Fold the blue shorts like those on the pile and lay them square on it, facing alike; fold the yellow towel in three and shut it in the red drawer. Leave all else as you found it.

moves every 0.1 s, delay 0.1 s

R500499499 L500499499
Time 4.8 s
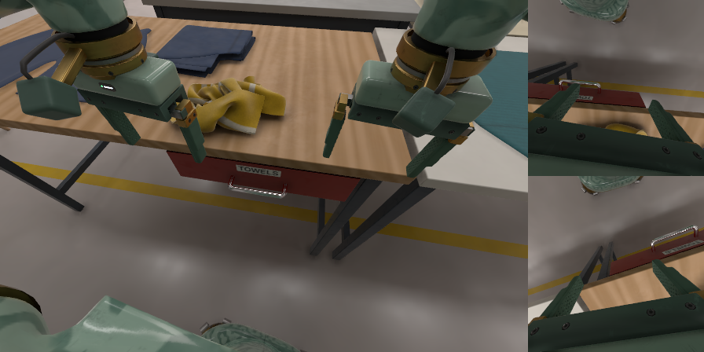C555 R541559296501600500405501531110e604517265 L464558302500600500405500530110e393523302 E518555

R500498499 L500498499
R500495499e499491497 L500495499e499495498
R499490499e498483494 L499490499e499489496
R499485498501500500500e497478492 L499486498501500500500e499484494
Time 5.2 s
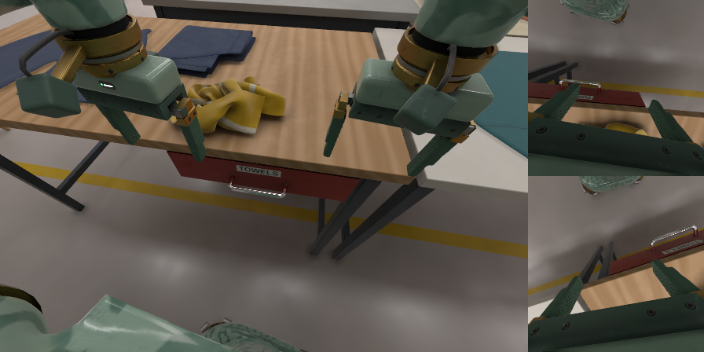C555 R541559296501600500405501531110e604517264 L464557303500600500405500530110e393523302 E518555

R499482498e497475491 L500483498e499481493
R500479499e496473490 L500479499e499478493
R500476499e495471490 L500476499e499476492
R500474499e495470489 L500474499e499474492
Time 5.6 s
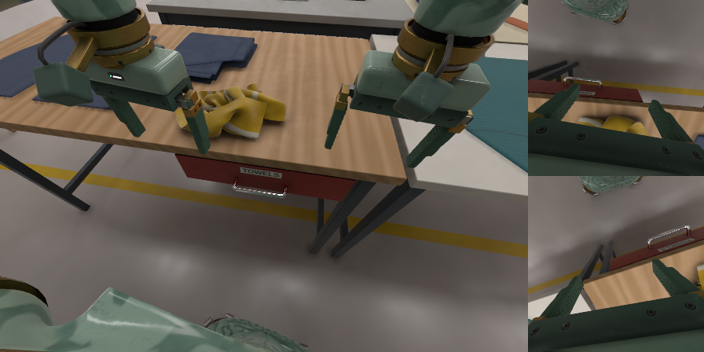C555 R542558300501600500405501531110e604514265 L465556306500600500405500530110e394523303 E518555

R500474499e494470490 L500474499e499474492
R500477499e495473491 L500477499e499476492
R500478500e495474491 L499478500e499476492
R500477500501500500500e494473491 L499476500e499475492
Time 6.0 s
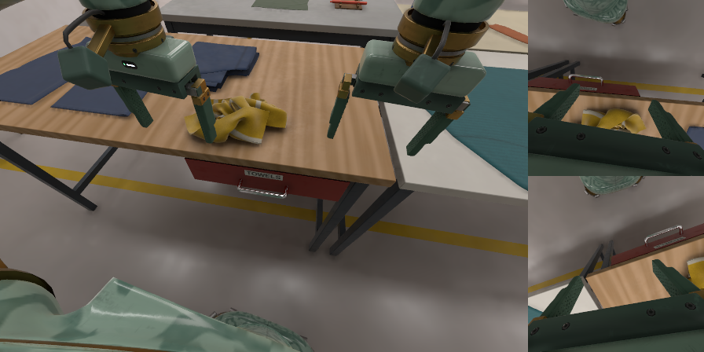C555 R544558306501600500405501531110e603511266 L467556312500600500405500530110e396522305 E518555

R499477499e495473491 L500477499e499475492
R500477499e494474492 L500478499e499475492
R500477500e495475492 L500477500e499475492
R500477500e494475493 L500477500e499475493
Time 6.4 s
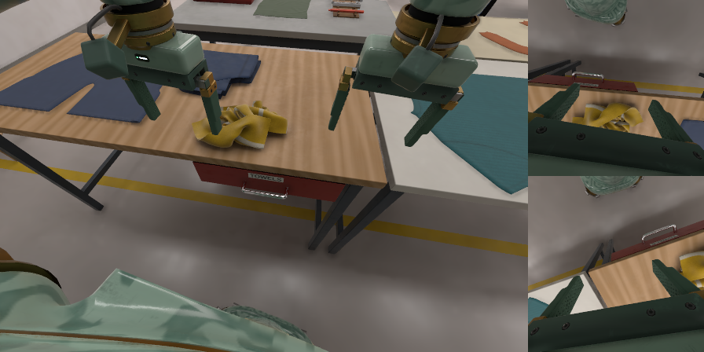C555 R545558311501600501405501531110e603510267 L468557317500600500405500530110e398521307 E518555

R500481499e495478494 L500480499e499478494
R500480499e495478494 L500480499e499479494
R500481500e495480495 L500481500e499480495
R500482500e495480495 L500482500e499480495
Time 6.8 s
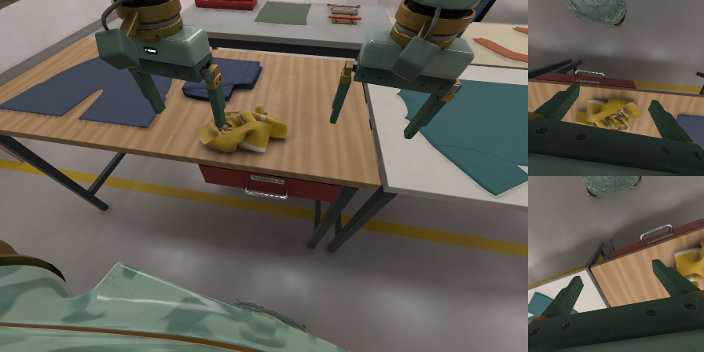C555 R547558315501600501405501531110e602508268 L469556321500600500405500530110e399519308 E518555

R500483499e496481495 L500483500e499482496
R500481499e496479495 L500481499e500480495
R500478500e495477495 L500478499e500477494
R500479500e495477495 L500479499e500477494
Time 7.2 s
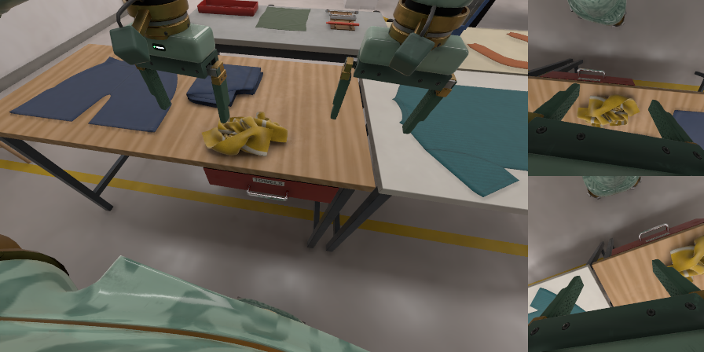C555 R548558318501600501405501531110e601508269 L471557324500600500405500530110e400519310 E518555

R500480499e495478496 L500480500e500478495
R500480500e495478496 L500480501e500478495
R500479500500500500500e495477496 L500478500e500477495
R500478500e495476496 L500478499e500476495
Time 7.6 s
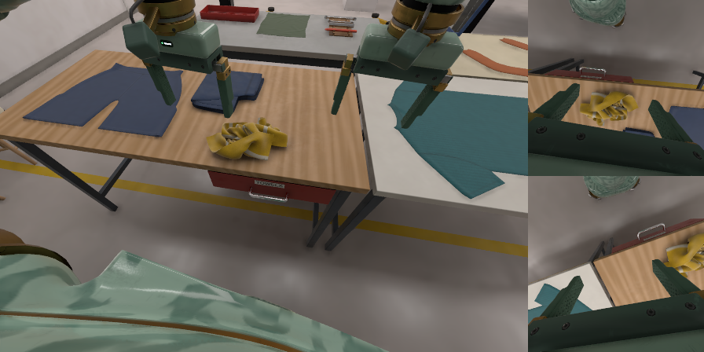C555 R549559322501600501405501531110e600507271 L472558328500600500405500530110e402519311 E518555

R500477499e495475495 L500477500e500475495
R500479499e495477496 L500479500e500476495
R500481500e496480497 L500481500e500479496
R500481500e495479497 L500480500e500478496
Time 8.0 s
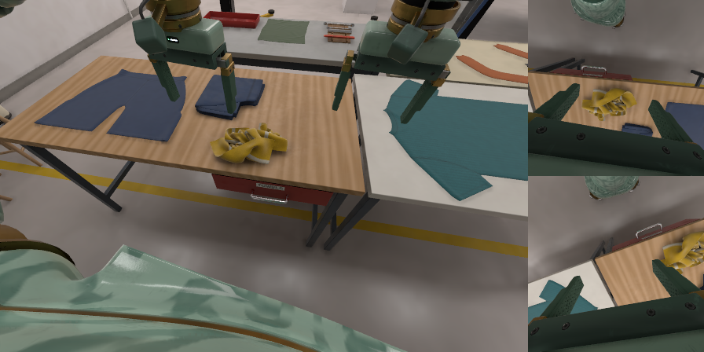C555 R550559325501600501405501531110e599506272 L473558331500600501405500530110e403517312 E518555

R500481500500500500500e495479497 L500481500e500479496
R500483500e496482498 L500483499e500481497
R500486500e497483498 L500487500e500482497
R500491500e498486499 L500491500499500500500e500486498
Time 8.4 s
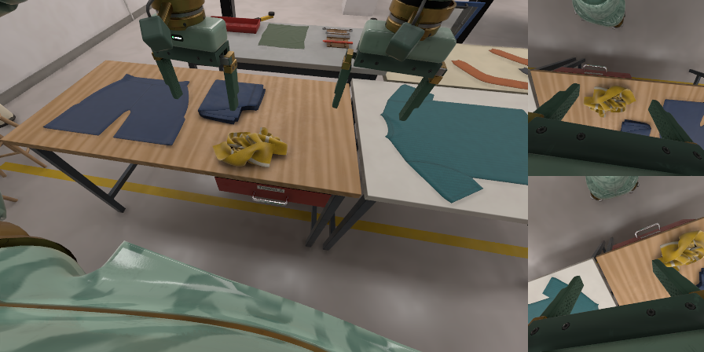C555 R551560328501600500405501531110e598506273 L474558334500600501405500530110e404517313 E518555

R500495500e499492499 L500495499e500492499
R500498500
hold
hold
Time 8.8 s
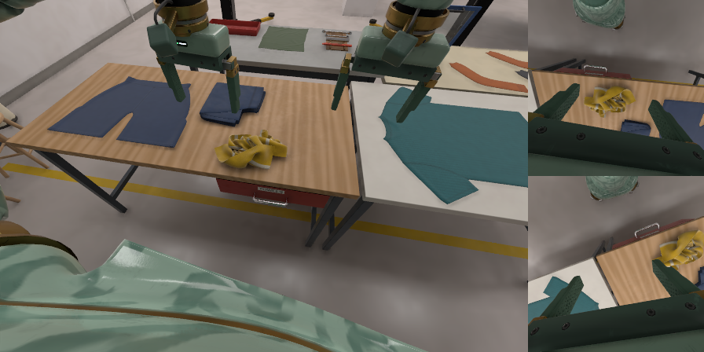C555 R551562329501600500405501531110e597506274 L474560335500600499405500530110e404516314 E518555

L500498500
hold
E506497
E523487
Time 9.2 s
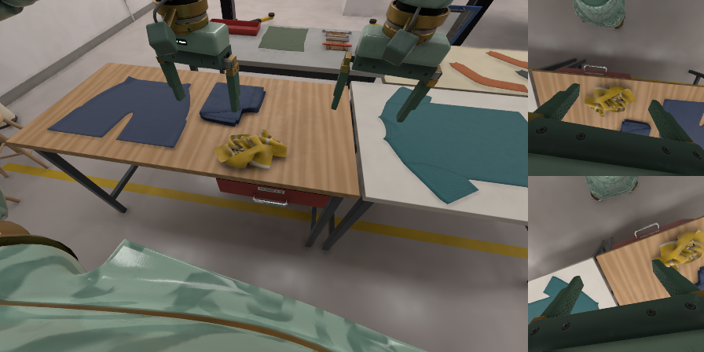C555 R551562329501600501405501531110e597506273 L474560335500600500405500530110e405516314 E518555

E540477
E545474
hold
hold
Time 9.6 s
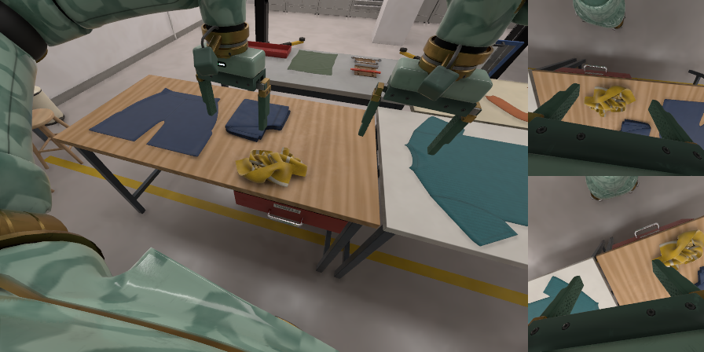C550 R565563319501600500411501545110e603507257 L490562337500600500410500544110e418518326 E527550

hold
hold
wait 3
B500501500
B502505501
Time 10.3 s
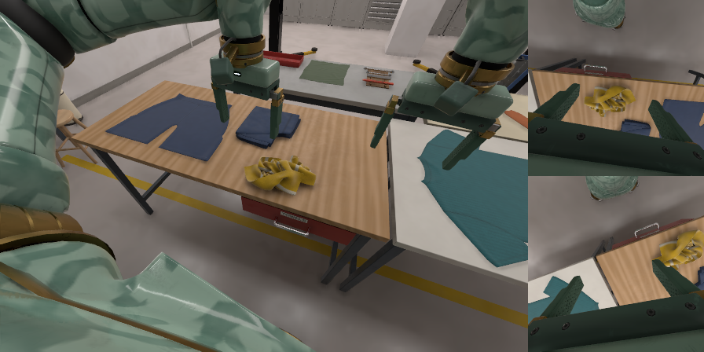C549 R568564316501600500412501548110e604508254 L494562337500600500412500547110e421518328 E529549

B504513503
B506521504
R497500502499500500500 L497501502500500499500 B508528505
B511536507
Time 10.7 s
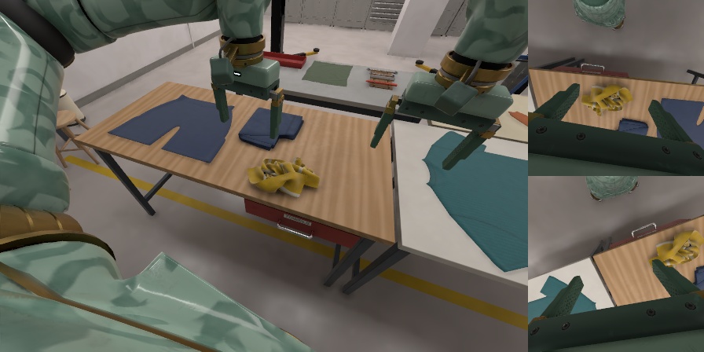C549 R568564316501600501412500548110e603508254 L494562337499600500412500547110e421518329 E529549

B513543509
B514548510
B515554511
B517559512
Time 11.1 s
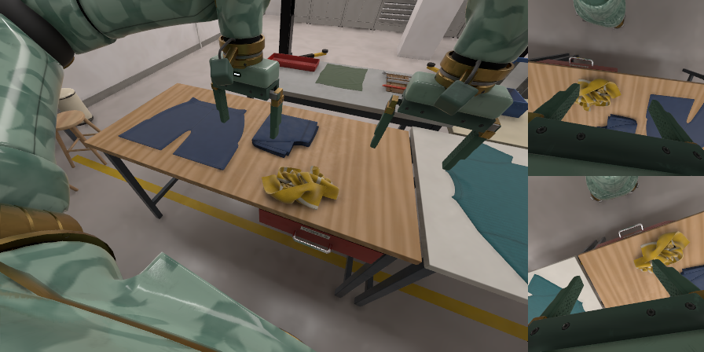C549 R568564316500600500412500548110e603508254 L494562337500600500412500547110e421518328 E529549

B518562512
B519564513
B519565513
L500499499 B519566513
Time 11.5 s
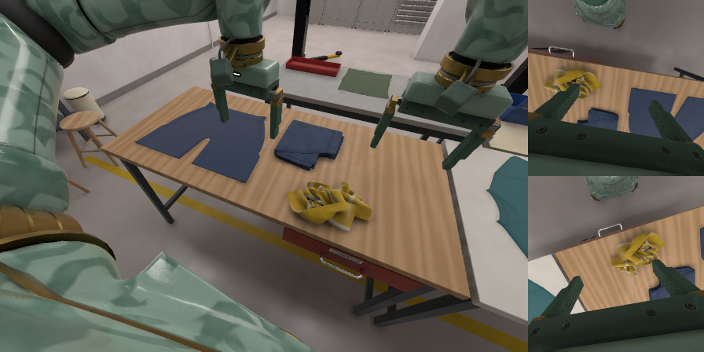C549 R568564316501600500412501548110e604508254 L494562337500600500412500547110e421518328 E529549

B519566513
B519564513
B518561512
B517558511
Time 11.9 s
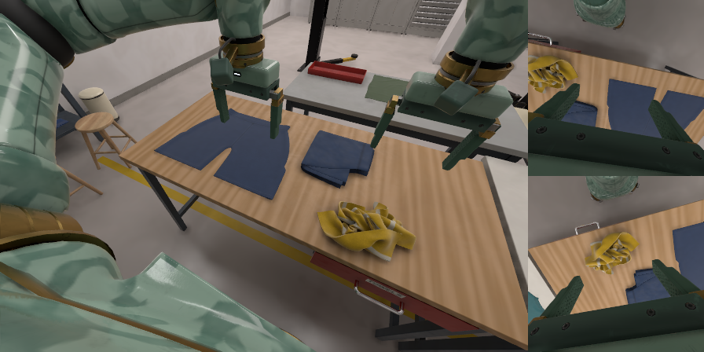C549 R568564316501600500412501548110e601508256 L494562337500600500412500547110e419518330 E529549

B515553511
B514548510
B512542508
B510535507
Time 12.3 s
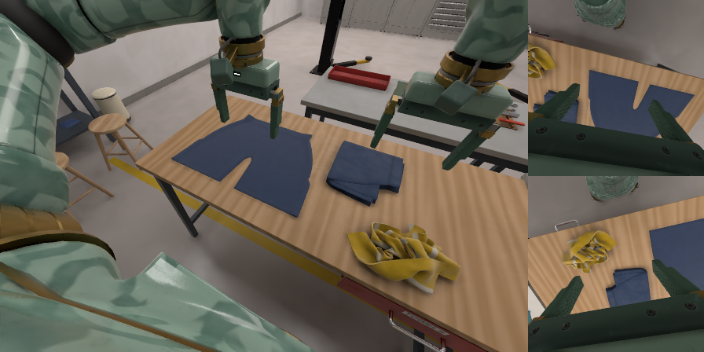C549 R568564316501600500412501548110e604508254 L494562337500600500412500547110e422518328 E529549

B508527506
B506520504
B504512502
hold
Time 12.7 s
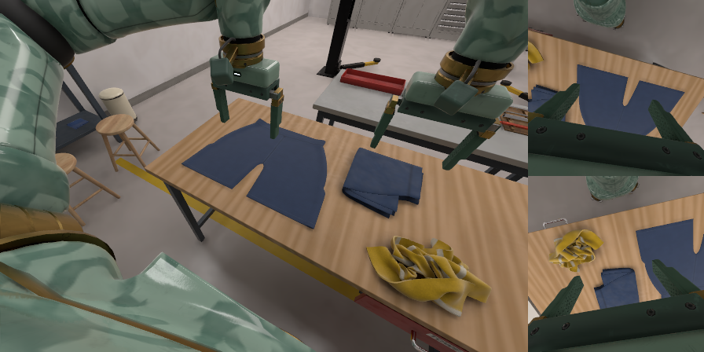C549 R568564316501600500412501548110e604508253 L494562337500600500412500547110e422518328 E529549

hold
hold
hold
hold
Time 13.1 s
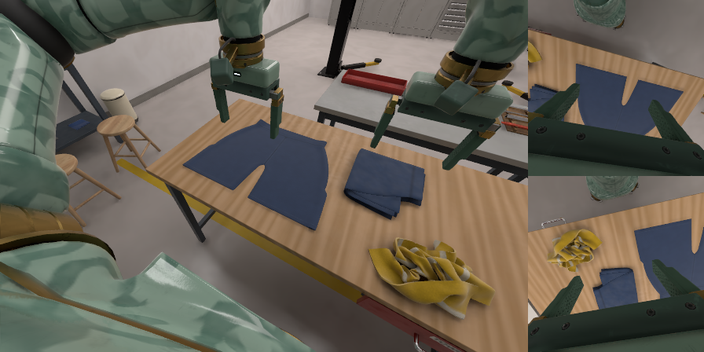C549 R568564316501600500412501548110e603508254 L494562337500600500412500547110e421518329 E529549

hold
hold
hold
E488502
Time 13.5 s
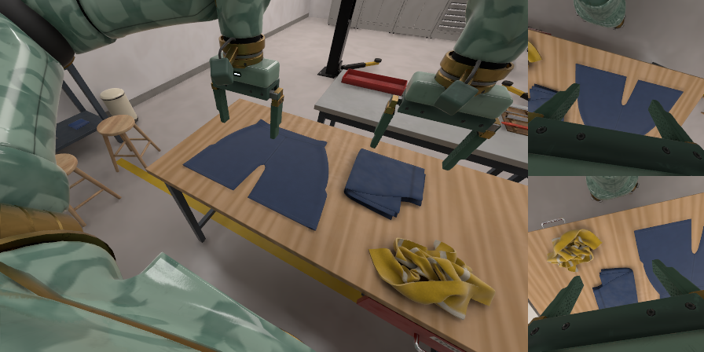C549 R568564316501600500412501548110e604508254 L494562337500600500412500547110e421518328 E529549

E461508
E430514
E408518
E406519
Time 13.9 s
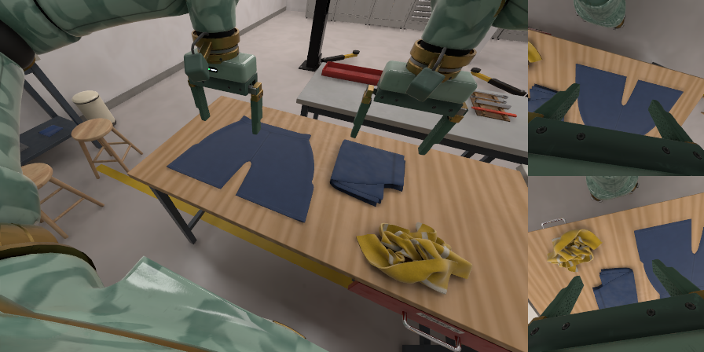C551 R551563328501600500405501531110e597507272 L474561334500600500405500530110e405517312 E518551

E426515
hold
hold
hold
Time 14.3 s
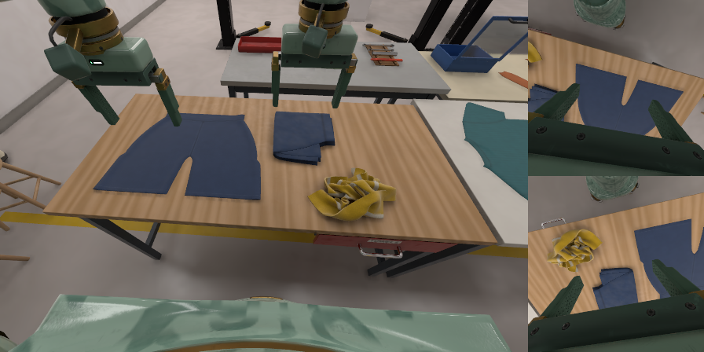C554 R520562339501600500400501501110e580506300 L444560322500600500400500500110e384516281 E501554

hold
hold
hold
hold
B501502501
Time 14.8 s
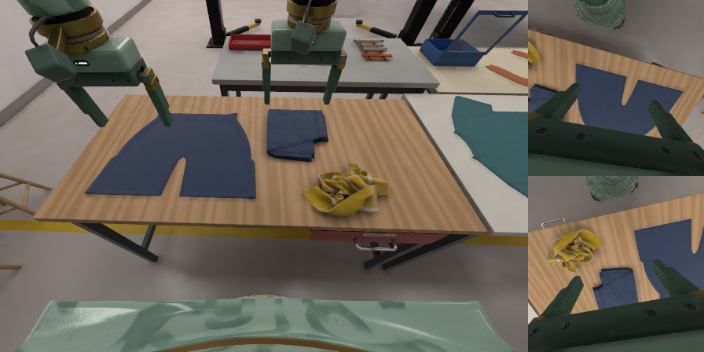C555 R518562339501600500400501500110e579506301 L443560321500600500400500499110e383516280 E500554

B503507504
B505514507
B508522511
B512530516
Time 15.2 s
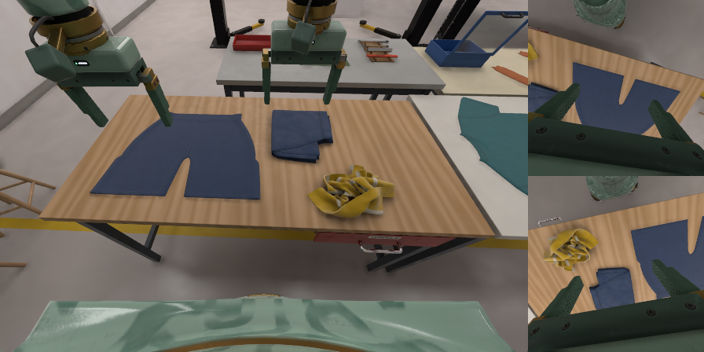C555 R518562339500600500400500500110e580506300 L443560321500600500400500499110e384516280 E500554

B514537520
B516544523
B519550526
B521554528
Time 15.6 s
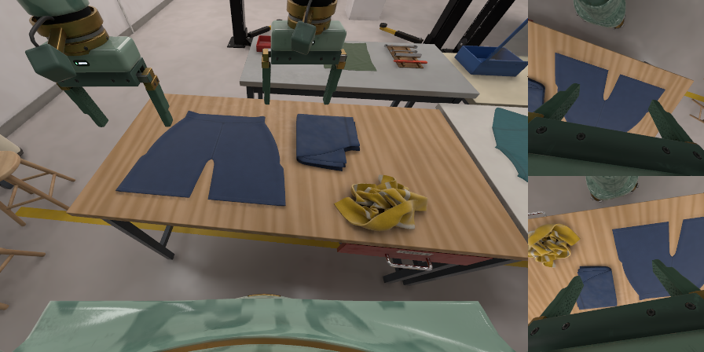C555 R518562339500600500400500500110e579506301 L443560321500600500400500499110e383516280 E500554

B522559531
B522562533
B523564533
B524566534
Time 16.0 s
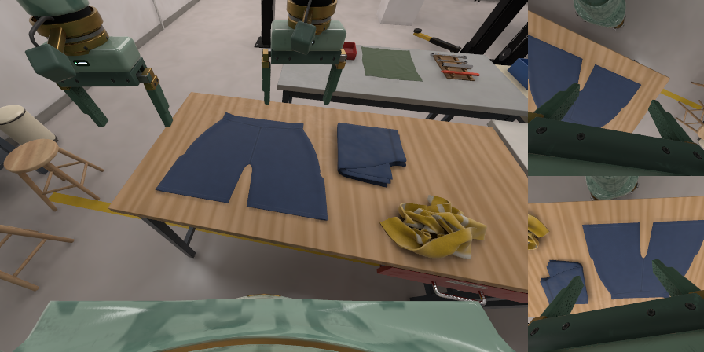C555 R518562339501600500400501500110e584506298 L443560321500600500400500499110e388516279 E500554

B524566534
B524564533
B523563533
B522560531
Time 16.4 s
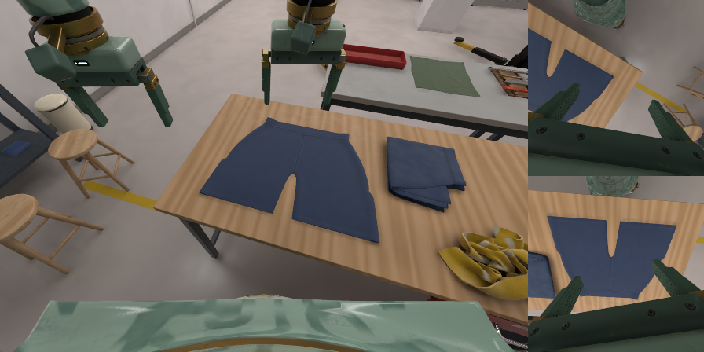C555 R518562339501600500400501500110e579506300 L443560321500600500400500499110e383516279 E500554

B520555529
B519550527
B517545523
B514539520
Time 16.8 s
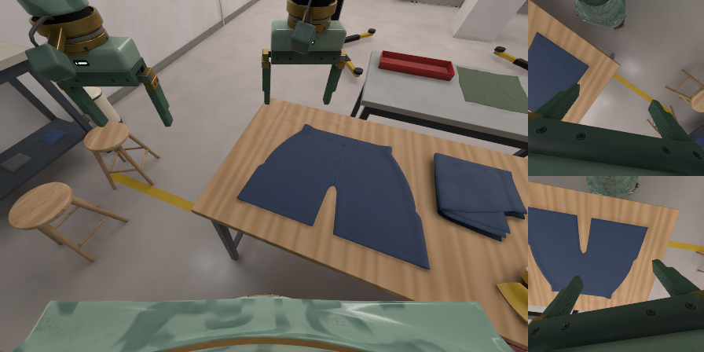C555 R519562339501600500400501500110e583506299 L443560321500600500400500499110e387516279 E500554

B512531516
B509523512
B506516509
B503508504
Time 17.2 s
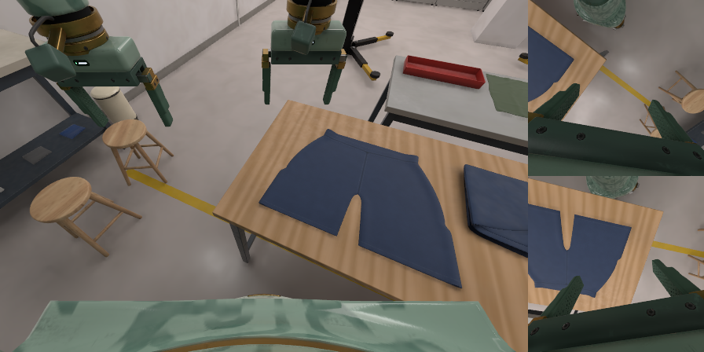C555 R519562339501600500400501500110e581506300 L443560321501600500400501499110e385516279 E500554

hold
hold
hold
hold
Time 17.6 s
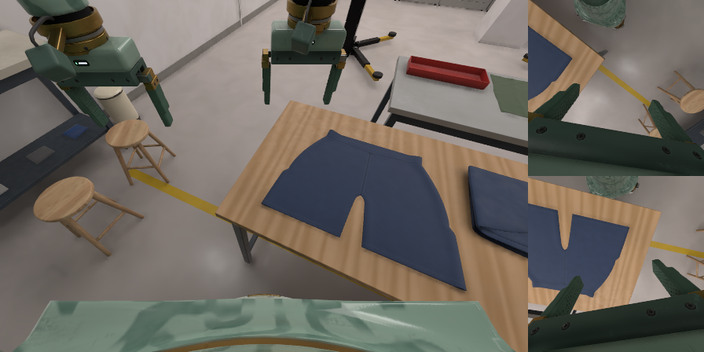C555 R518562339501600500400501500110e579506301 L443560321500600500400500499110e383516280 E500554

hold
hold
hold
E495499
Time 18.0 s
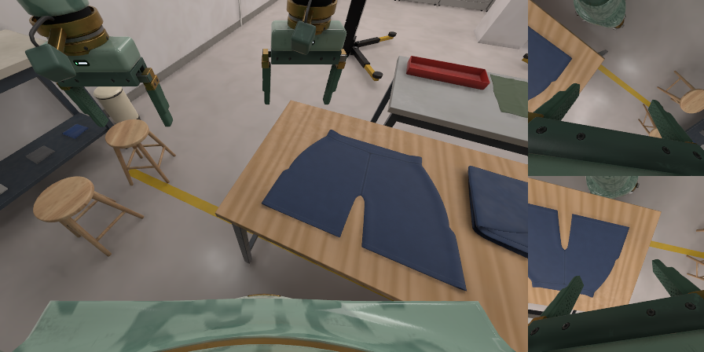C555 R518562339501600500400501500110e579506301 L443560321500600500400500499110e383516280 E500554

E476496
E449493
E428490
E427490
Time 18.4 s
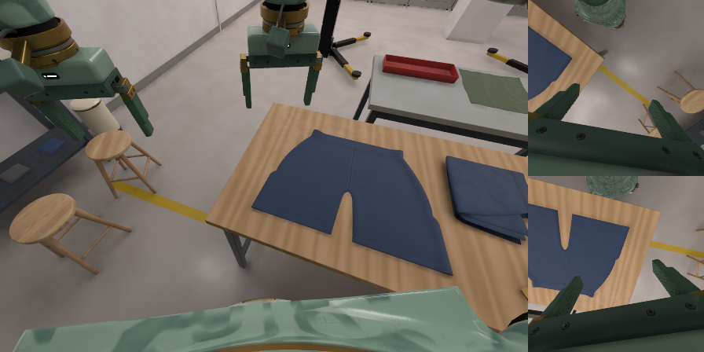C554 R505562340501600500401501487110e570506310 L432560313500600500401500487110e378517264 E493553

E448493
hold
hold
hold
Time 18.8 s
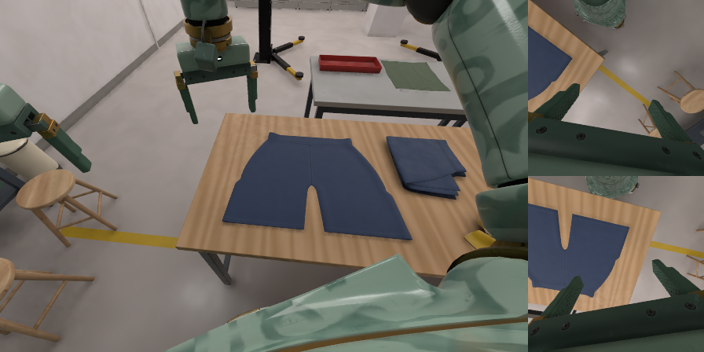C552 R480563338501600500406501466110e551507322 L416561296500600500406500465110e374517236 E480552

hold
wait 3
R500502500 L500502500
R500506500e500505501 L500506500e500505501
R500511500e500510501 L500511500e499510501
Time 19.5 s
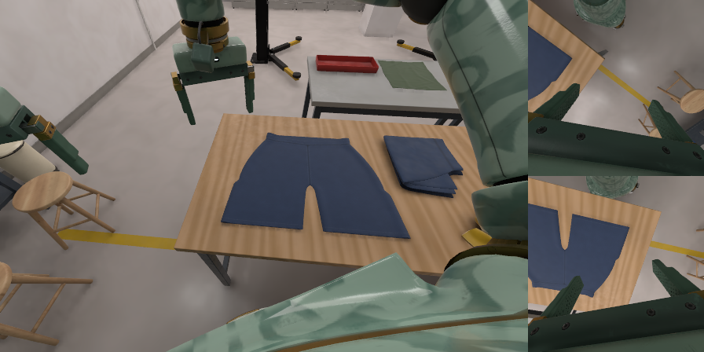C552 R480563338501600500406501466110e550508323 L415562295500600500406500465110e374518235 E480552

R500515500e500514502 L500515500e499515501
R500518500e501518504 L500518500e498519502
R500521500e501520505 L501521500e497521503
R500524500e500521505 L501524499e497522503
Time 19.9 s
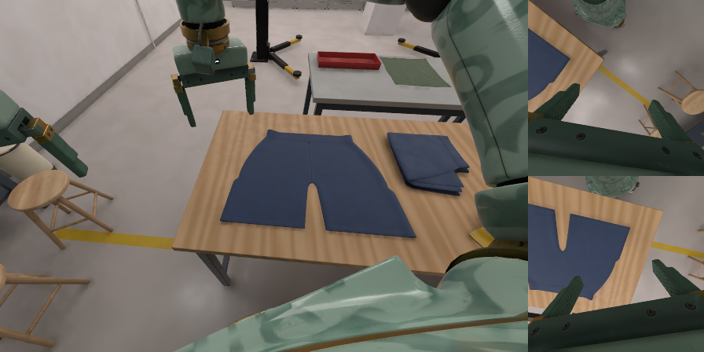C552 R480563336501600500406501466110e551508322 L416562293500600500406500465110e373518234 E480552

R501525500e500522505 L500525499e497523502
R501523500499500500500e501522506 L499524500e497524503
R500518500e500519505 L500518500499500500500e497520503
R500517499e500518505 L501517500e498518503
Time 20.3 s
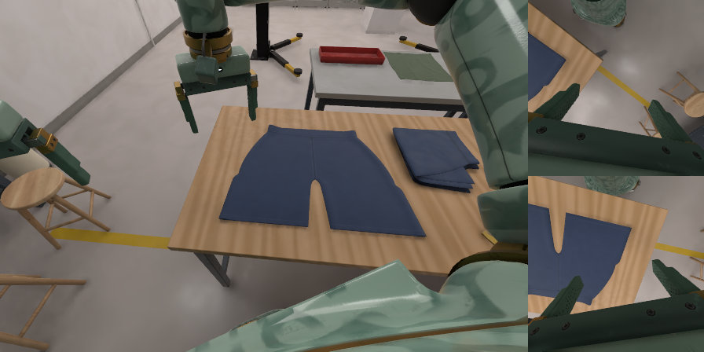C552 R481565333501600500406500465110e552508322 L417564291500600500406500465110e373519232 E480552

R500520499e500519505 L501519500e497520503
R500520500e500520505 L500520500e497522502
R500522500e500522506 L500522500e496524503
R500522500e500523507 L501523499e496524503
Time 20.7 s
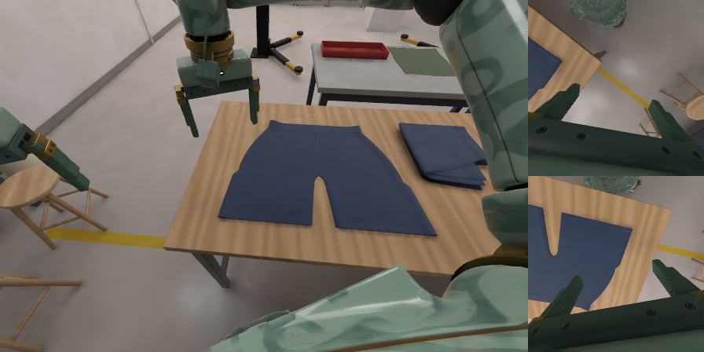C552 R482565330501600499406500465110e553507321 L418563288500600499406500465110e373518231 E480552

R501522500e500523507 L501522499e496524503
R501522500e501522507 L500522499e496525503
R500522500e500523507 L500522500e496525504
R500522499e500523508 L500522500e496524504
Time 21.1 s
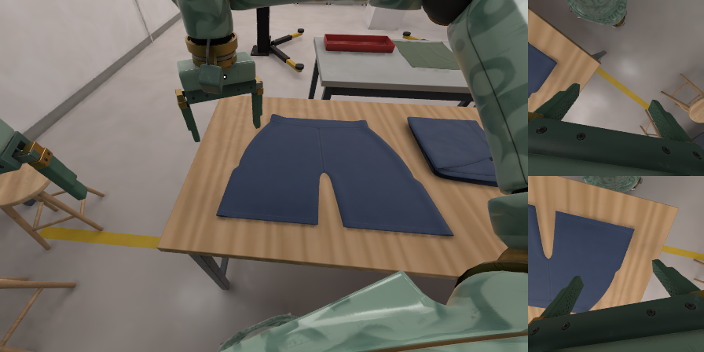C552 R484565327501600500406500465110e555506320 L419563284500600499406500465110e373519228 E480552

R500520499e500521507 L500520500e496522504
R500519499e500520507 L501519499e496522504
R501518499e500520507 L501519499e496522504
R501520500e500521508 L500520500e495523505
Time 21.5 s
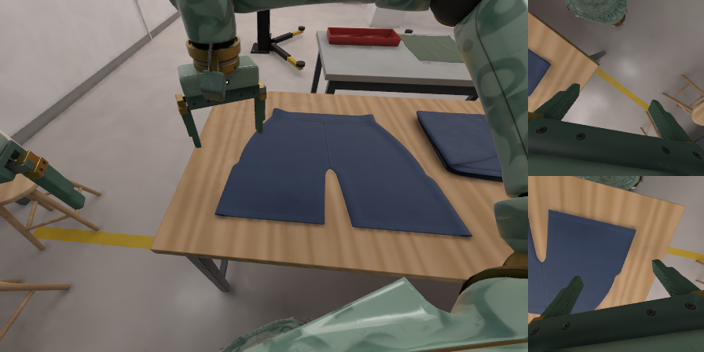C552 R485565322501600500406500465110e557507320 L421563279500600499406500465110e372521226 E480552

R501519500e499520507 L500519500e496521504
R500519499e499520507 L501519499e496521504
R500521499e499522508 L501520499e495524505
R500522499e499523509 L500522499e495526505
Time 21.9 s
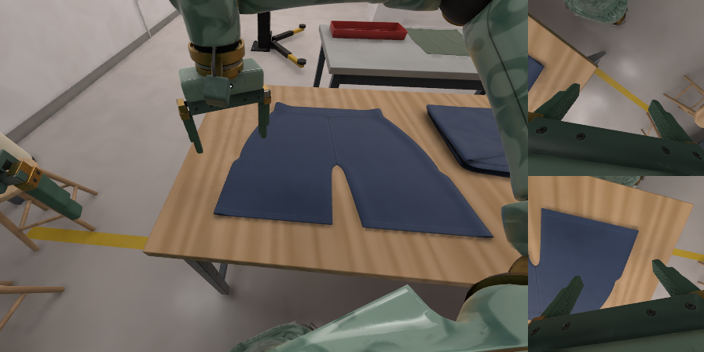C552 R487564318500600500406500465110e559506318 L423562276500600499406500465110e372520224 E480552

R500518499e499520508 L500519500e495523505
R501517499e499520508 L501518499e495523505
R501516499e500519508 L501516499e495521505
R501513499e500517507 L500513499e496519505
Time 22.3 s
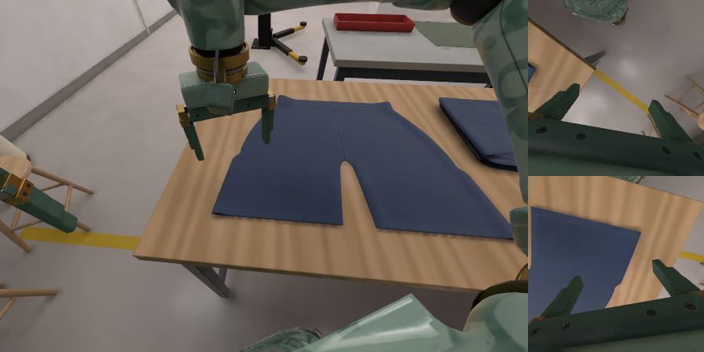C552 R489563313500600500406500465110e560506317 L424561271500600499406500465110e372521221 E480552

R501508499e500512505 L500508498e497513503
R501503498501500500500e500505502 L501504498501500500500e498509501
Le499504500
hold
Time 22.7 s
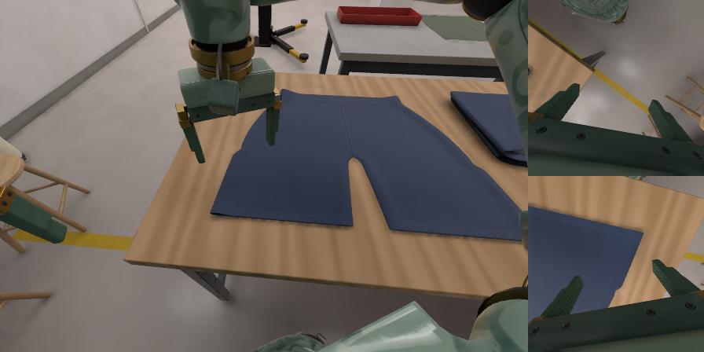C552 R490560309500600501406501465110e562504315 L426559267500600500406500465110e372520219 E480552

L500500500
hold
hold
R502499505500504501500 L503500501500498500500
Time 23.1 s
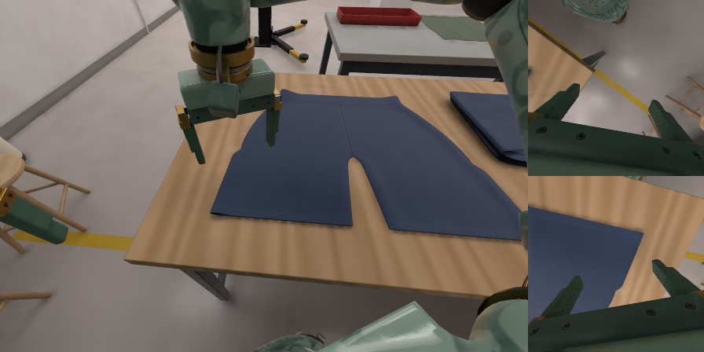C552 R490560309500600500406501465110e562504316 L426559267500600500406500465110e372520219 E480552

R505499511500508501495 L505500502500495499495
R509499518501512502500 L508500503499492498500
R511499522501515503500 L510500503499490498500
R511499524501517503500 L512500503499490498500
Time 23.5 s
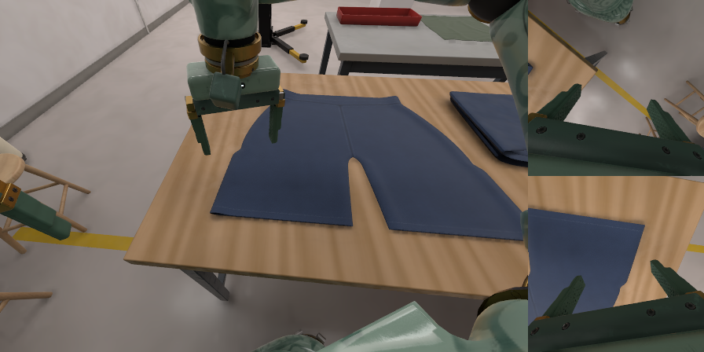C552 R492560314499600501403499476105e565505316 L428559268502600500409501458105e373521221 E480552

R511498525501517503494 L511500504500490498494
R510498524501517503500 L511501504500489498500
R510499523502517503497 L511501504499489497497
R511499524502517503500 L511500505499490497500
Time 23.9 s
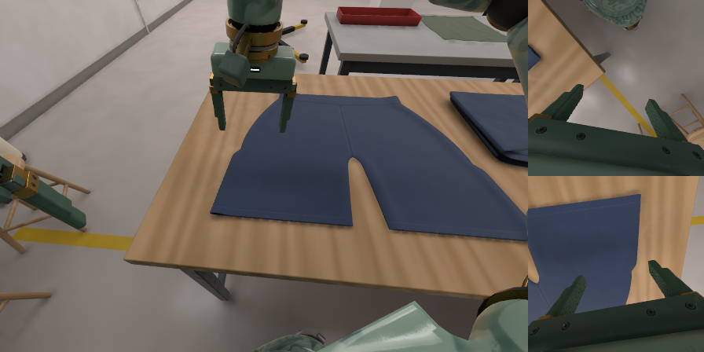C552 R497560326494600504400494505096e573507316 L433559270505600499418504442096e374522227 E480552

R511499523501517503497 L511500505500490498497
R510499523501517503500 L512501504500490498500
R510499523502516503497 L512501504499489498497
R509499522502516503500 L511501505499489497500
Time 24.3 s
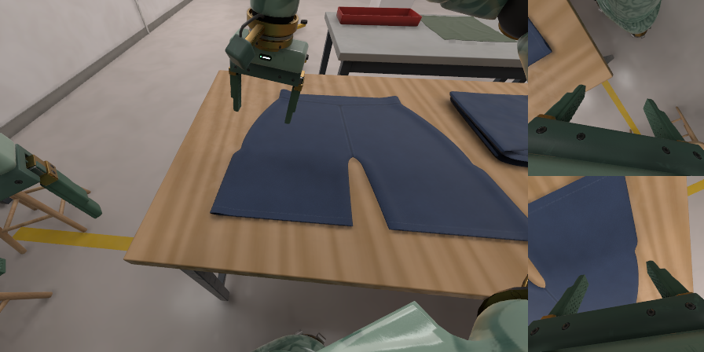C552 R502559337491599507405489530090e578509316 L438559272509600500429506430090e376523232 E480552

R509499522501517503497 L511500505500490497497
R509498522501517503500 L511500505500490498500
R509499521501517503497 L511501505500489498497
R509499521502517503500 L511501506500489498500
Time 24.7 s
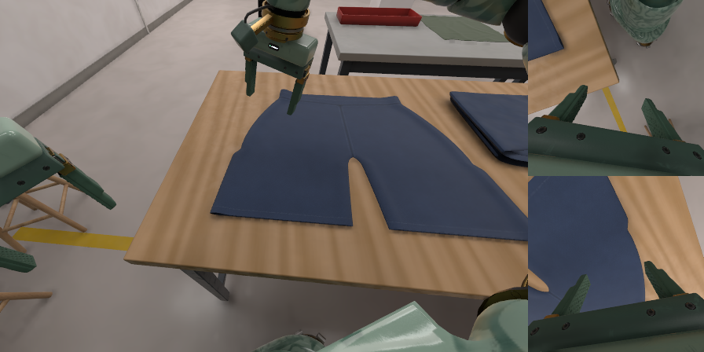C552 R505559345489599511415485550087e580510316 L443560274512599500439507421087e377524235 E480552

R509499521502517503497 L512501506499490498497
R508499520501517504500 L512501505499490497500
R508499520501517504497 L512501505500490497497
R507499519502516503500 L511501506500489498500
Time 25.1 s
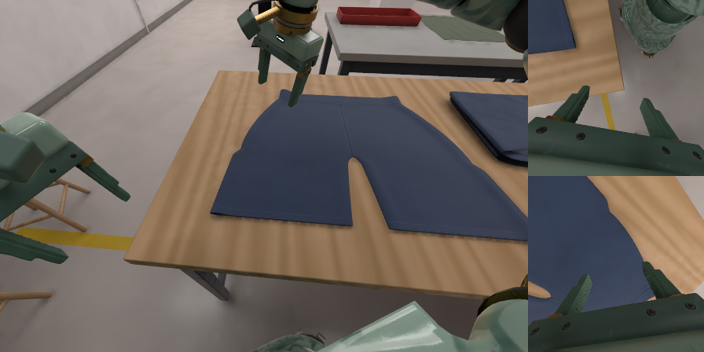C552 R509559356487598516434479572078e581513316 L448560277516599501455508411078e379526240 E480552

R507500519502516503497 L511501506500489498497
R508500519501517503500 L511501506500490498500
R507499519501517503500 L512501506500490498500
R506499518501516505500 L512502506499489497500
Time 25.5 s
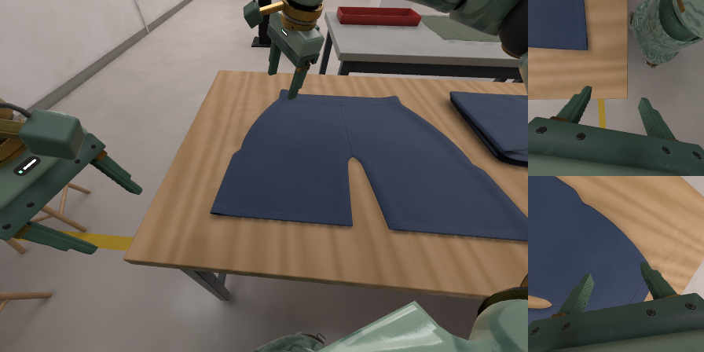C552 R512559363487597521453476585075e581514316 L453561280518598503469509405075e381527243 E480552

R505500518500516506495 L511502506499489497495
R506501518499516507500 L511502507500490498500
R505502517499515507500 L512503507500490498500
R505503517500515507500 L512504507500489498500
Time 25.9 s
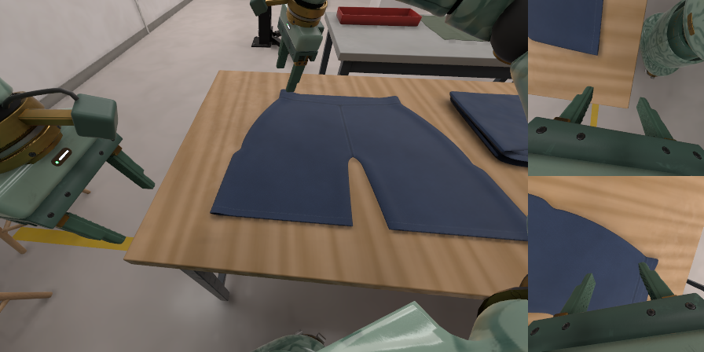C552 R515559372485596524477473594070e581516317 L458562283521598505485509402070e384529248 E480552

R505504516500516507495 L511504506500489498495
R506504516499516507500 L511504507500490497500
R505505517499515507500 L512505507500490497500
R504506517500515507500 L512506507499489498500
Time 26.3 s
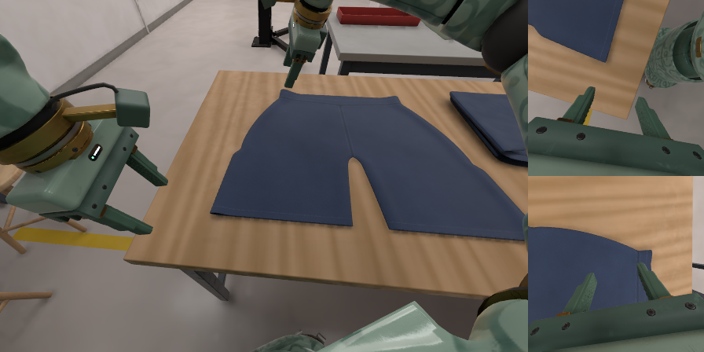C552 R517561380480594527506474596065e581520318 L463564286523597509503508400065e387533253 E480552

R505507516500516507495 L511506507499489498495
R505506516500516508500 L511506508500490498500
R505508515499515507500 L512506508500490498500
R505508515499515507500 L512507508500490497500
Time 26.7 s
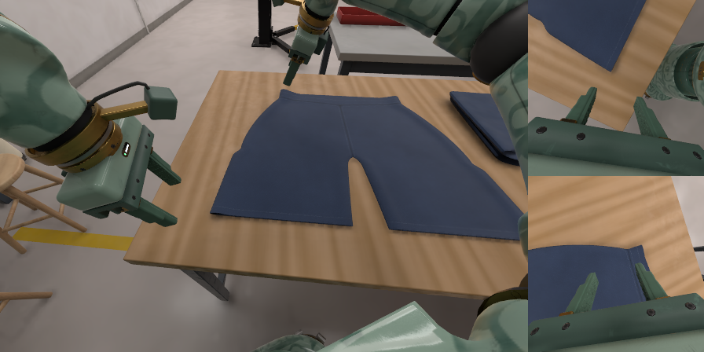C552 R519564387477592531528476593060e581523319 L468567289524596511518507402060e390535256 E480552

R504509515500516507495 L512507508500489497495
R504509515500516507500 L511507508500489498500
R504509515499516507497 L512508508500490498497
R504510515499516507500 L511509508500490498500
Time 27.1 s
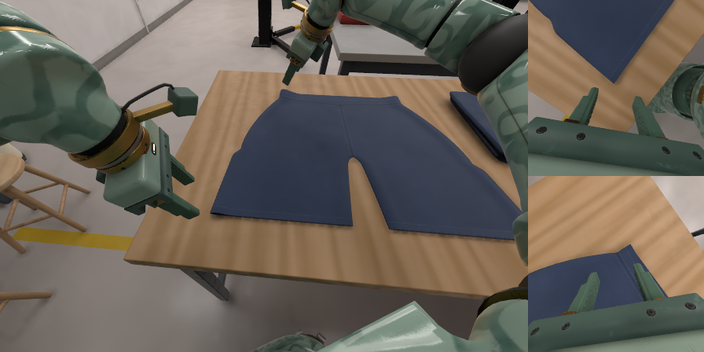C552 R521569394475590536555483582052e580528320 L473571294526596515536505407052e394539260 E480552

R504511514500515507500 L511509508500489498500
R503511513500515507500 L511508509500489498500
R503510513500516507495 L512508509500490497495
R503511513499516508500 L512509509500490497500
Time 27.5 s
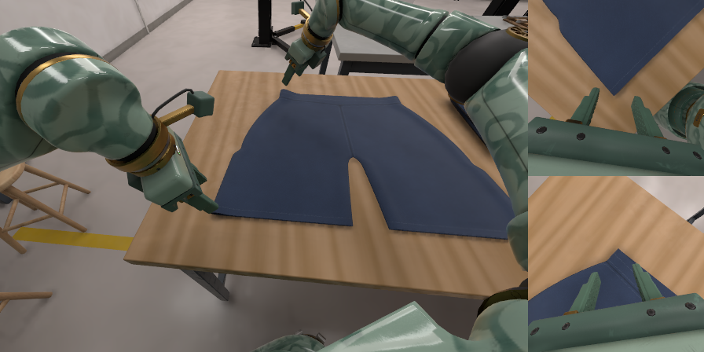C552 R522573400475588540572489569052e579532320 L478574297526595518549503413052e397542263 E480552

R503511513499515507500 L511509508500490498500
R503509510500512505500 L509507507500491498500
R501505507500509504500 L507505504500494499500
R501502503 L503502502500497500500
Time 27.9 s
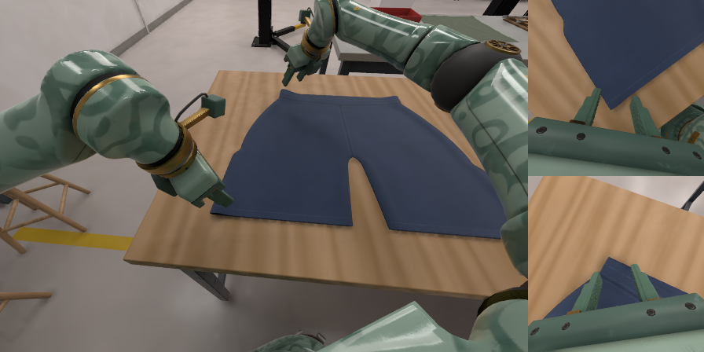C552 R523578406475586545586498552047e577535321 L483578301527594521561500421047e401546265 E480552

R500500500
R500499499501500500500
hold
hold
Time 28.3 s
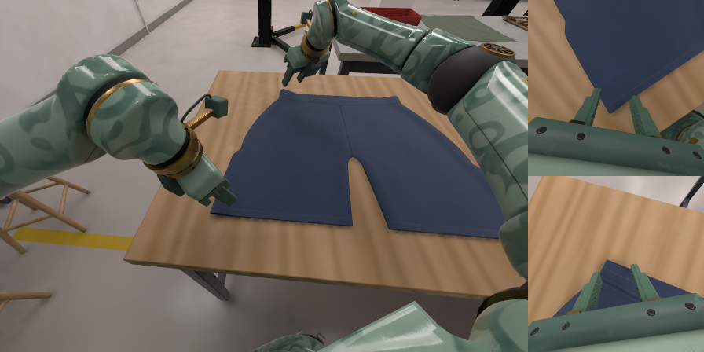C552 R523579407475585546588500548047e576536321 L483579302526594522563500423047e402546266 E480552

hold
hold
L500499499
R500498499
L500499499
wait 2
R500500499 L501500500
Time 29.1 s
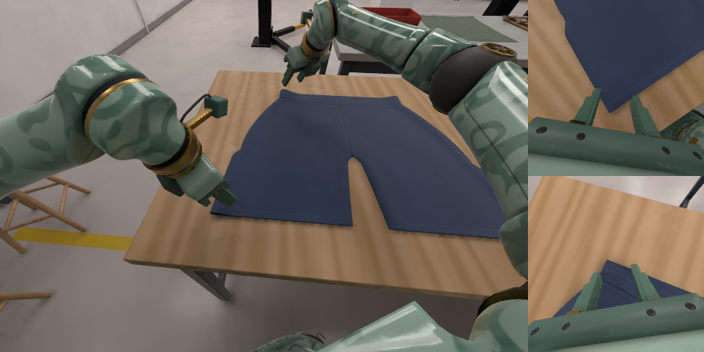C552 R523579406475585546588500548047e577536321 L483579302526594522563500423047e402546266 E480552

R499501498 L502502501
R498502497 L503503502500500499500
R498503497 L503504502
R498503498 L503504502
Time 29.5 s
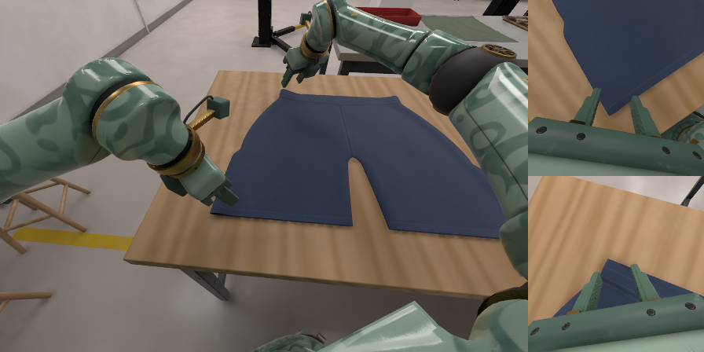C552 R523580406475585546588500548047e577536321 L484580302527594521563500423047e403547266 E480552

R498503498 L503503502
R498503498 L502503501
R499504498 L501505500
R500505499 L500505499
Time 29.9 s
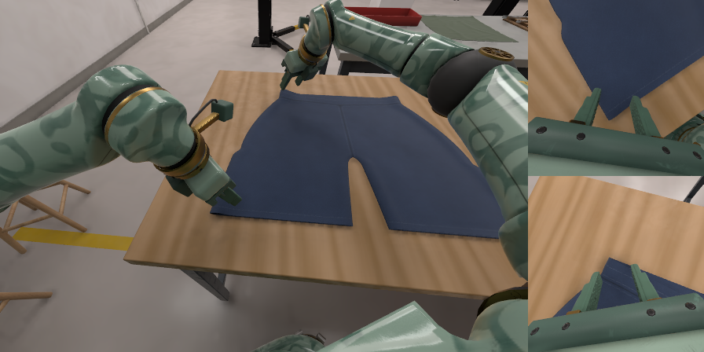C552 R522581405475585546588500548047e577537321 L485582303527594522563500423047e404548266 E480552

R501505500 L500505499
R501505499500500501500 L500505499e501507499
R500505499 L500505500
R500505499 L500505499
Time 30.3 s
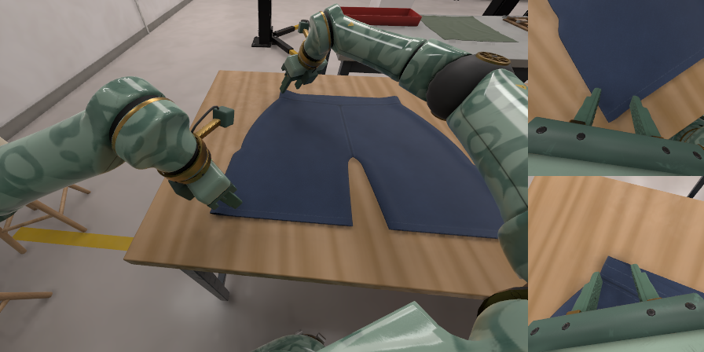C552 R522584405475585546588500548047e577538321 L485584303527594522563500423047e404550266 E480552

R500505500 L500505499
R500505500 L500505499
R500504499 L500505500
R500504499 L500505500
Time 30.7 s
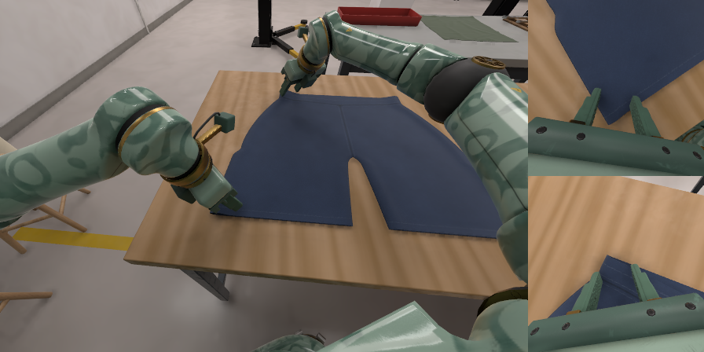C552 R522587405474585546588501548047e577540321 L485587303527594522563500423047e404552266 E480552

R501505499 L500505499
R500505499 L500505499
R500505500 L500505499
R500505500500500500497 L500505500500500500497
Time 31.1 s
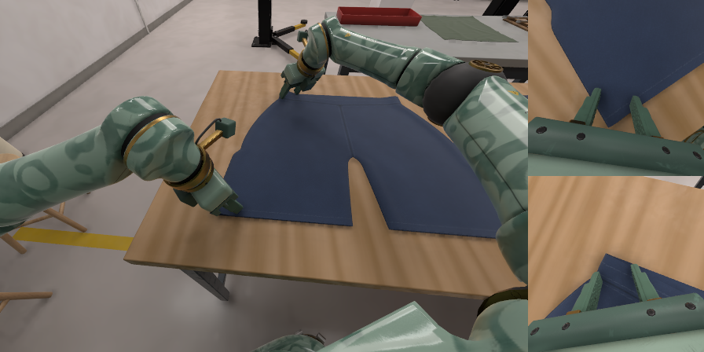C552 R522589405474585546588500548047e577541321 L485589303527594522563500423047e404553265 E480552

R500505499500500500496 L500506500500500500509
R500498500 L500499500
hold
hold
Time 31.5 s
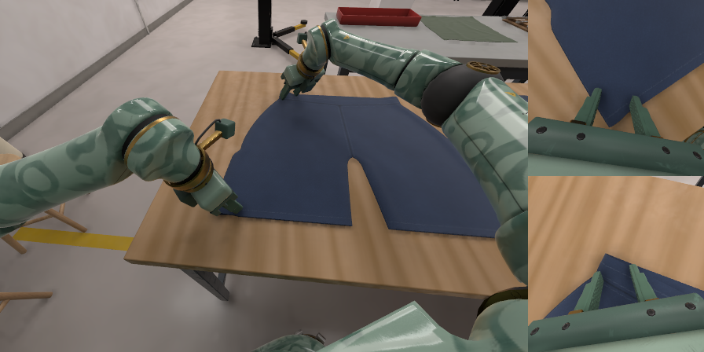C552 R522589405475585546588500548043e577542321 L485589303527594521563499423046e403554265 E480552

hold
R500499499 L500500499
hold
R500500499500500500503
R500501499 L500501499
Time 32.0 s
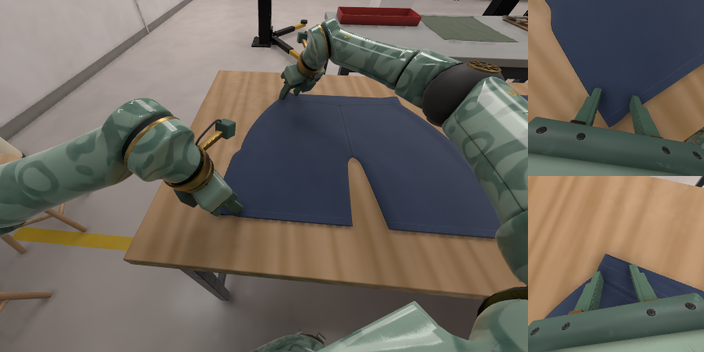C552 R522589405475585546588500548046e577541321 L485589303527594522563500423046e403554265 E480552

R500502500 L500502500
R500503500
hold
L500502500
hold
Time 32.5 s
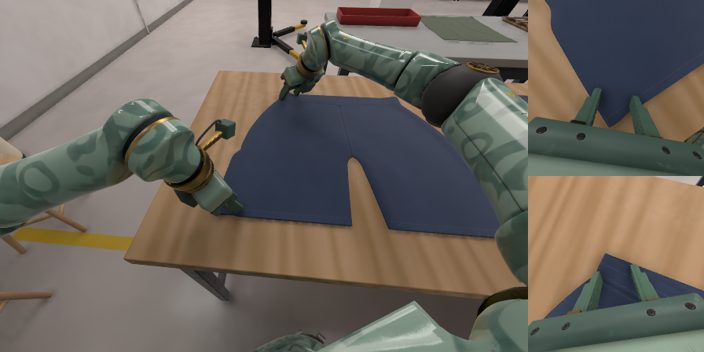C552 R522590405475585546588500548046e577542321 L485590304527594522563500423046e403554265 E480552

R500503500 L500503499
R500503500500500500494 L500502500500500500494
R500503499
R501503498499500500494 L500503501500500501494
L500502502
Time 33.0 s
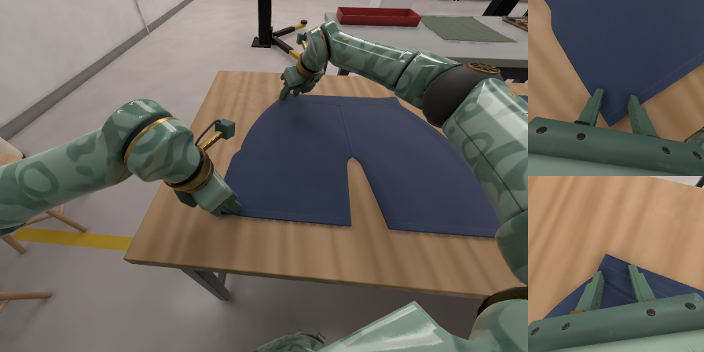C552 R522590405475585546588500548035e577542321 L485590304527594522563499423035e403554265 E480552

R501503499499500500495 L500502502500500500495
R502503498 L500503502
R502503498499500500494 L500502502500500500494
R502504498 L500502502
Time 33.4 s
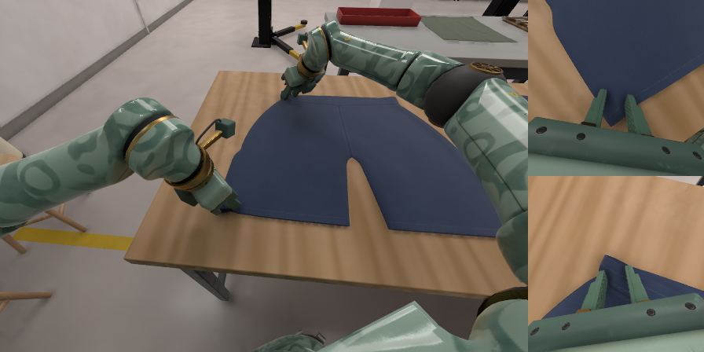C552 R522590405475585546588500548025e578542321 L485590304528594521563499423025e403554265 E480552

R501504498499501500495 L500503502500500501495
R502503498 L500502502
R502503498499500500494 L500502502500500500494
L500503503
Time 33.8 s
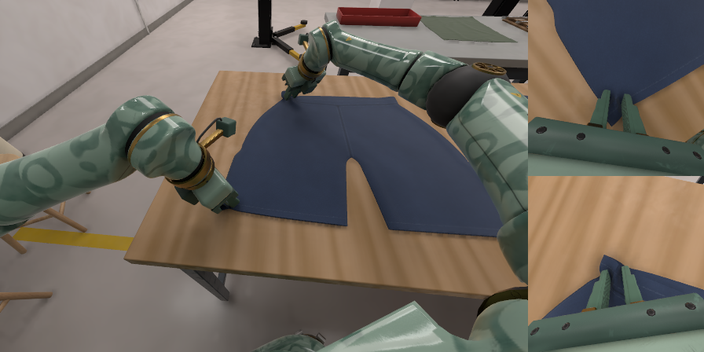C552 R523590404475585546588500548015e579542321 L485590305527594521563499423015e404554266 E480552

R501504498500500500495 L500502502501500500495
L500502502
R502503498499500500496 L500503502500500501497
R502504498 L500503503
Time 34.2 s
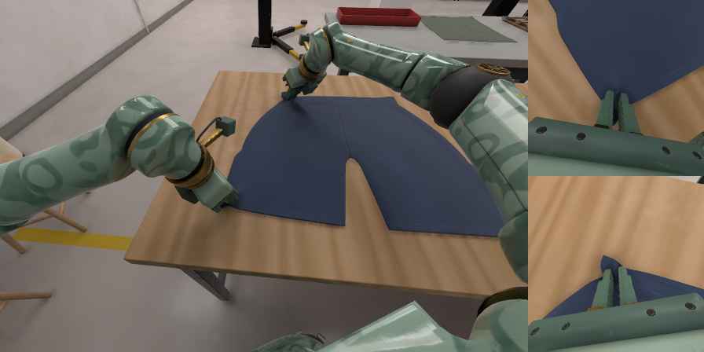C552 R523590404474585547588500548005e580542320 L485590305527594522563499423005e404554266 E480552

R503504499
R503504498 L501502502
L501502502
hold
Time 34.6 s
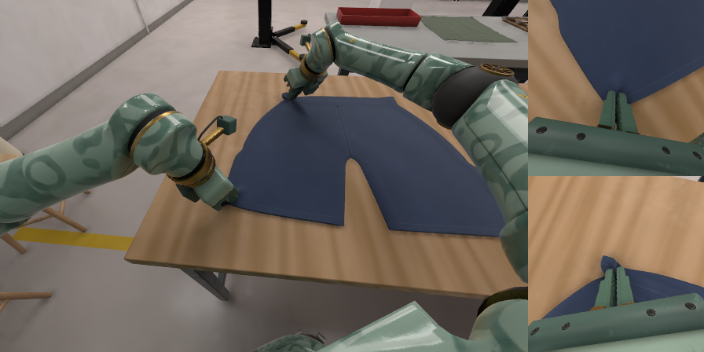C552 R524590403474585546588500548005e581542320 L485590306527594521563499423005e404553266 E480552

L500503501
hold
R501503499
hold
R501503500
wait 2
R502499500 L502496501
R503495500 L503488501
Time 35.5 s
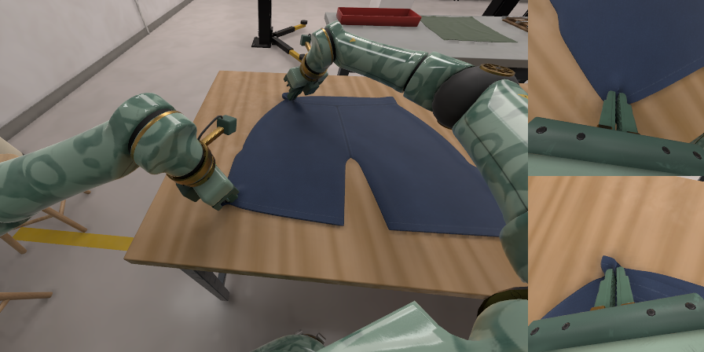C552 R524590403474585546588500548005e581542320 L485590306527594521563499423004e404553266 E480552

R504488499 L506479500501500500495
R505482498 L508472499
R506481498 L509469499
R506482499 L510470499
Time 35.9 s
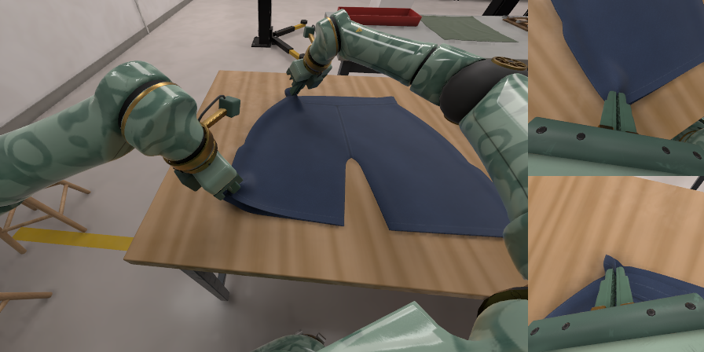C552 R526584402475585546588500548004e583539319 L488580306527594522563500423003e406548268 E480552

R507483499499500499500 L512471499
R507482499 L513471499
R508483498 L514472499
R509484498500500500495 L516473498
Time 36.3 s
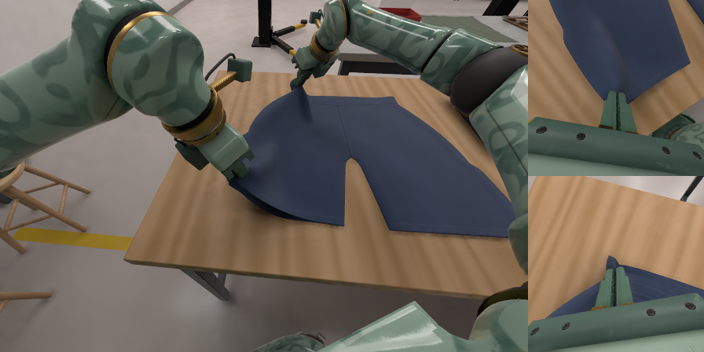C552 R529577402475586545588500548004e584536319 L493567306527594522563500423003e411539272 E480552

R511485498 L518474498
R511485498 L519475498
R511486498 L520476498501499500500
R512488498 L520477498e522485506
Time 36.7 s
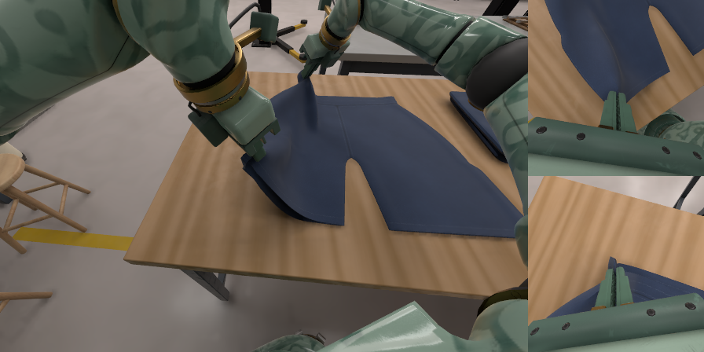C552 R533571401475586545588500548004e587533318 L501556305527594522563500423003e419530275 E480552

R510490499 L517482498
R507493499 L513488499
R503496499 L506493500
R501498499 L502497499
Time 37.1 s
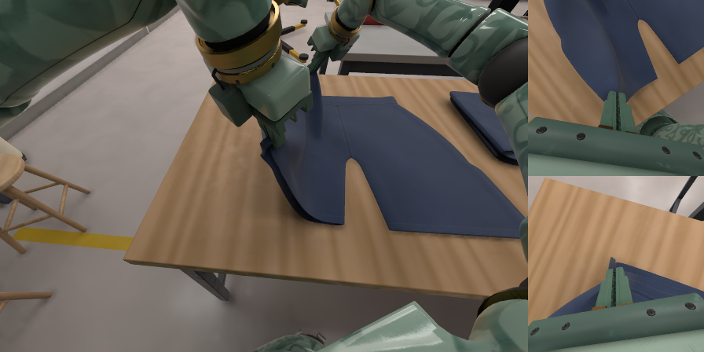C552 R537567401475586545588500548003e590531317 L508549304526594522564500423003e426525277 E480552

hold
L500500499
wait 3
B499498501
B496494503
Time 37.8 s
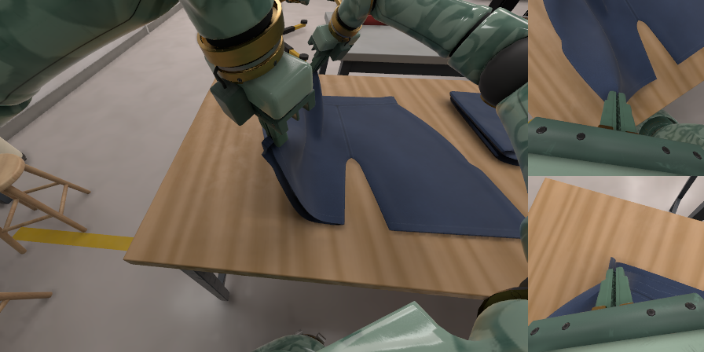C552 R537567401475586545588500548003e590531317 L508549304527594522564500423003e427524277 E480552

B493490505
B491485507
B489480509
B486477511
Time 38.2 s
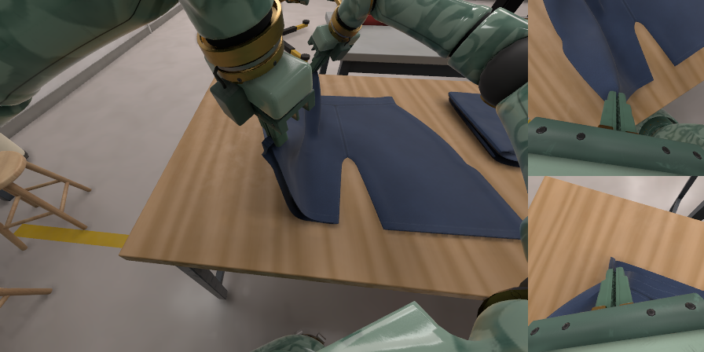C552 R537567401475586545588500548003e590531317 L508549304527594522564500423003e427524277 E480552

B483473513
B481469514
B479465516
B477462517
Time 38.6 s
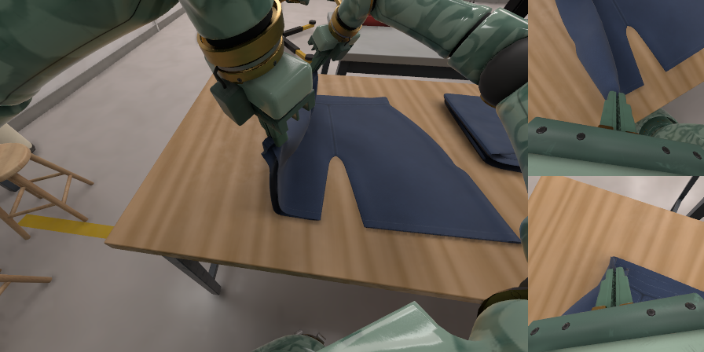C552 R537567401476586545588500548003e590531317 L508549304527594522564500423003e427524277 E480552

B476460519
B475457520
B473455521
B472454521
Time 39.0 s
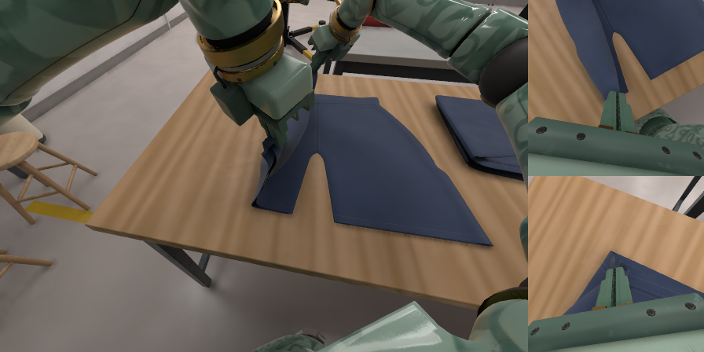C552 R537567401476586545588500548003e590531317 L508549304527594522564500423003e427524277 E480552

B472454521
B472453522
B472452522
B472453522
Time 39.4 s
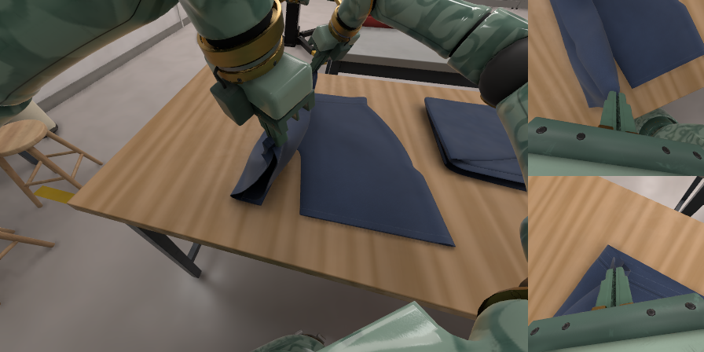C552 R537567401475586545588500548003e590531317 L508549304527594522564500423003e427524277 E480552

B472454521
B473456520
B475458520
B476459519
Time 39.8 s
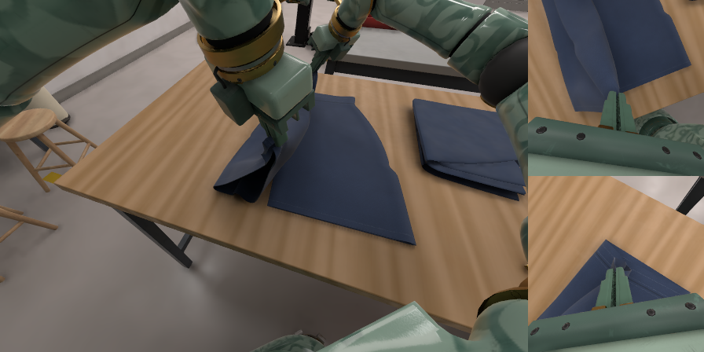C552 R537567401475586545588500548003e590531317 L508549304527594522564500423003e426524277 E480552

B477462517
B479465516
B481469515
B483473513
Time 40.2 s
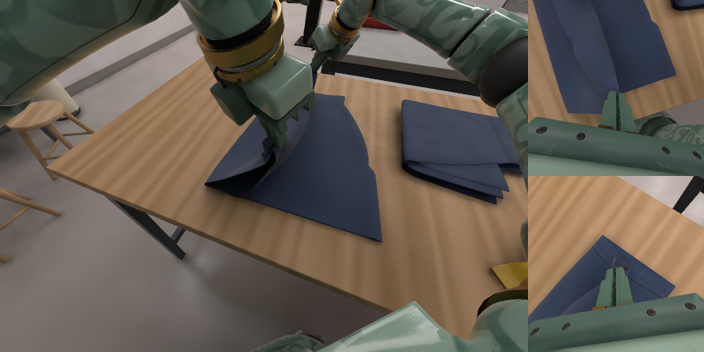C552 R537567401475586545588500548003e591531317 L508549304527594522564500423003e428524276 E480552

B486476511
B488480509
B491485507
B493489505
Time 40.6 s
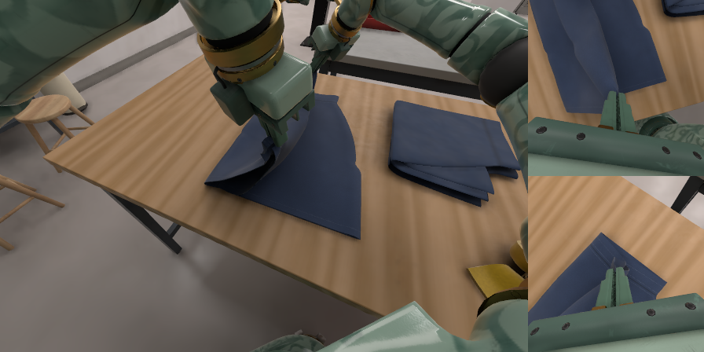C552 R537567401475586545588500548003e590531317 L508549304527594522564500423003e426524277 E480552

B496494503
hold
hold
hold
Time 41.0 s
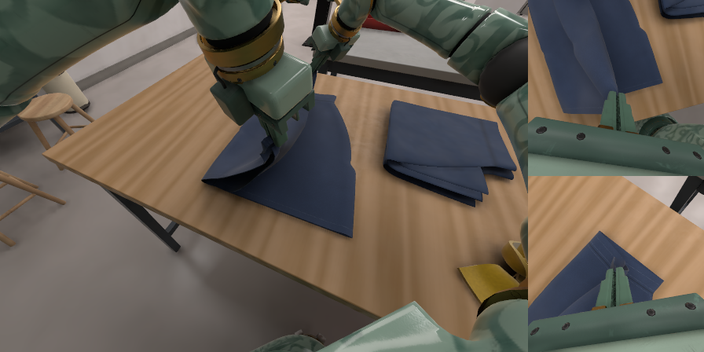C552 R537567401475586545588500548003e590531317 L508549304527594522564500423003e426524277 E480552

hold
hold
hold
hold
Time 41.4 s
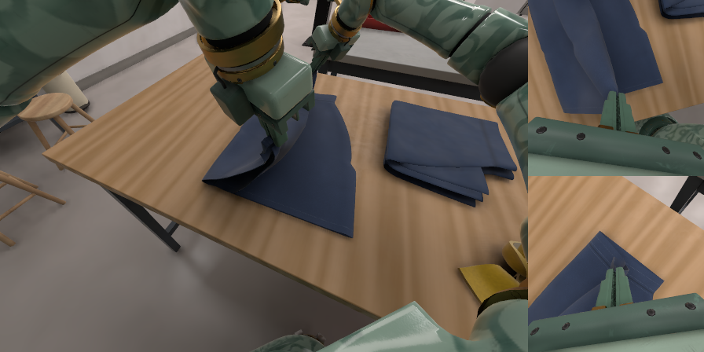C552 R537567401475586545588500548003e590531317 L508549304527594522564500423003e427524277 E480552

hold
hold
hold
hold
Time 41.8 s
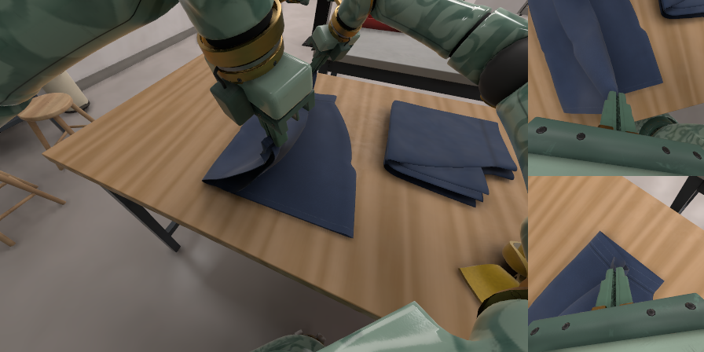C552 R537567401475586545588500548003e590531317 L508549304527594522564500423003e427524277 E480552

hold
R502500499501500500500 L506501498
R504501499502500500500 L512504496500500499500
R507503499503500501500 L518508494
R508505499503500501500 L522511493499500498500
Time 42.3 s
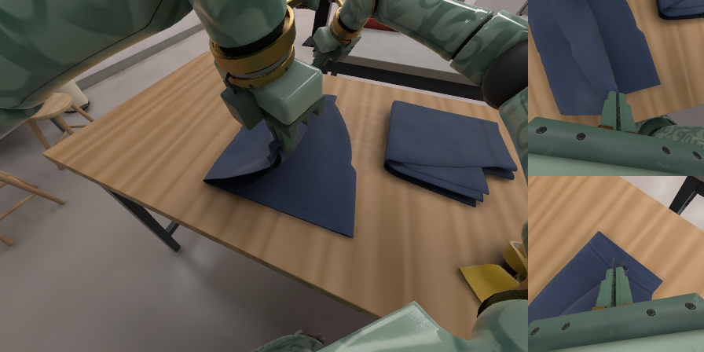C552 R538567401475585547588499548003e591531316 L511551304527594522564500423003e428525277 E480552

R508507498504500501500 L524513492
R507506498504500501500 L523514492499500498500
R508507498504500501500 L522515493
R508507499504500501500 L521516493499500498500
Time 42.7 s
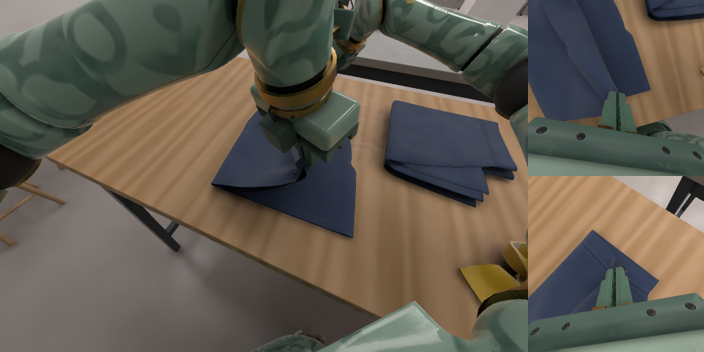C552 R542571400474581552588498547003e598535313 L523558300530593521564497423003e438530280 E480552

R507508499505500501500 L520518494499500497500
R507509499505500501500 L519520495
R506510499504499500500 L518521494499500498500
R506510498504499500500 L516522495499500498500
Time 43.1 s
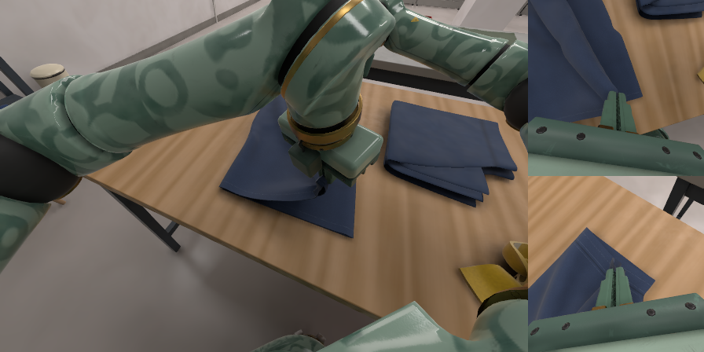C552 R545575400473578557588496548003e602538311 L531567298532593519564494423003e443537280 E480552

R505510498504500501500 L514523495499500498500e509522499
R505510499504500501500 L513524495500500498500e507522499
R504510499504500501500 L512524496500500498500e504516499
R504510499504500501500 L510524497499500498500e502510499
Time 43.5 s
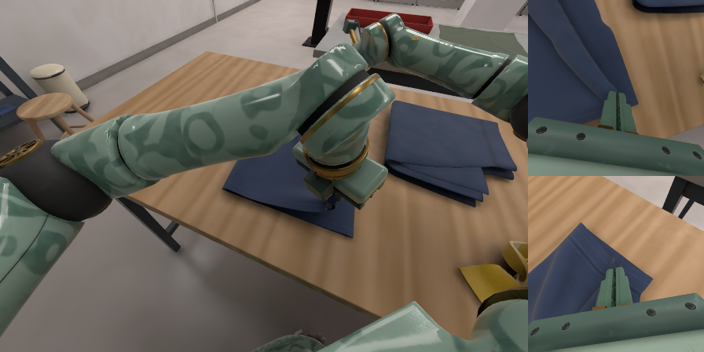C552 R547580400472574561588494548003e605540309 L536576296535592518563492423003e446543280 E480552

R503508499504500501500 L507520497499500498500e501509499
R502506499 L504514497
R501503499501500500500 L502507499
hold
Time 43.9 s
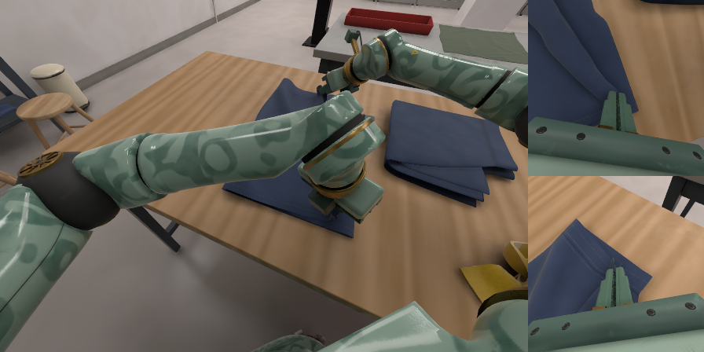C552 R548583399471571564588493547003e607542307 L539583296537591518563490423003e447548280 E480552

R500499499
hold
R500499500500500500510 L500499499500500500510
R500499499500500500509
hold
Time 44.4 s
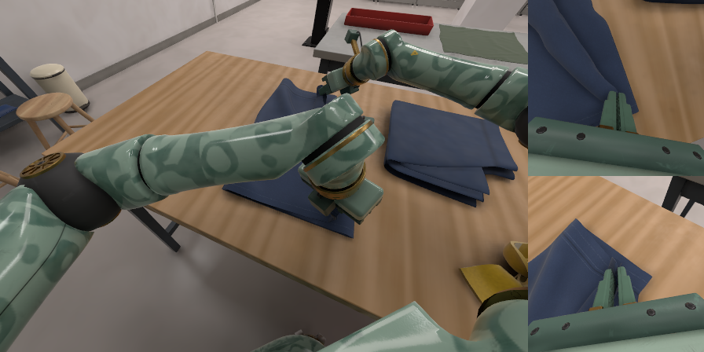C552 R548583399471571564588493547013e607542307 L539584296536591518563490423008e447548280 E480552

L499500499500500500497
hold
L500500500500500500503
R500499500500500500512 L501499500500500500515
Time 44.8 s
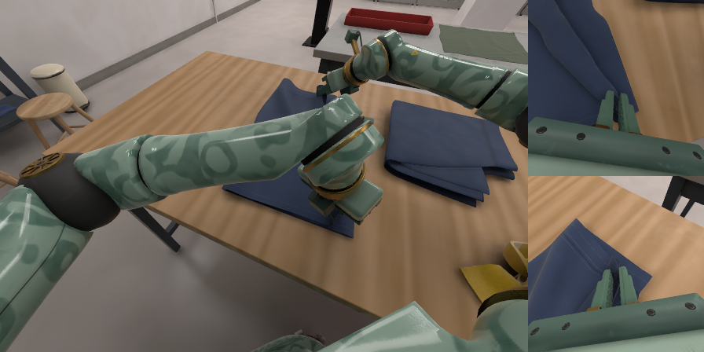C552 R548583399471571564588493547012e607542307 L539584296537591518563490423009e447548280 E480552

R502498499 L502499499
R504497498500500500517 L503499498500500500506
R507497496 L507499496
R509497495 L510498495
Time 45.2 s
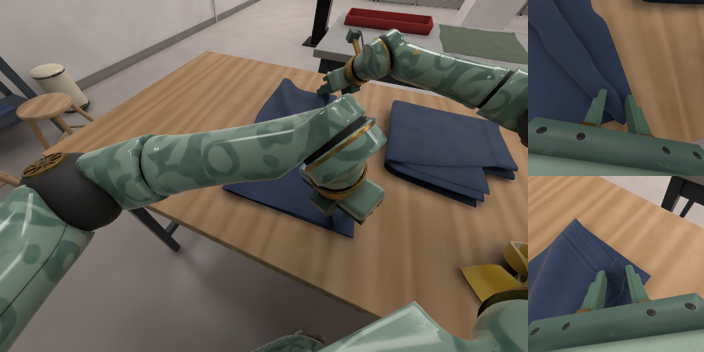C552 R549583399471571564588493547031e608542306 L540584295537591518563489423030e448548280 E480552

R513496493 L513496493
R515494492 L515494492
R515490492 L515489492e513489500
R511484493500500500505 L512484494500500500506e512485500
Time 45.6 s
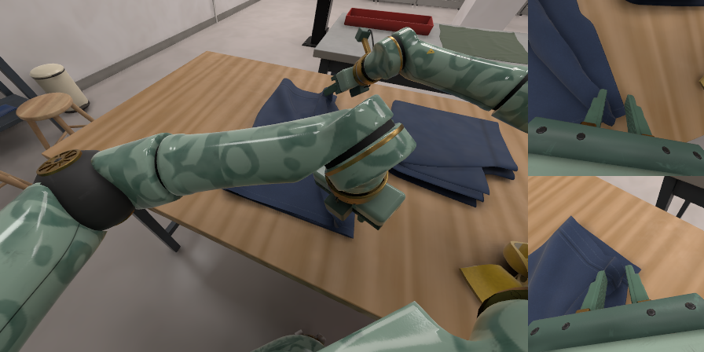C552 R554581397471571564588493547031e612541303 L545582293536591517563489423030e453547280 E480552

R506476491 L508476496e508480500
R500470488500500500507 L504468498500500499506e503469501
R496464486 L496462502e495467501
R493462485500500500504 L487461506500500500504
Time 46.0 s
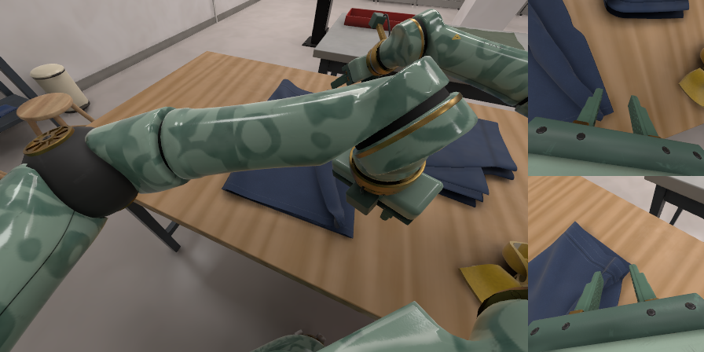C552 R557572393471571564588493547042e616538300 L549572291537591517563489423042e457537280 E480552

R492464485 L482464508
R493470485 L482471508
R495483490 L489483505
L496494502
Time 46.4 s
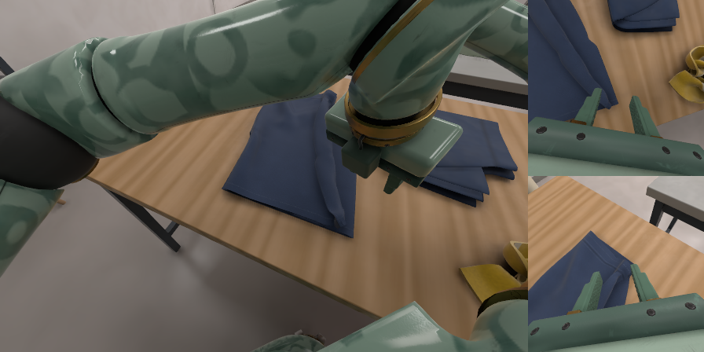C552 R554557386471571565588493547046e617534299 L543558294537591517563489423046e452526280 E480552

hold
hold
hold
hold
L501500499
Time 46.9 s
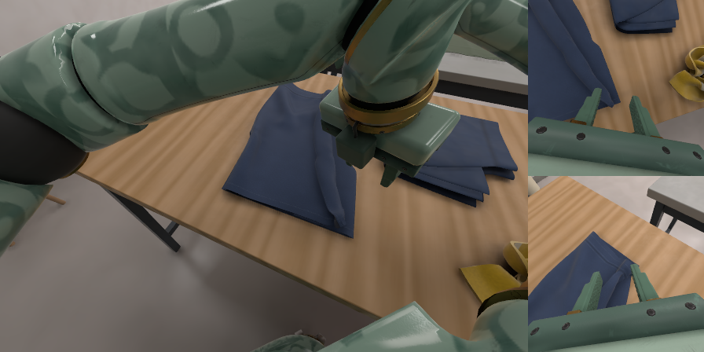C552 R553556386471571565588493547046e617534299 L541556295537591517563489423046e451526280 E480552

hold
hold
hold
B500501497
B501503490
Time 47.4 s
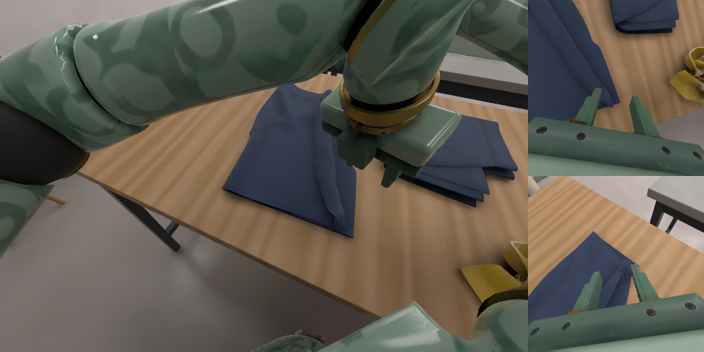C552 R553556386471571564588493547046e617534299 L542556295537591517563489423046e451526280 E480552

B502506479
B502510467
B503513456
B504515447
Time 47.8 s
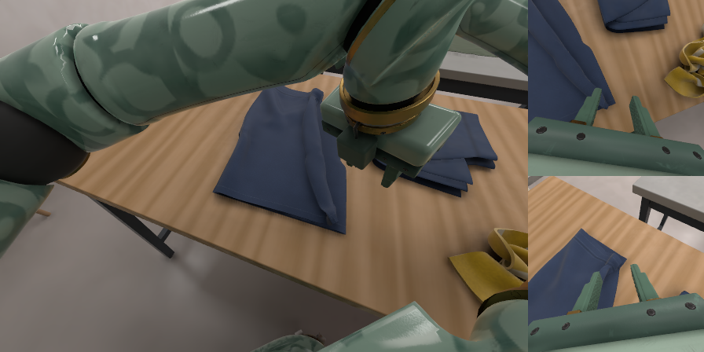C552 R553556386472571565588493547046e617534299 L542556295537591517563489423046e451526280 E480552

B505518440
B506520433
B506521427
B507522424
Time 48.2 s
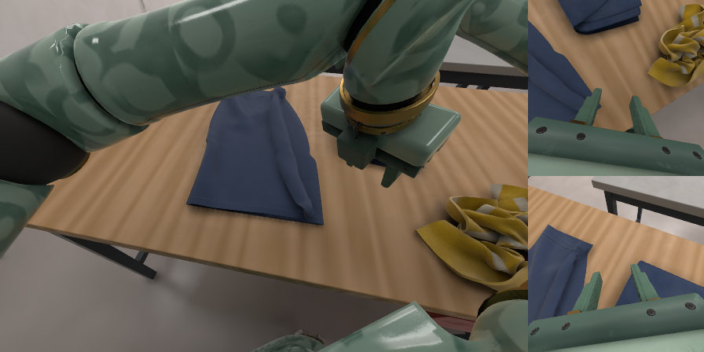C552 R553556386471571565588493547046e615534302 L542556295537591517563489423046e450526278 E480552

B507523422
B507523422
B507522425
B506521429
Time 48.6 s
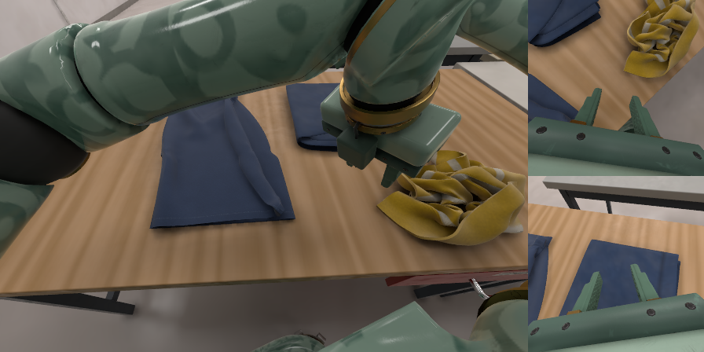C552 R553556386471571565588493547046e617534299 L542556295537591517563489423046e451526280 E480552

B505519434
B505517441
B504515449
B503512459
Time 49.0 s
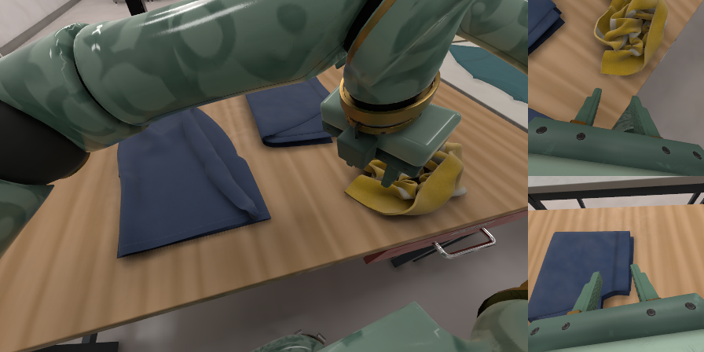C552 R553556386471571564588493547046e617534298 L542556295537591517563489423046e451526280 E480552

B502509470
B502506481
B501503492
hold
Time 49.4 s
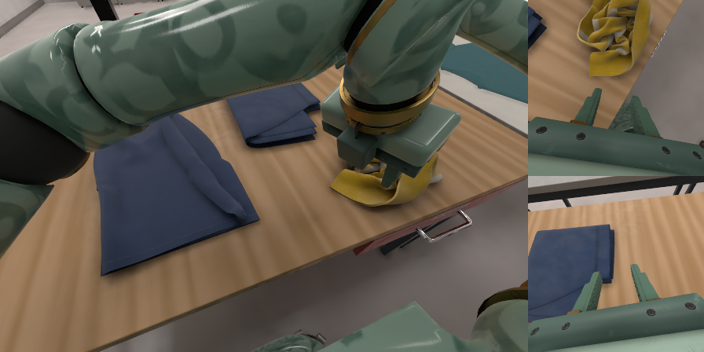C552 R553556386471571565588493547046e616534299 L542556295537591517563489423046e451526279 E480552

hold
hold
hold
R494499496500498500500 L491499499500496500500
R488499491500495499505 L481498498500492501503
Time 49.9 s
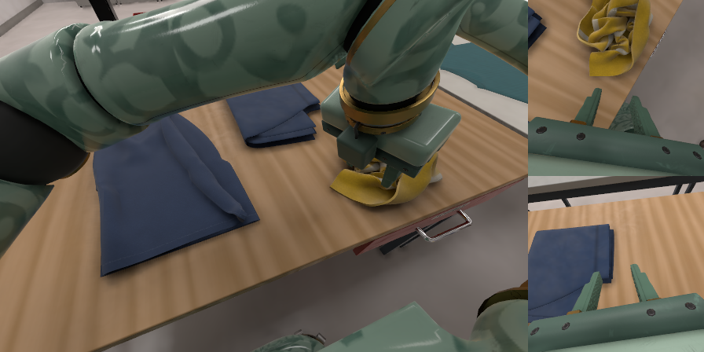C552 R553556386471571564588493547046e617534299 L542556295537591517563489423046e451526280 E480552

R481500486499491498500 L470498497499488501500
R477500483499489498503 L463498497499485502500
R475500482499488498500 L460498497499483502500
R475500482499488498504 L460498497498482502500
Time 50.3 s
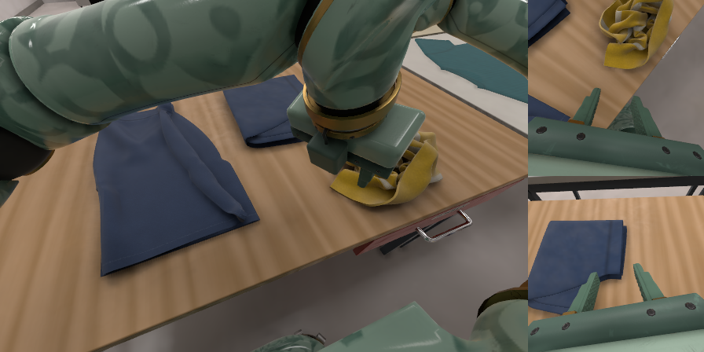C552 R546556380466572560582492557054e616534299 L530556294532592522575489435049e441524279 E480552

R475500482499489498500 L460499498498482502500
R475501482499489499503 L460499498499483503504
R476501482499488499500 L460499498499483503500e474497493
R476501482499488498503 L461498498498482502500
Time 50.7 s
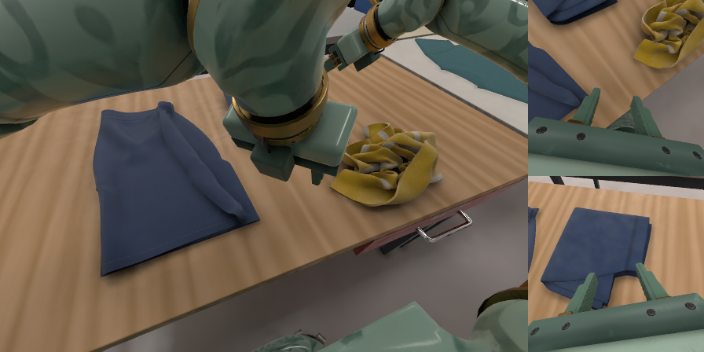C552 R534557372457574551569490572061e613534302 L510555293522593529591491460053e426522276 E480552

R476501483499488498500 L461499498498482502500
R476501483499488498504 L461499498499483503500
R476501483499488498500 L462499498499483503500
R477502484499488498503 L462499499498482502504
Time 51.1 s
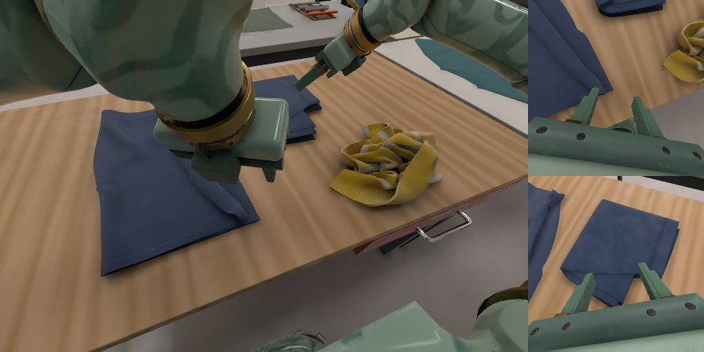C552 R525557365452576543556489582068e610534304 L495555293513594531598493483053e417521273 E480552

R477502485499488498500 L463499499498482502500
R477502485499488498504 L463500499499482503500
R478501485499488498500e489497508 L464499499499482503500
R478502485499489499503e488496508 L465499499499483502503
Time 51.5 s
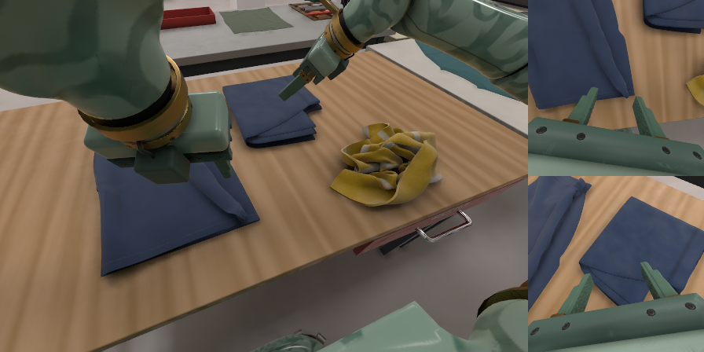C552 R514558359447578533540489591075e605533308 L479555293501595531599495510057e407519267 E480552

R478502486499489499500 L465499500499483502500
R478502487499488498503 L466500500499483503500
R478502487499488498500 L467499500499483503500
R478502487499489498503 L467499500500482502500
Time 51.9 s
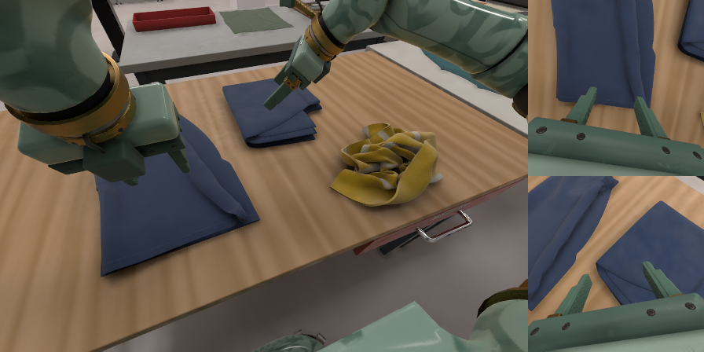C552 R503560352444581521521490597081e597532313 L462555293489595528592499538060e397517259 E480552

R478502488499490498500 L467500500500482502500
R479503488500490499500 L467500500501483503500
R479503488500489499500 L468500501501483503500
R480503488499489498505 L469500501501483503500
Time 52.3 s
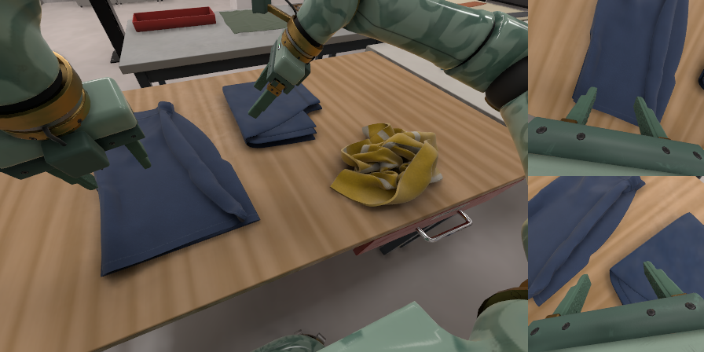C552 R495561347444582512507490599084e592532316 L449555294481595525581501559060e392516254 E480552

R480504489499490498500 L468500501501483503500
R480505489499490499503 L469501501501483503500
R480505489499490499500 L470501501501482502500e493493487
R480506488499490498503 L470501502501483502500e492493486
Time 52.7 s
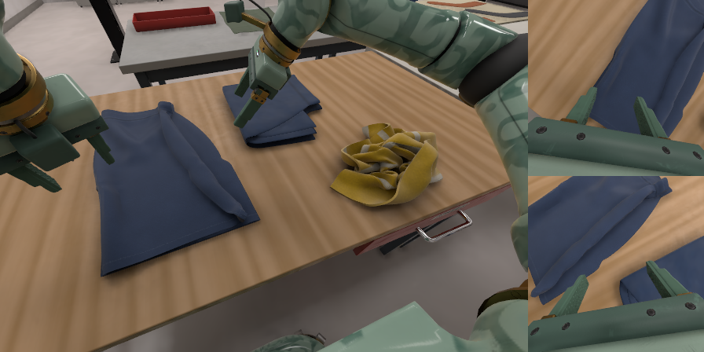C552 R486563343445584502491492599092e583532319 L435556294471594520563503578060e387515248 E480552

R480506488500489498500 L470501502501483503500e494495489
R480506489500489499500 L470502501501483503500e495496490
R481505490499490499500 L471502502501483503500e496494491
R481506489499490498505 L472502502501483503500e497495492
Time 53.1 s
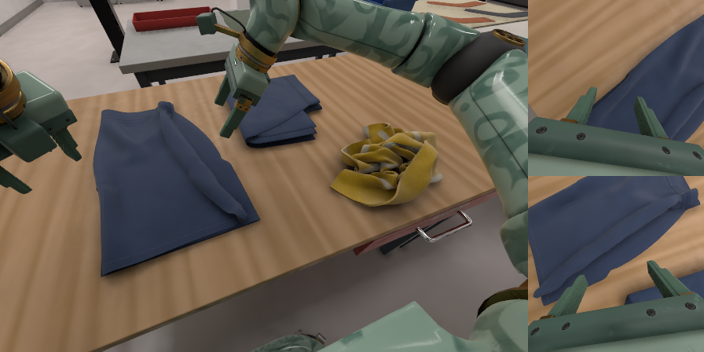C552 R477566338448585492475493596095e574532321 L421557296464592512540504591060e385513243 E480552

R481507490499490498500 L472503502501483503500e497497494
R482506490500490499503 L472502502502483502500e498497494
R483507490500490499500 L473502502502483502500e499497496
R482508490499490498500 L474502503501483503500e501496499
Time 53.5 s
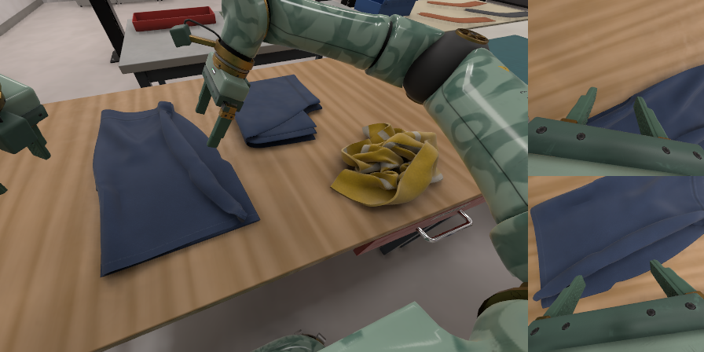C552 R469569334452586483460495591103e564532322 L409558297458591503515503599060e383511240 E480552

R482508491499490498500 L474503504501483503500e502497501
R482508491500489499505 L474503504501483503500e502498502
R483508491499489499500 L475503504501483503500e502498502
R484507491499490499500 L477503504501483503500e502498502
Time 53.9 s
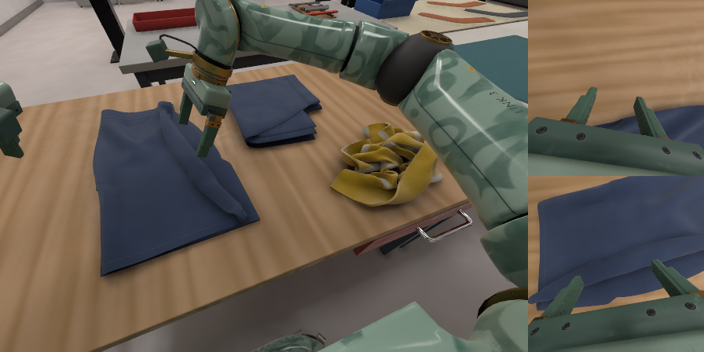C552 R460573329459587474444498583108e550533322 L396559299455589491485502599060e384509240 E480552

R487506493500493499500 L481503502501487502500
R491504495500495499500 L487502502501491502500
R496502497500497499500 L493500501501495501500
hold
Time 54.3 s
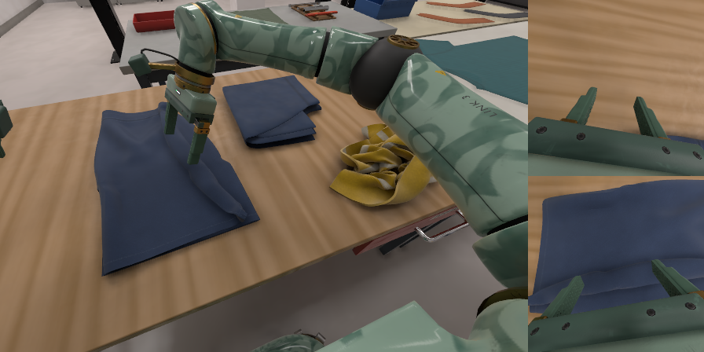C552 R455576327463588469436500577108e544534321 L389561301455588485468500595060e385510241 E480552

hold
hold
R500499500
hold
L501499500
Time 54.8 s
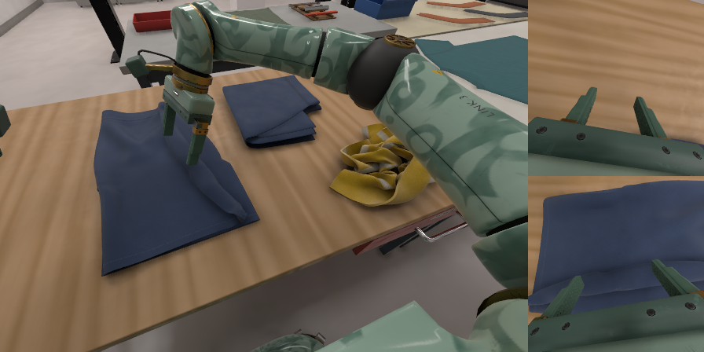C552 R455576327464588469435500576108e543533321 L388561301455588484467500594060e384510241 E480552

hold
hold
hold
E509493
E532476
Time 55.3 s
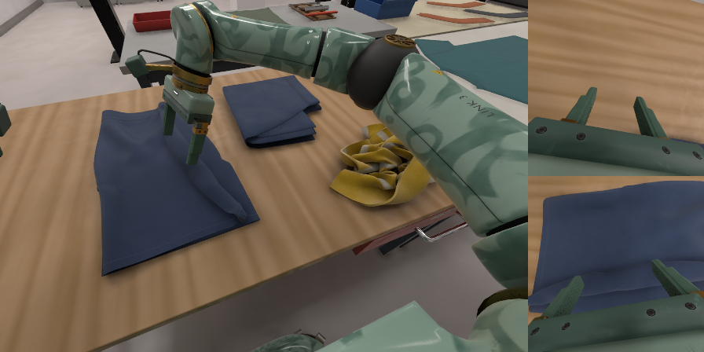C552 R455576327464588469435500576108e543533321 L388561301455588484467500594060e384510241 E480552

E560455
E580440
E579441
E557458
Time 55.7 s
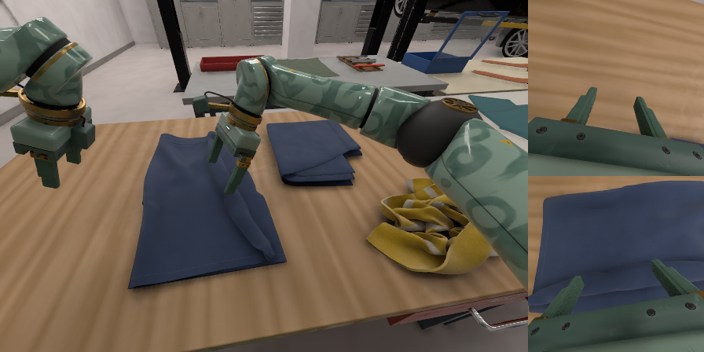C539 R485581334456588481460500592108e568538302 L414566328452588498496500600060e393515272 E497539

hold
hold
hold
hold
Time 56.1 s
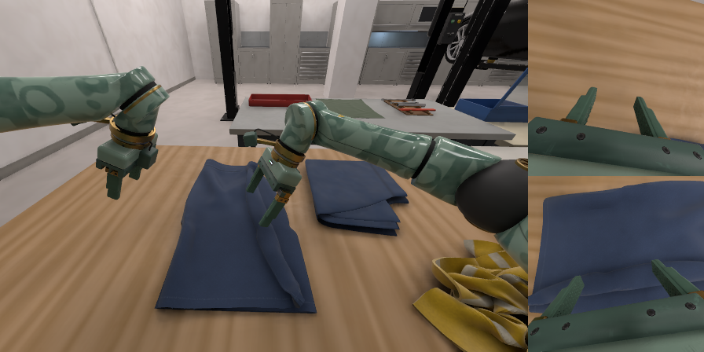C535 R497583334455588486470500595108e575540294 L425568336452588503507500600060e398517283 E503535

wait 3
R499501500
R497503500
R497504500
R497504500
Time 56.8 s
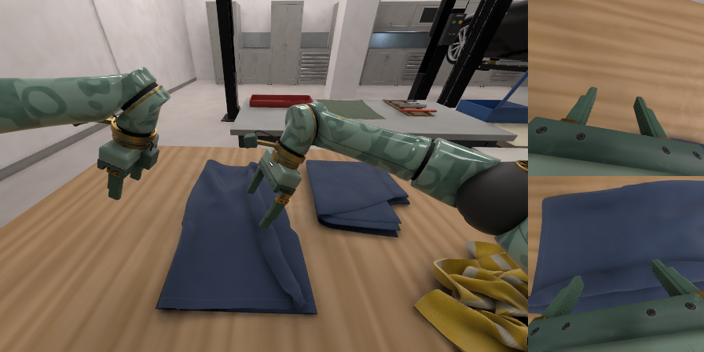C535 R496584335454588486470500595108e575540294 L425568336452588503507500600060e398517283 E503534

R497504499
R497504499
R497504500
R498505500
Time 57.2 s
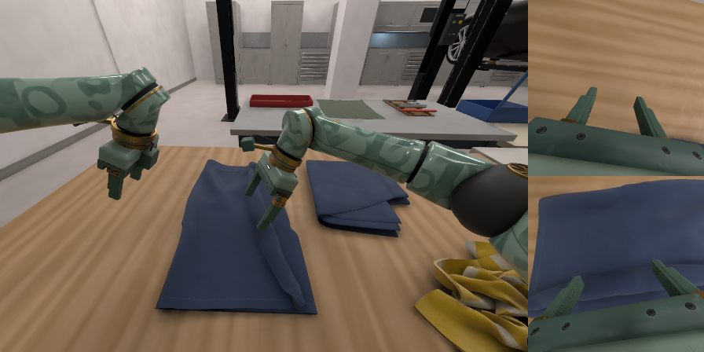C535 R495586335454588486470500595108e574542294 L425568336452588503507500600060e398517283 E503534

R499505500
R500505499
R500505499
R500505500
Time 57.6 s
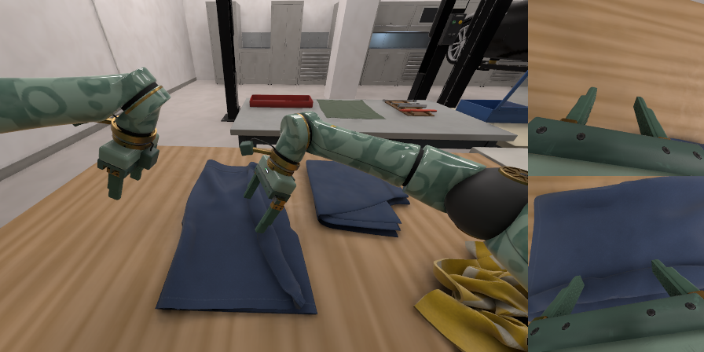C535 R494589335455588485470500595108e573543294 L425568336452588503507500600060e398517283 E503534

R500505500
R501505499
R501505499
R500505499
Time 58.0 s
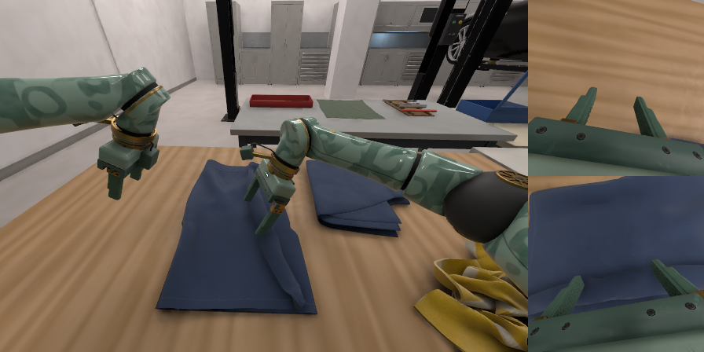C535 R494591335455588486470500595108e573544294 L425568336452588503507500600060e398517283 E503534

R500505499
R500504500
R500504500
R500504499
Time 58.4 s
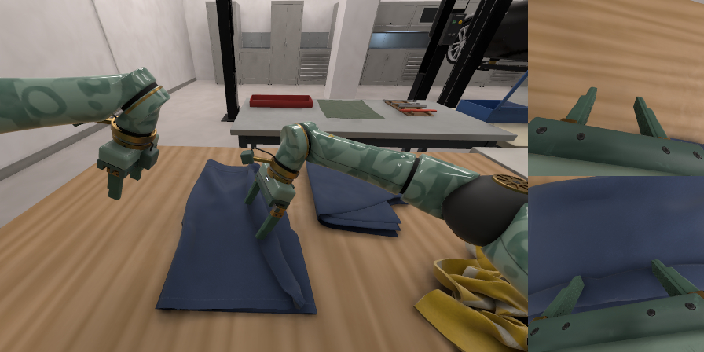C535 R495593335455588486470500595108e573546294 L425568336452588503507500600060e398517283 E503534

R500504499
R500503500
R500503499
R500503499
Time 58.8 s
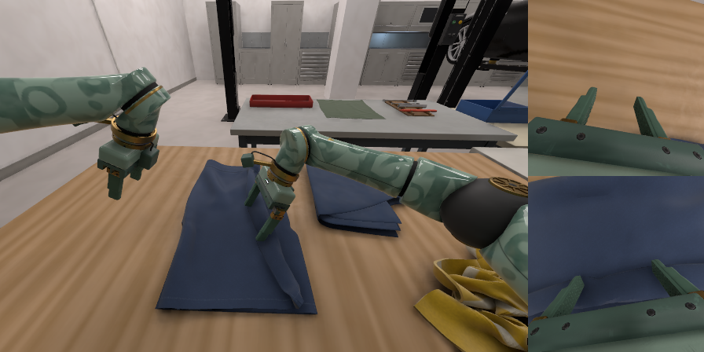C535 R494595335455588486470500595108e573547294 L425568336452588503507500600060e398517283 E503534

R500503499
R500503499
R500498500
hold
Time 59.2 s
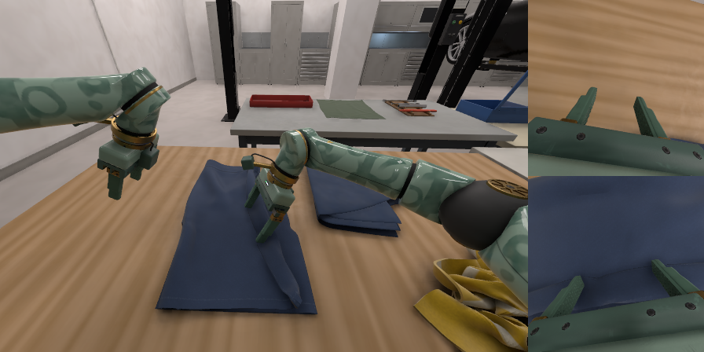C535 R495596335454588486470500595108e573548294 L425568336452588503507500600060e398517283 E503534

R500499499
R500500499
hold
hold
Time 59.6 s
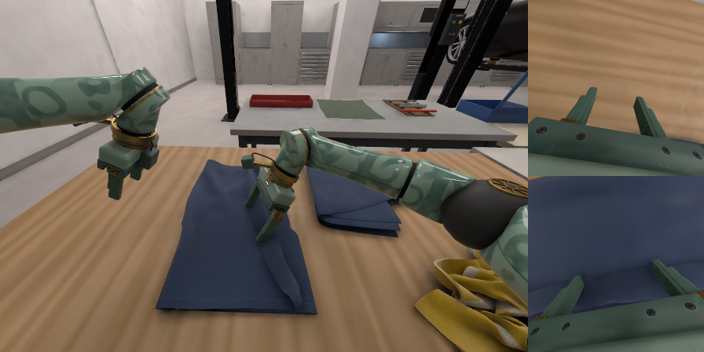C535 R495596335454588486470500595108e573547294 L425568336452588503507500600060e398517283 E503534

R501498500
R502497500
R505498501
R508499501
R510499502
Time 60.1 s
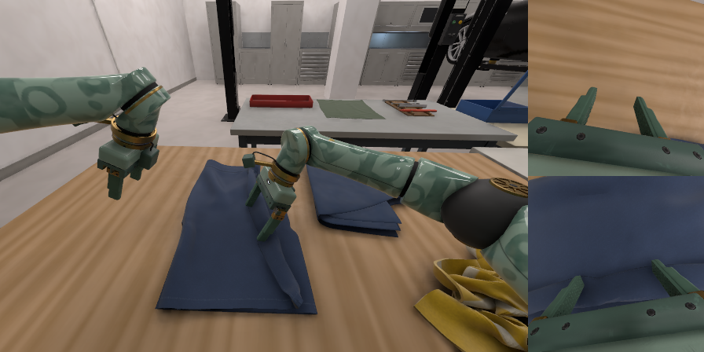C535 R496595335454588486470500595108e574547294 L425568336452588503507500600060e399517283 E503534

R511499502
R511500502
R511500503
R511500503
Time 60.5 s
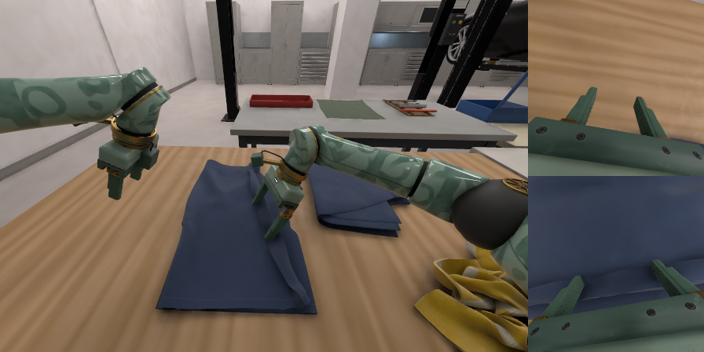C535 R501595336454588485470500595108e577547294 L425568336452588503507500600060e398517283 E503534

R511499502
R511499501
R509499501
R505500501
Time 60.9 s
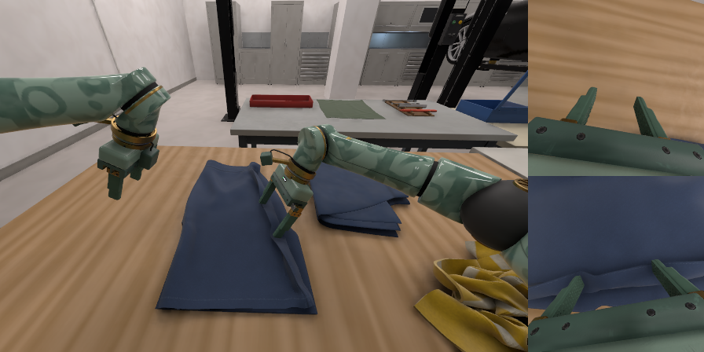C535 R505595338454588486470500595108e580546293 L425568336452588503507500600060e398517283 E503534

hold
hold
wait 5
R504500500
R508500501
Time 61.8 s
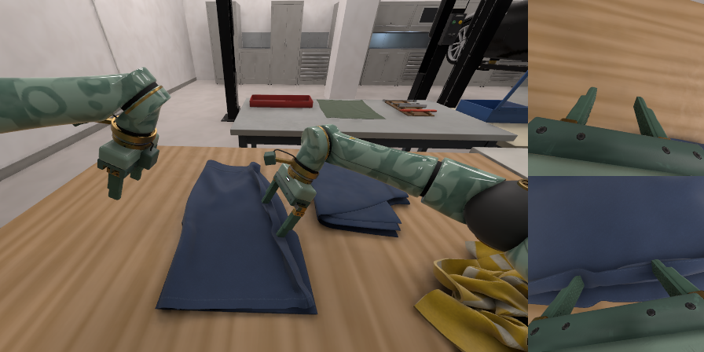C535 R506595338454588486470500595108e580546293 L425568336452588503507500600060e398517283 E503534

R510499502
R511499502
R511499502
R511499502
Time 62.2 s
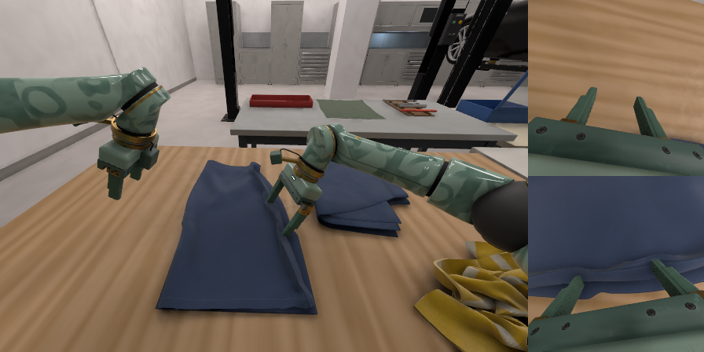C535 R510595339454588485470500595108e583546292 L425568336452588503507500600060e398517283 E503534

R511498502
R511498502
R511498502
R511497503
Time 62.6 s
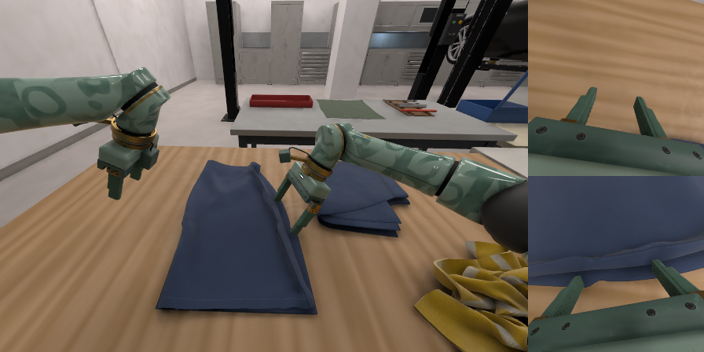C535 R516595340454588485470500595108e586546291 L425568336452588503507500600060e398517283 E503534

R511495503
R511492502500500500492
R509486501
R506481501501500500476
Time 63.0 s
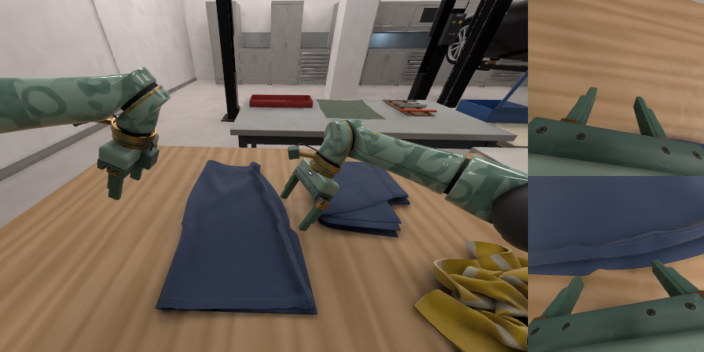C535 R520592341454588485470500595100e588544291 L425568336452588503507500600060e398517283 E503534

R500475499
R494472497500500500500
R494482497
hold
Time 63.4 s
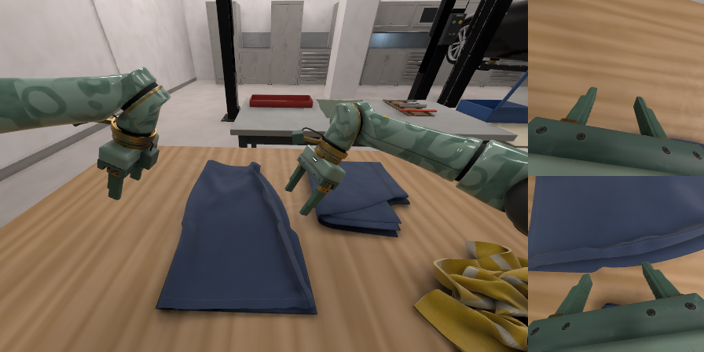C535 R520582341454588486470500595080e587538291 L425568336452588503507500600060e399517283 E503534

R500499500
hold
R499499499500500500504
R493500497
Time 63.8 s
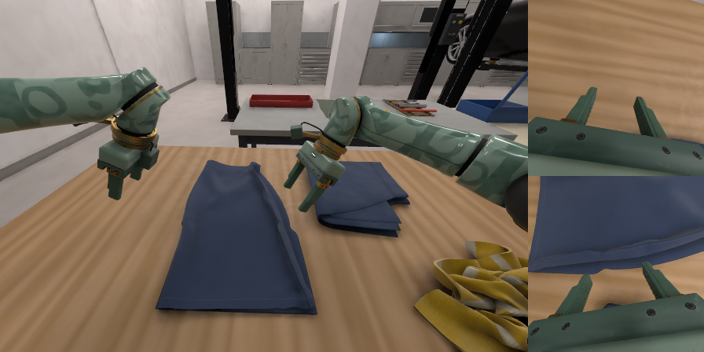C535 R520582341454588486470500595080e587538291 L425568336452588503507500600060e398517283 E503534

R486500494500501500510
R478502492500502500500
R473504490500503500512
R471507489500503500500
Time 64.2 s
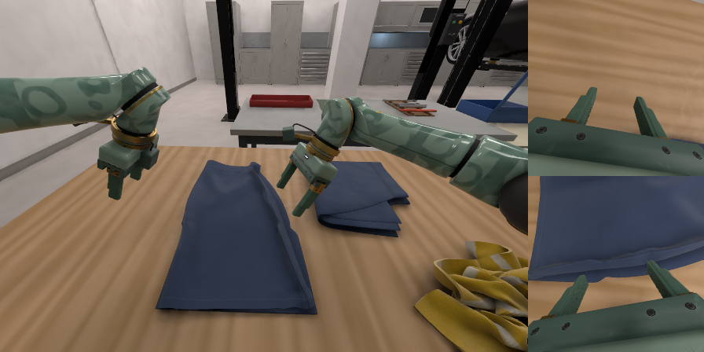C535 R514582339454588486472500596094e585539292 L425568336452588503507500600060e398517283 E503534

R472511489500503500504
R476517491
R481521492500501501500
R488519495
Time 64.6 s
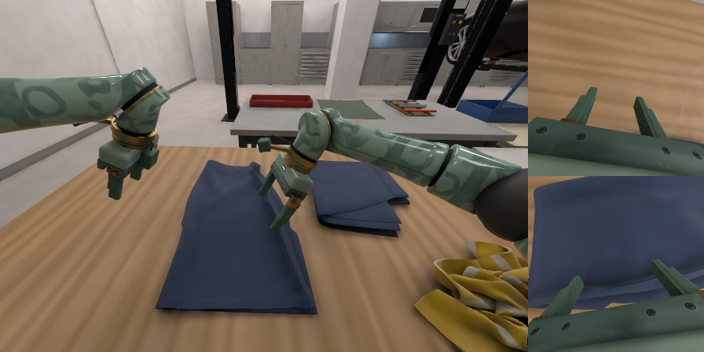C535 R501589335454588488475500597110e580544293 L425568336452588503507500600060e399517283 E503534

R494515497500501500500
R500510499
R504506500
R508502502
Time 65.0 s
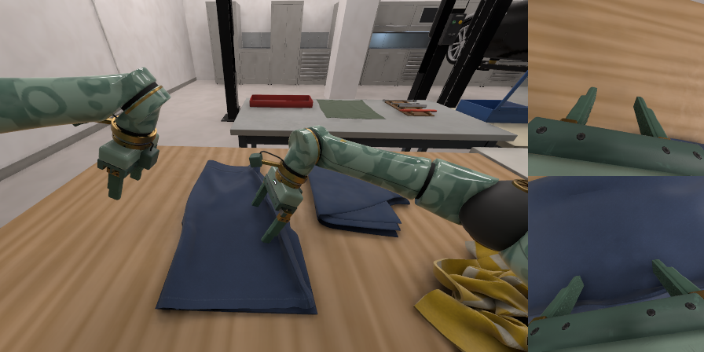C535 R499595334454588488477500597110e579547293 L425568336452588503507500600060e399517283 E503534

R511500502
R512499502
R513499502
R513499503
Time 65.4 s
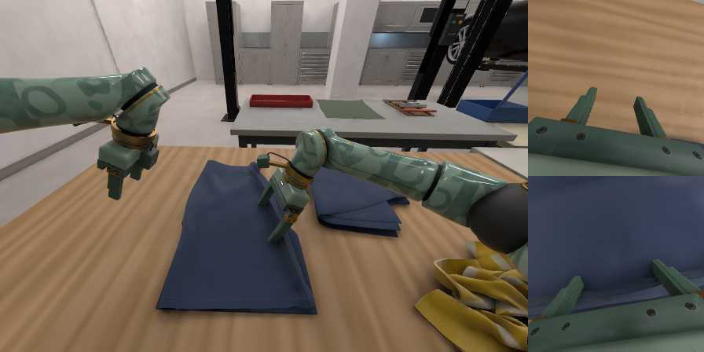C535 R503596335453588489477500597110e582547292 L425568336452588503507500600060e398517283 E503534

R513499503
R514499503
R514499502
R514500502
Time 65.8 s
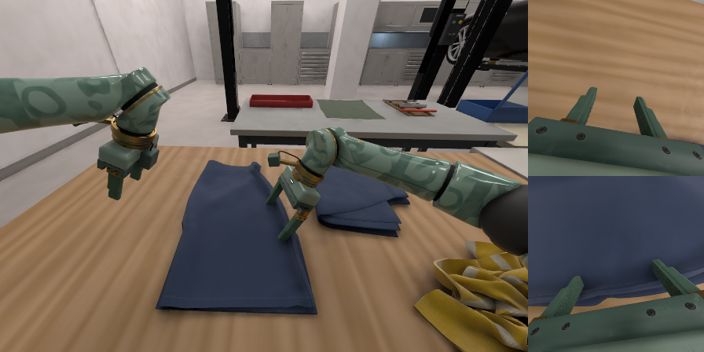C535 R509595336453588488476500597110e585547291 L425568336452588503507500600060e398517283 E503534

R513500503
R513499503
R513499503
R513499502
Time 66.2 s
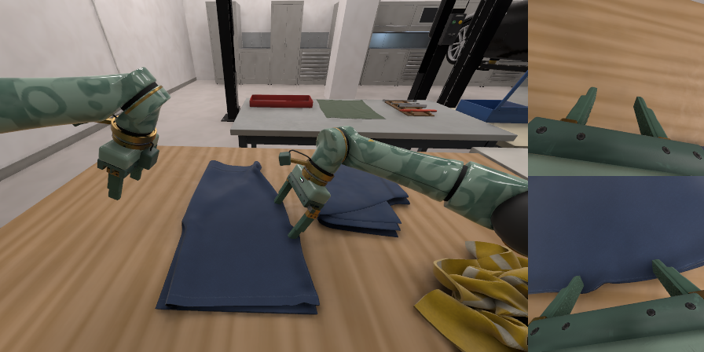C535 R515595338453588488476500597110e589547290 L425568336452588503507500600060e398517283 E503534

R512497502
R511494502
R510491502500500500490
R507485501
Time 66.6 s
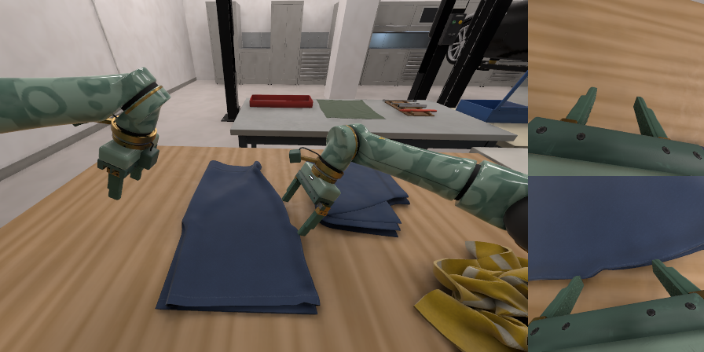C535 R520594339453588488477500597110e591546289 L425568336452588503507500600060e398517283 E503534

R503480500500500500475
R496475498
R490473497
R492481497
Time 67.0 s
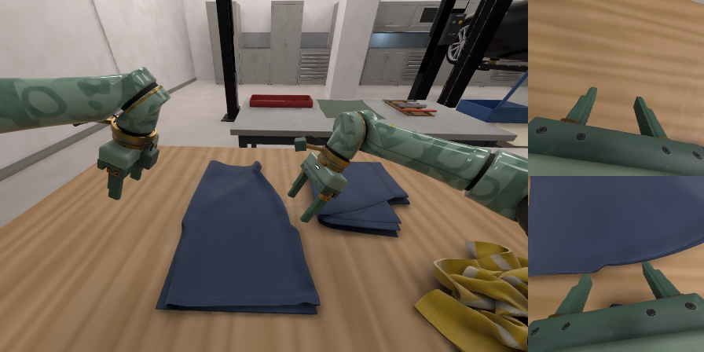C535 R521586339453588489477500597080e592542289 L425568336452588503507500600060e398517283 E503534

hold
hold
hold
R498499498500501501497 L508500499
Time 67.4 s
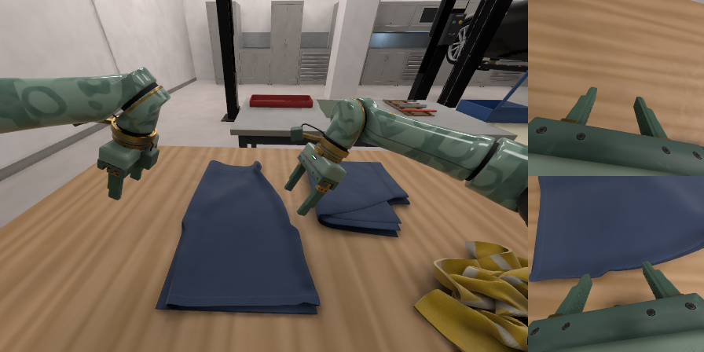C535 R519582339453588488477500597080e591539290 L425568336452588503507500600060e398517283 E503534

R496499497500503501494e503501499 L517500500500500501500e515493506
R494500496500506502500e505506498 L526503501500499503500
R492501495500508503495e507509497 L532505501501499504500
R491502495500509504500e509509496 L534509501501499503500
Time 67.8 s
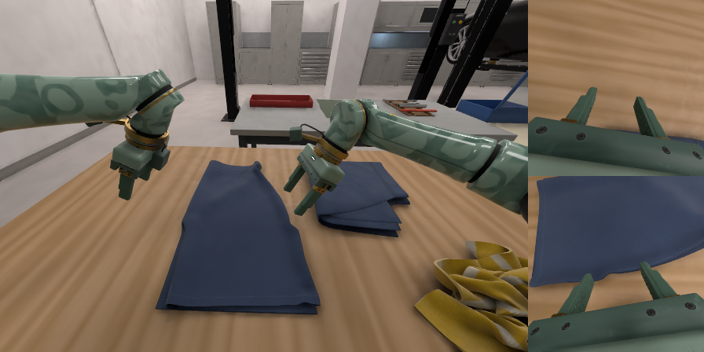C535 R518582338451587491481500598074e592540289 L432569336450587503506500600060e404515286 E503535

R491503495500510504495 L533513500500499503500
R491503496500510504500 L531517500500499504500
R491505496500510504496 L529520499500499504500
R491508496500507503500 L525524499
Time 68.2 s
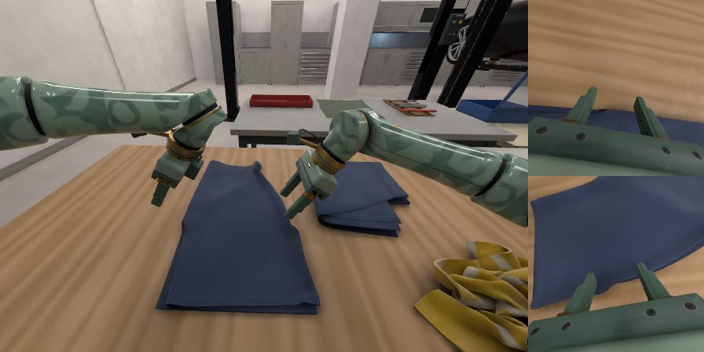C535 R513583336446584498496500600064e595544288 L446575337446584502504500600060e417517293 E503534

R492510497500504501500 L521527499501500501500
R494509498 L514524499
R496507498 L509518499
R498504498 L504509499
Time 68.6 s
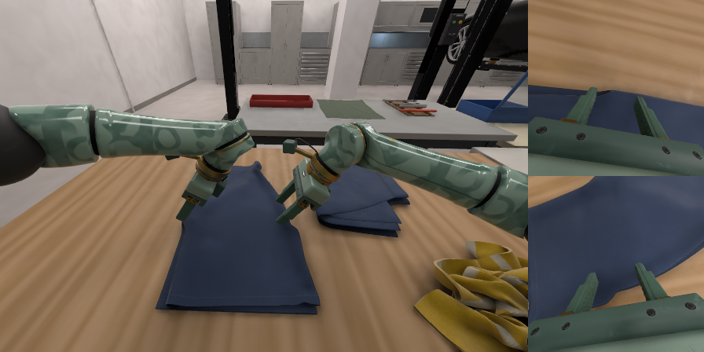C535 R510587335444583502503500600060e596548287 L456586336443582502504500600060e426525297 E503534

R499501499500500501497 L501503499
hold
R500499499500500500500
hold
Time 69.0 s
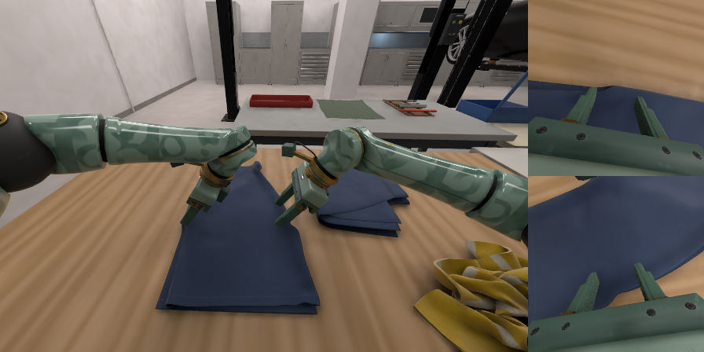C535 R510589335443582502503500600057e596549287 L457589336444583502504500600060e426526298 E503534

hold
R500499500
hold
hold
R500499499 L499499499
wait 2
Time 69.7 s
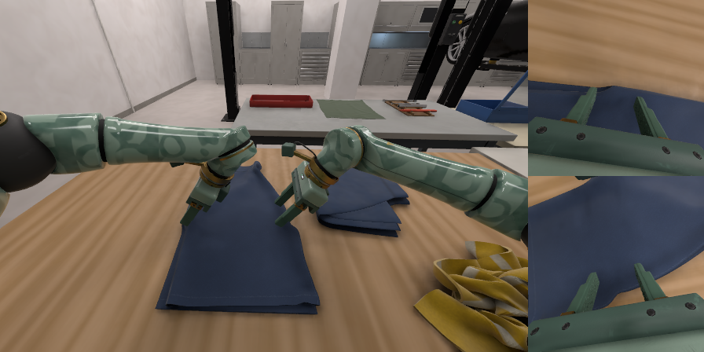C535 R510589335443582502503500600057e596549287 L457589336444583502504500600060e426526297 E503534

hold
R500500499 L501500499
R500502499 L502502499
R500504499 L503504499
R500505499 L503504499500499500500
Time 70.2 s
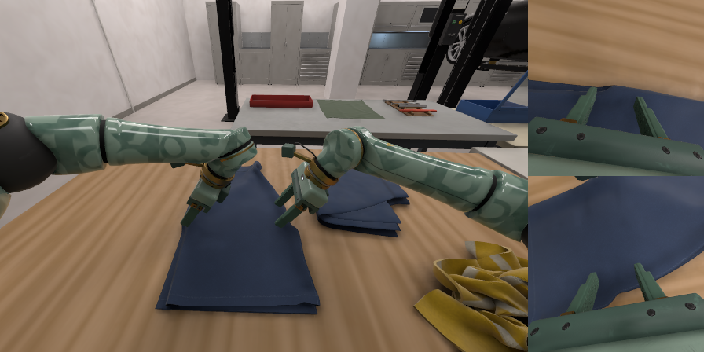C535 R510589335443582502503500600057e596549287 L457589336444583502504500600060e426527298 E503534

R500505499 L503504499
R500504499 L502505499
R500504500 L501505499
R500505500 L501505499
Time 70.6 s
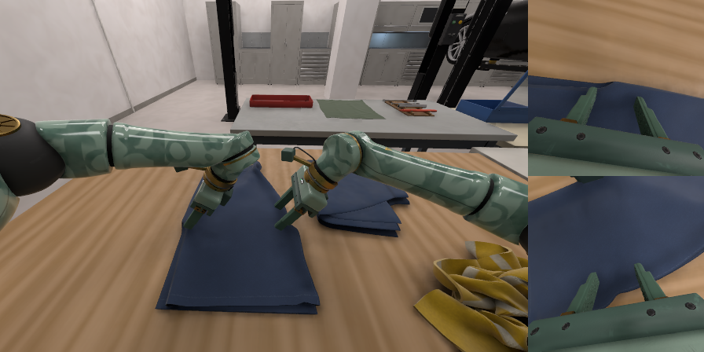C535 R510591335443582502503500600057e596550287 L458592336444583502503500600060e428528298 E503534

R499505499 L500505499
R500505499 L500505499
R500505499 L500505499500500500497
R500505500 L500504499500500500508
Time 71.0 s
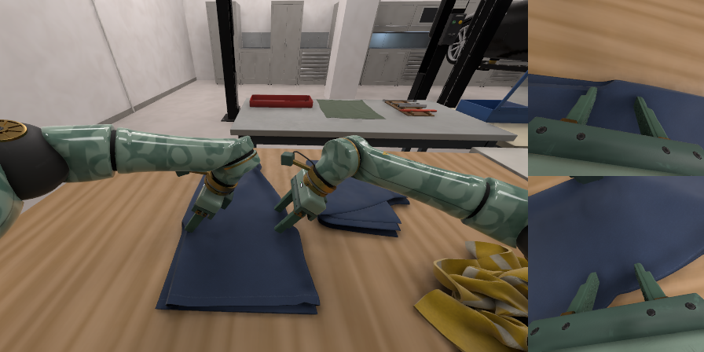C535 R510594335443582502503500600057e596551287 L458594336444583502503500600060e428530299 E503534

R500504500 L500504499
R500504499 L500504500
R500504499 L500504500
R500504499 L500504499
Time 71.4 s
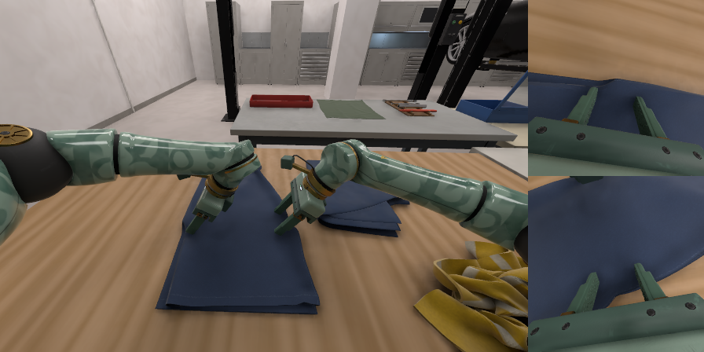C535 R510596335443582502503500600057e596553287 L458596336443582502503500600058e428532299 E503534

R500499500 L500499500
L500499500
hold
hold
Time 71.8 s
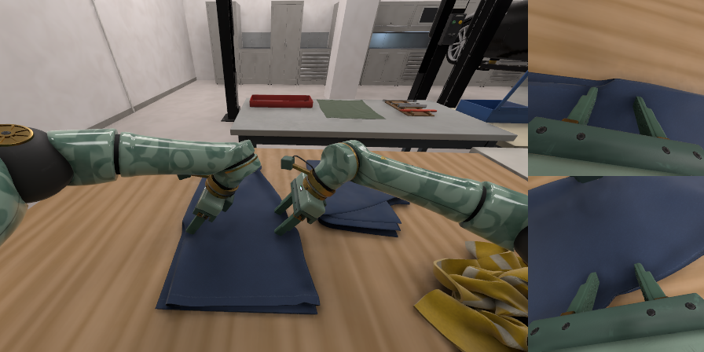C535 R510596335443582502503500600057e596553287 L458596336443582502503500600058e428532299 E503534

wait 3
R500501499 L500501499
R500502499
R500502500 L500502499
R500502500
hold
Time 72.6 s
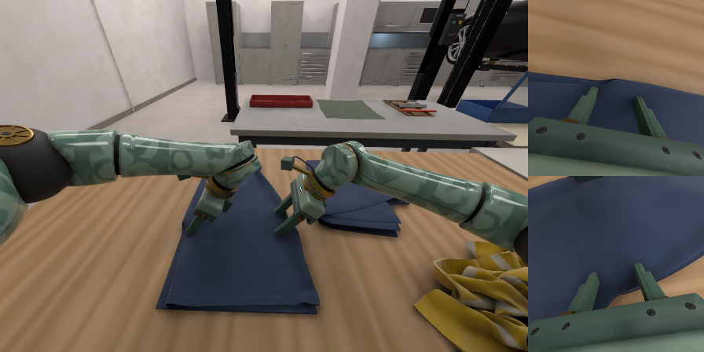C535 R510597335443582502503500600057e596553287 L458596336443582502503500600058e428532299 E503534

R500503499
hold
R500503500499500499494 L500502500499500500494
hold
L499503499
R500502499 L499503499
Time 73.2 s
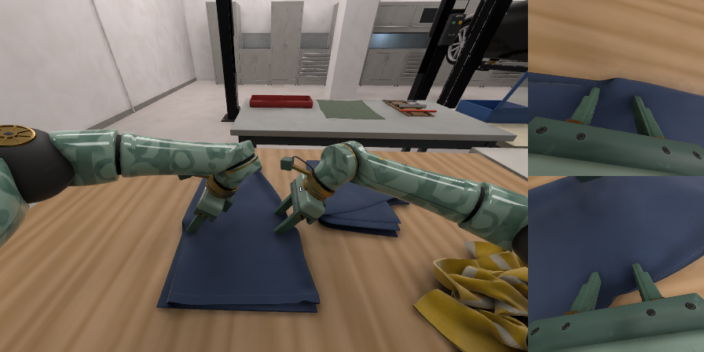C535 R510597335443582502503500600052e595553287 L458596336443582501503500600052e428532299 E503534

R500503499500500500495 L500502500500500500494
hold
R500503500500500499494 L499503499500500499494
hold
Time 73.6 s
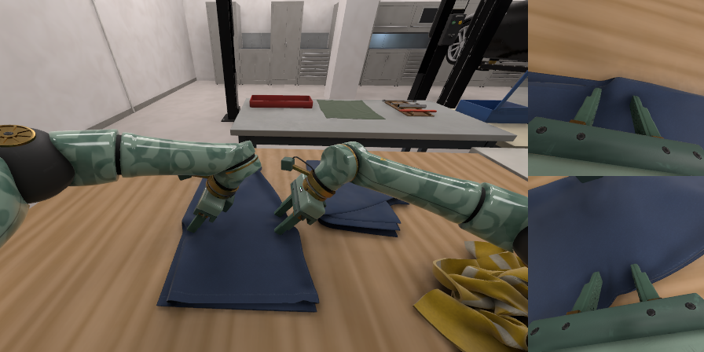C535 R510597335443582502503500600047e596553287 L459596336443582502503500600047e428532299 E503534

R500503500500500500494 L499502500499500500494
hold
R500503500500500499494 L499503500500500500494
L499503499
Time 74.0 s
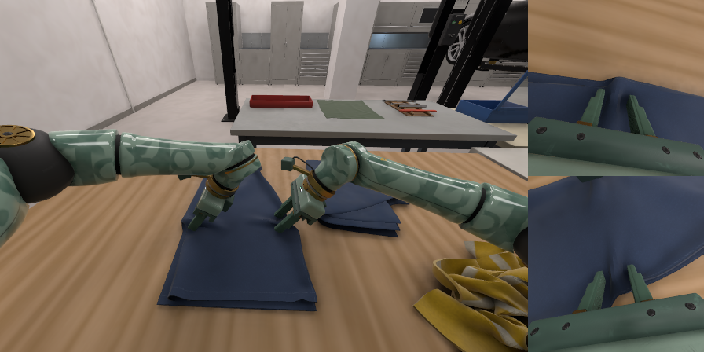C535 R510597335443582502503500600031e596553287 L458596336443582502503500600031e428532299 E503534

R500503500499500499494 L499503499499500500494
R500503500499500500500
R500503500500500500494 L499503500500500500494
hold
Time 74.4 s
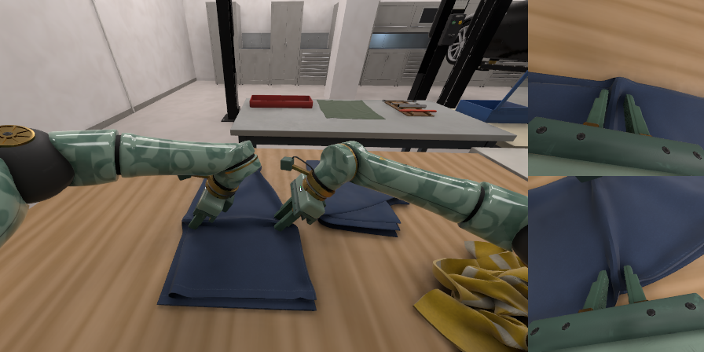C535 R510597335443582502503500600021e596553287 L458596336443582502503500600021e428532299 E503534

R500503500500500499493 L499502500499500500494
hold
R500503500500500500495 L499503499500500500494
hold
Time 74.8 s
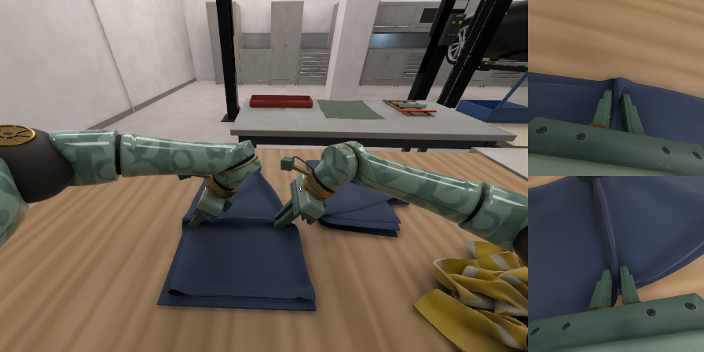C535 R510597335444582502503500600015e596553287 L458596336443582501503500600016e428532299 E503534

R500503500500500499495 L499503500500500500495
hold
L499503500499500500495
L499503500499500499495
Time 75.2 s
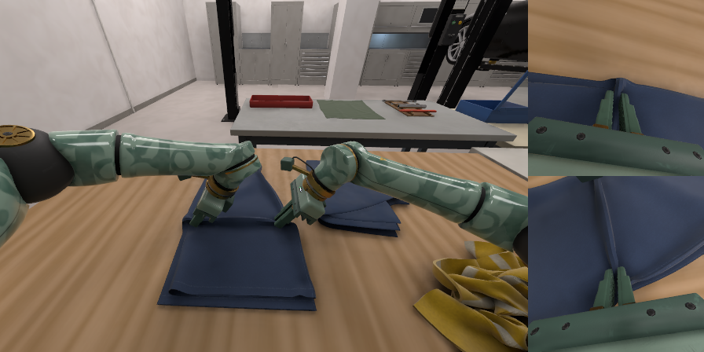C535 R510597335444583502503500600007e596553287 L458596336443582502503500600011e428532299 E503534

L499503500500500499495
L499503499500500500500
hold
hold
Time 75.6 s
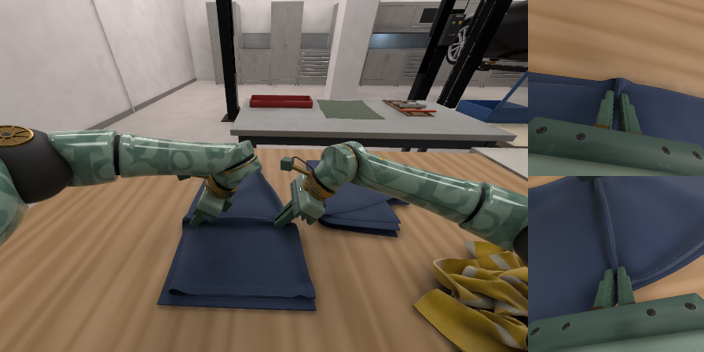C535 R510597335444583502503500600007e596553287 L458596336444583502503500600010e428532299 E503534

hold
hold
hold
R500504500
L499503500
R500503500
hold
hold
hold
hold
hold
hold
hold
hold
hold
hold
hold
hold
hold
hold
R500504500
hold
R500503500
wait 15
R500504500
hold
R500503500
hold
hold
hold
hold
hold
hold
hold
hold
hold
hold
hold
hold
hold
R500501500 L499501500
R500497500 L499497500
R500493500 L499493500
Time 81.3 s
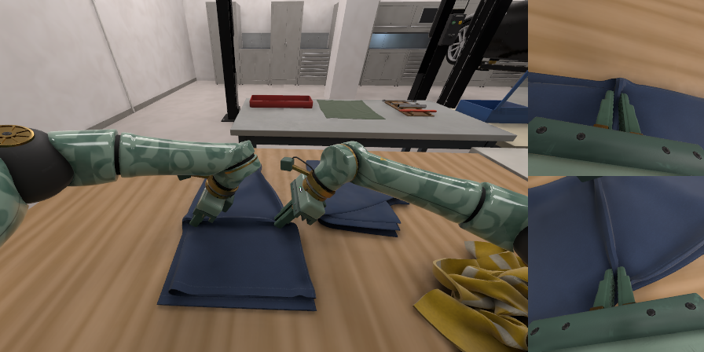C535 R510597335444583502503500600007e596553287 L458596336444583502503500600010e428531299 E503534

R500490500 L500490499
R500487500 L500487499
R500486500 L500486499
R500486499 L500486499
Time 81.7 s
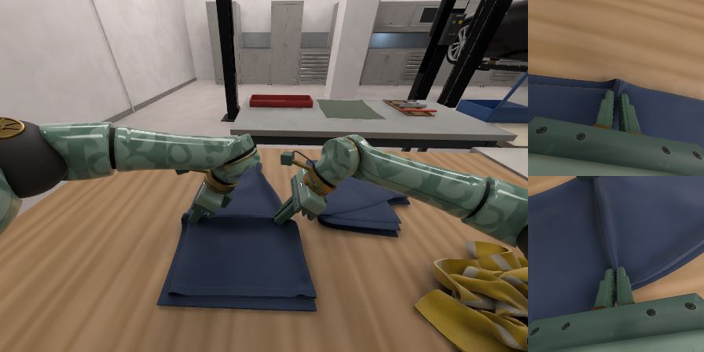C535 R510593335444583502503500600005e596551287 L458592336444583502503500600010e428529298 E503534

R500486499 L500486499
R500487500 L500488500
R500490500 L500490500
R500495499
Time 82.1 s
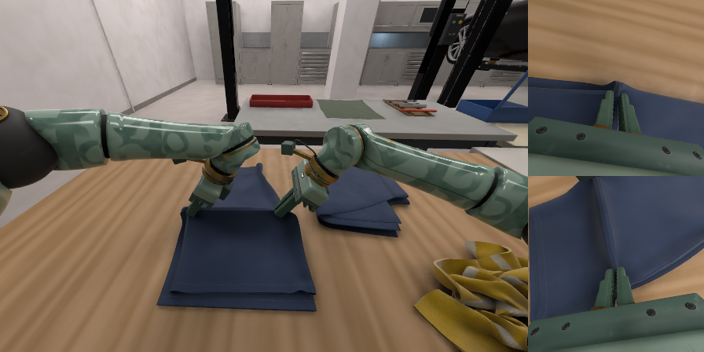C535 R510587335444583502503500600005e596547287 L458586336444583501503500600010e428524297 E503534

hold
R500499499
hold
hold
R499495499
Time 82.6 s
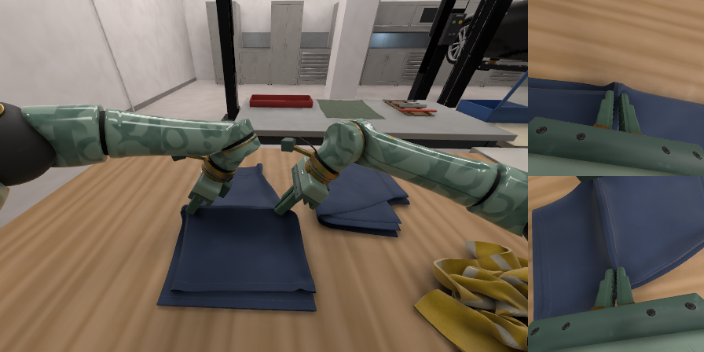C535 R510586335444583502503500600005e596547287 L458585336444583501503500600010e428524297 E503534

R498490500
R497487500
R496487499
R497488499 L500499499
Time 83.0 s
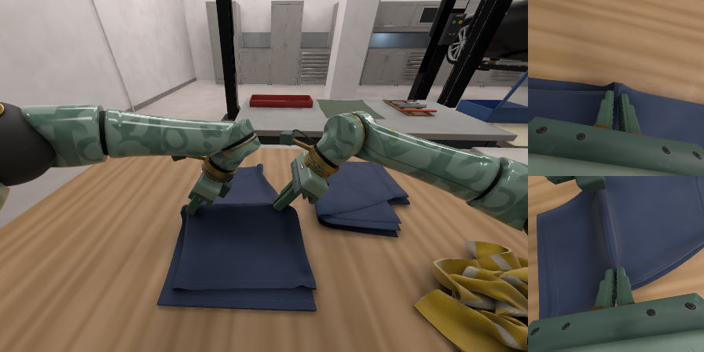C535 R508581335444583502503500600005e594544288 L458585336444583501503500600010e428524297 E503534

R498490500500500500509
R498494499
R499497499500500500512
hold
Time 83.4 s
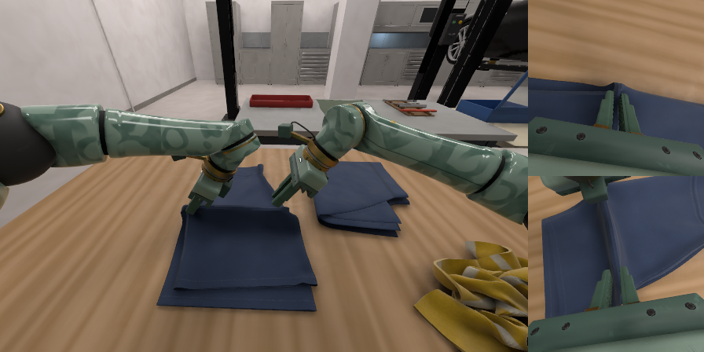C535 R508578335444583502503500600026e594543288 L458585336444583501503500600010e428524297 E503534

R500500499500500500504
R503500499
R508500499500500500504
R514499498
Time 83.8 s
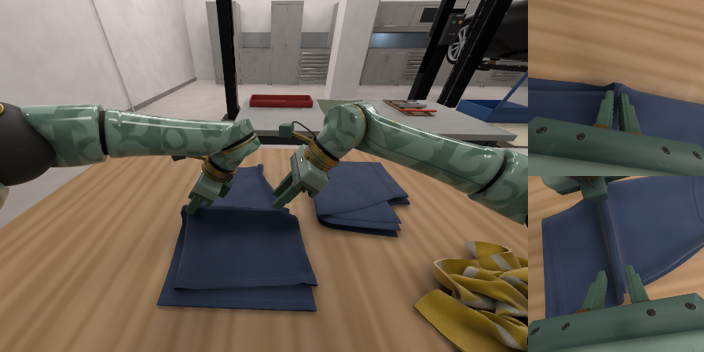C535 R509578335444583502503500600034e594543288 L458585336444583501503500600010e428524297 E503534

R520500498500500500504
R524501498
R526503497500500500504
R524507497
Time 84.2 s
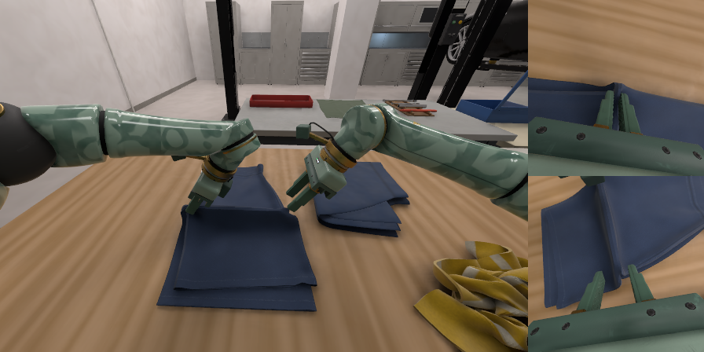C535 R518579334444583502504500600042e600543285 L458585336444583501503500600010e428524297 E503534

R520510498
R513511499
R507512499
R503508499
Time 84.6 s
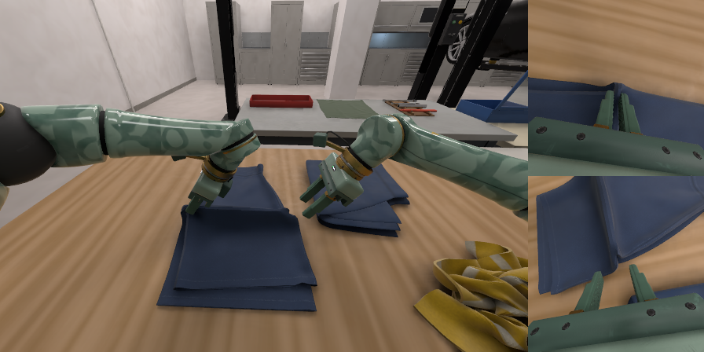C535 R525583334444583502504500600042e606545281 L458585336444583501503500600010e428524297 E503534

hold
hold
R501502501500498502494
R503505503500496505479
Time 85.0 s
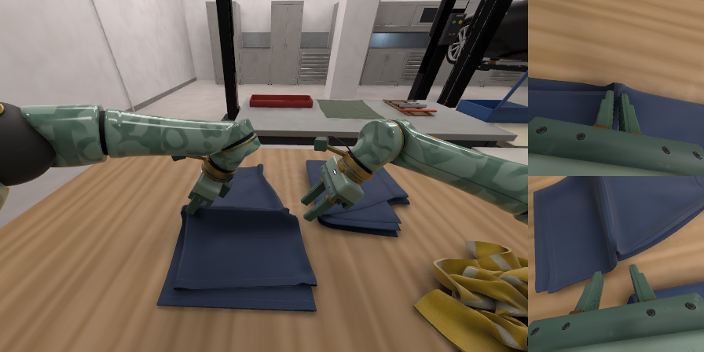C535 R526585334444583502503500600039e607547281 L458585336444583501503500600010e428524297 E503534

R504508503500493508500
R503510503500491509493
R499513501500492508500
R496514499500495506500
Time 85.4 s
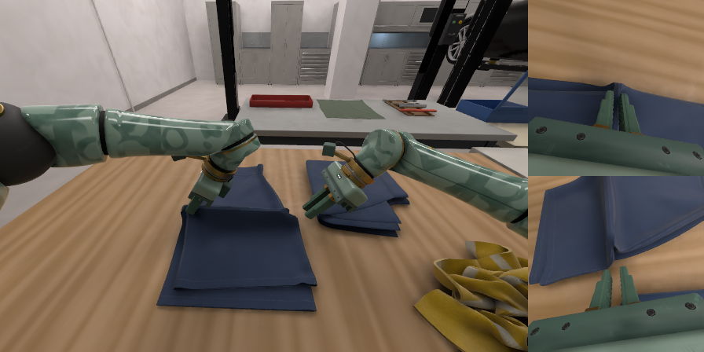C535 R527589335435576495492500600014e606551281 L458585336444583501503500600010e428524297 E503534

R495511499500498503500
R494507499
R492504498
R490501498
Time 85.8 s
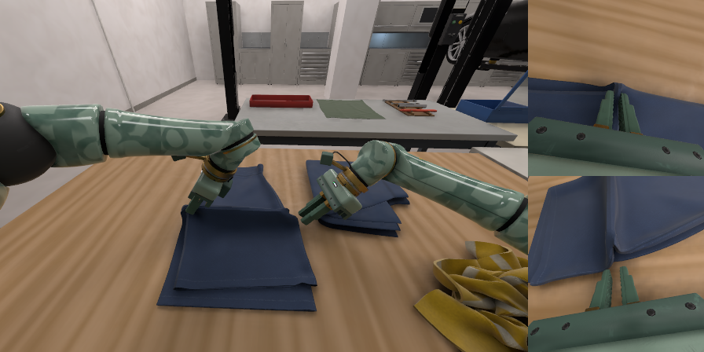C535 R524594335432573492489500599014e605556281 L458585336444583501503500600010e428524297 E503534

R489499498
R488499498
R489499498
R489499498
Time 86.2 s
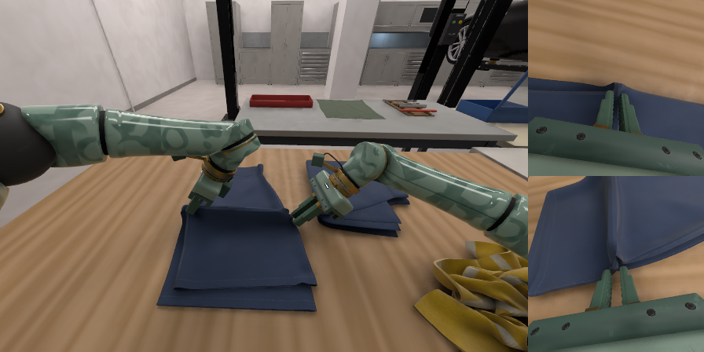C535 R519594334432573492489500599014e602556283 L458585336444583501503500600010e428524297 E503534

R489499498
R491499498500500500508
R494499499
R496499499500500500508
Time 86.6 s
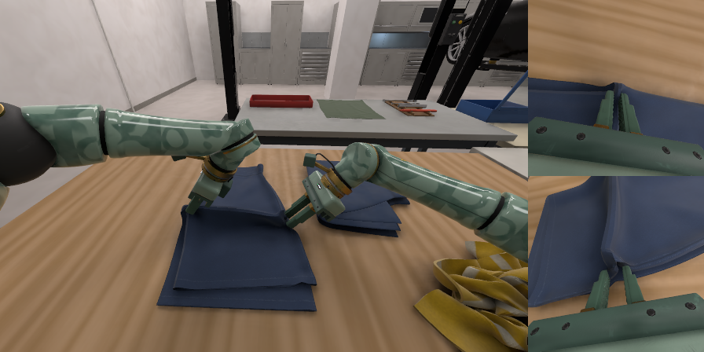C535 R515594334432573492489500599022e601556284 L458585336444583501503500600010e428524297 E503534

hold
R500499499500500500508
hold
R500500499500500500506
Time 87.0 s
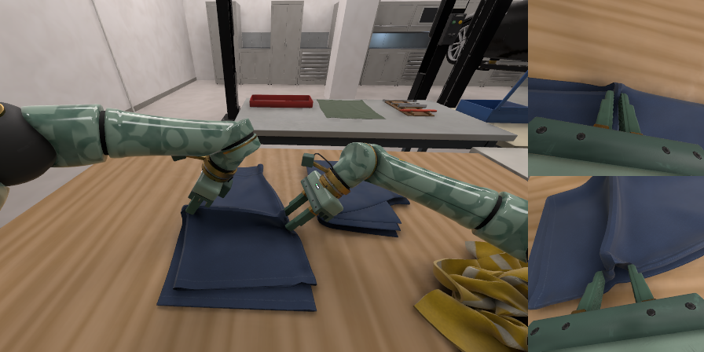C535 R515594334432573492489500599038e600556284 L458585336444583501503500600010e428524297 E503534

hold
hold
R500499500
hold
hold
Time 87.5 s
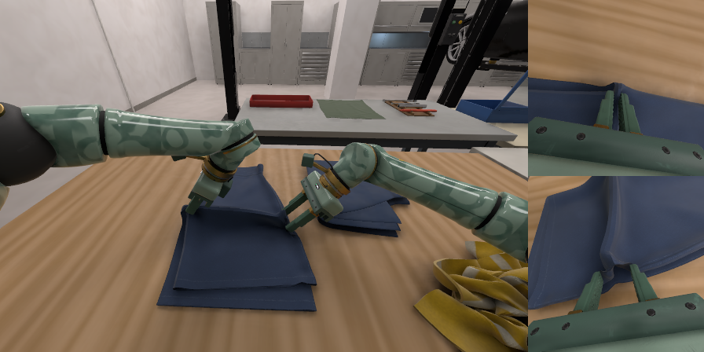C535 R515594334432573492489500599044e600556284 L458585336444583501503500600010e428524297 E503534

hold
R499499499
R497500499
R496502499
R498503499
R500503499
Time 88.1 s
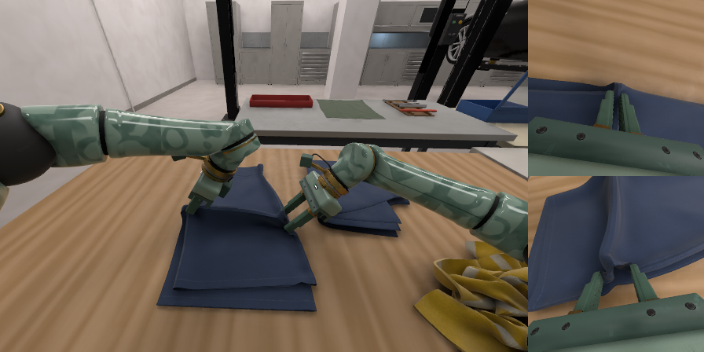C535 R514594334432573492489500599044e599557284 L458585336444583501503500600010e428524297 E503534

R501503499
R500503499
R500503499
R500503499
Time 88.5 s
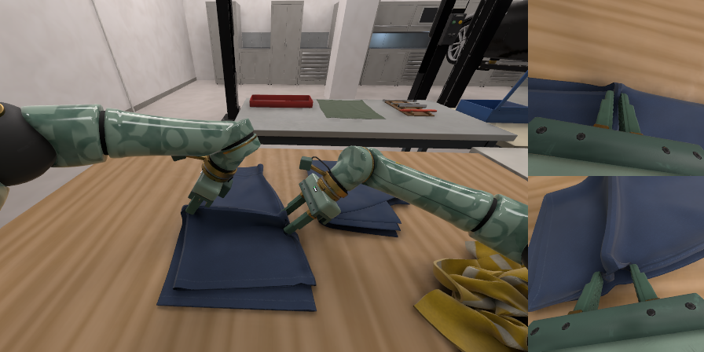C535 R514596334432573492489500599044e599557284 L458585336444583501503500600010e428524297 E503534

R500503500
R500499499
R500499499
hold
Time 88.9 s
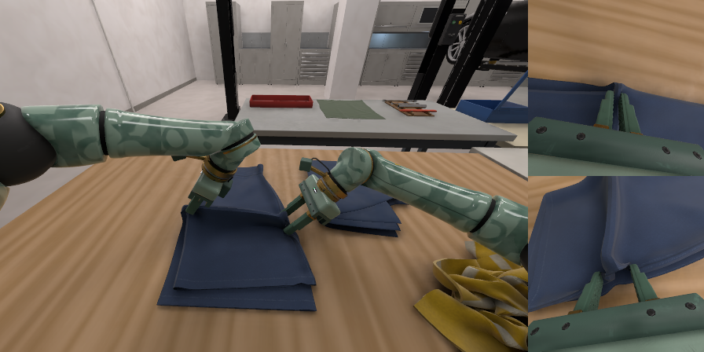C535 R514596334432573492489500599044e599558284 L458585336444583501503500600010e428524297 E503534

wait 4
R500501500
hold
R500502499
hold
R500502500
R500502500500500500494
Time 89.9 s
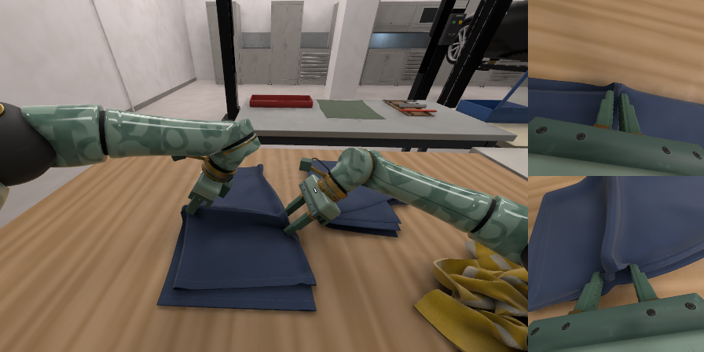C535 R514596334432573492489500599044e599558284 L458585336444583501503500600010e428524297 E503534

R500502499
R500503498501500499496
hold
R500502498501500500495
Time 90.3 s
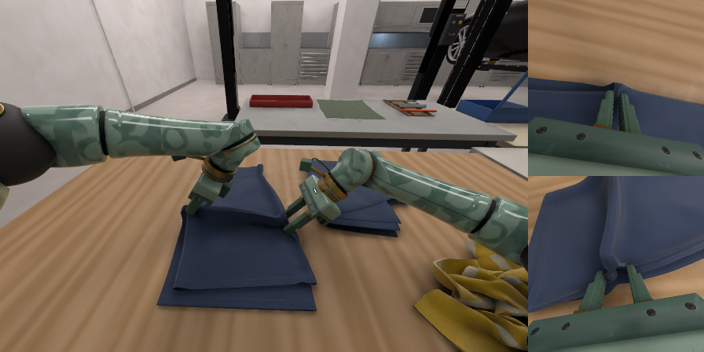C535 R514597333432573492489501599035e599558284 L458585336444583501503500600010e428524297 E503534

hold
R500503498500500499496
hold
R500502498501500500495
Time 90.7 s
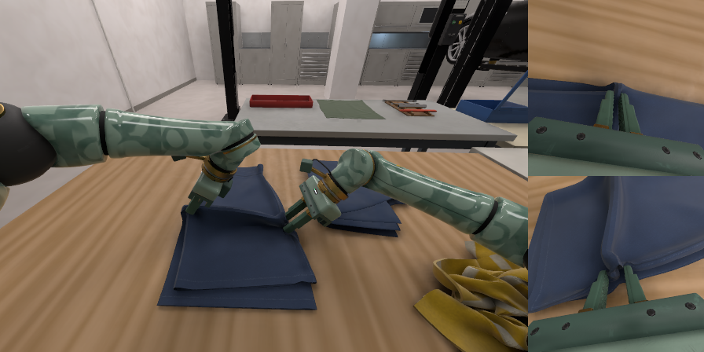C535 R514597333432573492489501599026e600558284 L458585336444583501503500600010e428524297 E503534

R500502497
R500503498500500499496
R500503498
R500502498501500500495
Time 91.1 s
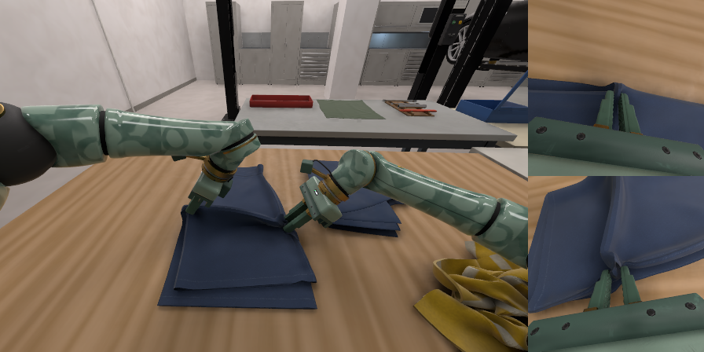C535 R514597332432573492489501599017e601558283 L458585336444583501503500600010e428524297 E503534

R500502497
R500503498500500499496
R500503498
R500503497500500500494
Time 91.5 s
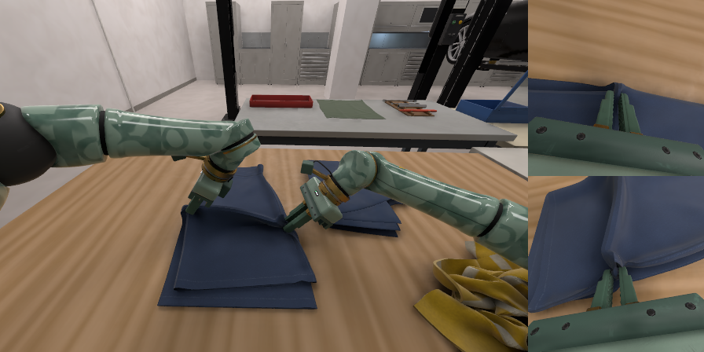C535 R514597331432573492489500599012e601558283 L458585336444583501503500600010e428524297 E503534

hold
R500502497
R500502497500499499500
hold
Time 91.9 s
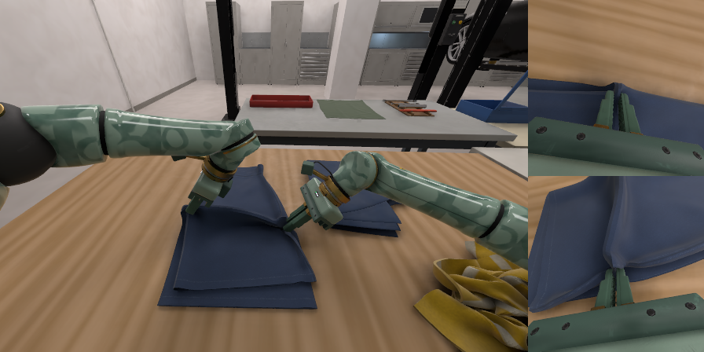C535 R514597330432572492489500599004e602558283 L458585336444583501503500600010e428524297 E503534

R500502498
R500503498
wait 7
R500502499
R501500499500501499500 L500498500
R501497500 L500497500
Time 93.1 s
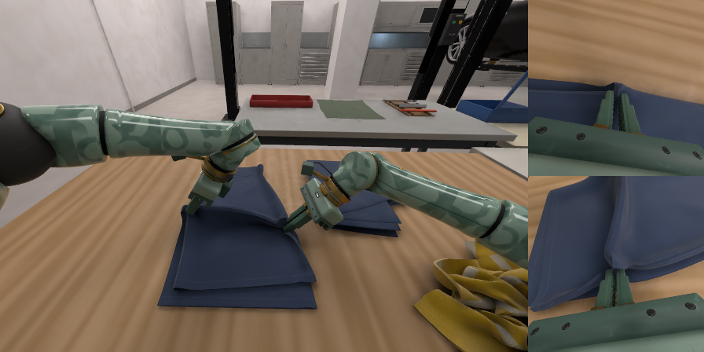C535 R514597330432573492488500599004e602558283 L458585336444583501503500600010e428524297 E503534

R501493501500502498500 L500496499
R500489501500502498500 L500495499
R501487501500502498500 L500495499
R501487502500503499500 L500495499
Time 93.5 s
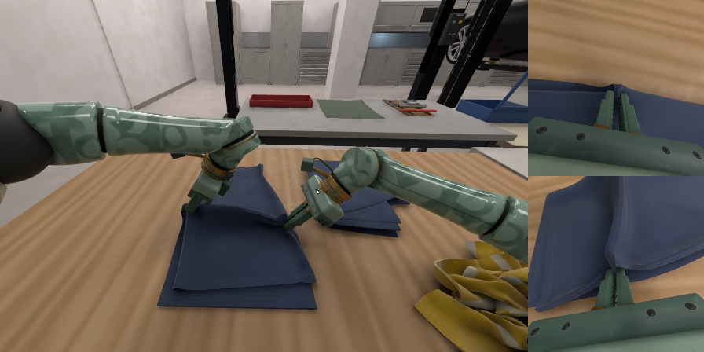C535 R515594330433574494491500600004e602556283 L458584336444583501503500600010e428523297 E503534

R501487502500503499500 L500495499
R501487501500502499500 L500495499
R501487501500502498500 L500495499
R501488502500502498500 L500495500
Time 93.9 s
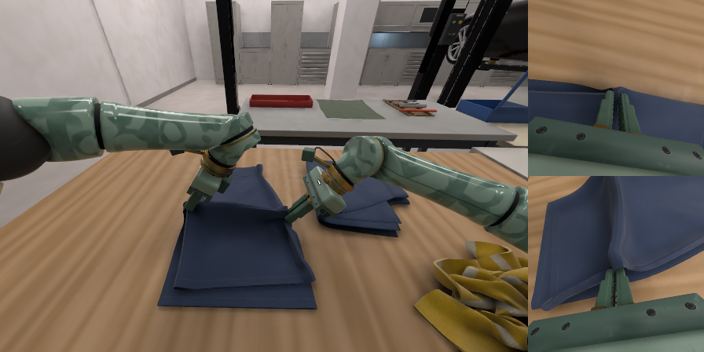C535 R515589332434575496495501600004e602553283 L459582336444583501503500600010e428522297 E503534

R501488502501502499500 L500494500
R501488502500503499500 L500494499
R502487502500503498500 L500495499
R501487501500502498500 L499495499
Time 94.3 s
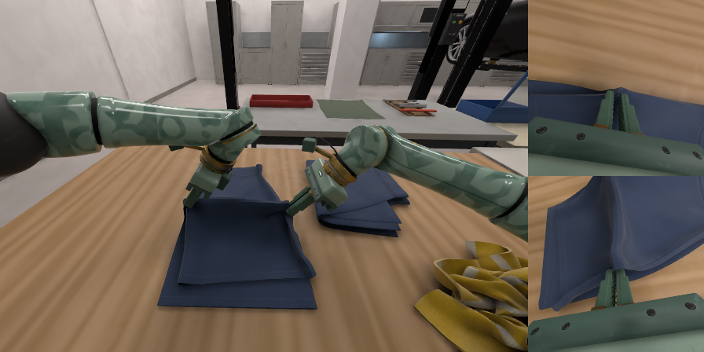C535 R516584333436577499499500600004e602550283 L459580336444583502503500600010e428520296 E503534

R501490501500502499500 L500496499
R501493501 L500497499
R501496500
hold
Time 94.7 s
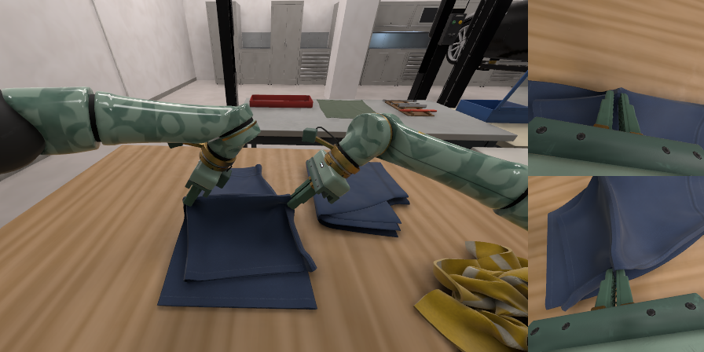C535 R516580333437578501502501600004e602547284 L458578336444583501503500600010e428519296 E503534

L500499499
hold
L500499499500500500510
hold
hold
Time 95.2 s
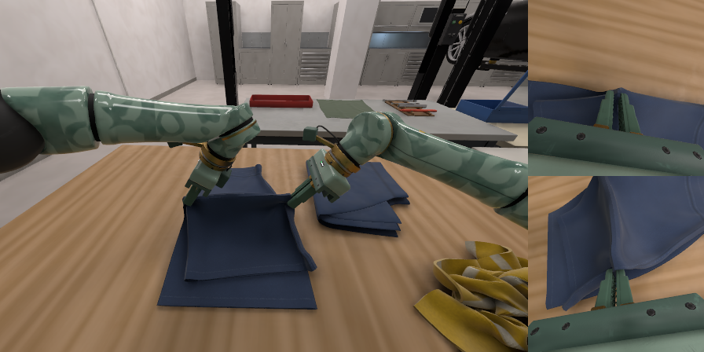C535 R516579334437578500501501600004e602547284 L458578336444583501503500600015e428519296 E503534

hold
L500499500500500500512
hold
L500498499500500499508
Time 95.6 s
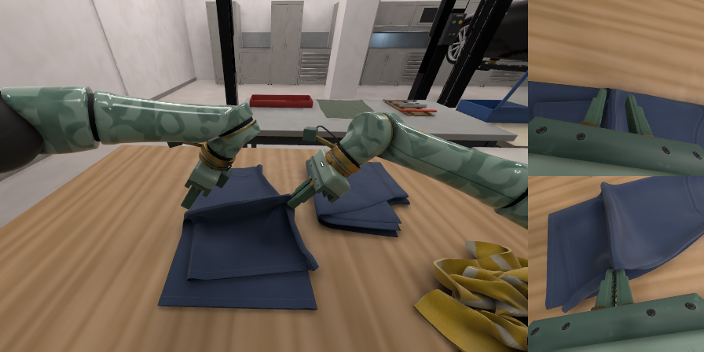C535 R516579334437578500501501600004e602547284 L458578336444583501503500600032e428519296 E503534

L502493499500500496500
L504486499500500493500
L506480499500500488500
L510478499500500484500
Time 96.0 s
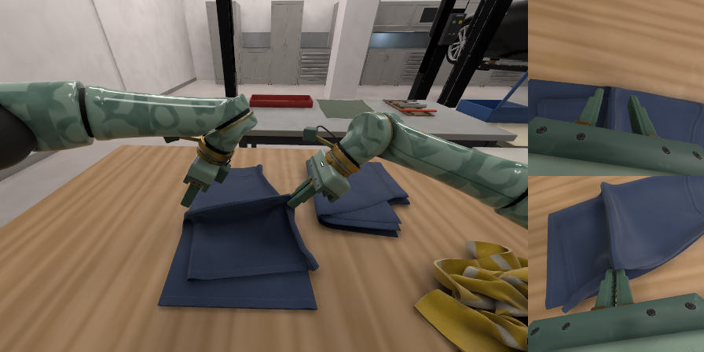C535 R516579333437578500501501600004e602547284 L460574336450587501503500600040e425517295 E503534

L512484499500500483500
L513493499500500483500
L516499499500500483500
L518500499499500483500
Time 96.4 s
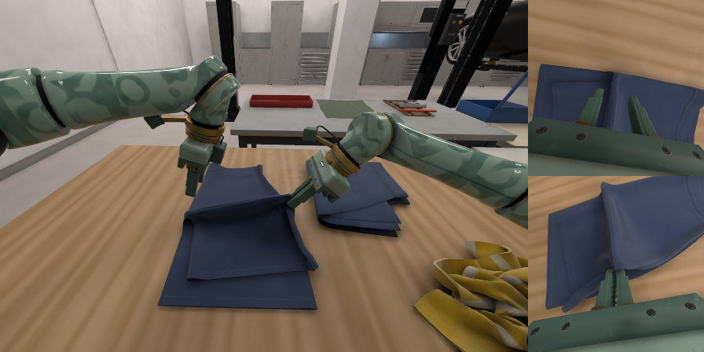C535 R516579334437578500501501600004e602547284 L465569336474597501503500600040e418521294 E503534

L520500499499500483500
L522501499500500483500
L524501499500500482500
L526500499500500482500
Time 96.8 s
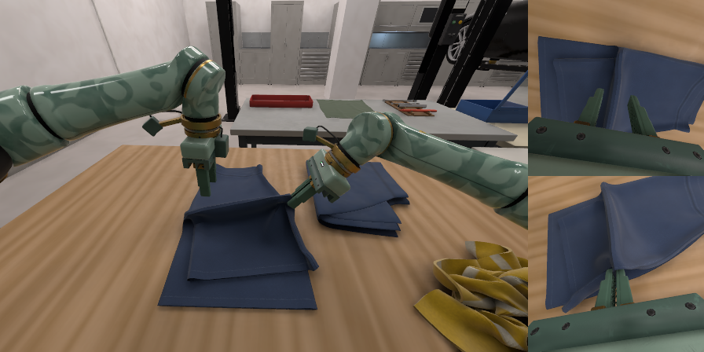C535 R516579334437578500501501600004e602547284 L474569336500600500503500600040e414529295 E503534

L528499498500500483500
L531499498499500483500
L533499498499500482500
L532499498500500483500
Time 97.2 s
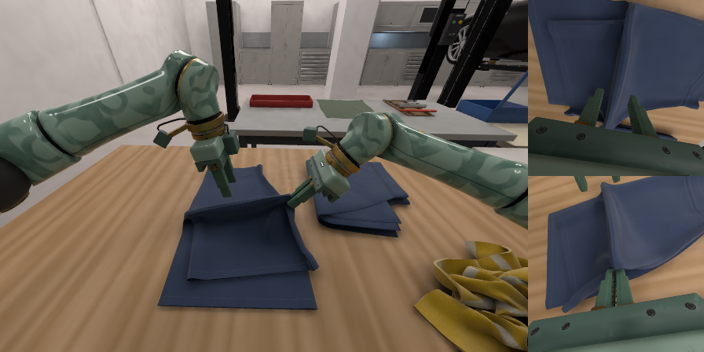C535 R516579334437578500501501600004e602547284 L485569335522597499503500600040e415536296 E503534

L527500498500500486500
L521499499500500490500
L511499499500500494500
hold
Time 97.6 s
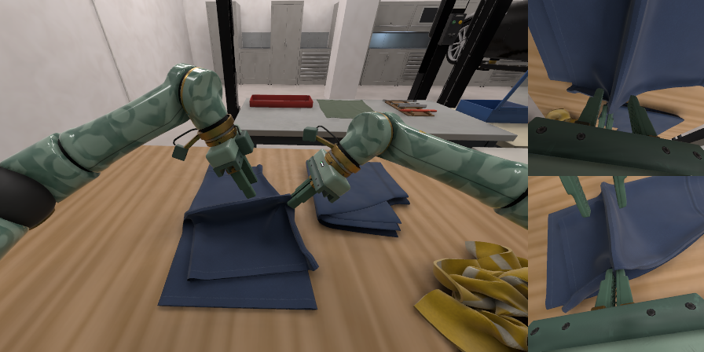C535 R516579333437578500501501600004e602547284 L497569335542591499503500600040e417544297 E503534

L500500499
hold
hold
hold
L502505500
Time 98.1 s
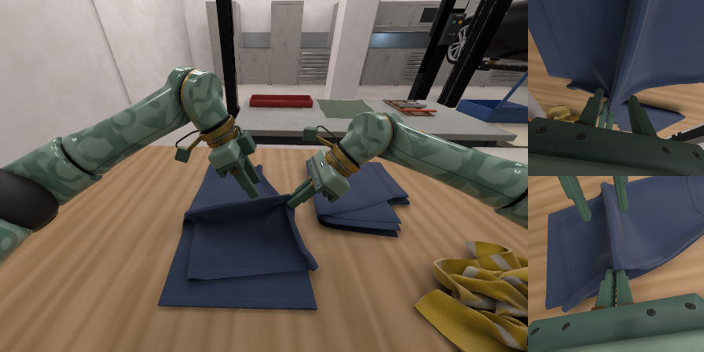C535 R516579334437578500501501600004e602547284 L498569335544590499503500600040e417545297 E503534

L504512500
L505517500
L505519500
L505519500
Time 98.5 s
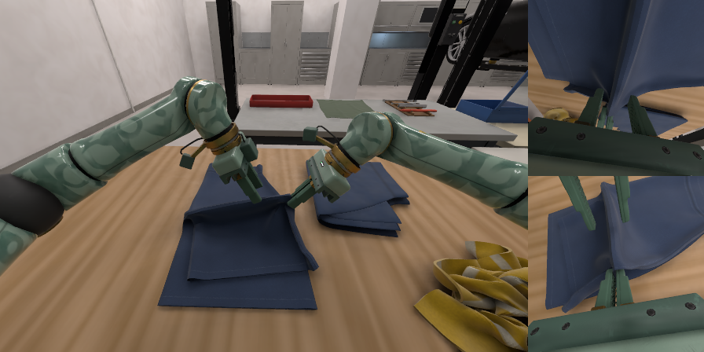C535 R516579333437578500501501600004e602547284 L499574335544590498503500600040e417548297 E503534

L504517500500500500494
L503512500
L502507500
hold
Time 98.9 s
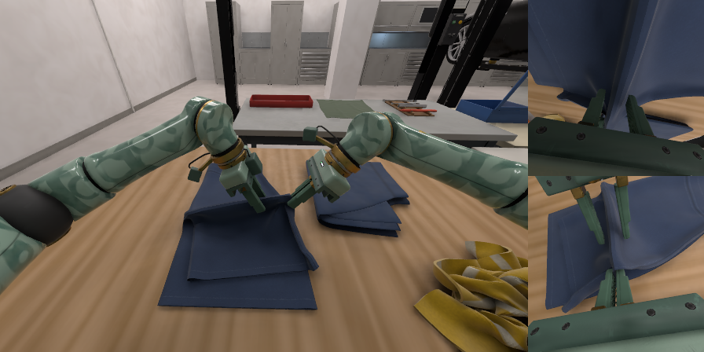C535 R516579333437578500501501600004e602547284 L501581335544590498503500600034e419552297 E503534

L500500499
L500499499500500500490
hold
L500499499501501500490
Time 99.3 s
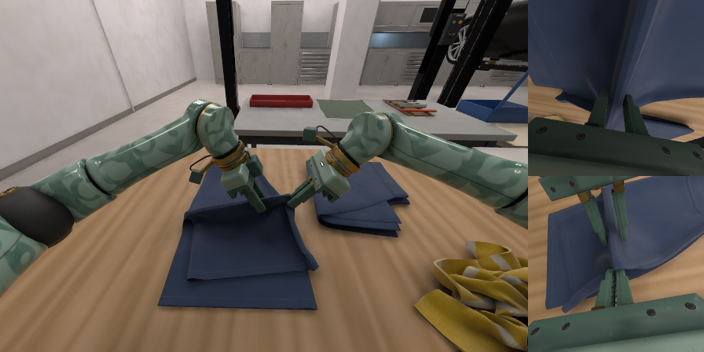C535 R516579334437578500501501600004e602547284 L501582335544590498503500600024e419553297 E503534

hold
L500500499500500500500
hold
hold
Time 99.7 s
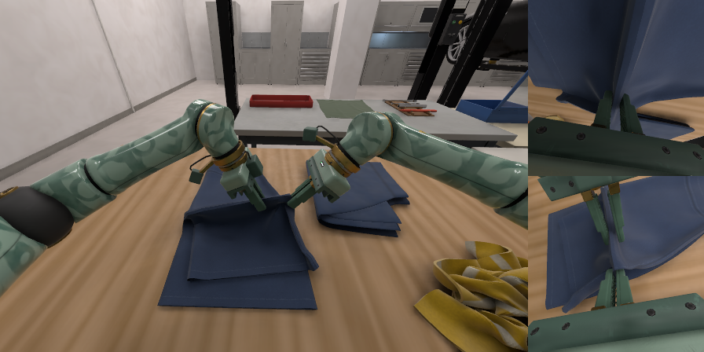C535 R516579334437578500501501600004e602547284 L501582335544590499504500600014e419553297 E503534

L500499499500500500493
L500499499500500500493
hold
hold
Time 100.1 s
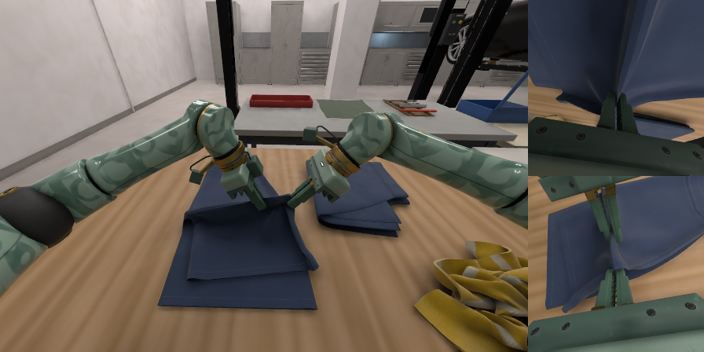C535 R516579334437578500501501600004e602547284 L501582335544590498503500600005e419553297 E503534

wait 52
R500499499500500500510
hold
hold
hold
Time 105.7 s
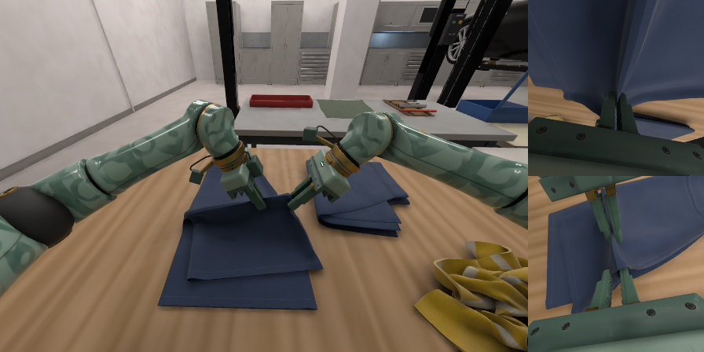C535 R516579333437578500501501600014e602547284 L501582335544590498503500600005e419553297 E503534

R500499499501500500510
hold
hold
hold
R502499500500500500504
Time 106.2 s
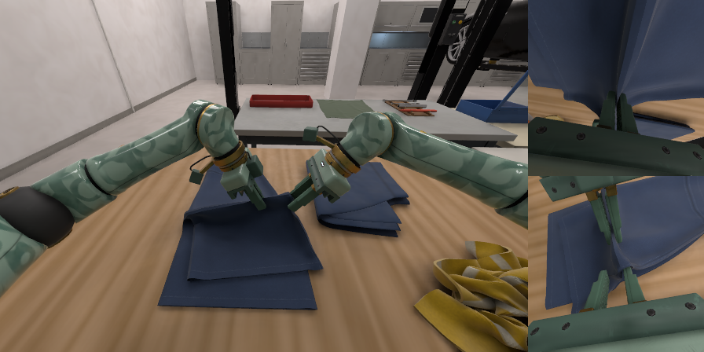C535 R516579333437578501501500600024e603547284 L501582335544590498503500600005e419553297 E503534

R507498499
R512498498500500500504
R517498498
R516501498500500499503 L499497500
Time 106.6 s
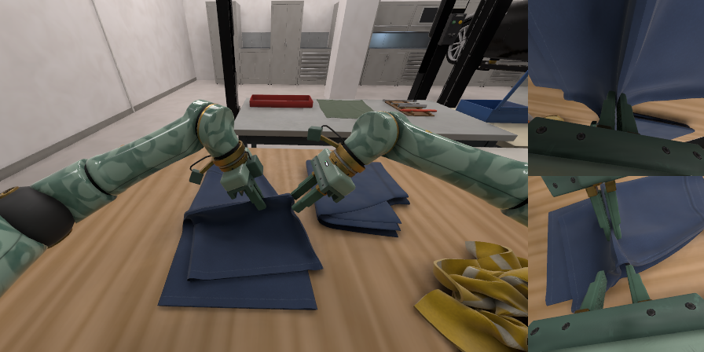C535 R519579333437578501502500600032e604547282 L501582335544590498503500600005e419553297 E503534

R510504499 L497494500
R505507499500500498504 L495491500
R503509500500499498500 L493489499
R501509500500499498504 L492487499
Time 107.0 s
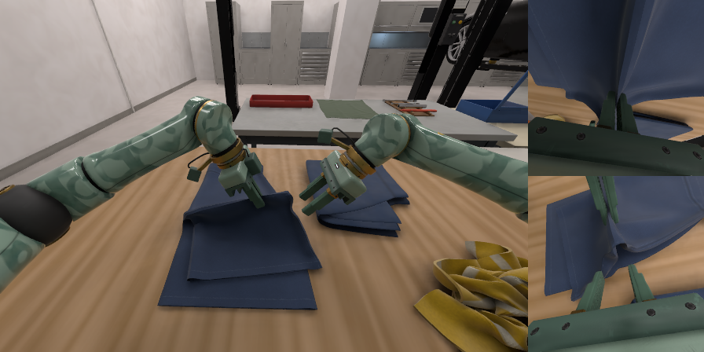C535 R524581333439579501501500600039e607547281 L500580336544590498503500600005e417551297 E503534

R499509500500499498500 L492485500
R497509500500499498504 L492486500
R495509500500499498500 L493488500
R493509500500500498503 L495490500
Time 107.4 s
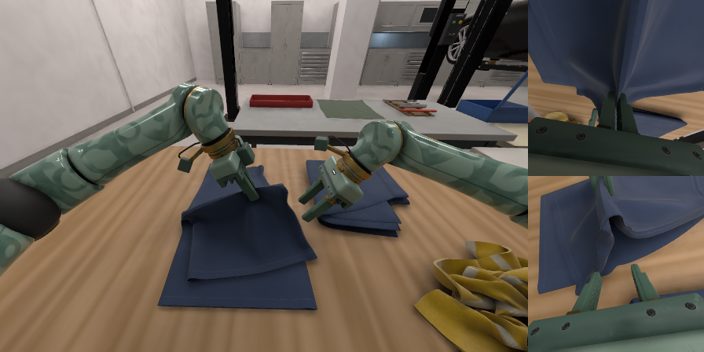C535 R524585333441581500500500600047e606548281 L497575336544590498504500600005e416548296 E503534

R492508501501500498500 L496493499
R492507501 L497495499
R494505500500499499500
R497503499
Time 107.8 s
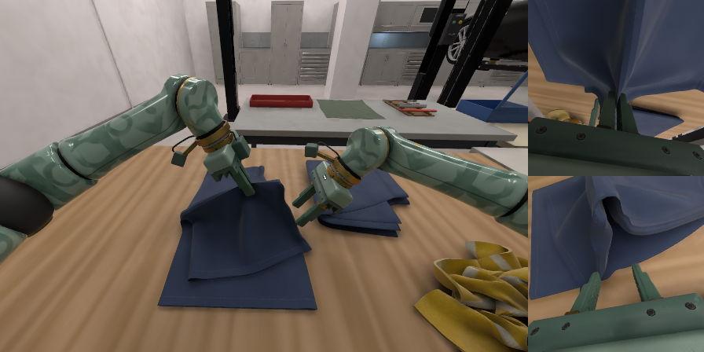C535 R521589334443582500499499600050e603549283 L495572336544590498503500600005e415546296 E503534

hold
R499499499500500500503
R499499499500500500503
hold
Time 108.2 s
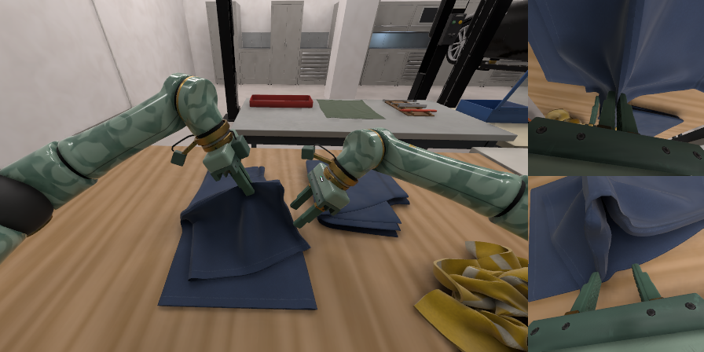C535 R520590334443582499498500600053e602549284 L495572336544590498503500600005e415546296 E503534

hold
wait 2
L496497499500500501500
L492495500500500503500
L487492500500500505500
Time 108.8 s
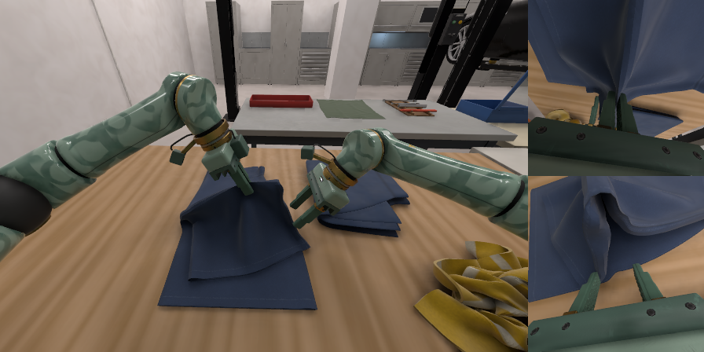C535 R520590334443582499498500600053e602549284 L494571336543590498504500600005e414546296 E503534

L484491500500500506500
L482490500501500507500
L481489501501499507500
L482490500500499507500
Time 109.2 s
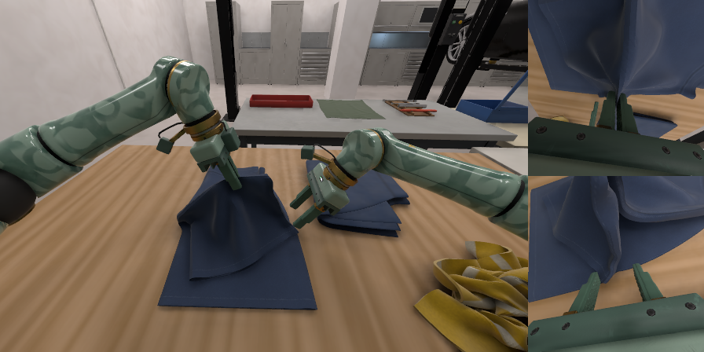C535 R520590334443582499498500600053e602549284 L486567336533594499503500600005e412539295 E503534

L483491500500500506500
L486492500500500505500
R500499500 L489493500500500504500
hold
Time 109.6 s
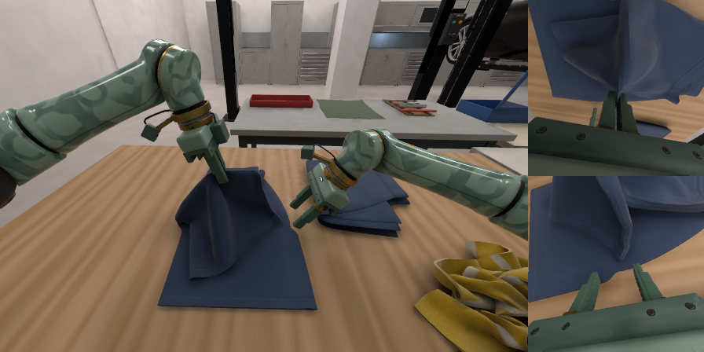C535 R520590334443582499498500600053e602549284 L480564337526596499503500600005e411535294 E503534

L499498499500500501500
L500499499
hold
hold
hold
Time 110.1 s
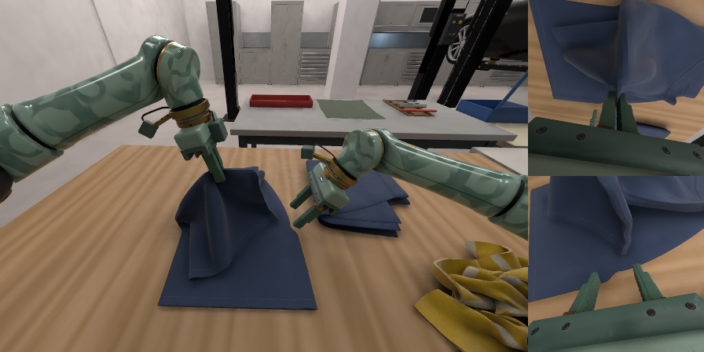C535 R520590334443582499498500600053e602549284 L479563337525597499503500600005e411533294 E503534

hold
L500499499499502500500
L500500499498505500500
L500500498496508499500
L499499498495510499500
L499499498495511499500
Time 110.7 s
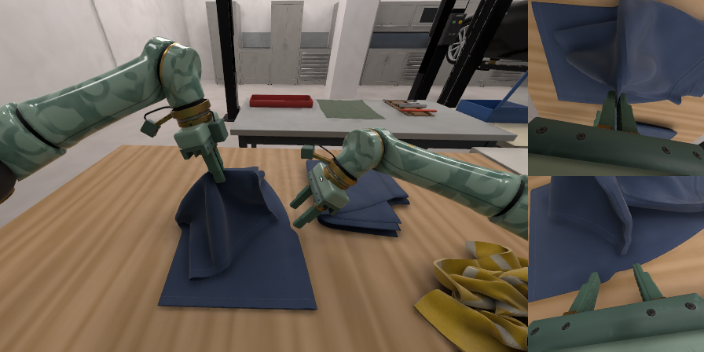C535 R520590334443583499498500600053e602549284 L479564336525596492512505599005e413532295 E503534

L499499498495511499500
L499499499495511498500
L499500499495511499500
L499500498494511499500
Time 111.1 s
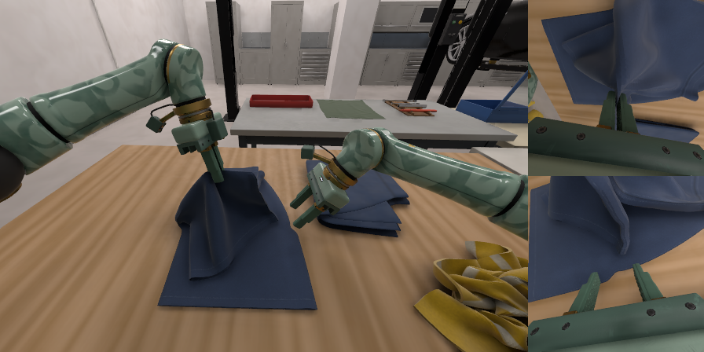C535 R520590334444583499498500600053e602549284 L479564336525595482527511596005e415531295 E503534

L499499498494511499500
L499499498495511499500
L498499499495511499500
L498499499495511499500
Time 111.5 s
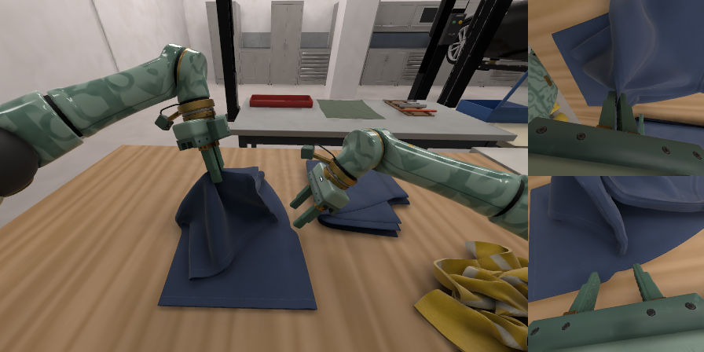C535 R520590334444583499498500600053e602549284 L478564335523593470543518588005e420528296 E503534

L498499499495511499500
L499500498496509499500
L499499498497506500500
L499499499498503500500
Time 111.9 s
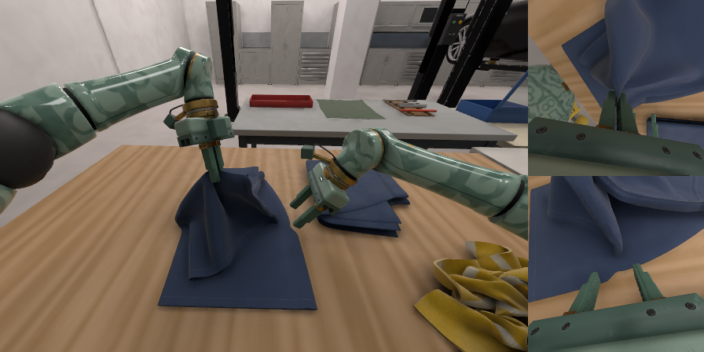C535 R520590334444583499498500600053e602549284 L478564335519589460557523579005e426526297 E503534

hold
hold
hold
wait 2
R500499503 L500499499500501500500
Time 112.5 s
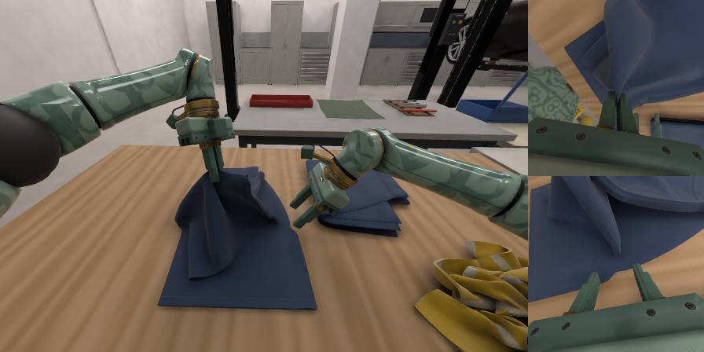C535 R520590334443582499498500600053e602549284 L478564335518589458559525577005e428525298 E503534

R500499507
R500500512
R499500515
R497500516
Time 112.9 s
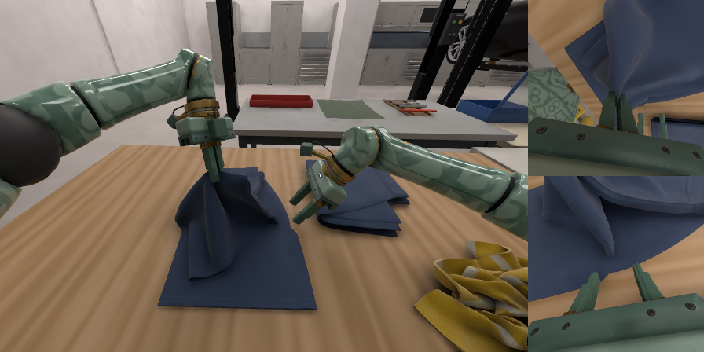C535 R520590338443582499498500600053e600549285 L478564335518589457559525577005e428525298 E503534

R496500516
R493500515
R490501513
R488502510
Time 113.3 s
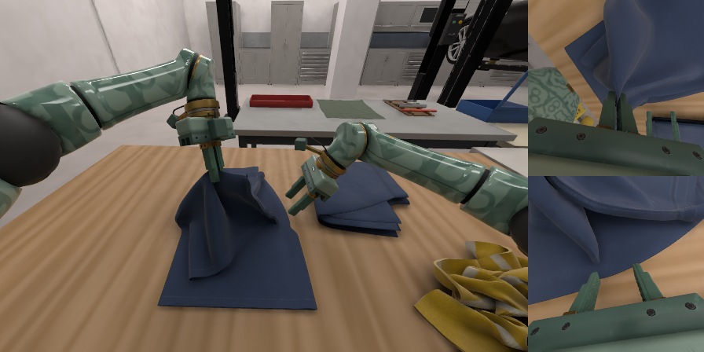C535 R517590345443582499498500600053e593548288 L478564335518589457559525577005e428525298 E503534

R486503507
R484504505
R483505503
R484505503
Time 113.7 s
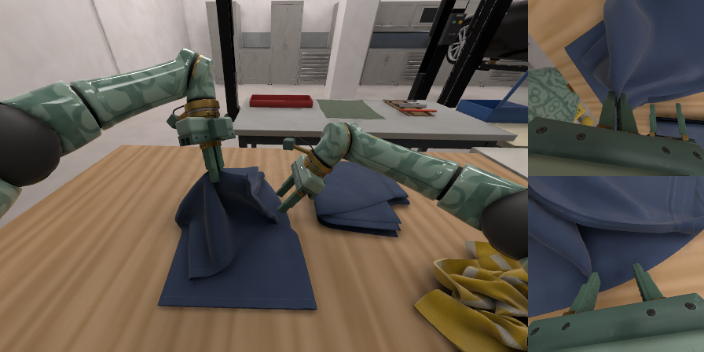C535 R511592348444583499498500600053e586549291 L478564335518589457559525577005e428525298 E503534

R485505501
R489503494
R493501486
R497500483 L500499499
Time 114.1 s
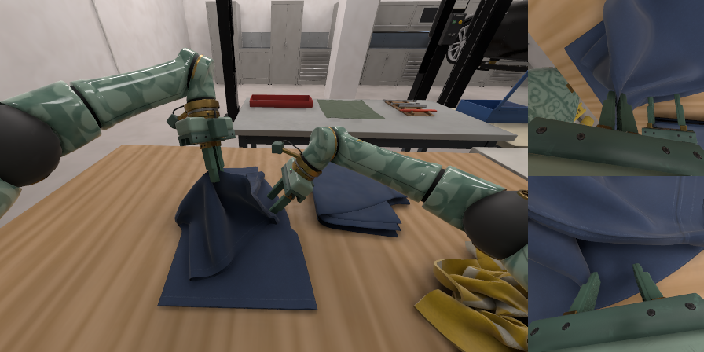C535 R505594347444583499498500600053e582550292 L478564335518589457559525577005e428525297 E503534

R498500482
R498500482
R499500481
R499499481500500500500
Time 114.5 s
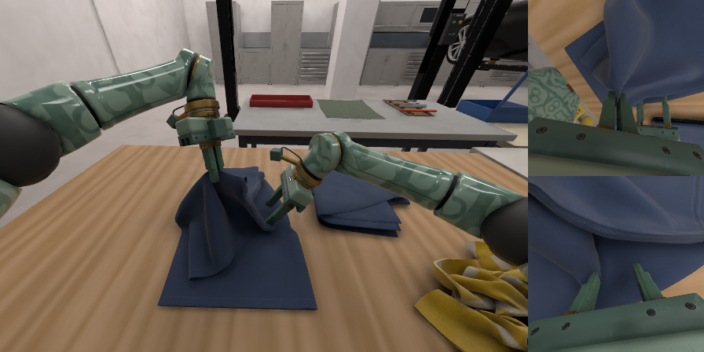C535 R504595340444583499499500600053e587551291 L478564335518589457559525577005e428525298 E503534

R501499483
R506499489
R511499496
R511499500
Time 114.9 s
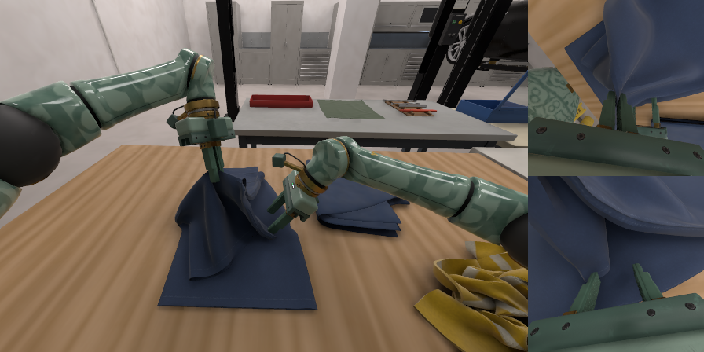C535 R506594334444583500499499600053e592552289 L478564335518589457559525577005e428525298 E503534

R509499501
R505499501
hold
hold
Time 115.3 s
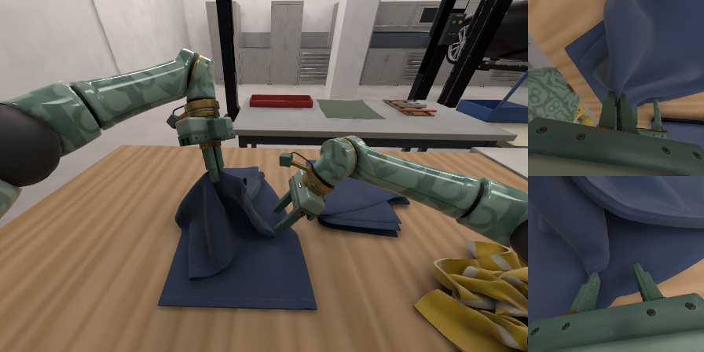C535 R509594335443582499499500600053e594552288 L478564335518589457559525577005e428525298 E503534

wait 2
R501500499
R503502500
R503503500
R502503500
R501504500
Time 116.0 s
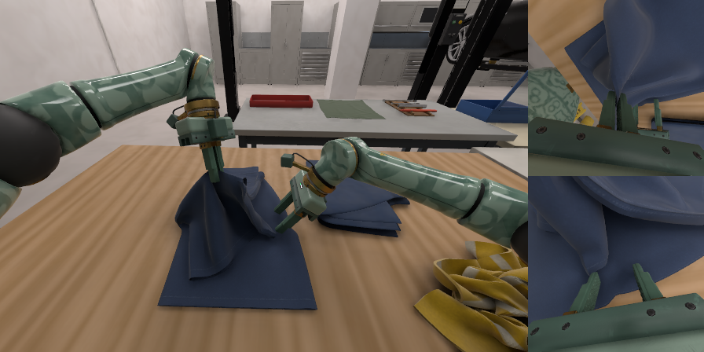C535 R510595335443583499499500600053e595552287 L478564335518589457559525577005e428525298 E503534

R500504500
R500503499
R500502499
R500502499
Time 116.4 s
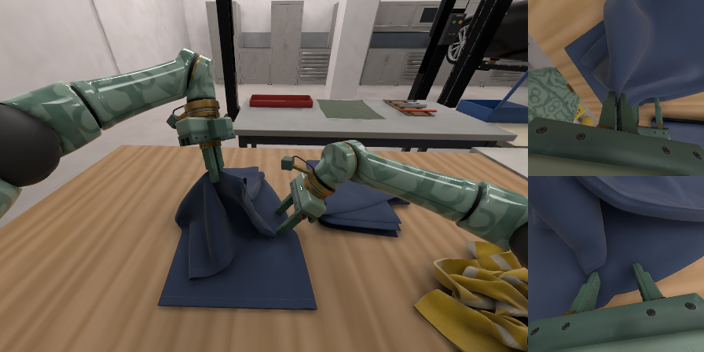C535 R510597335443582499499500600053e595553287 L478564335518589457559525577005e428525298 E503534

R500499499
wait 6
R500501499
hold
R500502499
hold
hold
R500503499500500499493
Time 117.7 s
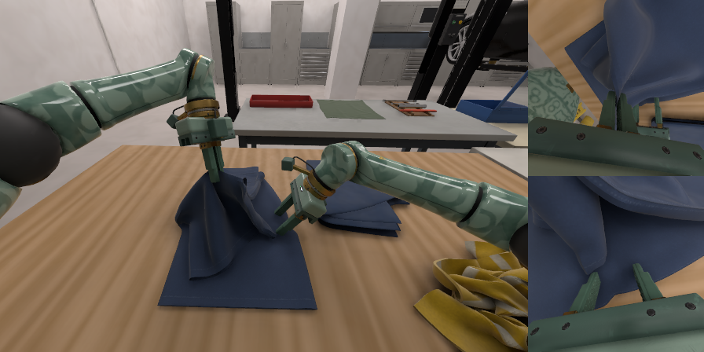C535 R510597335443582500499500600053e595553287 L478564335518589457559525577005e428525298 E503534

hold
R500502500500500500495
hold
R500503500500500500494
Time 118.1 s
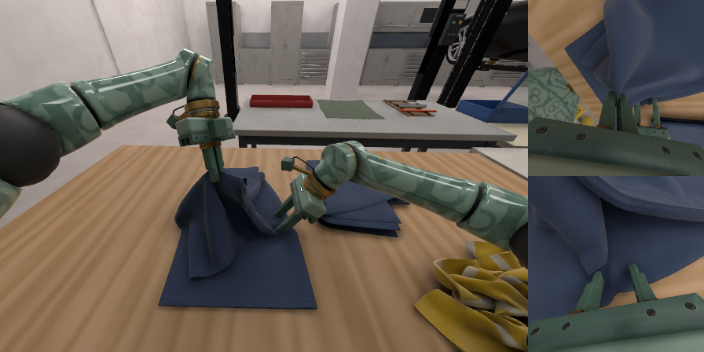C535 R510597335443582499499500600042e595553287 L478564335518589457559525577005e428525298 E503534

hold
R500503499500500499494
hold
R500502500500500499495
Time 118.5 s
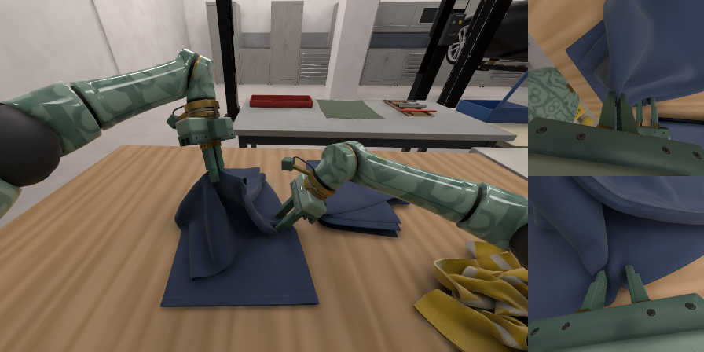C535 R510597335443582499499500600031e595553287 L478564335518589457559525577005e428525298 E503534

hold
R500503499500500500494
hold
R500503499500500500494
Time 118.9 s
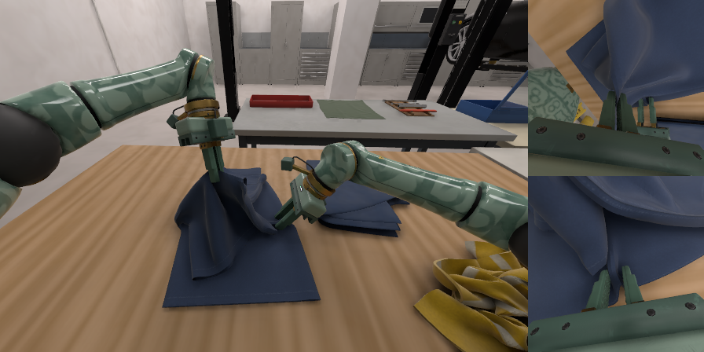C535 R510597335443582500498500600021e595553287 L478564335518589457559525577005e428525298 E503534

hold
R500502500500500499494
hold
R500503500500500499496
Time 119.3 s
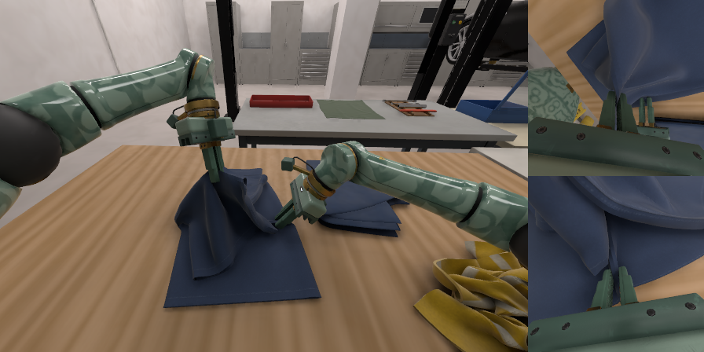C535 R510597335443582499498499600011e595553287 L478564335518589457559525577005e428525298 E503534

hold
hold
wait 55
L503497500501498499500
R500501501499501501500 L506495499502495499500
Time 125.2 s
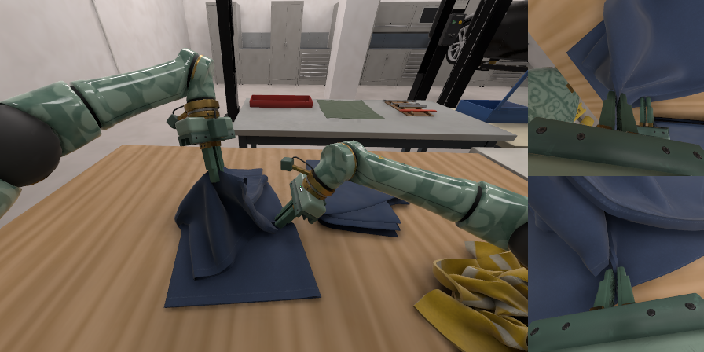C535 R510597335444583499498499600007e595553287 L478564335518589457559525577005e428525298 E503534

R501499501 L509494499502493498500
R501496501500500501500 L512493499503490497500
R501493501501500501500 L513494499504489497500
R500490500501501502500 L512495498504489497500
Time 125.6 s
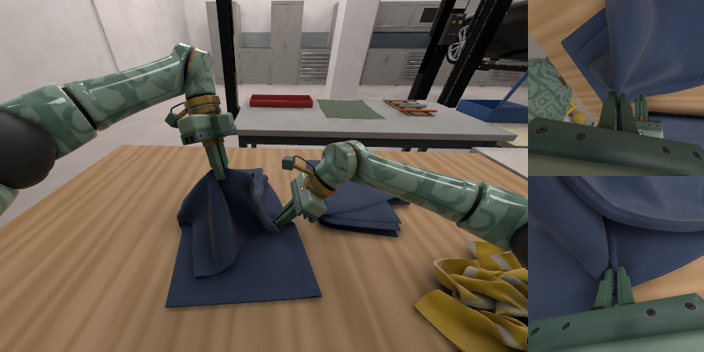C535 R510596335442582499499500600006e595553287 L482561335526590464550520585005e424527297 E503534

R500489500500501502500 L512499498504489497500
R499489499500500502495 L512502500504489497500
R499488499500500502500 L512505500503490496500
R499486499500501503500 L511508499503490496500
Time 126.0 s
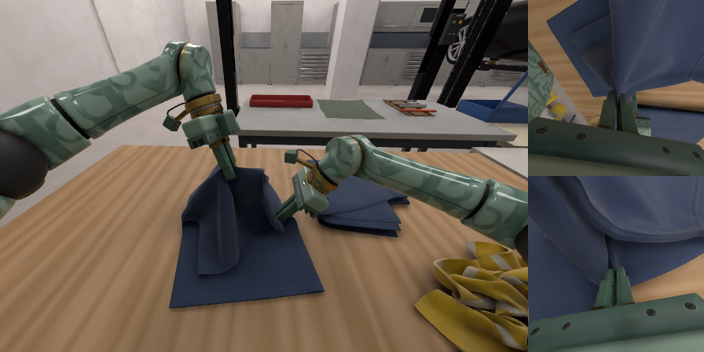C535 R510592335440580500499500600004e596552287 L487561335533590473537513592005e421531297 E503534

R499485499500501503500 L510510499504489497500
R499485499500500503500 L510510500504489497500
R499485499499500503500 L510510500503490497500
R499484499499501503500 L510511499503490497495
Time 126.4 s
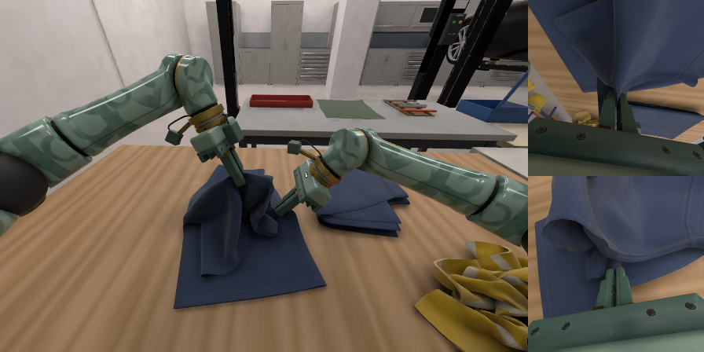C535 R510586335437578500500500600004e597551286 L491565335541590484522507597005e417538297 E503534

R498485499500501504500 L510512499503490497500
R498486498500501504500 L509512499503491497500
R498489498500501503500 L507510499503493497500
R499491499 L505508500502495498500
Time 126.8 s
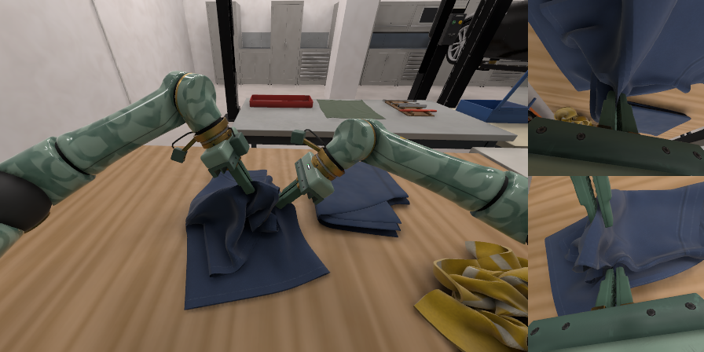C535 R509580335433574501502501600004e598550286 L496571335546588495508502600005e414545296 E503534

R499495499500500501500
hold
hold
hold
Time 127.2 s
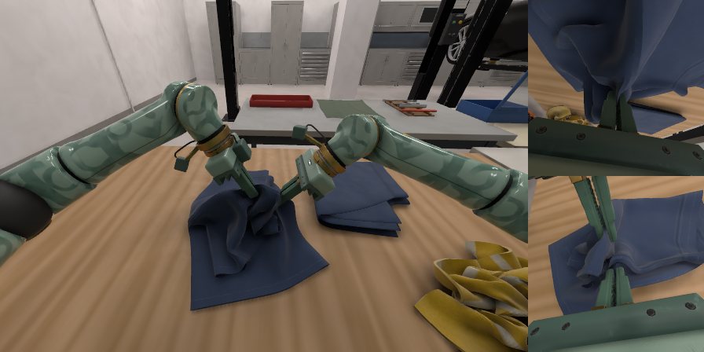C535 R508578335432573501502501600004e598550286 L497573335548588498504500600004e414548296 E503534

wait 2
R500499499500500499500 L499497498501500501500
R501500499 L498493497
R501500499500500498500 L496489495500501502500
R501501499500500497500 L494487494500502503500
R501501499500500496500 L493486494500502503500
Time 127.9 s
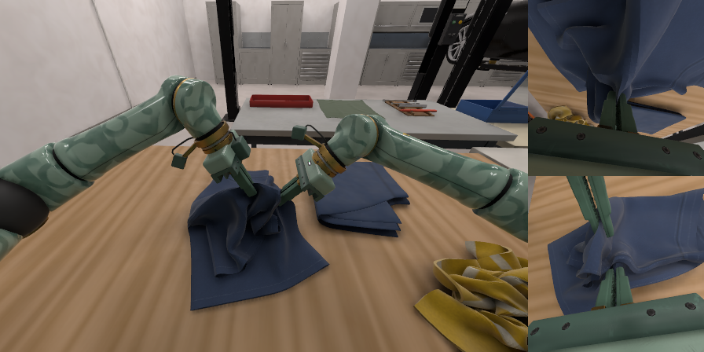C535 R509579335433574501502501600004e598549286 L496570334546589498504500600004e413546296 E503534

R501502499500500496500 L493486493500502502500
R502502500500500496500 L493487493500502502500
R502503500500500496500 L493487493501502503500
R502503499501500496500 L492488492500502503500
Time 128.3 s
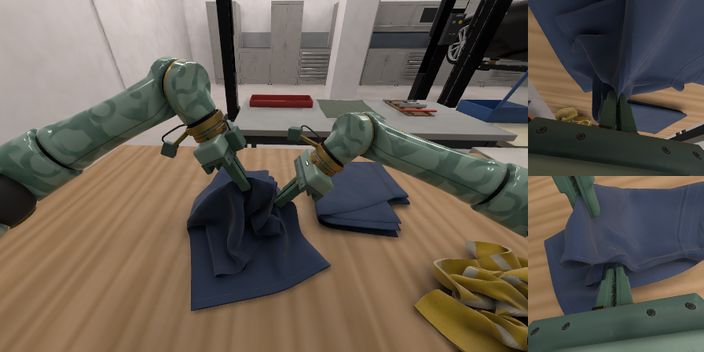C535 R509580335438578501502501600004e597547287 L493565332543590497507500600004e412541295 E503534

R501503499501500496500 L492488492500501503500
R502504500500500496500 L491489491500502503500
R502504501500500496500 L490489491501502503500
R502505501500500496500 L490490491500502503500
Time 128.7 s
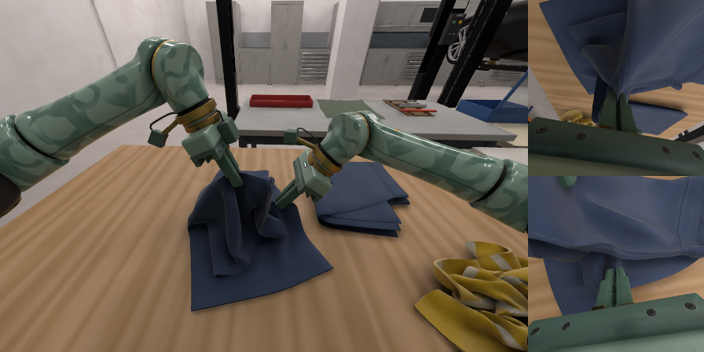C535 R510582335442582501502500600004e596546287 L489560329539592496510500599004e410537294 E503534

R502505500500500496500 L490490491500502504500
R502504500500500497500 L492492492
R502503500500500498500 L494494494500501502500
hold
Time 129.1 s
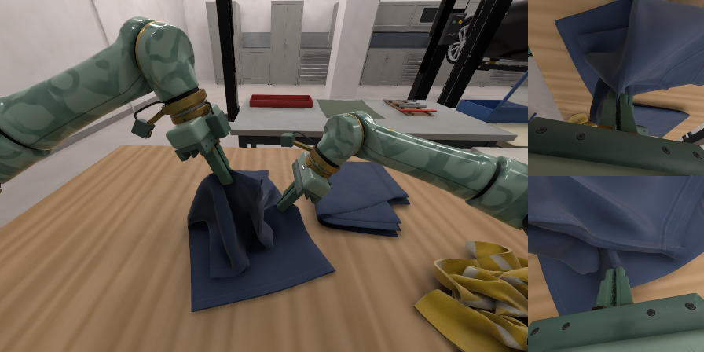C535 R511584336447585501502500600004e594545288 L485556325534594496513499599004e408533293 E503534

L499499499
hold
hold
hold
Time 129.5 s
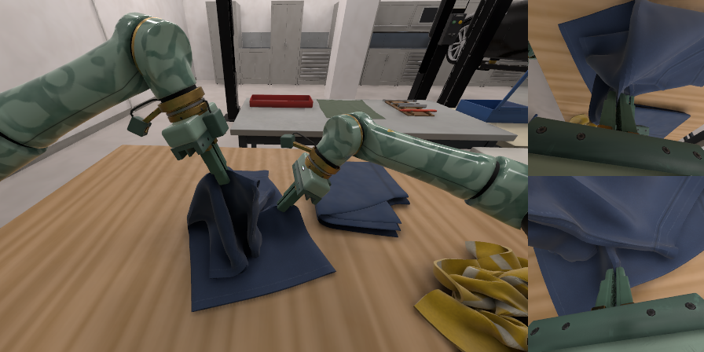C535 R511585336448585501502500600004e594545288 L484556325534594496513500599004e407532292 E503534

hold
hold
hold
hold
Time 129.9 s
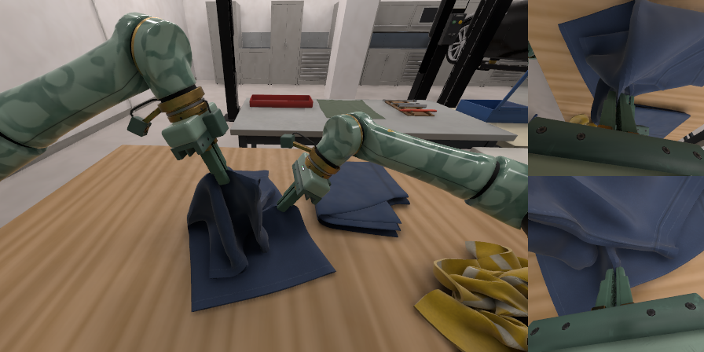C535 R511585336448585501502500600004e594545288 L484556325534594496513500599004e407532292 E503534

R500502500
R501505500
R501508499
R501510498
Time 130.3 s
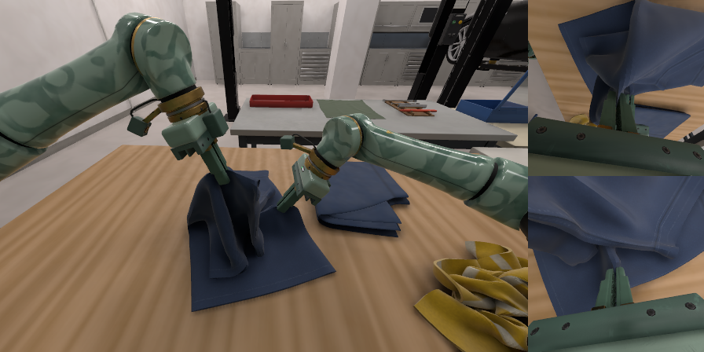C535 R511586336448585501502500600004e594545288 L484556325534594496513500599004e407532292 E503534

R501511498
R501510498
R500510498
R500510499
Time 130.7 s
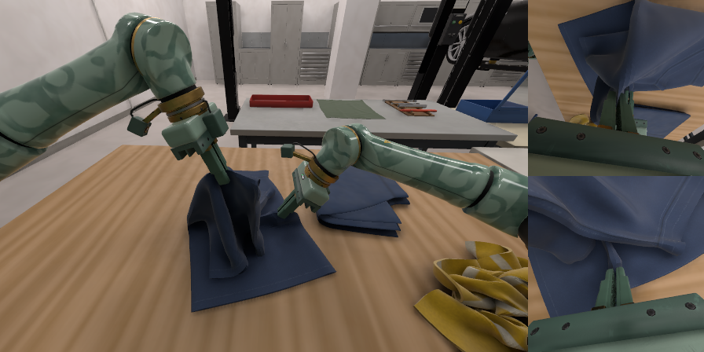C535 R512590335448585501502500600004e595548288 L484556325534594496513500599004e407532292 E503534

R500508500
R500505500500500500514
R500503499
hold
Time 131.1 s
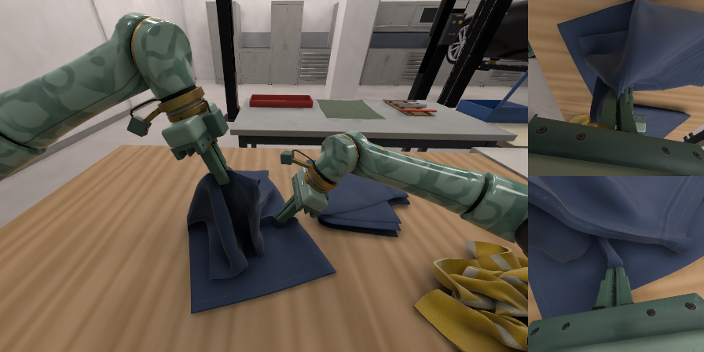C535 R512594336448585501502500600009e595550288 L484556325534594496513500599004e407532292 E503534

hold
R500499499500500500510
R501497499
R503495499500500500506
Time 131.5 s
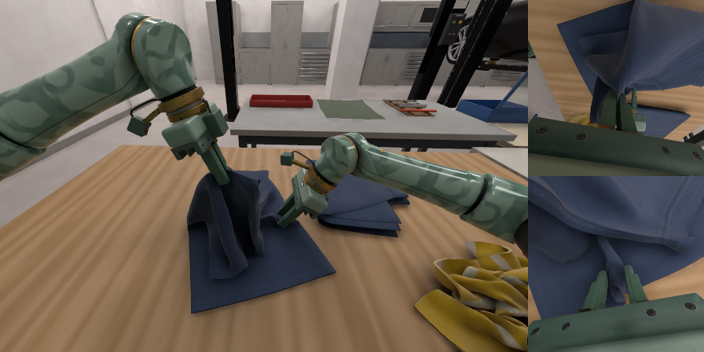C535 R512594335448585501501500600028e595550288 L484556325534594496513500599004e407532292 E503534

R508488499
R512480498500500500506
R514476494
R515476488500500500506
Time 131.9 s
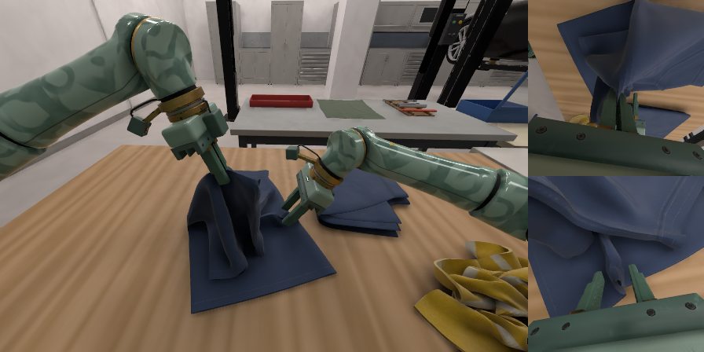C535 R516588335448585501502500600040e599546286 L484556325534594496513500599004e407532292 E503534

R514481481500500503500
R510488476500500507504
R504497474500500509500
R498504474500500509500
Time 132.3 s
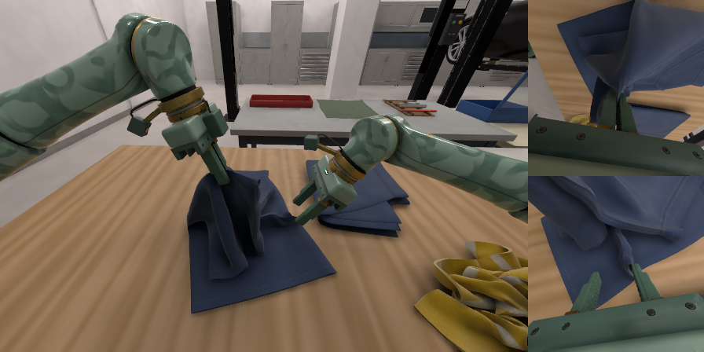C535 R521582327442581502502500600050e609547279 L484556325534594496513500599004e407532292 E503534

R493508478500501509500
R492509484500501508500
R495506491500500505500
hold
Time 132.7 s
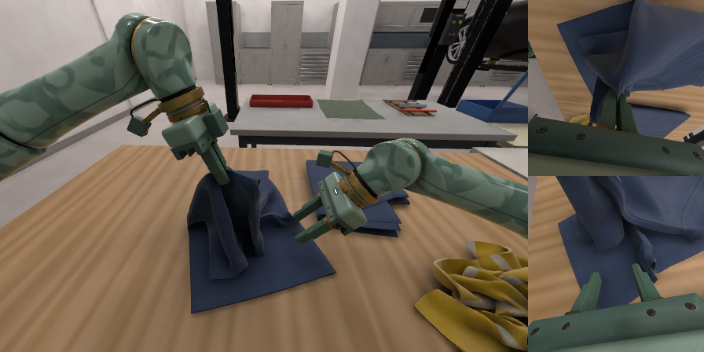C535 R518585319433574502503500600050e613553275 L484556325534594496513500599004e407532292 E503534

hold
hold
R500499497500503500500
R500498495500508499497
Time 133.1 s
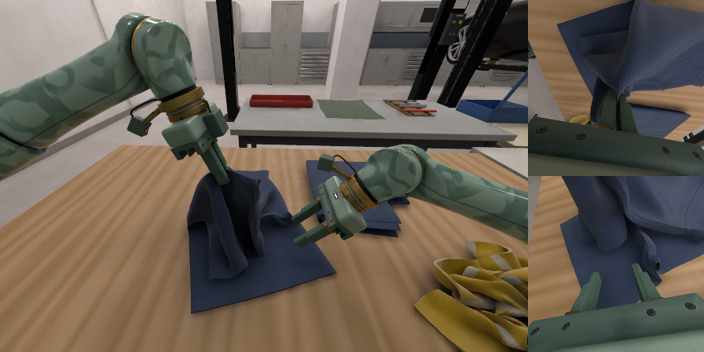C535 R518585318432573503504500600050e613554275 L484556325534594496513500599004e407532292 E503534

R499496493500512499500
R498495492499515499500
R498495491499516499500
R498496491500516500500
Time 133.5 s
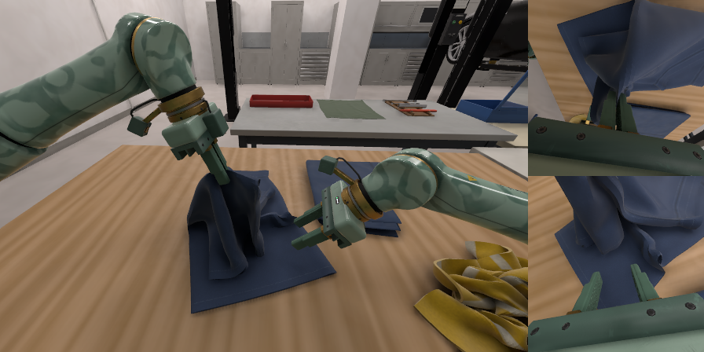C535 R517584315435574517526501597047e616552272 L484556325534594496513500599004e407532292 E503534

R497496491500516500500
R497496492500516499497
R497496493500517499500
R497497492499517499500
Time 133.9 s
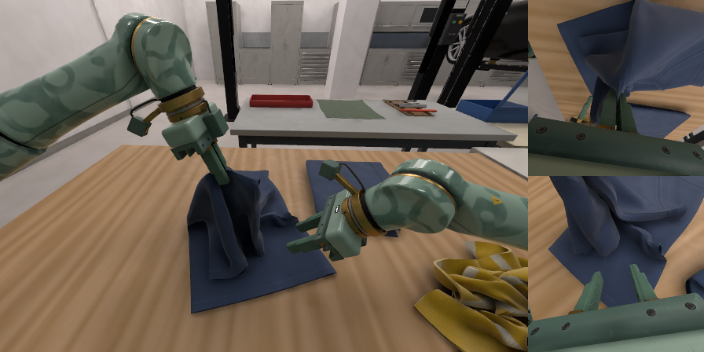C535 R516582312441575531546500589044e617551272 L484556325534594496513500599004e407532292 E503534

R497498493499516499500
R496499494500516499497
R495500494500517500500
R494499494500517500500
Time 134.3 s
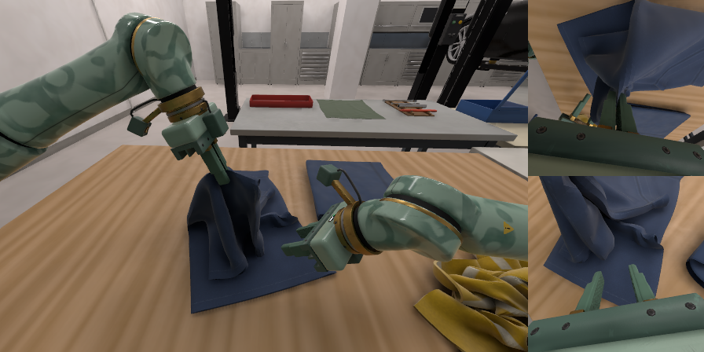C535 R515582309451575544567500575041e613550275 L484556325534594496513500599004e407532292 E503534

R492499494500516500500
R490500494501516500497
R489500494501517500500e470486520
R488499494501517500500e466478520
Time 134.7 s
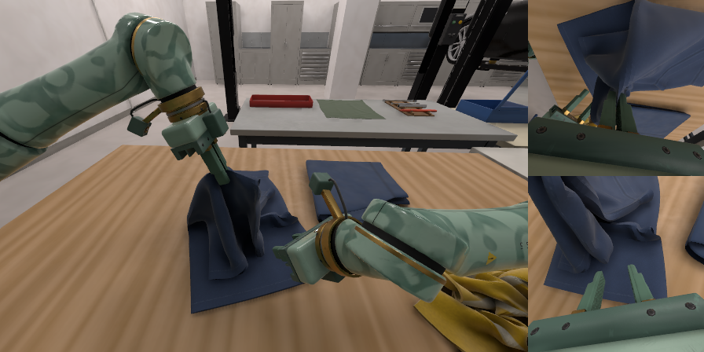C535 R511582307463575555583500555038e605548282 L484556325534594496513500599004e407532292 E503534

R486499494501516500500e463474519
R486500495500516500497e460472516
R487500496500517500500e459472513
R489499496500517500500e458474509
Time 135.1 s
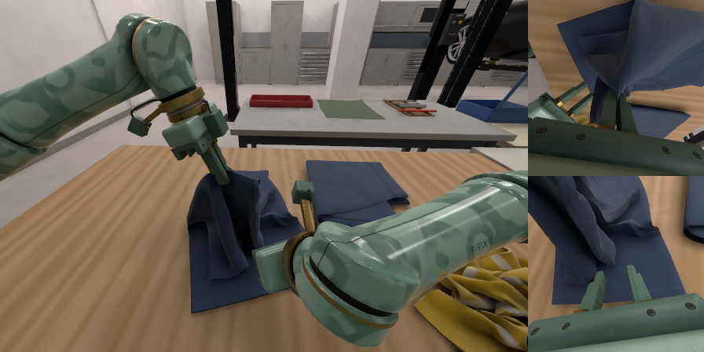C535 R506582305478574564594500533035e589538290 L484556325534594496513500599004e407532292 E503534

R490500496500516500500e462476506
R491501498500515500497e462479502
R492504502500512499500e471485501
R494508506500508499500e480491500
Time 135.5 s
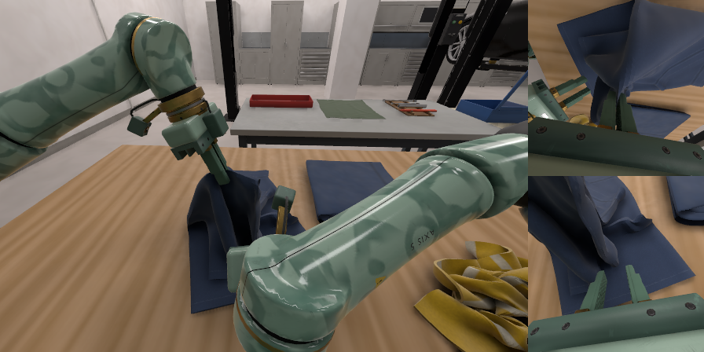C535 R501583305495574568600500507032e569526293 L484556325534594496513500599004e408532292 E503534

R496510509500504500500e489497500
R499509508e497500500
R500505504
hold
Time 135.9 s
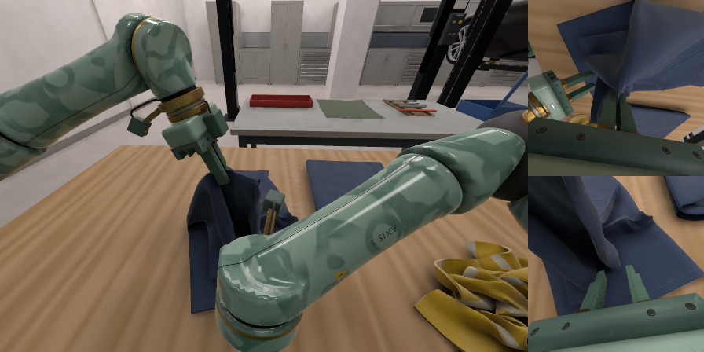C535 R500587308498574568600500504032e566525293 L484556325534594496513500599004e407532292 E503534

hold
L500499499
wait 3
R500501502501500500510
R499503506e499498500
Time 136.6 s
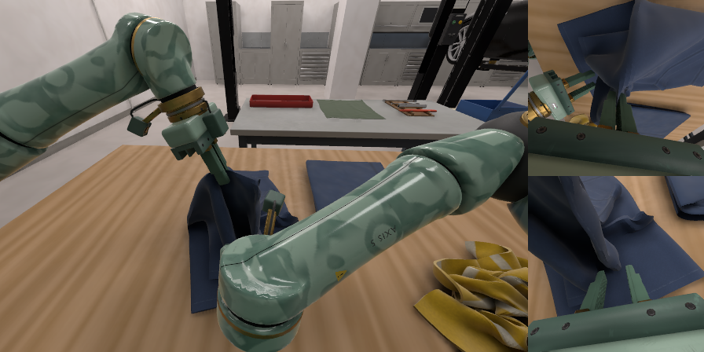C535 R500587309497573568600500504040e567525293 L484556325534594496513500599004e407532292 E503534

R499505508e497497499
R498506510e500498500
R498507511e497497499
R498508511e496496499
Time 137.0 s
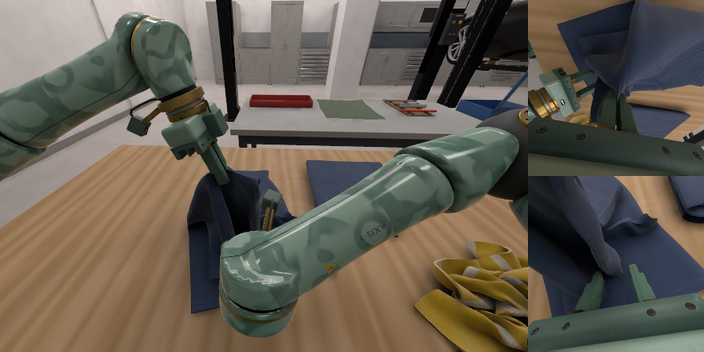C535 R499590313498573568600500504042e566524293 L484556325534594496513500599004e407532292 E503535

R498507510e499498500
R499506509500500501492e500499500
R499504507e497497499
R499501504500500500500e497496499
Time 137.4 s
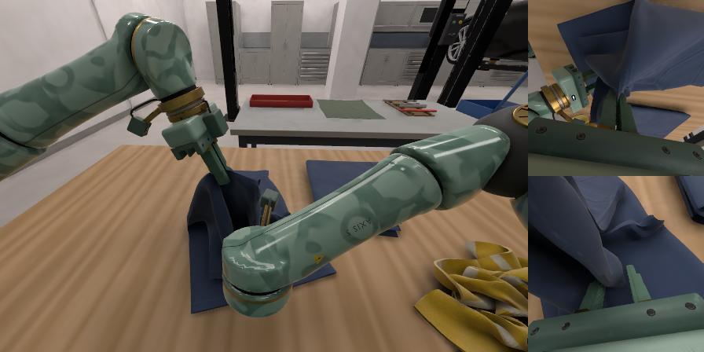C535 R499593317497573568600500504034e565523293 L484556325534594496513500599004e407532292 E503534

hold
hold
hold
R500499499500500500488
hold
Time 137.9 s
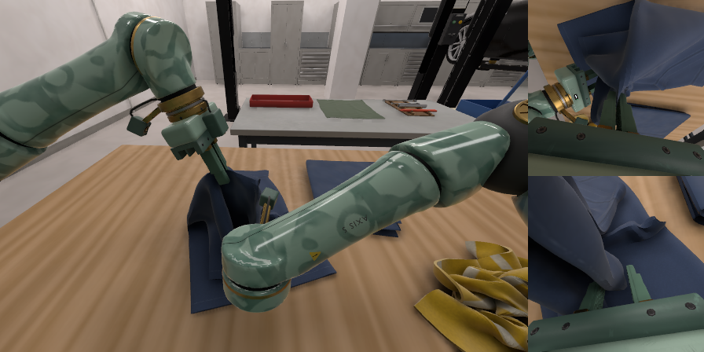C535 R498593318497573568600500504034e564522292 L484556325534594496513500599004e407532292 E503534

hold
hold
R500500499500500500490
R500500500500500500490
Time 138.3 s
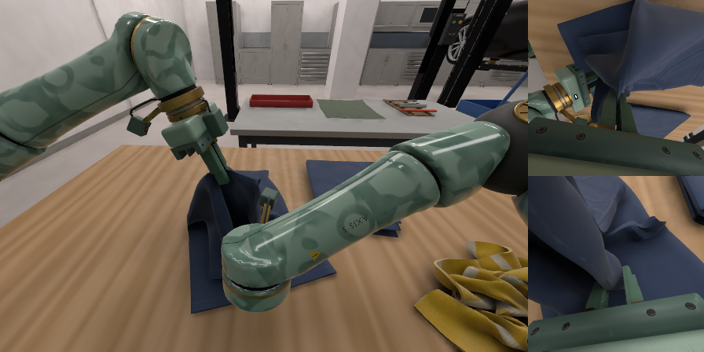C535 R498593318498573568600500504012e564522292 L484556325534594496513500599004e407532292 E503534

R500499500500500500494
R500499499500500500494
hold
hold
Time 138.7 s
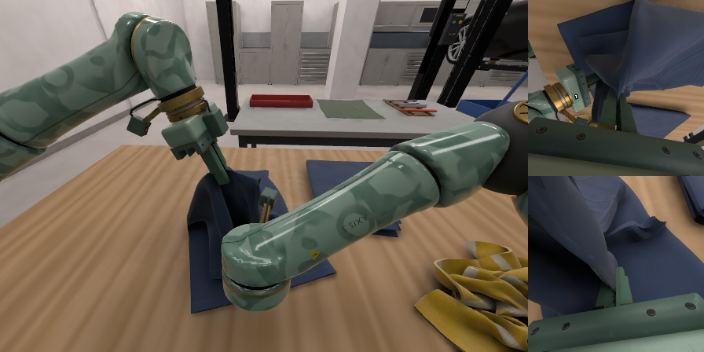C535 R498593318498573568600500504003e564522292 L484556325534594496513500599004e407532292 E503534

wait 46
R502497496500497500500 L501499499
R504495491499493501500 L502499499500499500500
R506493486498488501500 L503500499
R508491483497484501500 L504501500500498499500
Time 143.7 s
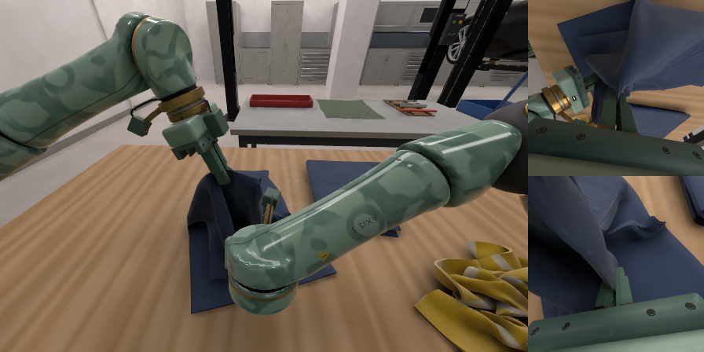C535 R499592315492574567599501511003e570522292 L485556325534594496513500599004e408532293 E503534

R508491483497483501500 L505501500
R508491485497483502500 L505502500501498499500
R509493487497483502500 L505503501501498499500
R510495489497482502500e537503487 L505503502500498499500
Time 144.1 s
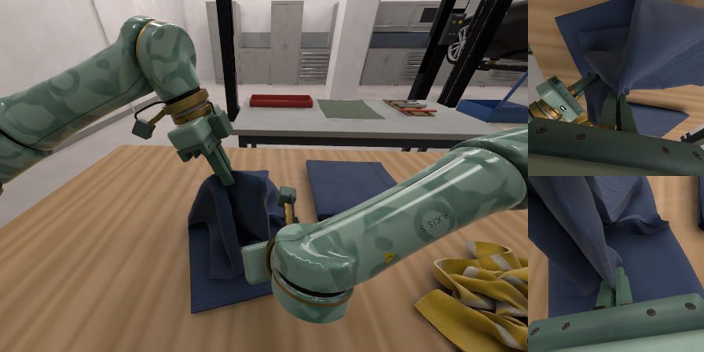C535 R503589309477576560594503533003e582522289 L487557325535594497510500599004e408533293 E503534

R510497492497482501500 L506503502500498499500
R511498495497483501500 L507503501500498499500
R511499496496483501500 L507504502500498500500
R512500496496483502500 L508506504500498500500
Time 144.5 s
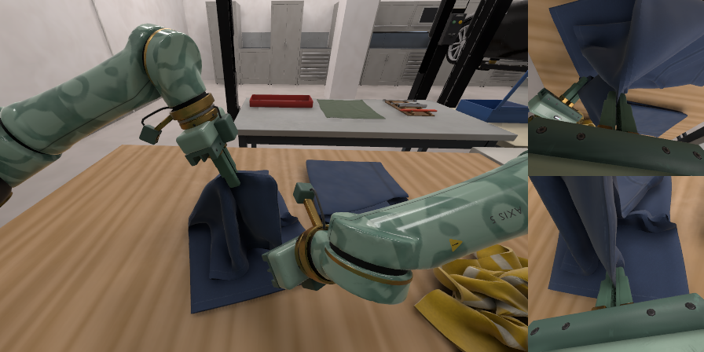C535 R507587305461578548582507556003e598523284 L489558326536593498507500600004e410535294 E503534

R512500496497483502500 L508507505500498499500
R512500496497483501500 L508507505500497499500
R512499496497482501500e519499484 L509508505501497499500
R513499496497482502500e518499484 L510510506501498499500
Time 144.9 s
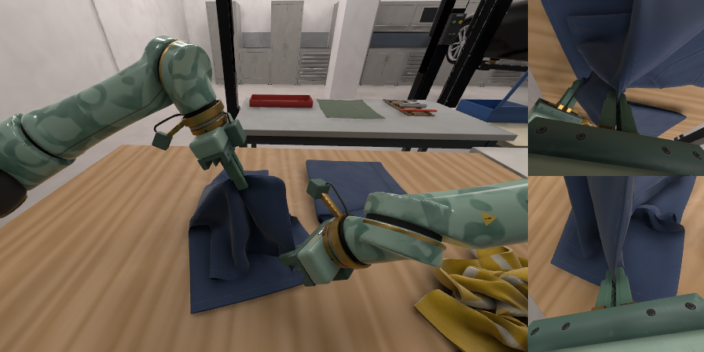C535 R512587304449580532565512575003e610526276 L493561328537593498504500600004e412537295 E503534

R513499496497483502500 L509510506500498499500
R512500496497483501500 L509510506500498499500
R511500496497483501500 L509511506501498499500
R511499496497482502500 L508511506501498499500
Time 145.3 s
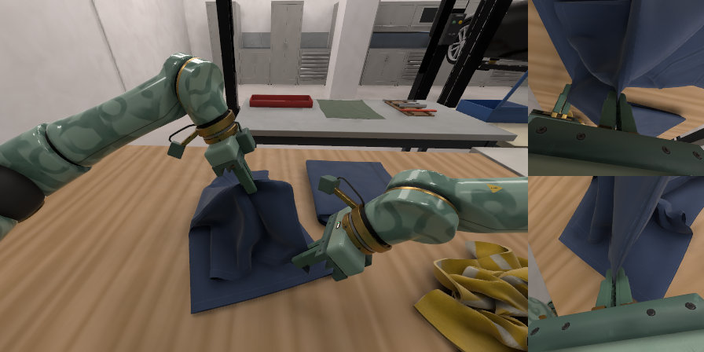C535 R518587303441579514543517589003e616527271 L497566331538592500501500600004e416540297 E503534

R512501497496482502500 L507512505500498499500
R512503498497482501500 L508514505500498499500
R512504499497482501500 L507515505500497499500
R511505500497482501500 L507516505
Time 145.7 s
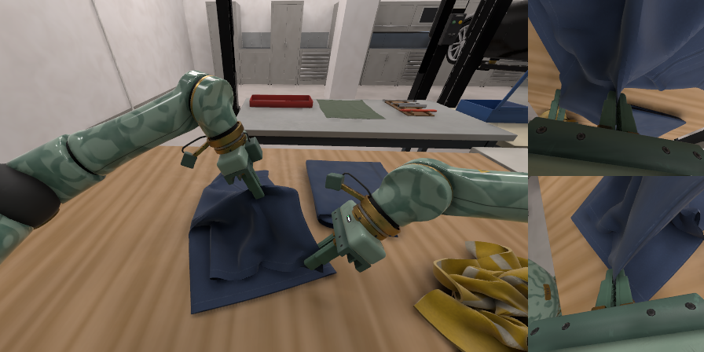C535 R523588302438578494518522596003e618532270 L501572333540592501498500600004e418544297 E503534

R511506501497482501500 L507516506501498500500
R511507502497483502500 L507517506501497500500
R510506502498486502500e493502507 L505514504
R507504501499490501500 L503510503501499499500
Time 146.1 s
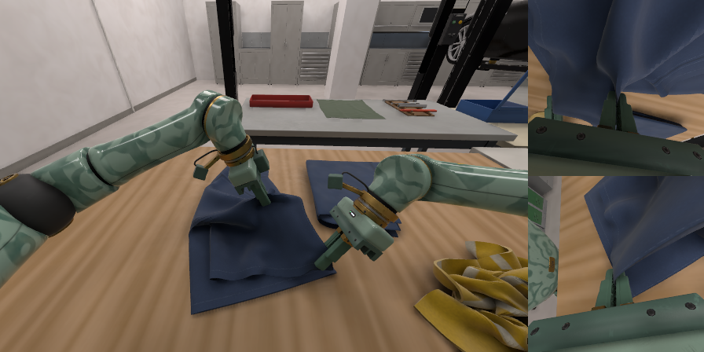C535 R528591303441575472490528595004e615536274 L504581336540592502495500600004e421549298 E503534

R503501500500495500500
R501501499 L499501501
hold
L499499500
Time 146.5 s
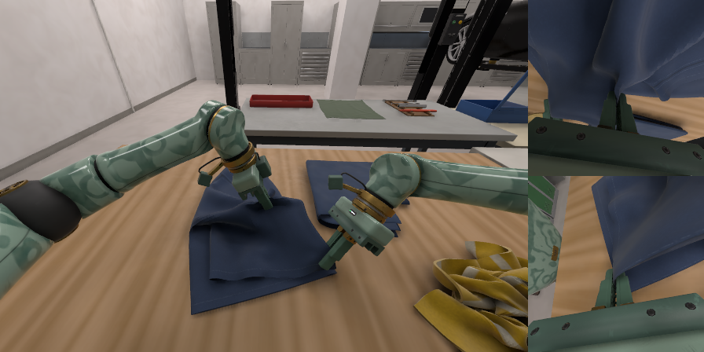C535 R529592303442575467483529594004e614536275 L505583336541591502494500600004e422551298 E503534

L499499500500499501512
hold
L500498500500500500500
L500498499
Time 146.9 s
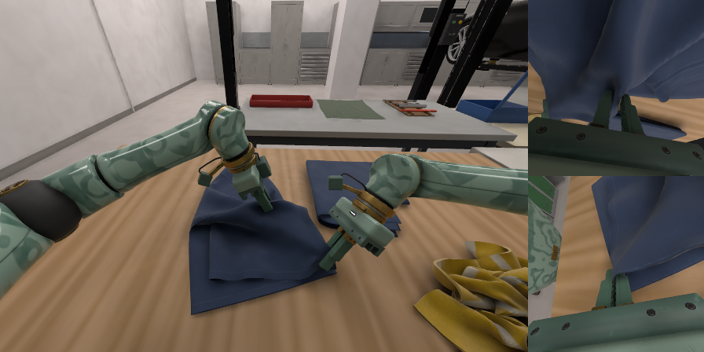C535 R530592303442575467483529594003e614536274 L505583337540591503493500600016e422551298 E503534

L500499499500500500512
hold
L500498499501501500500
L499494499502503501500
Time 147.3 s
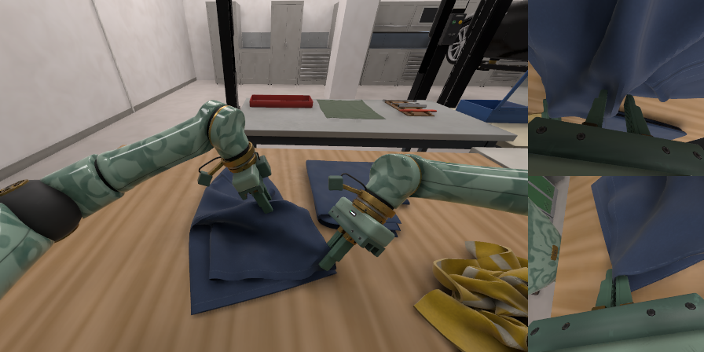C535 R530592303442575467484528594003e614536274 L505583337541591502494500600028e422551298 E503534

L497489500503506503500
L496483500505510505500
L495478500506513507503
L495477500506514507500
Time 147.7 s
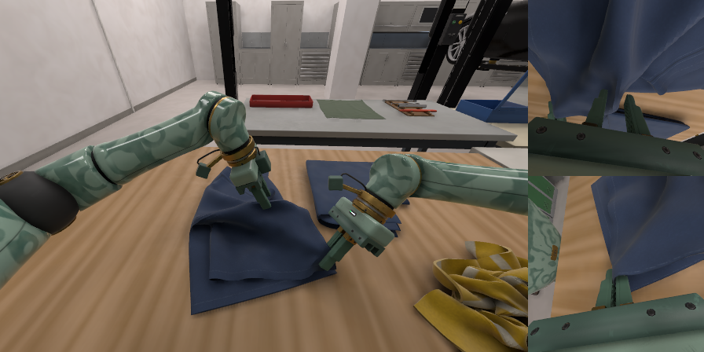C535 R530592303443575467484528594003e614536274 L504579337537593503503495600028e422546298 E503534

L495480501507515507503
L496486501507515507500
L497491501507514507500
L498495502507514507500
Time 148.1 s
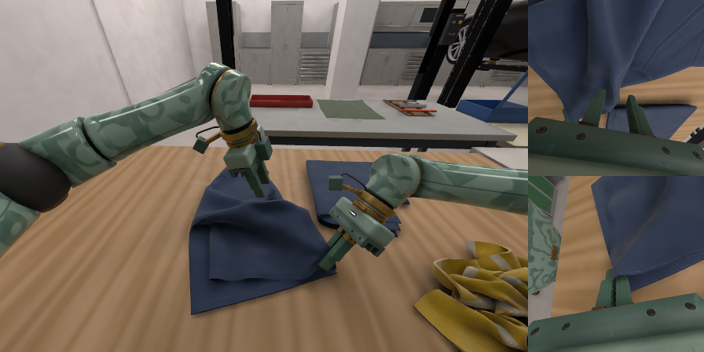C535 R530592303443575467484528594003e614536275 L502570337527596506529486595034e425534299 E503534

L498498502507515507500
L498499502506515507500
L499499503506514507503
L499499504507514507500
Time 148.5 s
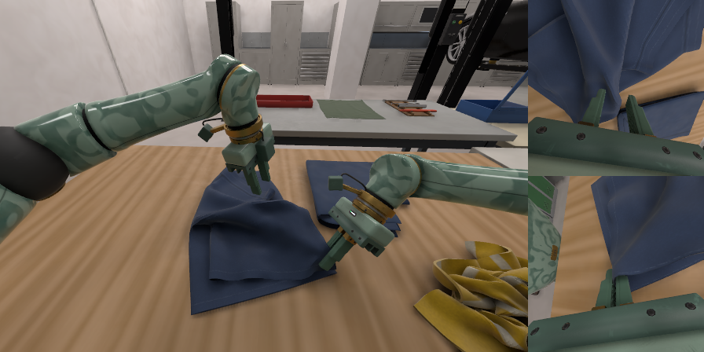C535 R530592303443575467484528594003e614536274 L501570338520598510548481586034e427531299 E503534

L499500505507514507500
L499499506507514507500
L500499506507514507500
L500499507507515507500
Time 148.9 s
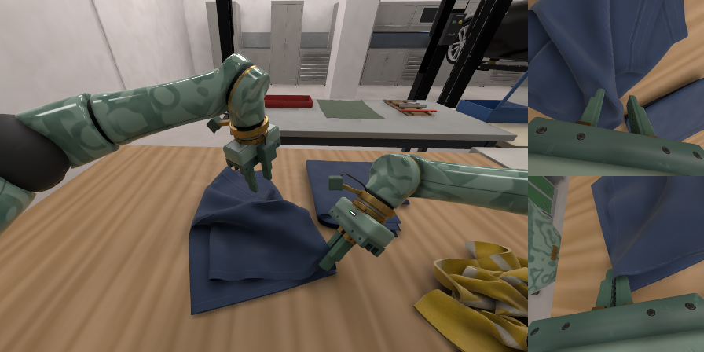C535 R530592303443575467484528594003e614536274 L501570341511598518570480569037e430527298 E503534

L500500507507515507503
L499500508507514507500
L500500508507514506500
L501500509507514507500
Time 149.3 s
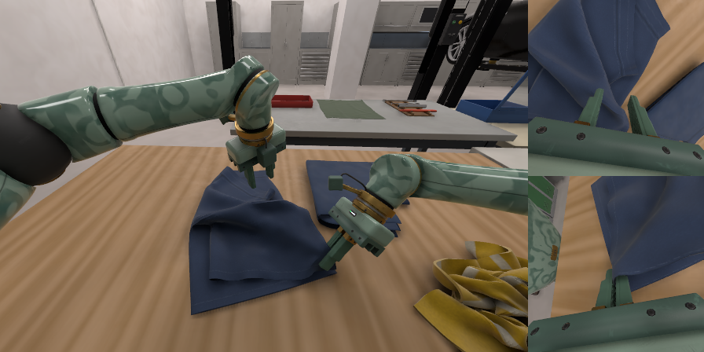C535 R530592303443575467484528594003e614536274 L501570345506596526585482549040e432524298 E503534

L501500510507515507500
L501500510507515507500
L501501510507514506503
L501501511507514507500
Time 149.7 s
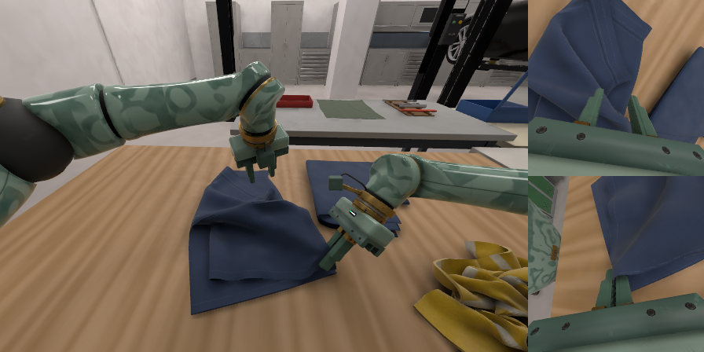C535 R530592303443575467484528594003e614536274 L501570349503594533595486530040e433523298 E503534

L502501511507515507500
L503501511507514507500
L502502512507514506500
L502501510506511505500
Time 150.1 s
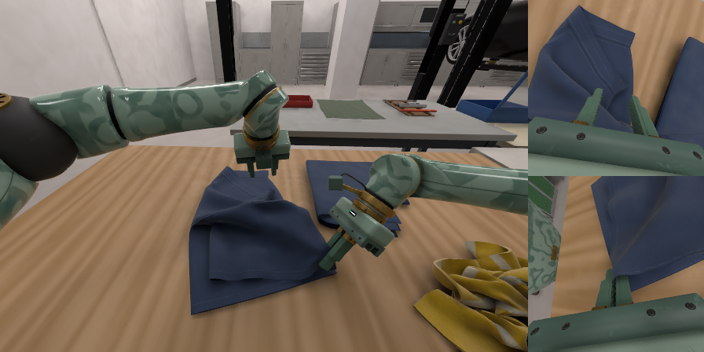C535 R530592303443575467484528594003e614536274 L502571355502590544600496505043e435523298 E503534

L501501507504508504500
L501500503
hold
hold
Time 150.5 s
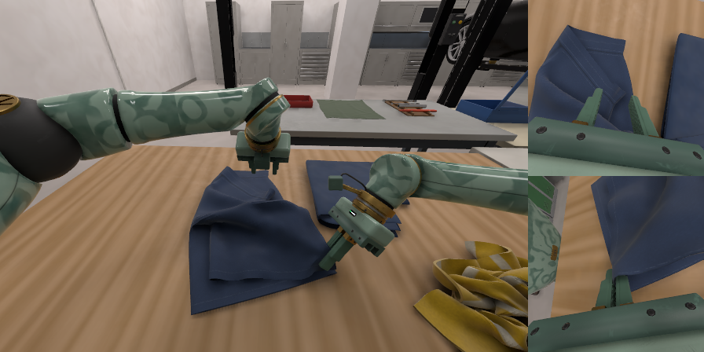C535 R530592303443575467484528594003e614536274 L503572357502588548600501494043e436523298 E503534

L498505501500500500497
L496512503
L494520505
L494525505
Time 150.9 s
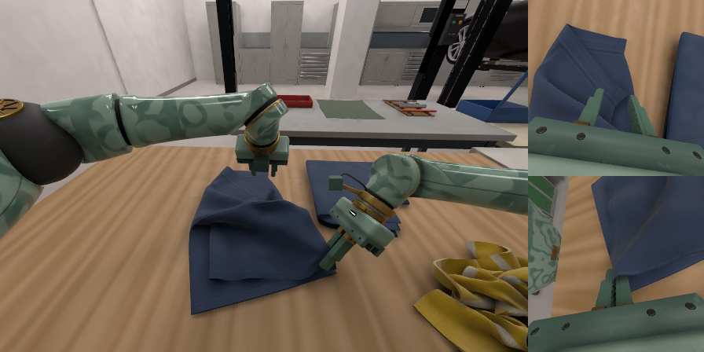C535 R530592303443575468484528594003e614536275 L502575358502588548600501494040e435525298 E503534

L495529502
L497529500
L499523499
L500516500
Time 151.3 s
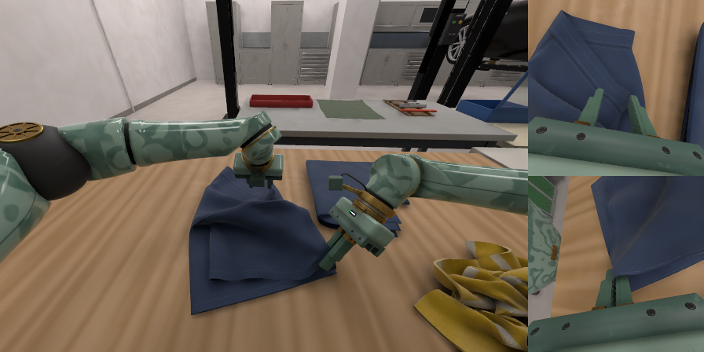C535 R530592303443575467484528594003e614536274 L500588360502588548600501494040e434533300 E503534

L500508499
hold
L500499499
hold
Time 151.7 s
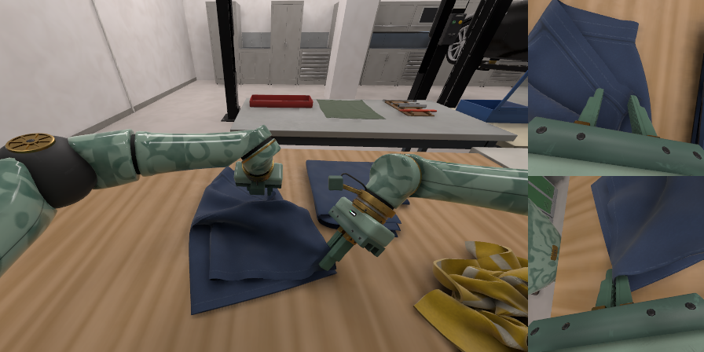C535 R530592303443575468484528594003e614536274 L500592360502588548600501495040e434535300 E503534

hold
L500502499
L500504499
L500505499
L499505500
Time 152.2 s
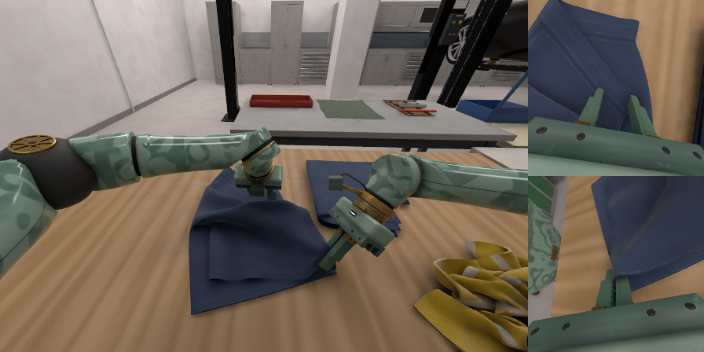C535 R530592303443575467484528594003e614536274 L500593360502588548600501494040e434536300 E503534

L499505500
L500505499
L500504499
L500504499
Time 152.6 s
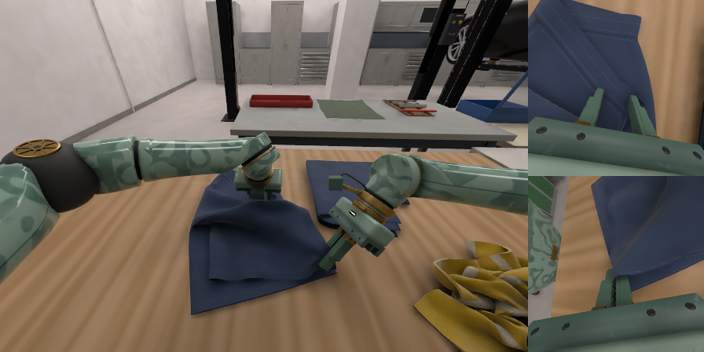C535 R530592303443575467484528594003e614536274 L500595360502588548600501495040e434537300 E503534

L500504500
L500504500
L500499499
hold
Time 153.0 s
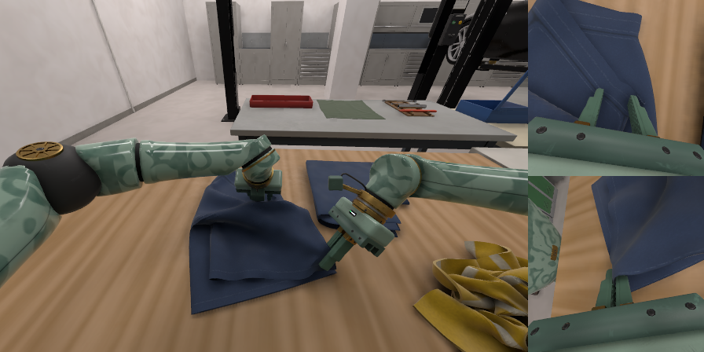C535 R530592303443575468484528595003e614536275 L500596360502588548600500495040e434538301 E503534

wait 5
L500501500
hold
hold
L499502500500500500494
hold
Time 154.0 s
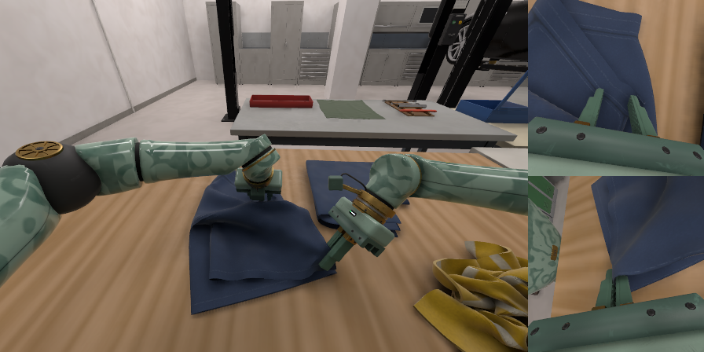C535 R530592303443575468484528594003e614536275 L500596360502588548600501494040e434538300 E503534

hold
hold
L500502499500500500495
hold
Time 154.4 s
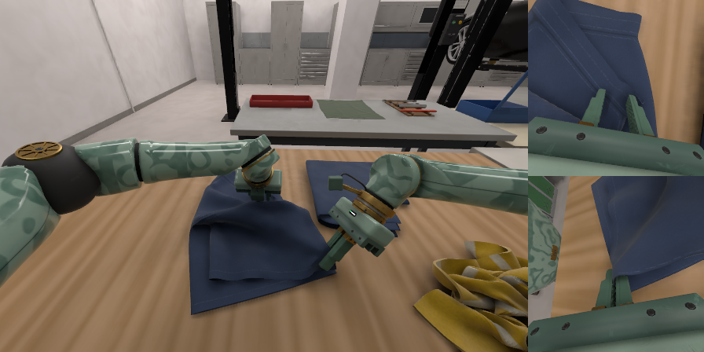C535 R530592303443575468484528594003e614536275 L500596360502588548600500494034e434538300 E503534

hold
hold
L499502500500500501494
hold
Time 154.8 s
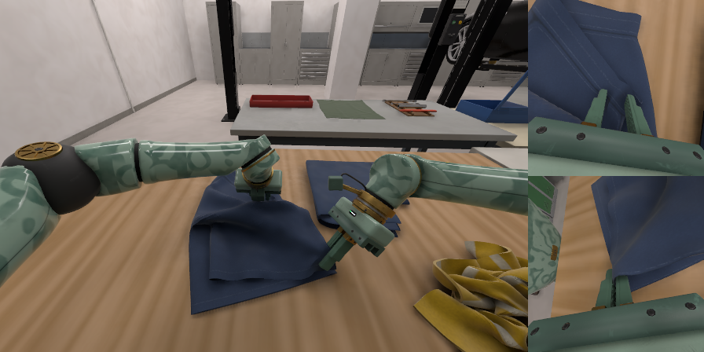C535 R530592303443575468484528594003e614536275 L500596360502587548600500494024e434538300 E503534

hold
L499502500499500500500
L499503500499500500495
hold
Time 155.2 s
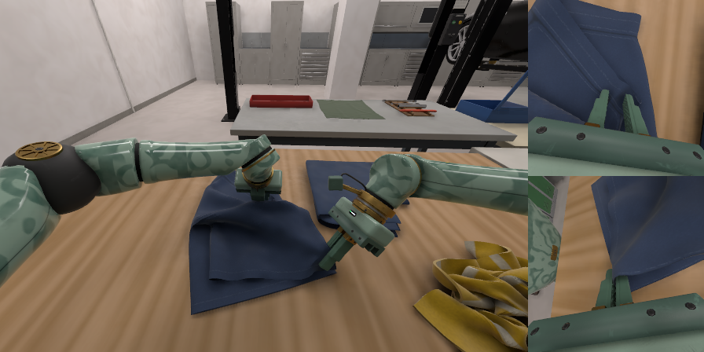C535 R530592303443575468484528594003e614536275 L500596360503588548600500494020e434538300 E503534

L499502499
hold
L499502500500500500494
hold
hold
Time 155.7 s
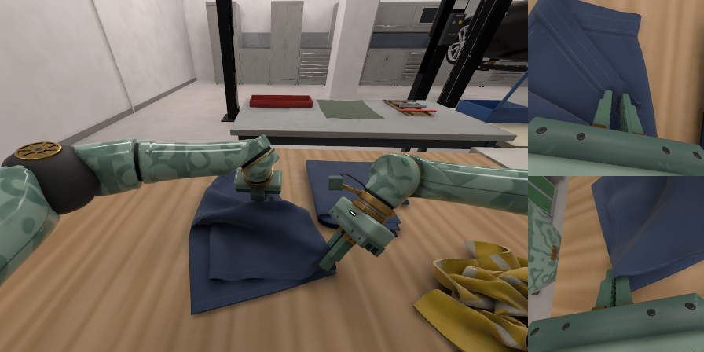C535 R530592303443575468484528594003e614536275 L500596360503588548600500494015e433538300 E503534

hold
L499503500500500501495
hold
L500502499
hold
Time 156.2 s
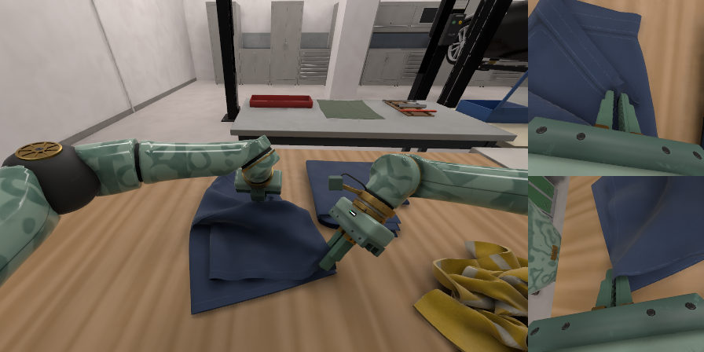C535 R530592303443575468484528595003e614536275 L500596360502587548600501494010e433538300 E503534

L499502500499500500497
hold
hold
hold
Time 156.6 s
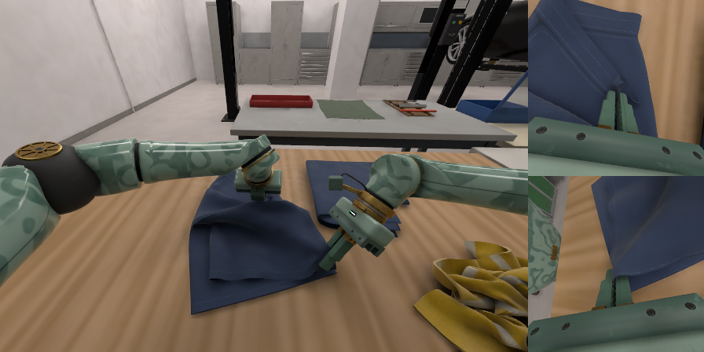C535 R530592303443575468484528595003e614536275 L500596360502588548600500494006e434538300 E503534

hold
hold
hold
L500503500
hold
hold
L499502500
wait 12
L500503500
hold
L499502499
hold
hold
hold
L500503500
hold
hold
L499502500
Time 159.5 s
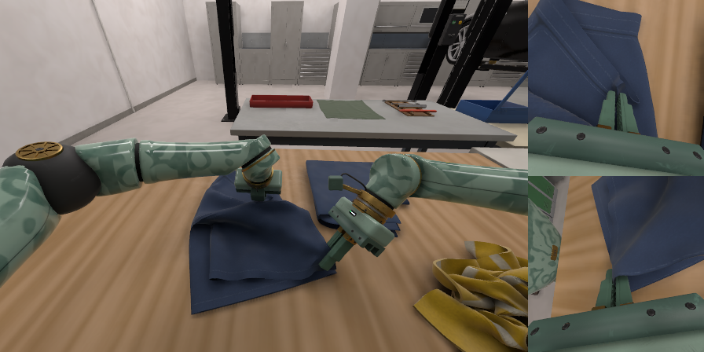C535 R530592303443575468484528595003e614536275 L500596360502588548600500494006e434538300 E503534

hold
hold
hold
hold
hold
hold
hold
L500503500
hold
hold
L499502500
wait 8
L500503500
hold
hold
L499502500
hold
hold
L501498501501499499500
L501492503501497498500
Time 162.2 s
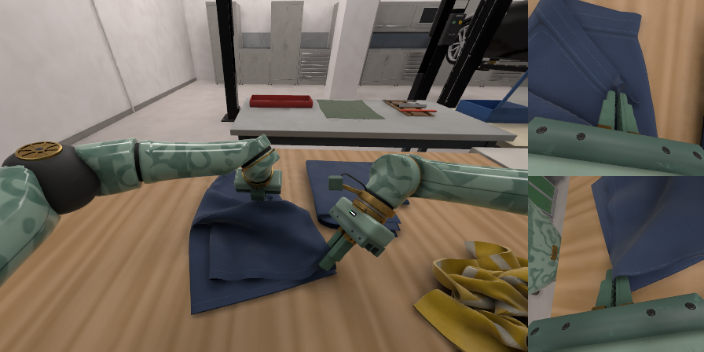C535 R530592303443575468484528594003e614536275 L500596360503588548600500494006e434538300 E503534

L502485507502495497500
L503482510503494496500
L503485516503492494500
L502490521503491493500
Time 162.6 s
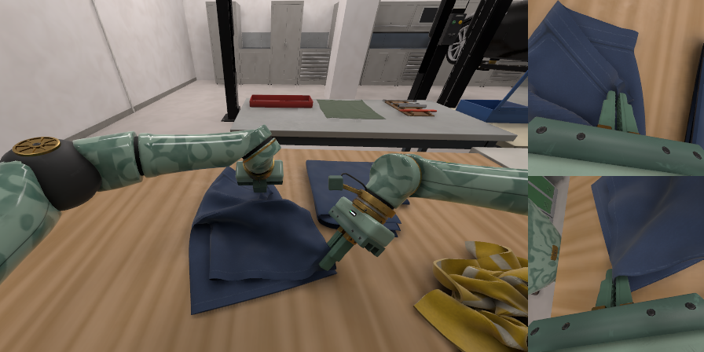C535 R530592303443575468484528594003e614536275 L501590364503586551600495502005e434536300 E503534

L501495523504492494500
L501496523504492495500
L500497523504492495500
L499497523504492494500
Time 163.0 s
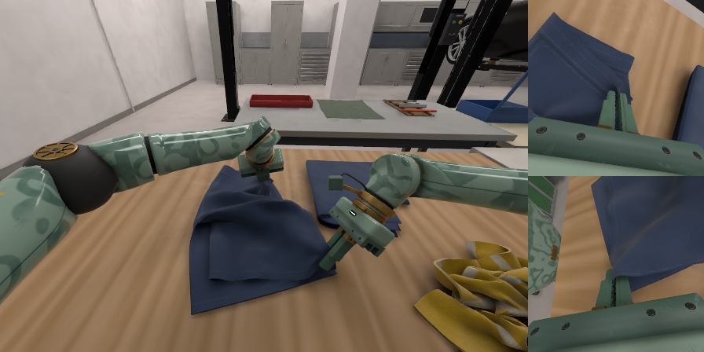C535 R530592303443575468484528594003e614536274 L501588374504583555598486515005e439538301 E503534

L498499522504492494500
L497503521504492494500
L496506521504493494500
L494507519504493495500
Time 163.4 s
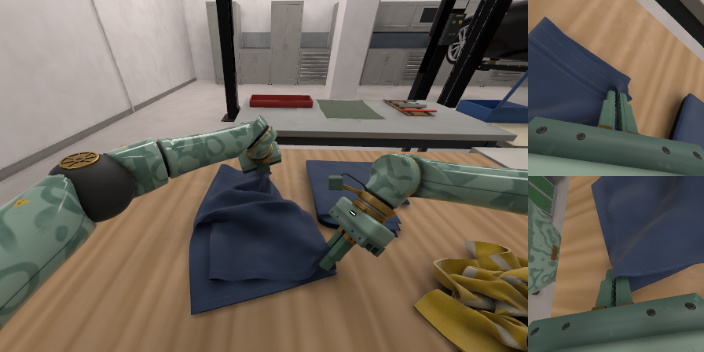C535 R530592303443575468484528595003e614536275 L500589384504580559594476525005e444542301 E503534

L494508514503494496500
L496506509502496497500
L498503504
hold
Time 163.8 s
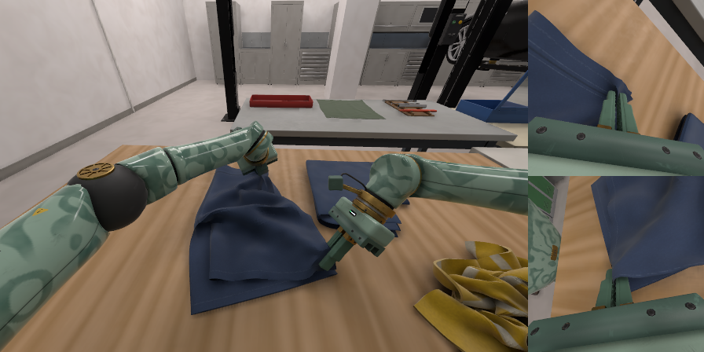C535 R530592303443575468484528594003e614536274 L498593389504578562590471532005e447546300 E503534

L500499500501500500500
hold
hold
R500499499500500500511 L500499499500500500509
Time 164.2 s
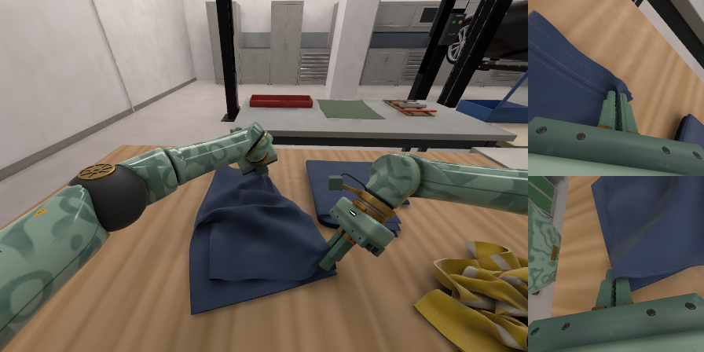C535 R530592303443575467484528594003e614536274 L498593389504578563590470532005e447546300 E503534

hold
hold
hold
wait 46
R500500500500500500512 L500499500500500500512
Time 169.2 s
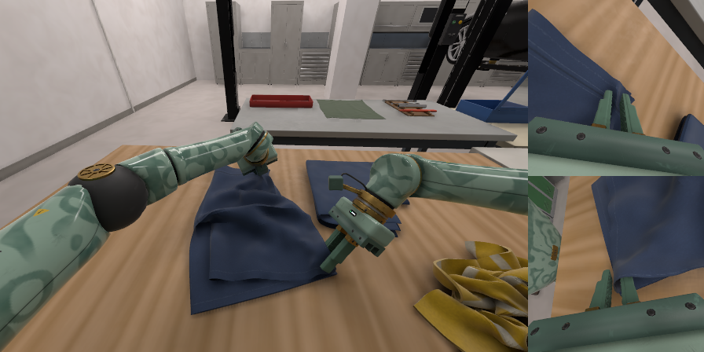C535 R530592303443575467484528594014e614536274 L498593389504578563590470532014e447546300 E503534

R500499500 L500498500
R500497499 L500496499500500500512
R502496499 L499490498500498500500
R505494500 L499484497499495499500
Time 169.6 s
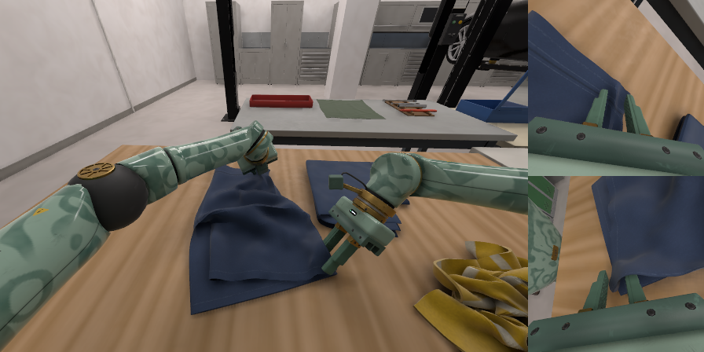C535 R530591303443575467484529594026e615536274 L498591389503578563590470533028e447545300 E503534

R508490501 L499475494497493499500
R509487502500500500507 L497468490496490500505
R506484504502500500500 L495468485495487500500
R502483506503501499504 L493474480494486500504
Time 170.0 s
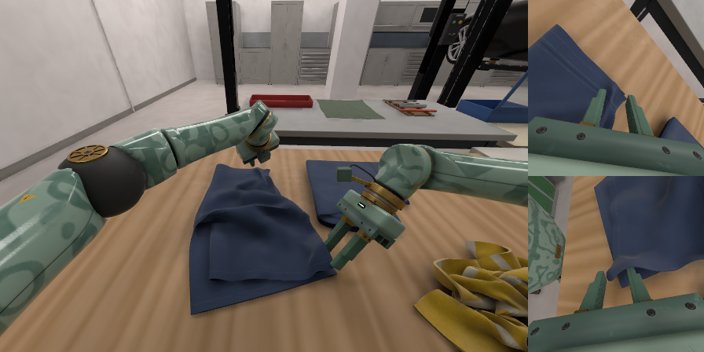C535 R533587304442575468484528595033e616535273 L497581386496581559585471544033e449539300 E503534

R499482508504501498500 L488480474493486500500
R497482510504501498503 L484484470494485500504
R496483511505502499500 L481487467494486500500
R496485511505502499503 L479489466494487500503
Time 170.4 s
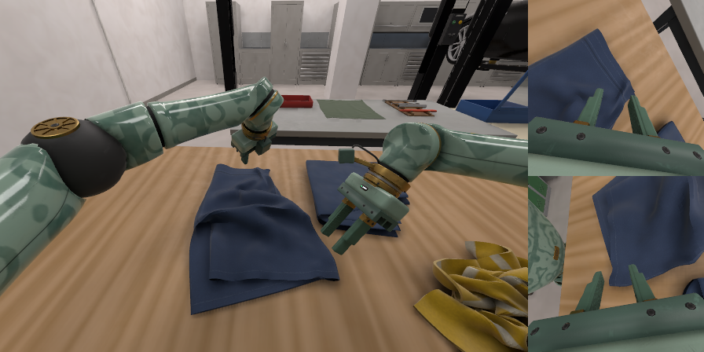C535 R532579309444578474486522597040e615530273 L491572373484586549572476566041e443528299 E503534

R495486512504501499500 L479491466494488500500
R494488512504501499504 L479493466494488500504
R494490513504501499500 L479495465494488500500
R494492513504501499504 L479496464494488500504
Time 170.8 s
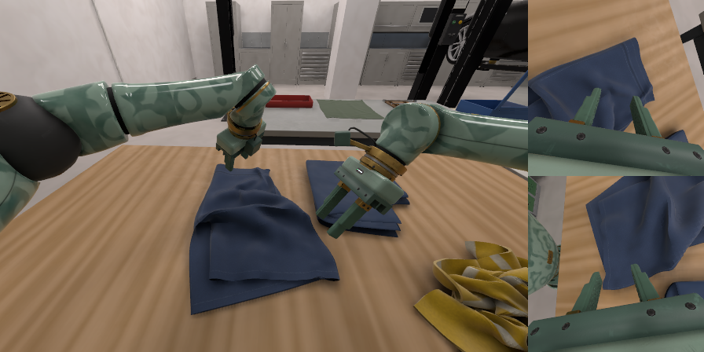C535 R530574315444581480488516598047e612527275 L482568359477589539559481579048e433521297 E503534

R493494514504501499500 L480497463494487500500
R493496515505502499506 L481499462494487500505
R492498516505502499500 L483501462494487500500
R490499518504501499505e486494509 L484503462493487500505
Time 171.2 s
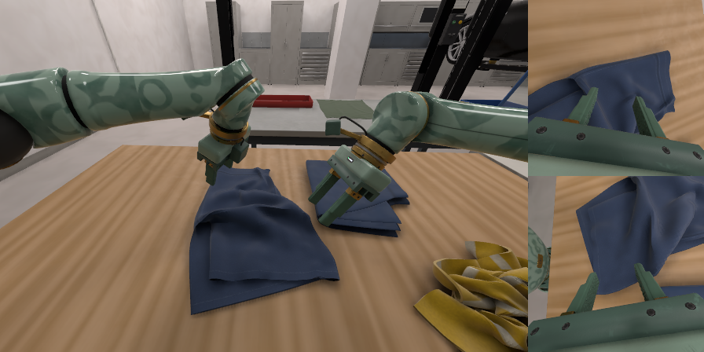C535 R528572321445583486490510599057e609525277 L475567345472591529545486588057e426518295 E503534

R488500519504501498500 L484504462493487500500
R487500520505502498505 L484506462494487500506
R486499520505502499500 L485507461494487500500
R486499519504501499500 L487508462494487500500
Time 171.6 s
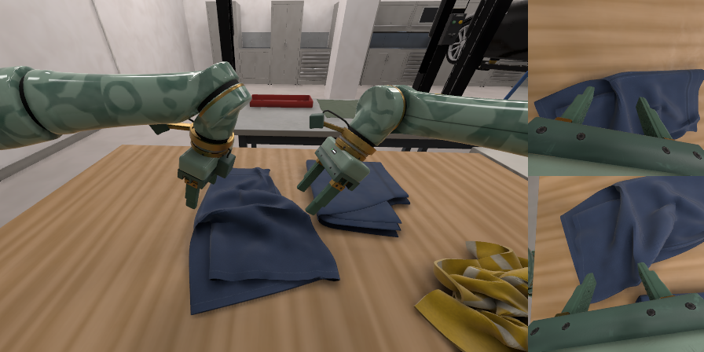C535 R522572329447585492492505600067e602523281 L468569329468593516527493596068e419517293 E503534

R488499516504501499500 L490508470495490500500
R491499512 L493507478496493500500
R496499506 L496504487497496500500
R498500501501500500503 L499501496499498500503
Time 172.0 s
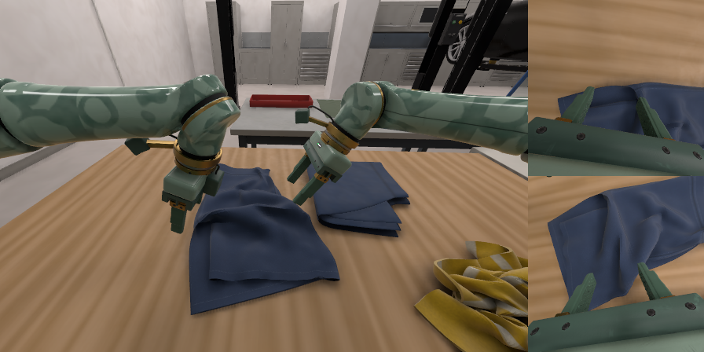C535 R518572336448585496493501600067e595523285 L464572317466594506514499599068e413519292 E503534

R500500500
hold
hold
R500499499
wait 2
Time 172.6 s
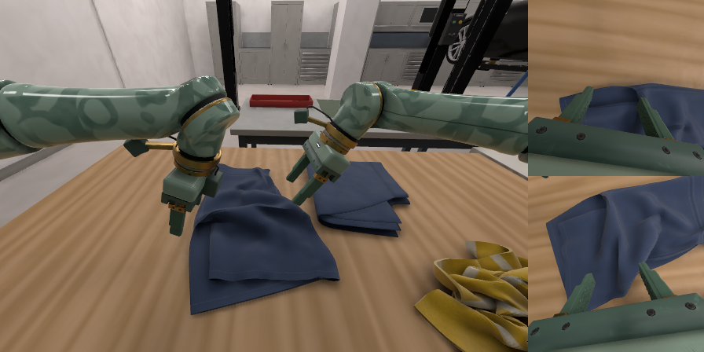C535 R517572336448585497493500600070e595523285 L464572317466594505513500599071e413520292 E503534

R502499496499504499500 L503498504500504501496
R504500493498507498497 L506497510501507501491
R507500490497511496500 L510496517502511502500
R508500488496514495500 L513496522502514502494
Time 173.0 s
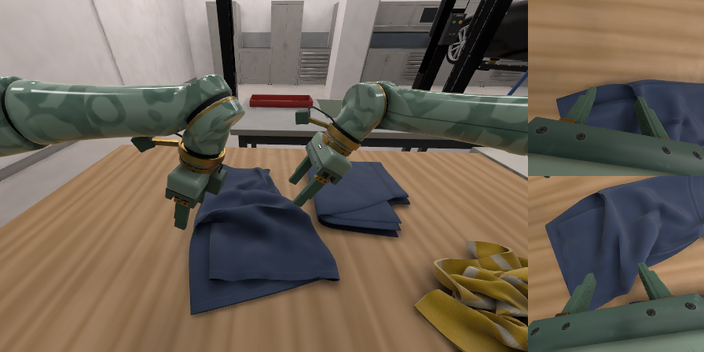C535 R519572334450586499501502600067e596522284 L466571320466594508520499598062e414519292 E503534

R509500487495515495500 L514496525502515502500
R509500487495515494496 L514497526503516502494
R509500487495515494500 L514497526503516502500
R508500487495515494500 L514497526503516502494
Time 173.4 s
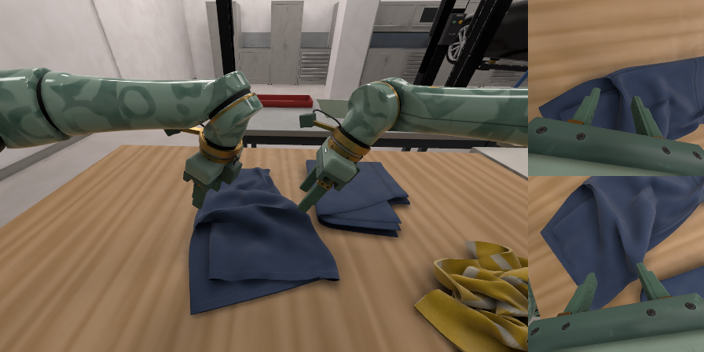C535 R523573329457590504524508597063e600518280 L472570332465592519542498591050e422517294 E503534

R508501488496515494500 L514498526503516502500
R507501488496516494496 L514499526503516502494
R507500488495516495500 L514499527503516502500
R507500488495515495500 L514499527503516502495
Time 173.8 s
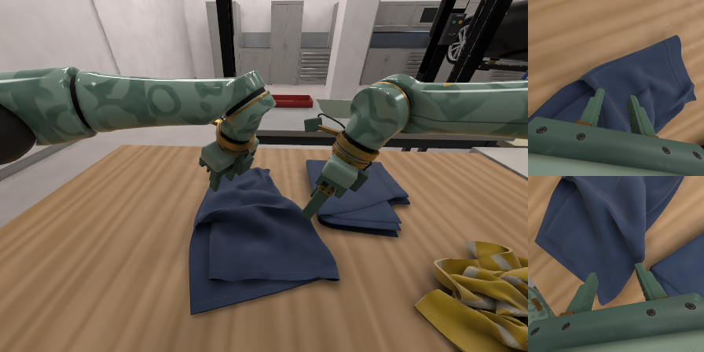C535 R526573324466594507548511587059e602514277 L478570343468590529563497578038e429517295 E503534

R506501488495515494500e497487495 L514499527503515502500
R506501488495515494496 L514500528503515502495
R505503488495515494500 L513503528503516502500
R506507489496515494500 L514506528503516502496
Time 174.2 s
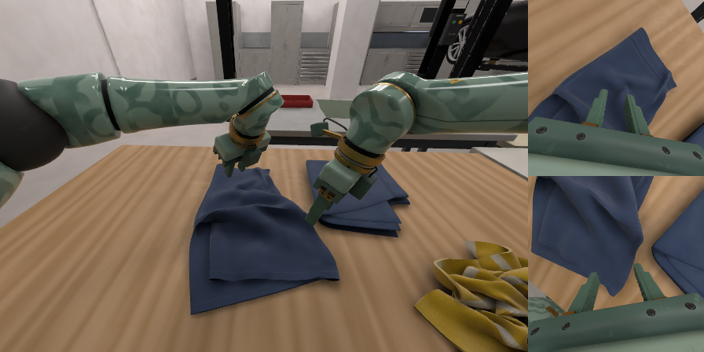C535 R529574319476597507567512573055e601509275 L484570355473588539579497561028e435519297 E503534

R505509489496515494500 L514510529503516502500
R505511489495515495497 L514512530504516502495
R505513490495515495500 L513515530504516501500
R505516490495515494500 L513517529503516501496
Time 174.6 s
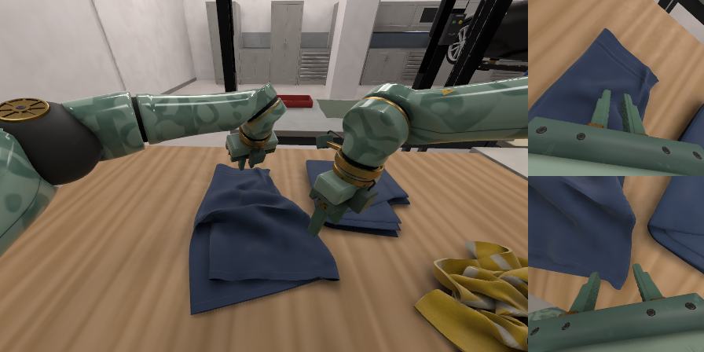C535 R532579314486599504585510552052e599507275 L491576370482585549592498538019e442527299 E503534

R504517489495515494500 L514520529503516502500
R503517490496515495500 L514520529503515502497
R503514492497512496500 L511516524503513502500
R502510494497509497497 L507512517503509501500
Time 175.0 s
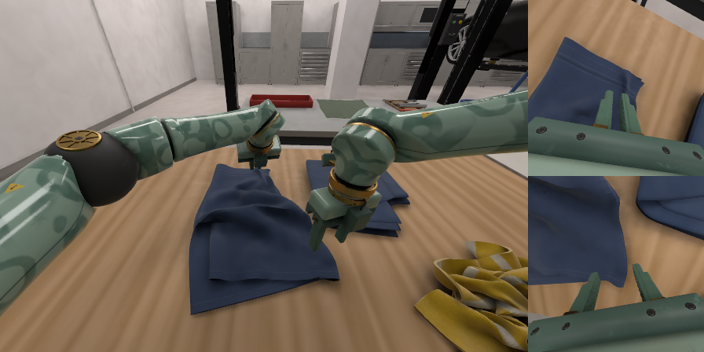C535 R533586311494600501594506534052e596507277 L496584381489584554598500520012e448534300 E503534

R501504496 L503506509502505500500
R500501498500501499500
hold
hold
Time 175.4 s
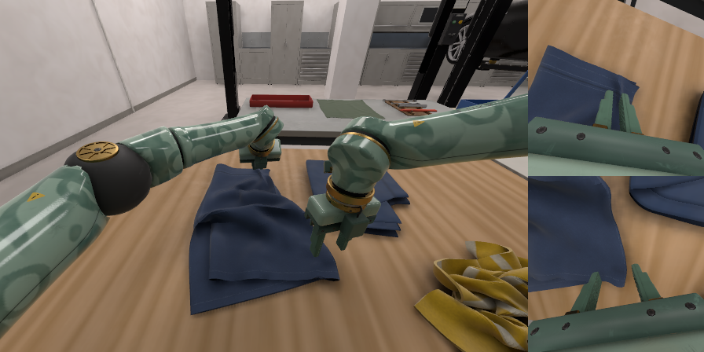C535 R533588309496600499596504528049e595508278 L497586384492583556599500513012e452537300 E503534

hold
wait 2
R500500500 L500500500
R500502500 L500502501
R500504500 L501504502
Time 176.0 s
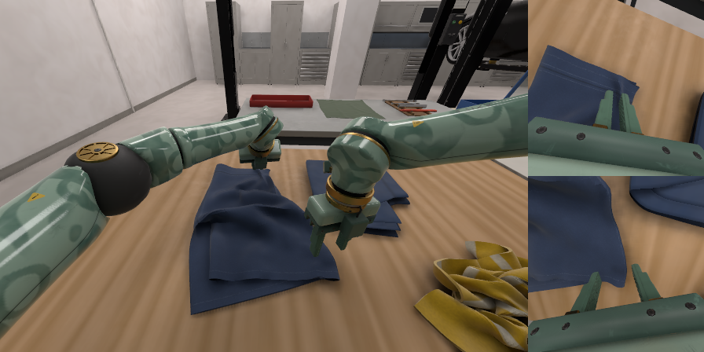C535 R534588310496600499596504528049e595508278 L497587384492582556599500513012e452538300 E503534

R500505500 L501505502
R500505501 L500504502
R500504501 L500504502
R500504500 L500504501
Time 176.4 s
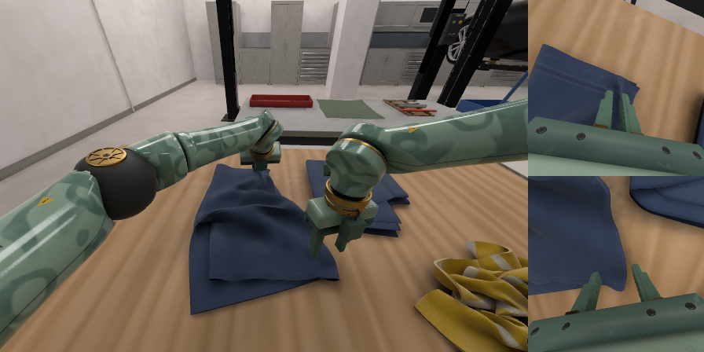C535 R534591310496600499596504528049e595509279 L497589386492583556599500513012e454540300 E503534

R500505499 L500505500
R500505499 L500505499
R500505499 L500505499
R500505499 L500504500
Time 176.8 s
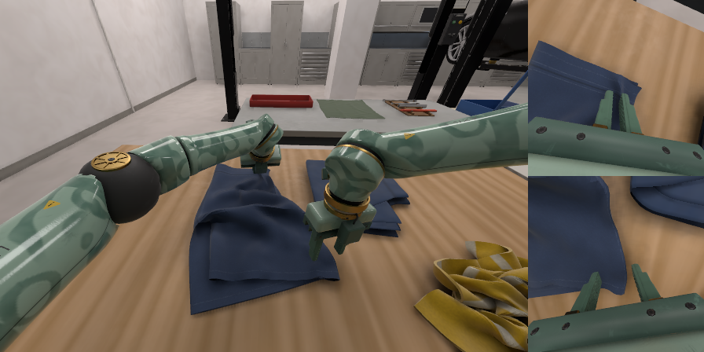C535 R534593310496600499596504528049e595510280 L498591386492583556599500513012e454541300 E503534

R500505499 L500504500
R500505499 L500505499
R500505500 L499505499
R500505500 L499505499
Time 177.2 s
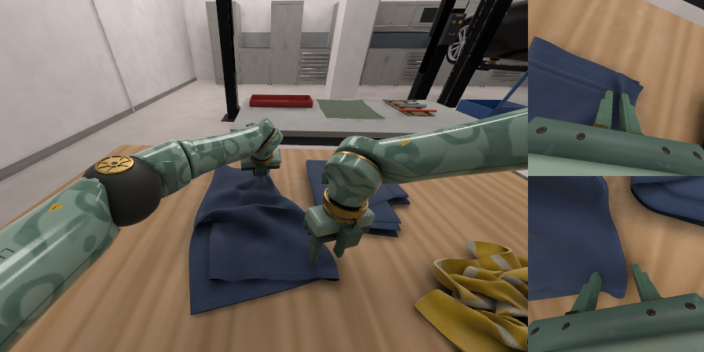C535 R534596310496600499596504528049e595512281 L497594386492582556599500513012e454542300 E503534

R500505500 L500505499
R500504499e497499501 L500504500
R500503499 L500503500
R500503499 L500503499
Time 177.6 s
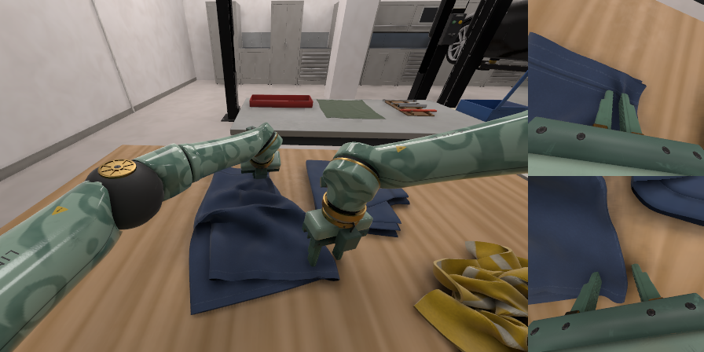C535 R534598310496600499596504528049e594512281 L497596386492583556599500513012e455544300 E503534

hold
R500500500 L500500500
hold
hold
hold
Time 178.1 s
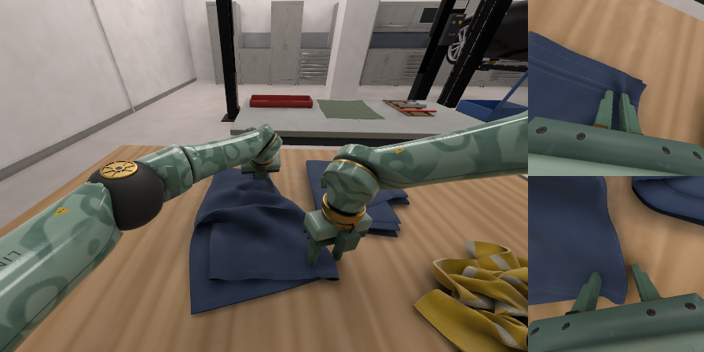C535 R534598311496600499596504528049e594513281 L498596386492582556599500513012e455544300 E503534

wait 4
R500501499 L500500499
R500502499
hold
hold
R500502499500500500496
R499502499
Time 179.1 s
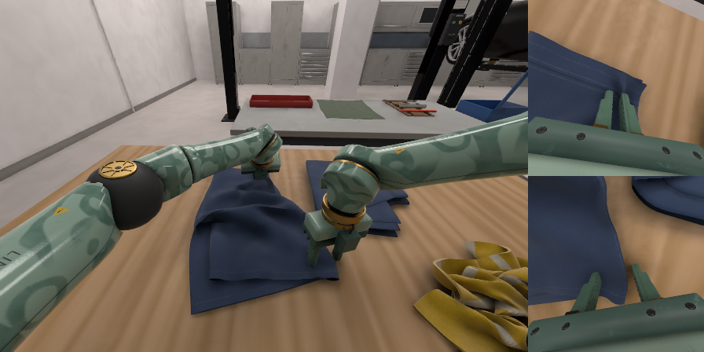C535 R534598310496600499596504528049e594513281 L498596386492582556599500513012e454544300 E503534

R499502499500500499494
R499503499 L500500500
R499503499500500499494
R498502499
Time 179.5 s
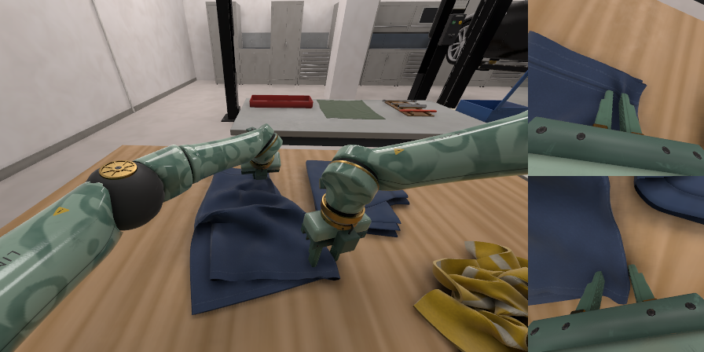C535 R533598310496600499596504528039e594513282 L498596386492582556599500513012e454544300 E503534

R498502499500500500495
R498503499
R498502499500500499495
R497502499
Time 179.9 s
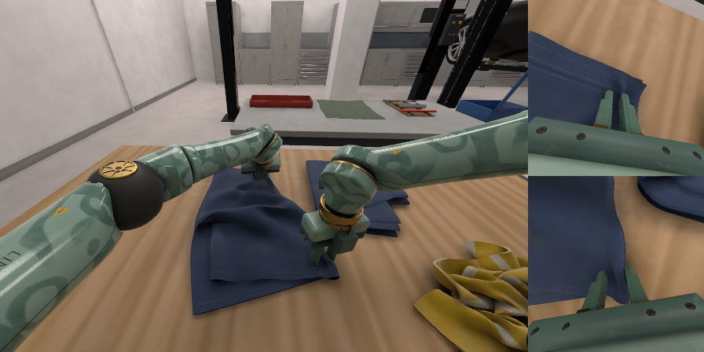C535 R532598310496600499596504528029e593513282 L498596386492582556599500513012e454544300 E503534

R498503499500500500495
R498502498
R498502499500500500494
R498503499
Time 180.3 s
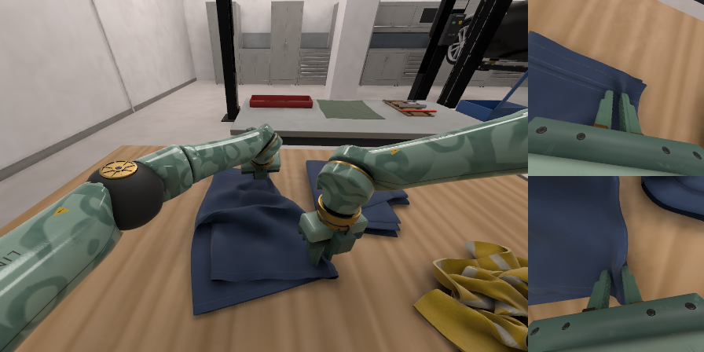C535 R531598310496600499596504528019e593513282 L498596386492582556599500513012e454544300 E503534

R498503499500500499496
R498502499
R498502499499500500497
R497502499
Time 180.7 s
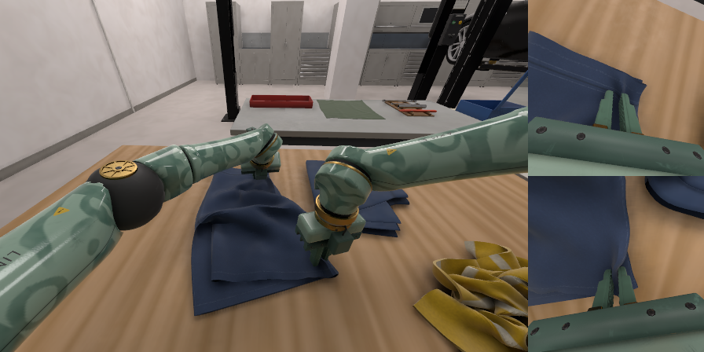C535 R530598310496600499596504528004e592513283 L498596386492582556599500513012e455544300 E503534

R498502499
R498503498
R497502498
hold
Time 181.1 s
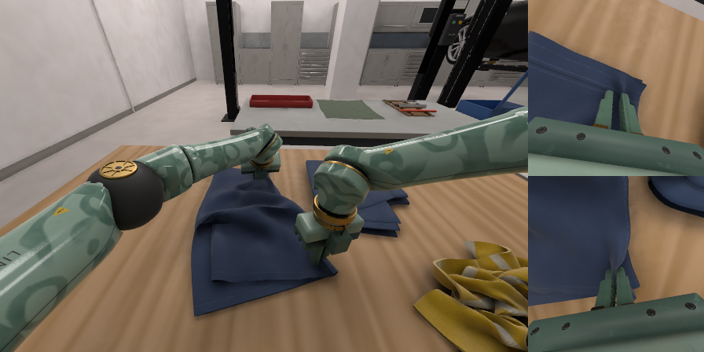C535 R529598309496600499596504528004e591513283 L497596386492582556599500513012e454544300 E503534

hold
hold
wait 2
R498499499
R496495498
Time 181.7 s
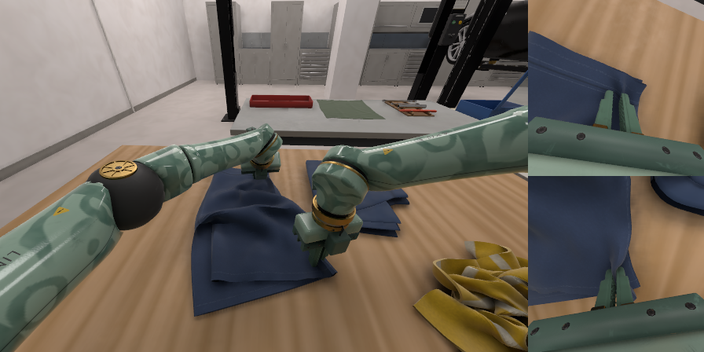C535 R529598309496600499596504528004e591512283 L497596386492582556599500513012e454544300 E503534

R493490496500500500495
R490487495
R486491493
R484497491
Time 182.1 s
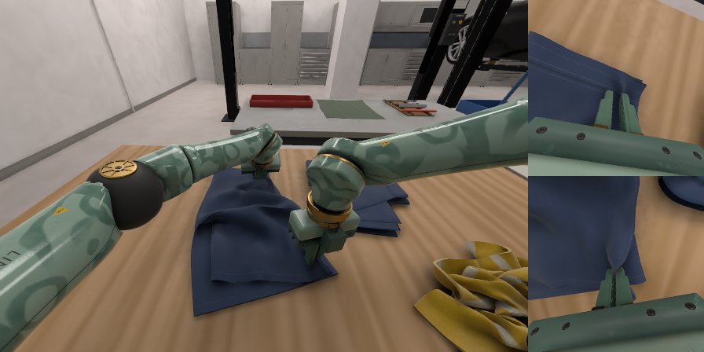C535 R525594307496600499596504528003e589511283 L498596386492582556599500513012e454544300 E503534

R483500490
R483500490
R483499490
R484499490
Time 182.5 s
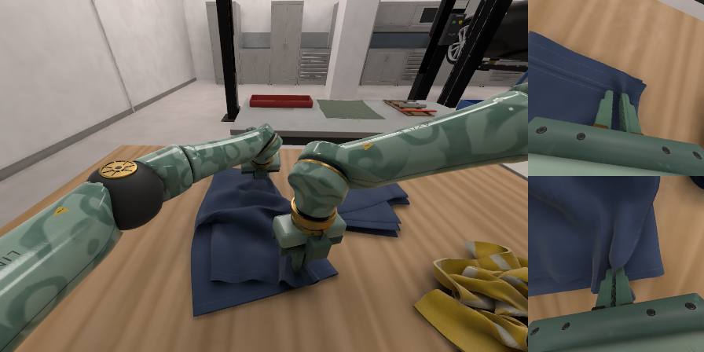C535 R518594303496600499596504528003e584510284 L498596386492582556599500513012e454544300 E503534

R487500492
R491500494500500500511
R495500497
hold
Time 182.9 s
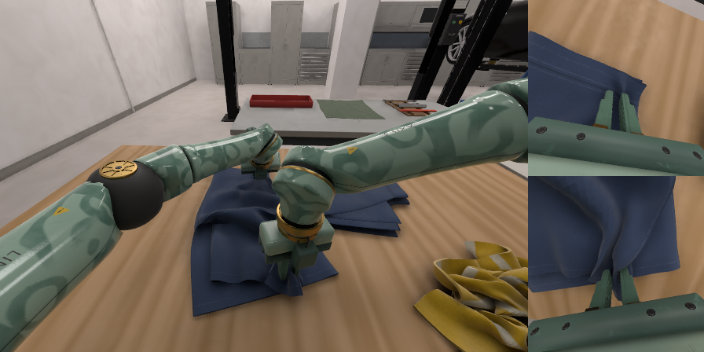C535 R513594300496600499596504528014e579510285 L498596386492582556599500513012e454544300 E503534

hold
hold
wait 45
R500499499500500500512
R501496499
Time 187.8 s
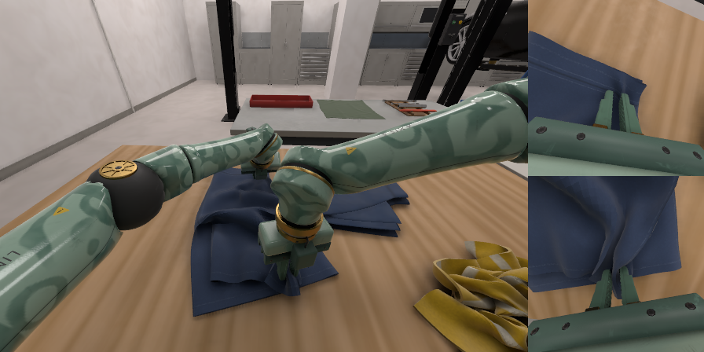C535 R513594300496600499596504528017e579510286 L498596386492582556599500513012e454544300 E503534

R502493499500499500500
R504489500501494500503
R504487502501490501504
R504488503501486502500
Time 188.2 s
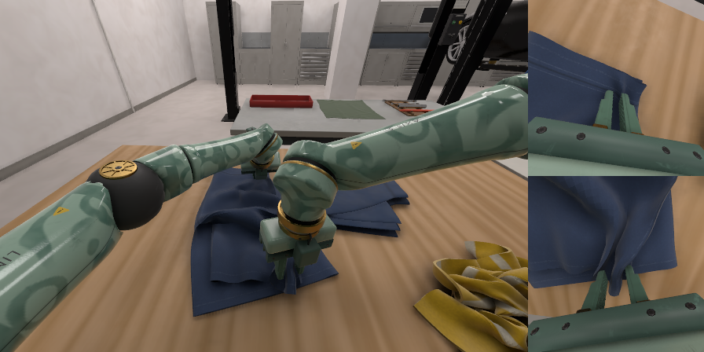C535 R514591300496600499595504531029e581508284 L498596386492582556599500513012e454544300 E503534

R505490503502484502500
R506493502502484501500
R506494503502484501500
R505495503501484502500
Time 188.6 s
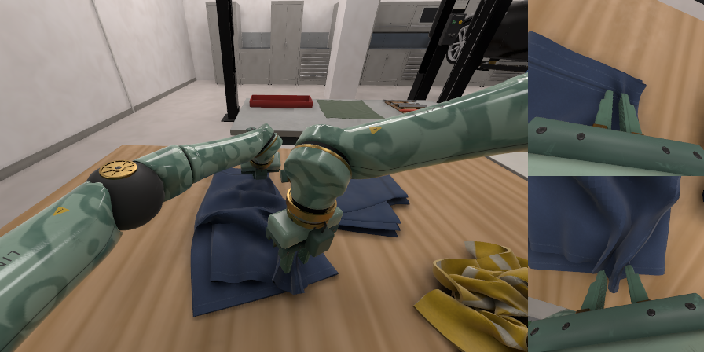C535 R516587302494600500585505552030e584507283 L498596386492582556599500513012e454544300 E503534

R505496503501484502504
R505498503502484502500
R505499503502484502503
R506499503502484502500
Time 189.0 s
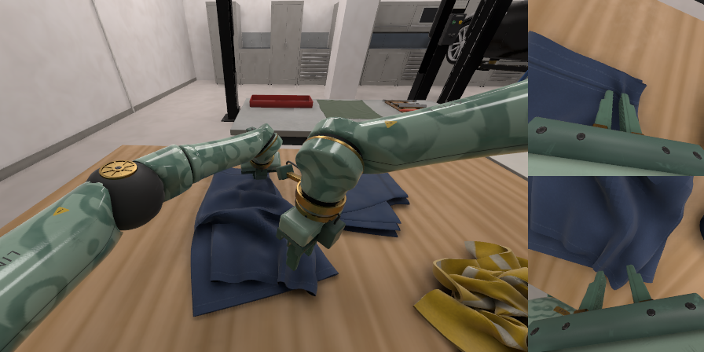C535 R518586303491600500570506572034e588508282 L498596386492582556599500513012e454544300 E503534

R506499503502484501500e507500497
R505499503501484501500e506501498
R505500503501484502503e505501498
R505501503502484502500e506502498
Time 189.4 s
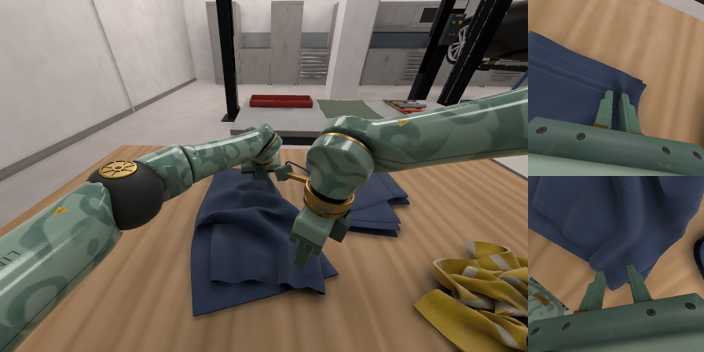C535 R521585305488599500547506588038e592509280 L498596386492582556599500513012e455544300 E503534

R505501503502484502500
R505501503501484501500
R506501503501484501500
R505501502502484502500
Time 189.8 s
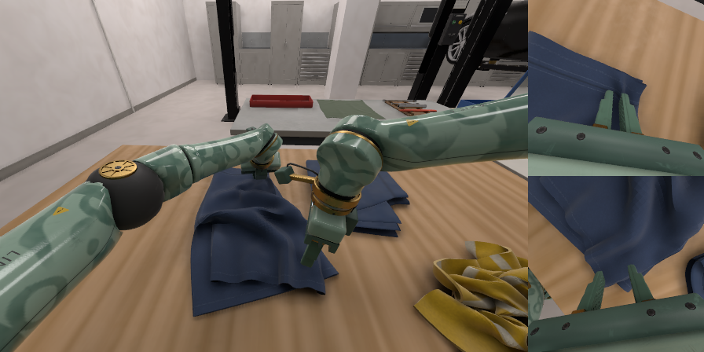C535 R523586306486599499527505596038e594510280 L498596386492582556599500513012e454544300 E503534

R505502502502484502504
R505502503502484502500
R505502503502484502505
R506501503501484501500
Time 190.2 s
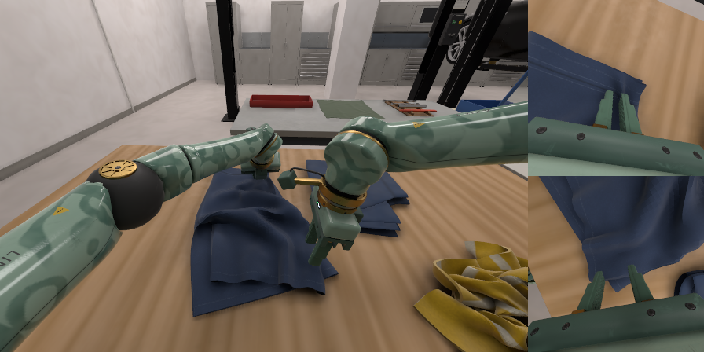C535 R525587307483599497502503600038e597512280 L498596386492582556599500513012e454544300 E503534

R506501503501484501506
R505502503502484502500
R505502502502485502500
R503501501501491501500
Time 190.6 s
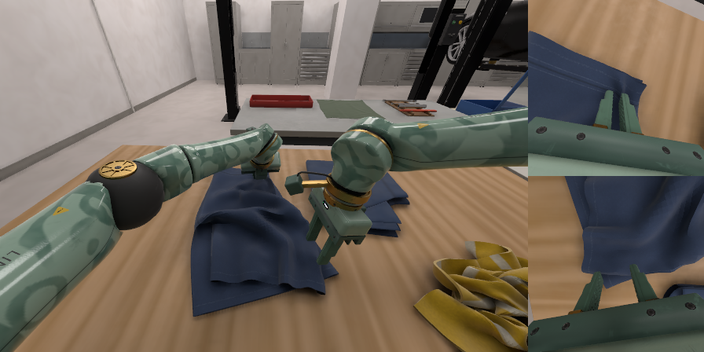C535 R528588309482598495477501597044e599514279 L498596386492582556599500513012e454544300 E503534

R501500500500497500500
hold
hold
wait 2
R504499498500500500486
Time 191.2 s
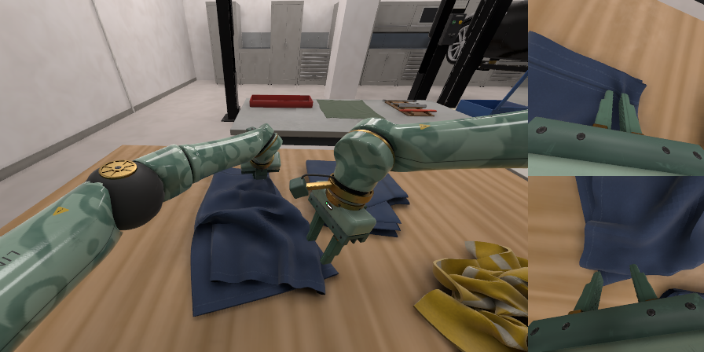C535 R529588309481598494469500595044e600515279 L498596386492582556599500513012e454544300 E503534

R508500496500501501470
R510503493499502502500
R510507492499503503486
R509510493499503503500
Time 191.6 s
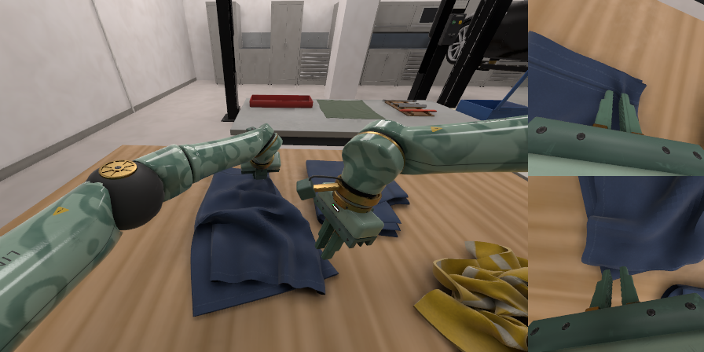C535 R532589307479598494471500596000e605517277 L498596386492582556599500513012e454544300 E503534

R507511494499502502500 L500501499
R504511496
R502510497
hold
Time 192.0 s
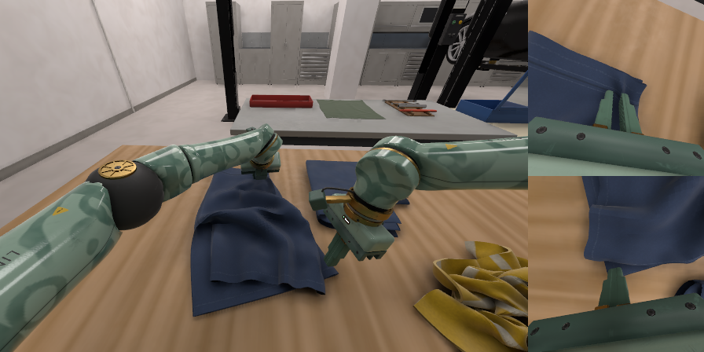C535 R534593305477597493473500596000e608519276 L497596386492582556599500513012e454544300 E503534

hold
R500500500
R500500500
hold
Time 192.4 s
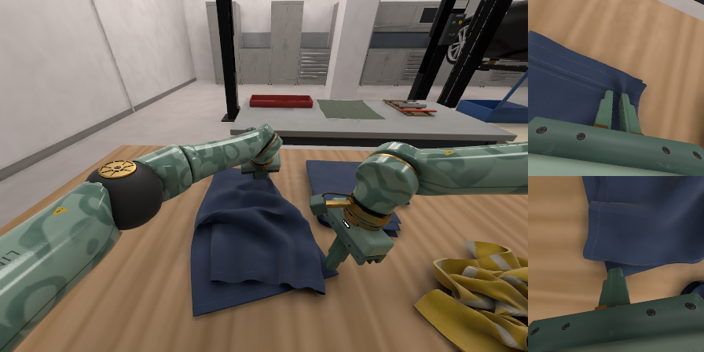C535 R535595305477597493473500596000e608520276 L497596386492582556599500513012e454544300 E503534

hold
R500501500
R500503500500501501500e501499499
R500505499
R500504499
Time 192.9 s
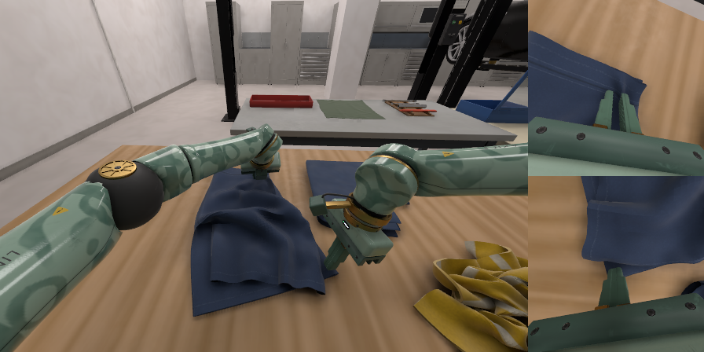C535 R535596305476597493474500597000e608520276 L497597386492582556599500513012e454544300 E503535

R500504500
R500504500
R500503500
R499503500
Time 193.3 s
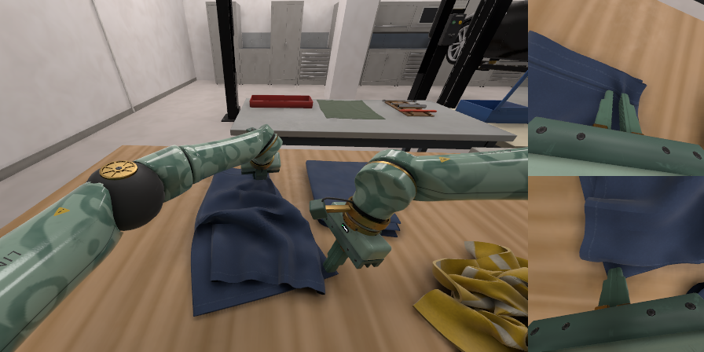C535 R535598305476597493474500597000e608521276 L498597386492582556599500513012e454544300 E503534

R500503500
R500500500 L500500500
hold
hold
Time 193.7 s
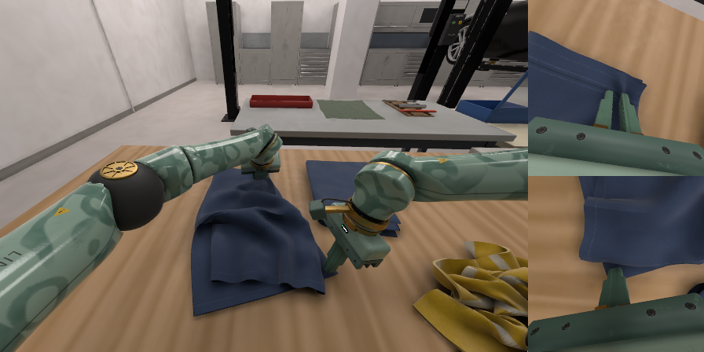C535 R535598305476597493474500597000e608521276 L498597386492582556599500513012e455544300 E503534

R500500499
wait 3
R500501500501500500500
hold
R500501499500499499500
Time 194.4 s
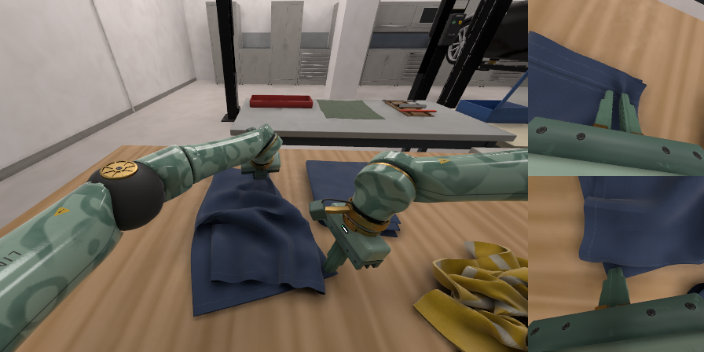C535 R535598305476597494474499597000e608521276 L498597386492582556599500513012e455544300 E503534

R500502499500500499500
R499502496500501500500
R499502493500502500500
R499502492500503500500
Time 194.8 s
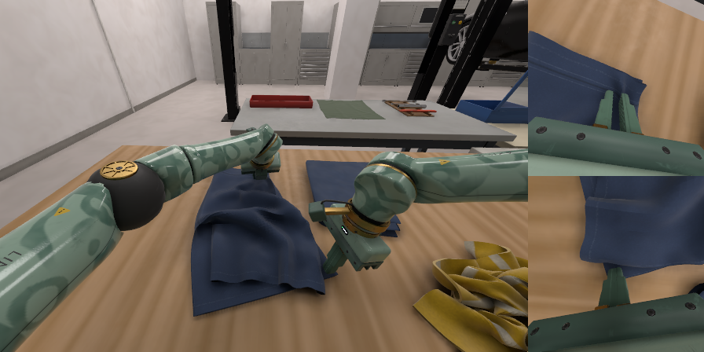C535 R534598304476597495475499597000e608521276 L498597386492582556599500513012e455544300 E503534

R499502491500504500500
R499502490499504500500
R499502490499503500500
R499502490500503500500
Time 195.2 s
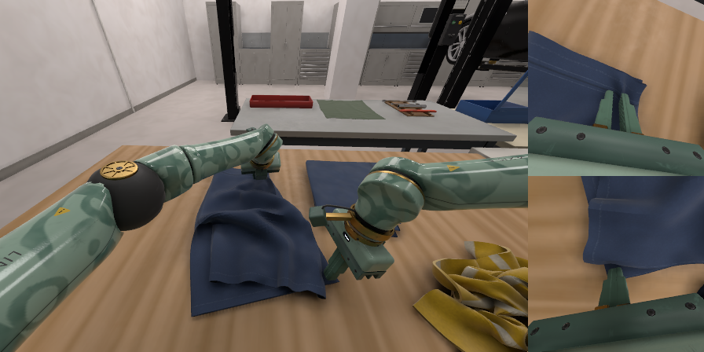C535 R534598301476597496481499598000e609521275 L498597386492582556599500513012e455544300 E503534

R499502490500503500500
R499502490499503500500
R499502490499504500500
R499502490500504500500
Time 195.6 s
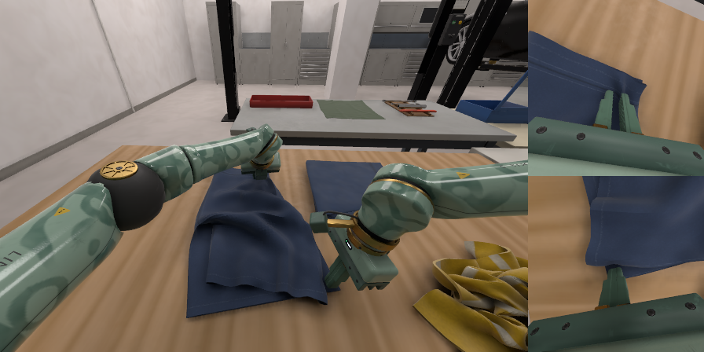C535 R534598297475597497485499599000e610521274 L498597386492582556599500513012e455544300 E503534

R500502490500503500500
R500502490499503500500
R499502490499503500500
R499502490500504500500
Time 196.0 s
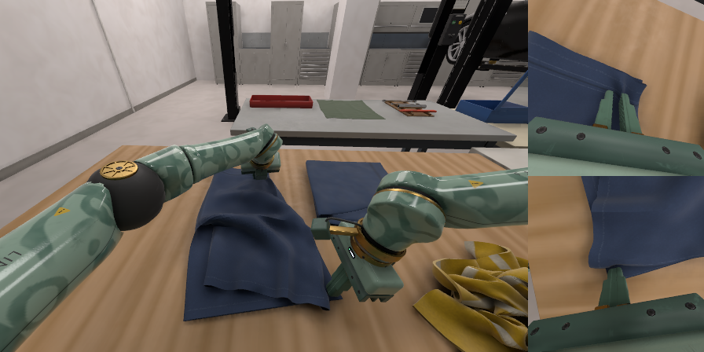C535 R533598293475597498490499600000e611521273 L498597386492582556599500513012e455544300 E503534

R499502491500503499500
R499502494
R500502497499501500500
R500502498
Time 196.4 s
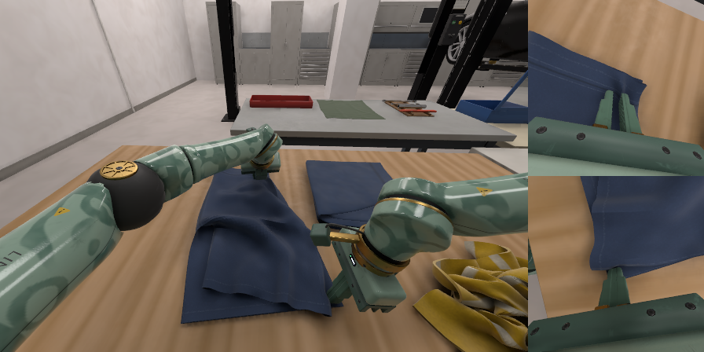C535 R533598291476597499493499600000e611520273 L498597386492582556599500513012e455544300 E503534

hold
hold
L500494498500499500500
L499485496500498499500
L497475492499495499500
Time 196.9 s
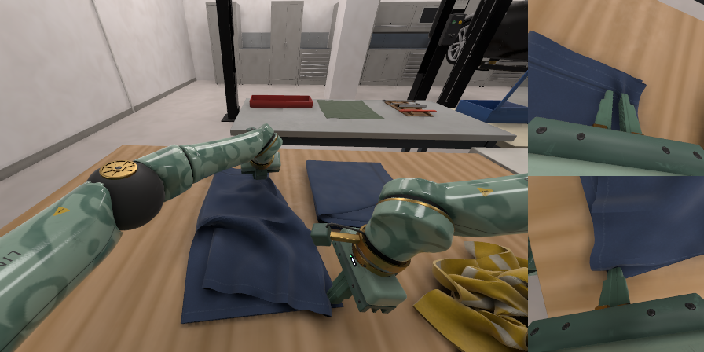C535 R533598291475597499494499600000e612520273 L498596386492582556599500514012e454543300 E503534

L496469486497491498500
L494471481497487497500
L492477476496485496500
L491483471496484496500
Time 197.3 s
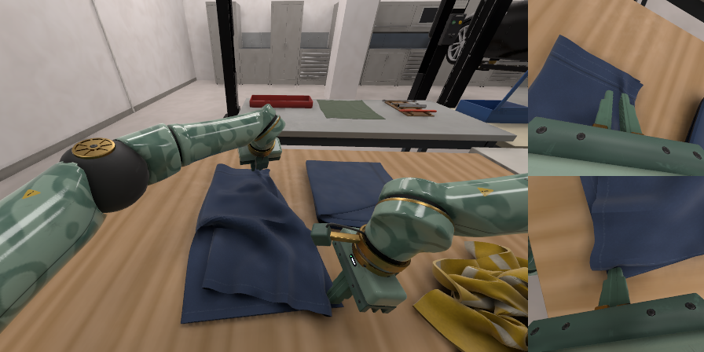C535 R533598291475597499494499600000e612520273 L496584380488584553596497526012e450535300 E503534

L490485467496483496500
L489487464495483496500
L488489462495484496500
L489491461495484496500
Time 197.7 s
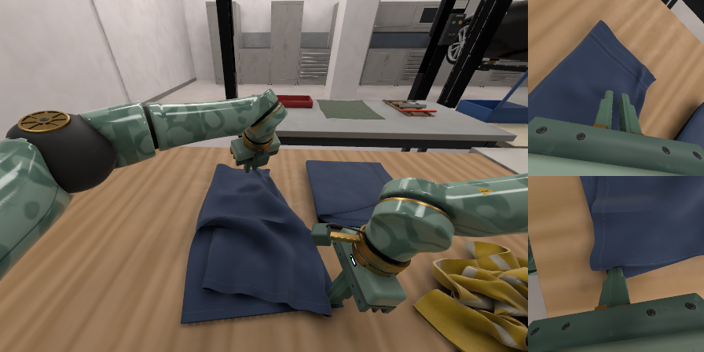C535 R533598291475597499494499600000e612520273 L492577367482588544587494549012e442527299 E503534

L489493461495483497500
L490495461495483497500
L492498462495483496500
L493500463495483496500
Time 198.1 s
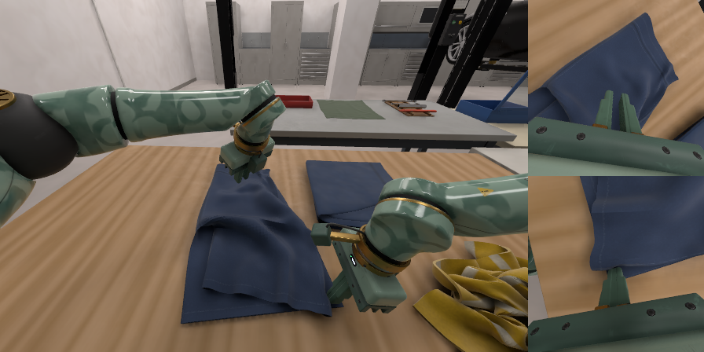C535 R533598291475597499494499600000e612520273 L487574348477592533570492571012e433521297 E503534

L493502463495484496500
L494504462495484496500
L494507462495483496500
L495509462495483496500
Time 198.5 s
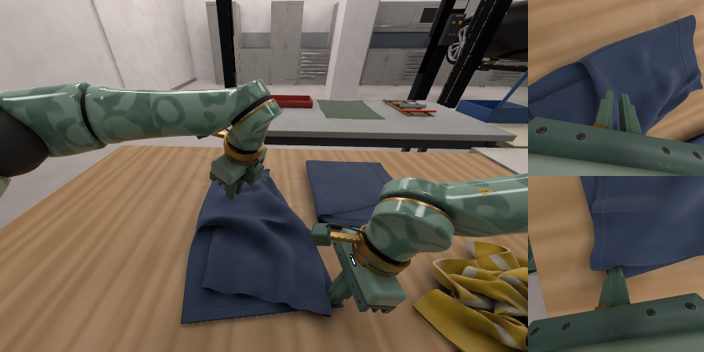C535 R533598291475597499494499600000e612520273 L484575335476594523553493584012e428521297 E503534

L495510462495484497500
L495512463495484497500
L496514465495483496500
L496518467496485496500
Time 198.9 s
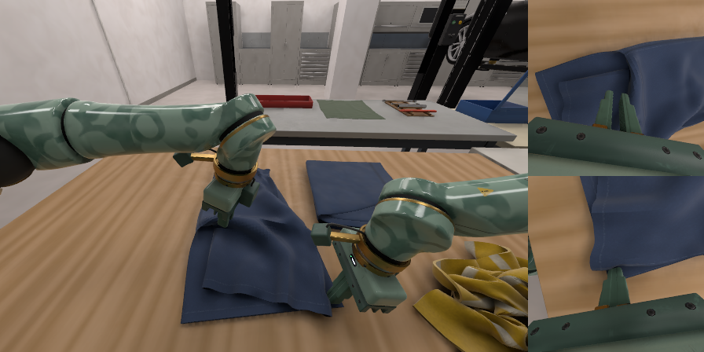C535 R533598291475597499494499600000e612520273 L482580317478597510528496596012e421528297 E503534

L495523469497489497500
L496524475497494499500
L497522484498497500500
L498516491
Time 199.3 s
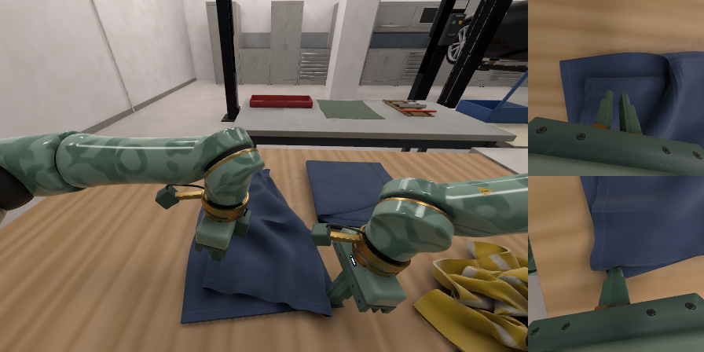C535 R533598291475597499494499600000e612520273 L480588306480598504514499599012e418535297 E503534

hold
hold
hold
L501501499
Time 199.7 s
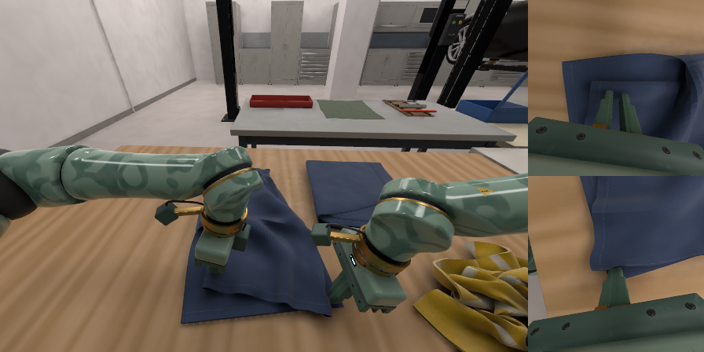C535 R533598291475597499494499600000e612520273 L479592304480598503513500599012e417538297 E503534

L501503499500500499500
L500505499
L500505500
L500506500
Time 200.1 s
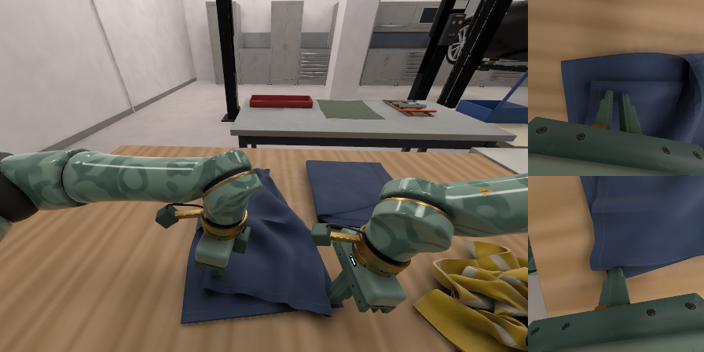C535 R533598291475597499494499600000e612520273 L480594304481598503513500599012e417539297 E503534

L500506499
L500505499
L500503500
L500503500
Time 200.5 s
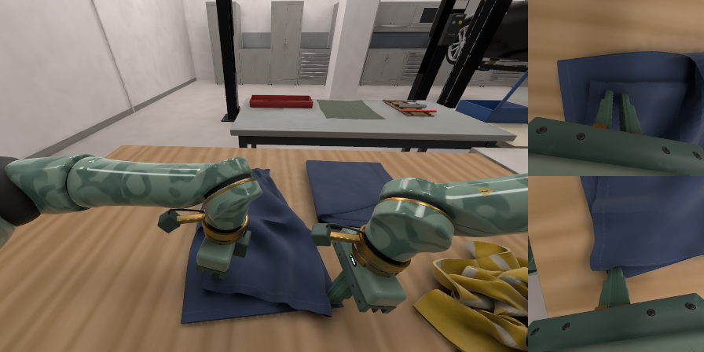C535 R533598291475597499494499600000e612520273 L480597304481598503513500599012e417541297 E503534

L500503499
R500500500500500500500 L500499500
L500499500
hold
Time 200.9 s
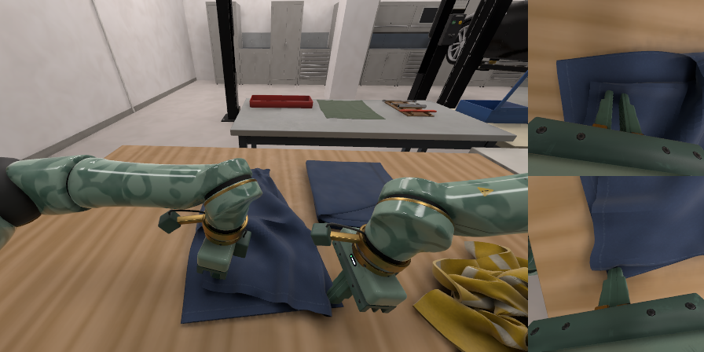C535 R533598291475597499494499600000e612520273 L480597304481598503513500599012e417541297 E503534

R500500499
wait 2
L499500497500501500500
L497499494500502501500
L496499492500503501500
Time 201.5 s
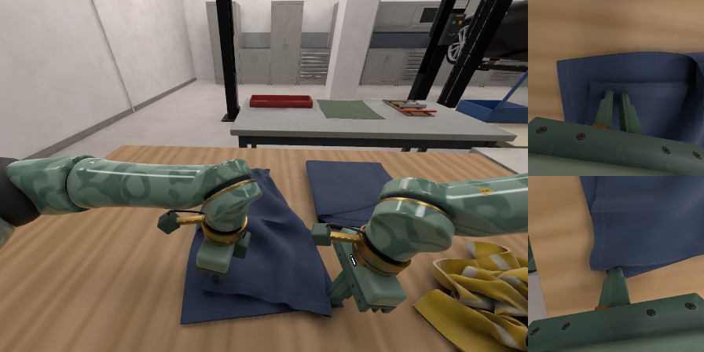C535 R533598291475597499494499600000e612520273 L479597303481598503514500599012e417541297 E503534

L495500490500503500500
L495500490500502500500
L495500490499502500500
L495500489499503500500
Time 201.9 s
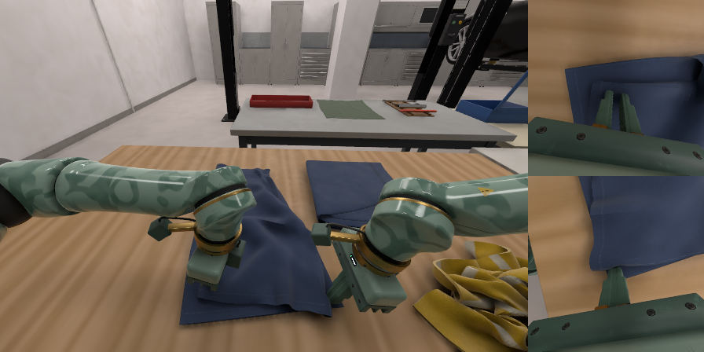C535 R533598291475597499494499600000e612520273 L477597299480598504519500598012e414541296 E503534

L495500489500503500500
L495500490500502500500
L495500490500502500500
L495500490500503500500
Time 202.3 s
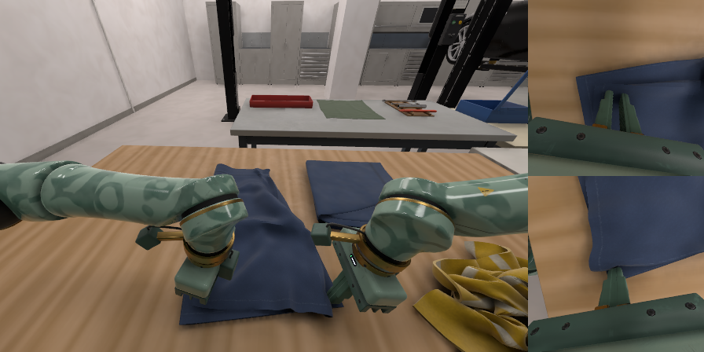C535 R533598291475597499494499600000e612520273 L475597295481598505522500597012e412541295 E503534

L495499489499503500500
L495499489499502500500
L495500490500502500500
L495500490500503501500
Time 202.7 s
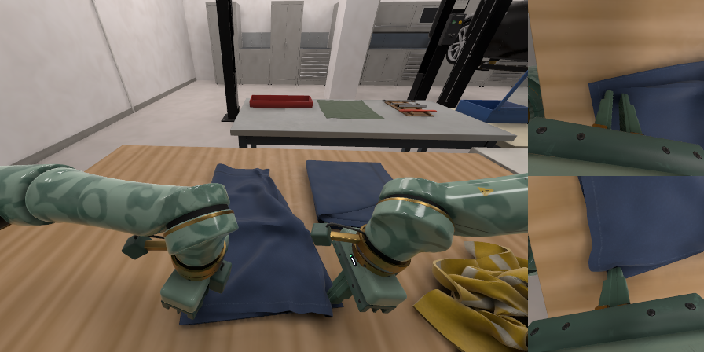C535 R533598291475597499494499600000e612520273 L473597290481598505526500597012e410541294 E503534

L495500490
L497500494500501500500
hold
hold
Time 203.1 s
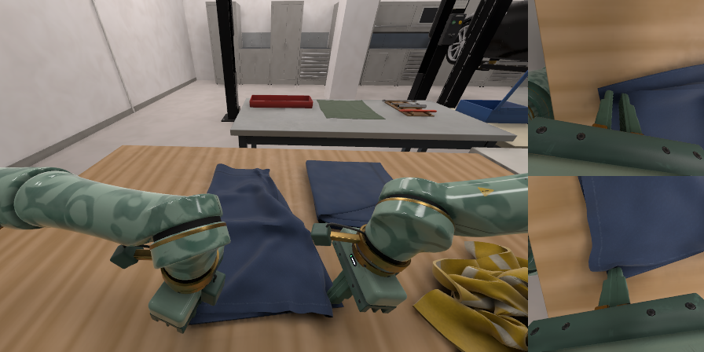C535 R533598291475597499494499600000e612520273 L471597288481598506528500596012e409541294 E503534

hold
hold
R502492500500500500510 L500492500500500500503
R503484500500500500513 L500483502500500501510
R502475503500500502500 L498475506500498503500
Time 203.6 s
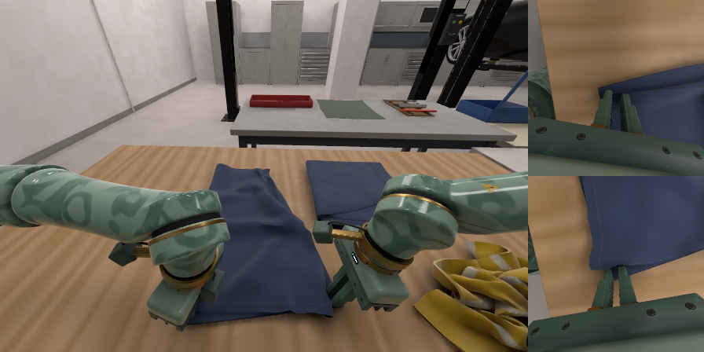C535 R534595291475597499494499600013e613519271 L471593288480598506528500596022e409539294 E503534

R500470508500500505512 L495472512501496505508
R496471515500501507500 L491474520501494507500
R493476521499501507510 L486479526501494508508
R491482525499501507500 L484484530501494509500
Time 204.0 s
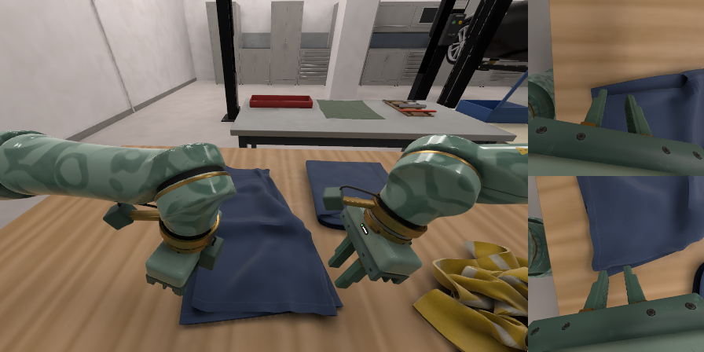C535 R533584296468595499495499600035e615518268 L468583295472596505522501598038e410531294 E503534

R490485527500500508511 L484487531501494509508
R490488529500500508500 L487489533502493509500
R490491531500501508507e491503510 L490492534502493509508
R490494533500501508500e490507512 L492495535502493509500
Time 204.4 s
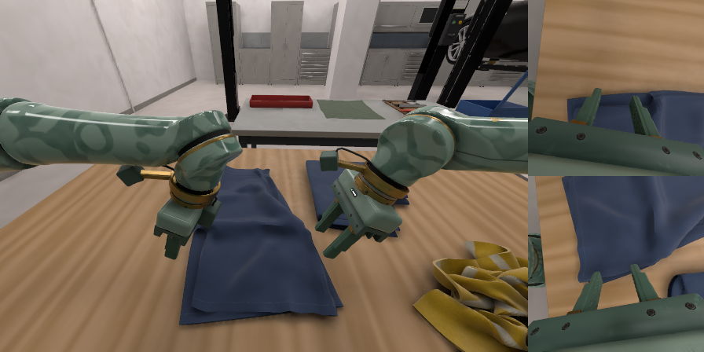C535 R528578309458591498495500600053e613519271 L462578309460591502512502599054e412522292 E503534

R490496534500501508508e491510512 L495496535502494509507
R491497535500501508500 L497497535502495508500
R492497534500501507503 L498497533502495508503
R494498528500501505500 L499498527502495507500
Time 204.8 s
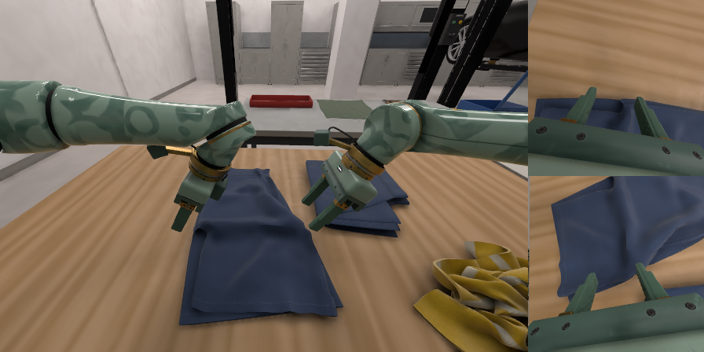C535 R524577324447585498496500600064e608523277 L460577324448586499502502600064e421517294 E503534

R496499520501501504500 L500499519502497505500
R498499510 L500500509
hold
L500500500
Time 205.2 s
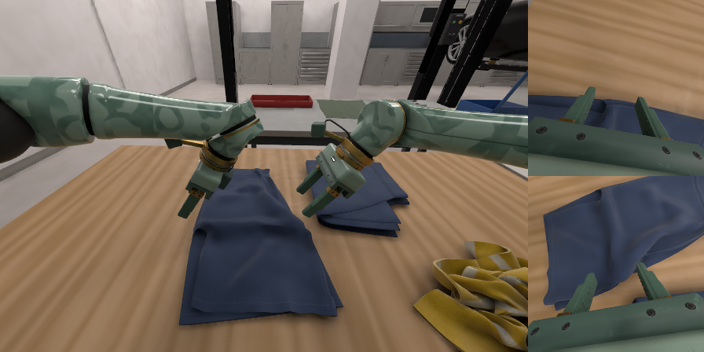C535 R523576331444583499497500600064e604526281 L460576331443582498498501600064e429516295 E503534

hold
R499500500
R496504500 L501504499500498500500
R493510500500499500497 L501510498501497500497
R490516501499497500500 L501516498501496500500
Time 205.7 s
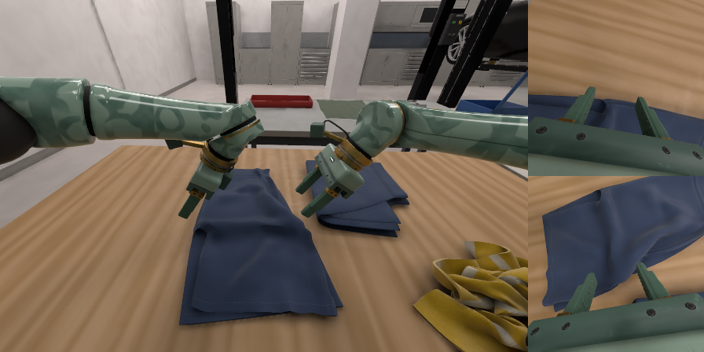C535 R522577331444583499497500600064e604526281 L460577331444582498497500600064e429517295 E503534

R486520502500497500500 L501520498501494500500
R484522503500497500500 L501522498502493500500
R485521502500497500497 L502521498502494499497
R489517502500498500500 L501517498501496499500
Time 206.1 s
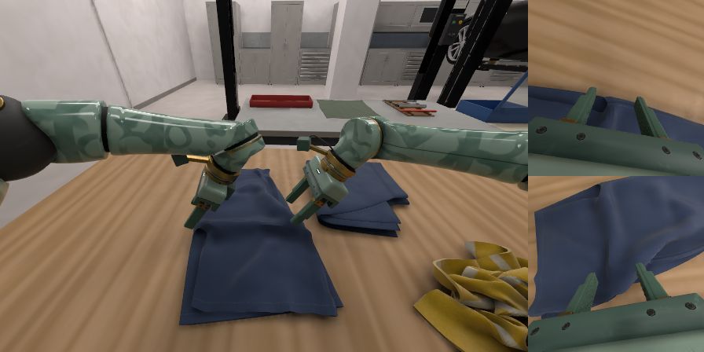C535 R516586332444583496493500600061e599531285 L461586330444582495489498599061e430523297 E503534

R492512501501498500500 L501512499501497500500
R496506500 L501506499501498500500
hold
hold
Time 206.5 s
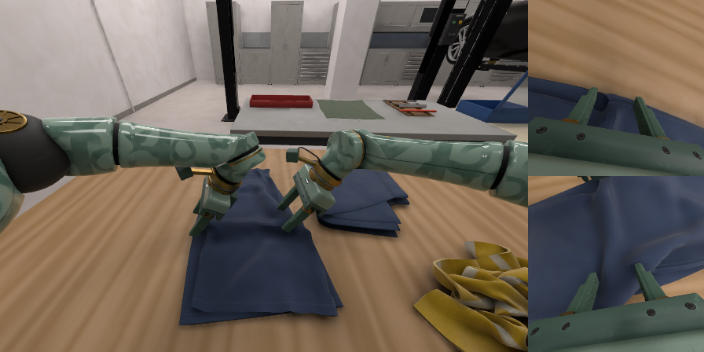C535 R513591333444583494490500599058e595534287 L461592330444583493484497599058e430527298 E503534

hold
R500502499 L499501499
R499504499 L499503499
R500505499 L499504499
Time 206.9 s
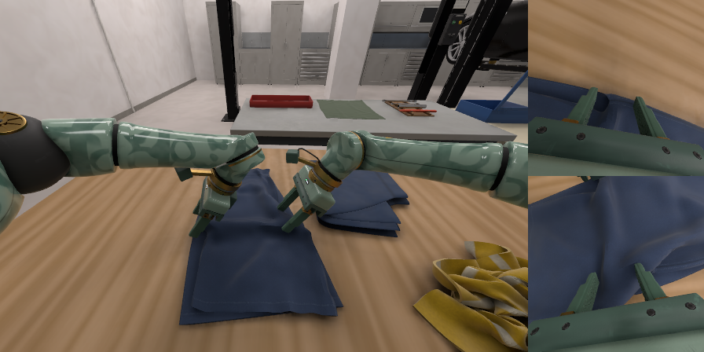C535 R513592333444583494490500599058e595535287 L461592330444583493483497599058e429528298 E503534

R500505499 L500504499
R500505499 L500505499
R500505500 L500505499
R500504500 L500504499
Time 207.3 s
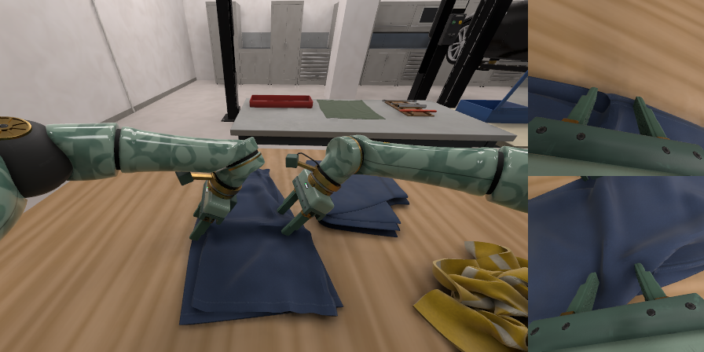C535 R513595333444583494490500599058e595536287 L461595330444583493483497599058e429530299 E503534

R500504499 L500504500
R500504499 L500504500
R500504500 L500504499
R500504500 L500503499
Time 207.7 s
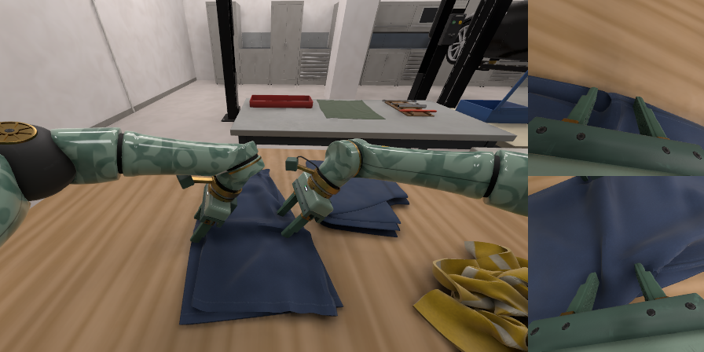C535 R513597333444583494490500599058e595537288 L461596330444583493483497599058e429531299 E503534

R500503499 L500503499
R500498500 L500499500
R500498500
hold
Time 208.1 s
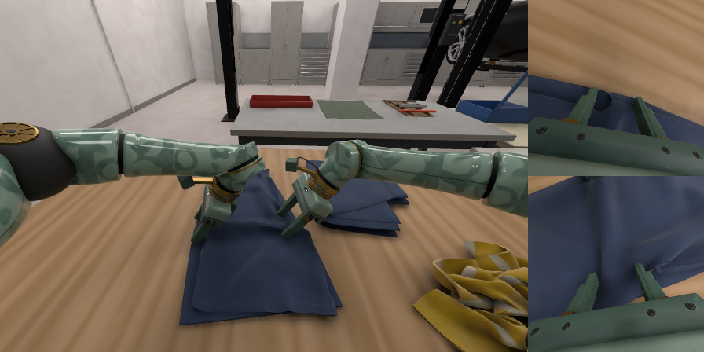C535 R513597333444583494490500599058e595537288 L461596330444583493484497599058e430531299 E503534

hold
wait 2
R500500499 L499500499
R500501499 L499501499
R500502499
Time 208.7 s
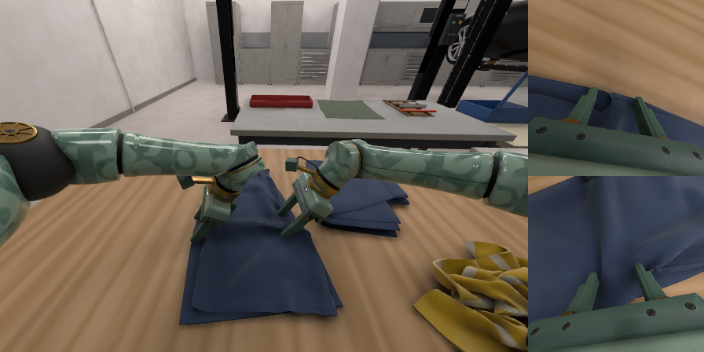C535 R513597333444583494490500599058e595537288 L461596330444583493484497599058e429531299 E503534

R500502500 L500502500
R500502500499500500500
hold
R500502499500500500493 L500502499499500500494
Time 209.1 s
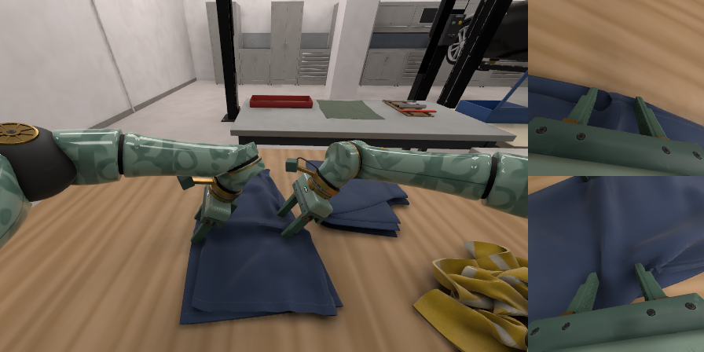C535 R513597333444582494490500599058e595538288 L461597330444583494483497599058e430531299 E503534

hold
R500503500
hold
R500502500500500500495 L499502499499500500494
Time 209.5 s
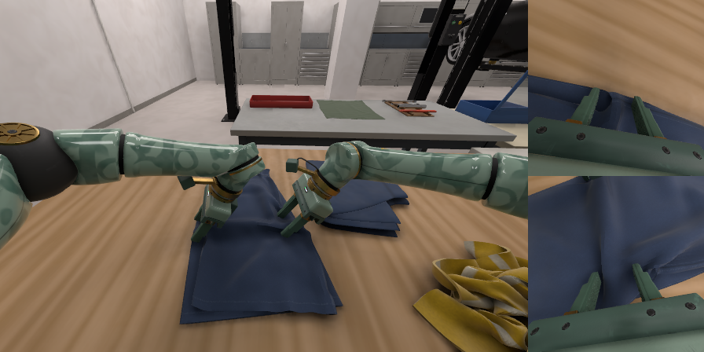C535 R513597333443582494490500599051e595538288 L461597330444583493483497599052e430531299 E503534

hold
hold
hold
R500502500500500499494 L500502499500500499494
hold
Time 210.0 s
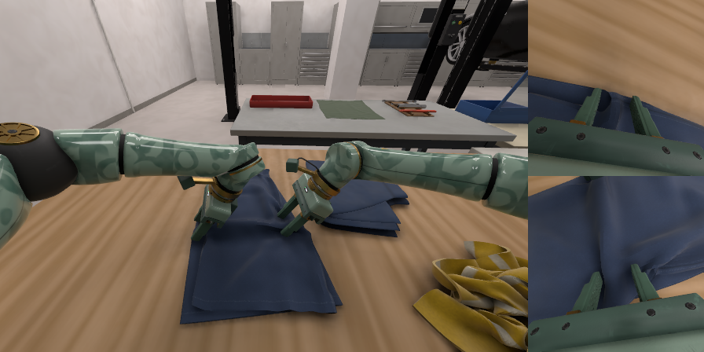C535 R513597333443582494490500599047e595538288 L461597330444583493484497599047e430531299 E503534

L499502499499500500500
hold
R500503500500500500494 L500502499499500500495
hold
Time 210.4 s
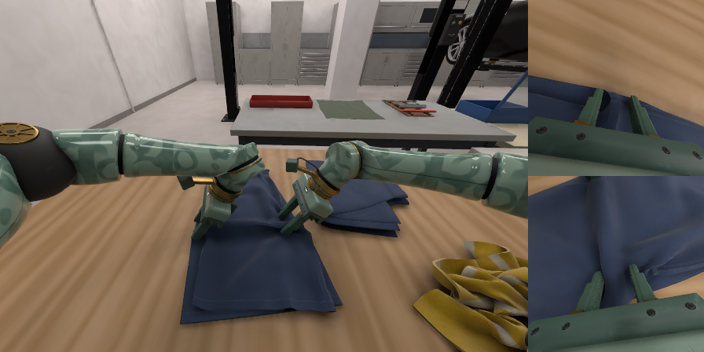C535 R513597333443582494490500599041e595538288 L461597330444583494484496599041e429531299 E503534

R500502500
hold
R500502500500500499494 L499503499499500500494
hold
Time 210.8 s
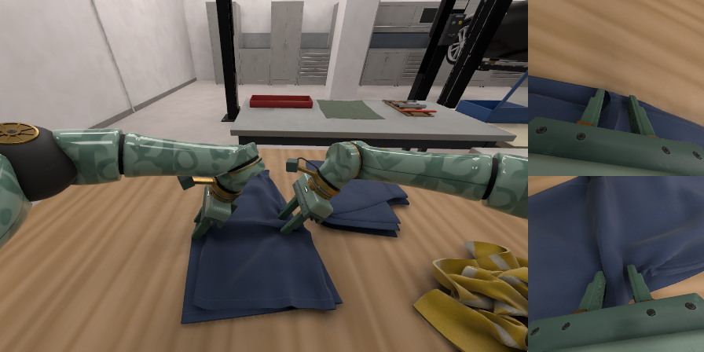C535 R513597333443582494490500599031e595538288 L461597330444583494484496599031e430531299 E503534

R500503499 L499502499
hold
R500502500500500500495 L500502499499500499494
hold
hold
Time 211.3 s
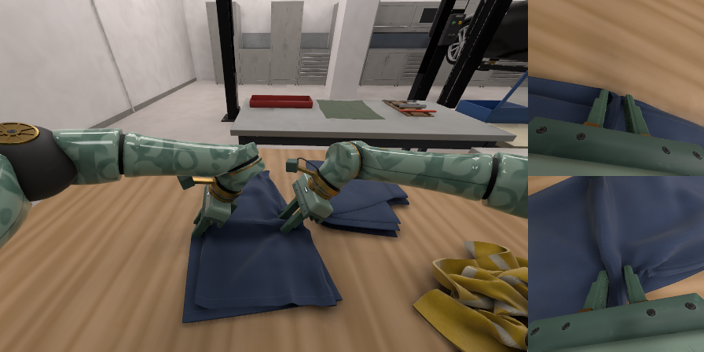C535 R513597333443582494490500599026e595538288 L461597330444583494484496599026e430531299 E503534

hold
R500503500499500499493 L499503499499500500494
hold
R500503499500500500500
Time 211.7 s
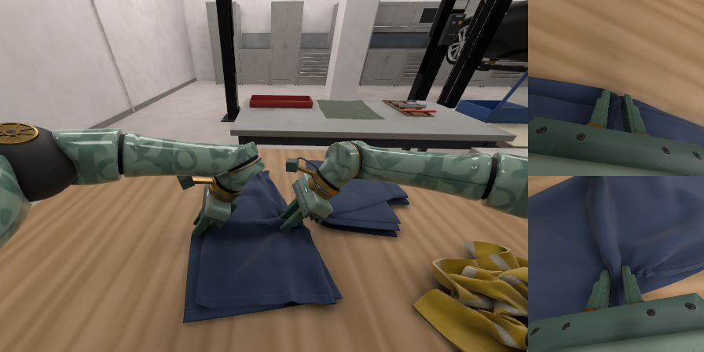C535 R513597333444582494490501599020e595538288 L461597330444583494484497599021e429531299 E503534

L500502499
R500502500500500500494 L500502498499500500494
hold
L499502499
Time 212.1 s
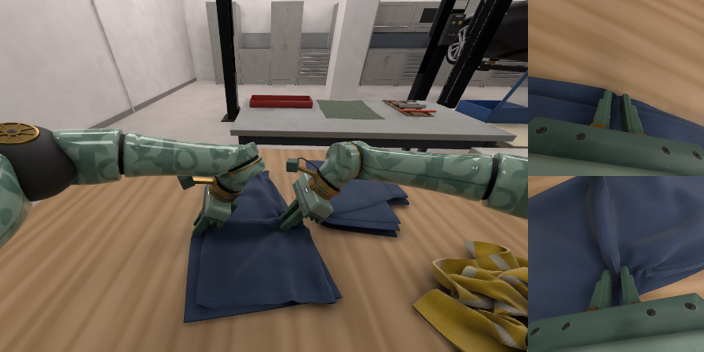C535 R513597333443582494490500599015e595538288 L461597330444583494484497599016e430531299 E503534

R499503499500500499500
R499503500500500499494 L499503499500500500494
hold
R500503500 L499502499
hold
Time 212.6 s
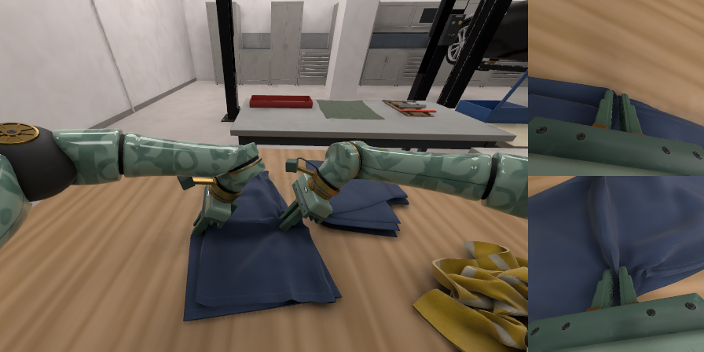C535 R513597333443582494490500599011e595538288 L461597330444583494484496599012e430531299 E503534

R500502500500500500496 L499503499499500500495
hold
R500503500500500499495 L499502499499500500495
R500503500500500499495 L499502499499500500495
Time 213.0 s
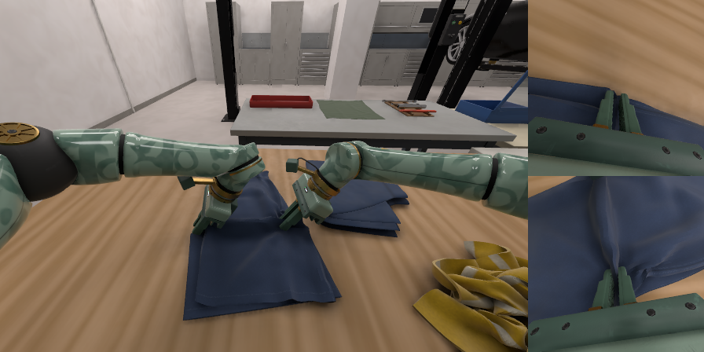C535 R513597333443582494490500599008e595538288 L461597330444583494484497599009e430531299 E503534

L499503500499500500495
L499503500500500500495
hold
hold
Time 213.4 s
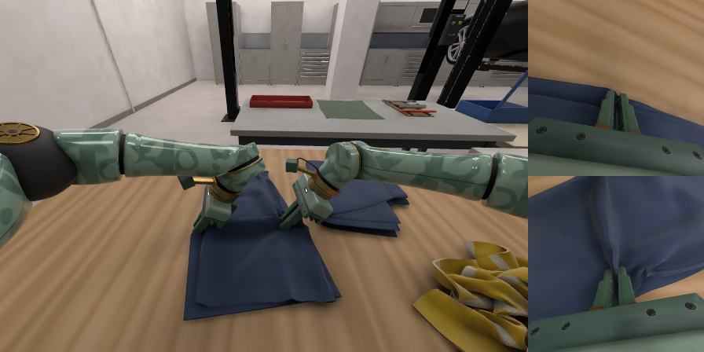C535 R513597333443582494490500599008e595538288 L461596330444583494484496599008e430531299 E503534

L499502500
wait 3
R500502500
R500500500 L499500500
R500497500 L499496500
R500492500 L499493500
R500488500 L499489500
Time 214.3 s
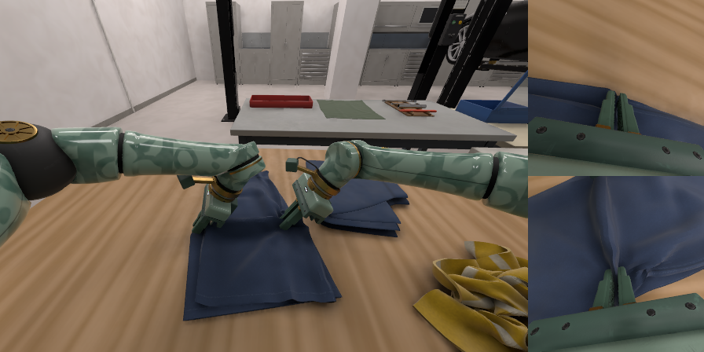C535 R513597333444582494490500599008e595537288 L461596330444583494484497599006e430530299 E503534

R500486499 L500486499
R499484499 L500484499
R499483500 L500484499
R500482500 L500483500
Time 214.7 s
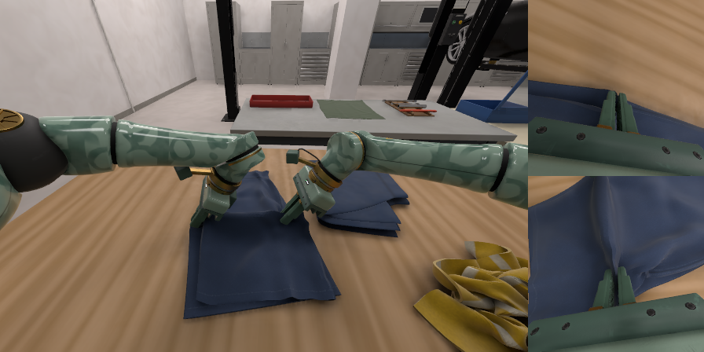C535 R513591333444583494490500599008e595534287 L461590330444583494484497599005e429526298 E503534

R500482499 L500482500
R500482499 L500483499
R500485499 L499486499
R500488499 L499490500
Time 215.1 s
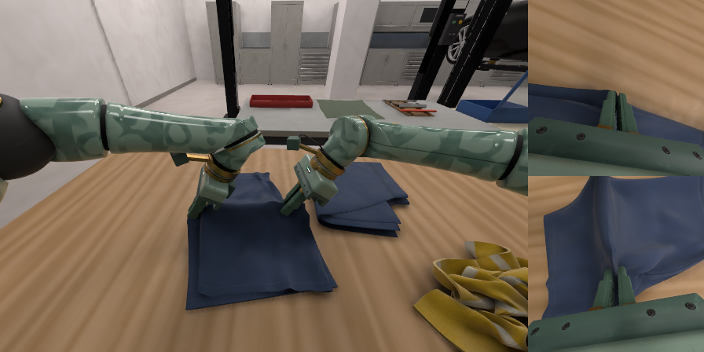C535 R513584333444583494490500599008e595531287 L461583330444583494484497599005e430521297 E503534

R500493499 L500495500
L500498499
L500499499
hold
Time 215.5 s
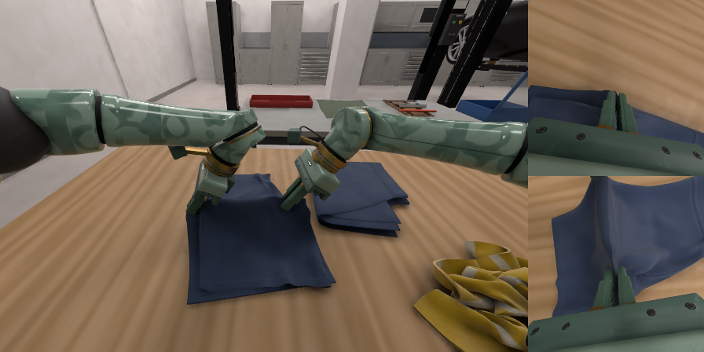C535 R513580333444583494490500599008e595529286 L461580330444583493484497599005e430519296 E503534

R500499499
R500494500 L500494500
R500488500 L500488500
R500480500 L500480499
R500474500 L500475500
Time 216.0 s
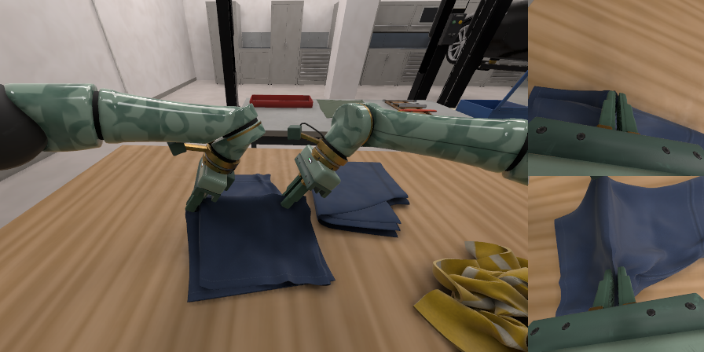C535 R513577333444583494490500599008e595527286 L461577330444583494484497599005e430516295 E503534

R500472500 L500473501
R500472500 L500472501
R500473500 L500472500
R500472500 L499472500500499500500
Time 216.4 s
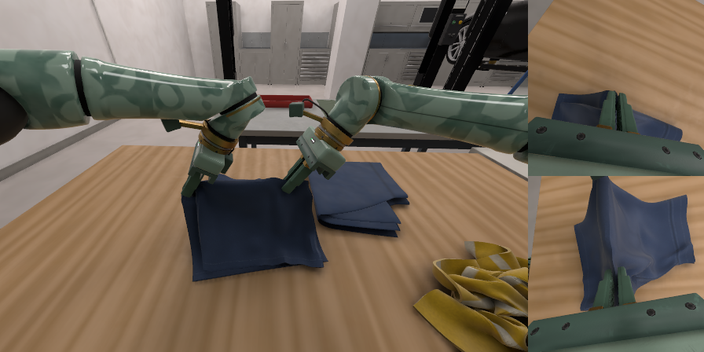C535 R513565334444583494490500600008e594522285 L461565331444583494484497599005e432508292 E503534

R500472501 L499472501
R500472501 L500472501
R500472500e493483497 L500472500
R500472500 L500472500
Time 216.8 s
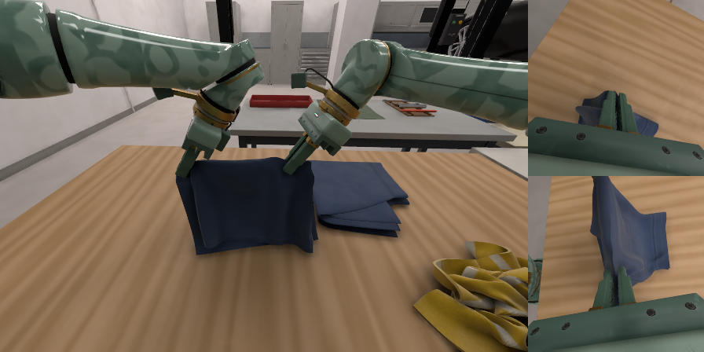C535 R513553334444583494490500600008e591515284 L461553331444583493483497599005e435501288 E503534

R499472500 L500472500
R500472500 L499472501
R500472500 L499472501
R500472500 L500472500
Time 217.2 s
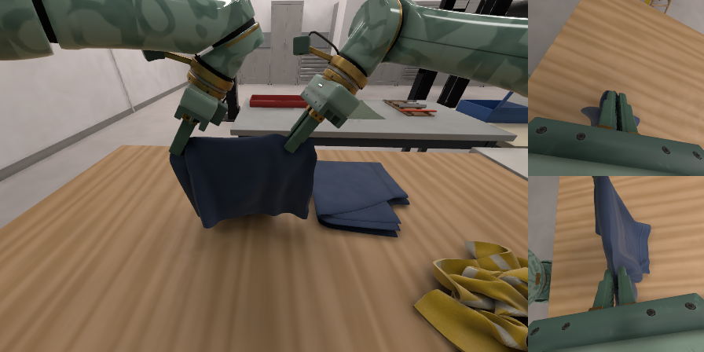C535 R513543335444583494490500600008e588511283 L461543332444583493483497599005e438495284 E503534

R500472501 L500472500
R500473500500499501500 L499472501
R500477500 L499477500
R500484500500500500500 L500483500
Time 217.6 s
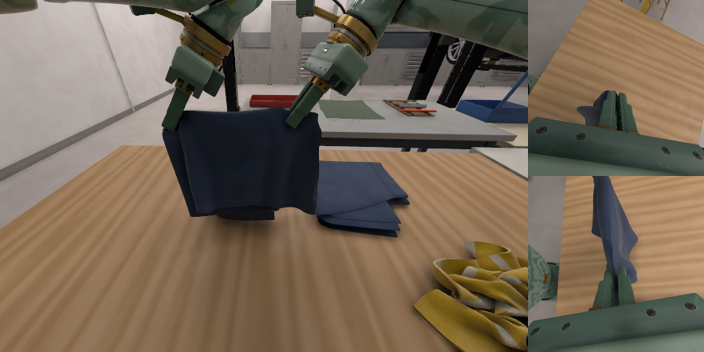C535 R513530335443582494489500599008e583505282 L461529332445583493483497599005e446489279 E503534

R500491500 L500491500
R500496499
hold
hold
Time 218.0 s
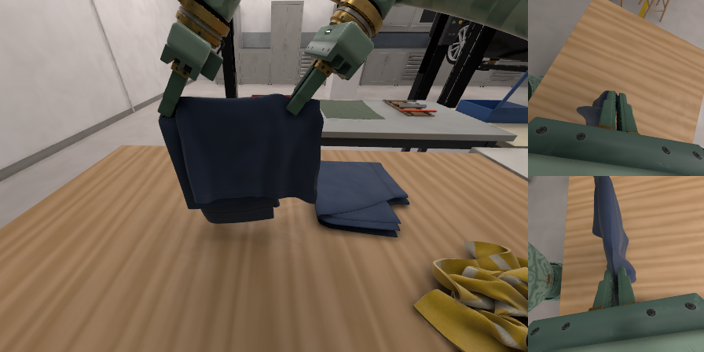C535 R513527336444582494490500599008e582504282 L461526333444583493483497599005e447489278 E503534

hold
hold
hold
hold
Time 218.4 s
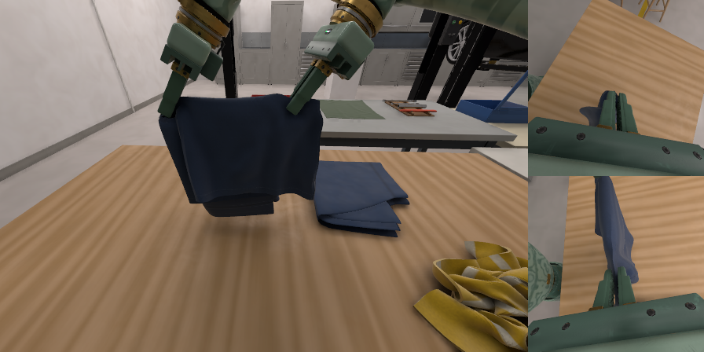C535 R513527336444582494490500599008e582504282 L461526333444583493483497599005e447489278 E503534

hold
hold
hold
hold
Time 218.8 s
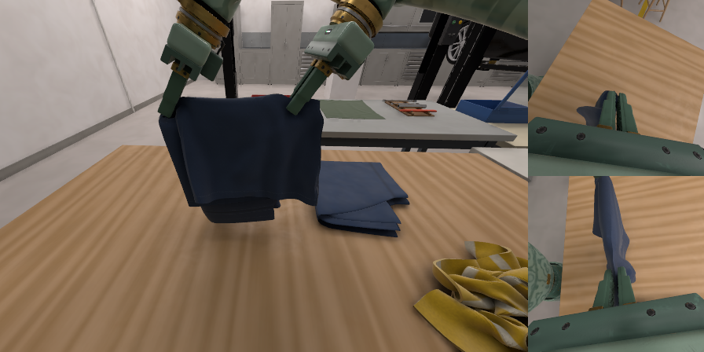C535 R513527336444582494490500599008e582504282 L461527333444583493483497599005e447489278 E503534

hold
hold
hold
hold
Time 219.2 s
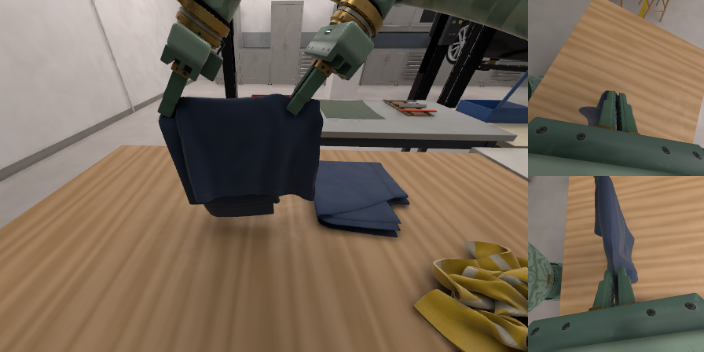C535 R513527336444582494490500599008e582504282 L461527333444583493483497599005e447489278 E503534

hold
hold
hold
hold
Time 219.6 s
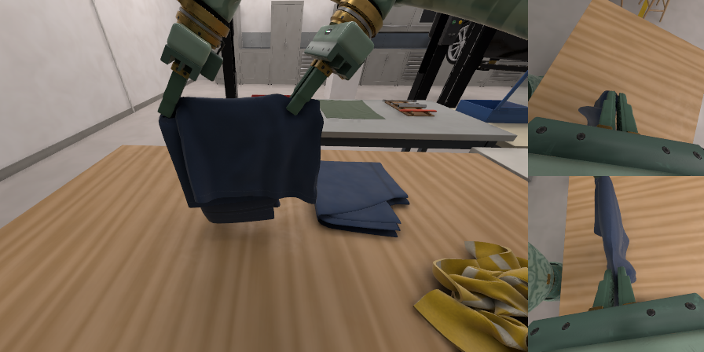C535 R513527336444582494490500599008e582504282 L461527333444583493483497599005e447489278 E503534

hold
hold
hold
hold
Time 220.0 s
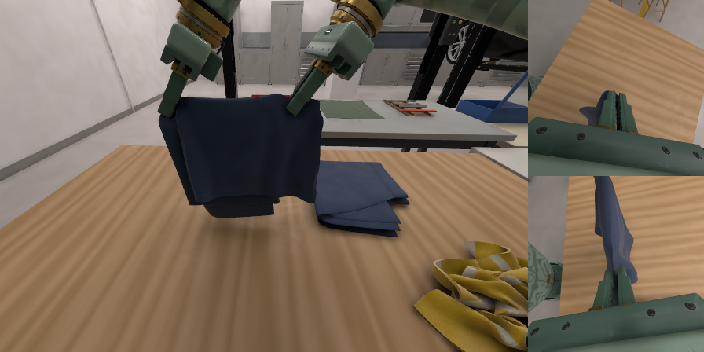C535 R513527336444582494490500599008e582504282 L461527333444583493483497599005e447489278 E503534

hold
hold
hold
hold
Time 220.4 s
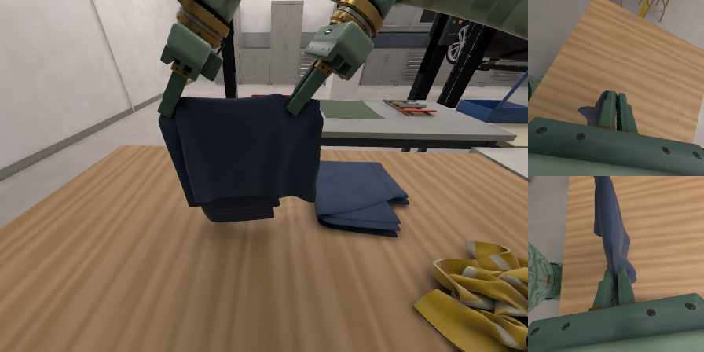C535 R513527336444582494490500599008e582504282 L461527333444583493483497599005e447489278 E503534

hold
hold
hold
hold
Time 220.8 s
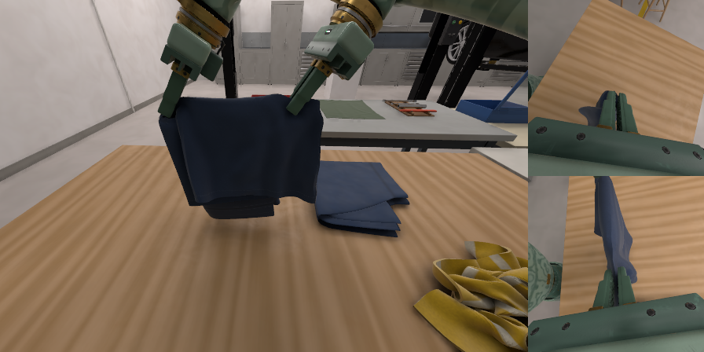C535 R513527336444582494490500599008e582504282 L461527333444583493483497599005e447489278 E503534

hold
hold
hold
hold
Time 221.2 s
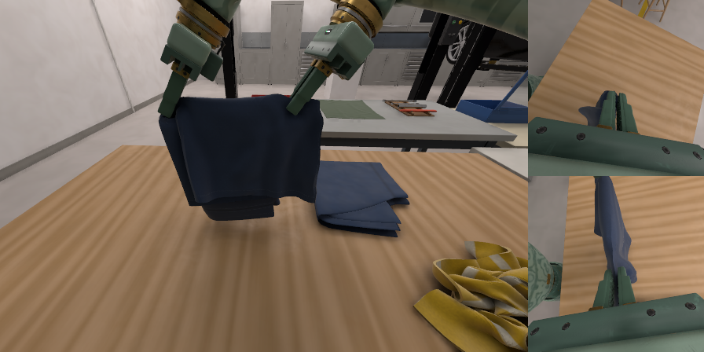C535 R513527336444582494490500599008e582504282 L461527333444583493483497599005e447489278 E503534

hold
R501498500500502500500 L500498503501502500500
R502497500501504501500 L501497508502504500500
R502496500502507501500 L502496512504507501500
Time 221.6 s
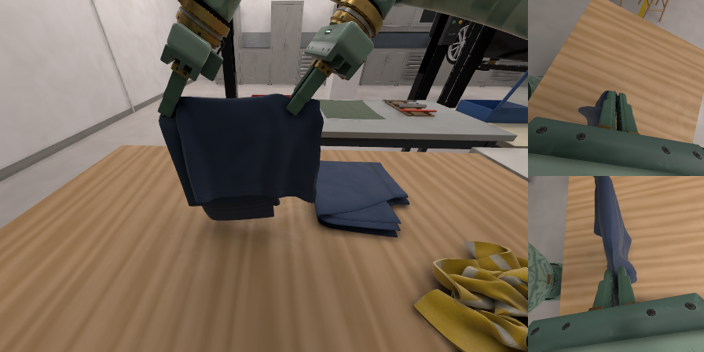C535 R513527336444582495491500600008e582504282 L461526333444583494484496599005e447489278 E503534

R503495501502509502500 L503496516505509502500
R503494501502509502500 L503495518505509502500
R503494501503509502500 L504495518505509502500
R501495501503509501500 L504495518506510502500
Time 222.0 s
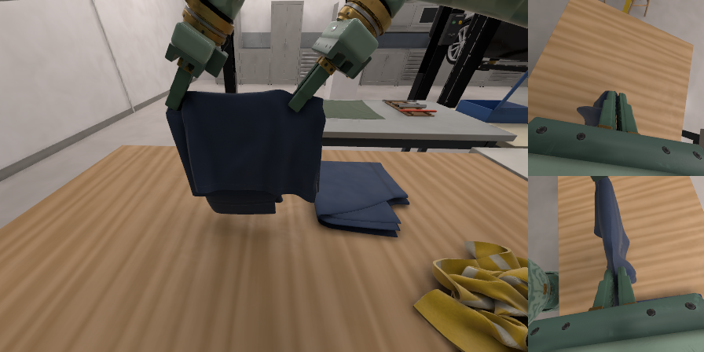C535 R514525337441581505504497600008e588503279 L462525341443582507498490599004e449491280 E503534

R501495501503510501500 L504495518506510501500
R500495501503510501500 L504495518506510501500
R501495502503509502500 L505496518506509501500
R501495502502509502500 L505496517506509501500
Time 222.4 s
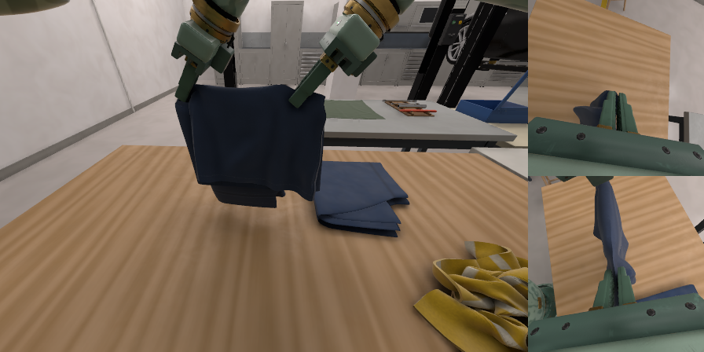C535 R514524338442580516517493598008e591503277 L464523349443580520511483598004e450492281 E503534

R501494501502510501500 L505495517506510500500
R500494501503510501500 L505495517505510500490
R500495501503509501500 L505495517505509500500
R501495502503509501500e503492492 L506495518506509500500
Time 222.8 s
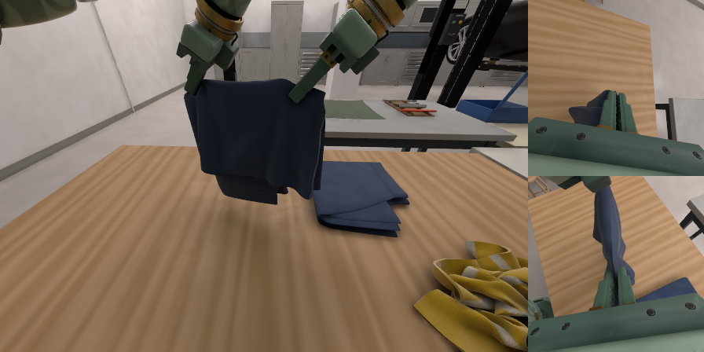C535 R514522339443578527531490595008e594501275 L466522356446577534525476594003e449494283 E503534

R500494502503510500500 L507494518506510500500
R499494502503510500500 L506494517506510500500
R499494502504509500500 L506494516506510499500
R499495502504509500500 L507495517506510499500
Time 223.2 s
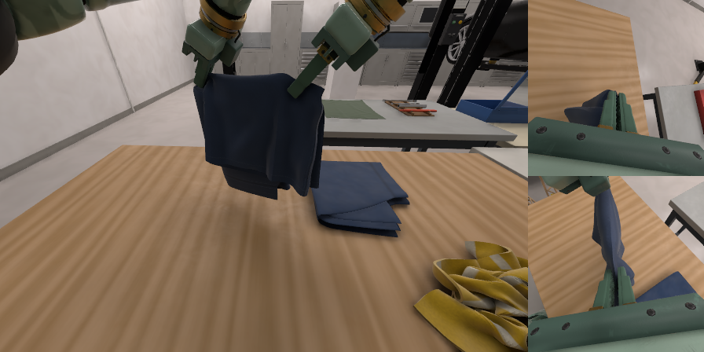C535 R514520340447576538544486589008e594498272 L469520364452574547537468587003e448496284 E503534

R498497502503509501500 L507496517506509499500
R498497503503510501500 L508498516506509499500
R498498503503510500500 L508498516506510499500
R497498502503509499500 L508499516506510498500
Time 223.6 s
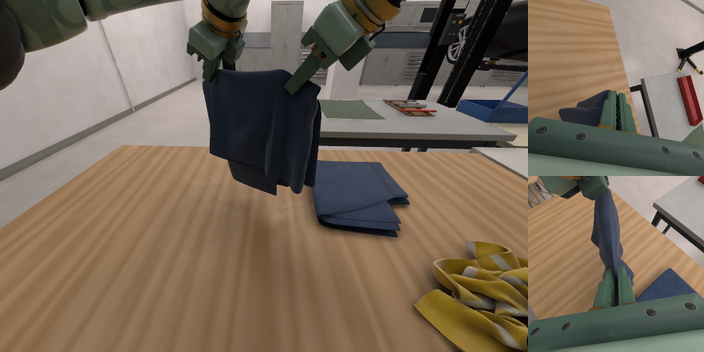C535 R513519341453574549556482581008e593495270 L472519372461571559548461578003e446498286 E503534

R497499502503509499500 L508499516505510498500
R497499503503510500500 L508499515505510498500
R497499504503510500500 L509499515506509498500
R496499504503509499500 L509498515506509498500
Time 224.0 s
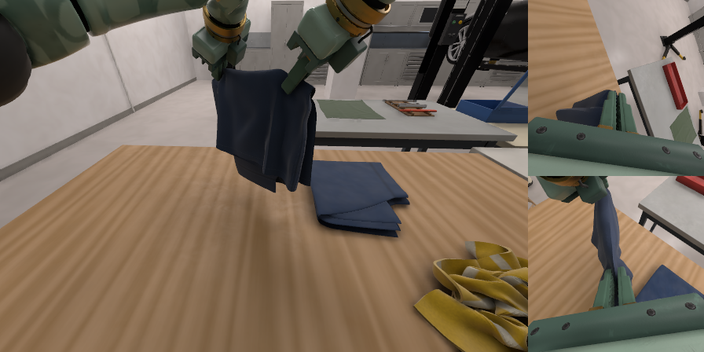C535 R512519343461572558567479571008e590491268 L476519379472567569558454568003e444501288 E503534

R497499504504509499500e490494500 L509499515505510498500
R497498504504510499500e491497502 L509499515505510497500
R496498504503510499500 L510498514505510497500
R495499504503510499500 L510498514505510497500
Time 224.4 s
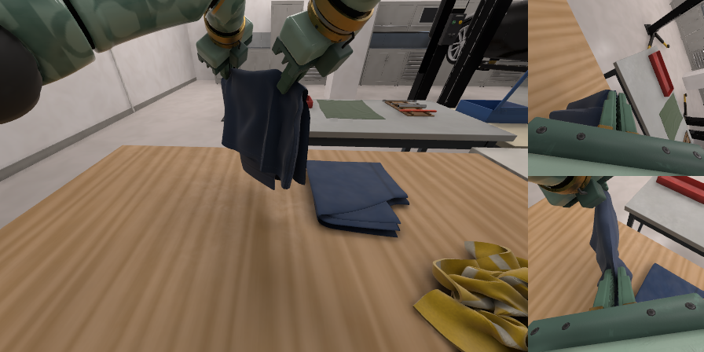C535 R511519346471569566576475560008e586490269 L480519387485562577565448555003e442504291 E503534

R496499505503509499500e487497502 L509499514505509497500
R496499505503509499500e487501505 L509498514505509497500
R496499505503510499500e484499504 L511499514505510496500
R495499505503510499500 L511498513505510496500
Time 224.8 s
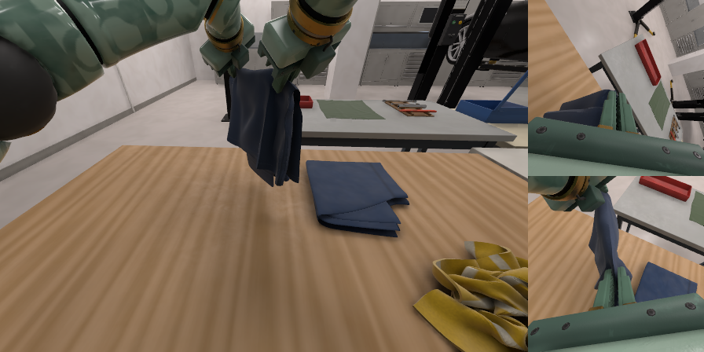C535 R509519348483567573584471546008e578488270 L484519394501557582569441541003e441510293 E503534

R495498505503509498500 L510497513505509496500
R495499506503509498500 L511498512505509496500
R495499507503509499500 L510499512505509497500
R496499505503508499500 L508498510504508497500
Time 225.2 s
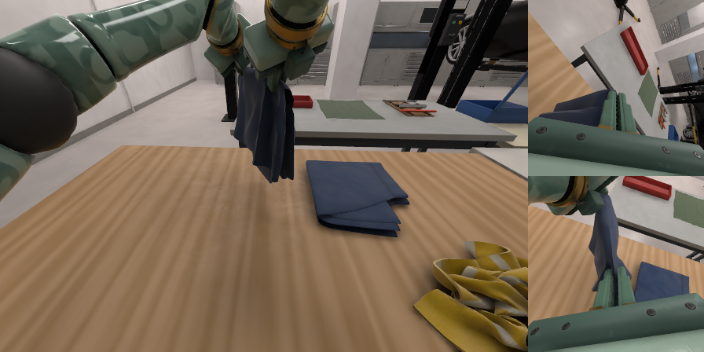C535 R506519352495564577589468533008e569486270 L489519400516551584570434527003e443514295 E503534

R497498502502506499500 L506497507503506497500
hold
hold
hold
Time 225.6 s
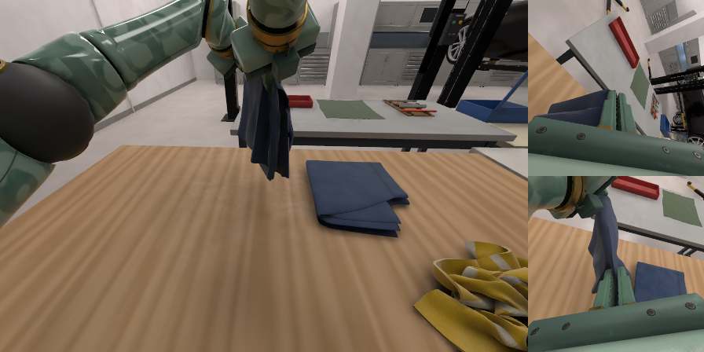C535 R505519353501563578590466526008e565486270 L491519402523549584570432520003e445516296 E503534

hold
hold
hold
hold
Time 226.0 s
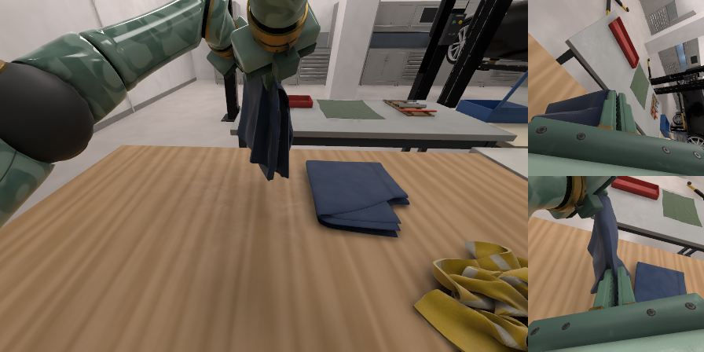C535 R505519353500563578590466526008e565486270 L491519402523548584570432520003e444516296 E503534

hold
hold
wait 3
B501498498
B502492493
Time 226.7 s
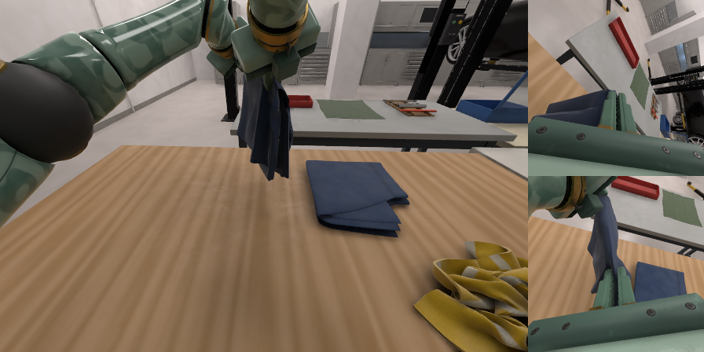C535 R505519353501563578590466526008e565486270 L491519402523548584570432520003e444516296 E503534

L502499500 B505483485
B508473477
B510464470
B511458464
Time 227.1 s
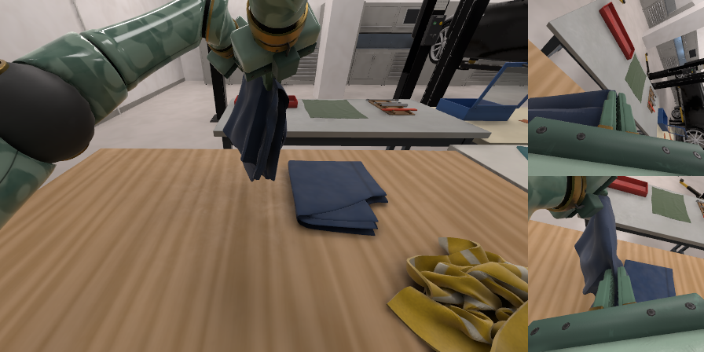C535 R505519353501562578590466526008e563486270 L491519402523549584570431520003e442516294 E503534

B512453460
B513449457
B514448455
B513449456
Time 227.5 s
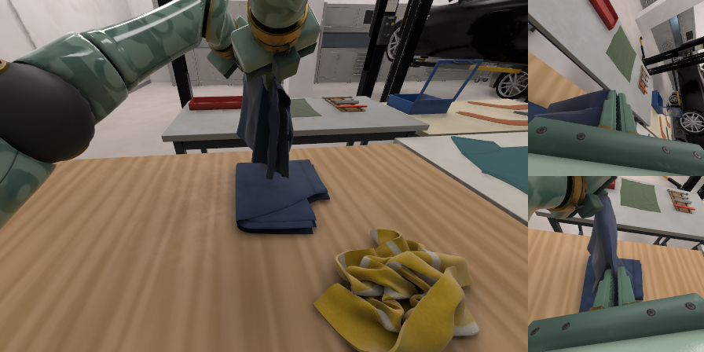C535 R505519353500563578590466526008e565486270 L491519402523549584570432520003e445516296 E503534

B512452459
B512456463
B510463468
B508471475
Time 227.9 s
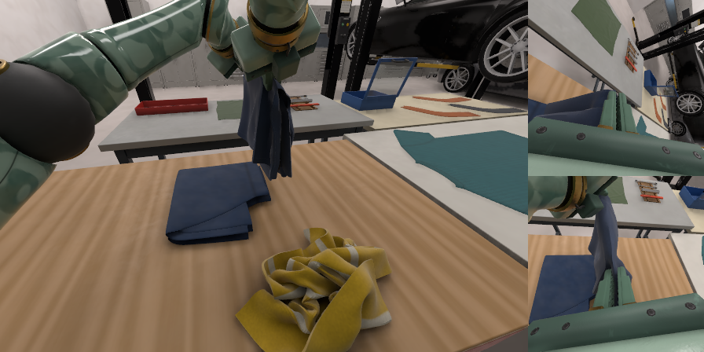C535 R505519353500562578590466527008e562486271 L491519402523549584570432520003e441516294 E503534

R497498498 B506480483
B503490492
hold
hold
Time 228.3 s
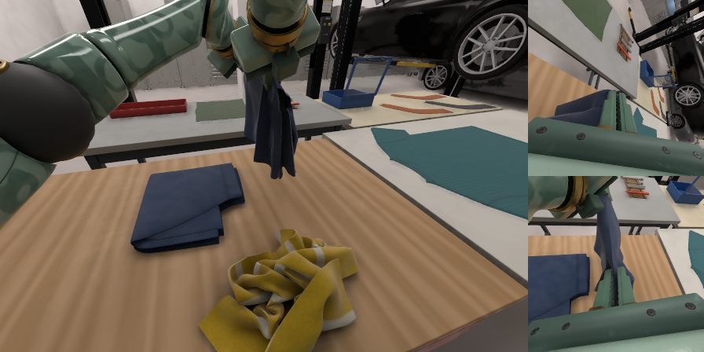C535 R505519353500563578590466527008e565486270 L491519402523549584570432520003e445516296 E503534

hold
hold
hold
hold
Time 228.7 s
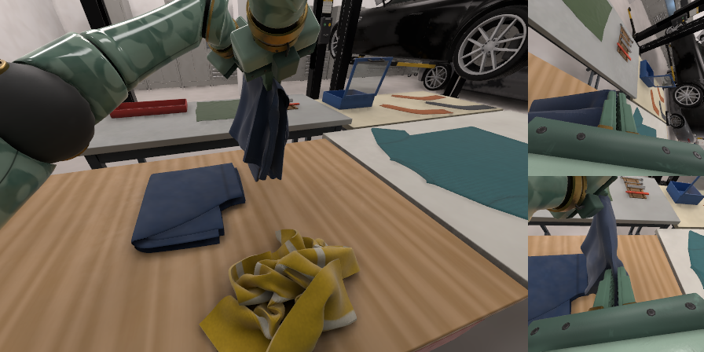C535 R505519353500563578590466526008e565486270 L491519402523549584570432520003e445516296 E503534

hold
hold
R500499499
hold
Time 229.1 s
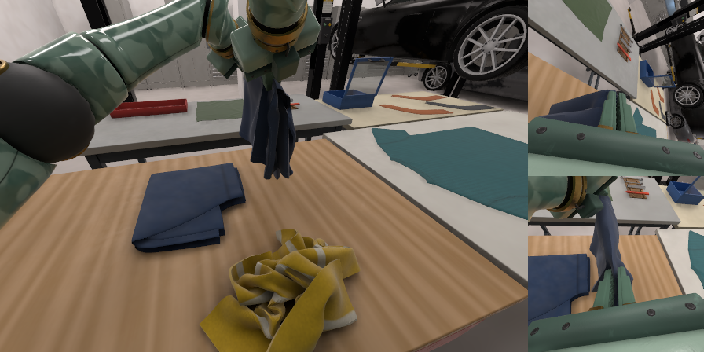C535 R505519353501563578590466526008e565486270 L491519402523548584570432520003e445516296 E503534

hold
hold
hold
hold
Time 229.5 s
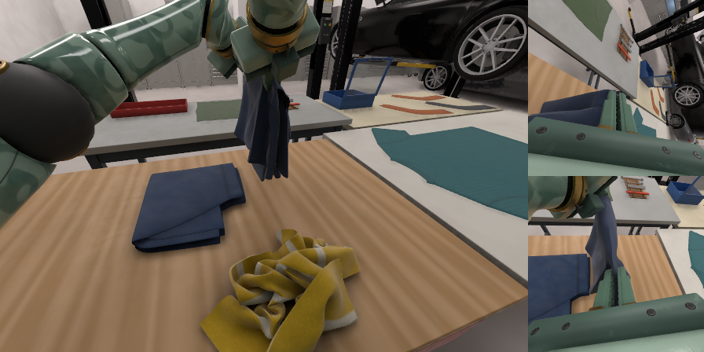C535 R505519353500562578590466526008e565486270 L491519402523548584570432520003e445516296 E503534

hold
hold
hold
hold
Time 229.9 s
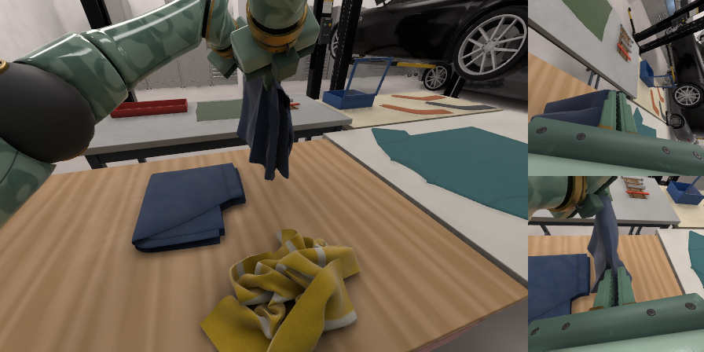C535 R505519353500563578590466526008e565486270 L491519402523548584570432520003e445516296 E503534

hold
hold
hold
hold
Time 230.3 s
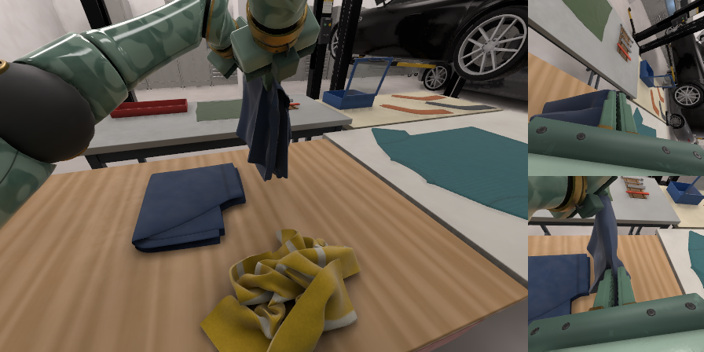C535 R505519353500563578590466526008e565486270 L491519402523548584570432520003e445516296 E503534

hold
hold
hold
hold
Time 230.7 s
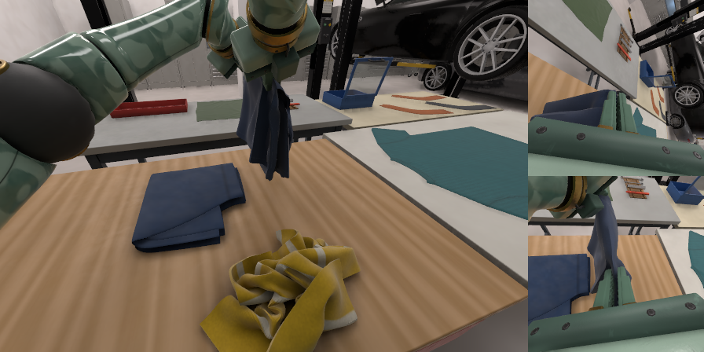C535 R505519353500563578590466526008e565486270 L491519402523548584570432520003e445516296 E503534

hold
hold
hold
hold
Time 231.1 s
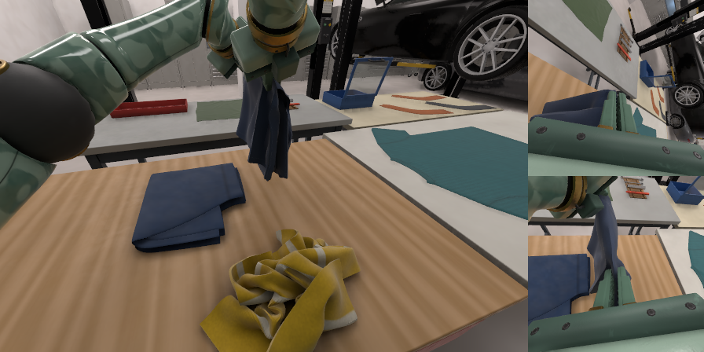C535 R505519353500563578590466526008e565486270 L491519402523548584570432520003e445516296 E503534

hold
hold
hold
hold
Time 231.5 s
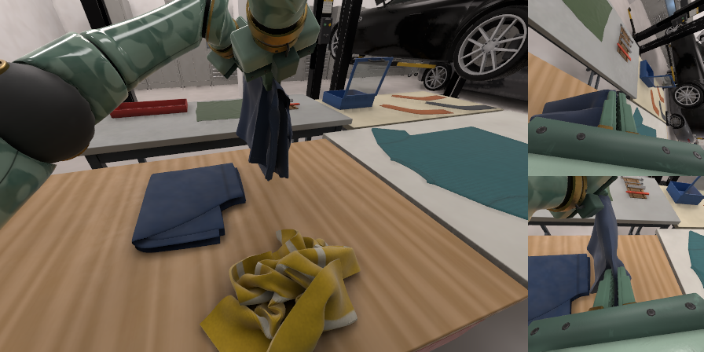C535 R505519353500563578590466526008e565486270 L491519402523548584570432520003e445516296 E503534

hold
hold
hold
hold
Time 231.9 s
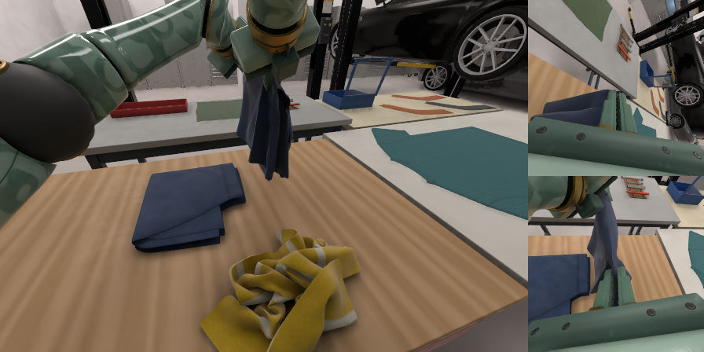C535 R505519353500563578590466526008e565486270 L491519402523548584570432520003e445516296 E503534

hold
hold
hold
hold
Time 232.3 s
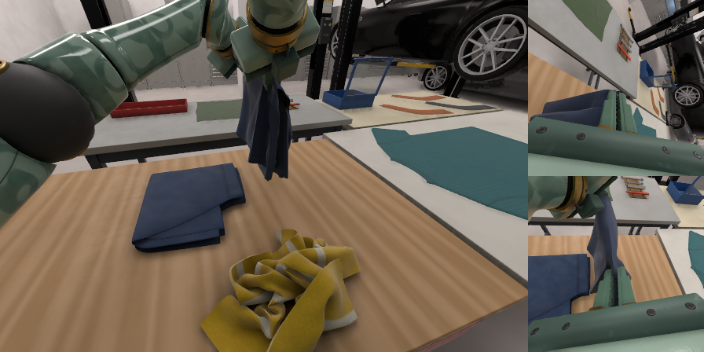C535 R505519353500563578590466526008e565486270 L491519402523548584570432520003e445516296 E503534

hold
hold
hold
hold
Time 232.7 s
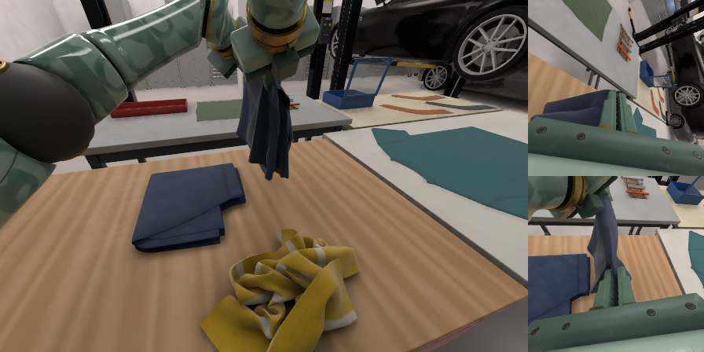C535 R505519353500563578590466526008e565486270 L491519402523548584570432520003e445516296 E503534

hold
hold
R498503498500500500500 L498503498
R496508497 L496508497
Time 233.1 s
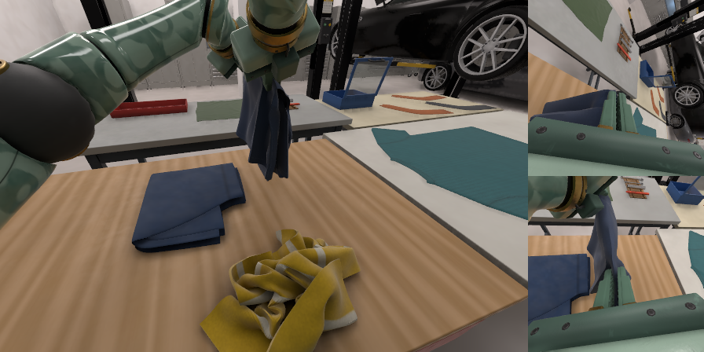C535 R505519353500563578590466526008e565486270 L491519402523548584570432520003e445516296 E503534

R493513497 L493514497499501500500
R491517497499501499500 L491518497
R491519497 L491520497
R491519497 L491519496500501500500
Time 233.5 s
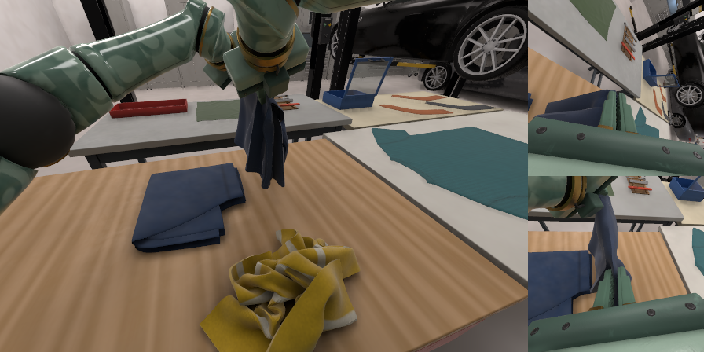C535 R502526352501564577590466527008e563487272 L488526402523549584570432521003e437518297 E503534

R491518496500501500500 L491519496499501500500
R491518496499501500500 L491519496
R492519496 L492519497499501500500
R492519496499501500500 L492520497499502500500
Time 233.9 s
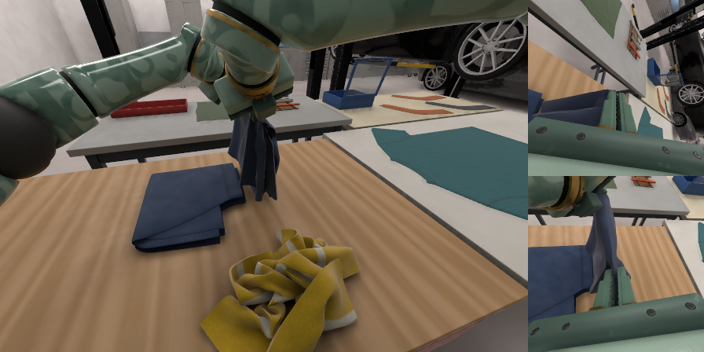C535 R498535351502564576590466526008e560490274 L484534400524550583570432521003e429522297 E503534

R492519497 L492520496499502499500
R492519497499501499500 L492519496499501499500
R492519496499500499500 L492519497499501500500
R492519496499500500500 L492519497499501500500
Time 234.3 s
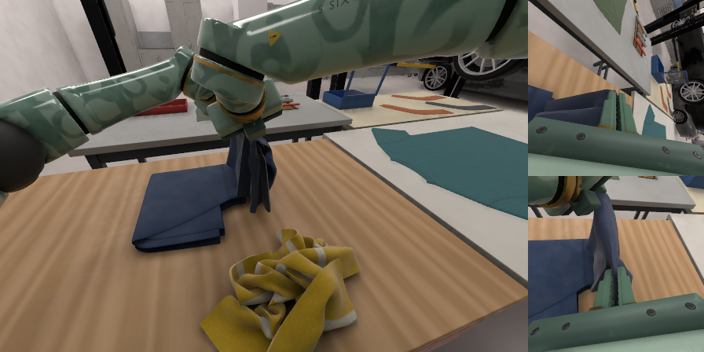C535 R495544350504566575590466526008e556493277 L481543399526551582570432520003e423527297 E503534

R494515497499501500500 L494516497499501500500
R495510498 L496510498
R498505498 L498505498
R500501499500500500500
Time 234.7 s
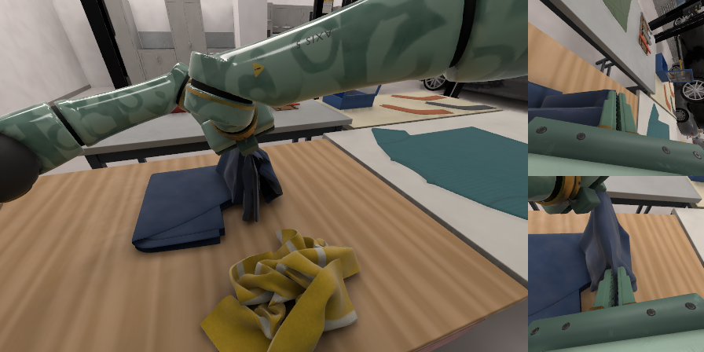C535 R492550350504567574590466526008e553495278 L478550399527552581570432520003e419531296 E503534

hold
hold
hold
hold
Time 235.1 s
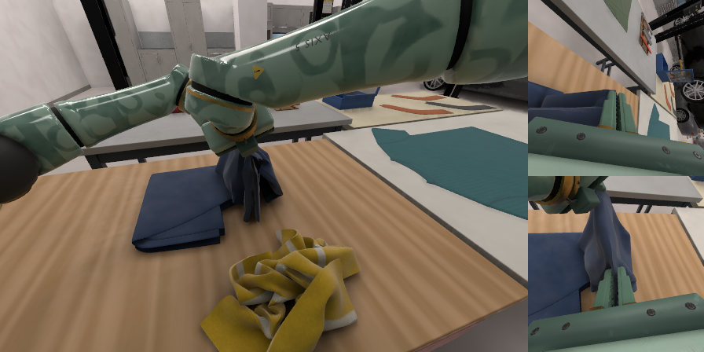C535 R492550350504567574590466526008e553496279 L478550399527552581570432520003e418531296 E503534

L501498499
R501498499
L500498499
hold
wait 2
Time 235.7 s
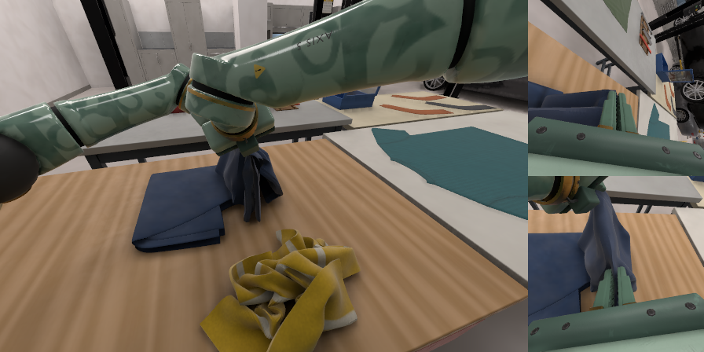C535 R492550350504567574590466526008e553496279 L478550399527552581570432520003e418531296 E503534

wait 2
B500501500
B498508500
B495519500
B493531500
R497498498 B491539500
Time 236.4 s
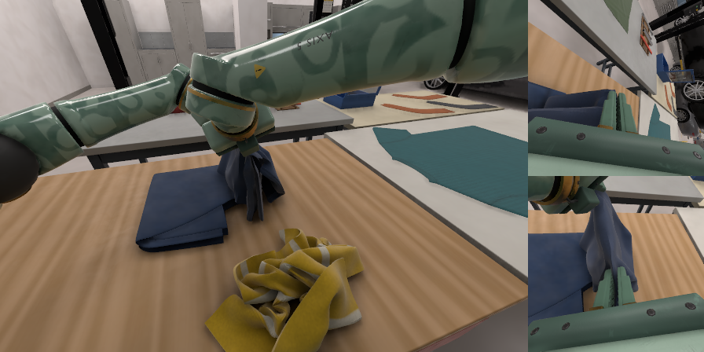C535 R492550350504567574590466526008e551496278 L478550399526552581571432520003e416531296 E503534

B490544500
B489545500
B490542500
B492534500
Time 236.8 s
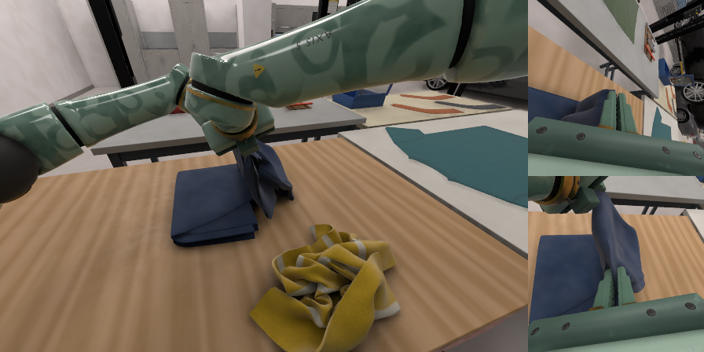C535 R492550350504567574590466526008e551496278 L478550399527552581570432520003e417531296 E503534

B495523500
B497511500
L503499499500500500500
L502498499
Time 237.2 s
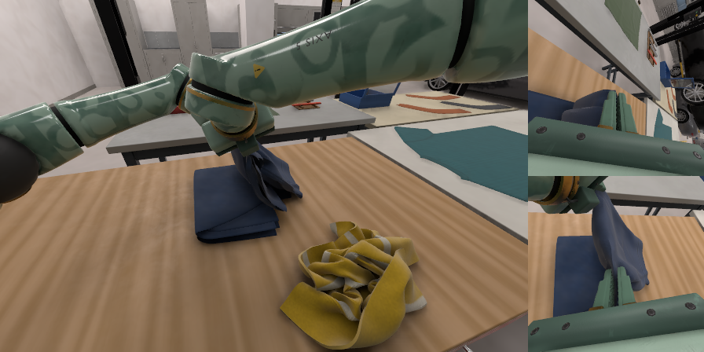C535 R492550350504567574590466526008e554496278 L478550399527552581570432520003e419531296 E503534

hold
hold
hold
hold
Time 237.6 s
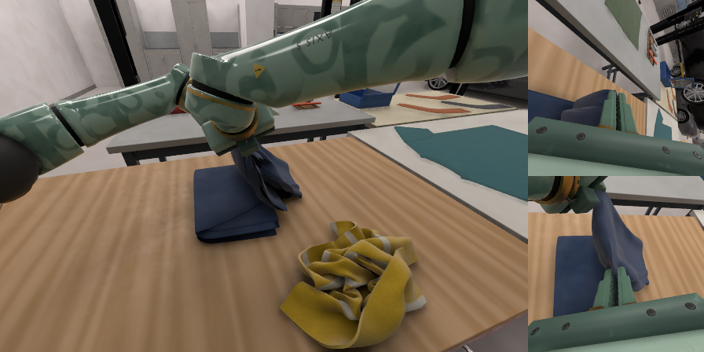C535 R492550350504567574590466526008e554496278 L478550399527552581570432520003e419531296 E503534

hold
hold
R497502498 L497502498
R494505497 L494505497
R490509496499501500500 L490509496500501499500
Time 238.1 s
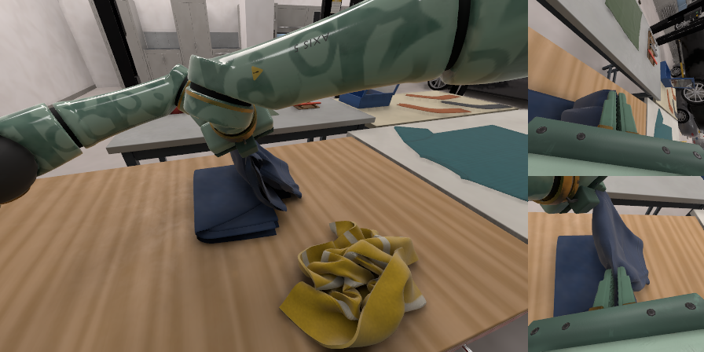C535 R491551349504567574590466526008e552496279 L477551398527552581570432520003e417531296 E503534

R488512495498501501500 L488512495499501498500
R487513495 L487514495499501498500
R487513495499500501500 L487513496
R487513495 L487513496500502499500
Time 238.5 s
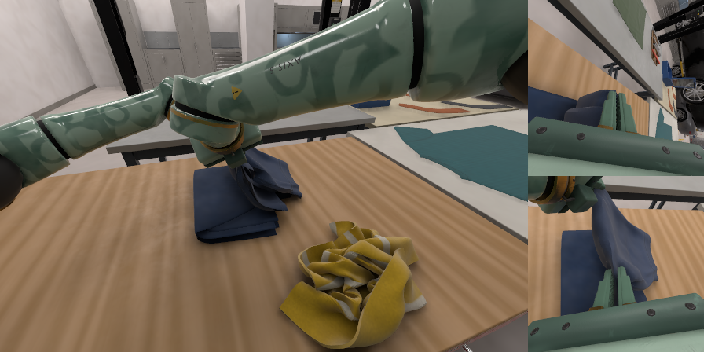C535 R486556348504568573591467526008e549498280 L472556397529552580569431520003e412534295 E503534

R486513495499501501500 L487513495499502499500
R487513496499501501500 L487513495499501499500
R487513495499500501500 L488514495499501499500
R487514495498500501500 L488514495
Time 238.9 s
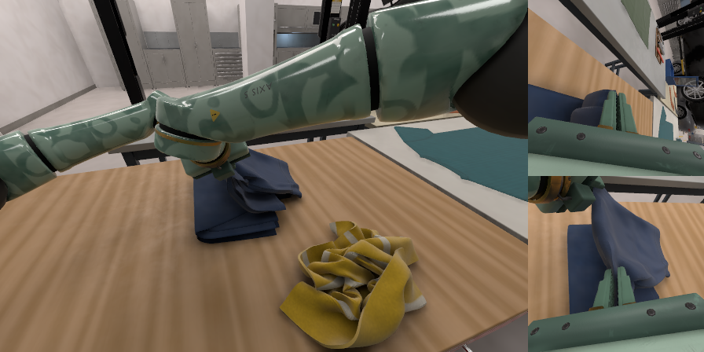C535 R481563346504570572591468526008e543502281 L466563395531553579568430520003e406538293 E503534

R487514495 L487514496499501500500
R487514495499501500500 L487514496
R488514496499501500500 L487514495499501499500
R488514495 L487514495499501499500
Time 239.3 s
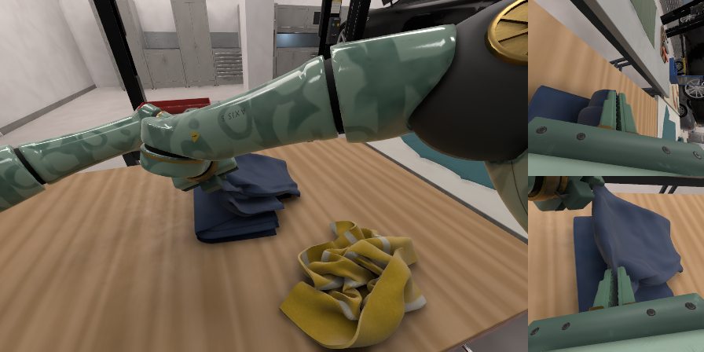C535 R474570344504572570592469526008e536508282 L460570393533554578568430520003e401543290 E503534

R487514495498500501500 L488513496499502500500
R487514496 L488514496
R487514495499501500500 L488514496499501500500
R488514495499501500500e490518503 L488514495499501499500e495504497
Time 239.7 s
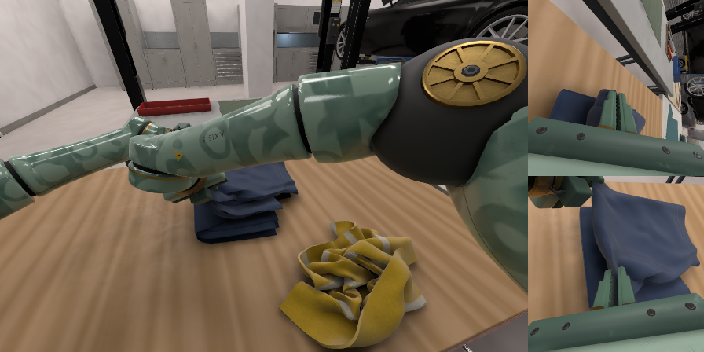C535 R469576343504573568592470526008e532512282 L455576392534555577568430520003e398545288 E503534

R488514496498500500500e493521505 L488513495499501499500e492504494
R491511497499500500500e493516503 L490511496499501500500
R493508497e494512502 L493510497
R497503498500501500500e497507501
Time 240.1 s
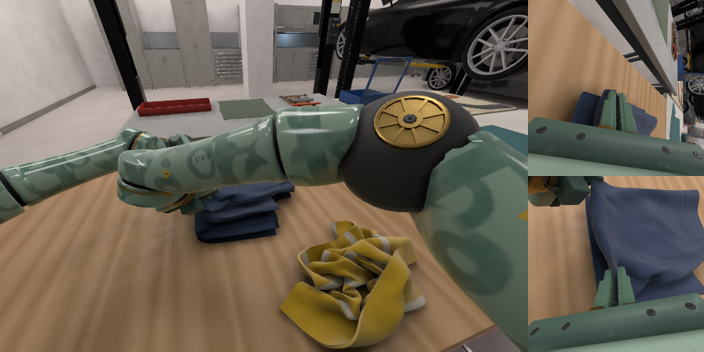C535 R465582342505574567592470526008e528519283 L451582391536556575568430520003e395548285 E503535

hold
hold
hold
L499499499
R499499499
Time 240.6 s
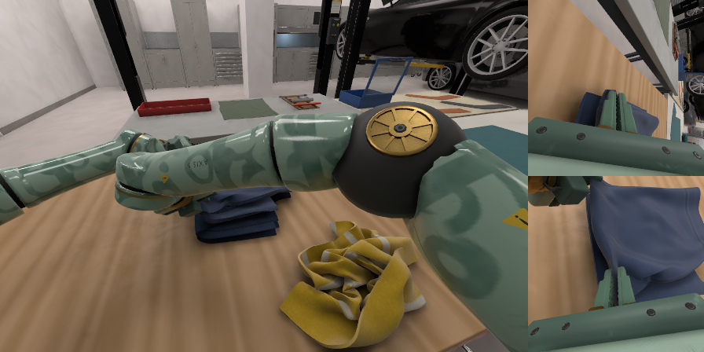C535 R464583342505575566592470526008e527521284 L450582391536556575568430520003e394548285 E503534

R498500499499500501500 L499500499
R498502498498500503500 L498502498500501499500
R497503497498500504500 L496503497
R495504496498500505500 L495504496500501499500
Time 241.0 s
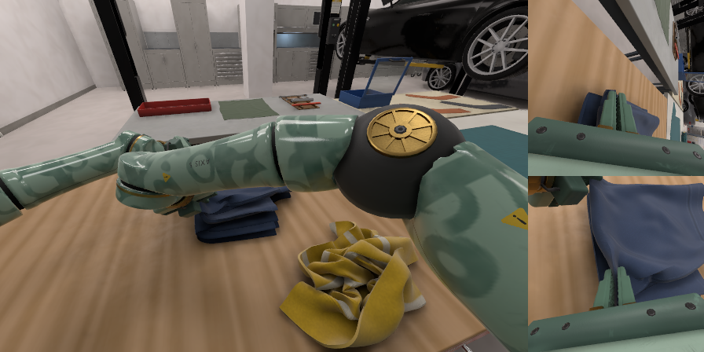C535 R464583341503576565593473527008e528522284 L449583390536556575568429520003e394548285 E503534

R495504496498500506500 L495505496
R495505496498500506500 L495505496499501499500
R496504497498500504500 L496503497
R496502498498500503500 L497502498
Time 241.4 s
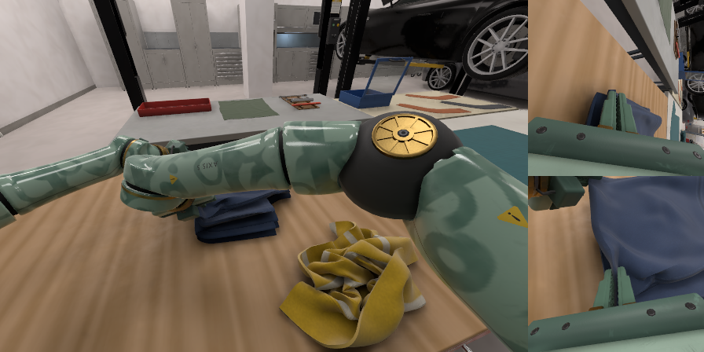C535 R461586340497578563594481527008e529523286 L447586389538556574567428519003e392550283 E503534

R498501498
hold
L500500499
hold
R499499499500500500510 L500500499500500500510
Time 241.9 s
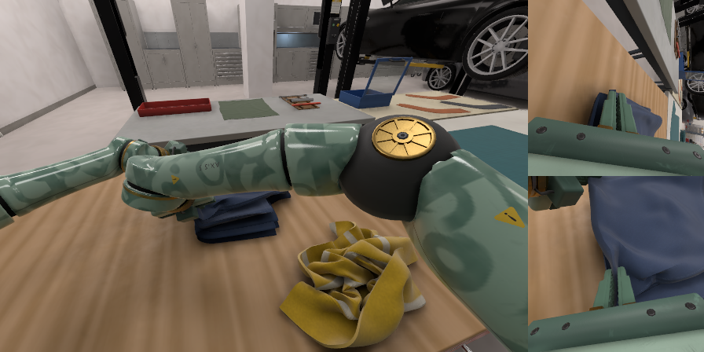C535 R461586340496579562595483528008e530524286 L447586389538556574567428519003e392550283 E503534

R499499499500500500508 L500500499500500500509
hold
R501499500 L501499499500500500497
L501499500500500500494
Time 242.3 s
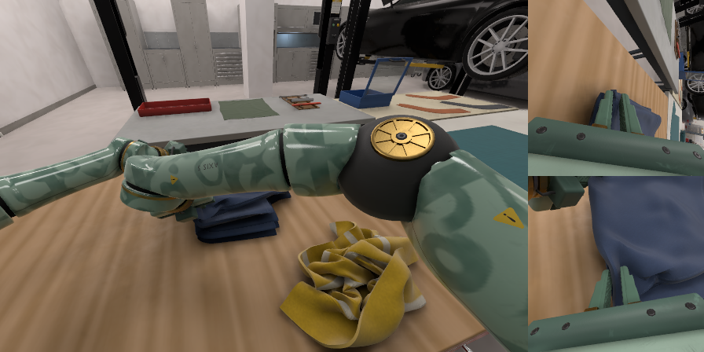C535 R461586339496579562595483528016e530524286 L446586389538556574567428519011e392550283 E503534

L500499500
L500499499500500500507
hold
hold
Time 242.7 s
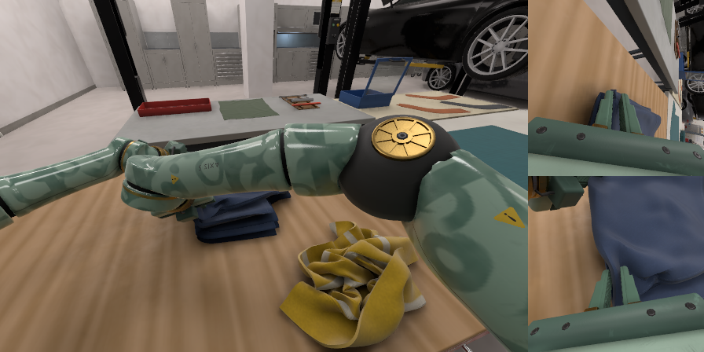C535 R461586340496579562595483528016e530524286 L447586389538556574567428519012e391550283 E503534

hold
R500499499500500500508 L500499500500500500508
L500498500
R500498499500500501505 L499497499500500500504
R498495498499500503500 L496495497
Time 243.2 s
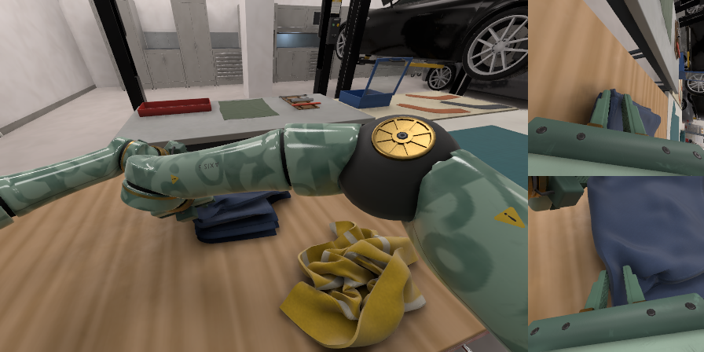C535 R461586339496579562595483528024e530524286 L446586389538556574567428519020e392550283 E503534

R496492496498501504500 L492493495
R496487495498501505500 L488489492
R496482495498500505504 L485486490500500500505
R498477494497500505500 L482481487
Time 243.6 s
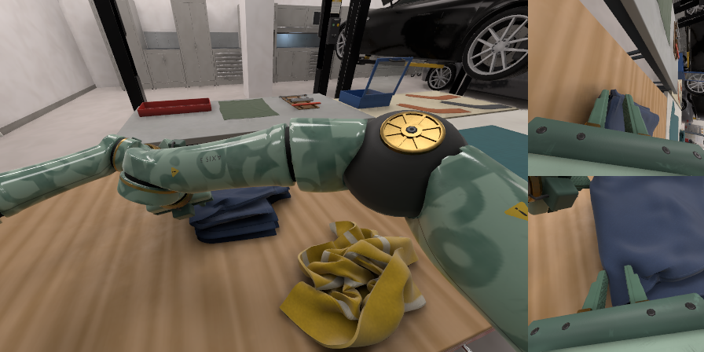C535 R459583338492580560596489527028e532523286 L443583387538556574567428519024e389549281 E503534

R500474493497500505500 L480476484
R505470493498500505500 L480471480
R509467493498500505504 L482468476500501500503
R515467493 L485466474
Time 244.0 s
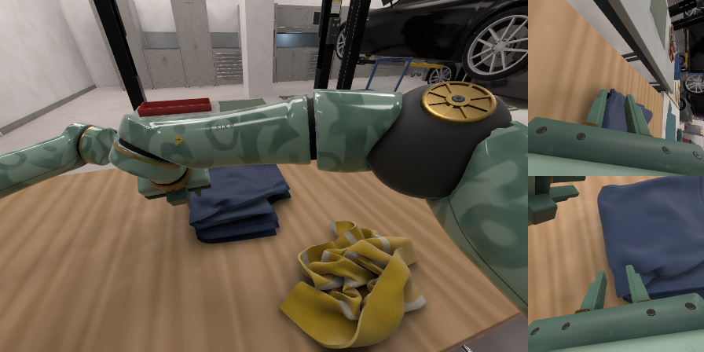C535 R460570335485581557596498528036e539515287 L433572379538555574567428519032e379544271 E503534

R517470493 L489469475
R511482495 L495481484
R504494499
L501500500499500499500
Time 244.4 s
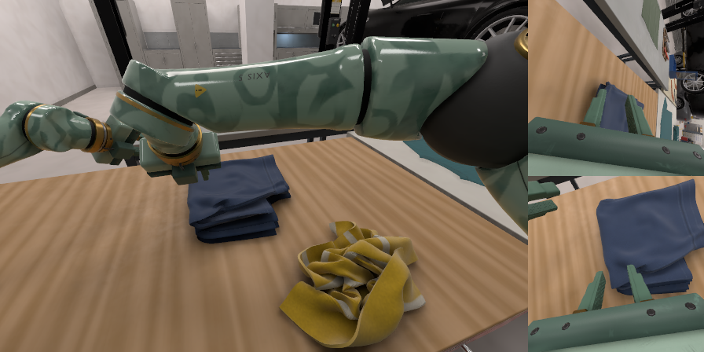C535 R465560333484581556596500528036e544510286 L429561371538555574567428519032e375541265 E503534

hold
hold
L500499499
hold
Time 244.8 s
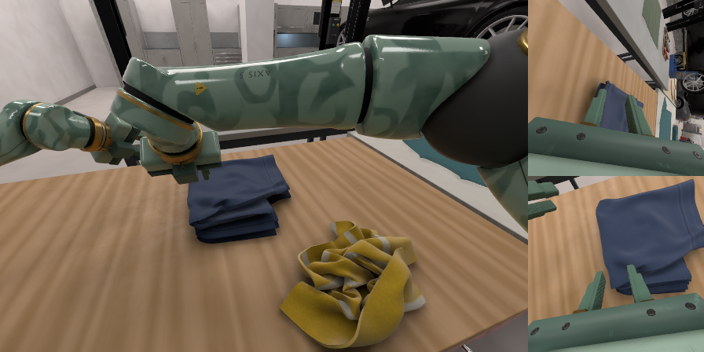C535 R465560333484581556596500527036e544510286 L430561371539556574567428519032e375541265 E503534

L499500499
hold
hold
hold
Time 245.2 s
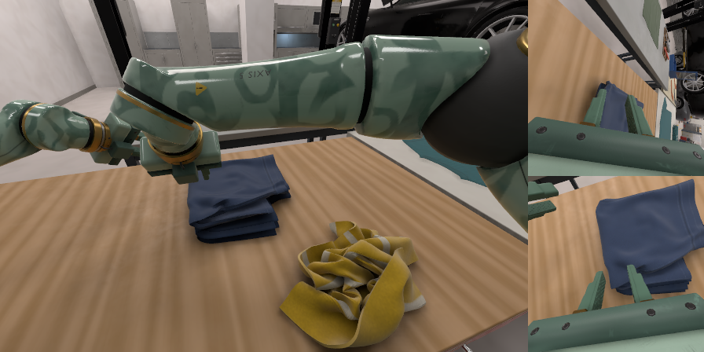C535 R465560333484581556596500527036e544510286 L429561371539556574567428519032e375541265 E503534

R500497499 L501497499
R500492498e500493497 L501491499501500500500e501497499
R500485498e499487494 L500483498e502493498
R500478497501500500500e499482492 L500477497501500501500e504489498
R500474498e498479491 L500474498e505486499
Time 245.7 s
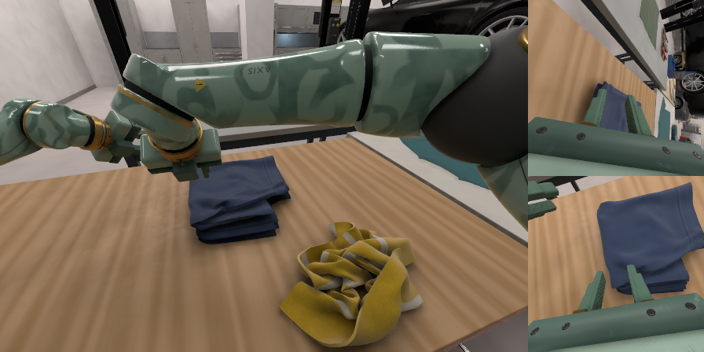C535 R465559335484581556596500527036e544510286 L429560372539555574567428519032e376542266 E503535

R500472499e498477490 L500471499e506484500
R500475499e498479491 L500473500e506483499
R501477499e498480492 L500477500e505482498
R501479499e498481492 L500479499e505483498
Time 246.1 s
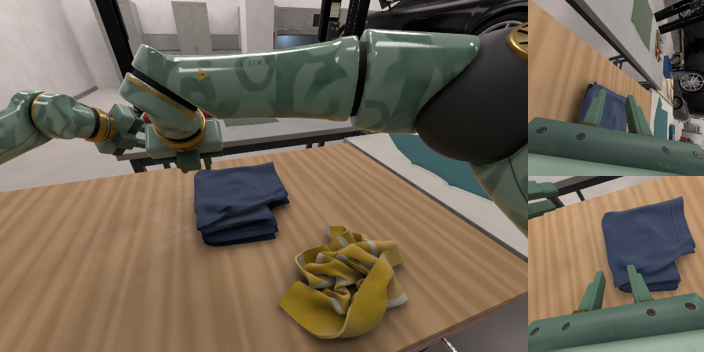C535 R466558340484581556596500527036e543509287 L430558378539555574567428518032e379544272 E503534

R500480500e498482493 L500480499e505483498
R500478500e497481492 L500478500e505481498
R500480499e498482493 L500480500e505482498
R500481500e498482493 L501481500e505483498
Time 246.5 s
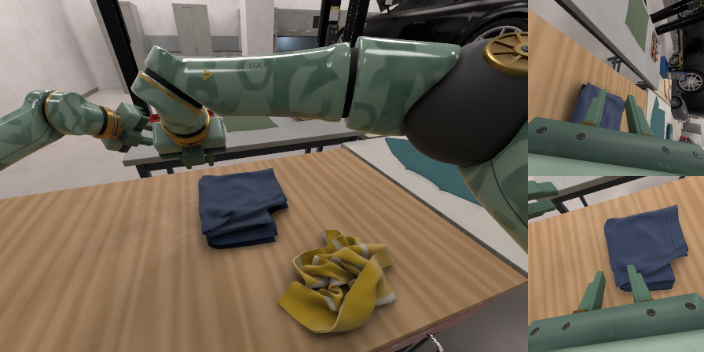C535 R466558344484581556596500527036e542511288 L430559382539555574567428519032e381547275 E503534

R500480500e498482493 L500480500e505483499
R501481500e498484494 L500481500e505484499
R500482500e498484494 L500482500e505485499
R500484500e497485494 L500483500e506485499
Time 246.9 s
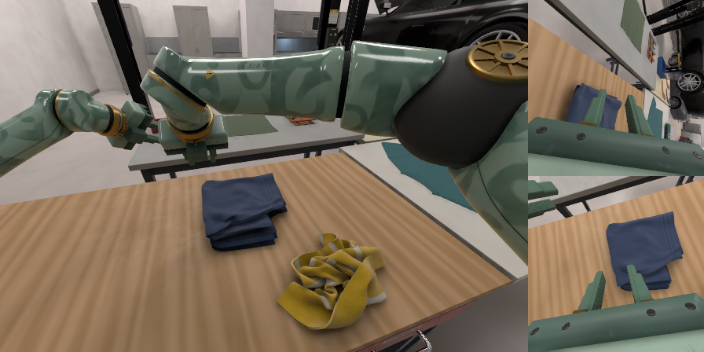C535 R466558349484581556596500527036e541512289 L430559387539555574567428519032e384547280 E503534

R500488500499500500500e498486495 L500488500e506485499
R500493501e498491497 L500494501e504492499
Le502499501
hold
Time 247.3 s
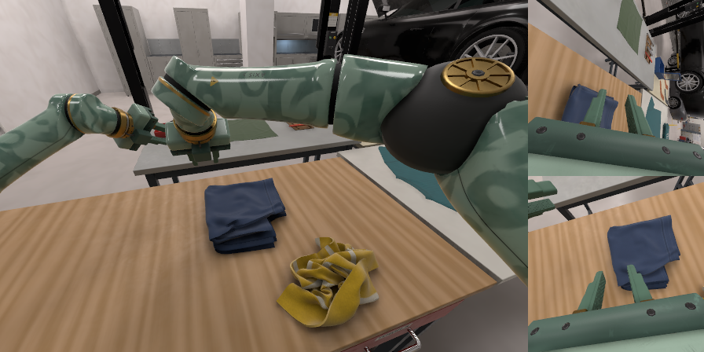C535 R466562353484582556596500527036e540515291 L430563390539555574567428519032e386551283 E503534

L500498500
hold
R501498498
B499498501
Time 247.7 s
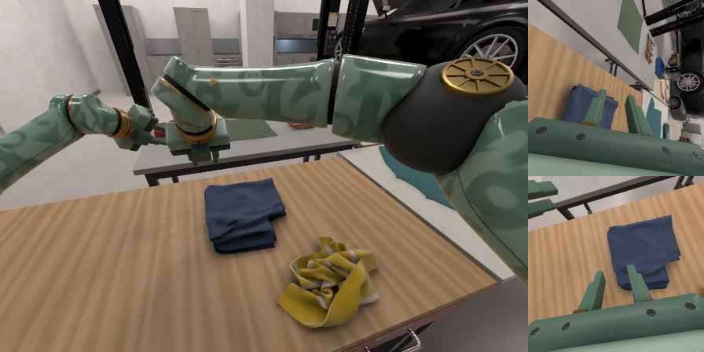C535 R466561353484582556596500527036e540515291 L430563390539555574567428519032e386551282 E503534

B498491506
B497481512
B496470517
B494461522
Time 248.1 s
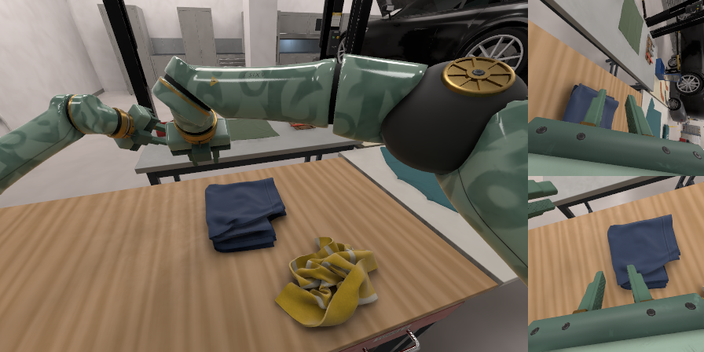C535 R466562353485582555596500527036e541515291 L430563390539555574567428519032e387551282 E503534

B493454528
B492448532
B492443534
B492440535
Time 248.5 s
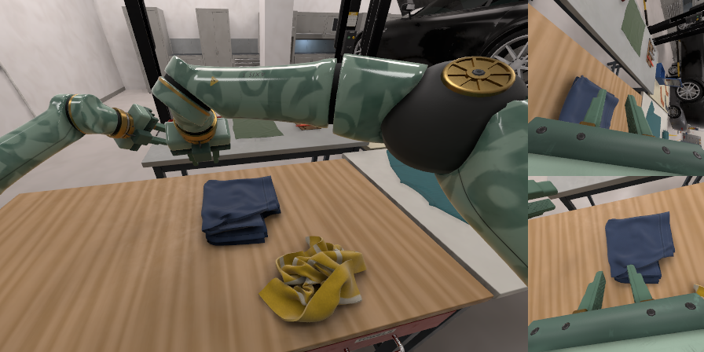C535 R466561353484582556596500527036e540515291 L430563390539555574567428519032e386551282 E503534

B491438536
B491440535
B492443534
B492448531
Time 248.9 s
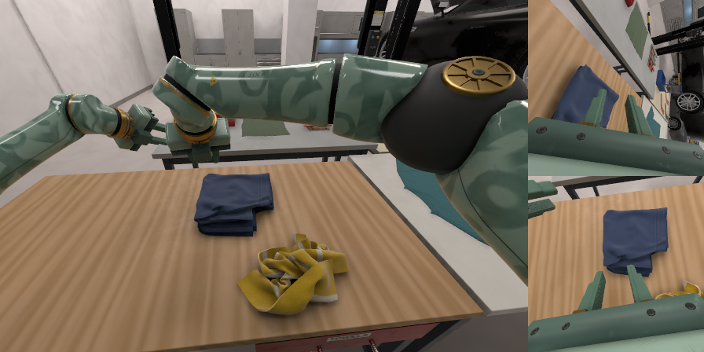C535 R466561353484582556596500527036e542515291 L430562390539555574567428519032e388551280 E503534

B493454527
B494462522
B496472517
B497482511
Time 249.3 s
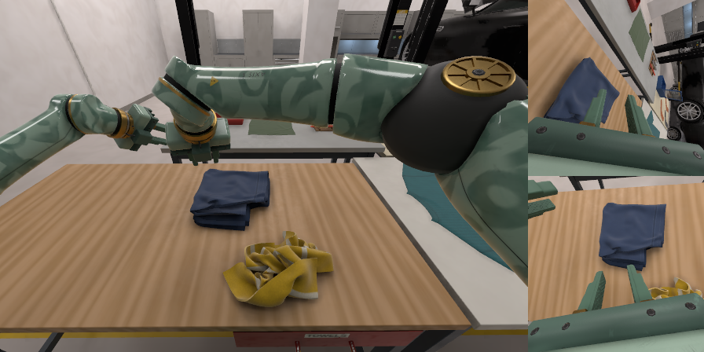C535 R466561353484582556596500527036e540515291 L430562390538555574567428519032e386551282 E503534

B498492505
hold
hold
hold
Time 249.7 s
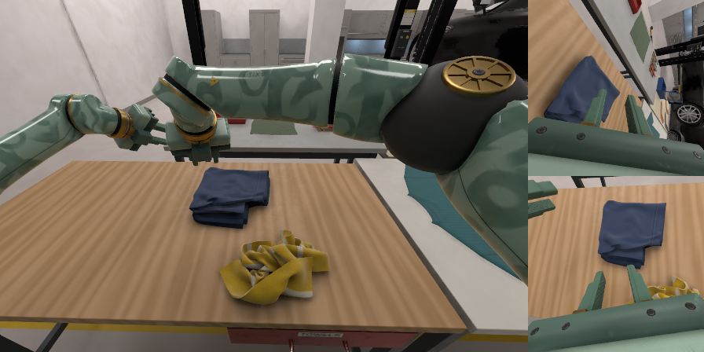C535 R466561353484582556596500527036e540515291 L430563390539555574567428519032e386551282 E503534

hold
hold
hold
R502500499500499500500 L501500497501503501500
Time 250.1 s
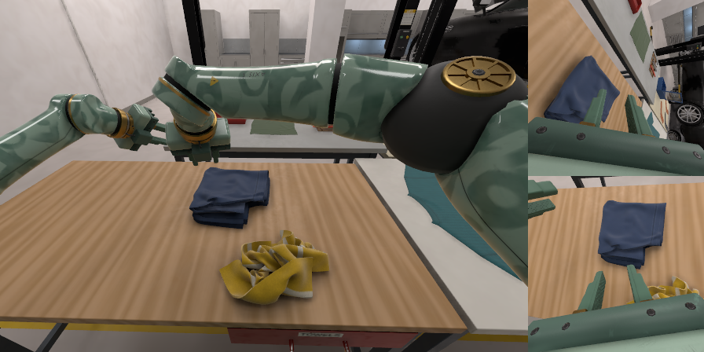C535 R466561353484582556596500527036e540515291 L430563390539555574567428519032e386551282 E503534

R506500498500497500500 L502501495502507503500
R509500497500496500500 L503501492503511505500
R511500497501495501500 L504502490504514506503
R512501497501495501500 L504503489505516507500
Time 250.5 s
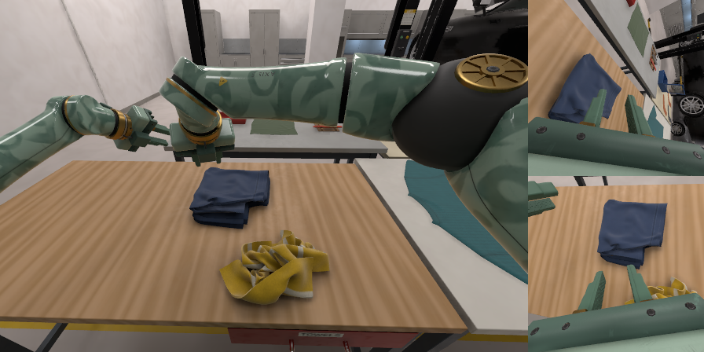C535 R468562352482582555595500531036e544514292 L431563388543555572571431510032e385551281 E503534

R512502497500495500500 L504504489505516507500
R512502496500494500500 L505504488504515507500
R513502496500494500500 L504504488504515507500
R513502496500494500500 L504504488505516507500
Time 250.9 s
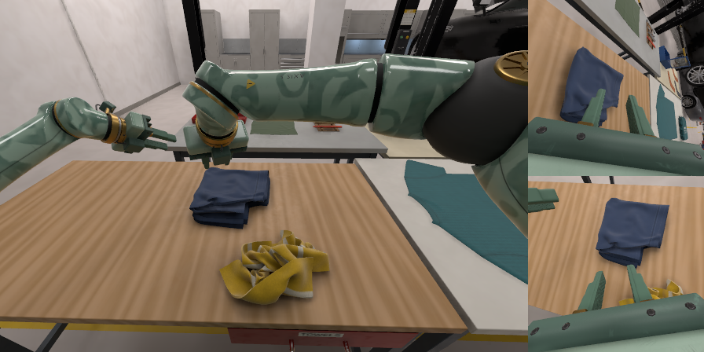C535 R474563351477581554592500539036e553514293 L433565383554555564578438488035e384552280 E503534

R513502496500495500500 L504505488505516506500
R513502496500495500500 L504505488504516506500
R513502496500494500503 L504505488504516507500
R513503496500494501500 L504505488504516507500
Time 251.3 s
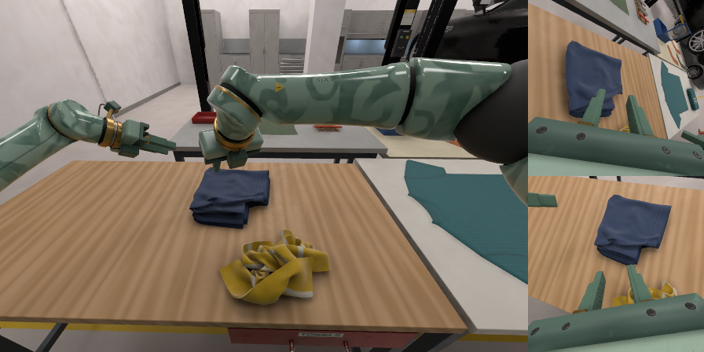C535 R480564349472581552588500547036e564515294 L435567378563557552577449462035e384553279 E503534

R513503496500495501500 L504506488504516507500
R513503496500495500500 L504506488505515507500
R513503496500494500500 L504506487505515507503
R514503495500494500500 L503507487504516507500
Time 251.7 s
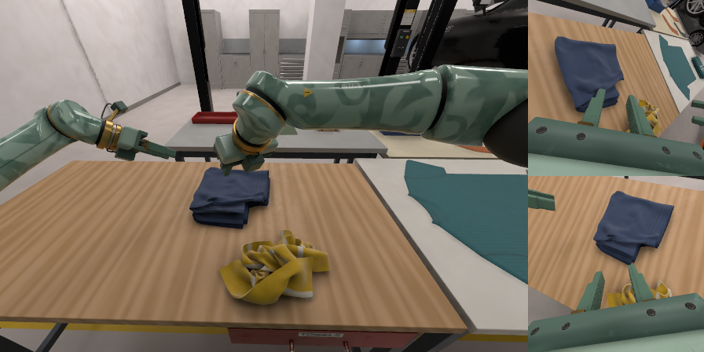C535 R485565348468581550585501553039e570516294 L436570373568560543571459443035e384552280 E503534

R514504495500495500500 L504507487504516507500
R514504496500495501500 L504506487504516507500
R514504496500495501500 L503507487504516507500
R514504495500494500500 L503507487505515507500
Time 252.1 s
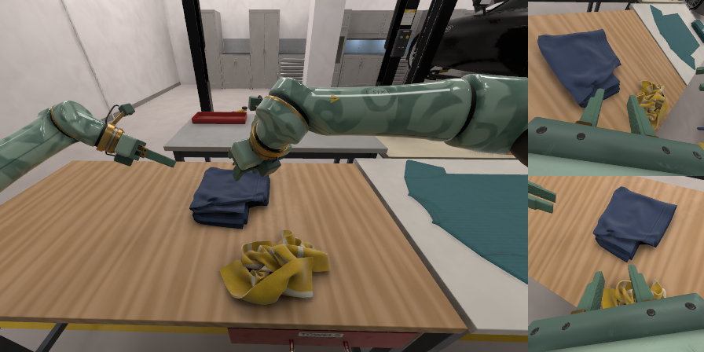C535 R492567346462580547579501561039e580519293 L438573367570565528557472423038e385551281 E503534

R514504495500494500500 L503507487505515507500
R514504496501495500500 L502507487504516507500
R514504496501495500500 L503507487504516507500
R515504495500495500500 L503508487504515507500
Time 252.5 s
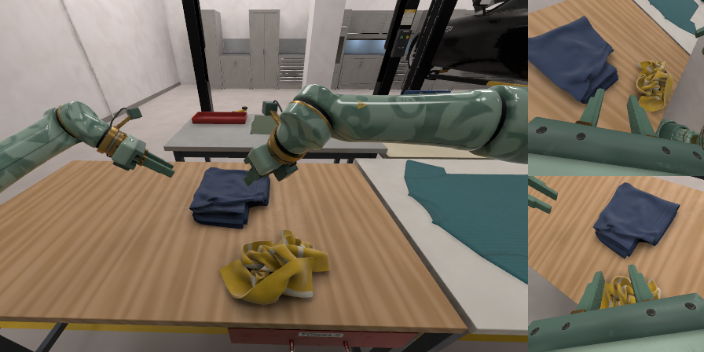C535 R497569344459580544574501567039e586521292 L439576362569570518542482411038e385550282 E503534

R515505495500494500500 L502508487504515507500
R514505495500494500500 L502508487504516507500
R514505495500495501500 L503508487504516507503
R515504495500495501500 L503508487504516507500
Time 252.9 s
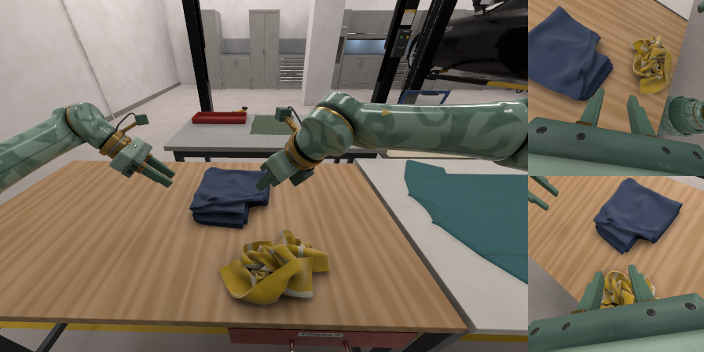C535 R503571342455580541568501573039e593523290 L440580357564576508521492403038e386549283 E503534

R515504495500494500500 L502508487505515506500
R515505495500494500500 L502508487506515505500
R515505495500494500500 L503508487508514503500
R515505495500493500500 L504507488510513501500
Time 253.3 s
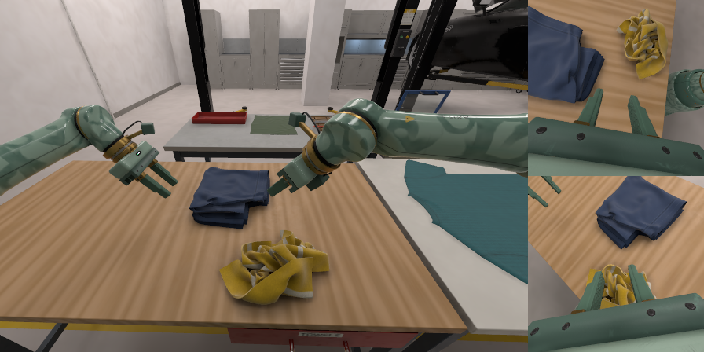C535 R511574340451579536561501579039e602527286 L441584351557582499495502400041e385549282 E503534

R515505494500492501503 L503507489511513499500
R515506494501492501500 L504508489511513498500
R516506495501493500500 L504508488511513498500
R516507494500493500500 L504508488512513499500
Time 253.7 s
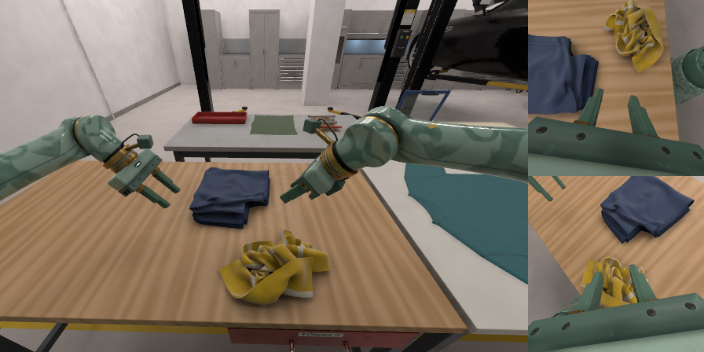C535 R516576338447578532552501585042e608530284 L443587347558581502479517404041e382551278 E503534

R516507494500493500500 L504508488512513499500
R516507494500493500500 L505509488511513498500
R517507494500492501500 L505509488511513498503
R517507494500492501500e511504490 L505509488512513498500
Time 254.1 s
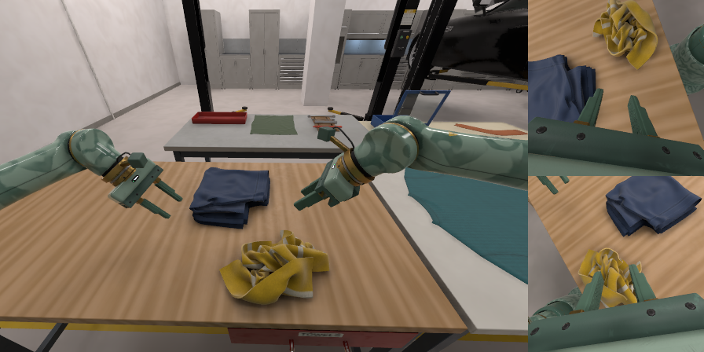C535 R524580335443578525541501591042e615535279 L445592341561579504459536416043e378554273 E503534

R517508494500493500500e510505491 L505510488512513498500
R516508494500493500500e510507491 L504510487511513499500
R517509494500493500500 L504510488511513499500
R517508494501492500500 L505510488512513498500
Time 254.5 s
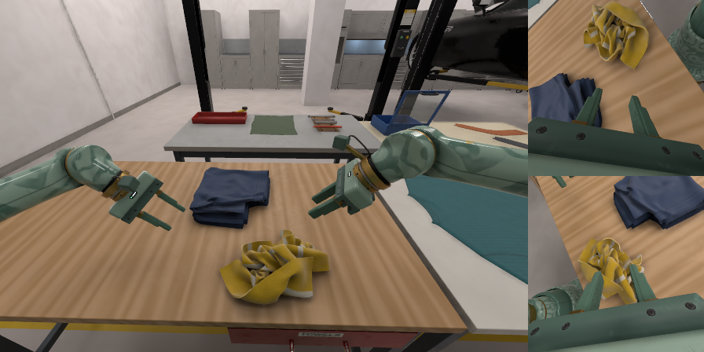C535 R531583333440578519532501595042e618537275 L446596337563577506446550432044e376556269 E503535

R517509493501492500503 L505511487512513498500
R517509493500493501500 L505510487512513499500
R518509493500493501500 L505510487511513499500
R518510494500493500500 L505511487511513498500
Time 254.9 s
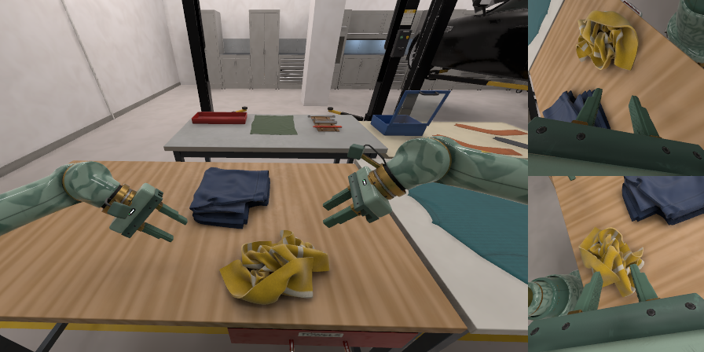C535 R538587331438577513521500598045e622540271 L449601332566574507436562454044e374558265 E503534

R518509494500492500500 L505512487511513498500
R518509493500492500500 L504512487511512498500
R517509493500493500500 L504511487511512499500
R514508494500495500500 L504508489510510499500
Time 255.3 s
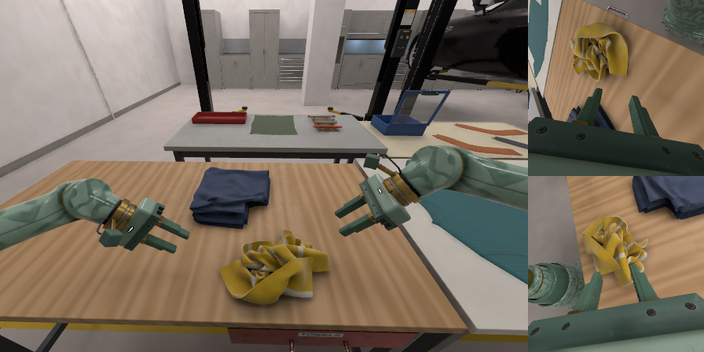C535 R547592328436577505508500600045e626543267 L451607326570571507431570481044e372560260 E503534

R510506496500496500500 L503506492507507499500
R505503498 L501503496503504500500
R502500499500499500500
hold
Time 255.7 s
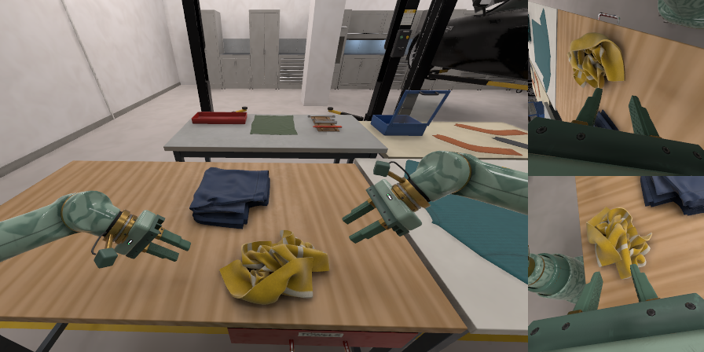C535 R551594326436576502503500600045e626544266 L452609323571570506430572494044e372561259 E503534

hold
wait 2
R500500500
R500501500 L501500500
hold
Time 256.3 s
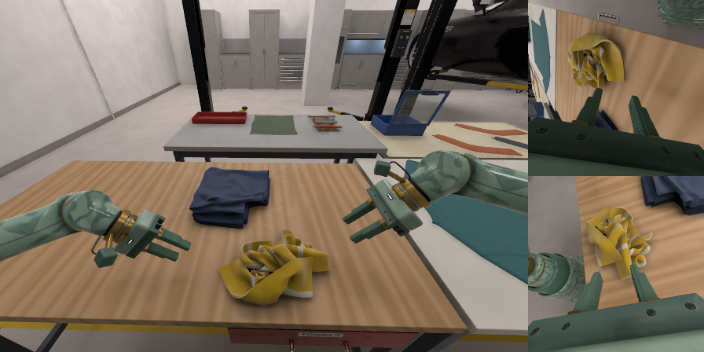C535 R551594326436576502503500600045e626544266 L452609323571570506430571494044e372561259 E503534

hold
hold
R495502499500499500500 L503501499500501503500
R491505499500497500500 L507502500501503506503
R487509498500495500500 L511504501501504510500
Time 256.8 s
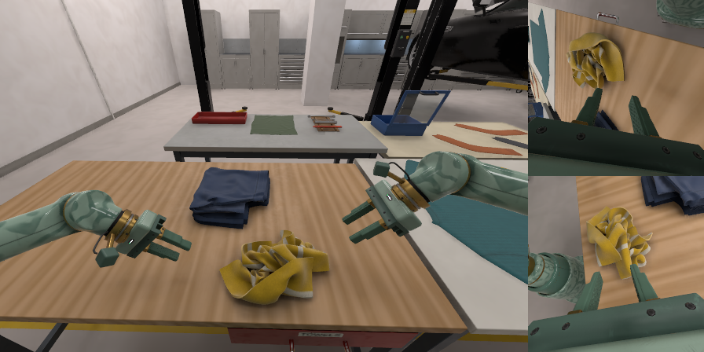C535 R550595326436576501502500600045e625545267 L453609323569572506428569495046e373561262 E503534

R484512498500493500503 L514505501501505514500
R483514497501492500500 L516507501500505516500
R484515497501492500500 L516509501501505516500
R485516497500493500500 L516510501501506515500e520495528
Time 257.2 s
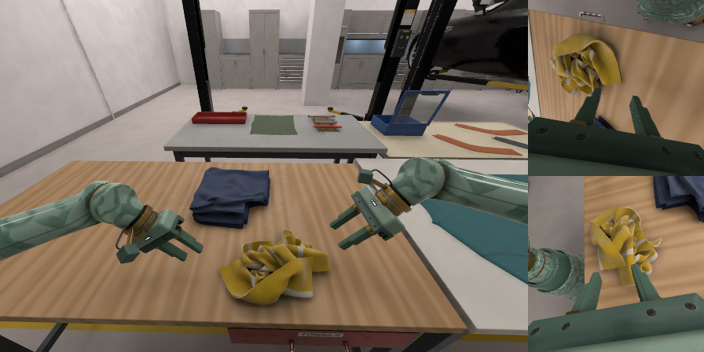C535 R543601325436576494491500600048e621548273 L459612324553585502415553501047e379561272 E503534

R485517497500493500500 L516510501501506515500
R485519497500493500500 L516511502501506516500
R486520497500495500500e489506511 L516513502501505516500
R488520497500497500500 L518516502501505515500
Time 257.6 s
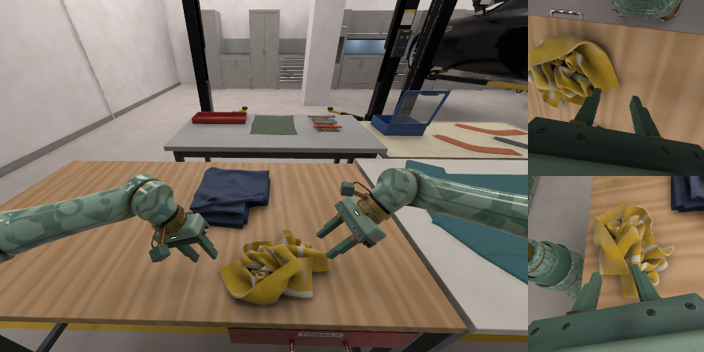C535 R536609324437576487480500598048e616551278 L467618325532595499406532510047e390559285 E503534

R489519498501499500500 L518518502501505514500
R490523498 L514520501501504513500
R491525498 L509521500501504511500
R494521498 L504517500501503506500
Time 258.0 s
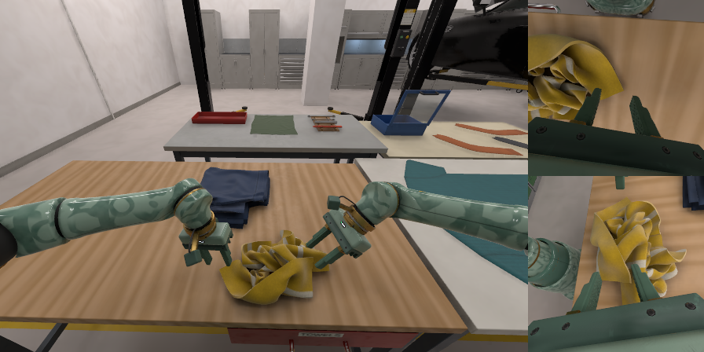C535 R532617323437576486479500598048e613554280 L473625325514599499402514516047e400559292 E503534

R497516499 L501510500
R499509499 L500504499500500500500
L500501499
hold
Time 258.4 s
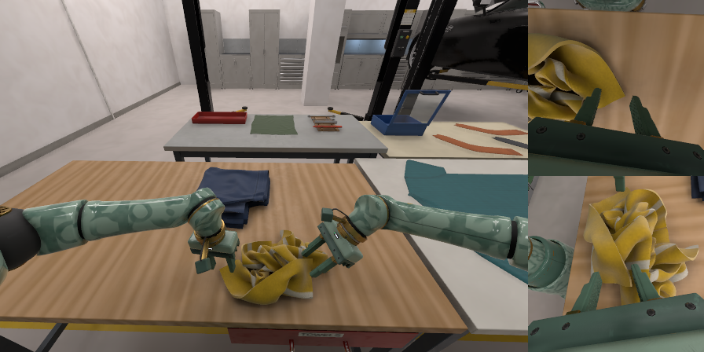C535 R530624323437576487479500598048e611558280 L474630325508600499402508518047e405561294 E503534

hold
R499500498500500500496 L500501500
R499501497500500500490
L501502501
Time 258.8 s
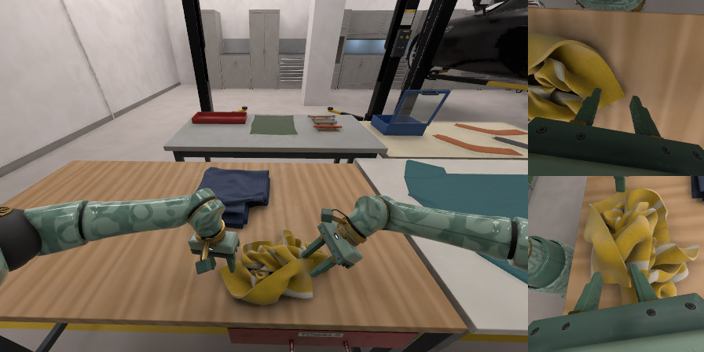C535 R530625323437576487479500598038e611558280 L474630325508600499402508518047e405561294 E503534

R500502498500500500494 L501502501
R500503498 L501502500
R499503498500500500494 L501502500
R499503498 L501502500
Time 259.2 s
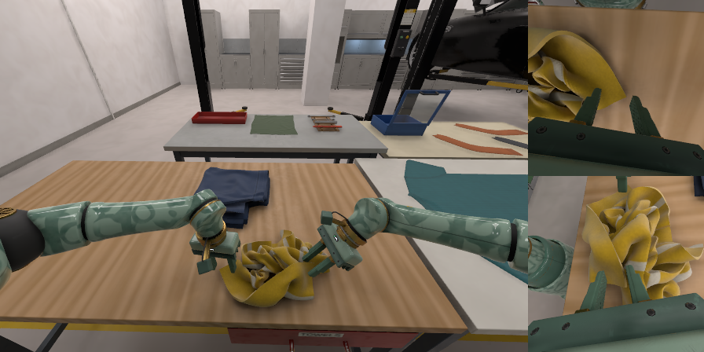C535 R530626322437576487479500598026e612559280 L475632326508600499402508518047e405562294 E503534

R500504498500500500494 L500502501
R500504499 L500502501
R500504499500500500496 L501502500
R500503498 L501502500
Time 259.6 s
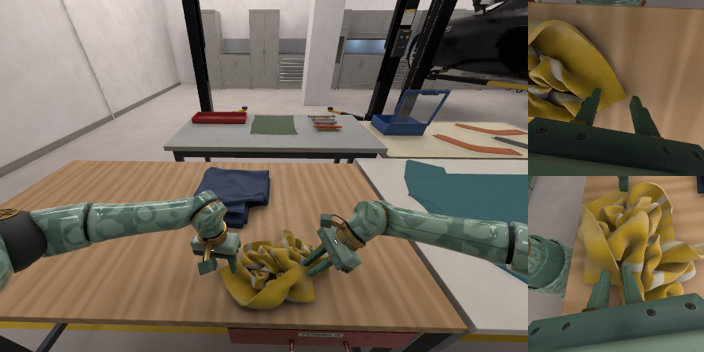C535 R530628321437576487479500598016e611560280 L475633326508600499402508518047e406562295 E503534

R500503498500500500497 L501502500
R500503498 L500502499
R499503499 L500502499
L500502500
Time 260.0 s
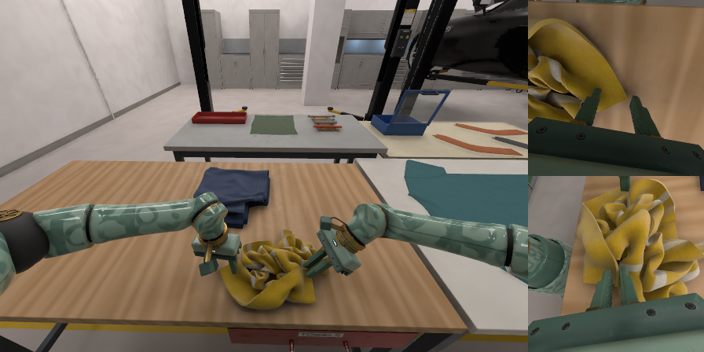C535 R530629321437576487479500598013e611561280 L475634326508600499402508518047e406563295 E503534

R500500499 L500502500
hold
L500500499
hold
hold
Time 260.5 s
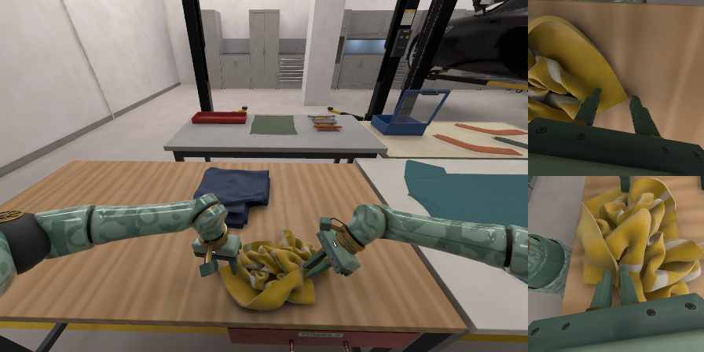C535 R530629321437576486479500598013e611561280 L475635326508600499402508518047e406563295 E503534

R500501499
R500503499500500500495 L500500499
R500503499
L500501500
L500500500500500500497
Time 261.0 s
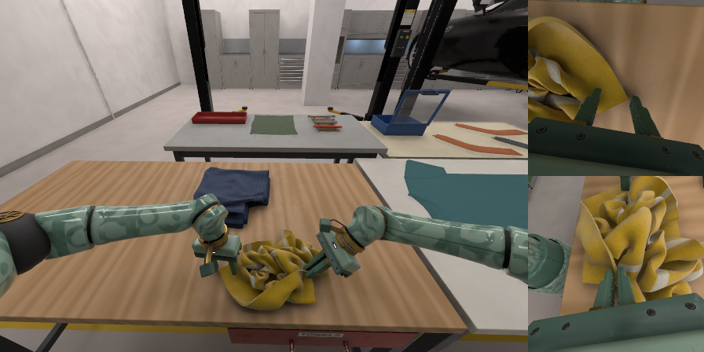C535 R530630321437576486479500598007e611562280 L475635326508600499402508518047e406563295 E503534

R500500500500500500495 L500500499500500500509
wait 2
L500500500
hold
R500500499
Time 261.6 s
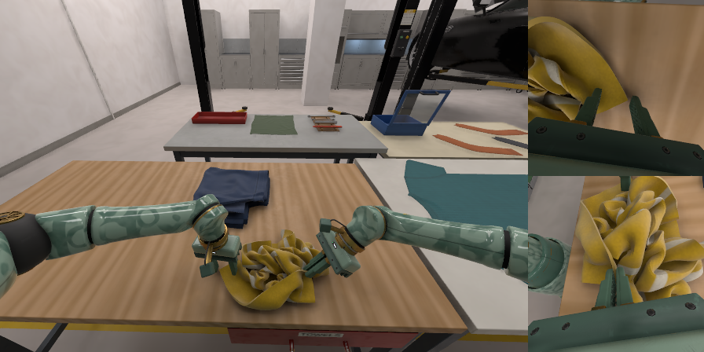C535 R530631321437576486479500598004e611562280 L475635326508600499402508518046e406564295 E503534

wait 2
L500500500
L500501500
L500502499
L500502499
hold
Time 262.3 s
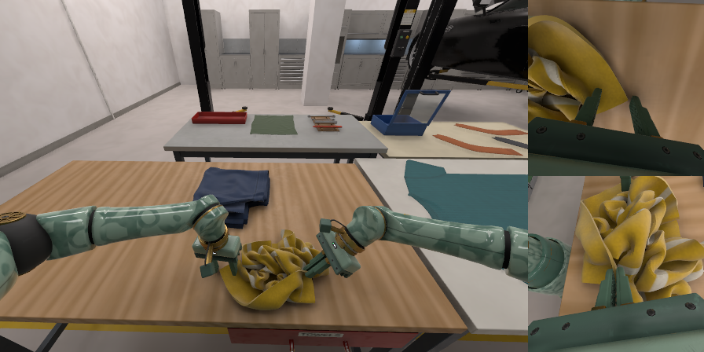C535 R530631321437576486479500598004e611562280 L475636326508600499402508518046e407564294 E503534

L500501500
L500502500
L500502500
L500502500
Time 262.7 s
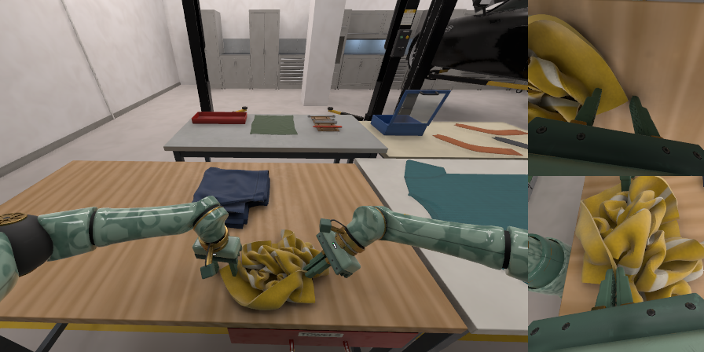C535 R530631321437576486479500598004e611562280 L475637326508600499402508518046e407564294 E503534

L500502500
L500500500
hold
hold
hold
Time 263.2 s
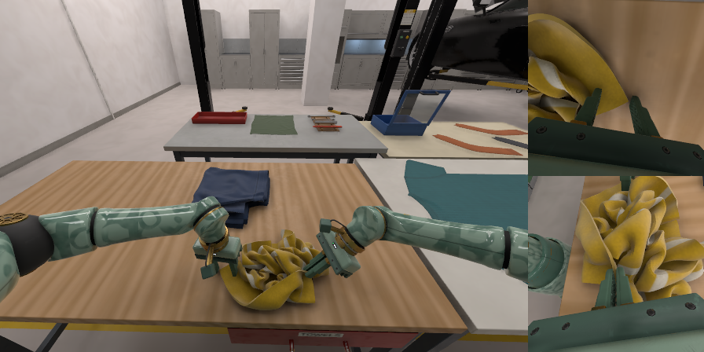C535 R530631321437576486479500598004e611562280 L475637326508600499402508518046e407564295 E503534

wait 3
L500500499
L500501499
L500502499
hold
hold
L500502499500500500494
hold
hold
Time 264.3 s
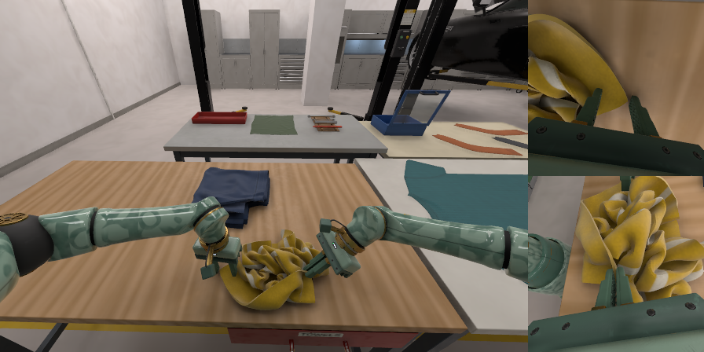C535 R530631321437576486479500598004e611562280 L475637326508600499402508518040e407564295 E503534

hold
L500502499500500500495
hold
L500502500500500500495
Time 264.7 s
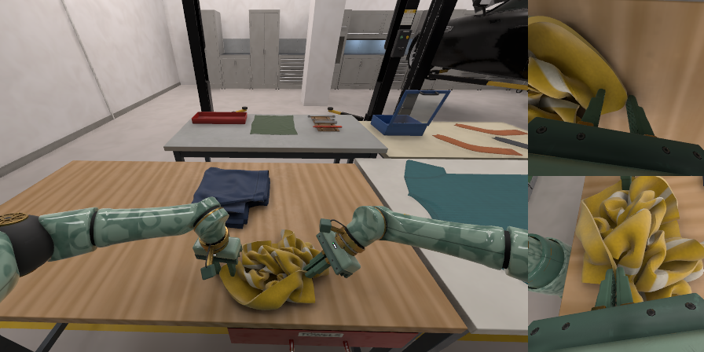C535 R530631321437576486479500598004e611562280 L475637326508600499402508518035e407564295 E503534

hold
L500502500500500500494
hold
L500502499500500500495
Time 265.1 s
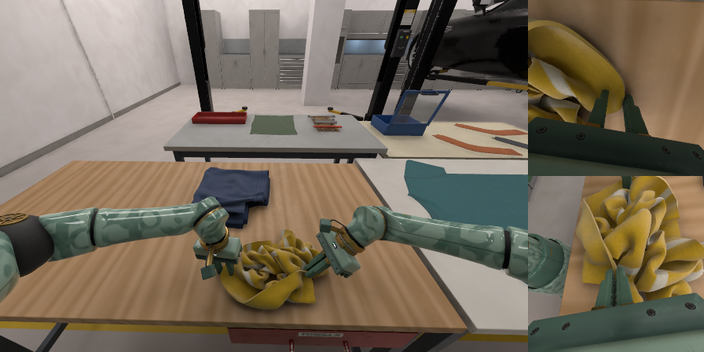C535 R530631321437576486479500598004e611562280 L475637326508600499402508518024e407564295 E503534

hold
L499502499500500500495
hold
L499503500499500501495
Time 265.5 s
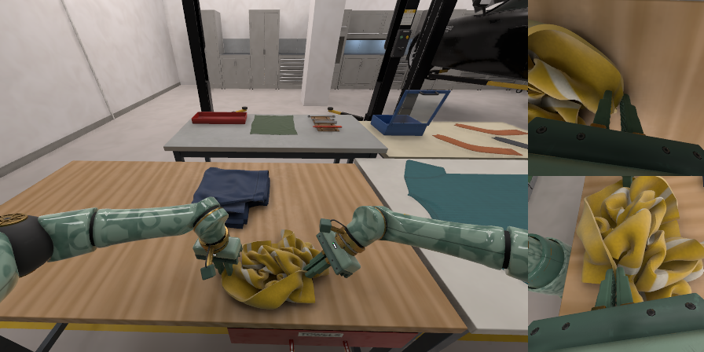C535 R530631321437576486479500598004e611562280 L476637326509600499402509519015e407565294 E503534

hold
L499502500500500501497
hold
hold
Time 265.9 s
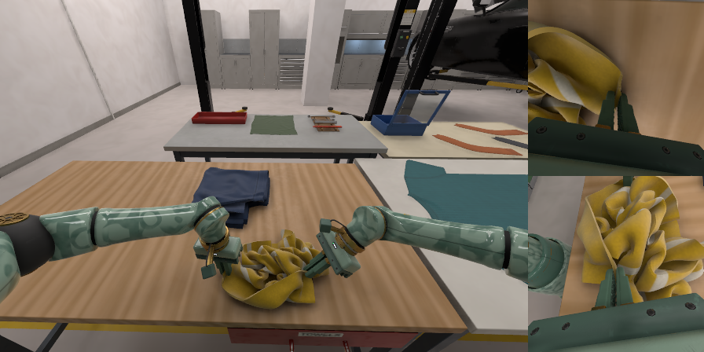C535 R530631321437576486479500598004e611562280 L476637326508600499402508519007e407564295 E503534

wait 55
R500493499 L498494499499496499500
R501485499 L498485499497493498500
R502478498 L498476498496489498500
R502475497500501499500 L498470497495486497500
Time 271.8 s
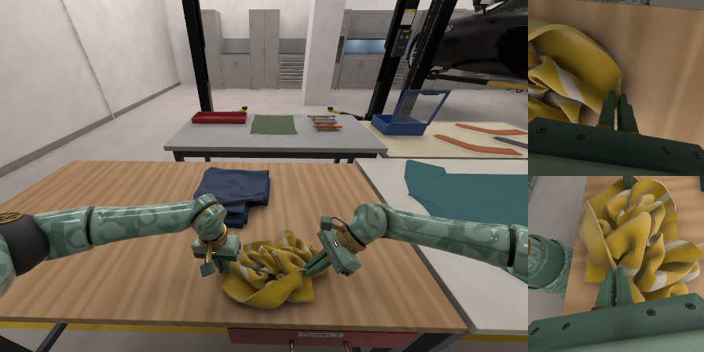C535 R530627320437576487479500598004e612560279 L475634326510599497401510513006e406563294 E503534

R503474498500502498500 L498471497495485497500
R504476498500502498500 L498473498494485497500
R505479498500502497500 L497475498494485497500
R506480498500503497500 L497477497494485496500
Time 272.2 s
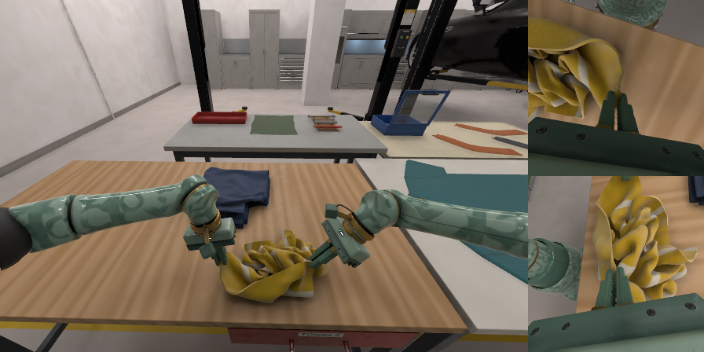C535 R531617320438578488481500598004e615554278 L474622325515598492402515490006e402559293 E503534

R505480498500503497500 L497478497494485496500
R506481498500502497500 L497478497494484497500
R506482498500502498500 L497478497495484497500
R506481497500503498500 L497479497495485496500
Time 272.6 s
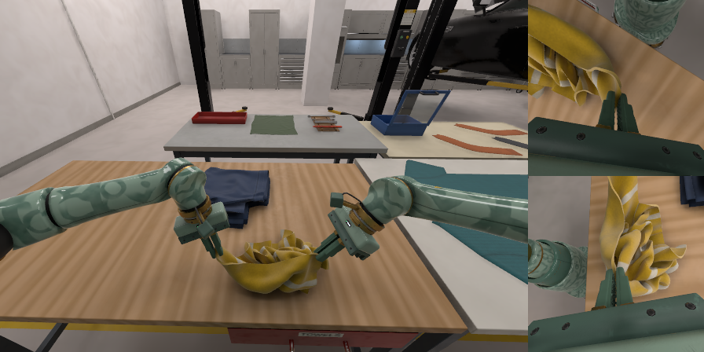C535 R534607319442581491486500599004e619547275 L473610324524596488409518463006e397556290 E503534

R505479498500503497500 L497478497494485496500
R505478498500503497500 L497477497494485497500
R504477498500503497500 L497475497494485497500
R503476497500502497500 L498473497494485496500
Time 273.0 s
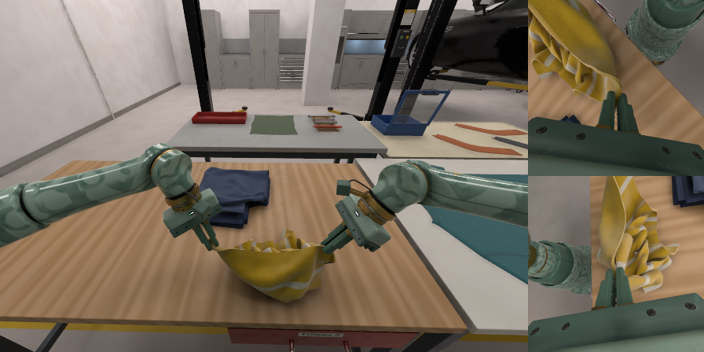C535 R537598318445583494490500600004e620542273 L471601323532594486421518442006e393554288 E503534

R503474497500502497500e501482497 L498472497495485496500
R503473498500502498500 L498471497495485497500e493497495
R503472498500502498500 L498470496494485497500
R502471498500502498500 L499471497494485496500
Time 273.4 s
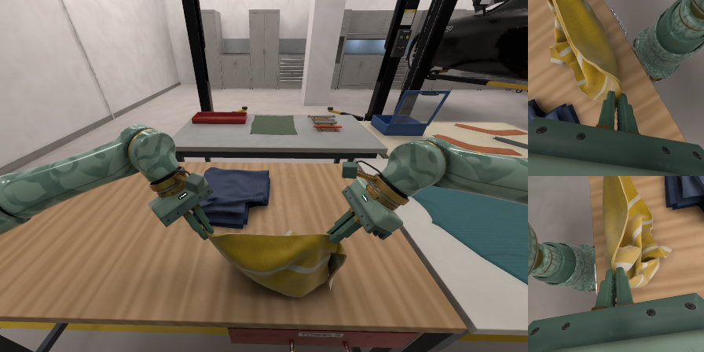C535 R538587318448585496494500600004e621535272 L470588322540591487438517424006e390552286 E503534

R502469498500503498500 L499469497494485496500
R502468497500503498500 L498468496494485496500
R502468497500502497500 L498467496495485497500
R502467497500502497500 L498467496495485497500
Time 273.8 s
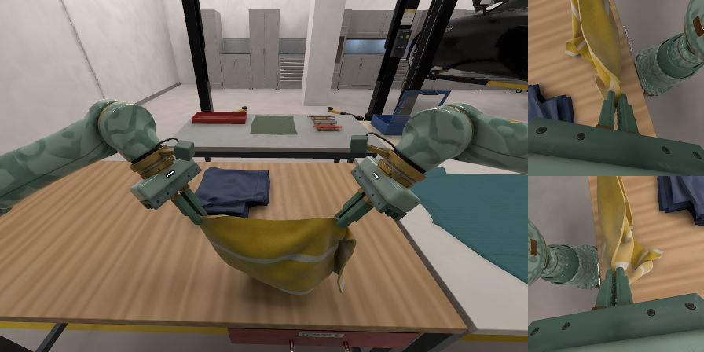C535 R539574317451587499498500600004e621528271 L469574320548587489458512410006e387549284 E503534

R501466498500502498500 L498467496494485496500
R501465498500502498500e495480498 L498465496494485496500
R501465498500502497500e494477497 L498464496494485496500
R501465497500502497500e494480497 L499465496495485497500
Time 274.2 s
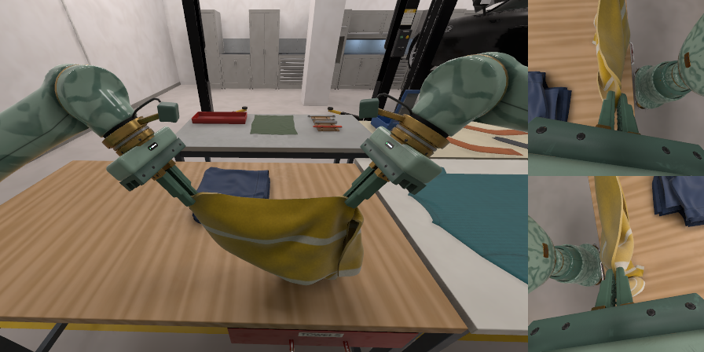C535 R540559316454589500501500600004e619520270 L468560319554584494480506402006e386545282 E503534

R501471498500502498500 L499472497496488498500
R501479499 L500480497497492498500
R500489499500501500500 L500489498498496498500
hold
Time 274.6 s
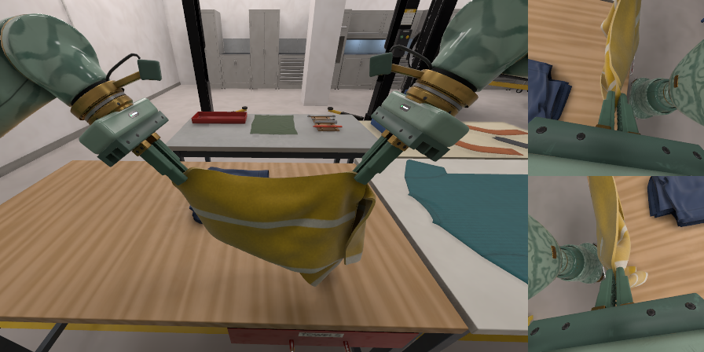C535 R540548315456590501503500600004e617516269 L468549318557582498496501400006e385542282 E503534

hold
hold
hold
hold
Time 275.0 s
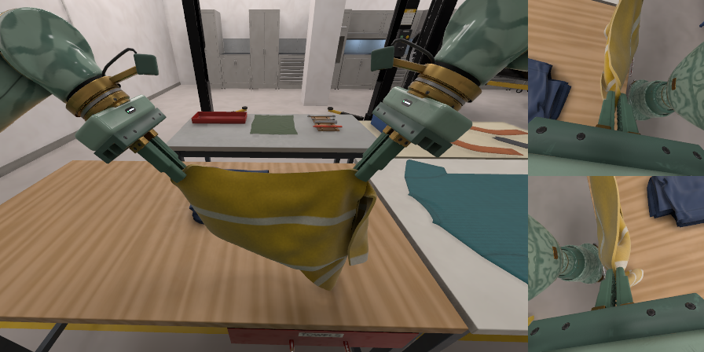C535 R540547315456590501503500600004e617515269 L468548318558581498497500400006e385542282 E503534

hold
hold
hold
hold
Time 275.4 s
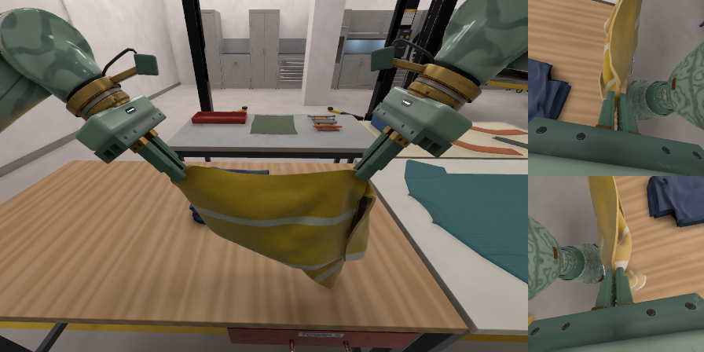C535 R540547315456590501503500600004e617515269 L468548318558581498497500400006e385542282 E503534

R500499499
hold
hold
hold
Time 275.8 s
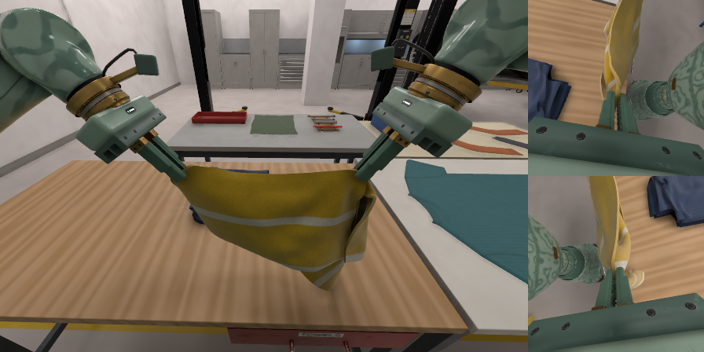C535 R540547315456590501503500600004e617515269 L468548318558581498496500400006e385542282 E503534

hold
hold
hold
hold
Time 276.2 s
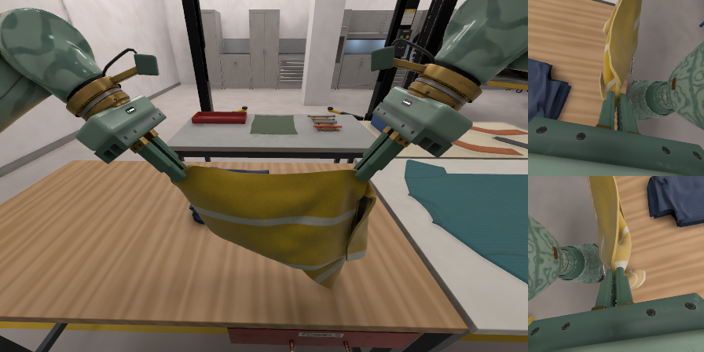C535 R540547315456590501503500600004e617515269 L468548318558581498496500400006e385542282 E503534

hold
hold
hold
hold
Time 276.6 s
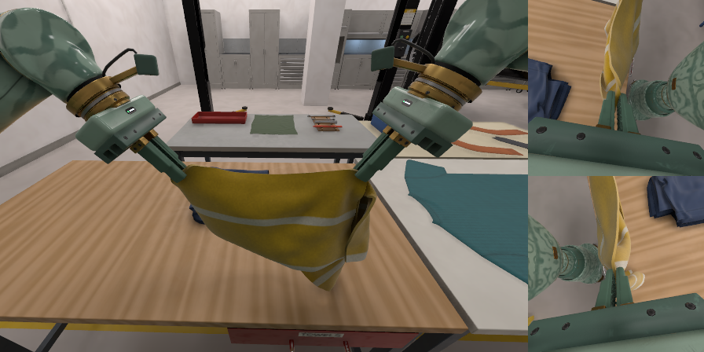C535 R540547315456590501503500600004e617515269 L468548318558581498496500400006e385542282 E503534

hold
hold
hold
hold
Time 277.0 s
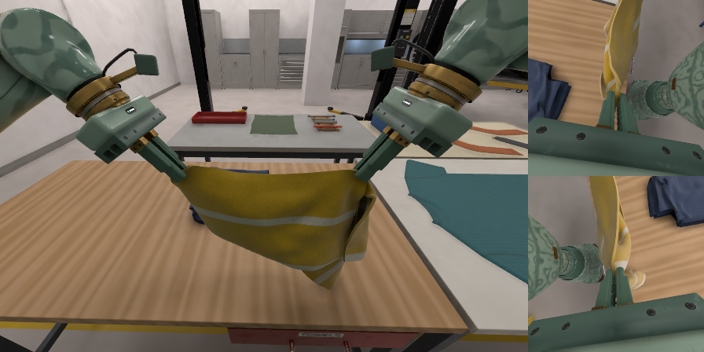C535 R540547315456590501503500600004e617515269 L468548318558581498496500400006e385542282 E503534

hold
hold
hold
hold
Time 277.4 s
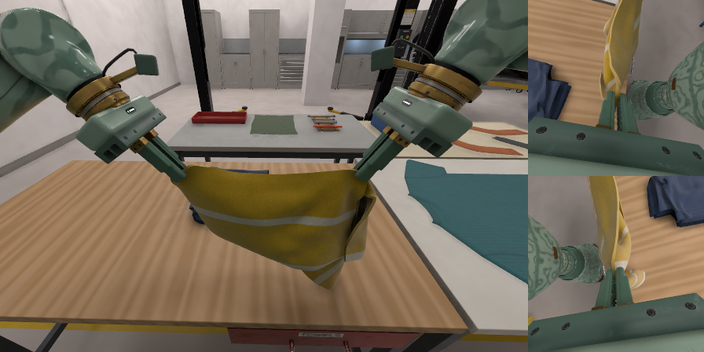C535 R540547315456590501503500600004e617515269 L468548318558581498496500400006e385542282 E503534

hold
hold
R501506499500500503500 L503495500500499502500
R502514500501500507500 L505491500501499503500
R504522500501501511500 L509487499501500505500
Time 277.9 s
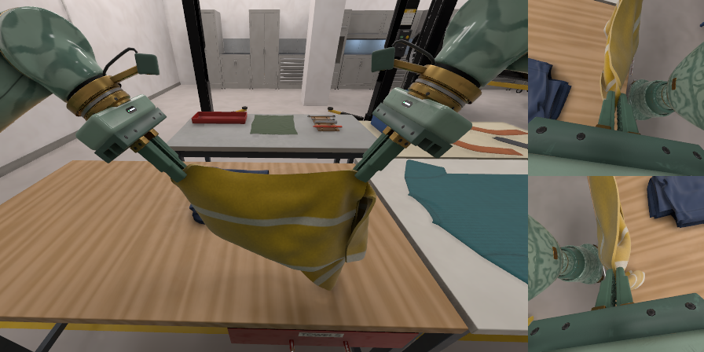C535 R540549315453589501503500600004e620519268 L469547318557582498497500400006e387540283 E503534

R502527499501501515500 L511483499500500506500
R501529499501500516500 L512482499500500507500
R499527500500500516500 L512482500501500507500
R497526500500500516500 L511482500501500507500
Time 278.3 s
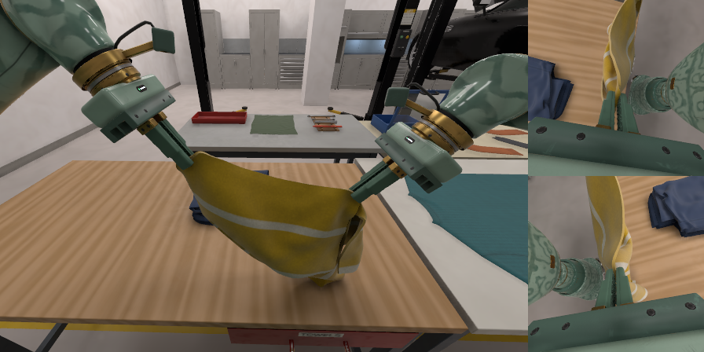C535 R541561315436577502503500600004e627532263 L473540317549587499497500400006e394531288 E503534

R495525500501500516500 L511482499501500507500
R491524500501501516500 L511483499501500507500
R487523500501501517500 L511483499500500507500
R483521501501501517500e500521499 L511483500500499506500
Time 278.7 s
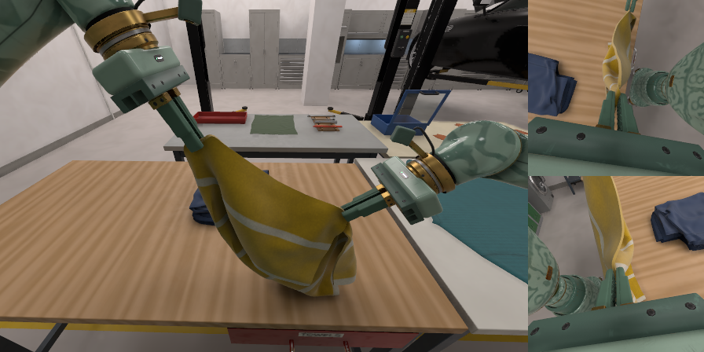C535 R538571315421561502503500600004e630541260 L478533317540592499497501400006e400523291 E503534

R480519501501500516500 L511483500501500506500
R478515500501500516500 L511483499501500507500
R478512500501500516500 L511483499501500507500
R476509501501500516500 L511483499500500506500
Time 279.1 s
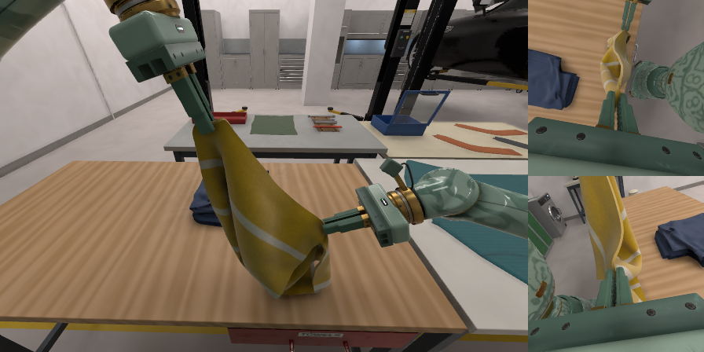C535 R530580316408540503503500600004e629552261 L483527318531595499497500400006e410513292 E503534

R473507501501501516500 L510483499500500506500
R470505501501501517500 L510483499501499507500
R469503500501500516500 L511483499501499507500
R474501500500500513500 L509486499501500505500
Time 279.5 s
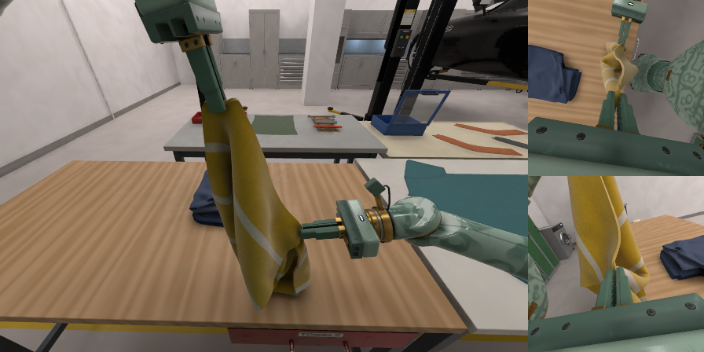C535 R516584316401514503503500600004e622569266 L488519317519598500497500400006e422500289 E503534

R481500500500501509500 L506490499501500503500
R489499500500501505500 L502494499
R496499500500500502500 L501498499500500501500
hold
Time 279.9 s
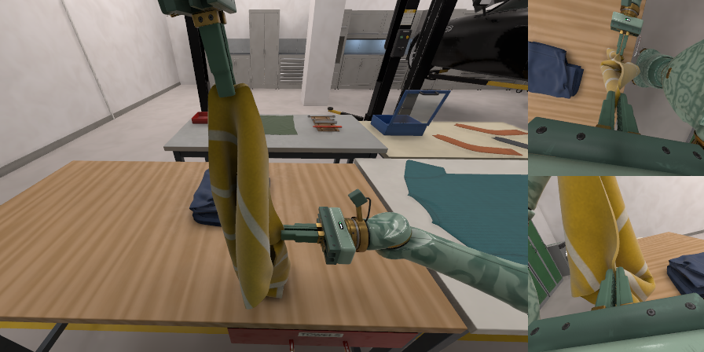C535 R509584317400503504504500600004e618575267 L491515317515599500497501400006e425497288 E503534

R500500499 L500499500
hold
hold
hold
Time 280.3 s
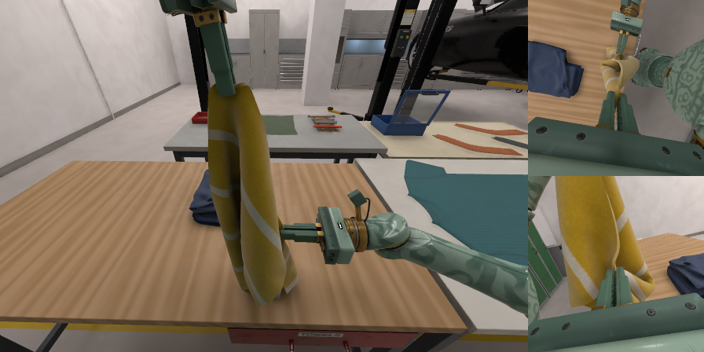C535 R509584317400502504504500600004e618575267 L491515317515599500497501400006e426497288 E503534

R500499500500500500522
hold
hold
hold
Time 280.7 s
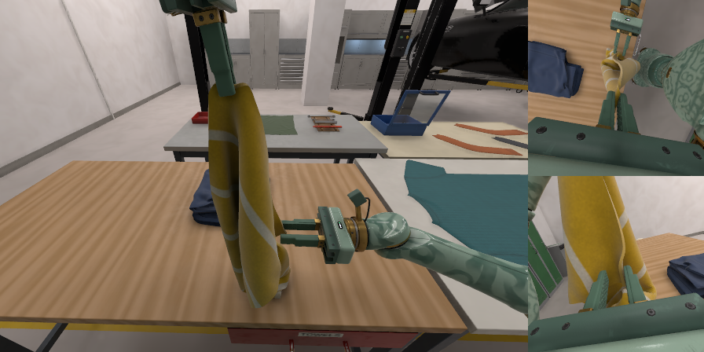C535 R509584317400502504504500600026e618575267 L491515317515599500497501400006e426497288 E503534

hold
hold
hold
hold
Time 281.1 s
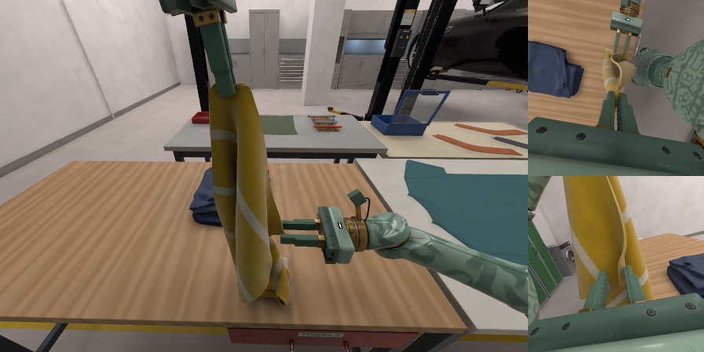C535 R509584317400502504504500600026e618575267 L491515317515599500497501400006e426497288 E503534

R500500499
hold
hold
hold
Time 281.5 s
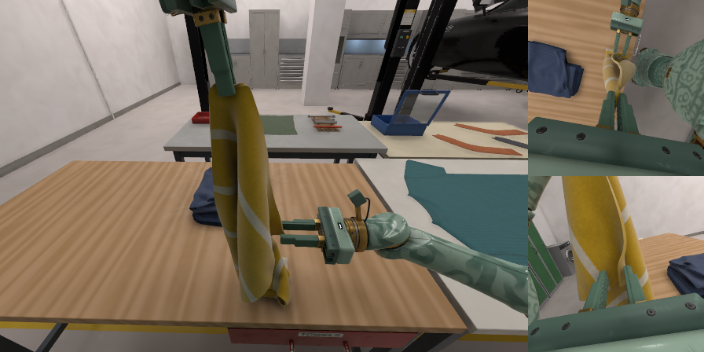C535 R509584317400502504504500600026e618575267 L491515317515599500497501400006e426497288 E503534

hold
hold
hold
hold
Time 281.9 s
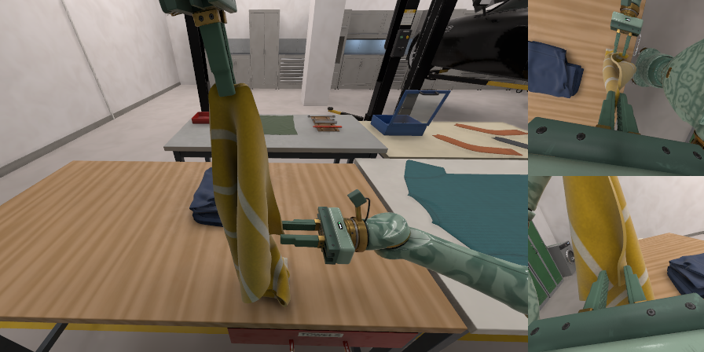C535 R509584317400502504504500600026e618575267 L491515317515599500497501400006e426497288 E503534

hold
hold
hold
hold
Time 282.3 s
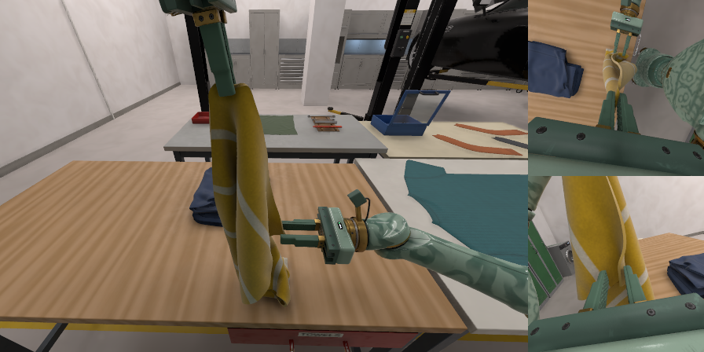C535 R509584317400502504504500600026e618575267 L491515317515599500497501400006e426497288 E503534

hold
hold
hold
hold
hold
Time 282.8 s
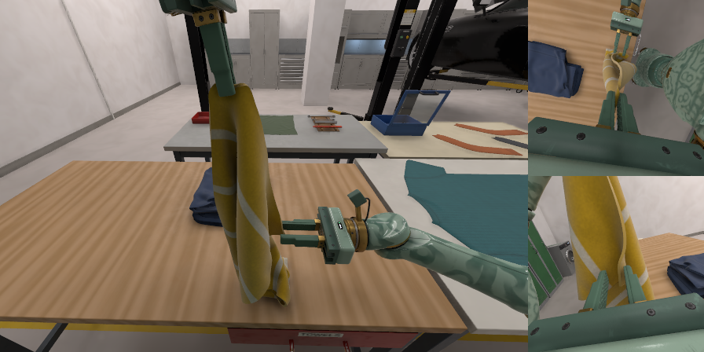C535 R509584317400502504504500600026e618575267 L491515317515599500497501400006e426497288 E503534

hold
hold
hold
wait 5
R498499500500500503500
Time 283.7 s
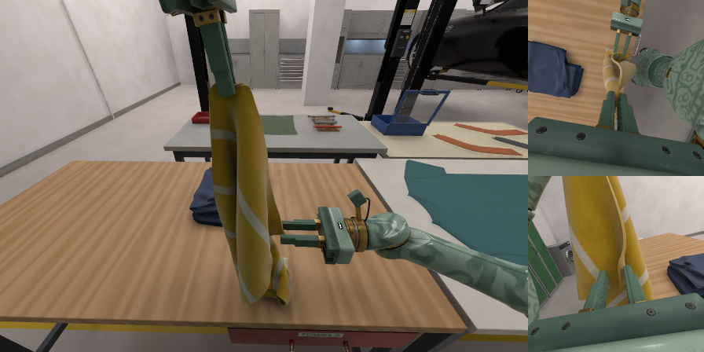C535 R509584317400502504504500600026e618575267 L491515317515599500497501400006e426497288 E503534

R496499501500499506500
R495500501501499507500
R495499502501500508500
R495499502500500508500
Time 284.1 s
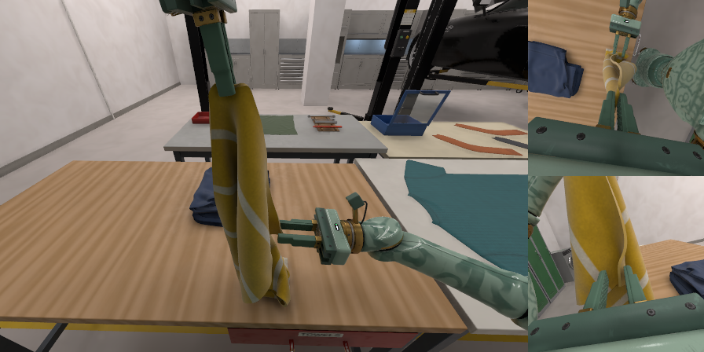C535 R507584317400492503503500600026e614581266 L491515317515599500497501400006e426497288 E503534

R497500502500501507500
R498499500500501505500
hold
hold
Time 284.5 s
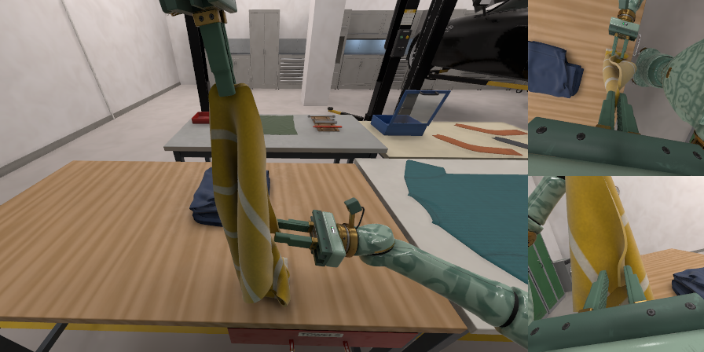C535 R506584318401485503503500600026e612585265 L491515317515599500497501400006e426497288 E503534

R500500500500500500486
hold
hold
hold
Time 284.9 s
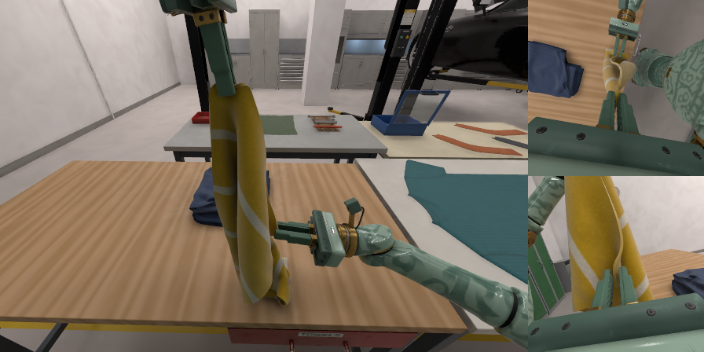C535 R506584318401485503503500600012e612585265 L491515317515599500497501400006e426497288 E503534

R500499499501500500494
R500499499501500500494
hold
hold
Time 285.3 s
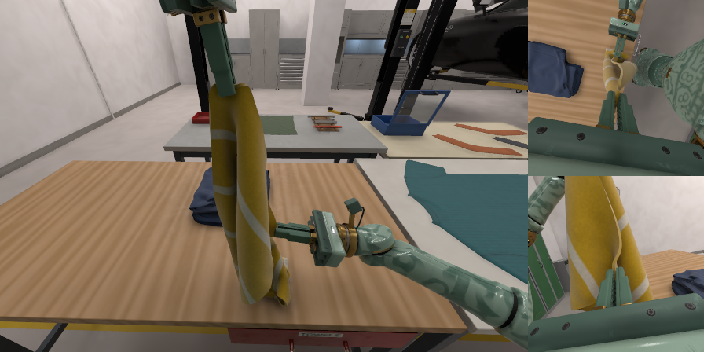C535 R506584318401485503503499600003e612585265 L491515317515599500497501400006e426497288 E503534

hold
hold
hold
hold
hold
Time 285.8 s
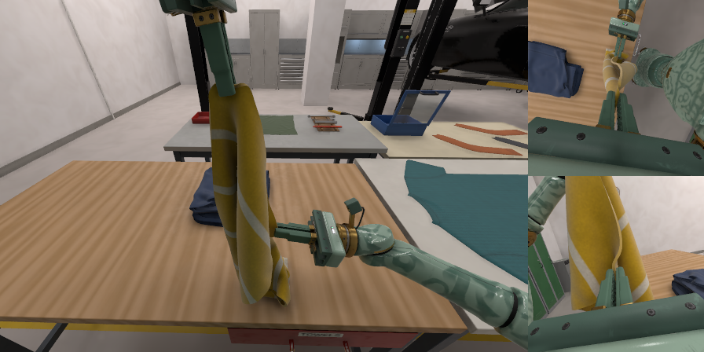C535 R506584318401485503503499600003e612585265 L491515317515599500497501400006e426497288 E503534

hold
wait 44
R507498498499500496500 L498500498500500498500
R515495496499500492500e518477499 L495501498500500497500
R522491494500499488500e525466497 L492501497500500496500
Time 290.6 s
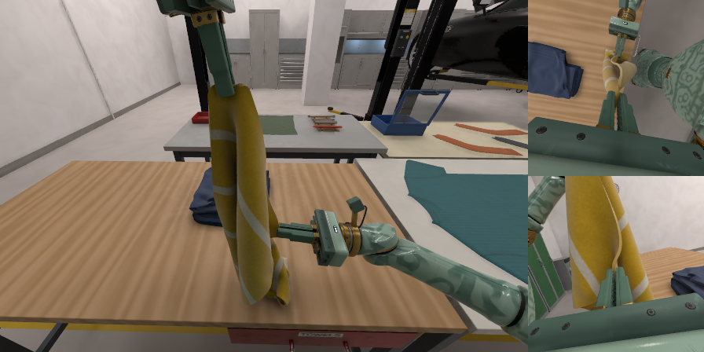C535 R508583317401489504504500600003e613584265 L490515317516599500497501400006e425497288 E503534

R527488493500499486500e527460494 L491502496499500495500
R529485494500500484500e525458491 L490502496499500494500
R528483494499500483500e522458490 L490502496500500494500
R525482493499499484500e517460491 L490501496500500494500
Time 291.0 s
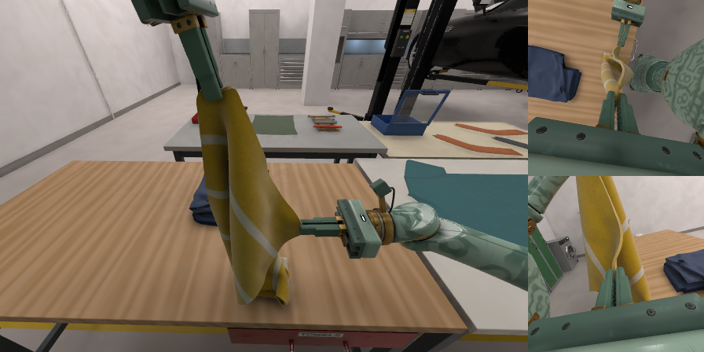C535 R520578315401511504504500600003e624568262 L486516316524597500497500400006e418502289 E503534

R523480494499499484500e513464491 L490502496499500494500
R522477495499499483500 L490502496499500494500
R521475495500500484500 L490502496500500494500
R519473495500500485500 L490501496500501495500
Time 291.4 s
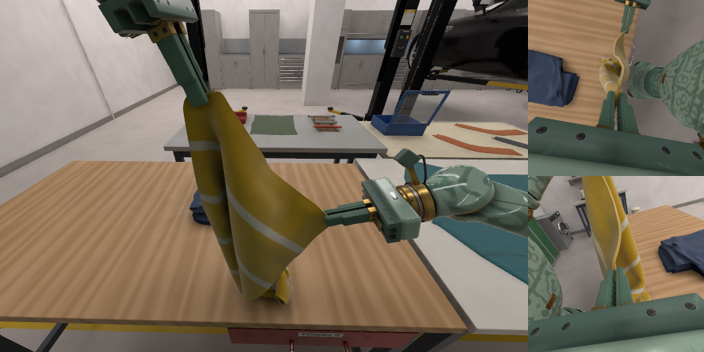C535 R531569313406534503503500600003e630552258 L482518314533594499497500400006e410507289 E503534

R518471495499499485500 L490501497499501495500
R516470496499499484500 L491502497499500494500
R512469496499499484500 L491502496500500494500
R507467495499499485500 L490502496500500495500
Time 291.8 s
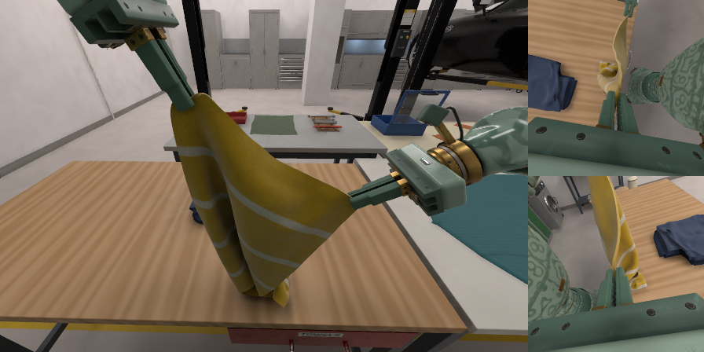C535 R538557311417555503503500600003e632541257 L478518313541591499497500400006e404513288 E503534

R504466495500500485500 L490501496499500495500
R502466496500499485500 L491502497499500494500e490515500
R501466496499499485500e484466513 L491502497500500494500
R500465496499500485500 L491502497500500495500
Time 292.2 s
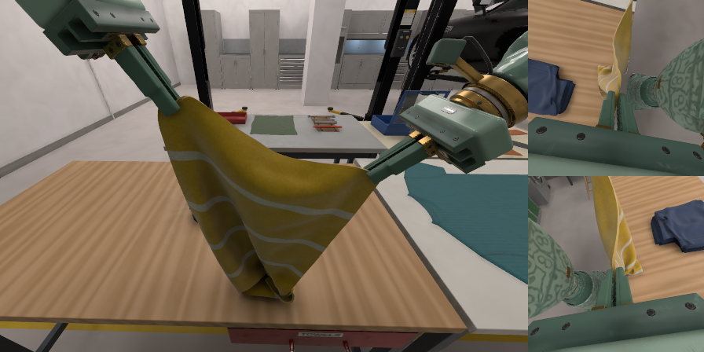C535 R541542310431572502503500600003e628529261 L473519312549587498497500400006e398518287 E503534

R499465496500500486500 L491501496499500495500
R499466496500499486500 L491501496499501495500
R498467497499499486500 L492501497500501495500
R497473497499500489500 L494501497500500496500
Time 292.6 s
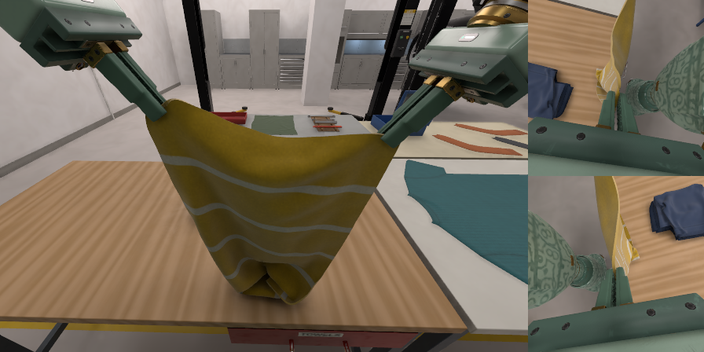C535 R541527309448586501503500600003e619514265 L469520311555583498496500400006e393524286 E503534

R497481497500500492500 L495501498
R500490498 L498499499500500499500
hold
hold
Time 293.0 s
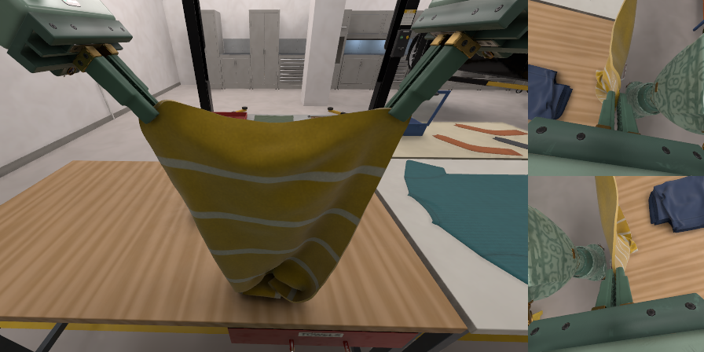C535 R540520308457590501503500600003e613505267 L468520310558581498496500400006e391526284 E503534

L500500499
hold
hold
hold
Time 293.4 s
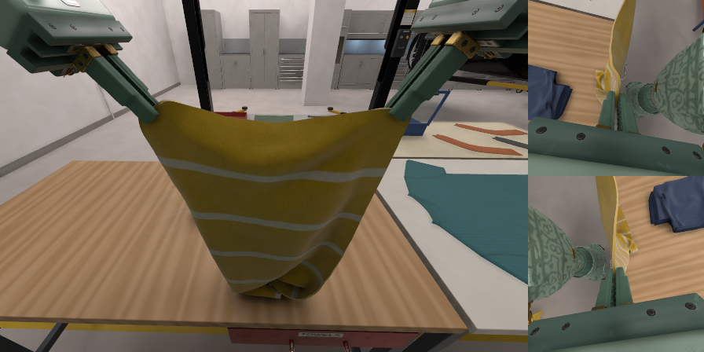C535 R540520308457590501503500600003e613505267 L468520310558581498496500400006e391526284 E503534

R500499500
hold
hold
hold
hold
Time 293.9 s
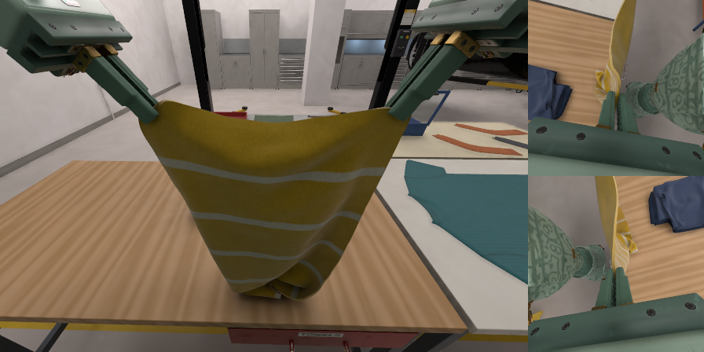C535 R540520308457590501503500600003e612505267 L468520310558581498496500400006e391526284 E503534

hold
hold
hold
hold
hold
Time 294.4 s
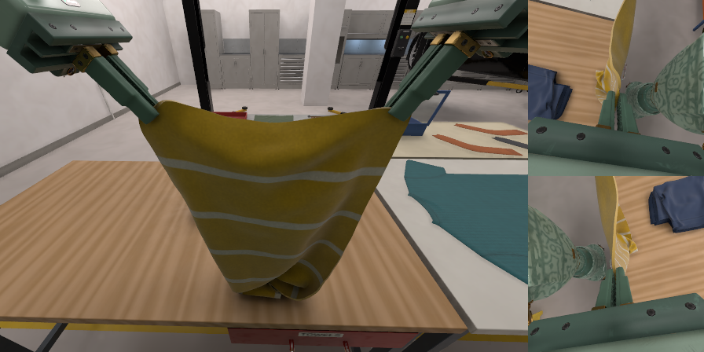C535 R540520308457590501503500600003e612505267 L468520310558581498496500400006e391526284 E503534

hold
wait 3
R500499499 L500498499
R500495498e499496499 L500495499e500495498
R500490498e499493500 L500490498e499489496
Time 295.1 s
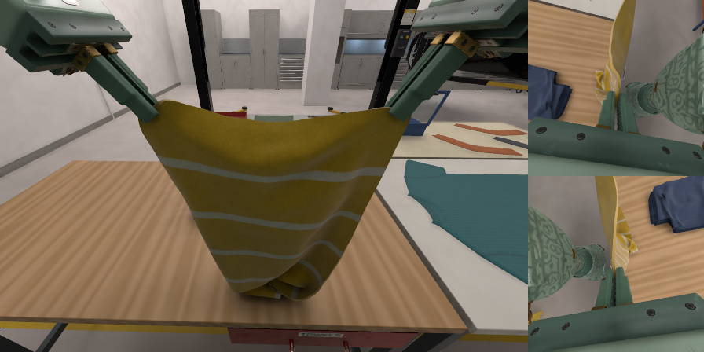C535 R540520308457590501503500600003e612505267 L468520310558581498496500400006e391526284 E503535

R500485498e498489500 L500485498e499484494
R500481498e497485500 L500481498e500480494
R500477499e496482499 L500477499e501477494
R500475499e495480498 L500475499e502475494
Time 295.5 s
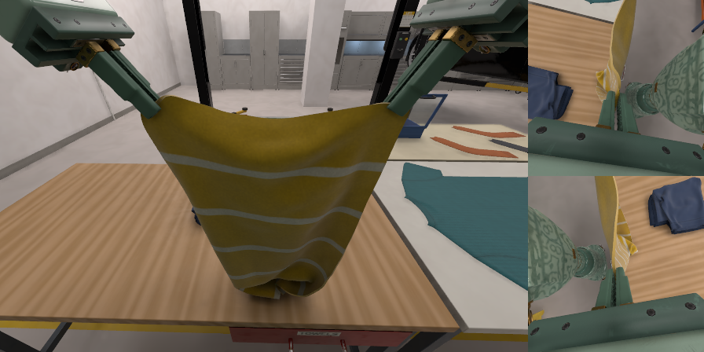C535 R540518311457590501503500600003e611505269 L468519313558581498496500400006e391524285 E503534

R500479499e497483498 L500479499e501479495
R500482499501500500500e498483498 L500481499e500481495
R500482500e498482498 L499482500e500481495
R500481500e497482498 L499481499e500480495
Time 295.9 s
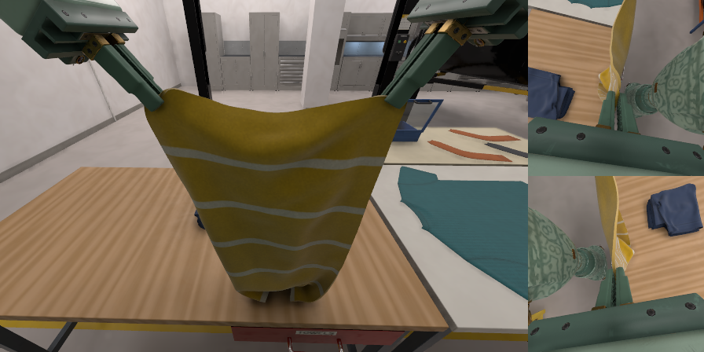C535 R540518313457590502503500600003e610506271 L468518315558581498496500400006e392523285 E503534

R500483499e498483498 L500483499e500482496
R500482499e498482498 L500481500e501481496
R500480500e497481498 L500480500e500480496
R500480500e497481499 L500480499e500480496
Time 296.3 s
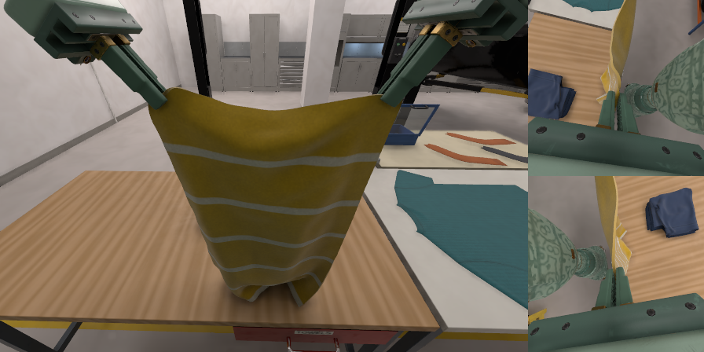C535 R541518316457590502503500600003e609507273 L468518318558581498496500400006e392523286 E503534

R500480499e498480499 L500480499e500479496
R500478499e498479498 L500478500e500477496
R500478499e497478498 L500478500e501477496
R500480500e497480498 L500480500e500479496
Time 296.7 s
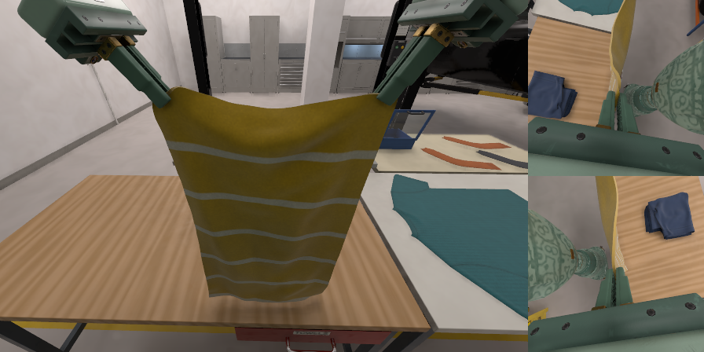C535 R541518318457590502503499600003e609507275 L468518321558581498496500400006e393523287 E503534

R500482500e498482499 L500481500e500481497
R500481500e498481499 L500480500e500480497
R500481500e498480499 L500481499e500480497
R500481499e498481499 L500481499e499480497
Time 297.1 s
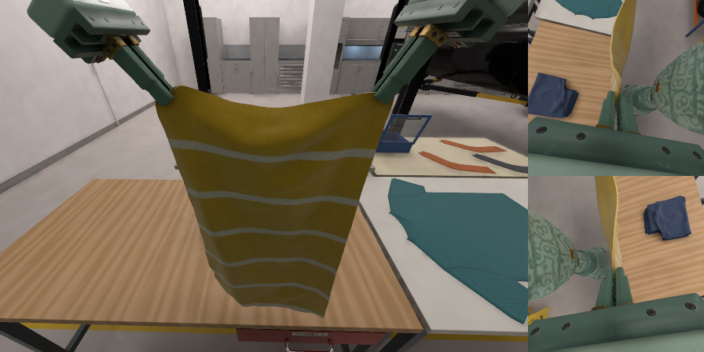C535 R541518320457590502503500600003e608507276 L469518323558582498496500400006e394522288 E503534

R500479499500500500500e498480499 L500480500e500479497
R500479500e498479499 L500479500e500479497
R500480500e498480499 L500479500e500479497
R501481500e498481500 L500480500e500480498
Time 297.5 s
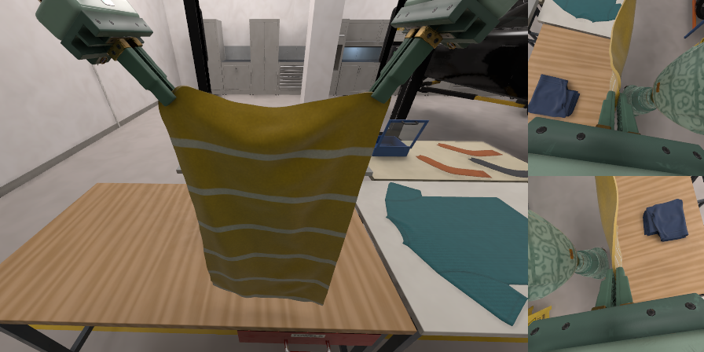C535 R541519322457590501503500600003e607508277 L469519324558581498496500400006e394522288 E503534

R501481500e499481500 L500481500e500480498
R500482500e500481500 L500483500e498481497
R500486500e501485500 L500487500e497484497
R500492500e500491501 L499491500e498490498
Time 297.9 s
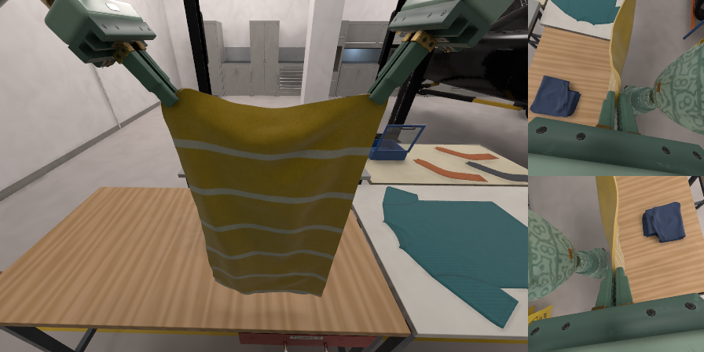C535 R541520324457590501503500600003e607508278 L469520326558582498496500400006e394522289 E503534

Le499497499
R500499500499500500500
hold
R500498499
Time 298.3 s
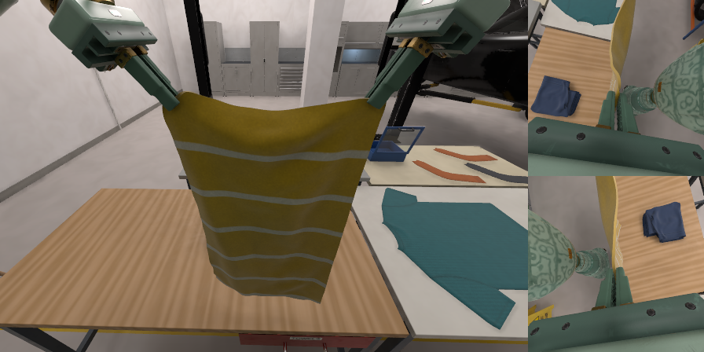C535 R541521324457590501503501600003e607508278 L469521326558582498496500400006e394521288 E503534

L500499499500500499500
hold
L500499499
hold
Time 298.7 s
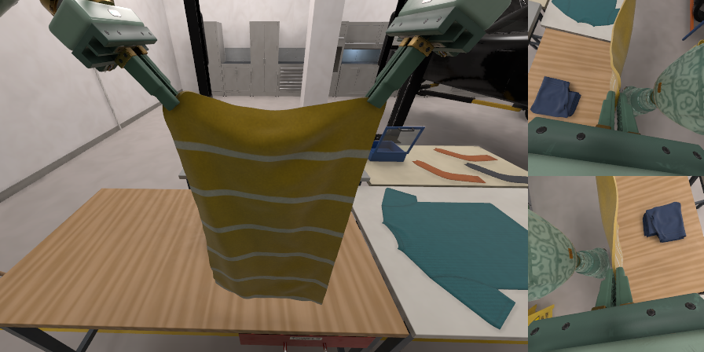C535 R541521324457590501503501600003e607508278 L469521326559581498496500400006e394521289 E503534

hold
hold
hold
hold
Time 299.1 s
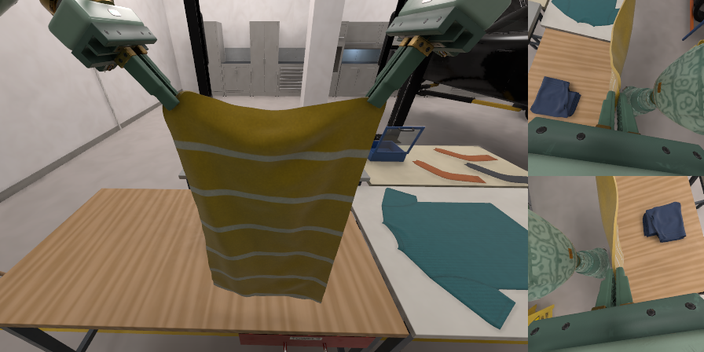C535 R541521324457590501503501600003e607508278 L469521326559581498496500400006e393521289 E503534

hold
hold
hold
hold
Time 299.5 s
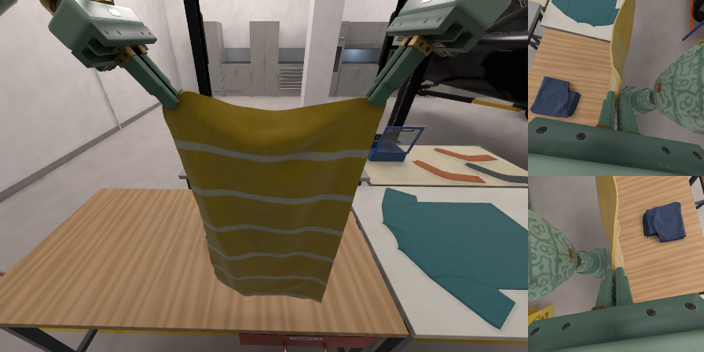C535 R541521324457590501503501600003e607508278 L469521326559581498496500400006e393521288 E503534

hold
hold
hold
hold
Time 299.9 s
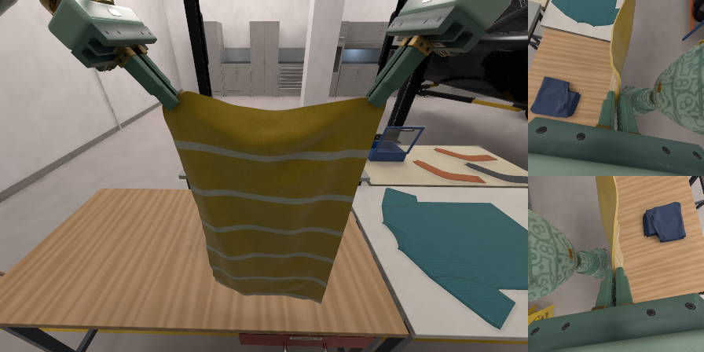C535 R541521324457590501503501600003e607508278 L469521326559581498496500400006e394521289 E503534

hold
hold
hold
hold
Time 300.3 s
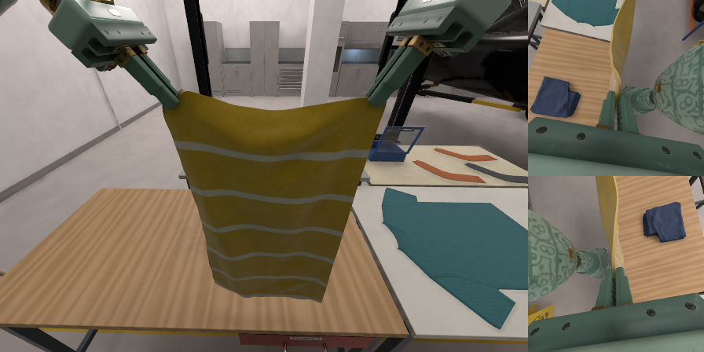C535 R541521324457590501503501600003e607508278 L469521326559581498496500400006e394521289 E503534

hold
hold
hold
hold
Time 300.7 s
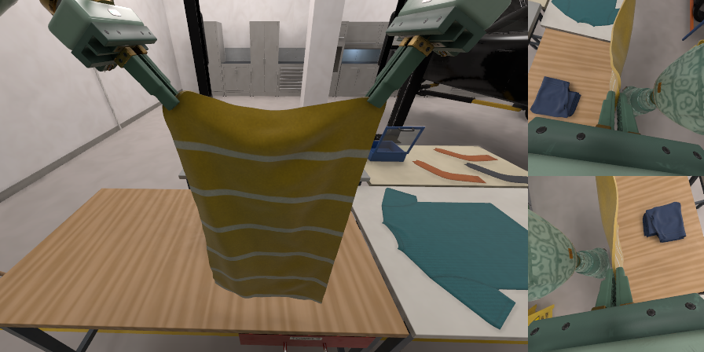C535 R541521324457590501503501600003e607508278 L469521326559581498496500400006e394521289 E503534

hold
hold
hold
hold
hold
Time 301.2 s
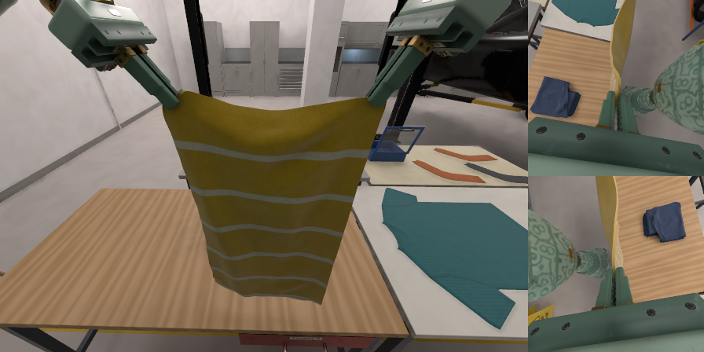C535 R541521324457590501503501600003e607508278 L469521326559581498496500400006e394521289 E503534

hold
hold
hold
hold
hold
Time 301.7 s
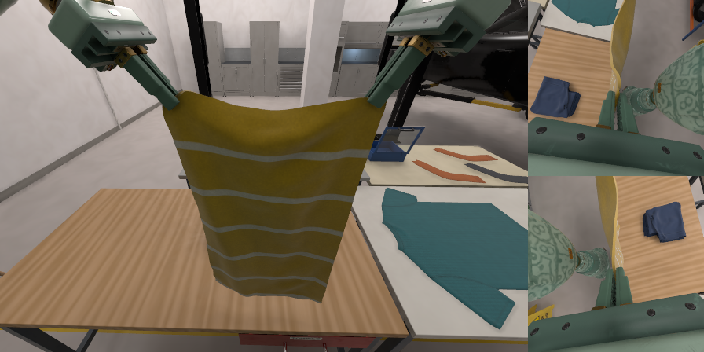C535 R541521324457590501503501600003e607508278 L469521326559581498496500400006e394521289 E503534

hold
B500501500
B499504500
B498508500
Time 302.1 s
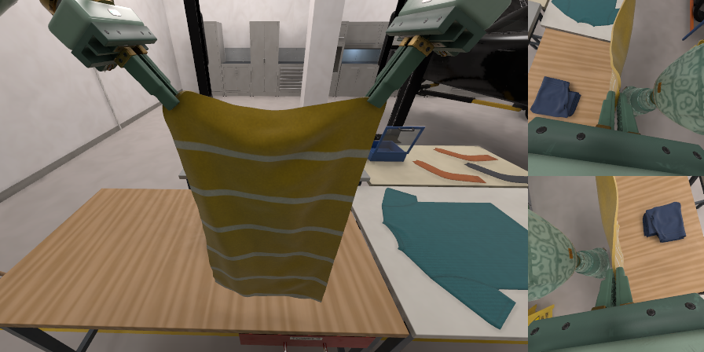C535 R541521324457590501503501600003e607508278 L469521326558581498496500400006e393521289 E503534

B497512500
B496516500
B495520500
B494524500
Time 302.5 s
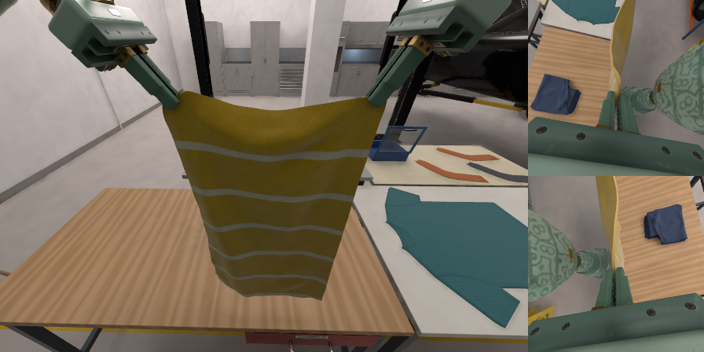C535 R541521324457590501503501600003e607508278 L469521326558581498496500400006e393521288 E503534

B493527500
B492531500
B492534501
B491537501
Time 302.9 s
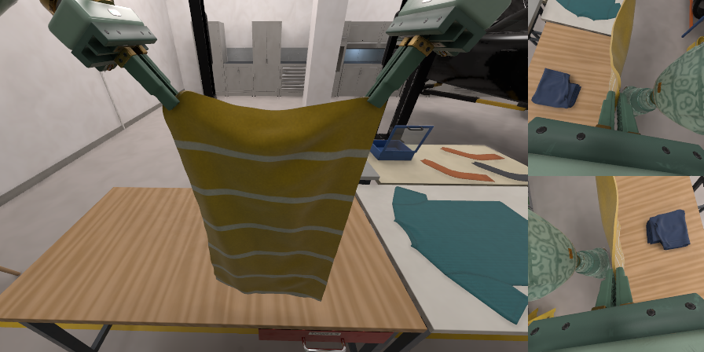C535 R541521324457590501503501600003e607508278 L469521326558581498496500400006e393521289 E503534

B490539500
B490541500
B489544500
B488546500
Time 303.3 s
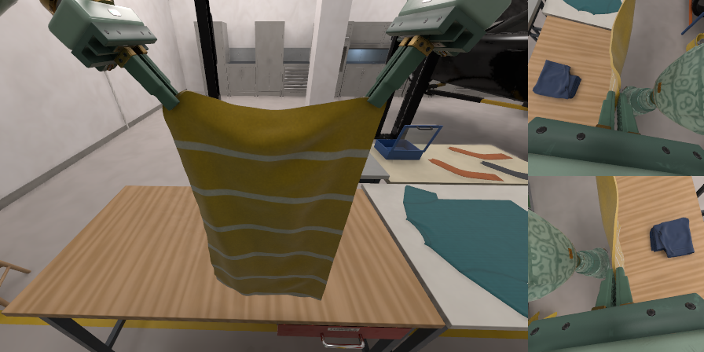C535 R541521324457590501503501600003e606508278 L469521326558581498496500400006e393521288 E503534

B488547500
B488548501
B488548501
B488549500
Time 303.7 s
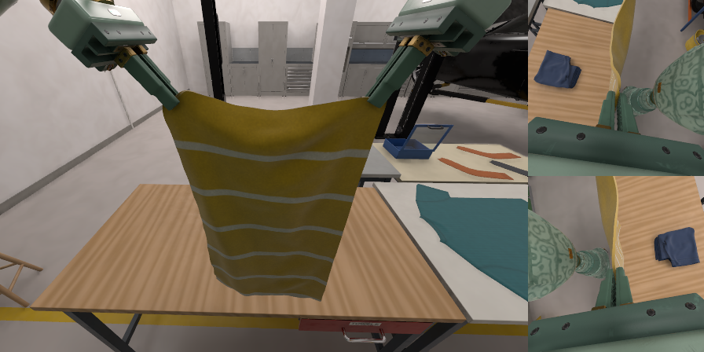C535 R541521324457590501503501600003e610508279 L469521326559581498496500400006e396521289 E503534

B488549500
B488548500
B488548501
B488547501
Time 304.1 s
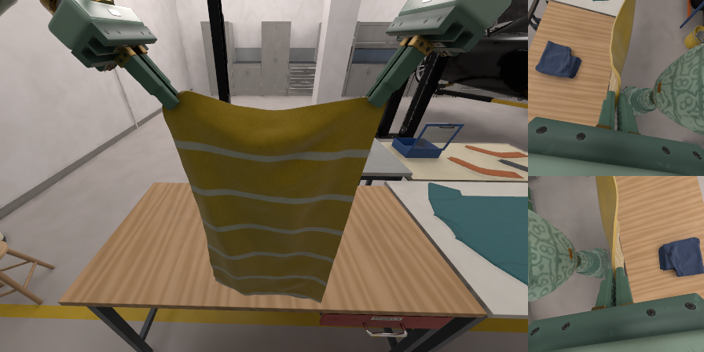C535 R541521324457590501503501600003e610508279 L469521326559581498496500400006e396521289 E503534

B489546500
B489544500
B490542500
B490540500
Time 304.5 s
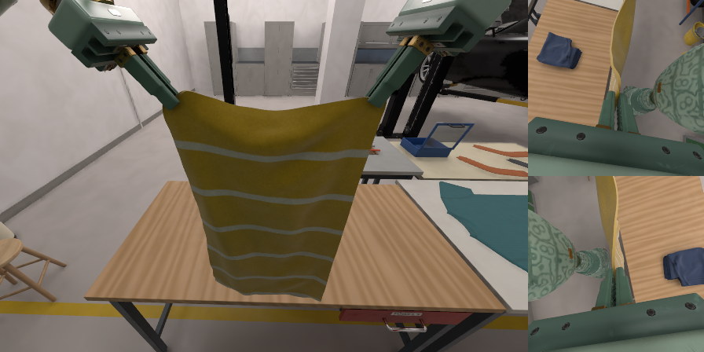C535 R541521324457590501503501600003e609508279 L469521326559581498496500400006e396521289 E503534

B491537500
B492534501
B492531501
B493527500
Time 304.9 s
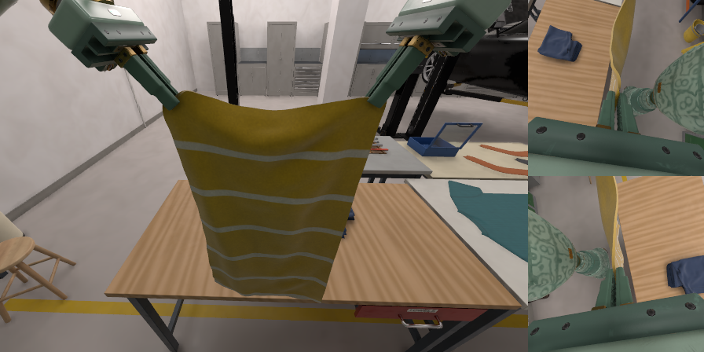C535 R541521324457590501503501600003e607508278 L469521326559581498496500400006e394521288 E503534

B494524500
B495521500
B496517500
B497513500
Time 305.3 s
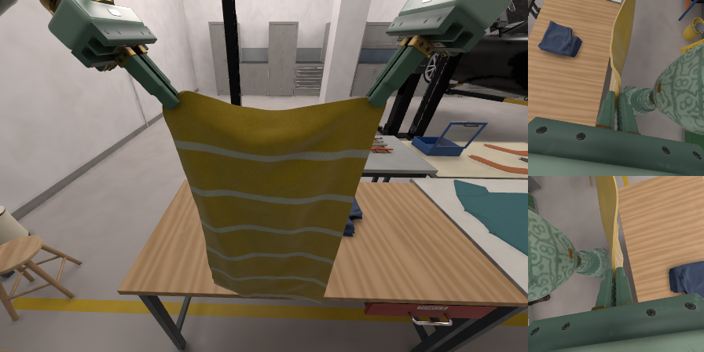C535 R541521324457590501503501600003e607508278 L469521326559581498496500400006e394521289 E503534

B498509500
hold
hold
hold
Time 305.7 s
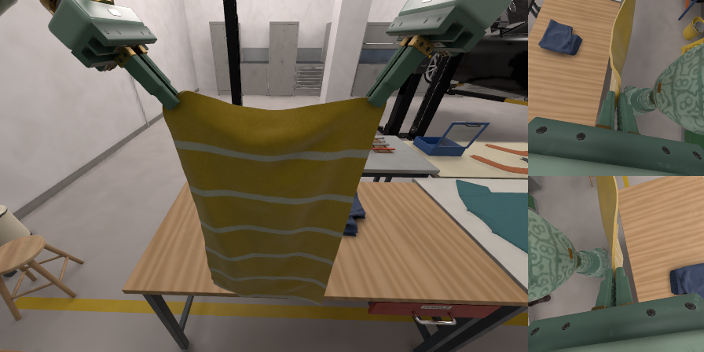C535 R541521324457590501503501600003e607508278 L469521326559581498496500400006e394521289 E503534

hold
hold
hold
hold
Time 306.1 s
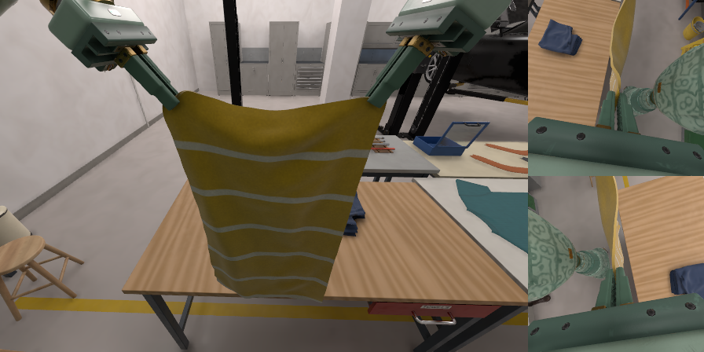C535 R541521324457590501503501600003e607508278 L469521326559581498496500400006e394521289 E503534

hold
hold
hold
hold
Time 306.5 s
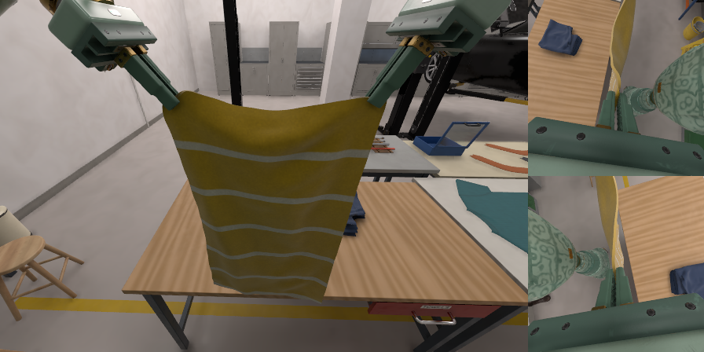C535 R541521324457590501503501600003e607508278 L469521326558581498496500400006e393521288 E503534

hold
hold
hold
hold
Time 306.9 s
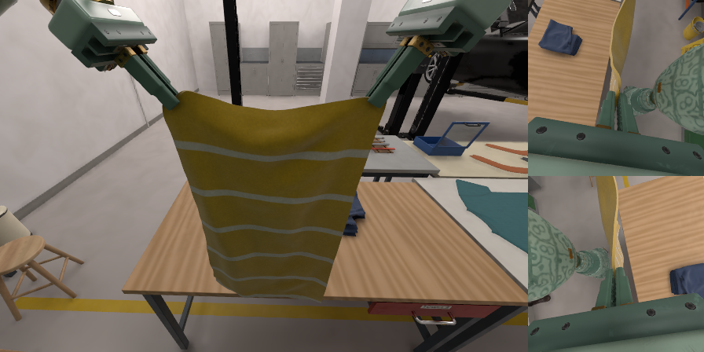C535 R541521324457590501503501600003e607508278 L469521326559581498496500400006e394521289 E503534

hold
hold
hold
hold
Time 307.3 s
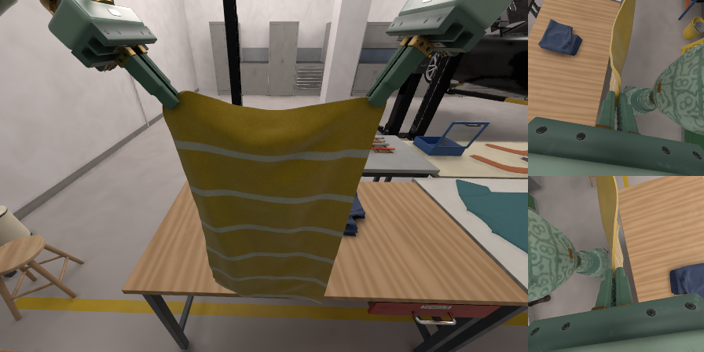C535 R541521324457590501503501600003e607508278 L469521326559581498496500400006e394521289 E503534

hold
hold
hold
hold
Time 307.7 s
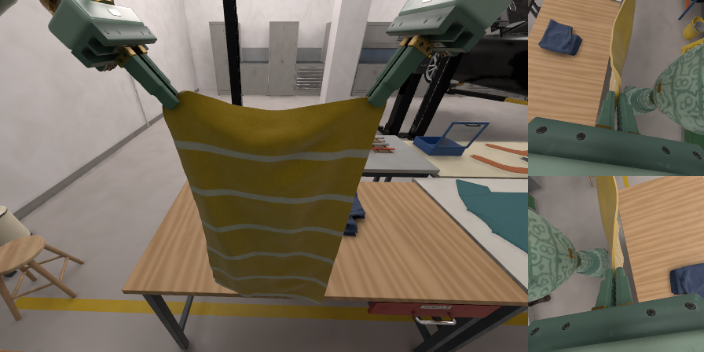C535 R541521324457590501503501600003e607508278 L469521326559581498496500400006e394521288 E503534

hold
hold
hold
hold
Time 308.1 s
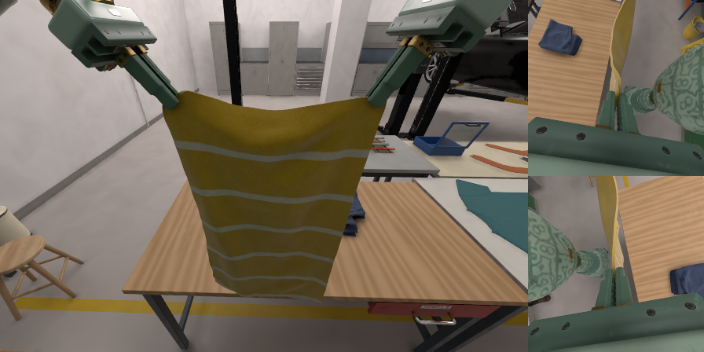C535 R541521324457590501503501600003e607508278 L469521326559581498496500400006e394521288 E503534

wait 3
R500502499 L500502499
R500506500e500507501 L500506500e500506500
R500510500e500512501 L500510500e500510501
R500513500e500515502 L500513500e500514501
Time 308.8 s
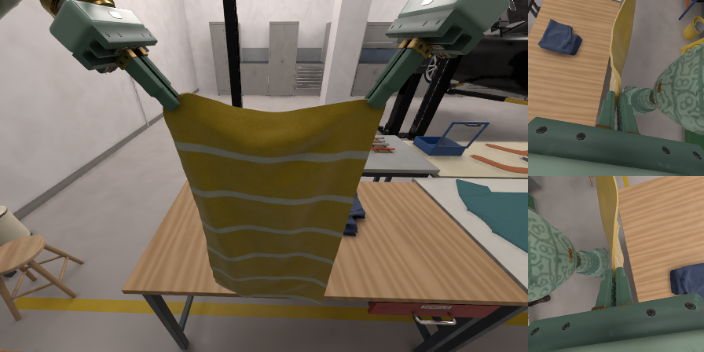C535 R541521324457590501503501600003e607508279 L469521326559581498496500400006e393522289 E503534

R500516500e501518502 L500516499e499517501
R500521499e502521502 L500521499e498521501
R500524499e503524502 L500524500e498523501
R500525500e503524503 L500524500e498523502
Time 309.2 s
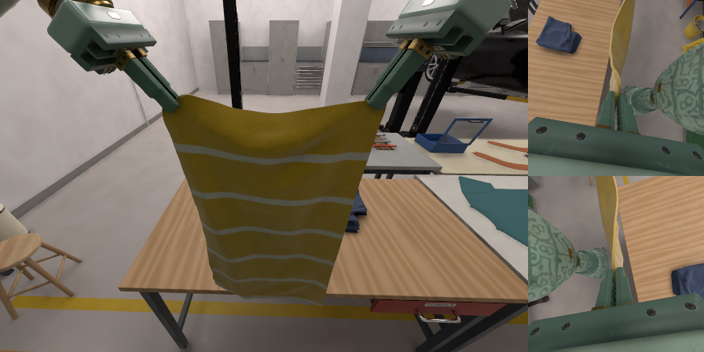C535 R541522323457590501503501600003e608511278 L469522325558581498496500400006e393524288 E503534

R500520500e501521502 L500520500e499520502
R500519499e501520502 L500519500e499520502
R500520499e501521503 L500520499e499521502
R500519500e501520503 L500519499e499520502
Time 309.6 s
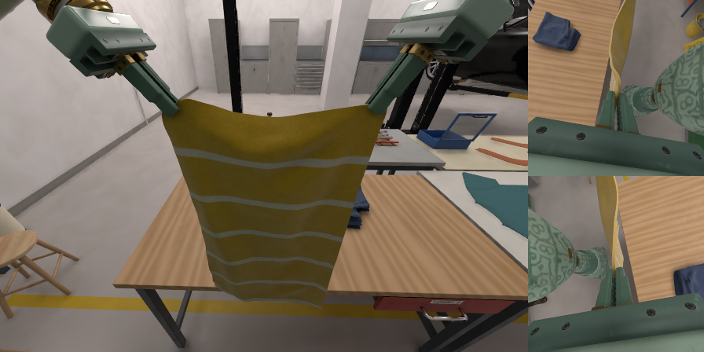C535 R541523322457590501503501600003e609512278 L469523324558581498496500400006e392524287 E503534

R500517500e500519503 L500517500e500519503
R500519499e501521503 L500519500499500500500e500520503
R500521499499500500500e502523503 L500521499e499522503
R500520500e501522503 L500520499e499522503
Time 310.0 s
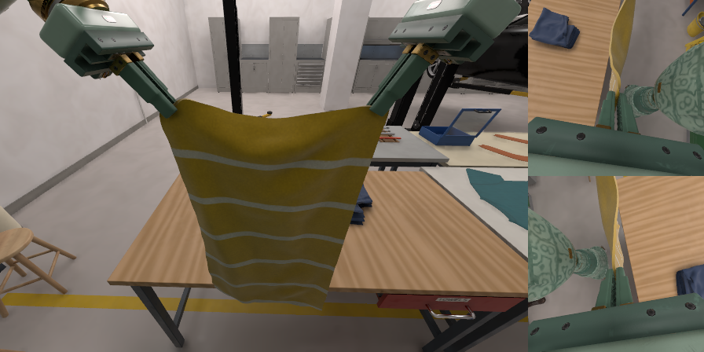C535 R541523320457590501503501600003e609511277 L469523322559581497496499400006e392523286 E503534

R500520500e502522503 L500521500e499522503
R500522499e503523504 L500522500e498523503
R501519499e502521503 L500519500e499520503
R501519500e502521503 L500519499e499521504
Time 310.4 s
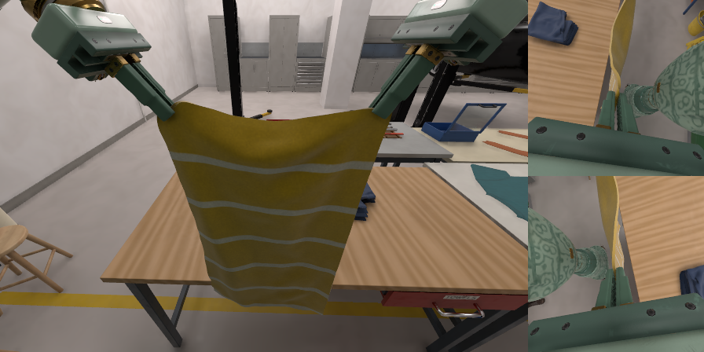C535 R541523318457590500503502600003e610512276 L468523320559581497496499400006e391525285 E503534

R500521500e502523504 L500521499e498523504
R499520500e502523505 L500520500e499523504
R500520500e502522505 L500520500e499522504
R500519499e502521504 L500519499e499521504
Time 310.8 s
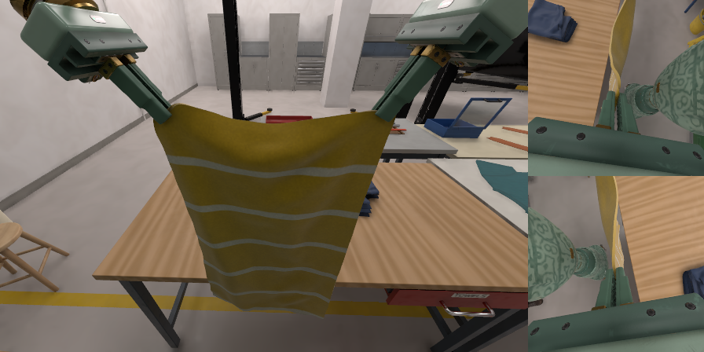C535 R540523315457590500503501600003e610512275 L468523317559581497496499400006e390524284 E503535

R500521499e503523505 L500521499e498523505
R500518499e503520504 L500518499e498520504
R500516499e502518504 L500516499e499517504
R500515499e502518504 L500516499e499518504
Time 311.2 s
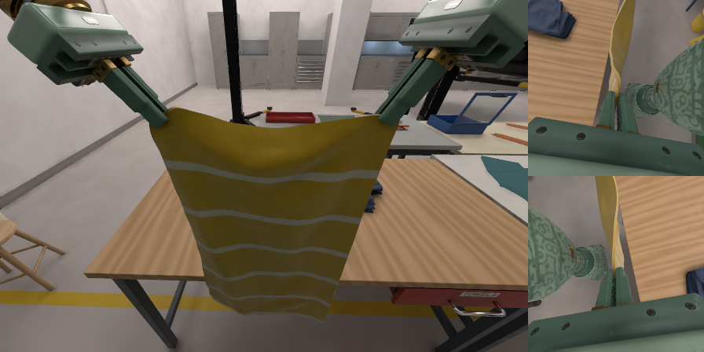C535 R540523312457590500503501600003e611513274 L468523314559581497496499400006e389525283 E503534

R500515499e502518504 L500516499e499518504
R501517500e502519504 L500517500e499519504
R501520499e503523505 L500519499e499522505
R500521499e503524506 L500521499e499524506
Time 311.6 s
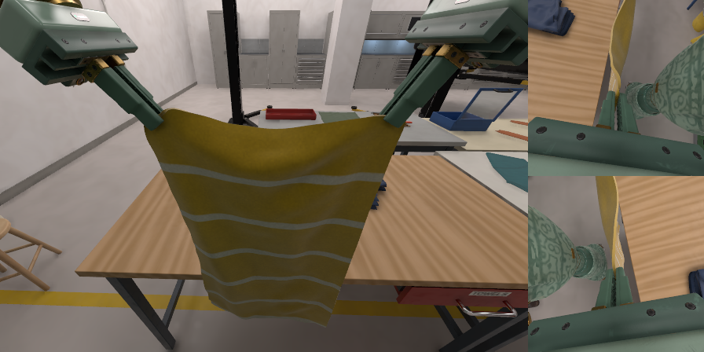C535 R540522309457590500503501600003e612513273 L468523311559581497496499400006e388525282 E503534

R499519499e502522506 L500519499e499522506
R499517498e502522506 L500517499e499521506
R500515498e501521507 L500515498e500520507
R501512499e501517506 L500512498e500516506
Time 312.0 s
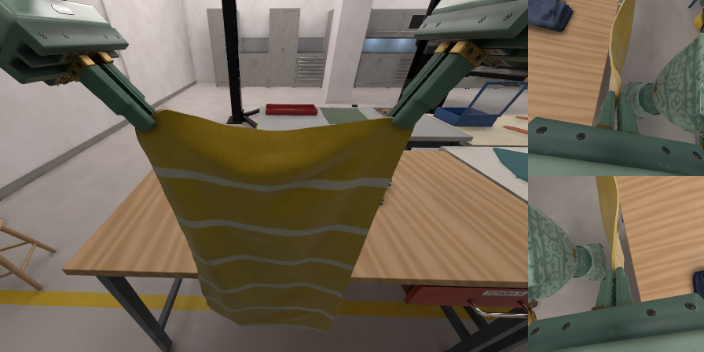C535 R540521304457590500503501600003e613513271 L468522307559581497496499400006e388525280 E503534

R500508498e501511503 L500508498e500510503
Re501506501 Le500505501
R500500498501500500500 L500500498501500500500
L500500499
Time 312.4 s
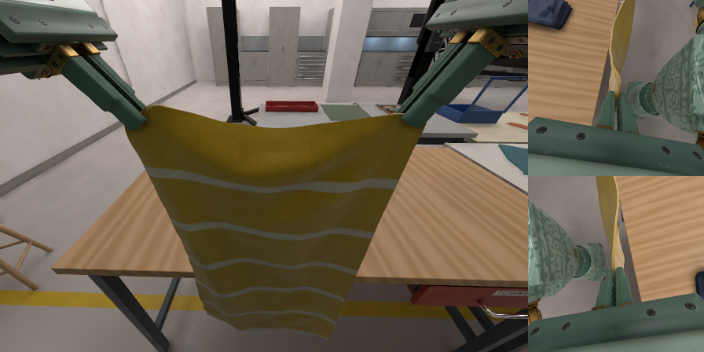C535 R540519301457590500503501600003e613512270 L468519303559581497496499400006e387524279 E503535

hold
hold
hold
hold
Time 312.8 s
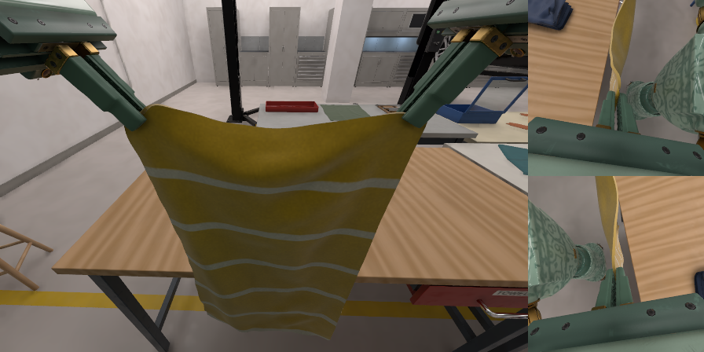C535 R540519301457590501503500600003e613513270 L468520303559581498496500400006e387524279 E503534

R500500499 B501500500
B504500500
B507500500
B509500501
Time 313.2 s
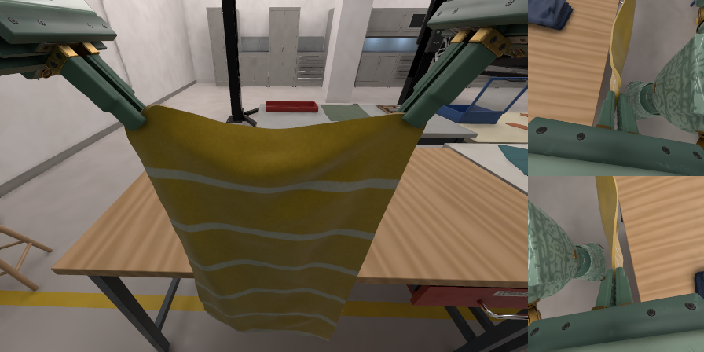C535 R540519301457590501503500600003e613513271 L468520303559581498496500400006e387524279 E503534

B512500501
B514500501
B517500501
B519500501
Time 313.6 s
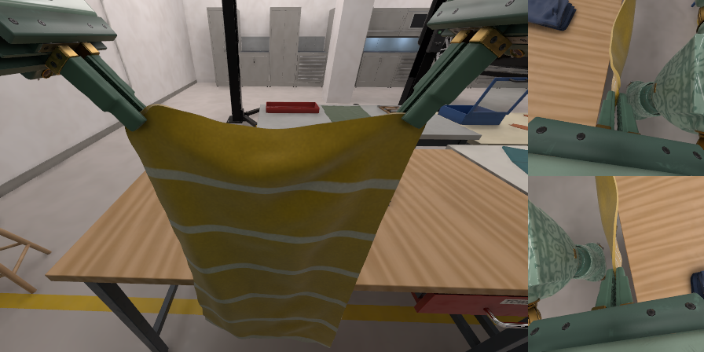C535 R540519301457590501503500600003e613513270 L468520303559581498496500400006e387524279 E503534

B520500501
B522500501
B524500501
B524500501
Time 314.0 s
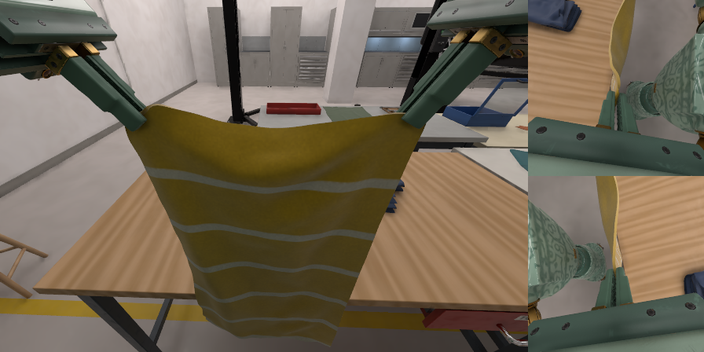C535 R540519301457590501503500600003e613513270 L468520303559581498496500400006e387524279 E503534

B524500502
B525500502
B525500501
B524500501
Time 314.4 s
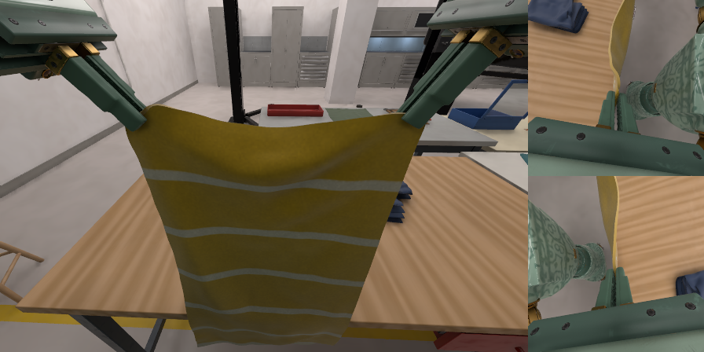C535 R540519301457590501503500600003e613513270 L468520303559581498496500400006e387524279 E503534

B523500501
B522500501
B521500501
B519500501
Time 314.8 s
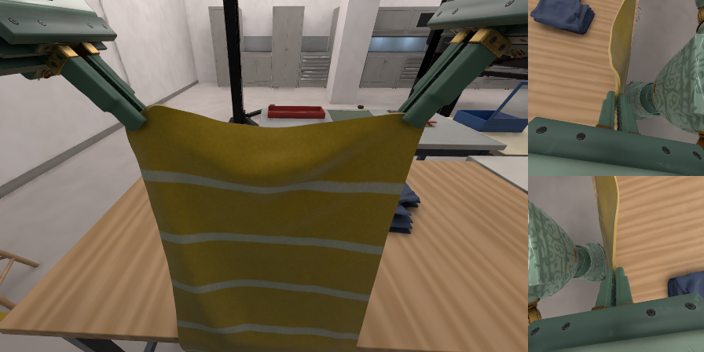C535 R540520301457590501503501600003e613513270 L468520303559581498496500400006e387524279 E503534

B517500501
B514500501
B512500501
B510500501
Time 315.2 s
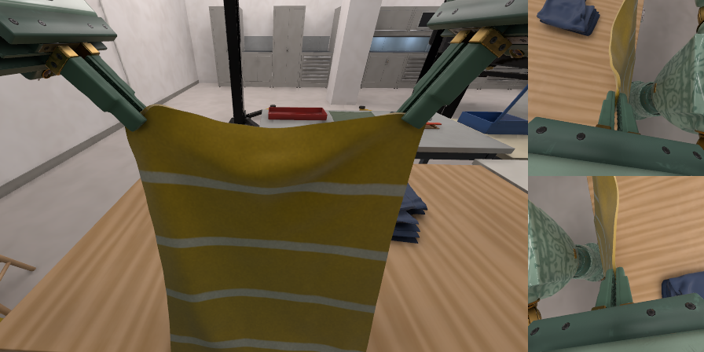C535 R540520301457590501503501600003e613513271 L468520303559581498496500400006e387524279 E503534

B507500500
hold
hold
hold
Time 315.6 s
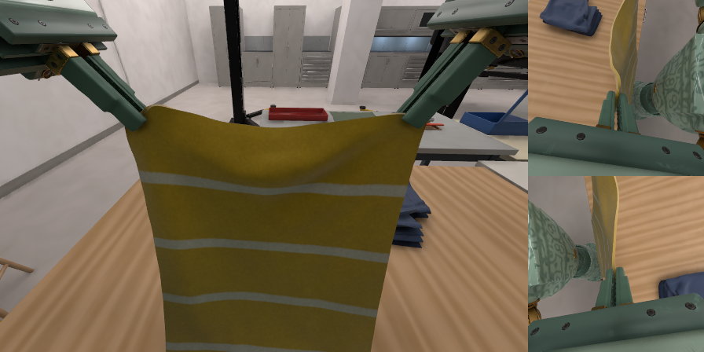C535 R540520301457590501503501600003e613513270 L468520303559581498496500400006e387524279 E503534

hold
hold
R502500504 L501500505500500501500
R503500510 L501499511500500502500
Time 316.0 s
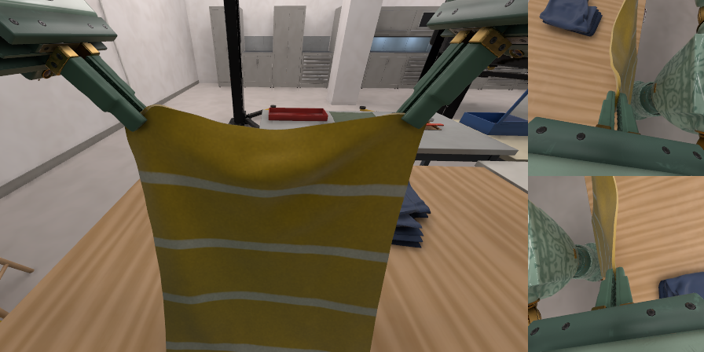C535 R540520302457590501503501600003e613513270 L468520304558581498496500400006e388524279 E503534

R505501517500500499500 L502500518500500504500
R506502522500501498500 L502500523501500504500
R506502524 L502500525501500505500
R505502524501501499500 L501500526501500505500
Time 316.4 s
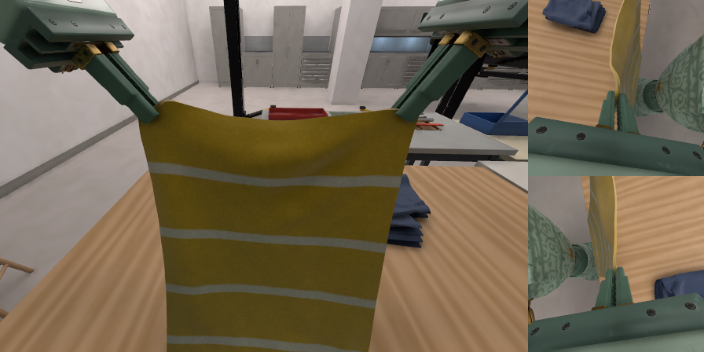C535 R542520310458591501504501600003e610512272 L468520312554584498496500400006e393520282 E503534

R503502524 L501501526
R502502525 L501501525500499502500
R501502525 L500501526
R501502525 L501501526501500501500
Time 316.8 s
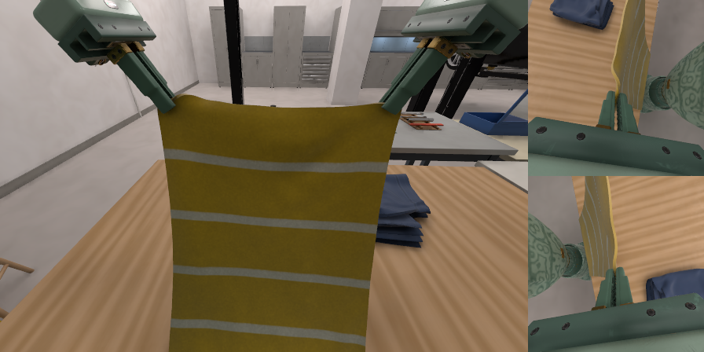C535 R544521321459591501504501600003e606510275 L469521324550587497496499400006e399517286 E503534

R501502525 L501502525
R501503524 L500502524
R501502520 L500502520
R501501514 L501502513
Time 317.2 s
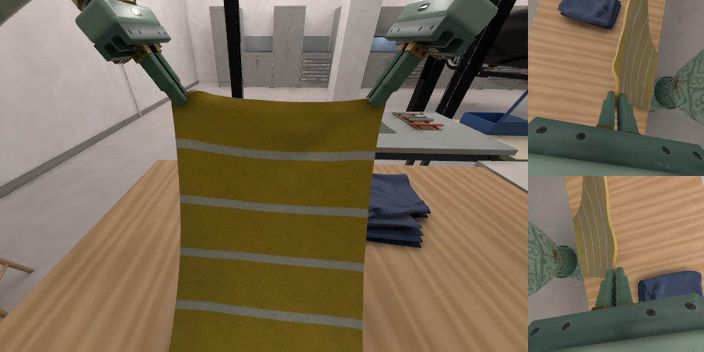C535 R544523330459591501504501600003e601509278 L469522334549587497496499400006e404515288 E503534

R500500506 L500500506
L500499501
R500499499
hold
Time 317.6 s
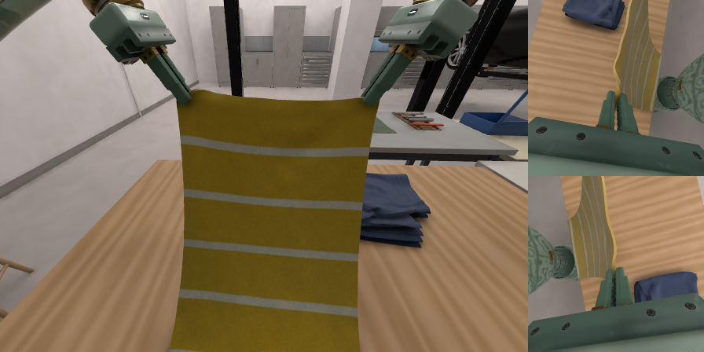C535 R544523334459591501504500600003e598509280 L470522337549587498496500400006e406515289 E503534

hold
hold
hold
hold
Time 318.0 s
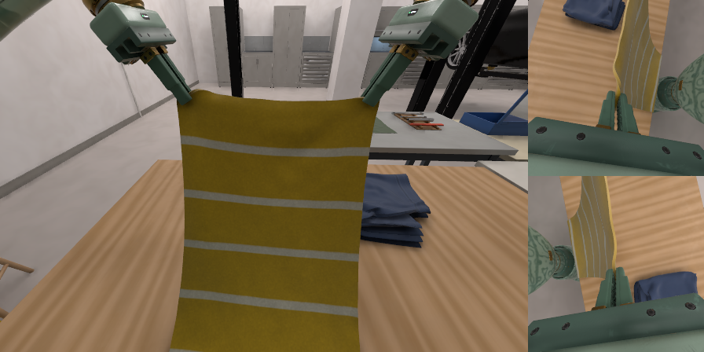C535 R544523334459591502504500600003e598509280 L470522337549587498496500400006e406515289 E503534

hold
hold
hold
hold
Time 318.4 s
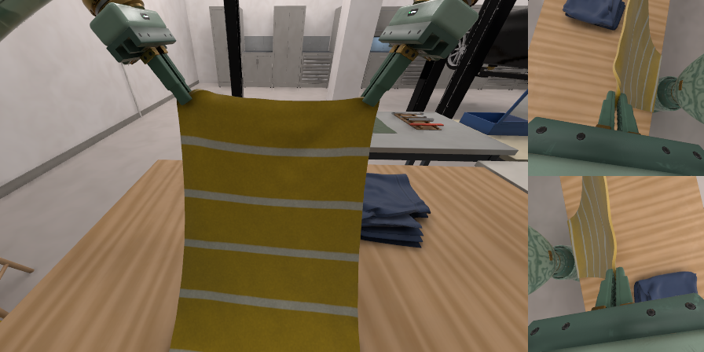C535 R544523334459591502504500600003e598509280 L470522337549587498496500400006e406515289 E503534

hold
hold
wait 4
E499508
E495531
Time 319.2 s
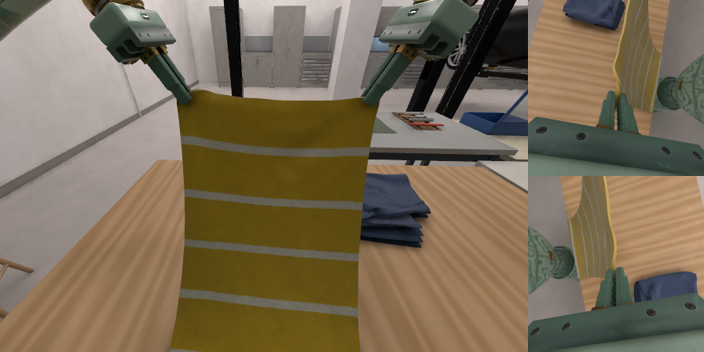C535 R544523334459591502504500600003e598509280 L470522337549587498496500400006e406515289 E503535

E491558
E489574
E490568
E494544
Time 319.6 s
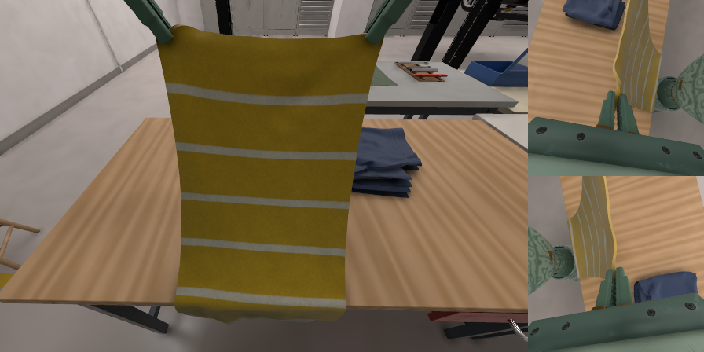C548 R540518338459591500501500600003e597504285 L466517339550587500499500400006e404509288 E501548

hold
hold
hold
hold
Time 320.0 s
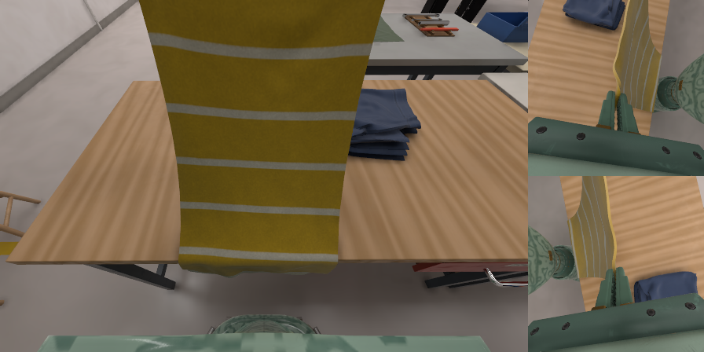C554 R539515340459591500499500600003e596501288 L464515340550587500501500400006e403507288 E500554

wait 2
R500498504501500499500 L500498502501500500500
R500497509502500499500 L500497506502500500500
R499495514503500500500 L499496510503500500500
R500495518504500500500 L499495514504500500500
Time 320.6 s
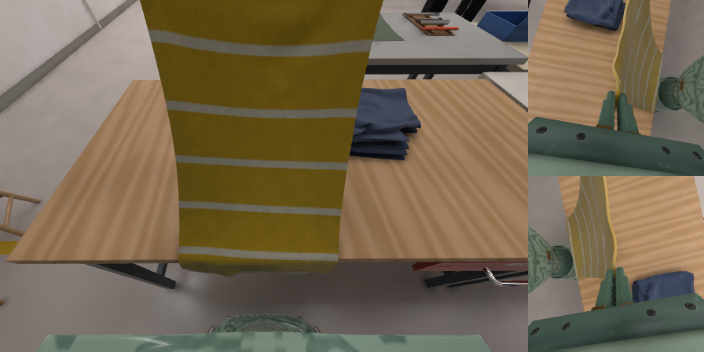C554 R539515343460591501499498600003e593500289 L464514342550587502501502400006e404506289 E500554

R500495520505500500500 L500494516505500500500
R500495520506500500500 L500494517506499500500
R500495520506500500500 L499495519506499500500
R500496519506500500500 L499496519506500500500
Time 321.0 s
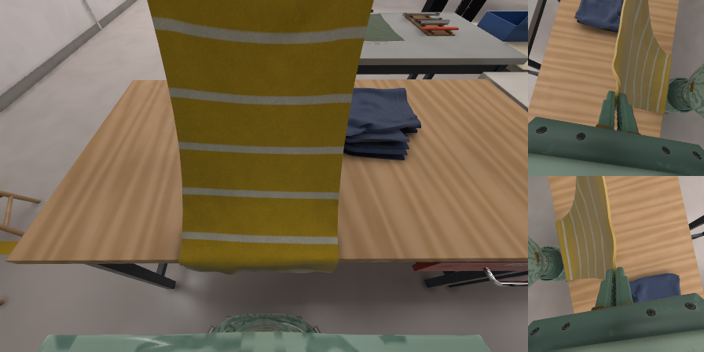C555 R539513351459591506499492600003e588499290 L464512348550587507501508400006e407504289 E500554

R500497515505500500500 L499497516505500500500
R500498510504501500500 L500498512
R500498505 L500498506502500500500
hold
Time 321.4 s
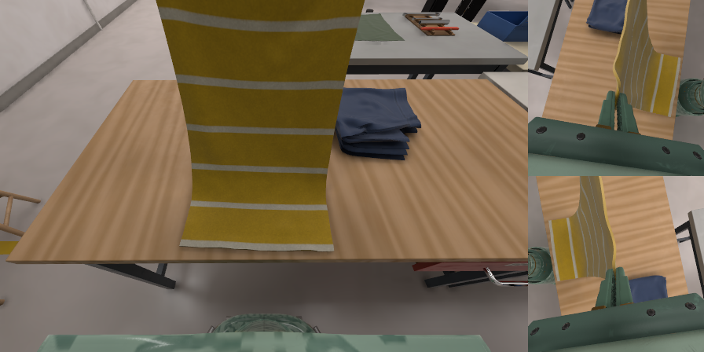C555 R538512358459590513499486599003e583498292 L464511355550586513501514401006e412503291 E500554

hold
hold
hold
hold
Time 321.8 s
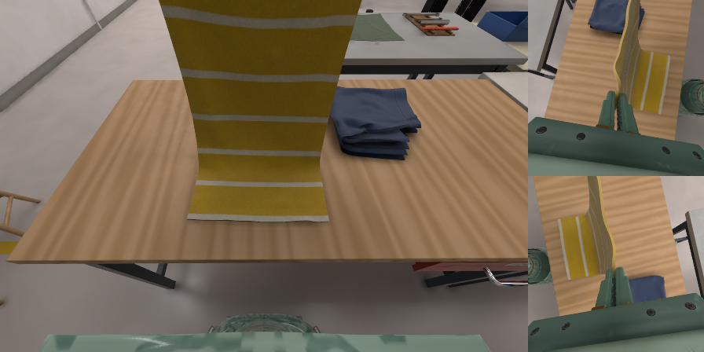C554 R538512358459590514499485599003e583498292 L464511356550586514501515401006e412503291 E500554

hold
hold
hold
hold
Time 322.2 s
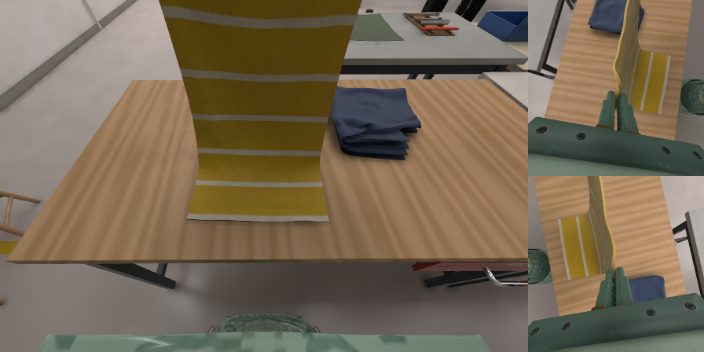C554 R538512358459590514499485599003e583498292 L464511356550586514501515401006e412503291 E500554

hold
hold
hold
hold
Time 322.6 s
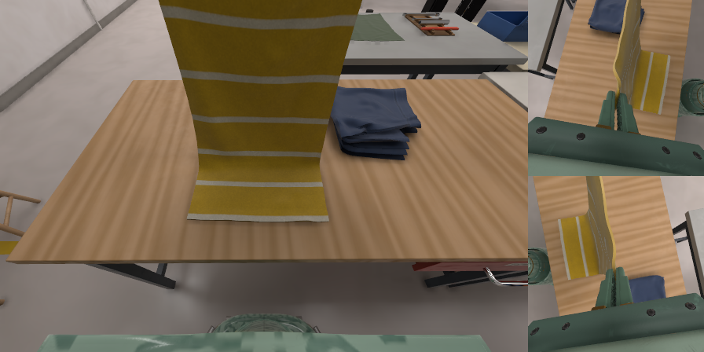C554 R538512358459590514499485599003e583498292 L464511356550586514501515401006e412503291 E500554

hold
hold
hold
hold
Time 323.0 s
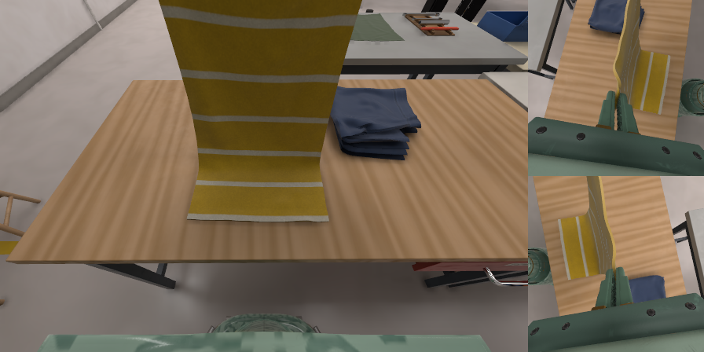C554 R538512358459590514499485599003e583498292 L464511356550586514501515401006e412503291 E500554

hold
hold
hold
hold
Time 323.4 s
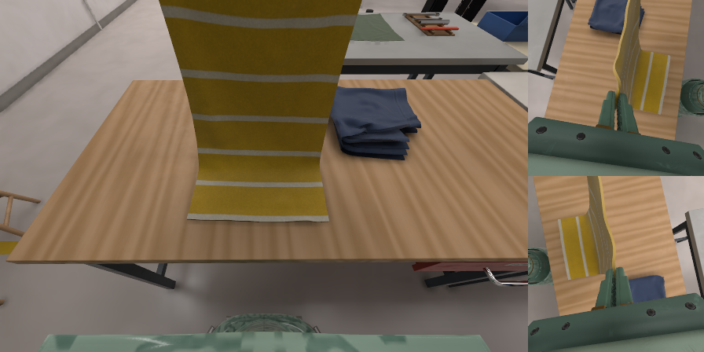C554 R538512358459590514499485599003e583498292 L464511356550586514501515401006e412503291 E500554

hold
hold
hold
R500504502501500500500 L500504502501500500500
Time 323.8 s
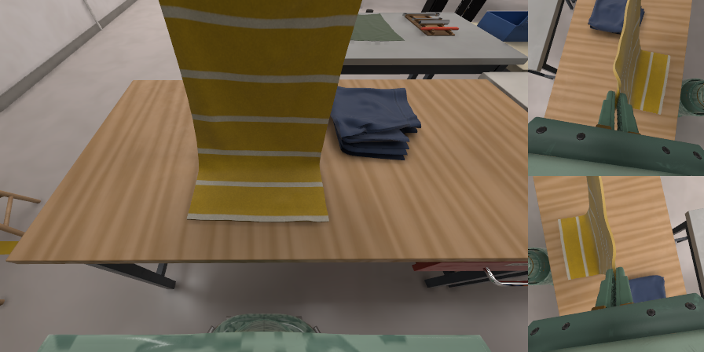C554 R538512358459590514499485599003e583498292 L464511356550586514501515401006e412503291 E500554

R500510505502500500500 L500509505502500500500
R500516510503500500500 L500516509503500500500
R500520512504500500500 L500520511504500500500
R500522513505500500500 L500522512505500500500
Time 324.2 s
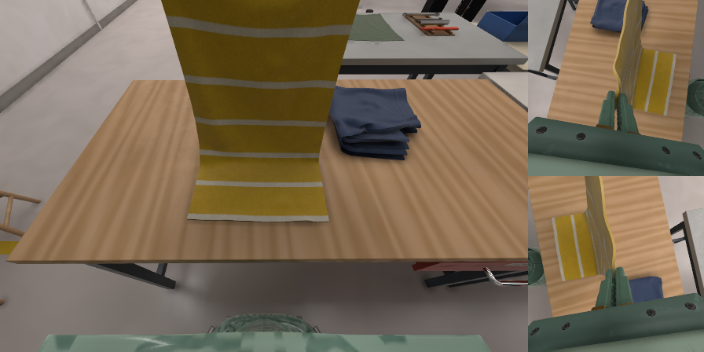C555 R538518362459590517499481598003e585502293 L464518359550585517501519402006e410508292 E500554

R501522513505500500500 L500521512505500500500
R500522512505500500500 L500521512504499500500
R500522512505500501500 L500522512505500500500
R500522512505500501500 L499522512505500500500
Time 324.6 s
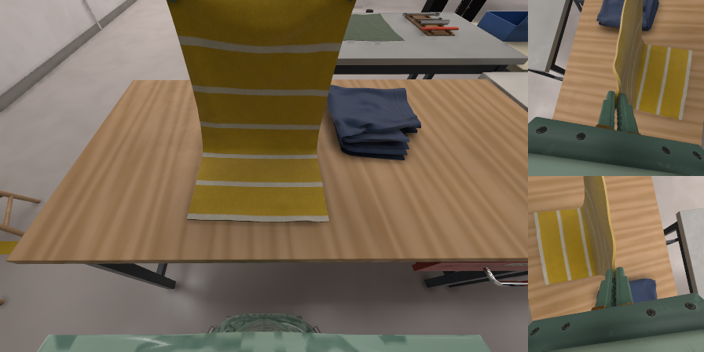C554 R538529368459588524499474596003e589509295 L464528365550584523501526403006e407515294 E500554

R500522512505500500500 L499522512505500500500
R500521513506500500500 L500522512506500500500
R500522513506500500500 L500522512506500500500
R501522512506500500500 L500522512506500500500
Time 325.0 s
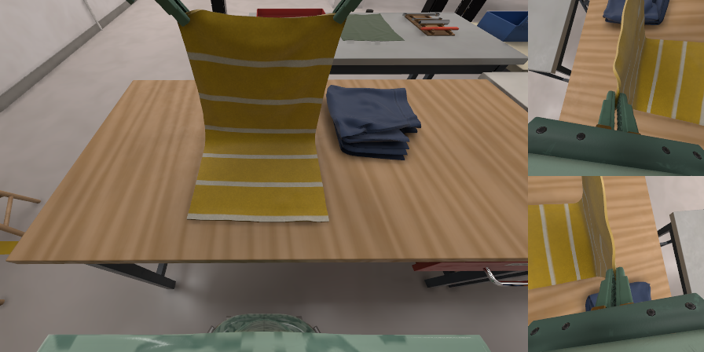C554 R538537373459586530499467594003e591515296 L464537370550582529501533406006e406520294 E500554

R501522512506500500500 L500522512506500500500
R500522512506500500500 L500522512506500500500
R500522512506500500500 L500522512506500500500
R500522511507501500500 L499522511506500500500
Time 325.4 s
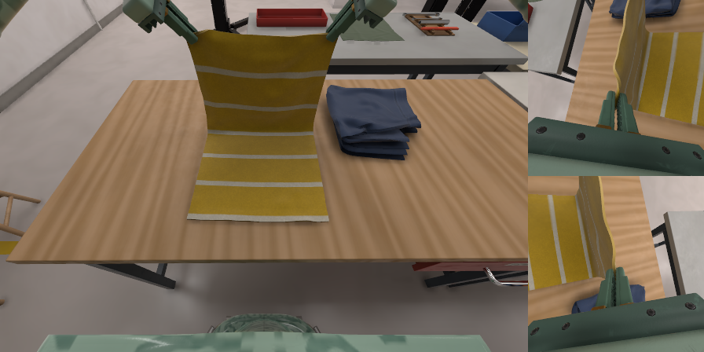C554 R538547379459583537498459591003e593522297 L464547376550579536501541409006e404527295 E500554

R500522511507501500500 L500522511507500500500
R500522511506500500500 L500522510507499500500
R501523511506500500500 L499522511506499500500
R501523511506500500500 L499522511506500500500
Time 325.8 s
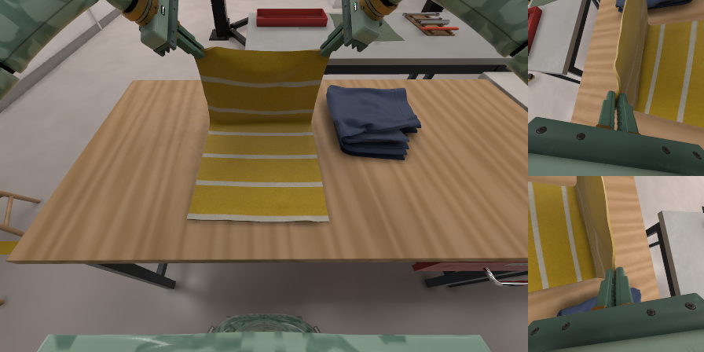C554 R538559385459579545499450586003e595531298 L464559382549575544501550413006e403536295 E500554

R500522510506500501500 L500522510506500500500
R500518507505500500500 L500518507505500500500
R500512505503500500500 L500512504503500500500
R500505502502500500500 L500505502
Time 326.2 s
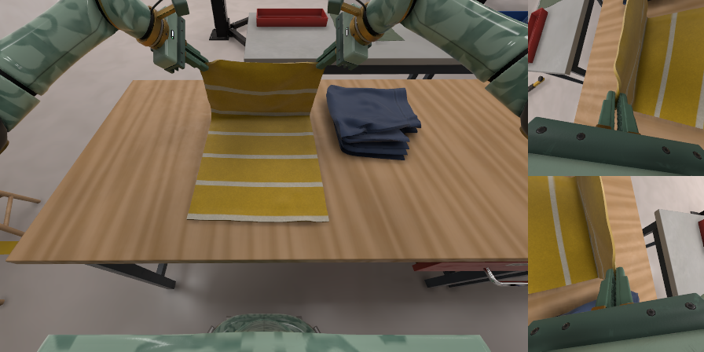C555 R538567388459576550499444583003e595536298 L464566385549572549501556417006e403541295 E500554

hold
hold
hold
hold
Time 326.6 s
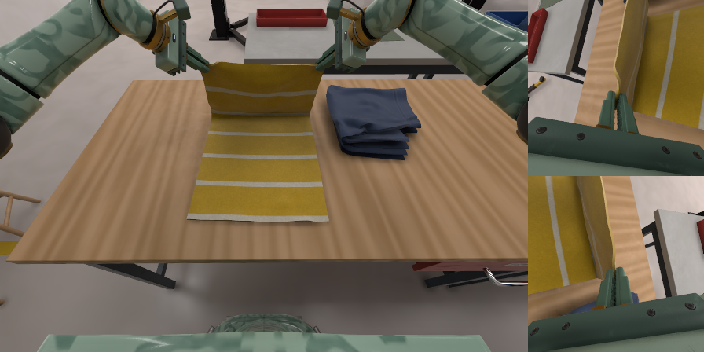C554 R538568389459575551499443582003e595537298 L464567386549572549501556417006e403542295 E500554

hold
hold
hold
hold
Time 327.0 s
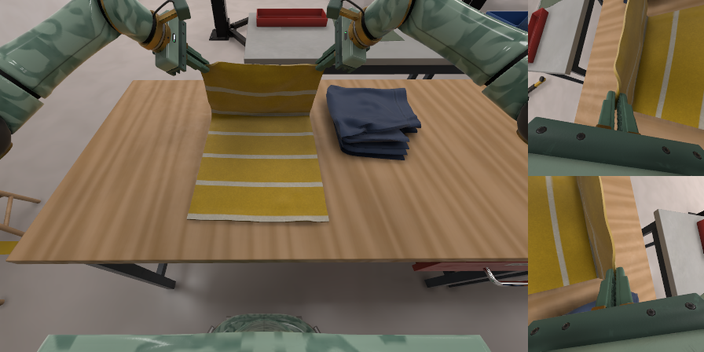C554 R538568389459575551499443582003e595537298 L464567386549572549501556417006e403542295 E500554

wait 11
R500502498 L499504501
R499505495500501500500 L499509502501500501500
R499510490 L500515500
R500513486501500500500 L500518496502501500500
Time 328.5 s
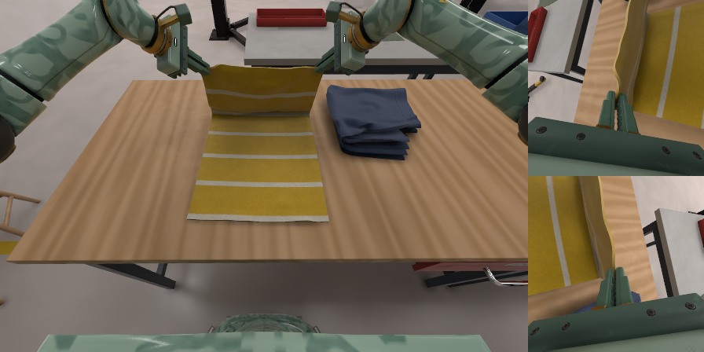C555 R538569387459575551499443582003e596538297 L463570386549572550501557418006e404543295 E500554

R501514483 L500518490
R500513481501500500500 L500516486501500500500e489515491
R500514480501500500500 L500515484501500500500
R500514481502500500500 L500515485502500500500
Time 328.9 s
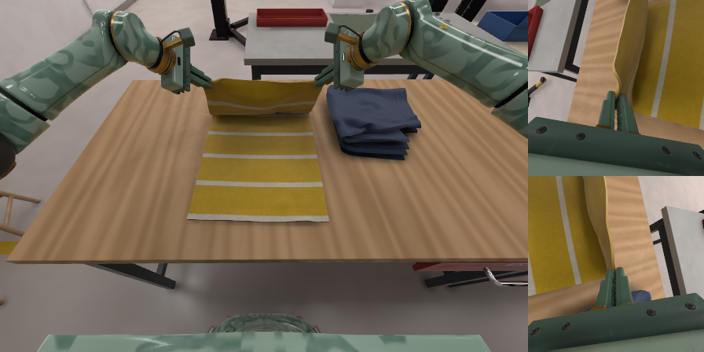C554 R538576380459574553499442581003e602542294 L463578382549571551500558419006e400549292 E500554

R500515482 L501515485
R500515482501500500500 L501515484
R500515482501500500500 L500514484501500500500
R500515482501500500500 L500514484
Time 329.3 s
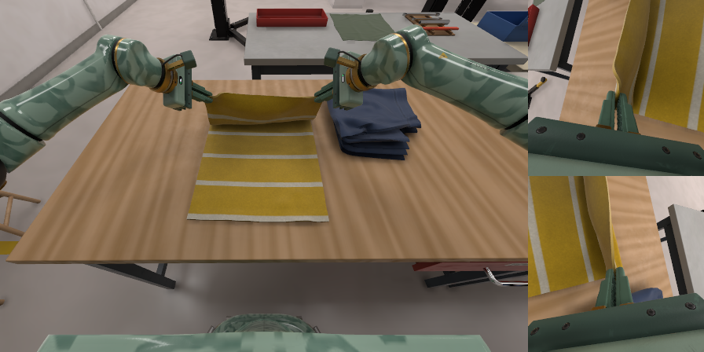C554 R538582372459573554499440580003e608545289 L463585376549570552501560420006e395554287 E500554

R501516483501500500500 L500515484501501500500
R500516483502500500500 L501515484502501500500
R500517483 L501515483
R500517484501500500500 L500515483501500500500
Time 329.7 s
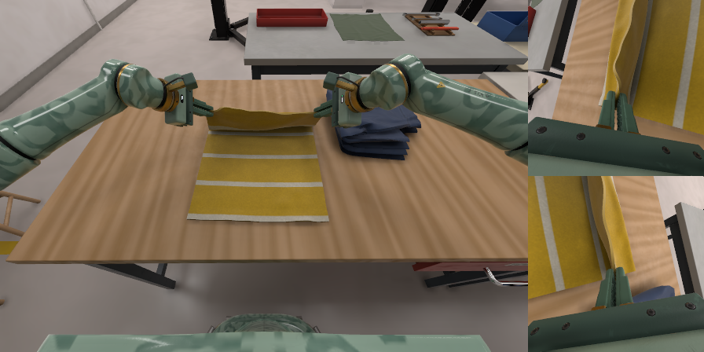C554 R538590364459572556500438579003e613549285 L464591369549569554500562421006e391558283 E500554

R500517484501500500500 L500515484
R500517484501500500500 L500515485501500500500
R500517484 L500515485
R500517485 L500515486
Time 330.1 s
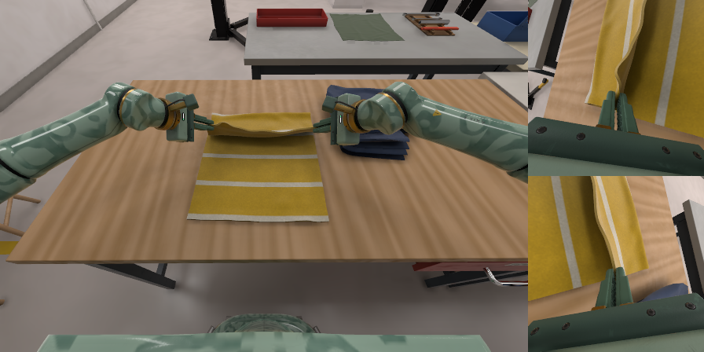C554 R538597358459571557500437578003e616553281 L463598362549568555500563422006e388561278 E500554

R500514488 L500512489
R500510491 L501509492
R500505495 L500504496
L500501498
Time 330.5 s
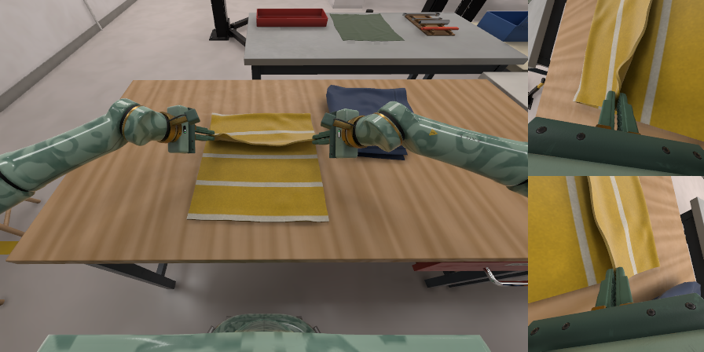C554 R538603353459571557500437578003e617557278 L464603358549568555500563422006e386564275 E500554

hold
hold
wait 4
R501501498 L500501498
R501503497501500500500 L500504497
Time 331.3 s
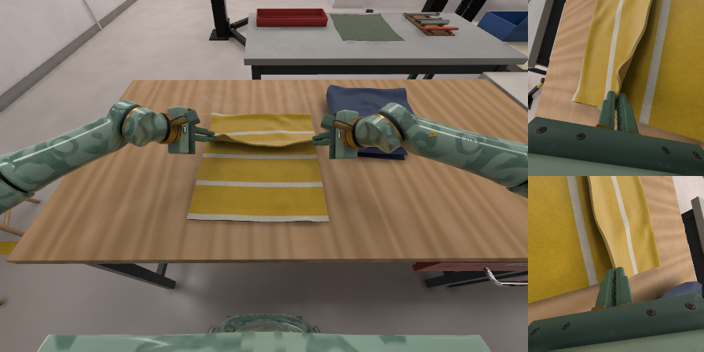C554 R538603353459571557500437578003e618557278 L464603358549568555500563422006e386564275 E500554

R501506496 L500506495500500499500
R501508495 L500508493
R501509494 L499509492
R502509494 L499508493
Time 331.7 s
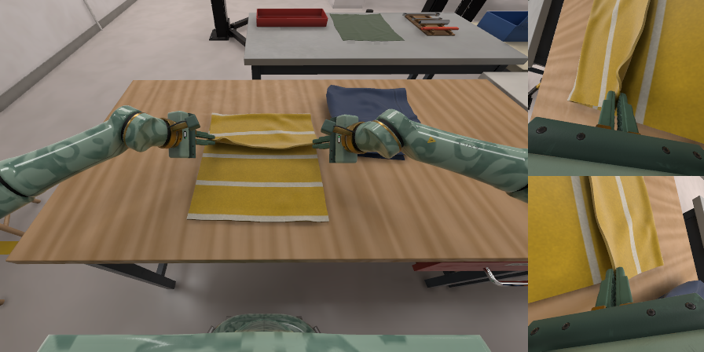C554 R538606351459571557500437578003e618558277 L464606356549567555501563422006e385565273 E500554

R501507495 L500506494
R501505496 L500504495
hold
R500500499 L500500499
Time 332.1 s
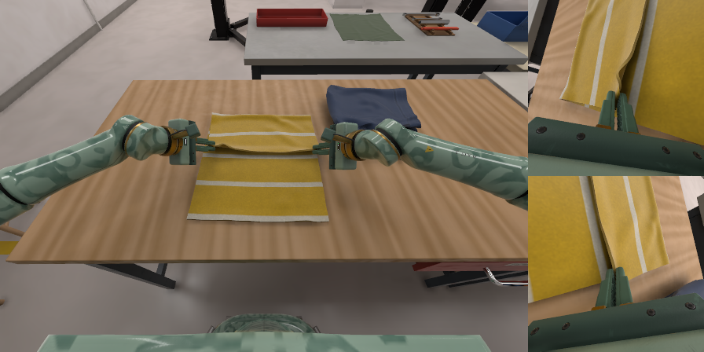C554 R539609349459571557500437578003e619560275 L463609354549567555501563422006e385566271 E500554

hold
hold
R500498499500499500514 L499498500500500500513
R500496498 L499497499500500500514
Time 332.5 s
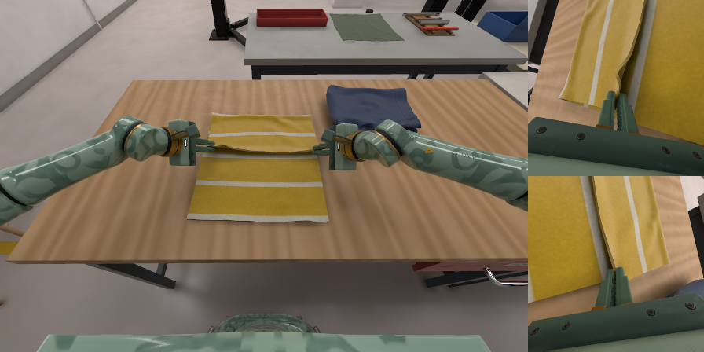C554 R539609349459571557500437578003e619560275 L463609354549567555501563422008e385566271 E500554

R502497495 L497497494
R503498491 L495498489
R504498489499500500500 L494498487499500500500
R504498489 L495498487
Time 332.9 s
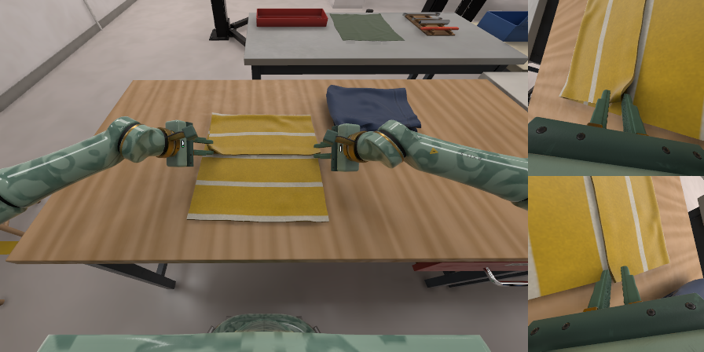C554 R540608347458571557499437578017e620559274 L462608352549567555501563422020e383566269 E500554

R503498489499500500500 L495498487499500500503
R503498489498500500505 L495497487498500500500
R503496489498500500500 L495496487498500500500
R503495489498500499507 L496495487497501500500
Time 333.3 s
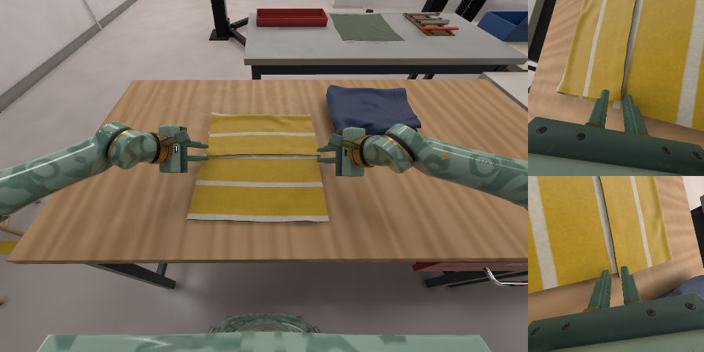C554 R541608343458572556499439579017e623558271 L460607346549569554501561421023e379564266 E500554

R502493489497500500500 L496494488497500500500
R502492490497500500500 L497493489497500500503
R501490491497500500500 L497492490497500500500
R501490491496500500503 L498490490497500500500
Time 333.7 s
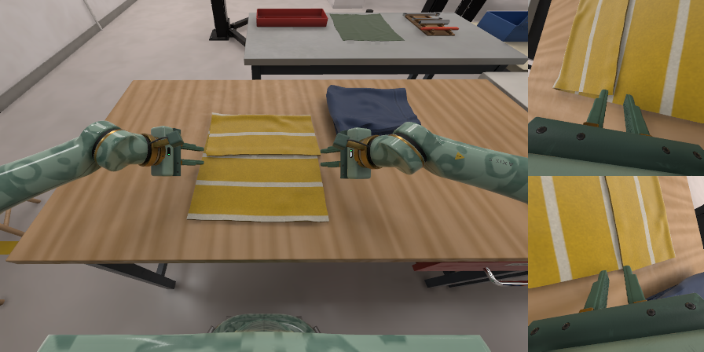C554 R542604338459574553499442581024e625555269 L458605340549571551501558418026e376561263 E500554

R500490491496499500500 L498490489496500500500
R500490492496499500500 L499490490496500500500
R500490492496500500500 L500490491496500500500
R500489492497500500500 L499490491496500500504
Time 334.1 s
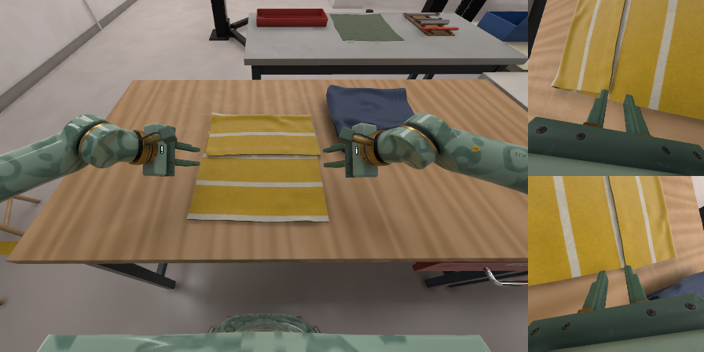C554 R542601334458577548499446584027e626553269 L457601337549573547501554416026e375558262 E500554

R500489493497500500500 L500489491497501500500
R500489494497500500503 L500488492497501500500
R500491495497500500500 L500491494497500500500
R500493496498500500500 L500493496
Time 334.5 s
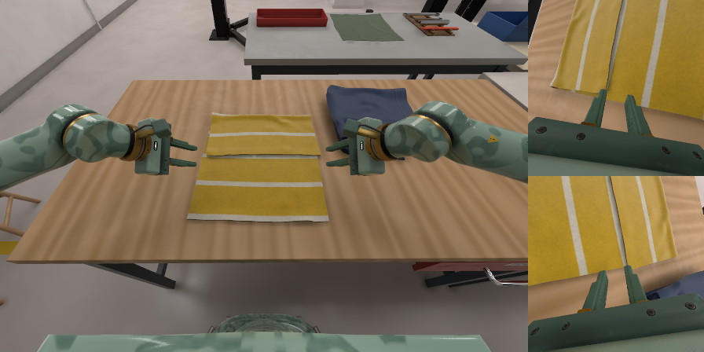C554 R543596332459579545499450587030e627550269 L457596333550575543500549413030e374556262 E500554

L500496498499500500500
hold
hold
hold
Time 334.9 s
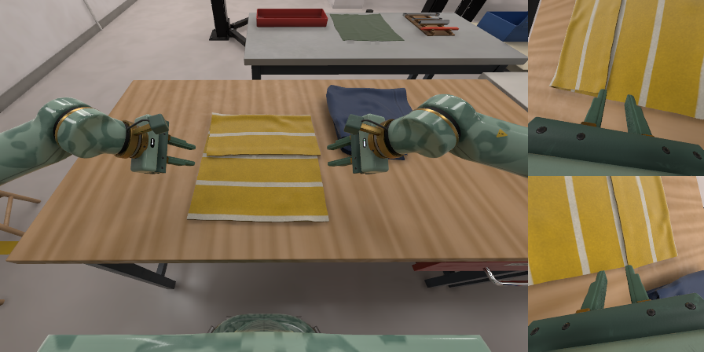C554 R543594331459580543499452588030e627550269 L457594332549576542500548412030e374555262 E500554

hold
R498500494497501498500 L501500493498499502500
R497500487495501495504 L501500485495498505505
R496500479493502492500 L502501478493497509500
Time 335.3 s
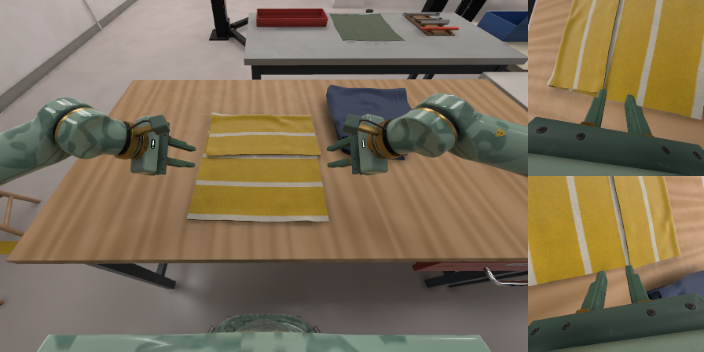C554 R542595328462583541498455589030e626549270 L457595329546579540500545410034e374554262 E500554

R496501474490503490508 L503501473491497512504
R495502472489503490500 L504502471489496513500
R496502471489503490500 L504502470489496513503
R496502470489503489500 L504502470489496513500
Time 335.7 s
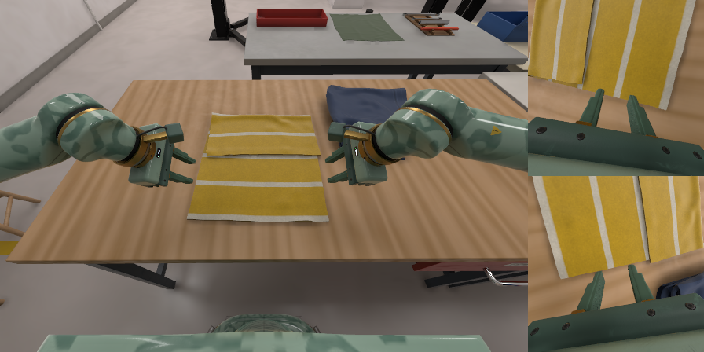C554 R540595316476593529497469595038e622546277 L459595317529591529499531405041e377552269 E500554

R495503469489503489504 L504503470489496513500
R495507469490503490500 L504507470490497513500
R496512469490503490500 L504512471491497512503
R497517474491502491500 L503517476491497511500
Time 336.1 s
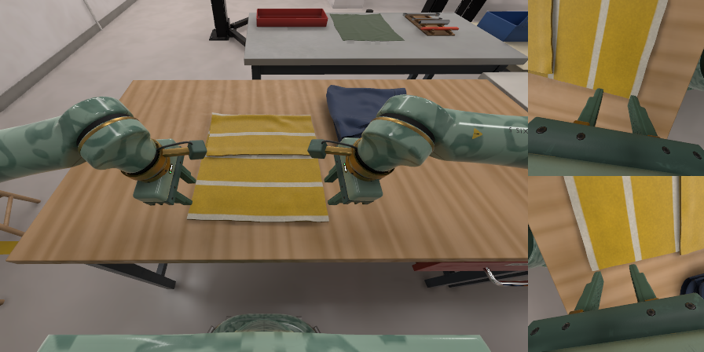C554 R539599303492598515498484599042e614544284 L460599304510598516499517401044e384551278 E500554

R498520481492502492500 L502520482491497510500
R499520489494502495500 L501519490494498506500
R499516495 L501515496
R500509498 L500508499
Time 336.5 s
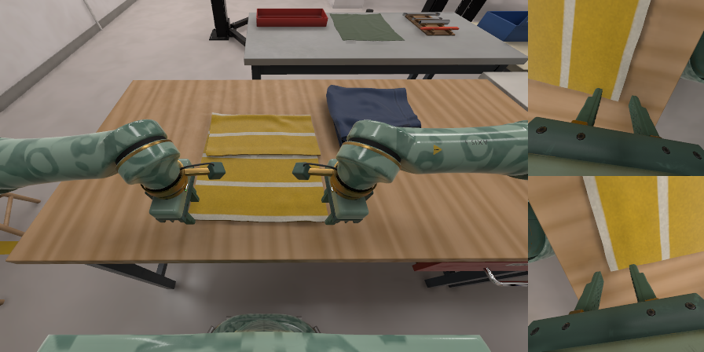C555 R538607298500600507499493600042e610548288 L461607299500600508501508400044e389553282 E500554

L500502499
hold
hold
R499500501 L499500501
R498502502 L498501503
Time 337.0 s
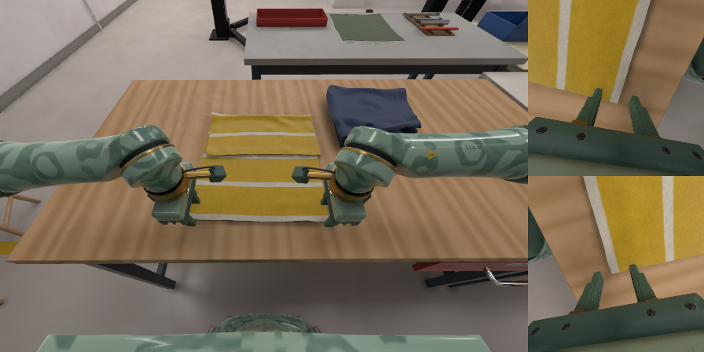C554 R538608298500600507499493600042e610548288 L461608299500600508501508400044e389554282 E500554

R497504504 L497504505
R497506505501499500500 L496506506500500501500
R498507504 L497507505
R499508503 L499507503
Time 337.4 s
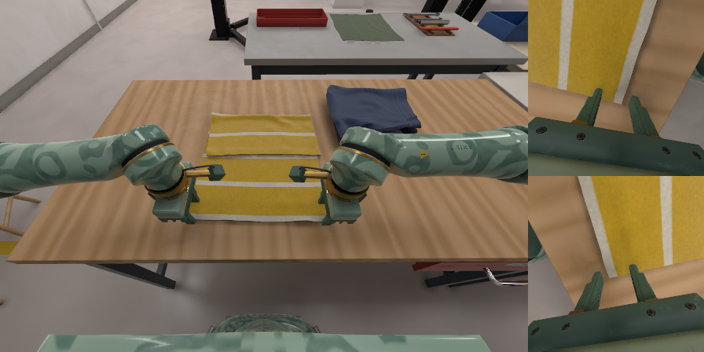C554 R537610300500600508498492600042e608550288 L460610302500600508501508400044e388554281 E500554

R500507501 L499506502
R500505500 L499505501
R500503500
hold
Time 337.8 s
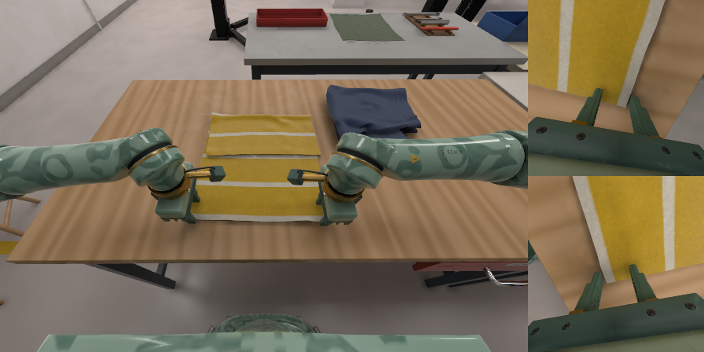C554 R537613300500600508498492600042e608551288 L459612303500600508501508400044e388555281 E500554

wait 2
L500500500
R500501500 L500501500
R500502500 L501502499
R500502499 L501502499
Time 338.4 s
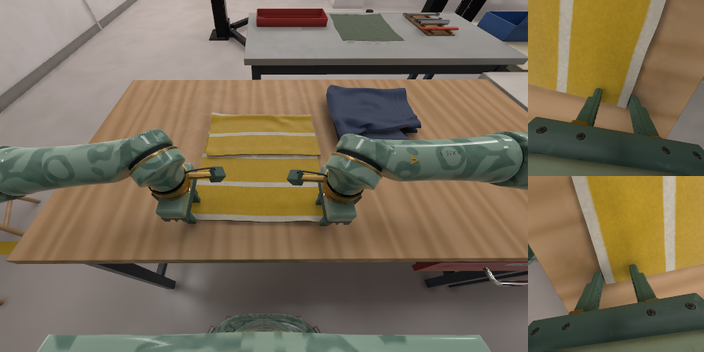C554 R537613301500600508498492600042e608551288 L459613303500600508501508400044e388555281 E500554

R500502499 L500502500
R500500500 L500500500
R500499500500500500503
hold
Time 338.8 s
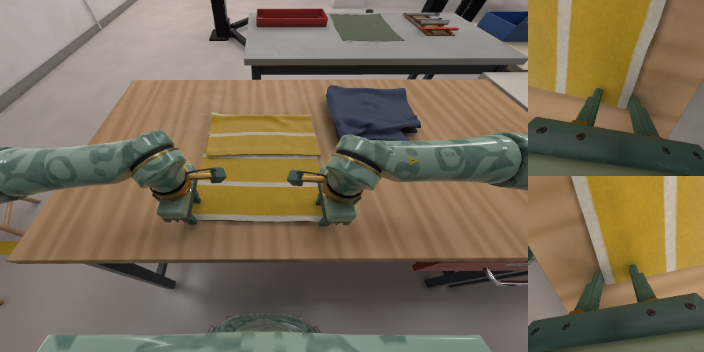C554 R537614301500600508498492600042e608551288 L459613303500600508501508400044e388556281 E500554

hold
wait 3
R500501499
L500501500
R500501500500500500497
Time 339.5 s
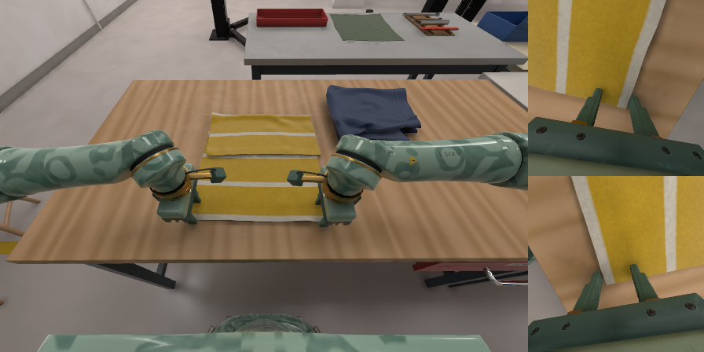C554 R537614300500600508498492600045e608551288 L460613303500600508501508400044e388556281 E500554

R500501500500500500496 L500501500
R500501500
R500502500500500500503 L500502500
hold
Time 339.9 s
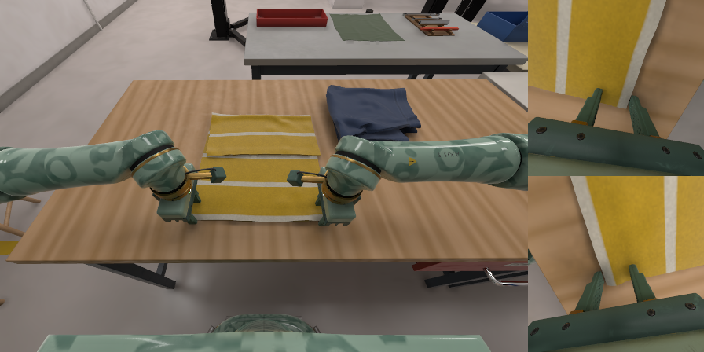C554 R537614301500600508498492600042e608552288 L460613303500600508501508400044e388556281 E500554

R500503499500500500494 L500501500501500500494
hold
R500502501 L500502500
hold
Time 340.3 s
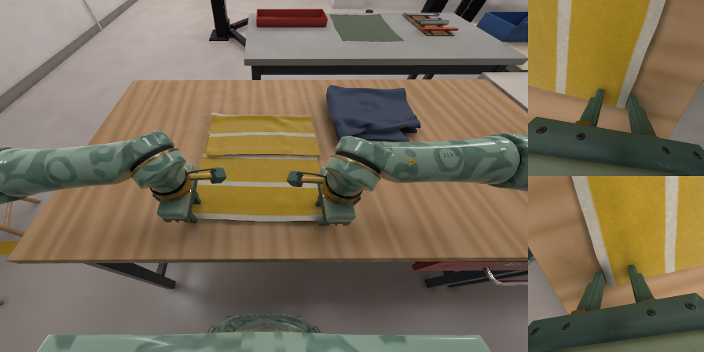C554 R537614301500600508498492600038e608552289 L460613303500600508501508400038e388556281 E500554

R500501501500500500495 L500502500500500500496
hold
R500502500500500500495 L500501500500500500494
hold
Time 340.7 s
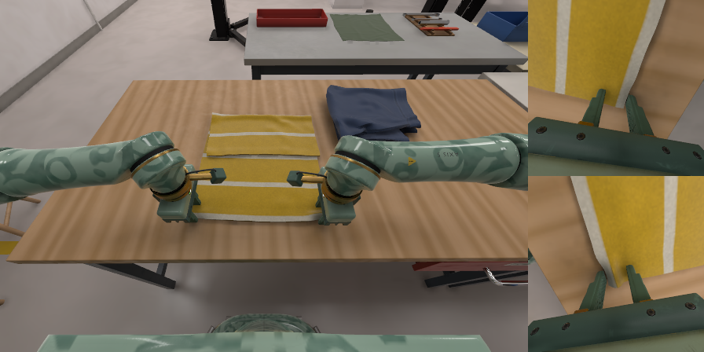C554 R537614301500600508498492600029e608552288 L460613303500600508501508400028e388556281 E500554

R500502499500500500495 L499502500500500500496
hold
R500502499499500500494 L500501500500500500494
hold
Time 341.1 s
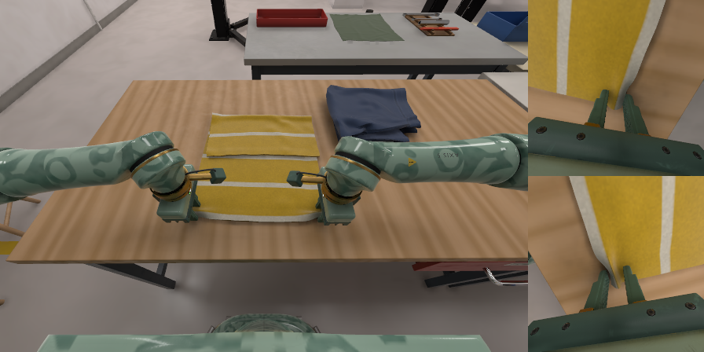C554 R537614301500600509498491600019e608552288 L460613303500600508501508400018e388556281 E500554

R500502499499500500495 L500502500500500500495
hold
R500502498500500500495 L499502500500500500496
hold
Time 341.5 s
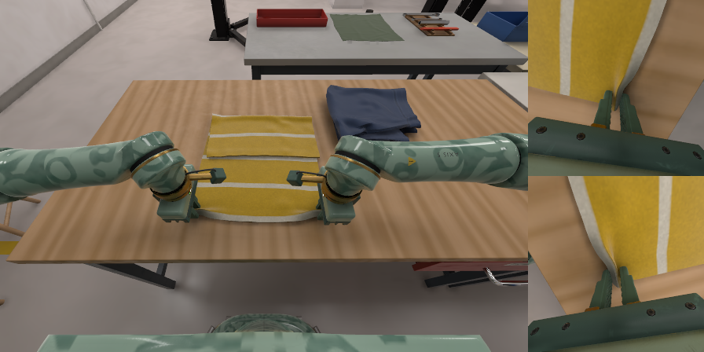C554 R537614301500600509498491600011e608552288 L460614303500600508501508400010e388556281 E500554

R501502499499500500496 L499501500500500501497
hold
L500502500
hold
hold
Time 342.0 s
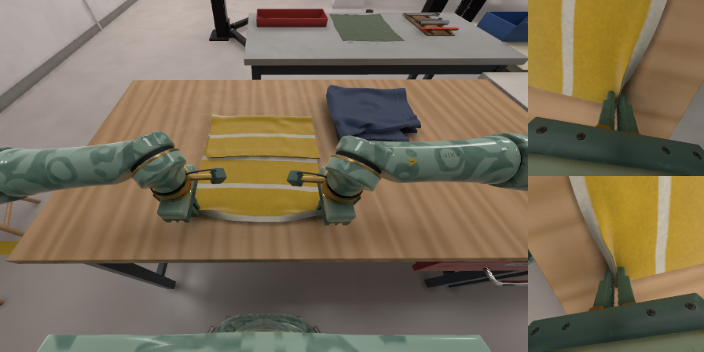C554 R537614301500600509498491600007e608552288 L460614303499600508500508400006e388556281 E500554

hold
hold
hold
R500502499
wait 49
R501497500500501500500 L500498500501500500500
R501492500501501500500 L500493501
R500486502502501500500 L500487502502499499500
R500482503502501500500 L500482503503499499500
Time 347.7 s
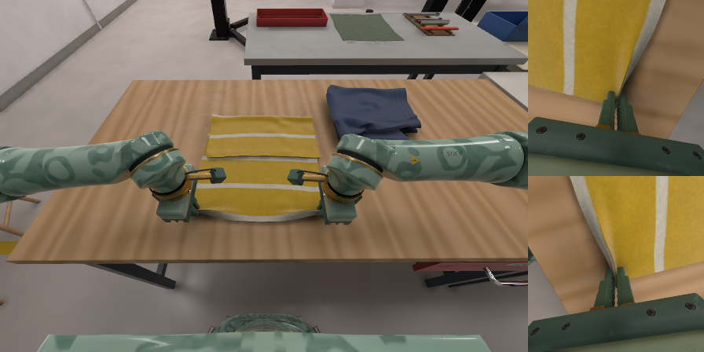C554 R537612301500600510499490600006e608550288 L460612303500600509500509400006e388555281 E500554

R500480504504500500500 L499480504505500500500
R501480506506500500490 L499479506506500500500
R501480507506500500500 L500480508506500500500
R500481508506500500500 L500481508506500500500
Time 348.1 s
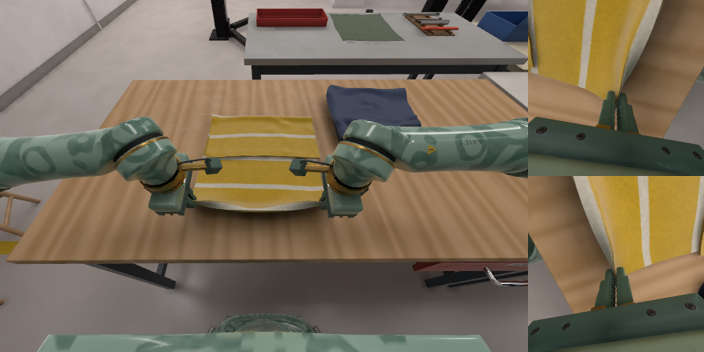C554 R537603303500599517500483599004e609544289 L459603305501599517501517401006e387550281 E500554

R500481509506500500500 L500481509506500501500
R500482510506500499500 L500482510506500501500
R500485509505501499500 L500485508505500500500
R500489506504501500500 L500490506503500500500
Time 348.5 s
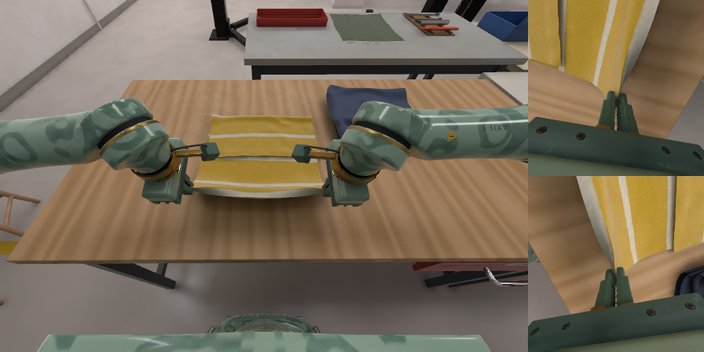C554 R537596307500597524499476597004e609540289 L459596309500597525501525403006e387546282 E500554

R500494503 L500495503
L500498501501500500500
hold
hold
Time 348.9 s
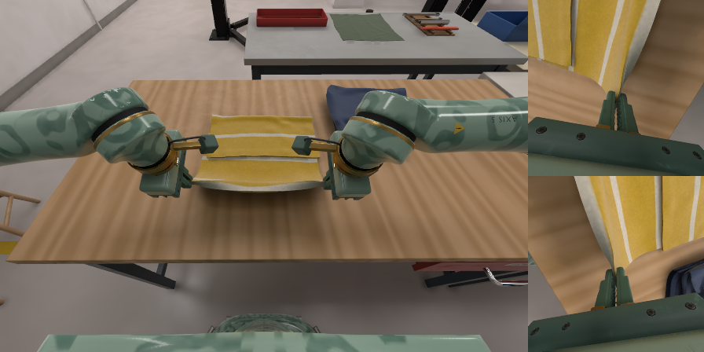C554 R537593309500596527500473596004e609539289 L459593311500596528501528404006e387545283 E500554

hold
B495500500
B486500500
B474500500
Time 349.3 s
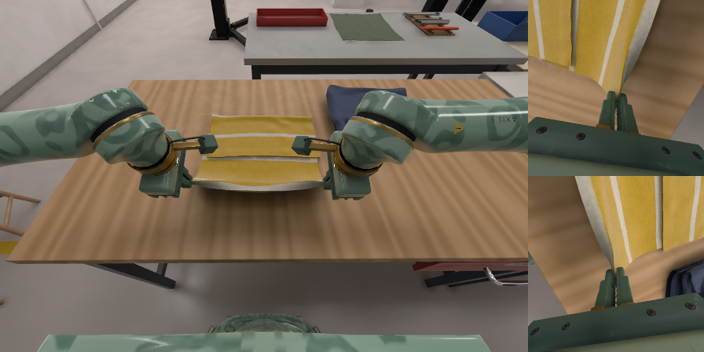C555 R537593309500596527500473596004e609539289 L459593311500596528501528404006e387545282 E500554

B463500500
B453500500
B445500500
B440500500
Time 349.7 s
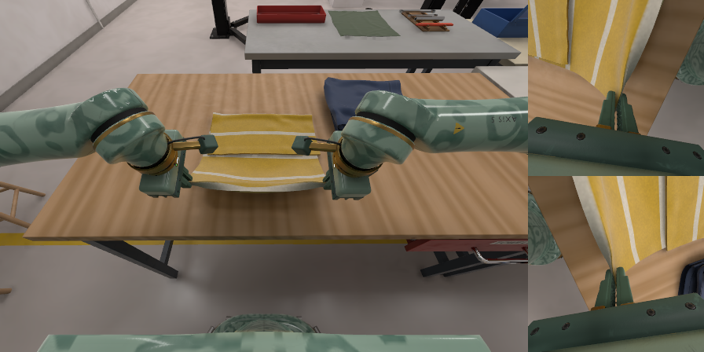C555 R537593309500596527500473596004e609539289 L459593311500596528501528404006e387545282 E500554

B437500500
B435500500
B436500500
B441500500
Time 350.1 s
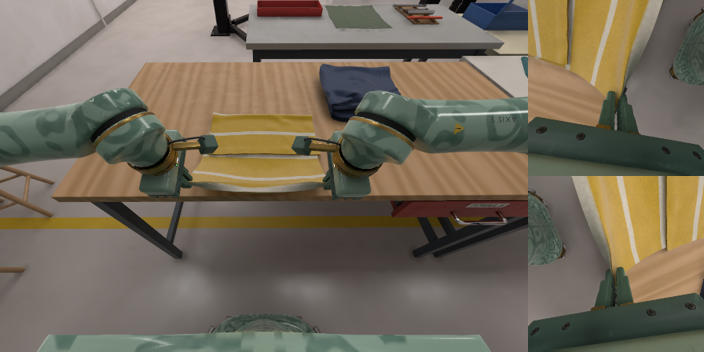C555 R537593309500596527500473596004e609539289 L459593311500596528501528404006e387545282 E500554

R500500500 B447500500
B455499500
B465499500
B476500500
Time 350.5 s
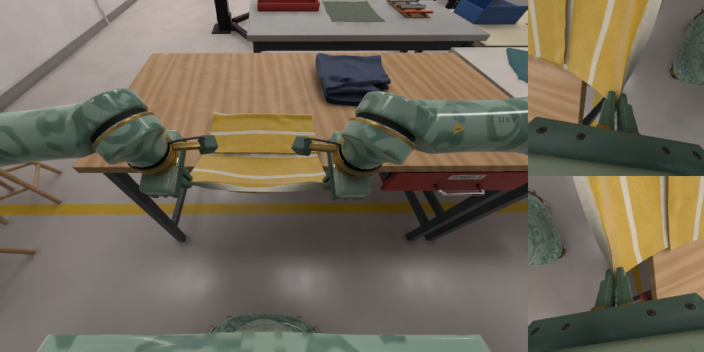C554 R537593309500596527500473596004e609539290 L459593311500596528501528404006e387545283 E500554

B488500500
hold
hold
hold
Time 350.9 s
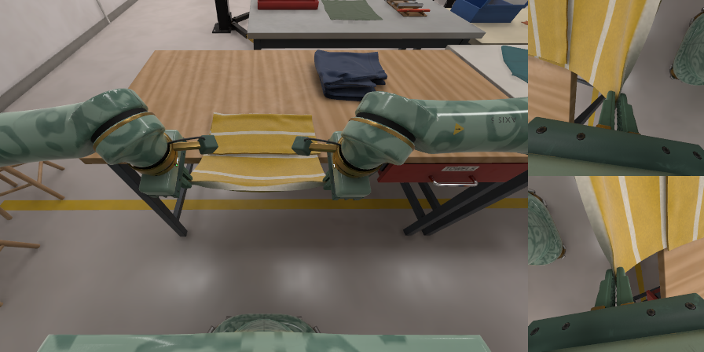C554 R537593309500596527500473596004e609539290 L459593311500596528501528404006e387545283 E500554

hold
hold
hold
hold
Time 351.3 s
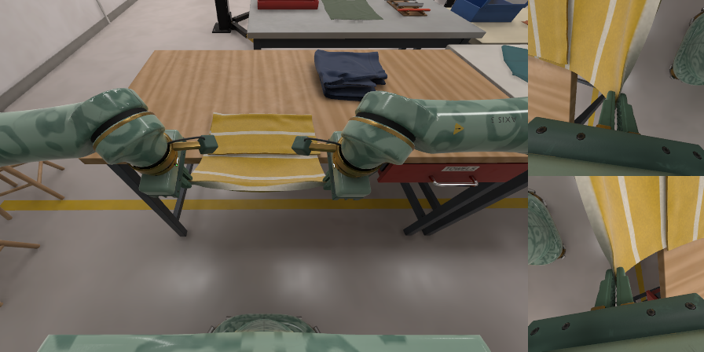C554 R537593309500596527500473596004e609539290 L459593311500596528501528404006e387545283 E500554

hold
R500500496499500500500 L500500496498500500500
R500500493497500500500 L500500491497500500500
R501499490495500500500 L501499487495500500500
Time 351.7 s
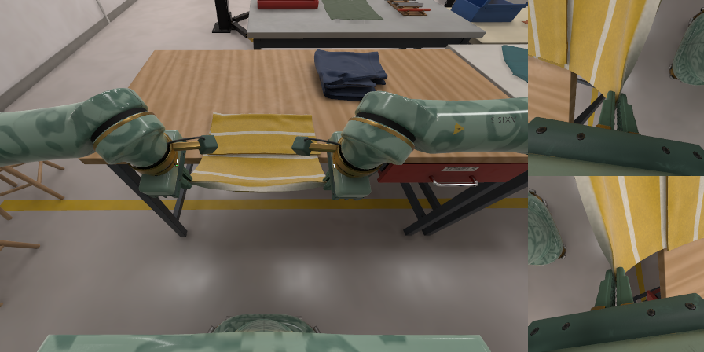C554 R537593308500596526500474596004e609539289 L459593310500596527501527404006e387545282 E500554

R501499487493499500500 L501499483493500500500
R500500486492499500500 L501499482492500500500
R500500486493500500500 L501499483492500500500
R500499489494500500500 L501499486493500500500
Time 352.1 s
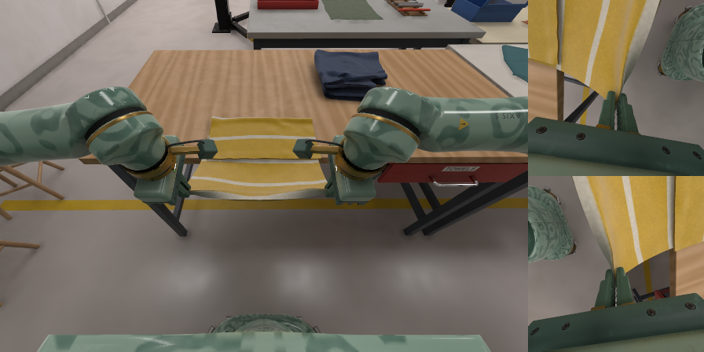C554 R537593303500599516499484599004e609539289 L460593303500599516501516401006e387545283 E500554

R501499492495500500500 L501500489495500500500
R500500495497500500500 L500500494
R500500498
hold
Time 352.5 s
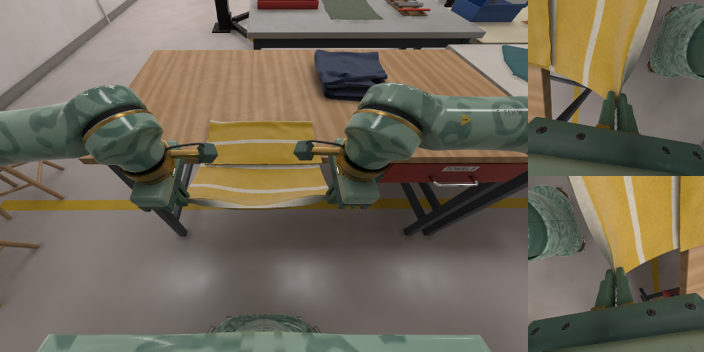C554 R537593300500599510499490599004e609539289 L460593299500599510501510401006e387545283 E500554

hold
L500499500
R500497501499500500500 L500497503499500500500
R500493504498500500500 L500493506498500500500
R500490507497500500500 L501490509497500500500
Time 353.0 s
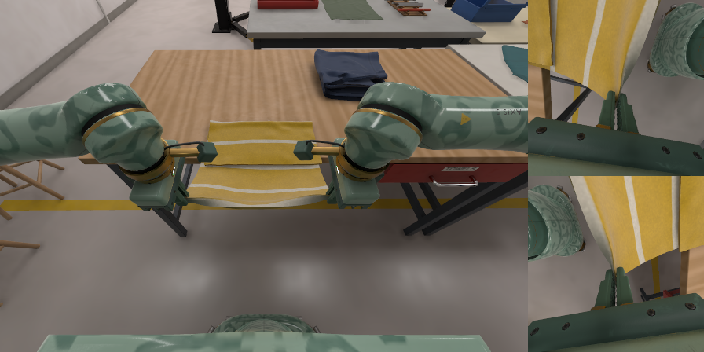C554 R537593300500600510499490600004e609539289 L460592300500600510501510400006e388545283 E500554

R500488510496500500500 L501488513496500500500
R500487511495500500500 L500488515496500500500
R500488512495500500500 L500488515496500500500
R501488513495500500500 L501488515495500500500
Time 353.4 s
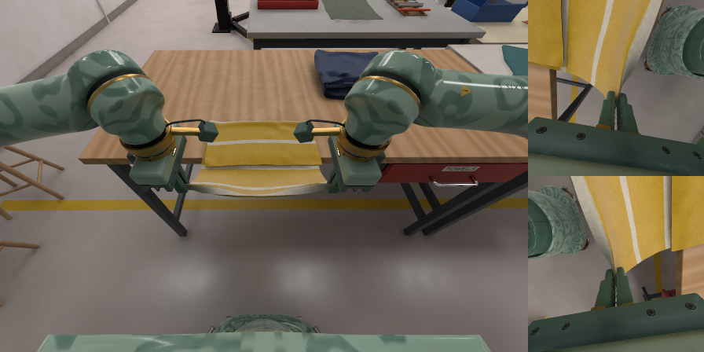C554 R537588304500600504499496600004e608536290 L460588305500600504501504400006e389542285 E500554

R501489514495500500500 L501489516495500500500
R500490515495500500500 L500490517495500501500
R500491515495500500500 L499491516496500500500
R500493512496500500500 L500493513497500500500
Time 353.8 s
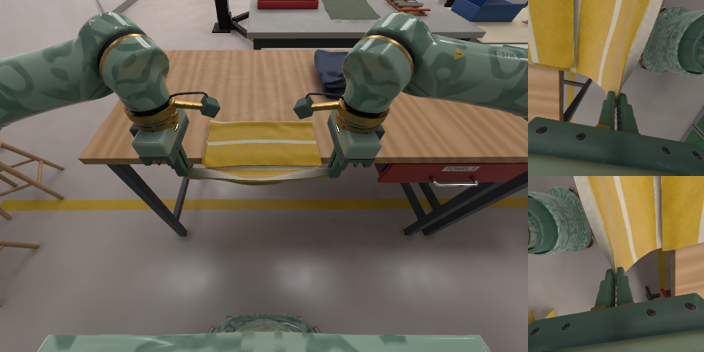C554 R537583312500600495499505600004e605532292 L460582313500600495501495400006e393537288 E500554

R500495508497500500500 L500495509497500500500
R500497504 L500497505
hold
hold
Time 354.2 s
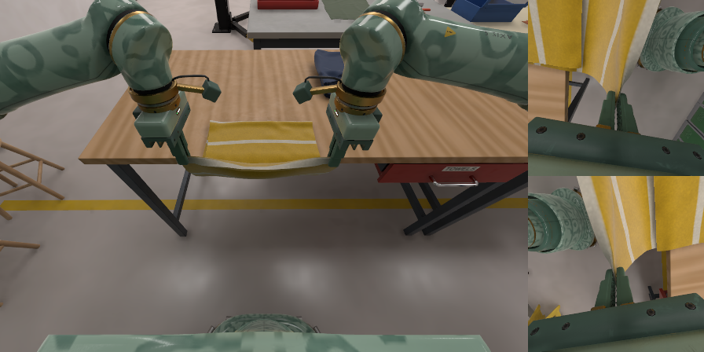C555 R537581315500600492499508600004e604531293 L460581317500600492501492400006e395536289 E500554

hold
hold
hold
B501500500
B503500500
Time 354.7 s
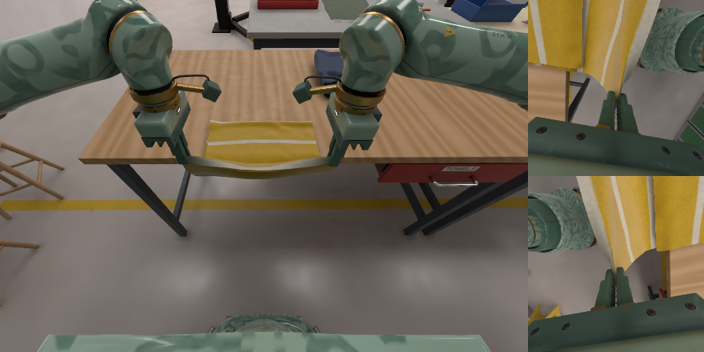C554 R537581315500600492499508600004e604531293 L460581317500600492501492400006e395536289 E500554

B506500500
B509500500
B512500500
B515500500
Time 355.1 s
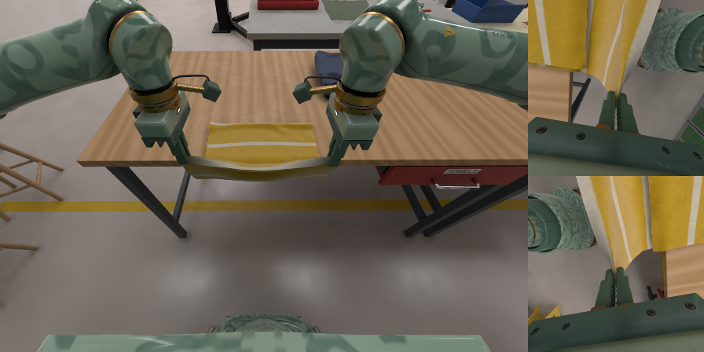C554 R537581315500600492499508600004e604531292 L460581317500600492501492400006e395536289 E500554

B516500500
B518500500
B520500500
B521500500
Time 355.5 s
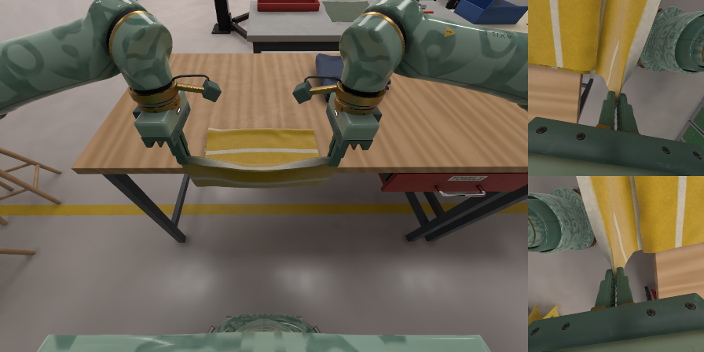C554 R537581315500600492499508600004e604531293 L460581317500600492501492400006e395536290 E500554

B522500500
B523500501
B523500501
B523500500
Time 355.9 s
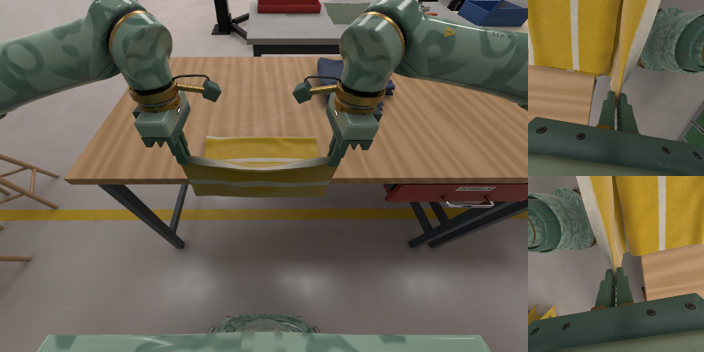C554 R537581315500600492499508600004e604531293 L460581317500600492501492400006e395536289 E500554

B522500500
B521500500
B521500500
B520500500
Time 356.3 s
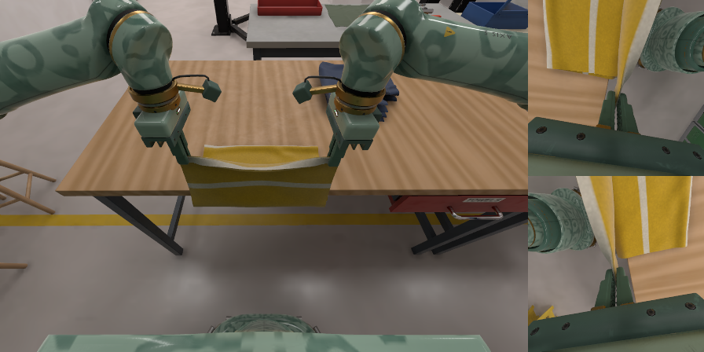C554 R537581315500600492499508600004e604531292 L460581317500600492501492400006e395536288 E500554

B518500500
B515500500
B513500500
B511500500
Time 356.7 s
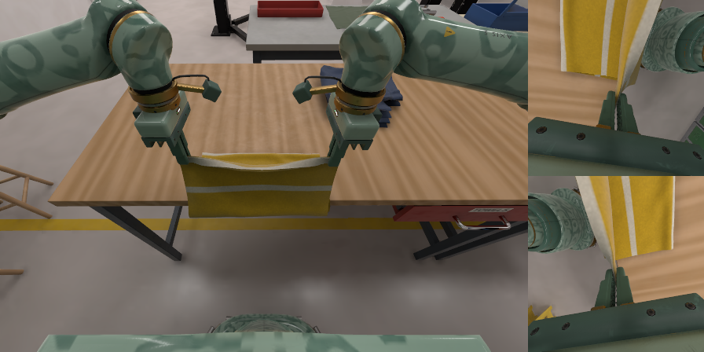C554 R537581315500600492499508600004e604531293 L460581317500600492501492400006e395536289 E500554

B509500500
B506500500
B503500500
hold
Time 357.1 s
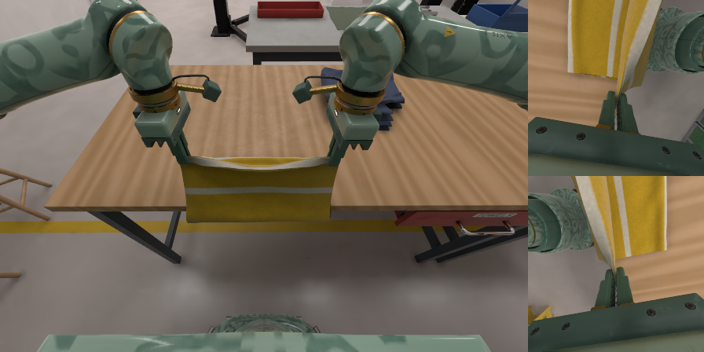C555 R537581315500600492499508600004e604531292 L460581317500600492501492400006e395536289 E500554

hold
hold
hold
R500501501497500500500 L500501501497500500500
R500504502494500500500 L500504503494500500500
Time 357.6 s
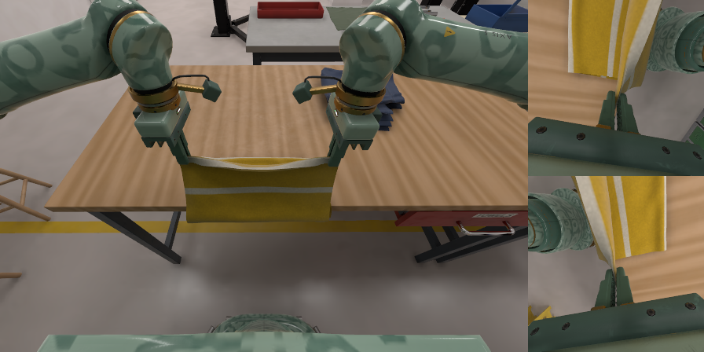C554 R537582315500600490499510600004e604532293 L460581317500600490501490400006e395536290 E500554

R500507505490500500500 L500507505491500500500
R501509506488500500500 L500509507488500500500
R501510507487500500500 L500510507487500500500
R500510507487500500500 L500511508488500500500
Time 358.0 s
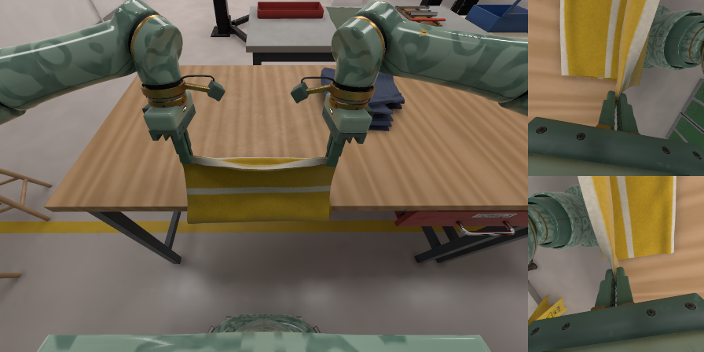C554 R538586318500596473499527596004e599533295 L460585320500596474500474404006e400537293 E500554

R500511507488500500500 L500511508488500500500
R500511507488500501500 L500511508487500500500
R500512508488500500500 L500511509488500500500
R500512509489500500500 L500511509490500500500
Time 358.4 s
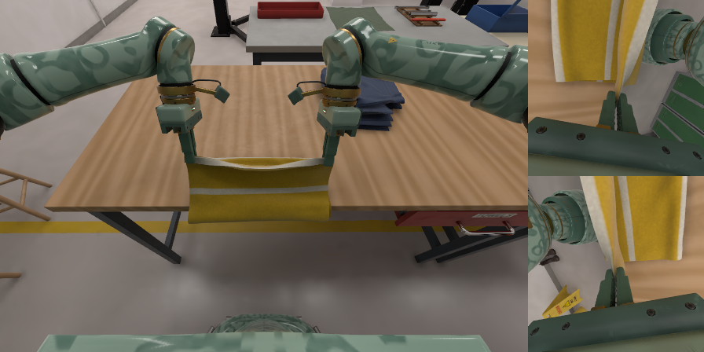C554 R538591321500590456499544590004e592535299 L460590324500590455500455410006e407538297 E500554

R500511509490500500500 L499512509490500500500
R500512509491500500500 L499512509490500500500
R500513509490500500500 L500512510491500500500
R500513509490500500500 L500513510491500500500
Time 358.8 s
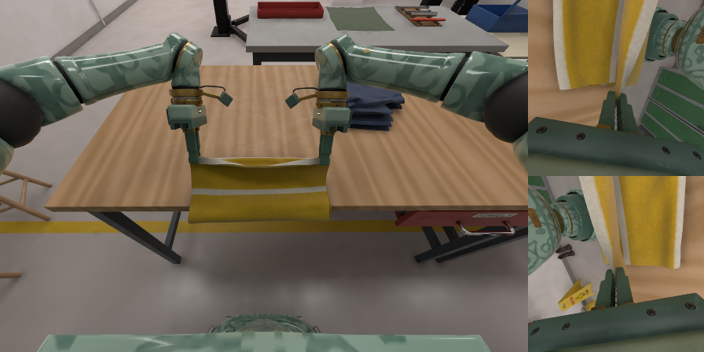C554 R538596325500583444500556583004e585537301 L460595327500583444500444417006e415539300 E500554

R500513509491499500500 L499514509491500501500
R500513508492499500500 L499513508492500501500
R500511505494500500500 L499510506494500500500
R500508503496500500500 L500507504496500500500
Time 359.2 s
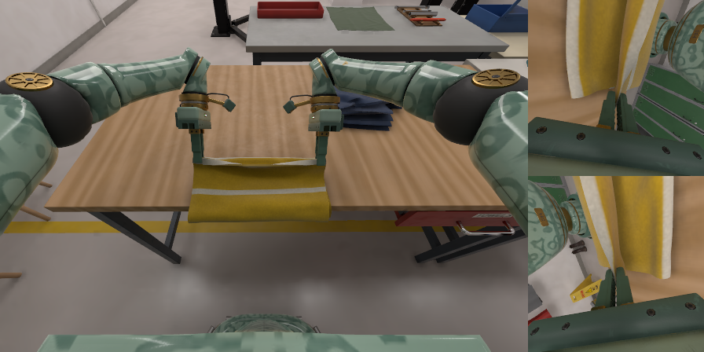C555 R538601329500574433499567574004e572540304 L460601331501574433501433426006e429541303 E500554

R500504502 L500503502
hold
hold
hold
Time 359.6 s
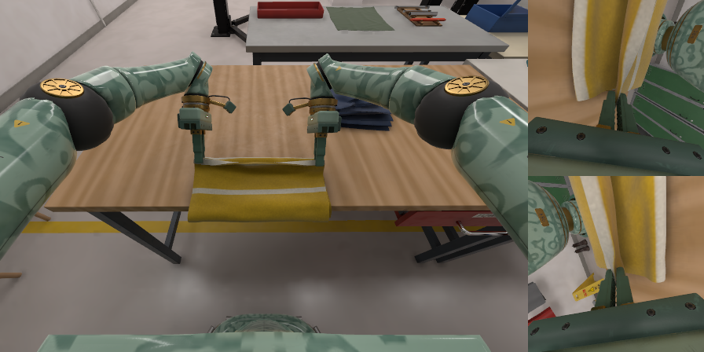C554 R538603330500573431499569573004e567543305 L460602332501572431500431428006e435543304 E500554

R500499499
hold
hold
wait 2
R500502501 L500502501501500500500
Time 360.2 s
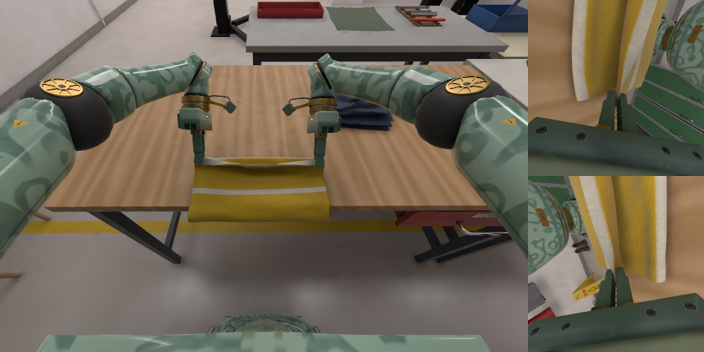C554 R538603330500573431499569573004e567543305 L460602332500573431501431427006e435543304 E500554

R500504503501500499500 L501505503502500500500
R501507506503500499500 L501508505503500500500
R501510507504500500500 L501509506504500500500
R500509506503500500500 L501508505504500500500
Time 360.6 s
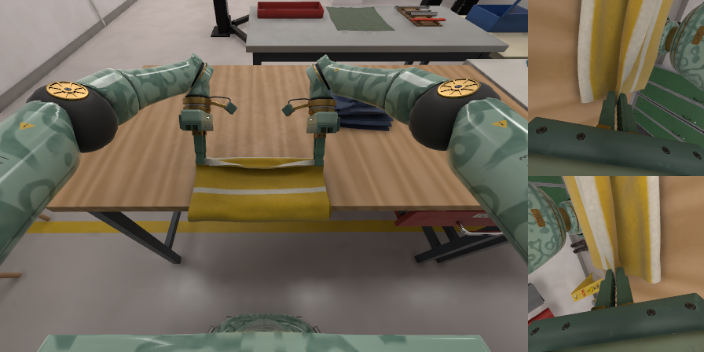C554 R538605332501574433500567574004e565544305 L461605333501574433501433426006e436545304 E500554

R500506504503500500500 L501506503503500500500
R500503502 L500503502
hold
hold
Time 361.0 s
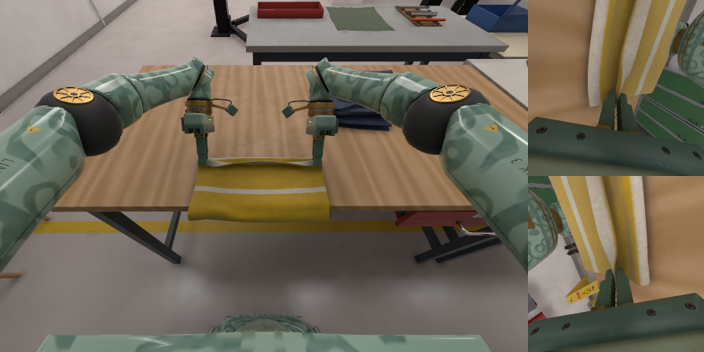C554 R538608334501577436499564577004e564545305 L461608335501577436501436423006e437546304 E500554

L500500499
hold
R501499499500500500512 L500499499500500500510
hold
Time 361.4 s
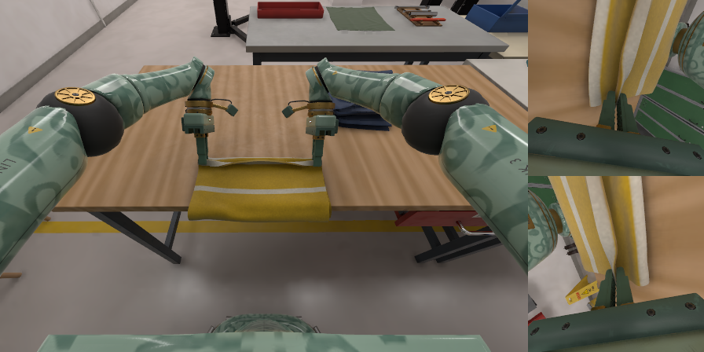C554 R538608334501577436499564577004e563545305 L461608335501577436501436423006e437546304 E500554

R500498499 L500498500501500500507
R500498500502501500500 L499498500503501500500
R500499503505501500500 L499499502505500500500
R500500509508500500500 L500500508508500500500
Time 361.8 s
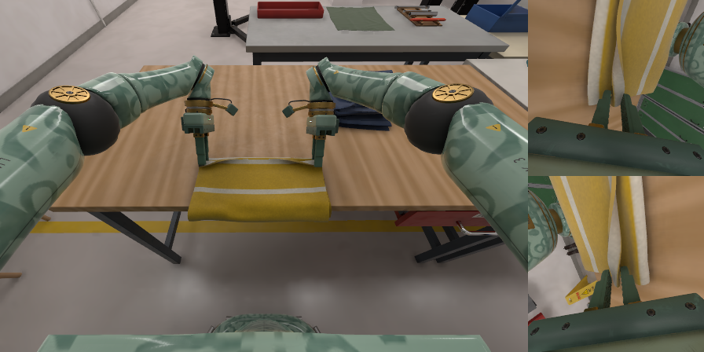C555 R538608334500578437500563578016e565545304 L461607335500578438500438422017e435545304 E500554

R500500514511500500500 L500500515510500500500
R500500516512500500500 L500500517511500500500
R500500517512500500503 L501500517512500500500
R500500518512500500500 L500499517512500500500
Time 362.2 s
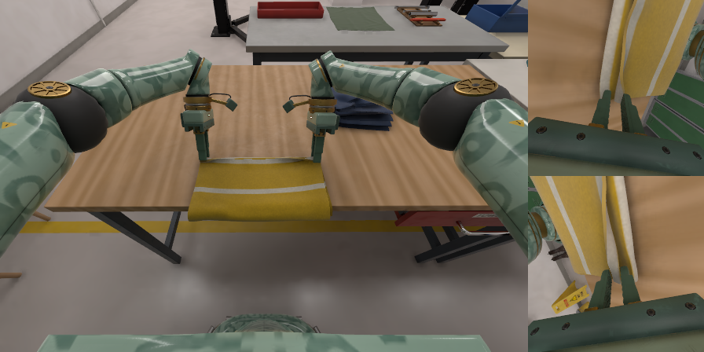C554 R538608339500586449500551586016e569543304 L461608341500586449500449414017e432544304 E500554

R500499517511500500500 L499499517511500500503
R500498516511501500500 L500499516512500500500
R501497515511500500500 L501497514512500500500
R501492510510500500500 L499492510510500500500
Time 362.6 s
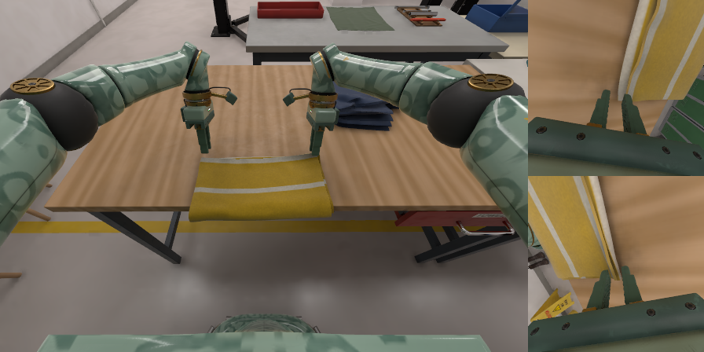C555 R538608347500593464500536593019e571542304 L461608348500593464500464407020e429543303 E500554

R500487504508500500504 L498488505508500500503
R501484501506500500500 L498486502506500500500
R501484501505500500500 L498485501505500500500
R501484501505500500500 L498485501504500499500
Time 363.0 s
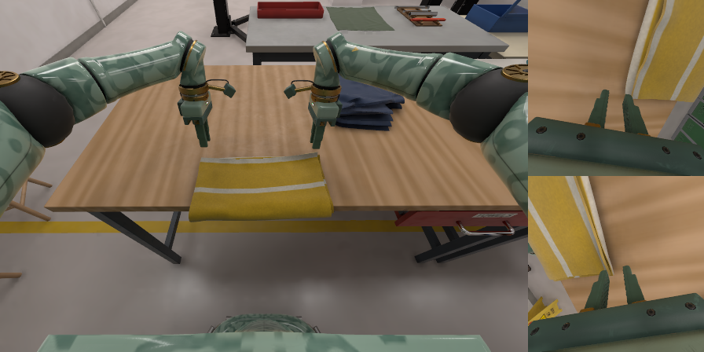C554 R538603350500597477500523597023e578537303 L460603352499597477500477403023e421539302 E500554

R501484500505500500503 L497485500504500499500
R501484498504500500500 L497485498504500500500
R502484496504500500500 L497484496504500500504e486496496
R502486494504500500500 L497485494504500500500
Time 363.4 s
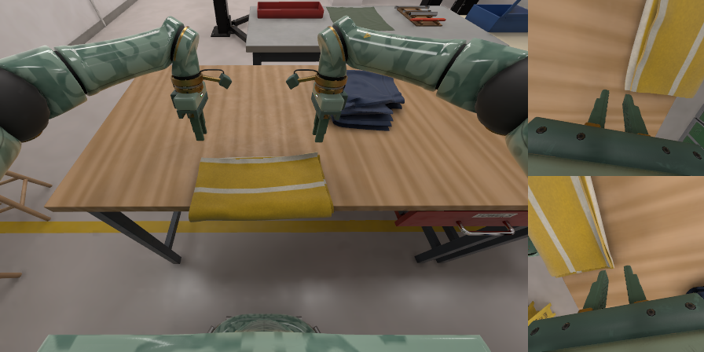C554 R539597350500599483500517599026e582534302 L459597352500599483500483401023e417537301 E500554

R502486492504500500500 L497487492504500500500
R502487491504500500500 L497487491504500500500
R502487490503500500503 L497487491504500500500
R502488490503500500500e513498494 L497488490503500500500
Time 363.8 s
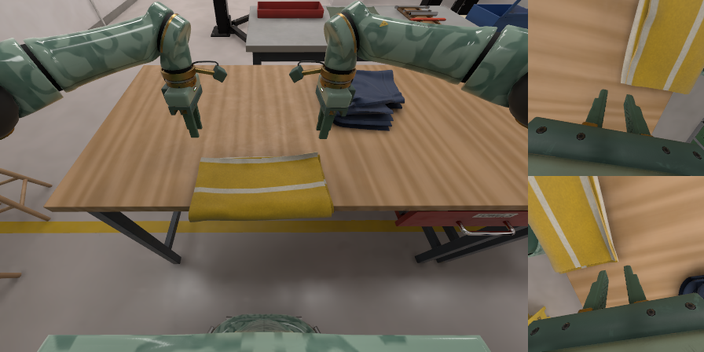C554 R540590347500600491500509600026e590530300 L457590349500600491500491400027e409534298 E500554

R502489489503500500500 L497490489503500500503
R502492490503500500500 L498492491
R501494493 L498494493501500500500
R501497497 L500496496501500500500
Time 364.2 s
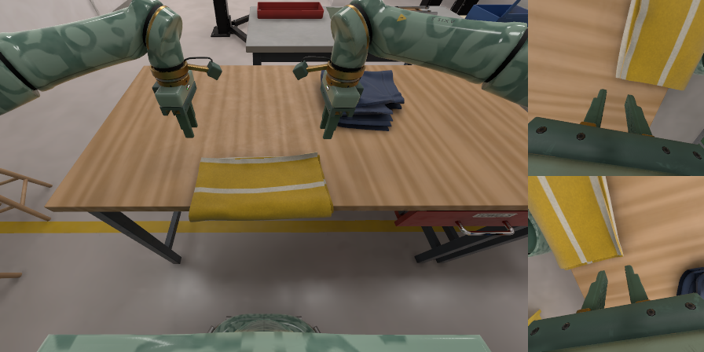C554 R540586343500600495500505600029e594530298 L456587345500600495500495400030e405533296 E500554

hold
hold
hold
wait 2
B497500500
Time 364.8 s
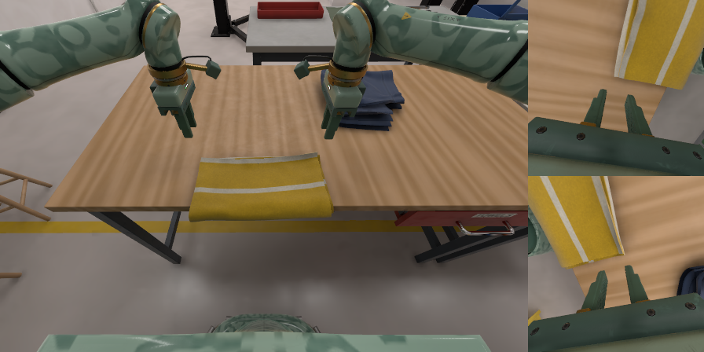C554 R541586343500600495500505600029e595529298 L456586344500600495500496400030e404532295 E500554

B486498500
B472497500
B460495501
B450493502
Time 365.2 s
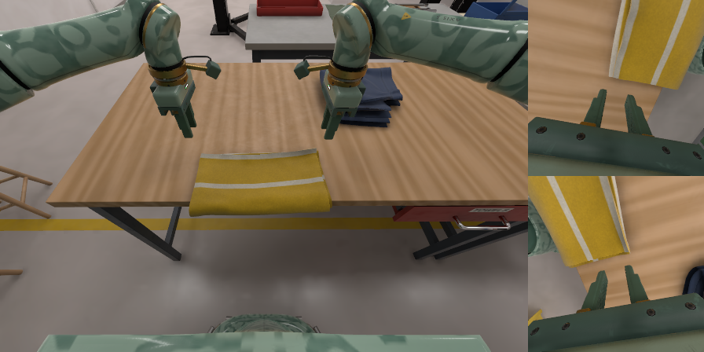C555 R541586342500600494500506600029e595529296 L456586344500600495500495400030e404532294 E500554

L500500499 B444493501
B443494500
B445494500
B451495501
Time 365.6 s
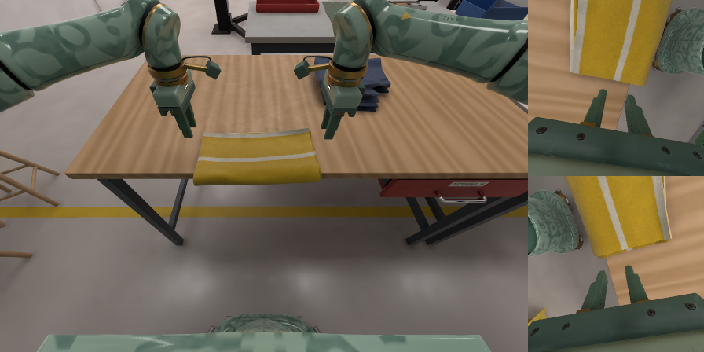C554 R541586343500600495500505600029e595529295 L456586345500600496500496400030e404532292 E500554

R500500500 B461496501
B475497500
B489499500
hold
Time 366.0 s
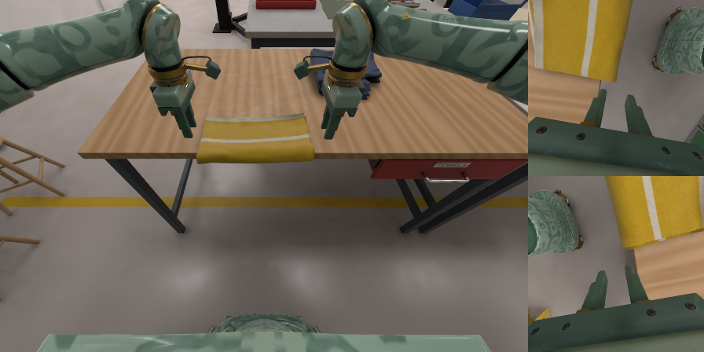C554 R541586343500600495500505600029e595529298 L456586345500600496500496400030e404533296 E500554

hold
hold
hold
E491494
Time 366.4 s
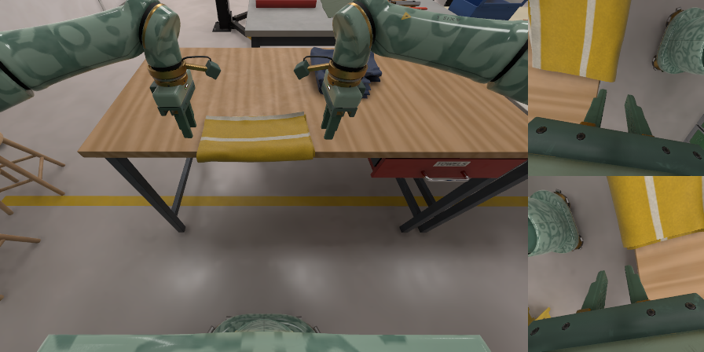C554 R541586343500600495500505600029e595529298 L456586345500600496500496400030e404532295 E500554

E468478
E441458
E425447
E432451
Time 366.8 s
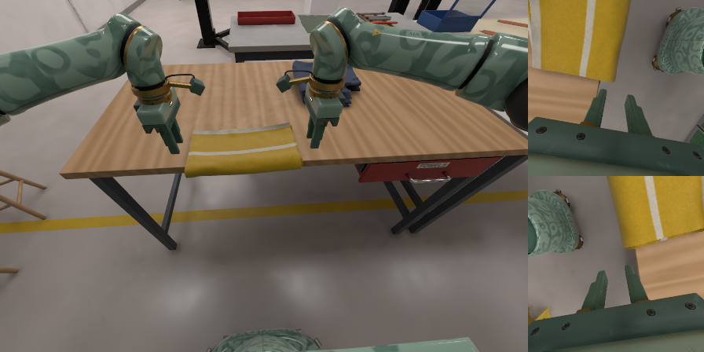C550 R528587345501600495489505599029e587531306 L444588338500600495511495401030e397534283 E494550

E456469
hold
hold
hold
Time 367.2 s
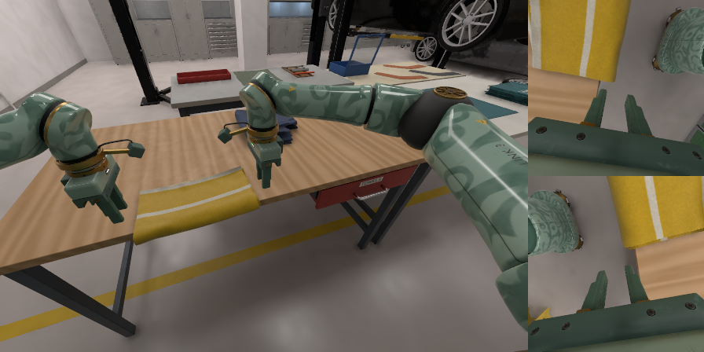C541 R500591346502600495466505594029e566535322 L420591319501600496534495406030e388538255 E480540

hold
hold
hold
R510500498502500502500
R522501497504500505503
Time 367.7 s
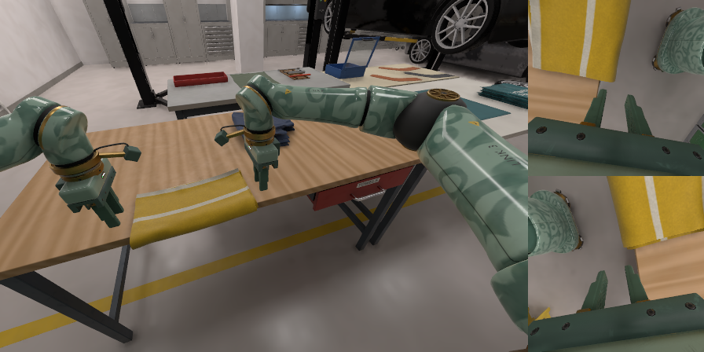C540 R501591346501600496465504594029e568535322 L419591319501600496535495406030e388538254 E480540

R535502497506500507500
R544504497507499509500
R547505497508499510500
R548507498508500510503
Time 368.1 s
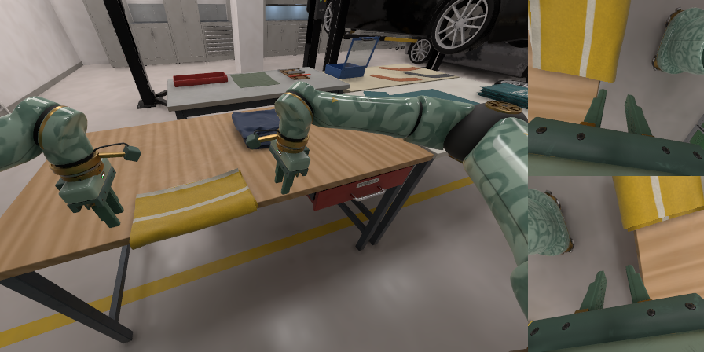C540 R516593345490599505464491593032e586538318 L419591319501600496535495406030e387538254 E480540

R547508500508499510500
R547509501509499510500
R547510502510500509500
R548511504511500507500
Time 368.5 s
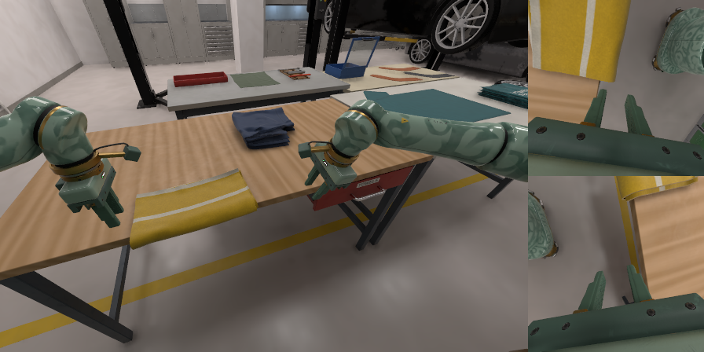C540 R536597345474595519466473590035e611543303 L419591319501600496535495406030e387538254 E480540

R547514506512500505500
R546517506513501504503
R545519506513501503500
R545520506513501503500
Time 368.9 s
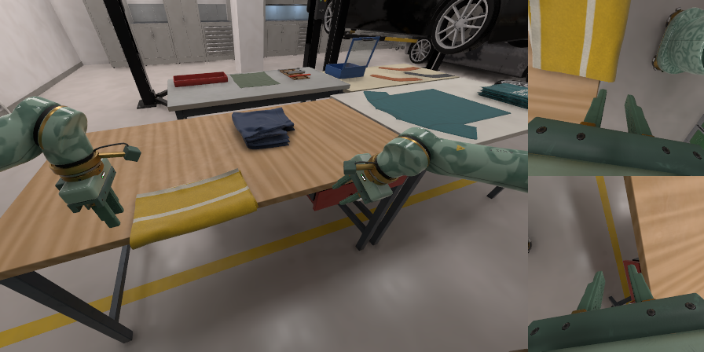C540 R559605348467587538470452583038e629543279 L419591319501600496535495406030e387538254 E480540

R544522507513501503500
R543523508513501503503
R542524509513501503500
R541524511514501504500e504501488
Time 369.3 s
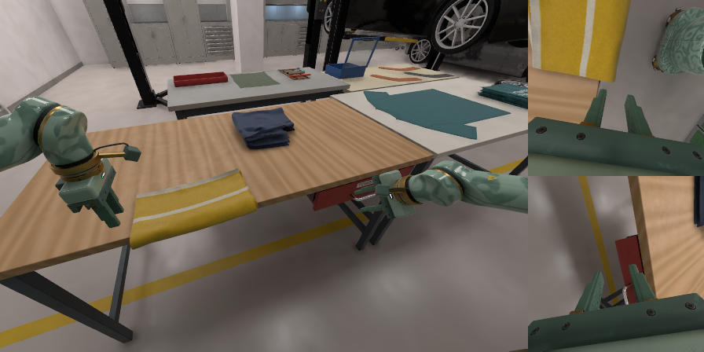C540 R575613351464578552473438574041e633541270 L419591319501600496535495406030e387538254 E480540

R540524513515502504500
R538523515515503503500
R530518514513502503500e499513504 Le501499500
R522514513512502503500e496513507
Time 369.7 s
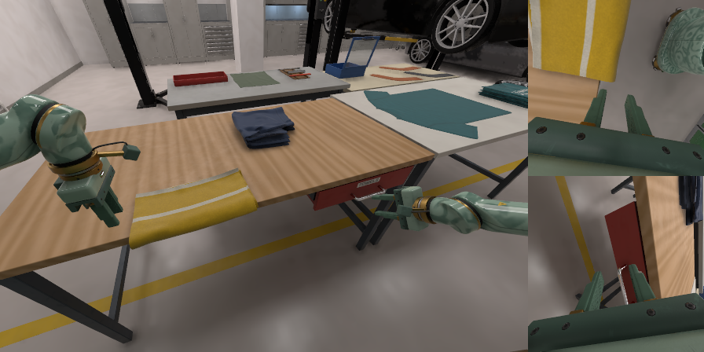C540 R592624356461563567479423560041e634542267 L419591318501600496535496406030e387537254 E480540

R519511513512503502503e495507515
R522515517513504502500
R525519522515505503500
R526521527517505504500e477526541
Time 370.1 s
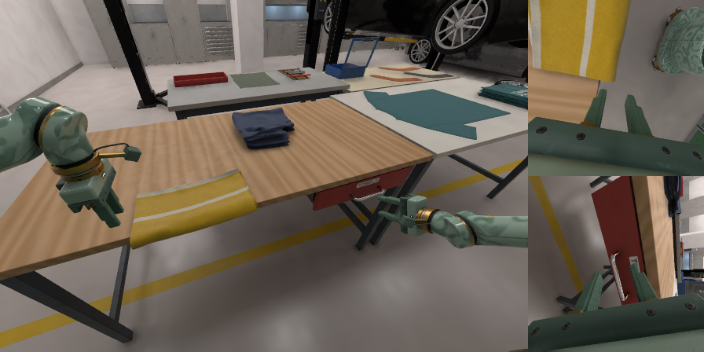C540 R601631363462547580485412545044e632547275 L419591319501600496535496406030e387538255 E480540

R524523529518505504500e472541536
R518522523516504504500e471546527
R512516518513504503500
R507509511508503502500
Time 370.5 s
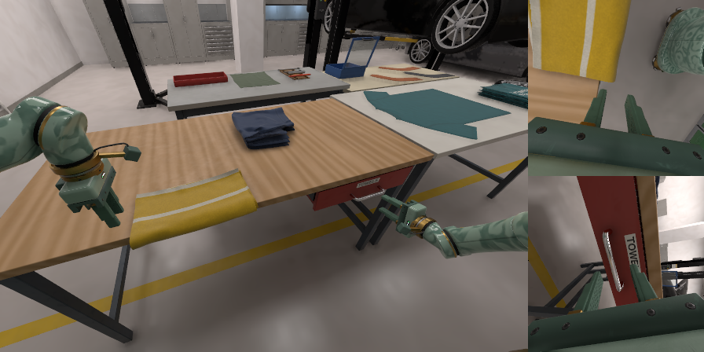C540 R611640374464524590492403523044e620561289 L419591319501600496535496406030e387538254 E480540

R502504505
hold
hold
hold
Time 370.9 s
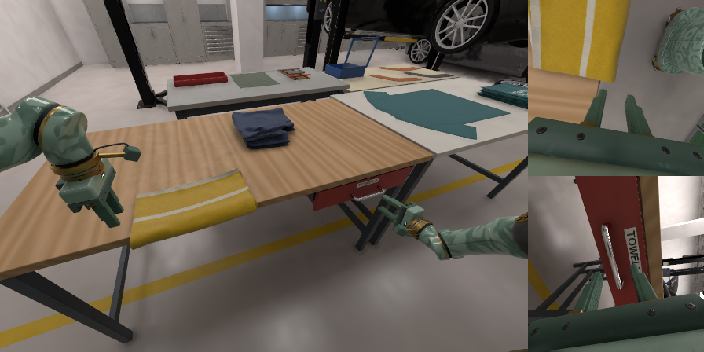C540 R612642376466520592493402518044e616569292 L419591319501600496535496406030e387538254 E480540

hold
R499501503
R498503507500500500497
R497506512
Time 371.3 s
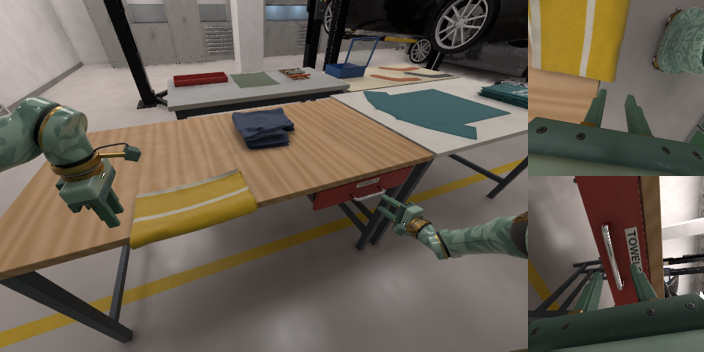C540 R612642377466520592493402518044e615569292 L419591319501600496535496406030e387538254 E480540

R496507516
R495507518500501500497
R495506518500501500494
R494505518
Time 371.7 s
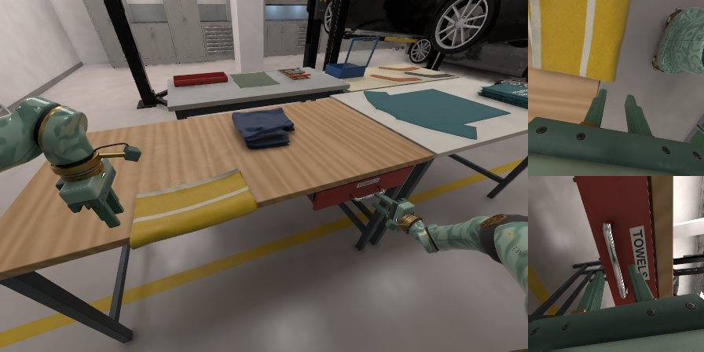C540 R610645385466520592493402519035e609576295 L419591319501600496535495406030e387538254 E480540

R494504517
R495503514
R497501510
R498500505e492506501
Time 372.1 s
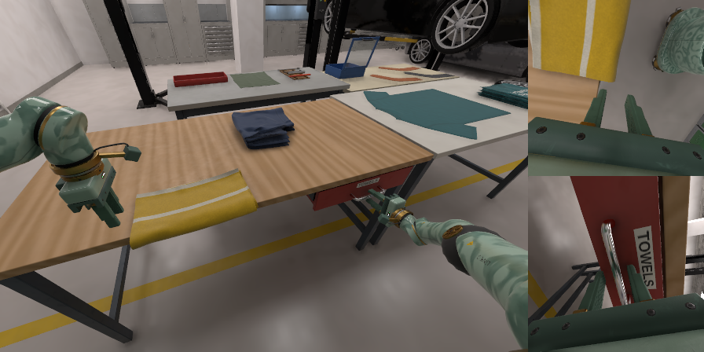C540 R607647392466520592493402519035e596588296 L419591319501600496535495406030e387538254 E480540

Re501497502
R501499500e501498501
R500499500500500500465e500500499
Re500500499
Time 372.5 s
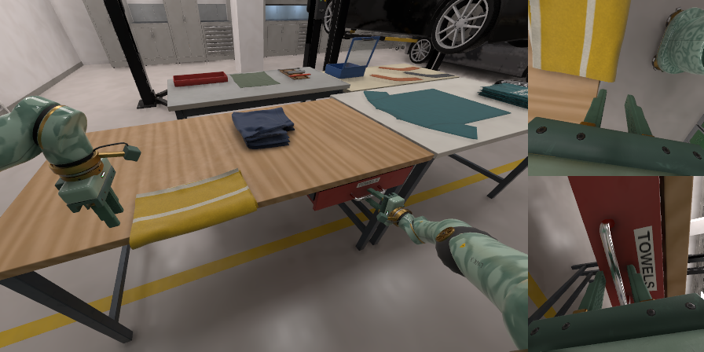C540 R607647392466520592493402519035e596587297 L419591319501600496535495406030e387538254 E480540

hold
hold
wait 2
R501501498
R501501497
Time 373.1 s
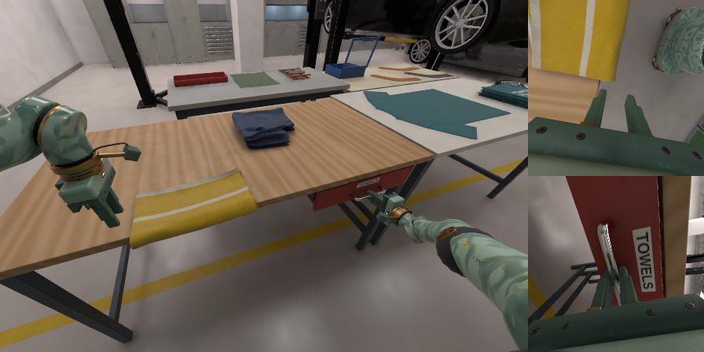C540 R607646393466520592493402518012e597587297 L419591319501600496535495406030e387538254 E480540

R502501495
R503501493
R504502490
R505501487
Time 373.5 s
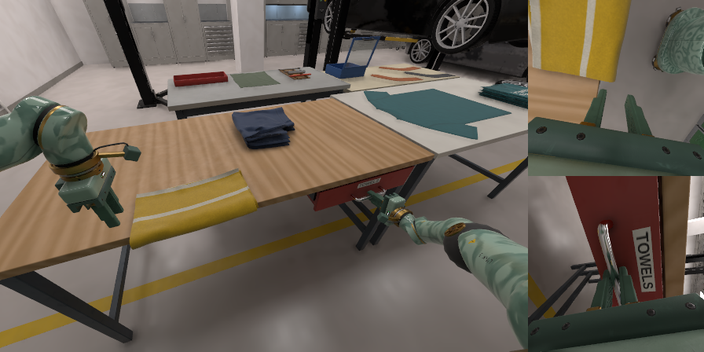C540 R608646391467519592493402518012e600584297 L419591319501600496535495406030e387538254 E480540

R506501484
R506501482
R507502481
R508502479
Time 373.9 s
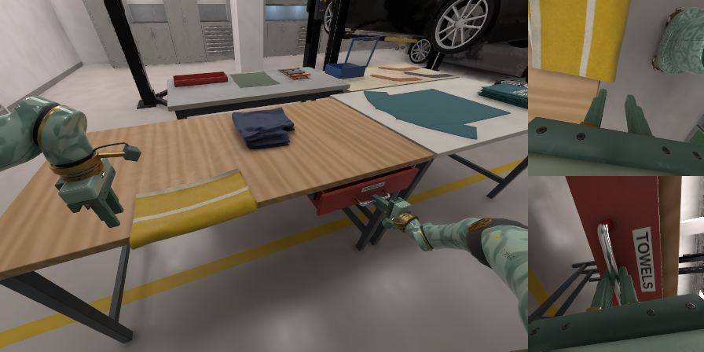C540 R610646385467519592493402518012e606579296 L419591319501600496535495406030e387538254 E480540

R509502476
R510502473
R510501472
R510501472499500499500
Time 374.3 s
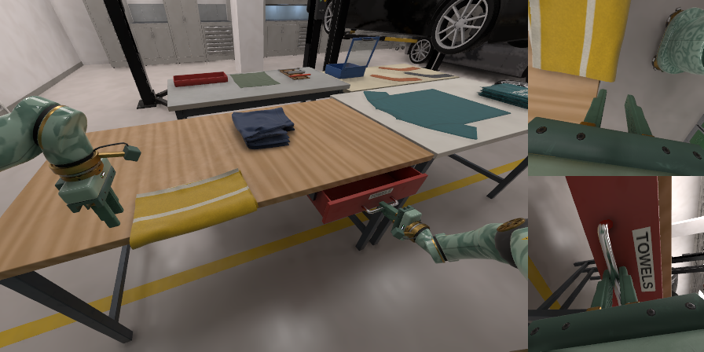C540 R614646374467519592493402518012e614573290 L419591319501600496535495406030e387538254 E480540

R510501472
R510501472
R510501472499499500500
R510501473
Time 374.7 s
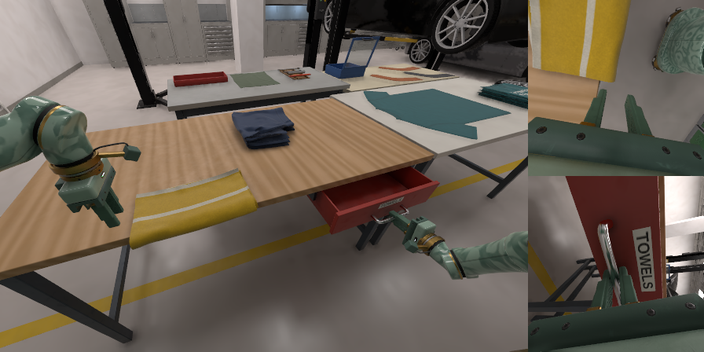C540 R617646364467520592493402518012e619570287 L419591319501600496535495406030e387538254 E480540

R510501473
R509501473
R509501475
R508501479
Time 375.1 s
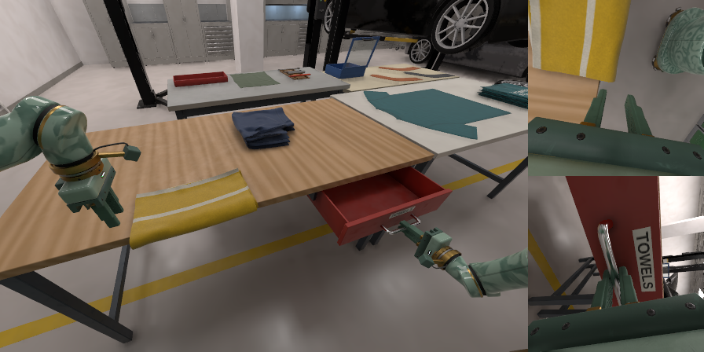C540 R621646353467520592493402518012e623568283 L419591319501600496535495406030e387538254 E480540

R506501483
R505501486
R503501490
R503501492
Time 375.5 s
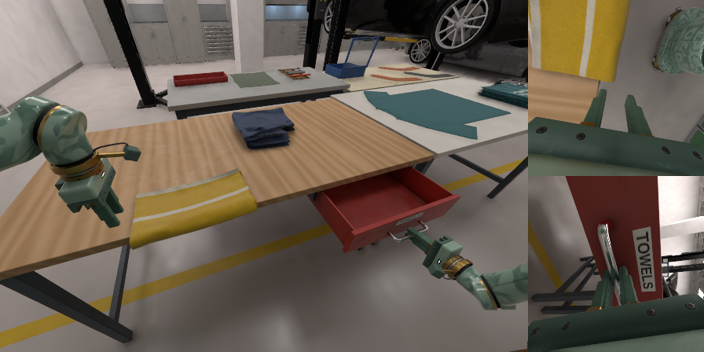C540 R624646347467520592493402519012e625567280 L419591319501600496535495406030e387538254 E480540

R502501494
hold
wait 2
R501501497
R502501495
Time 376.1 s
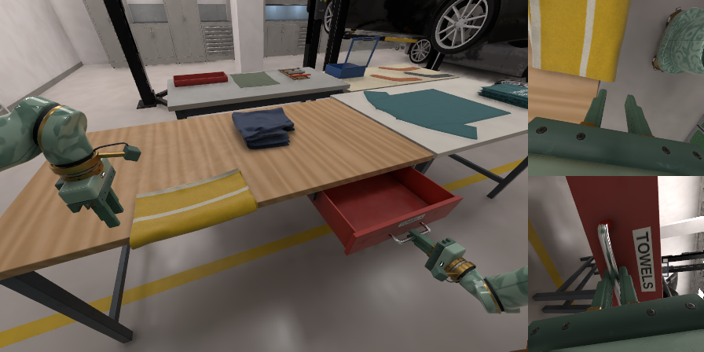C540 R624646346467520592493402519012e625567280 L419591319501600496535495406030e387538254 E480540

R502501493
R503501492
R503501492
R502501493
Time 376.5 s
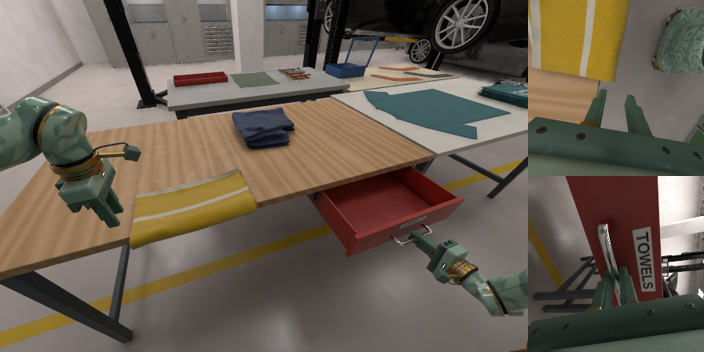C540 R625646344467520592494402519012e625566279 L419591319501600496535495406030e387538254 E480540

R502501493
R503501492
R503501492
R502501493
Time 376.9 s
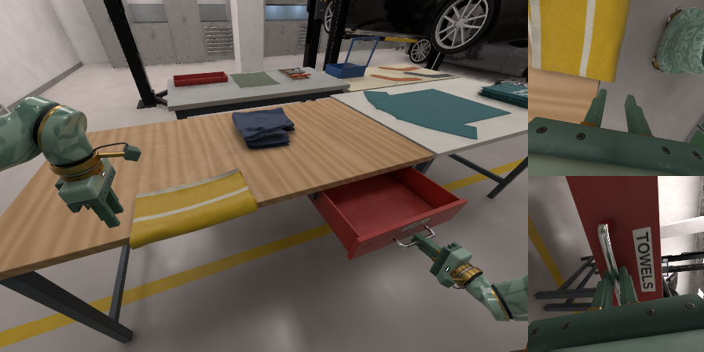C540 R626646341467520592494402519012e626566278 L419591319501600496535495406030e387538254 E480540

R502501493
R502501493
R503501492
R503501492
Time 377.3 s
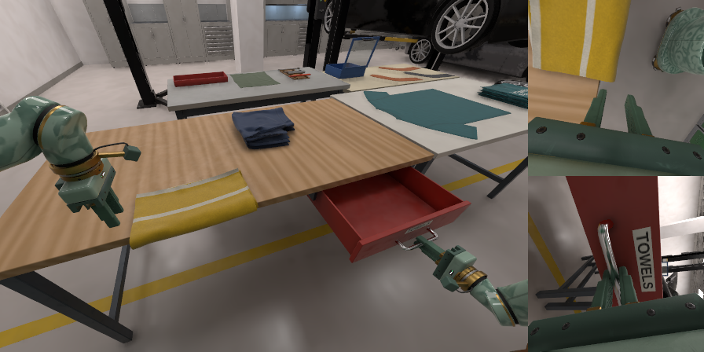C540 R627646339467520592494402519012e626566278 L419591319501600496535495406030e387538254 E480540

R503501493
R502501493
R502501493
R503501493
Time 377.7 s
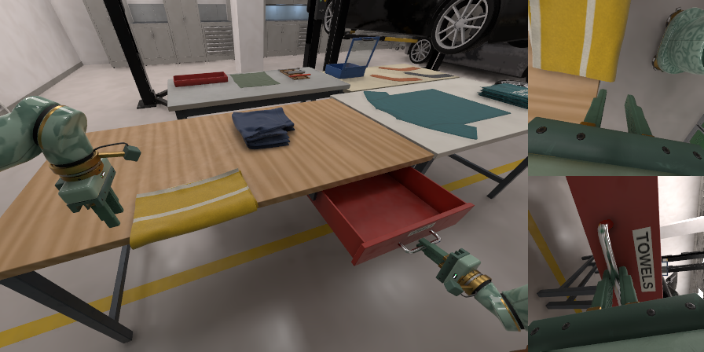C540 R627646337467520592494402519012e626566277 L419591319501600496535495406030e387538254 E480540

R503501492
R503501492
R502501493
R502501493
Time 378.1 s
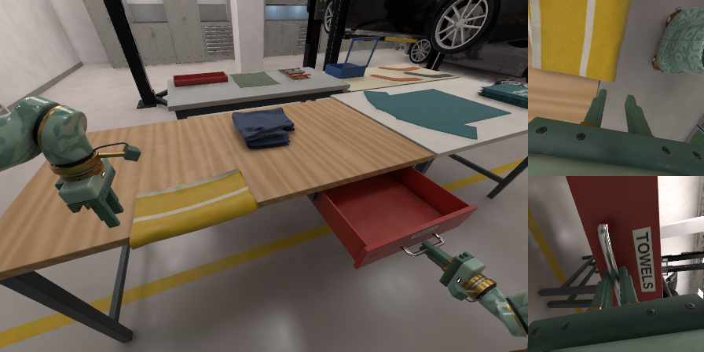C540 R628646334467520592494402519012e627566276 L419591319501600496535495406030e387538254 E480540

R503501493
R503501492
R503501492
R503501493
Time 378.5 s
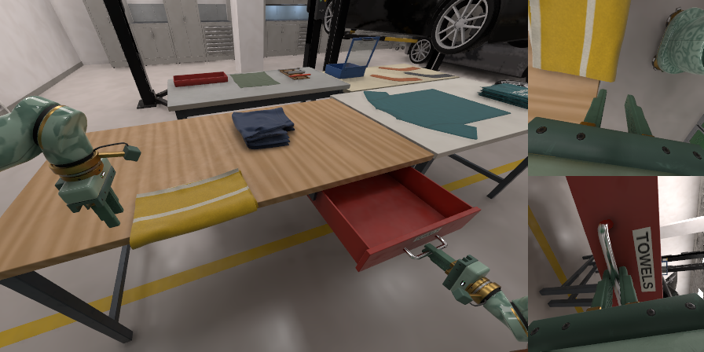C540 R629646332467520592494402519012e627566276 L419591319501600496535495406030e387538254 E480540

R502501493
R503501493
R503501492
R503501492499500499500
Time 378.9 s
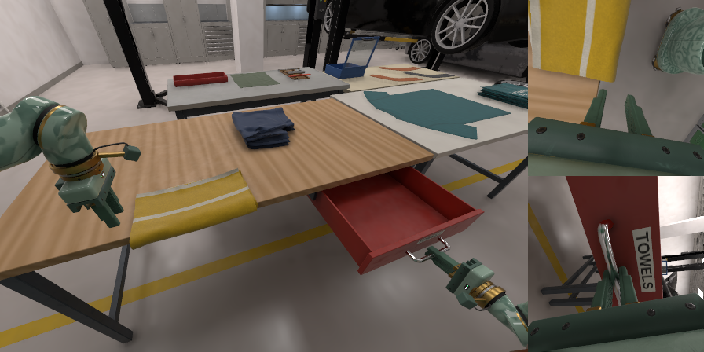C540 R630646330467520592494402518012e627566275 L419591319501600496535495406030e387538254 E480540

R503501493
R503501493
R503501492
R503501492
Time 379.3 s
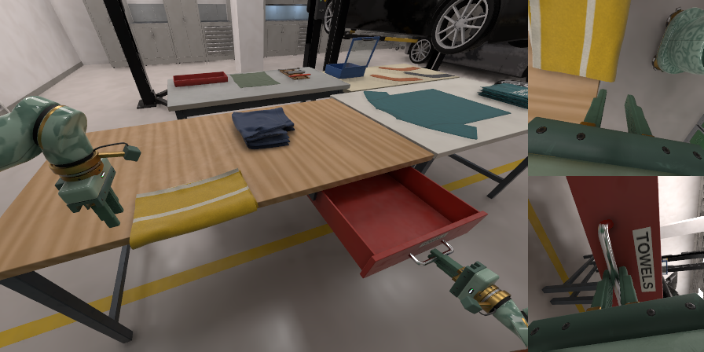C540 R631646328467520592493402519012e628566275 L419591319501600496535495406030e387538254 E480540

R503501493
R503501493
R503501493
R503501492
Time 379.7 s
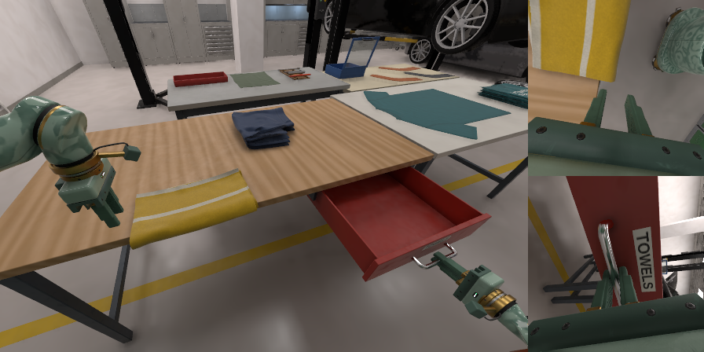C540 R632646325467520592493402519012e628566274 L419591319501600496535495406030e387538254 E480540

R503501493
R503501493
R503501493
R503501492
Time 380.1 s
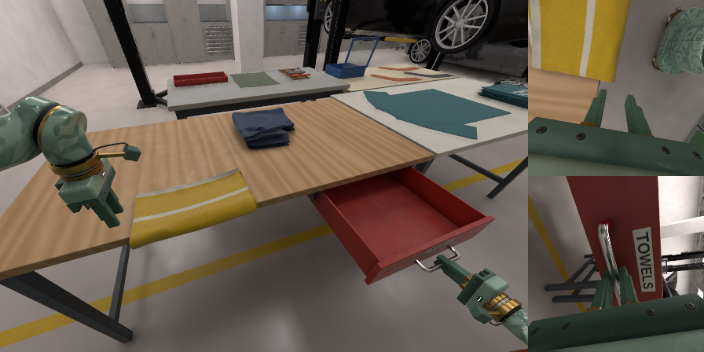C540 R633646323467520592493402519012e628566273 L419591319501600496535495406030e387538254 E480540

R503500493
R503500493
R503500493
R503500493
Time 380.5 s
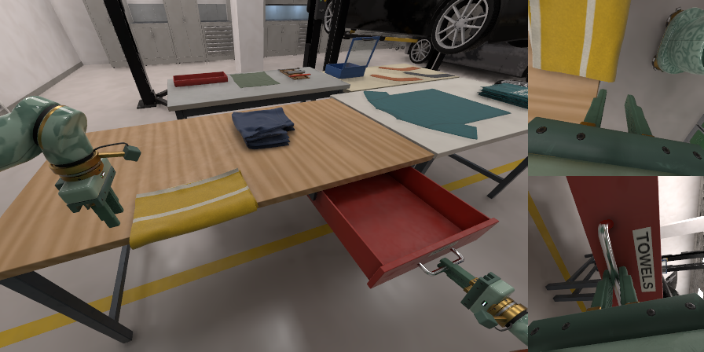C540 R633646320467520592493402519012e628566272 L419591319501600496535495406030e387538254 E480540

R503500493
R502500493
R502500493
R502500493
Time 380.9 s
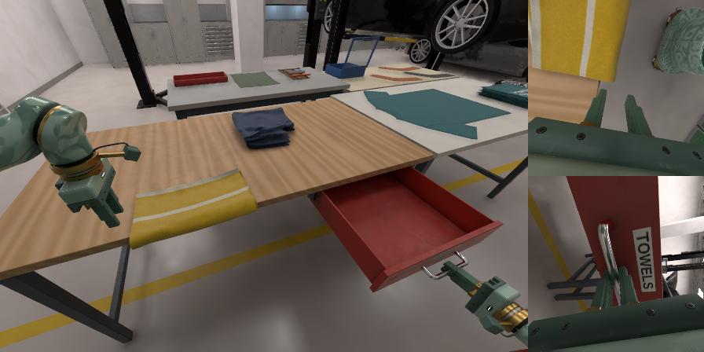C540 R634646318467520592493402519012e628567272 L419591319501600496535495406030e387538254 E480540

R502500493
R502500494
R502500494
R503500493
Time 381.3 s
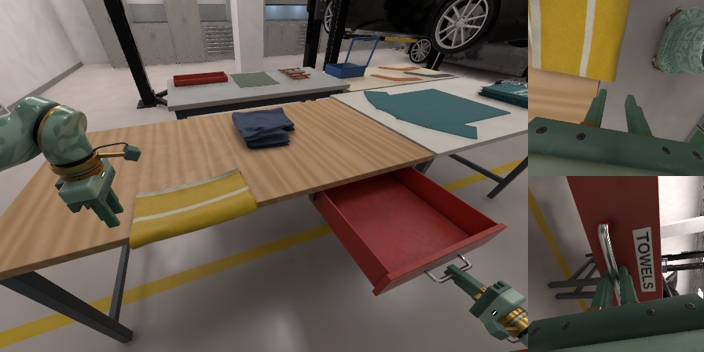C540 R635646315467520592493402519012e629567271 L419591319501600496535495406030e387538254 E480540

R503500493
R502500493
R502500494
R502500494
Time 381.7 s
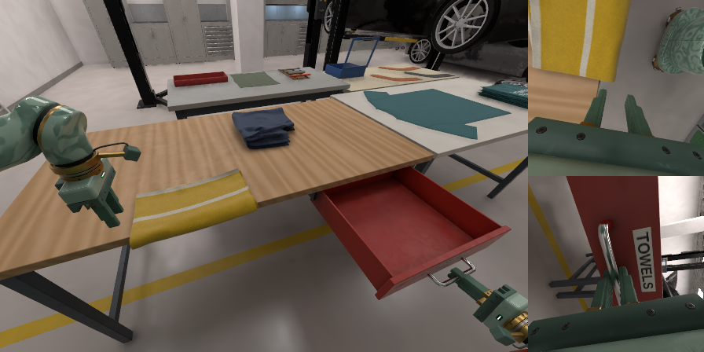C540 R636646313467520592493402519012e629568270 L419591319501600496535495406030e387538254 E480540

R502500493
R503500493
R503500493
R502500494
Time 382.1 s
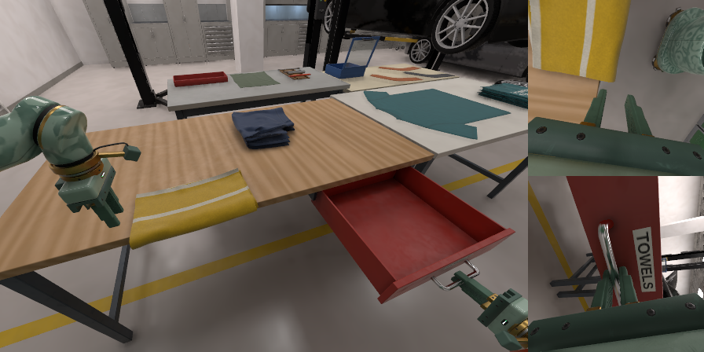C540 R637646311467520592493402519012e629568269 L419591319501600496535495406030e387538254 E480540

R502500494
R502500493
R502500494
hold
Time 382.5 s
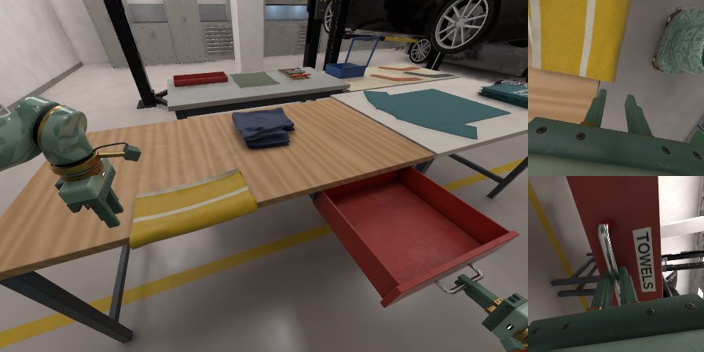C540 R638646308467520592493402519012e629569268 L419591319501600496535495406030e387538254 E480540

hold
hold
R500500499500500500526
hold
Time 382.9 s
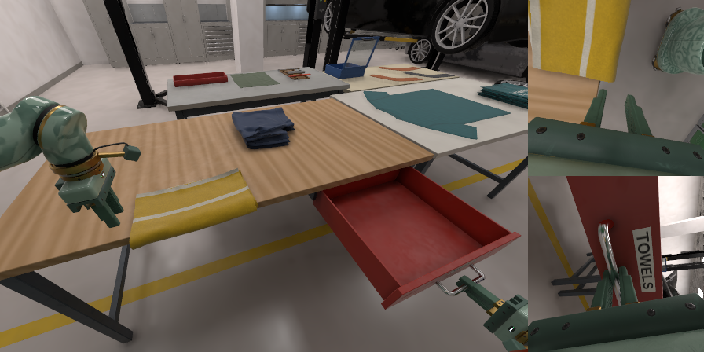C540 R638646308467520592493402519013e629569268 L419591319501600496535495406030e387538254 E480540

hold
hold
R501499498500500499504
R502499494
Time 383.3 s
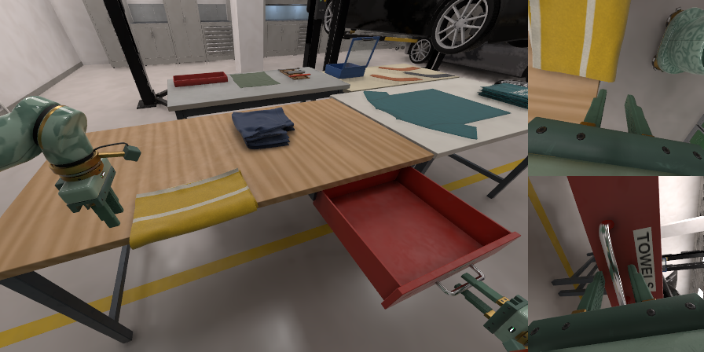C540 R638646308467520592493402519042e629569268 L419591319501600496535495406030e387538254 E480540

R503499494
R501499497
hold
hold
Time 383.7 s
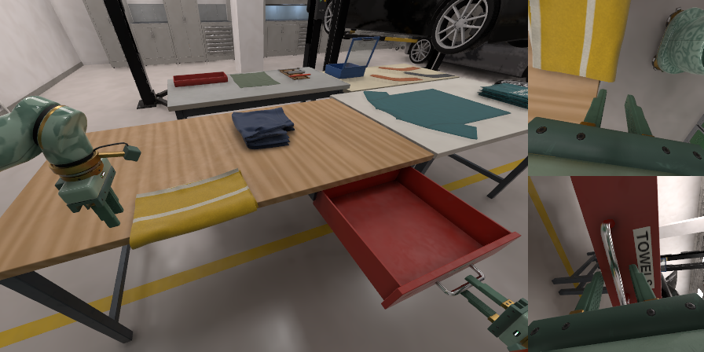C540 R639646306467521592493402519042e629569268 L419591319501600496535495406030e387538254 E480540

hold
B496500500
B487501500
B474503500
B461504501
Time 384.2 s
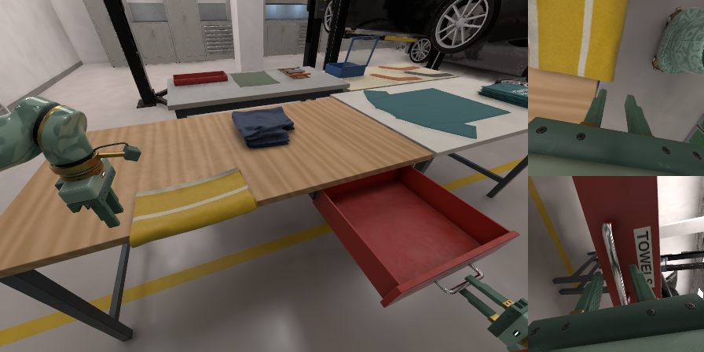C540 R639646306467521592492402519042e629569267 L419591318501600495535495406030e387538253 E480540

B451505501
B444506501
B441506501
B440506501
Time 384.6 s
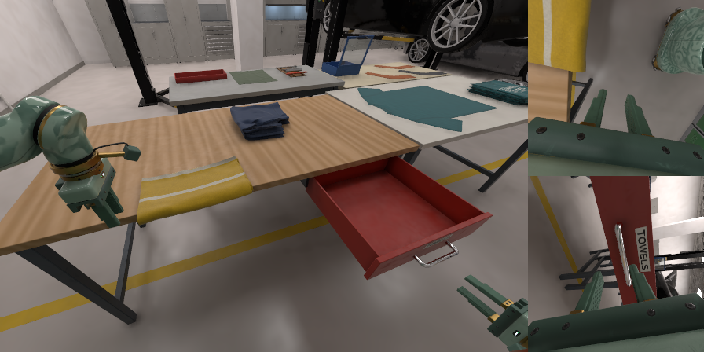C540 R639646306467521592493402519042e629569267 L419591319501600496535495406030e387538254 E480540

B443506501
B449505501
B459504501
B471503500
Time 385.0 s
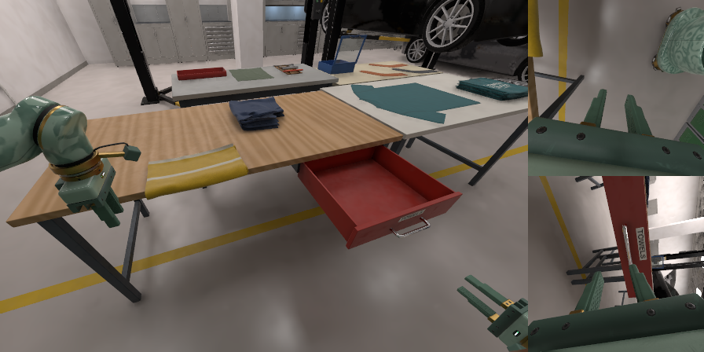C540 R639645306467520592493402519042e629569267 L419591319501600496535496406030e388538253 E480540

B484501500
hold
hold
hold
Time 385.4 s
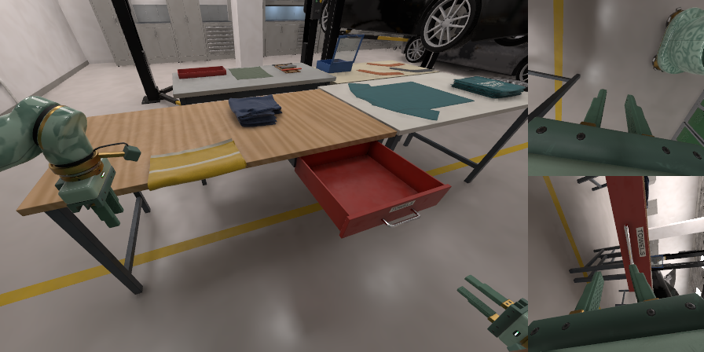C540 R639646306467520592493402519042e629569268 L419591319501600496535496406030e387538255 E480540

hold
hold
L500500500
hold
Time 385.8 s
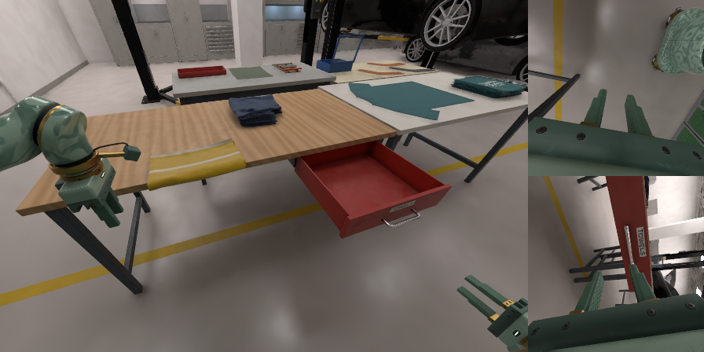C540 R639645306467521592493402519042e629569268 L419591319501600496535496406030e387538254 E480540

hold
hold
E509493
E528479
E545466
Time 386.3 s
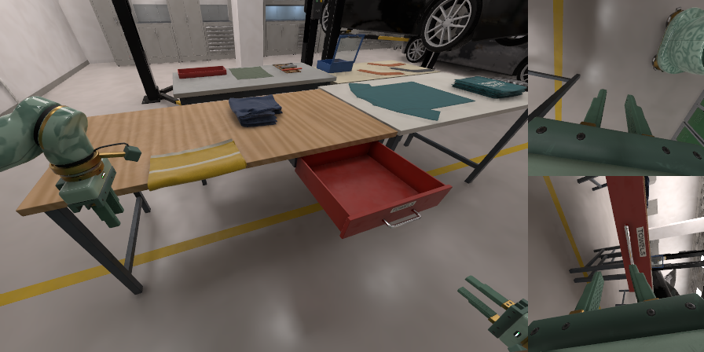C540 R639646305468521592493402519042e629569267 L420591319501600496534495406030e387538255 E480540

E546465
hold
hold
hold
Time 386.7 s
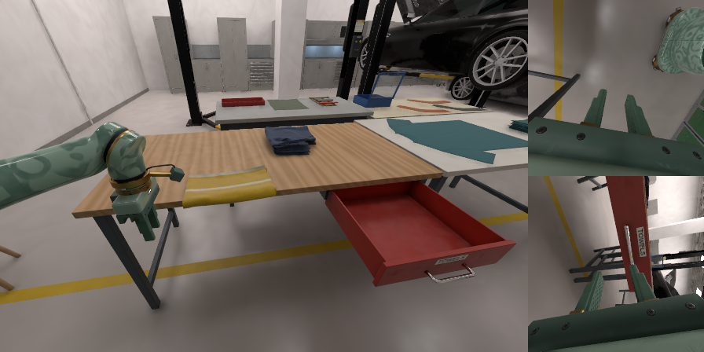C532 R651649278485521597496402520042e634572242 L438595331500600495517495402030e394541274 E491532

hold
hold
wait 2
R498494503 L500497505504501499500
R496487507499499500503 L500494510508502498505
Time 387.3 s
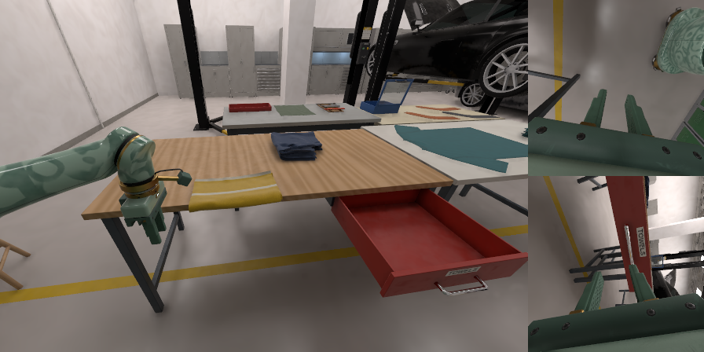C532 R651649276486521597497402520042e635571241 L439595332501600496516496401030e394542275 E491532

R493480511497498500500 L500490516512503497500
R489476514497498500500 L501488521516504497508
R487474517497498500500 L501487523518504496500
R485474518497497501503 L501487522518504496504
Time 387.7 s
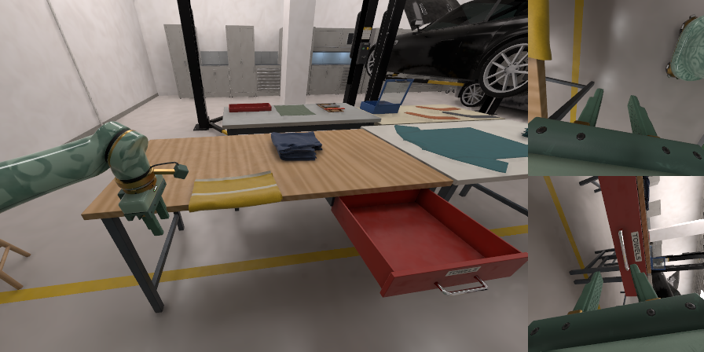C532 R649641281484524596496403523045e638561243 L439591339504599513512512401040e392542273 E491532

R482473518497497501500 L501487522518504496500
R481473518497497500500 L501487522518504496504
R480474519497497500500 L501487522518504496500
R479474520497497501504 L501487522518504496504
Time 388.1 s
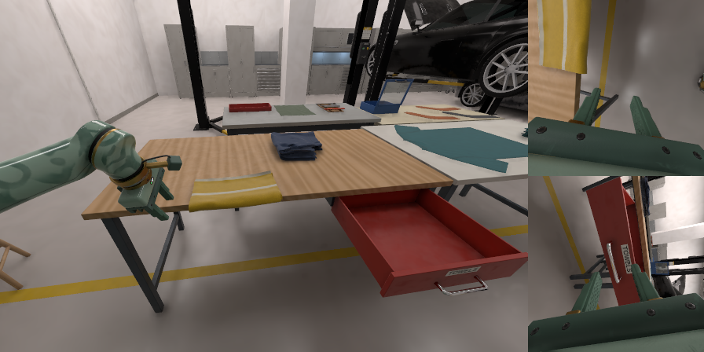C532 R641630289481528594496404528048e639544242 L440585349511592538507537408048e389545270 E491532

R476473522497497501500 L502487523518505496500
R472472524497497500500 L501487523518505496503
R469472524497497500500 L501487522517504496500
R467473524497498501504 L501487521516504496503
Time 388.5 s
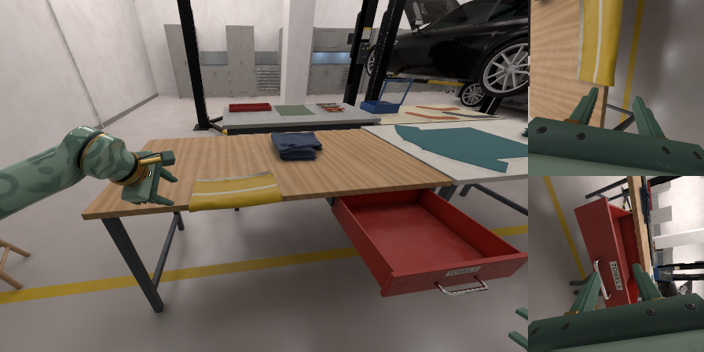C532 R630619299478532592495405532052e638529240 L440580359520578560504560420055e386550268 E491532

R466475525497498501500 L501488521516504496500
R464476525497498500500 L501489520516503496504
R463477524498498500500 L501489518515503497500
R463477523498498501503 L501489517515504497500
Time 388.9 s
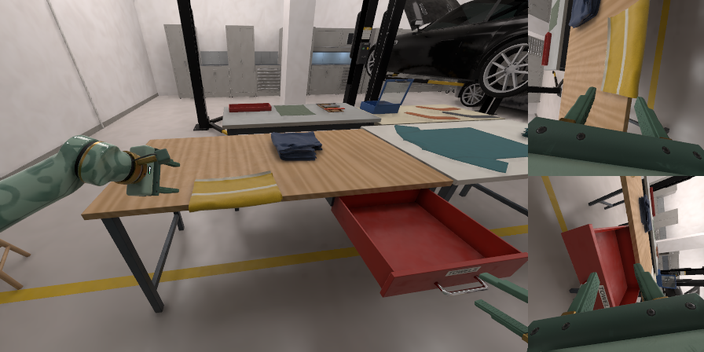C532 R613607311475537590494407537056e635517239 L440574369528558576505579438062e386557266 E491532

R463478523498498501500 L501490516514504497500
R463480522498498500500 L501491515513503497504
R469484518498498500500 L500493512511502497500
R478489513 L500494508508501498500
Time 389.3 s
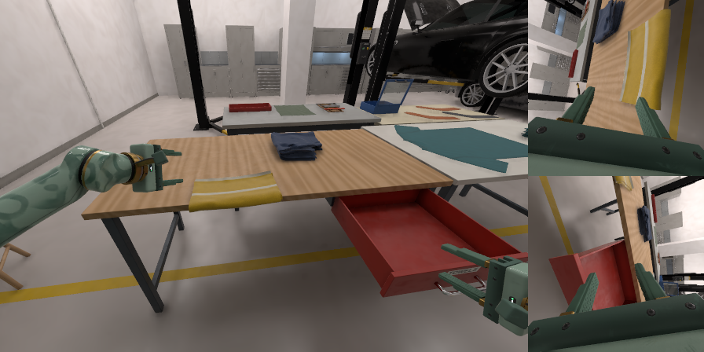C532 R597598321473540588494408540059e633515241 L441570376534541585505589455066e388562266 E491532

R489494506 L500497504
R496497501
hold
hold
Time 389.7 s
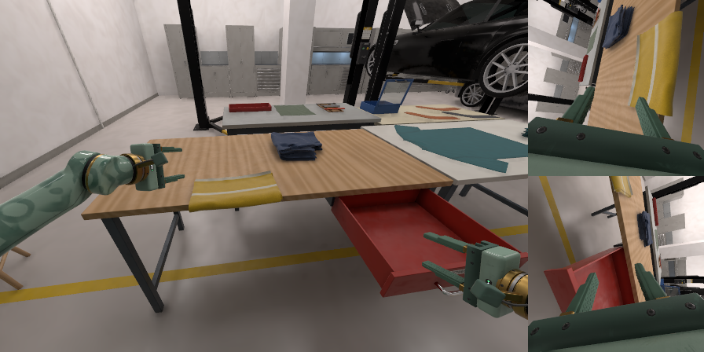C532 R593596323472540587494409540059e633515242 L440570378535536586506591459066e388563267 E491532

hold
R499500501500499501500
R496501504500498503500
R492503508501497505500e507516498
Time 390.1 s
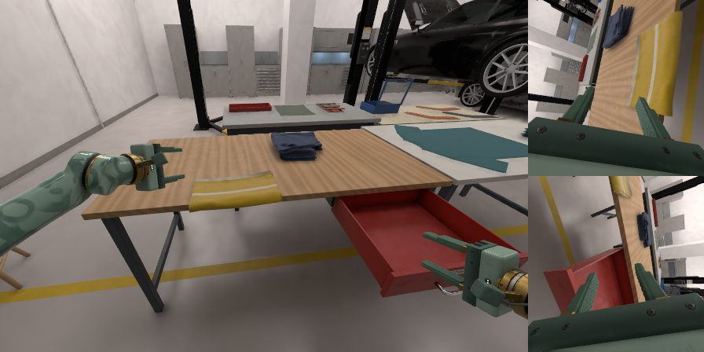C532 R592596324470540587495409540059e634516242 L440570378535536586506591459066e388563267 E491532

R488504512501496507500e509525498
R483505516501494509500e510531501
R477506519501492510500e509538505
R472508523501491510500e508544508
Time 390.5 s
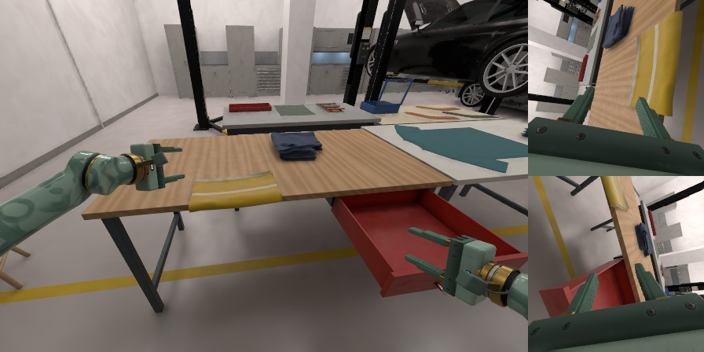C532 R586598330460535585502408539059e637525242 L440570378535536586506591459066e388563267 E491532

R467508528500490509500e504550514
R461507533499489508500
R456506536499489506500
R453505539499490504500
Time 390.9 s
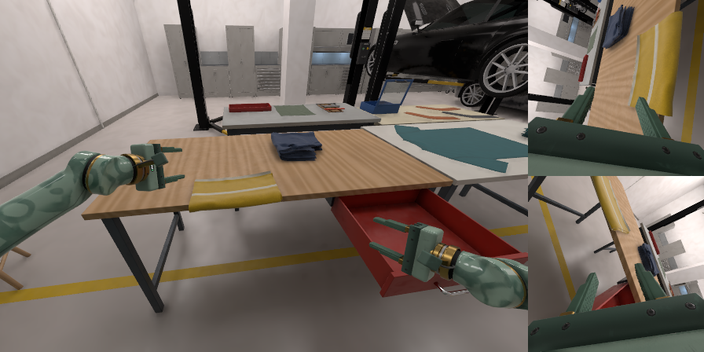C532 R568602345441528576508409540059e637552252 L440570378535536586506591459066e388563267 E491532

R450500542499492501500e479543542
R447496544499493499500e472534548
R446490545499494498500e467527549
R446486547499497496500e461520550
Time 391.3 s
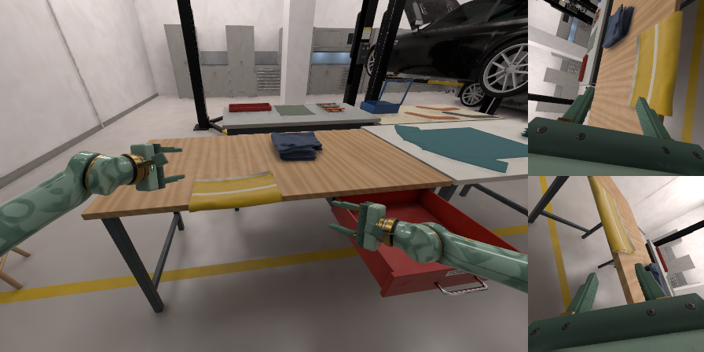C532 R545601364433530568503409542059e625568272 L440570378535536586506591459066e388563267 E491532

R448480543499499495500e459512547
R453476537500501495500e460504541
R457475532501503495500e461499536
R463474527501504495500e464496530
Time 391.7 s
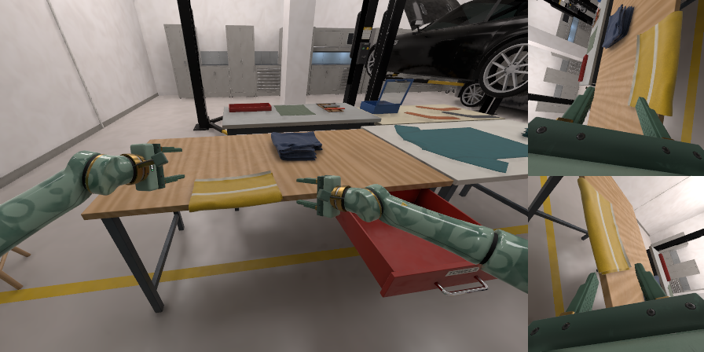C532 R526593379434534567497409542059e612571286 L440570378535536586506591459066e388563266 E491532

R469475521501504496500e469494524
R476479516501503498500e475494518
R484484510501503499500e483495511
R492491505501502499500
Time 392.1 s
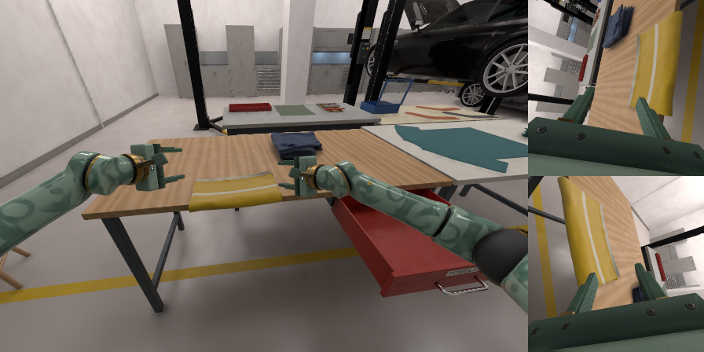C532 R513584388439536571494409541059e598568297 L440570378535536586506591459066e388563266 E491532

R498496501
hold
R500499499
hold
R500500499 L500500499
R500505500e500509501 L500505500e500509501
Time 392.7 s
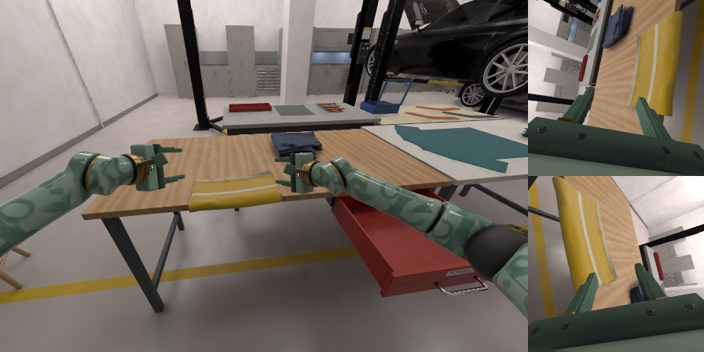C532 R511583389441536572494409541059e595567299 L440570378535536586506591459066e388563266 E491532

R500514500e500520502 L500513501e499518503
R500522501e501528503 L501522501500501500500e497524504
R501525501500500500500e501531503 L500525501e496527503
R500527500e501532503 L500527500500500500500e496528503
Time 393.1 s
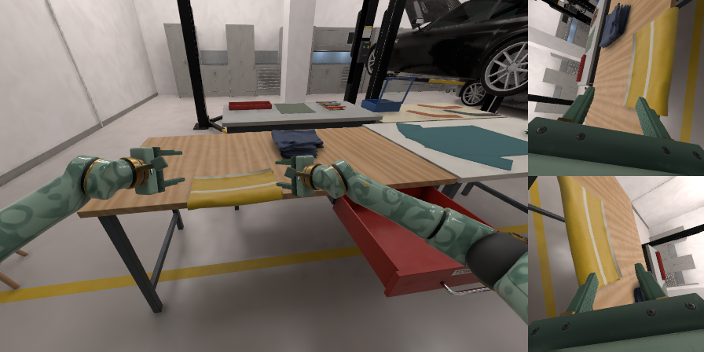C532 R512584386441536572494409541059e596569296 L441571376536536586506591459066e388564264 E491532

R500524500e501530503 L500523499e496526504
R500519500500500500500e502527504 L500519500e496524504
R500518499e503525504 L500517500e496523504
R500519499e503526504 L501519499e495524504
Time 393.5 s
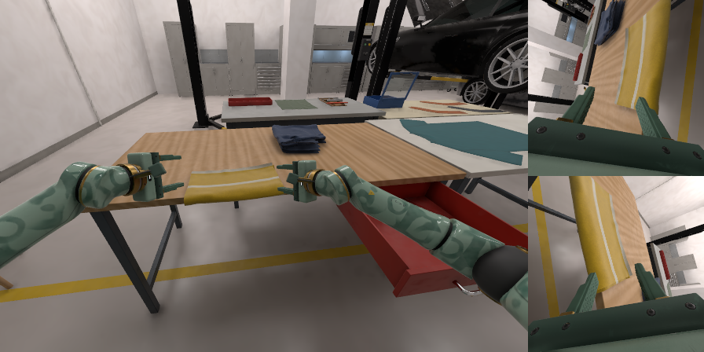C532 R513585382441537572494409541059e598573293 L442572371535536586506591459066e387566261 E491532

R500519499e503527504 L501519499e495524504
R500519499e502527504 L500518499e495524504
R500517499e502527504 L500517498e495524504
R500513499e503526505 L501514498e495523505
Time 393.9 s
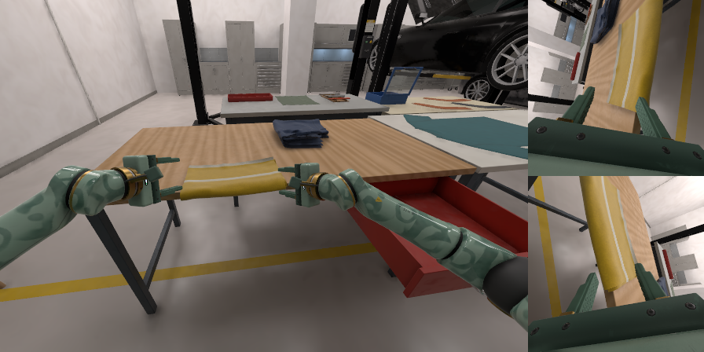C532 R514584376441537572494409541059e600575290 L442571366535536586506591459066e386567257 E491532

R500507499501500500500e502520505 L501507498e496518505
R500500499e501510502 L501500498501500500500e498509502
Le500502500
R500499498
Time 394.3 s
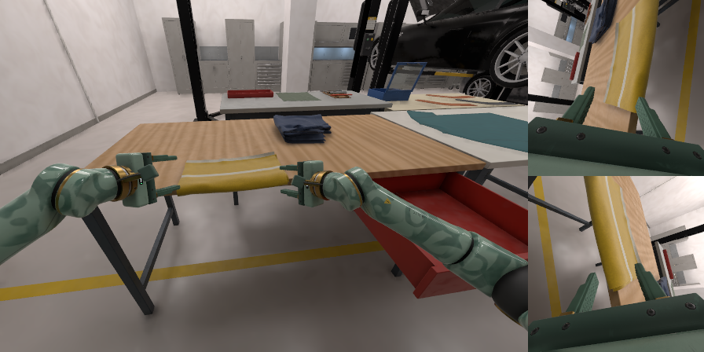C532 R514580372441536572494409540059e601577288 L443567361535536587506591460066e385568255 E491532

R500502499
hold
R500500499500500500503 L500501500
R500501499 L500505499
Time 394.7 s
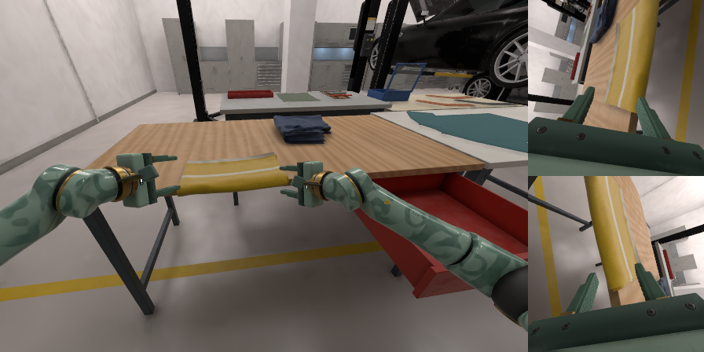C532 R514581373441536572494409540059e601577288 L443568362535536587506591460066e385568255 E491532

R499504500499500500500 L501512499499501500500
R498506501498500500500 L502518500498501500500
R497507502498500500504 L503521501498500500500
R496509502498500500500 L504523502498500500500
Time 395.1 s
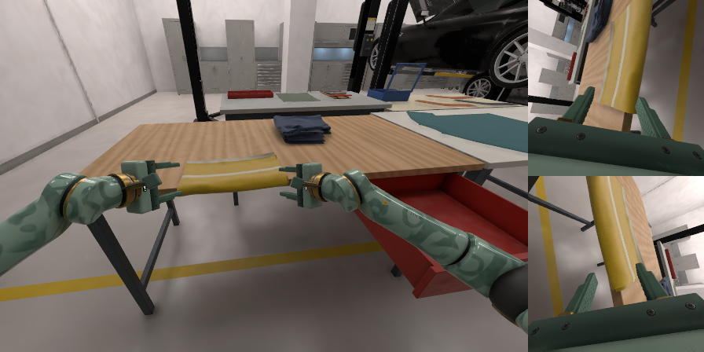C532 R513583373441538571494410542066e600577288 L444575362536538585506590458066e386571255 E491532

R495510503498500500500 L504523503498500499500
R495510505 L504522504498500499500
R494510506499500500500 L503521505498500500500
R494511507 L504519509
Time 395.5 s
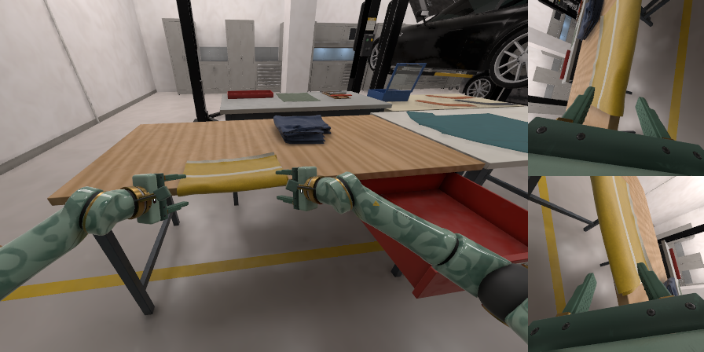C532 R511588375441539570494411545066e597579289 L446585364536540584507589455066e388575256 E491532

R494510508500500500503 L503517513
R492509511 L503513517
R491506514 L504508519
R489503516 L505504521
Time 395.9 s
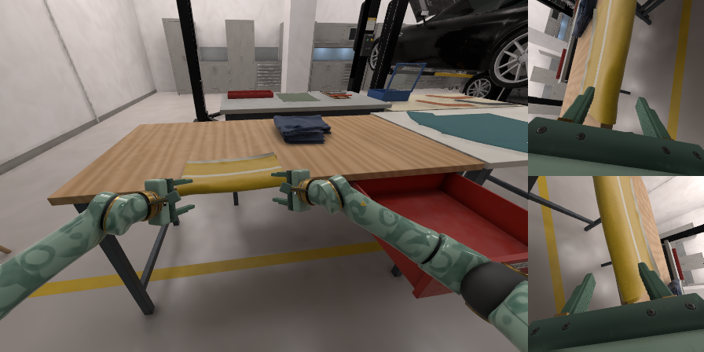C532 R508592380441539570494411545069e593580291 L447591370536540584506589455066e392577259 E491532

R490502517 L505501520
R492500514 L504500515
R495499509 L502499510
R497498504
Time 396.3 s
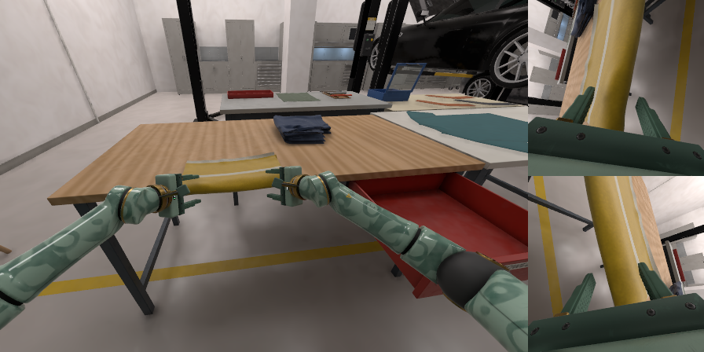C532 R504593387441539570494411545069e585578295 L449592378537541584506589454066e399576266 E491532

hold
hold
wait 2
R500499499500500500489 L500498500501500500492
R500498499500500500478 L500497500501500500481
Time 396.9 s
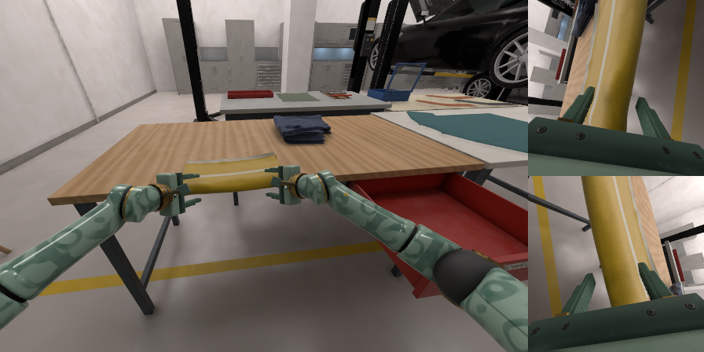C532 R503593387441539570494411545069e584578295 L449592379536540584506589454066e399576266 E491532

R500496500 L501497500
R500495501500500500489 L501496500500500500489
R500496500 L500495500
R500496500500500500490 L499495500500500500490
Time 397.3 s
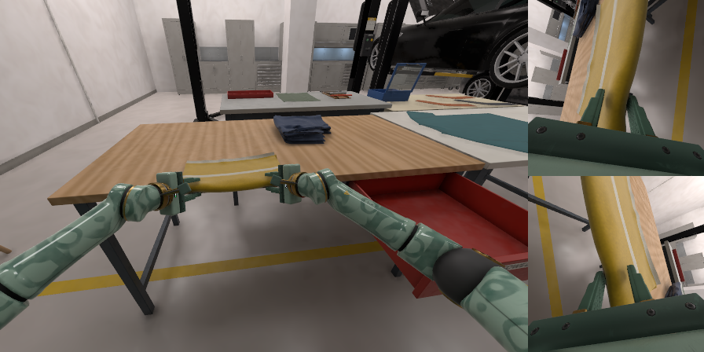C532 R503592387441540570494411545036e584577295 L449591379536540584506589455036e399575266 E491532

R500496500 L500496500
R500496500500500500490 L500497500500499500490
L500497500
R500498500 L500498500500500500500
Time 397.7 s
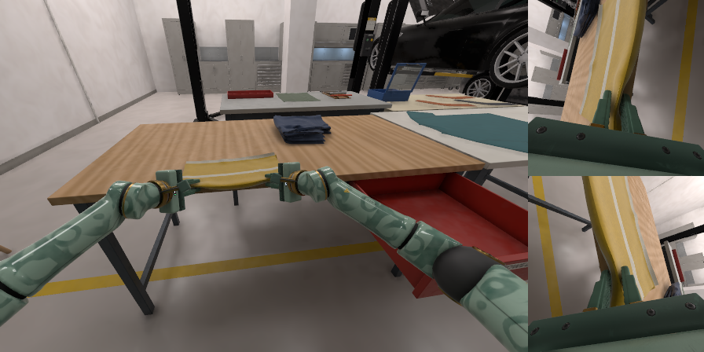C532 R503590388441540570494411545018e584577296 L449590379536540584507589455016e399575266 E491532

hold
L500499499
hold
R501499499500500500491 L500499499500500500492
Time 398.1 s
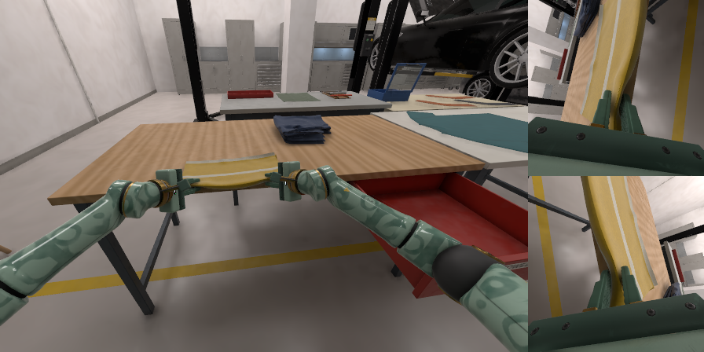C532 R503590388441540570494411545018e584576296 L449590379536540584507589455016e399574266 E491532

R501499499500500500491 L500499499500500500492
R500499499500500500493 L500499500500500500495
R500499499500500500493 L500499500500500500495
R500500499500500500494
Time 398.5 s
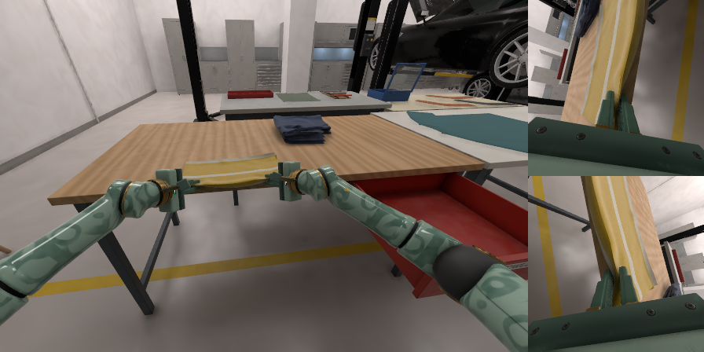C532 R503590388441540570494411545012e584576296 L449589379536540584507589455008e399574267 E491532

R500500500500500500494
R500499500500500500494
hold
hold
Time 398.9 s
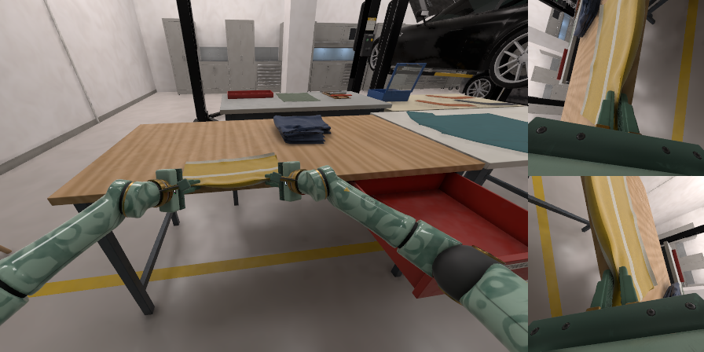C532 R503590388441540570494411545012e584576296 L449589379536540584507589455008e399574267 E491532

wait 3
R501495499498500499500 L500495499498500500500
R501490499496500499500 L500489500496500500500
R500483499494500499500 L499482500494500500500
R500479500492500498500 L499478500493499499500
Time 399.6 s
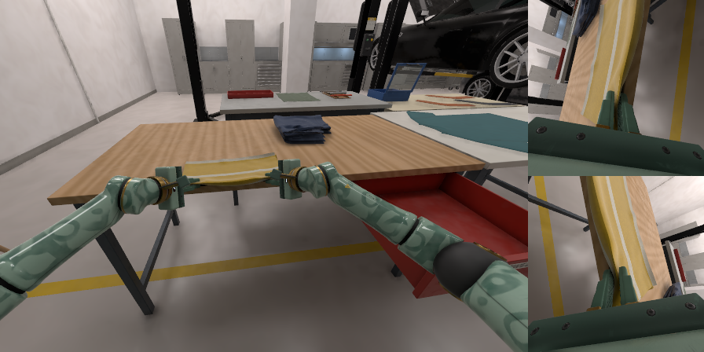C532 R503587388441543569493413548012e584573298 L449587380536543582507587451008e399570268 E491532

R500477500490500498500 L499477501491499499500
R500476500489501498500 L500477501489499499500
R500476499489501498500 L499477500488499499500
R500476498489500497500 L499477499489499499500
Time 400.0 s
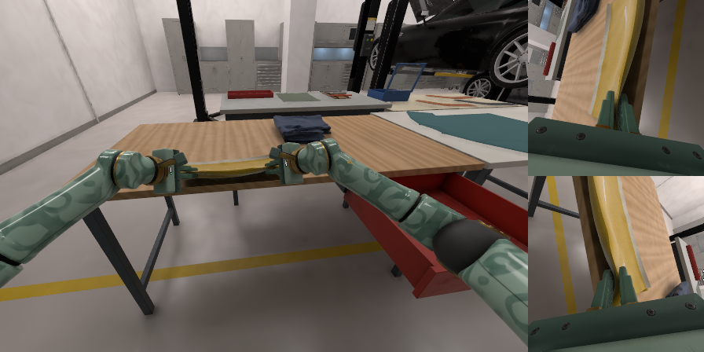C532 R503578388443554562491421561012e581562302 L449577380536554576509579439007e401560273 E491532

R500477498489500497500 L500476498489499499500
R500477498489501497500 L500476498489499500500
R500476497489501497500 L500476497489498500500
R500476496490501497500 L499476497489498500500
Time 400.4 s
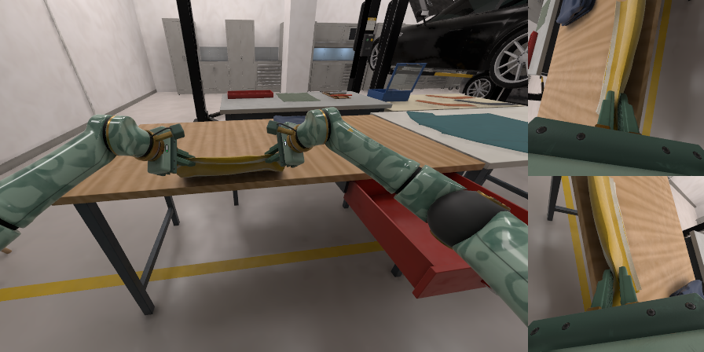C532 R503569388446565554489431572012e577553304 L449569380536564567510569429007e404551276 E491532

R501476495490501497500 L500476496489499501500
R501477495490501497500 L500476495490499501500
R500476494490501497500 L500476495490498500500
R500476493490502496500 L500476494490498500500
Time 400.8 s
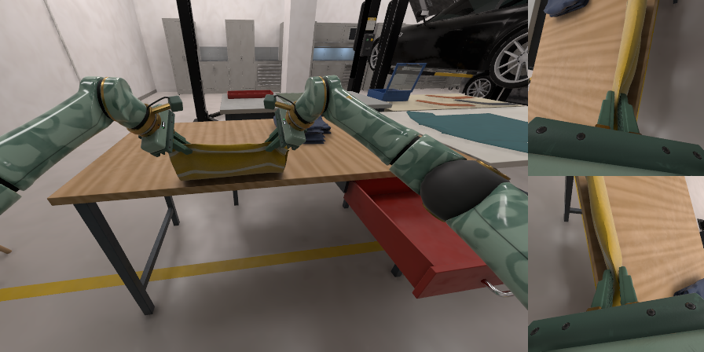C532 R503559386449574544487444582012e570541306 L449559378535574557512557419007e410539280 E491532

R501477492491502496500 L501477492490498501500
R502477489492501496500 L501477489491499502500
R503478487493501496500 L502478487492499502500
R502480485493501496500 L502479485492499501500
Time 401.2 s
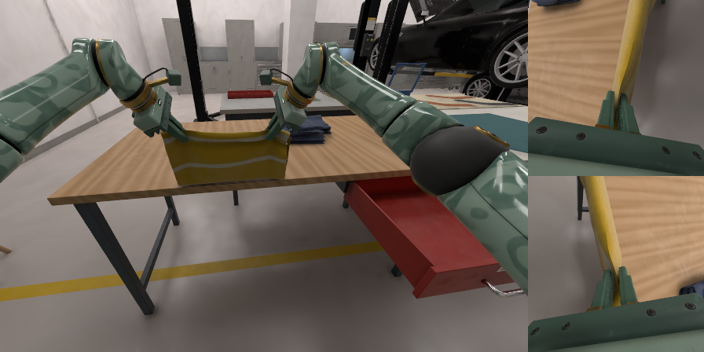C532 R504548382455583533486457589012e560527304 L450548374533583545513543411007e421525281 E491532

R501484487494501497500 L502484487493499501500
R502488490496501498500 L501489490495499501500
R501494494498500499500 L501494494
hold
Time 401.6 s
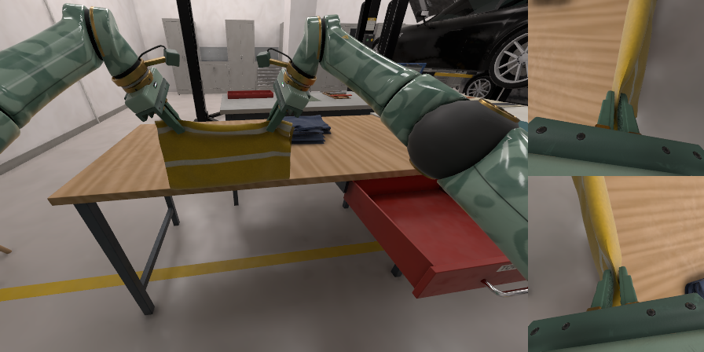C532 R505543378458587528486464592012e557522303 L451542370532587539514536408007e425521281 E491532

R500499499
hold
hold
hold
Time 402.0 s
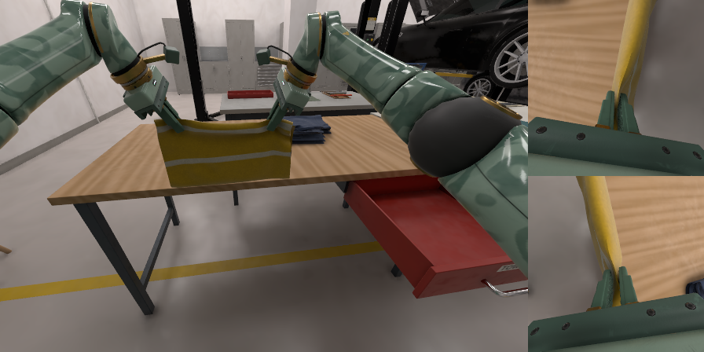C532 R505542378459587527486465592012e557522303 L451542370532587538514536408007e425520281 E491532

hold
R501499499 L499500498
hold
hold
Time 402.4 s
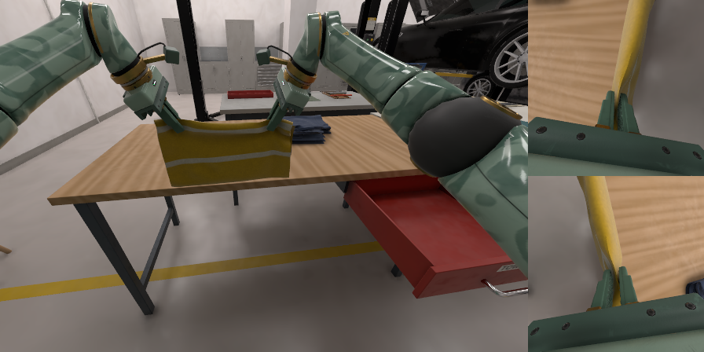C532 R505542378458587527486465592012e557522303 L451542369532587538514536408007e424521281 E491532

hold
hold
hold
hold
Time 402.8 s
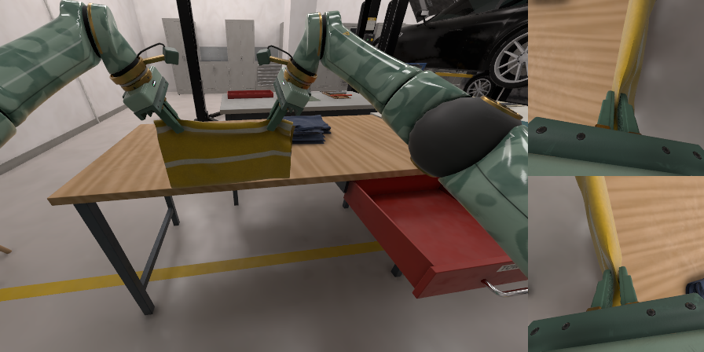C532 R505542378458587527486465592012e557522303 L451542369532587538514536408007e424521281 E491532

hold
hold
hold
hold
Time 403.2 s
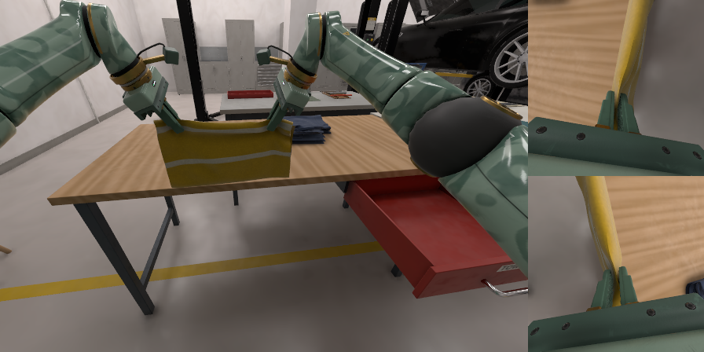C532 R505542378458587527486465592012e557522303 L451542369532587538514536408007e424521281 E491532

B500496500
B500490500
B500483500
B500476500
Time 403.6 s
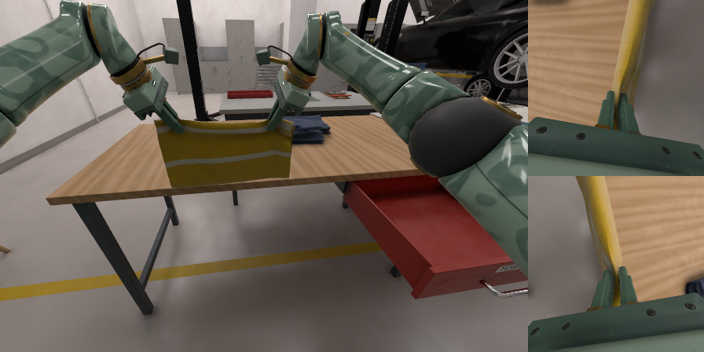C532 R505542378459587527486465592012e557522303 L451542369532587538514536408007e424521281 E491532

B499470500
B499464500
B500458499
B500452499
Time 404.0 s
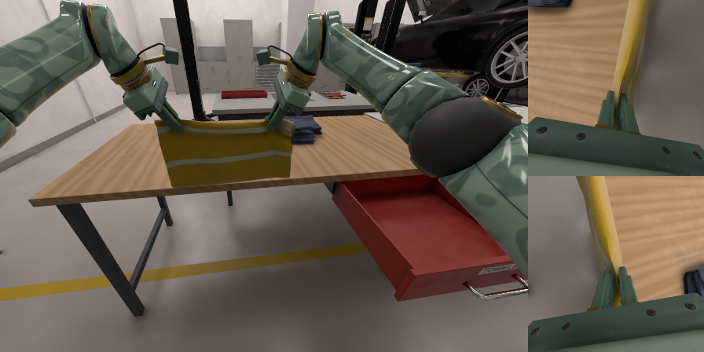C532 R505542378459587527486465592012e557522303 L451542369532587538514536408007e424521281 E491532

B500447500
B499442500
B499438500
B500435499
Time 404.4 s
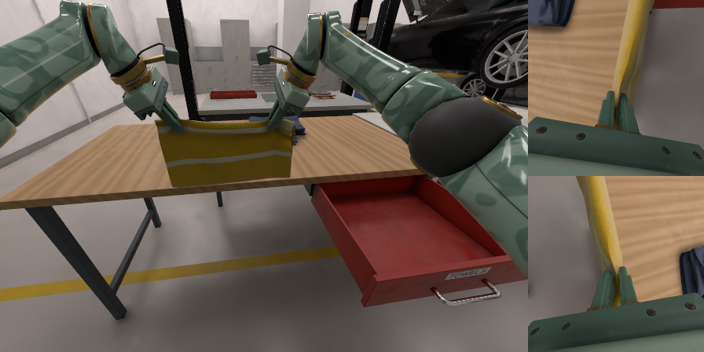C532 R505542378459587527486465592012e557522303 L451542369532587538514536408007e424520281 E491532

B500433499
B499431500
B499429500
B499428499
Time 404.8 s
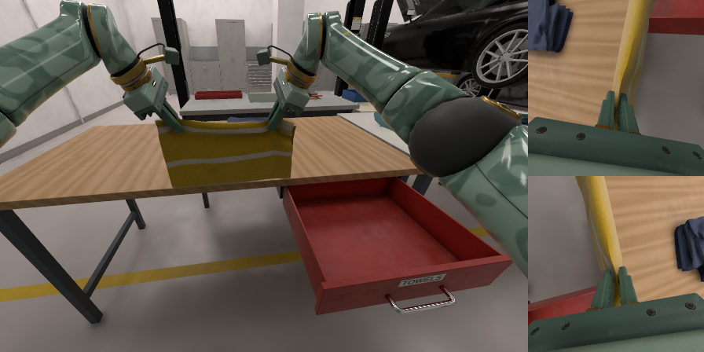C532 R505542378458587527486465592012e561522303 L451542369532587538514536408007e428520282 E491532

B499427499
L500499499 B500428499
B500430500
B499431500
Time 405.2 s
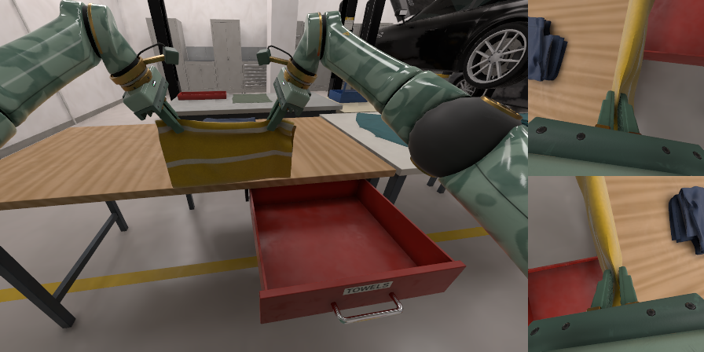C532 R505542378458587527486465592012e557522303 L451542369532587538514536408007e424521281 E491532

B499433499
B499437499
B500441500
B500445500
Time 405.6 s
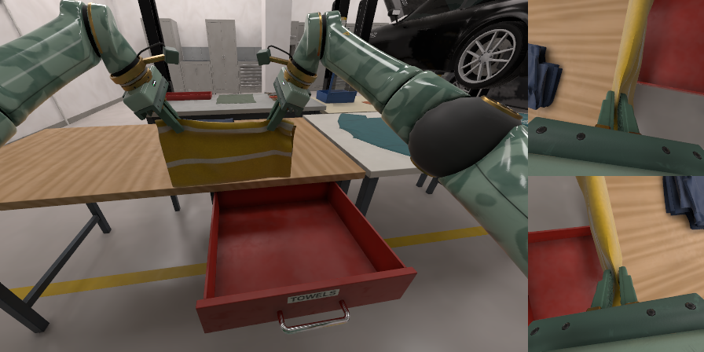C532 R505542378458587527486465592012e557522303 L451542369532587538514536408007e424520281 E491532

B499449499
B499454499
B500460500
B500467500
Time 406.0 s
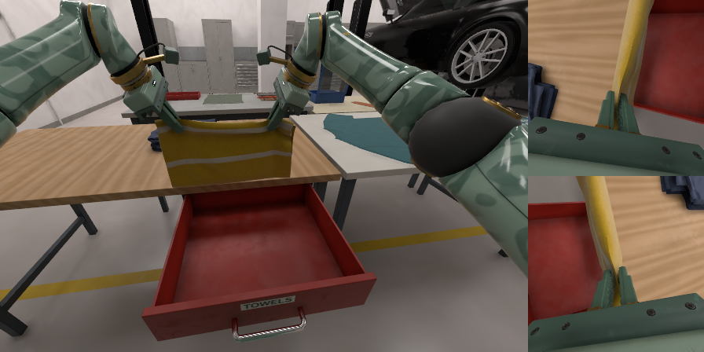C532 R505542378458587527486465592012e557522303 L451542369532587538514536408007e424520281 E491532

B500473500
B500479500
B500486500
B500493500
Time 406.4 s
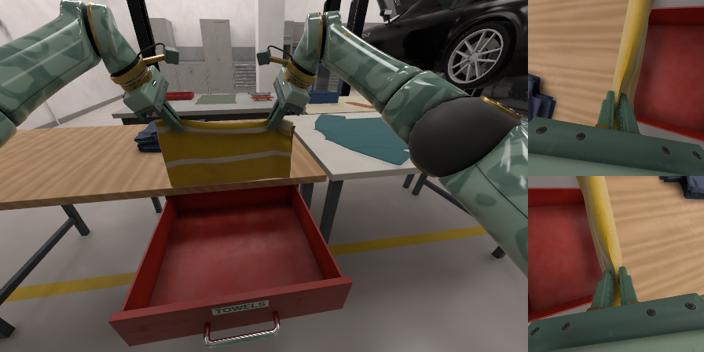C532 R505542378458587527486465592012e557522303 L451542369532587538514536408007e424520281 E491532

hold
hold
hold
hold
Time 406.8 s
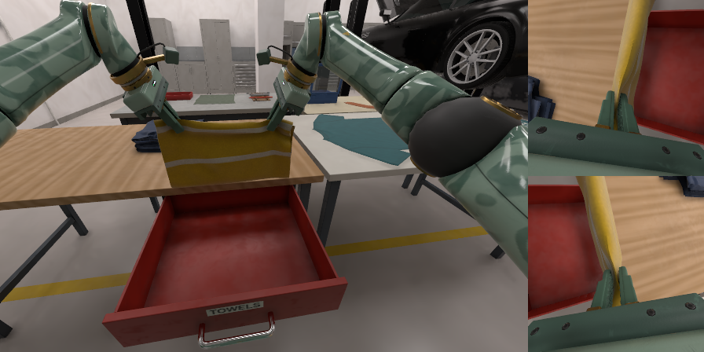C532 R505542378458587527486465592012e557522303 L451542369532587538514536408007e424520281 E491532

R500499499 L500499499 E502500
E512505
E528513
E537518
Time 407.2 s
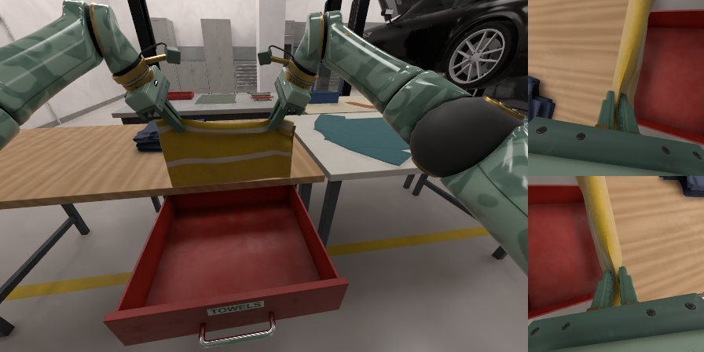C532 R507542378459587527487465593012e558521302 L453542370532587538513536407007e425520282 E492532

E531514
hold
hold
hold
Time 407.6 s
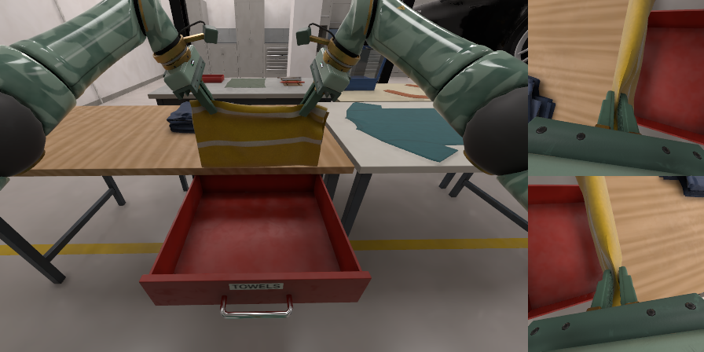C535 R527541376463587533500465594012e568520294 L473540376537587533500536407007e433519292 E500535

hold
hold
hold
R500504499499500500500 L500504498
R500511498 L500511498499500500500
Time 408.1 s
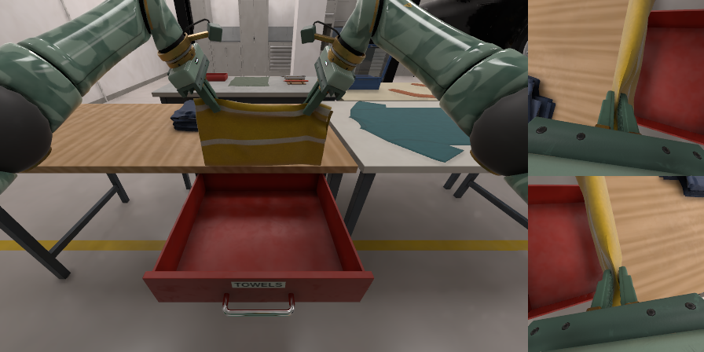C536 R528541376463587533500465594012e568520294 L473540376537587533499536407007e433519293 E500535

R499518498498500500500 L500519498497500500500
R499522498497500500500 L500523498497500500500
R498524498497500499500 L500524498497499501500
R499524498497500499500 L500525497497499501500
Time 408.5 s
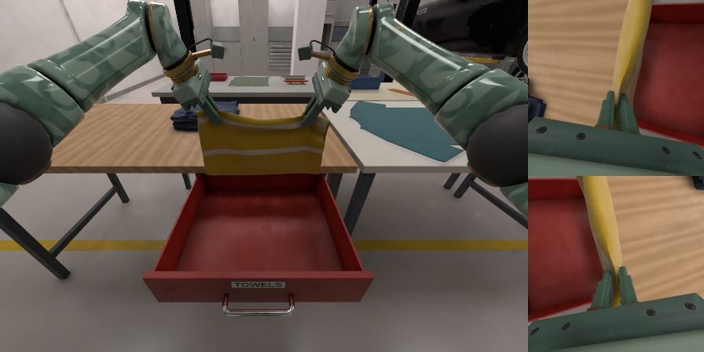C536 R527551376464588529500468595012e571526295 L473550376537588530500532405007e430525294 E500535

R500525499 L501525498497500500500
R500524501498500500500 L500525500
R500524503 L500524503498500500500
R499524504499500500500 L499523505
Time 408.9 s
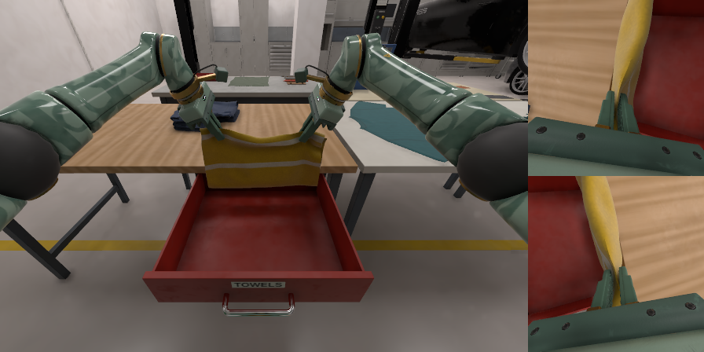C536 R527562376464589527499471596012e571532296 L473562376537589527500529404007e429531295 E500535

R500523505 L500524505499500500500
R501524504499501500500 L500524504499500500500
R500524502 L500524502
R500524499500500500500 L500523499
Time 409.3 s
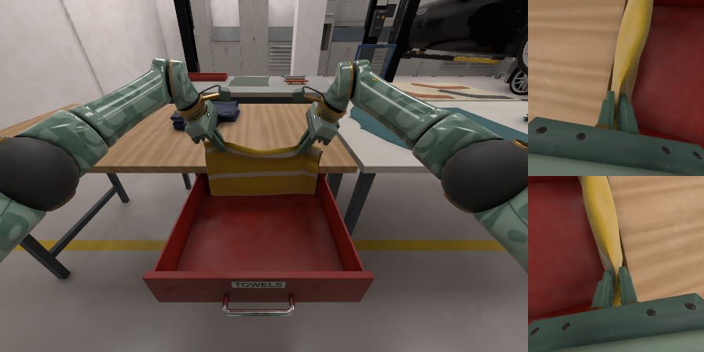C536 R527572378464590526500473596012e570536297 L473571378537589526500528404007e430535296 E500535

R500522496501500500500 L500523495
R501520492502500500500 L500522491502500500500
R501517485503500500500 L501517485503500500500
R500513480504500500500 L500513479503500500500
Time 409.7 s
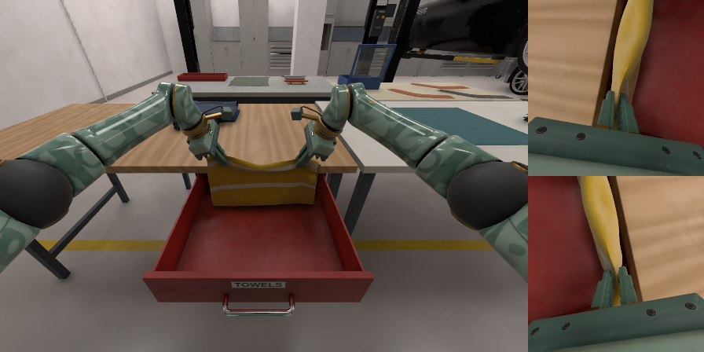C536 R527583375464589529500469595012e579545295 L473582375536589529500531405007e421544294 E500535

R500512479504500500500 L500513477503500500500
R500514480503500500500e524520490 L500515478503501500500
R501515481503500500500e521520490 L500516480504501500500
R501515481504500500500e520517489 L501516480504500499500
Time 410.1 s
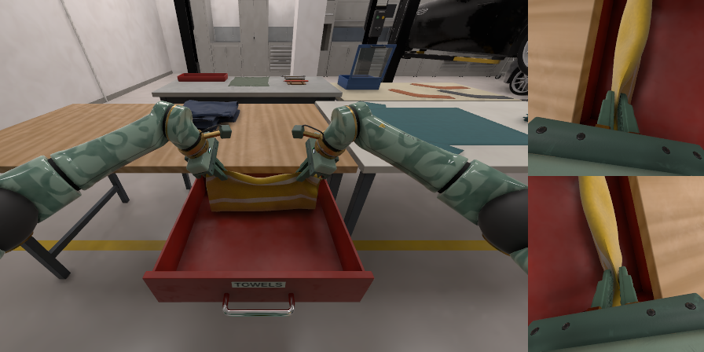C536 R527588367464587533500464593012e588551292 L473588367536587533500536407007e412549291 E500535

R500515480504500500500e518514489 L501515480503500499500e483517489
R500516481503500500500 L500516480503500500500e486517489
R500517482502500500500 L500517482503500500500
R500517482502500500500 L500516482503500500500
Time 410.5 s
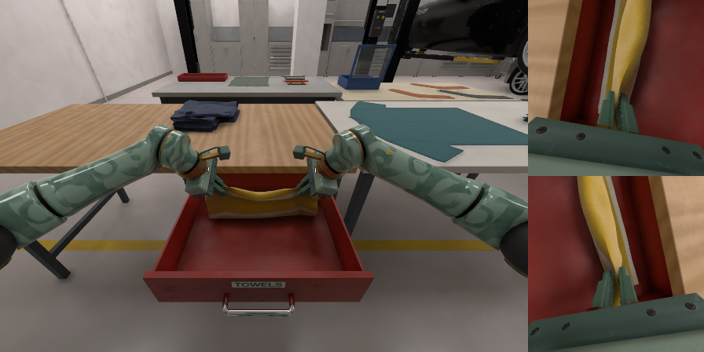C536 R527597358464585539500459591011e598559287 L473596358536585539501541409007e402558285 E500535

R500518482503500500500 L500517481503501500500
R500517482 L500518482
R500517483502500500500 L501518482502500500500
R500517484502500500500 L501517483502500500500
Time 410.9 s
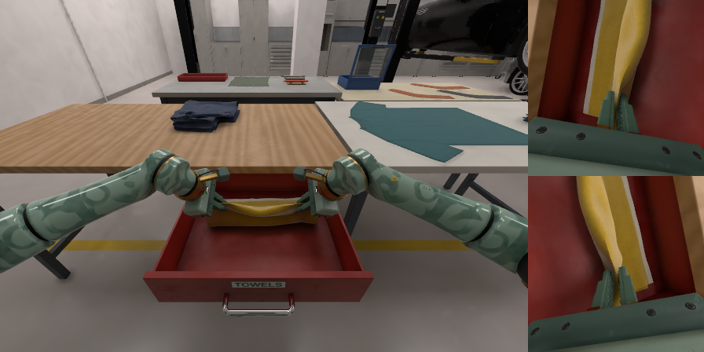C536 R527605351464584542500455590011e602565282 L474604351536583542500544410007e398563280 E500535

R500514486 L500514486502500500500
R500510490501500500500 L499510490
R500505494 L500505494
hold
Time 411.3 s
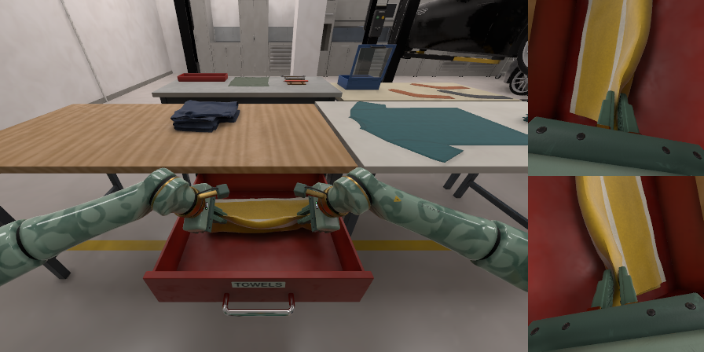C536 R527609347464583543500454589011e604567280 L473609347536583543500546411007e395566278 E500535

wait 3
R500499500 L500499500501500500500
L500499501
R500500500
hold
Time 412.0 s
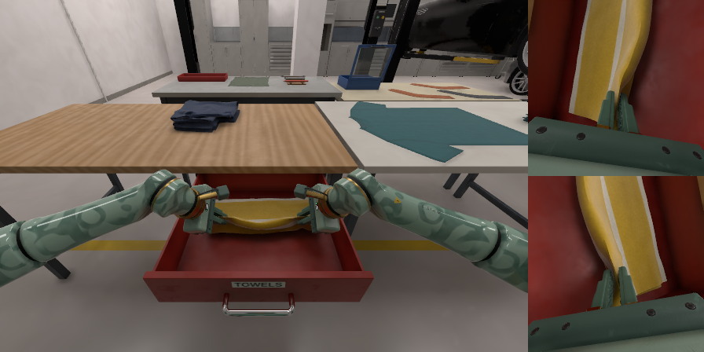C536 R527610347464583543500454589011e605568280 L473609347536583543500546411007e395566278 E500535

R500499500
hold
R500499499
R500501498501500500500 L500500498
R501502496 L500502496501500500500
R501503495 L500503495
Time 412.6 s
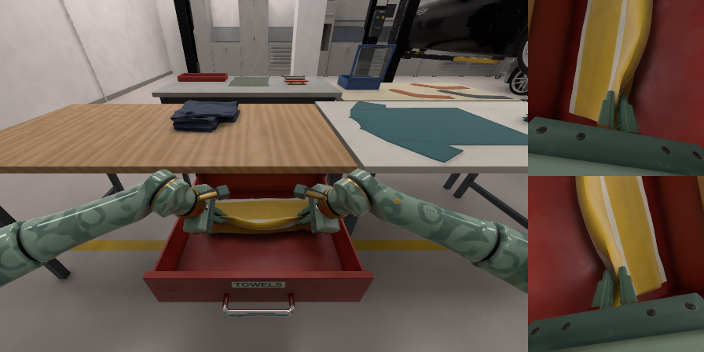C536 R527610346464583543500453589011e605568279 L474609346536583543500546411007e395566277 E500535

R500503496501500500500 L499503495
R500503496 L499503496501500500500
R500503495501500500500 L500503496
R500503495 L500503495502500501500
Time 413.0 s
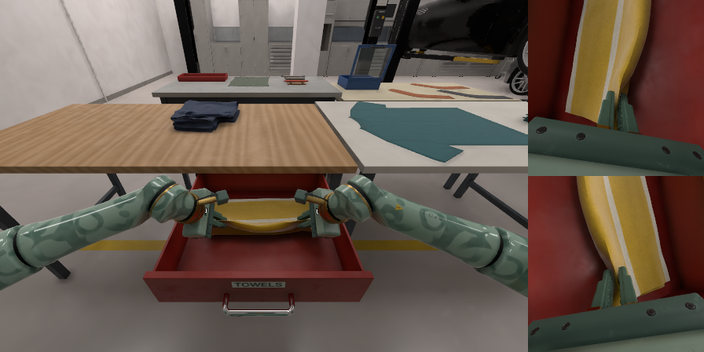C536 R527612345464582544500453588011e606569278 L473611345536582544500547412007e394567276 E500535

R500503496501501500500 L500503495
R500503496 L500503496
R500503496501500500500 L500503496
R500503496 L500503496501500500500
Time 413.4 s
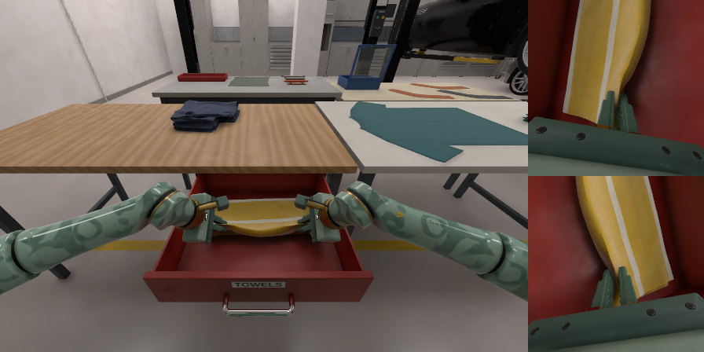C536 R527613343464582545500452588011e606570277 L473613343536582545500548412007e394568276 E500535

R500503496501500500500 L499503495
R500503496 L499504495501500500500
R501503496501500500500 L500503496
R501503496 L500503496502500500500
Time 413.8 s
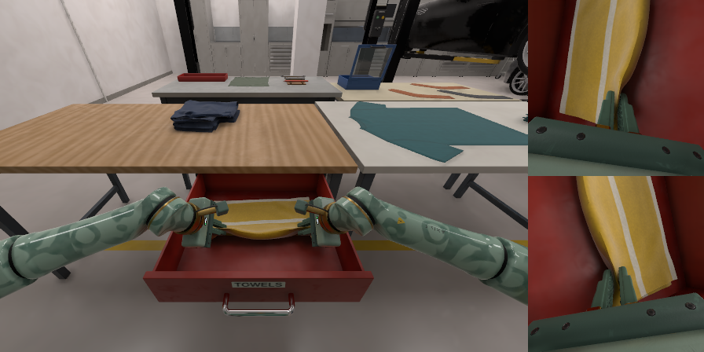C536 R527615342464581546500451587011e607571276 L473615341536581546500549413007e393569274 E500535

R500503496501500500500 L500503496
R499504496 L500504496
R500504496501500500500 L500504496501500500500
R501504496 L500504496
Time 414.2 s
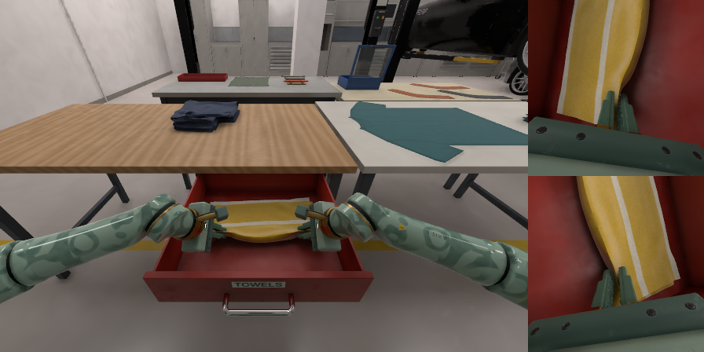C536 R527617340464581547500450586011e608573275 L473617340536581547500550414007e392571273 E500535

R500503496501501499500 L500503496501500500500
R500502497
R500500499501500500500
hold
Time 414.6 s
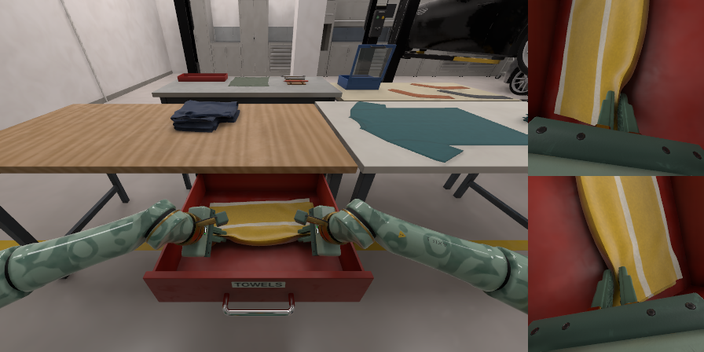C536 R527618339465580548500449586011e608573275 L473618339536580548500551414007e392571272 E500535

hold
R500500499500500500519 L500500499500500500523
R500499499 L500499499
hold
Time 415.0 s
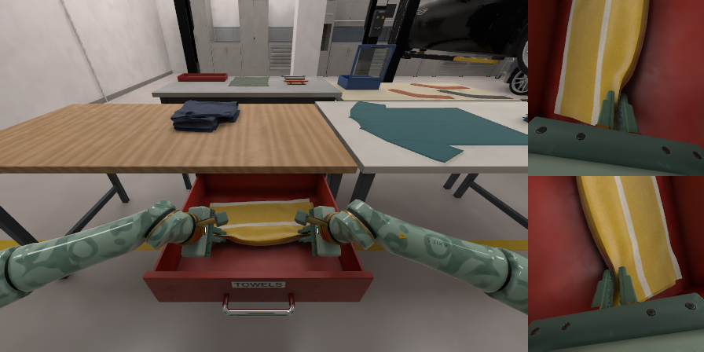C536 R527618339464580549500448585018e608574274 L473618339536580548500551414019e392571272 E500535

hold
L500499500
hold
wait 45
R500499497498500500500 L500499497498499501500
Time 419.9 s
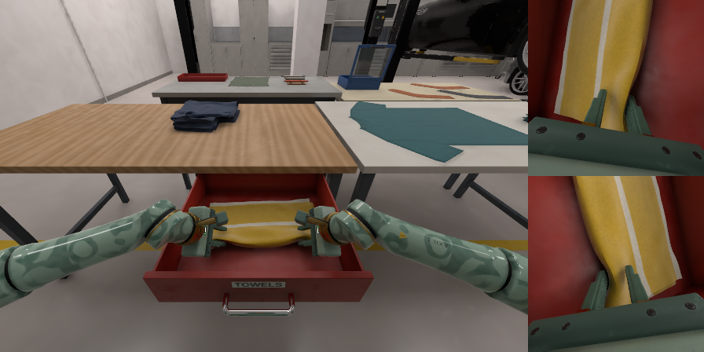C536 R527618339464580549500448585030e608573274 L473618339536580548500551414030e392571272 E500535

R500500494495500500500 L500500494496499501500
R500499491493500499500 L500499492494500501500
R500497489491500499500 L499498490492500501500
R500496487490500499500 L500497488490499501500
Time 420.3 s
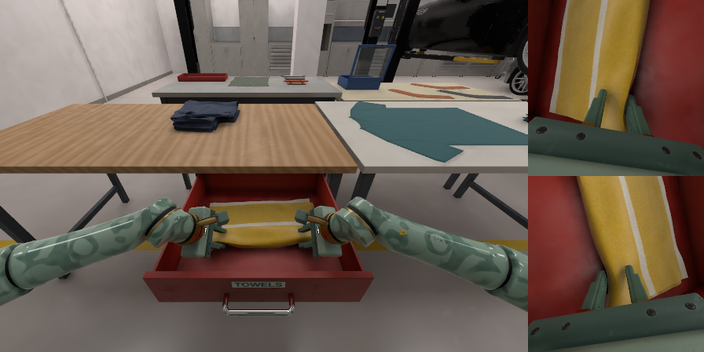C536 R527618337465583543500454589030e608572275 L473618336534583544500546411030e392570273 E500535

R500496487489500499500 L500496487490499501500
R499496487489501499500 L500495488490499501500
R499494489490501499500 L500494489490500502500
R500489491492500498500 L500489491492500502500
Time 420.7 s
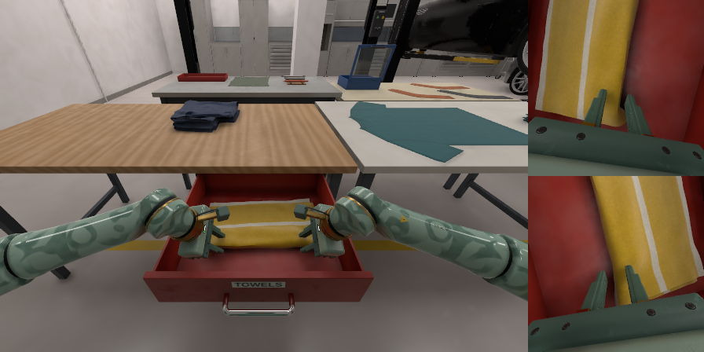C536 R527617331467589530500468595030e607569277 L473616331533589531501533405030e393567275 E500535

R500484493494500498500 L500485493494499502500
R499482494496500498500 L500483495495499502500
R500482496496500499500 L500482495496500501500
R500483496497500499500 L500482496497500501500
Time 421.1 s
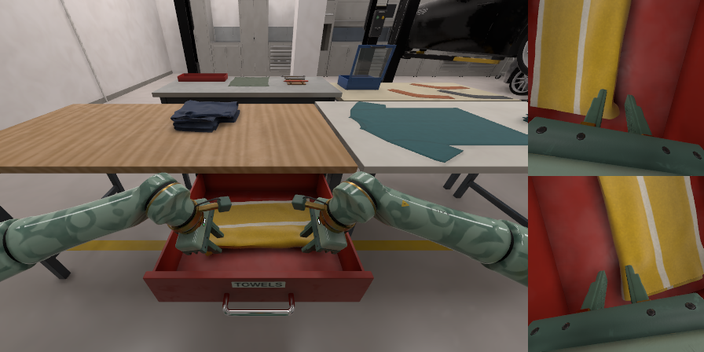C536 R527610328470593521500478598030e606563280 L473610328530593521501522402030e394562278 E500535

R500482496 L500482496
R500482495499500500500 L500483496
R500482495 L500483496
R500482496 L500482496
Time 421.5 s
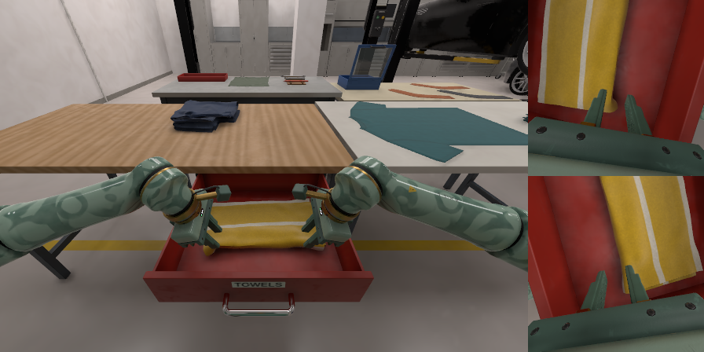C536 R527604326470594519500480598030e606560281 L473603326529594520500520402030e394558279 E500535

R500482496 L500482496
R500482496 L500482496
R500482496 L500482496
R500482497 L501482496
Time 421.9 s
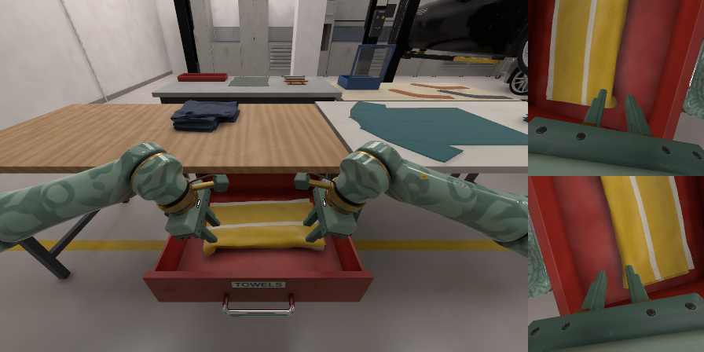C536 R527596325470594518500481598030e607556282 L473595325529594520500520402030e393554279 E500535

R500482496 L501482496
R500482496 L500482496
R500483496 L500483496
R500486497 L500486497
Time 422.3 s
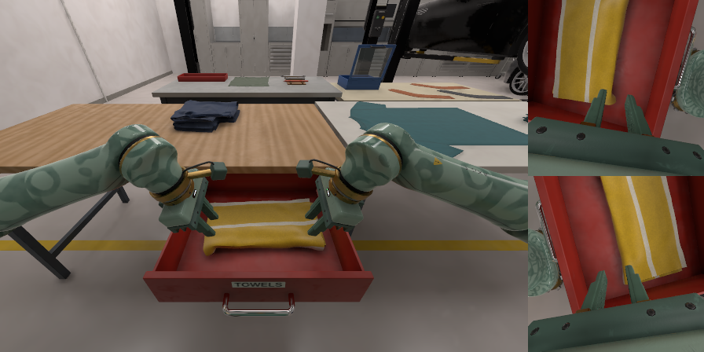C536 R527588323470594518500481598030e607552282 L473588323529594520500520402030e393550280 E500535

R500490498 L500490498
R500494499 L500495498
L500498499
hold
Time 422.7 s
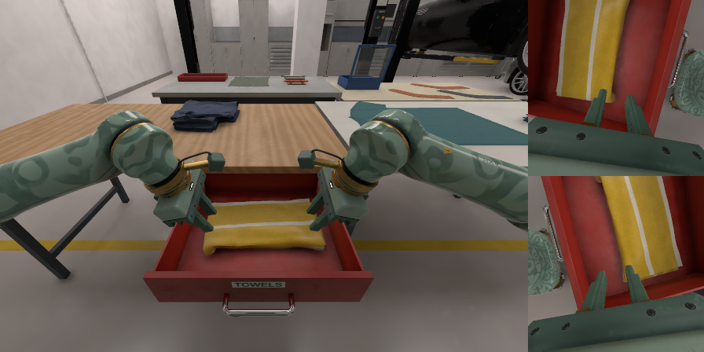C536 R527584323470594518500481598030e607550283 L473583323529594519500520402030e393548280 E500535

hold
R498500494501500501500 L496495496500500500503
R496499487502499502494 L492491492500500500505
R493499481502499503500 L487487487
R491500478503499504492 L483485484
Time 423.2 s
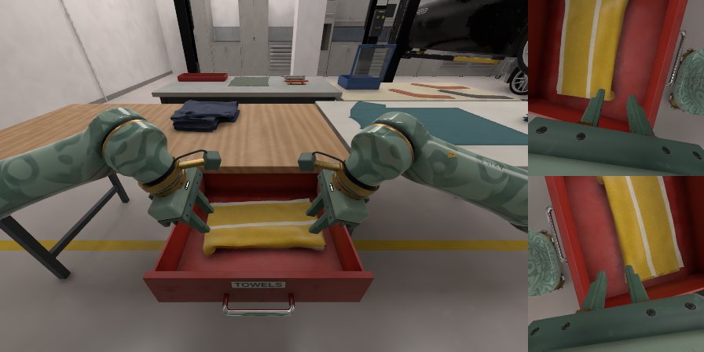C536 R527584320469593520500479598026e608550282 L471582321529594519500520402035e391547279 E500535

R490501477503499505500 L481484482
R490501476503499505495 L480485482500500500504
R489502477503498504500 L479486482
R488502478503498504496 L479488481499500500503
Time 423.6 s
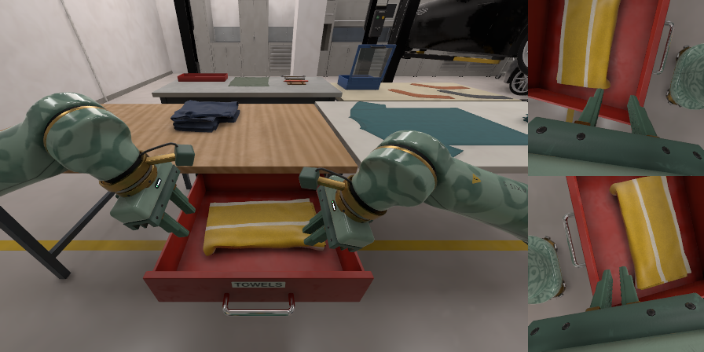C536 R522584309461589524500474597013e611555279 L462574313529593520500521402039e382543270 E500535

R488503478503498505500 L479489480
R489504478503499505500 L479490480
R488506479503499504500 L478490481
R487508479503499504492 L478491481500500500505
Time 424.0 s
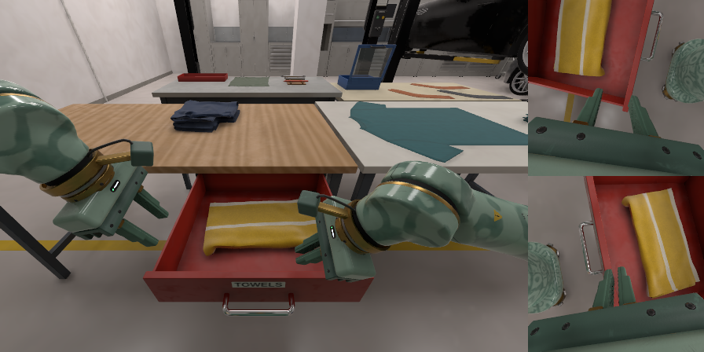C536 R517586301456586527499470595008e611558278 L454570306530594520501520402042e376542262 E500535

R488511481503499504500 L478493480
R488514485503498504500 L478494480
R488517491502498504500 L478495480
R490521495 L479497481499500501504
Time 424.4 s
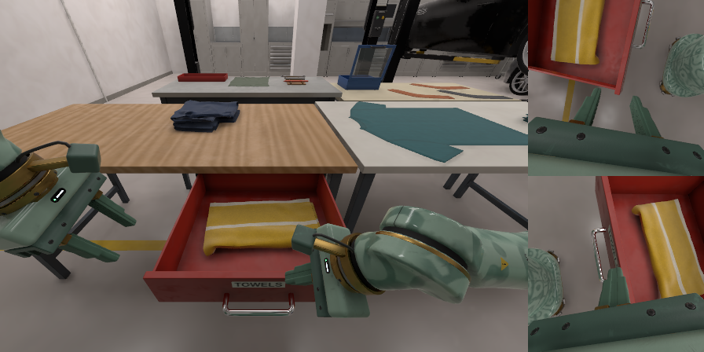C536 R511591293449581530499465594000e609566278 L443567296530593520501521402047e368540246 E500535

R493525499501500501500 L481498482
R494527501 L484498485
R496523500 L488499489
R498516500 L492500493
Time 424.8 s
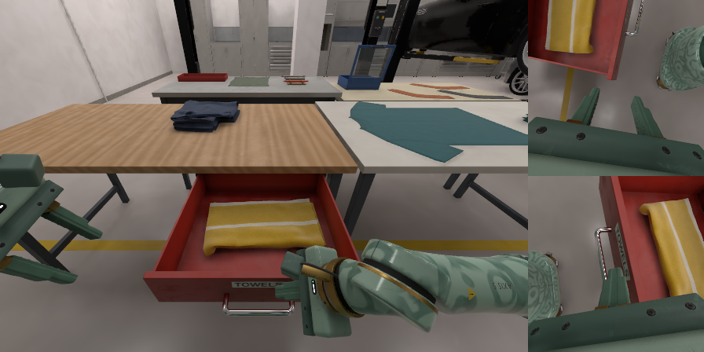C536 R508601292448580530500464593000e608571276 L436566290529594520500520402051e365540237 E500535

R499508500 L496500496
hold
R500500500
hold
hold
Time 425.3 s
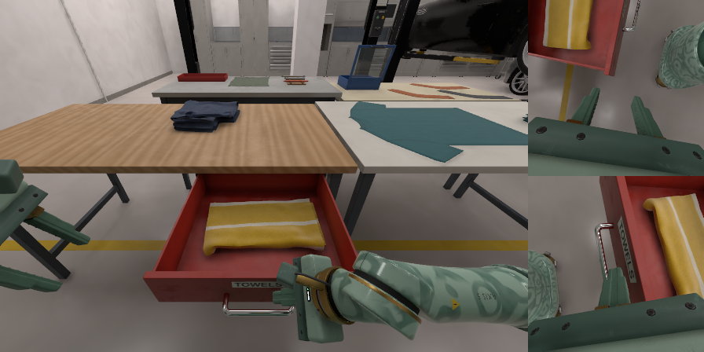C536 R508606293448580530500464593000e607574275 L433566288529594519500520402051e364540234 E500535

R500499503
R500499506 L500499499
R500499508499500500500
R500498509
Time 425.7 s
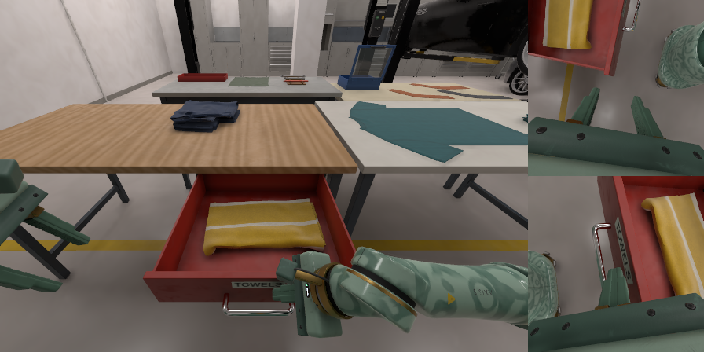C536 R507606294448580530499465594000e607574275 L433566288529594519500520402051e364540234 E500535

R501499509
R501499509
R501500512
R501500515501501500500
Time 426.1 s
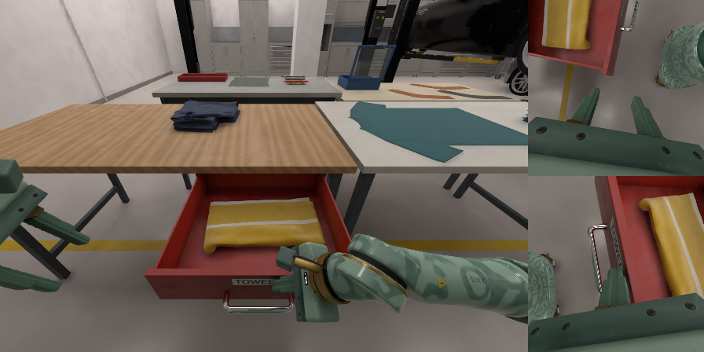C536 R507605298448580529499466594000e607573276 L433566288529594519500520402051e364540234 E500535

R501500518502501500500
R501500521503501500500
R501500524505500500500
R501499527507500500500
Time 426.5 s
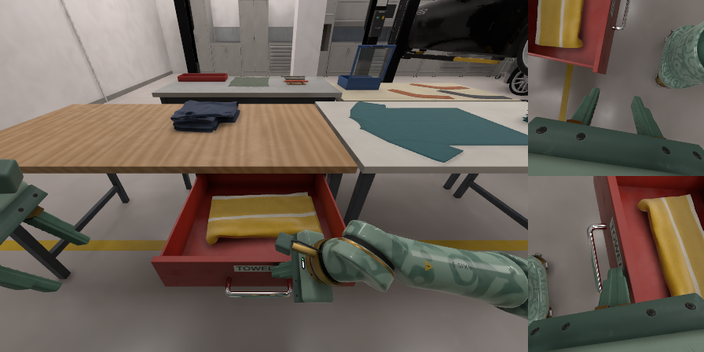C536 R507606306447579532500463593000e607573276 L433566288529594519500520402051e364540234 E500535

R501499530508501500500
R501499533509501500500
R501499534509500499500
R501499534509500499500
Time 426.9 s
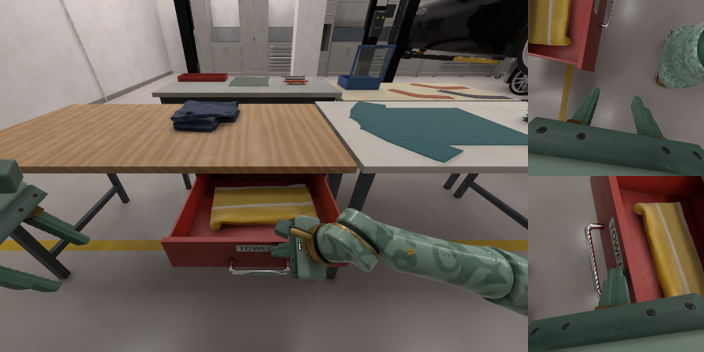C536 R507606319447575540500452588000e605573277 L433566288529594519500520402051e364540234 E500535

R501499535510501500500
R501498535510501500500
R501498534509500500500
R501498534509500500500
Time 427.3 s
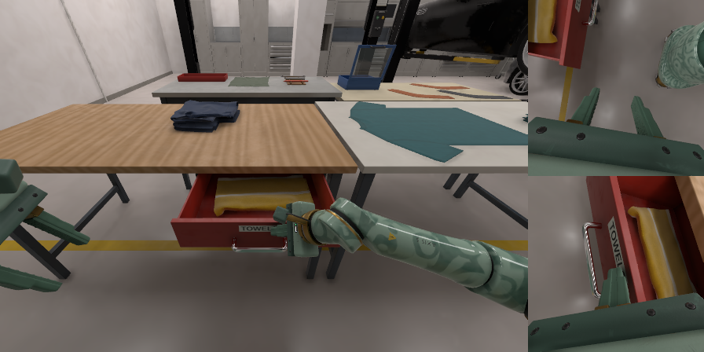C536 R507606335448569550500441581000e603574279 L433566288529594519500520402051e364540234 E500535

R501499534509501500500
R501499534509501500500
R501499534509501500500
R501499533509500500500
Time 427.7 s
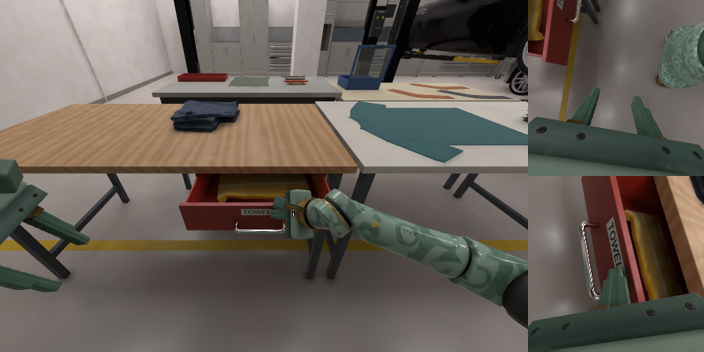C536 R507606350448562559500431573000e599575280 L433566288529594519500520402051e364540234 E500535

R501499531509500500500
R501499529508501500500
R501499526507501500500
R501499523507500500500
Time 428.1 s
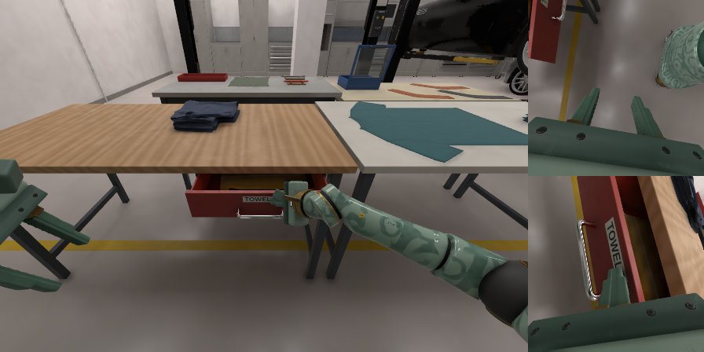C536 R508606363448554566500423564000e594577282 L433566288529594519500520402051e364540234 E500535

R500499520506500499500
R500499516504501499500
R500499513503501500500
R501499510503500500500
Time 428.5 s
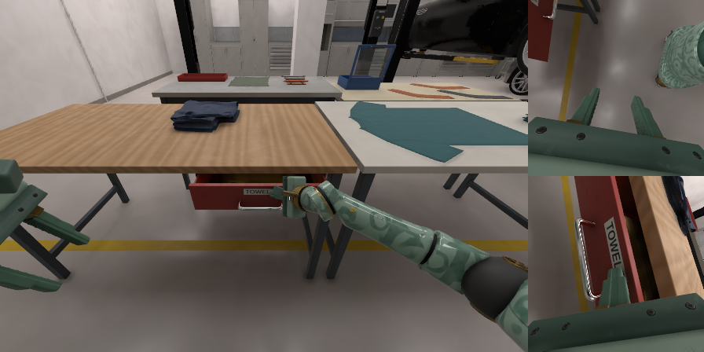C536 R508606372448549570500418557000e589577284 L433566288529594519500520402051e364540234 E500535

R501499508503500500500
R500499506
hold
R500499501
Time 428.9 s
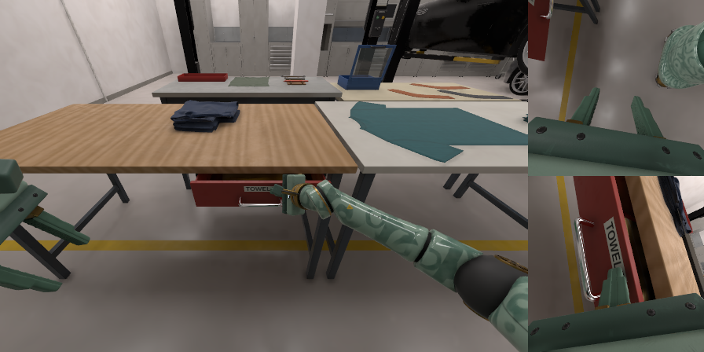C536 R507606375448547571500417555000e587577285 L433566288529594519500520402051e364540234 E500535

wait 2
R500499500501500500500
R500499502
R500498505502500500500
R500498506
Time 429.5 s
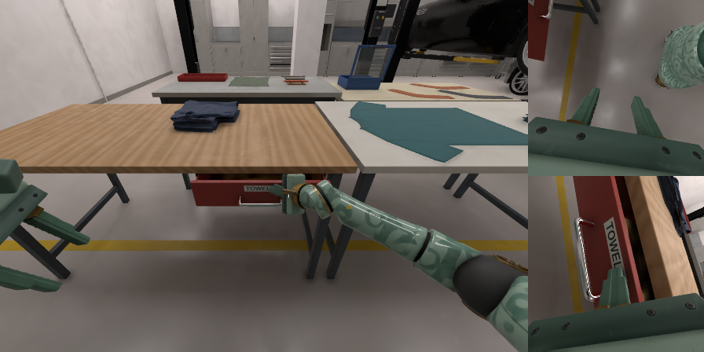C536 R507606376448547571500416555000e587577285 L433566288529594519500520402051e364540234 E500535

R500498506
R500498506
R500498506
R500498505
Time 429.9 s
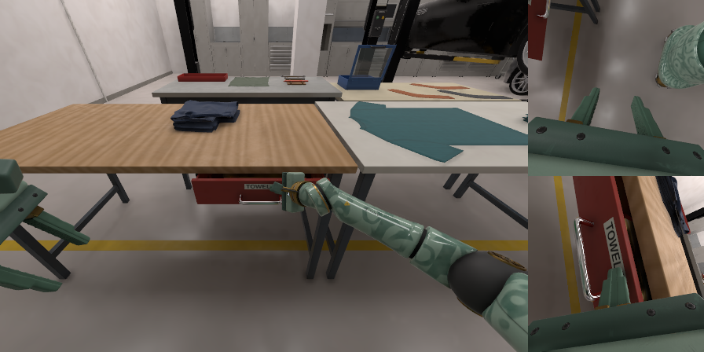C536 R507606378448546572500416554000e586576286 L433566288529594519500520402051e364540234 E500535

R500499505
R500499506
R500499506
R500499506
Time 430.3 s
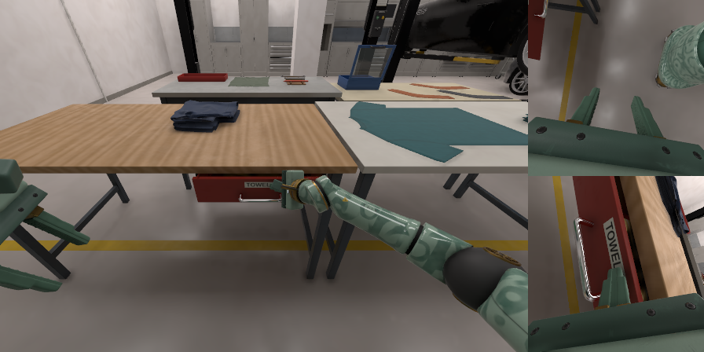C536 R507606381448546572500416554000e584575287 L433566288529594519500520402051e364540234 E500535

R500499505
R500499505
R500499505
R500499504
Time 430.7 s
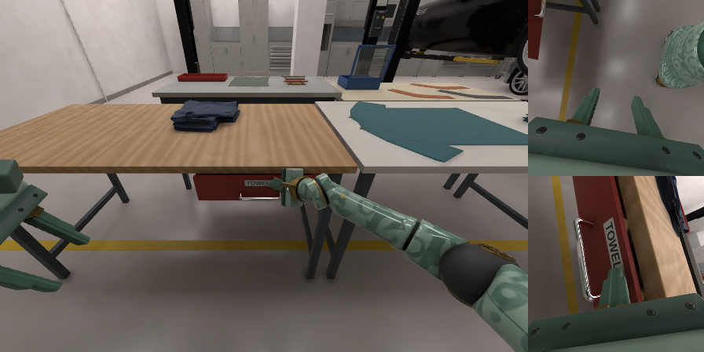C536 R507605383448546572500416554000e582574288 L433566288529594519500520402051e364540234 E500535

R500499503
R500499503
R500499504
R500499504
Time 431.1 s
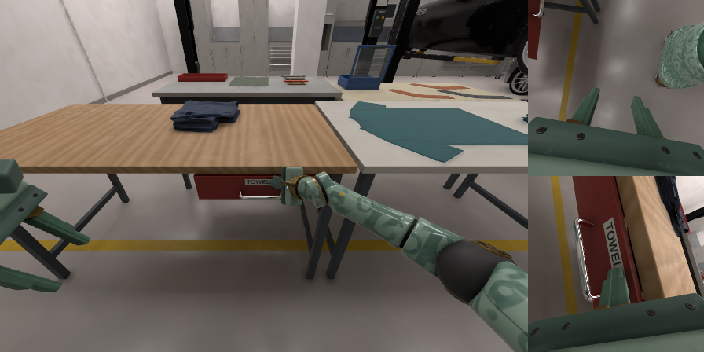C536 R507605385448546572500416554000e581574289 L433566288529594519500520402051e364540234 E500535

R500499503
R501499502
R501499502
R500500503
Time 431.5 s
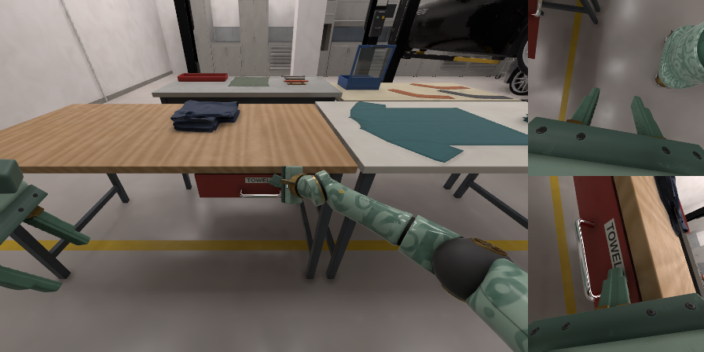C536 R508605386448546572500416553000e580573289 L433566288529594519500520402051e364540234 E500535

R500500503
R500499503
R500499504
R500500500
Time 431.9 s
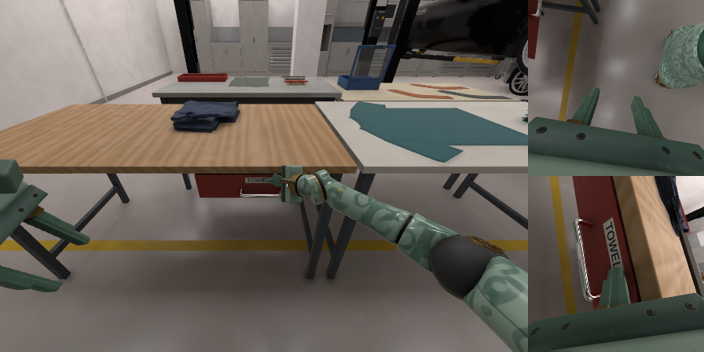C535 R507605387448546572499416554000e579572290 L433566288529594519500520402051e364540234 E500535

hold
hold
hold
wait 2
R502497492
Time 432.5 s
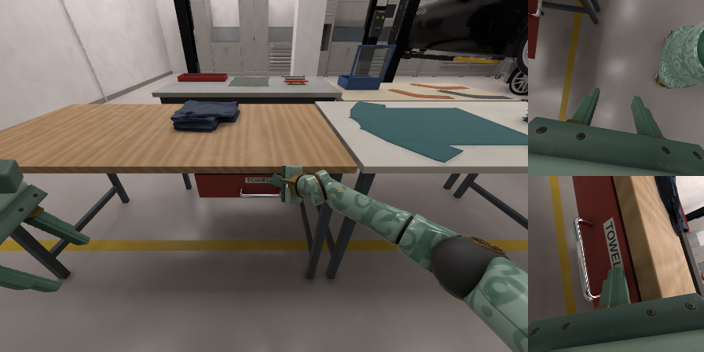C536 R507606387448546572500416554000e579573290 L433566288529594519500520402051e364540234 E500535

R504493483500500500510 L500500500500500500504
R507490473500500501508
R508487466499500501512 L500499499500500500505
R511486463497500500500
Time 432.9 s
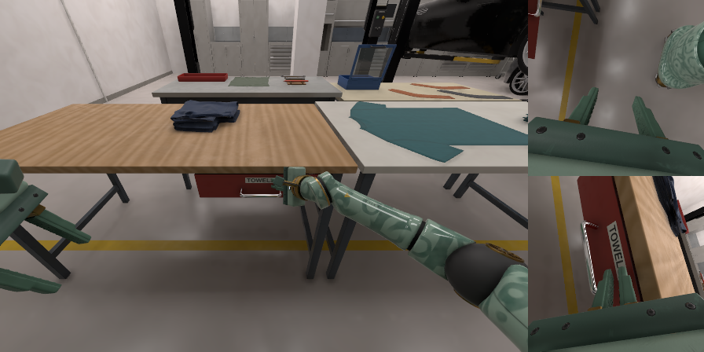C536 R510603378448546572500416554006e589575285 L433566288529594519500520402058e364540234 E500535

R513486463495500499514 L500499499500500500503
R515485464492501498500
R517484466490502497508 L500499499500500500504
R519484467489501497500
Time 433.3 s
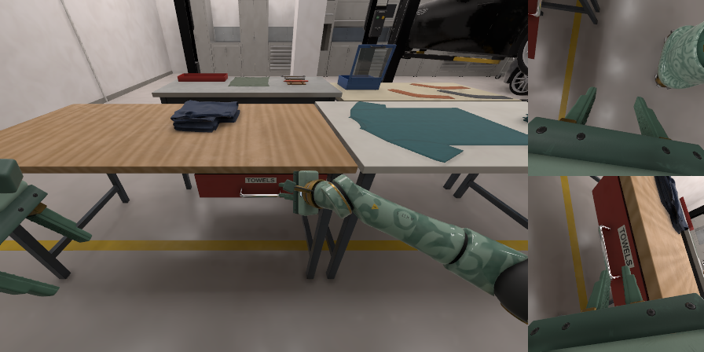C536 R515597364449551569500420560020e599573281 L433566288529594519500520402061e364540234 E500535

R521484467488501497507 L500500500500500500503
R522484468488501497500
R523483469489501497508 L500499499501500500504
R524483469489502497500 L500499499
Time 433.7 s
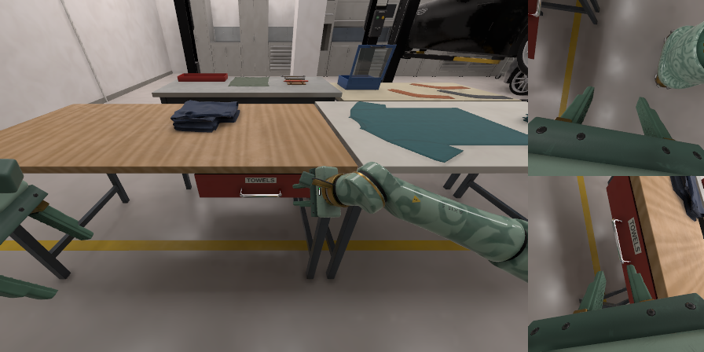C536 R524590351453564561498430572035e609564278 L433566288529594519500520402068e364540234 E500535

R524483469489502497507 L500499499500500501503
R524483470488501497500
R525483470488501497509 L500500500500500500504
R525484469489501497500
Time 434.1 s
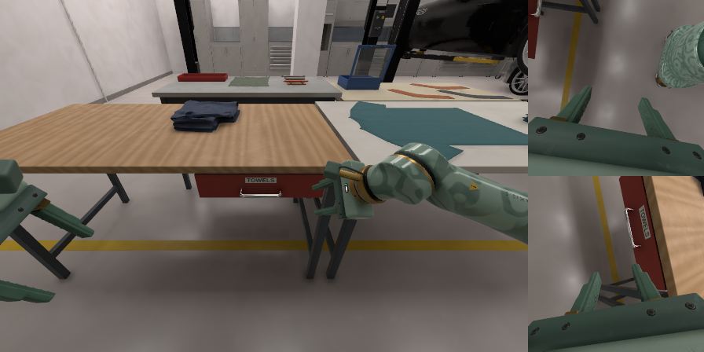C536 R535583338458575551498443582050e618555272 L433566288528594519500520402075e364540234 E500535

R526484469490501498509 L500499499500500500503
R526484470491502498500
R527484471491502497509 L501499499500500500503
R527485471490501497500
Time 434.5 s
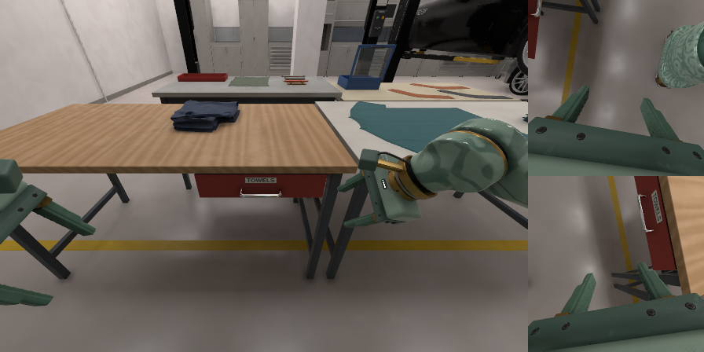C536 R546576325462583541499455589068e626549264 L433566288529594519500520402082e364540234 E500535

R528484471490501498509 L500500500500500500503
R529484472491501498500
R528485473491501498504
R523488478492501498500 L500499499
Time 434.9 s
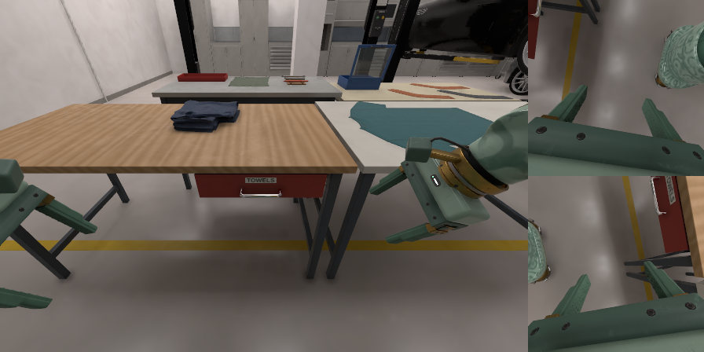C536 R558570313466589531499467594086e632543255 L433566288529594519500520402088e364540234 E500535

R517491484494500498500
R509495491497500499500
L500500500500500500503
hold
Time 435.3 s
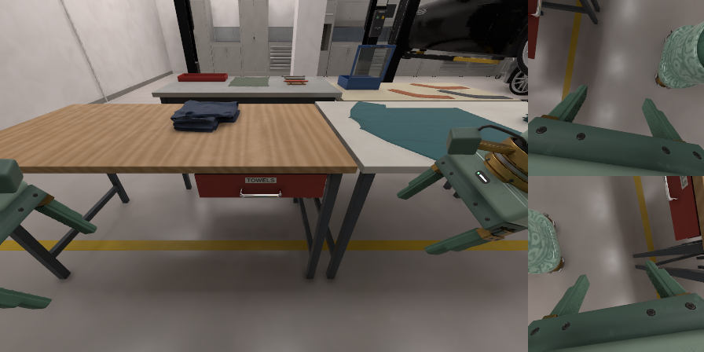C536 R566566306468592524500475597090e634541249 L433566288529594519500520402088e364540234 E500535

hold
L500499499
hold
hold
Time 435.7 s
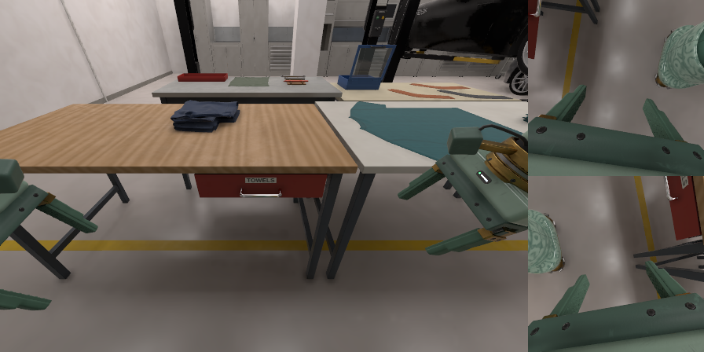C536 R566566306468592524500475597090e634541249 L433566288529594519500520402091e364540234 E500535

hold
hold
hold
hold
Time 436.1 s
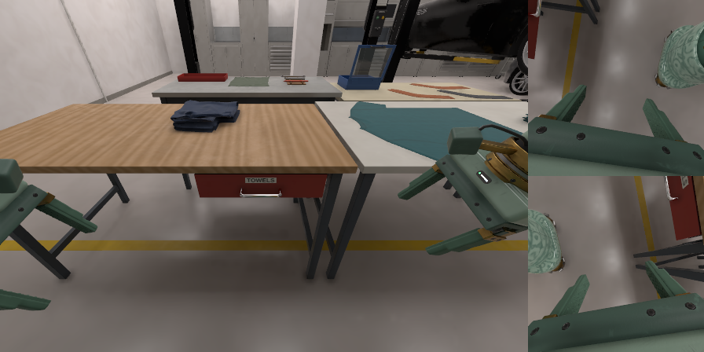C536 R566566306468592524500475597090e634541249 L433566288529594519500520402091e364540234 E500535

done
